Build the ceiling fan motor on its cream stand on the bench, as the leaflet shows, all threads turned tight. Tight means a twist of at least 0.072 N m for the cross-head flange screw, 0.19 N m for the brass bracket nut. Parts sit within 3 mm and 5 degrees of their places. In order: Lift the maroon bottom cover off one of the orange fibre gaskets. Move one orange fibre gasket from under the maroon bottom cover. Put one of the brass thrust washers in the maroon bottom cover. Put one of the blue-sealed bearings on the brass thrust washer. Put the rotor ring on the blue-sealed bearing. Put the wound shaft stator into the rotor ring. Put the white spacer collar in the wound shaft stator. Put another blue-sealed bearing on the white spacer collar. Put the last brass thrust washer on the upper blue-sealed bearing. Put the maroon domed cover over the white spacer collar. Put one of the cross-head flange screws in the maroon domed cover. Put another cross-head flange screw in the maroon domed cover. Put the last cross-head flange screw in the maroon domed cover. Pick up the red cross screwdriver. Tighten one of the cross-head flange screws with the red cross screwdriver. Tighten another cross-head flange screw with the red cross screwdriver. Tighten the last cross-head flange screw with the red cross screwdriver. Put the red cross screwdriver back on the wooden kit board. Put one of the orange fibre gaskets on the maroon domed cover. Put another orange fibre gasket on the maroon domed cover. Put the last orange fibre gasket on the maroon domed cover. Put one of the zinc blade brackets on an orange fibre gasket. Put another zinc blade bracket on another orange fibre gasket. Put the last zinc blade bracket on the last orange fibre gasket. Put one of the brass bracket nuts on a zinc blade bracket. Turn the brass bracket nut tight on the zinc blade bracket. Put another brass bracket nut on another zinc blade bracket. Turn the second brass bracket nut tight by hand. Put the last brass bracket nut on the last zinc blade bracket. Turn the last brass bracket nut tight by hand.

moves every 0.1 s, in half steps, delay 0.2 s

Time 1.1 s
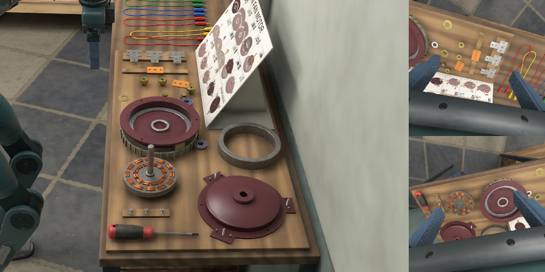C538 R449700577500600500491500600110e388651533 L460704674500600501490499599110e422663736

hold
B501498500
B503495500
B506489499
B510483499
B513477499
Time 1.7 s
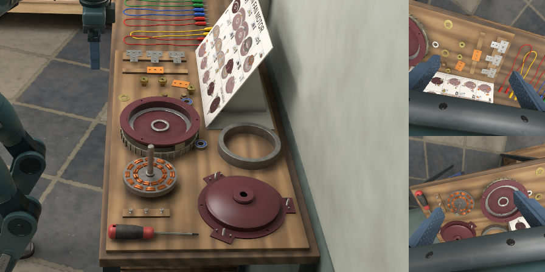C538 R450700575500600500491500600110e389651532 L461704672500600500490500599110e423663734

B515473499
B517469498
B519466498
B521464498
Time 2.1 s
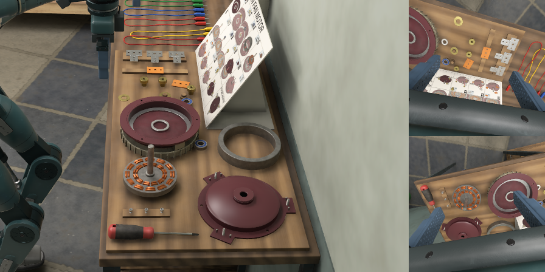C538 R457700564500600500491500600110e396651521 L468704661500600500490500600110e430663724

B522463498
B522462498
B521462498
B521463498
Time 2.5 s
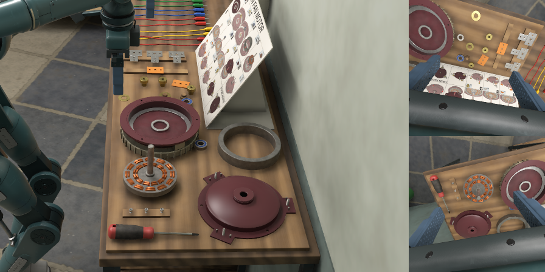C538 R467700549500600500492500600110e406651507 L479704646500600501491499600110e441663709

B520466498
B518469498
B515473499
B513477499
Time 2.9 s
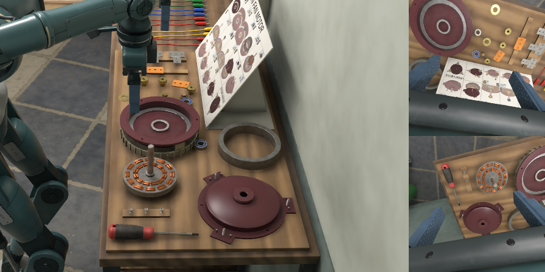C538 R476700535500600500493500600110e414651493 L489704631500600501491499600110e451663695

B510482499
B507488499
B504493500
hold
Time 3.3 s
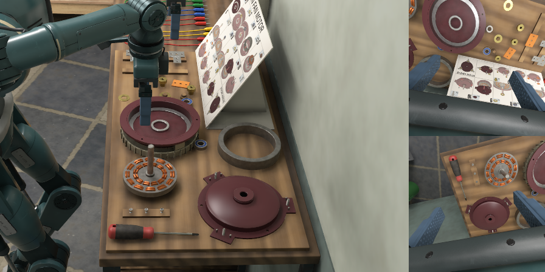C538 R481700527500600500493500600110e419651485 L494704623500600501491499600110e456663687

hold
hold
hold
hold
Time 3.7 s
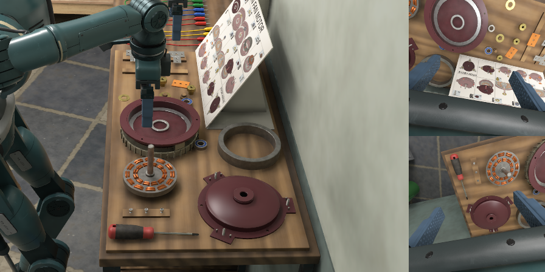C538 R481700527500600500493500600110e420651484 L494704623500600501491499600110e457663687

hold
R500508500e500510500 L500510500e500510500
R500524500e500524500 L500524500e500524500
R500542500e500540500 L500542500e500540500
R500552500e502548499 L500552500e501548502
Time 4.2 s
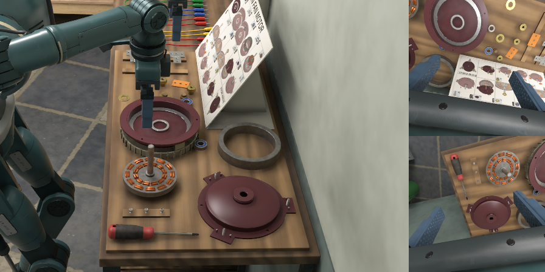C538 R481702526500600500493500600110e420653484 L494707623500600501491499600110e457665687

R500554500e500548497 L500554500e501550502
R500548500e500544500 L500546500e500544500
R500546500e500544500 L500546500e500544500
R500542500e500544500 L500542500e500544500
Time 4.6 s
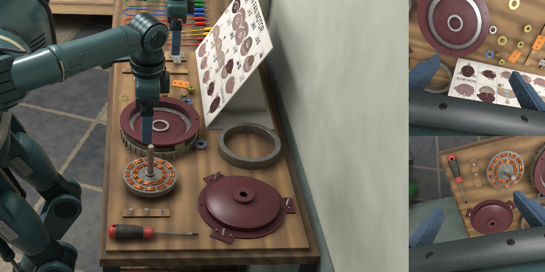C538 R482713526500600500493500600110e420662484 L494717623500600501491499600110e457675687

R500538500e500542500 L500538500e500542500
R500526500e500536503 L500526500e497534497
hold
R500500500
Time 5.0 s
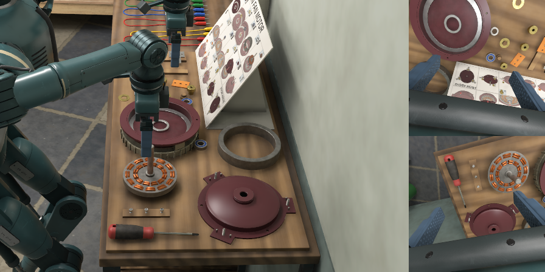C538 R482721526500600500493500600110e420671484 L494725623500600501491499600110e457684687

hold
hold
hold
L497486513
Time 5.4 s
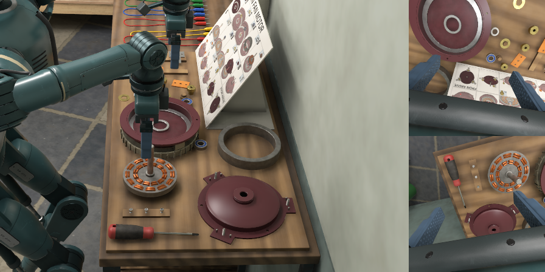C538 R482721526500600500493500600110e420672484 L494725623500600501491499600110e457684687

L492476532
L483484565
L476504597
L471522616
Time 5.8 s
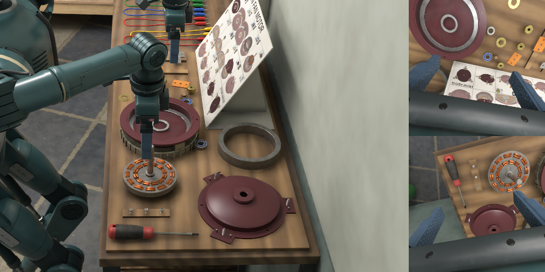C538 R481721526500600500493500600110e420672484 L492722630501600501491499600110e454683692

L469534620
L471542619e434534600
L471546619e428536592
L471552616e425538582
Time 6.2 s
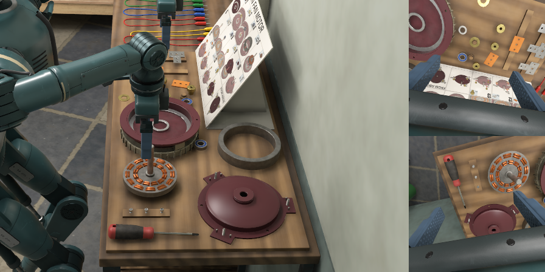C538 R482721526500600500493500600110e420672484 L486728654501600500491500600110e442690713

L473558612498500501500e423540570
L474566604
L475568593
L483562565
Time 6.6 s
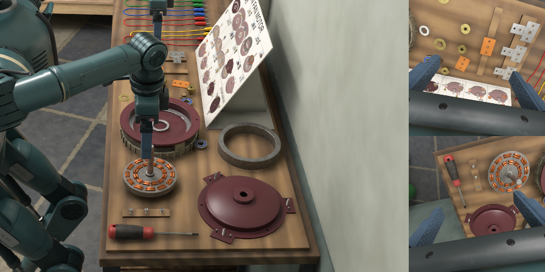C538 R482721526500600500493500600110e420672484 L479740677500600499491501600110e426698728

L492550535
L497528513
hold
L500500500
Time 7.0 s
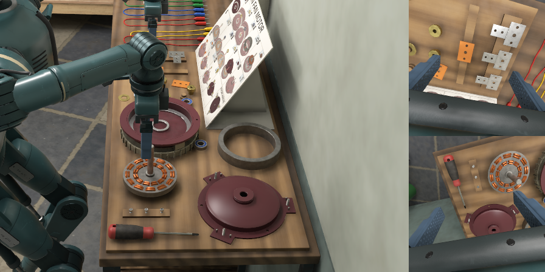C538 R482721526500600500493500600110e420672484 L477751686500600500492500600110e418703733

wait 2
R499500498
R499500496500502500500
R497500490502504499500
R494500487502506499500e487504493
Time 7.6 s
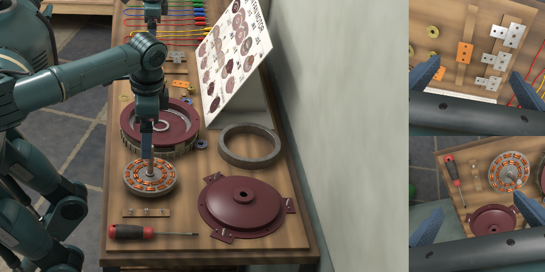C538 R481721526500600500493500600110e419672484 L477751686500600500491500600110e418703733

R492502484503506497500e481504492 L500500500
R489502480504508499500e478508489
R488502476504510499500e476514486
R487504474506512498500e473516486
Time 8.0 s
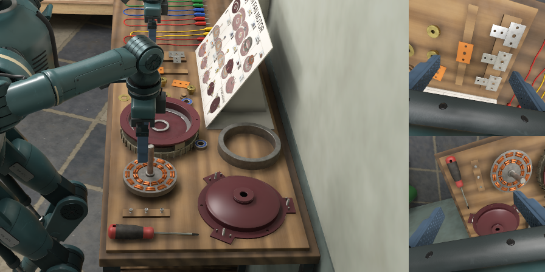C538 R480721523501600502498498600110e416673482 L477751687500600500491500600110e418703733

R485506476506512498500e471520483
R483508475509512498500e471524483
R481512477510512500500e469530481
R482516481512512498500e469534481
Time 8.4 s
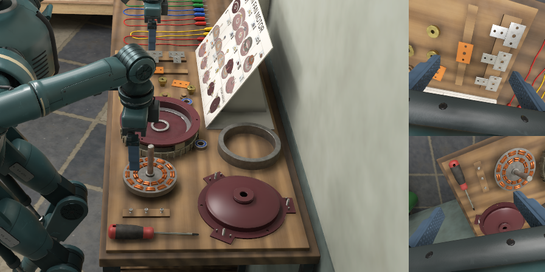C538 R477722518503600507506493600110e410677479 L477751687500600500491500600110e418703733

R483518485513510500500e472538481
R482520491513510500500e475542482
R485524497516508500500e481548482
R487526506516506500500e485548484
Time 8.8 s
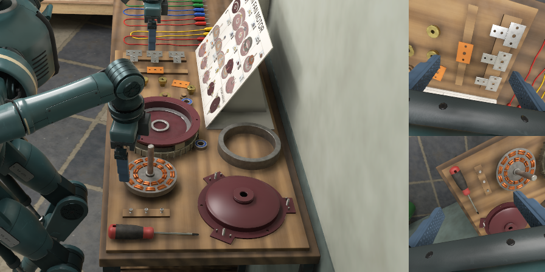C538 R473726514504599516514483598110e404686474 L477751687500600500491500600110e418704733

R490528513517504502500e490554485
R492528522517500502500e497556487
R494526531517498502500e507558489
R497524538516494500500e518556493
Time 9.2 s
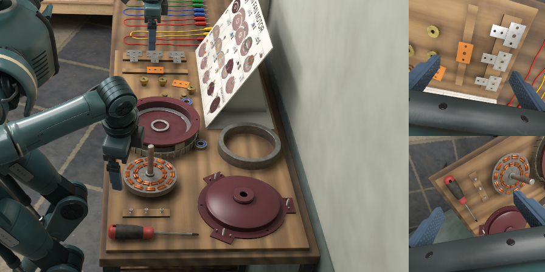C538 R471731517504596528517472594110e402697471 L477751687500600500491500600110e418704733

R499522547516492500500e525550495
R500520554513488500500e530548499
R501514558511486501500e538546503
R502512563508484501500
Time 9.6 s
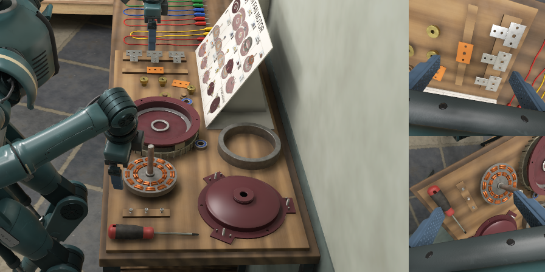C538 R471736526502592538512462592110e407707471 L477751687500600500491500600110e418704733

R502508566507482499500e554542510
R499504568504480499500e552516510
R496498565500478497500e550490511
R495498563497478497500e553490514
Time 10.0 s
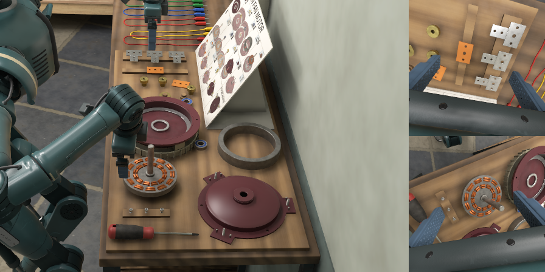C538 R470738540496590543500457590110e417715473 L477751686500600500491500600110e418703733

R492496560495478497500e555488517
R490496554492478496500e555484520
R489496547488480494500e552478520
R490496542486482496500e547470523 Le500500500
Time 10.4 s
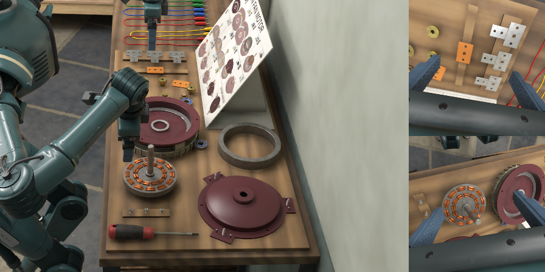C538 R469737552492592538484461591110e429713477 L477751686500600500491500600110e418703733

R489498537485482494500e542464523
R488496530485484494500e537462524
R490498523482486494500e533462522
R491498518482488494500e529458523
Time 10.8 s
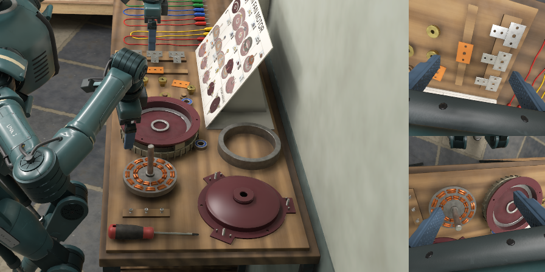C538 R466737560492596527471472592110e438706481 L477751687500600500491500600110e418704733

R492500512482490494500e522458521
R493498508485492494500e515464516
R494498505485492494500e514464517
R495498504485494494500e512464518
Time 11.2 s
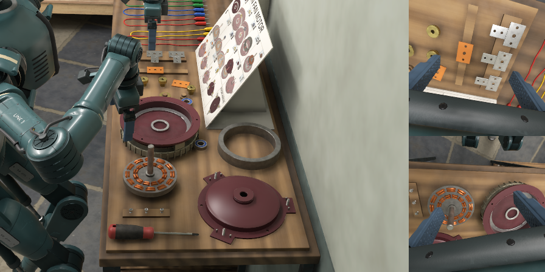C538 R465736563495599514464485592110e443698486 L477751687500600500491500600110e418703733

R497498500488496494500
R499498498489496496500e504474512
R499500498491496495500
R499500498492498496500e502478509
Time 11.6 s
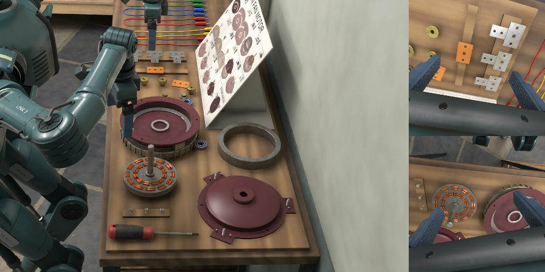C538 R464736563498600504460495591110e444692489 L477751687500600500491500600110e418704733

R499500498
R499498498497500500500
hold
hold
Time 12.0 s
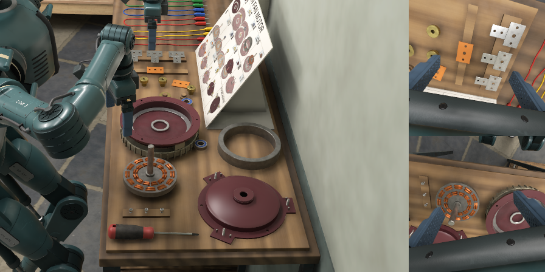C538 R464736562500600500459500591110e445689490 L477751687500600500491500600110e418703733

R501498502500500500460
R506490511500500500460
R515486524500500500460
R530498550500500500467
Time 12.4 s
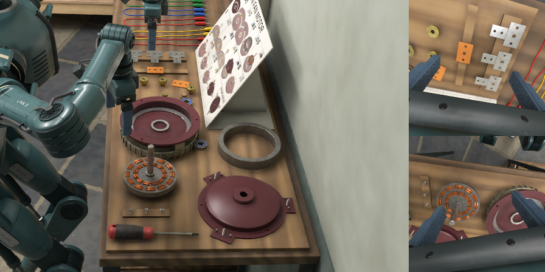C538 R464735563500600500459500591096e445688491 L477751686500600500491500600110e418703733

R545520572e557486564
R555540587e566494578
R557552593e566504585
R556562594503500500500e562516586
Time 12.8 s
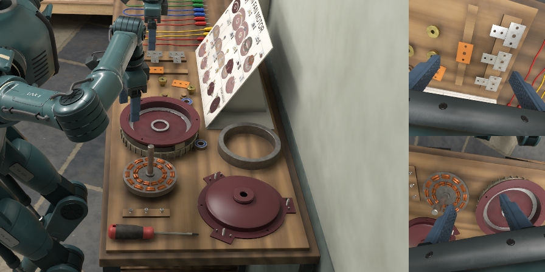C538 R472738576500600499459501591063e456685504 L477751687500600500491500600110e418703733

R555566590
R551572582
R545574572
R530564550
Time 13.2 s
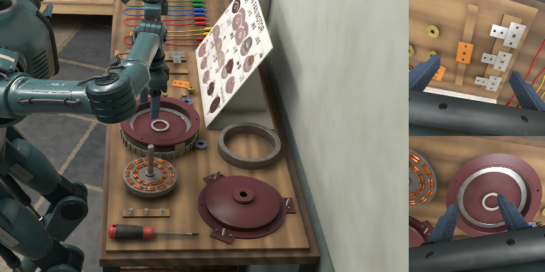C538 R483751595499600500459500591063e468690522 L477751687500600500491500600110e418703733

R517548527
R508528509 L500500500
hold
hold
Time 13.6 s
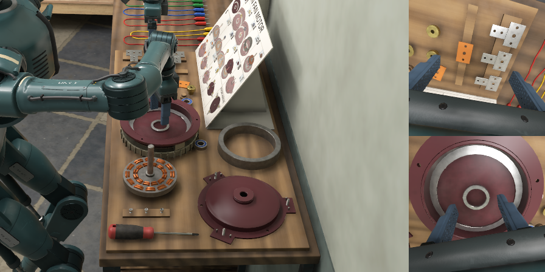C538 R488762602500600500459500591063e471696530 L477751687500600500491500600110e418703733

hold
R503518500
R504536499
R503540497
R502530499
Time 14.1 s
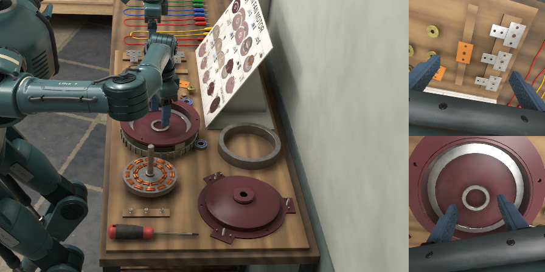C538 R488764602500600500459500591063e472698530 L477751687500600500491500600110e418703733

R500518500
hold
hold
R500500500500500500460
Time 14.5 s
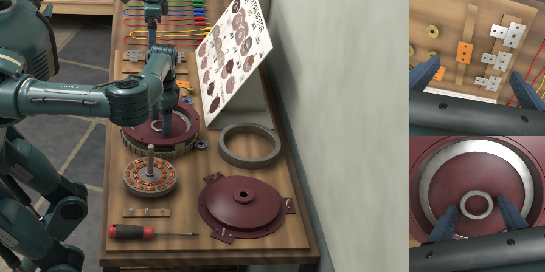C538 R488770602500600500459500591063e472700530 L477751687500600500491500600110e418703733

R500500500500500500460
R500500500500500500460
R500500500500500500460
R500500500500500500490
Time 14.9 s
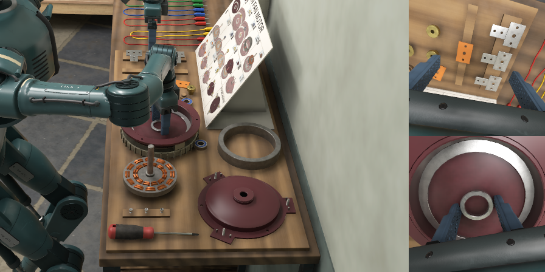C538 R488770602500600500459500591049e472700530 L477751687500600500491500600110e418703733

R500500500500500500490
R500500500500500500490
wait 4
R500476500
R504452499e493470495
R526434491
R549434478
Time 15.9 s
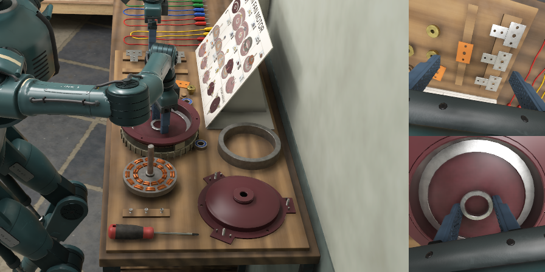C538 R488766602500600500459500591049e472698530 L477751687500600500491500600110e418704733

R569444462
R578456447
R579466436
R576472428
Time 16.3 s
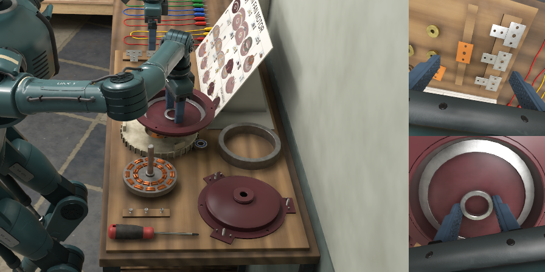C538 R501755595499600500459500591049e470694526 L477751687500600500491500600110e418704733

R567478420
R559482414
R548486407e484498461
R540492403499500498500e482500458
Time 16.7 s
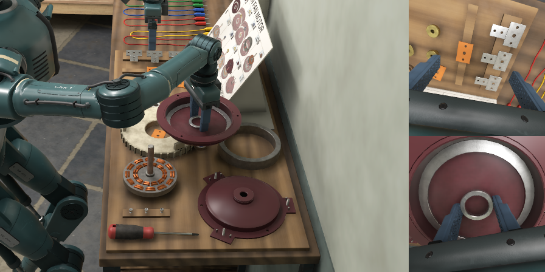C538 R515751579500600501459499591049e468695520 L477751687500600500491500600110e418704733

R529500399e477504452
R519512402e475512451
R508522424e480512460
R501528453
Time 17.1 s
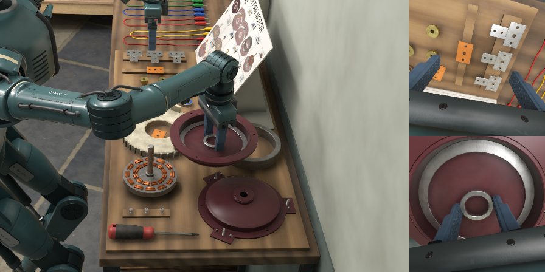C538 R522751558500600500458500591049e464696511 L477751687500600500491500600110e418704733

R499518480
R499506493
hold
R498496501
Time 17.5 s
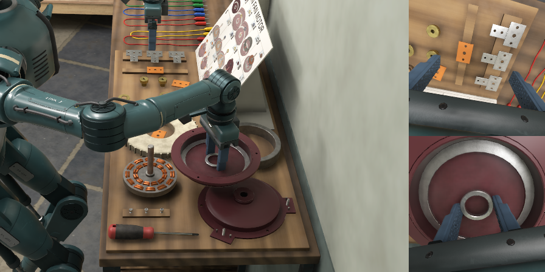C538 R523756552500600500459500591049e462698507 L477751687500600500491500600110e418703733

hold
hold
R500494503
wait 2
R498496501
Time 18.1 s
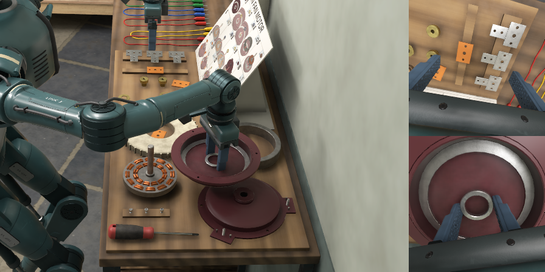C538 R523756552500600500459500591049e462698507 L477751687500600500491500600110e418703733

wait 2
L501480486500500500470
L504462463
L508458424
L510470392
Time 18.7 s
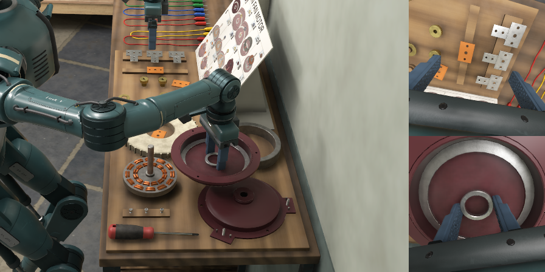C538 R523756552500600500459500591049e462698507 L477747683500600500491500600099e421702732

L511484370e586472438
L511494365e587474427
L513504363500502500500e587478414
L513512366e582488408
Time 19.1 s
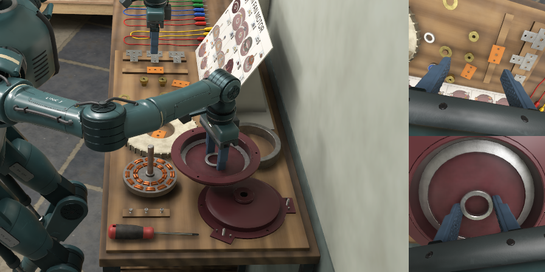C538 R523756552500600500459500591049e462698507 L480743659500600500491500600080e438696720

L513518366e576494400
L513524366e568498393
L512534372
L510544386
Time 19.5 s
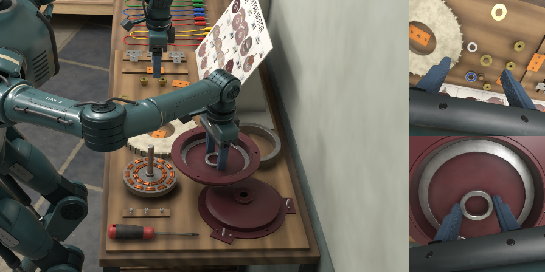C538 R523755552500600500459500591049e462698507 L484746630500600500492500600080e454694699

L507550420
L505546455
L503530485
L502510496
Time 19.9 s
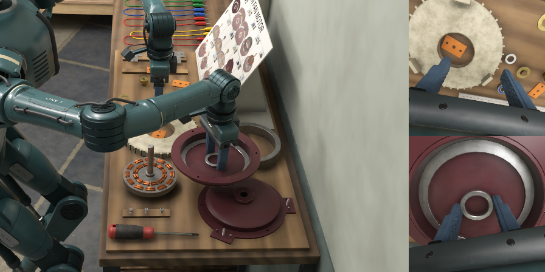C538 R523756552500600500459500591049e462698507 L486756613500600501492499600080e462699684

hold
hold
hold
hold
hold
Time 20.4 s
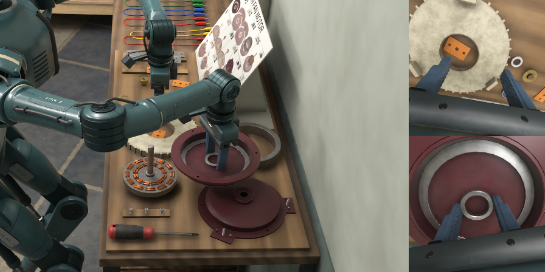C538 R523756552500600500459500591049e462698507 L486757612500600500492500600080e462699683

L500498503
hold
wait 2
L499496496500488500460
L499492493501472502460
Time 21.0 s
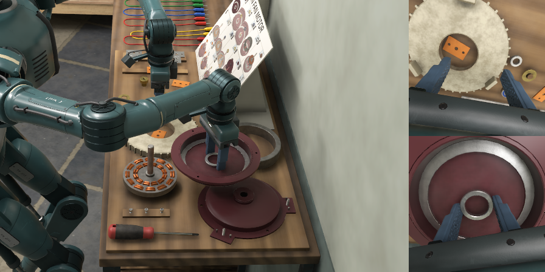C538 R523756552500600500459500591049e462698507 L486757612500600500492500600080e462699683

L500500484501444502464
L501512476500422500500
L502528468500406500500
L504536466500400500500e508506465
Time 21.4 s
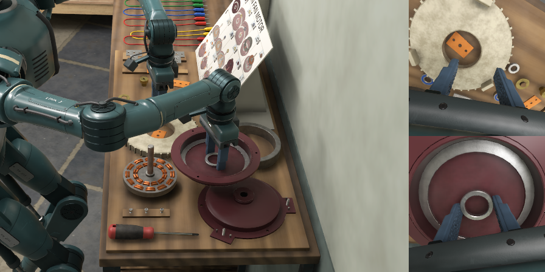C538 R523756552500600500459500591049e462698507 L486757609500600500458500591048e463699680

L502544468500402500500e506504467
L501542473500410500500e506510469
L500538482500434500500
L500530490500460500500
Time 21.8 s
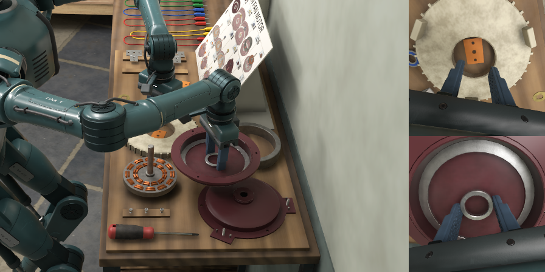C538 R523756552500600500459500591049e462698507 L487765603500600500410500544039e464700673

L499516496500482500500
hold
hold
L500516500500498500500
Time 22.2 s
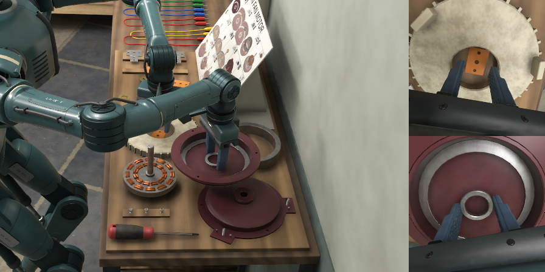C538 R523756552500600500459500591049e462698507 L487769601500600500404500526039e465702672

L500532497
L499534498500498500500
L499524498
L498514501
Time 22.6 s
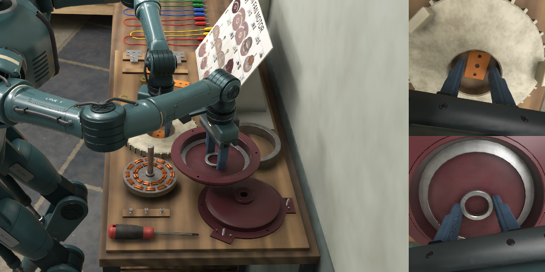C538 R523756552500600500459500591049e462698507 L487774601500600500403499525039e465705671

hold
hold
L500504500500500500487
hold
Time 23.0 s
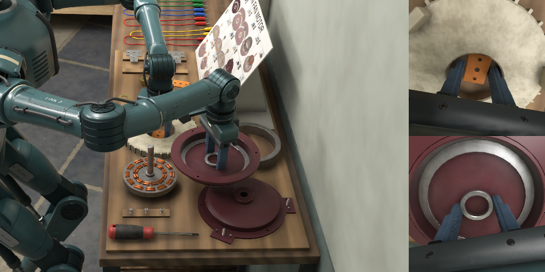C538 R522756552500600500459500591049e462698507 L487776601500600500403500525039e465706671

hold
hold
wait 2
L500482500
L498458504500502500500
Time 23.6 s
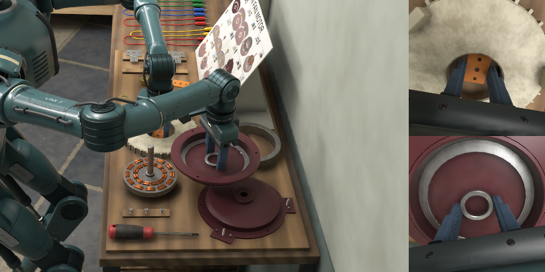C538 R522756552500600500459500591049e462698507 L487776601500600500403500525033e465706671

L494440518500510500500
L487440539500522500500
L481450572498536501500
L473462600500548500500
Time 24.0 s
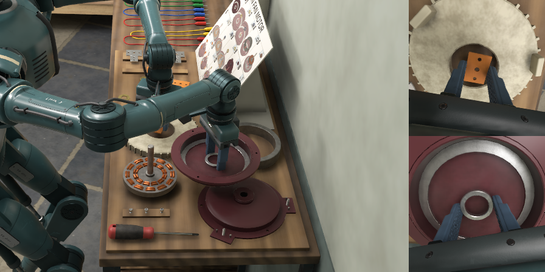C538 R523756552500600500459500591049e462698507 L486766604501600500405500532033e464700676

L467474615501552502500
L465482619501552502500
L466490620501552502500e441496612
L466494620500550500500
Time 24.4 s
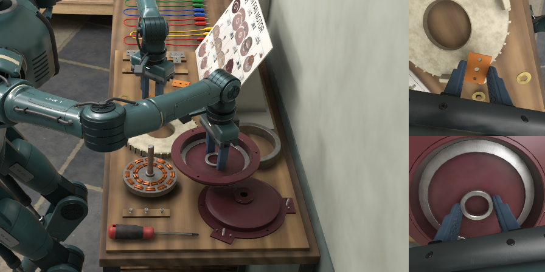C538 R523756552500600500459500591049e462698507 L480759626500600500422500563033e456698697

L465500619500550500500
L463506620500550500500
L466510620500550500500
L466516617500552500500
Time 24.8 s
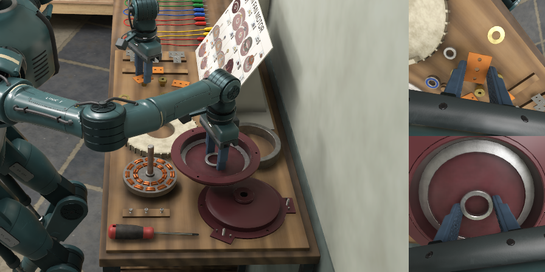C538 R523756552500600500459500591049e462698507 L472759651501600500449501586033e439700719

L469528610500554500500
L470538599503552500500
L481540569503536500500
L489538537500520500500
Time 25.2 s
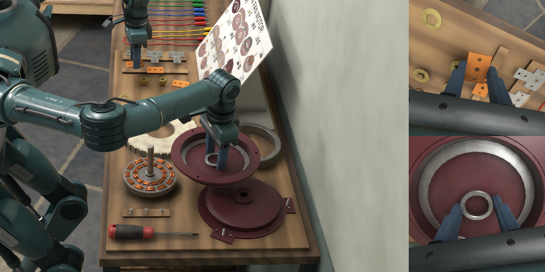C538 R522756552500600500459500591049e462698507 L465764674500600500484500599033e418706733

L496524514500508500500
L498510504
hold
hold
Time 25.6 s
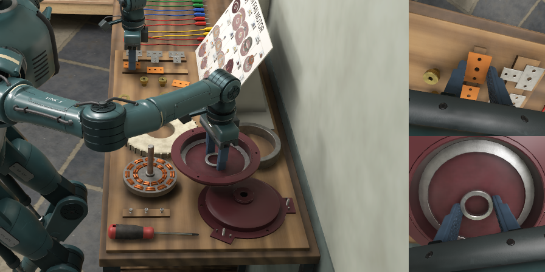C538 R523756552500600500459500591049e462698507 L463770679500600500493500600033e414708735

hold
L500510500e503492497
L500520500e503498500
L502520499
L499516498500500500510
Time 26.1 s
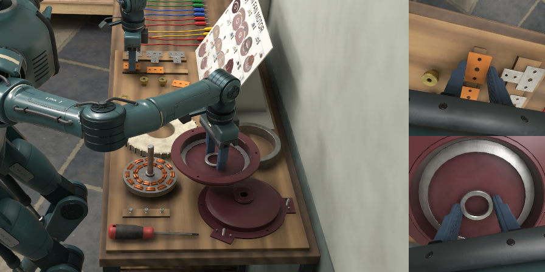C538 R523756552500600500459500591049e462698507 L464772679500600500493500600033e415708735

L500508500500500500508
hold
hold
hold
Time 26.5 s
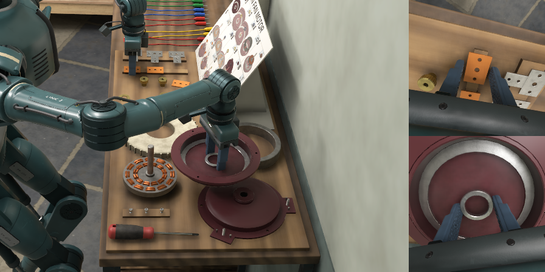C538 R523756552500600500459500591049e462697507 L464774679499600500493500600041e415708735

hold
R500480516 L497482497
R499464534 L497464490500500500505
R495462563 L495456465500498500500
R487476583 L492462437500494500500
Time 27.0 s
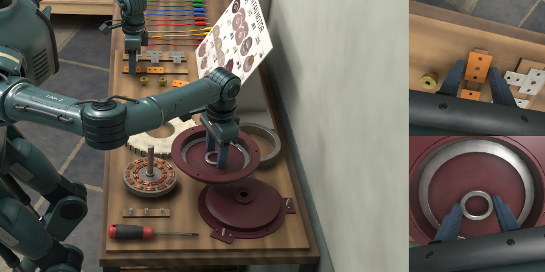C538 R523752555500600500459500591049e463696509 L463770678499600500493500600041e415707735

R478488593 L488472406500492500500
R469496595 L486484390500492500500e591484447
R459502590 L485500389500492500500e593484437
R451506586 L486514398500492500500
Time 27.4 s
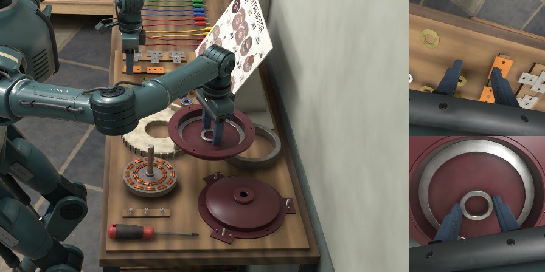C538 R518750573500600500459500591049e467694518 L462764660500600500488500599046e429704728

R443510579 L490524428
R435514576e509496526 L493528459498496501500
R429520568e507494525 L496520485
R424524559e506498521
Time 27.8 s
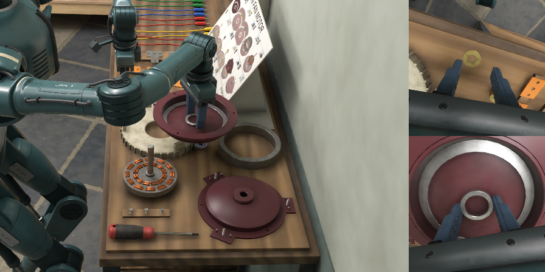C538 R507753590500600500459500591049e470694525 L460768644500600501484499599046e443705717

R425532548e505504516
R428540538e506510513
R449542523501500502500e506516511
R473536511e505518506
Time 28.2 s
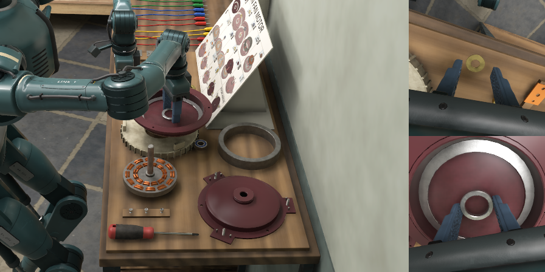C538 R492760600501600500459501591049e471694529 L460770644500600500484500599046e443705716

R491522502e503510503
hold
L500500500
hold
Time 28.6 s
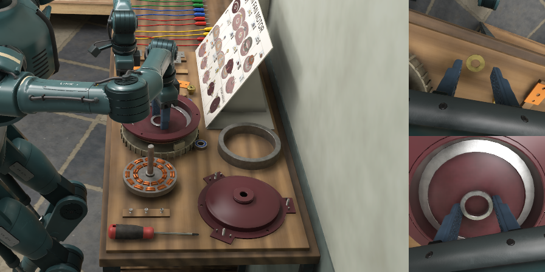C538 R488766602500600500459500591049e472697530 L460769644500600500484500599046e443705716

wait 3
R502496499 L499500498
hold
hold
L500500500
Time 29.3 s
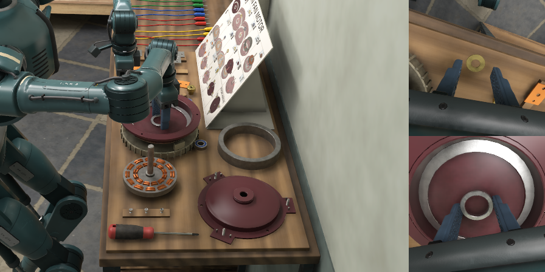C538 R488766601500600500459500591049e472697529 L460770644500600500484500599046e443705716

hold
R500502500
R500512500
R500520503
R501522502
R500516500
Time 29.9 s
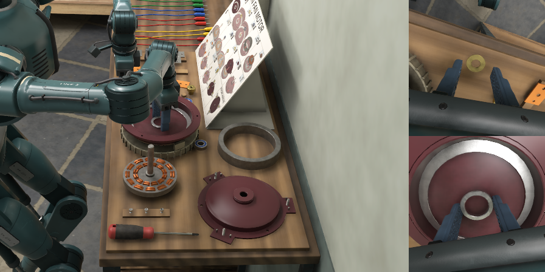C538 R488768602500600500459500591049e472698530 L460770644500600500484500599046e443705716

hold
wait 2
R500498500
hold
hold
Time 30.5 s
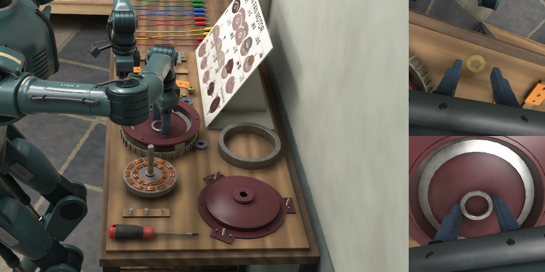C538 R488770602500600500459500591049e472699530 L460770644500600500484500599046e443705716

hold
R500496500
hold
hold
hold
R500500500500500500513
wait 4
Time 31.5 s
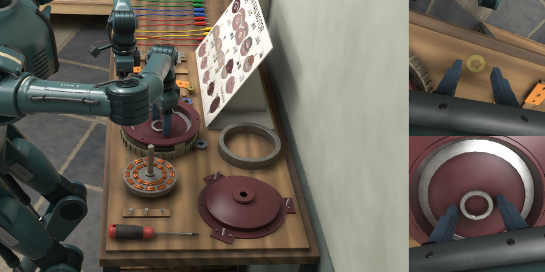C538 R489770602500600500459500591062e472699530 L460770644500600500484500599046e443705716

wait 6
R502484496 L503518500
R504464486500504500478 L504536499
R517446461500518500500 L502538499
R528440433500530500500 L500526500500500500480
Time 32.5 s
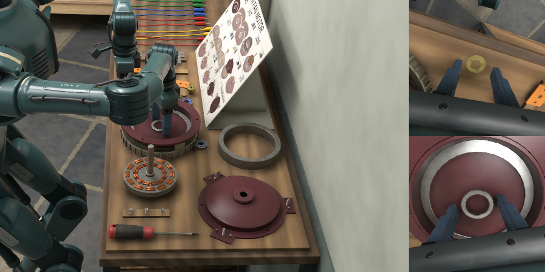C538 R489767601500600500460500592059e472698529 L461773644500600500484500599046e444707716

R539444412500536500500 L500512500
R543452401500538500500
R548460394498538501500
R548464391498538501500e462484441
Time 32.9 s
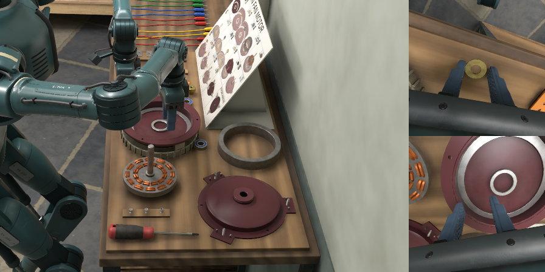C538 R496755584501600500482500598040e466693515 L461776644500600501483499599032e444708716

R548470391500538500500
R548478394500538500500
R545490397498538501500
R541502408498538501500
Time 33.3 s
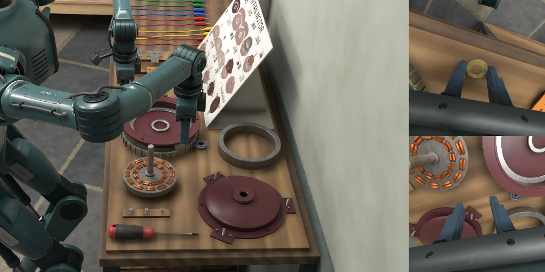C538 R506749562500600501510499600040e459692503 L461776644500600501484499599032e444709716

R530518435499528498500
R517526463499516498500
R507520487
R503508497500502500500
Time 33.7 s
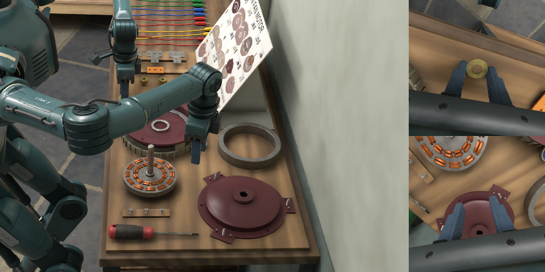C538 R512751548500600500530500595040e456694499 L461776644500600501484499599032e444709716

hold
hold
L500482497
L502454493
L515420477
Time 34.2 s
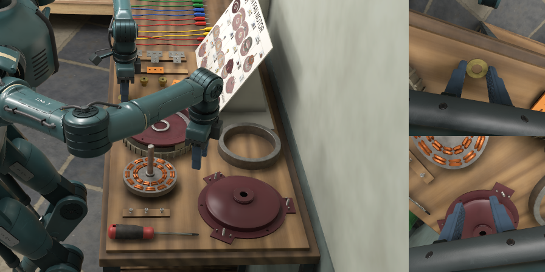C538 R513752547500600500531500595040e456695498 L461776644500600500484500599032e444708716

L527406457502500499500
L546416429e549450430
L559440408e556458411
L569468395
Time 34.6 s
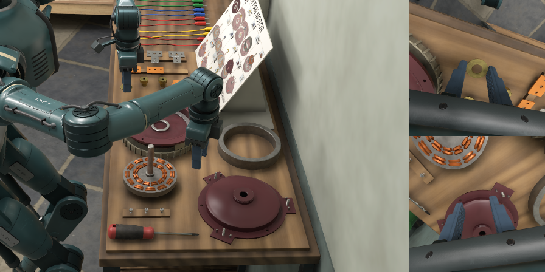C538 R513752547500600500531500595040e456695498 L465759638500600500484500599032e450699708

L571490391
L570512392
L564526401
L547538431
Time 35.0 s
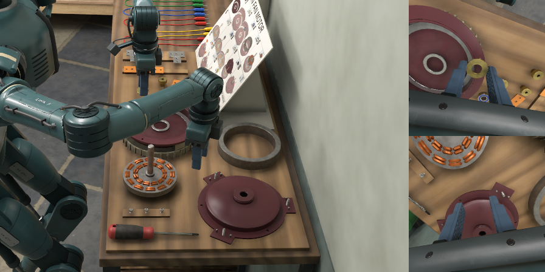C538 R513752547500600500531500595040e456695498 L479754616499600501484499599032e461697685

L527540460
R500500500 L511528486
hold
L501502502499500498500
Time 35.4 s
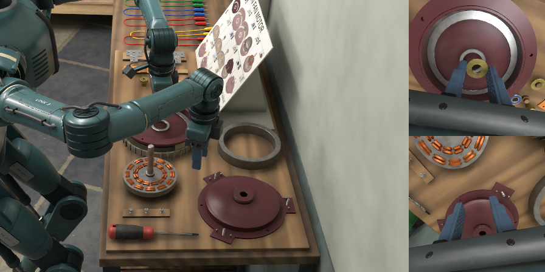C538 R513752547500600500530500595040e456695498 L487760603499600500484499599032e464701674

hold
L500504500
L504518499
L506530498
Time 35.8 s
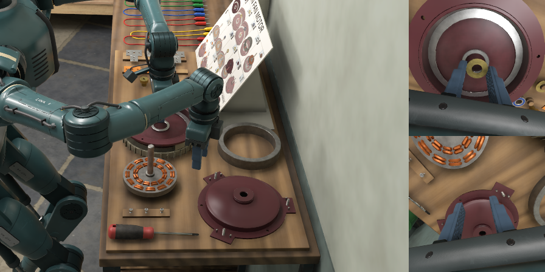C538 R513752547500600500530500595040e456695498 L488761603500600500484500599032e464702675

L504532499
L502522499500500500510
L500512500500500500507
L500504500
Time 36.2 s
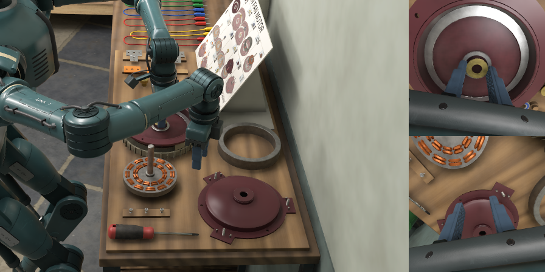C538 R513752547500600500531500595040e456695498 L488766603500600500484500599033e465705674

hold
hold
hold
R503488516 L501476507
R503478536 L498452520
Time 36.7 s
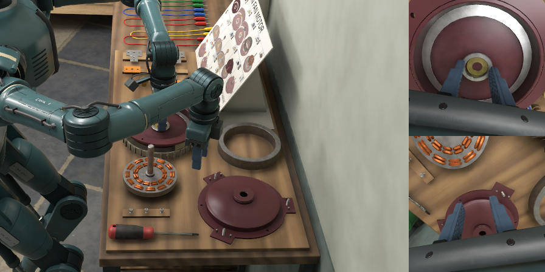C538 R513752547500600500531500595040e456695498 L488767603500600500484500599039e465705674

R508488573e532484546 L494436553
R511510602e547492567 L489436588
R514530622e554500585 L488444615
R514542625 L486454625
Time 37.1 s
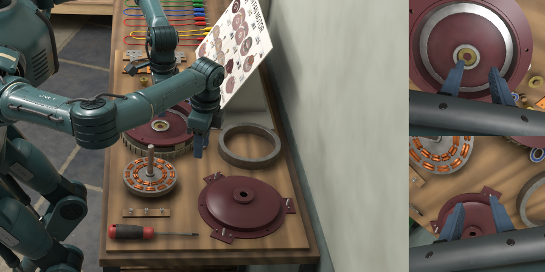C538 R514751560500600500531500595040e461693507 L487756613500600500484500599039e462699684

R513554618500502500500 L487464629e441484612
R512560606 L485468631
R508558576 L485474633
R504548543 L485478633
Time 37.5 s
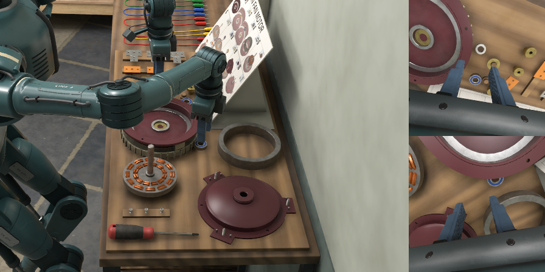C538 R517761585500600499531501595040e471697527 L484748640501600500484500599039e450696707

R501528514 L485486633
R500512503 L486492632
L487504629500500500500e412512563
L488516618
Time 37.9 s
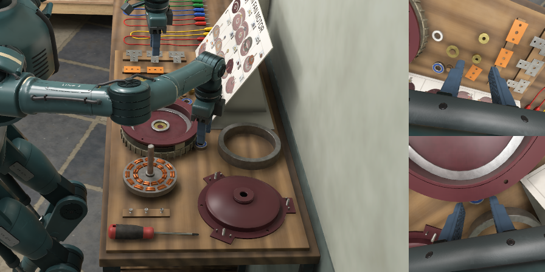C538 R517768591500600500531500595040e473700531 L480744667500600500484500599039e432698725

L491530584
L495536548
L500526518
L499510506502500499500
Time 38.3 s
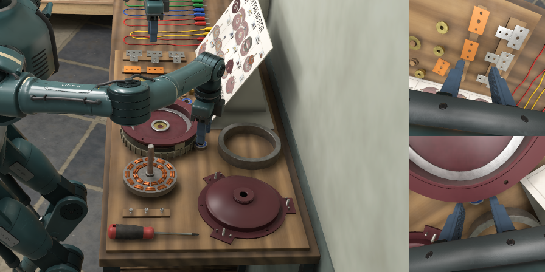C538 R517768591500600500531500595040e473700531 L477749686500600499484501599039e419702733

hold
L500500500
hold
hold
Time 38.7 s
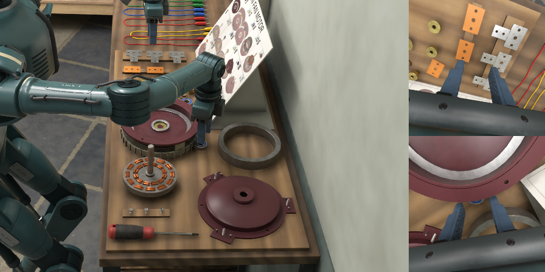C538 R517768591500600500531500595040e473700531 L477751687501600500484500599039e418702733

L502500499
hold
L502500499
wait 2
R502516499
R503530497
R502536496
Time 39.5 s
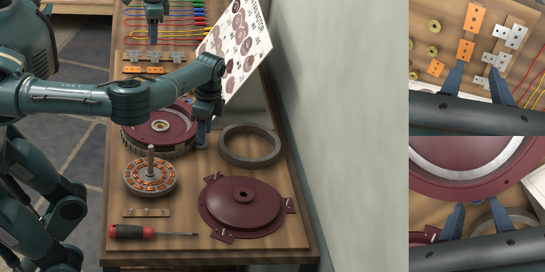C538 R517768591500600500531500595040e473701531 L478751686501600500484500599039e419702733

R502528499
R500516500
hold
hold
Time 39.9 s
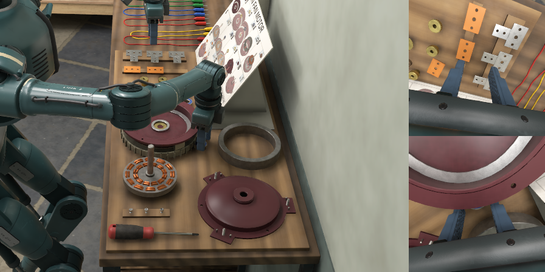C538 R518774590500600500531500595040e473704532 L478751686501600500484500599039e419702733

R500500500501500502460
hold
hold
hold
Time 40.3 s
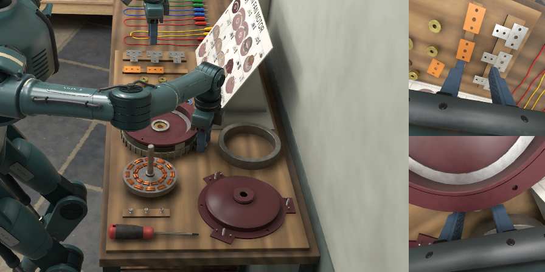C538 R517775590500600500531500595035e473704532 L478751686501600500484500599039e419702733

hold
hold
R509492495
R516482492
R513462494
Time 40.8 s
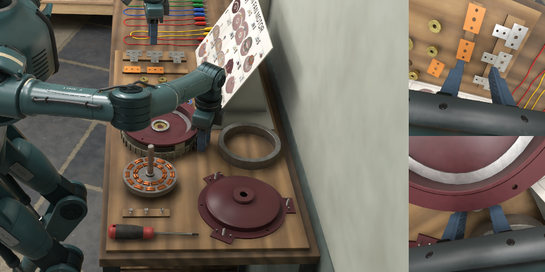C538 R518774590500600500531500595034e473704532 L478751686501600500484500599039e419702733

R504446499
R501428502
R498422501
R484432505
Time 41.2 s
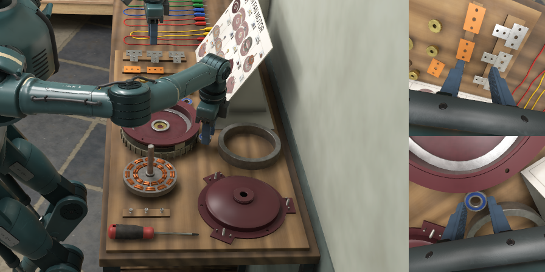C538 R520764589500600500531500595034e472700531 L478751686501600500484500599039e419702733

R461452516
R427474531e490468488
R402490541
R389510544
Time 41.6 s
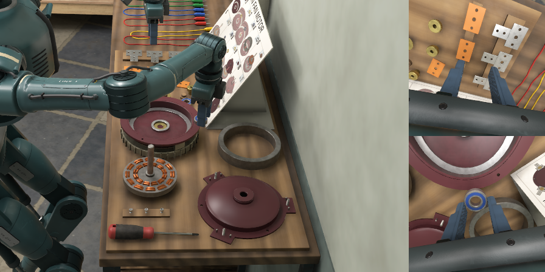C538 R512753592500600500531500595034e471693530 L478751686500600500484500599039e419702733

R395526542
R424536531
R457536520
R484524508
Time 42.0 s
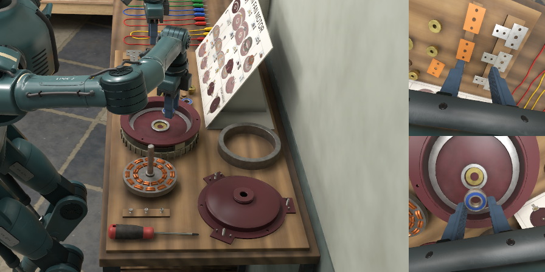C538 R492757600500600500531500595034e470691529 L478751686501600500484500599039e419702733

R494510502
hold
R500500500
R501502502
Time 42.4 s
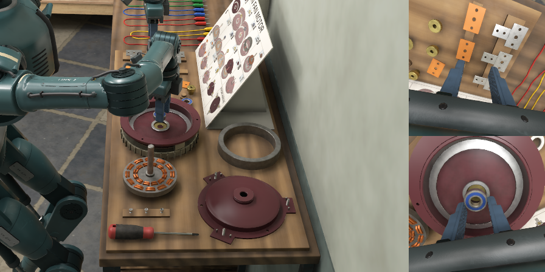C538 R489760601500600500531500595034e471693529 L478751686501600500484500599039e419702733

R503518500
R503532497
R503534497
R502524499
R500514500
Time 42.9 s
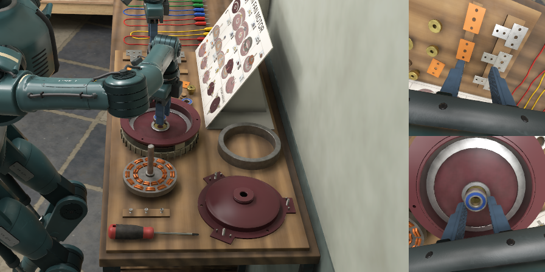C538 R490765601500600500531500595034e471695530 L478751686501600500484500599039e419702733

R500508500500500500510
R500504500500500500506
R500504500
hold
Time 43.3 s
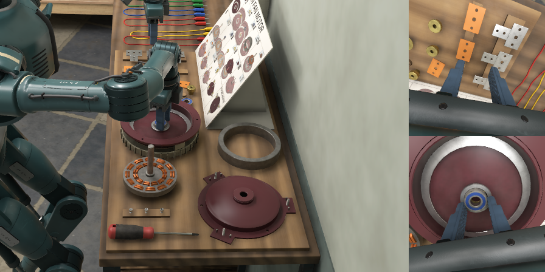C538 R490767601500600500531500595040e472697530 L478751686501600500484500599039e419702733

R500498500
R500488500
R500478500500500500475
R500482500
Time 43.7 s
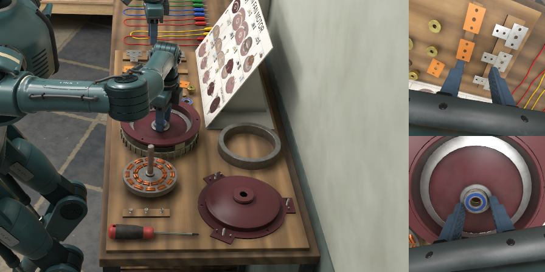C538 R490767601500600500531500595040e472696530 L478751686501600500484500599039e419702733

R500492500
hold
R500502500
R500510500
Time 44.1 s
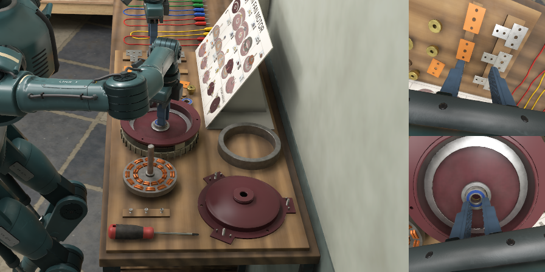C538 R490764601500600500531500595015e471695530 L478751686501600500484500599039e419702733

R500518500
R500522500
R500524500
R500522500
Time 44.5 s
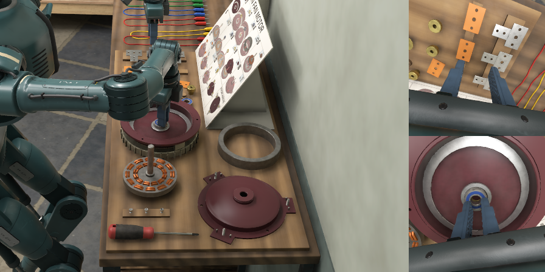C538 R490766601500600500531500595015e472696530 L478751686501600500484500599039e419702733

hold
hold
R499500498
R503480497500500500518e496482498
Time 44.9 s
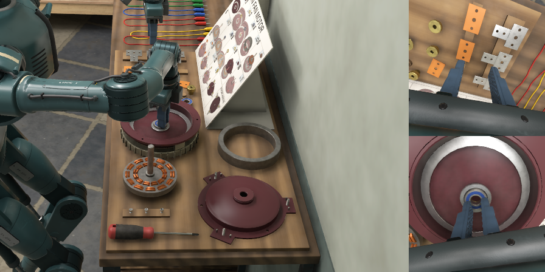C538 R490767601500600500531500595015e472696530 L477751686501600500484500599039e419702733

R520460489500502500500
R541450477500508500500
R567458461500512500500
R589470448500514500500
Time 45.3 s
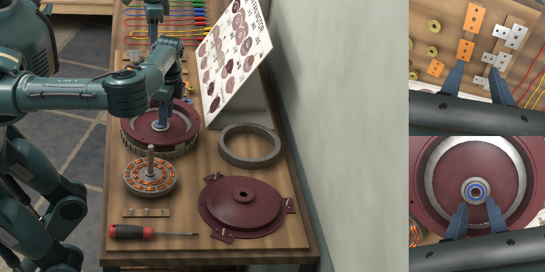C538 R494760599500600500533500594033e471693529 L478751686501600500484500599039e419702733

R600482442500514500500
R601492441500514500500
R603500440499516498500
R603506442499516498500
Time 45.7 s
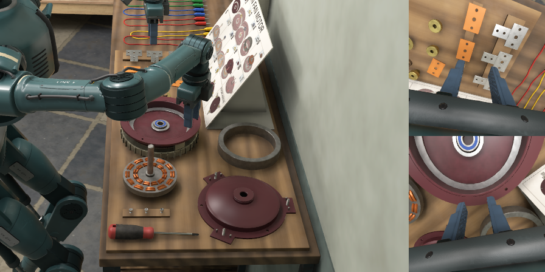C538 R513756588499600500543500590033e470694527 L478751686501600500484500599039e419702733

R597518445499514498500
R587528452499514498500
R560536466499510498500
R535534482499506498500
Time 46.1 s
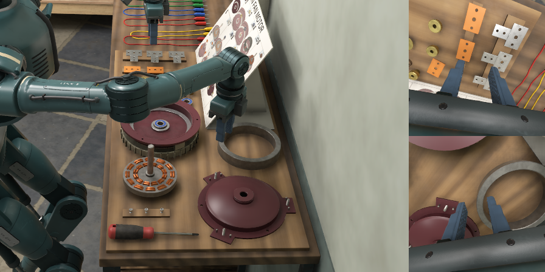C538 R533759577499600500552500585033e473699533 L478751686501600500484500599039e419702733

R515522493
R504510499
hold
hold
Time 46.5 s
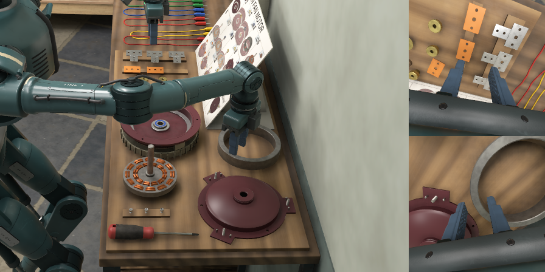C538 R538763574500600500554500584033e474703536 L478751686501600500484500599039e419702733

R497516500
R496534501
R496550501
R498552501
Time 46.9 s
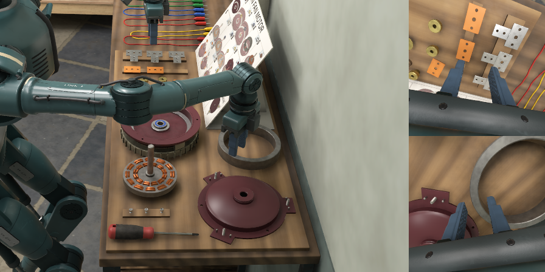C538 R537767574500600500554500584033e474704535 L478751686501600500484500599039e419702733

R500542500
R500530500
R500516500
hold
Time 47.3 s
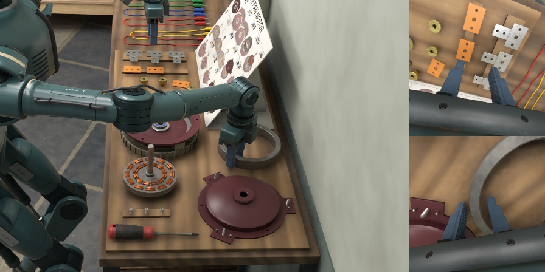C538 R537775574500600500554500584033e474708536 L478751686501600500484500599039e419702733

R500502500501500502467
hold
hold
hold
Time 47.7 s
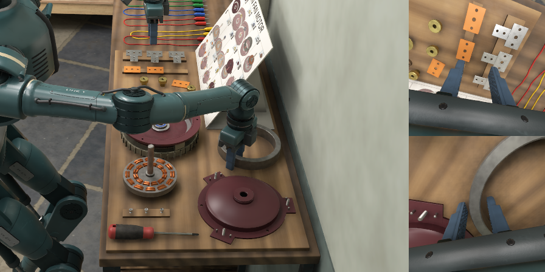C538 R537776574499600500555500584023e474709536 L478751686501600500484500599039e419702733

hold
hold
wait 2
R498478501
R490450498e497466484
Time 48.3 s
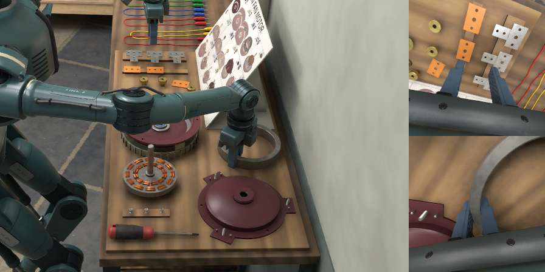C538 R537776574499600500555500583014e474709536 L478751686501600500484500599039e419702733

R466418489499500498500e485442450
R435400480e472430415
R406410479502500499500e462440402
R389428484501500502500e458452410
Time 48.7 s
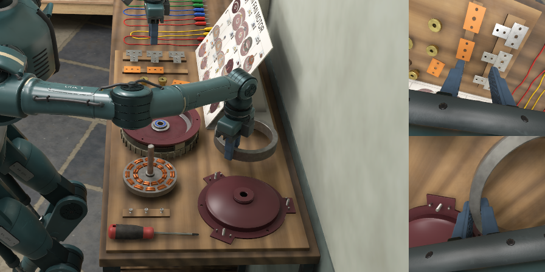C538 R530764572499600497555504584014e472700528 L478751686500600500484500599039e419702733

R378446499500500503500e459458427
R374456512498500501500e463464445
R373466531498500501500e472468466
R377474546500500503500e486474489
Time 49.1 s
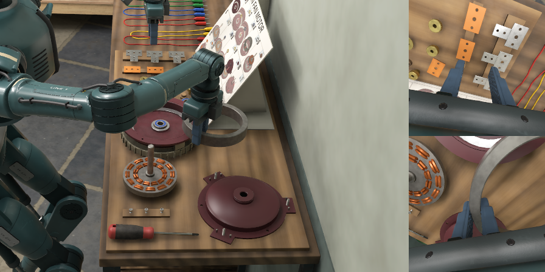C538 R506753570496600494555507583014e464691513 L478751686500600500484500599039e419702733

R387488561500500503500e499482508
R401502568501500502500e510488525
R432516555e513498528
R461522537503500500500e512504521
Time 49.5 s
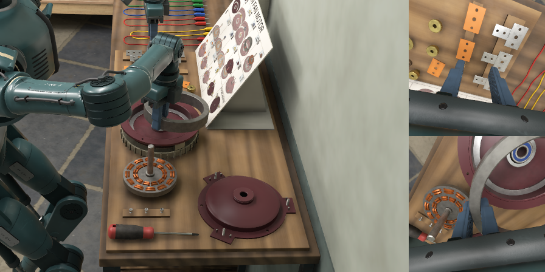C538 R483751580494599490555512583014e464687515 L478751686500600500484500599039e419702733

R484518518e506508508
Re501502502
hold
R501492502506500495500
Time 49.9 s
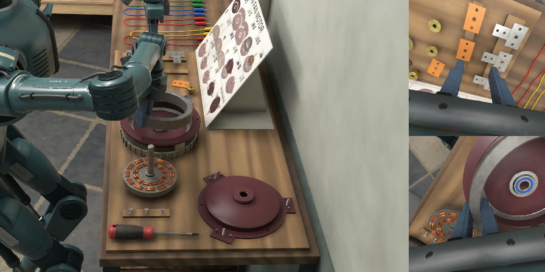C538 R477756585492599489554513583014e466688519 L478751686500600500484500599039e419702733

hold
hold
R504504505506500495500
R506512508
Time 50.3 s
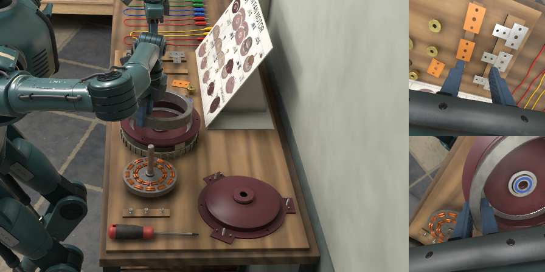C538 R477755585493599490554512583014e466687518 L478751686500600500484500599039e419702733

R504516505
R501512504505498496500
R500512503
R500512503
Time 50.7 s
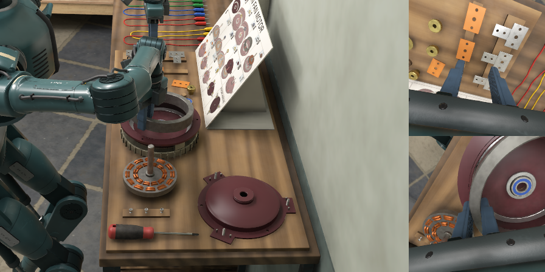C538 R478759586495600492554510583014e466689518 L478751686500600500484500599039e419702733

R501512502
R501510502
R501504502
hold
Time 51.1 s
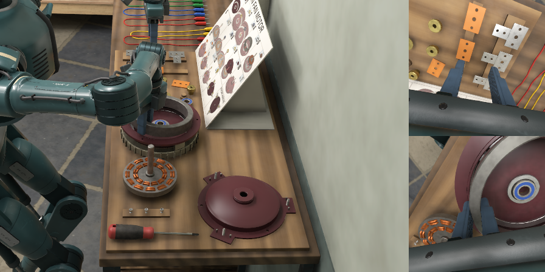C538 R478763586495600492554510584014e467691519 L478751686500600500484500599039e419702733

hold
R500500500502502499510
hold
hold
R500500500504500499500
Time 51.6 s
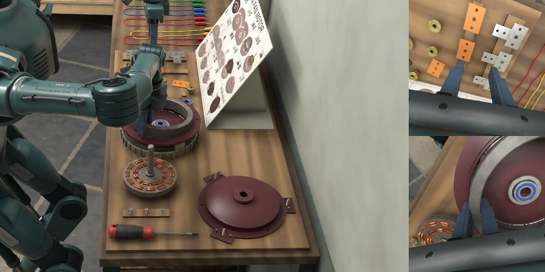C538 R478763586495599491555510583018e467691519 L478751686501600500484500599039e419702733

R500498500506500498500
R498498501507500497492
R498498501508500494500
R500500500506500495500
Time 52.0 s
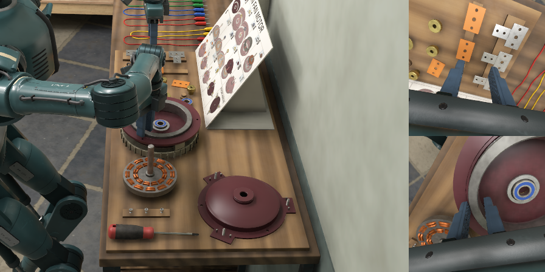C538 R478763586496600494555507583024e466692517 L478751686501600500484500599039e419702733

R500500500506500495500
hold
hold
hold
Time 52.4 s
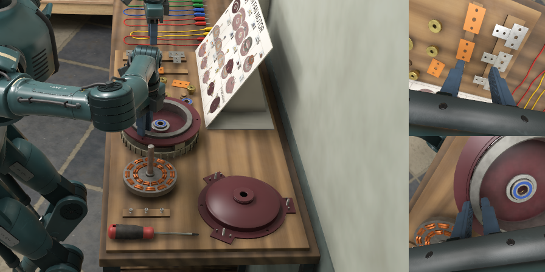C538 R478763586500600499555501584016e465692514 L478751686501600500484500599039e419702733

hold
hold
hold
R502502499
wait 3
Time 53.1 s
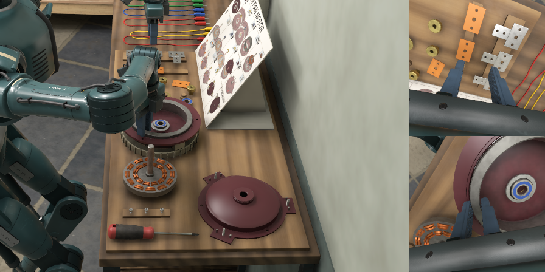C538 R478763586500600499555501584016e465692514 L478751686501600500484500599039e419702733

R500500500500500500510
hold
hold
hold
hold
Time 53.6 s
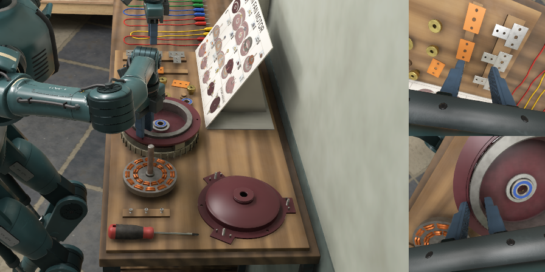C538 R478763586500600499555501584026e465692514 L478751686501600500484500599039e419702733

hold
R499480498
R501460494500504500508
R504442473500528500500e476468473
R509434451501556502500e462466456
R513432427503578500500e448470439
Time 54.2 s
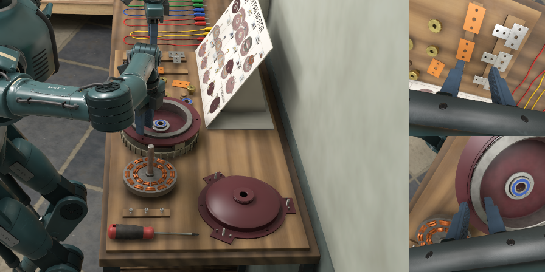C538 R478758585500600499557500582032e463689512 L478751686501600500484500599039e419702733

R516436412502586499500
R517444404500590500500
R517452404500590500500
R514468416500582500500
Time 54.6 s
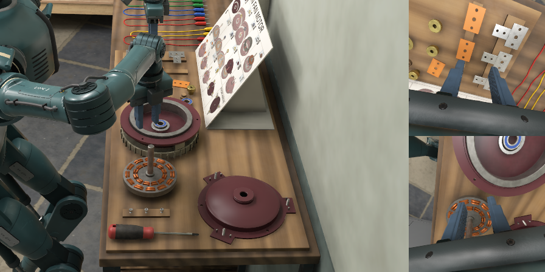C538 R481744569501600501592499540034e451684498 L478751686501600500484500599039e419702733

R513486433500570500500e459502466
R507504458498548501500
R504512479500528500500
R501510492
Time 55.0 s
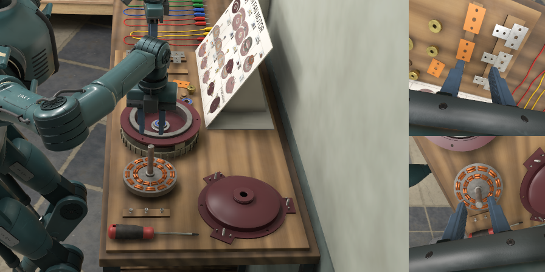C538 R484739553501600501599499485034e443685490 L478751686501600500484500599039e419703733

hold
R500502500
hold
hold
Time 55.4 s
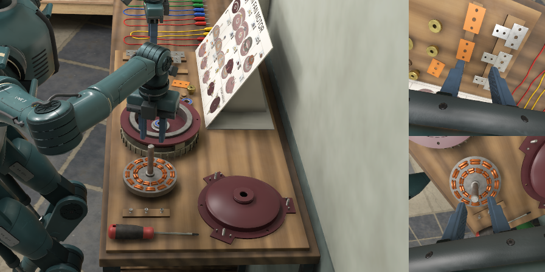C538 R485740552501600501597499478034e442686489 L478751686501600500484500599039e419702733

hold
R497522500498500501500
R494544502497500503500
R494560502
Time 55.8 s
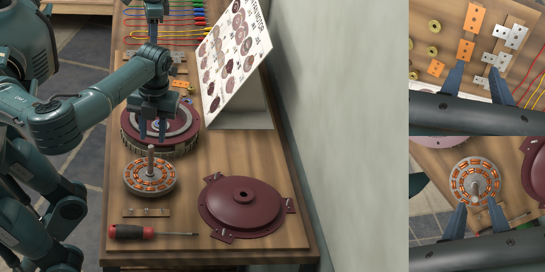C538 R484742552501600501598499478034e442686489 L478751686501600500484500599039e419702733

R498562501
R499556498
R500542500
R500522500
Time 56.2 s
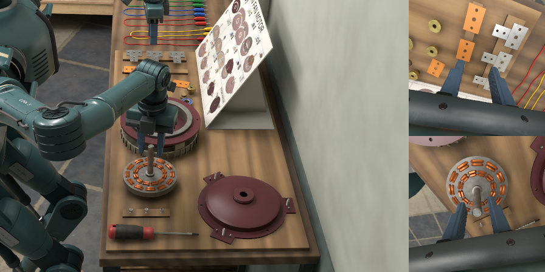C538 R484754552500600500598500478034e444691489 L478751686501600500484500599039e419702733

R500508500
hold
R500500500500502500467
hold
hold
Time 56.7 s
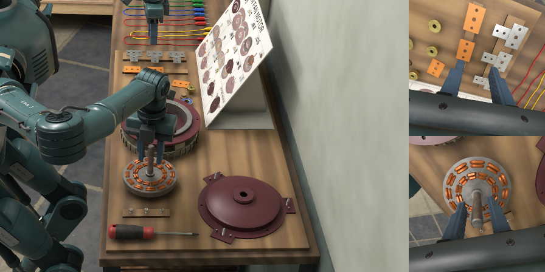C538 R484757552500600500598500478034e445692489 L478751686501600500484500599039e419702733

hold
hold
hold
hold
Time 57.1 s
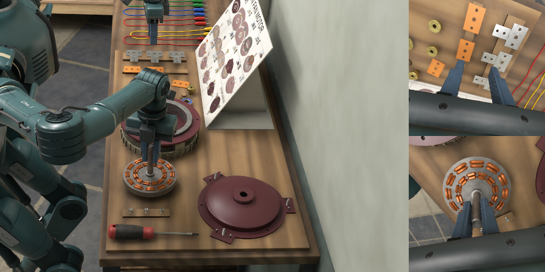C538 R484757552500600500597500477014e445692489 L478751686501600500484500599039e419702733

hold
R500474500e496484501
R501444504
R506410526
R507390556
R510402592
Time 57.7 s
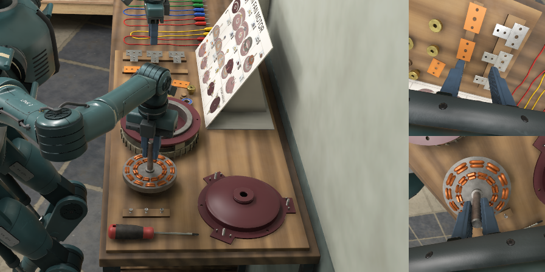C538 R484749553499600499597501477014e445688490 L478751686500600500484500599039e419702733

R514426615e555446587
R514456628e560454603
R515470632e557462611
R512488632e554478614
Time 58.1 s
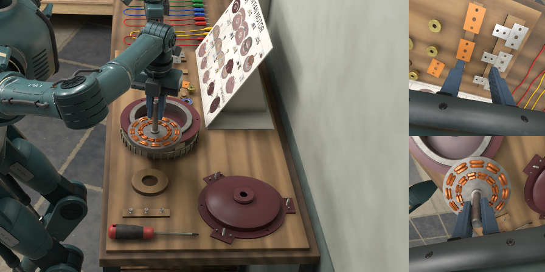C538 R486735575499600499597500477014e455678507 L478751686500600500484500599039e419702733

R513502624e544490608
R508516589e531502580
R506522552e518506547
R501516517500500500500e508506519
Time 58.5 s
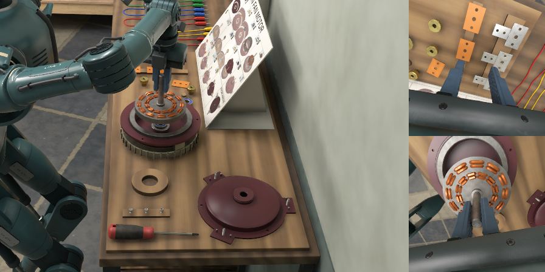C538 R488736600500600500597500477014e464676528 L478751686500600500484500599039e419702733

Re501500504
hold
hold
hold
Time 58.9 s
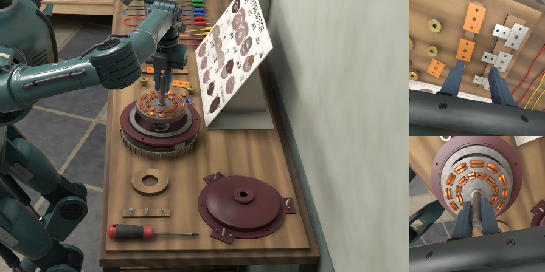C538 R489739602500600500597500477014e466677531 L478751686500600500484500599039e419702733

R500490500
R500498500
R498510501
R496520501
R497524500
R497520500
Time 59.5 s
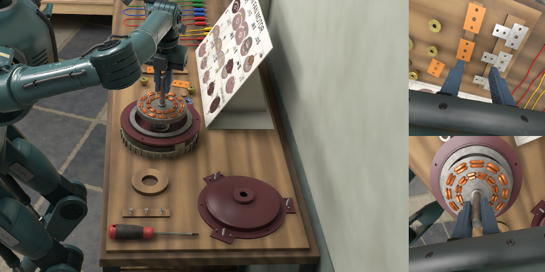C538 R489742602500600500597500477014e466678531 L478751686500600500484500599039e419702733

R497514500
R498508501
R498508501
R500508500
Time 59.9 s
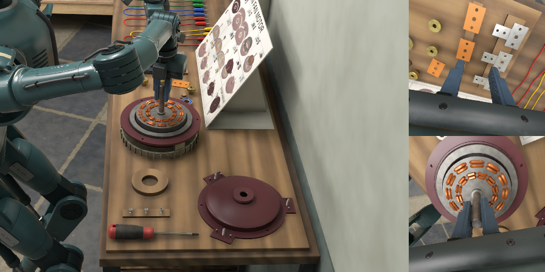C538 R488748602500600500597500477014e467681531 L478751686500600500484500599039e419702733

R500508500
R498504501
hold
hold
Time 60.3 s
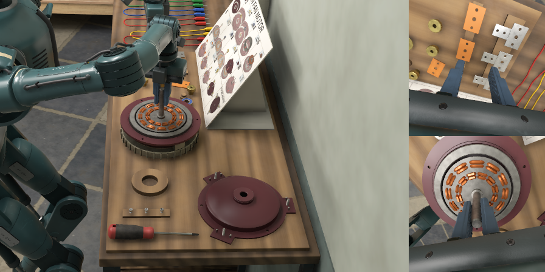C538 R488750602500600499597500477014e468682531 L478751686501600500484500599039e419702733

R500498500
R500502500501500502519
hold
R499502498
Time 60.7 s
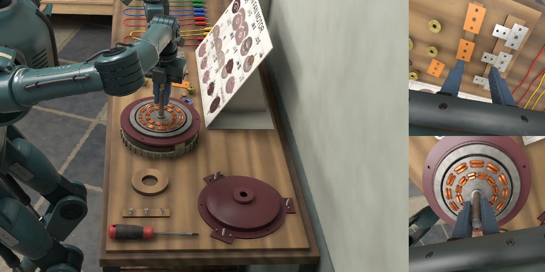C538 R489750602500600500597500477019e468682531 L478751686500600500484500599039e419702733

hold
hold
hold
R500476500e493482501 L502488490500490500500
R500450500 L503478475500476500500
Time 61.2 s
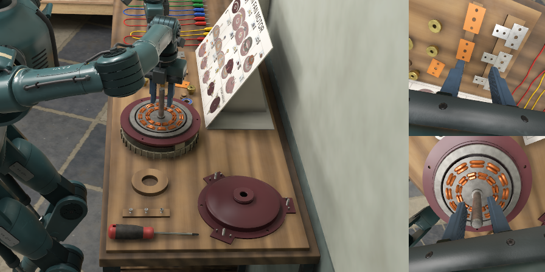C538 R488750602499600500597501477033e468682531 L478751686501600500484500599039e419702733

R500426500 L504482445501448502500
R503422495500498500530 L507496417501422502500
R520434476500488500500 L511514390500406503500
R535456454500474500500 L513528379498400501500e583488438
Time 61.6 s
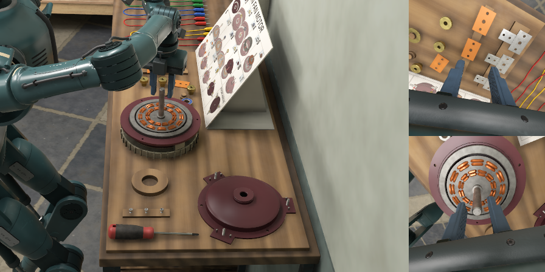C538 R488739602500600500597500477034e465676531 L479748679500600500459500591039e426700729

R557480428500464500500 L513540376500400500500e583490430
R572500408499458498500 L514546378500400500500e581496422
R579516397499456498500 L512556385498402501500
R579524397500456500500 L511562399498406501500
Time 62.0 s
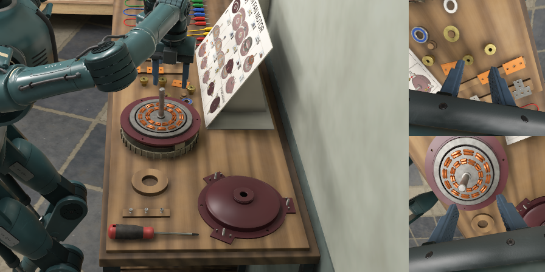C538 R497731591500600500600500497063e464678522 L482754654500600501410500544039e444698715

R579530400500458500500 L507558430500430500500
R577534401499458498500e499530473 L504548461500458500500
R576538403499458498500e500526482 L501528486499482498500
R577540404499458498500 L500510497
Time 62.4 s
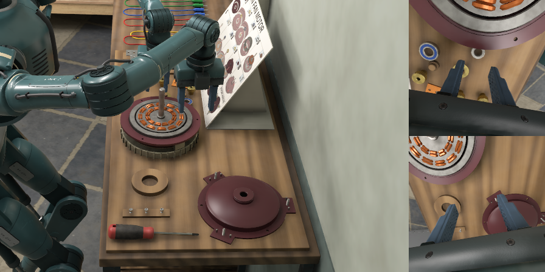C538 R514736570499600501596501527063e463686514 L484766636500600501401500489039e454703703

R577546404500460500500
R574552407500458500500
R569562413499458498500
R560566425499460498500
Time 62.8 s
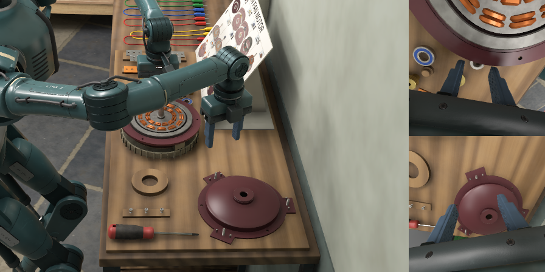C538 R530745550499600500585501553063e465693514 L484768635500600500401500484039e454703703

R541562449499470498500
R524550473500482497500
R511528491
hold
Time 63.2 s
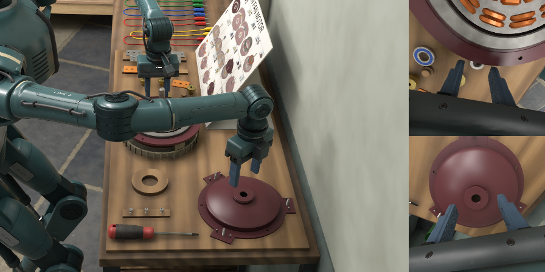C538 R540758536499600500569501572063e468701517 L484768635500600500401500484039e454703703

hold
hold
hold
hold
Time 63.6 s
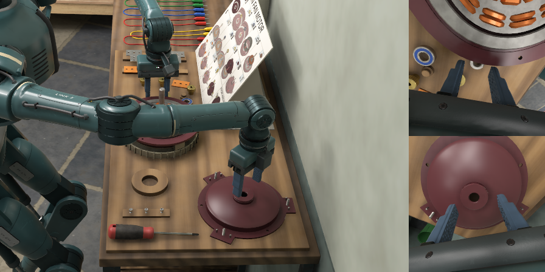C538 R541760536500600500568500573063e468702517 L484768635500600500401500484039e454703703

L500518500
L498534501
L498538501
L498528501
L500516500
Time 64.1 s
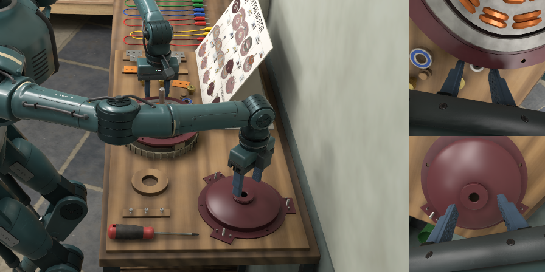C538 R541760536500600500568500573063e468702517 L484773635500600500401500484039e454706703

hold
hold
L500500500501500502482
hold
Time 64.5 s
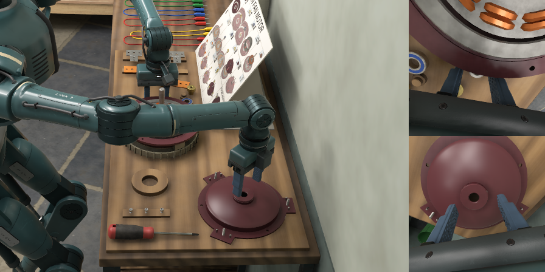C538 R541760536500600500568500573063e468702517 L484775635500600500401500484039e454707702

hold
hold
hold
hold
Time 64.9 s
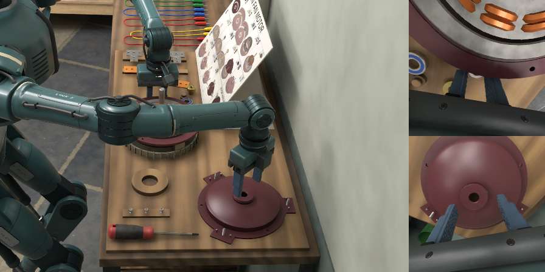C538 R541760536500600500568500573063e468702517 L484775635500600500401500484025e454707702

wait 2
L500478500
L500452500
L502420496
L501400492
L503384485e497440490
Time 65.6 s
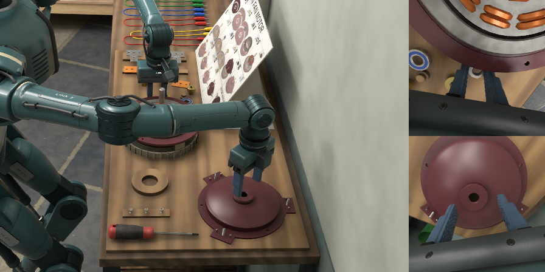C538 R541760536500600500568500573063e468702517 L484769635500600500401500484025e454703703

L504382479e499438480
L505384468e505442465
L506392454e509446451
L509408431
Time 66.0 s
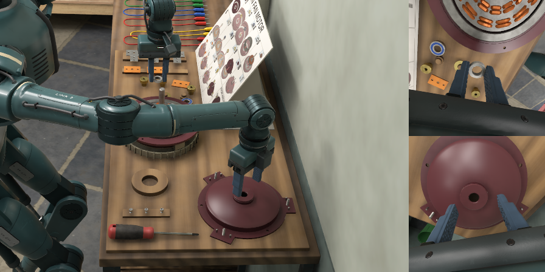C538 R541760536500600500568500573063e468702517 L485745631500600500401500484025e454691698

L512428413
L513460399
L513490402
L508516427
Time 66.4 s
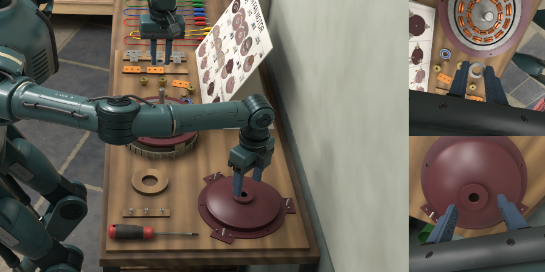C538 R541760536500600500568500573063e468702517 L487727616499600500401499484025e458683682

L506528459
L503522485
L502510496499498498500
hold
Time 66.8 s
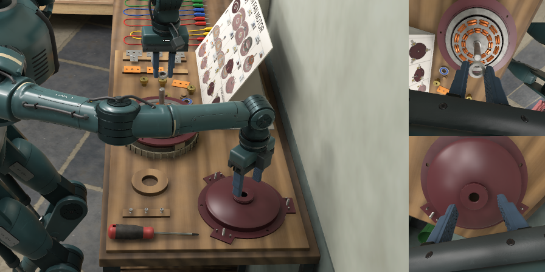C538 R541760536500600500568500573063e468702517 L488730603499600500401499484025e461684672

hold
hold
hold
L497518503
L497536503
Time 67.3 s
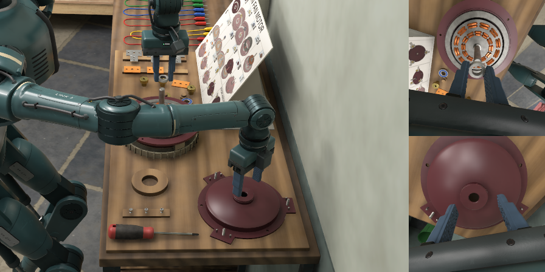C538 R541760536500600500568500573063e468702517 L489731603500600500401500483025e461684672

L497540503
L498534501
L498538501
L500548500
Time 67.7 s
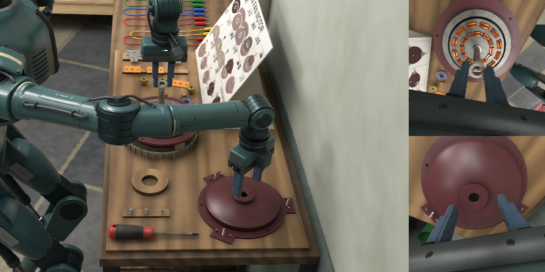C538 R541760536500600500568500573063e468702517 L488737603500600500401500483025e462687673

L500564500
L500570500
L498564501
L498548501
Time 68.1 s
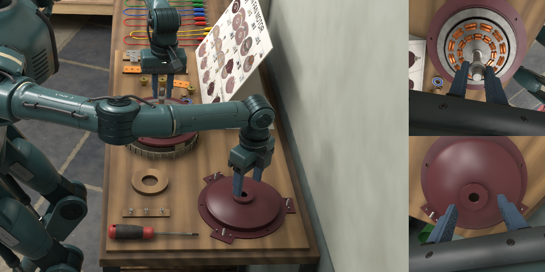C538 R541760536500600500568500573063e468702517 L488748603500600500401500483025e463693674

L500534500
L500524500500500500510
L500514500500500500509
hold
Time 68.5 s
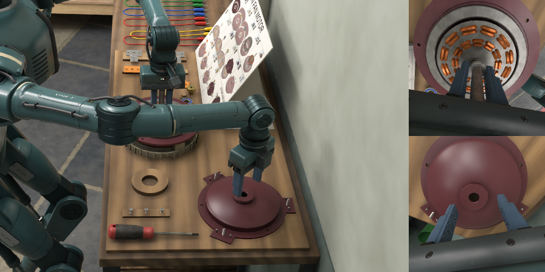C538 R541760536500600500568500573063e468702517 L488758603500600500401500483025e464697674

hold
hold
hold
L500476500
L500452500
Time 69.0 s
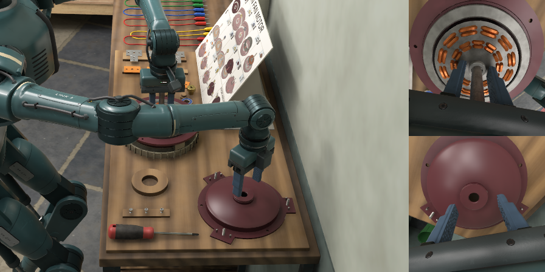C538 R541760536500600500568500573063e468702517 L488759603500600500401500483034e464698674

L501428502e492456499
L500418500e490454498
L500416500
L500424503500502500513
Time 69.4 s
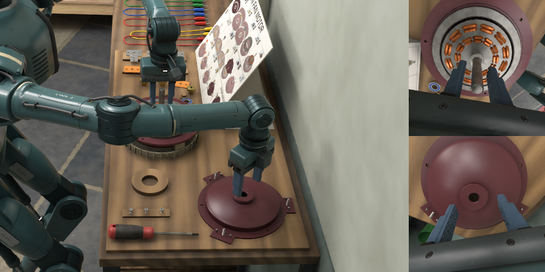C538 R541760536500600500568500573063e468702517 L488746603500600500401500483034e462691674

L495448517
L491474536500502500500
L492508566500506500500
L497534588500508500500
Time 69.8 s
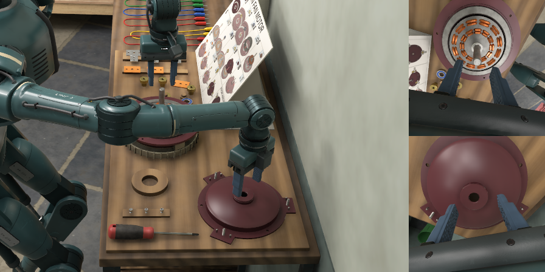C538 R541760536500600500568500573063e468702517 L487735607500600500401500484047e460686677

L511556599501508502500
L528568595501508502500
L547576583500508500500
L561580572500508500500
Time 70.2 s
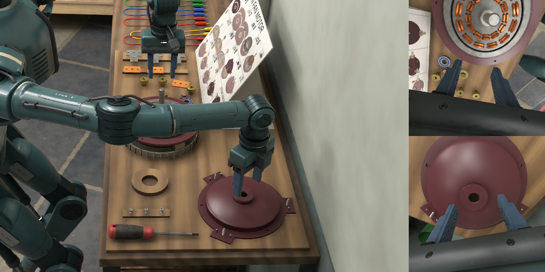C538 R541760536500600500568500573063e468702517 L489744626500600500400500490047e457692694

L569580557500508500500
L569576544500506500500
L554562526500504497500
L533548512502504499500e505514491
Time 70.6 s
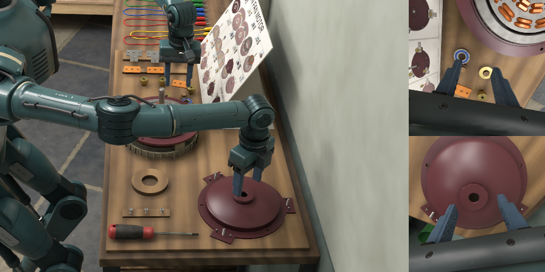C538 R541760536500600500568500573063e468702517 L502761639499600500400499495047e456702698

L514526501e504504492
hold
hold
hold
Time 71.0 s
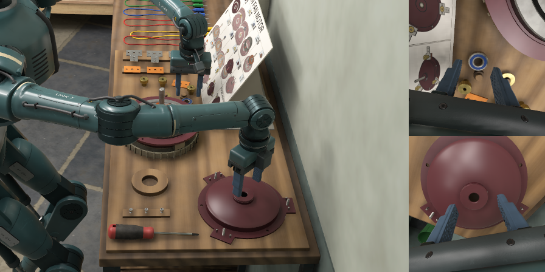C538 R541760536500600500568500573063e468702517 L506767640500600500400500497047e457704696

hold
hold
L498498501
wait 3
L499518498
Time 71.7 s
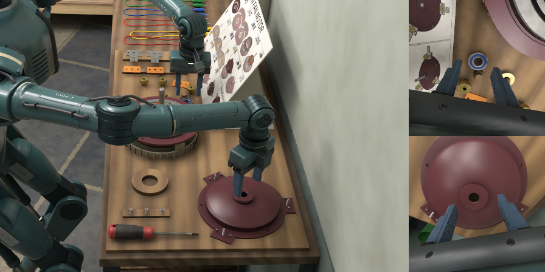C538 R541760536500600500568500573063e468702517 L506767640500600500400500497047e457704697

L496536498
L496542498
L497532500499500498500
L500518500
hold
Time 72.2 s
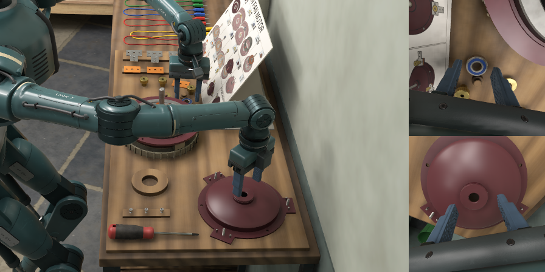C538 R541760536500600500568500573063e468702517 L506773640500600500400500497047e457707697

hold
L499500498500500500460
L497500500500500500460
L500500500500500500460
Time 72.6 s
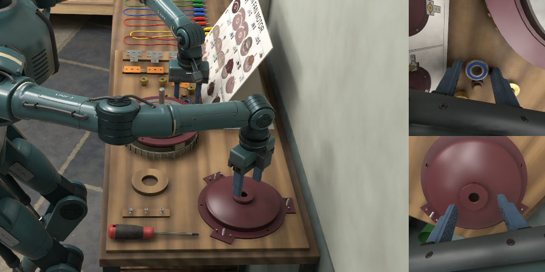C538 R541760536500600500568500573063e468702517 L506775640500600500400500497047e457708697

L501500502500500500465
hold
hold
hold
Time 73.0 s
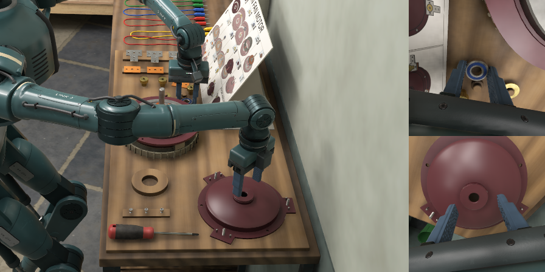C538 R541760536500600500568500573063e468702517 L505775640500600500400500497034e457708697

hold
L499478498
L498454494
L492424481
L482408465
L474400449
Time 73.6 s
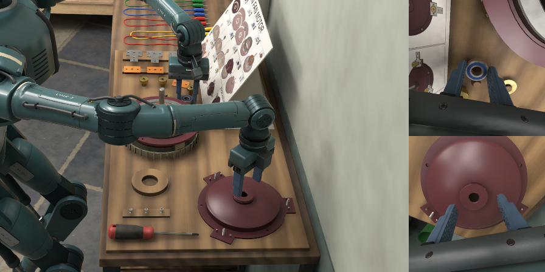C538 R541760536500600500568500573063e468702517 L505769639500600500400500497034e457704697

L471402439
L467408431
L465412428
L461416423
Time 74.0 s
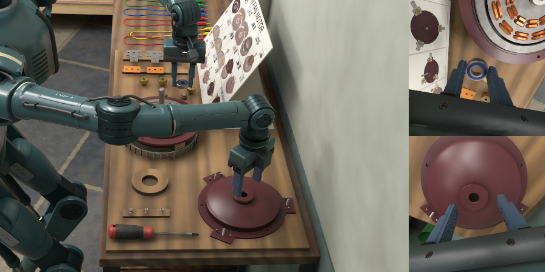C538 R541760536500600500568500573063e468702517 L500748628501600500400501497034e459694690

L463422422
L464436424
L469452433e500464443
L477480452
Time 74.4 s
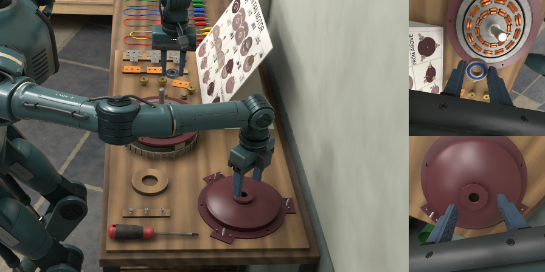C538 R541760536500600500568500573063e468702517 L492732612501600500400501497034e460685678

L486502473
L494510489
hold
hold
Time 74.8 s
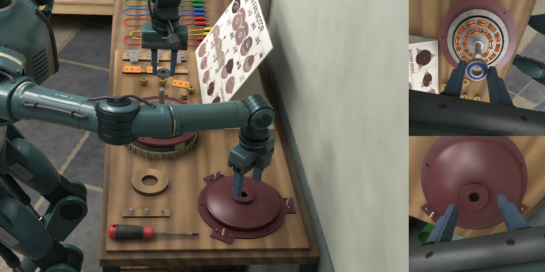C538 R541760536500600500568500573063e468702517 L488728603501600500400501497034e460683673

hold
L500520500
L499540498
L499546498
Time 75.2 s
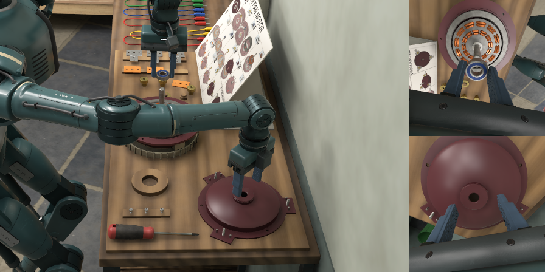C538 R541760536500600500568500573063e468702517 L488730603501600500400501497034e460684673

L500538500
L500534500
L500536500
L498552501
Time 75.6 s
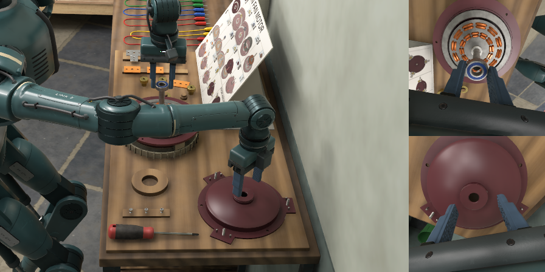C538 R541760536500600500568500573063e468702517 L488738603501600500400501497034e462688673

R500502500 L498578501
L500578500
L498562501
L498546501
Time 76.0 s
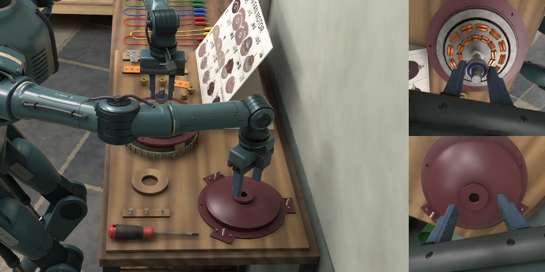C538 R541760536500600500568500573063e468702517 L488749603501600500400501497034e463693674

L498540501
L498538501
L498534501
L498522501
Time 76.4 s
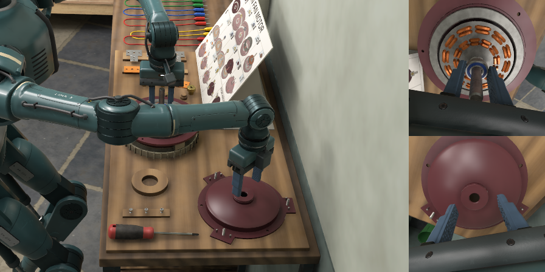C538 R541760536500600500568500573063e468702517 L488755603501600499400501497034e464696674

hold
L498520501501500504500
hold
hold
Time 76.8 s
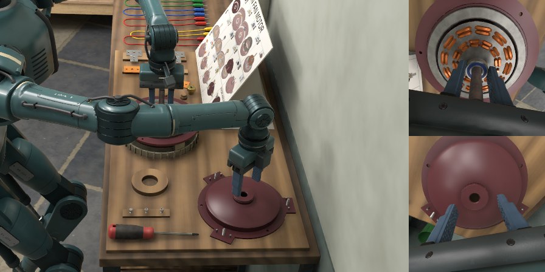C538 R541760536500600500568500573063e468702517 L488756603501600499400501497034e464697674

L498508501
L498502501501500502510
L498500501501500502509
hold
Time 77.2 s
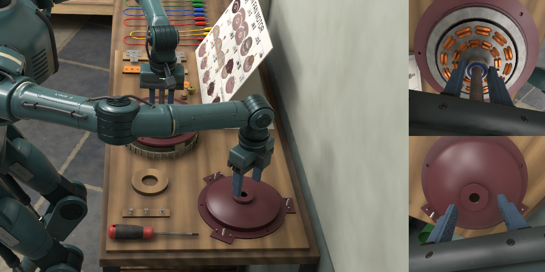C538 R541760536500600500568500573063e468702517 L488756603501600499400501497034e464697674

hold
L502494499
L502472499
L500446500
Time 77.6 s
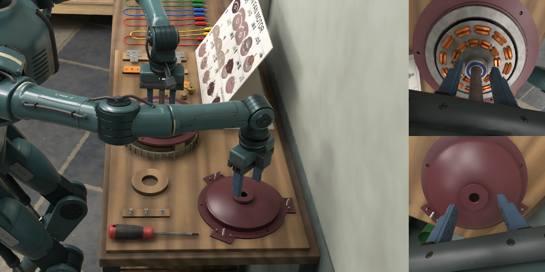C538 R541760536500600500568500573063e468702517 L488756603500600500400500497043e464697674

L500422500
L501414502
L503422503500502500500
L502442512500510500503
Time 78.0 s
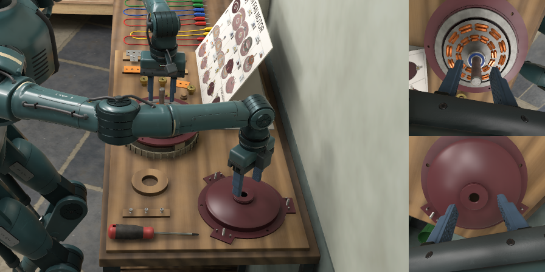C538 R541760536500600500568500573063e468702517 L488742603500600500400500497043e462690674

L503478536500536500500
L503510564500560500500
L505542591500578500500e487530583
L506562606500588500500e480542596
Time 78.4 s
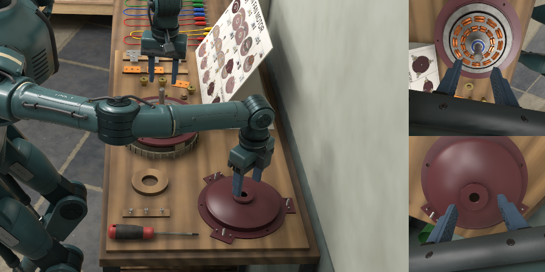C538 R541760536500600500568500573063e468702517 L488736610500600500402500520046e461689680

L507578610500590500500e474550595
L507584607500586500500
L505588599500584500500
L504588587499580498500
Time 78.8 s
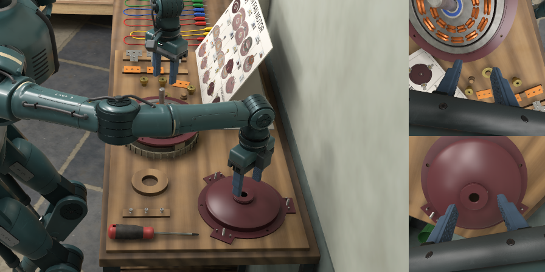C538 R541760536500600500568500573063e468702517 L490750632500600500432500573046e455698699

L504576562499560498500
L503556536502536499500
L500530513503516500500
L500510503
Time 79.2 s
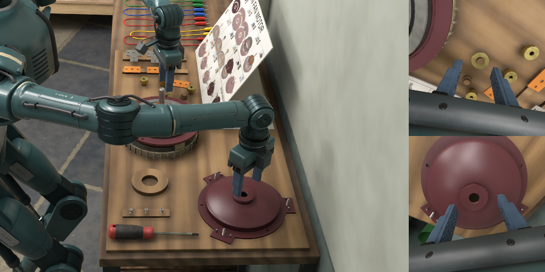C538 R541760536500600500568500573063e468702517 L490766646500600500469500595046e450707709

L500502500500500500500
L500500500
L500502500
L500514500
L498528501
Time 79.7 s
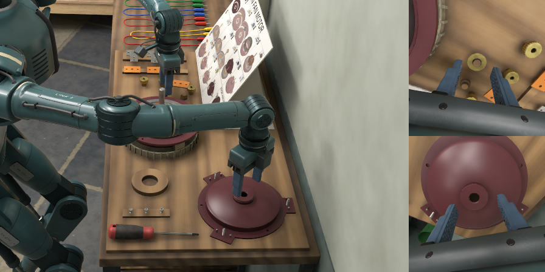C538 R541760536500600500568500573063e468702517 L490768646500600500471500596046e449708709

L497532500
L499526498
L500514500
hold
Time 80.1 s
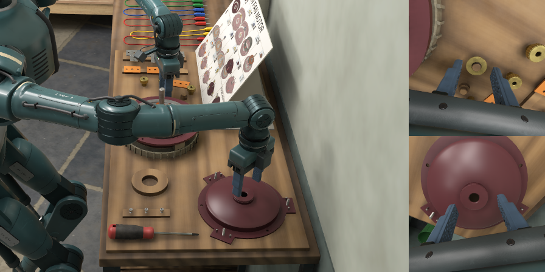C538 R541760536500600500568500573063e468702517 L490773647500600500471500596046e450711709

L500500500
L500500500499500498480
hold
L500500500500500500500
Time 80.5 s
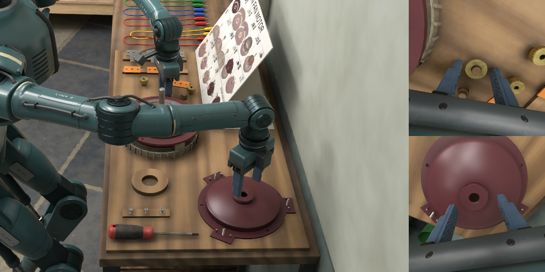C538 R541760536500600500568500573063e468702517 L490774647500600500471500596045e449711709

hold
hold
hold
L500478497
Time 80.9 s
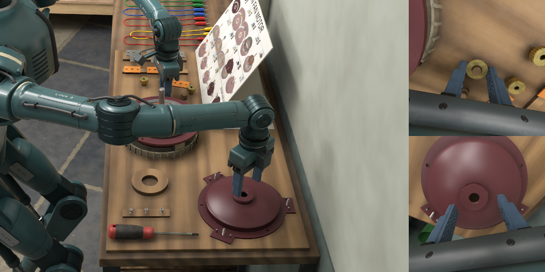C538 R541760536500600500568500573063e468702517 L490774646500600500471500596032e449711709

L499454493
L500424477
L498410460e515452475
L498402440
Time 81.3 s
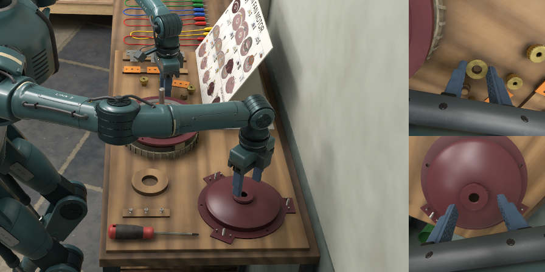C538 R541760536500600500568500573063e468702517 L490768646500600500471500596032e450707708

L496406428
L496410419
L498416414
L495422409
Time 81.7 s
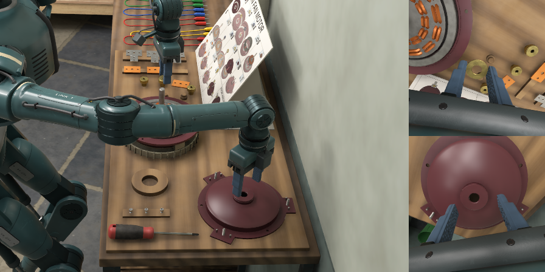C538 R541760536500600500568500573063e468702517 L489748633500600500471500596032e456697698

L494426407
L495440411
L495456421
L497484443
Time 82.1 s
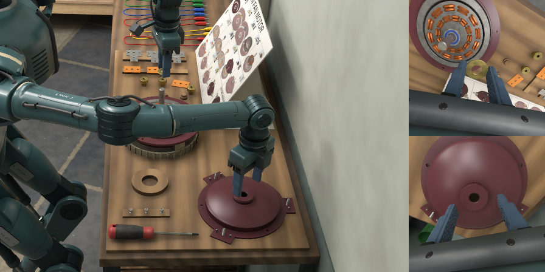C538 R541760536500600500568500573063e468702517 L488732614500600500471500596032e461689680

L499504467
L500512487
hold
hold
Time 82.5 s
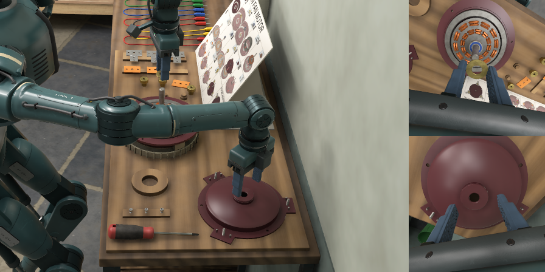C538 R541760536500600500568500573063e468702517 L488729603500600500471500596032e462688673

hold
L500520500e500500503
L500538500e503510503
L500544500
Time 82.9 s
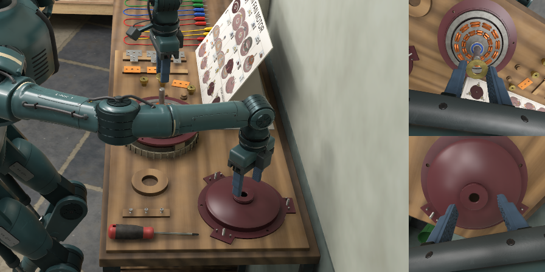C538 R541760536500600500568500573063e468702517 L488731603500600500471500596032e462688673

L500538500
L500534500
L500534500
L501546502
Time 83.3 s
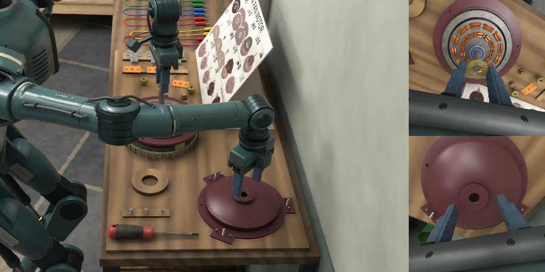C538 R541760536500600500568500573063e468702517 L488739603500600500471500596032e463691674

L498558501
L498554501
L500542500
L500530500
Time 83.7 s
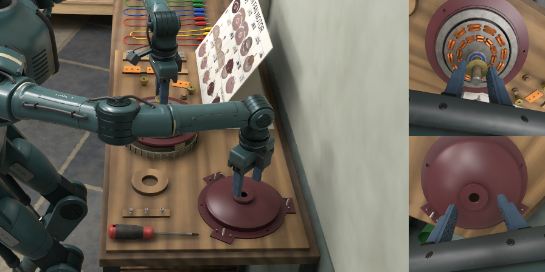C538 R541760536500600500568500573063e468702517 L488749603500600500471500596032e464697674

L500524500500500500510
L500512500
hold
hold
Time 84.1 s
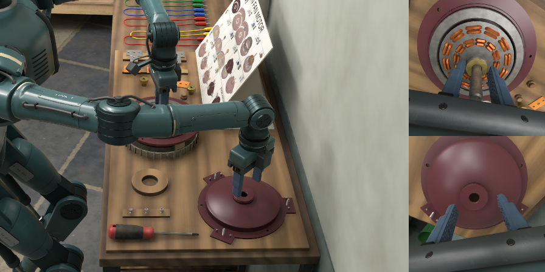C538 R541760536500600500568500573063e468702517 L488754603500600500471500596042e464699675

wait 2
R496516498 L500474500
R492532499 L500448500
R493536498 L502424499
R497528500500500500460 L501414502
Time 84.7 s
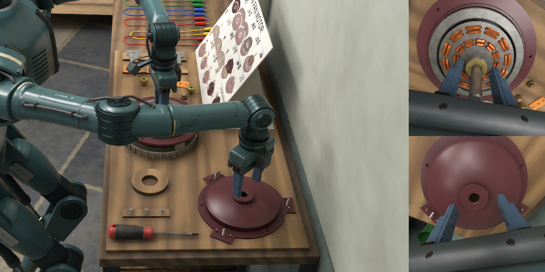C538 R540762536500600500568500573063e468703516 L488751603500600500471500596042e464697675

R500516500500500500460 L500418513
R500506500500500500460 L497432531
R500500500500500500460 L493454568
R498498501500500500490 L488472603
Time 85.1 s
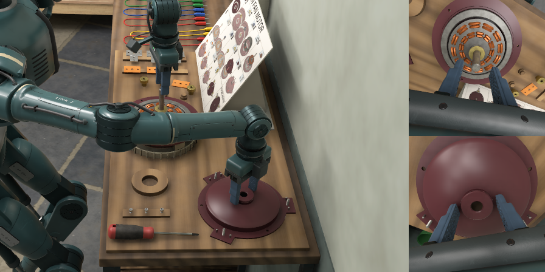C538 R540767535500600500568500573050e468705515 L488735605500600500471501596042e462689676

R498498501500500500490 L486490625e464502611
R500498500500500500490 L485502631e454508615
L483514632e446516611
L483520632
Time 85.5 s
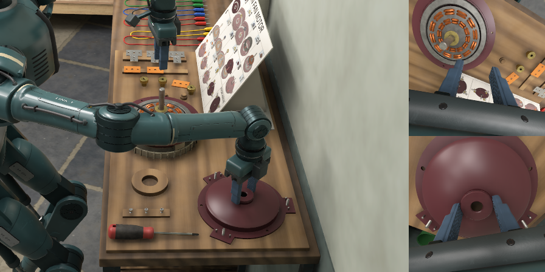C538 R540767536500600500568500573049e468705515 L485729626501600499471501596042e454689697

L485524631
L487526629
L487532627
L487538624
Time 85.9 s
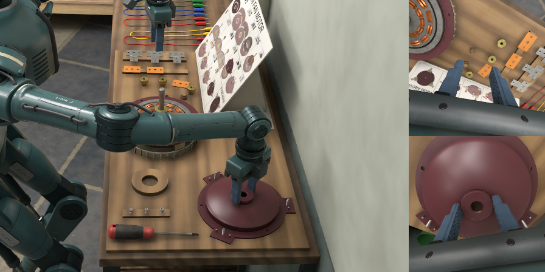C538 R540767535500600500568500573049e468705515 L482734653500600499471501596042e440695718

L488548618e418530561
L489556607e424526549
L492556573
L496548539
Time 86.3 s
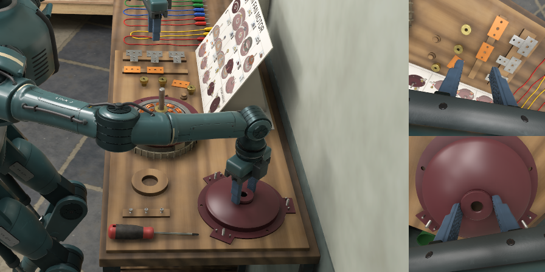C538 R540767535500600500568500573049e468705515 L478742679500600499471501596042e423702731

L499528514
L498510504
hold
hold
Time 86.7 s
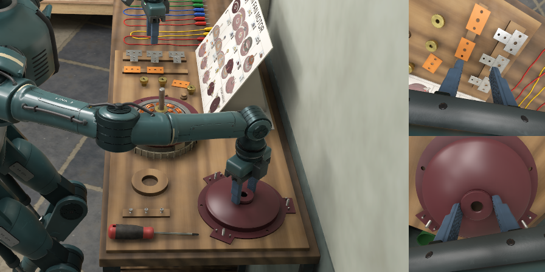C538 R540767535500600500568500573049e468705515 L477751686500600500471500596042e419705733

hold
hold
hold
R498496501
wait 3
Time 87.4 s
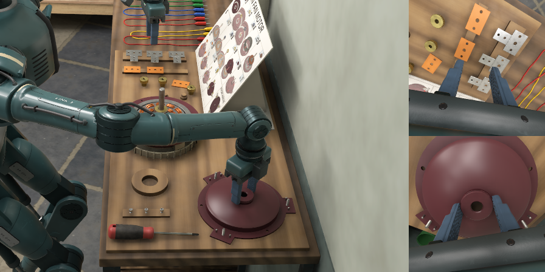C538 R540767536500600500568500573049e468705515 L477751686500600500471500596042e419705733

R498470504
R492444512500504500500
R475416536500518500500
R454404561500532500500
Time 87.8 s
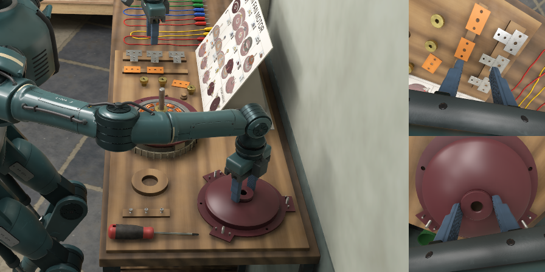C538 R539762536500600500569500573049e467702515 L477751686500600500471500596042e419705733

R442402578500540500500e481438487
R433412585500540500500e484444493
R431420589500538500500e486448501
R429426594501538502500e490454510
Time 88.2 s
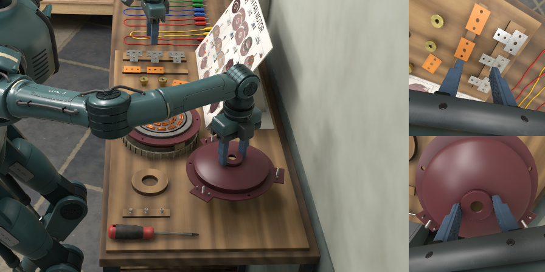C538 R528744551500600500585500553049e464691512 L477750686500600500471500596042e419704733

R428428595501538502500e495456519
R424432597501538502500e496454527
R424436600500538500500e498454535
R424442600500540500500e498452542
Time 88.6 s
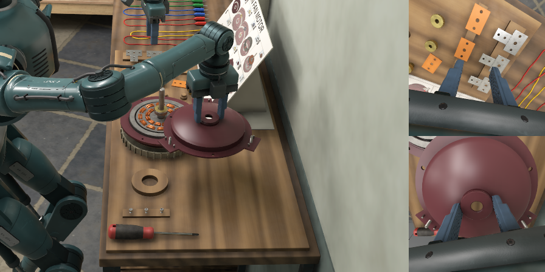C538 R513730570500600500596500528049e462682515 L477751686500600500471500596042e419704733

R422452604500542500500e499454550
R422462604501544502500e499456555
R429486594501544502500e499466552
R442512575500540500500
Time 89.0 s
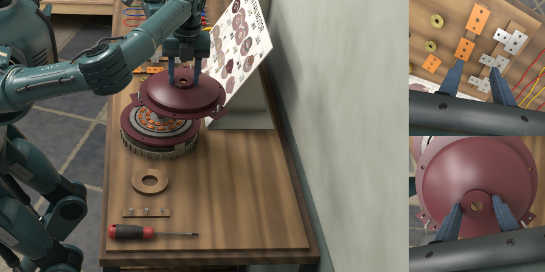C538 R497720591500600500600500498048e462672525 L477751686500600500471500596042e419704733

R464548547500526500500
R483570524
R495574507501504502500
R498558501
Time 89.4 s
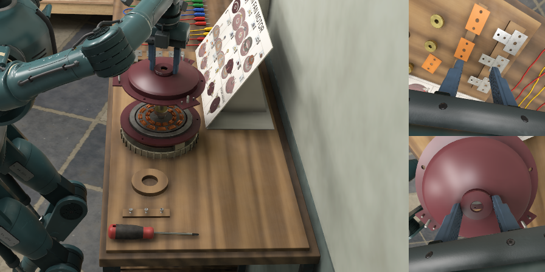C538 R488728602500600500598500478048e463672531 L477751687500600500471500596042e419704733

R499532498
hold
hold
hold
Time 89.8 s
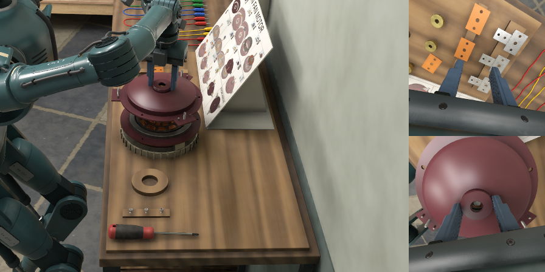C538 R488737602499600500597500477048e465676531 L477751686500600500471500596042e419704733

R501504502500496497500
R501516502500494497500
R500530500
R500540500
R498546501e507514502
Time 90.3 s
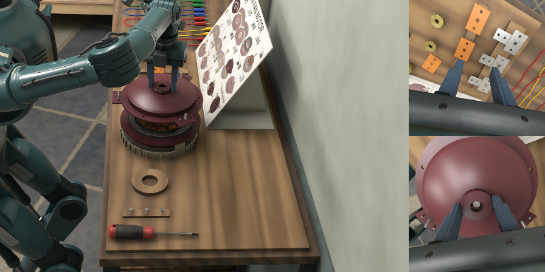C538 R489739602501600500598499480048e466677531 L477751686500600500471500596042e419704733

R497546500e507514502
R499538498e507514502
R500526500e506512501
R500512500e503506503 L500500500
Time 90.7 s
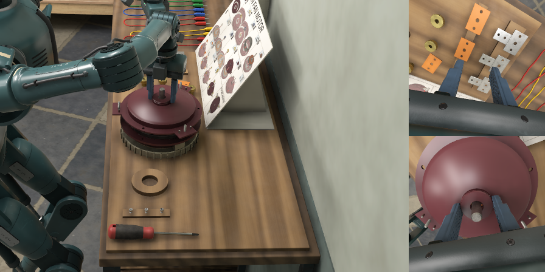C538 R488749602501600500598499480048e467681531 L477751687500600500471500596042e419704733

Re500502500
hold
hold
R497502500
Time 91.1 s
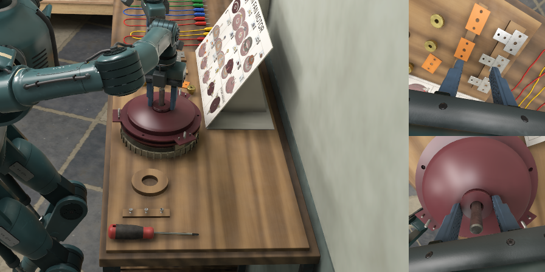C538 R489752602501600500598499480048e468682531 L477751687500600500471500596042e419704733

R497508500
R497512500
R500512500
R500514500
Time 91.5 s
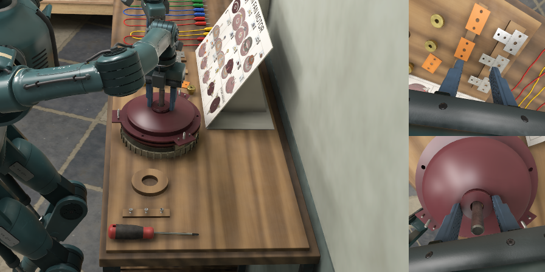C538 R488754602501600500598499480048e468682531 L477751686500600500471500596042e419704733

R500518500
hold
hold
R502510499
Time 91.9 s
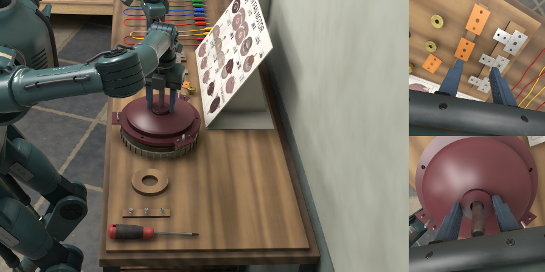C538 R488755602501600500598499480048e468683531 L477750686500600500471500596042e419704733

R502506499498500501514
R502504499
hold
hold
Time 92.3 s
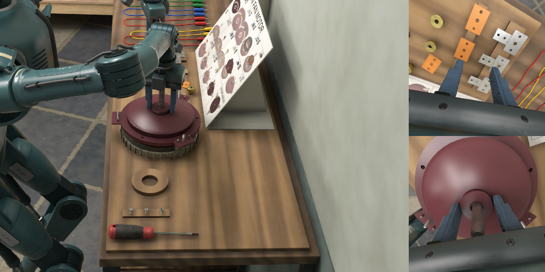C538 R488755602501600500598499480061e468683532 L477751687500600500471500596042e419705733

R500496500
R500476500
R500452500
R500428500
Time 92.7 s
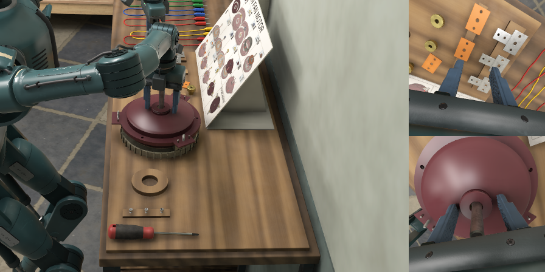C538 R488753602500600499598499480062e468682531 L477751687500600500471500596042e419704733

R500418497500502500500e482462497
R501426489500508500500e480462491
R503444472500516500460
R505470439500534500460
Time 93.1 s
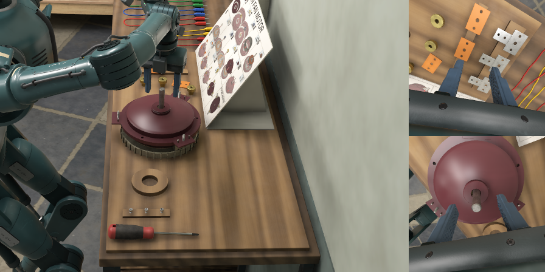C538 R488738601501600500598499478062e465675530 L477751687500600500471500596042e419704733

R507494407500550500462
R508514386500558500500
R507526378500558500500
R507536378500556500500e453520410
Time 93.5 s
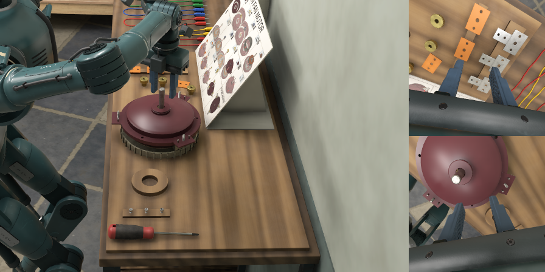C538 R490735584501600500586499449031e459674516 L477751686500600500471500596042e419704733

R507542378500554503500e450524417
R507544378498554501500e448530424
R507548381500554500500e448538429
R508554386500552500500
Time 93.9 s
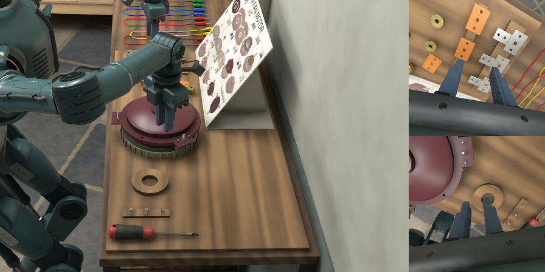C538 R492744559500600500559500420020e449680498 L477751686500600500471500596042e419704733

R507558388500552500500
R507566394498554501500e457556450
R505568408498550501500e462552459
R505562437500536500500
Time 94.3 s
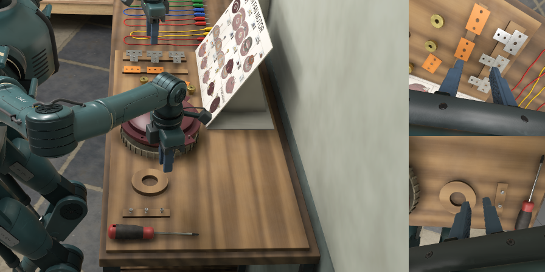C538 R493756536500600501525501403020e439690485 L477750686500600500471500596042e419704733

R504548466499520498500
R501526489
R500510497
hold
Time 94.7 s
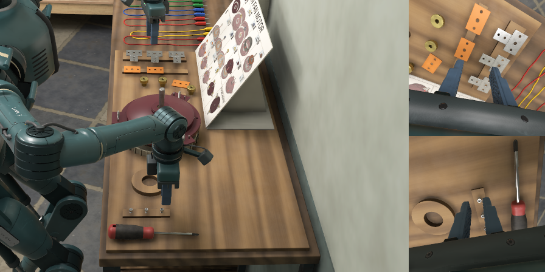C538 R494766526500600500507500400020e436696482 L477751687500600500471500596042e419704733

hold
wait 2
R497514500
R494530499e499522496
R493536498501500502500
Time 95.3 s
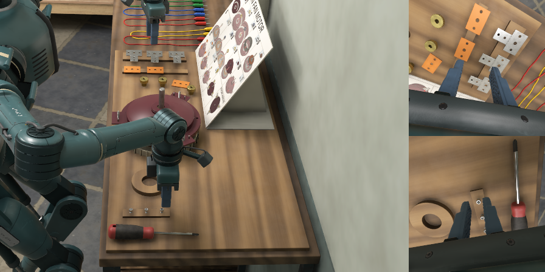C538 R494767526501600500507500400020e436696481 L477750687500600500471500596042e419704733

R496528498
R500514500
R500506500
hold
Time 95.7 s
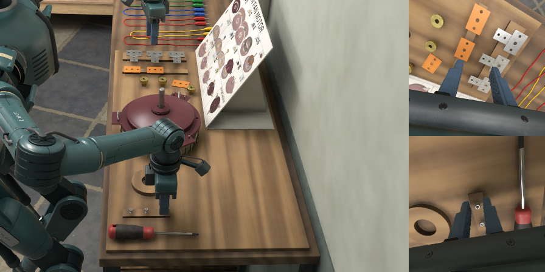C538 R493773526500600500507500400020e436699481 L477750686500600500471500596042e419705733

R500500500500500500486
R500500500
hold
hold
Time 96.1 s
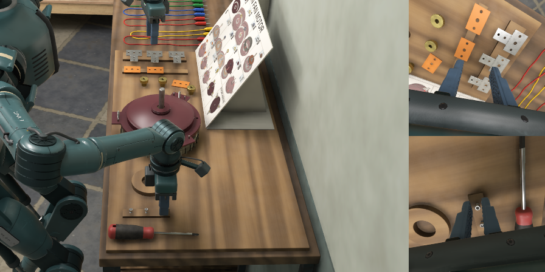C538 R493773526500600500507500400009e436699481 L477750686500600500471500596042e419705733

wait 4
R500502500
hold
hold
R501480502
R504456512
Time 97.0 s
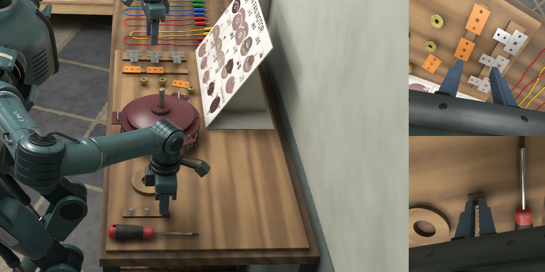C538 R493773526500600500507500400008e436699481 L477750686500600500471500596042e419705733

R512436544
R521430576
R529436603
R532446616
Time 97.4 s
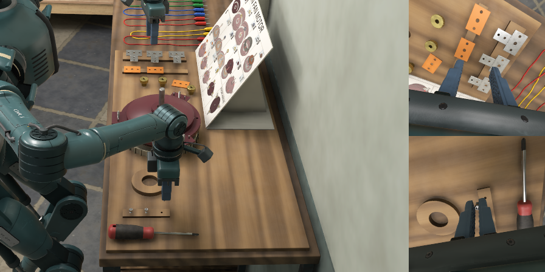C538 R495762534500600500507500400008e440695484 L477750686500600500471500596042e419705733

R533458623e577460582
R534464624e573460593
R535468626
R535474626
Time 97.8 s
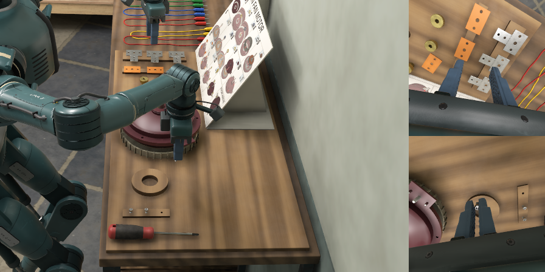C538 R502752559500600500507500400008e455687501 L477750686500600500471500596042e419704733

R536480628
R536486628
R534498624
R531512611500500500500
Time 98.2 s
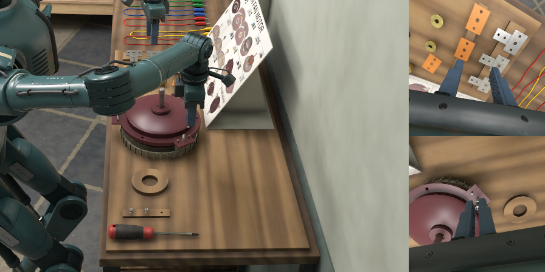C538 R509747586500600500507500400008e467684524 L477751686500600500471500596042e419704733

R523526579
R514534546
R507526515
R503510503
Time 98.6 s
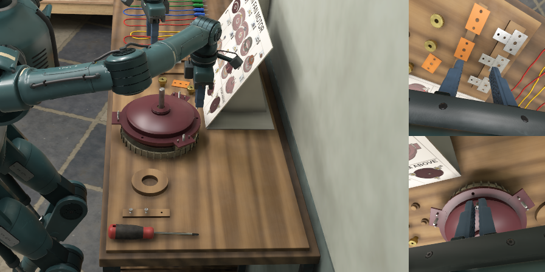C538 R513751603499600500507500400008e472688542 L477751687500600500471500596042e419704733

hold
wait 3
R500500497
hold
hold
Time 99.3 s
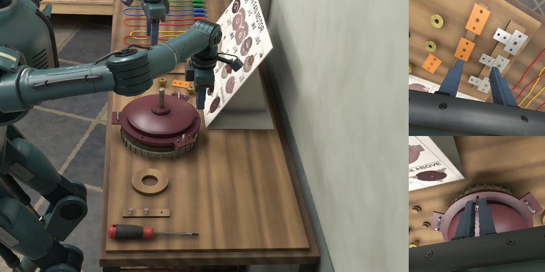C538 R514752604500600500507500400008e472689542 L477751686500600500471500596042e419704733

hold
R498518501
R498534501
R498536501
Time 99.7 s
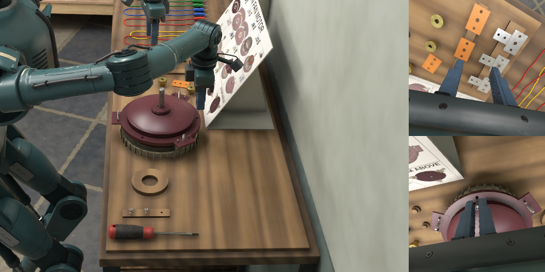C538 R514753604500600500507500400008e472689542 L477750687500600500471500596042e419704733

R498524501
R498518501
R500516500
hold
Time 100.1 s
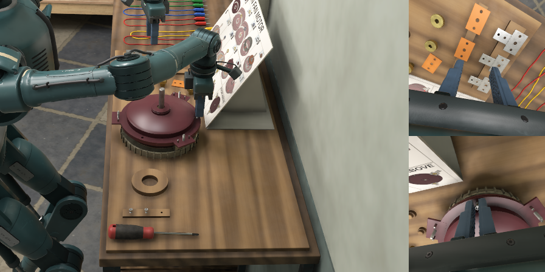C538 R513759604500600500507500400008e473692542 L477750687500600500471500596042e419704733

hold
hold
R503508497
R506506498
R504506499
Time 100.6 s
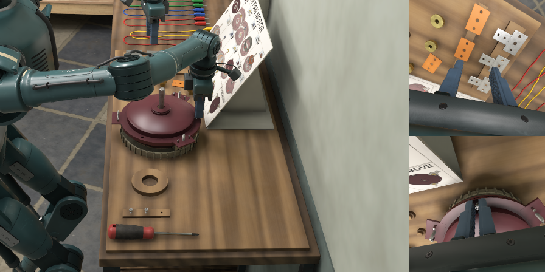C538 R513760604500600500507500400008e473692542 L477750686500600500471500596042e419704733

R503502503
R500498503
R498498504
R495498504
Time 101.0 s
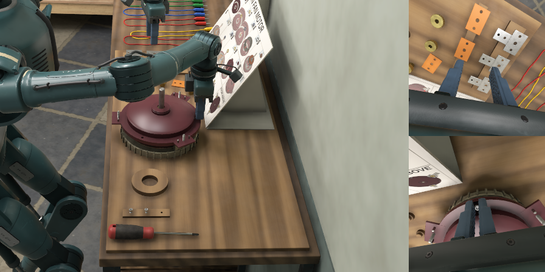C538 R514760604500600499507500400008e473693543 L477750686500600500471500596042e419704733

R494498502
R494498499
hold
R496498498
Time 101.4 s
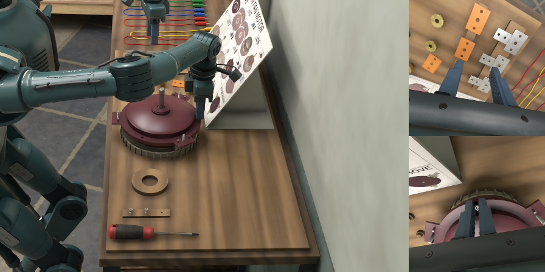C538 R514761604501600500507499400008e473692542 L477751687500600500471500596042e419704733

R497498497
R499500498
R497500500
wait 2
R497502500
R497504500501500502508
hold
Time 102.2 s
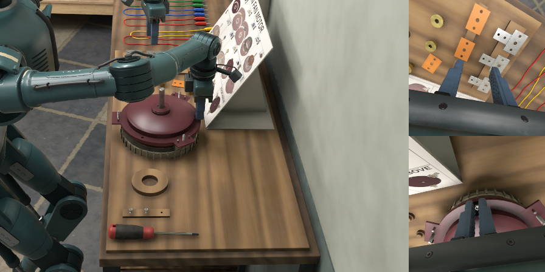C538 R514761604500600500507500400008e473693542 L477751686500600500471500596042e419704733

hold
hold
R500496500
R500478500
R498460494500496500504e493470498
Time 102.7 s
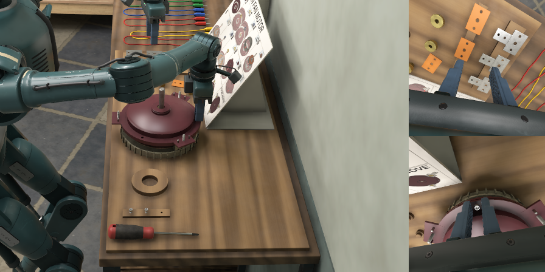C538 R513761603500600500507500400016e473693542 L477751686500600500471500596042e419704733

R490452475499476498500e489468473
R480456450499452498500e486478444
R469468420500430500500e478486412
R460478396500416500500
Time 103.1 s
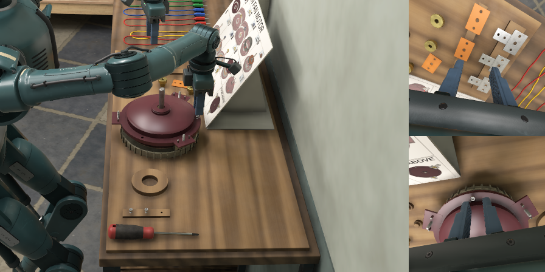C538 R511752599500600500524500403020e471688536 L477751687500600500471500596042e419704733

R454490386500412500500
R452498384500414500500
R452506384498418501500
R454510386498418501500
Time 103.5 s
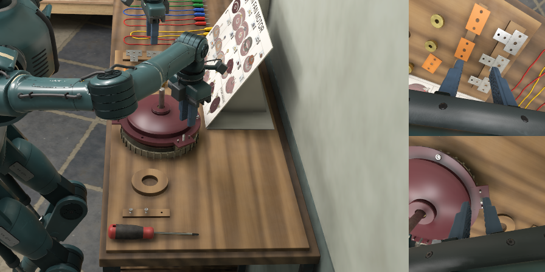C538 R503750576500600501575500434020e463688512 L477751686500600500471500596042e419704733

R454514386500418500500e428522404
R454520386500418500500e418524409
R454524386497418500500
R455530390497416500500
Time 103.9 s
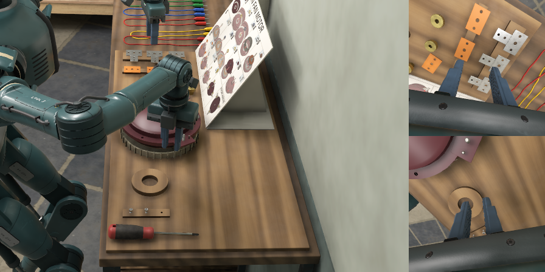C538 R493752552500600501599500486020e448693492 L477751686500600500471500596042e419705733

R458540398498414501500
R463548409498418501500
R475548438498442501500
R486542467500468500500
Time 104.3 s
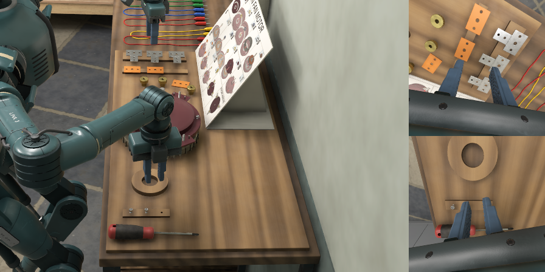C538 R485760531500600500590500544020e431701478 L477750686500600500471500596042e419705733

R496526488
hold
hold
hold
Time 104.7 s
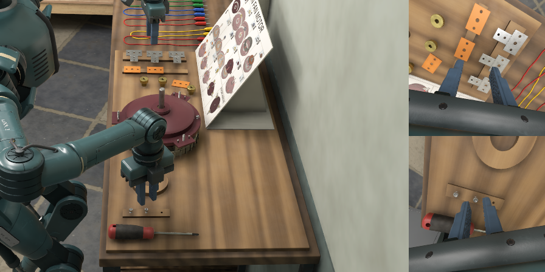C538 R483766526500600501583500556020e427704476 L477750687500600500471500596042e419705733

hold
hold
R501500502
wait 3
R497516500
R494532499
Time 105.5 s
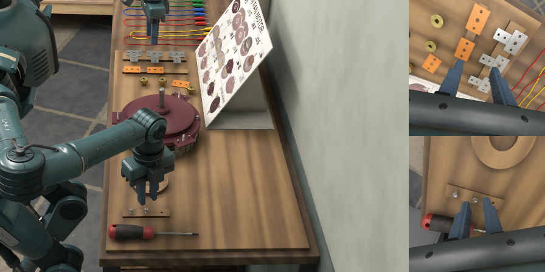C538 R483766527500600501583500556020e428704476 L477751686500600500471500596042e419705733

R494536499500498500500
R497528500
R497516500
hold
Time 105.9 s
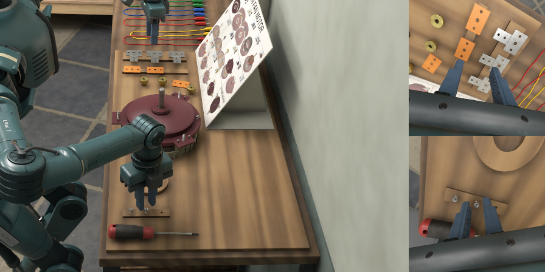C538 R483772526500600500583500556020e428706476 L477750686500600500471500596042e419705733

R500500500
R502500499500500500487
hold
R500500500
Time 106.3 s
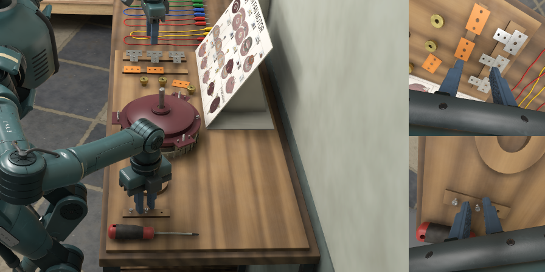C538 R482773526500600500583500556020e428706476 L477750686500600500471500596042e419705733

hold
hold
R500500500500500500497
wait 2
R500478503
R500456510e501480502
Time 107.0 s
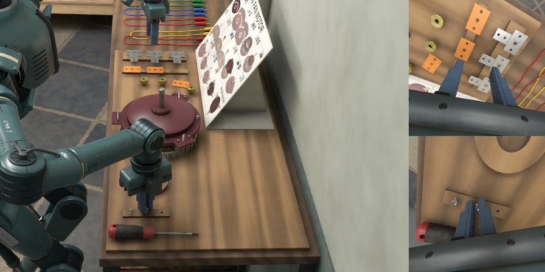C538 R482773526500600500583500556008e428706476 L477751686500600500471500596042e419705733

R498438535e520474512
R496434565e536470519
R492440592
R492448607
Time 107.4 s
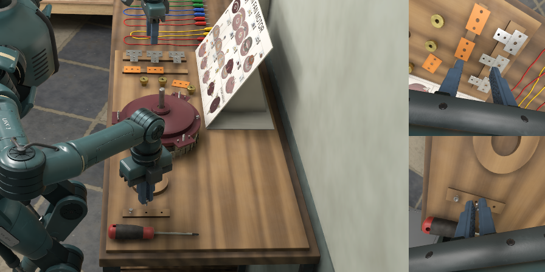C538 R482764531500600500583500556008e431701478 L477750686500600500471500596042e419705733

R491458616
R490464618
R489470620e577458576
R489472620e573456587
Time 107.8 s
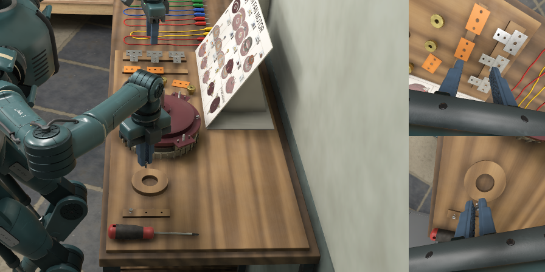C538 R480753553500600500583500556008e446694489 L477750686500600500471500596042e419705733

R490476621
R490480621
R491482623
R491486623e547476612
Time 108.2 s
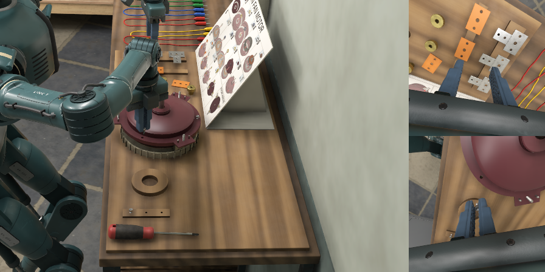C538 R478748578500600500583500556008e460686509 L477751686500600500471500596042e419704733

R491492623e538480613
R490498621501500502500e530490617
R491510616
R491522603
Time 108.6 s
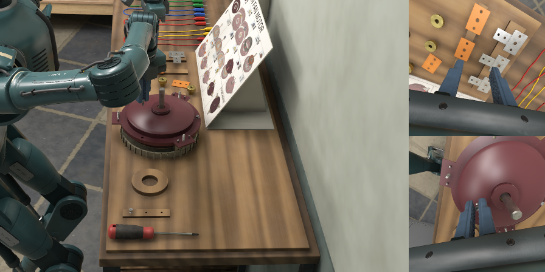C538 R475745604500600500583500556008e468682533 L477751686500600500471500596042e419704733

R493534570
R497536538
R502524512
hold
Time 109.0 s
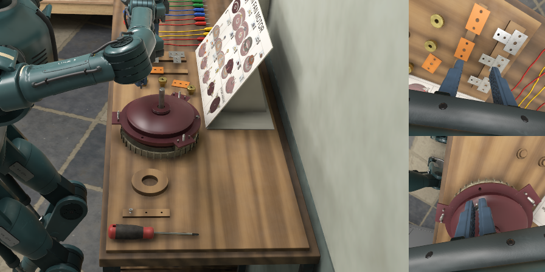C538 R473750622500600499583501556008e471685549 L477751687500600500471500596042e419704733

R500500500
hold
R500504500
R502520499
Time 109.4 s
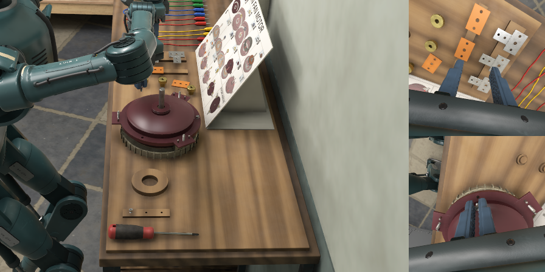C538 R474752623500600500583500556008e471686549 L477750686500600500471500596042e419704733

R503536500
R503536500
R501526502
R500518500
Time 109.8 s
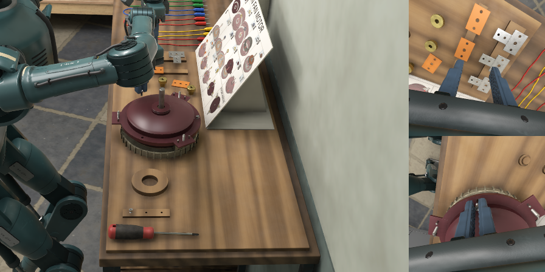C538 R474758623500600500583500556008e472689550 L477751686500600500471500596042e419704733

R500514500
R502508499
hold
R500500500
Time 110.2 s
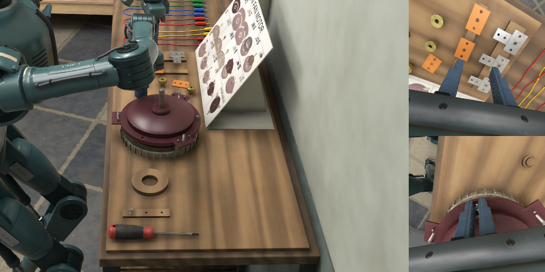C538 R474761623500600500583500556008e472690550 L477751686500600500471500596042e419704733

hold
hold
R500502500
R500502500500500500508
R500502500
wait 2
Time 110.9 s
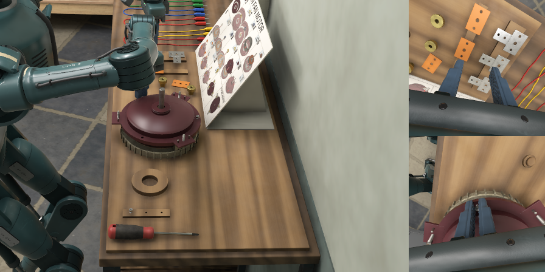C538 R474761623500600500583500556015e472690550 L477751687500600500471500596042e419704733

R500498500
R500480497
R501458492500502500504
R501446466500512500500
R500450436500524500500e484462436
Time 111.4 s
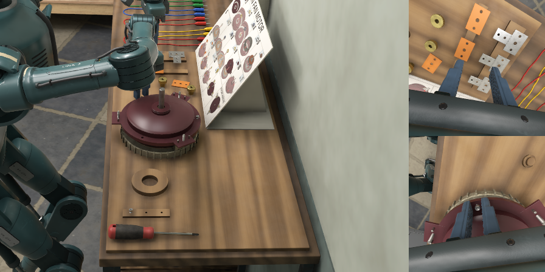C538 R474759623500600500583500556017e472689549 L477751687500600500471500596042e419704733

R499462403500534500500
R498476383500538500500
R499488375498538501500
R499496372498536501500
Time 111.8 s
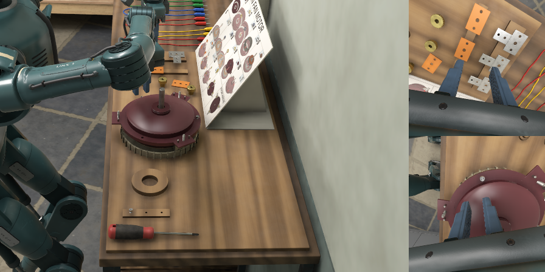C538 R474749608500600500592500540020e468682531 L477751687500600500471500596042e419705733

R499502372498536501500e445506382
R499506372500536500500e435510388
R499508375499534498500
R499512375497534500500
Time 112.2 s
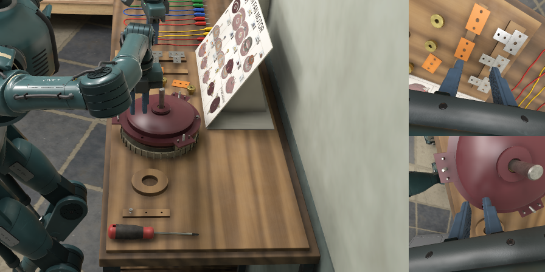C538 R474749582500600501599500515020e457684506 L477750686500600500471500596042e419704733

R500516373498534501500
R500522373498536501500
R499526375500536500500e405544428
R499532378497536500500
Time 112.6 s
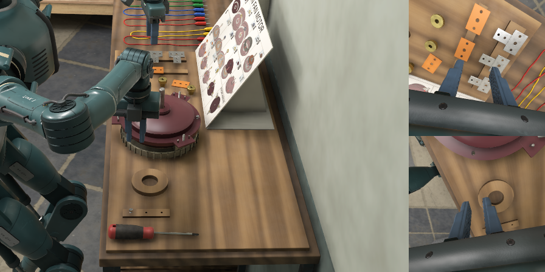C538 R474751556500600501600500490020e440692485 L477751687500600500471500596042e419704733

R500542386497536500500
R501550399498536501500
R500552430500526500500
R501544463499512498500
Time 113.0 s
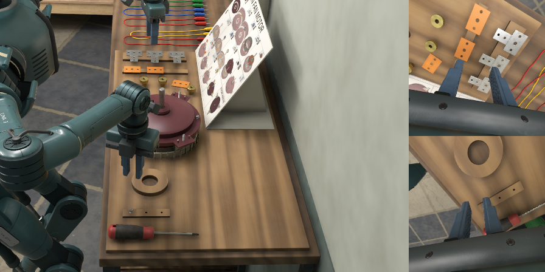C538 R474759531500600500594500465020e423702475 L477750686500600500471500596042e419704733

R501526486497504500500
hold
hold
hold
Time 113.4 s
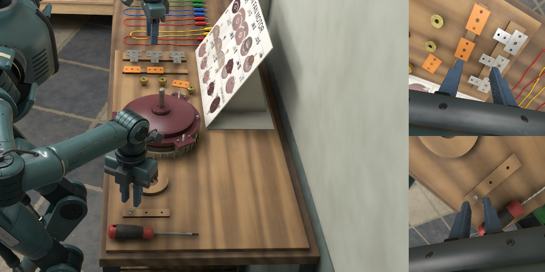C538 R474766524500600500590500456020e419705473 L477751687500600500471500596042e419704733

R497516500
R496532498
R496536498
R499528498
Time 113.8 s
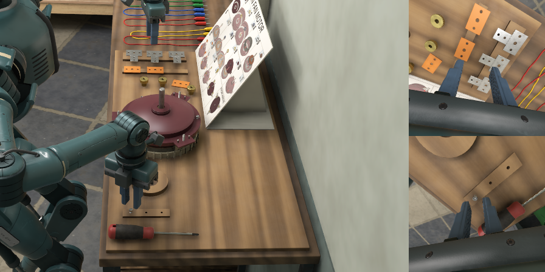C538 R474770524500600500590500456020e419705473 L477751687500600500471500596042e419704733

R500516500
hold
R500500500
R500500500502500499487
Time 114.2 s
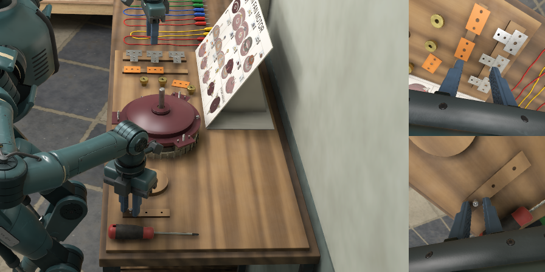C538 R474773524500600500590500456020e420706473 L477750686500600500471500596042e419704733

hold
hold
hold
hold
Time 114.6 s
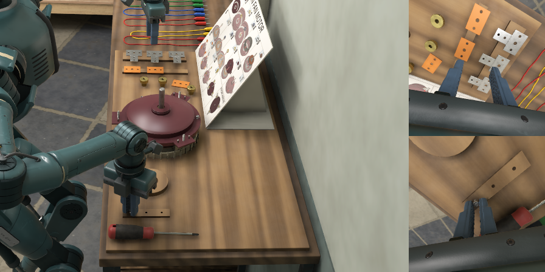C538 R474773524501600500590500456009e419706473 L477750686500600500471500596042e419704733

hold
R500480503500500500497
R499460508
R502444532
R504438559e546464519
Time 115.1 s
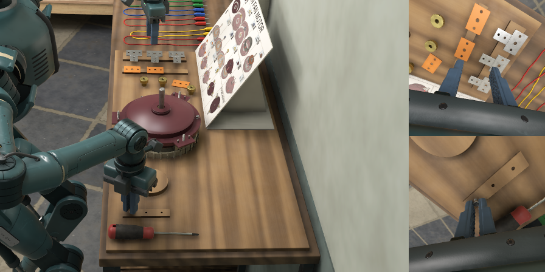C538 R474769524501600500590500456008e419706473 L477750686500600500471500596042e419704733

R505440586e569450531
R507446600e581444543
R507454610
R508460612501500502500
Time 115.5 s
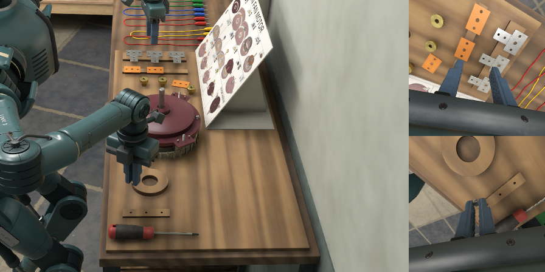C538 R475757540501600500590499456008e431697479 L477750686500600500471500596042e419704733

R507466613
R507472613e580456582
R507484607e569458585
R507498597e560472580
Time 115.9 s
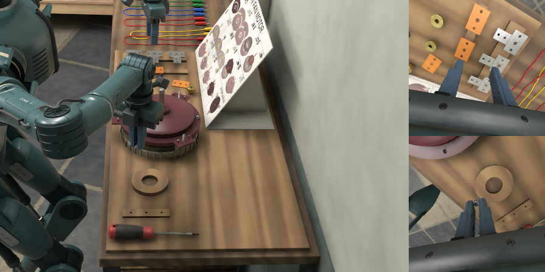C538 R476750564500600500590500456008e449687494 L477751686500600500471500596042e419704733

R506514567
R502522537
R502518512
R500508503
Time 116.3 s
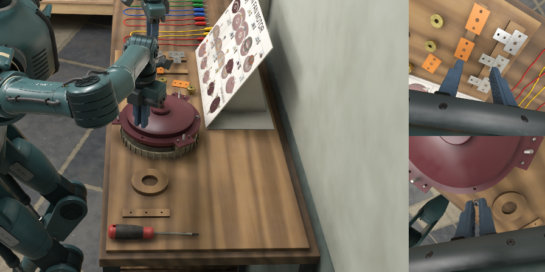C538 R477751579500600500590500456008e458684507 L477751687500600500471500596042e419704733

hold
hold
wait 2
R503518500
R504534499
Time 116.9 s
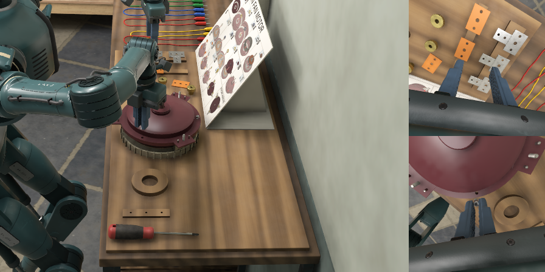C538 R477753579500600500590500456008e459684507 L477750686500600500471500596042e419704733

R504536499
R502526499
R500518500
R500514500
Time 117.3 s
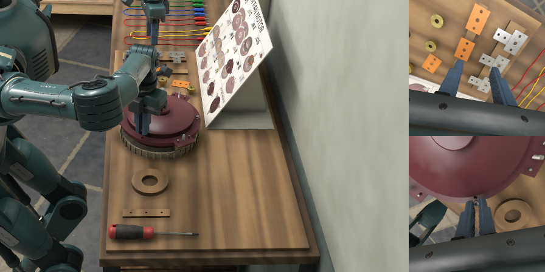C538 R478758579500600500590500456008e460687508 L477751686500600500471500596042e419704733

R500510500
hold
hold
R502498499500500500504
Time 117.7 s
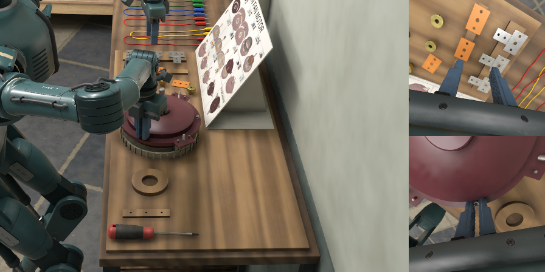C538 R478761579501600500590500456008e460688508 L477751686500600500471500596042e419704733

hold
R500500500
hold
R500502500500500500510
R500502500500500500508
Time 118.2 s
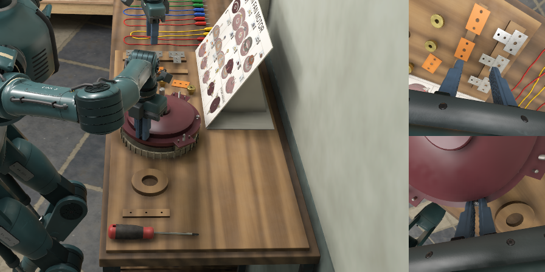C538 R478761579500600500590500456008e460688508 L477751686500600500471500596042e419704733

R500498500
R502480499
R502464499503500500500
R502470499e494500492
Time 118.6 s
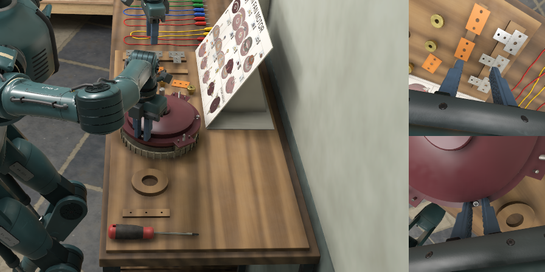C538 R478761579500600500590500456016e460688508 L477751686500600500471500596042e419704733

Re501518492
R502498499500500500538e505530493
R506496488513504500500e484534464
R512492470533508499500
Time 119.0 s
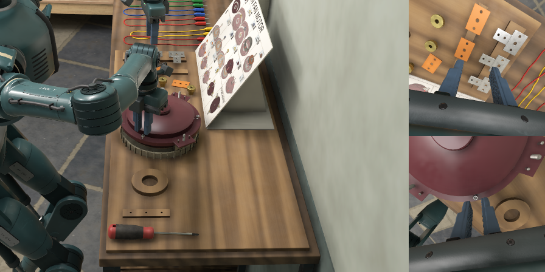C538 R478756579500600501590501456016e460690506 L477750686500600500471500596042e419704733

R515498449549512494500
R517512435560516488500
R515520429562522481500
R514522425560526472500
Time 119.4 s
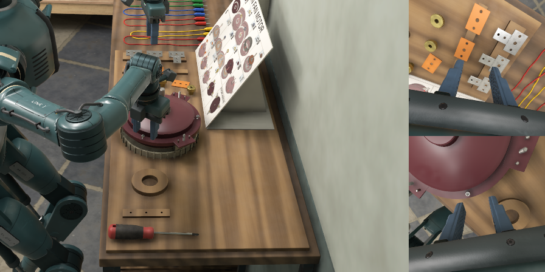C538 R480755571503596526587510452047e443701486 L477751686500600500471500596042e419704733

R510516420552532463500
R507510417544536459500
R505502414537540457500
R503494412532544454500e348510503
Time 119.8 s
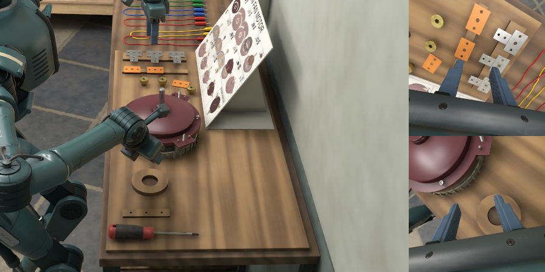C538 R483760555530575559579514441054e408710471 L477750686500600500471500596042e419704733

R500486408525548451500e359508514
R497480407519550451500e378502524
R493480405515552455500e410484522
R490480402513556456500e443468518
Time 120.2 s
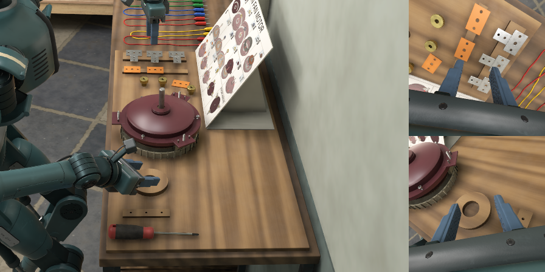C538 R483758537569546556560505420054e379712472 L477751686500600500471500596042e419705733

R483490400511558460500e466474512
R477504398509560464500e484490505
R476520419506548472500e513498494
R481534451503532485500e540498486
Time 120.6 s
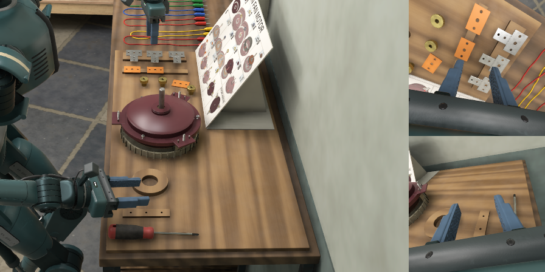C538 R480756517595517525526500403054e370707475 L477750686500600500471500596042e419704733

R491528479502516493500e537498485
R497514493500506497500e521502494
hold
hold
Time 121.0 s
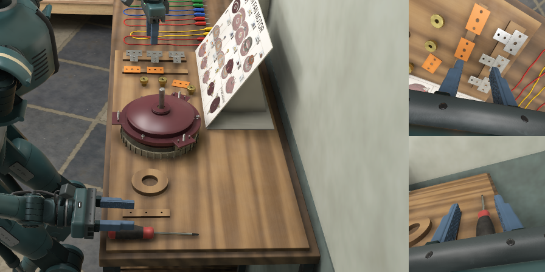C538 R477762508600507506506500400054e376707473 L477751686500600500471500596042e419704733

R500518500e525498493
R499534498e547500488
R499546498e564504487
R499548498e568508489
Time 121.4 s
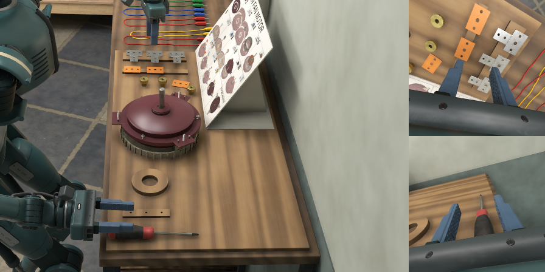C538 R476764507600506506506500400054e381707472 L477750687500600500471500596042e419704733

R500540500503500500500e558508492
R500528500
R500516500
hold
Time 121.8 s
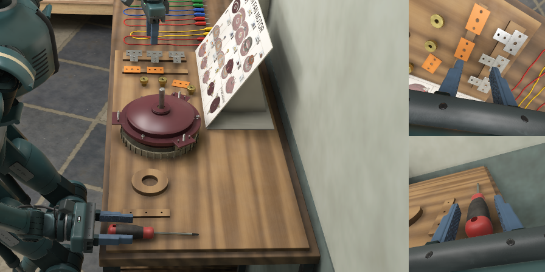C538 R476772507600506506506500400054e393709470 L477750686500600500471500596042e419704733

hold
R498500501498500501460
R500498500500500500460
R500498500500500500460
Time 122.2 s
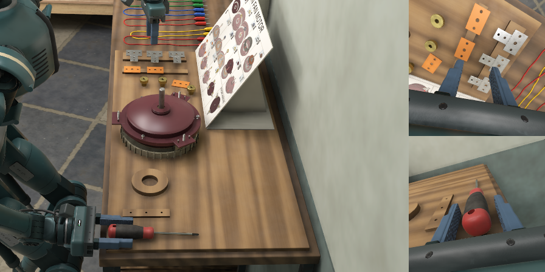C538 R476774507600506506506500400054e394709470 L477751686500600500471500596042e419704733

R500500500500500500460
R500500500500500500466
hold
hold
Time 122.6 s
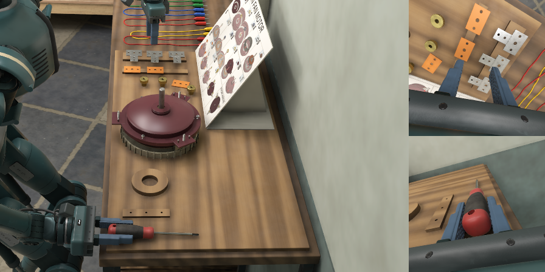C538 R476773507600506506506500400033e393709470 L477751686500600500471500596042e419704733

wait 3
Re488506502 Le500498500
hold
R502484499e467500501
R507462497498500501500e449490508
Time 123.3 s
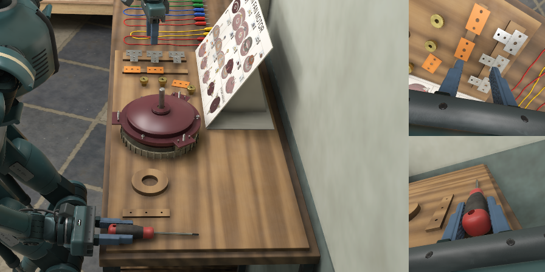C538 R476773507600506506506500400033e392710470 L477751687500600500471500596042e419704733

R530444502484492503500e442486511
R559438509465480505500
R580444520445466506500
R588456529434458507500
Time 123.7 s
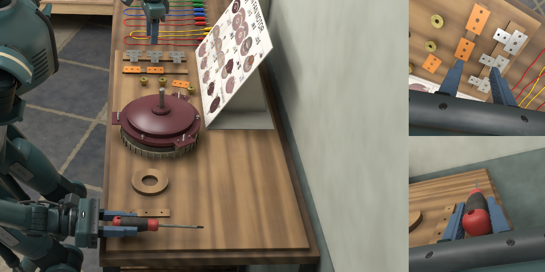C538 R482764508599510511512489401033e382707471 L477751686500600500471500596042e419704733

R587466538428454507500
R582468544428450504500
R561474538444460501500
R536482525464474501500e529512494
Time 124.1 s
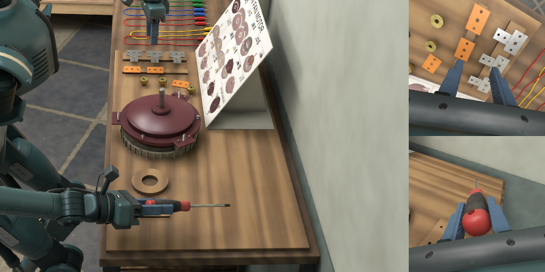C538 R500756515591525534542447426033e389707470 L477751686500600500471500596042e419704733

R518488516479484499500
R514488514483486498500
R514488514485486497500
R515490516486486499500e510528500 Le501500502
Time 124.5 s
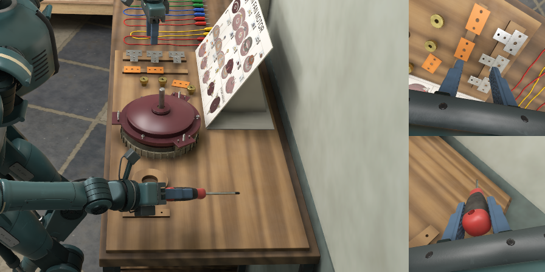C538 R506752519585533542552434446033e394709470 L477750686500600500471500596042e419704733

R514490514486486499500
R515488516483484498500
R522478531470474498500
R531460554455456495500
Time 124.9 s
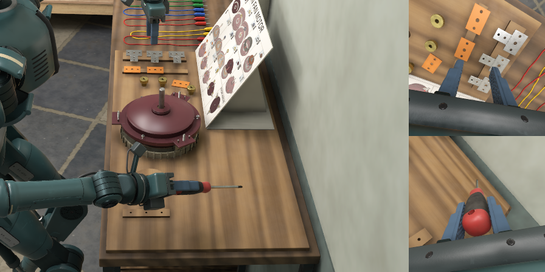C538 R509750522581537546556428459033e397713470 L477750686500600500471500596042e419704733

R531446570445442493500
R521438580443436490500e591468514
R507436585444434489500e589458521
R495436586447432489500
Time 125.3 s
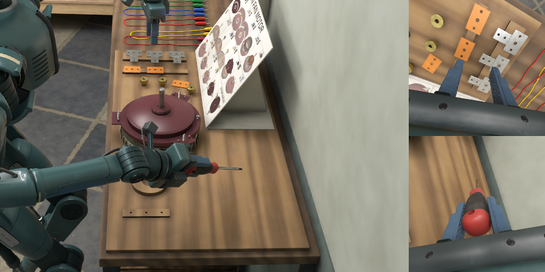C538 R515740536563552558559419509033e412709471 L477750686500600500471500596042e419704733

R481438585448430490500
R470438584450428489500
R457440581450428489500
R448446576451430491500
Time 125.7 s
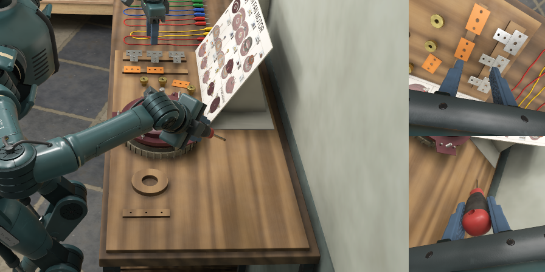C538 R511727554537571560533430563033e430699478 L477751686500600500471500596042e419704733

R440452572450430492500e563436555
R432456565451428493500e556430563
R427464559448430496500e550430568
R422472553446432497500e546434573
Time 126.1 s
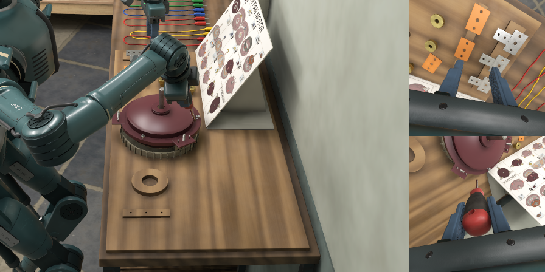C538 R499716569515588544489457590033e443686489 L477751686500600500471500596042e419704733

R420486544448434499500e540440575
R422502535447438502500e535448575
R439520524458454503500e527466558
R462532513476472502500e516488533
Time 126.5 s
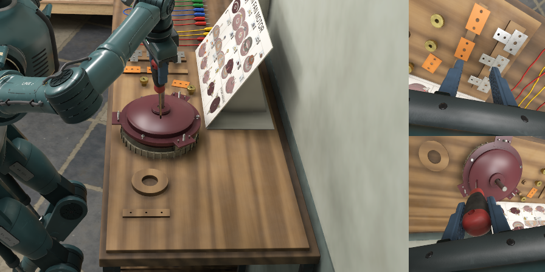C538 R483713578502599511446492584033e451674504 L477750687500600500471500596042e419704733

R483530504491488502500
R494516499
R500504500
hold
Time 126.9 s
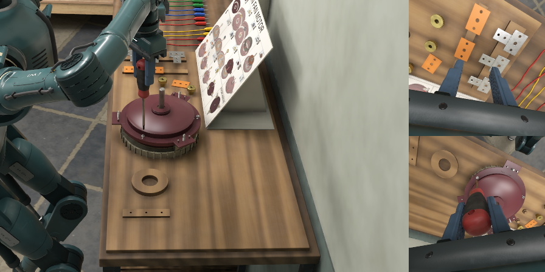C538 R477718579501600500435500576033e453672509 L477751686500600500471500596042e419704733

hold
R500506500
R501514502
R501518502498500501500
R500518500
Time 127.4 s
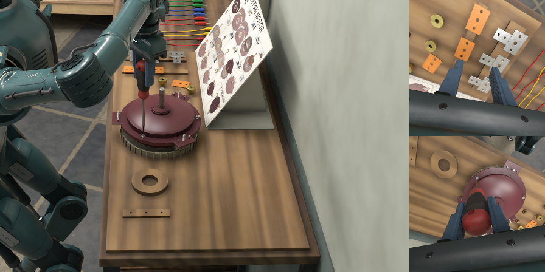C538 R477719579501600500435500576033e454673508 L477750686500600500471500596042e419704733

R500516500
R500516500
R500512500500530500500
R500508500500578500500e491482502
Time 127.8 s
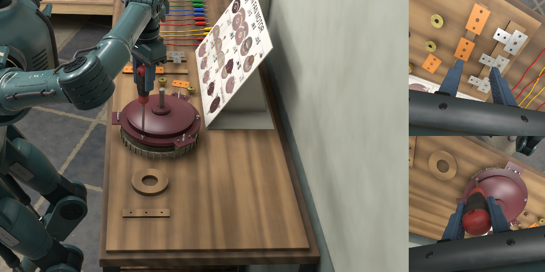C538 R478723580500600500435500576033e454674509 L477750686500600500471500596042e419704733

R500508500500612500500e485474504
R498508501500622500500e485472507
R498508501500624500500e486474509
R500510500500624500500e485472510
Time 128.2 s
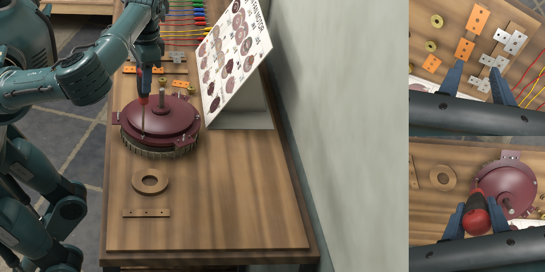C538 R477723580500600500486500599033e452670509 L477751686500600500471500596042e419704733

R500510500500624503500e485472510
R501510502500624503500e483472511
R500510500500624503500e482472512
R500510500501624502500e482472512
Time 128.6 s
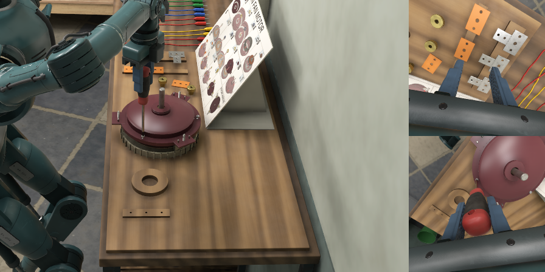C538 R477723580500600500567500574033e448664511 L477750687500600500471500596042e419704733

R500510500501624502500e480470514
R500510500501622502500e480470516
R500510500500594503500
R498510501500548503500
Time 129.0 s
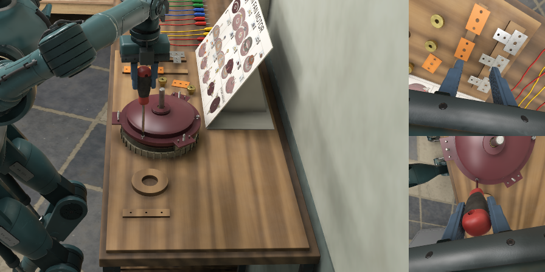C538 R478723580500600500600500497033e444657514 L477750686500600500471500596042e419704733

hold
hold
R499510498501508502500
R500508500501548502500
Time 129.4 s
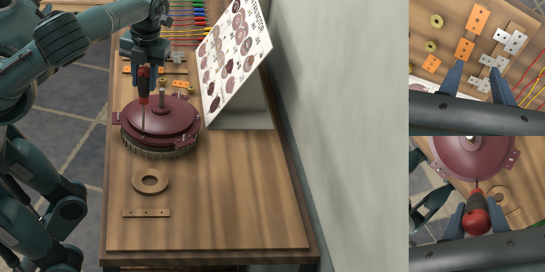C538 R478723580500600500594500466033e443656515 L477750686500600500471500596042e419704733

R503508500501590502500e497496503
R503506500501616502500e503502500
R503506500500622500500e505506496
R502506499502622499500e499500498
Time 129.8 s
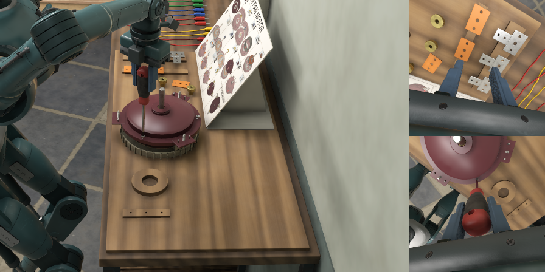C538 R478723580500600500572500431033e442655516 L477750686500600500471500596042e419704733

R502506499502622499500e499500498
R503506497502622499500e500502497
R504506499500622500500e505506496
R503506500500622500500e502502499
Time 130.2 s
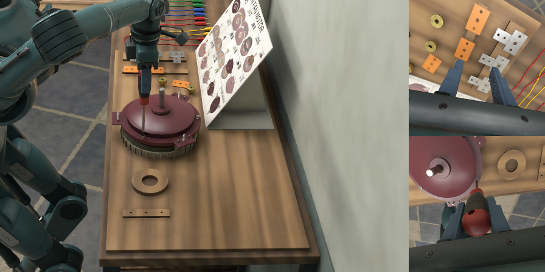C538 R478723580500600500494500400033e442655515 L477750686500600500471500596042e419704733

R502506499499624498500e500500500
R502506499499624498500e499502498
R502506499499614498500
R502506499499574498500e495494504
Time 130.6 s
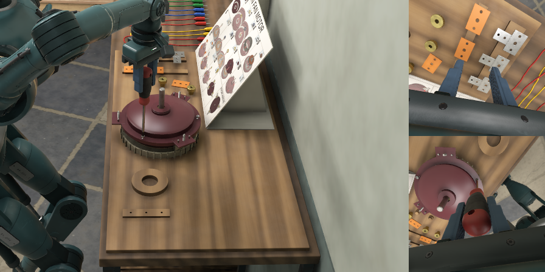C538 R478723580499600500420500440033e442655515 L477750687500600500471500596042e419704733

hold
R503506497500506497500
hold
hold
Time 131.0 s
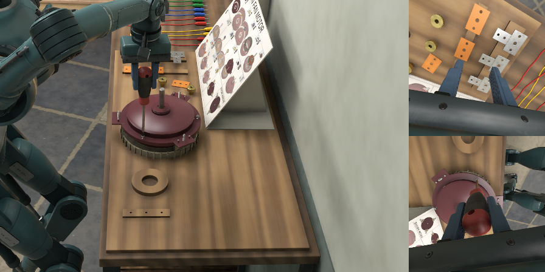C538 R478723580500600500402500478033e442654516 L477750687500600500471500596042e419704733

R501498502499500498500
R498492501499492498500
R498490501499452498500
R500494500499406498500
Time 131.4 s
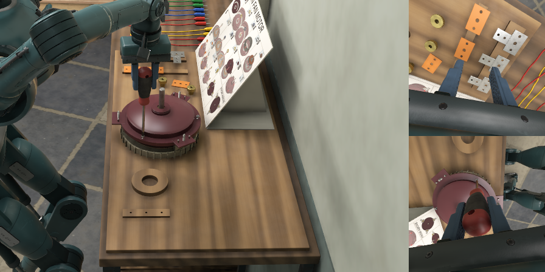C538 R478723580500600500402500478033e441654516 L477751686500600500471500596042e419704733

R503498500500382500500
R503500500500376500500e523532484
R501500502500376500500
R500498503502376499500
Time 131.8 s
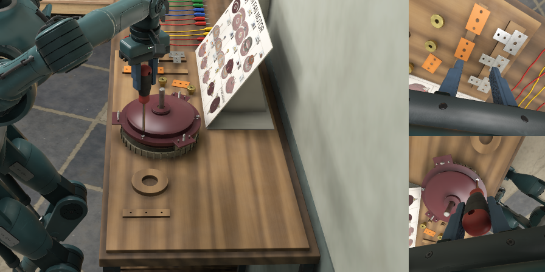C538 R478722580500600500436500423033e446660512 L477750686500600500471500596042e419704733

R501500502501376502500e520530489
R500500500500376500500
R500500500500376500500
R498500501500376500500
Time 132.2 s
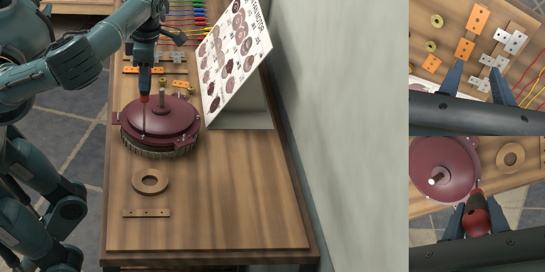C538 R478722580500600500519500402033e450667510 L477750686500600500471500596042e419704733

R500500500500376500500e516526495
R498500501500374500500
R497498500500374500500
R497500500500376500500e513526497
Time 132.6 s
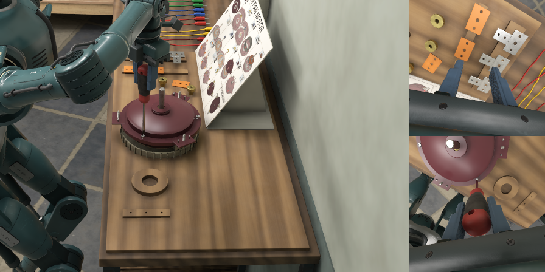C538 R478722580500600500588500452033e454673509 L477750686500600500471500596042e419704733

R499500498500376500500
R498500501500376500500
R500500500500376500500e513522500
R499500498500374500500
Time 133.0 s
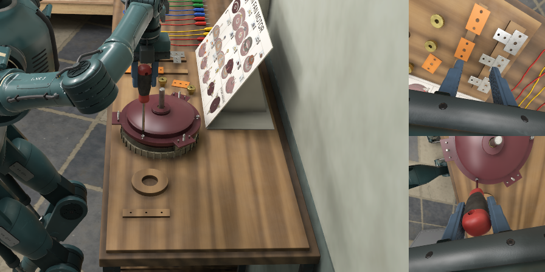C538 R478722580499600500592501538033e457679509 L477751686500600500471500596042e419704733

R499498498500374500500
R499500498500376500500e510520502
R500500500500376500500
R500500500500384500500
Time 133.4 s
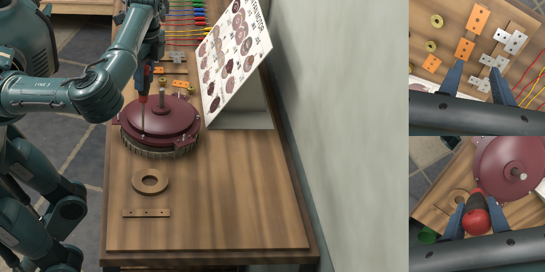C538 R477722580499600500528500596033e459683509 L477750686500600500471500596042e419704733

R500508500500424500500
R499514498500478500500
R498512501500544500500
R498504501500594500500e490480498
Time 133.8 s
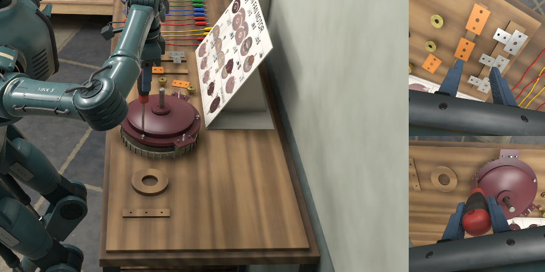C538 R477723580499600499463500593033e461687509 L477751686500600500471500596042e419704733

R500504503498620501500
R501502502501626502500
R500502500501624502500e487476497
R500502500501624502500
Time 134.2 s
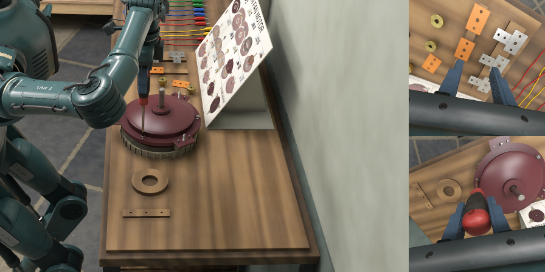C538 R477723580500600499528501596033e459683509 L477751687500600500471500596042e419704733

R501502502500624500500
R501502502500624500500e488476502
R501504502501626502500
R503504500501626502500
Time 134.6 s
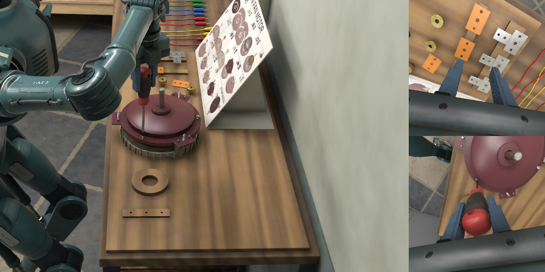C538 R478723580499600500592501540033e457678509 L477750686500600500471500596042e419704733

R501504502500624500500e486474501
R501504502500624500500
R501504502500624500500
R503504500502626499500e481472502
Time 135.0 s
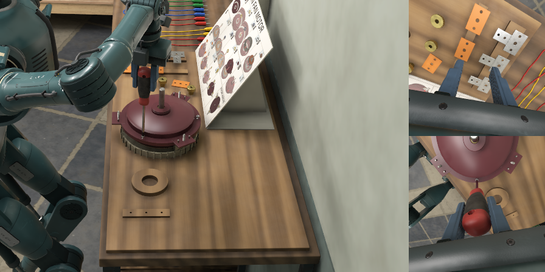C538 R478723580499600500589501454033e454673509 L477750686500600500471500596042e419704733

R500504500502626499500
R500504500502624499500
R501504502500624500500e481470508
R501504502500624500500
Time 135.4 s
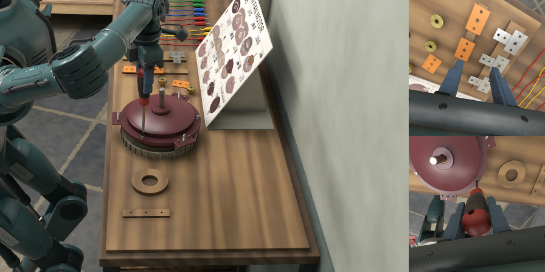C538 R478723580500600500519500402033e450667510 L477751686500600500471500596042e419704733

R500504500500626500500
R500504500500624500500e477466513
R500504500500624500500
R500504500499616498500
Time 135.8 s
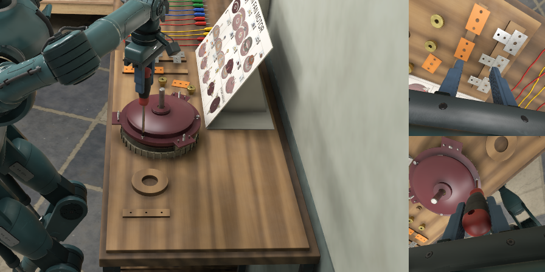C538 R478723580500600500436500423033e446660513 L477750687500600500471500596042e419704733

R500504500499576498500
hold
R500504500500506500500
hold
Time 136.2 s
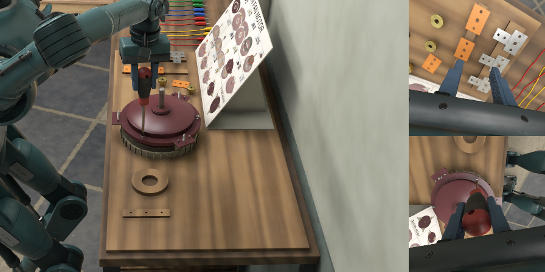C538 R478723580500600500402500479033e443656515 L477750687500600500471500596042e419704733

hold
R500496500
R500490500500490500500
R500490500500448500500
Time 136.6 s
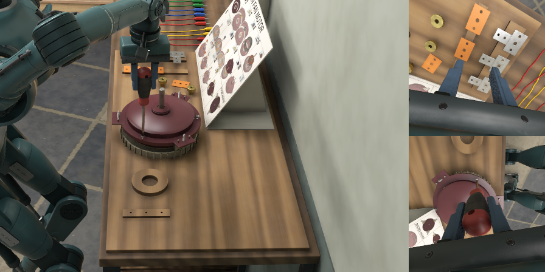C538 R478723580500600500402500480033e442656515 L477751686500600500471500596042e419704733

R501494502500404500500
R503498500500380500500e522530482
R503500500502376499500
R500500500502376499500
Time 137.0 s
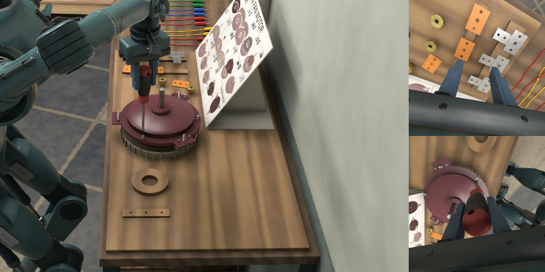C538 R478722580500600500428500431033e446660513 L477750686500600500471500596042e419704733

R500500500500376500500
R501500502500376500500e518528493
R501500502500376500500
R500498500502376499500
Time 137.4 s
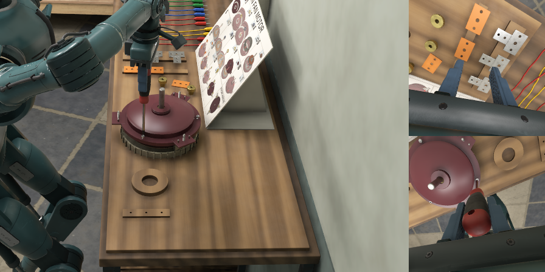C538 R478722580500600500508500400033e450667510 L477751686500600500471500596042e419704733

R500498500500374500500e518528493
R500500500500374500500
R498500501500376500500
R497500500500376500500e513524497
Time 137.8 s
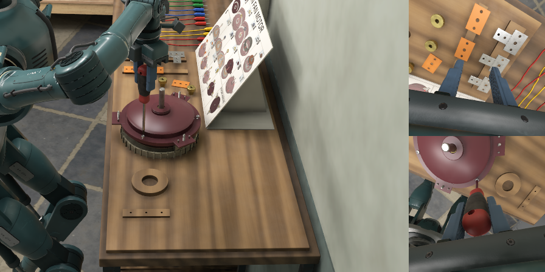C538 R478722580500600501582501443033e454673509 L477750686500600500471500596042e419704733

R497500500500376500500
R498500501500376500500
R500500500500376500500e513524500
R500500500500374500500
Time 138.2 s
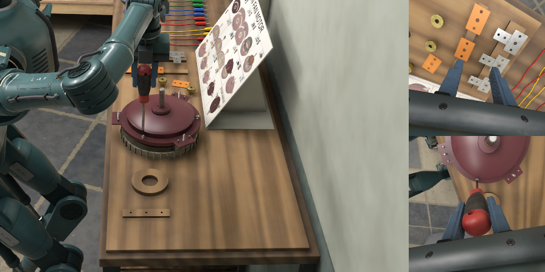C538 R478722580499600500596501528033e457678509 L477750686500600500471500596042e419704733

R497500500500374500500
R499500498500376500500e510522500
R499500498500376500500
R499498498500376500500
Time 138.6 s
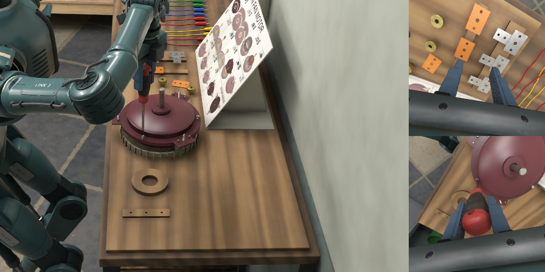C538 R477722580499600500539501592033e459683509 L477751686500600500471500596042e419704733

R500502500500382500500e508518501
R500508500500424500500
R500514500500478500500
R500510500500544500500
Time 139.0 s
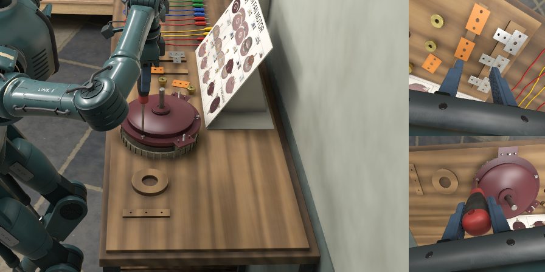C538 R477723580499600499465500594033e461687509 L477750686500600500471500596042e419704733

R500506500500594500500
R500504500500620500500
R500504500500624500500e487476497
R501504502500626500500
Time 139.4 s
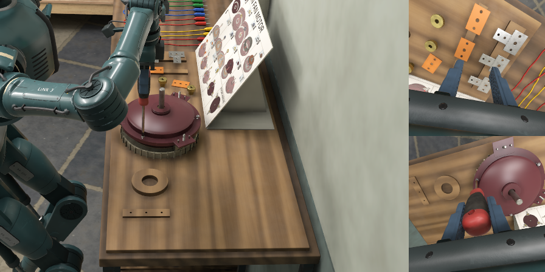C538 R477724580500600500516500599033e460685509 L477750686500600500471500596042e419704733

R501504502501626502500
R501504502501626502500e489476499
R501504502501626502500
R501504502500626500500
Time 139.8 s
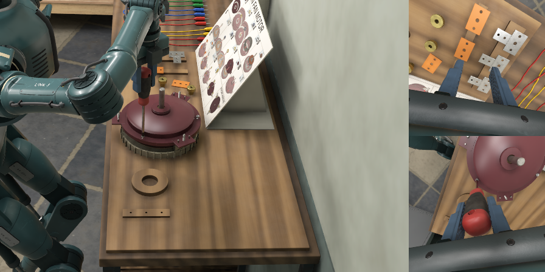C538 R478724580499600500587501550033e458680509 L477750686500600500471500596042e419704733

R501504502500626500500e487476500
R501504502500626500500
R501504502502626499500
R501504502502624499500e483474501
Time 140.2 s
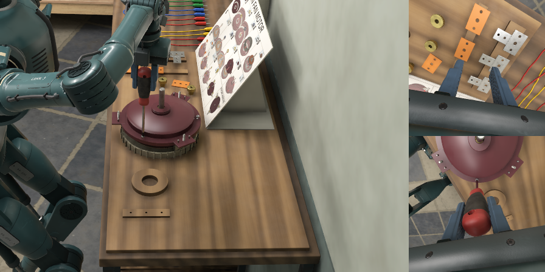C538 R478724580499600500593501464033e455675509 L477750686500600500471500596042e419704733

R503504500502624499500
R503504500502626499500e480470504
R503504500502626499500
R501504502502626499500
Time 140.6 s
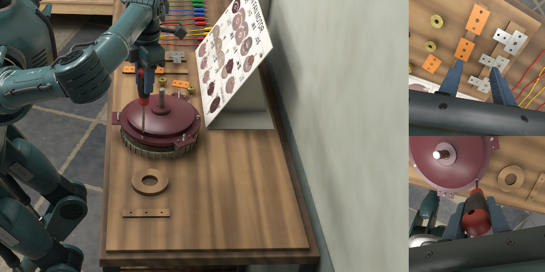C538 R478724580500600500531500405033e452670510 L477750686500600500471500596042e419704733

R501504502502626499500e481468508
R500504500500626500500
R500504500500626500500
R500504500499626498500e476466515
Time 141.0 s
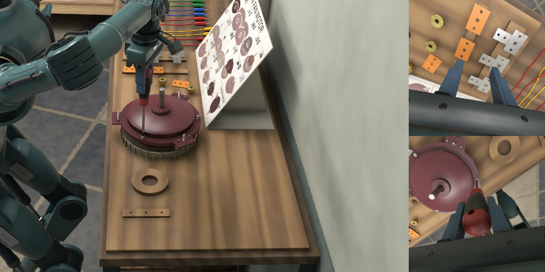C538 R478724580500600500445500416033e448663511 L477750686500600500471500596042e419704733

R500504500499618498500
R500504500500576500500
R500504500500532500500
hold
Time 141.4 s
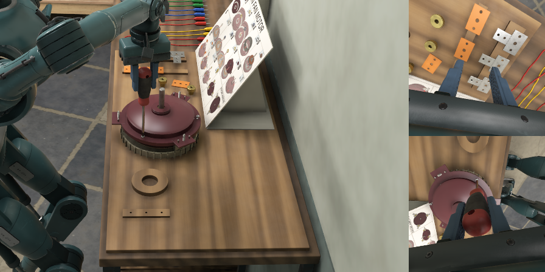C538 R478723580500600499403500477033e444658514 L477750687500600500471500596042e419704733

hold
R500498500
R500490500500490500500
R502490499500450500500
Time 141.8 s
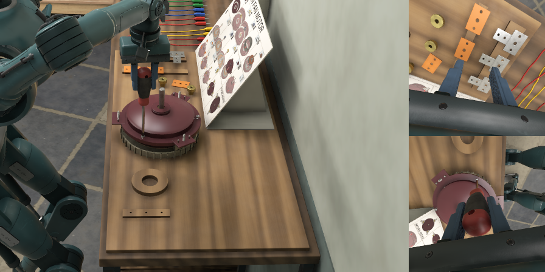C538 R478723580500600499402500480033e444657514 L477750686500600500471500596042e419704733

R502494499500406500500
R503498500500380500500e519528485
R501500502502376499500
R501500502502376499500
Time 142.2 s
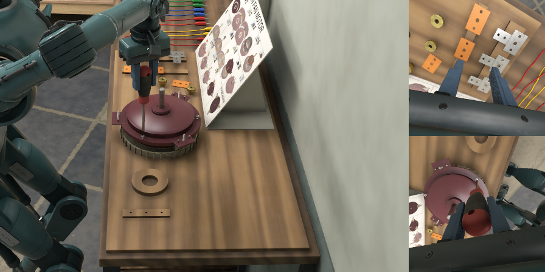C538 R478722580500600500428500431033e447661512 L477750686500600500471500596042e419704733

R501500502500376500500
R501500502500376500500e518528493
R498500501500376500500
R500498500502376499500
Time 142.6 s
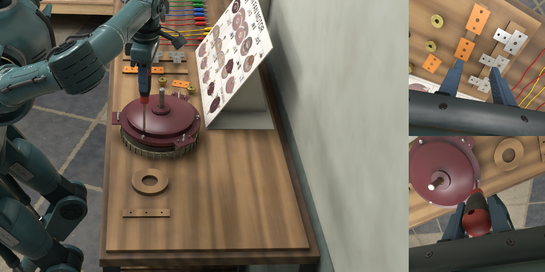C538 R478722580500600500508500400033e451668510 L477751686500600500471500596042e419704733

R500500500500374500500e516526495
R500500500500376500500
R498500501500376500500
R498500501500376500500
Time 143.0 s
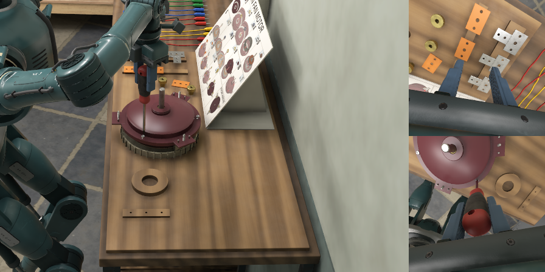C538 R478722580500600501582501443033e454674509 L477750686500600500471500596042e419704733

R499500498500374500500e513522500
R497500500500374500500
R497498500502376499500
R497500500500376500500e511522501
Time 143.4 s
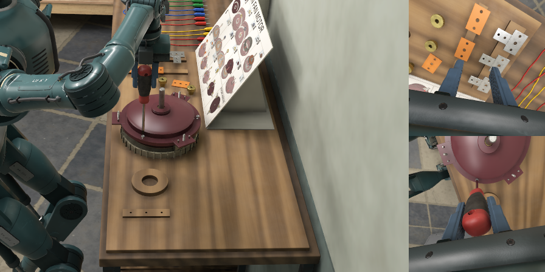C538 R478722580499600501596501528033e457679509 L477750686500600500471500596042e419704733

R500500500500376500500
R500500500499374498500
R499500498500374500500e510520502
R499500498500376500500
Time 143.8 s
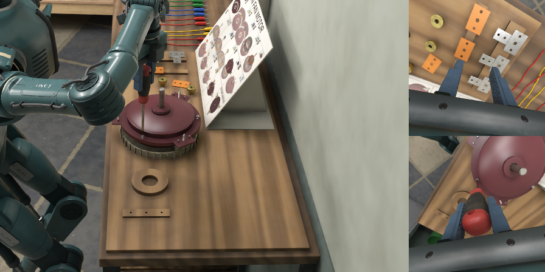C538 R477722580499600500539500592033e460684509 L477751687500600500471500596042e419704733

R499500498500384500500e500500500
R500508500499424498500
R500512500500478500500
R500512500500544500500e495494497
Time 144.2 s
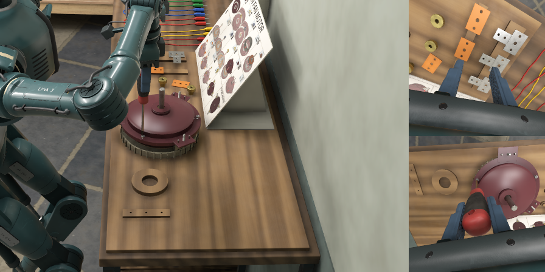C538 R477723580499600499465500594033e460685509 L477750686500600500471500596042e419704733

R500506500500594500500e490482498
R500504500500620500500
R501504502501626502500e489476499
R501504502501626502500
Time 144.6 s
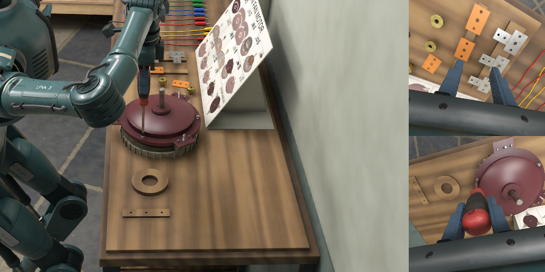C538 R477724580500600500516500599033e459683509 L477750687500600500471500596042e419704733

R501504502501626502500
R501504502500626500500e487476500
R501504502501626502500
R501504502501626502500
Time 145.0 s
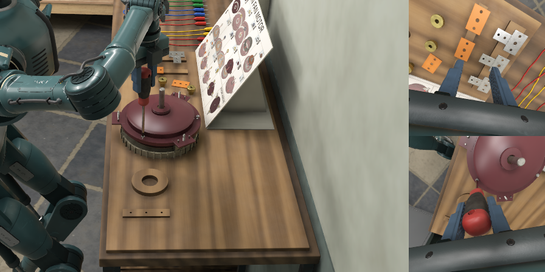C538 R478724580499600500587501550033e456678509 L477751686500600500471500596042e419704733

R501504502500628500500
R501504502500628500500
R501504502502626499500
R501504502502626499500
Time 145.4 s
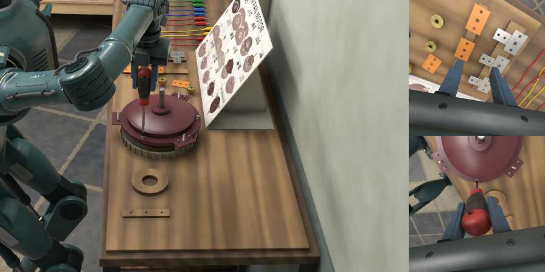C538 R478724580499600500593501464033e454674509 L477750686500600500471500596042e419704733

R503504500502626499500e484474503
R503504500502626499500
R503506500502626499500e479468506
R501506502502628499500
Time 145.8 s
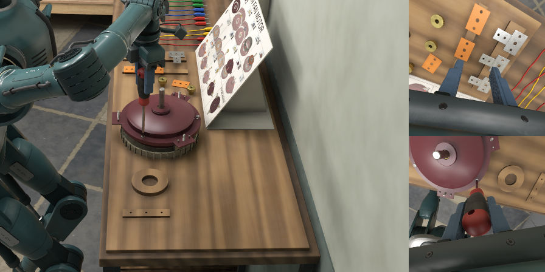C538 R478724580500600500531500405033e451669510 L477750686500600500471500596042e419704733

R500506500502628499500
R500506500499626498500
R500506500500626500500e479466515
R500506500500626500500
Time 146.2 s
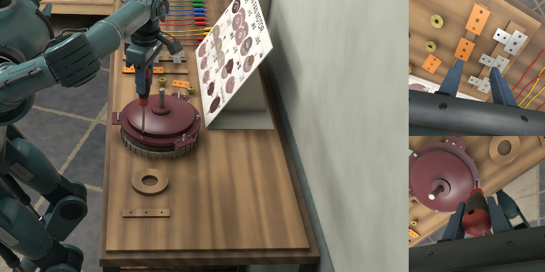C538 R478724580500600500446500416033e447662512 L477750686500600500471500596042e419704733

R500506500500618500500
R500506500500578500500
hold
R500506500500508500500
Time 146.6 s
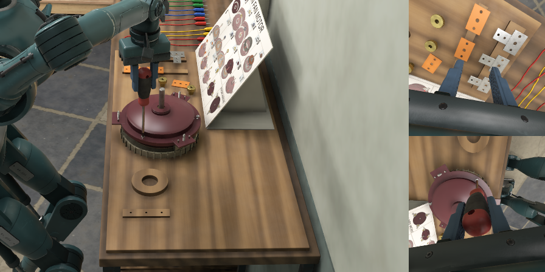C538 R478724580500600499403500476033e443656515 L477750687500600500471500596042e419704733

hold
hold
R500498500
R502492499500492500500
R502490499500450500500
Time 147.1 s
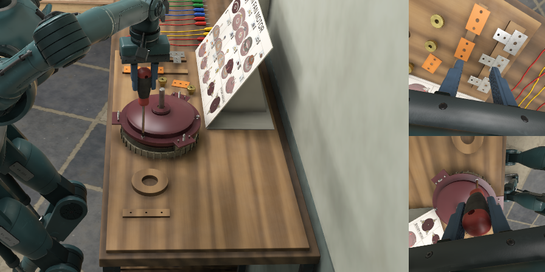C538 R478724580500600499402500479033e443656515 L477750687500600500471500596042e419704733

R501494502500406500500e514522486
R501498502500382500500
R503498500502376499500
R503500500502376499500
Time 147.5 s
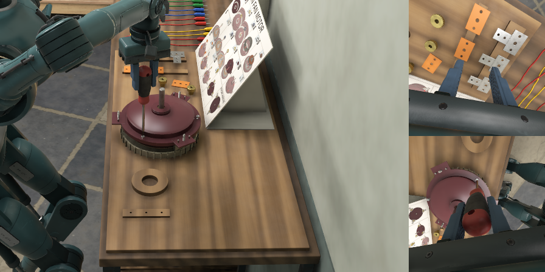C538 R478722580501600499420500440033e446660513 L477750686500600500471500596042e419704733

R500500500500376500500e520530489
R498500501500376500500
R500498503500374500500
R500500500500374500500e516526495
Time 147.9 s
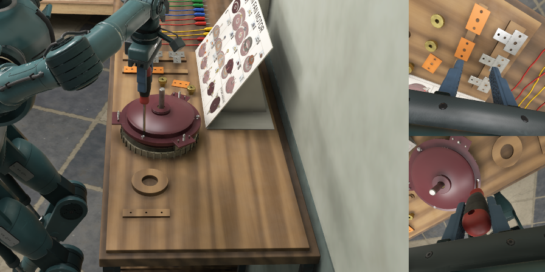C538 R478722580501600500496500400033e450667510 L477750686500600500471500596042e419704733

R500500500500376500500
R500500500500376500500
R500500500500376500500
R500500500500376500500e513524497
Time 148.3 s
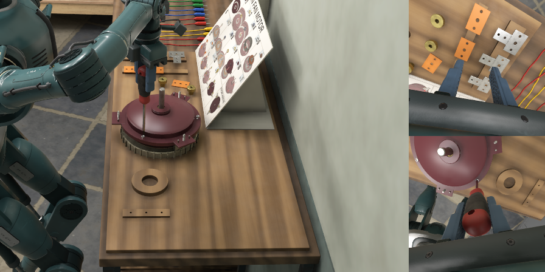C538 R478722580500600501575501434033e454673509 L477750686500600500471500596042e419704733

R497500500502376499500
R497500500500374500500
R497500500500374500500e514524501
R498500501500376500500
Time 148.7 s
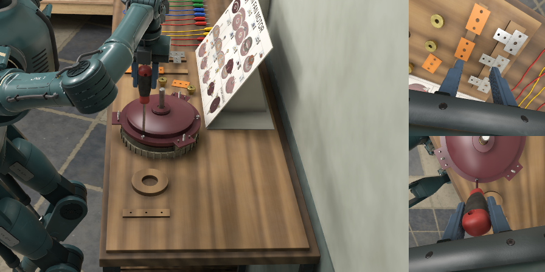C538 R478722580499600501599500517033e457678508 L477751687500600500471500596042e419704733

R497498500500376500500
R499500498500376500500e510520502
R499500498500374500500
R500500500499376498500
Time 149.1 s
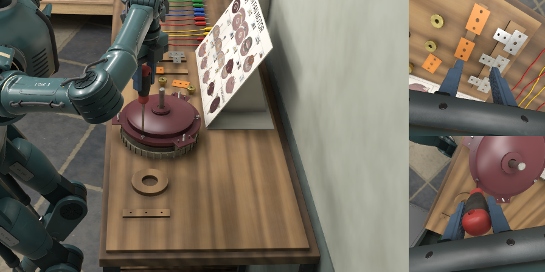C538 R477722580499600500549501587033e459683509 L477750686500600500471500596042e419704733

R500500500499384498500e510520502
R500508500500424500500
R500514500500476500500
R500512500500544500500
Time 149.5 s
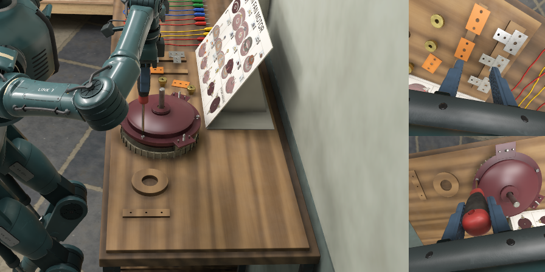C538 R477723580499600499468501595033e461687509 L477751687500600500471500596042e419704733

R500506500500594500500
R500504500501620502500e489478496
R500504500501626502500
R501504502501628502500
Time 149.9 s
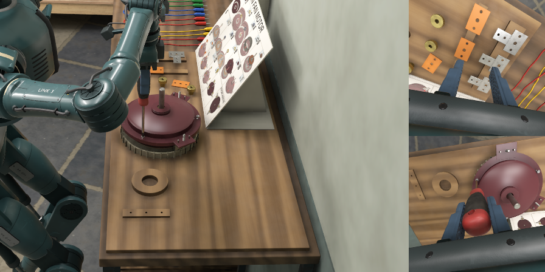C538 R477724580500600500505500600033e460685509 L477750686500600500471500596042e419704733

R501504502500626503500e489476499
R501504502501626502500
R501504502500626500500
R501504502500626500500e487476500
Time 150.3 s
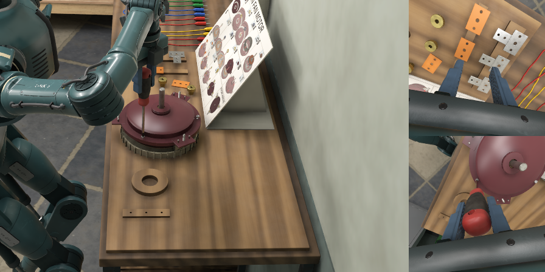C538 R478724580499600500581501559033e458680508 L477751686500600500471500596042e419704733

R501504502501626502500
R501504502502626499500
R501504502502626499500e486474501
R501504502502626499500
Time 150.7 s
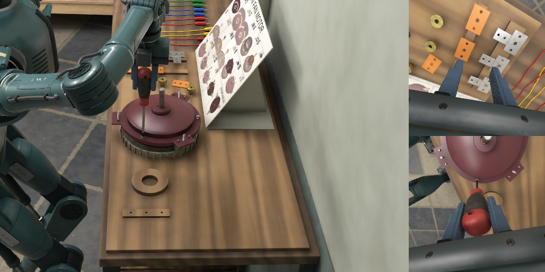C538 R478724580499600500597501475033e455676509 L477751686500600500471500596042e419704733

R503504500502628499500
R503504500502628499500e483472504
R503506500502626499500
R501506502502626499500e481468508
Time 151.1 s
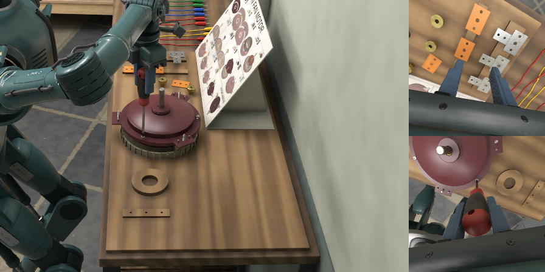C538 R478724580500600500541500409033e452670509 L477750686500600500471500596042e419704733

R501506502502626499500
R500506500500626500500
R500506500500626500500e477466513
R500506500500626500500
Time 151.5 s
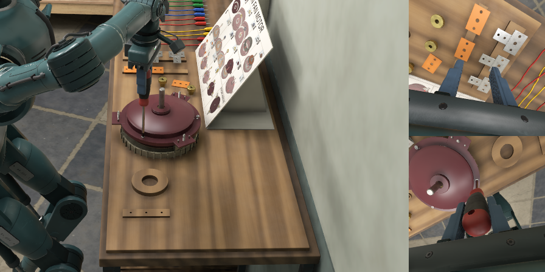C538 R478724580500600500456500410033e448664511 L477750686500600500471500596042e419704733

R500506500499618498500
R500506500500578500500
R500506500500534500500
hold
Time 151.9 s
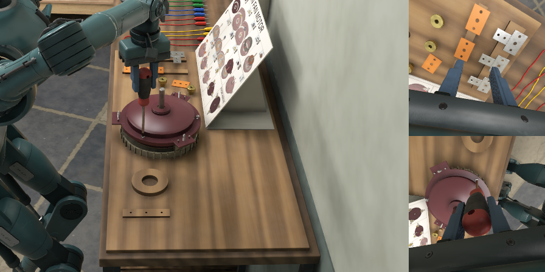C538 R478724580500600499404500473033e444657514 L477750687500600500471500596042e419704733

hold
R502498499
R502492499500492500500
R502490499500450500500
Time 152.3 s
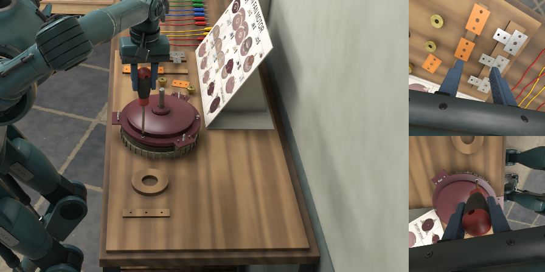C538 R478724580500600499402500480033e444657514 L477750687500600500471500596042e419704733

R500494500502406499500
R501498502502380499500e520530484
R503500500500376500500
R501500502500376500500
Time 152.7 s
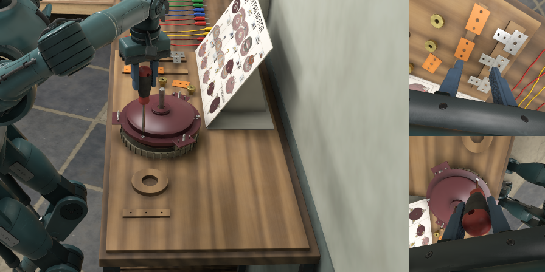C538 R478723580501600500420500440033e447662512 L477750686500600500471500596042e419704733

R501500502500376500500e518530491
R500498500500376500500
R500498500500376500500
R500500500502376499500
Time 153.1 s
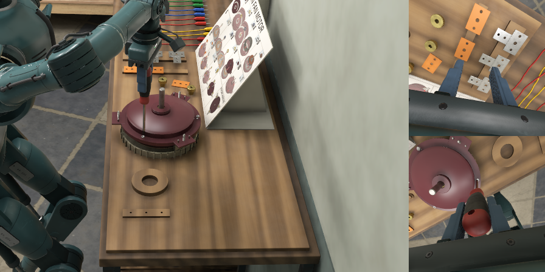C538 R478723580500600500497500400033e451668510 L477751686500600500471500596042e419704733

R500500500502376499500e515526496
R498500501500376500500
R498500501500374500500
R500500500500374500500e514526499
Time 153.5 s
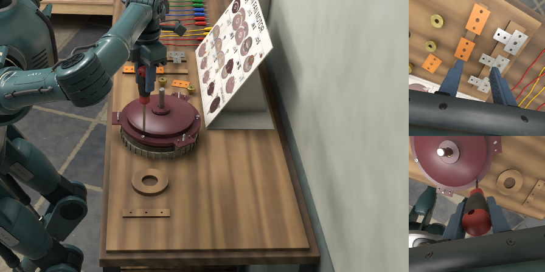C538 R478723580500600501575501434033e454674509 L477750686500600500471500596042e419704733

R499500498500376500500
R498500501500376500500
R497500500499376498500e511520501
R497500500499374498500
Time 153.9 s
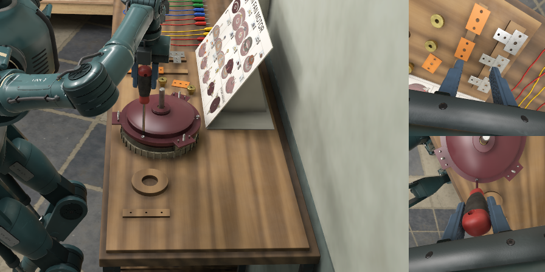C538 R478723580499600501599501517033e457680509 L477750686500600500471500596042e419704733

R497500500500374500500
R499500498500376500500e510520502
R502500499500376500500
R499498498500376500500
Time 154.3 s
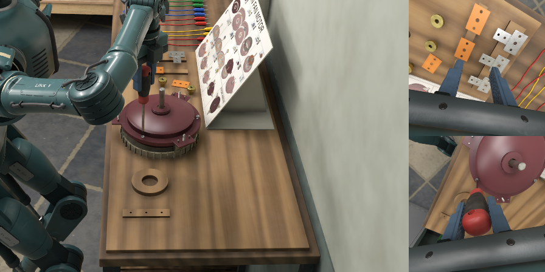C538 R477723580499600500549500587033e460684509 L477750686500600500471500596042e419704733

R498500501500384500500e503506500
R500508500499424498500e496492498
R500514500499476498500e495492497
R500512500500544500500e495492497
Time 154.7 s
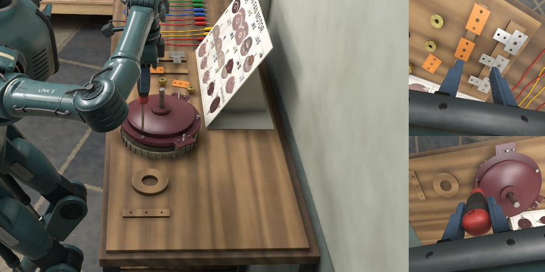C538 R477723580499600500468500595033e460686509 L477751686500600500471500596042e419704733

R500506500501594502500e492482499
R500504500501620502500
R501504502500626500500
R501504502501626502500
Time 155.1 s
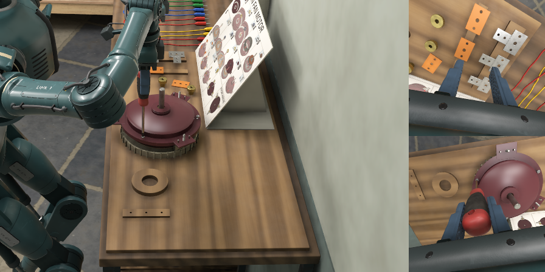C538 R477724580500600500505500600033e459683508 L477750686500600500471500596042e419704733

R501504502501626502500e487476500
R501504502501626502500
R501504502500628500500
R501504502500626500500e487476500
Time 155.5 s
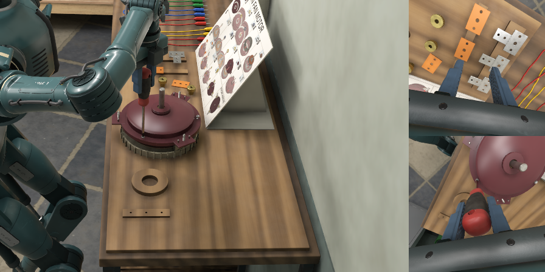C538 R478724580499600500581500559033e456678509 L477751686500600500471500596042e419704733

R503504500500626500500
R503504500500626500500
R503504500500626500500
R501506502502626499500
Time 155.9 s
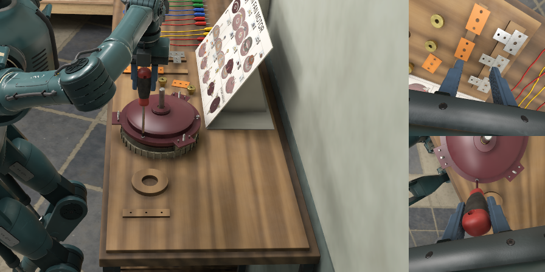C538 R478724580499600500597501475033e454673509 L477750686500600500471500596042e419704733

R500506500502628499500
R500506500502626499500
R503506500500626500500e482470507
R501506502500626500500
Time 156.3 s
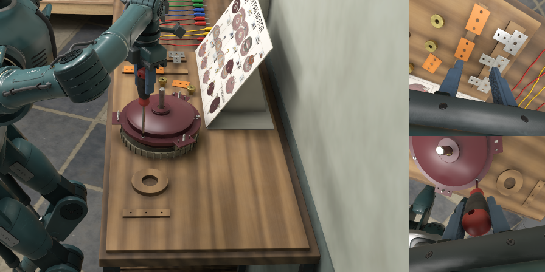C538 R478724580500600500541500409033e451669510 L477750686500600500471500596042e419704733

R500506500500626500500
R500506500502626499500e478468510
R500506500502626499500
R500506500500626500500
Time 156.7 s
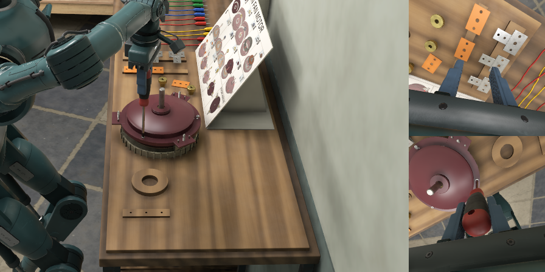C538 R478724580500600500456500410033e447662512 L477751687500600500471500596042e419704733

R500506500500618500500
R500506500500578500500
R500506500500532500500
hold
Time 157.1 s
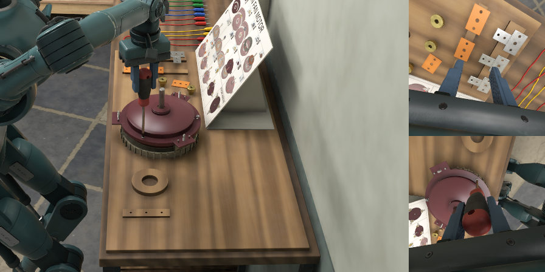C538 R478724580500600500404500473033e443657514 L477751687500600500471500596042e419704733

R500506500500502500500
hold
hold
R502498499
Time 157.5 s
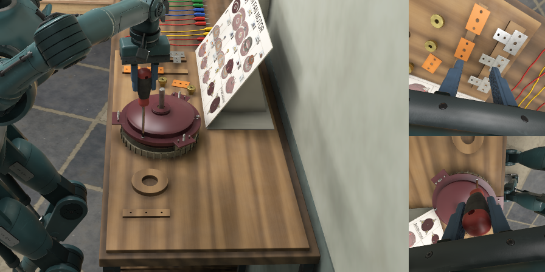C538 R478724580500600499402500479033e443656515 L477750686500600500471500596042e419704733

R502492499500492500500
R502490499500450500500e503506495
R501494502500406500500
R501498502500382500500
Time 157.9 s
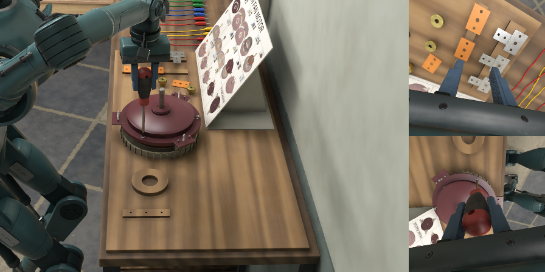C538 R478723580500600499406500466033e443657514 L477750686500600500471500596042e419704733

R503500500502376499500
R501500502502374499500e521532485
R500500500500376500500
R498498501500376500500
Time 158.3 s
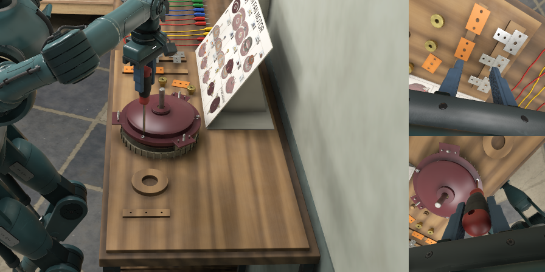C538 R478723580501600500464501407033e448664511 L477750686500600500471500596042e419704733

R501500502500376500500
R501500502500374500500e516526495
R500500500500376500500
R498498501502376499500
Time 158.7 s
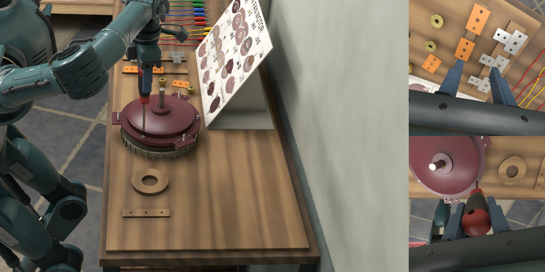C538 R478723580500600501550501413033e452670509 L477751686500600500471500596042e419704733

R499500498500376500500e513526497
R500500500500374500500
R498500501500374500500
R497500500500376500500e513522500
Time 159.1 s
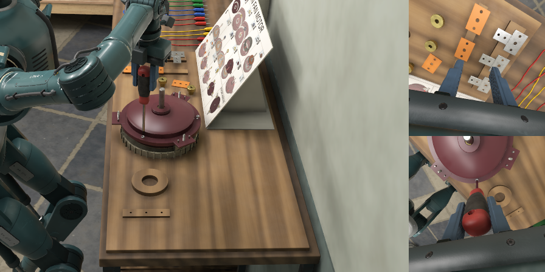C538 R478723580499600501599501484033e455676509 L477751686500600500471500596042e419704733

R497500500500376500500
R497500500500376500500
R499500498500376500500
R500500500500376500500e510518502
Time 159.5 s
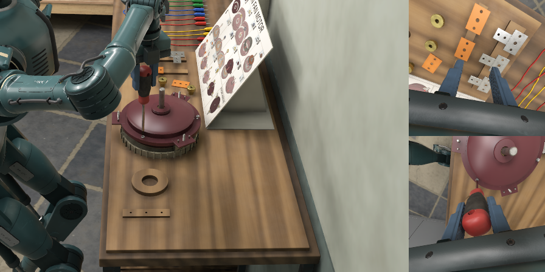C538 R477723580499600500575501566033e458681509 L477750686500600500471500596042e419704733

R499500498500374500500
R499500498499374498500
R499500498499384498500
R500508500500424500500
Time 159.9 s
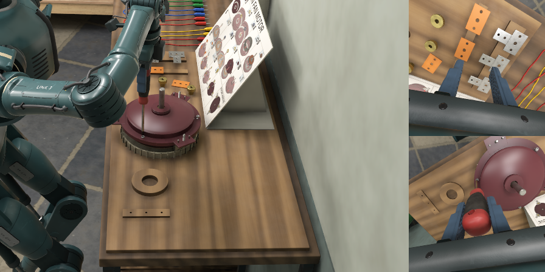C538 R477723580499600499495501600033e460686509 L477751687500600500471500596042e419704733

R500514500
hold
R500506500
R500506500
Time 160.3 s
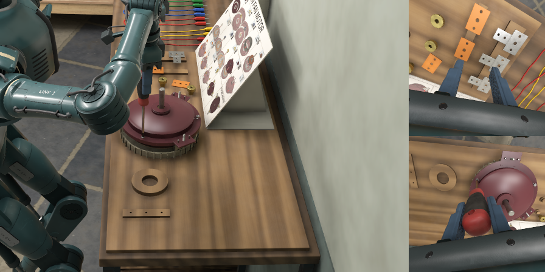C538 R477724580500600500462500593033e461688509 L477750686500600500471500596042e419704733

Re497494500
hold
hold
R500506500500544500500
R500506500500586500500
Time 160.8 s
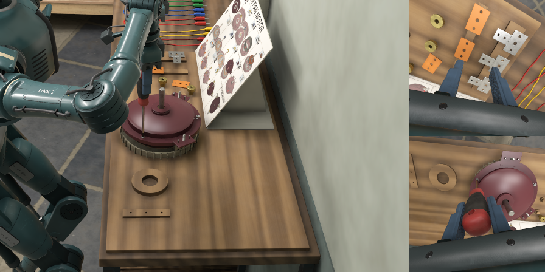C538 R477724580500600499463500593033e461687509 L477751687500600500471500596042e419704733

R501506502500608500500
R501504502501610502500e490480498
R501504502501610502500
R501504502501610502500
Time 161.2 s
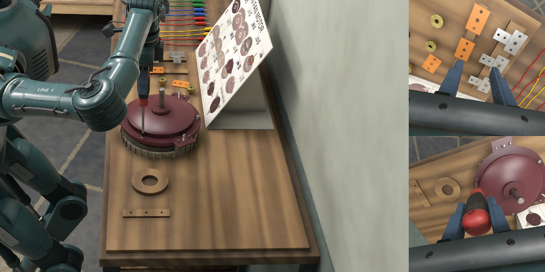C538 R477724580500600500519501598033e460685509 L477750686500600500471500596042e419704733

R501504502500612500500e490480498
R501504502500612500500
R501504502500610500500
R503504500501610502500e489478499
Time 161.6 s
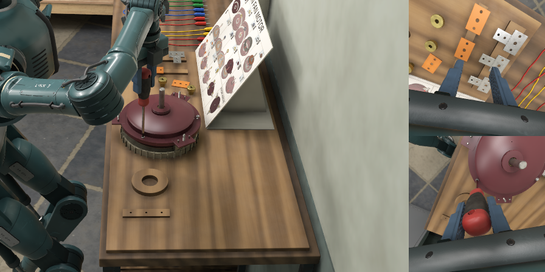C538 R478724580499600500582501557033e458680509 L477750686500600500471500596042e419704733

R503504500501610502500
R503504500500612500500
R501504502500612500500e487478500
R501506502502610499500
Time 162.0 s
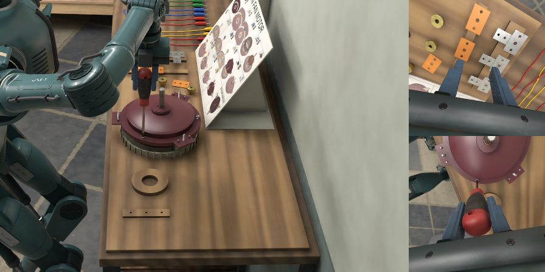C538 R478724580499600500599501484033e456676509 L477750686500600500471500596042e419704733

R500506500502610499500
R501506502502610499500e484476503
R503506500500612500500
R503506500500610500500
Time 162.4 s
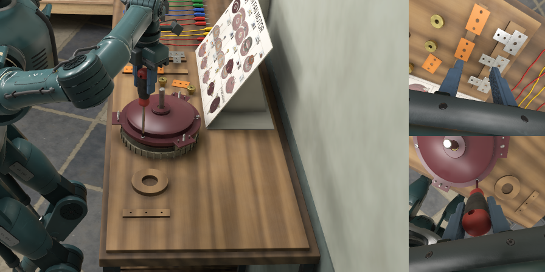C538 R478724580500600500559500419033e453671509 L477750686500600500471500596042e419704733

R502506499502598499500
R500506500502586499500e485478504
R500506500502578499500
R501506502500568500500
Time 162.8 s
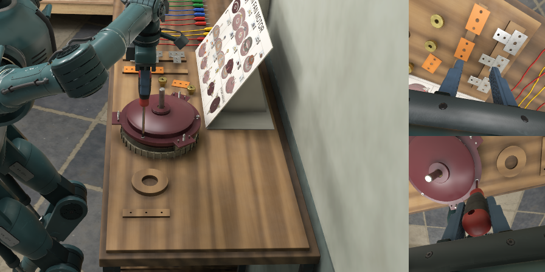C538 R478724580500600500491500400033e450667510 L477750687500600500471500596042e419704733

R501506502500544500500
hold
hold
hold
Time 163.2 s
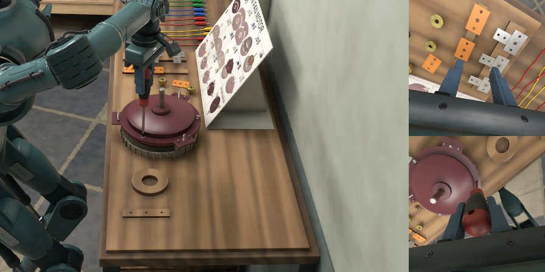C538 R478724580500600499454500411033e449664511 L477750687500600500471500596042e419704733

R502496499
R503488500
R504474502502492499500
R507464505500478497500
R512470508500448500500
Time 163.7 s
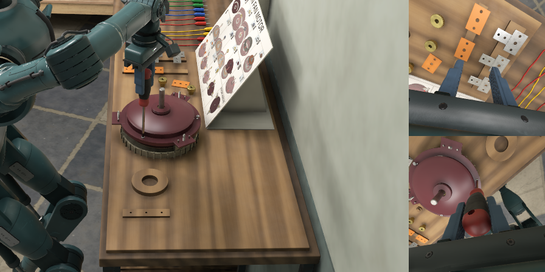C538 R478723580500600500454500411033e448664511 L477751686500600500471500596042e419704733

R519478513500416500500e519510513
R527482517500396500500e525516515
R529484520500386500500e529520520
R532486520500382500500e532524523
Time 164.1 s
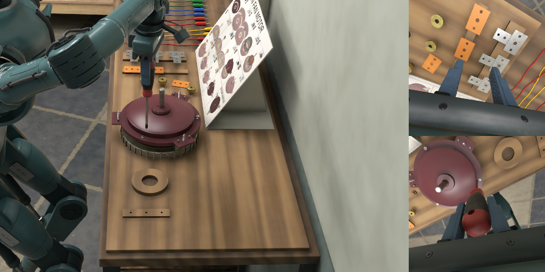C538 R481717582500600501497501400033e452666514 L477750686500600500471500596042e419704733

R533488522500380500500e531524526
R535490524502382499500e531524529
R536492525502382499500e531522532
R536494525500382500500e528522534
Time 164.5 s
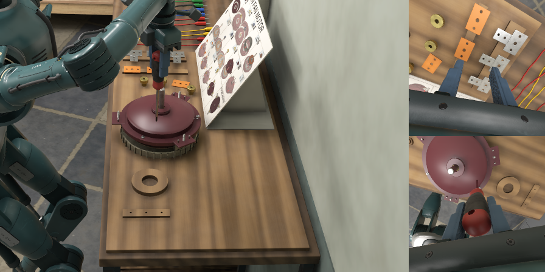C538 R488714586499600501572501431033e458671519 L477750686500600500471500596042e419704733

R536494525499380498500e526522535
R536496525500380500500e525522537
R536496525502380499500e523520538
R537500524502382499500e520520538
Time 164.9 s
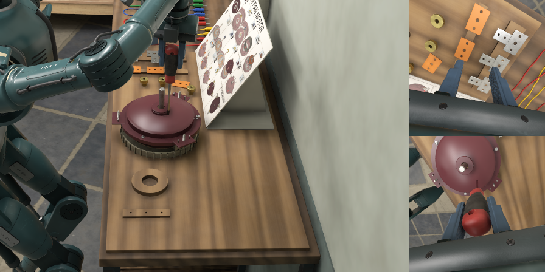C538 R495713592499600500600501508033e464675527 L477751687500600500471500596042e419704733

R536500522499382498500e519518539
R535502524500380500500e510502541
R535504524500380500500e506498539
R533506522502380499500e509506536
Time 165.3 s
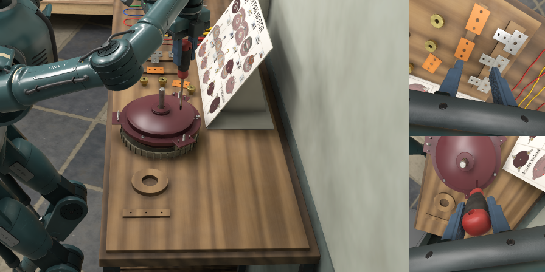C538 R502713597499600500560501580033e467678535 L477750686500600500471500596042e419704733

R530508522500382497500
R528512519499386498500
R524514517499394498500
R517518512500422500500
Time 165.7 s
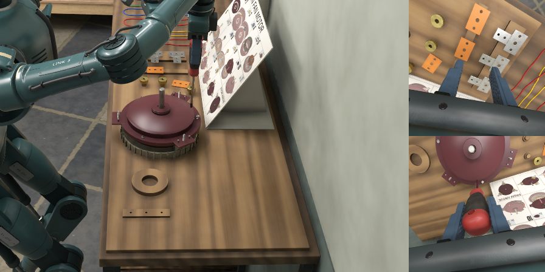C538 R509714601500600500481500598033e469680543 L477750686500600500471500596042e419704733

R511520507500452500500
R505514503500478500500
R501506502
hold
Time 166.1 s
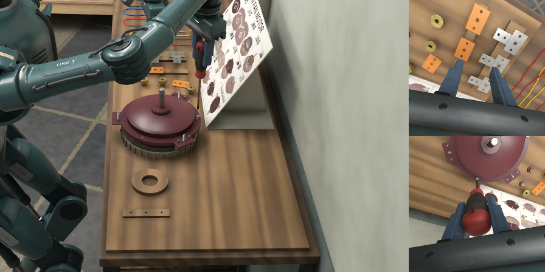C538 R512718603500600499437501577033e470683545 L477751686500600500471500596042e419704733

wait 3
R499498498
hold
hold
R500500500
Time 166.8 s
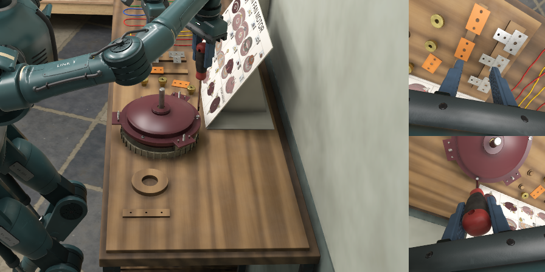C538 R512718603500600499436501577033e470683545 L477751686500600500471500596042e419704733

hold
R500502500
R500510500502500499500
R500516500
R499518498
R500518500
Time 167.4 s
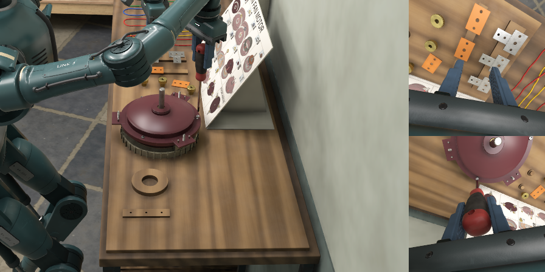C538 R512720603500600500436500577033e471684544 L477751686500600500471500596042e419704733

R500518500
R500516500500506500500
R500508500500548500500
R500508500500592500500
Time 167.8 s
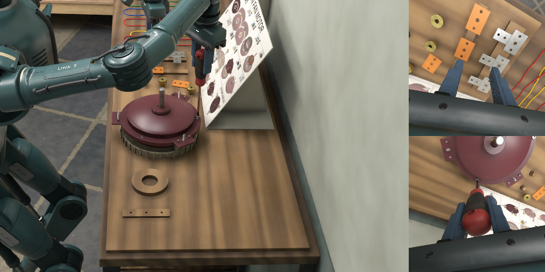C538 R512723603500600500437500578033e471686543 L477750686500600500471500596042e419704733

R501508502498618501500
R501508502500624503500e494490499
R503508500500624503500e495486504
R500508500500624500500
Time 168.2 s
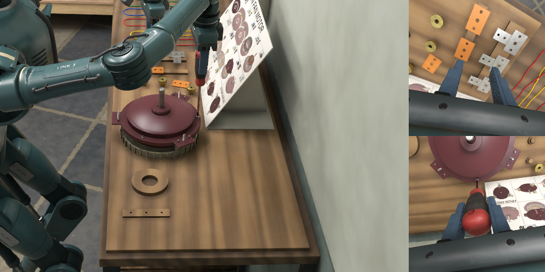C538 R512723604500600500506500600033e471684543 L477751687500600500471500596042e419704733

R500508500498624501500
R501508502498624501500
R503508500500624503500
R503510500498624501500
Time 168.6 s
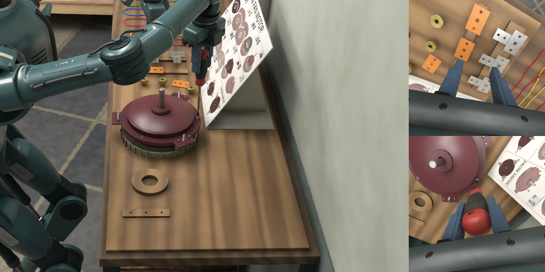C538 R512723604500600500580500560033e470682544 L477750686500600500471500596042e419704733

R502510499498624501500
R502510499498616501500e495486504
R502510499498576501500
hold
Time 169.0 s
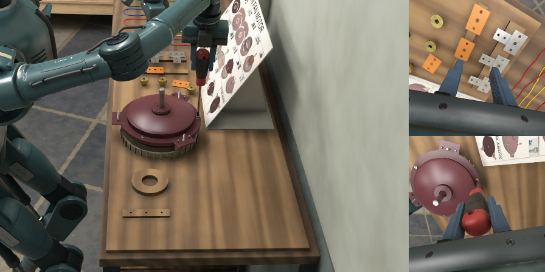C538 R513723604500600500598500479033e469679544 L477750686500600500471500596042e419704733

hold
hold
R500508500500548500500
R500508500500596500500
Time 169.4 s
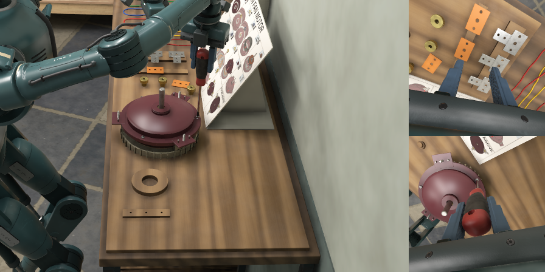C538 R513723604500600500594500466033e468679544 L477750686500600500471500596042e419704733

R501508502500620503500
R501508502500622503500
R500508500500622503500
R500508500500622500500e491482502
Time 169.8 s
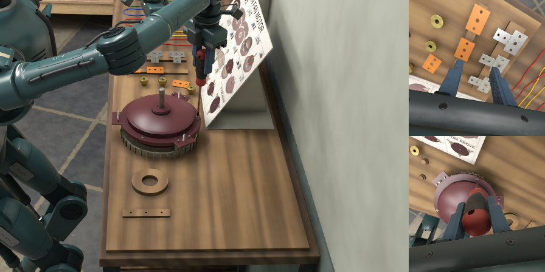C538 R513723604500600500546500411033e467677545 L477750686500600500471500596042e419704733

R500508500501622502500e490480503
R500508500501622502500
R498508501501622502500
R498508501498622501500
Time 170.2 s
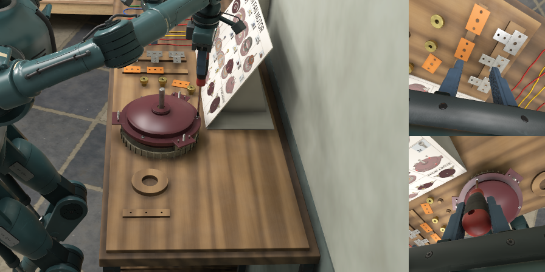C538 R513723603500600501463501407033e465673545 L477750686500600500471500596042e419704733

R500508503498622501500
R498510501501614502500
R498510501501574502500
R500510500501532502500
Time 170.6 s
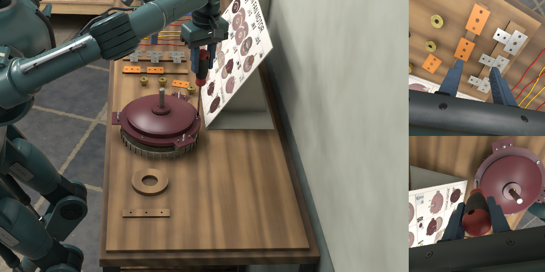C538 R513723603501600500406501466033e463669546 L477750687500600500471500596042e419704733

hold
hold
R501500502
R501494502500490500500
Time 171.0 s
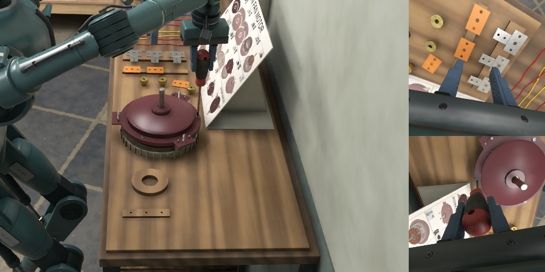C538 R513723603501600500402501479033e463669547 L477750686500600500471500596042e419704733

R500492503500450500500
R500492500500406500500
R502498499500382500500
R503500500500376500500e508514494
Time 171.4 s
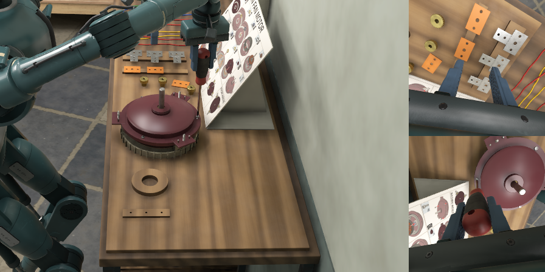C538 R513722604500600500415500448033e464670546 L477750687500600500471500596042e419704733

R501500502502376499500
R500498503502376499500
R498500501500376497500
R500500500499376498500
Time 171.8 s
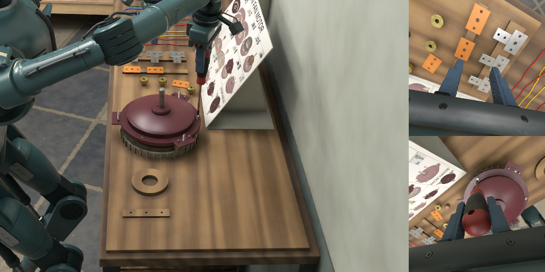C538 R513722604500600501486501401033e466673545 L477750686500600500471500596042e419704733

R500500500500374500500
R500500500500374500500
R500500500500376500500
R498500501500376500500e504510502
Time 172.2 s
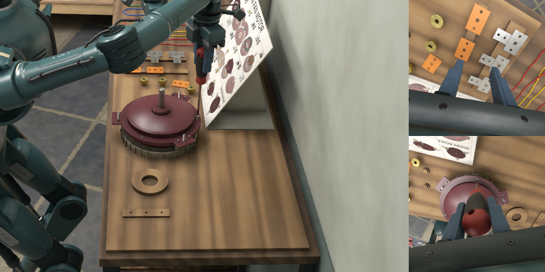C538 R513722604500600501568501427033e468677544 L477751686500600500471500596042e419704733

R498500501500376500500
R497500500502374499500
R499500498502374499500
R499500498500376500500
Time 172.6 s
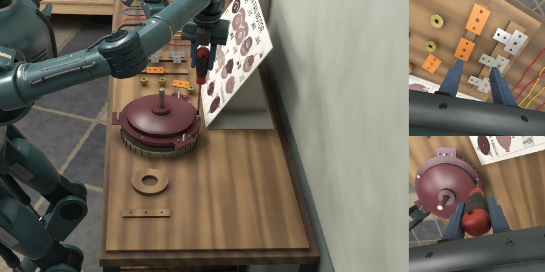C538 R513722604500600500600500506033e469680544 L477751687500600500471500596042e419704733

R497498500499376498500
R497500500500376500500
R499500498500374500500e502506499
R500500497500374500500
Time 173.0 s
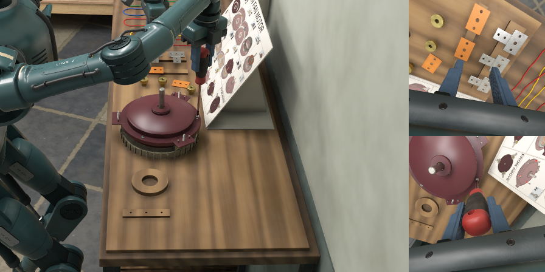C538 R512722604500600500558500581033e470683544 L477750687500600500471500596042e419704733

R500498500499376498500
R500500500499384498500
R500508500500424500500
R500514500500478500500
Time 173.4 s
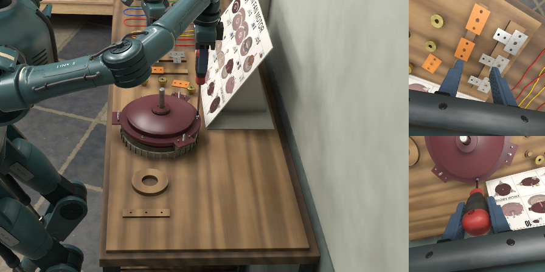C538 R512722603500600499475501597033e471684544 L477750686500600500471500596042e419704733

R500512500500544500500
R500506500500594500500
R500506500500620503500
R501506502500626503500e494490499
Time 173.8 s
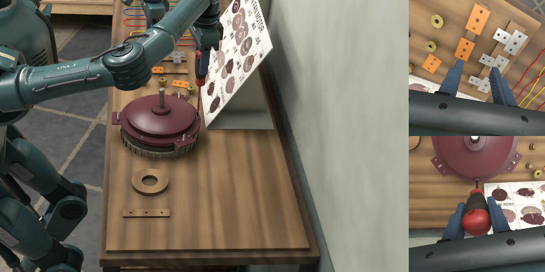C538 R512723604500600500494500600033e471685543 L477750686500600500471500596042e419704733

R501508502498628501500
R501506502498628501500
R501506502501626502500
R500506500501626502500
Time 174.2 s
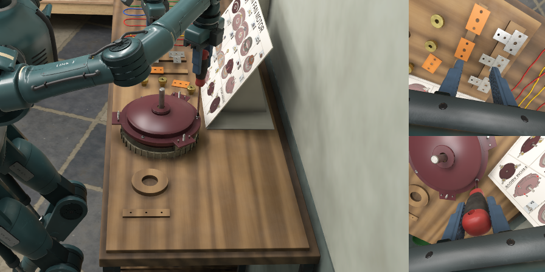C538 R512723604500600500574500568033e470683544 L477750687500600500471500596042e419704733

R501506502501626502500e494486499
R501506502500626503500
R501506502500626503500
R501506502500628500500
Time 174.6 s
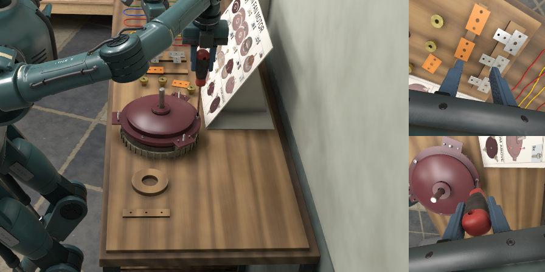C538 R513723604500600500599500486033e469680544 L477750686500600500471500596042e419704733

R500506500500628500500
R500506500501626502500e492482499
R501506502501626502500
R501506502501626502500
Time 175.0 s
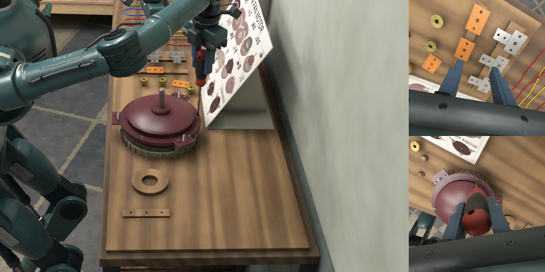C538 R513723604500600501551500414033e468677544 L477750686500600500471500596042e419704733

R501506502500626500500
R500506500501628502500
R500506500501628502500
R500506500500626500500
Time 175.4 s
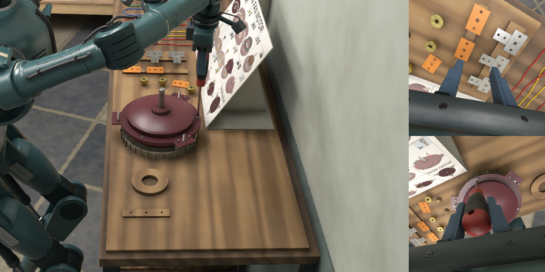C538 R513723603501600500466500406033e466674545 L477750686500600500471500596042e419704733

R498506501500626500500e488478510
R498506501500618500500
R500506500500578500500
R501506502
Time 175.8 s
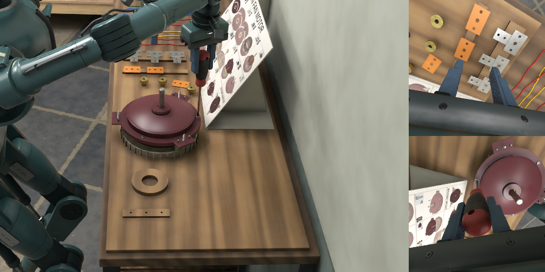C538 R513723603501600500406501466033e464669546 L477751686500600500471500596042e419704733

hold
R501506502500502500500
hold
hold
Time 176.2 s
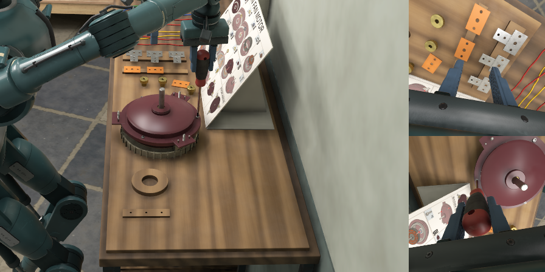C538 R513723604501600500402501479033e463669547 L477750686500600500471500596042e419704733

R500498500
R502492499500492500500
R502490499500450500500
R501494502500406500500
R501498502500382500500
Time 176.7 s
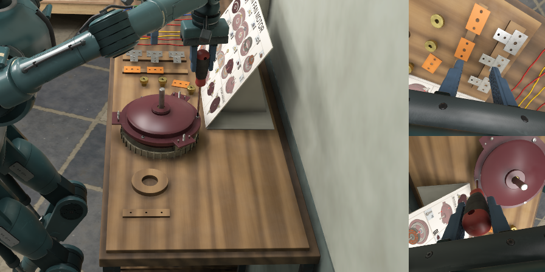C538 R513722603501600500403501474033e463669547 L477751686500600500471500596042e419704733

R503500500500376500500
R500500500502376499500
R500500500500376500500e508514494
R500500500500376500500
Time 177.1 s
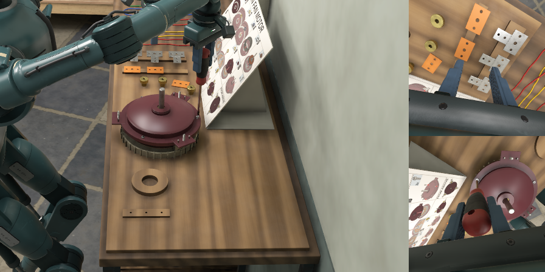C538 R513722604501600500454500411033e466673545 L477750686500600500471500596042e419704733

R501500502500374500500
R498500501502374499500
R498500501502376499500
R498500501500376500500
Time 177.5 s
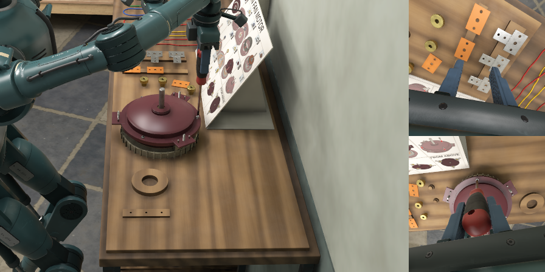C538 R513722604500600501540500409033e468677544 L477751686500600500471500596042e419704733

R498500501500376500500e504510502
R498498501500376500500
R497498500500374500500
R499500498500374500500
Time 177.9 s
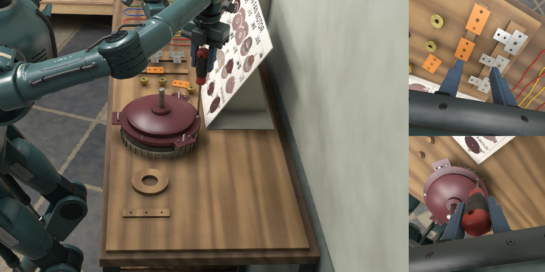C538 R513722604499600501596501473033e469679544 L477751687500600500471500596042e419704733

R499500498502376499500
R499500498502376499500
R497500500499374498500
R500500500499374498500
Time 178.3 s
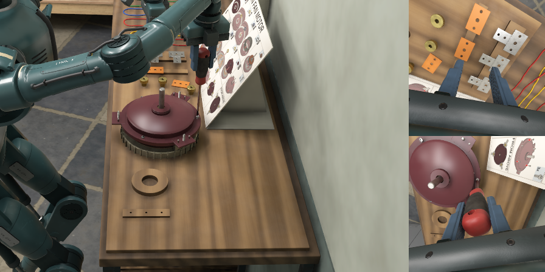C538 R512722604499600501582500558033e470683544 L477750687500600500471500596042e419704733

R500500500500376500500e503504503
R499500498500376500500
R499498498500384500500
R499506498500424500500
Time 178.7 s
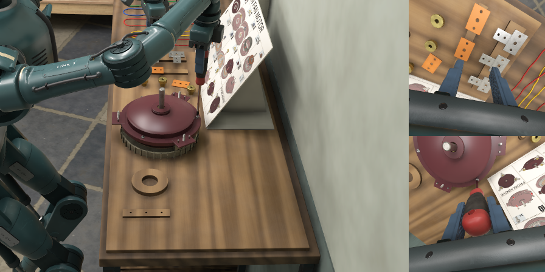C538 R512722604499600500507500600033e470684544 L477750686500600500471500596042e419704733

R500514500500478500500
R500512500500544500500
R501510502500594500500
R500508500500620503500
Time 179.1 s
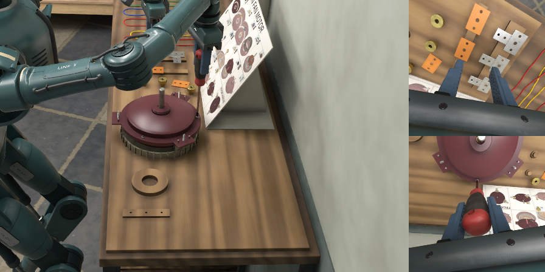C538 R512723603500600500467500594033e471685543 L477750686500600500471500596042e419704733

R500506500500626503500
R501506502500626503500
R501506502500626503500e494484502
R500506503500628503500
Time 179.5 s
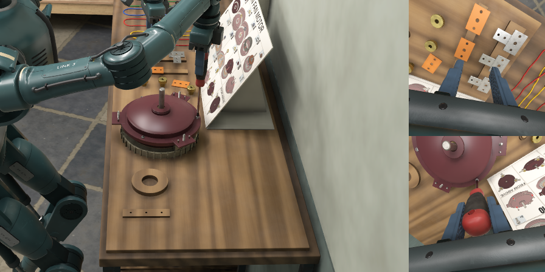C538 R512724604500600500547500588033e470684543 L477751686500600500471500596042e419704733

R500506503500628500500
R501506502500626500500
R501506502501626502500
R503506500501626502500
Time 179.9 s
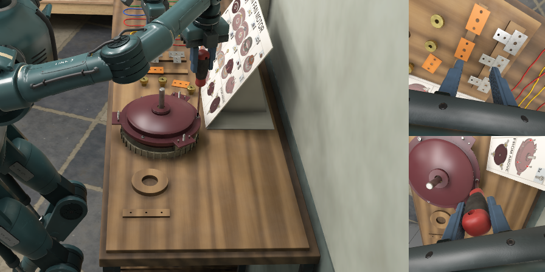C538 R512724604500600500598500519033e469681544 L477750686500600500471500596042e419704733

R501506502501626502500
R501506502501628502500
R501506502500628500500e491482502
R501506502500628500500
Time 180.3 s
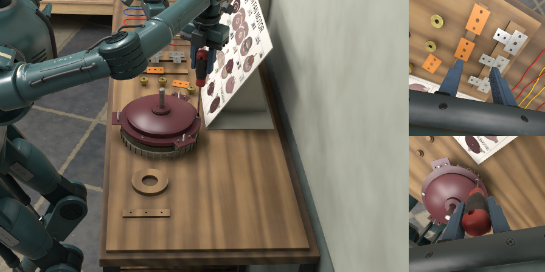C538 R513724604500600501577500436033e468679544 L477750686500600500471500596042e419704733

R500506500501626502500
R500506500501626502500
R500506500500626500500
R500506500500628500500
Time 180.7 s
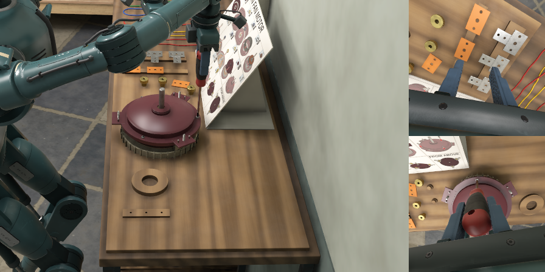C538 R513724604501600500499500400033e467675544 L477750686500600500471500596042e419704733

R500506500500628500500e488478507
R500506500500626500500
R500506500500618500500
R500506500500578500500
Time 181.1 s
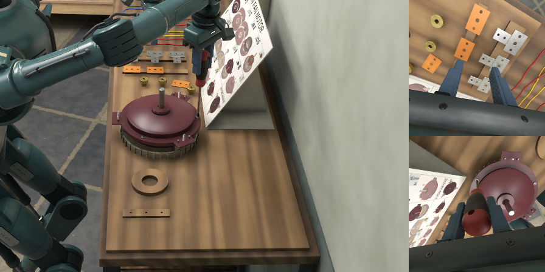C538 R513723603501600500421501438033e464671546 L477750686500600500471500596042e419704733

hold
R501506502500508500500
hold
hold
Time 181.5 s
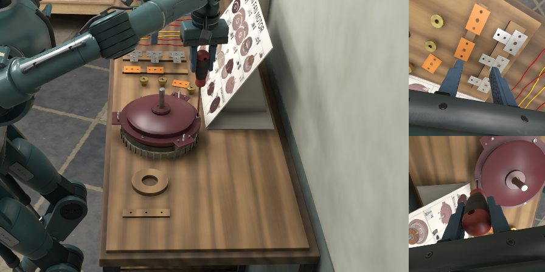C538 R513723603501600500402501478033e464669547 L477750686500600500471500596042e419704733

R502498499
R502492499500492500500
R503490500500450500500
R501494502500406500500
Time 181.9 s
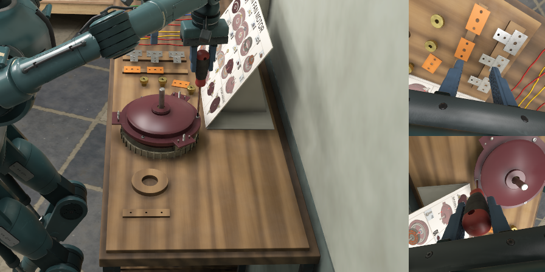C538 R513723604501600499402501479033e464669547 L477751686500600500471500596042e419704733

R501500502500382500500
R500500500500376500500
R500500500502376499500
R501498502502376499500e507512492
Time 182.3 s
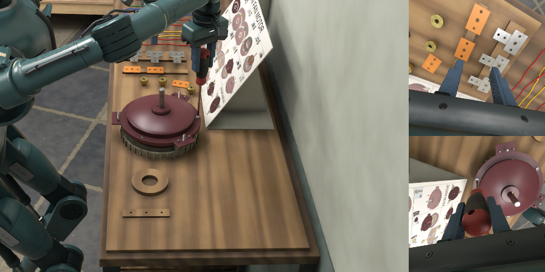C538 R513722604501600500436500423033e466673545 L477750686500600500471500596042e419704733

R501500502502376499500
R501498502499374498500
R498500501499374498500
R498500501500376500500
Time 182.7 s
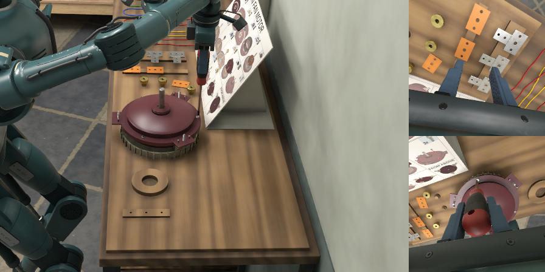C538 R513722604501600501519501402033e467676544 L477750686500600500471500596042e419704733

R498500501500376500500
R499500498500376500500
R497500500500374500500
R497500500500374500500e503510500
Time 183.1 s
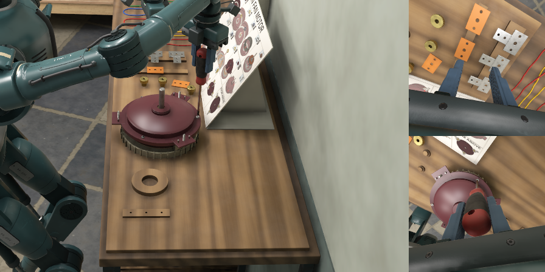C538 R513722604500600501588500453033e469680544 L477751686500600500471500596042e419704733

R498498501500376500500
R499498498500376500500
R499500498500376500500
R499500498500374500500
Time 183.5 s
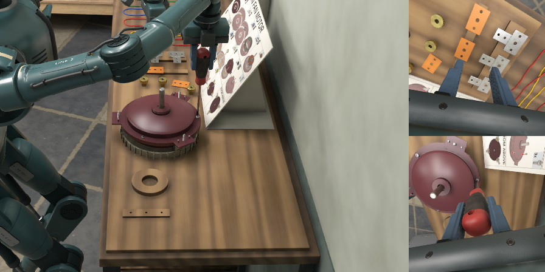C538 R512722604499600501592501538033e470682544 L477751687500600500471500596042e419704733

R497500500500374500500
R499500498500376500500
R499500498500376500500
R500500497500384500500e500502497
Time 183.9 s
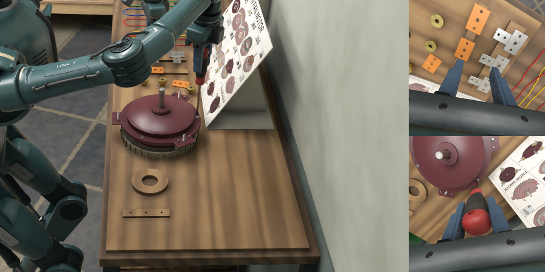C538 R512723604499600500528501596033e471685544 L477750687500600500471500596042e419704733

R500508500500424500500
R500514500500478500500
R500512500500544500500
R501512502500594500500
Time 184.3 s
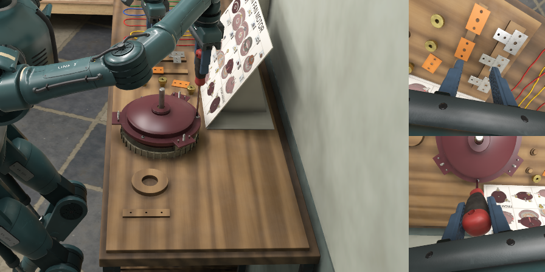C538 R512723603499600499464500593033e471685544 L477750686500600500471500596042e419704733

R501512502501620502500
R501512502500626500500
R503512500500628500500
R504512502501628502500
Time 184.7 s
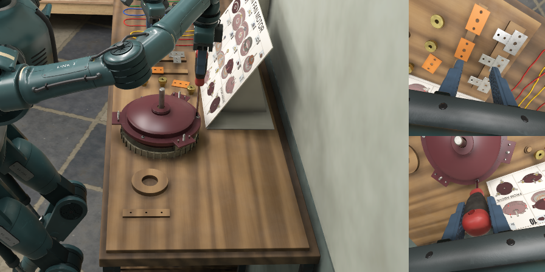C538 R512723604499600500526500596033e471684543 L477750686500600500471500596042e419704733

R504512502501628502500e496490498
R504512502501628502500e494486499
R504512502500628500500
R504512502500628500500
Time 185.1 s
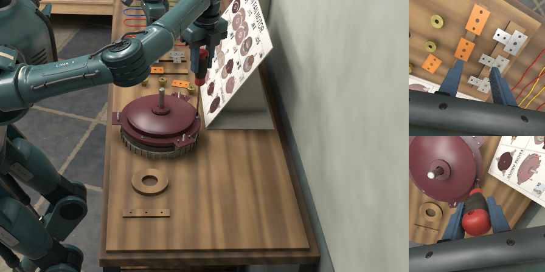C538 R512723604499600501592500540033e470682543 L477750686500600500471500596042e419704733

R504512502500626500500
R504512502500626500500
R503512500500628500500
R503512500500628500500
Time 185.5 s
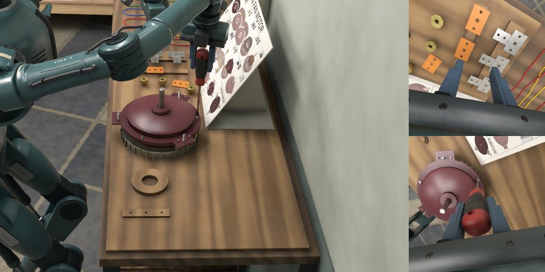C538 R512723604500600501589501455033e469679544 L477750686500600500471500596042e419704733

R504512499500628500500e493484501
R503512500500628500500e493482503
R502512499498628501500e491482505
R502512499498628501500
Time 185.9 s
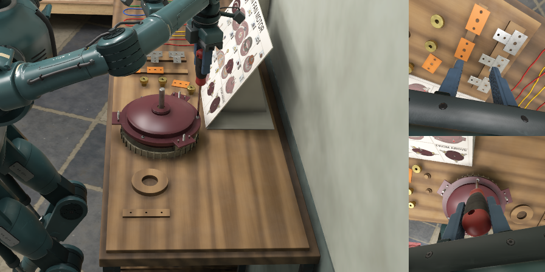C538 R513723604501600501521501402033e467676544 L477750686500600500471500596042e419704733

R502512499500628503500
R499512498498626501500
R499512498498626501500
R497512500500620503500
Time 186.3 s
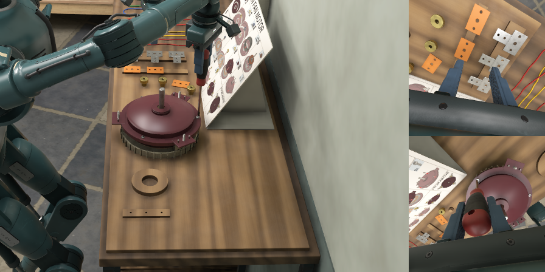C538 R513723604501600500437501422033e465672545 L477750686500600500471500596042e419704733

R500512500500578503500
R498512501500532503500
hold
hold
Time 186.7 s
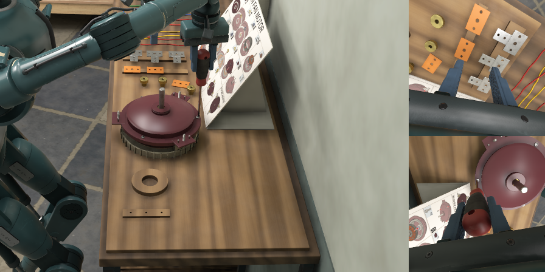C538 R513723604502600499403501477033e464670547 L477750686500600500471500596042e419704733

R500504500
R500498500
R500496500501502502500
R500494500503494500500
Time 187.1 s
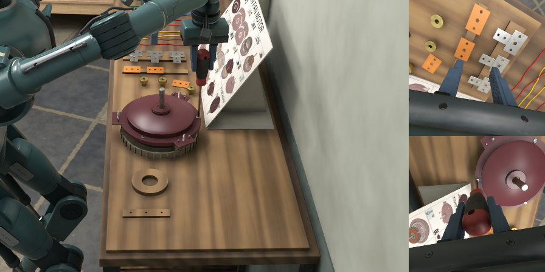C538 R513723604500600499402500478033e464670547 L477751686500600500471500596042e419704733

R500496500503452500500
R502500499500406500500
R502500499500382500500
R500500500500376500500e506512495
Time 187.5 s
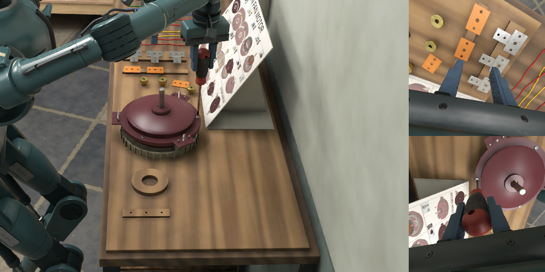C538 R513722604500600500414500448033e465672546 L477750686500600500471500596042e419704733

R501498502502376499500
R501500502502376499500
R498500501502376499500
R500500500499374498500
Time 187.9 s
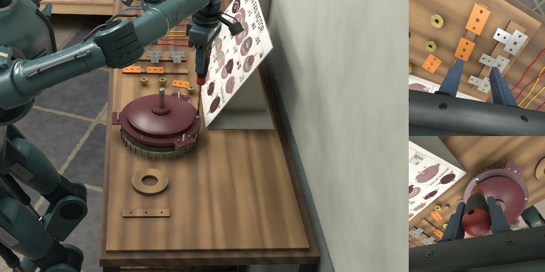C538 R513722604500600501485501401033e467675545 L477750686500600500471500596042e419704733

R498500501499374498500
R500500503500376500500
R498500501500376500500
R500500500500376500500
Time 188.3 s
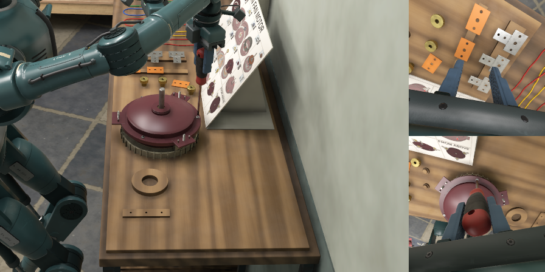C538 R513722604500600500568500426033e468678544 L477750687500600500471500596042e419704733

R499500498500374500500e503508497
R497500500500374500500
R497498500502376499500
R497500500500376500500
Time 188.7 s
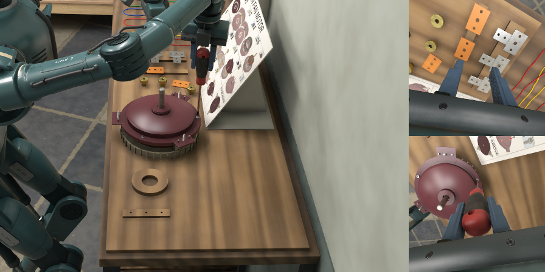C538 R513722604500600500600500507033e469681544 L477750686500600500471500596042e419704733

R499500498500376500500
R500500500500374500500
R499500498500374500500
R499500498500376500500
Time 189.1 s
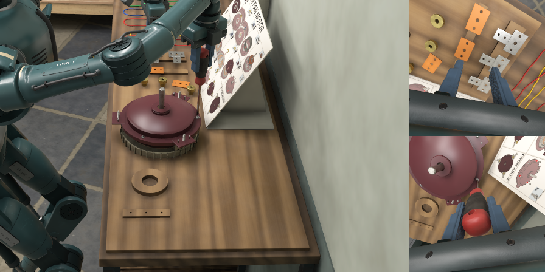C538 R512722604499600500558500581033e470684544 L477751686500600500471500596042e419704733

R499498498499376498500
R499500498499384498500
R500508500500424500500
R500514500500478500500
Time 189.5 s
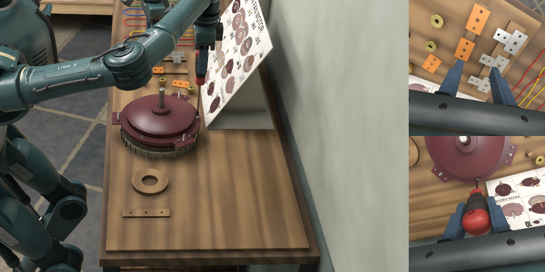C538 R512722603500600499475501597033e471686543 L477751686500600500471500596042e419704733

R500512500500544500500e497496497
R500506500500594500500e495490497
R503506500500620503500
R503506500500626503500
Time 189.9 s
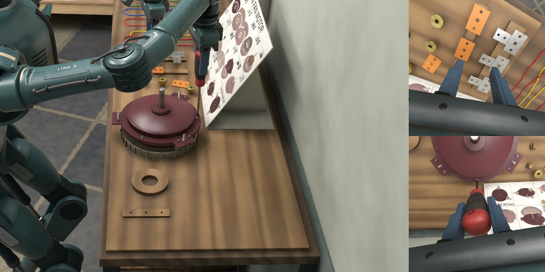C538 R512724604501600500494500600033e471685543 L477751687500600500471500596042e419704733

R501506502500626503500
R500506500500628500500
R501506502498628501500
R501508502500628503500e494484502
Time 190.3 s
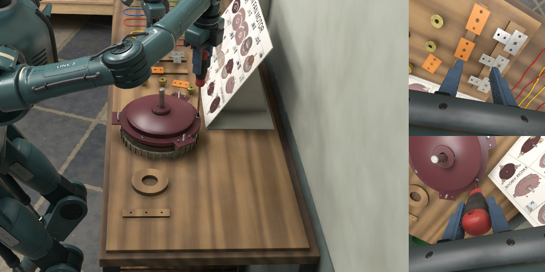C538 R512724604500600500573500568033e470684543 L477750686500600500471500596042e419704733

R501508502500626503500e494484502
R500506500500626500500
R500506500500626500500
R503506500501626502500
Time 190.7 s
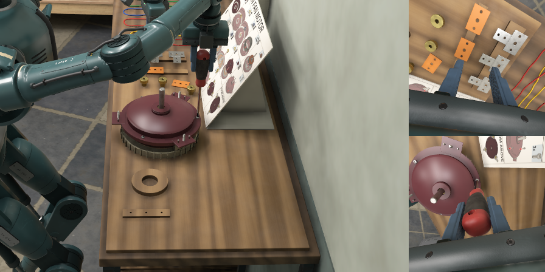C538 R513724604500600500599500486033e469681544 L477750686500600500471500596042e419704733

R503506500500626503500
R501506502500628503500
R500506500500628500500
R500506500500626500500e490482500
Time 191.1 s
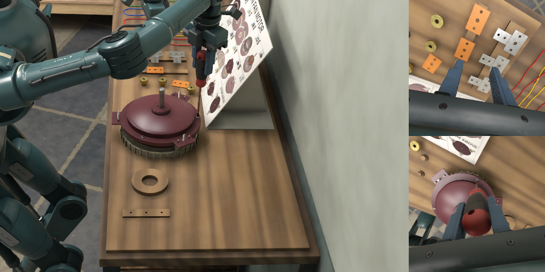C538 R513724604500600500551500414033e468679544 L477750686500600500471500596042e419704733

R500506500501626502500
R500506500501626502500
R500506500500626500500
R500506500500626500500
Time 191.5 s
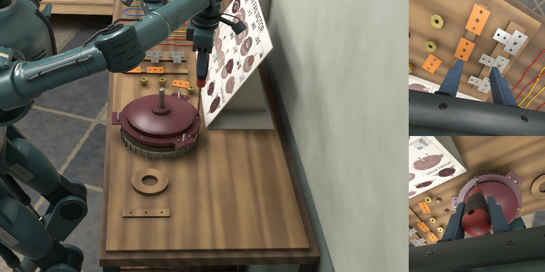C538 R513724603500600500466500406033e467675544 L477750686500600500471500596042e419704733

R501506502500628500500
R500506500500620500500
R500506500500578500500
hold
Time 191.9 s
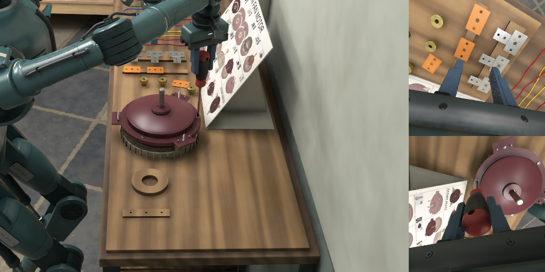C538 R513724603501600500406500466033e465672546 L477750686500600500471500596042e419704733

R501506502500506500500
hold
R501504502
R500498500
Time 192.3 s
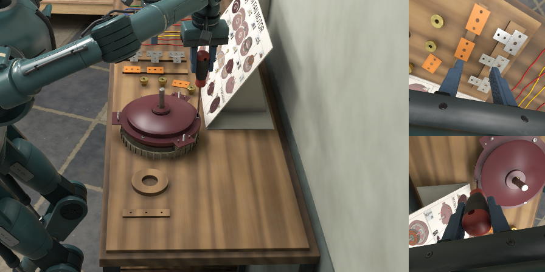C538 R513724603501600500402500479033e465671546 L477750686500600500471500596042e419704733

R500492500500492500500e497492505
R501490502499452498500e500496503
R501494502499406498500e506508498
R500498500500382500500
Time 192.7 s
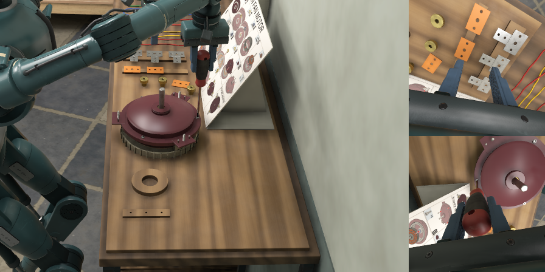C538 R513723604501600499406501466033e464670546 L477750686500600500471500596042e419704733

R502500499500376500500
R501500502500376500500
R501500502500376500500
R501500502502376499500
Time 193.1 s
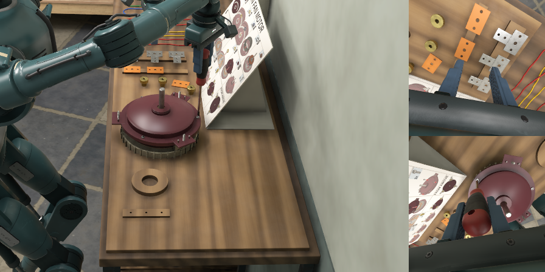C538 R513723604501600500464500407033e466674545 L477750686500600500471500596042e419704733

R500500500502374499500
R498500501500374500500
R498500501500376500500e506510501
R498500501500376500500
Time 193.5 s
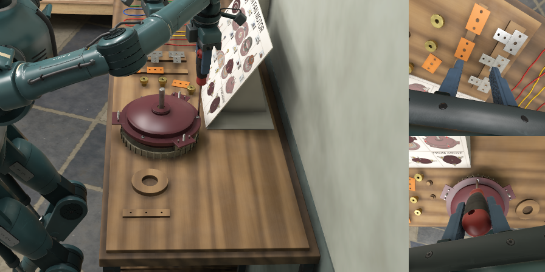C538 R513723604501600501550501413033e468678544 L477750686500600500471500596042e419704733

R498498501502376499500
R498500501502374499500
R499500498499374498500
R499500498499376498500
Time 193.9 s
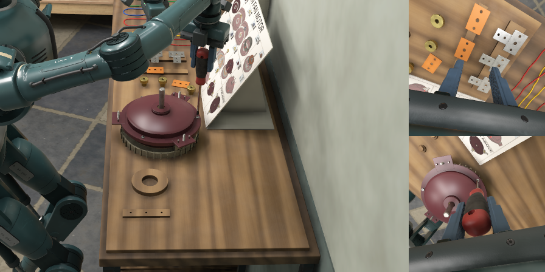C538 R513723604500600502599501484033e469681543 L477751686500600500471500596042e419704733

R497498500500376500500
R499498498500376500500
R499500498500374500500
R499500498500374500500
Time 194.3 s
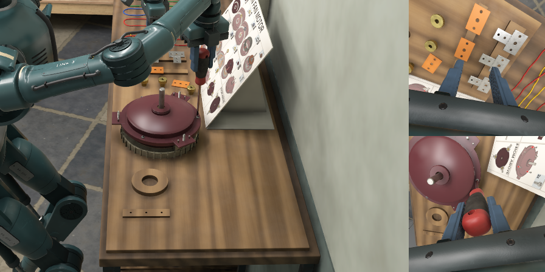C538 R512723604499600501575500566033e470684544 L477751686500600500471500596042e419704733

R499500498500374500500e501504502
R499500498499376498500
R499500498499384498500
R500508500500424500500
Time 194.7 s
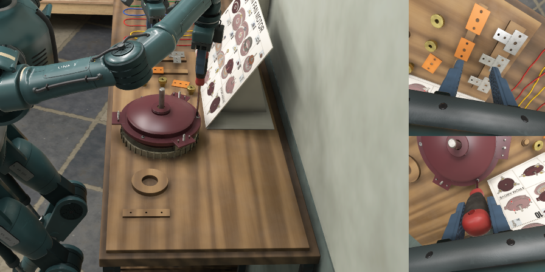C538 R512723603499600499495500600033e471685544 L477751686500600500471500596042e419704733

R500514500500478500500
R500512500500544500500
R501512502500594500500
R501512502501620502500
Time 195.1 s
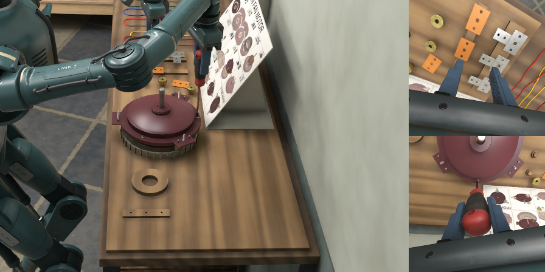C538 R512723603500600499474501597033e471686543 L477750686500600500471500596042e419704733

R503512503501626502500
R504512502501628502500e496490498
R504512502500628503500
R503512500500628500500
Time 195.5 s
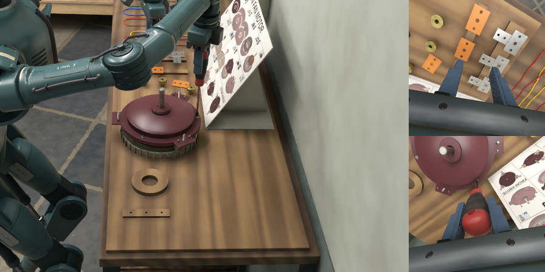C538 R512723604499600500556500583033e471684543 L477751686500600500471500596042e419704733

R501512502500628500500
R504512502500628500500
R504512502501628502500
R503512500500628500500
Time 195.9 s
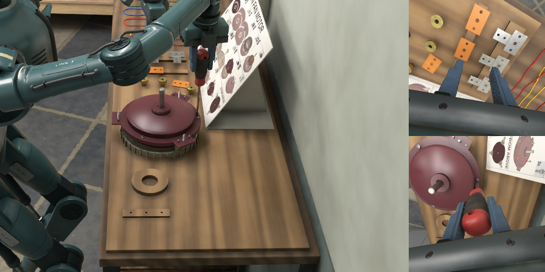C538 R512723604500600501600500508033e470682543 L477750686500600500471500596042e419704733

R503512500500626500500e495486497
R504512499500626500500e494484499
R504512499500628500500e494486499
R503512500500628500500e494486502
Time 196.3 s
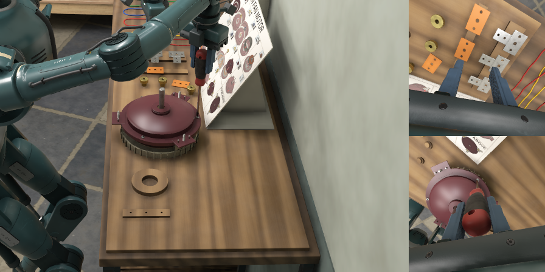C538 R512723604500600501570501428033e469679543 L477750686500600500471500596042e419704733

R503512500500628500500
R503512500498628501500
R502512499498628501500
R500512500498628501500
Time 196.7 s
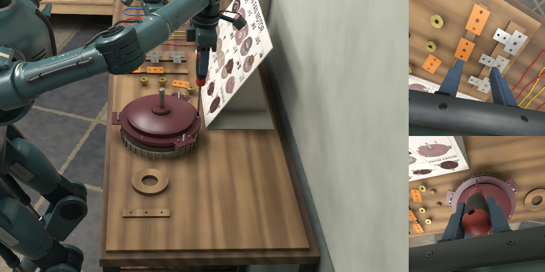C538 R513723604501600501487501401033e467676544 L477750686500600500471500596042e419704733

R499512498498628501500
R499512498498626501500
R499512498500618503500
R499512498500578503500
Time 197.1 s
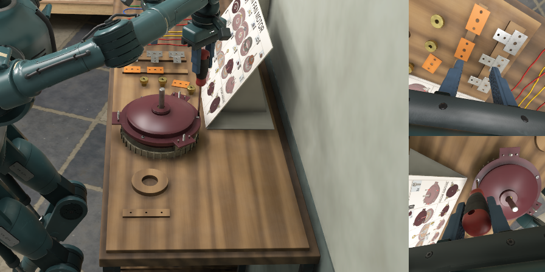C538 R513723604502600500415501447033e465673545 L477750686500600500471500596042e419704733

R500512500500534503500
hold
hold
R497504500
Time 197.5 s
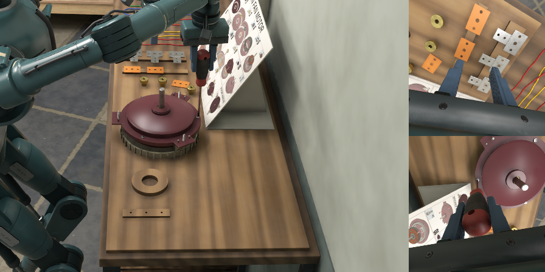C538 R513723604501600499402501479033e465671546 L477750686500600500471500596042e419704733

R497496500
R499494498
R502494499500492500500e495492504
R503498500499452498500
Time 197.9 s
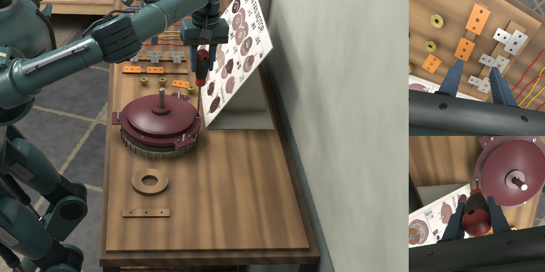C538 R513723603500600499402500479033e465671546 L477751687500600500471500596042e419704733

R503500500499406498500
R501500502500382500500
R500500500502376499500
R500500500502376499500
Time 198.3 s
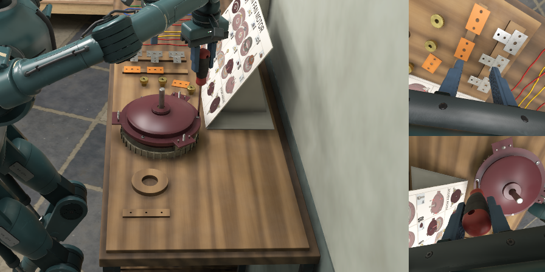C538 R513723604501600499428500431033e466673546 L477750687500600500471500596042e419704733

R501500502500376500500
R501500502500376500500
R500500503500374500500
R498498501502374499500
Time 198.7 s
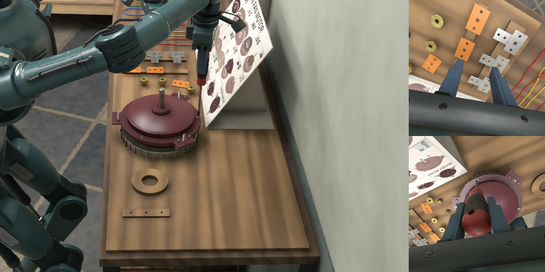C538 R513723604501600501508501400033e468677544 L477750686500600500471500596042e419704733

R498500501500376500500
R500500500500376500500e504508502
R498500501500376500500
R497498500502374499500
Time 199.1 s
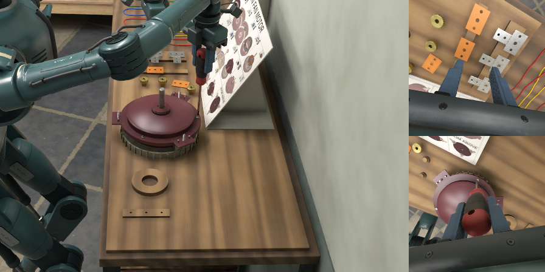C538 R513723604500600501582501443033e469680544 L477750686500600500471500596042e419704733

R497500500502374499500
R499500498500376497500
R497500500499376498500
R499500498500376500500
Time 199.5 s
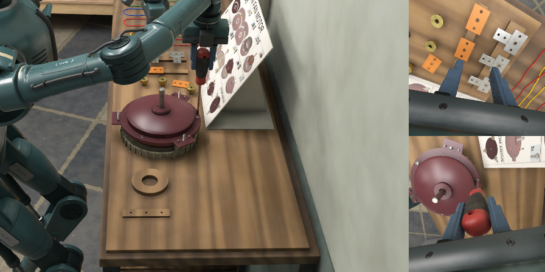C538 R512723604499600502596500528033e470683543 L477751686500600500471500596042e419704733

R499500498500374500500
R499500498500374500500
R499498498499374498500
R499500498499376498500
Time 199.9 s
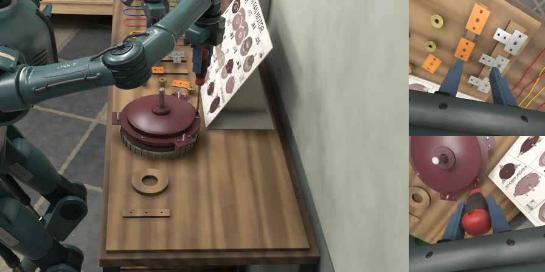C538 R512723604498600501539500592033e471685544 L477751686500600500471500596042e419704733

R499502498500384500500e501500502
R500508500500424500500
R500512500
R500512500
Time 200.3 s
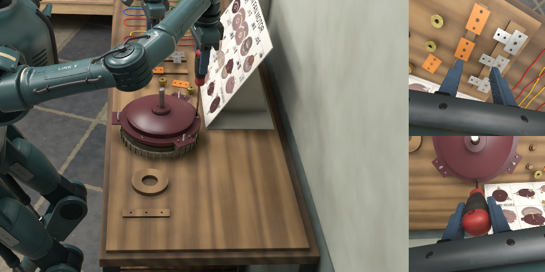C538 R512723603499600499465500594033e471686544 L477750686500600500471500596042e419704733

R500510500500500500500
hold
hold
R503510500501546502500
R501510502501590502500
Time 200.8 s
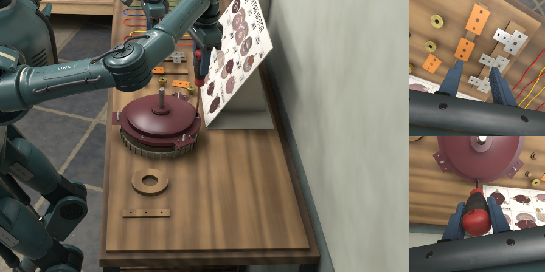C538 R512723603499600499462501593033e471686543 L477750686500600500471500596042e419704733

R501510502501610502500
R501510502498612501500
R503510503498614501500
R503510500498614501500
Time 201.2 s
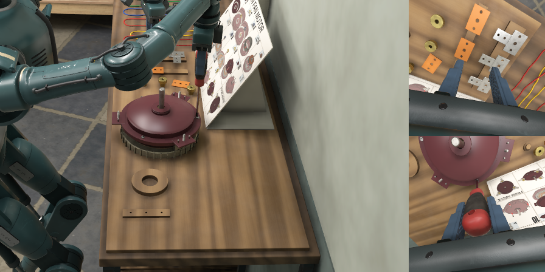C538 R512723604499600500529500596033e471685543 L477750686500600500471500596042e419704733

R503510500500614500500
R503510500500614500500
R503510500500614500500
R503510500500614500500e495486497
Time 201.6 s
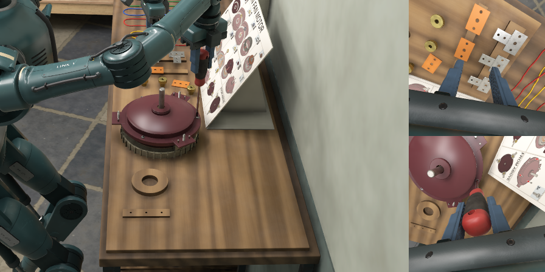C538 R512723604499600501588500547033e470684543 L477750686500600500471500596042e419704733

R503510500501614502500
R503510500500614500500
R503510500500614500500
R503512500500614500500
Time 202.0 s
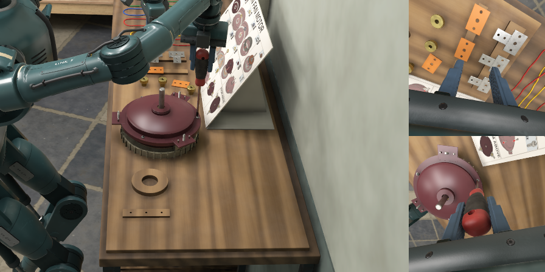C538 R512723604500600502595501470033e469681543 L477750686500600500471500596042e419704733

R504512499500614500500
R504510499498614501500
R503512500498614501500
R502512499500614500500e494484502
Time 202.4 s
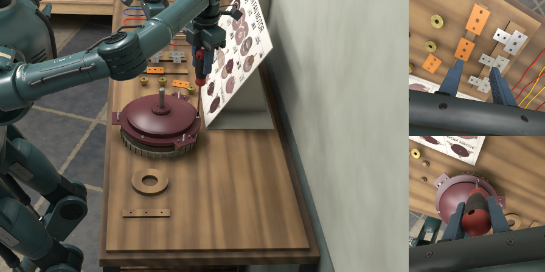C538 R513723604501600501545501411033e468679543 L477750686500600500471500596042e419704733

R500512497500614500500e493482501
R500512497498614501500
R502512499498614501500
R502512499498612501500
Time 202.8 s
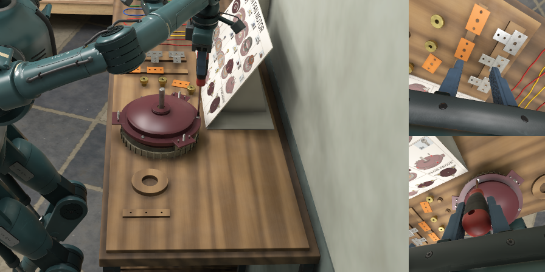C538 R513723604502600501468502405033e467675544 L477750686500600500471500596042e419704733

R500512497498602501500
R500512497498588501500
R499512498497578503500
R499512498497570503500
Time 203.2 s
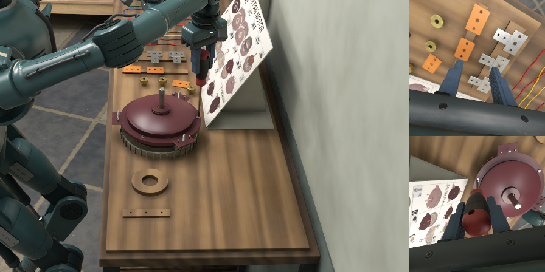C538 R513723604502600500414502449033e466673545 L477750687500600500471500596042e419704733

R499512498497544503500
hold
hold
hold
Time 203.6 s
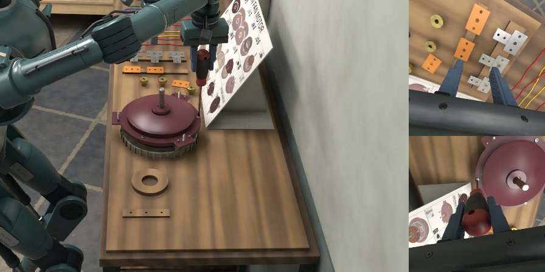C538 R513723604502600500402502478033e465672546 L477750686500600500471500596042e419704733

R499504496
R497496497500502503500
R499494498
R500494500501494502500
R501498502500452500500
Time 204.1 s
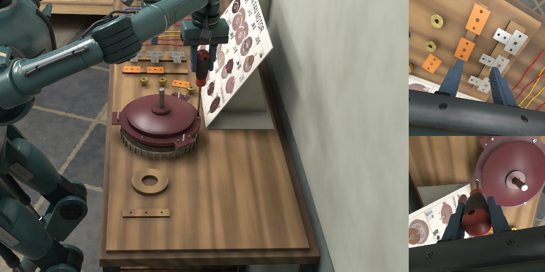C538 R513723603501600499402500479033e465671546 L477751686500600500471500596042e419704733

R503500500500406500500
R501500502502380499500
R500500500502376499500e507512492
R500500500500376500500
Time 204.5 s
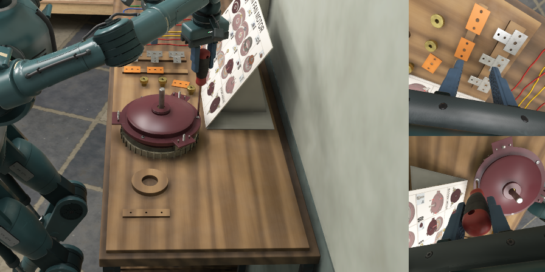C538 R513723604500600500428500431033e466674545 L477750686500600500471500596042e419704733

R501498502500376500500
R501500502500376500500
R500500500502376499500
R498500501502376499500
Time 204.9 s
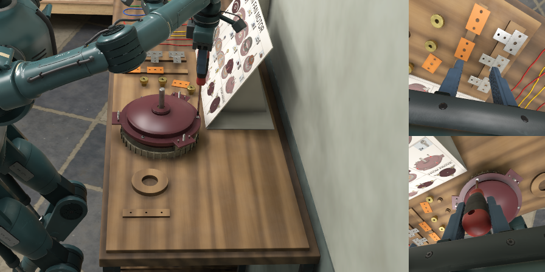C538 R513723604500600500508500400033e468677544 L477750687500600500471500596042e419704733

R498500501502374499500
R498500501500374500500
R500500500499376498500
R498500501499376498500e501504502
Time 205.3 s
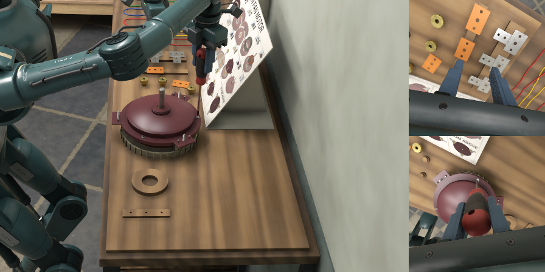C538 R513723604500600501582501443033e469681544 L477750686500600500471500596042e419704733

R497500500500374500500
R497498500500374500500
R499500498500376500500
R499500498500376500500
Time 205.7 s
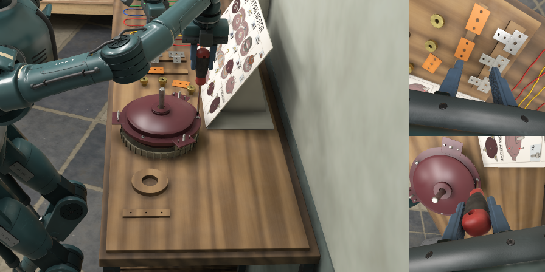C538 R512723604499600500596501528033e470682544 L477750686500600500471500596042e419704733

R499500498500376500500
R499500498500376500500
R499500498500374500500
R499500498500374500500
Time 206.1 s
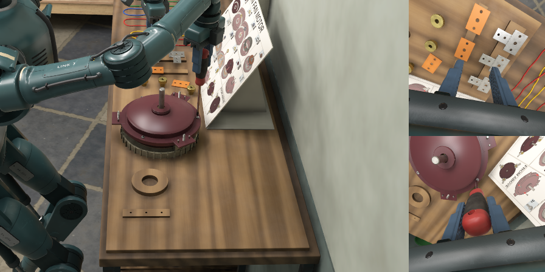C538 R512723604499600500539501592033e471685544 L477751686500600500471500596042e419704733

R500500500502384499500
R500506500500424497500
R500512500
R500512500500494500500
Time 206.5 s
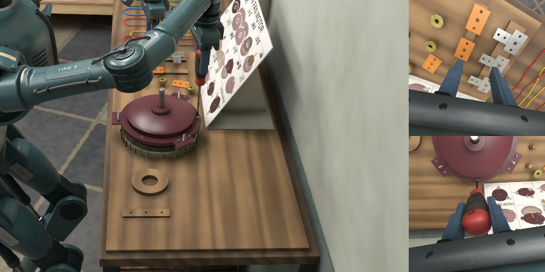C538 R512723603500600500465500594033e471687543 L477751686500600500471500596042e419704733

hold
hold
R500504500498544501500
R500506500500590503500e498488504
R500506500500612503500
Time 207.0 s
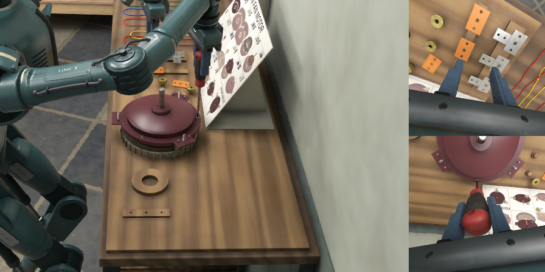C538 R512724603500600500464500593033e472688543 L477750686500600500471500596042e419704733

R500506500500614503500
R500506500500612503500
R501506502500614503500
R500506503500614503500
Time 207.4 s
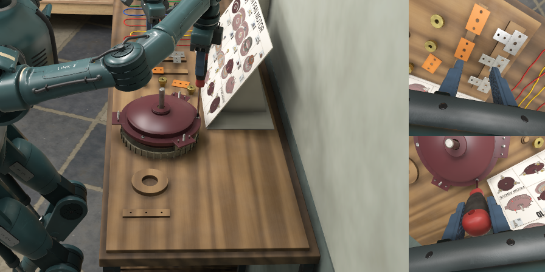C538 R512724604500600500539500592033e471685543 L477751686500600500471500596042e419704733

R500506503498614501500
R500504500500612500500
R500504500501612502500
R503504500501614502500
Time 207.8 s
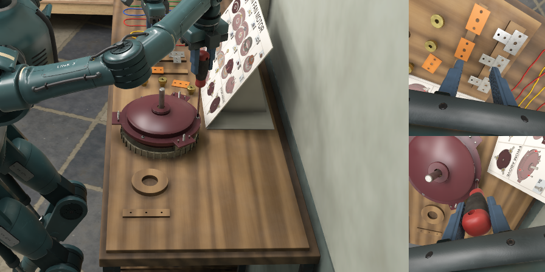C538 R512724604500600500593500537033e470684543 L477750686500600500471500596042e419704733

R501504502500614503500e494486502
R501504502501612502500
R500504500500612500500
R501504502500614500500
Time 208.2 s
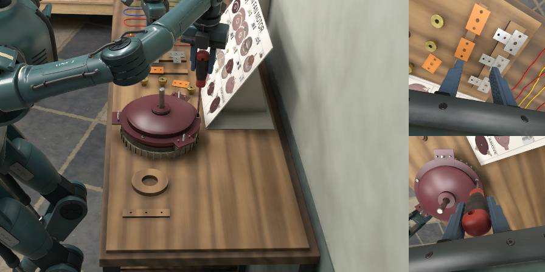C538 R513724604500600501592500460033e469681543 L477750686500600500471500596042e419704733

R501504502501614502500
R501504502501612502500
R500504500500608500500
R500504500500584500500
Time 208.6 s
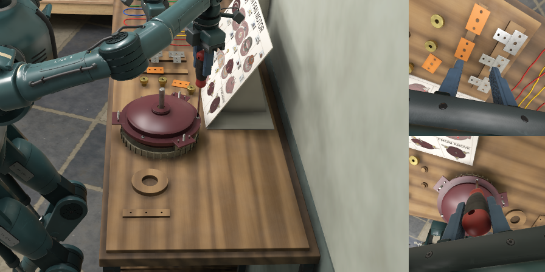C538 R513724604500600500535500406033e469679544 L477750686500600500471500596042e419704733

R500504500500558500500
R500504500500542500500
R501504502500538500500e495490504
R501504502500538500500
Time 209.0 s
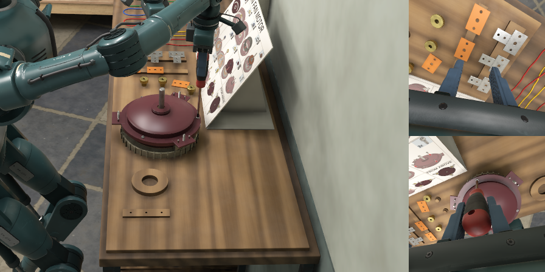C538 R513724603500600500483500402033e468677544 L477750686500600500471500596042e419704733

R501504502500542500500
R500504500500568500500
R500500500500488500500
hold
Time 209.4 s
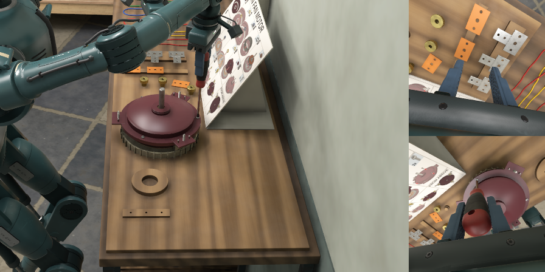C538 R513724604500600500456500410033e467675544 L477750686500600500471500596042e419704733

hold
hold
hold
R502502499500524500500
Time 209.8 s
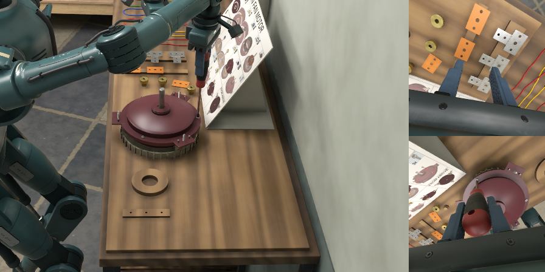C538 R513724604500600500465500406033e467676544 L477750686500600500471500596042e419704733

R502504499500544500500
R500504500500536500500
hold
hold
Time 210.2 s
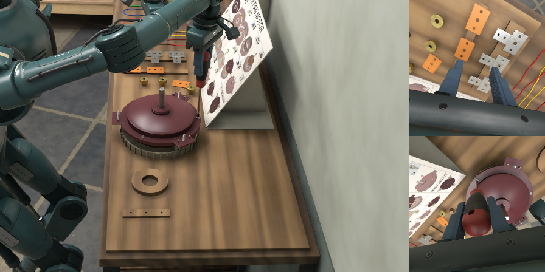C538 R513724603500600500447500415033e467676544 L477750686500600500471500596042e419704733

hold
R503496500
R501486502
R498474501502492499500
R493460503500476497500
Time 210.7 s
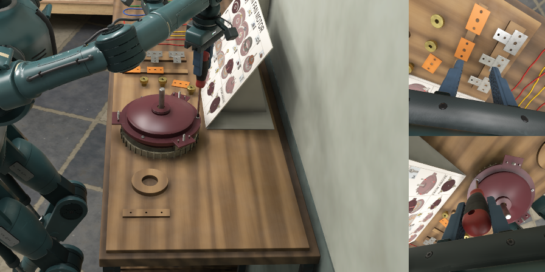C538 R513724603500600500446500416033e467676545 L477751686500600500471500596042e419704733

R484466505500444500500
R480476511500414500500
R473482514500392500500
R467484516500384500500
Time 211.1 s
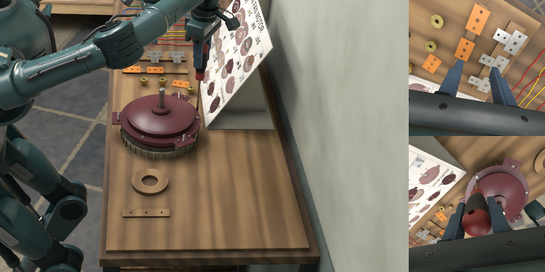C538 R511718604500600500471500404033e466674545 L477750686500600500471500596042e419704733

R463486517500380500500
R463488517500380500500e500500497
R461490519500380500500e499500498
R460490520500380500500
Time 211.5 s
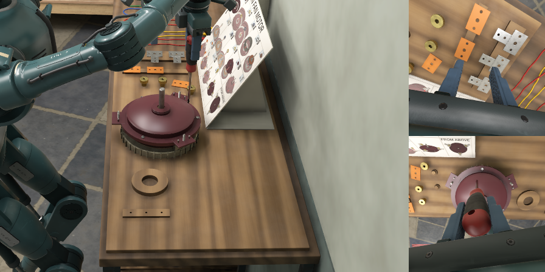C538 R504715608500600500551500414033e467675544 L477751686500600500471500596042e419704733

R460494520500380500500
R460494520500380500500
R460496520500380500500
R458496518500380500500e502504506
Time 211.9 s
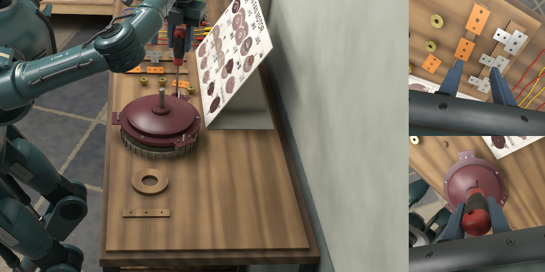C538 R496713612500600500598500482033e467676545 L477751687500600500471500596042e419704733

R458498518500380500500e497492505
R460498520500378500500e498494507
R460502520500378500500e500498510
R461504519498380501500e498496510
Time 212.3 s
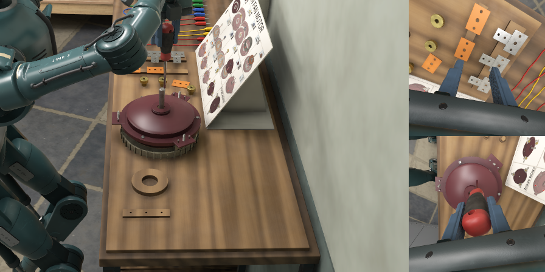C538 R487712616500600500578500563033e467676546 L477750686500600500471500596042e419704733

R463506517500380500500e500502510
R465508518500380500500e503508510
R470512514500384500500e502502509
R474516513500394500500e502504506
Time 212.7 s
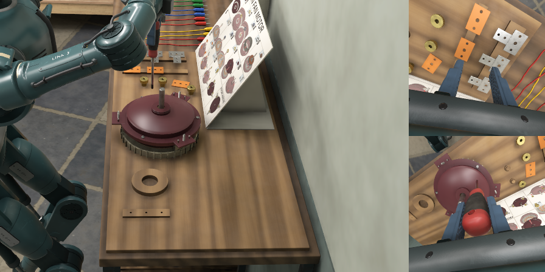C538 R479713619500600500503500600033e467677548 L477751687500600500471500596042e419704733

R481520508500422500500
R487520506500452500500
R494512502500478500500
R498504501500492500500
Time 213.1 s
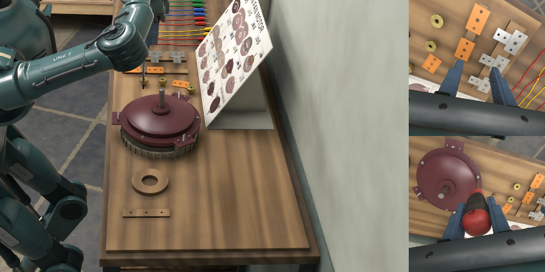C538 R474717622500600499441501581033e468678549 L477751686500600500471500596042e419704733

hold
R500500500
R500502500
R500510500
R502518499
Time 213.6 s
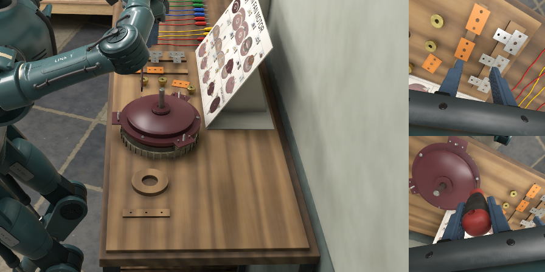C538 R474718622500600499436500577033e469679549 L477751686500600500471500596042e419704733

R502522499
R502520499
R500516500
R500514500500508500500
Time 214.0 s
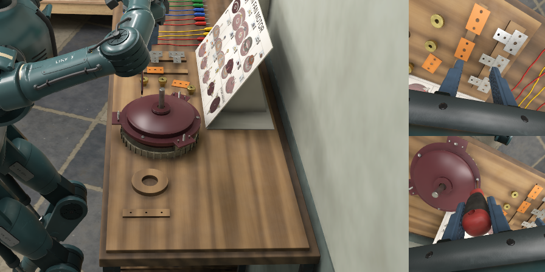C538 R474722622500600499436501577033e469681548 L477751686500600500471500596042e419704733

R500510500500548500500
R500508500498592501500
R501508502498616501500e490476500
R501508502498622501500e487472500
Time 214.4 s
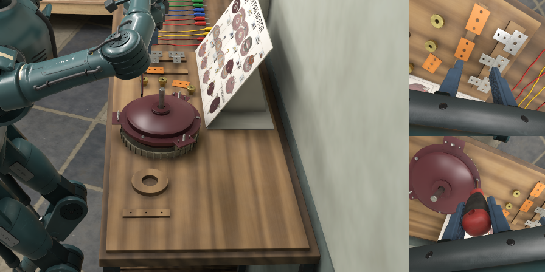C538 R474723622500600500454500589033e469680548 L477750686500600500471500596042e419704733

R501508502498624501500e487472497
R501508502500624503500e487474497
R501508502500624503500e486472499
R500510500500624500500
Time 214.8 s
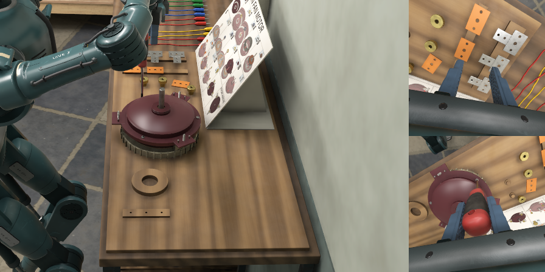C538 R474723622499600500537500593033e466674548 L477750686500600500471500596042e419704733

R500510500500624500500
R501510502498624501500
R503510500500624503500e479470506
R501510502500616500500e478468505
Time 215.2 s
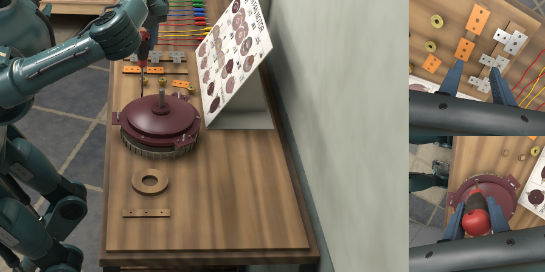C538 R474723622500600501595500531033e463668548 L477750686500600500471500596042e419704733

R500510500500576500500e485480504
hold
hold
R501510502
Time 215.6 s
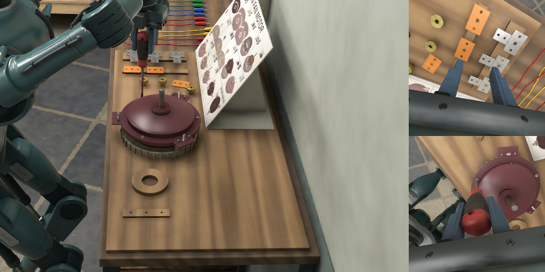C538 R475723622500600501594500466033e460664548 L477750686500600500471500596042e419704733

R501510502500508500500
R501508502500548500500
R500508500500592500500
R500508500500616500500
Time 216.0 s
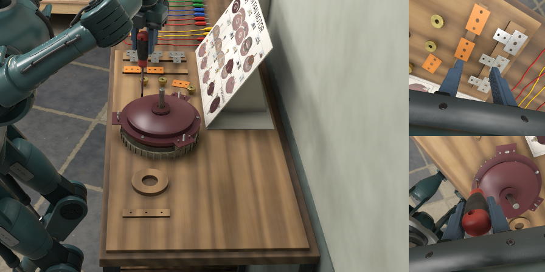C538 R475723622500600501592500461033e459663549 L477750686500600500471500596042e419704733

R500508500500622500500e469464512
R502508499500622500500e465462518
R502508499500622500500e465464521
R500510500499622498500e465468523
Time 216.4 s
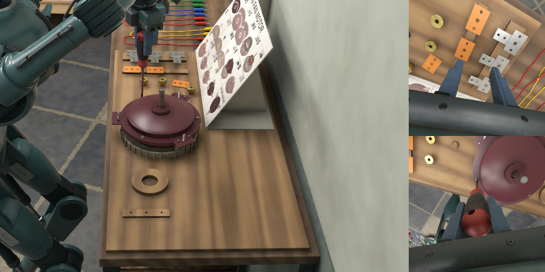C538 R475723622500600501536501407033e453656551 L477750686500600500471500596042e419704733

R500510500497622500500e463468527
R502510499497622500500e460470530
R500510497499622498500e458472531
R500510497499624498500e464478529
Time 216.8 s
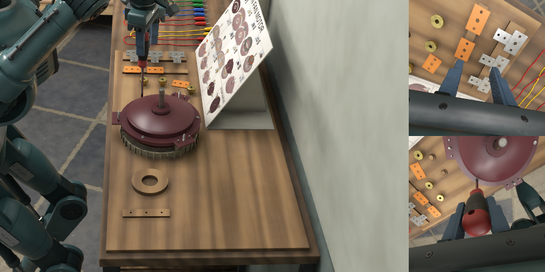C538 R475723622501600500453501412033e445649556 L477750686500600500471500596042e419704733

R500510497497616500500e475486523
R502510499497574500500e487494516
R502510499497530500500
hold
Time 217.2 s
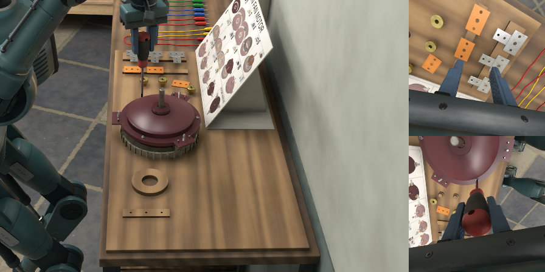C538 R475723622500600500404500474033e440646559 L477750686500600500471500596042e419704733

hold
R500502497
R500496497
R500494500
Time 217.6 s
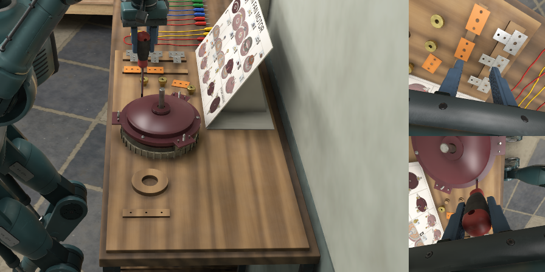C538 R475723622500600500402500479033e440646559 L477750687500600500471500596042e419704733

R501494502499492498500
R501498504500450500500
R501498502500406500500
R503500500500382500500
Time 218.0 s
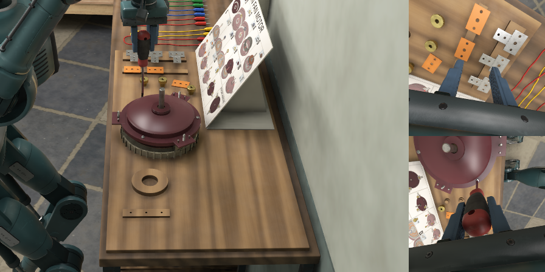C538 R475722622501600499406500466033e441646559 L477750687500600500471500596042e419704733

R500498500502376499500
R500500503501376502500
R500498500501376502500e536532478
R500500500500376500500
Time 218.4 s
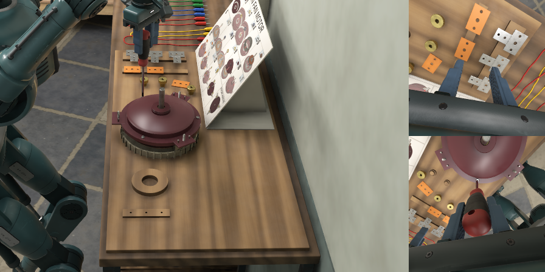C538 R475722622501600500464500407033e450653553 L477750686500600500471500596042e419704733

R500498500502376499500
R498500501502376499500
R500500500500376500500
R498500501500376500500e525532493
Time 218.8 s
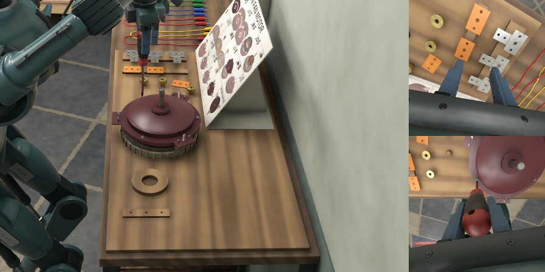C538 R475722622501600501550501413033e457660549 L477750686500600500471500596042e419704733

R498500501500376500500
R497500500500376500500
R497500500500374500500
R497498500500374500500e519530498
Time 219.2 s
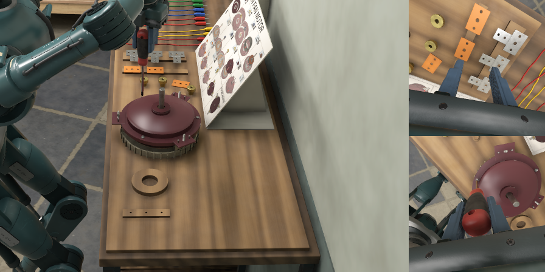C538 R475722622500600501599500484033e462667548 L477750686500600500471500596042e419704733

R497500500500376500500
R499500498500376500500
R500500500500376500500e514528501
R500498500500376500500
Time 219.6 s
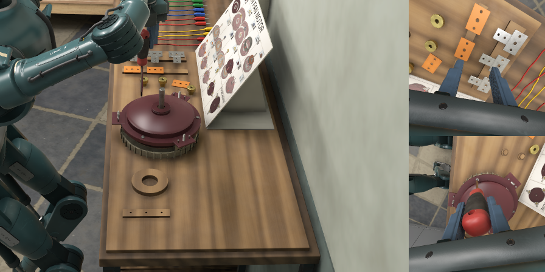C538 R474722622499600500575501566033e466674548 L477750686500600500471500596042e419704733

R499498498500376500500
R499500498500374500500
R500502497500382500500e510522502
R500508500500424500500
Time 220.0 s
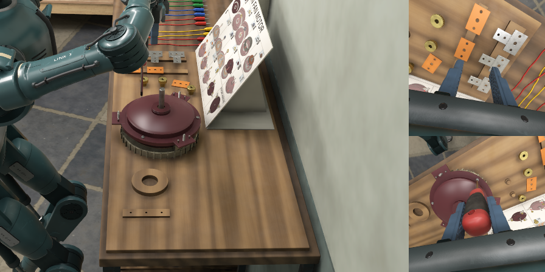C538 R474722622499600499496501600033e469680548 L477750686500600500471500596042e419704733

R500514500500478500500
R498512501500544500500
R498506501500594500500
R500506500498620501500
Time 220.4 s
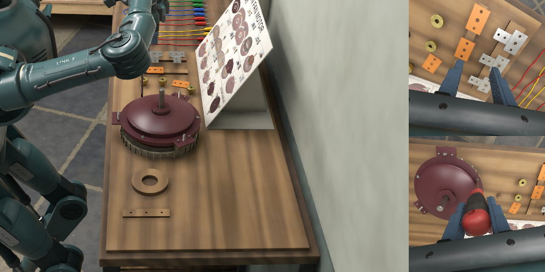C538 R474723622499600500475500597033e470681548 L477750686500600500471500596042e419704733

R501506502498626501500e487472497
R500506500498628501500
R500506500498628501500
R500506500498626501500
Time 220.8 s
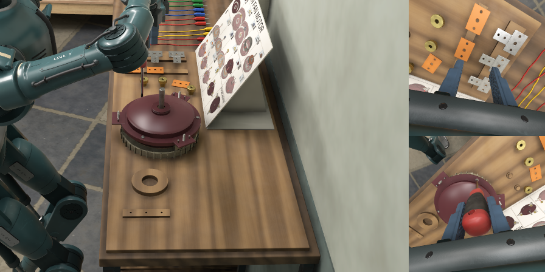C538 R474723622499600500557500582033e467676548 L477750686500600500471500596042e419704733

R501506502500626503500e482468500
R500506500500626500500
R500506500500628500500
R501506502500628500500
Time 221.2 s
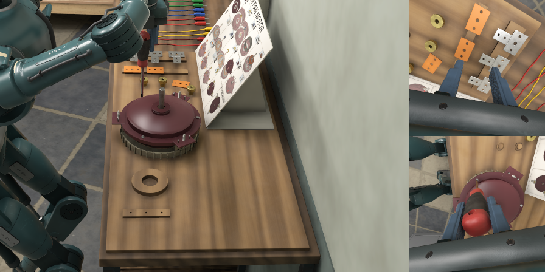C538 R475723622500600501600500508033e464669548 L477751686500600500471500596042e419704733

R503506500500628503500e478466508
R503508500500626500500
R500508500500626500500
R500508500500628500500
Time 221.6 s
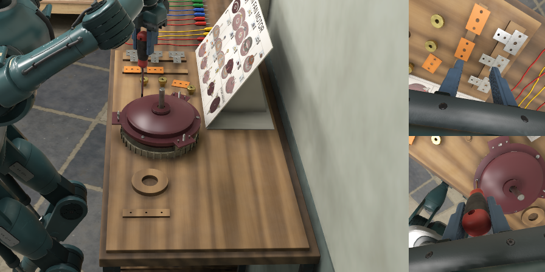C538 R475723622500600501569500427033e459663549 L477750686500600500471500596042e419704733

R501508502500628500500e467464516
R501508502500626500500e465462521
R501508502500626500500e464464522
R500508500500628500500
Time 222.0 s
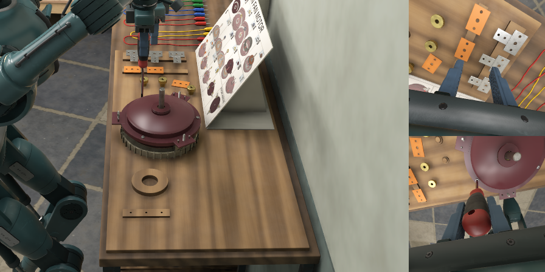C538 R475723622501600500487500401033e453655552 L477750686500600500471500596042e419704733

R500510500499628498500
R500510500499628498500
R500510500499620498500
R503510500500578500500
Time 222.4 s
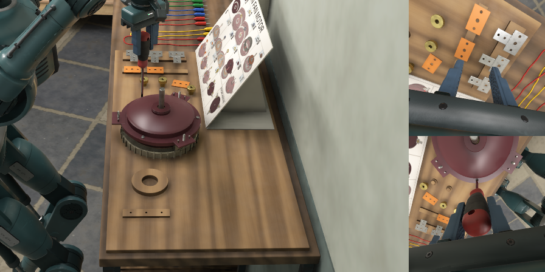C538 R475723622501600499415500448033e445649556 L477750686500600500471500596042e419704733

R503510500500532500500
hold
hold
R500502500
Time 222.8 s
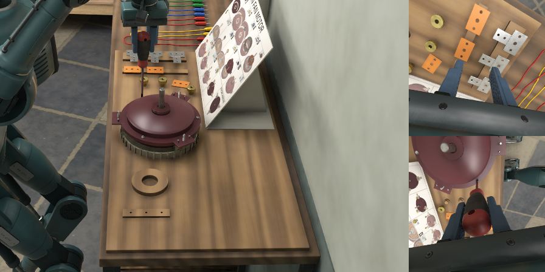C538 R475723622500600499402500479033e442647559 L477750686500600500471500596042e419704733

R500494500500494500500
R500492500500452500500
R503494500502406499500
R503498500502380499500
R501498502500376500500e537528475
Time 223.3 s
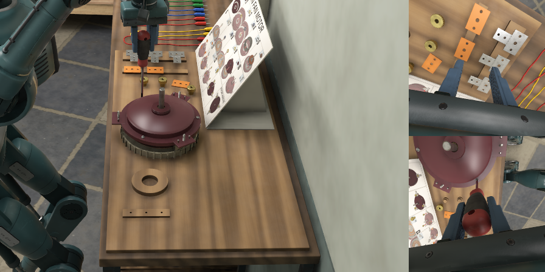C538 R475722622500600499409500458033e445649556 L477750687500600500471500596042e419704733

R500498500500376500500
R500498500501376502500
R500500500501376502500
R500500500502376499500e530532486
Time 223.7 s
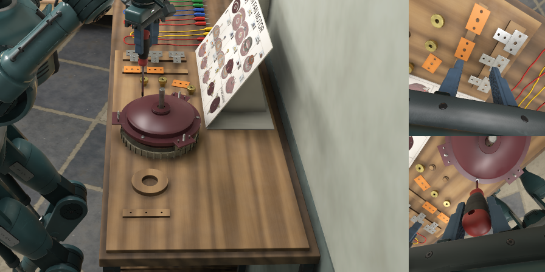C538 R475722622501600500475500403033e453655551 L477750687500600500471500596042e419704733

R498500501502376499500
R498500501500376500500
R498500501500376500500
R500498500500376500500e521530494
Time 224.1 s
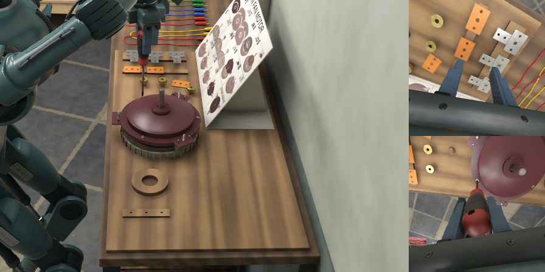C538 R475722622500600501559500419033e459663549 L477750686500600500471500596042e419704733

R497498500500376500500
R497500500500376500500
R500500500500374500500
R500500500500374500500e517530499
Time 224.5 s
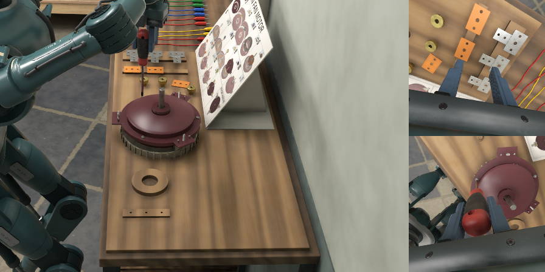C538 R474722622500600500600500495033e464670548 L477750686500600500471500596042e419704733

R499500498500376500500
R497500500500376500500
R499500498500376500500
R499500498500376500500e510524502
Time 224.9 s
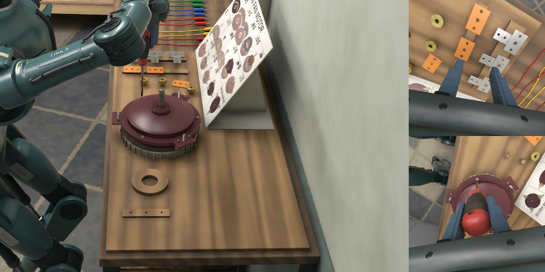C538 R474722622499600500567501574033e467676548 L477750686500600500471500596042e419704733

R499500498500374500500
R499500498500382500500
R500506500500424500500
R500514500500478500500
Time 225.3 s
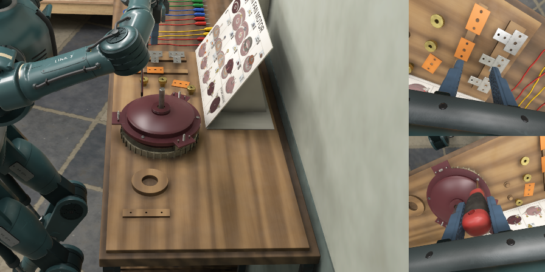C538 R474722622499600499485501599033e470682549 L477751686500600500471500596042e419704733

R500512500500544500500
R500506500500594500500e492478496
R500504500498620501500
R501504502498626501500
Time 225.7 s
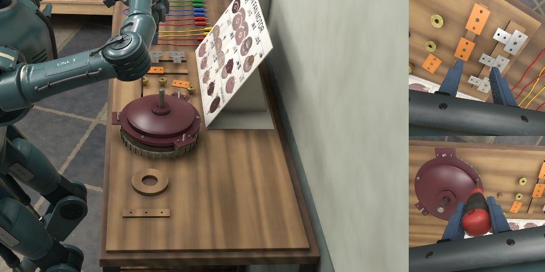C538 R474724622499600500484500599033e469681548 L477750686500600500471500596042e419704733

R501504502498626501500
R501502502498626501500e486470499
R500502500500626500500
R500502500500626500500
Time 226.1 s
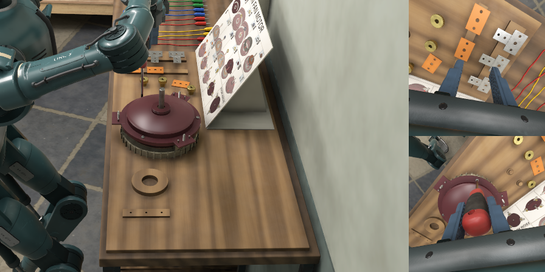C538 R474724622499600500566501575033e467676548 L477751686500600500471500596042e419704733

R500504500500624500500
R503504500498624501500e480466504
R503504500498624501500
R501504502498626501500
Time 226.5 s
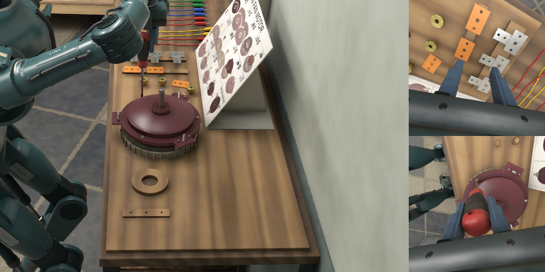C538 R475724622500600501600500496033e464669548 L477750686500600500471500596042e419704733

R500504500500626500500
R500504500500624500500e474464509
R500504500500624500500
R500504500500624500500
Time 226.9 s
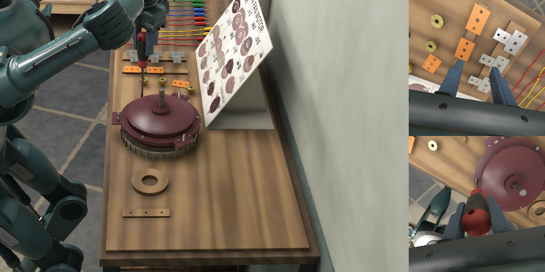C538 R475724622500600501559500420033e459662549 L477751686500600500471500596042e419704733

R500506500500624500500
R500506500500624500500e464464522
R501506502498626501500
R500506503498626501500
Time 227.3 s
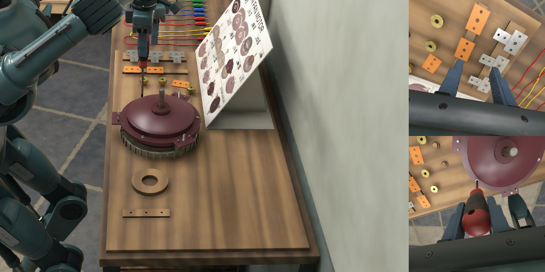C538 R475724622501600500476501403033e452655552 L477750686500600500471500596042e419704733

R498506501499624498500
R498506501499616498500
R500506500500576500500
R500506500500530500500
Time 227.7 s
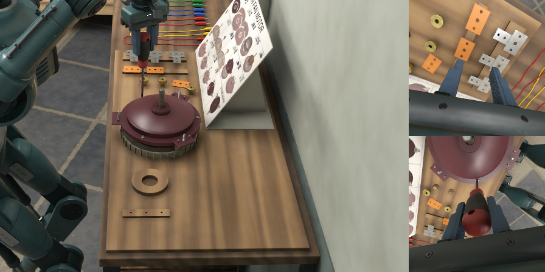C538 R475723622501600499409500458033e444649557 L477750686500600500471500596042e419704733

hold
hold
R501498502
R501492502500490500500
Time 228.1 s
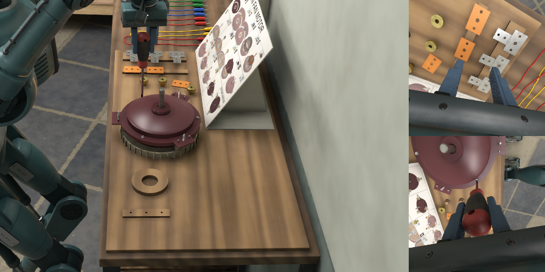C538 R475723622500600500402500480033e443648558 L477750686500600500471500596042e419704733

R501490502500450500500
R500494500502404499500
R500498500502380499500
R500498500500376500500e535528477
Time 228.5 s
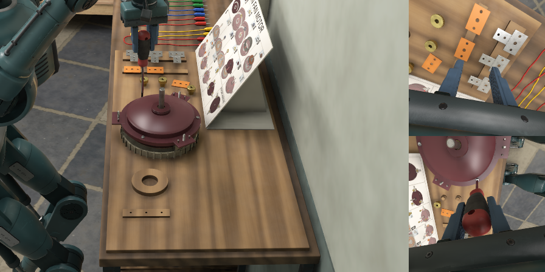C538 R475722622501600500414500449033e446650555 L477750687500600500471500596042e419704733

R501498502500376500500
R501498502500376500500
R500500500502376499500
R500500500502376499500e530532486
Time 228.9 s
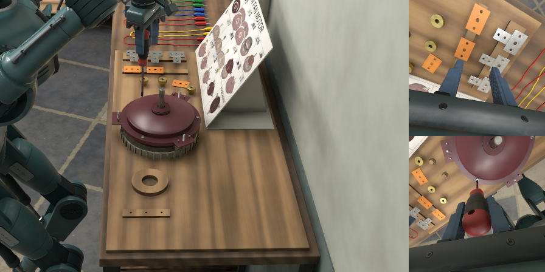C538 R475722622501600500486500401033e454657551 L477750687500600500471500596042e419704733

R498500501500376500500
R498500501500376500500
R500500500500376500500
R499498498500376500500e522532495
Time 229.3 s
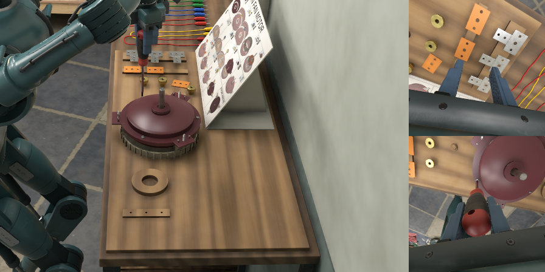C538 R475722622500600501568500426033e460664548 L477751687500600500471500596042e419704733

R497498500500376500500
R498500501500374500500
R498500501500374500500e517530499
R499500498500376500500
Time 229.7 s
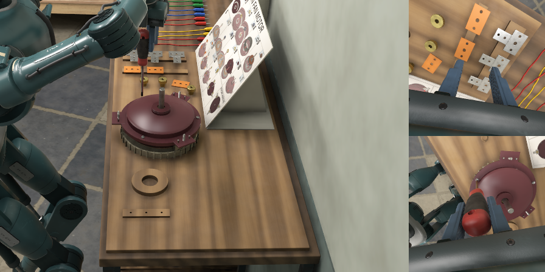C538 R475722622500600501600500506033e465671548 L477751687500600500471500596042e419704733

R499500498500376500500
R499500498500376500500
R499500498500374500500e511524504
R497500500500374500500
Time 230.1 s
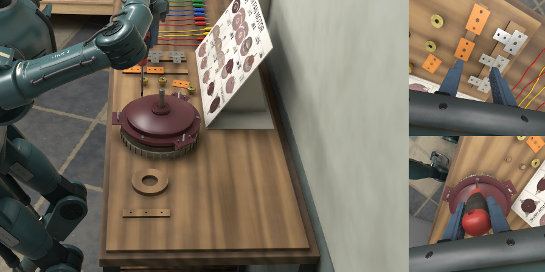C538 R474722622499600500559501581033e468677548 L477750686500600500471500596042e419704733

R499498498500376500500
R500500500500384500500
R500508500502424499500
R500514500502478499500
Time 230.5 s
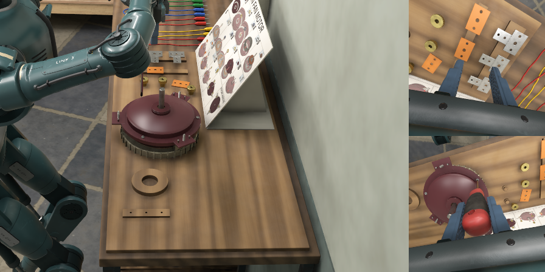C538 R474722622499600499476501597033e470682549 L477750686500600500471500596042e419704733

R500510500500544500500
R500504500498594501500e492478499
R500502503498618501500
R500502500500624500500
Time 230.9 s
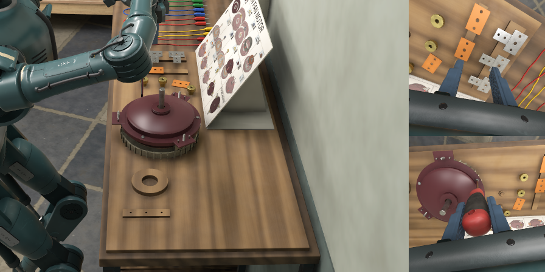C538 R474724622499600500495500600033e470682548 L477751686500600500471500596042e419704733

R500502500500624500500
R501502502500626500500e487470497
R501502502498626501500
R501502502498624501500
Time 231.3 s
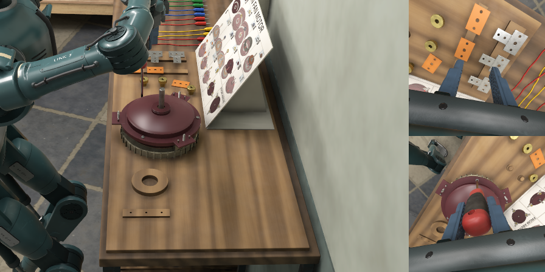C538 R474724622499600500574500567033e467677548 L477750686500600500471500596042e419704733

R502504499500624500500e482468500
R502504499500624500500
R502504499500626500500
R501504502498626501500
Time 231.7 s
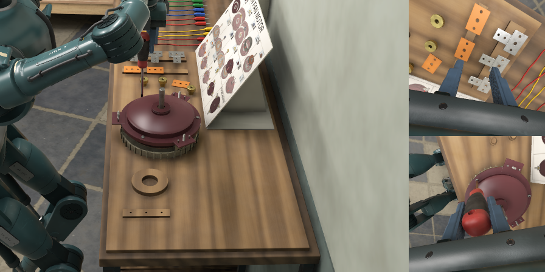C538 R475724622500600501599500485033e464670547 L477751686500600500471500596042e419704733

R501504502498624501500e476464509
R500504500500624500500
R500504500500624500500
R500504500500624500500
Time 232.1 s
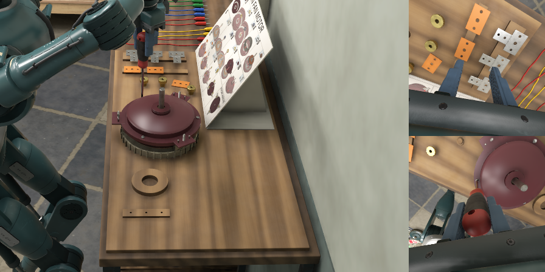C538 R475724622500600501550500414033e459663549 L477750686500600500471500596042e419704733

R501504502498624501500
R500506500500624500500e465464521
R498506501500624500500
R498506501499626498500
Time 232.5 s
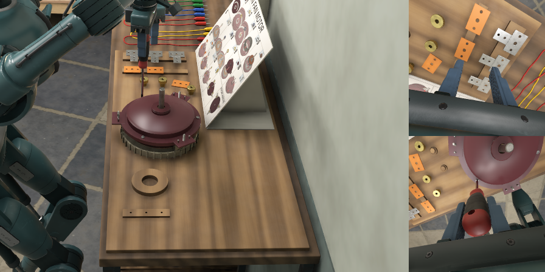C538 R475724622500600500465500406033e453656551 L477751686500600500471500596042e419704733

R498506501499626498500
R500506500500616500500
R500506500500574500500
R501506502500530500500
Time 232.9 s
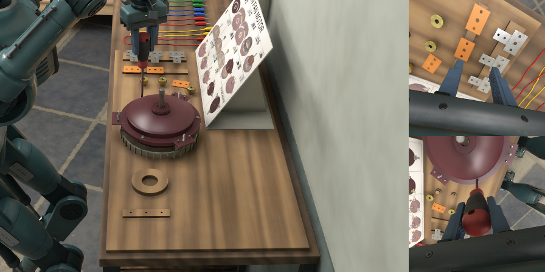C538 R475724622501600500406500467033e446650556 L477750687500600500471500596042e419704733

hold
hold
R500498500
R500492500500490500500
R500490500500450500500
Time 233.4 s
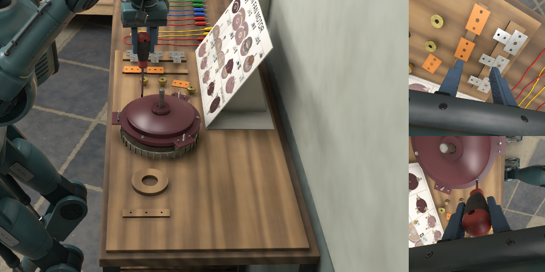C538 R475724622500600499402500480033e444649557 L477750686500600500471500596042e419704733

R500494500502404499500
R501498502502380499500
R501500502500376500500e535528479
R501498502500376500500
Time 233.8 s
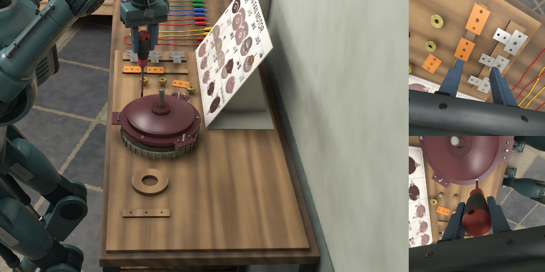C538 R475722622501600500420501439033e449652553 L477750686500600500471500596042e419704733

R500498500502376499500
R500500500500376500500
R500500500500376500500
R500500503500376500500e525534490
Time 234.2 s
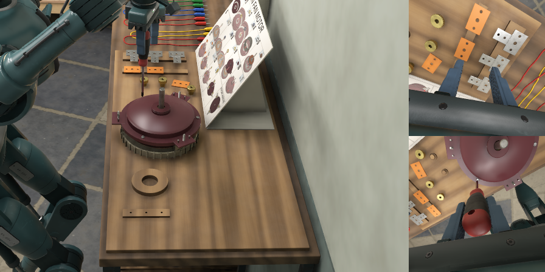C538 R475722622501600501496501400033e456659550 L477751686500600500471500596042e419704733

R498498501500376500500
R498498501500374500500
R499500498500374500500
R499500498500376500500e519530495
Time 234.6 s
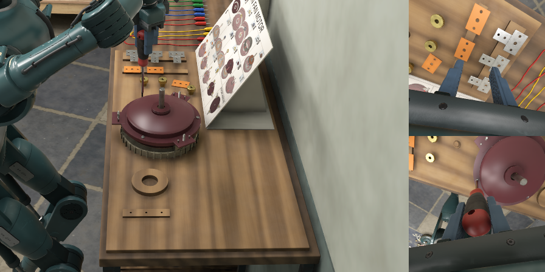C538 R475722622500600500575500434033e462667548 L477751687500600500471500596042e419704733

R497500500500376500500
R498498501500376500500
R498500501500376500500
R499500498500376500500e513526500
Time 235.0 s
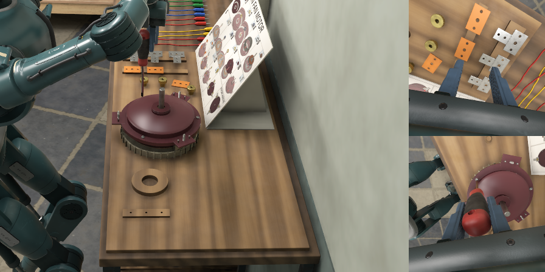C538 R474722622500600500599500517033e466673548 L477750686500600500471500596042e419704733

R499500498500374500500
R499500498500374500500
R499500498500376500500
R499500498500376500500
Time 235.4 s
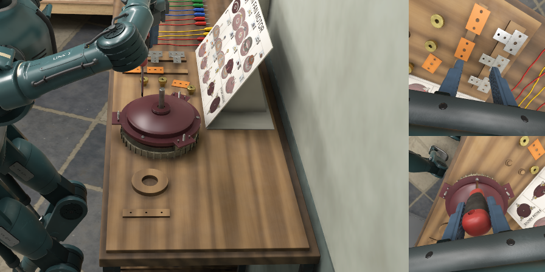C538 R474722622499600500549500587033e469679548 L477750686500600500471500596042e419704733

R500500500500384500500e507518505
R500508500500424500500
R500514500499478498500
R500512500500544500500
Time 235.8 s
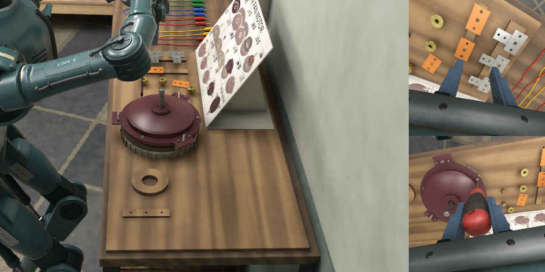C538 R474723622499600499468500595033e470684549 L477751686500600500471500596042e419704733

R500504500500594500500
R500502500500620500500
R500502500498624501500
R501502502498624501500e487470497
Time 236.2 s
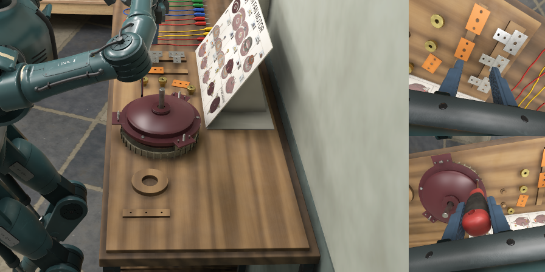C538 R474724622499600500506500600033e470682548 L477750686500600500471500596042e419704733

R501502502498624501500
R501502502500626500500
R500502500500626500500
R502504499500624500500e483468498
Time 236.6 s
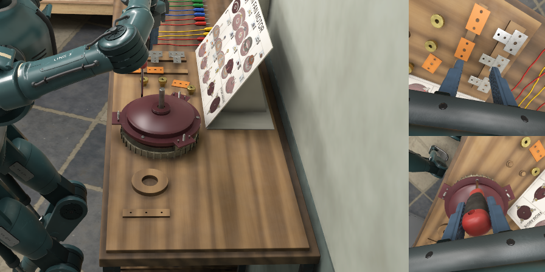C538 R474724622499600500581501559033e467676548 L477750686500600500471500596042e419704733

R503504500500624500500
R503504500498624501500
R501504502498626501500
R500504500500626500500
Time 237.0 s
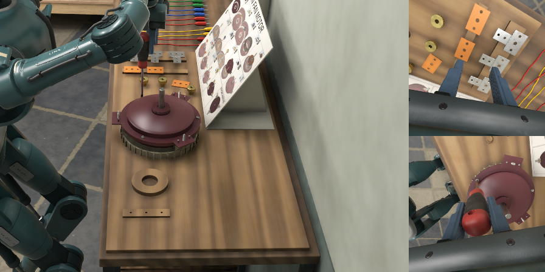C538 R475724622500600501597500474033e464670548 L477750686500600500471500596042e419704733

R500504500500624500500e475462507
R500504500500624500500
R501504502498624501500
R500506500498624501500
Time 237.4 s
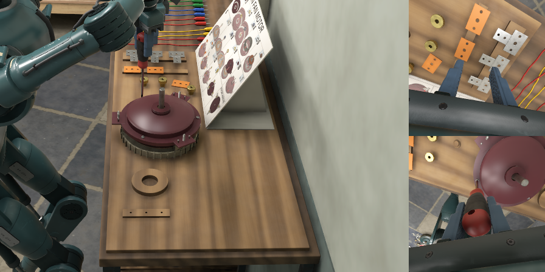C538 R475724622500600501541501409033e459662549 L477750686500600500471500596042e419704733

R500506500500624500500
R498506501499626498500e462462520
R498506501499626498500
R498506501500624500500
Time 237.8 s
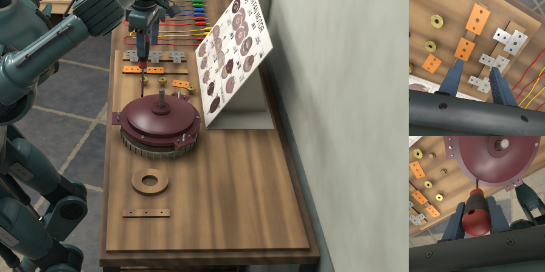C538 R475724622501600500455501411033e453655552 L477750686500600500471500596042e419704733

R500506500500616500500
R500506500500576500500
hold
hold
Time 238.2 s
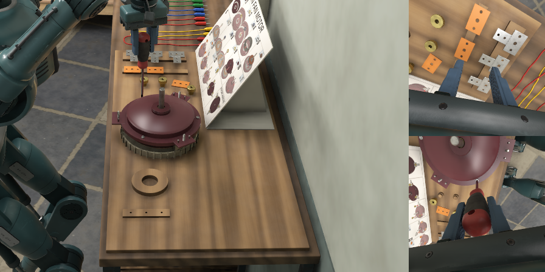C538 R475724622500600500403500474033e446650556 L477750686500600500471500596042e419704733

hold
R501498502
R501492502499492498500
R501490502499450498500
R500494500500404500500
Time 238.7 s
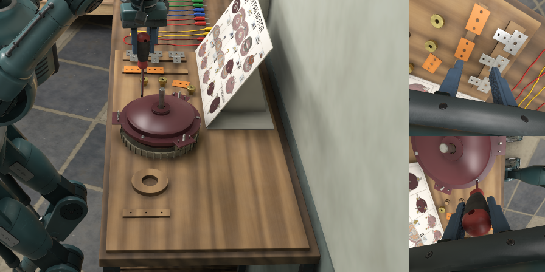C538 R475723622500600499402500479033e446650556 L477751686500600500471500596042e419704733

R500498500501380502500
R501498502501376502500e534530478
R501498502502376499500
R501498502502376499500
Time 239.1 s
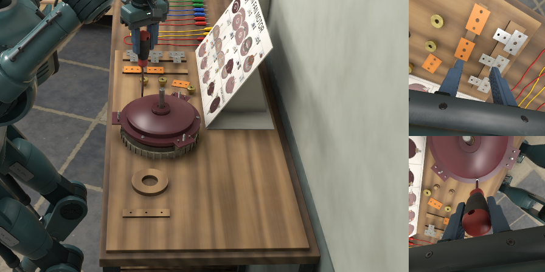C538 R475723622501600500435500424033e452655552 L477750686500600500471500596042e419704733

R500500500500376500500
R500500500500376500500
R498500501502374499500e524532491
R498500501502374499500
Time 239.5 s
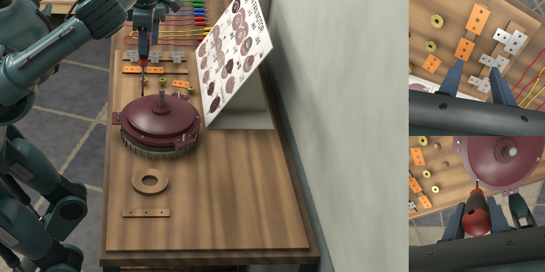C538 R475722622501600500518500402033e459663549 L477750686500600500471500596042e419704733

R498500501500376500500
R498500501500376500500
R499498498500376500500
R499498498500376500500e517528499
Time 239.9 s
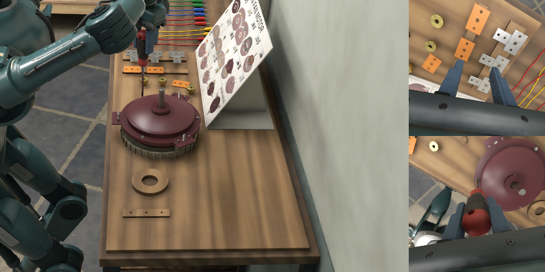C538 R475723622500600501588501452033e464670548 L477750686500600500471500596042e419704733

R499500498500376500500
R497500500500376500500
R497500500502374499500
R500500500502374499500e510524502
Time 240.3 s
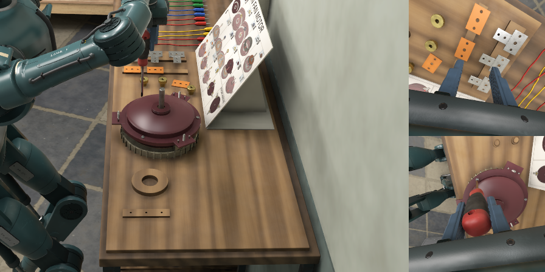C538 R474722622499600501593501538033e467676548 L477750686500600500471500596042e419704733

R499500498499376498500
R499498498499376498500
R499498498500376500500
R499502498500384500500
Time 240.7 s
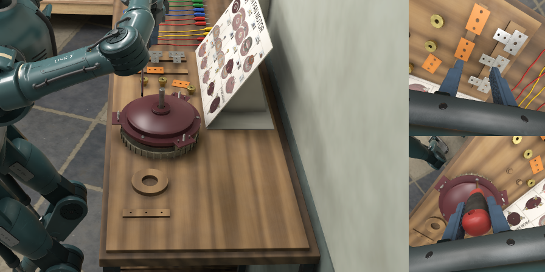C538 R474722622499600500529501596033e469681548 L477751686500600500471500596042e419704733

R500508500500424500500
R498514501500476500500
R500512500500544500500
R500506500500594500500e493478495
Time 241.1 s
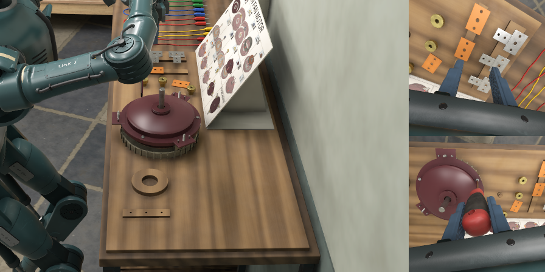C538 R474723622499600499464500593033e471686549 L477750686500600500471500596042e419704733

R501502502498620501500
R501502502498624501500
R501502502498624501500
R500502500500624500500
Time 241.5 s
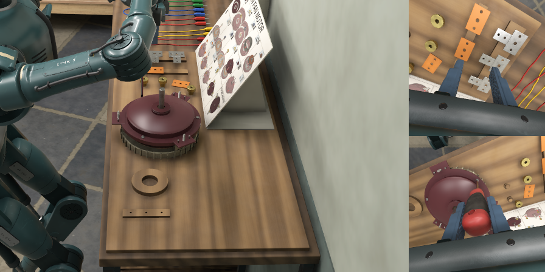C538 R474724622499600500528500596033e470681548 L477750686500600500471500596042e419704733

R500502500500626500500e486470496
R501502502500626500500
R503502500498626501500
R503504500498624501500e483468501
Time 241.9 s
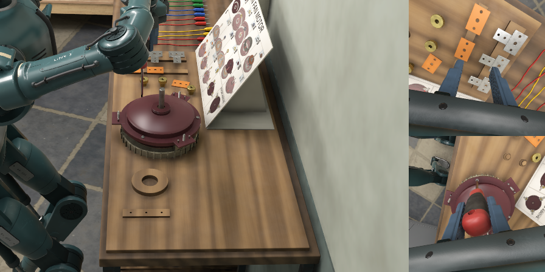C538 R474724622500600501592500539033e467675547 L477751686500600500471500596042e419704733

R502504499500624500500
R500504500500624500500
R500504500500624500500
R501504502498624501500
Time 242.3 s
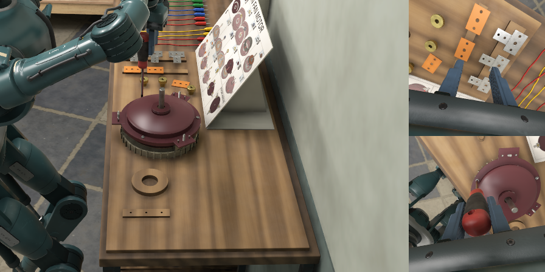C538 R475724622500600501588500453033e463669547 L477750686500600500471500596042e419704733

R501504502498626501500e475464510
R500504500500626500500
R500504500500624500500
R500504500500624500500
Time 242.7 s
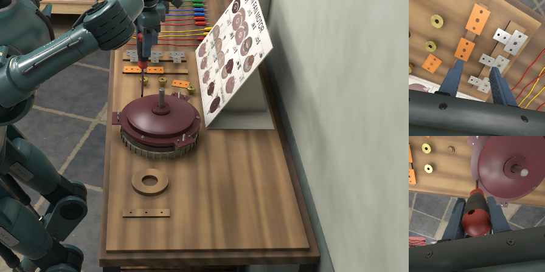C538 R475724622500600500519500402033e458662549 L477750686500600500471500596042e419704733

R500506500500624500500
R498506501499624498500e464462522
R498506501499624498500
R498506501500616500500
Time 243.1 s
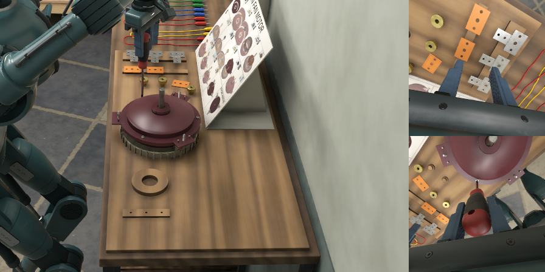C538 R475724622501600500436500423033e452655552 L477750686500600500471500596042e419704733

R500506500500576500500
R501506502500530500500
hold
hold
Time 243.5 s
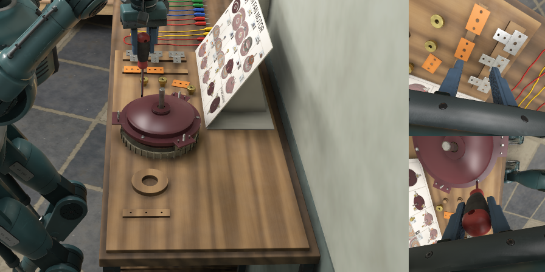C538 R475724622501600499402500479033e447651555 L477750686500600500471500596042e419704733

R500498500
R500492500500490500500
R500490500500450500500
R500494500500406500500
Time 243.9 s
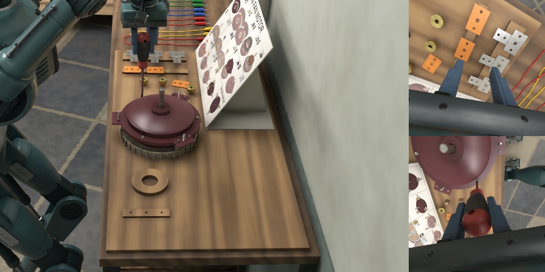C538 R475723622500600499402500478033e447651555 L477751687500600500471500596042e419704733

R501498502502380499500
R501500502502376499500e530532480
R501498502500376500500
R500498500500376500500
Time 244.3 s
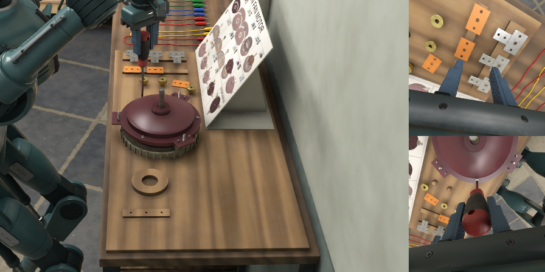C538 R475723622501600500444501417033e453656551 L477751686500600500471500596042e419704733

R500498500500376500500
R500500500500374500500
R498500501500374500500e525532493
R498500501500376500500
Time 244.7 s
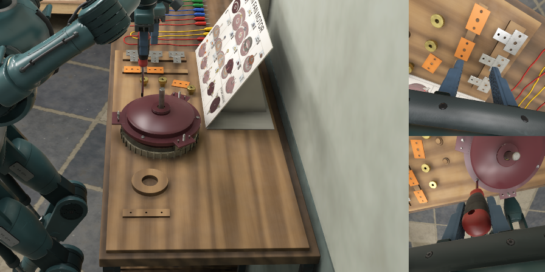C538 R475723622501600500529500404033e460664549 L477750686500600500471500596042e419704733

R498500501502376499500
R498500501500376500500
R500500500500376500500e517530499
R498500501500376500500
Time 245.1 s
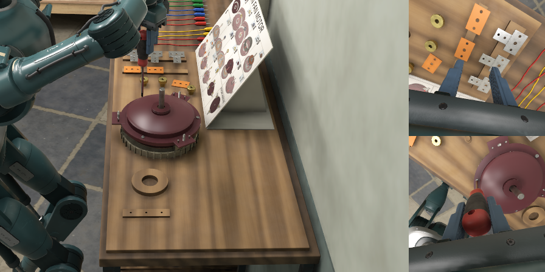C538 R475723622500600501593500462033e465671547 L477751686500600500471500596042e419704733

R497498500500376500500
R499498498500374500500
R499500498500374500500
R499500498500376500500e510522502
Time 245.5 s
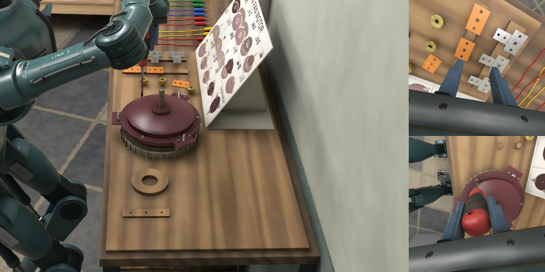C538 R474723622499600500588500548033e468677548 L477751686500600500471500596042e419704733

R497500500500376500500
R499500498500376500500
R500500500500374500500
R500500500500382497500e504510502
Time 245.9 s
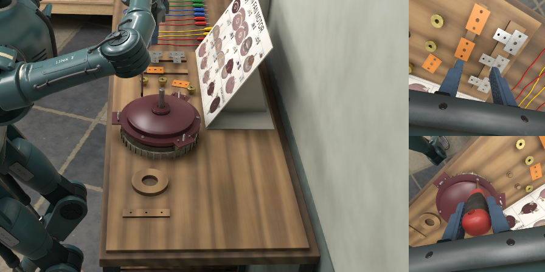C538 R474723622499600500518501598033e470682549 L477750686500600500471500596042e419704733

R499508498499424498500e497494497
R499514498500470500500e496490495
Re497494497
hold
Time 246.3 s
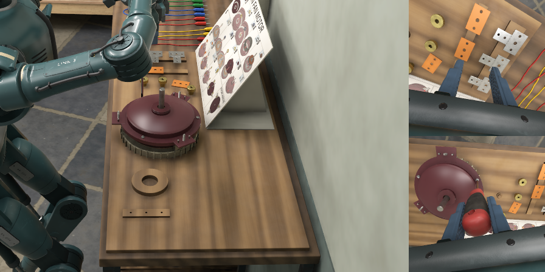C538 R474724622500600499463500593033e470683548 L477751687500600500471500596042e419704733

R500504500
hold
R500504500500508500500
R500504500500544500500
R500504500498584501500
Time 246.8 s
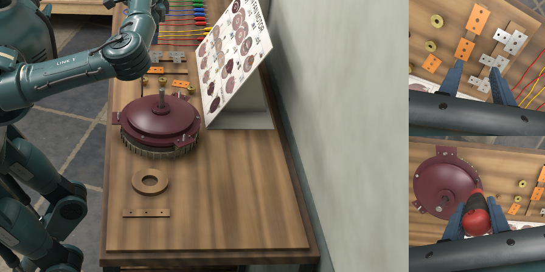C538 R474724622500600500464500593033e470682548 L477750686500600500471500596042e419704733

R501502502498608501500
R501502502498612501500
R500502500500612500500e487472497
R500502500500612500500
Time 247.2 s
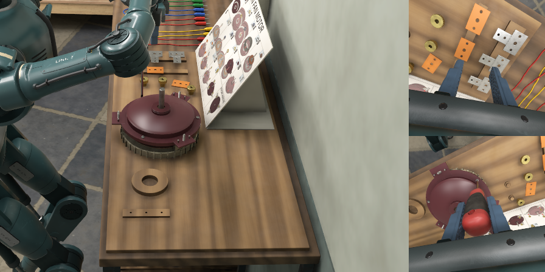C538 R474724622499600500530501595033e469679548 L477751687500600500471500596042e419704733

R500504500500612500500
R503504500498606501500
R503504500498582501500
R502504499498556501500e492484499
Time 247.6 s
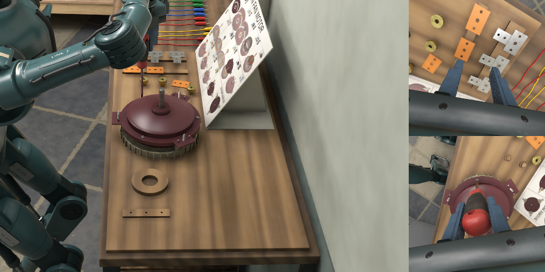C538 R474724622500600501589500546033e466674547 L477750686500600500471500596042e419704733

R500504500500540500500
R500504500500536500500
R500504500498536501500
R500504500498540501500
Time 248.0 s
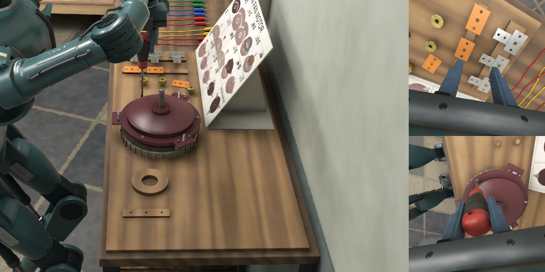C538 R474724622500600501599500513033e465671547 L477750686500600500471500596042e419704733

R500504500500566500500
R500504500500592500500
R502504499498608501500e479468506
R503504500498610501500
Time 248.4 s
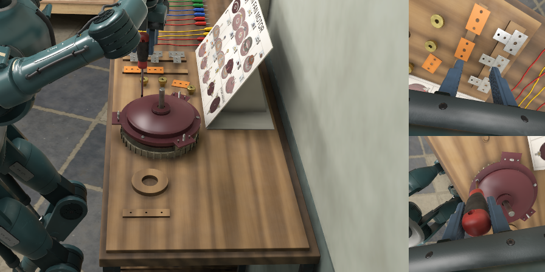C538 R475724622500600501595500468033e463668547 L477750686500600500471500596042e419704733

R500504500498610501500
R500504500500612500500
R500506500500612500500
R500506500498610501500e470466517
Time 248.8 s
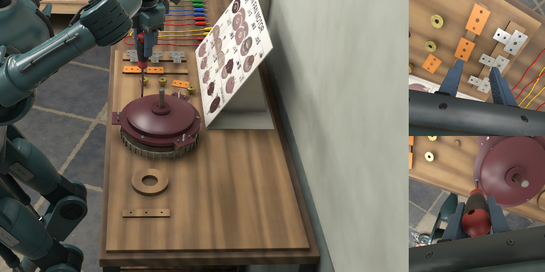C538 R475724622501600501543501410033e458661549 L477750686500600500471500596042e419704733

R500506500498610501500
R500506500498612501500
R500506500500612500500
R498506501499606498500
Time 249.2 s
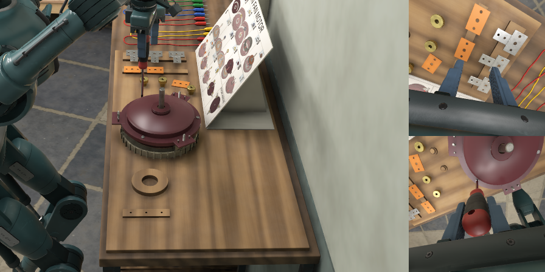C538 R475724622501600500466501406033e452655552 L477750686500600500471500596042e419704733

R501500502500478500500
hold
hold
hold
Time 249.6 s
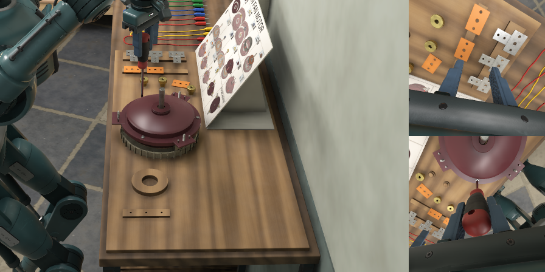C538 R475724622500600500457500410033e451654553 L477751687500600500471500596042e419704733

hold
R498504501499522498500
R497506500500542497500
R497506500500536497500
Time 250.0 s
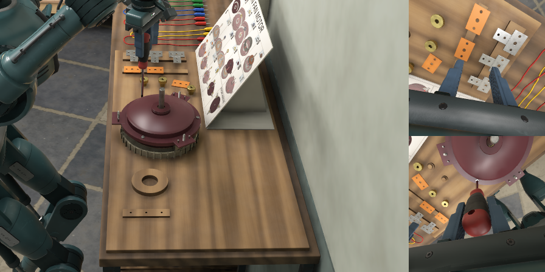C538 R475724622501600500452500412033e451654553 L477750686500600500471500596042e419704733

hold
hold
hold
R500498500
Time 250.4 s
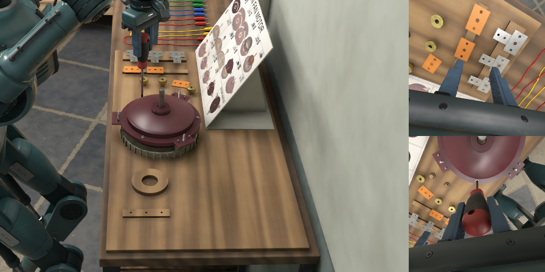C538 R475724622502600500440501420033e449652553 L477750686500600500471500596042e419704733

R502488499
R506468495503498500500
R513448487509492498500
R526450466525480495500e497498420
R543470445542466492500e508522370
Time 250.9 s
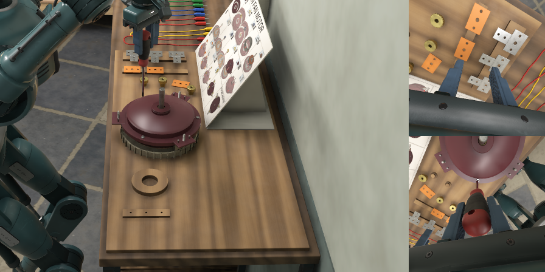C538 R476719621502600503441503419033e449652550 L477750687500600500471500596042e419704733

R550488431554458487500e511548339
R547504431556458480500
R541516433554462472500
R540522434553468464500
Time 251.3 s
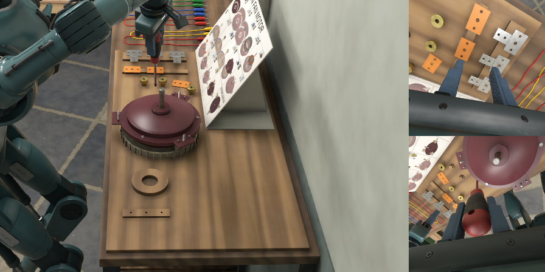C538 R485715608505593537466537413033e451660520 L477750686500600500471500596042e419704733

R534526431551474458500
R532528428549480453500
R526530425546490445500
R524530419540498442500
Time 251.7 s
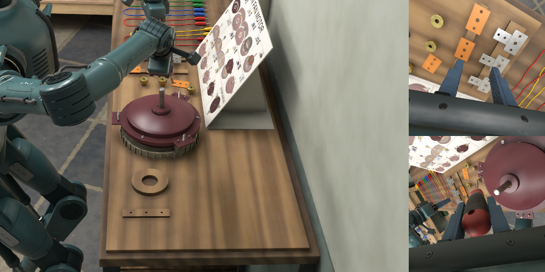C538 R493721594518569570498571430033e444682492 L477751686500600500471500596042e419704733

R519532410531508436500
R516532405524516437500
R508530414513522446500
R505524427504522458500
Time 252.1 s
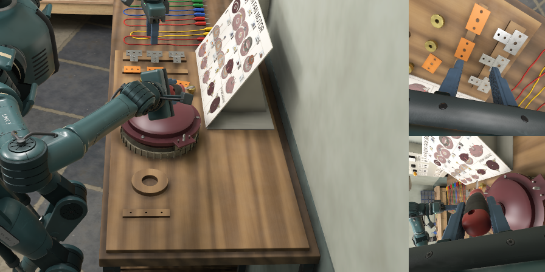C538 R497728576544537582530580448033e424704475 L477750686500600500471500596042e419704733

R502520436501520463500
R499528423497526464500
R493536403490536459500
R484538392483540457500
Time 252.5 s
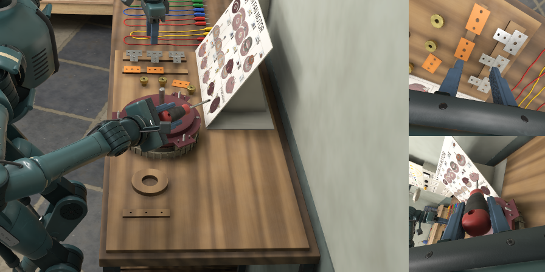C538 R498734561565520573543570443033e407711471 L477751687500600500471500596042e419704733

R479540391477542462500e407512503
R473542391472544469500
R467546393466544474500
R461548395462542479500
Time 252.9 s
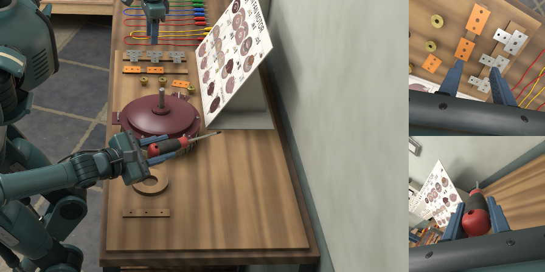C538 R494742538587508548539548421033e388713471 L477750686500600500471500596042e419704733

R455548400461540483500
R450554404460536489500e464478509
R447560412459532494500e494464502 Le499498498
R453558433466524496500e522464495
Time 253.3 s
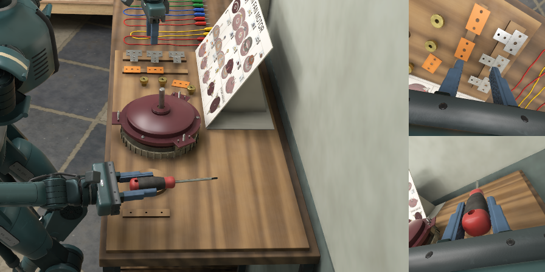C538 R484753517598505519518519404033e377710473 L477750686500600500471500596042e419704733

R466552461476516499500e536482491
R482534481489508499500e536494491 Le500502500
R493518495
hold
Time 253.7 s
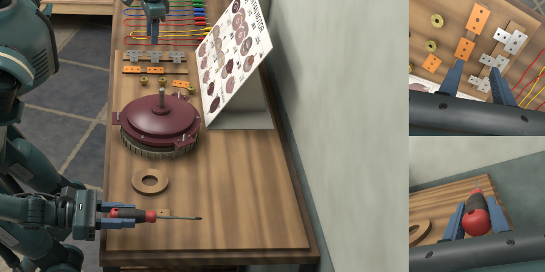C538 R477763507600506506506500400033e382705472 L477750686500600500471500596042e419703733

hold
R500502500499500498500 L500498500500498500517
R500516500 L506492495500490500500
R500532500e542508492 L514488489500480500500
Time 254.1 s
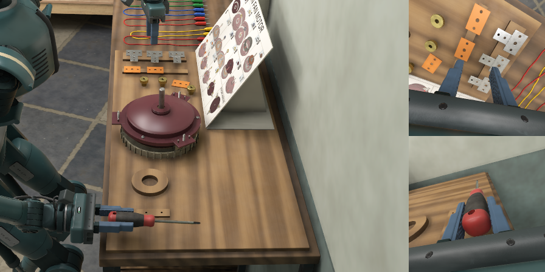C538 R477764507600506506506500400033e383705471 L477750686500600500470500595044e419704733

R498540501e555510492 L533498471500456500500
R498540501e555512494 L550516454500432500500
R500530500e540512496 L566540439501416502500
R500520500501500502515e524508501 L574556432501410502500
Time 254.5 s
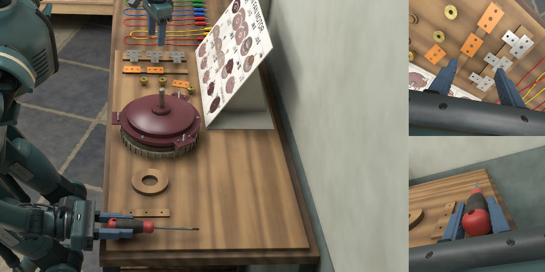C538 R476771507600505506506499400033e392707470 L484750681500600500444500583059e426702729

R502508499 L572566436500410500500
R500504500 L563570444500416500500
L544560462499440498500
L524546478499464498500
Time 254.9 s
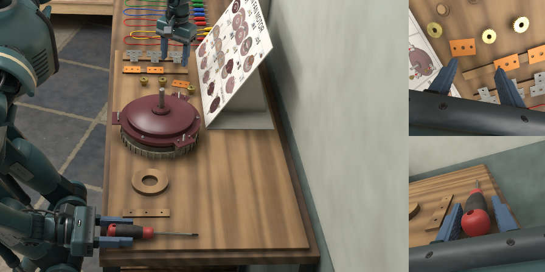C538 R476773507600506506506500400048e396708470 L498763668499600500406499534059e442706718

L509526492500484497500
hold
hold
L498500501500500500500
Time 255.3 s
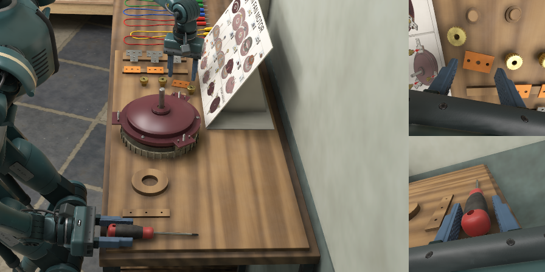C538 R476774507600506506506500400048e396708470 L501769665500600500402500518059e445709715

R500496500 L498502501
R500478500 L497516500
R500458500 L497530500
R498436501 L496534501
R498424501 L497526500500500500483
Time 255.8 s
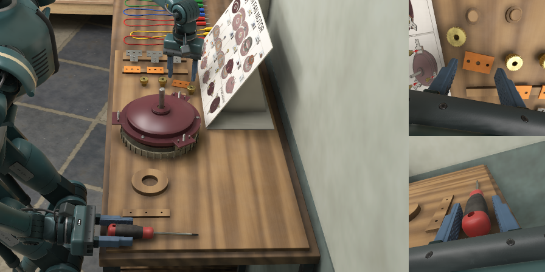C538 R476771507600506506506500400048e392706470 L501771665500600500402500518059e445710715

R498432501
R500450500 L500504500
R500474500
R500490500
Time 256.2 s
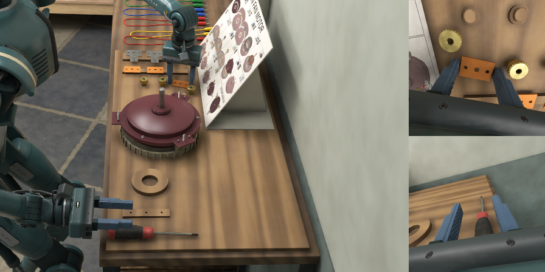C538 R476757507600506506506500400048e380698473 L501776665500600500402500518050e445711715

L500504500500500500492
hold
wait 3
R503502500
hold
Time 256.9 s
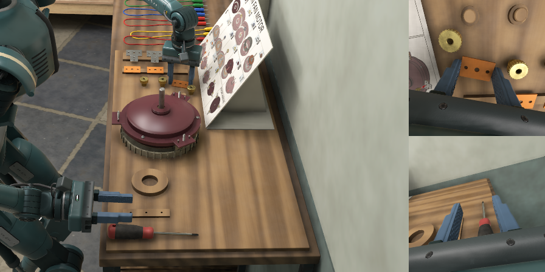C538 R476755507600506506506500400048e379697473 L501776665500600500402500518049e445711715

hold
hold
L502478499
L500450497
L501414486500494500500
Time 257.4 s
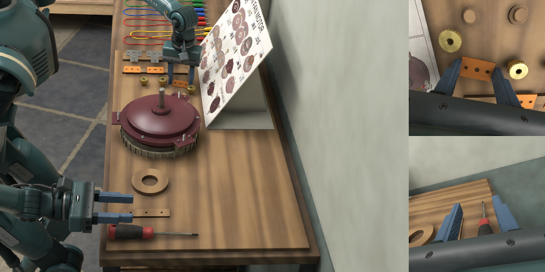C538 R476755507600506506506500400048e380698473 L501775665500600500402500518049e445711715

L500394472500490500500
L501388450500484500500
L500396430500478500500
L501410412501474502500e535448441
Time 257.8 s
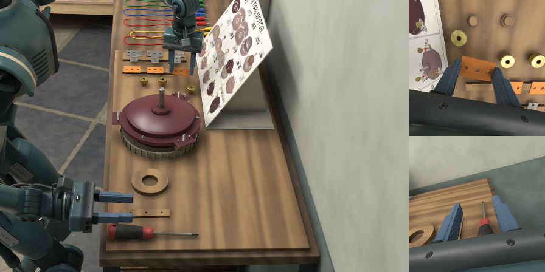C538 R476755507600506506506500400048e379698473 L501757661500600500401500513049e447703712

L499424398501472502500
L499440388500472500500
L498454380500470500500
L500468376500470500500
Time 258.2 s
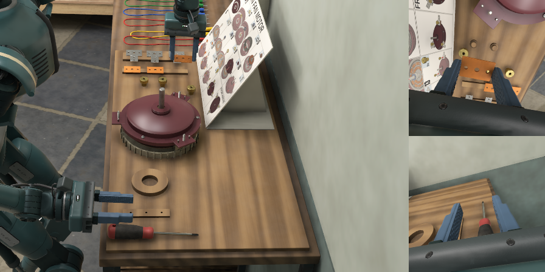C538 R476755507600506506506500400048e379698473 L501739642500600501400500494049e455693698

L500478373500470500500
L499490372499468498500
L499504372499468498500
L499524375499468498500
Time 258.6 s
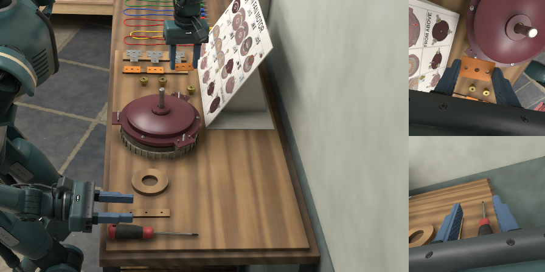C538 R476755507600506506506500400048e379698473 L501733617499600501404500473049e462689676

L500542382499468498500
L500566402499470498500
L500584428500476500500
L500580459498486501500
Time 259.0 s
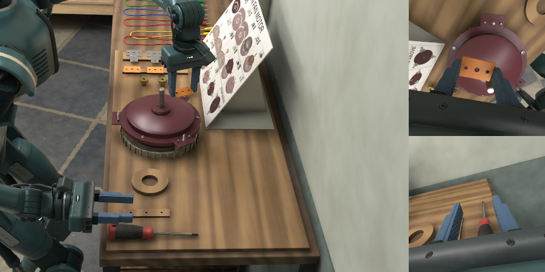C538 R476755507600506506506500400048e379698473 L501739591500600500413500451049e463693653

L500560484
L500530497
hold
L500500500
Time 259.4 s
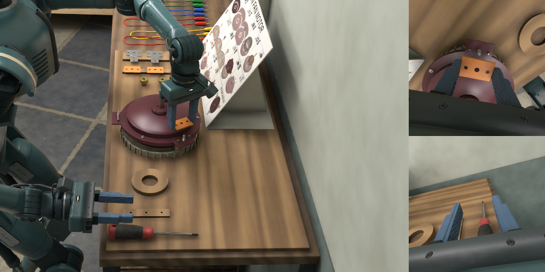C538 R476755507600506506506500400048e379698473 L501753584499600500417499444049e464699649

hold
L502502499
L508504488500498500500
L514506479
L510512481502498499500
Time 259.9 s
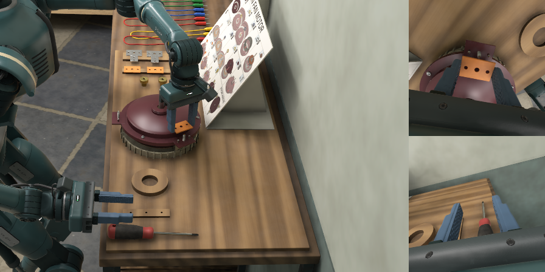C538 R476755507600506506506500400048e379698473 L502754583499600500417499444049e464700647

L505516491500498497500
L503520497
L501522502
L500524500
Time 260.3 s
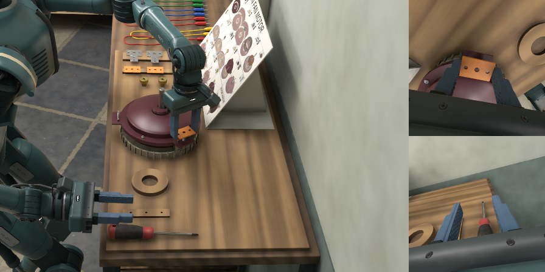C538 R476755507600506506506500400048e379698473 L504756580500600500418500443049e463701644

L500534500
L500536500
L498532501
L498528501
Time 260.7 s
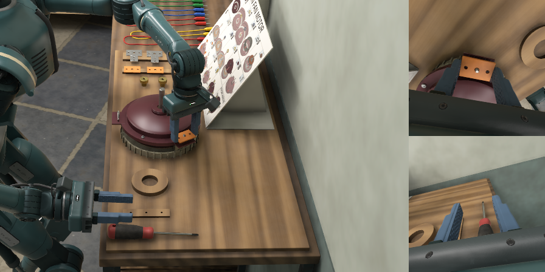C538 R476755507600506506506500400048e380698473 L504760580501600500418500442050e463703644

hold
hold
L500508500
L500502500501500502510
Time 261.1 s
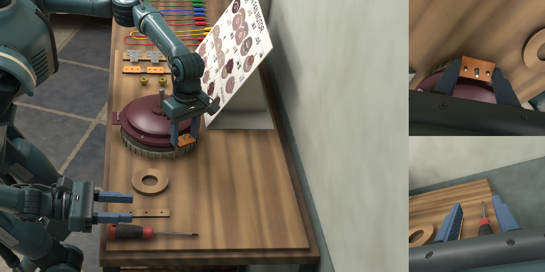C538 R476755507600506506506500400048e380698473 L504762580501600500418500442049e463704644

L500500500501500502508
hold
hold
L498496501
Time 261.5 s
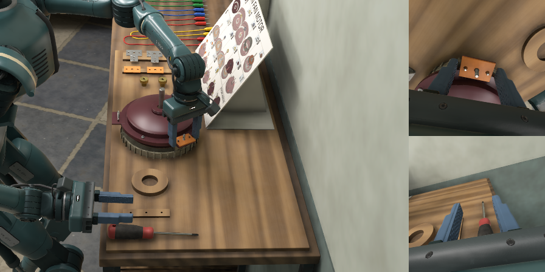C538 R476755507600506506506500400048e379698473 L504762580500600501418500442057e463704643

L501478504
L503456513500502500500
L507444543500508500500
L510446579500514500500
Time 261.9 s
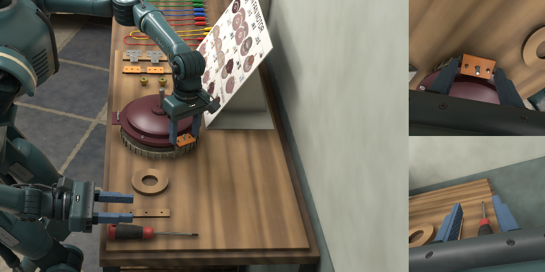C538 R476755507600506506506500400048e379698473 L504757581500600500418500443057e463702644

L511456609498518501500
L506468624498520501500
L499482632500520500500e492482627
L493488632500518500500
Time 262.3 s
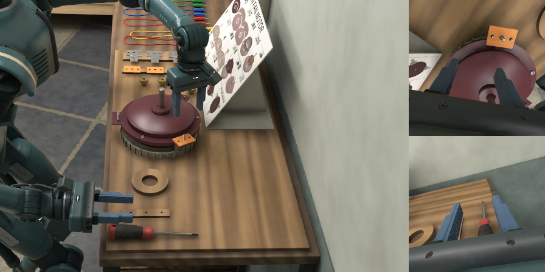C538 R476755507600506506506500400048e379698473 L505748602500600500412500453057e465696665

L486494632501518502500
L481500632501518502500
L475506631501518502500
L468510629500518500500
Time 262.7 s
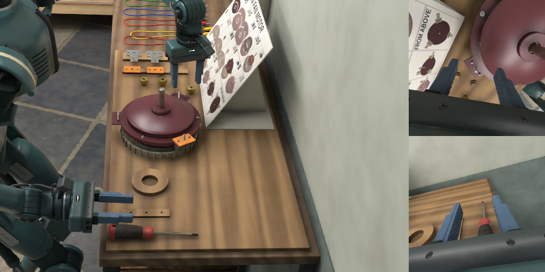C538 R476755507600506506506500400048e380697473 L502746629500600500406500465057e459695690

L461516627500518500500
L457520625501518502500
L451528620501518502500
L448538614501518502500e417518582
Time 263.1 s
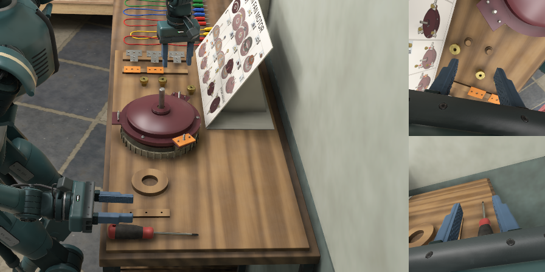C538 R476755507600506506506500400048e380697473 L494749655501600500403500478057e446698713

L448556601500518500500
L452568583500518500500
L465566552500512500500
L482554525
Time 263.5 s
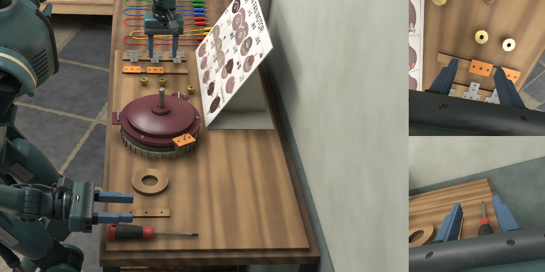C538 R476755507600506506506500400048e379698473 L483760676501600500400501491057e428704728

L495532507
hold
hold
hold
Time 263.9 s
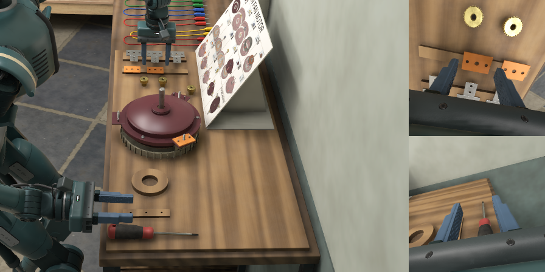C538 R476755507600506506506500400048e379698473 L481768679500600500400500493057e425707730

L500516503
L500532503501498502500
L500536503
L500526500
hold
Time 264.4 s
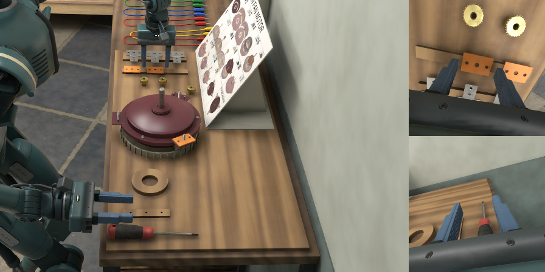C538 R476755507600506506506500400048e379698473 L481772680500600500400500492057e426708730

hold
L500504500500500500484
hold
hold
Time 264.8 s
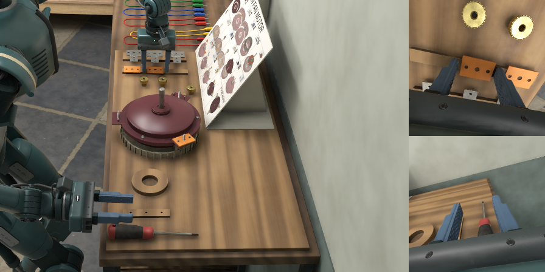C538 R476755507600506506506500400048e379698473 L481774680500600501400500492056e426709730

hold
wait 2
L497480493498504501500
L494456479498512501500
L488436448500534500500
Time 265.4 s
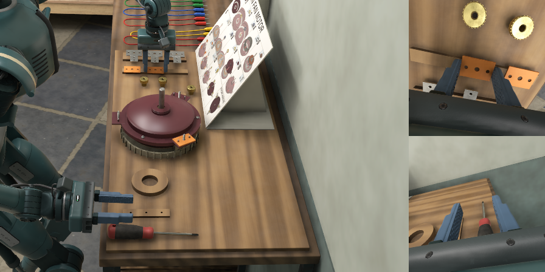C538 R476755507600506506506500400048e379698473 L481774680500600501400500492049e426709730

L480434415500556500500e541468472
L476440394500568500500e555468460
L472448383500568500500e565470447
L471458379500566500500e571474435
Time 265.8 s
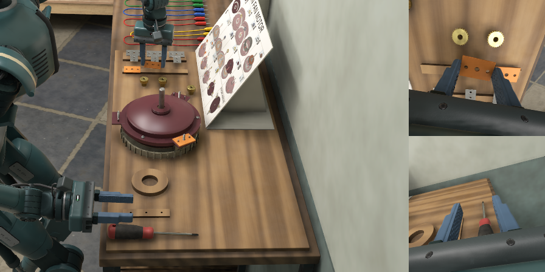C538 R476755507600506506506500400048e379698473 L478761667500600500402500520049e433703725

L471464379500564500500e570474425
L470468377498564501500e568478416
L470472377498566501500e565480406
L470478375497568500500e561484397
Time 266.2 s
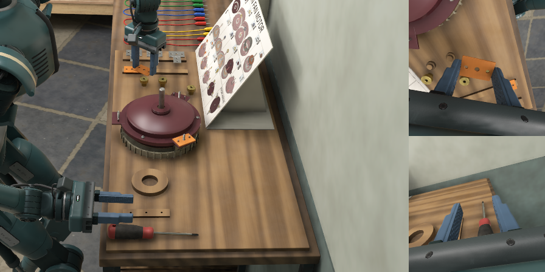C538 R476755507600506506506500400048e380698473 L473752642500600501422500563049e448698709

L470486375497568500500
L471496379497570500500
L473510391500568500500
L481524423499550498500
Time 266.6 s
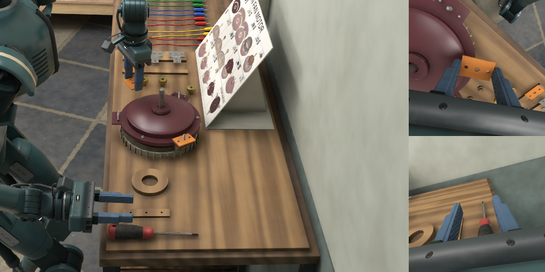C538 R476755507600506506506500400048e380697473 L467748616500600500461500592049e460696688

L490532456499530498500
L497524484
L499508496498504501500
hold
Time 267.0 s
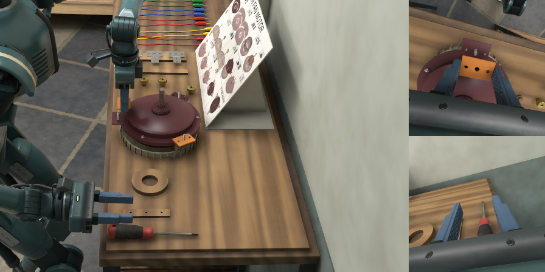C538 R476755507600506506506500400048e380697473 L464753602500600500493500600049e464699676

L501500502
L498502501
L489506499500496500500
L479510496
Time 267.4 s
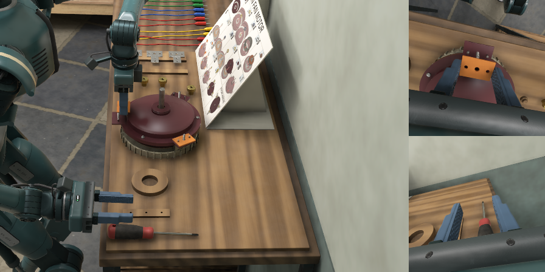C538 R476755507600506506506500400048e380697473 L464754601500600500493500600049e464699677

L482514497500496500500
L492516499
L498520501
L498522501
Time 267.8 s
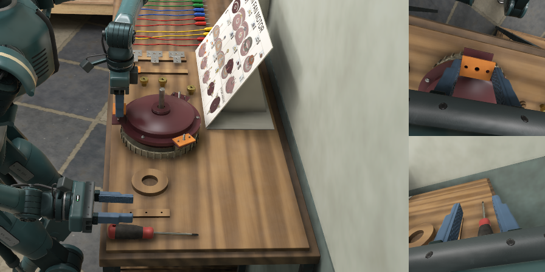C538 R476755507600506506506500400048e380697473 L461756601500600500491500600049e464700676

L498524501
L498532501
L500532500
L500530500
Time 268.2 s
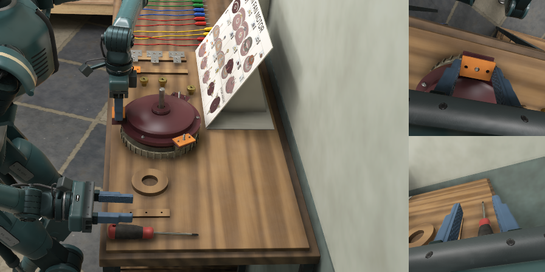C538 R476755507600506506506500400048e380697473 L461759601500600499490501600049e464702676

L501522502
hold
hold
L501508502
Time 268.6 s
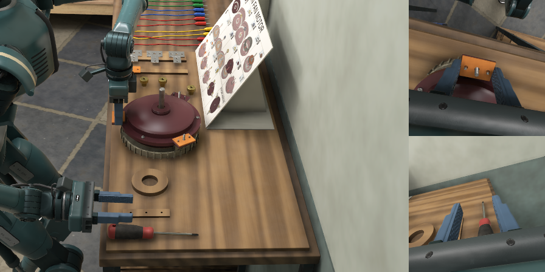C538 R476755507600506506506500400048e380697473 L461762601500600500490500600049e464703676

L501502502501500502510
L501500502500500500508
hold
hold
L500496500
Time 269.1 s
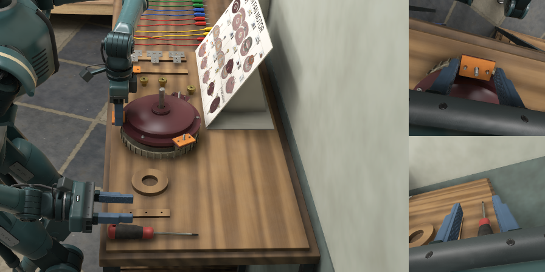C538 R476755507600506506506500400048e380698473 L461762601500600500490500600057e464703676

L500478503
L502456512500494500500
L504448543501472502500e487466547
L506450580501446502500e475466580
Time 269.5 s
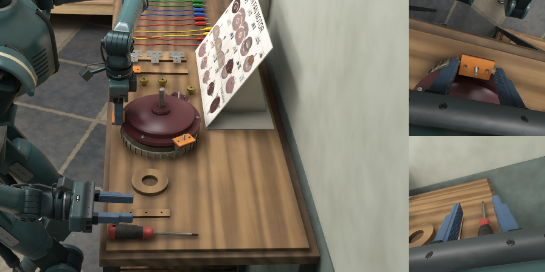C538 R476755507600506506506500400048e380697473 L461759601500600500490500600057e464700677

L507464610500430500500e460476610
L507476626500426500500e446488624
L506490631501426502500e433498627
L507498633501428502500e422508620
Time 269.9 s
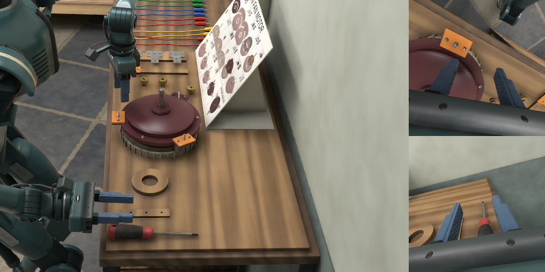C538 R476755507600506506506500400048e380697473 L462750619500600500453501588057e456695697

L509506635501430502500e412514610
L510512633503432500500e404518604
L509522632503430500500e400524589
L508532627501430502500e398528575
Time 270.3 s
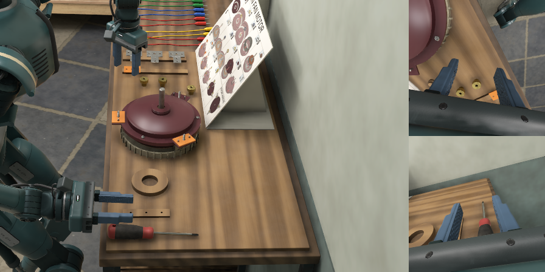C538 R476755507600506506506500400048e379698473 L463749647500600499416500554057e437698721

L508552615500430500500
L507566597502434499500
L503566564503456500500
L502554532500480500500
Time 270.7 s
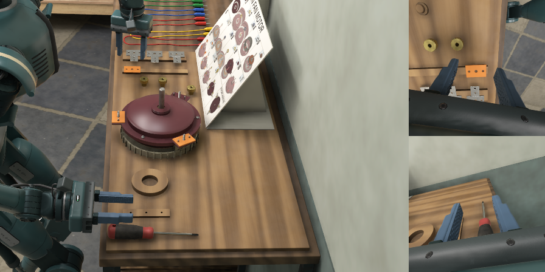C538 R476755507600506506506500400048e379698473 L464758672500600499400500506057e417705733

L502532509
hold
hold
hold
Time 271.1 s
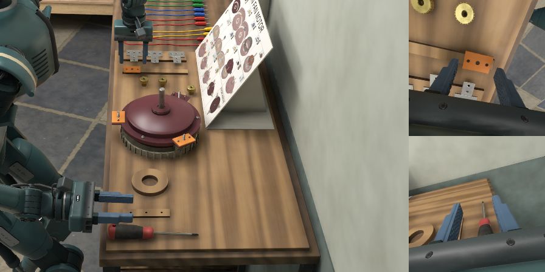C538 R476755507600506506506500400048e379698473 L464767678500600500400500492057e414707735

L497518500
L496534501
L496536501501502502500
L500526500
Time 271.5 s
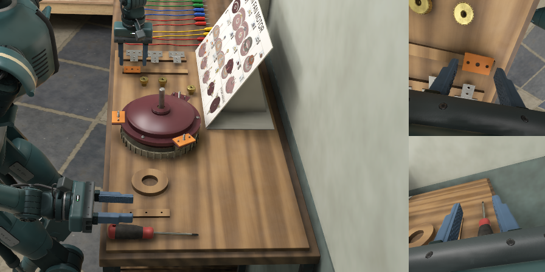C538 R476755507600506506506500400048e379698473 L464771678500600500400500492057e414708735

L502514499
hold
hold
L500502500500500500484
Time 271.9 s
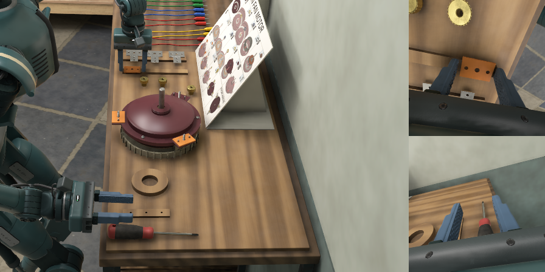C538 R476755507600506506506500400048e379698473 L464774678500600500400500493057e415709735

hold
hold
L497502500
hold
hold
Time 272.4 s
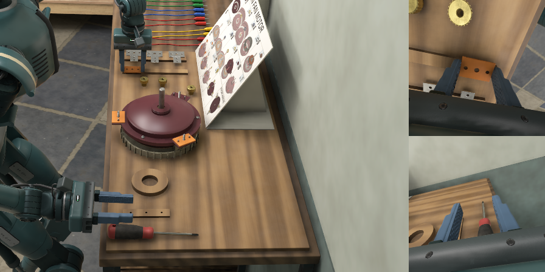C538 R476755507600506506506500400048e379698473 L464774678500600501400500493049e415709735

hold
L502484496498494501500
L507464489498486501500
L518450475500460500500e528478487
L526450459501432502500e551474474
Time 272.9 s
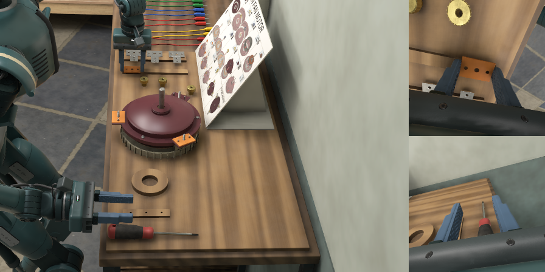C538 R476755507600506506506500400048e379698473 L464772678500600500401500490049e415709734

L536452443501410502500e569474462
L544456431501398502500e577478455
L549458421500394500500e581474444
L551464417500394500500e579472436
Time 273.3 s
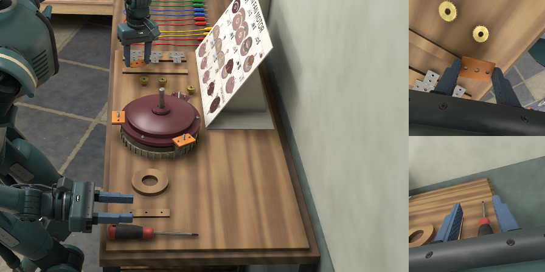C538 R476755507600506506506500400048e379697473 L470761669500600500418500443049e428703728

L553466416500394500500
L554470415500394500500
L554474415500394500500
L553478416500394500500
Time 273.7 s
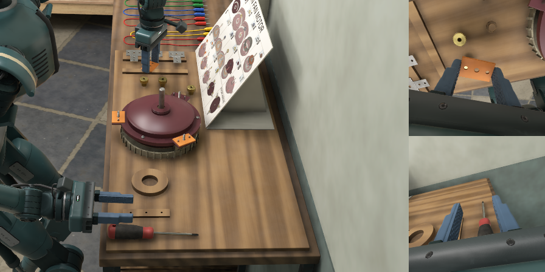C538 R476755507600506506506500400048e379698473 L481754652500600500479500402049e444698714

L551484420502394499500
L549492424502394499500e543478416
L543502432500400500500
L534510447500412500500
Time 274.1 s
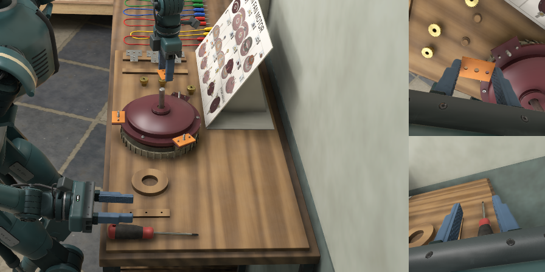C538 R476755507600506506506500400048e379698473 L492750634500600501552501414049e456694697

L521520465500440500500
L512524480499466498500
L507518492499486498500
hold
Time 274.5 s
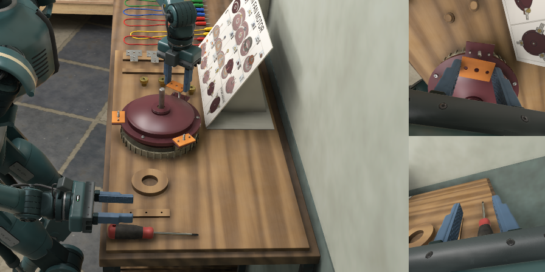C538 R476755507600506506506500400048e379698473 L498752624500600501588501453049e460694688

hold
hold
L503502516500498500500
L507504528
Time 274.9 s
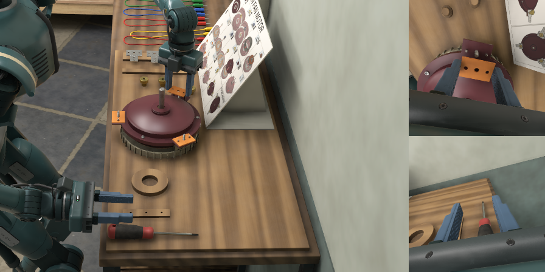C538 R476755507600506506506500400048e379698473 L499754624500600500590500456049e460695688

L506510526
L503514513
L501520504501498502500
L500522500
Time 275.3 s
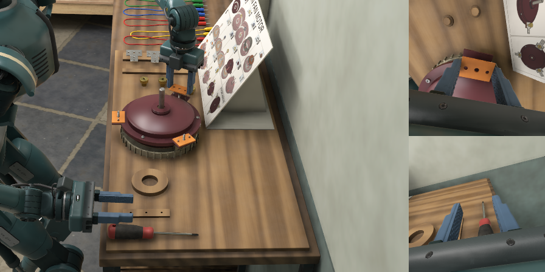C538 R476755507600506506506500400048e379698473 L500756628500600500590500457049e459696691

L499524498500500500500
L500532500
L498538501
L498536501
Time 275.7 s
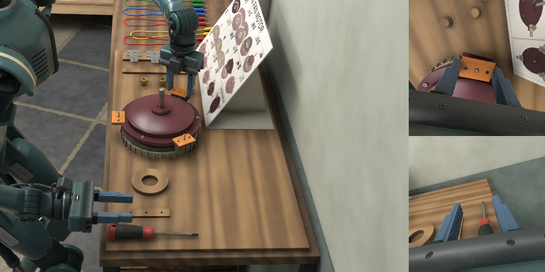C538 R476755507600506506506500400048e380698473 L500759628501600500591500458049e459697691

hold
L498518501
hold
hold
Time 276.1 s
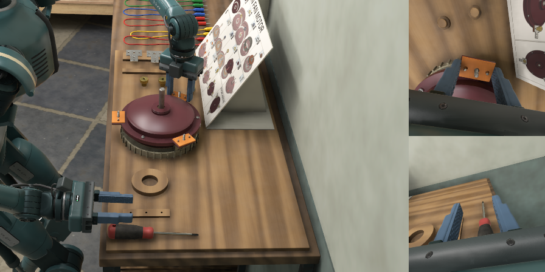C538 R476755507600506506506500400048e380698473 L500761628501600500591500458049e459699691

L498508501
L498502501501500502510
L498500501501500502508
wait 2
L500496500
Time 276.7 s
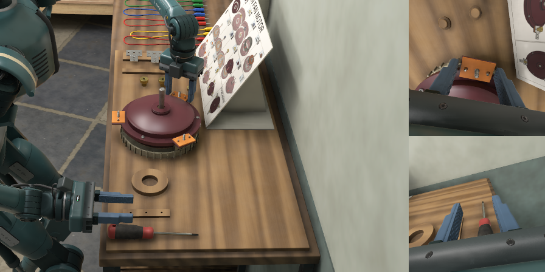C538 R476755507600506506506500400048e379698473 L500761629500600501591500458057e459699691

L500478503
L499458508500506500500
L495454525499530498497
L490464544499560498500
L481476572500584500500
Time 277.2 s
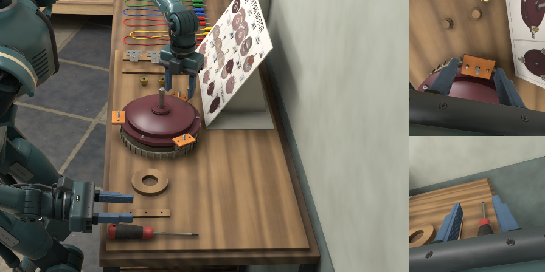C538 R476755507600506506506500400048e379698473 L500756630500600501589500455057e458696693

L476482594500600500500
L472492608500608500500
L471500614500610500500e437508584
L471506616500610500500
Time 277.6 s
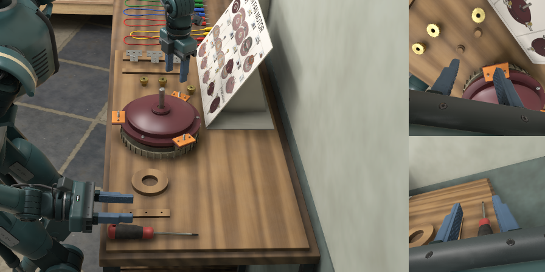C538 R476755507600506506506500400048e379698473 L495751646501600500546500411054e449697708

L472510618500610500500
L471518619500610500500
L471520619500610500500
L470526615500610500500
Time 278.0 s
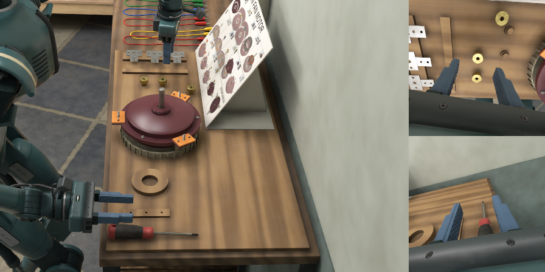C538 R476755507600506506506500400048e379698473 L489753670500600500471500404054e433700724

L473530610502608499500e426518542
L477538596502604499500e434514533
L480542580502596499500
L486546555500568500500
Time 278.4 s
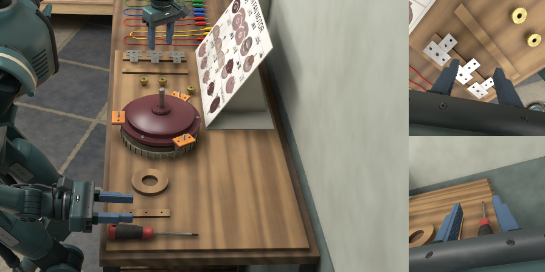C538 R476755507600506506506500400048e379698473 L482758693500600500413500452054e417705734

L494540531500538500500
L498524510500516500500
L500508503
hold
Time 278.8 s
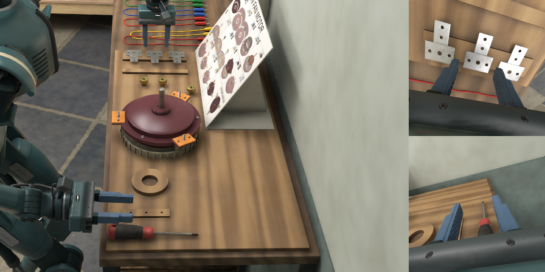C538 R476755507600506506506500400048e379698473 L480767703500600500400500492054e412707736

L500500500
L500504500
L497518500
L496532501
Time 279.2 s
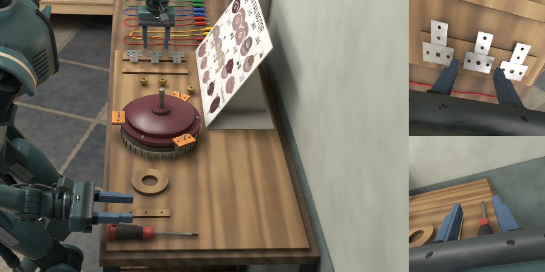C538 R476755507600506506506500400048e380698473 L480767703500600500400500493054e412707736

L496534501
L498528501
hold
L500504500
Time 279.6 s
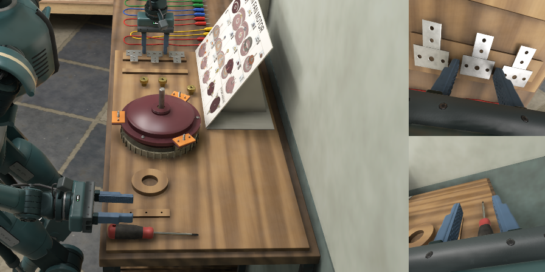C538 R476755507600506506506500400048e380698473 L479773704500600500400500492054e412709736

L500504500500498500487
hold
L500504500500500500500
hold
hold
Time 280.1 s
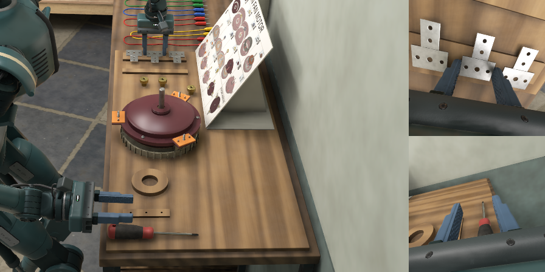C538 R476755507600506506506500400048e380698473 L479774704500600500400500492050e412709736

hold
L500480497
L505456491
L519430466500494500500
L532420441500490500500
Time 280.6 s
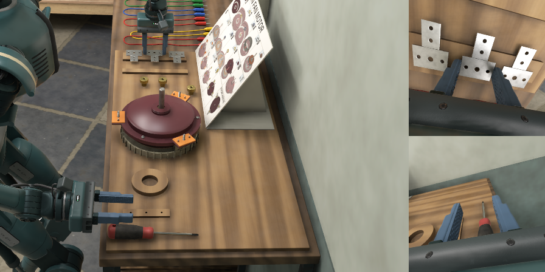C538 R476755507600506506506500400048e380698473 L479770703500600500400500492049e412708736

L541424418500488500500e569464467
L543438404500486500500e578462457
L542450394501486502500e585468446
L540460388500486500500
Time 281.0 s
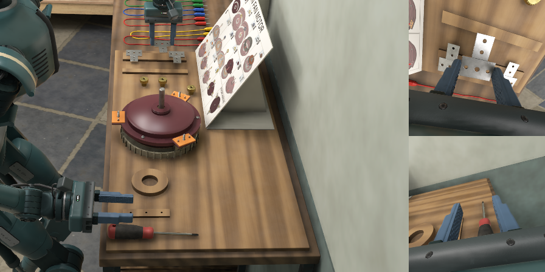C538 R476755507600506506506500400048e379698473 L487755688500600500401500484049e425702730

L538468384500486500500
L535472381500486500500
L531476380500486500500
L527478378499486498500
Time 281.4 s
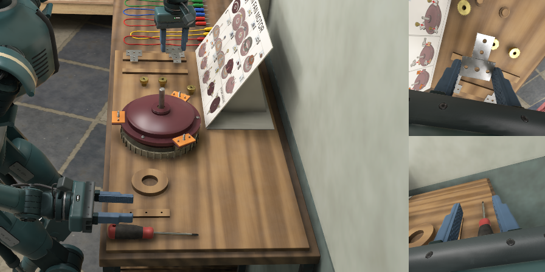C538 R476755507600506506506500400048e379698473 L496747664499600501404500474049e442698716

L524482377499486498500
L521486377499488498500e553480403
L516490377500488500500
L513492376500486500500
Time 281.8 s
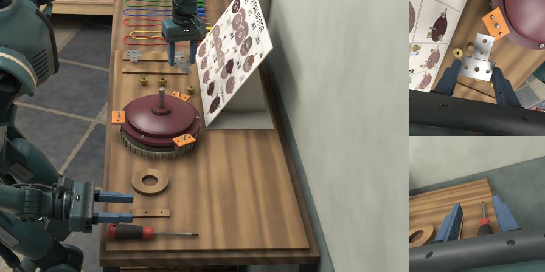C538 R476755507600506506506500400048e379698473 L501744639500600501407500464049e455694697

L509498374499486498500
L506502374499486498500
L500506373499486498500
L497512376499486498500
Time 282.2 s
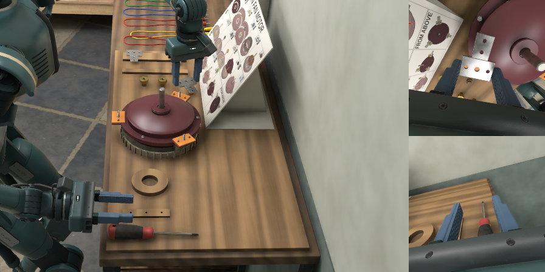C538 R476755507600506506506500400048e380698473 L504743613500600501411500455049e463693675

L491526384499484498500
L489538398500484500500
L492544429500490500500
L495542463499496498500
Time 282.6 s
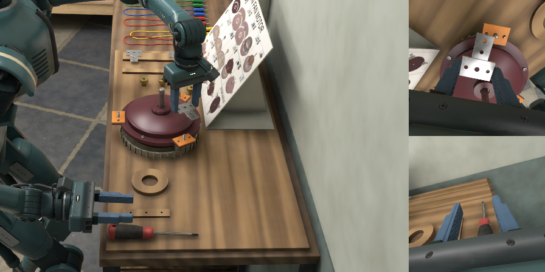C538 R476755507600506506506500400048e379698473 L503748588499600501416500445049e464696652

L498524488
hold
L500500500
hold
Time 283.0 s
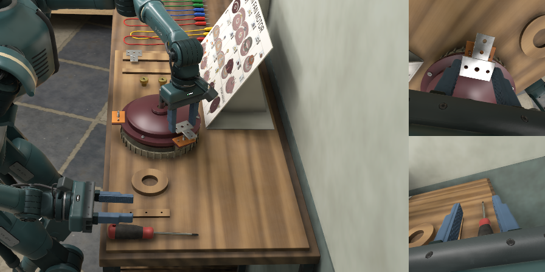C538 R476755507600506506506500400048e379698473 L502753583500600500417500444049e464699648

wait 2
L505504491500498500500
L510508481500496500500
L509512482
L504516492
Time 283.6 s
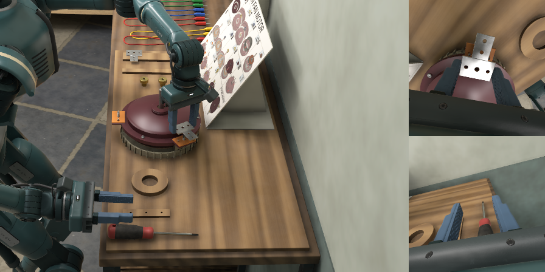C538 R476755507600506506506500400048e379698473 L503754582500600500418500443049e463699645

L502520499
L500522500
L499520498
L500520500500500500510
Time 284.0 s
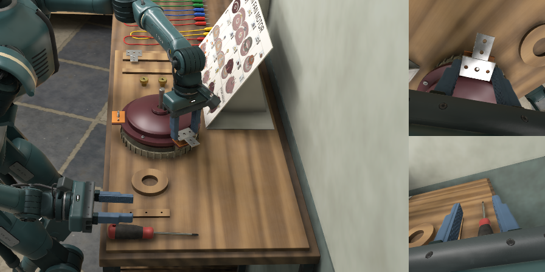C538 R476755507600506506506500400048e379698473 L504758581500600500418500442049e463702644

L500512500500500500508
hold
hold
hold
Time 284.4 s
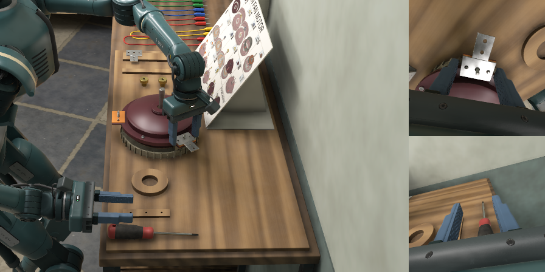C538 R476755507600506506506500400048e379698473 L504761581500600500418500442057e463703644

hold
L501480502
L503458510
L512444537500504500500
L520444569500510500500
L524456599500514500500
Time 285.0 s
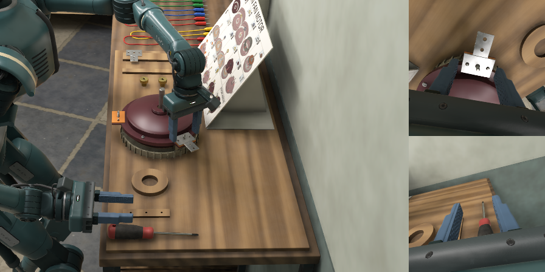C538 R476755507600506506506500400048e379698473 L504755582500600500418500443057e464699646

L524470615500516500500
L520482623500516500500
L517488625501516502500
L514496628501516502500
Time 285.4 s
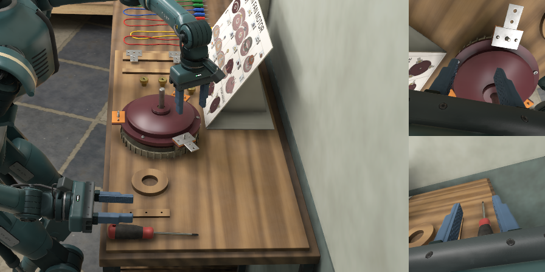C538 R476755507600506506506500400048e380698473 L508747603501600500413501451057e464695667

L509500629501514502500
L504504628500514500500
L500506627500514500500e466498595
L497508626500514500500e461502591
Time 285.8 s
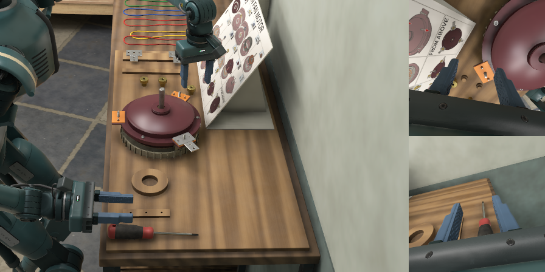C538 R476755507600506506506500400048e379698473 L510746629500600500408500461057e460696688

L494510626501514502500
L490514627501514502500
L486518625500514500500
L481520623500514500500
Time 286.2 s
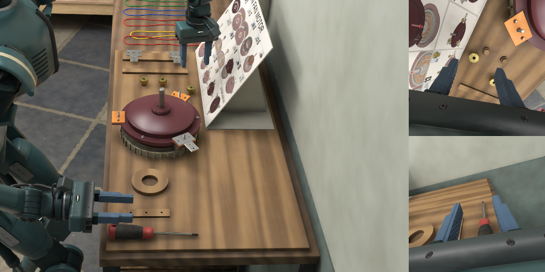C538 R476755507600506506506500400048e380697473 L509748655500600500404500471057e451697706

L479522623500514500500
L475528621501514502500
L472536618501516502500
L470546609500516500500
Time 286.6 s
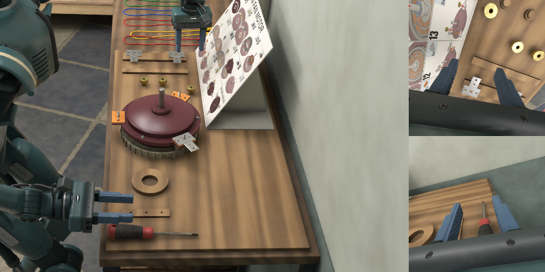C538 R476755507600506506506500400048e380697473 L504752681500600500402500481057e438701721

L470554594500514500500e445518540
L478554564502510499500
L488544533
L494526512
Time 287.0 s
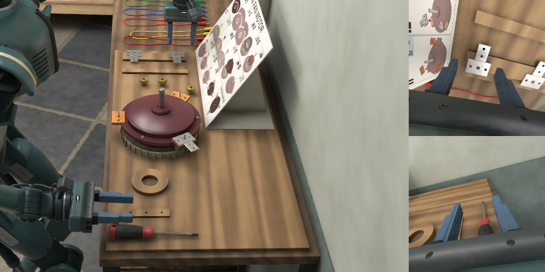C538 R476755507600506506506500400048e379698473 L498762702500600500400500491057e427705729

hold
hold
L500500497
L500504497
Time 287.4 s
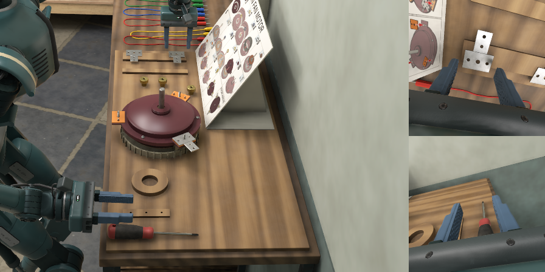C538 R476755507600506506506500400048e379698473 L496767705500600500400500492057e426707730

L499518498
L499534498498500501500
L499536498
L500528500
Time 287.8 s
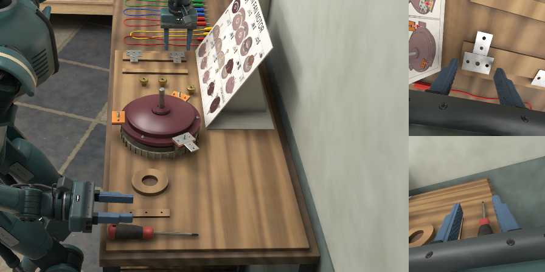C538 R476755507600506506506500400048e379698473 L496770705500600500400500492057e426708730

L500514500
hold
L500504500500500500484
hold
hold
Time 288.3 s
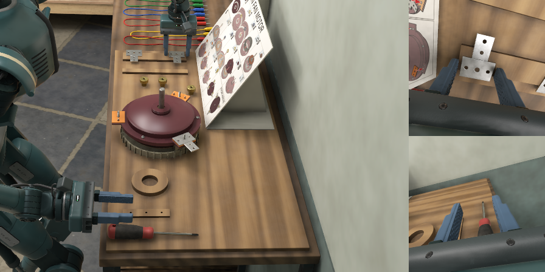C538 R476755507600506506506500400048e379698473 L496774705500600500400500492057e426709729

hold
hold
hold
hold
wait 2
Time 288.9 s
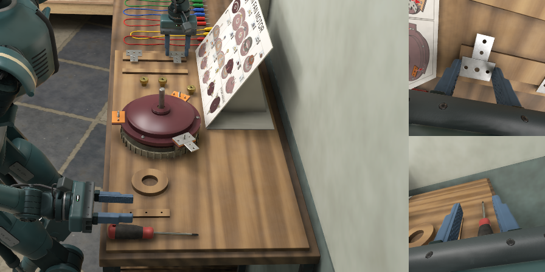C538 R476755507600506506506500400048e379698473 L496774705500600500400500492049e426709729

hold
L497480493500502500500
L492456481500508500500
L484434449500526500500
L473430419500544500500
L466436394500552500500e520474486
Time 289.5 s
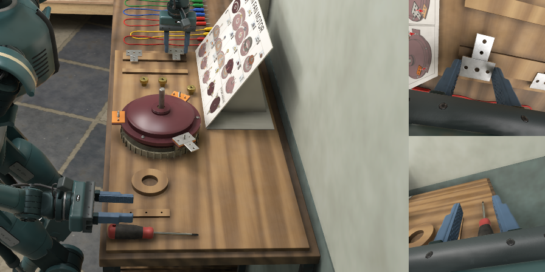C538 R476755507600506506506500400048e379698473 L495766700500600500400500500049e426707729

L461448385498552501500e528472480
L460456381498552501500
L459464379498552501500
L457468378500550500500
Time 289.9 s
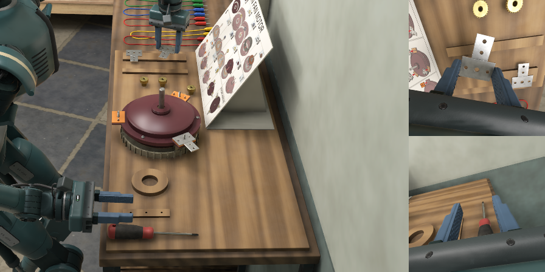C538 R476755507600506506506500400048e380698473 L488755677500600500407500537049e431701726

L457472378498548501500
L459474376498548501500e557474441
L459478376498548501500
L459482376500550500500
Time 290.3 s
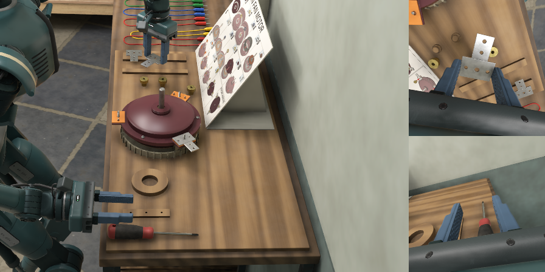C538 R476755507600506506506500400048e380698473 L480748651500600500426500567049e442697716

L459484376500550500500
L458490375498552501500
L458498375498554501500e549490396
L460512381497556500500e541496395
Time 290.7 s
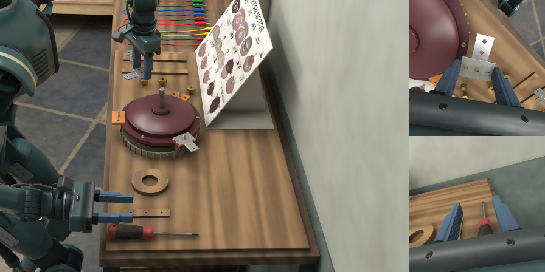C538 R476755507600506506506500400048e380698473 L472745625500600501455499589049e455694698

L464522392499554498500
L474534426497540500500
L486538460498522501500
L496528485
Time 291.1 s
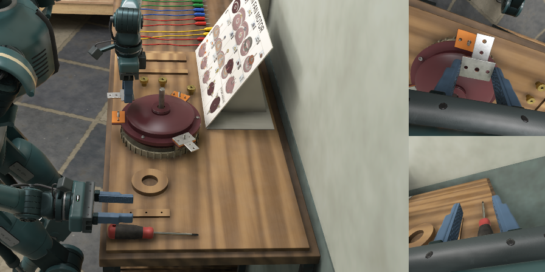C538 R476755507600506506506500400048e379698473 L465749603500600501490499599049e463695678

hold
hold
hold
hold
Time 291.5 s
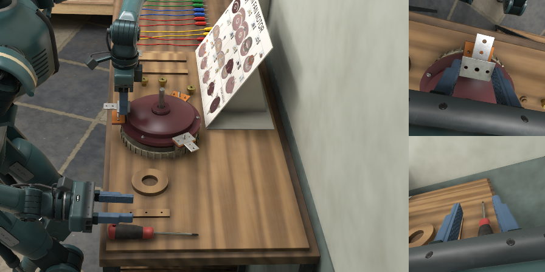C538 R476755507600506506506500400048e379698473 L464753601499600500493500600049e463697676

hold
L489504499
L477510498500498500500
L479516499
L489518499500498500500
L497520500
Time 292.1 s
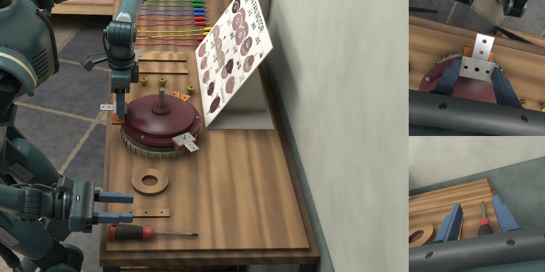C538 R476755507600506506506500400048e379698473 L461755601500600500492500600049e463697676

L500520500
L500522500
L500520500500500500510
L500514500500500500508
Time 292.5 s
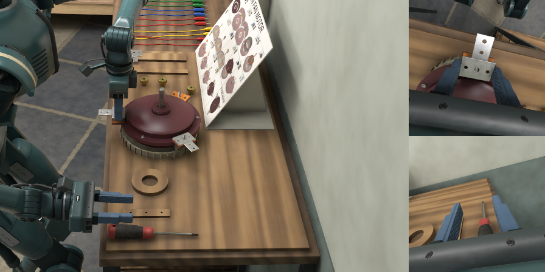C538 R476755507600506506506500400048e379698473 L461759601500600500491500600049e464700676

hold
hold
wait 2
L500478503
L500456510500496500500
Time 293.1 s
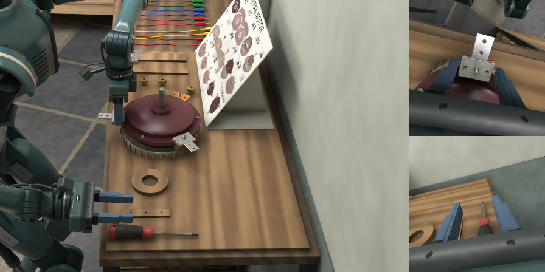C538 R476755507600506506506500400048e379698473 L461761601500600500491500600057e464701676

L503446539500480500500
L504452572500460500500
L505464601500448500500
L506476619501444502500
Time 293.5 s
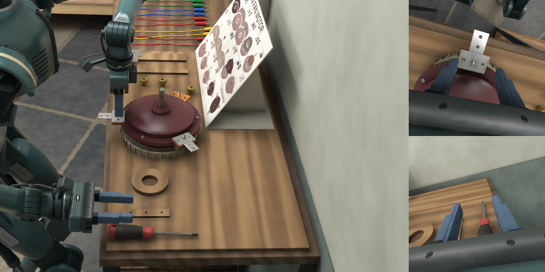C538 R476755507600506506506500400048e379698473 L461753606500600500482500598057e461696684

L506488629501444502500e437494623
L506496629500446500500e425500620
L506504629500448500500e416508609
L508508627501450502500
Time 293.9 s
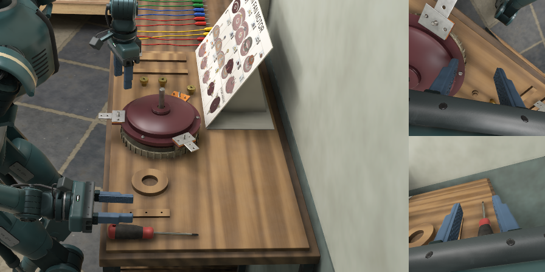C538 R476755507600506506506500400048e380697473 L462748631500600499446500584057e448695708

L508510627501450502500
L505514627503450500500
L505518627503450500500
L507520626502450499500
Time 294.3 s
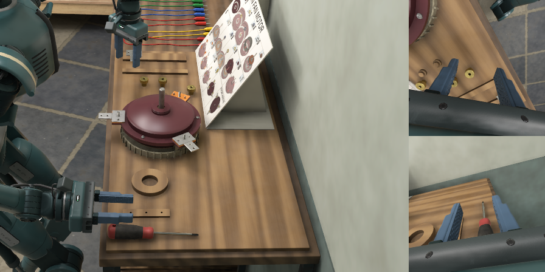C538 R476755507600506506506500400048e380698473 L463750657500600499419500559057e428699728

L510526626500448500500
L510534623501446502500
L508544615501444502500
L505552601502448499500
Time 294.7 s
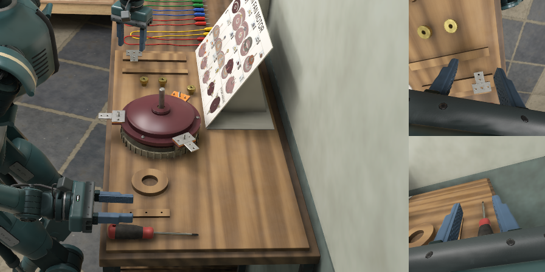C538 R476755507600506506506500400048e379698473 L463755684500600499403500525057e407706737

L504552572502464499500
L503546539502482499500
L503528513
L501510502500498500500
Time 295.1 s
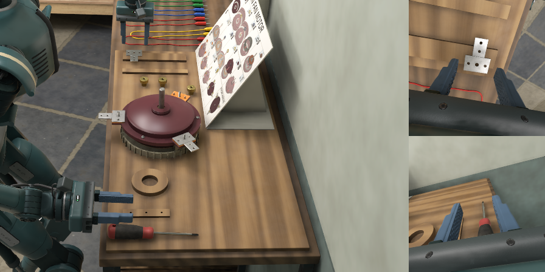C538 R476755507600506506506500400048e379698473 L464765702500600499400500494057e398709739

hold
hold
L496516501
L491532502503498500500
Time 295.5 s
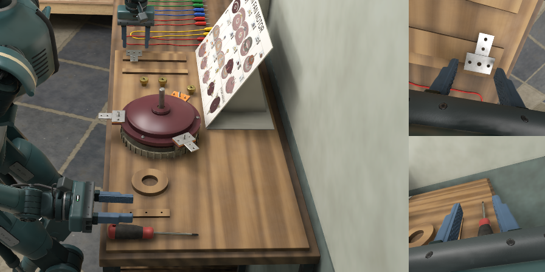C538 R476755507600506506506500400048e379698473 L464767703500600499400500492057e398709739

L491536502
L497526500
L500514500
hold
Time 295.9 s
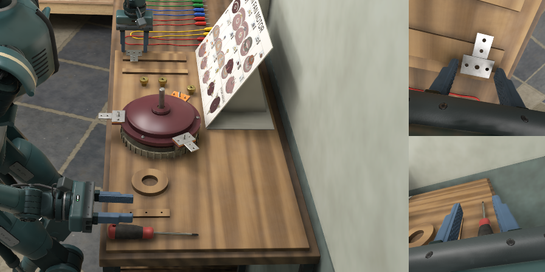C538 R476755507600506506506500400048e380698473 L463773703500600501400500492057e398710739

hold
L500502500498500501484
hold
hold
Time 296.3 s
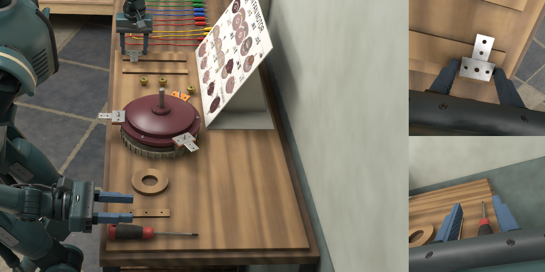C538 R476755507600506506506500400048e380698473 L463774703500600501400500492057e398710739

L497502500500500500500
hold
hold
hold
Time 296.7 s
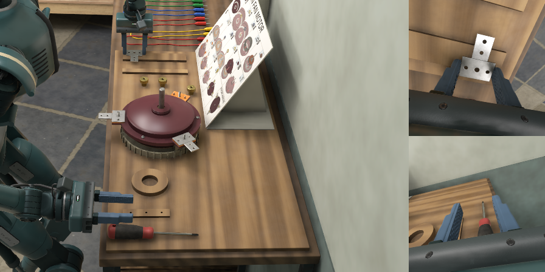C538 R476755507600506506506500400048e380698473 L463774703500600500400500492049e397710739

L501480494500496500500
L506458485500486500500
Re500498500 L518442459500456500500e538480493
L531438434501424502500
L541440410501404502500
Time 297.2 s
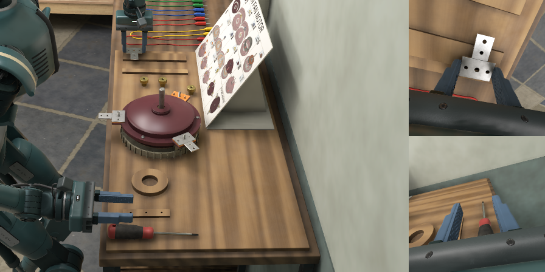C538 R476755507600506506506500400048e380697473 L464768701500600500401500484049e400708738

L545448394498398501500
L550456387500396500500
L550460384500396500500
L551466382500398500500e602464432
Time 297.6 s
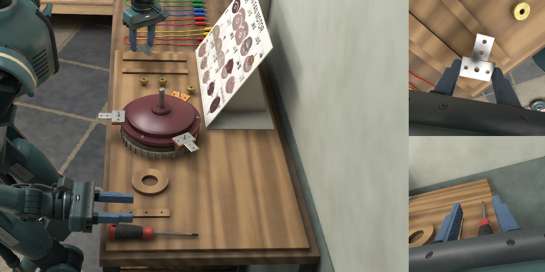C538 R476755507600506506506500400048e380697473 L473757682500600500433500426049e421703732

L551470382500398500500e598462421
Re496504501 L552474383500396500500e590466411
L552478380500396500500e582474405
L552486383500394500500e573476400
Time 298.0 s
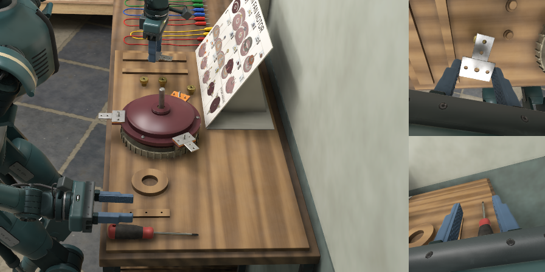C538 R476755507600506506506500400048e380698473 L484750658500600501499501400049e442696716

L549492388500394500500
L543506404500400500500
L534518421499412498500
L524528450500438497500
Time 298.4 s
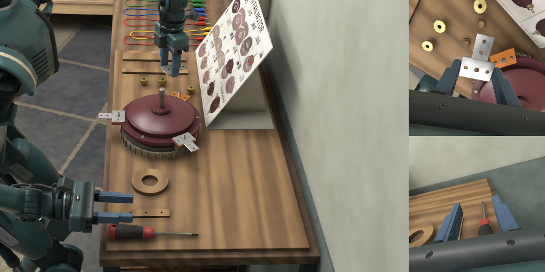C538 R476755507600506506506500400048e379698473 L494747634499600500567501426049e456692695

L513530474500466500500
L505522491500488500500
hold
hold
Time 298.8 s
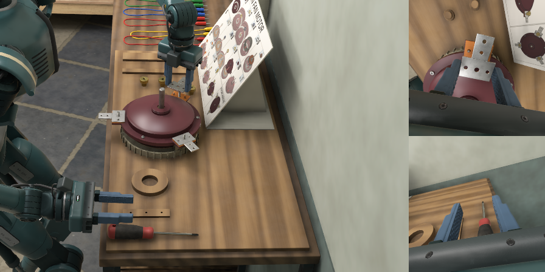C538 R476755507600506506506500400048e379698473 L499752625499600500590501456049e460694688

hold
hold
hold
L504504515500498500500
L507510525500496500500
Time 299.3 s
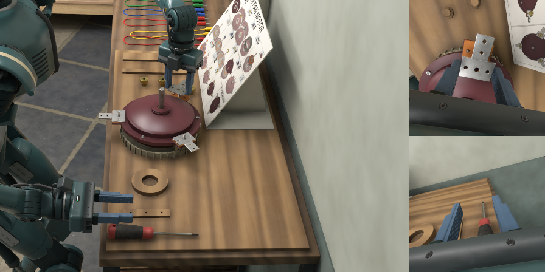C538 R476755507600506506506500400048e379698473 L499753624500600500590500456049e459694688

L506516523500496500500
L503516510
L501518504
L500520500
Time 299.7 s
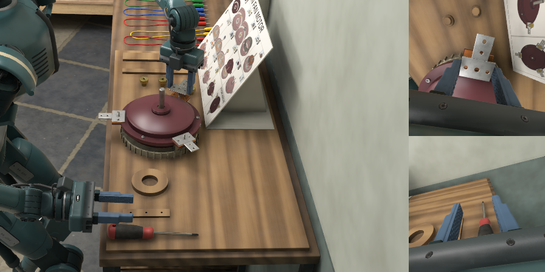C538 R476755507600506506506500400048e379698473 L500756628500600500591500458049e459695691

L500524500
L500522500500500500510
L500514500500500500508
hold
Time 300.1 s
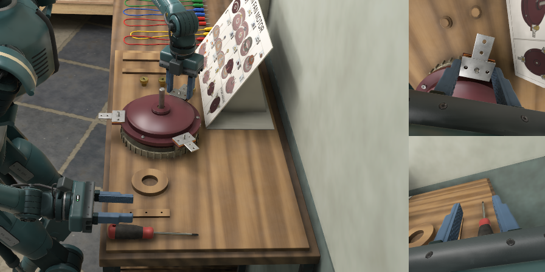C538 R476755507600506506506500400048e379698473 L500760628500600500591500458050e459697691

hold
L500500500
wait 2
L501482502
L503466507500504500479
L513458528500524500500
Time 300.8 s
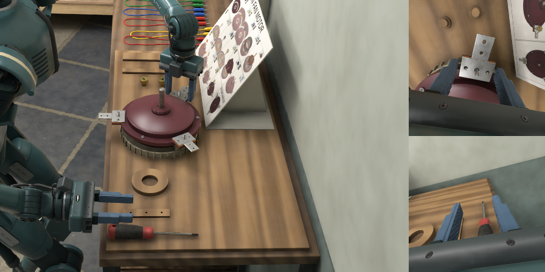C538 R476755507600506506506500400048e379698473 L500760628500600500591500458057e459697691

L520464553500548500500
L531480580500566500500
L537502596499574498500
L533530589500568500500
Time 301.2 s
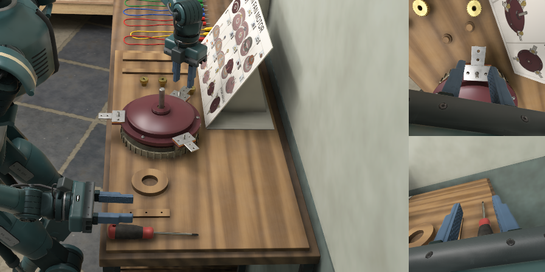C538 R476755507600506506506500400048e379698473 L504753638500600500575500434036e456695696

L526548567500556500500
L515552537500536500500
L505544516500518500500
L501526504
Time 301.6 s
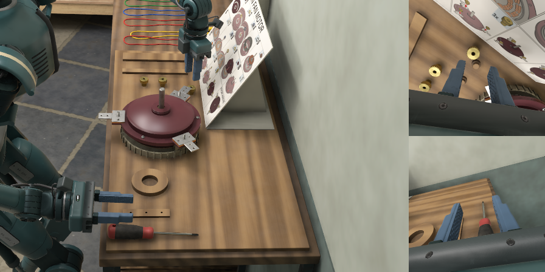C538 R476755507600506506506500400048e379698473 L509761653499600500543500410036e453701703

hold
hold
hold
L498518501
L497534500
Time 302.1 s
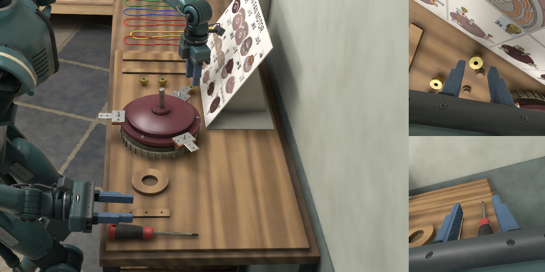C538 R476755507600506506506500400048e379698473 L509764654499600500541500409036e453703703

L496540501
L497530500
L500516500
L500506500
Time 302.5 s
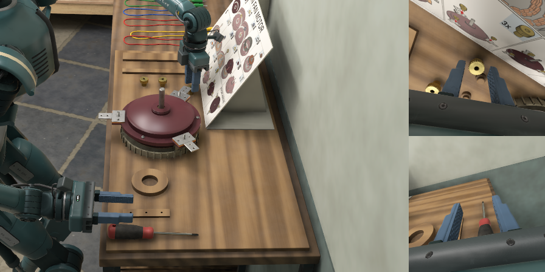C538 R476755507600506506506500400048e379698473 L508771654499600500541500409036e453706704

L500500500500500497500
L500500500500500497480
L500500500500500500500e498494501
Le502490496
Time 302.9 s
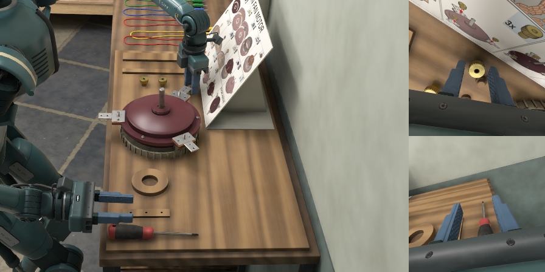C538 R476755507600506506506500400048e379698473 L508772654501600500541500409031e453706704

L500500500
hold
hold
hold
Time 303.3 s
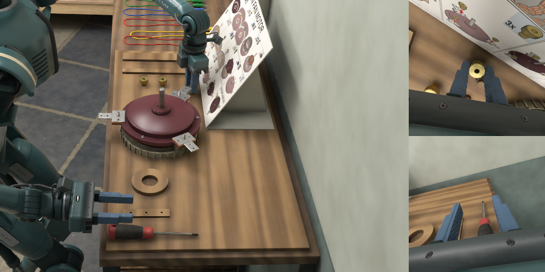C538 R476755507600506506506500400048e379698473 L508772654500600500541500409024e453705704

L502474496
L507448487500496500504
L518424459500478500500
L526420430500460500500
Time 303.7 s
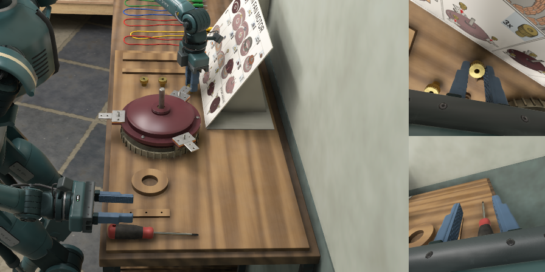C538 R476755507600506506506500400048e379698473 L509766653500600500542500409024e454703703

L530426404500450500500
L526438389500446500500
L517452378500444500500
L509460374500444500500
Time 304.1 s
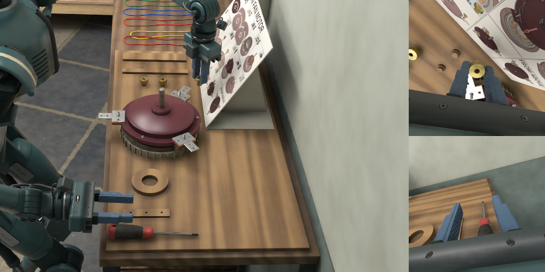C538 R476755507600506506506500400048e379698473 L515752635500600500569500428024e460696687

L498468370500444500500
L488474371500444500500
L475482371500444500500
L468490374499442498500
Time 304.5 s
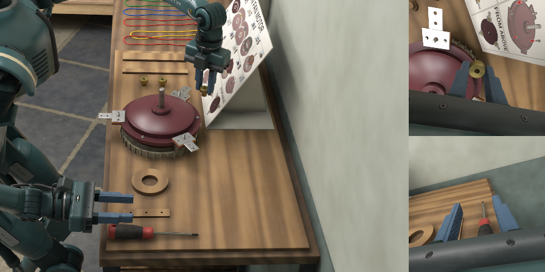C538 R476755507600506506506500400048e379698473 L515745608500600500592500461024e464693663

L457502380499440498500
L453514394500442500500
L461526426500458500500
L474532459500474500500
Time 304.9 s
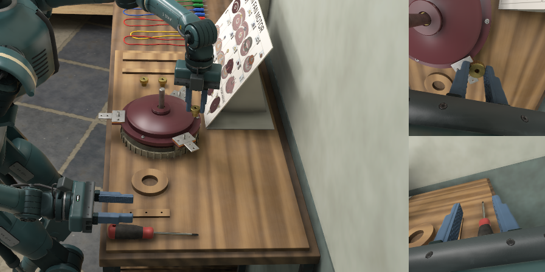C538 R476755507600506506506500400048e379698473 L507745584500600500600500501024e462693643

L489524486
hold
L500502500
hold
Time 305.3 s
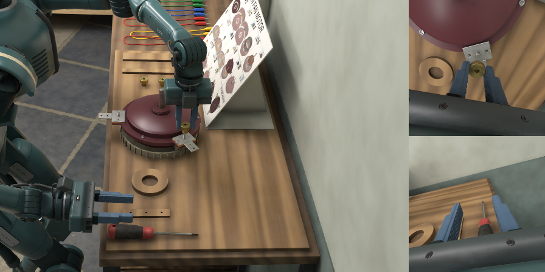C538 R476755507600506506506500400048e379698473 L504749578500600500599500513024e461695640

hold
hold
hold
L501500502
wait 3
L498506510
L497512518
L499516514
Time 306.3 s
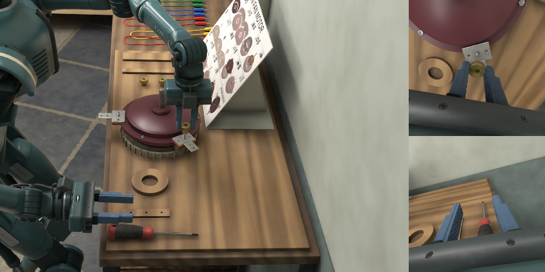C538 R476755507600506506506500400048e379698473 L504749578500600500599500512024e461695641

L499518506498500501500
L499520498
L500520500
hold
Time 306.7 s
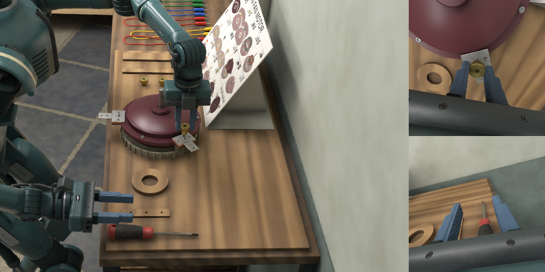C538 R476755507600506506506500400048e379698473 L504753581500600500599500512024e462696643

L500504500
hold
hold
L500500503502548499500
L500500503502596499500
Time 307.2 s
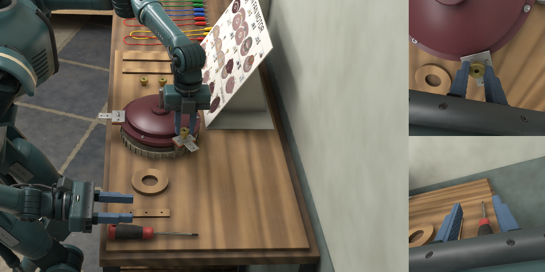C538 R476755507600506506506500400048e379698473 L504755580500600500599500512023e463697643

L500500503502620499500
L500500503502622499500
L500500503502622499500
L500500503500622500500
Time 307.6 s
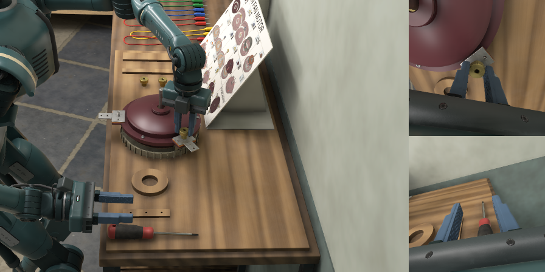C538 R476755507600506506506500400048e379698473 L504755580500600500587500451023e463698643

L500500503500622500500
L500500503499622498500
L500500503499622498500
L500500503502624499500
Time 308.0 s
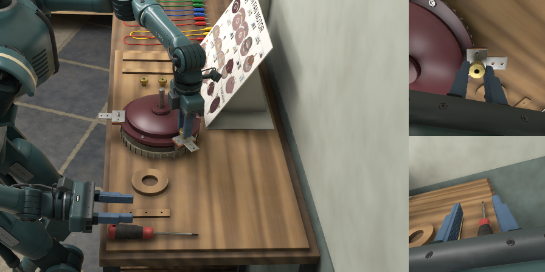C538 R476755507600506506506500400048e379698473 L504755580500600500520500402023e463700644

L500500503502624499500
L500500503502622499500
L501500504502622499500
L501500502502624499500
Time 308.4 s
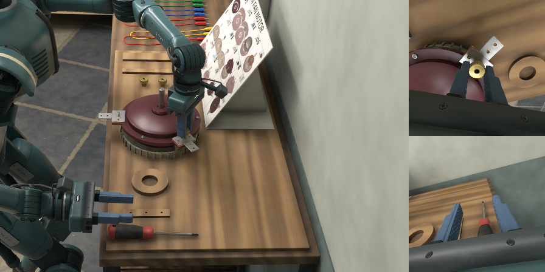C538 R476755507600506506506500400048e379698473 L504755580500600500438500422023e463701644

L501500502502624499500
L501500502502622499500
L501500502500622500500
L501500502499622498500
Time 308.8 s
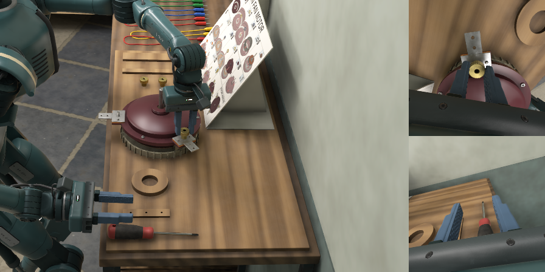C538 R476755507600506506506500400048e379698473 L504755580500600500400500497023e463702644

L501500502499622498500
L501500502500622497500
L501500502502622499500
L501500502502620499500
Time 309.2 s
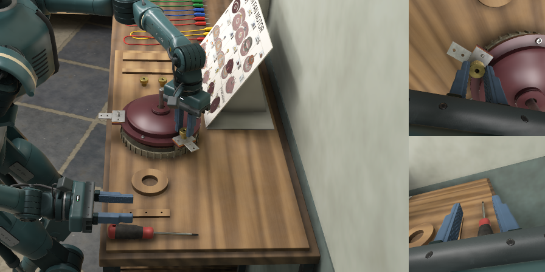C538 R476755507600506506506500400048e379698473 L504755580500600500433500574023e463703644

L501500502502620499500
L501500502502622499500
L501500502502622499500
L501500502502614499500
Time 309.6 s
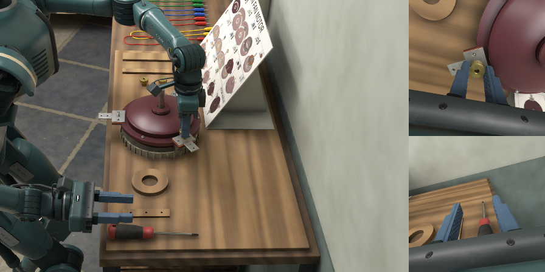C538 R476755507600506506506500400048e379698473 L504755580500600500512500599023e463703644

L501500502502574499500
L501500502500530500500
hold
hold
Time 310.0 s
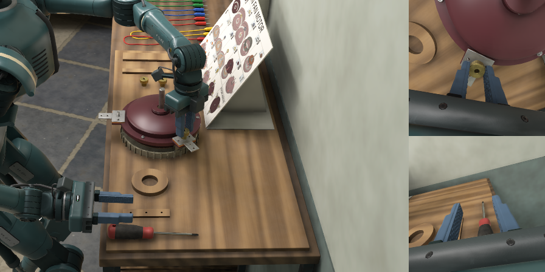C538 R476755507600506506506500400048e379698473 L504755580500600500570500571023e463704644

L501500502500452500510
L500498503500402500500
L501498502500378500500
L499498498500378500500
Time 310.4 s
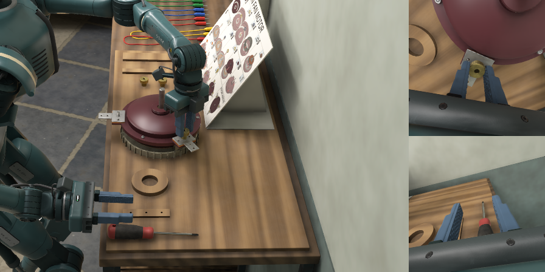C538 R476755507600506506506500400048e379698473 L504755581500600500554500584028e464703644

L499500498500380500500
L499500498498380501500
L500500500498378501500
L500500500500378503500
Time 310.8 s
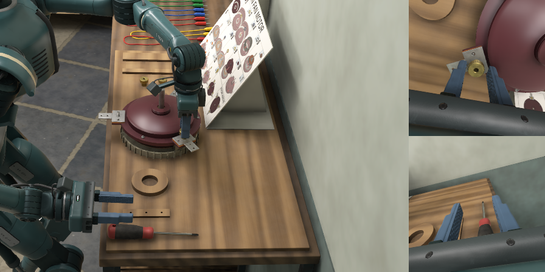C538 R476755507600506506506500400048e379698473 L504755581501600500471500596033e463703644

L500500500500378503500
L500500500500378500500
L500500500500378500500
L500500500500378500500
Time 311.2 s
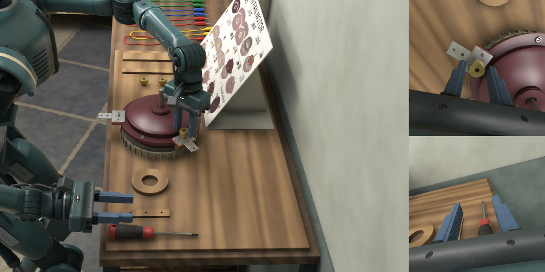C538 R476755507600506506506500400048e379698473 L504755581500600500408500540033e463702644

L500500500498378501500
L500500500498380501500
L500500500501380502500
L500500500501378502500
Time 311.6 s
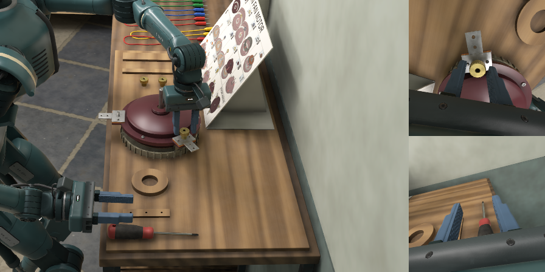C538 R476755507600506506506500400048e379698473 L504755581500600500410500456033e463701644

L500500500500378500500
L500500500500378500500
L500500500498378501500
L500500500498378501500
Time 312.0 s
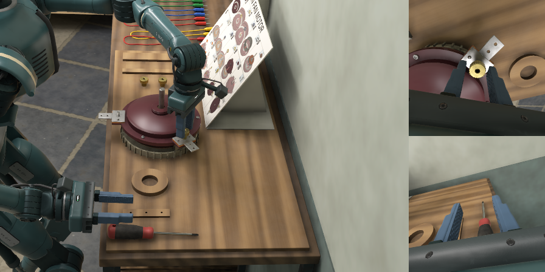C538 R476755507600506506506500400048e379698473 L504755581500600500475500403033e463700644

L501500502500378500500
L498500501501378502500
L499500498500378503500
L500500500498380501500e499486498
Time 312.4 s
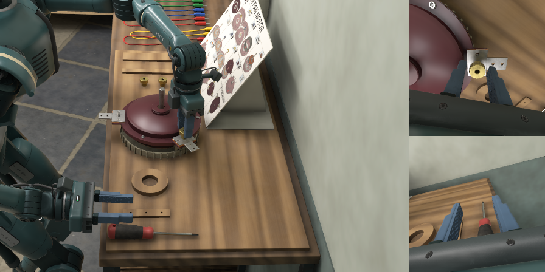C538 R476755507600506506506500400048e379698473 L504755581500600500558500418033e463699644

L500500500500380500500
L500500500500394500484
L500500500500474500500
L500500500500562500500
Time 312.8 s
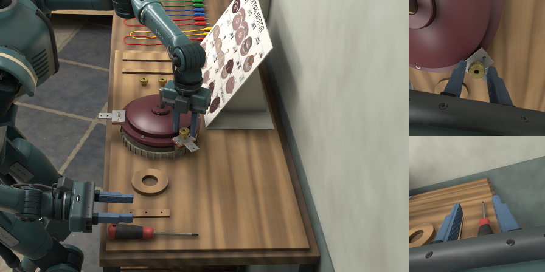C538 R476755507600506506506500400048e379698473 L504755581500600500599500490032e463697644

L500500500500612500500
L500500500500622500500
L500500500502622499494
L498500501502622499500
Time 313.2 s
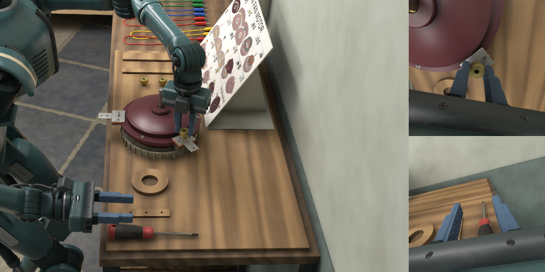C538 R476755507600506506506500400048e379698473 L504755581500600500587500451023e463698644

L498500501502622499500
L498500501500622500500
L498500501500622500500
L498500501500620500500
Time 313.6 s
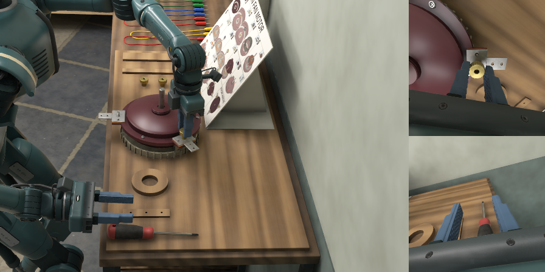C538 R476755507600506506506500400048e379698473 L504755580500600500519500402023e463700644

L500500503502620499500
L500500503502622499500
L500500503502622499500
L500500503500622500500
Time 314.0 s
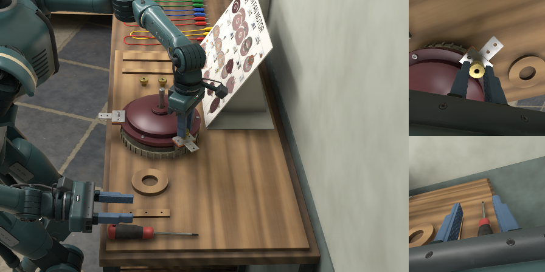C538 R476755507600506506506500400048e379698473 L504755580500600500438500422022e463701644

L500500503500622500500
L500500503500622497500
L500500503500622497500
L500500503502622499500
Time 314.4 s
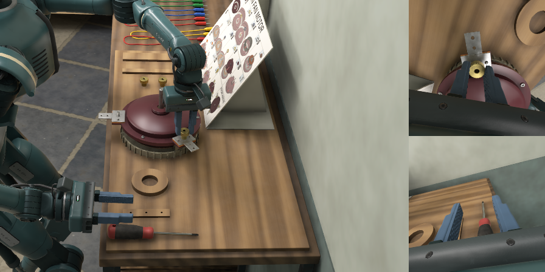C538 R476755507600506506506500400048e379698473 L504755580500600500400500497022e463702644

L500500503502622499500
L501500502502620499500
L501500502500620500500
L501500502500622500500
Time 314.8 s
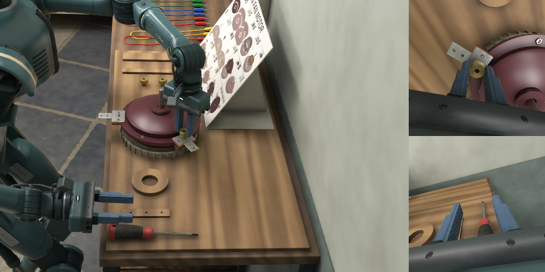C538 R476755507600506506506500400048e379698473 L504755580500600500433500574022e463703644

L501500502500622497500
L501500502500622497500
L501500502502622499500
L501500502502614499500
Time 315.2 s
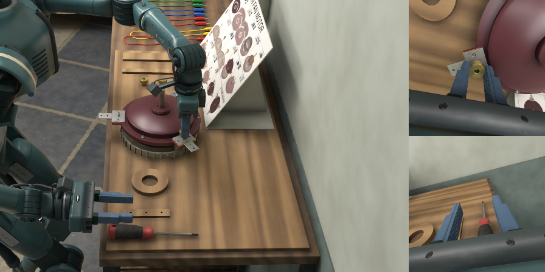C538 R476755507600506506506500400048e379698473 L504755580500600500513500599022e463703644

L501500502502574499500
hold
hold
hold
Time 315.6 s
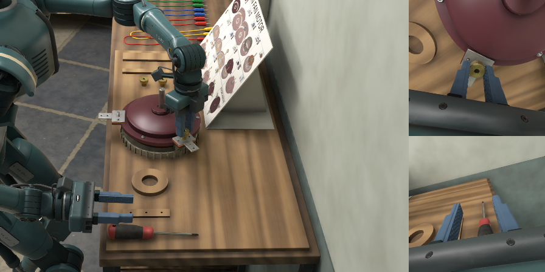C538 R476755507600506506506500400048e379698473 L504755580500600500570500571022e463704644

L501500502500452500510
L501500502500404500500
L500500500500380500500
L499498498500380500500
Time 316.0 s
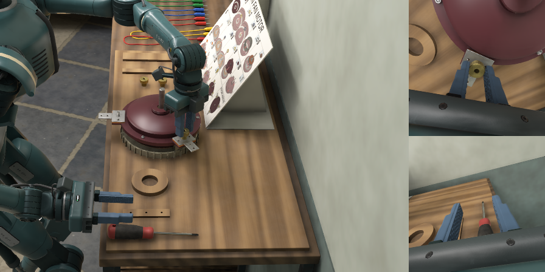C538 R476755507600506506506500400048e379698473 L504755581500600500553500585032e464704644

L499498498500378500500
L499500498498378501500
L500502500498378501500
L500500500500378503500
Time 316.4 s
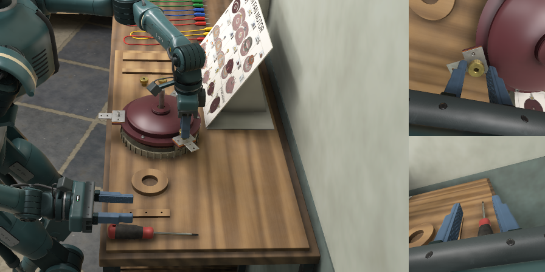C538 R476755507600506506506500400048e379698473 L504755581501600500471500596032e463703644

L500500500500380503500
L500500500500380500500
L500500500500378500500
L500500500500378500500
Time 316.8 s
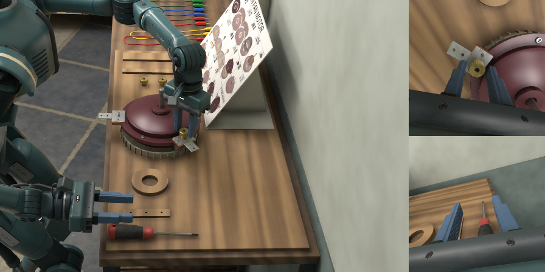C538 R476755507600506506506500400048e379698473 L504755580500600500408500540032e463702644

L500500500498378501500
L500500500498378501500
L500500500500378500500
L500500500501380502500
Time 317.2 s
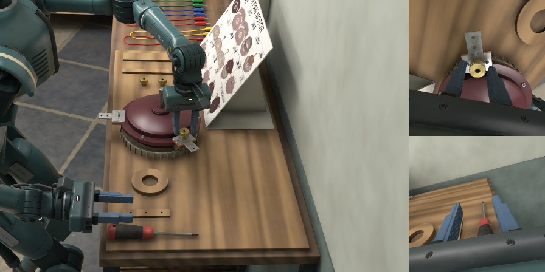C538 R476755507600506506506500400048e379698473 L504755581500600500410500456032e463701644

L500500500500380503500
L500500500498378501500
L500500500500378500500
L500500500500378500500
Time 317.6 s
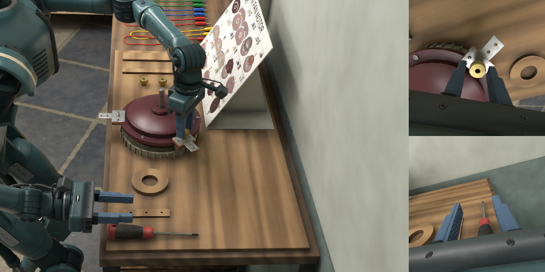C538 R476755507600506506506500400048e379698473 L504755581500600500475500403032e463701644

L500500500501378502500
L498500501500378503500
L498500501498378501500
L501500502500378500500
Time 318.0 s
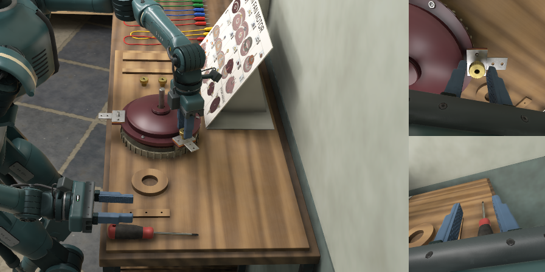C538 R476755507600506506506500400048e379698473 L504755581500600500558500418032e463699644

L500500500501380502500
L500500500501394502484
L500500500500474500500
L500500500499562498500
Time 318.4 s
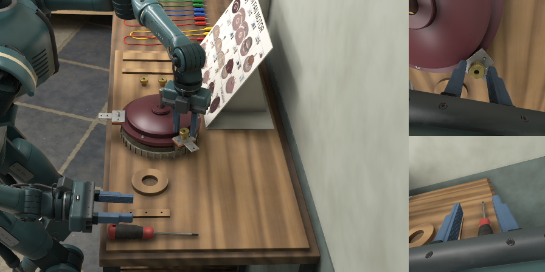C538 R476755507600506506506500400048e379698473 L504755581500600500599500490032e463698644

L500500500499612498500
L500500500500622500500
L500500500502622499500
L500500500500622497500
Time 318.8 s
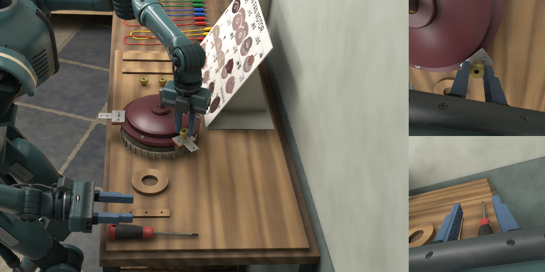C538 R476755507600506506506500400048e379698473 L504755581500600500587500451022e463699644

L498500501500622500500
L498500501500622500500
L498500501500622500500
L497500503502622499500
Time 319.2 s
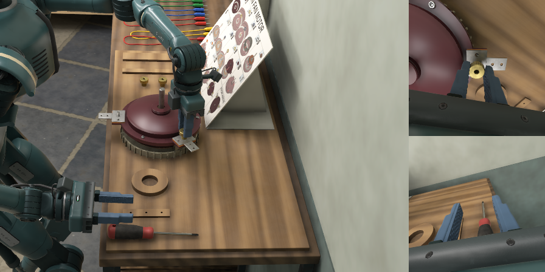C538 R476755507600506506506500400048e379698473 L504755580500600500519500402022e463700644

L497500503502622499500
L498500504502622499500
L498500504502622499500
L498500504502620499500
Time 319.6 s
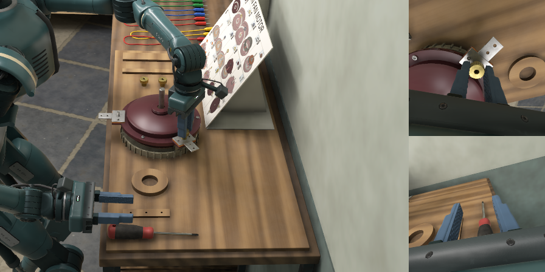C538 R476755507600506506506500400048e379698473 L504755580500600500437500422022e463701644

L499500506502620499500
L499500506502622499500
L499500506502622499500
L501500504502622499500
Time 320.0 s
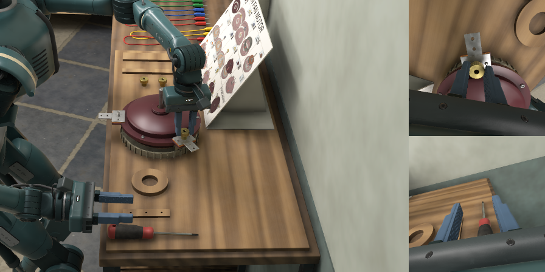C538 R476755507600506506506500400048e379698473 L504755580500600499400500497022e463702644

L501500504503622497500
L502500506500622497500
L504500505500620497500
L503500503500620497500
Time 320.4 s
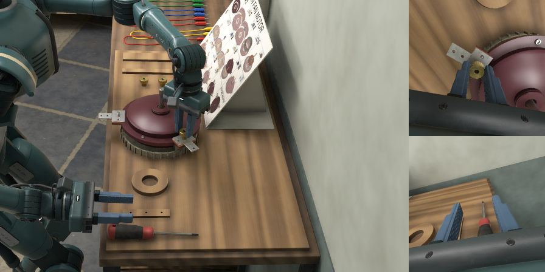C538 R476755507600506506506500400048e379698473 L503755580500600500433500574022e463703644

L503500503500622497500
L504500502500622497500
L504500502500620497500
L504500502500612497500
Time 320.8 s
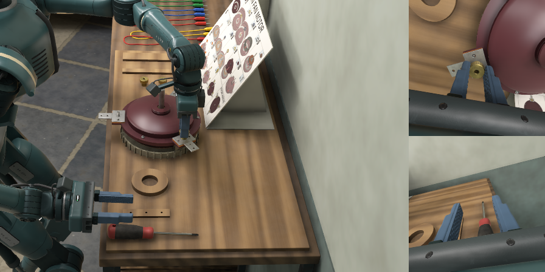C538 R476755507600506506506500400048e379698473 L503755580500600500513500599022e464704644

L503500500500574497500
hold
hold
L503500500500500500500
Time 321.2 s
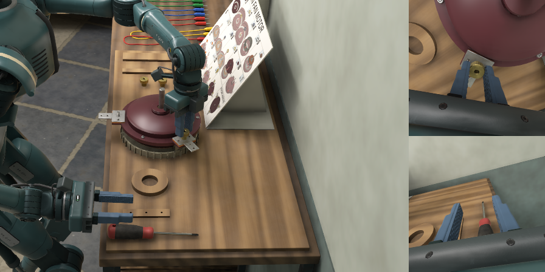C538 R476755507600506506506500400048e379698473 L503756581500600500570500571022e464704644

hold
hold
L503500500500452500510
L503500500500404500500
L502500499500378500500
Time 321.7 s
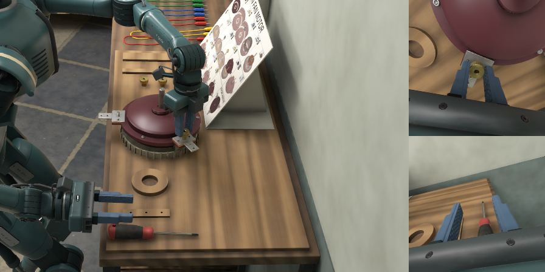C538 R476755507600506506506500400048e379698473 L503755581500600500563500578027e464704644

L500500500500378500500
L499500498500378500500
L500500500498378501500
L500500500498378501500
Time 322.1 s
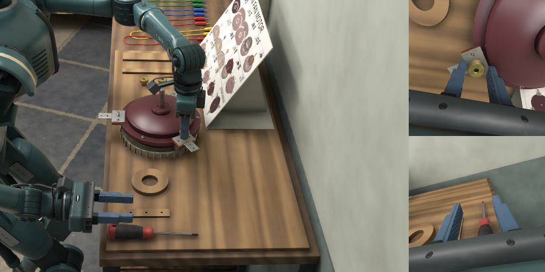C538 R476755507600506506506500400048e379698473 L504756581500600500481500598032e464703644

L500500500498378501500
L500500500500378503500
L500500500500380503500
L500500500501380502500
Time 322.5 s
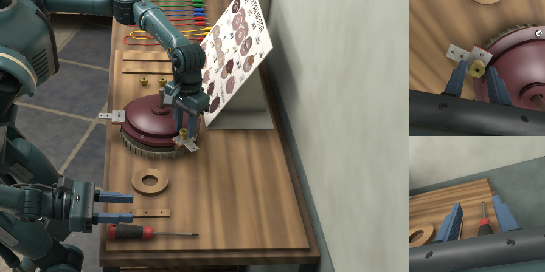C538 R476755507600506506506500400048e379698473 L504756581500600500413500549032e463703644

L500500500500378500500
L500500500500378500500
L500500500500378500500
L500500500500378500500
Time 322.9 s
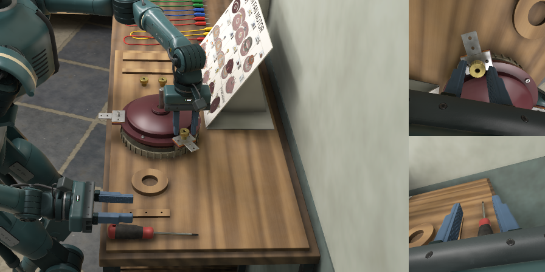C538 R476755507600506506506500400048e379698473 L504756581500600500406500466032e463702644

L500500500498378501500
L500500500498378501500
L500500500501378502500
L500500500501380502500
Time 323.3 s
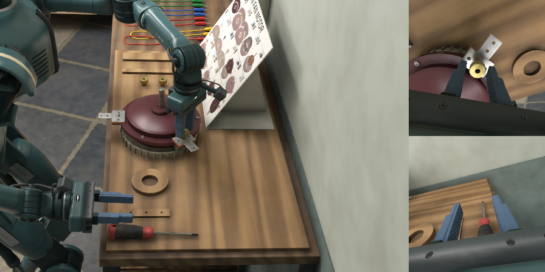C538 R476755507600506506506500400048e379698473 L504756581500600500465500406032e463701644

L500500500500380500500e497486503
L500500500498378501500
L498500501498378501500
L500500500500378500500
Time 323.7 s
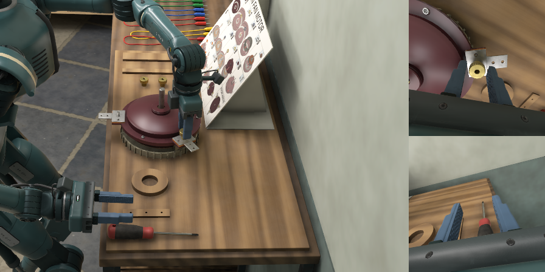C538 R476755507600506506506500400048e379698473 L504756581500600500548500412032e463699644

L500500500501378502500
L500500500500378503500
L500500500498394501485
L500500500500474500500
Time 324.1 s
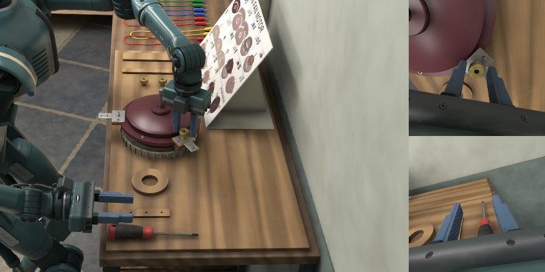C538 R476755507600506506506500400048e379698473 L504756581500600500598500480032e463698644

L500500500502562499500
L500500500502612499500
L500500500500622500500
L500500500500622500494
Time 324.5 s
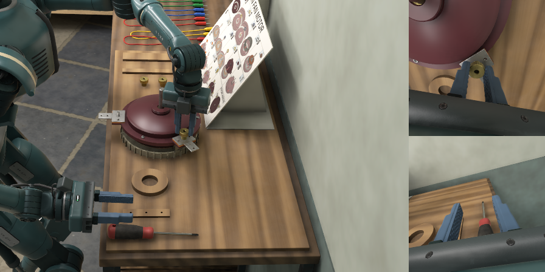C538 R476755507600506506506500400048e379698473 L504756581500600500592500461022e463698644

L500500500499622498500
L498500501499622498500
L498500501499622498500
L498500501502622499500
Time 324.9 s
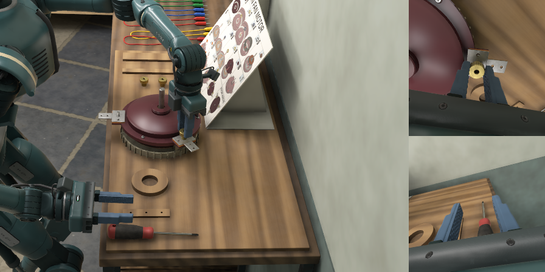C538 R476755507600506506506500400048e379698473 L504756580500600500529500404022e463700644

L498500501502622499500
L497500503502622499500
L498500504502622499500
L498500504502622499500
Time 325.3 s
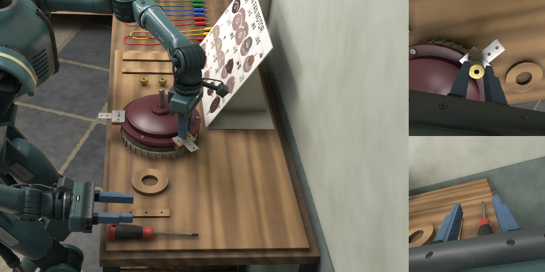C538 R476755507600506506506500400048e379698473 L504756580500600500446500416022e463701644

L498500504502622499500
L498500504502620499500
L499500506502620499500
L501500504502622499500
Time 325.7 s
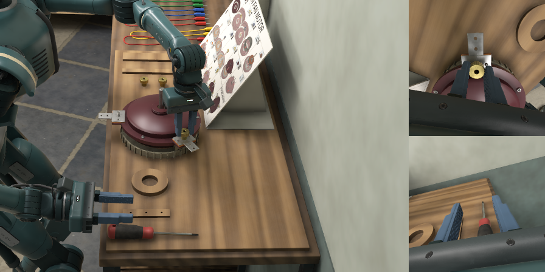C538 R476755507600506506506500400048e379698473 L504756580500600499401500486022e463702644

L501500504502622499500
L501500504500622497500
L501498504500622497500
L503498503500622497500
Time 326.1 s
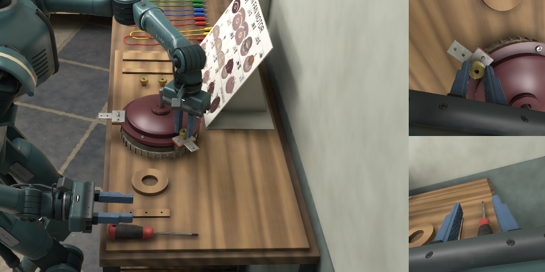C538 R476755507600506506506500400048e379698473 L503756580499600499425500566022e463703644

L503498503500620497500
L503498503500620497500
L503498503500622497500
L504498502500622497500
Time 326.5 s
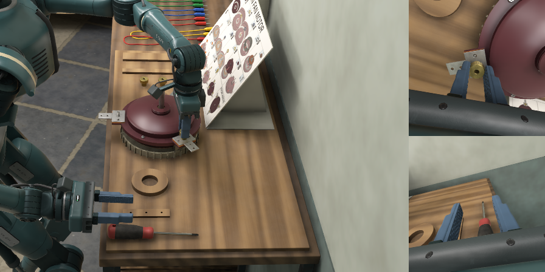C538 R476755507600506506506500400048e379698473 L503756580499600500502500600022e463703644

L503498500500614497500
L503498500500574497500
hold
hold
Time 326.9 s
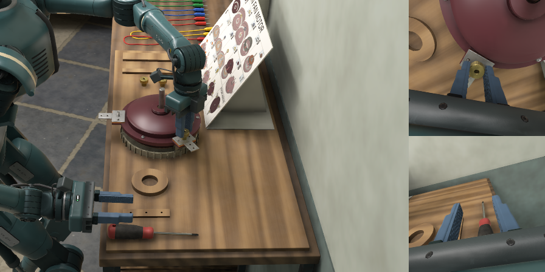C538 R476755507600506506506500400048e379698473 L503756581499600500569500573022e464704644

hold
L503498500500452500510
L503498500500406500500
L500500500500382500500
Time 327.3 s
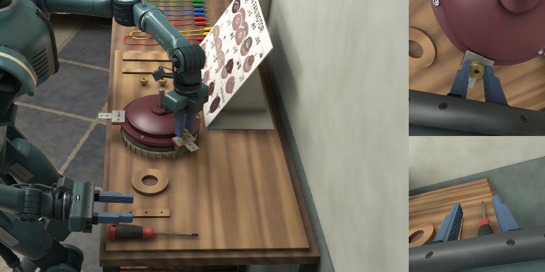C538 R476755507600506506506500400048e379698473 L504756581500600500562500578027e464704644

L499502498500380500500
L500500500500380500500
L500500500500380500500
L500500500500380500500
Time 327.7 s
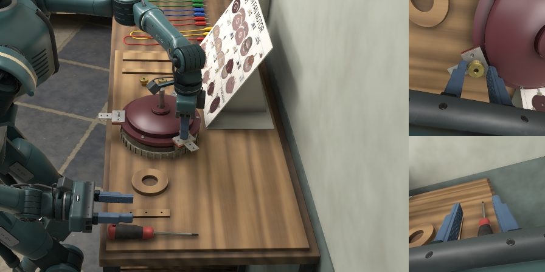C538 R476755507600506506506500400048e379698473 L504756581500600500483500598032e464703644

L500500500498380501500
L500500500498382501500
L500500500498382501500
L500500500501380502500
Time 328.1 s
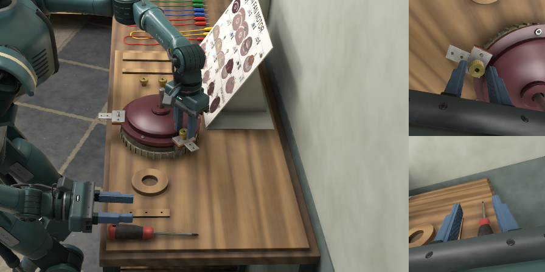C538 R476755507600506506506500400048e379698473 L504756581500600500415500552032e463703644

L500500500501380502500
L500500500500380500500
L500500500498380501500
L500500500498380501500
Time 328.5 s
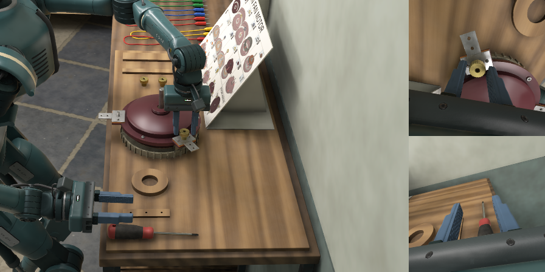C538 R476755507600506506506500400048e379698473 L504756581500600500405500470032e463702644

L500500500500380500500
L500500500500380500500
L500500500500382500500
L500500500498382501500
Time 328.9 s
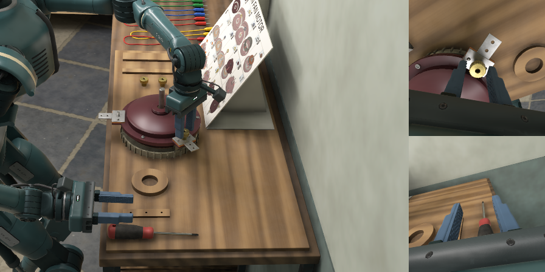C538 R476755507600506506506500400048e379698473 L504756581500600500460500408032e463701644

L500500500500380503500
L500500500500380503500
L500500500501396502482
L498500501500474500500
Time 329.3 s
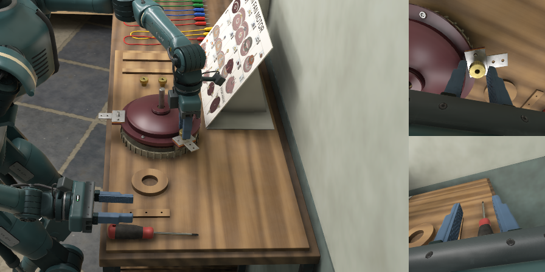C538 R476755507600506506506500400048e379698473 L504756581500600500542500409032e463700644

L500500500500560500500
L498500501502608499500
L498500501502618499500
L498500501500620500500
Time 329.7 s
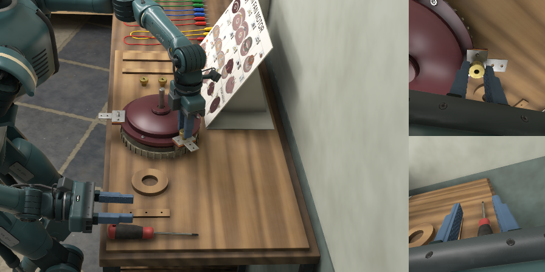C538 R476755507600506506506500400048e379698473 L504756580500600500524500403023e463700644

L498500501500620500500
L498500501502620499500
L498500504502618499500
L498500504502618499500
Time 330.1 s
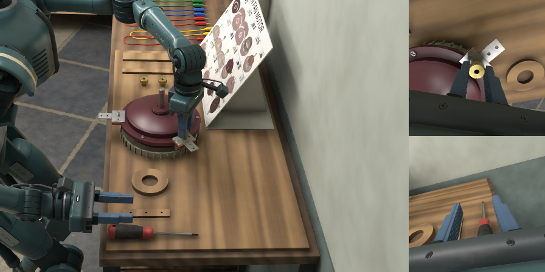C538 R476755507600506506506500400048e379698473 L504756580500600500444500417023e463701644

L498500504502620499500
L500500503502620499500
L500500503502620499500
L501500504502618499500
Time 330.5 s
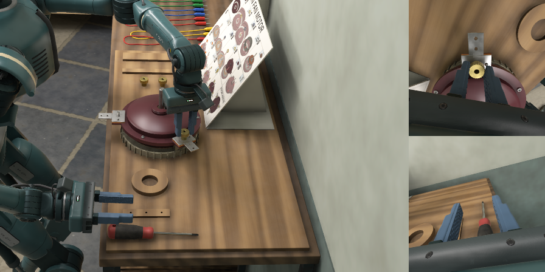C538 R476755507600506506506500400048e379698473 L504756580500600500401500486023e463702644

L501500504502618499500
L501500504500620497500
L501500504500620497500
L503500503500620497500
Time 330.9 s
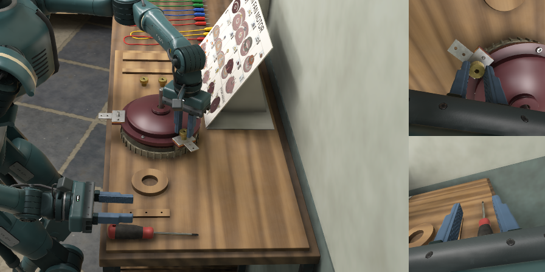C538 R476755507600506506506500400048e379698473 L503756580500600500423500564023e463703644

L501500502500614500500
L498500501500574500500
L498500501500530500500
hold
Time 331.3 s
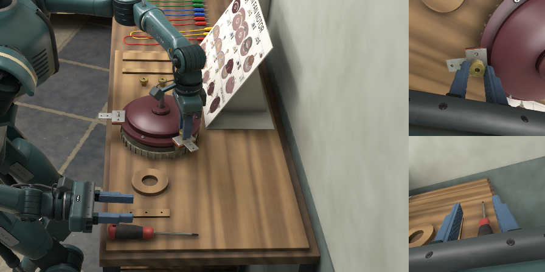C538 R476755507600506506506500400048e379698473 L504756580500600500485500599023e464704644

hold
L500500503502532499500
L500500503502558499500
L500500503500548500500
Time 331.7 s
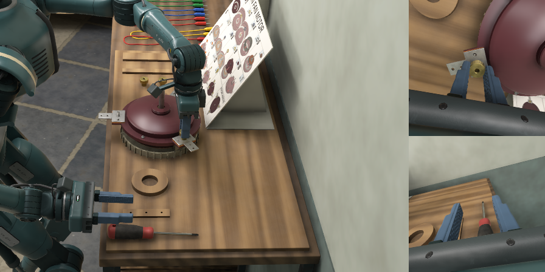C538 R476755507600506506506500400048e379698473 L504756580500600500494500600022e464704644

L500500503500522500500
hold
hold
L500500503501504502512
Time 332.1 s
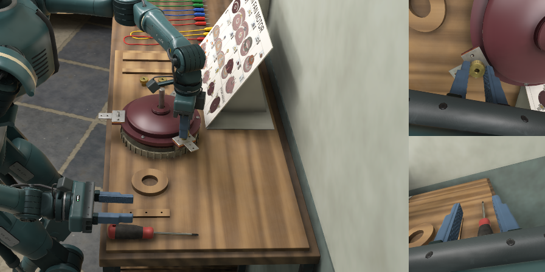C538 R476755507600506506506500400048e379698473 L504756580500600499514501599023e464704644

hold
hold
hold
L500488500
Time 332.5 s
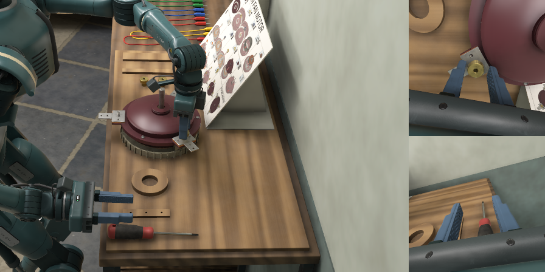C538 R476755507600506506506500400048e379698473 L504756581500600500515500599035e464704644

L501468502
L504456512502488499500
L509460526500464500500
L512470547500438500500
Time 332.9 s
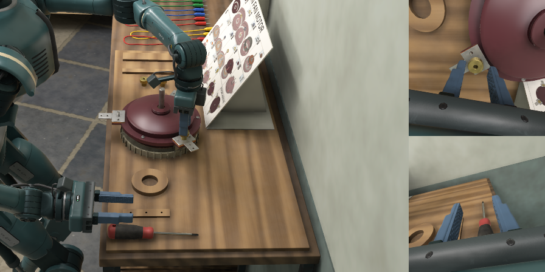C538 R476755507600506506506500400048e379698473 L504751582500600500513500599035e463701645

L514478568500416500500
L514484587500402500500
L511492596498396501500
L505500601500394503500
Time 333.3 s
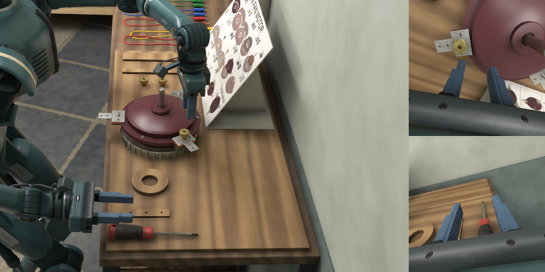C538 R476755507600506506506500400048e379698473 L506745595501600500459500591035e465698657

L498504602500394503500
L494508603501396502500e484494601
L488512605501396502500e478490597
L482514605500394503500e473498597
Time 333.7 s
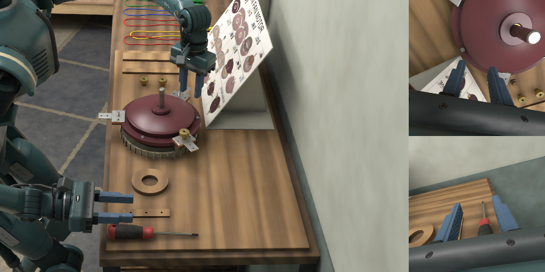C538 R476755507600506506506500400048e379698473 L506746616500600500408500539035e463697677

L477516601498394501500
L470520599501394502500
L466524597501396502500
L462526593501396502500
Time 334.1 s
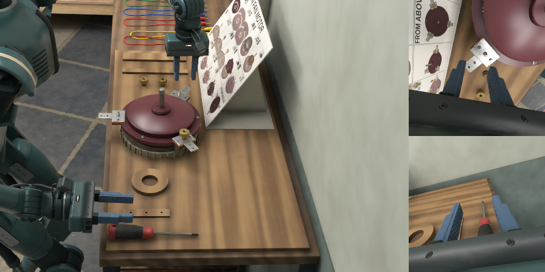C538 R476755507600506506506500400048e379698473 L501749637500600500406500465035e456697697

L458530588500396503500
L458536578500398503500
L459540567501404502500e451510557
L467542548501424502500
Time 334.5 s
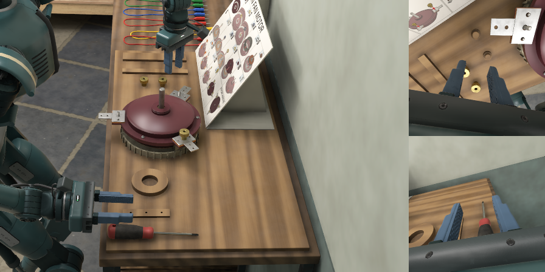C538 R476755507600506506506500400048e379698473 L492756655500600499454500411035e445700714

L477540529500454500500
L489532514500480500500
hold
hold
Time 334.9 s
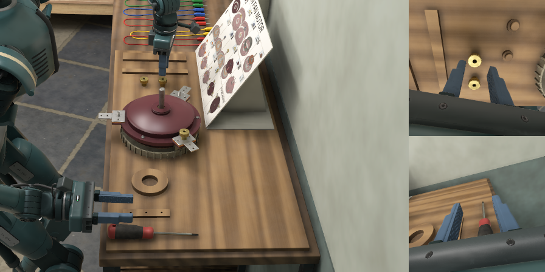C538 R476755507600506506506500400048e379698473 L487764662501600500490500401035e439702720

hold
hold
L500518500
L501534502
L501540502
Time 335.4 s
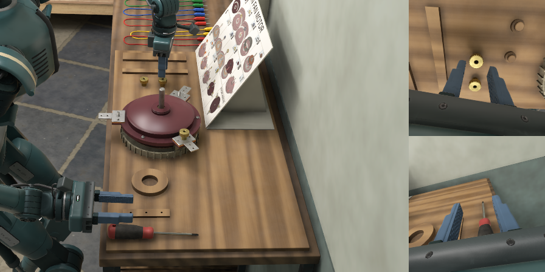C538 R476755507600506506506500400048e379698473 L487765662501600500490500400035e439703720

L501530502
L499518498
hold
hold
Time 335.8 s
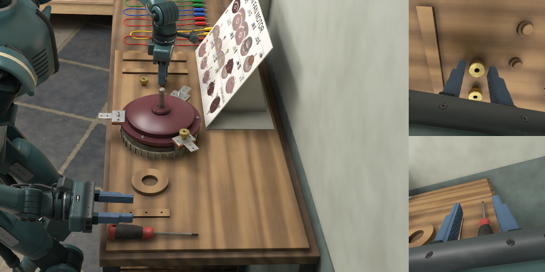C538 R476755507600506506506500400048e379698473 L487771663500600500490500400035e440706720

L500498500501500502482
hold
L500500500500500500500
hold
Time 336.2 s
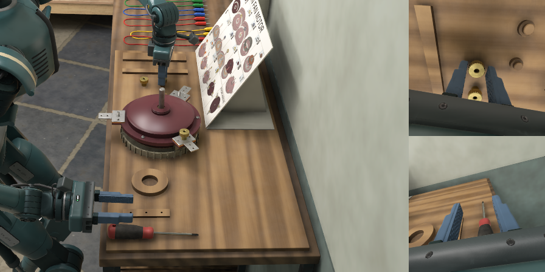C538 R476755507600506506506500400048e379698473 L487771662500600500490500400024e440706719

hold
L500500500500500500493
L500500500500500500504
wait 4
L500484497500496500500
L504466492500486500500
L508450475500460500500
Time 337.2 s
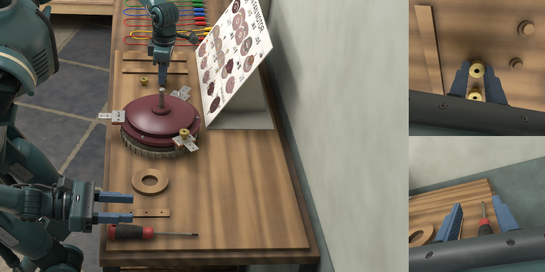C538 R476755507600506506506500400048e379698473 L487771662500600500491500400023e440705720

L514448457501434502500e526470471
L522444441501412502500e537462454
L526444430501400502500
L527446422500396500500
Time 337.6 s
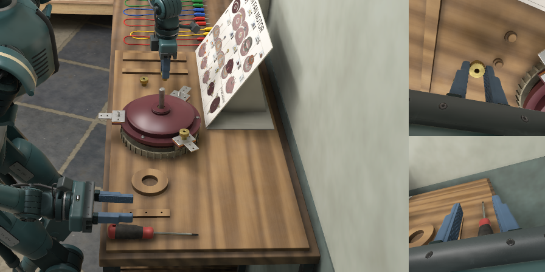C538 R476755507600506506506500400048e379698473 L490760655500600500533500405023e445700714

L528452418500396500500
L527460419500396500500
L525468423500396500500
L522478436500406500500
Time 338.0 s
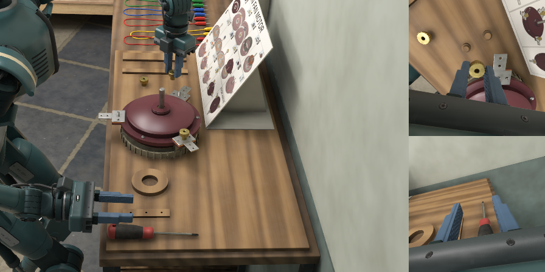C538 R476755507600506506506500400048e379698473 L496750638500600500588500452023e454693700

L518492449500420500500
L512506467500444500500
L506514482500468500500
L502512493
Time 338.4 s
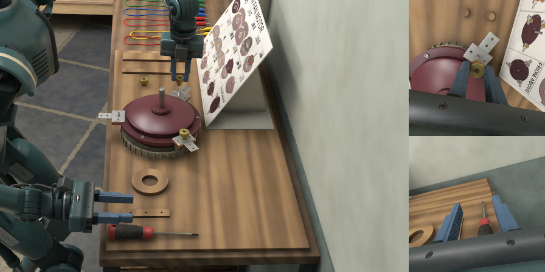C538 R476755507600506506506500400048e379698473 L500747627500600500600500507023e458691689

L502506499500496500500
hold
L498500501
hold
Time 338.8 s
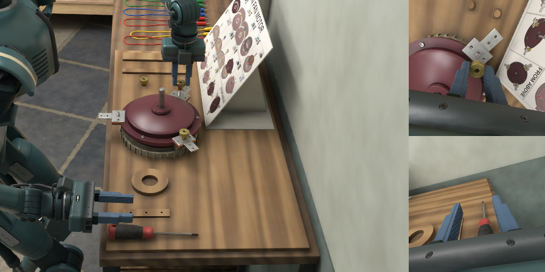C538 R476755507600506506506500400048e379698473 L500749626500600500599500513023e459692688

L498500501
L499506508
L497512515
L496516514
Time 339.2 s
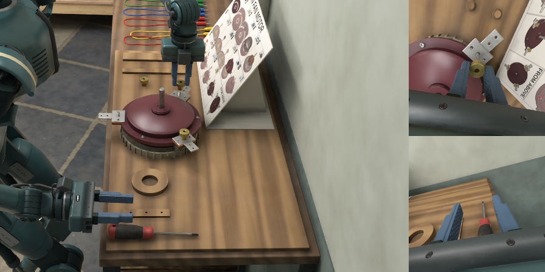C538 R476755507600506506506500400048e379698473 L500749627500600500599500513023e459692689

L497518505
L500520500
L502520499
hold
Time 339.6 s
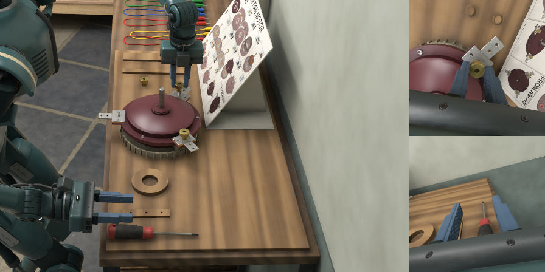C538 R476755507600506506506500400048e379698473 L499752628500600500599500513024e458693691

L500518500498500501500
L498508501498500501504
hold
hold
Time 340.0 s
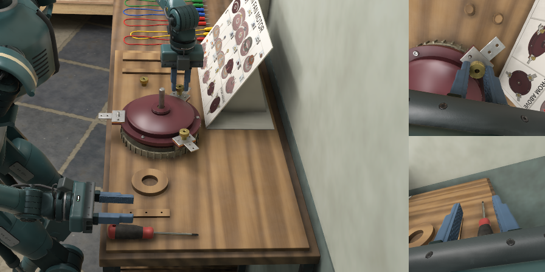C538 R476755507600506506506500400048e379698473 L500755628500600499599500513022e458694691

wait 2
L498500501500548500500
L498500501502596499500e502502499
L498500501502620499500
L498498501502622499500
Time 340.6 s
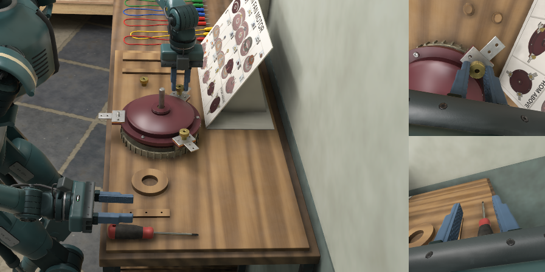C538 R476755507600506506506500400048e379698473 L500755628500600499600500492022e458695691

L498498501500624500500
L498500501500624500500
L498500501500624500500
L498500501500624500500
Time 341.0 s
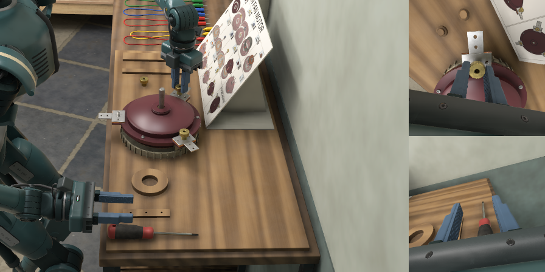C538 R476755507600506506506500400048e379698473 L500755628500600500558500419022e459697692

L498500501500624500500
L498500501500624500500e500502500
L498498501502624499500
L498498501502622499500
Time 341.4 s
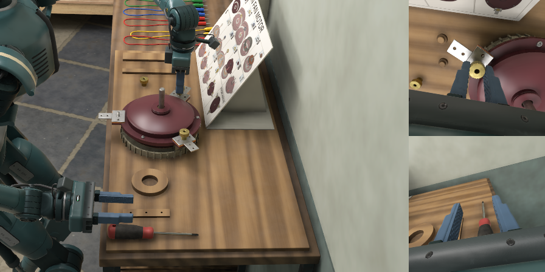C538 R476755507600506506506500400048e379698473 L500755628500600499476500403022e459699692

L498500501500622500500
L498500501500624500500
L498500501500624500500
L498500501500624500500
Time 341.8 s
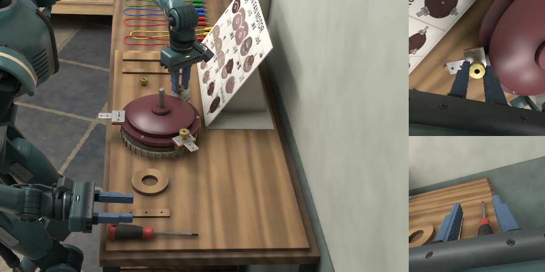C538 R476755507600506506506500400048e379698473 L500755628500600500410500456022e459701692

L501498502500624500500
L501498502502624499500
L500500500500622497500e500502500
L500500500499622498500
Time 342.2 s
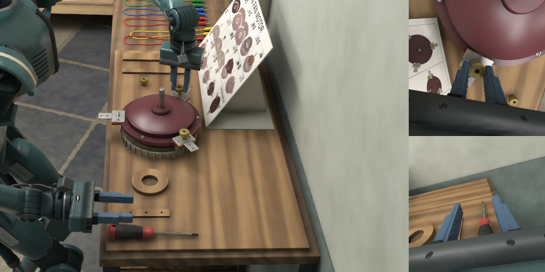C538 R476755507600506506506500400048e379698473 L500755628500600500409500541022e459702692

L500500500500622500500
L500500500502620499500
L500500500500622497500
L500498500499622498500
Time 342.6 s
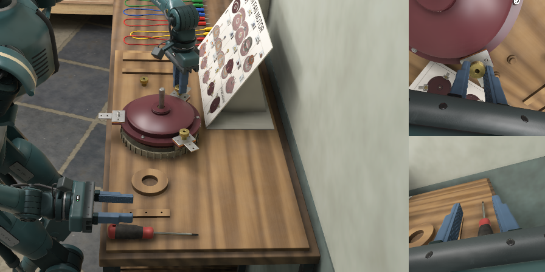C538 R476755507600506506506500400048e379698473 L500755628500600500472500596023e460703692

L498498501499622498500
L498498501500614500500e498494501
L498498501500574500500
L498498501500530500500
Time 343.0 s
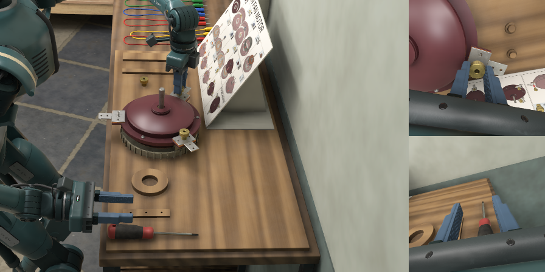C538 R476755507600506506506500400048e379698473 L500755628500600500554500584022e460704692

hold
hold
L498496501500452500510
L498494501500404500500
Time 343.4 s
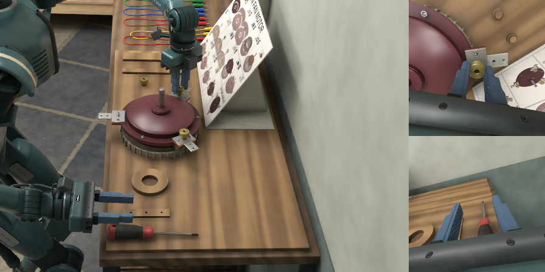C538 R476755507600506506506500400048e379698473 L500755628500600500572500569022e459704692

L498494501501378502500
L500500500501376502500
L500502500501378502500
L500500500500378500500
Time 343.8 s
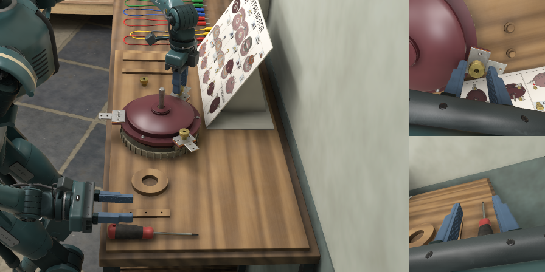C538 R476755507600506506506500400048e379698473 L500755629500600500516500599032e459703692

L500500500498378501500
L500500500498378501500
L500500500500378500500
L500500500501378502500
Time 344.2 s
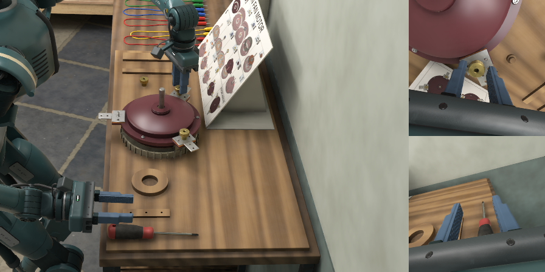C538 R476755507600506506506500400048e379698473 L500755629500600500435500576032e459702692

L500500500501378502500e500488497
L500500500500378500500
L500500500500378500500
L500502500498378501500
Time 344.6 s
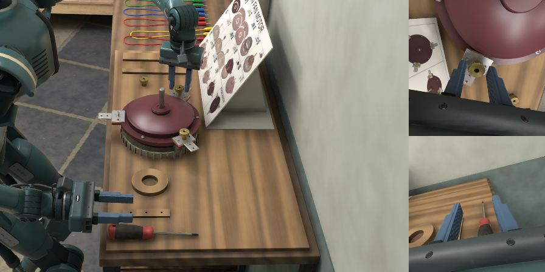C538 R476755507600506506506500400048e379698473 L500755629500600500400500499032e459700692

L500500500501378502500
L500500500501378502500
L500500500501378502500
L500500500500378500500e499488498
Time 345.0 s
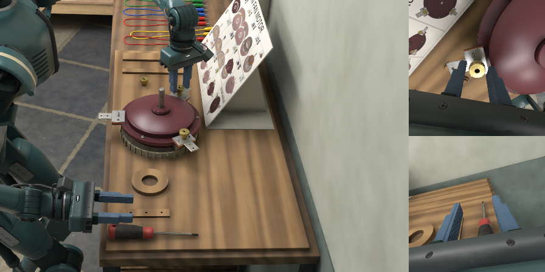C538 R476755507600506506506500400048e379698473 L500755629500600500436500423032e459699692

L500498500500378500500
L500498500500378500500
L500500500500378503500
L500500500501378502500
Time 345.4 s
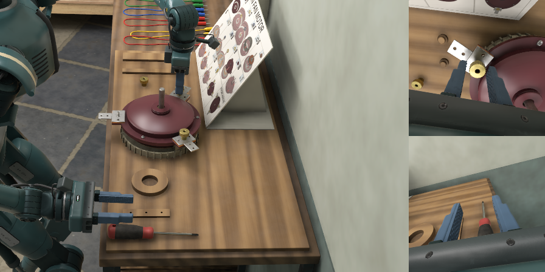C538 R476755507600506506506500400048e379698473 L500755628500600500517500401032e459697692

L500500500501378502500
L500500500500378500500e497484500
L500500500500376500500
L500500500501392502484
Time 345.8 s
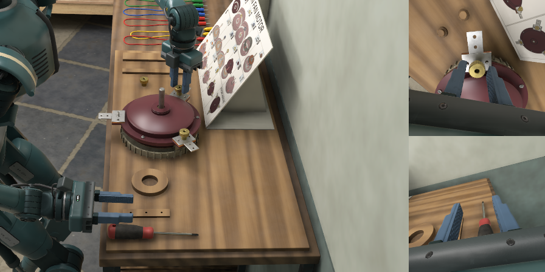C538 R476755507600506506506500400048e379698473 L500755628500600500586500449032e459695691

L500500500500474500500
L500502500500564500500
L500500500500612500500
L500500500500622500500
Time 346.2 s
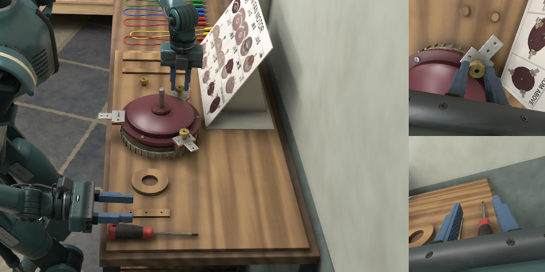C538 R476755507600506506506500400048e379698473 L500755628500600500600500491023e458695691

L500500500499622498500
L500500500499622498500
L500500500499622498500
L500500500500622500500e500504500
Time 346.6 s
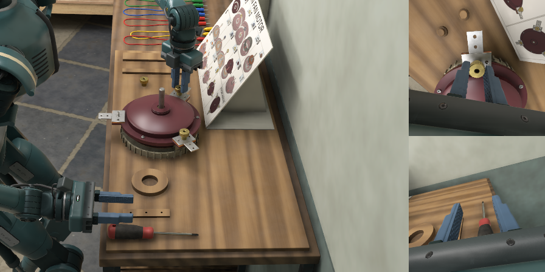C538 R476755507600506506506500400048e379698473 L500755628500600500558500419023e459697691

L500500500499622498500
L500500500499622498500
L500500500499622498500
L498500501500624500500
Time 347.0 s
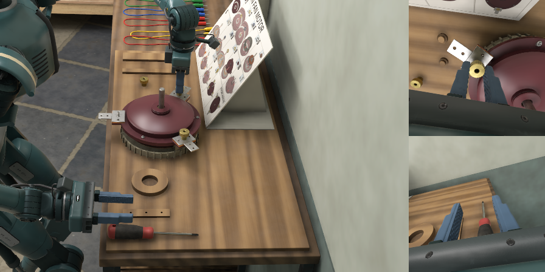C538 R476755507600506506506500400048e379698473 L500755628500600500476500403022e459699692

L498500501499624498500
L500500500499622498500
L500500500499622498500e500498500
L500500500500622497500
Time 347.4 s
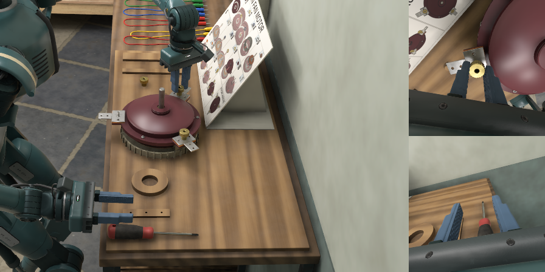C538 R476755507600506506506500400048e379698473 L500755628500600499410500456022e459701692

L500500500500622497500
L500500500500622497500
L500500500499622498500
L500500500499622498500
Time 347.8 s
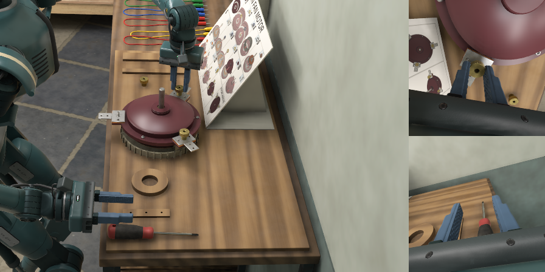C538 R476755507600506506506500400048e379698473 L500755628500600500408500540022e459701692

L500500500499622498500
L500500500499622498500
L500500500499622498500
L500500500499622498500
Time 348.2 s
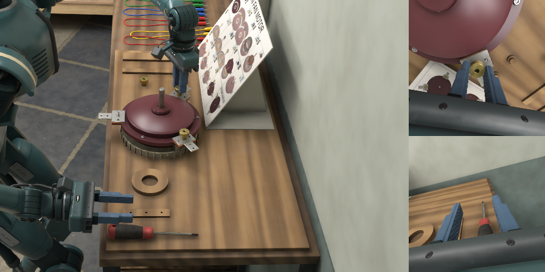C538 R476755507600506506506500400048e379698473 L500755628500600500471500596022e459703692

L500500500500624500500
L500500500500616500500e500500500
L500500500500574500500
L500500500500530500500
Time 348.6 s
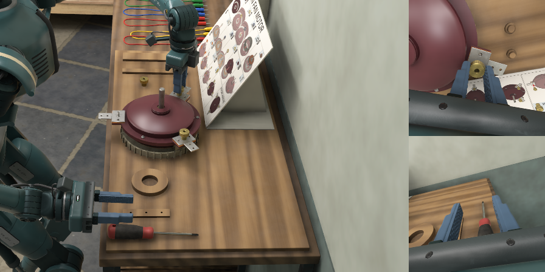C538 R476755507600506506506500400048e379698473 L500755628500600500555500584022e460704692

hold
hold
L500500500500450500510
L500500500500402500500
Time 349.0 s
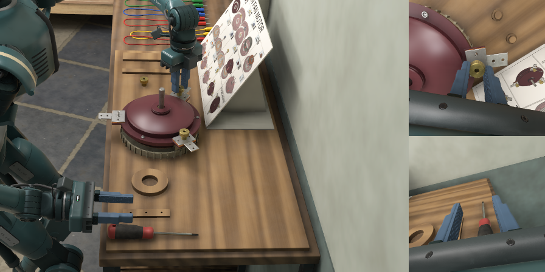C538 R476755507600506506506500400048e380698473 L500755628500600500572500569022e460704692

L500500500500380500500
L500500500500380500500
L500500500501378502500e497488503
L500500500500378503500
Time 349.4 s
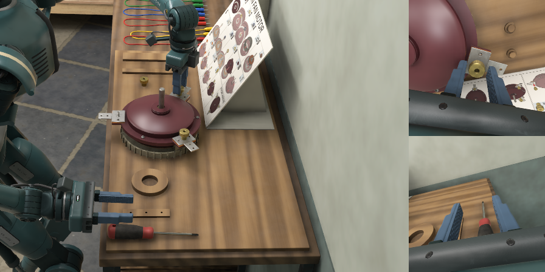C538 R476755507600506506506500400048e380698473 L500755628500600500516500599032e459704692

L500500500500378500500
L500500500500378500500
L500500500501378502500
L500500500500378503500
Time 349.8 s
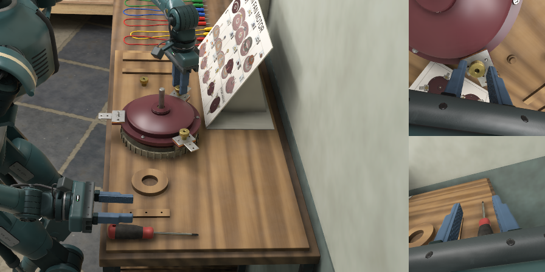C538 R476755507600506506506500400048e379698473 L500755628500600500435500576032e459702692

L500500500500378500500
L501500502500378500500
L500500500500378500500
L500500500500378500500
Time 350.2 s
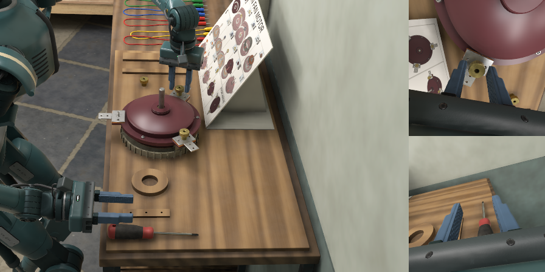C538 R476755507600506506506500400048e379698473 L500755628500600500400500499032e459701692

L500500500501378502500e499486498
L500500500500378503500
L500500500498378501500
L500500500500378500500
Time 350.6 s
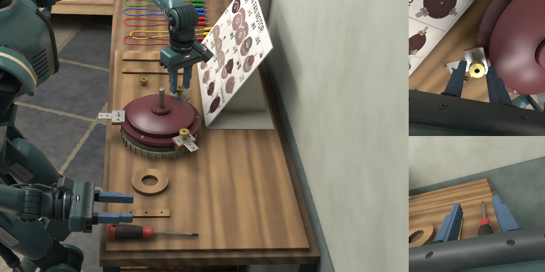C538 R476755507600506506506500400048e379698473 L500755629500600500436500423032e459699691

L500500500501378502500
L500500500501378502500
L500500500501378502500
L500500500500378500500
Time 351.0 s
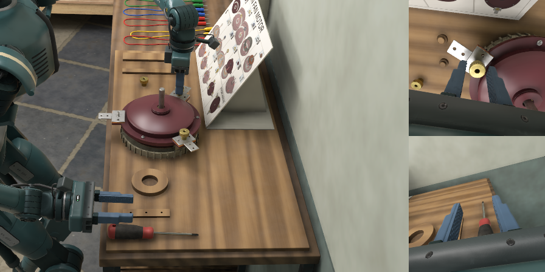C538 R476755507600506506506500400048e379698473 L500755628500600500517500401032e459698691

L500500500500376500500e497486500
L498500501501376502500
L500498500500378503500
L500500500500394503484
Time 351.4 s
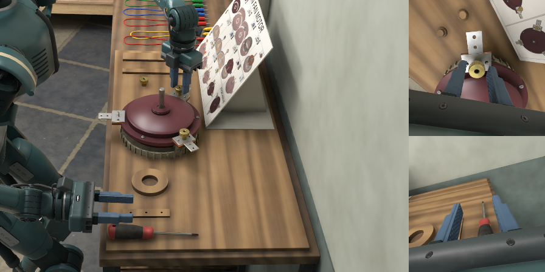C538 R476755507600506506506500400048e379698473 L500755629501600500587500450032e459695691

L500500500500474500500
L500500500500564497500
L500500500499612498500
L500500500500622500500
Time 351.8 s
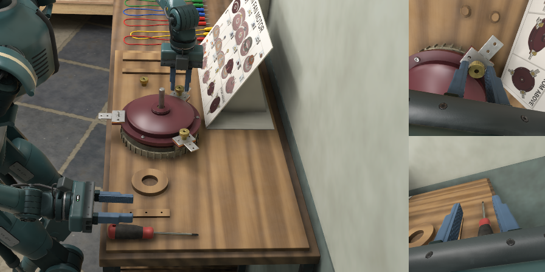C538 R476755507600506506506500400048e379698473 L500755628500600500600500491023e458695691

L500500500500622500500e500502500
L500500500499622498500
L498500501499622498500
L498500501499622498500
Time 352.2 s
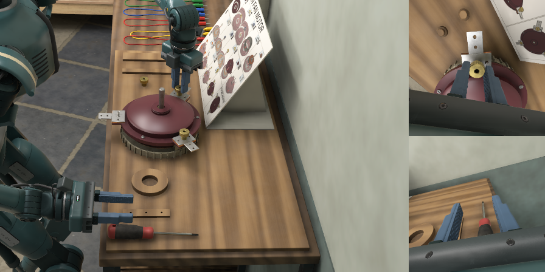C538 R476755507600506506506500400048e379698473 L500755628500600500558500419022e459697691

L498500501499622498500
L498500501499622498500
L498500501499622498500
L498500501500622500500
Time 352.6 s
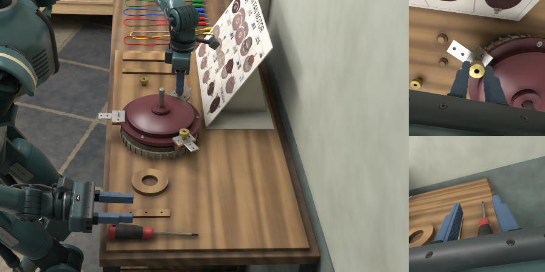C538 R476755507600506506506500400048e379698473 L500755628500600500476500403022e459699692

L498500501500622500500
L498500501499624498500
L498500501499624498500e498500504
L500500503500622497500
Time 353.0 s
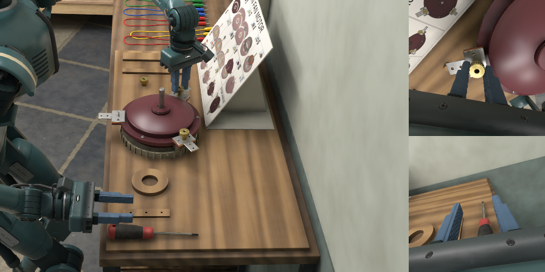C538 R476755507600506506506500400048e379698473 L500755628500600500410500456022e459701692

L500500503502622499500
L500500503502622499500
L501500502499622498500
L501500502499622498500
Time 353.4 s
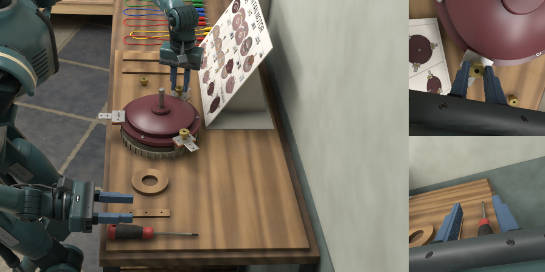C538 R476755507600506506506500400048e379698473 L500755628500600500409500540022e459702692

L501500502499622498500
L501500502500622497500
L501500502499622498500
L501500502499622498500e500496500
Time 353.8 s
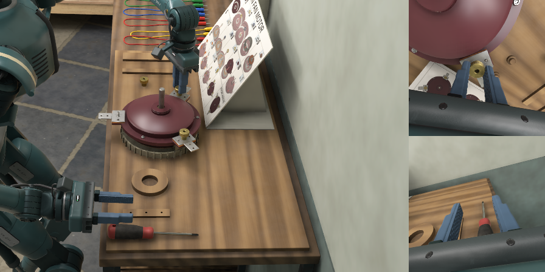C538 R476755507600506506506500400048e379698473 L500755628499600500472500596022e460704692

L500500500499622498500
L500500500499614498500
L500500500499574498500
L500500500499530498500
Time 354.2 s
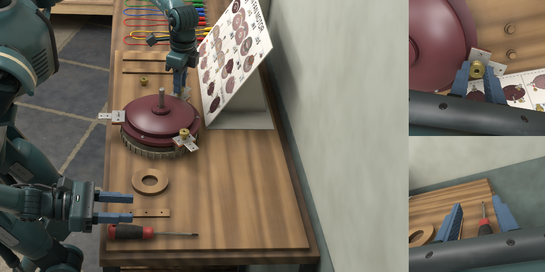C538 R476755507600506506506500400048e379698473 L500755628500600500554500584022e459704692

L500500500500506500500
hold
hold
L500500500500452500510
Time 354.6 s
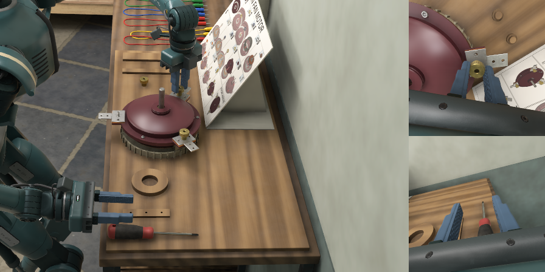C538 R476755507600506506506500400048e379698473 L500755628500600500572500569022e459704692

L500500500500404500500
L500500500501380502500
L500500500501378502500
L500500500501378502500
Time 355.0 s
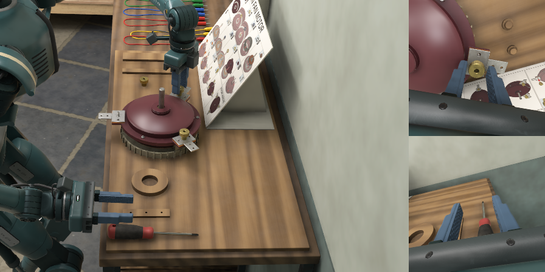C538 R476755507600506506506500400048e379698473 L500755629500600500526500596032e459704692

L500500500500378500500
L500500500500378500500
L500500500500378500500e498490501
L500500500498378501500
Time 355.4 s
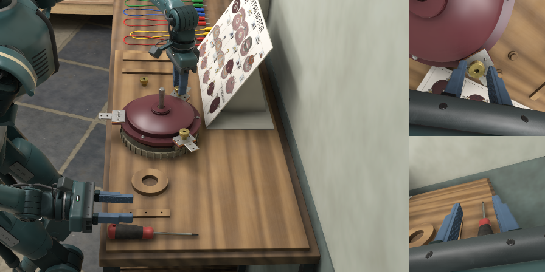C538 R476755507600506506506500400048e379698473 L500755629500600500443500582032e459703692

L500500500498378501500
L500500500500378503500
L500500500501378502500
L500500500501378502500
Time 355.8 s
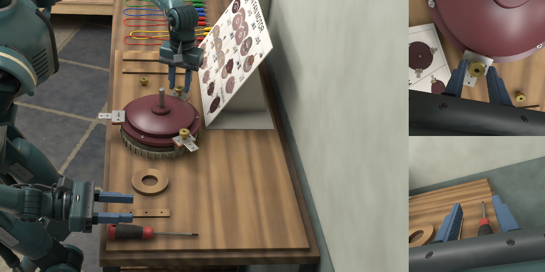C538 R476755507600506506506500400048e379698473 L500755629500600500401500510032e459702692

L500500500500378500500
L500500500500378500500e499486498
L500500500501378502500
L500500500501378502500
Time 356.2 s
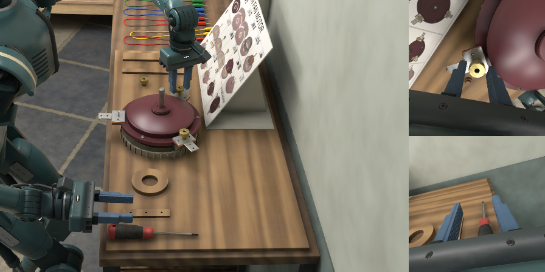C538 R476755507600506506506500400048e379698473 L500755629500600500428500431032e459700692

L500500500500378500500
L500500500500378500500
L500500500498378501500
L500500500500378503500
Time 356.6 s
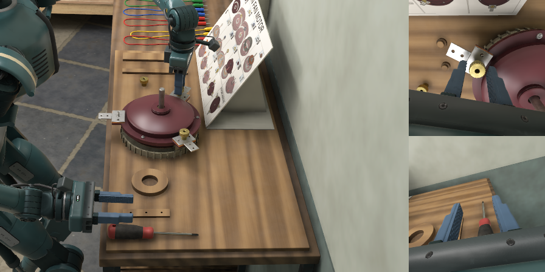C538 R476755507600506506506500400048e379698473 L500755629500600500506500400032e459698692

L500500500501378502500
L500500500501378502500
L500500500501378502500
L500500500501376502500e497482497
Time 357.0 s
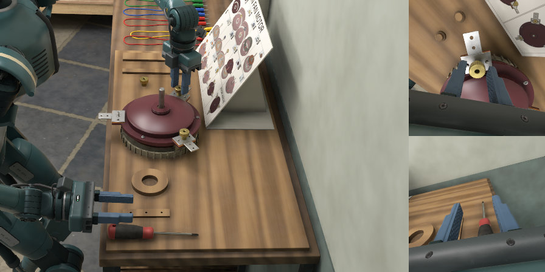C538 R476755507600506506506500400048e379698473 L500755628500600500580500440032e459697691

L500500500500392500485
L500500500500474500500
L500500500500564500500
L500500500500612500500
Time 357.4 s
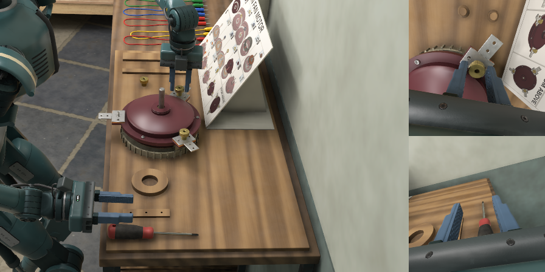C538 R476755507600506506506500400048e379698473 L500755628500600500600500498023e458694691

L500500500499622498500
L500500500499622498494
L500500500499622498500
L498500501500622500500
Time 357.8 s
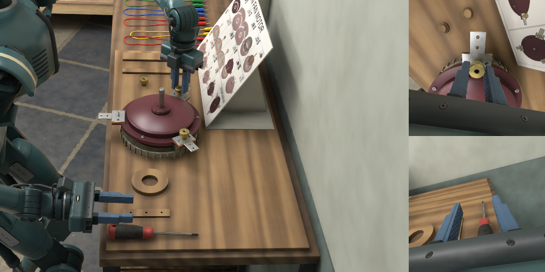C538 R476755507600506506506500400048e379698473 L500755628500600500567500425023e459697691

L498500501500622500500
L498500501499622498500e502502499
L500500500499622498500
L498500501499622498500
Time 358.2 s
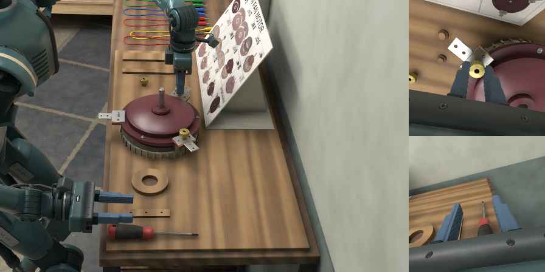C538 R476755507600506506506500400048e379698473 L500755628500600500486500401022e459699692

L498500501499622498500
L498500501500624497500
L498500501502624499500
L498500501502622499500
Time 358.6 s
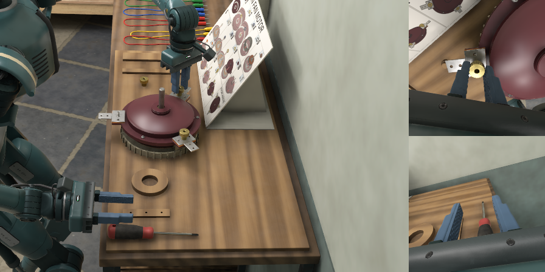C538 R476755507600506506506500400048e379698473 L500755628500600499415500447022e459701692

L500500500500622500500
L500500500499622498500
L500500500499622498500e498500504
L500500500499622498500
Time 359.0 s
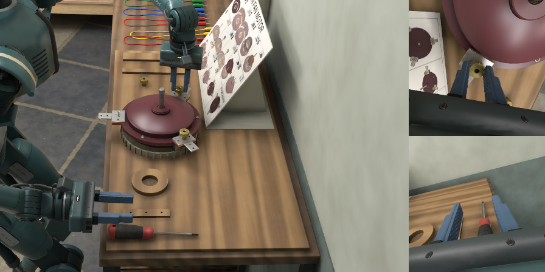C538 R476755507600506506506500400048e379698473 L500755628500600500405500530022e459703692

L500500500499622498500
L500500500499622498500
L500500500499622498500
L500500500499622498500
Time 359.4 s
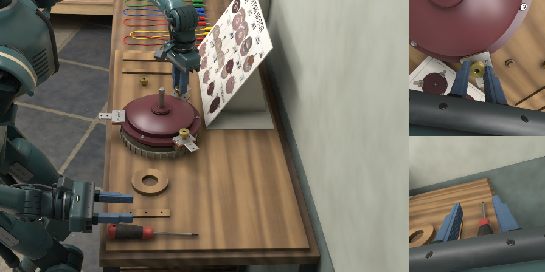C538 R476755507600506506506500400048e379698473 L500755628500600500461500592022e459703692

L500500500499624498500
L500500500499624498500
L500500500499614498500
L500500500499574498500
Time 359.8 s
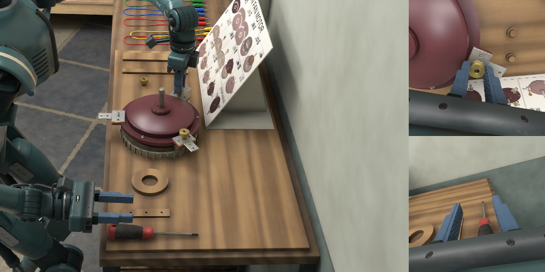C538 R476755507600506506506500400048e379698473 L500755628500600500546500589022e460705692

hold
hold
L500500500500500500500
hold
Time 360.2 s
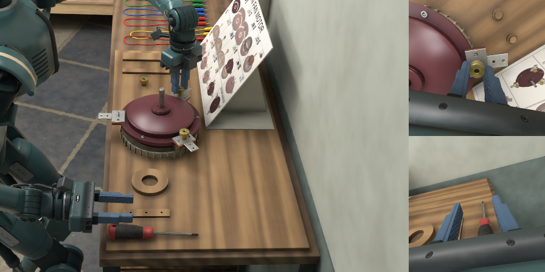C538 R476755507600506506506500400048e379698473 L500755628500600500572500569022e460705692

L500500500500492500510
L500500500500452500500e498488501
L500500500501408502500
L500498500501384502500
L500500500501378502500
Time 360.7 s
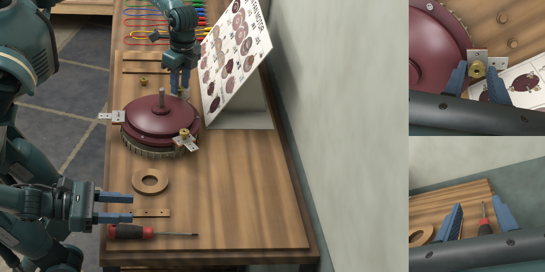C538 R476755507600506506506500400048e379698473 L500755628500600500546500589032e459703692

L500500500500378500500
L500500500500378500500
L500500500500378500500
L500500500500376503500
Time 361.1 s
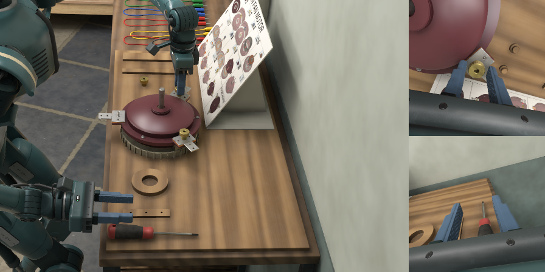C538 R476755507600506506506500400048e379698473 L500755628500600500463500593032e459703692

L500500500500378503500
L500500500500378500500
L500500500500378500500
L500500500501378502500e499486498
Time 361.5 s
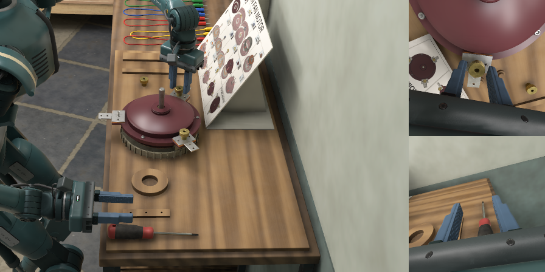C538 R476755507600506506506500400048e379698473 L500755628500600500405500531032e459702692

L500500500501378502500
L500500500500378500500
L500500500500378500500
L500500500501378502500
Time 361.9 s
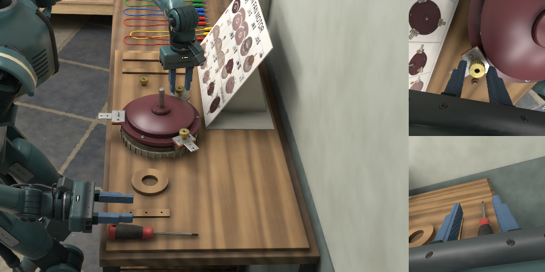C538 R476755507600506506506500400048e379698473 L500755628500600500415500447032e459700692

L500500500500378503500
L500500500500376500500
L501500502500376500500
L500500500501378502500
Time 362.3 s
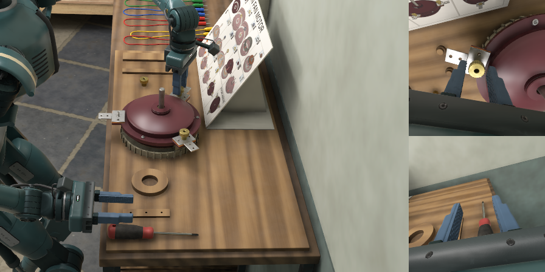C538 R476755507600506506506500400048e379698473 L500755628500600500486500401032e459699692

L500500500501378502500
L500500500500394500482
L500500500500474500500
L498500501500562500500e500498500
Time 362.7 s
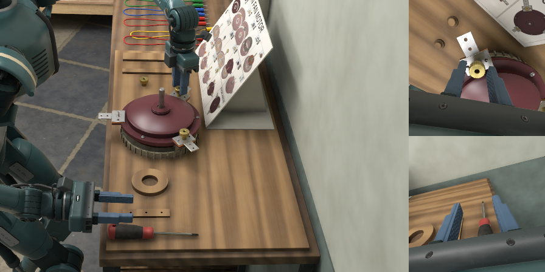C538 R476755507600506506506500400048e379698473 L500755628500600500564500423027e459698691

L498500501500610500500
L498500501500620500500
L498500501499622498500
L498500501499622498490
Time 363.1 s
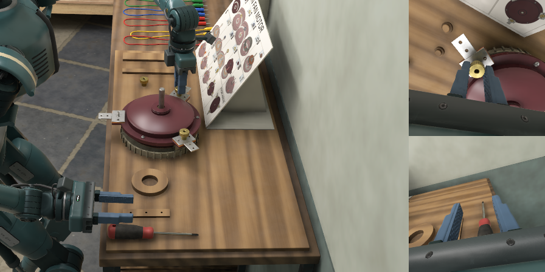C538 R476755507600506506506500400048e379698473 L500755628500600500510500400022e459698691

L498500501499622498500
L498500501500622500500
L498500501500622500500
L498500501499622498500
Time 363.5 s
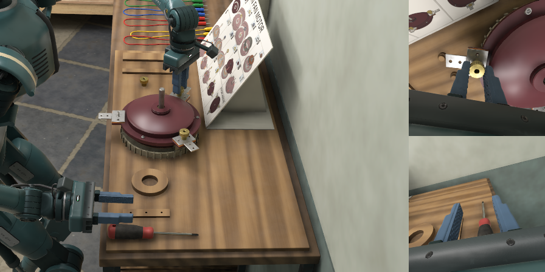C538 R476755507600506506506500400048e379698473 L500755628500600500431500428022e459701692

L498500501499622498500e498500504
L498500501499622498500
L500500503500622497500
L500500503500622497500
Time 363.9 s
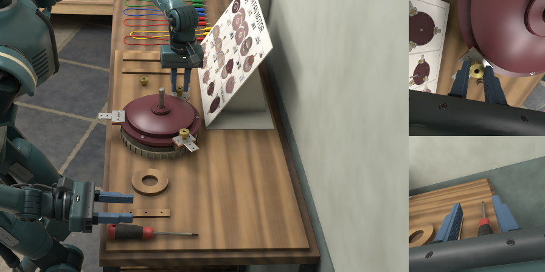C538 R476755507600506506506500400048e379698473 L500756628500600500400500506022e459701692

L501500502500622497500
L501500502500622497500
L501500502499622498500
L501500502499614498500
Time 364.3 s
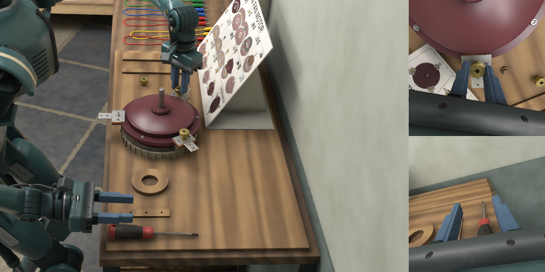C538 R476755507600506506506500400048e379698473 L500756628500600500440500580022e459703692

L501500502499574498500
hold
hold
hold
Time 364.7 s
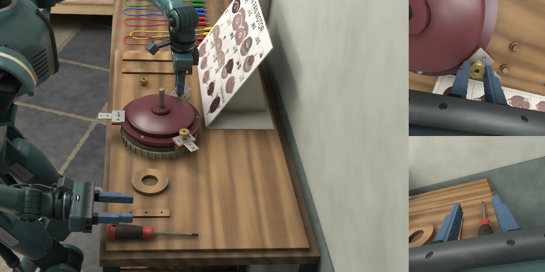C538 R476755507600506506506500400048e379698473 L500756628500600500490500599022e460704692

L500500500499530498500
L500500500499556498500
L500500500499546498500
hold
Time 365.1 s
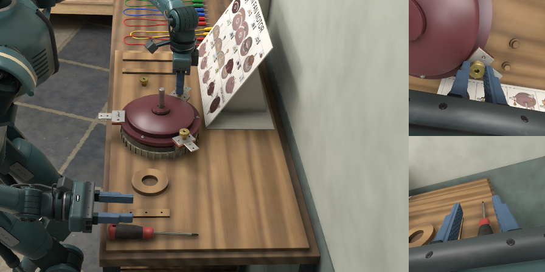C538 R476755507600506506506500400048e379698473 L500756628500600500509500600022e459704692

L500500500500504500500
hold
hold
L500500500500530500500
L500500500500556500500e498492501
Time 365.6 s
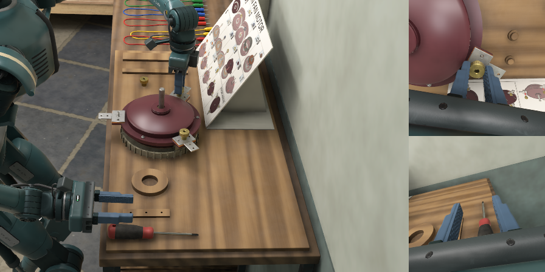C538 R476755507600506506506500400048e379698473 L500756628500600500518500598022e459704692

L500500500500546500500
hold
hold
hold
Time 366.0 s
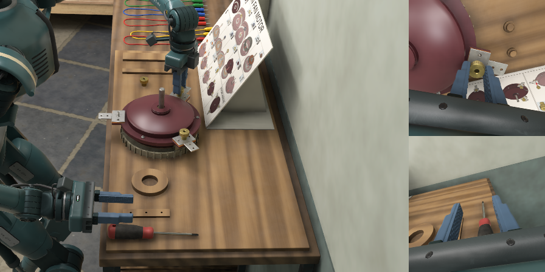C538 R476755507600506506506500400048e379698473 L500756628500600500544500590022e459703692

L500500500500532500500
L500500500499558498500
L500500500499546498500
L500500500500518500500
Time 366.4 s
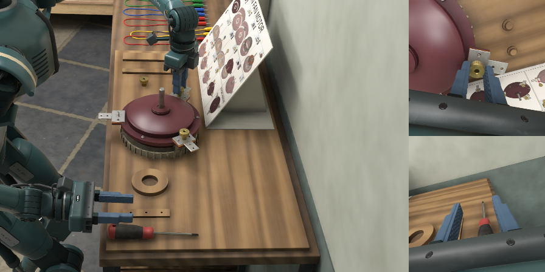C538 R476755507600506506506500400048e379698473 L500756628500600500556500583022e459704692

hold
hold
L500500500500452500511
L500500500500406500500
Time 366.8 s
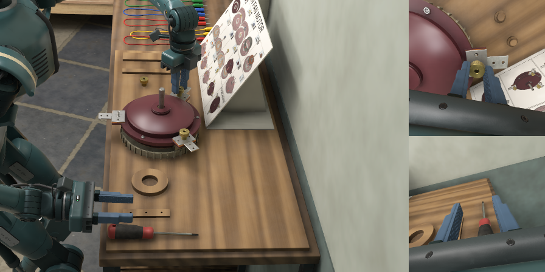C538 R476755507600506506506500400048e379698473 L500756628500600500567500574022e459704692

L500500500501384502500
L500500500501384502500
L500500500500382500500
L500498500500382500500
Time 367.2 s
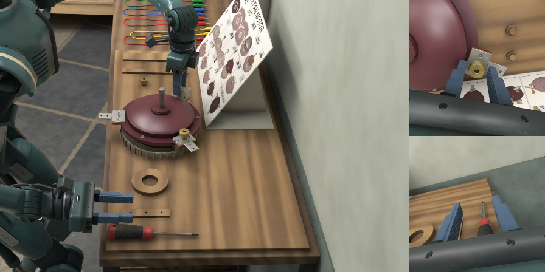C538 R476755507600506506506500400048e379698473 L500756628500600500511500599033e459704692

L500498500498382501500
L500500500498382501500
L500500500501382502500
L500500500501382502500e500490497
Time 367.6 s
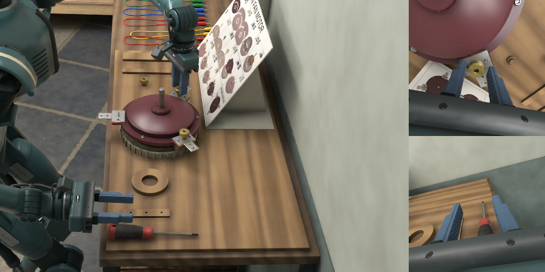C538 R476755507600506506506500400048e379698473 L500755628500600500433500575033e459703692

L500500500500382500500
L500500500500382500500
L500500500498384501500
L500500500498382501500
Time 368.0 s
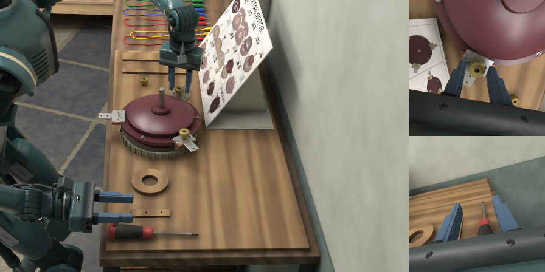C538 R476755507600506506506500400048e379698473 L500756628500600500400500500033e459702692

L500500500501382502500
L500500500501398502481e499488498
L500500500500474500500
L500500500500558500500
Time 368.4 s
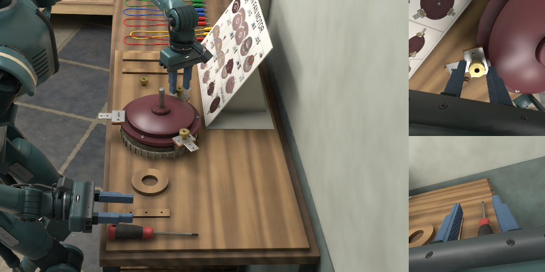C538 R476755507600506506506500400048e379698473 L500755628500600500432500426033e459700692

L500500500500604500500
L500500500499614498500
L500500500499616498500
L500500500499616498500
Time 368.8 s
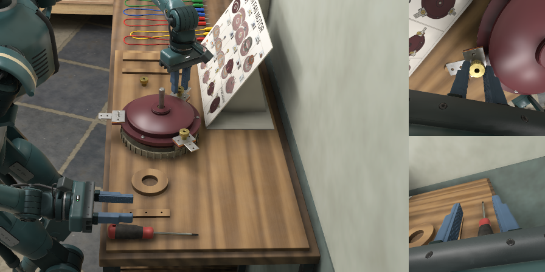C538 R476755507600506506506500400048e379698473 L500756628500600500410500457022e459701692

L500500500499614498500
L500500500500614497500e500498500
L500500500500614497500
L500500500499616498500
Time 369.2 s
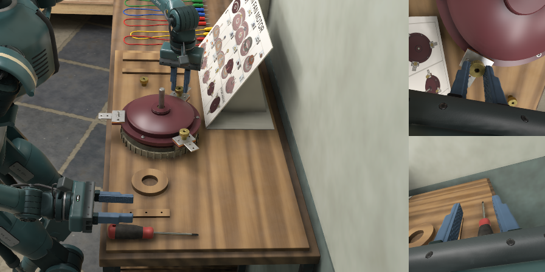C538 R476755507600506506506500400048e379698473 L500756628500600500407500536022e459702692

L500500500499616498500
L500500500499606498500
L500500500499568498500
L500500500500528500500
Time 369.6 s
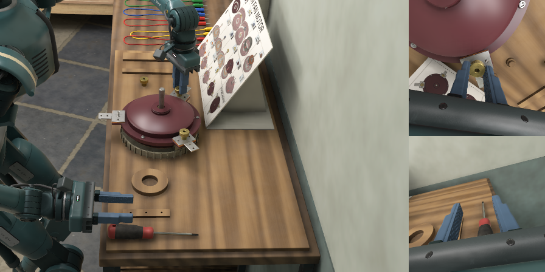C538 R476755507600506506506500400048e379698473 L500756628500600500463500593022e459703692

hold
hold
L498500501500530500500
L498500501500556500500
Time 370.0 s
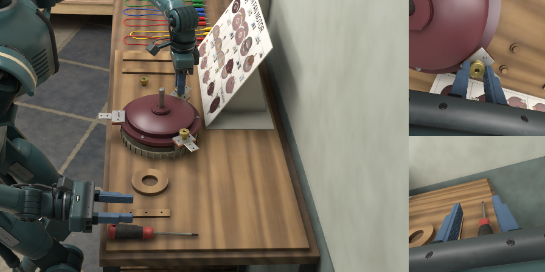C538 R476755507600506506506500400048e379698473 L500756628500600500483500599022e459704692

L498500501500546500500
L498500501500520500500
hold
hold
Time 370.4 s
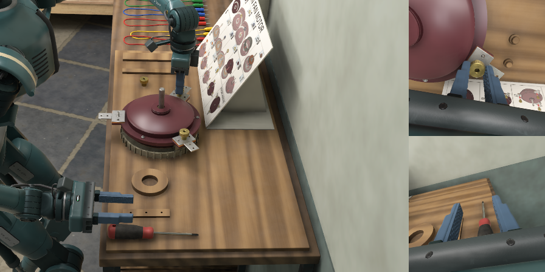C538 R476755507600506506506500400048e379698473 L500756628500600500510500600022e460704692

L498500501500530500500
L498500501499556498500
L498500501500546500500
hold
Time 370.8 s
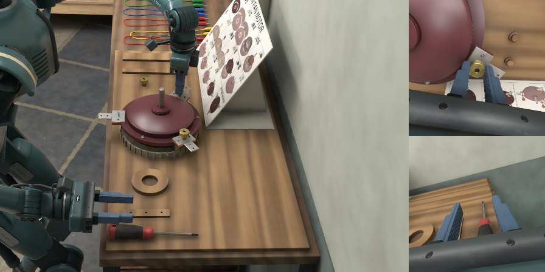C538 R476755507600506506506500400048e379698473 L500756628500600500524500597022e459704692

L498498501500504500500
hold
hold
L498498501500530500500
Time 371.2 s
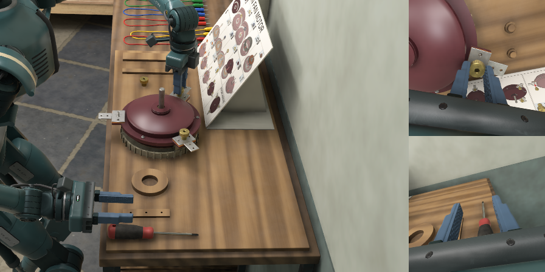C538 R476755507600506506506500400048e379698473 L500756628500600500538500593022e459705692

L498498501500556500500
L498498501500546500500
hold
hold
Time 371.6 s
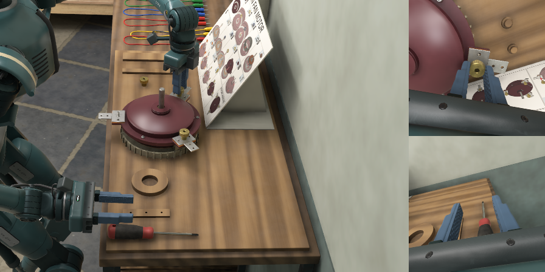C538 R476755507600506506506500400048e379698473 L500756628500600500558500582022e459705692

hold
L498498501500502500513
hold
L500500500
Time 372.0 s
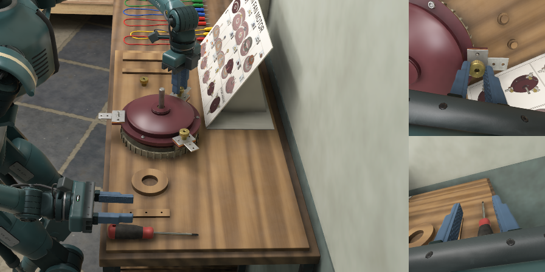C538 R476755507600506506506500400048e379698473 L500756628500600500560500580022e459705692

hold
L500490500
L498470501
L497462505500486500500
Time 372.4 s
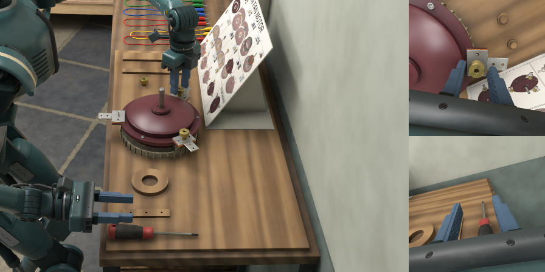C538 R476755507600506506506500400048e379698473 L500756629500600500561500579035e459705692

L493472511500460500500e493478511
L488484517501432502500
L482492522501410502500
L479496528501398502500
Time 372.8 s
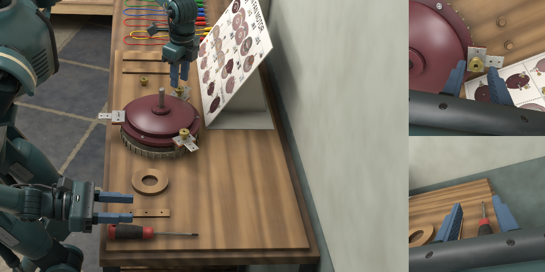C538 R476755507600506506506500400048e379698473 L499749630500600500546500589035e458701694

L477500532500394500500
L474504534498394501500
L472506535500394503500
L472508535500394503500e475490539
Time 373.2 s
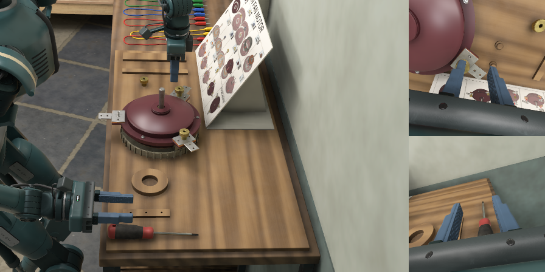C538 R476755507600506506506500400048e379698473 L494749636501600500476500597035e454700701

L472510535501392502500e475490536
L472510535501392502500
L471512537501394502500
L473514537501394502500
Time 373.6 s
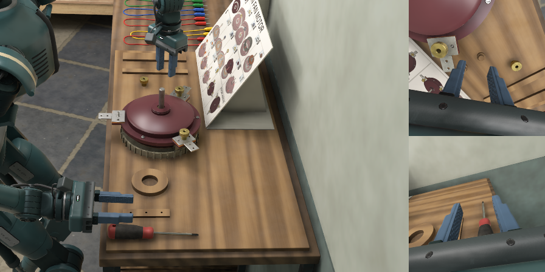C538 R476755507600506506506500400048e379698473 L488750643500600500415500553035e449699709

L473516537500394500500
L473518537500394500500
L472520535500394503500
L474520534500392503500e468502531
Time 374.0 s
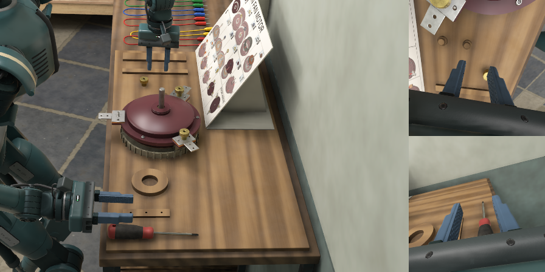C538 R476755507600506506506500400048e379698473 L482753651501600500402501481035e443700716

L474522531501394502500e472502525
L477522529501396502500e472504525
L480526526501402502500e475510523
L485526520501420502500e480508519
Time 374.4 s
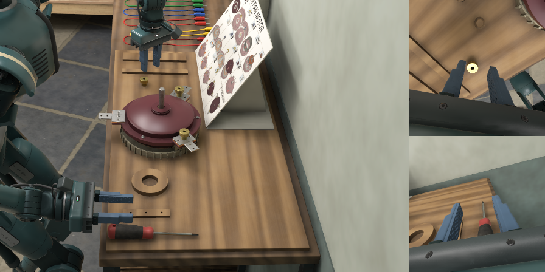C538 R476755507600506506506500400048e379698473 L477758657500600500442500419035e436701722

L489528512500446500500
L495522507500472500500
hold
L501502502500498500500
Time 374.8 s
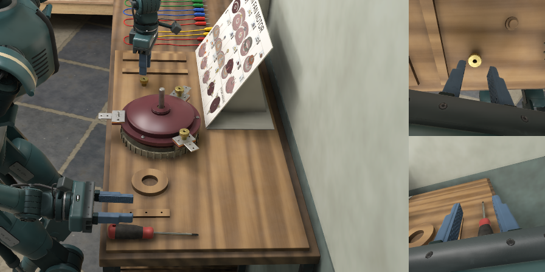C538 R476755507600506506506500400048e379698473 L474764661500600500488500401035e433703724

L500498500
hold
L500508500
L501526502
L500538503
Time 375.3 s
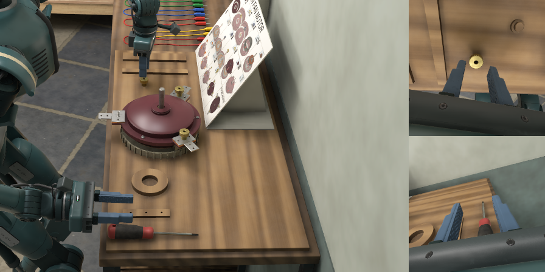C538 R476755507600506506506500400048e379698473 L474764661500600500490500400035e433704725

L498534501
L498522501
L499512498
hold
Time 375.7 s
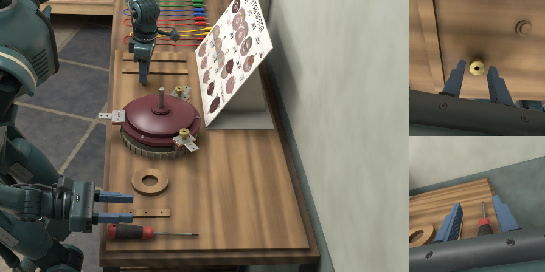C538 R476755507600506506506500400048e379698473 L474771662500600500490500401035e434706725

L500500500
L500498500500500500482
hold
hold
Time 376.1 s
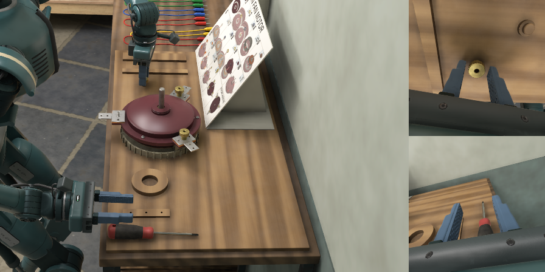C538 R476755507600506506506500400048e379698473 L474772662500600500490500401035e434707725

hold
hold
L500500500500500500493
L500500500500500500504
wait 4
L498478494500494500500
L496454483500486500500
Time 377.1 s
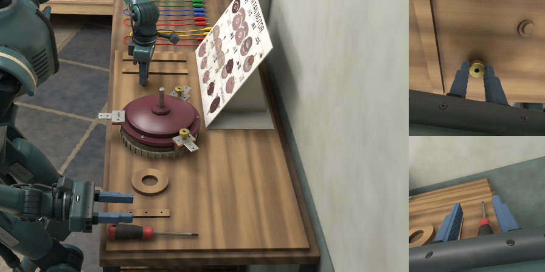C538 R476755507600506506506500400048e379698473 L474771662500600500490500401023e434707725

L489436452501466502500
L481434420501446502500e549458453
L475438399501436502500
L473444391501434502500
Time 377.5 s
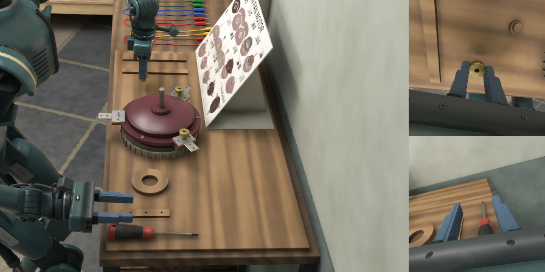C538 R476755507600506506506500400048e379698473 L472762655500600500507500400023e439701720

L472452386500434503500
L472456383500434500500
L471464382500432500500
L470470380500430500500e540456390
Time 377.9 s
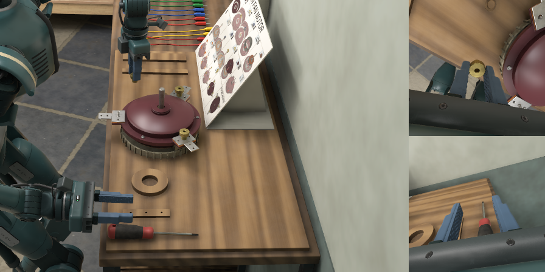C538 R476755507600506506506500400048e379698473 L467751632500600500551500414023e452692702

L472482386500428500500e530460391
L475496396500432500500e521470398
L482514427498448501500
L490524459498468501500
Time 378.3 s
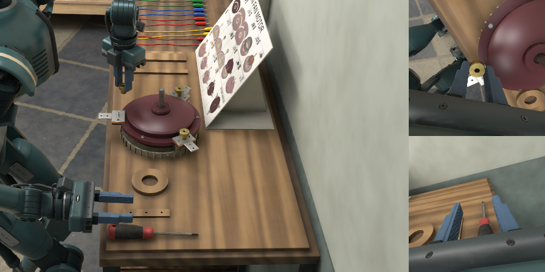C538 R476755507600506506506500400048e379698473 L462745607500600501586500448023e459684679

L496520485
L499508496500496500500
hold
hold
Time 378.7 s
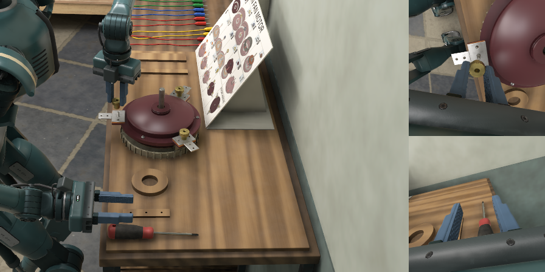C538 R476755507600506506506500400048e379698473 L460749599500600500594500466023e461685674

L504508505
L508516507
L506520508
L503518503
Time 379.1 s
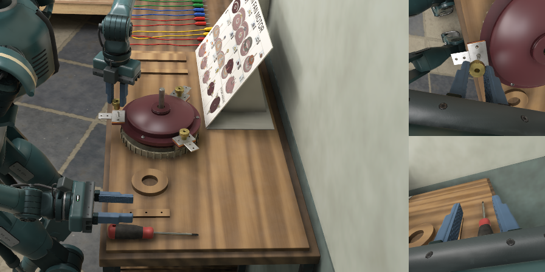C538 R476755507600506506506500400048e379698473 L460750600500600500594500467023e461686674

L500518500
L500518500
L500512500
hold
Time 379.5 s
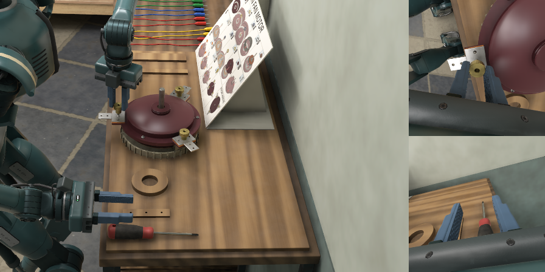C538 R476755507600506506506500400048e379698473 L461754600500600500594500467023e461688674

hold
L501502502499550498500
L501502502499598498500
L501502502499622498500
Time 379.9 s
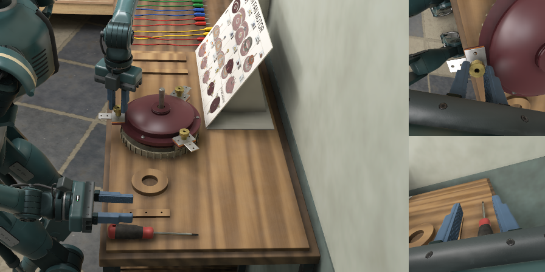C538 R476755507600506506506500400048e379698473 L461755600500600500593500464023e462688675

L501502502499626498500
L501502502499628498500
L500502500500626500504
L500502500500624500500
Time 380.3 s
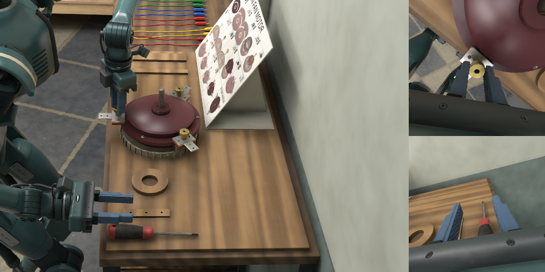C538 R476755507600506506506500400048e379698473 L461755600500600500534500406023e463693675

L501502502497626500500
L501502502497626500500e502516506
L501502502499626498500
L501502502499626498500
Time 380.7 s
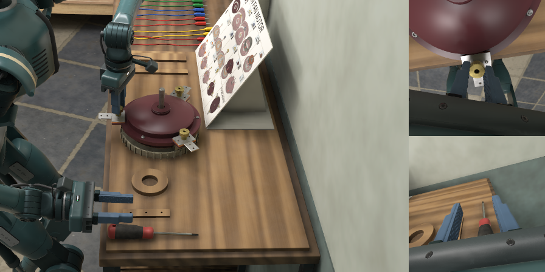C538 R476755507600506506506500400048e379698473 L461755600500600500449500414022e463697676

L501502502499626498500
L503502503499626498500
L503502503499626498500
L504502502499626498500
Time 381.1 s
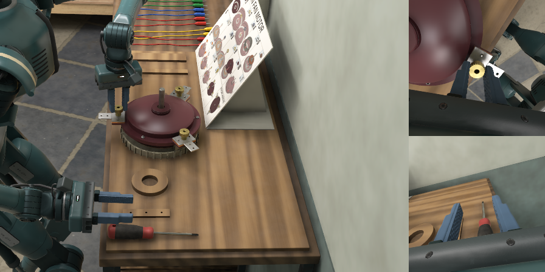C538 R476755507600506506506500400048e379698473 L461755600500600500401500486022e464700676

L504502502499624498500e500506497
L503502500499624498500
L503502500499626498500
L504502499499626498500
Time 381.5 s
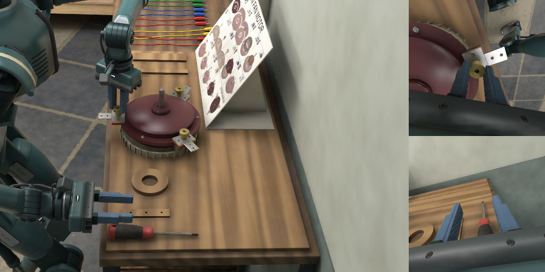C538 R476755507600506506506500400048e379698473 L461755600500600500426500568022e464702676

L504502499499626498500
L504502499497624497500
L503502497496624498500
L503502497497626500500
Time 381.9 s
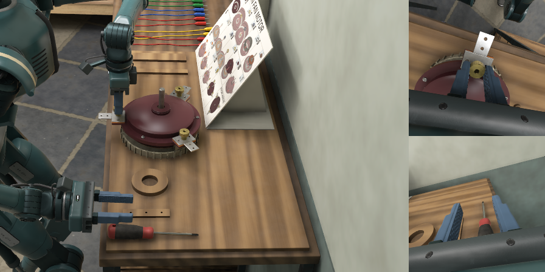C538 R476755507600506506506500400048e379698473 L461755601499600501507499600022e464704675

L503502497497626500500
L503502497497626500500e500502500
L502502496497618500500
L502502496497576500500
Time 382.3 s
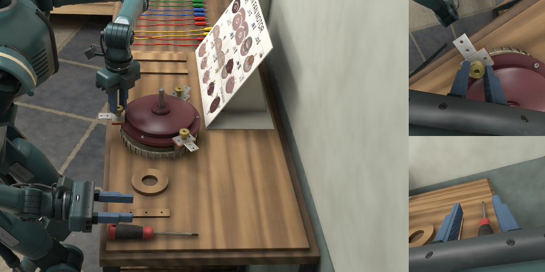C538 R476755507600506506506500400048e379698473 L461755601500600501581500558022e465706675

L502502496497530500500
hold
hold
L502500499499450498510
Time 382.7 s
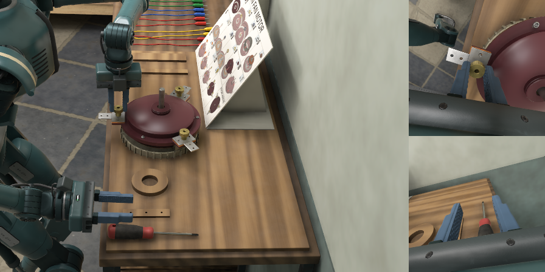C538 R476755507600506506506500400048e379698473 L461755601500600501599500517022e465706675

L502498499500402500500
L502498499500376500500
L500498500500374500500
L500500500500374500500
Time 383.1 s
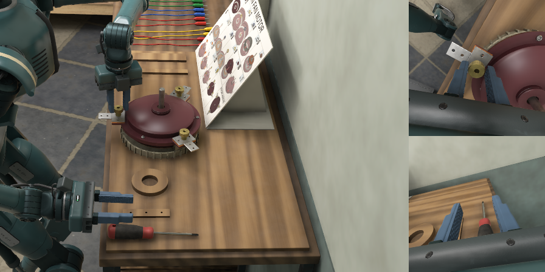C538 R476755507600506506506500400048e379698473 L461755600500600501582500557032e464705675

L500500500500376500500
L500500500501376502500
L500500500501376502500
L500500500501374502500
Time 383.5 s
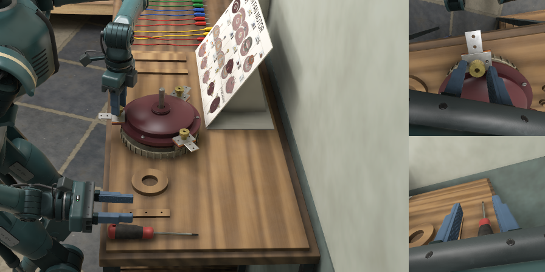C538 R476755507600506506506500400048e379698473 L461755600500600500508500600032e464703675

L500500500500374500500
L500500500500376500500
L500500500501376502500e498482504
L500500500501374502500
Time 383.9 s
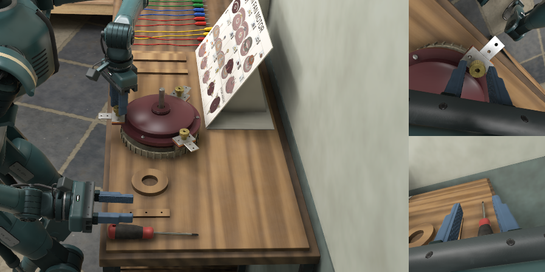C538 R476755507600506506506500400048e379698473 L461755600500600500427500569032e464702676

L500500500501374502500
L500502500501376502500
L500500500503376500500
L500500500503374500500
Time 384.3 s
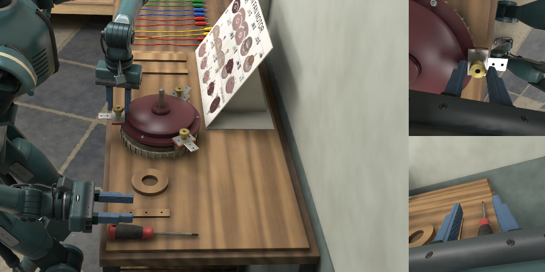C538 R476755507600506506506500400048e379698473 L461755600500600500401500487032e464698676

L500500500500374500500
L500500500500376500500
L500500500501376502500
L500500500501376502500
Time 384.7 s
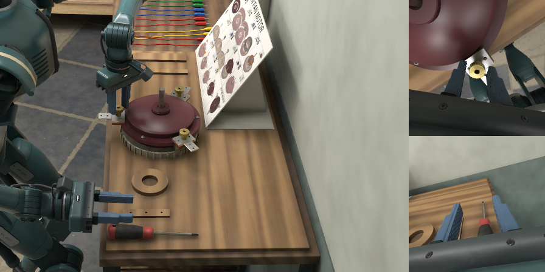C538 R476755507600506506506500400048e379698473 L461755600500600500448500415032e463696676

L500500500501374502500
L500500500503374500500
L500500500503376500500e493470495
L500500500501376502500
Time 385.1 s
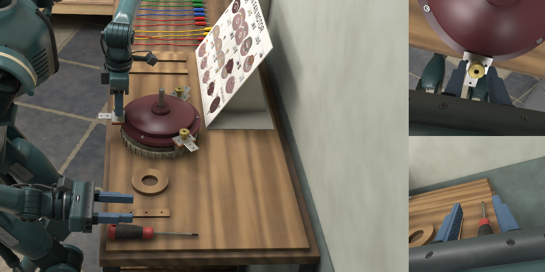C538 R476755507600506506506500400048e379698473 L461755600500600500533500406032e463692675

L500498500501390502484
L501500502500472500500
L500500500499564498500
L503500500499616498500
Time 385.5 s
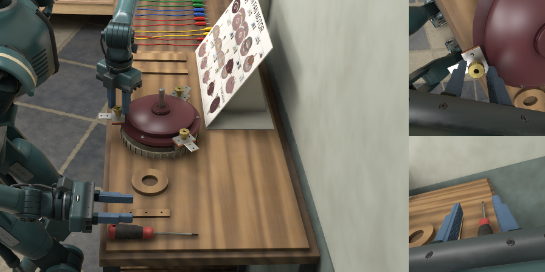C538 R476755507600506506506500400048e379698473 L461755600500600500590500457026e462688675

L502500499499626498500
L502500499499626498500
L502500499497624500500
L502500499497624500500
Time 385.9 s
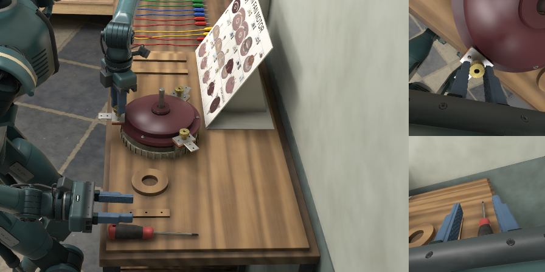C538 R476755507600506506506500400048e379698473 L461755600500600500534500406022e463693675

L502500499497626500500
L502500499497626500500
L500500500496626498500
L501500502496624498500
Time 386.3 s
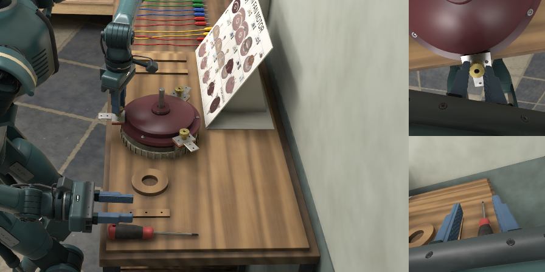C538 R476755507600506506506500400048e379698473 L461755600500600501448501414022e464697675

L501500502497624500500e501510504
L503500500500626500500
L503500500499626498500
L503500500499624498500
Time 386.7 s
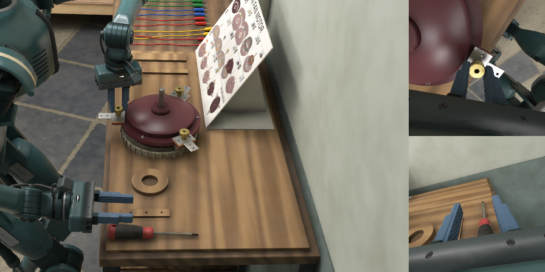C538 R476755507600506506506500400048e379698473 L461755600500600500401500486022e464699675

L503500500499624498500
L503500500499626498500
L503500500499626498500
L503500500499624498500
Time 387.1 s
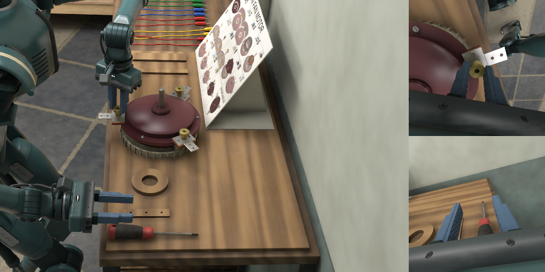C538 R476755507600506506506500400048e379698473 L461755600500600500427500568022e464702675

L503500500497624500500
L503500500497626500500
L503500500496626498500e499502506
L502500499497624497500
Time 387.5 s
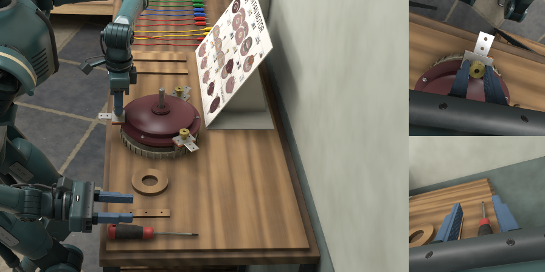C538 R476755507600506506506500400048e379698473 L461755601499600500506500600022e464705675

L502500499499624498500
L502500499499626498500
L502500499499618498500
L502500499499576498500
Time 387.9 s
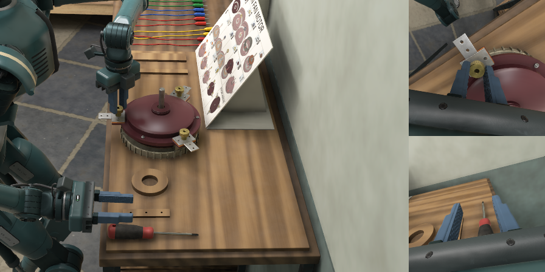C538 R476755507600506506506500400048e379698473 L461755601500600500581500558022e464705675

hold
hold
hold
L502500499500452500510
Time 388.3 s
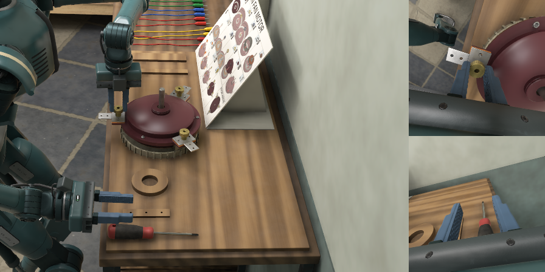C538 R476755507600506506506500400048e379698473 L461755601500600500599500517022e465706675

L502500499500402500500
L500500500500376500500
L500500500500374500500
L500500500501374502500
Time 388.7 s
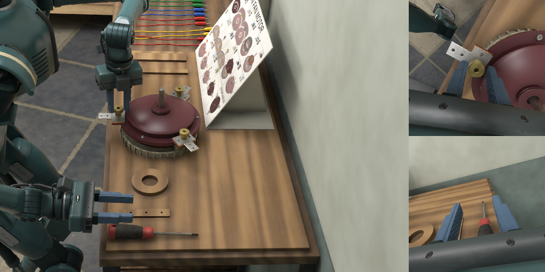C538 R476755507600506506506500400048e379698473 L461755600500600500582500557032e464705675

L500500500501376502500
L500500500501376502500
L500500500501374502500e498486501
L500500500501374502500
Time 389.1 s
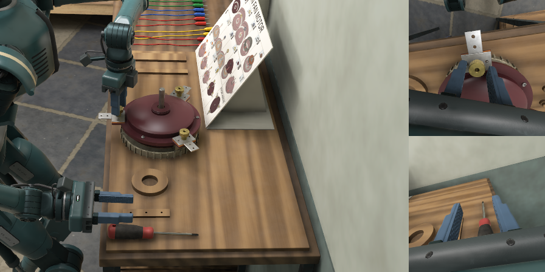C538 R476755507600506506506500400048e379698473 L461755600500600500508500600032e464704675

L500500500500376500500
L500500500502376499500
L500500500501374502500
L500500500501374502500
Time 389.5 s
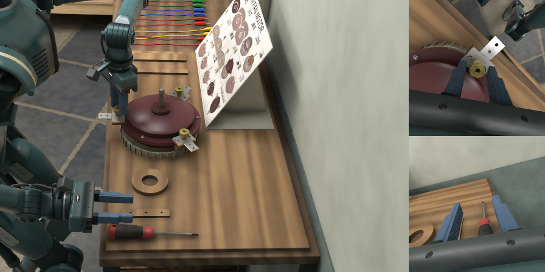C538 R476755507600506506506500400048e379698473 L461755600500600500427500569032e464701676

L500500500501376502500
L500500500501376502500
L500500500501376502500
L500500500503374500500e497480500
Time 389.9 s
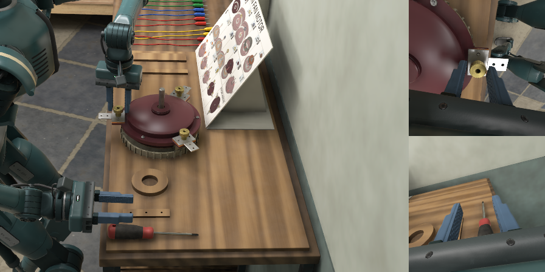C538 R476755507600506506506500400048e379698473 L461755600500600500401500487032e464699676

L500500500503374500500
L500500500500374500500
L498500501500376500500
L500500500501376502500
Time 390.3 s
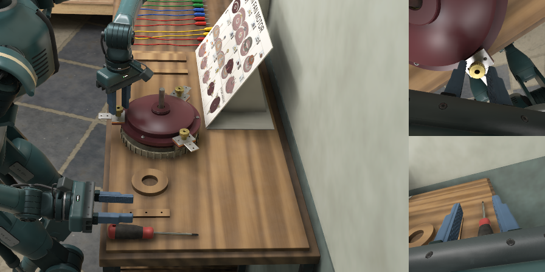C538 R476755507600506506506500400048e379698473 L461755600500600500448500415032e463696675

L500500500501376502500
L500500500501374502500
L500500500503374500500
L500500500503374500500
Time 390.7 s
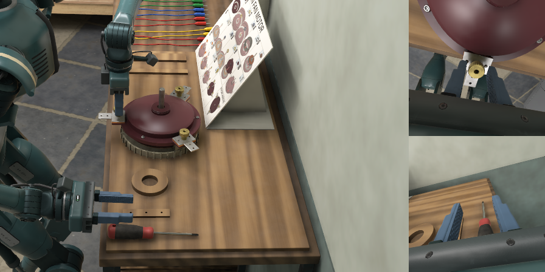C538 R476755507600506506506500400048e379698473 L461755600500600499533500406032e463693675

L500500500501392502485
L500500500500474500500
L500500500500564500500
L502500499499614498500e504514502
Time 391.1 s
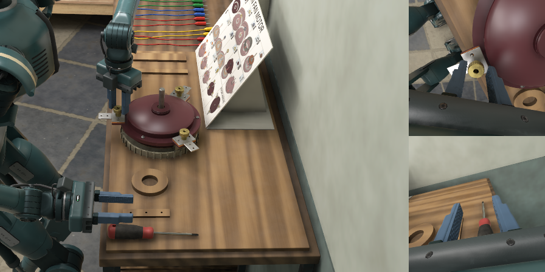C538 R476755507600506506506500400048e379698473 L461755601500600500590500457024e462690675

L502500499497624500500
L502500499497626500494
L502500499499626498500
L502500499499626498500
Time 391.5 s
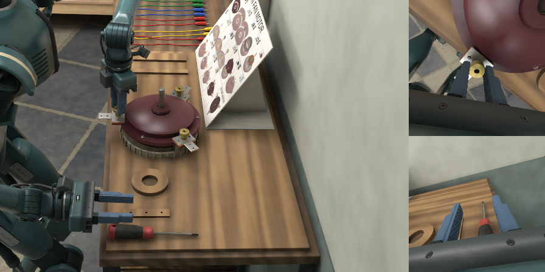C538 R476755507600506506506500400048e379698473 L461755600500600500534500406022e463693675

L500500500497626500500
L500500500497624500500
L500500500497624500500
L501500502497626500500
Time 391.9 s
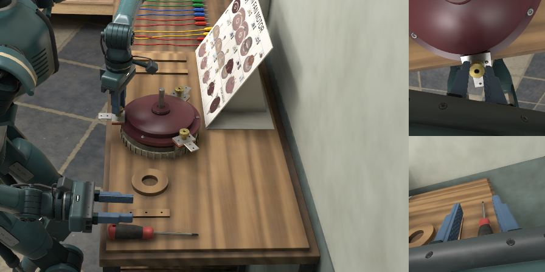C538 R476755507600506506506500400048e379698473 L461755600500600501448500414022e464697675

L501500502497626500500e500506503
L503500500497624500500
L503500500497624500500
L503500500499626498500
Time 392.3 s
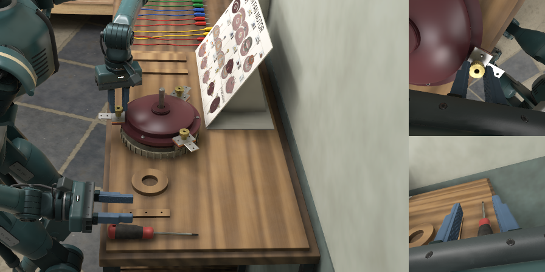C538 R476755507600506506506500400048e379698473 L461755600500600500401500486022e464699675

L503500500499626498500
L503500500499624498500
L503500500499624498500
L503500500499624498500
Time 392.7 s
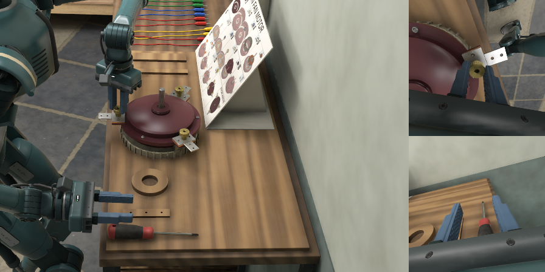C538 R476755507600506506506500400048e379698473 L461755600500600500427499568022e464702675

L503500500496626498500
L503500500496626498500
L503500500497624500500
L503500500499624498500e500502500
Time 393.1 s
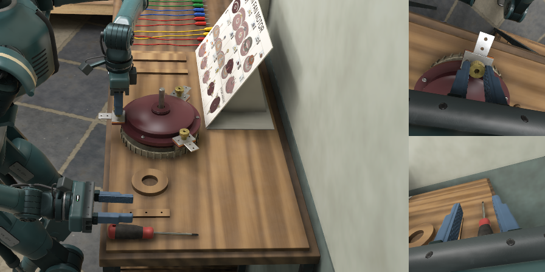C538 R476755507600506506506500400048e379698473 L461755601500600500507500600022e464705676

L502500499499624498500
L502500499499626498500
L502500499497618500500
L502500499497576500500
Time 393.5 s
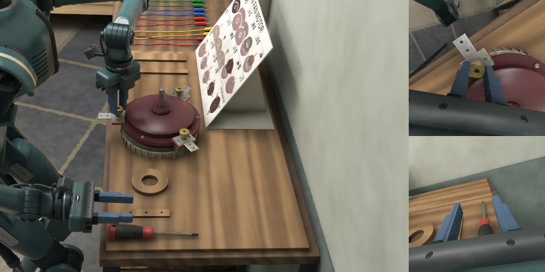C538 R476755507600506506506500400048e379698473 L461755601500600501581500558022e465706675

L502500499499530498500
hold
hold
L502500499500450500510
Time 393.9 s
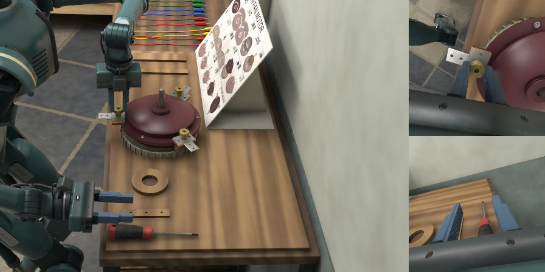C538 R476755507600506506506500400048e379698473 L461755601500600500599500517022e465707675

L502500499500400500500
L502500499500376500500
L502500499500374500500
L500500500501372502500
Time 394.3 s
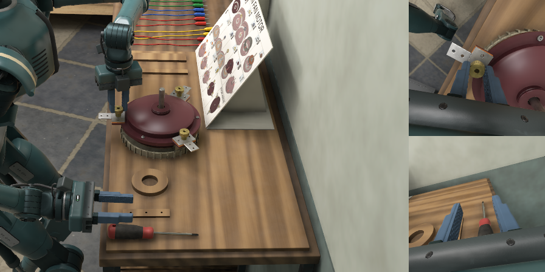C538 R476755507600506506506500400048e379698473 L461755601500600500583500556023e464706675

L500500500501374502500
L500500500501374502500e499484498
L500500500501374502500
L500500500501376502500
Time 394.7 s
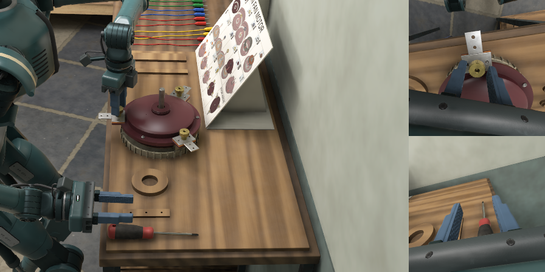C538 R476755507600506506506500400048e379698473 L461755600500600500508500600032e464704676

L500500500501376502500
L500500500503374500500
L500500500503374500500
L500500500501376502500
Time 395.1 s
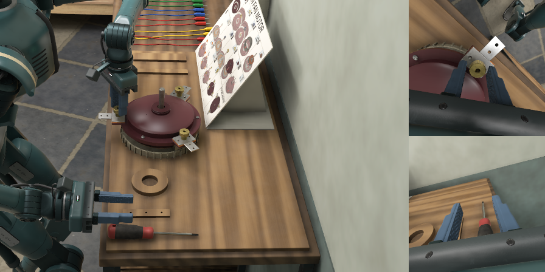C538 R476755507600506506506500400048e379698473 L461755600500600500427500569032e464702675

L500500500500376500500
L500500500500374500500
L498500501501374502500
L498500501501376502500
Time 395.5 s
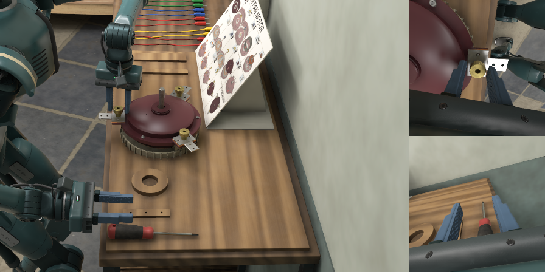C538 R476755507600506506506500400048e379698473 L461755600500600500401500487032e464700676

L500500500503376500500
L500500500503376500500e497478500
L500500500501374502500
L500500500500374500500
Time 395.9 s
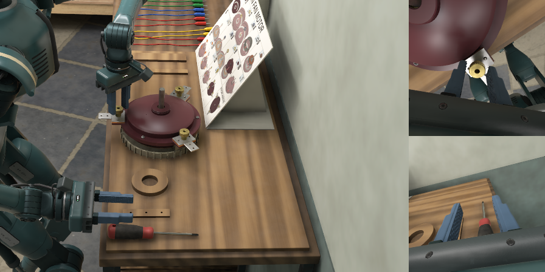C538 R476755507600506506506500400048e379698473 L461755600500600500448500415032e463696675

L500500500500376500500
L500500500501376502500
L501500502501374502500
L500500500501374502500
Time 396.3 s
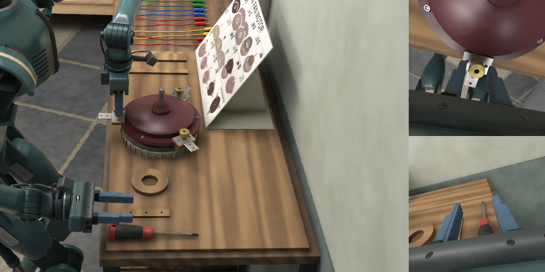C538 R476755507600506506506500400048e379698473 L461756600500600499533499406032e463693675

L500500500501392502485
L500500500501474502500
L500500500500564500500
L502500499499614498500
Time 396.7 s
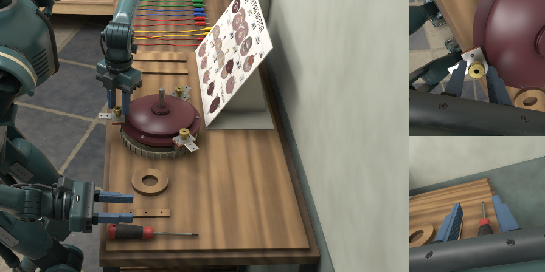C538 R476755507600506506506500400048e379698473 L461755601500600500590500457025e462690675

L502500499499624498500
L502500499499626498493
L500500500497626500500
L500500500497626500500e502514506
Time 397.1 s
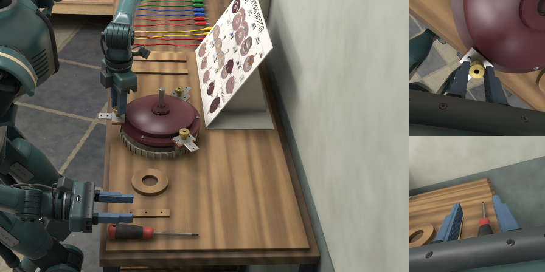C538 R476755507600506506506500400048e379698473 L461755601500600501534501406024e463694675

L500500500497626500500
L500500500497624500500
L500500500497624500500
L500500500497626500500
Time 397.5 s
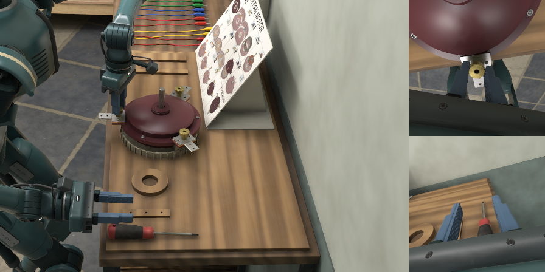C538 R476755507600506506506500400048e379698473 L461755600500600501448500414024e464697675

L501500502497626500500
L501500502497624500500e500508500
L501500502499624498500
L501500502499624498500
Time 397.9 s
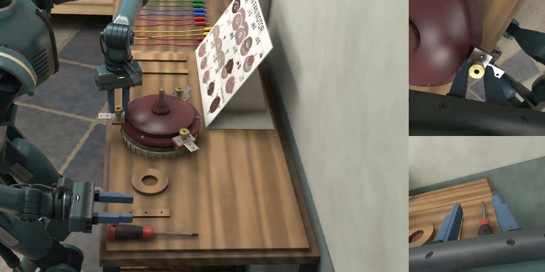C538 R476755507600506506506500400048e379698473 L461756600500600500401500486024e464700676

L501500502499626498500
L503500500499626498500
L503500500499626498500
L503500500497624497500
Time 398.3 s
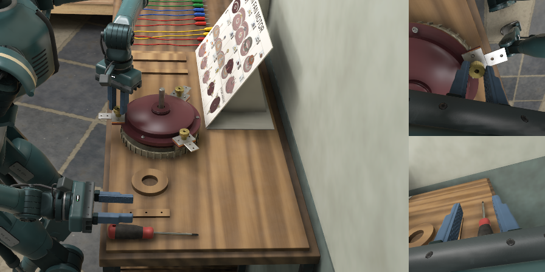C538 R476755507600506506506500400048e379698473 L461756600499600500427500568024e464703675

L503500500497624497500
L503500500497624497500
L504500499499626498500e500502497
L504500499497626500500
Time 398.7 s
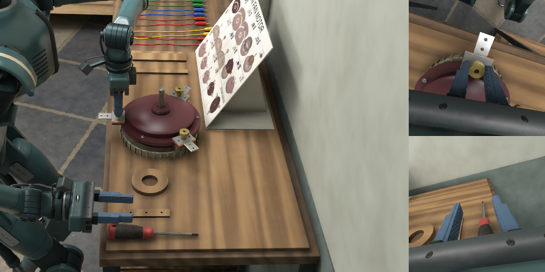C538 R476755507600506506506500400048e379698473 L460756601500600500506500600024e464705675

L504500499497624500500
L503500497497624500500
L503500497499616498500
L503500497499576498500
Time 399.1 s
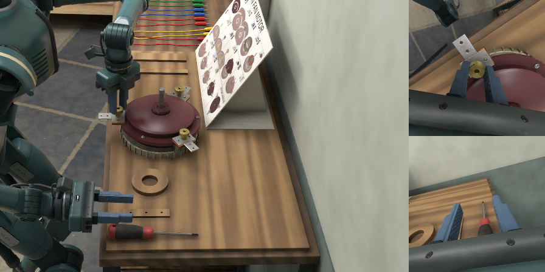C538 R476755507600506506506500400048e379698473 L461756601500600500581500558024e464706675

hold
L503500497497506500500
hold
hold
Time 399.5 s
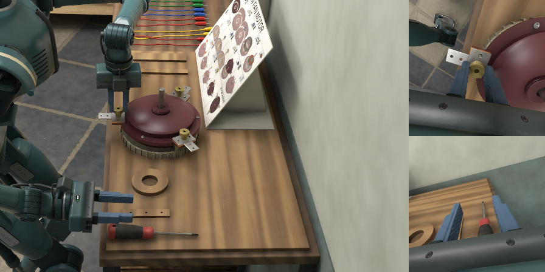C538 R476755507600506506506500400048e379698473 L461756601500600501599500517024e465707675

L500500500500500500500
hold
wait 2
L502500499500450500510
L503500497500402500509
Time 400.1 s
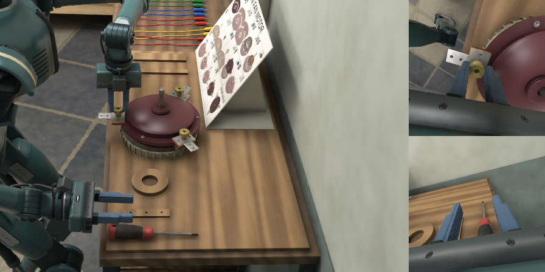C538 R476755507600506506506500400048e379698473 L461756601500600500599500516024e464707676

L502500499501382502500
L499500498501382502500
L499500498501380502500
L500500500503380500500
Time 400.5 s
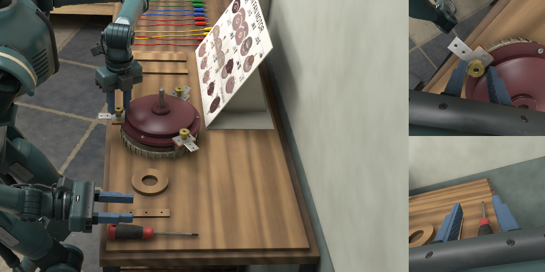C538 R476755507600506506506500400048e379698473 L461756601500600500570500572033e464706676

L500500500503380500500
L500500500500380500500
L500500500500380500500
L501500502501380502500
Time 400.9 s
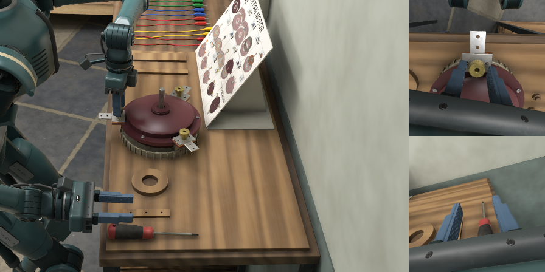C538 R476755507600506506506500400048e379698473 L461756600500600500492500600033e464705675

L500500500501380502500
L500500500501380502500
L498500501500380500500
L500500500500380500500
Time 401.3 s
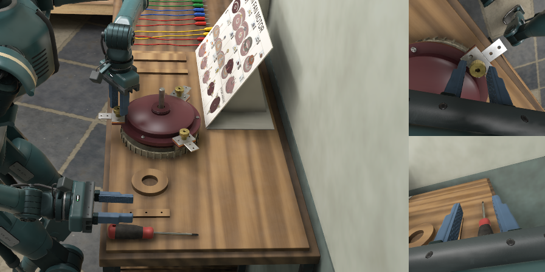C538 R476755507600506506506500400048e379698473 L461756600500600500419500559033e464703676

L500500500501380502500
L500500500501380502500
L500500500503380500500e499484498
L500500500503382500500
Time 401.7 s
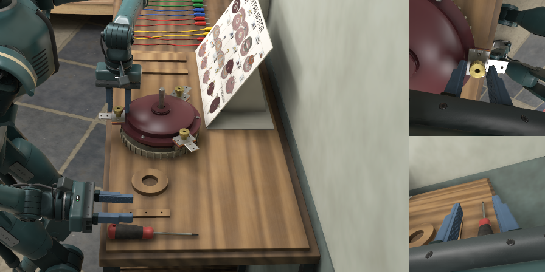C538 R476755507600506506506500400048e379698473 L461756601500600500402500478033e464701676

L500500500501380502500
L500502500500396500481
L500500500500474500500
L500500500500560500500
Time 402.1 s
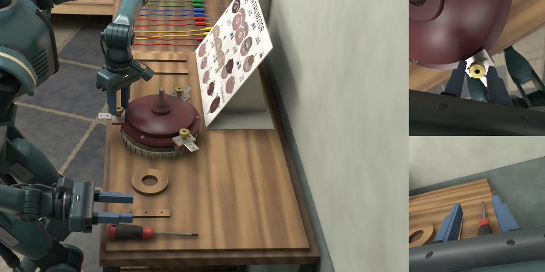C538 R476755507600506506506500400048e379698473 L461756601500600500451500413033e464699676

L500500500500608500500
L500500500499618498500
L500500500497618500500
L501500502497618500500
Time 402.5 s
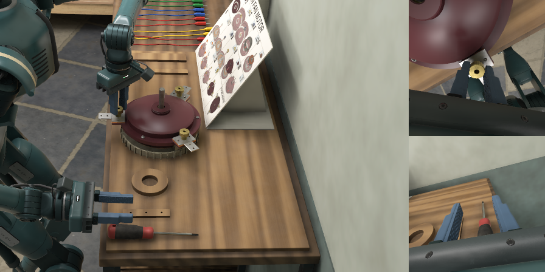C538 R476755507600506506506500400048e379698473 L461756600500600500421500438022e464701675

L501500502499618498500e500504500
L501500502499618498500
L501500502499618498500
L503500500499618498500
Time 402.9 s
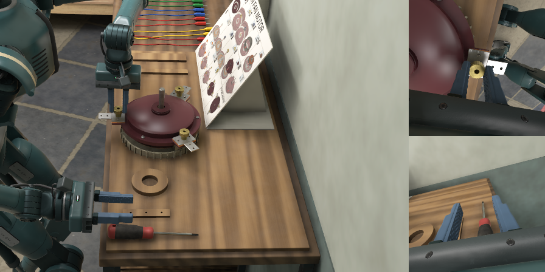C538 R476755507600506506506500400048e379698473 L461756600500600500402500518022e464702675

L503500500499618498500
L503500500499618498500
L503500500497618500500
L503500500496618498500
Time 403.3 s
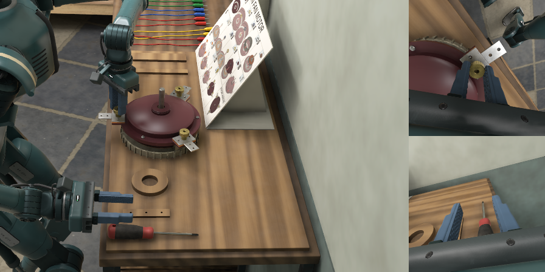C538 R476755507600506506506500400048e379698473 L461756600500600501447499585022e464704675

L503500500496616498500
L503500500499610498500
L504500499499572498500
hold
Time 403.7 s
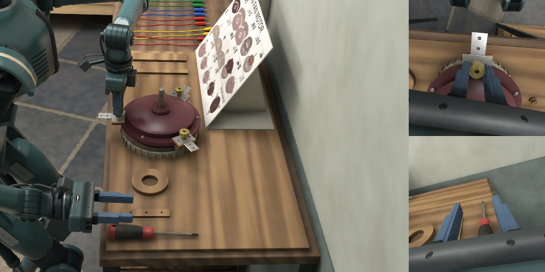C538 R476755507600506506506500400048e379698473 L461756601500600500527500596022e465706675

hold
hold
L503498497497528500500
L503498497497552500500
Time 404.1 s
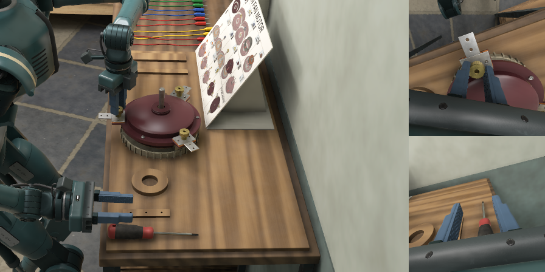C538 R476755507600506506506500400048e379698473 L461756601500600501547500588022e465707675

L503498497499542498500
L503498497499518498500
hold
hold
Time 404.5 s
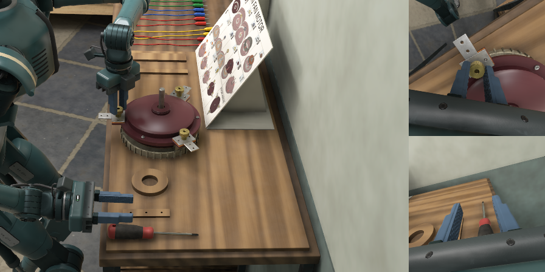C538 R476755507600506506506500400048e379698473 L461756601500600501567500574022e465707675

L500500500500500500500
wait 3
L500500500500500500513
hold
hold
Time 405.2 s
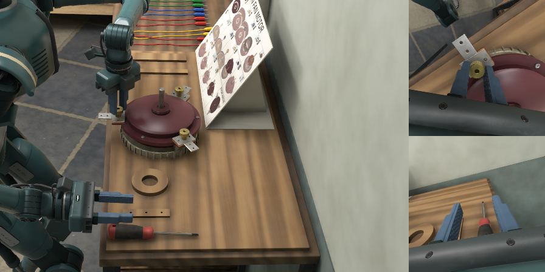C538 R476755507600506506506500400048e379698473 L461756601500600501568500574023e465707675

hold
L500498500
L501482502
L503462503
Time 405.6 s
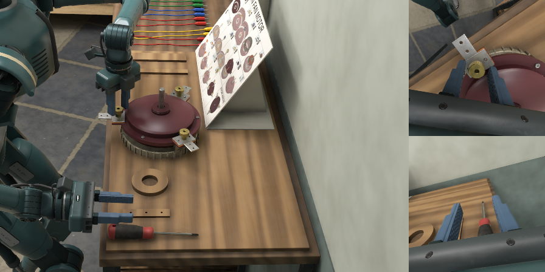C538 R476755507600506506506500400048e379698473 L461756601500600501568500574035e465707675

L509448526499492498500
L514444556499480498500
L521452589500472500500
L524462609501468502500
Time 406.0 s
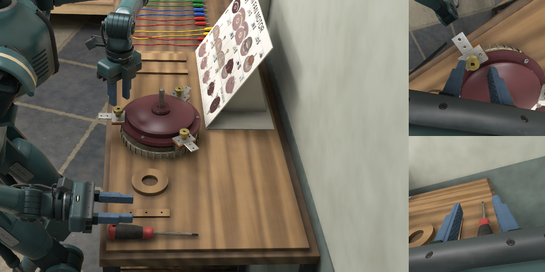C538 R476755507600506506506500400048e379698473 L462746606501600500563500578035e463702681

L527474619501468502500
L527484622500468500500
L527490622500468500500
L527494622500470500500
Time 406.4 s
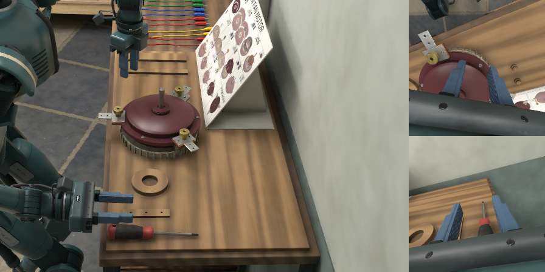C538 R476755507600506506506500400048e379698473 L467740630500600500544500590035e454701702

L527498622501470502500e427504585
L527502622501470502500
L527506622502468499500
L527514622502468499500
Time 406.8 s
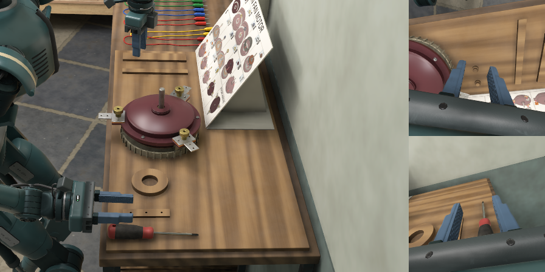C538 R476755507600506506506500400048e379698473 L472740656500600499523501597035e438703721

L528524617502466499500
L524534606500466500500
L516542577500476500500
L510542544503486500500
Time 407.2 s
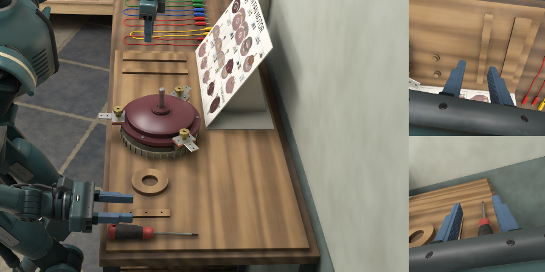C538 R476755507600506506506500400048e379698473 L476744680500600499499501600035e424707731

L505528516
L502512506
hold
hold
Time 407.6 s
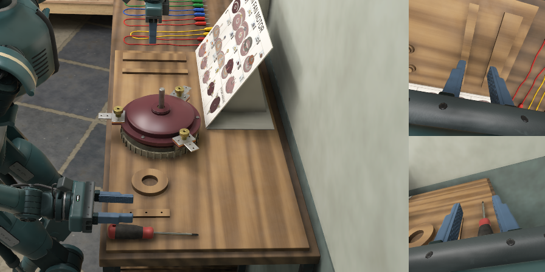C538 R476755507600506506506500400048e379698473 L478750686500600500493500600035e420709732

hold
hold
L500498497
hold
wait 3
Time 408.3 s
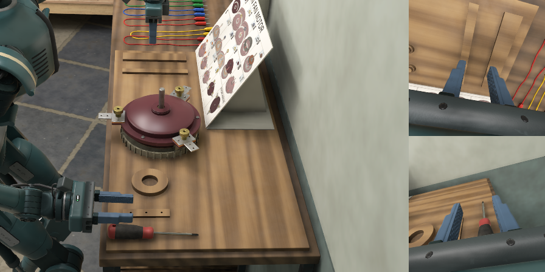C538 R476755507600506506506500400048e379698473 L478750686500600500493500600035e420709732

hold
hold
hold
hold
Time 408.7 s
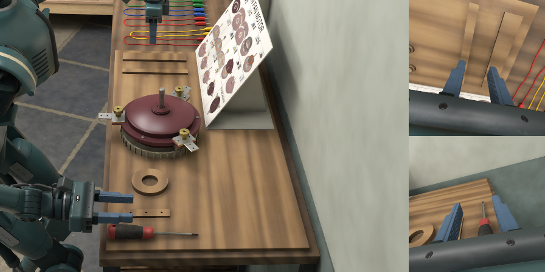C538 R476755507600506506506500400048e379698473 L478750686500600500493500600035e420709732

hold
hold
hold
hold
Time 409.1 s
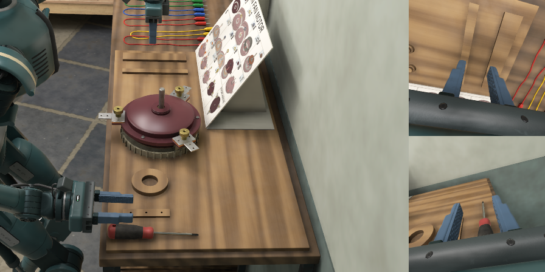C538 R476755507600506506506500400048e379698473 L478750686500600500493500600035e420709732

done
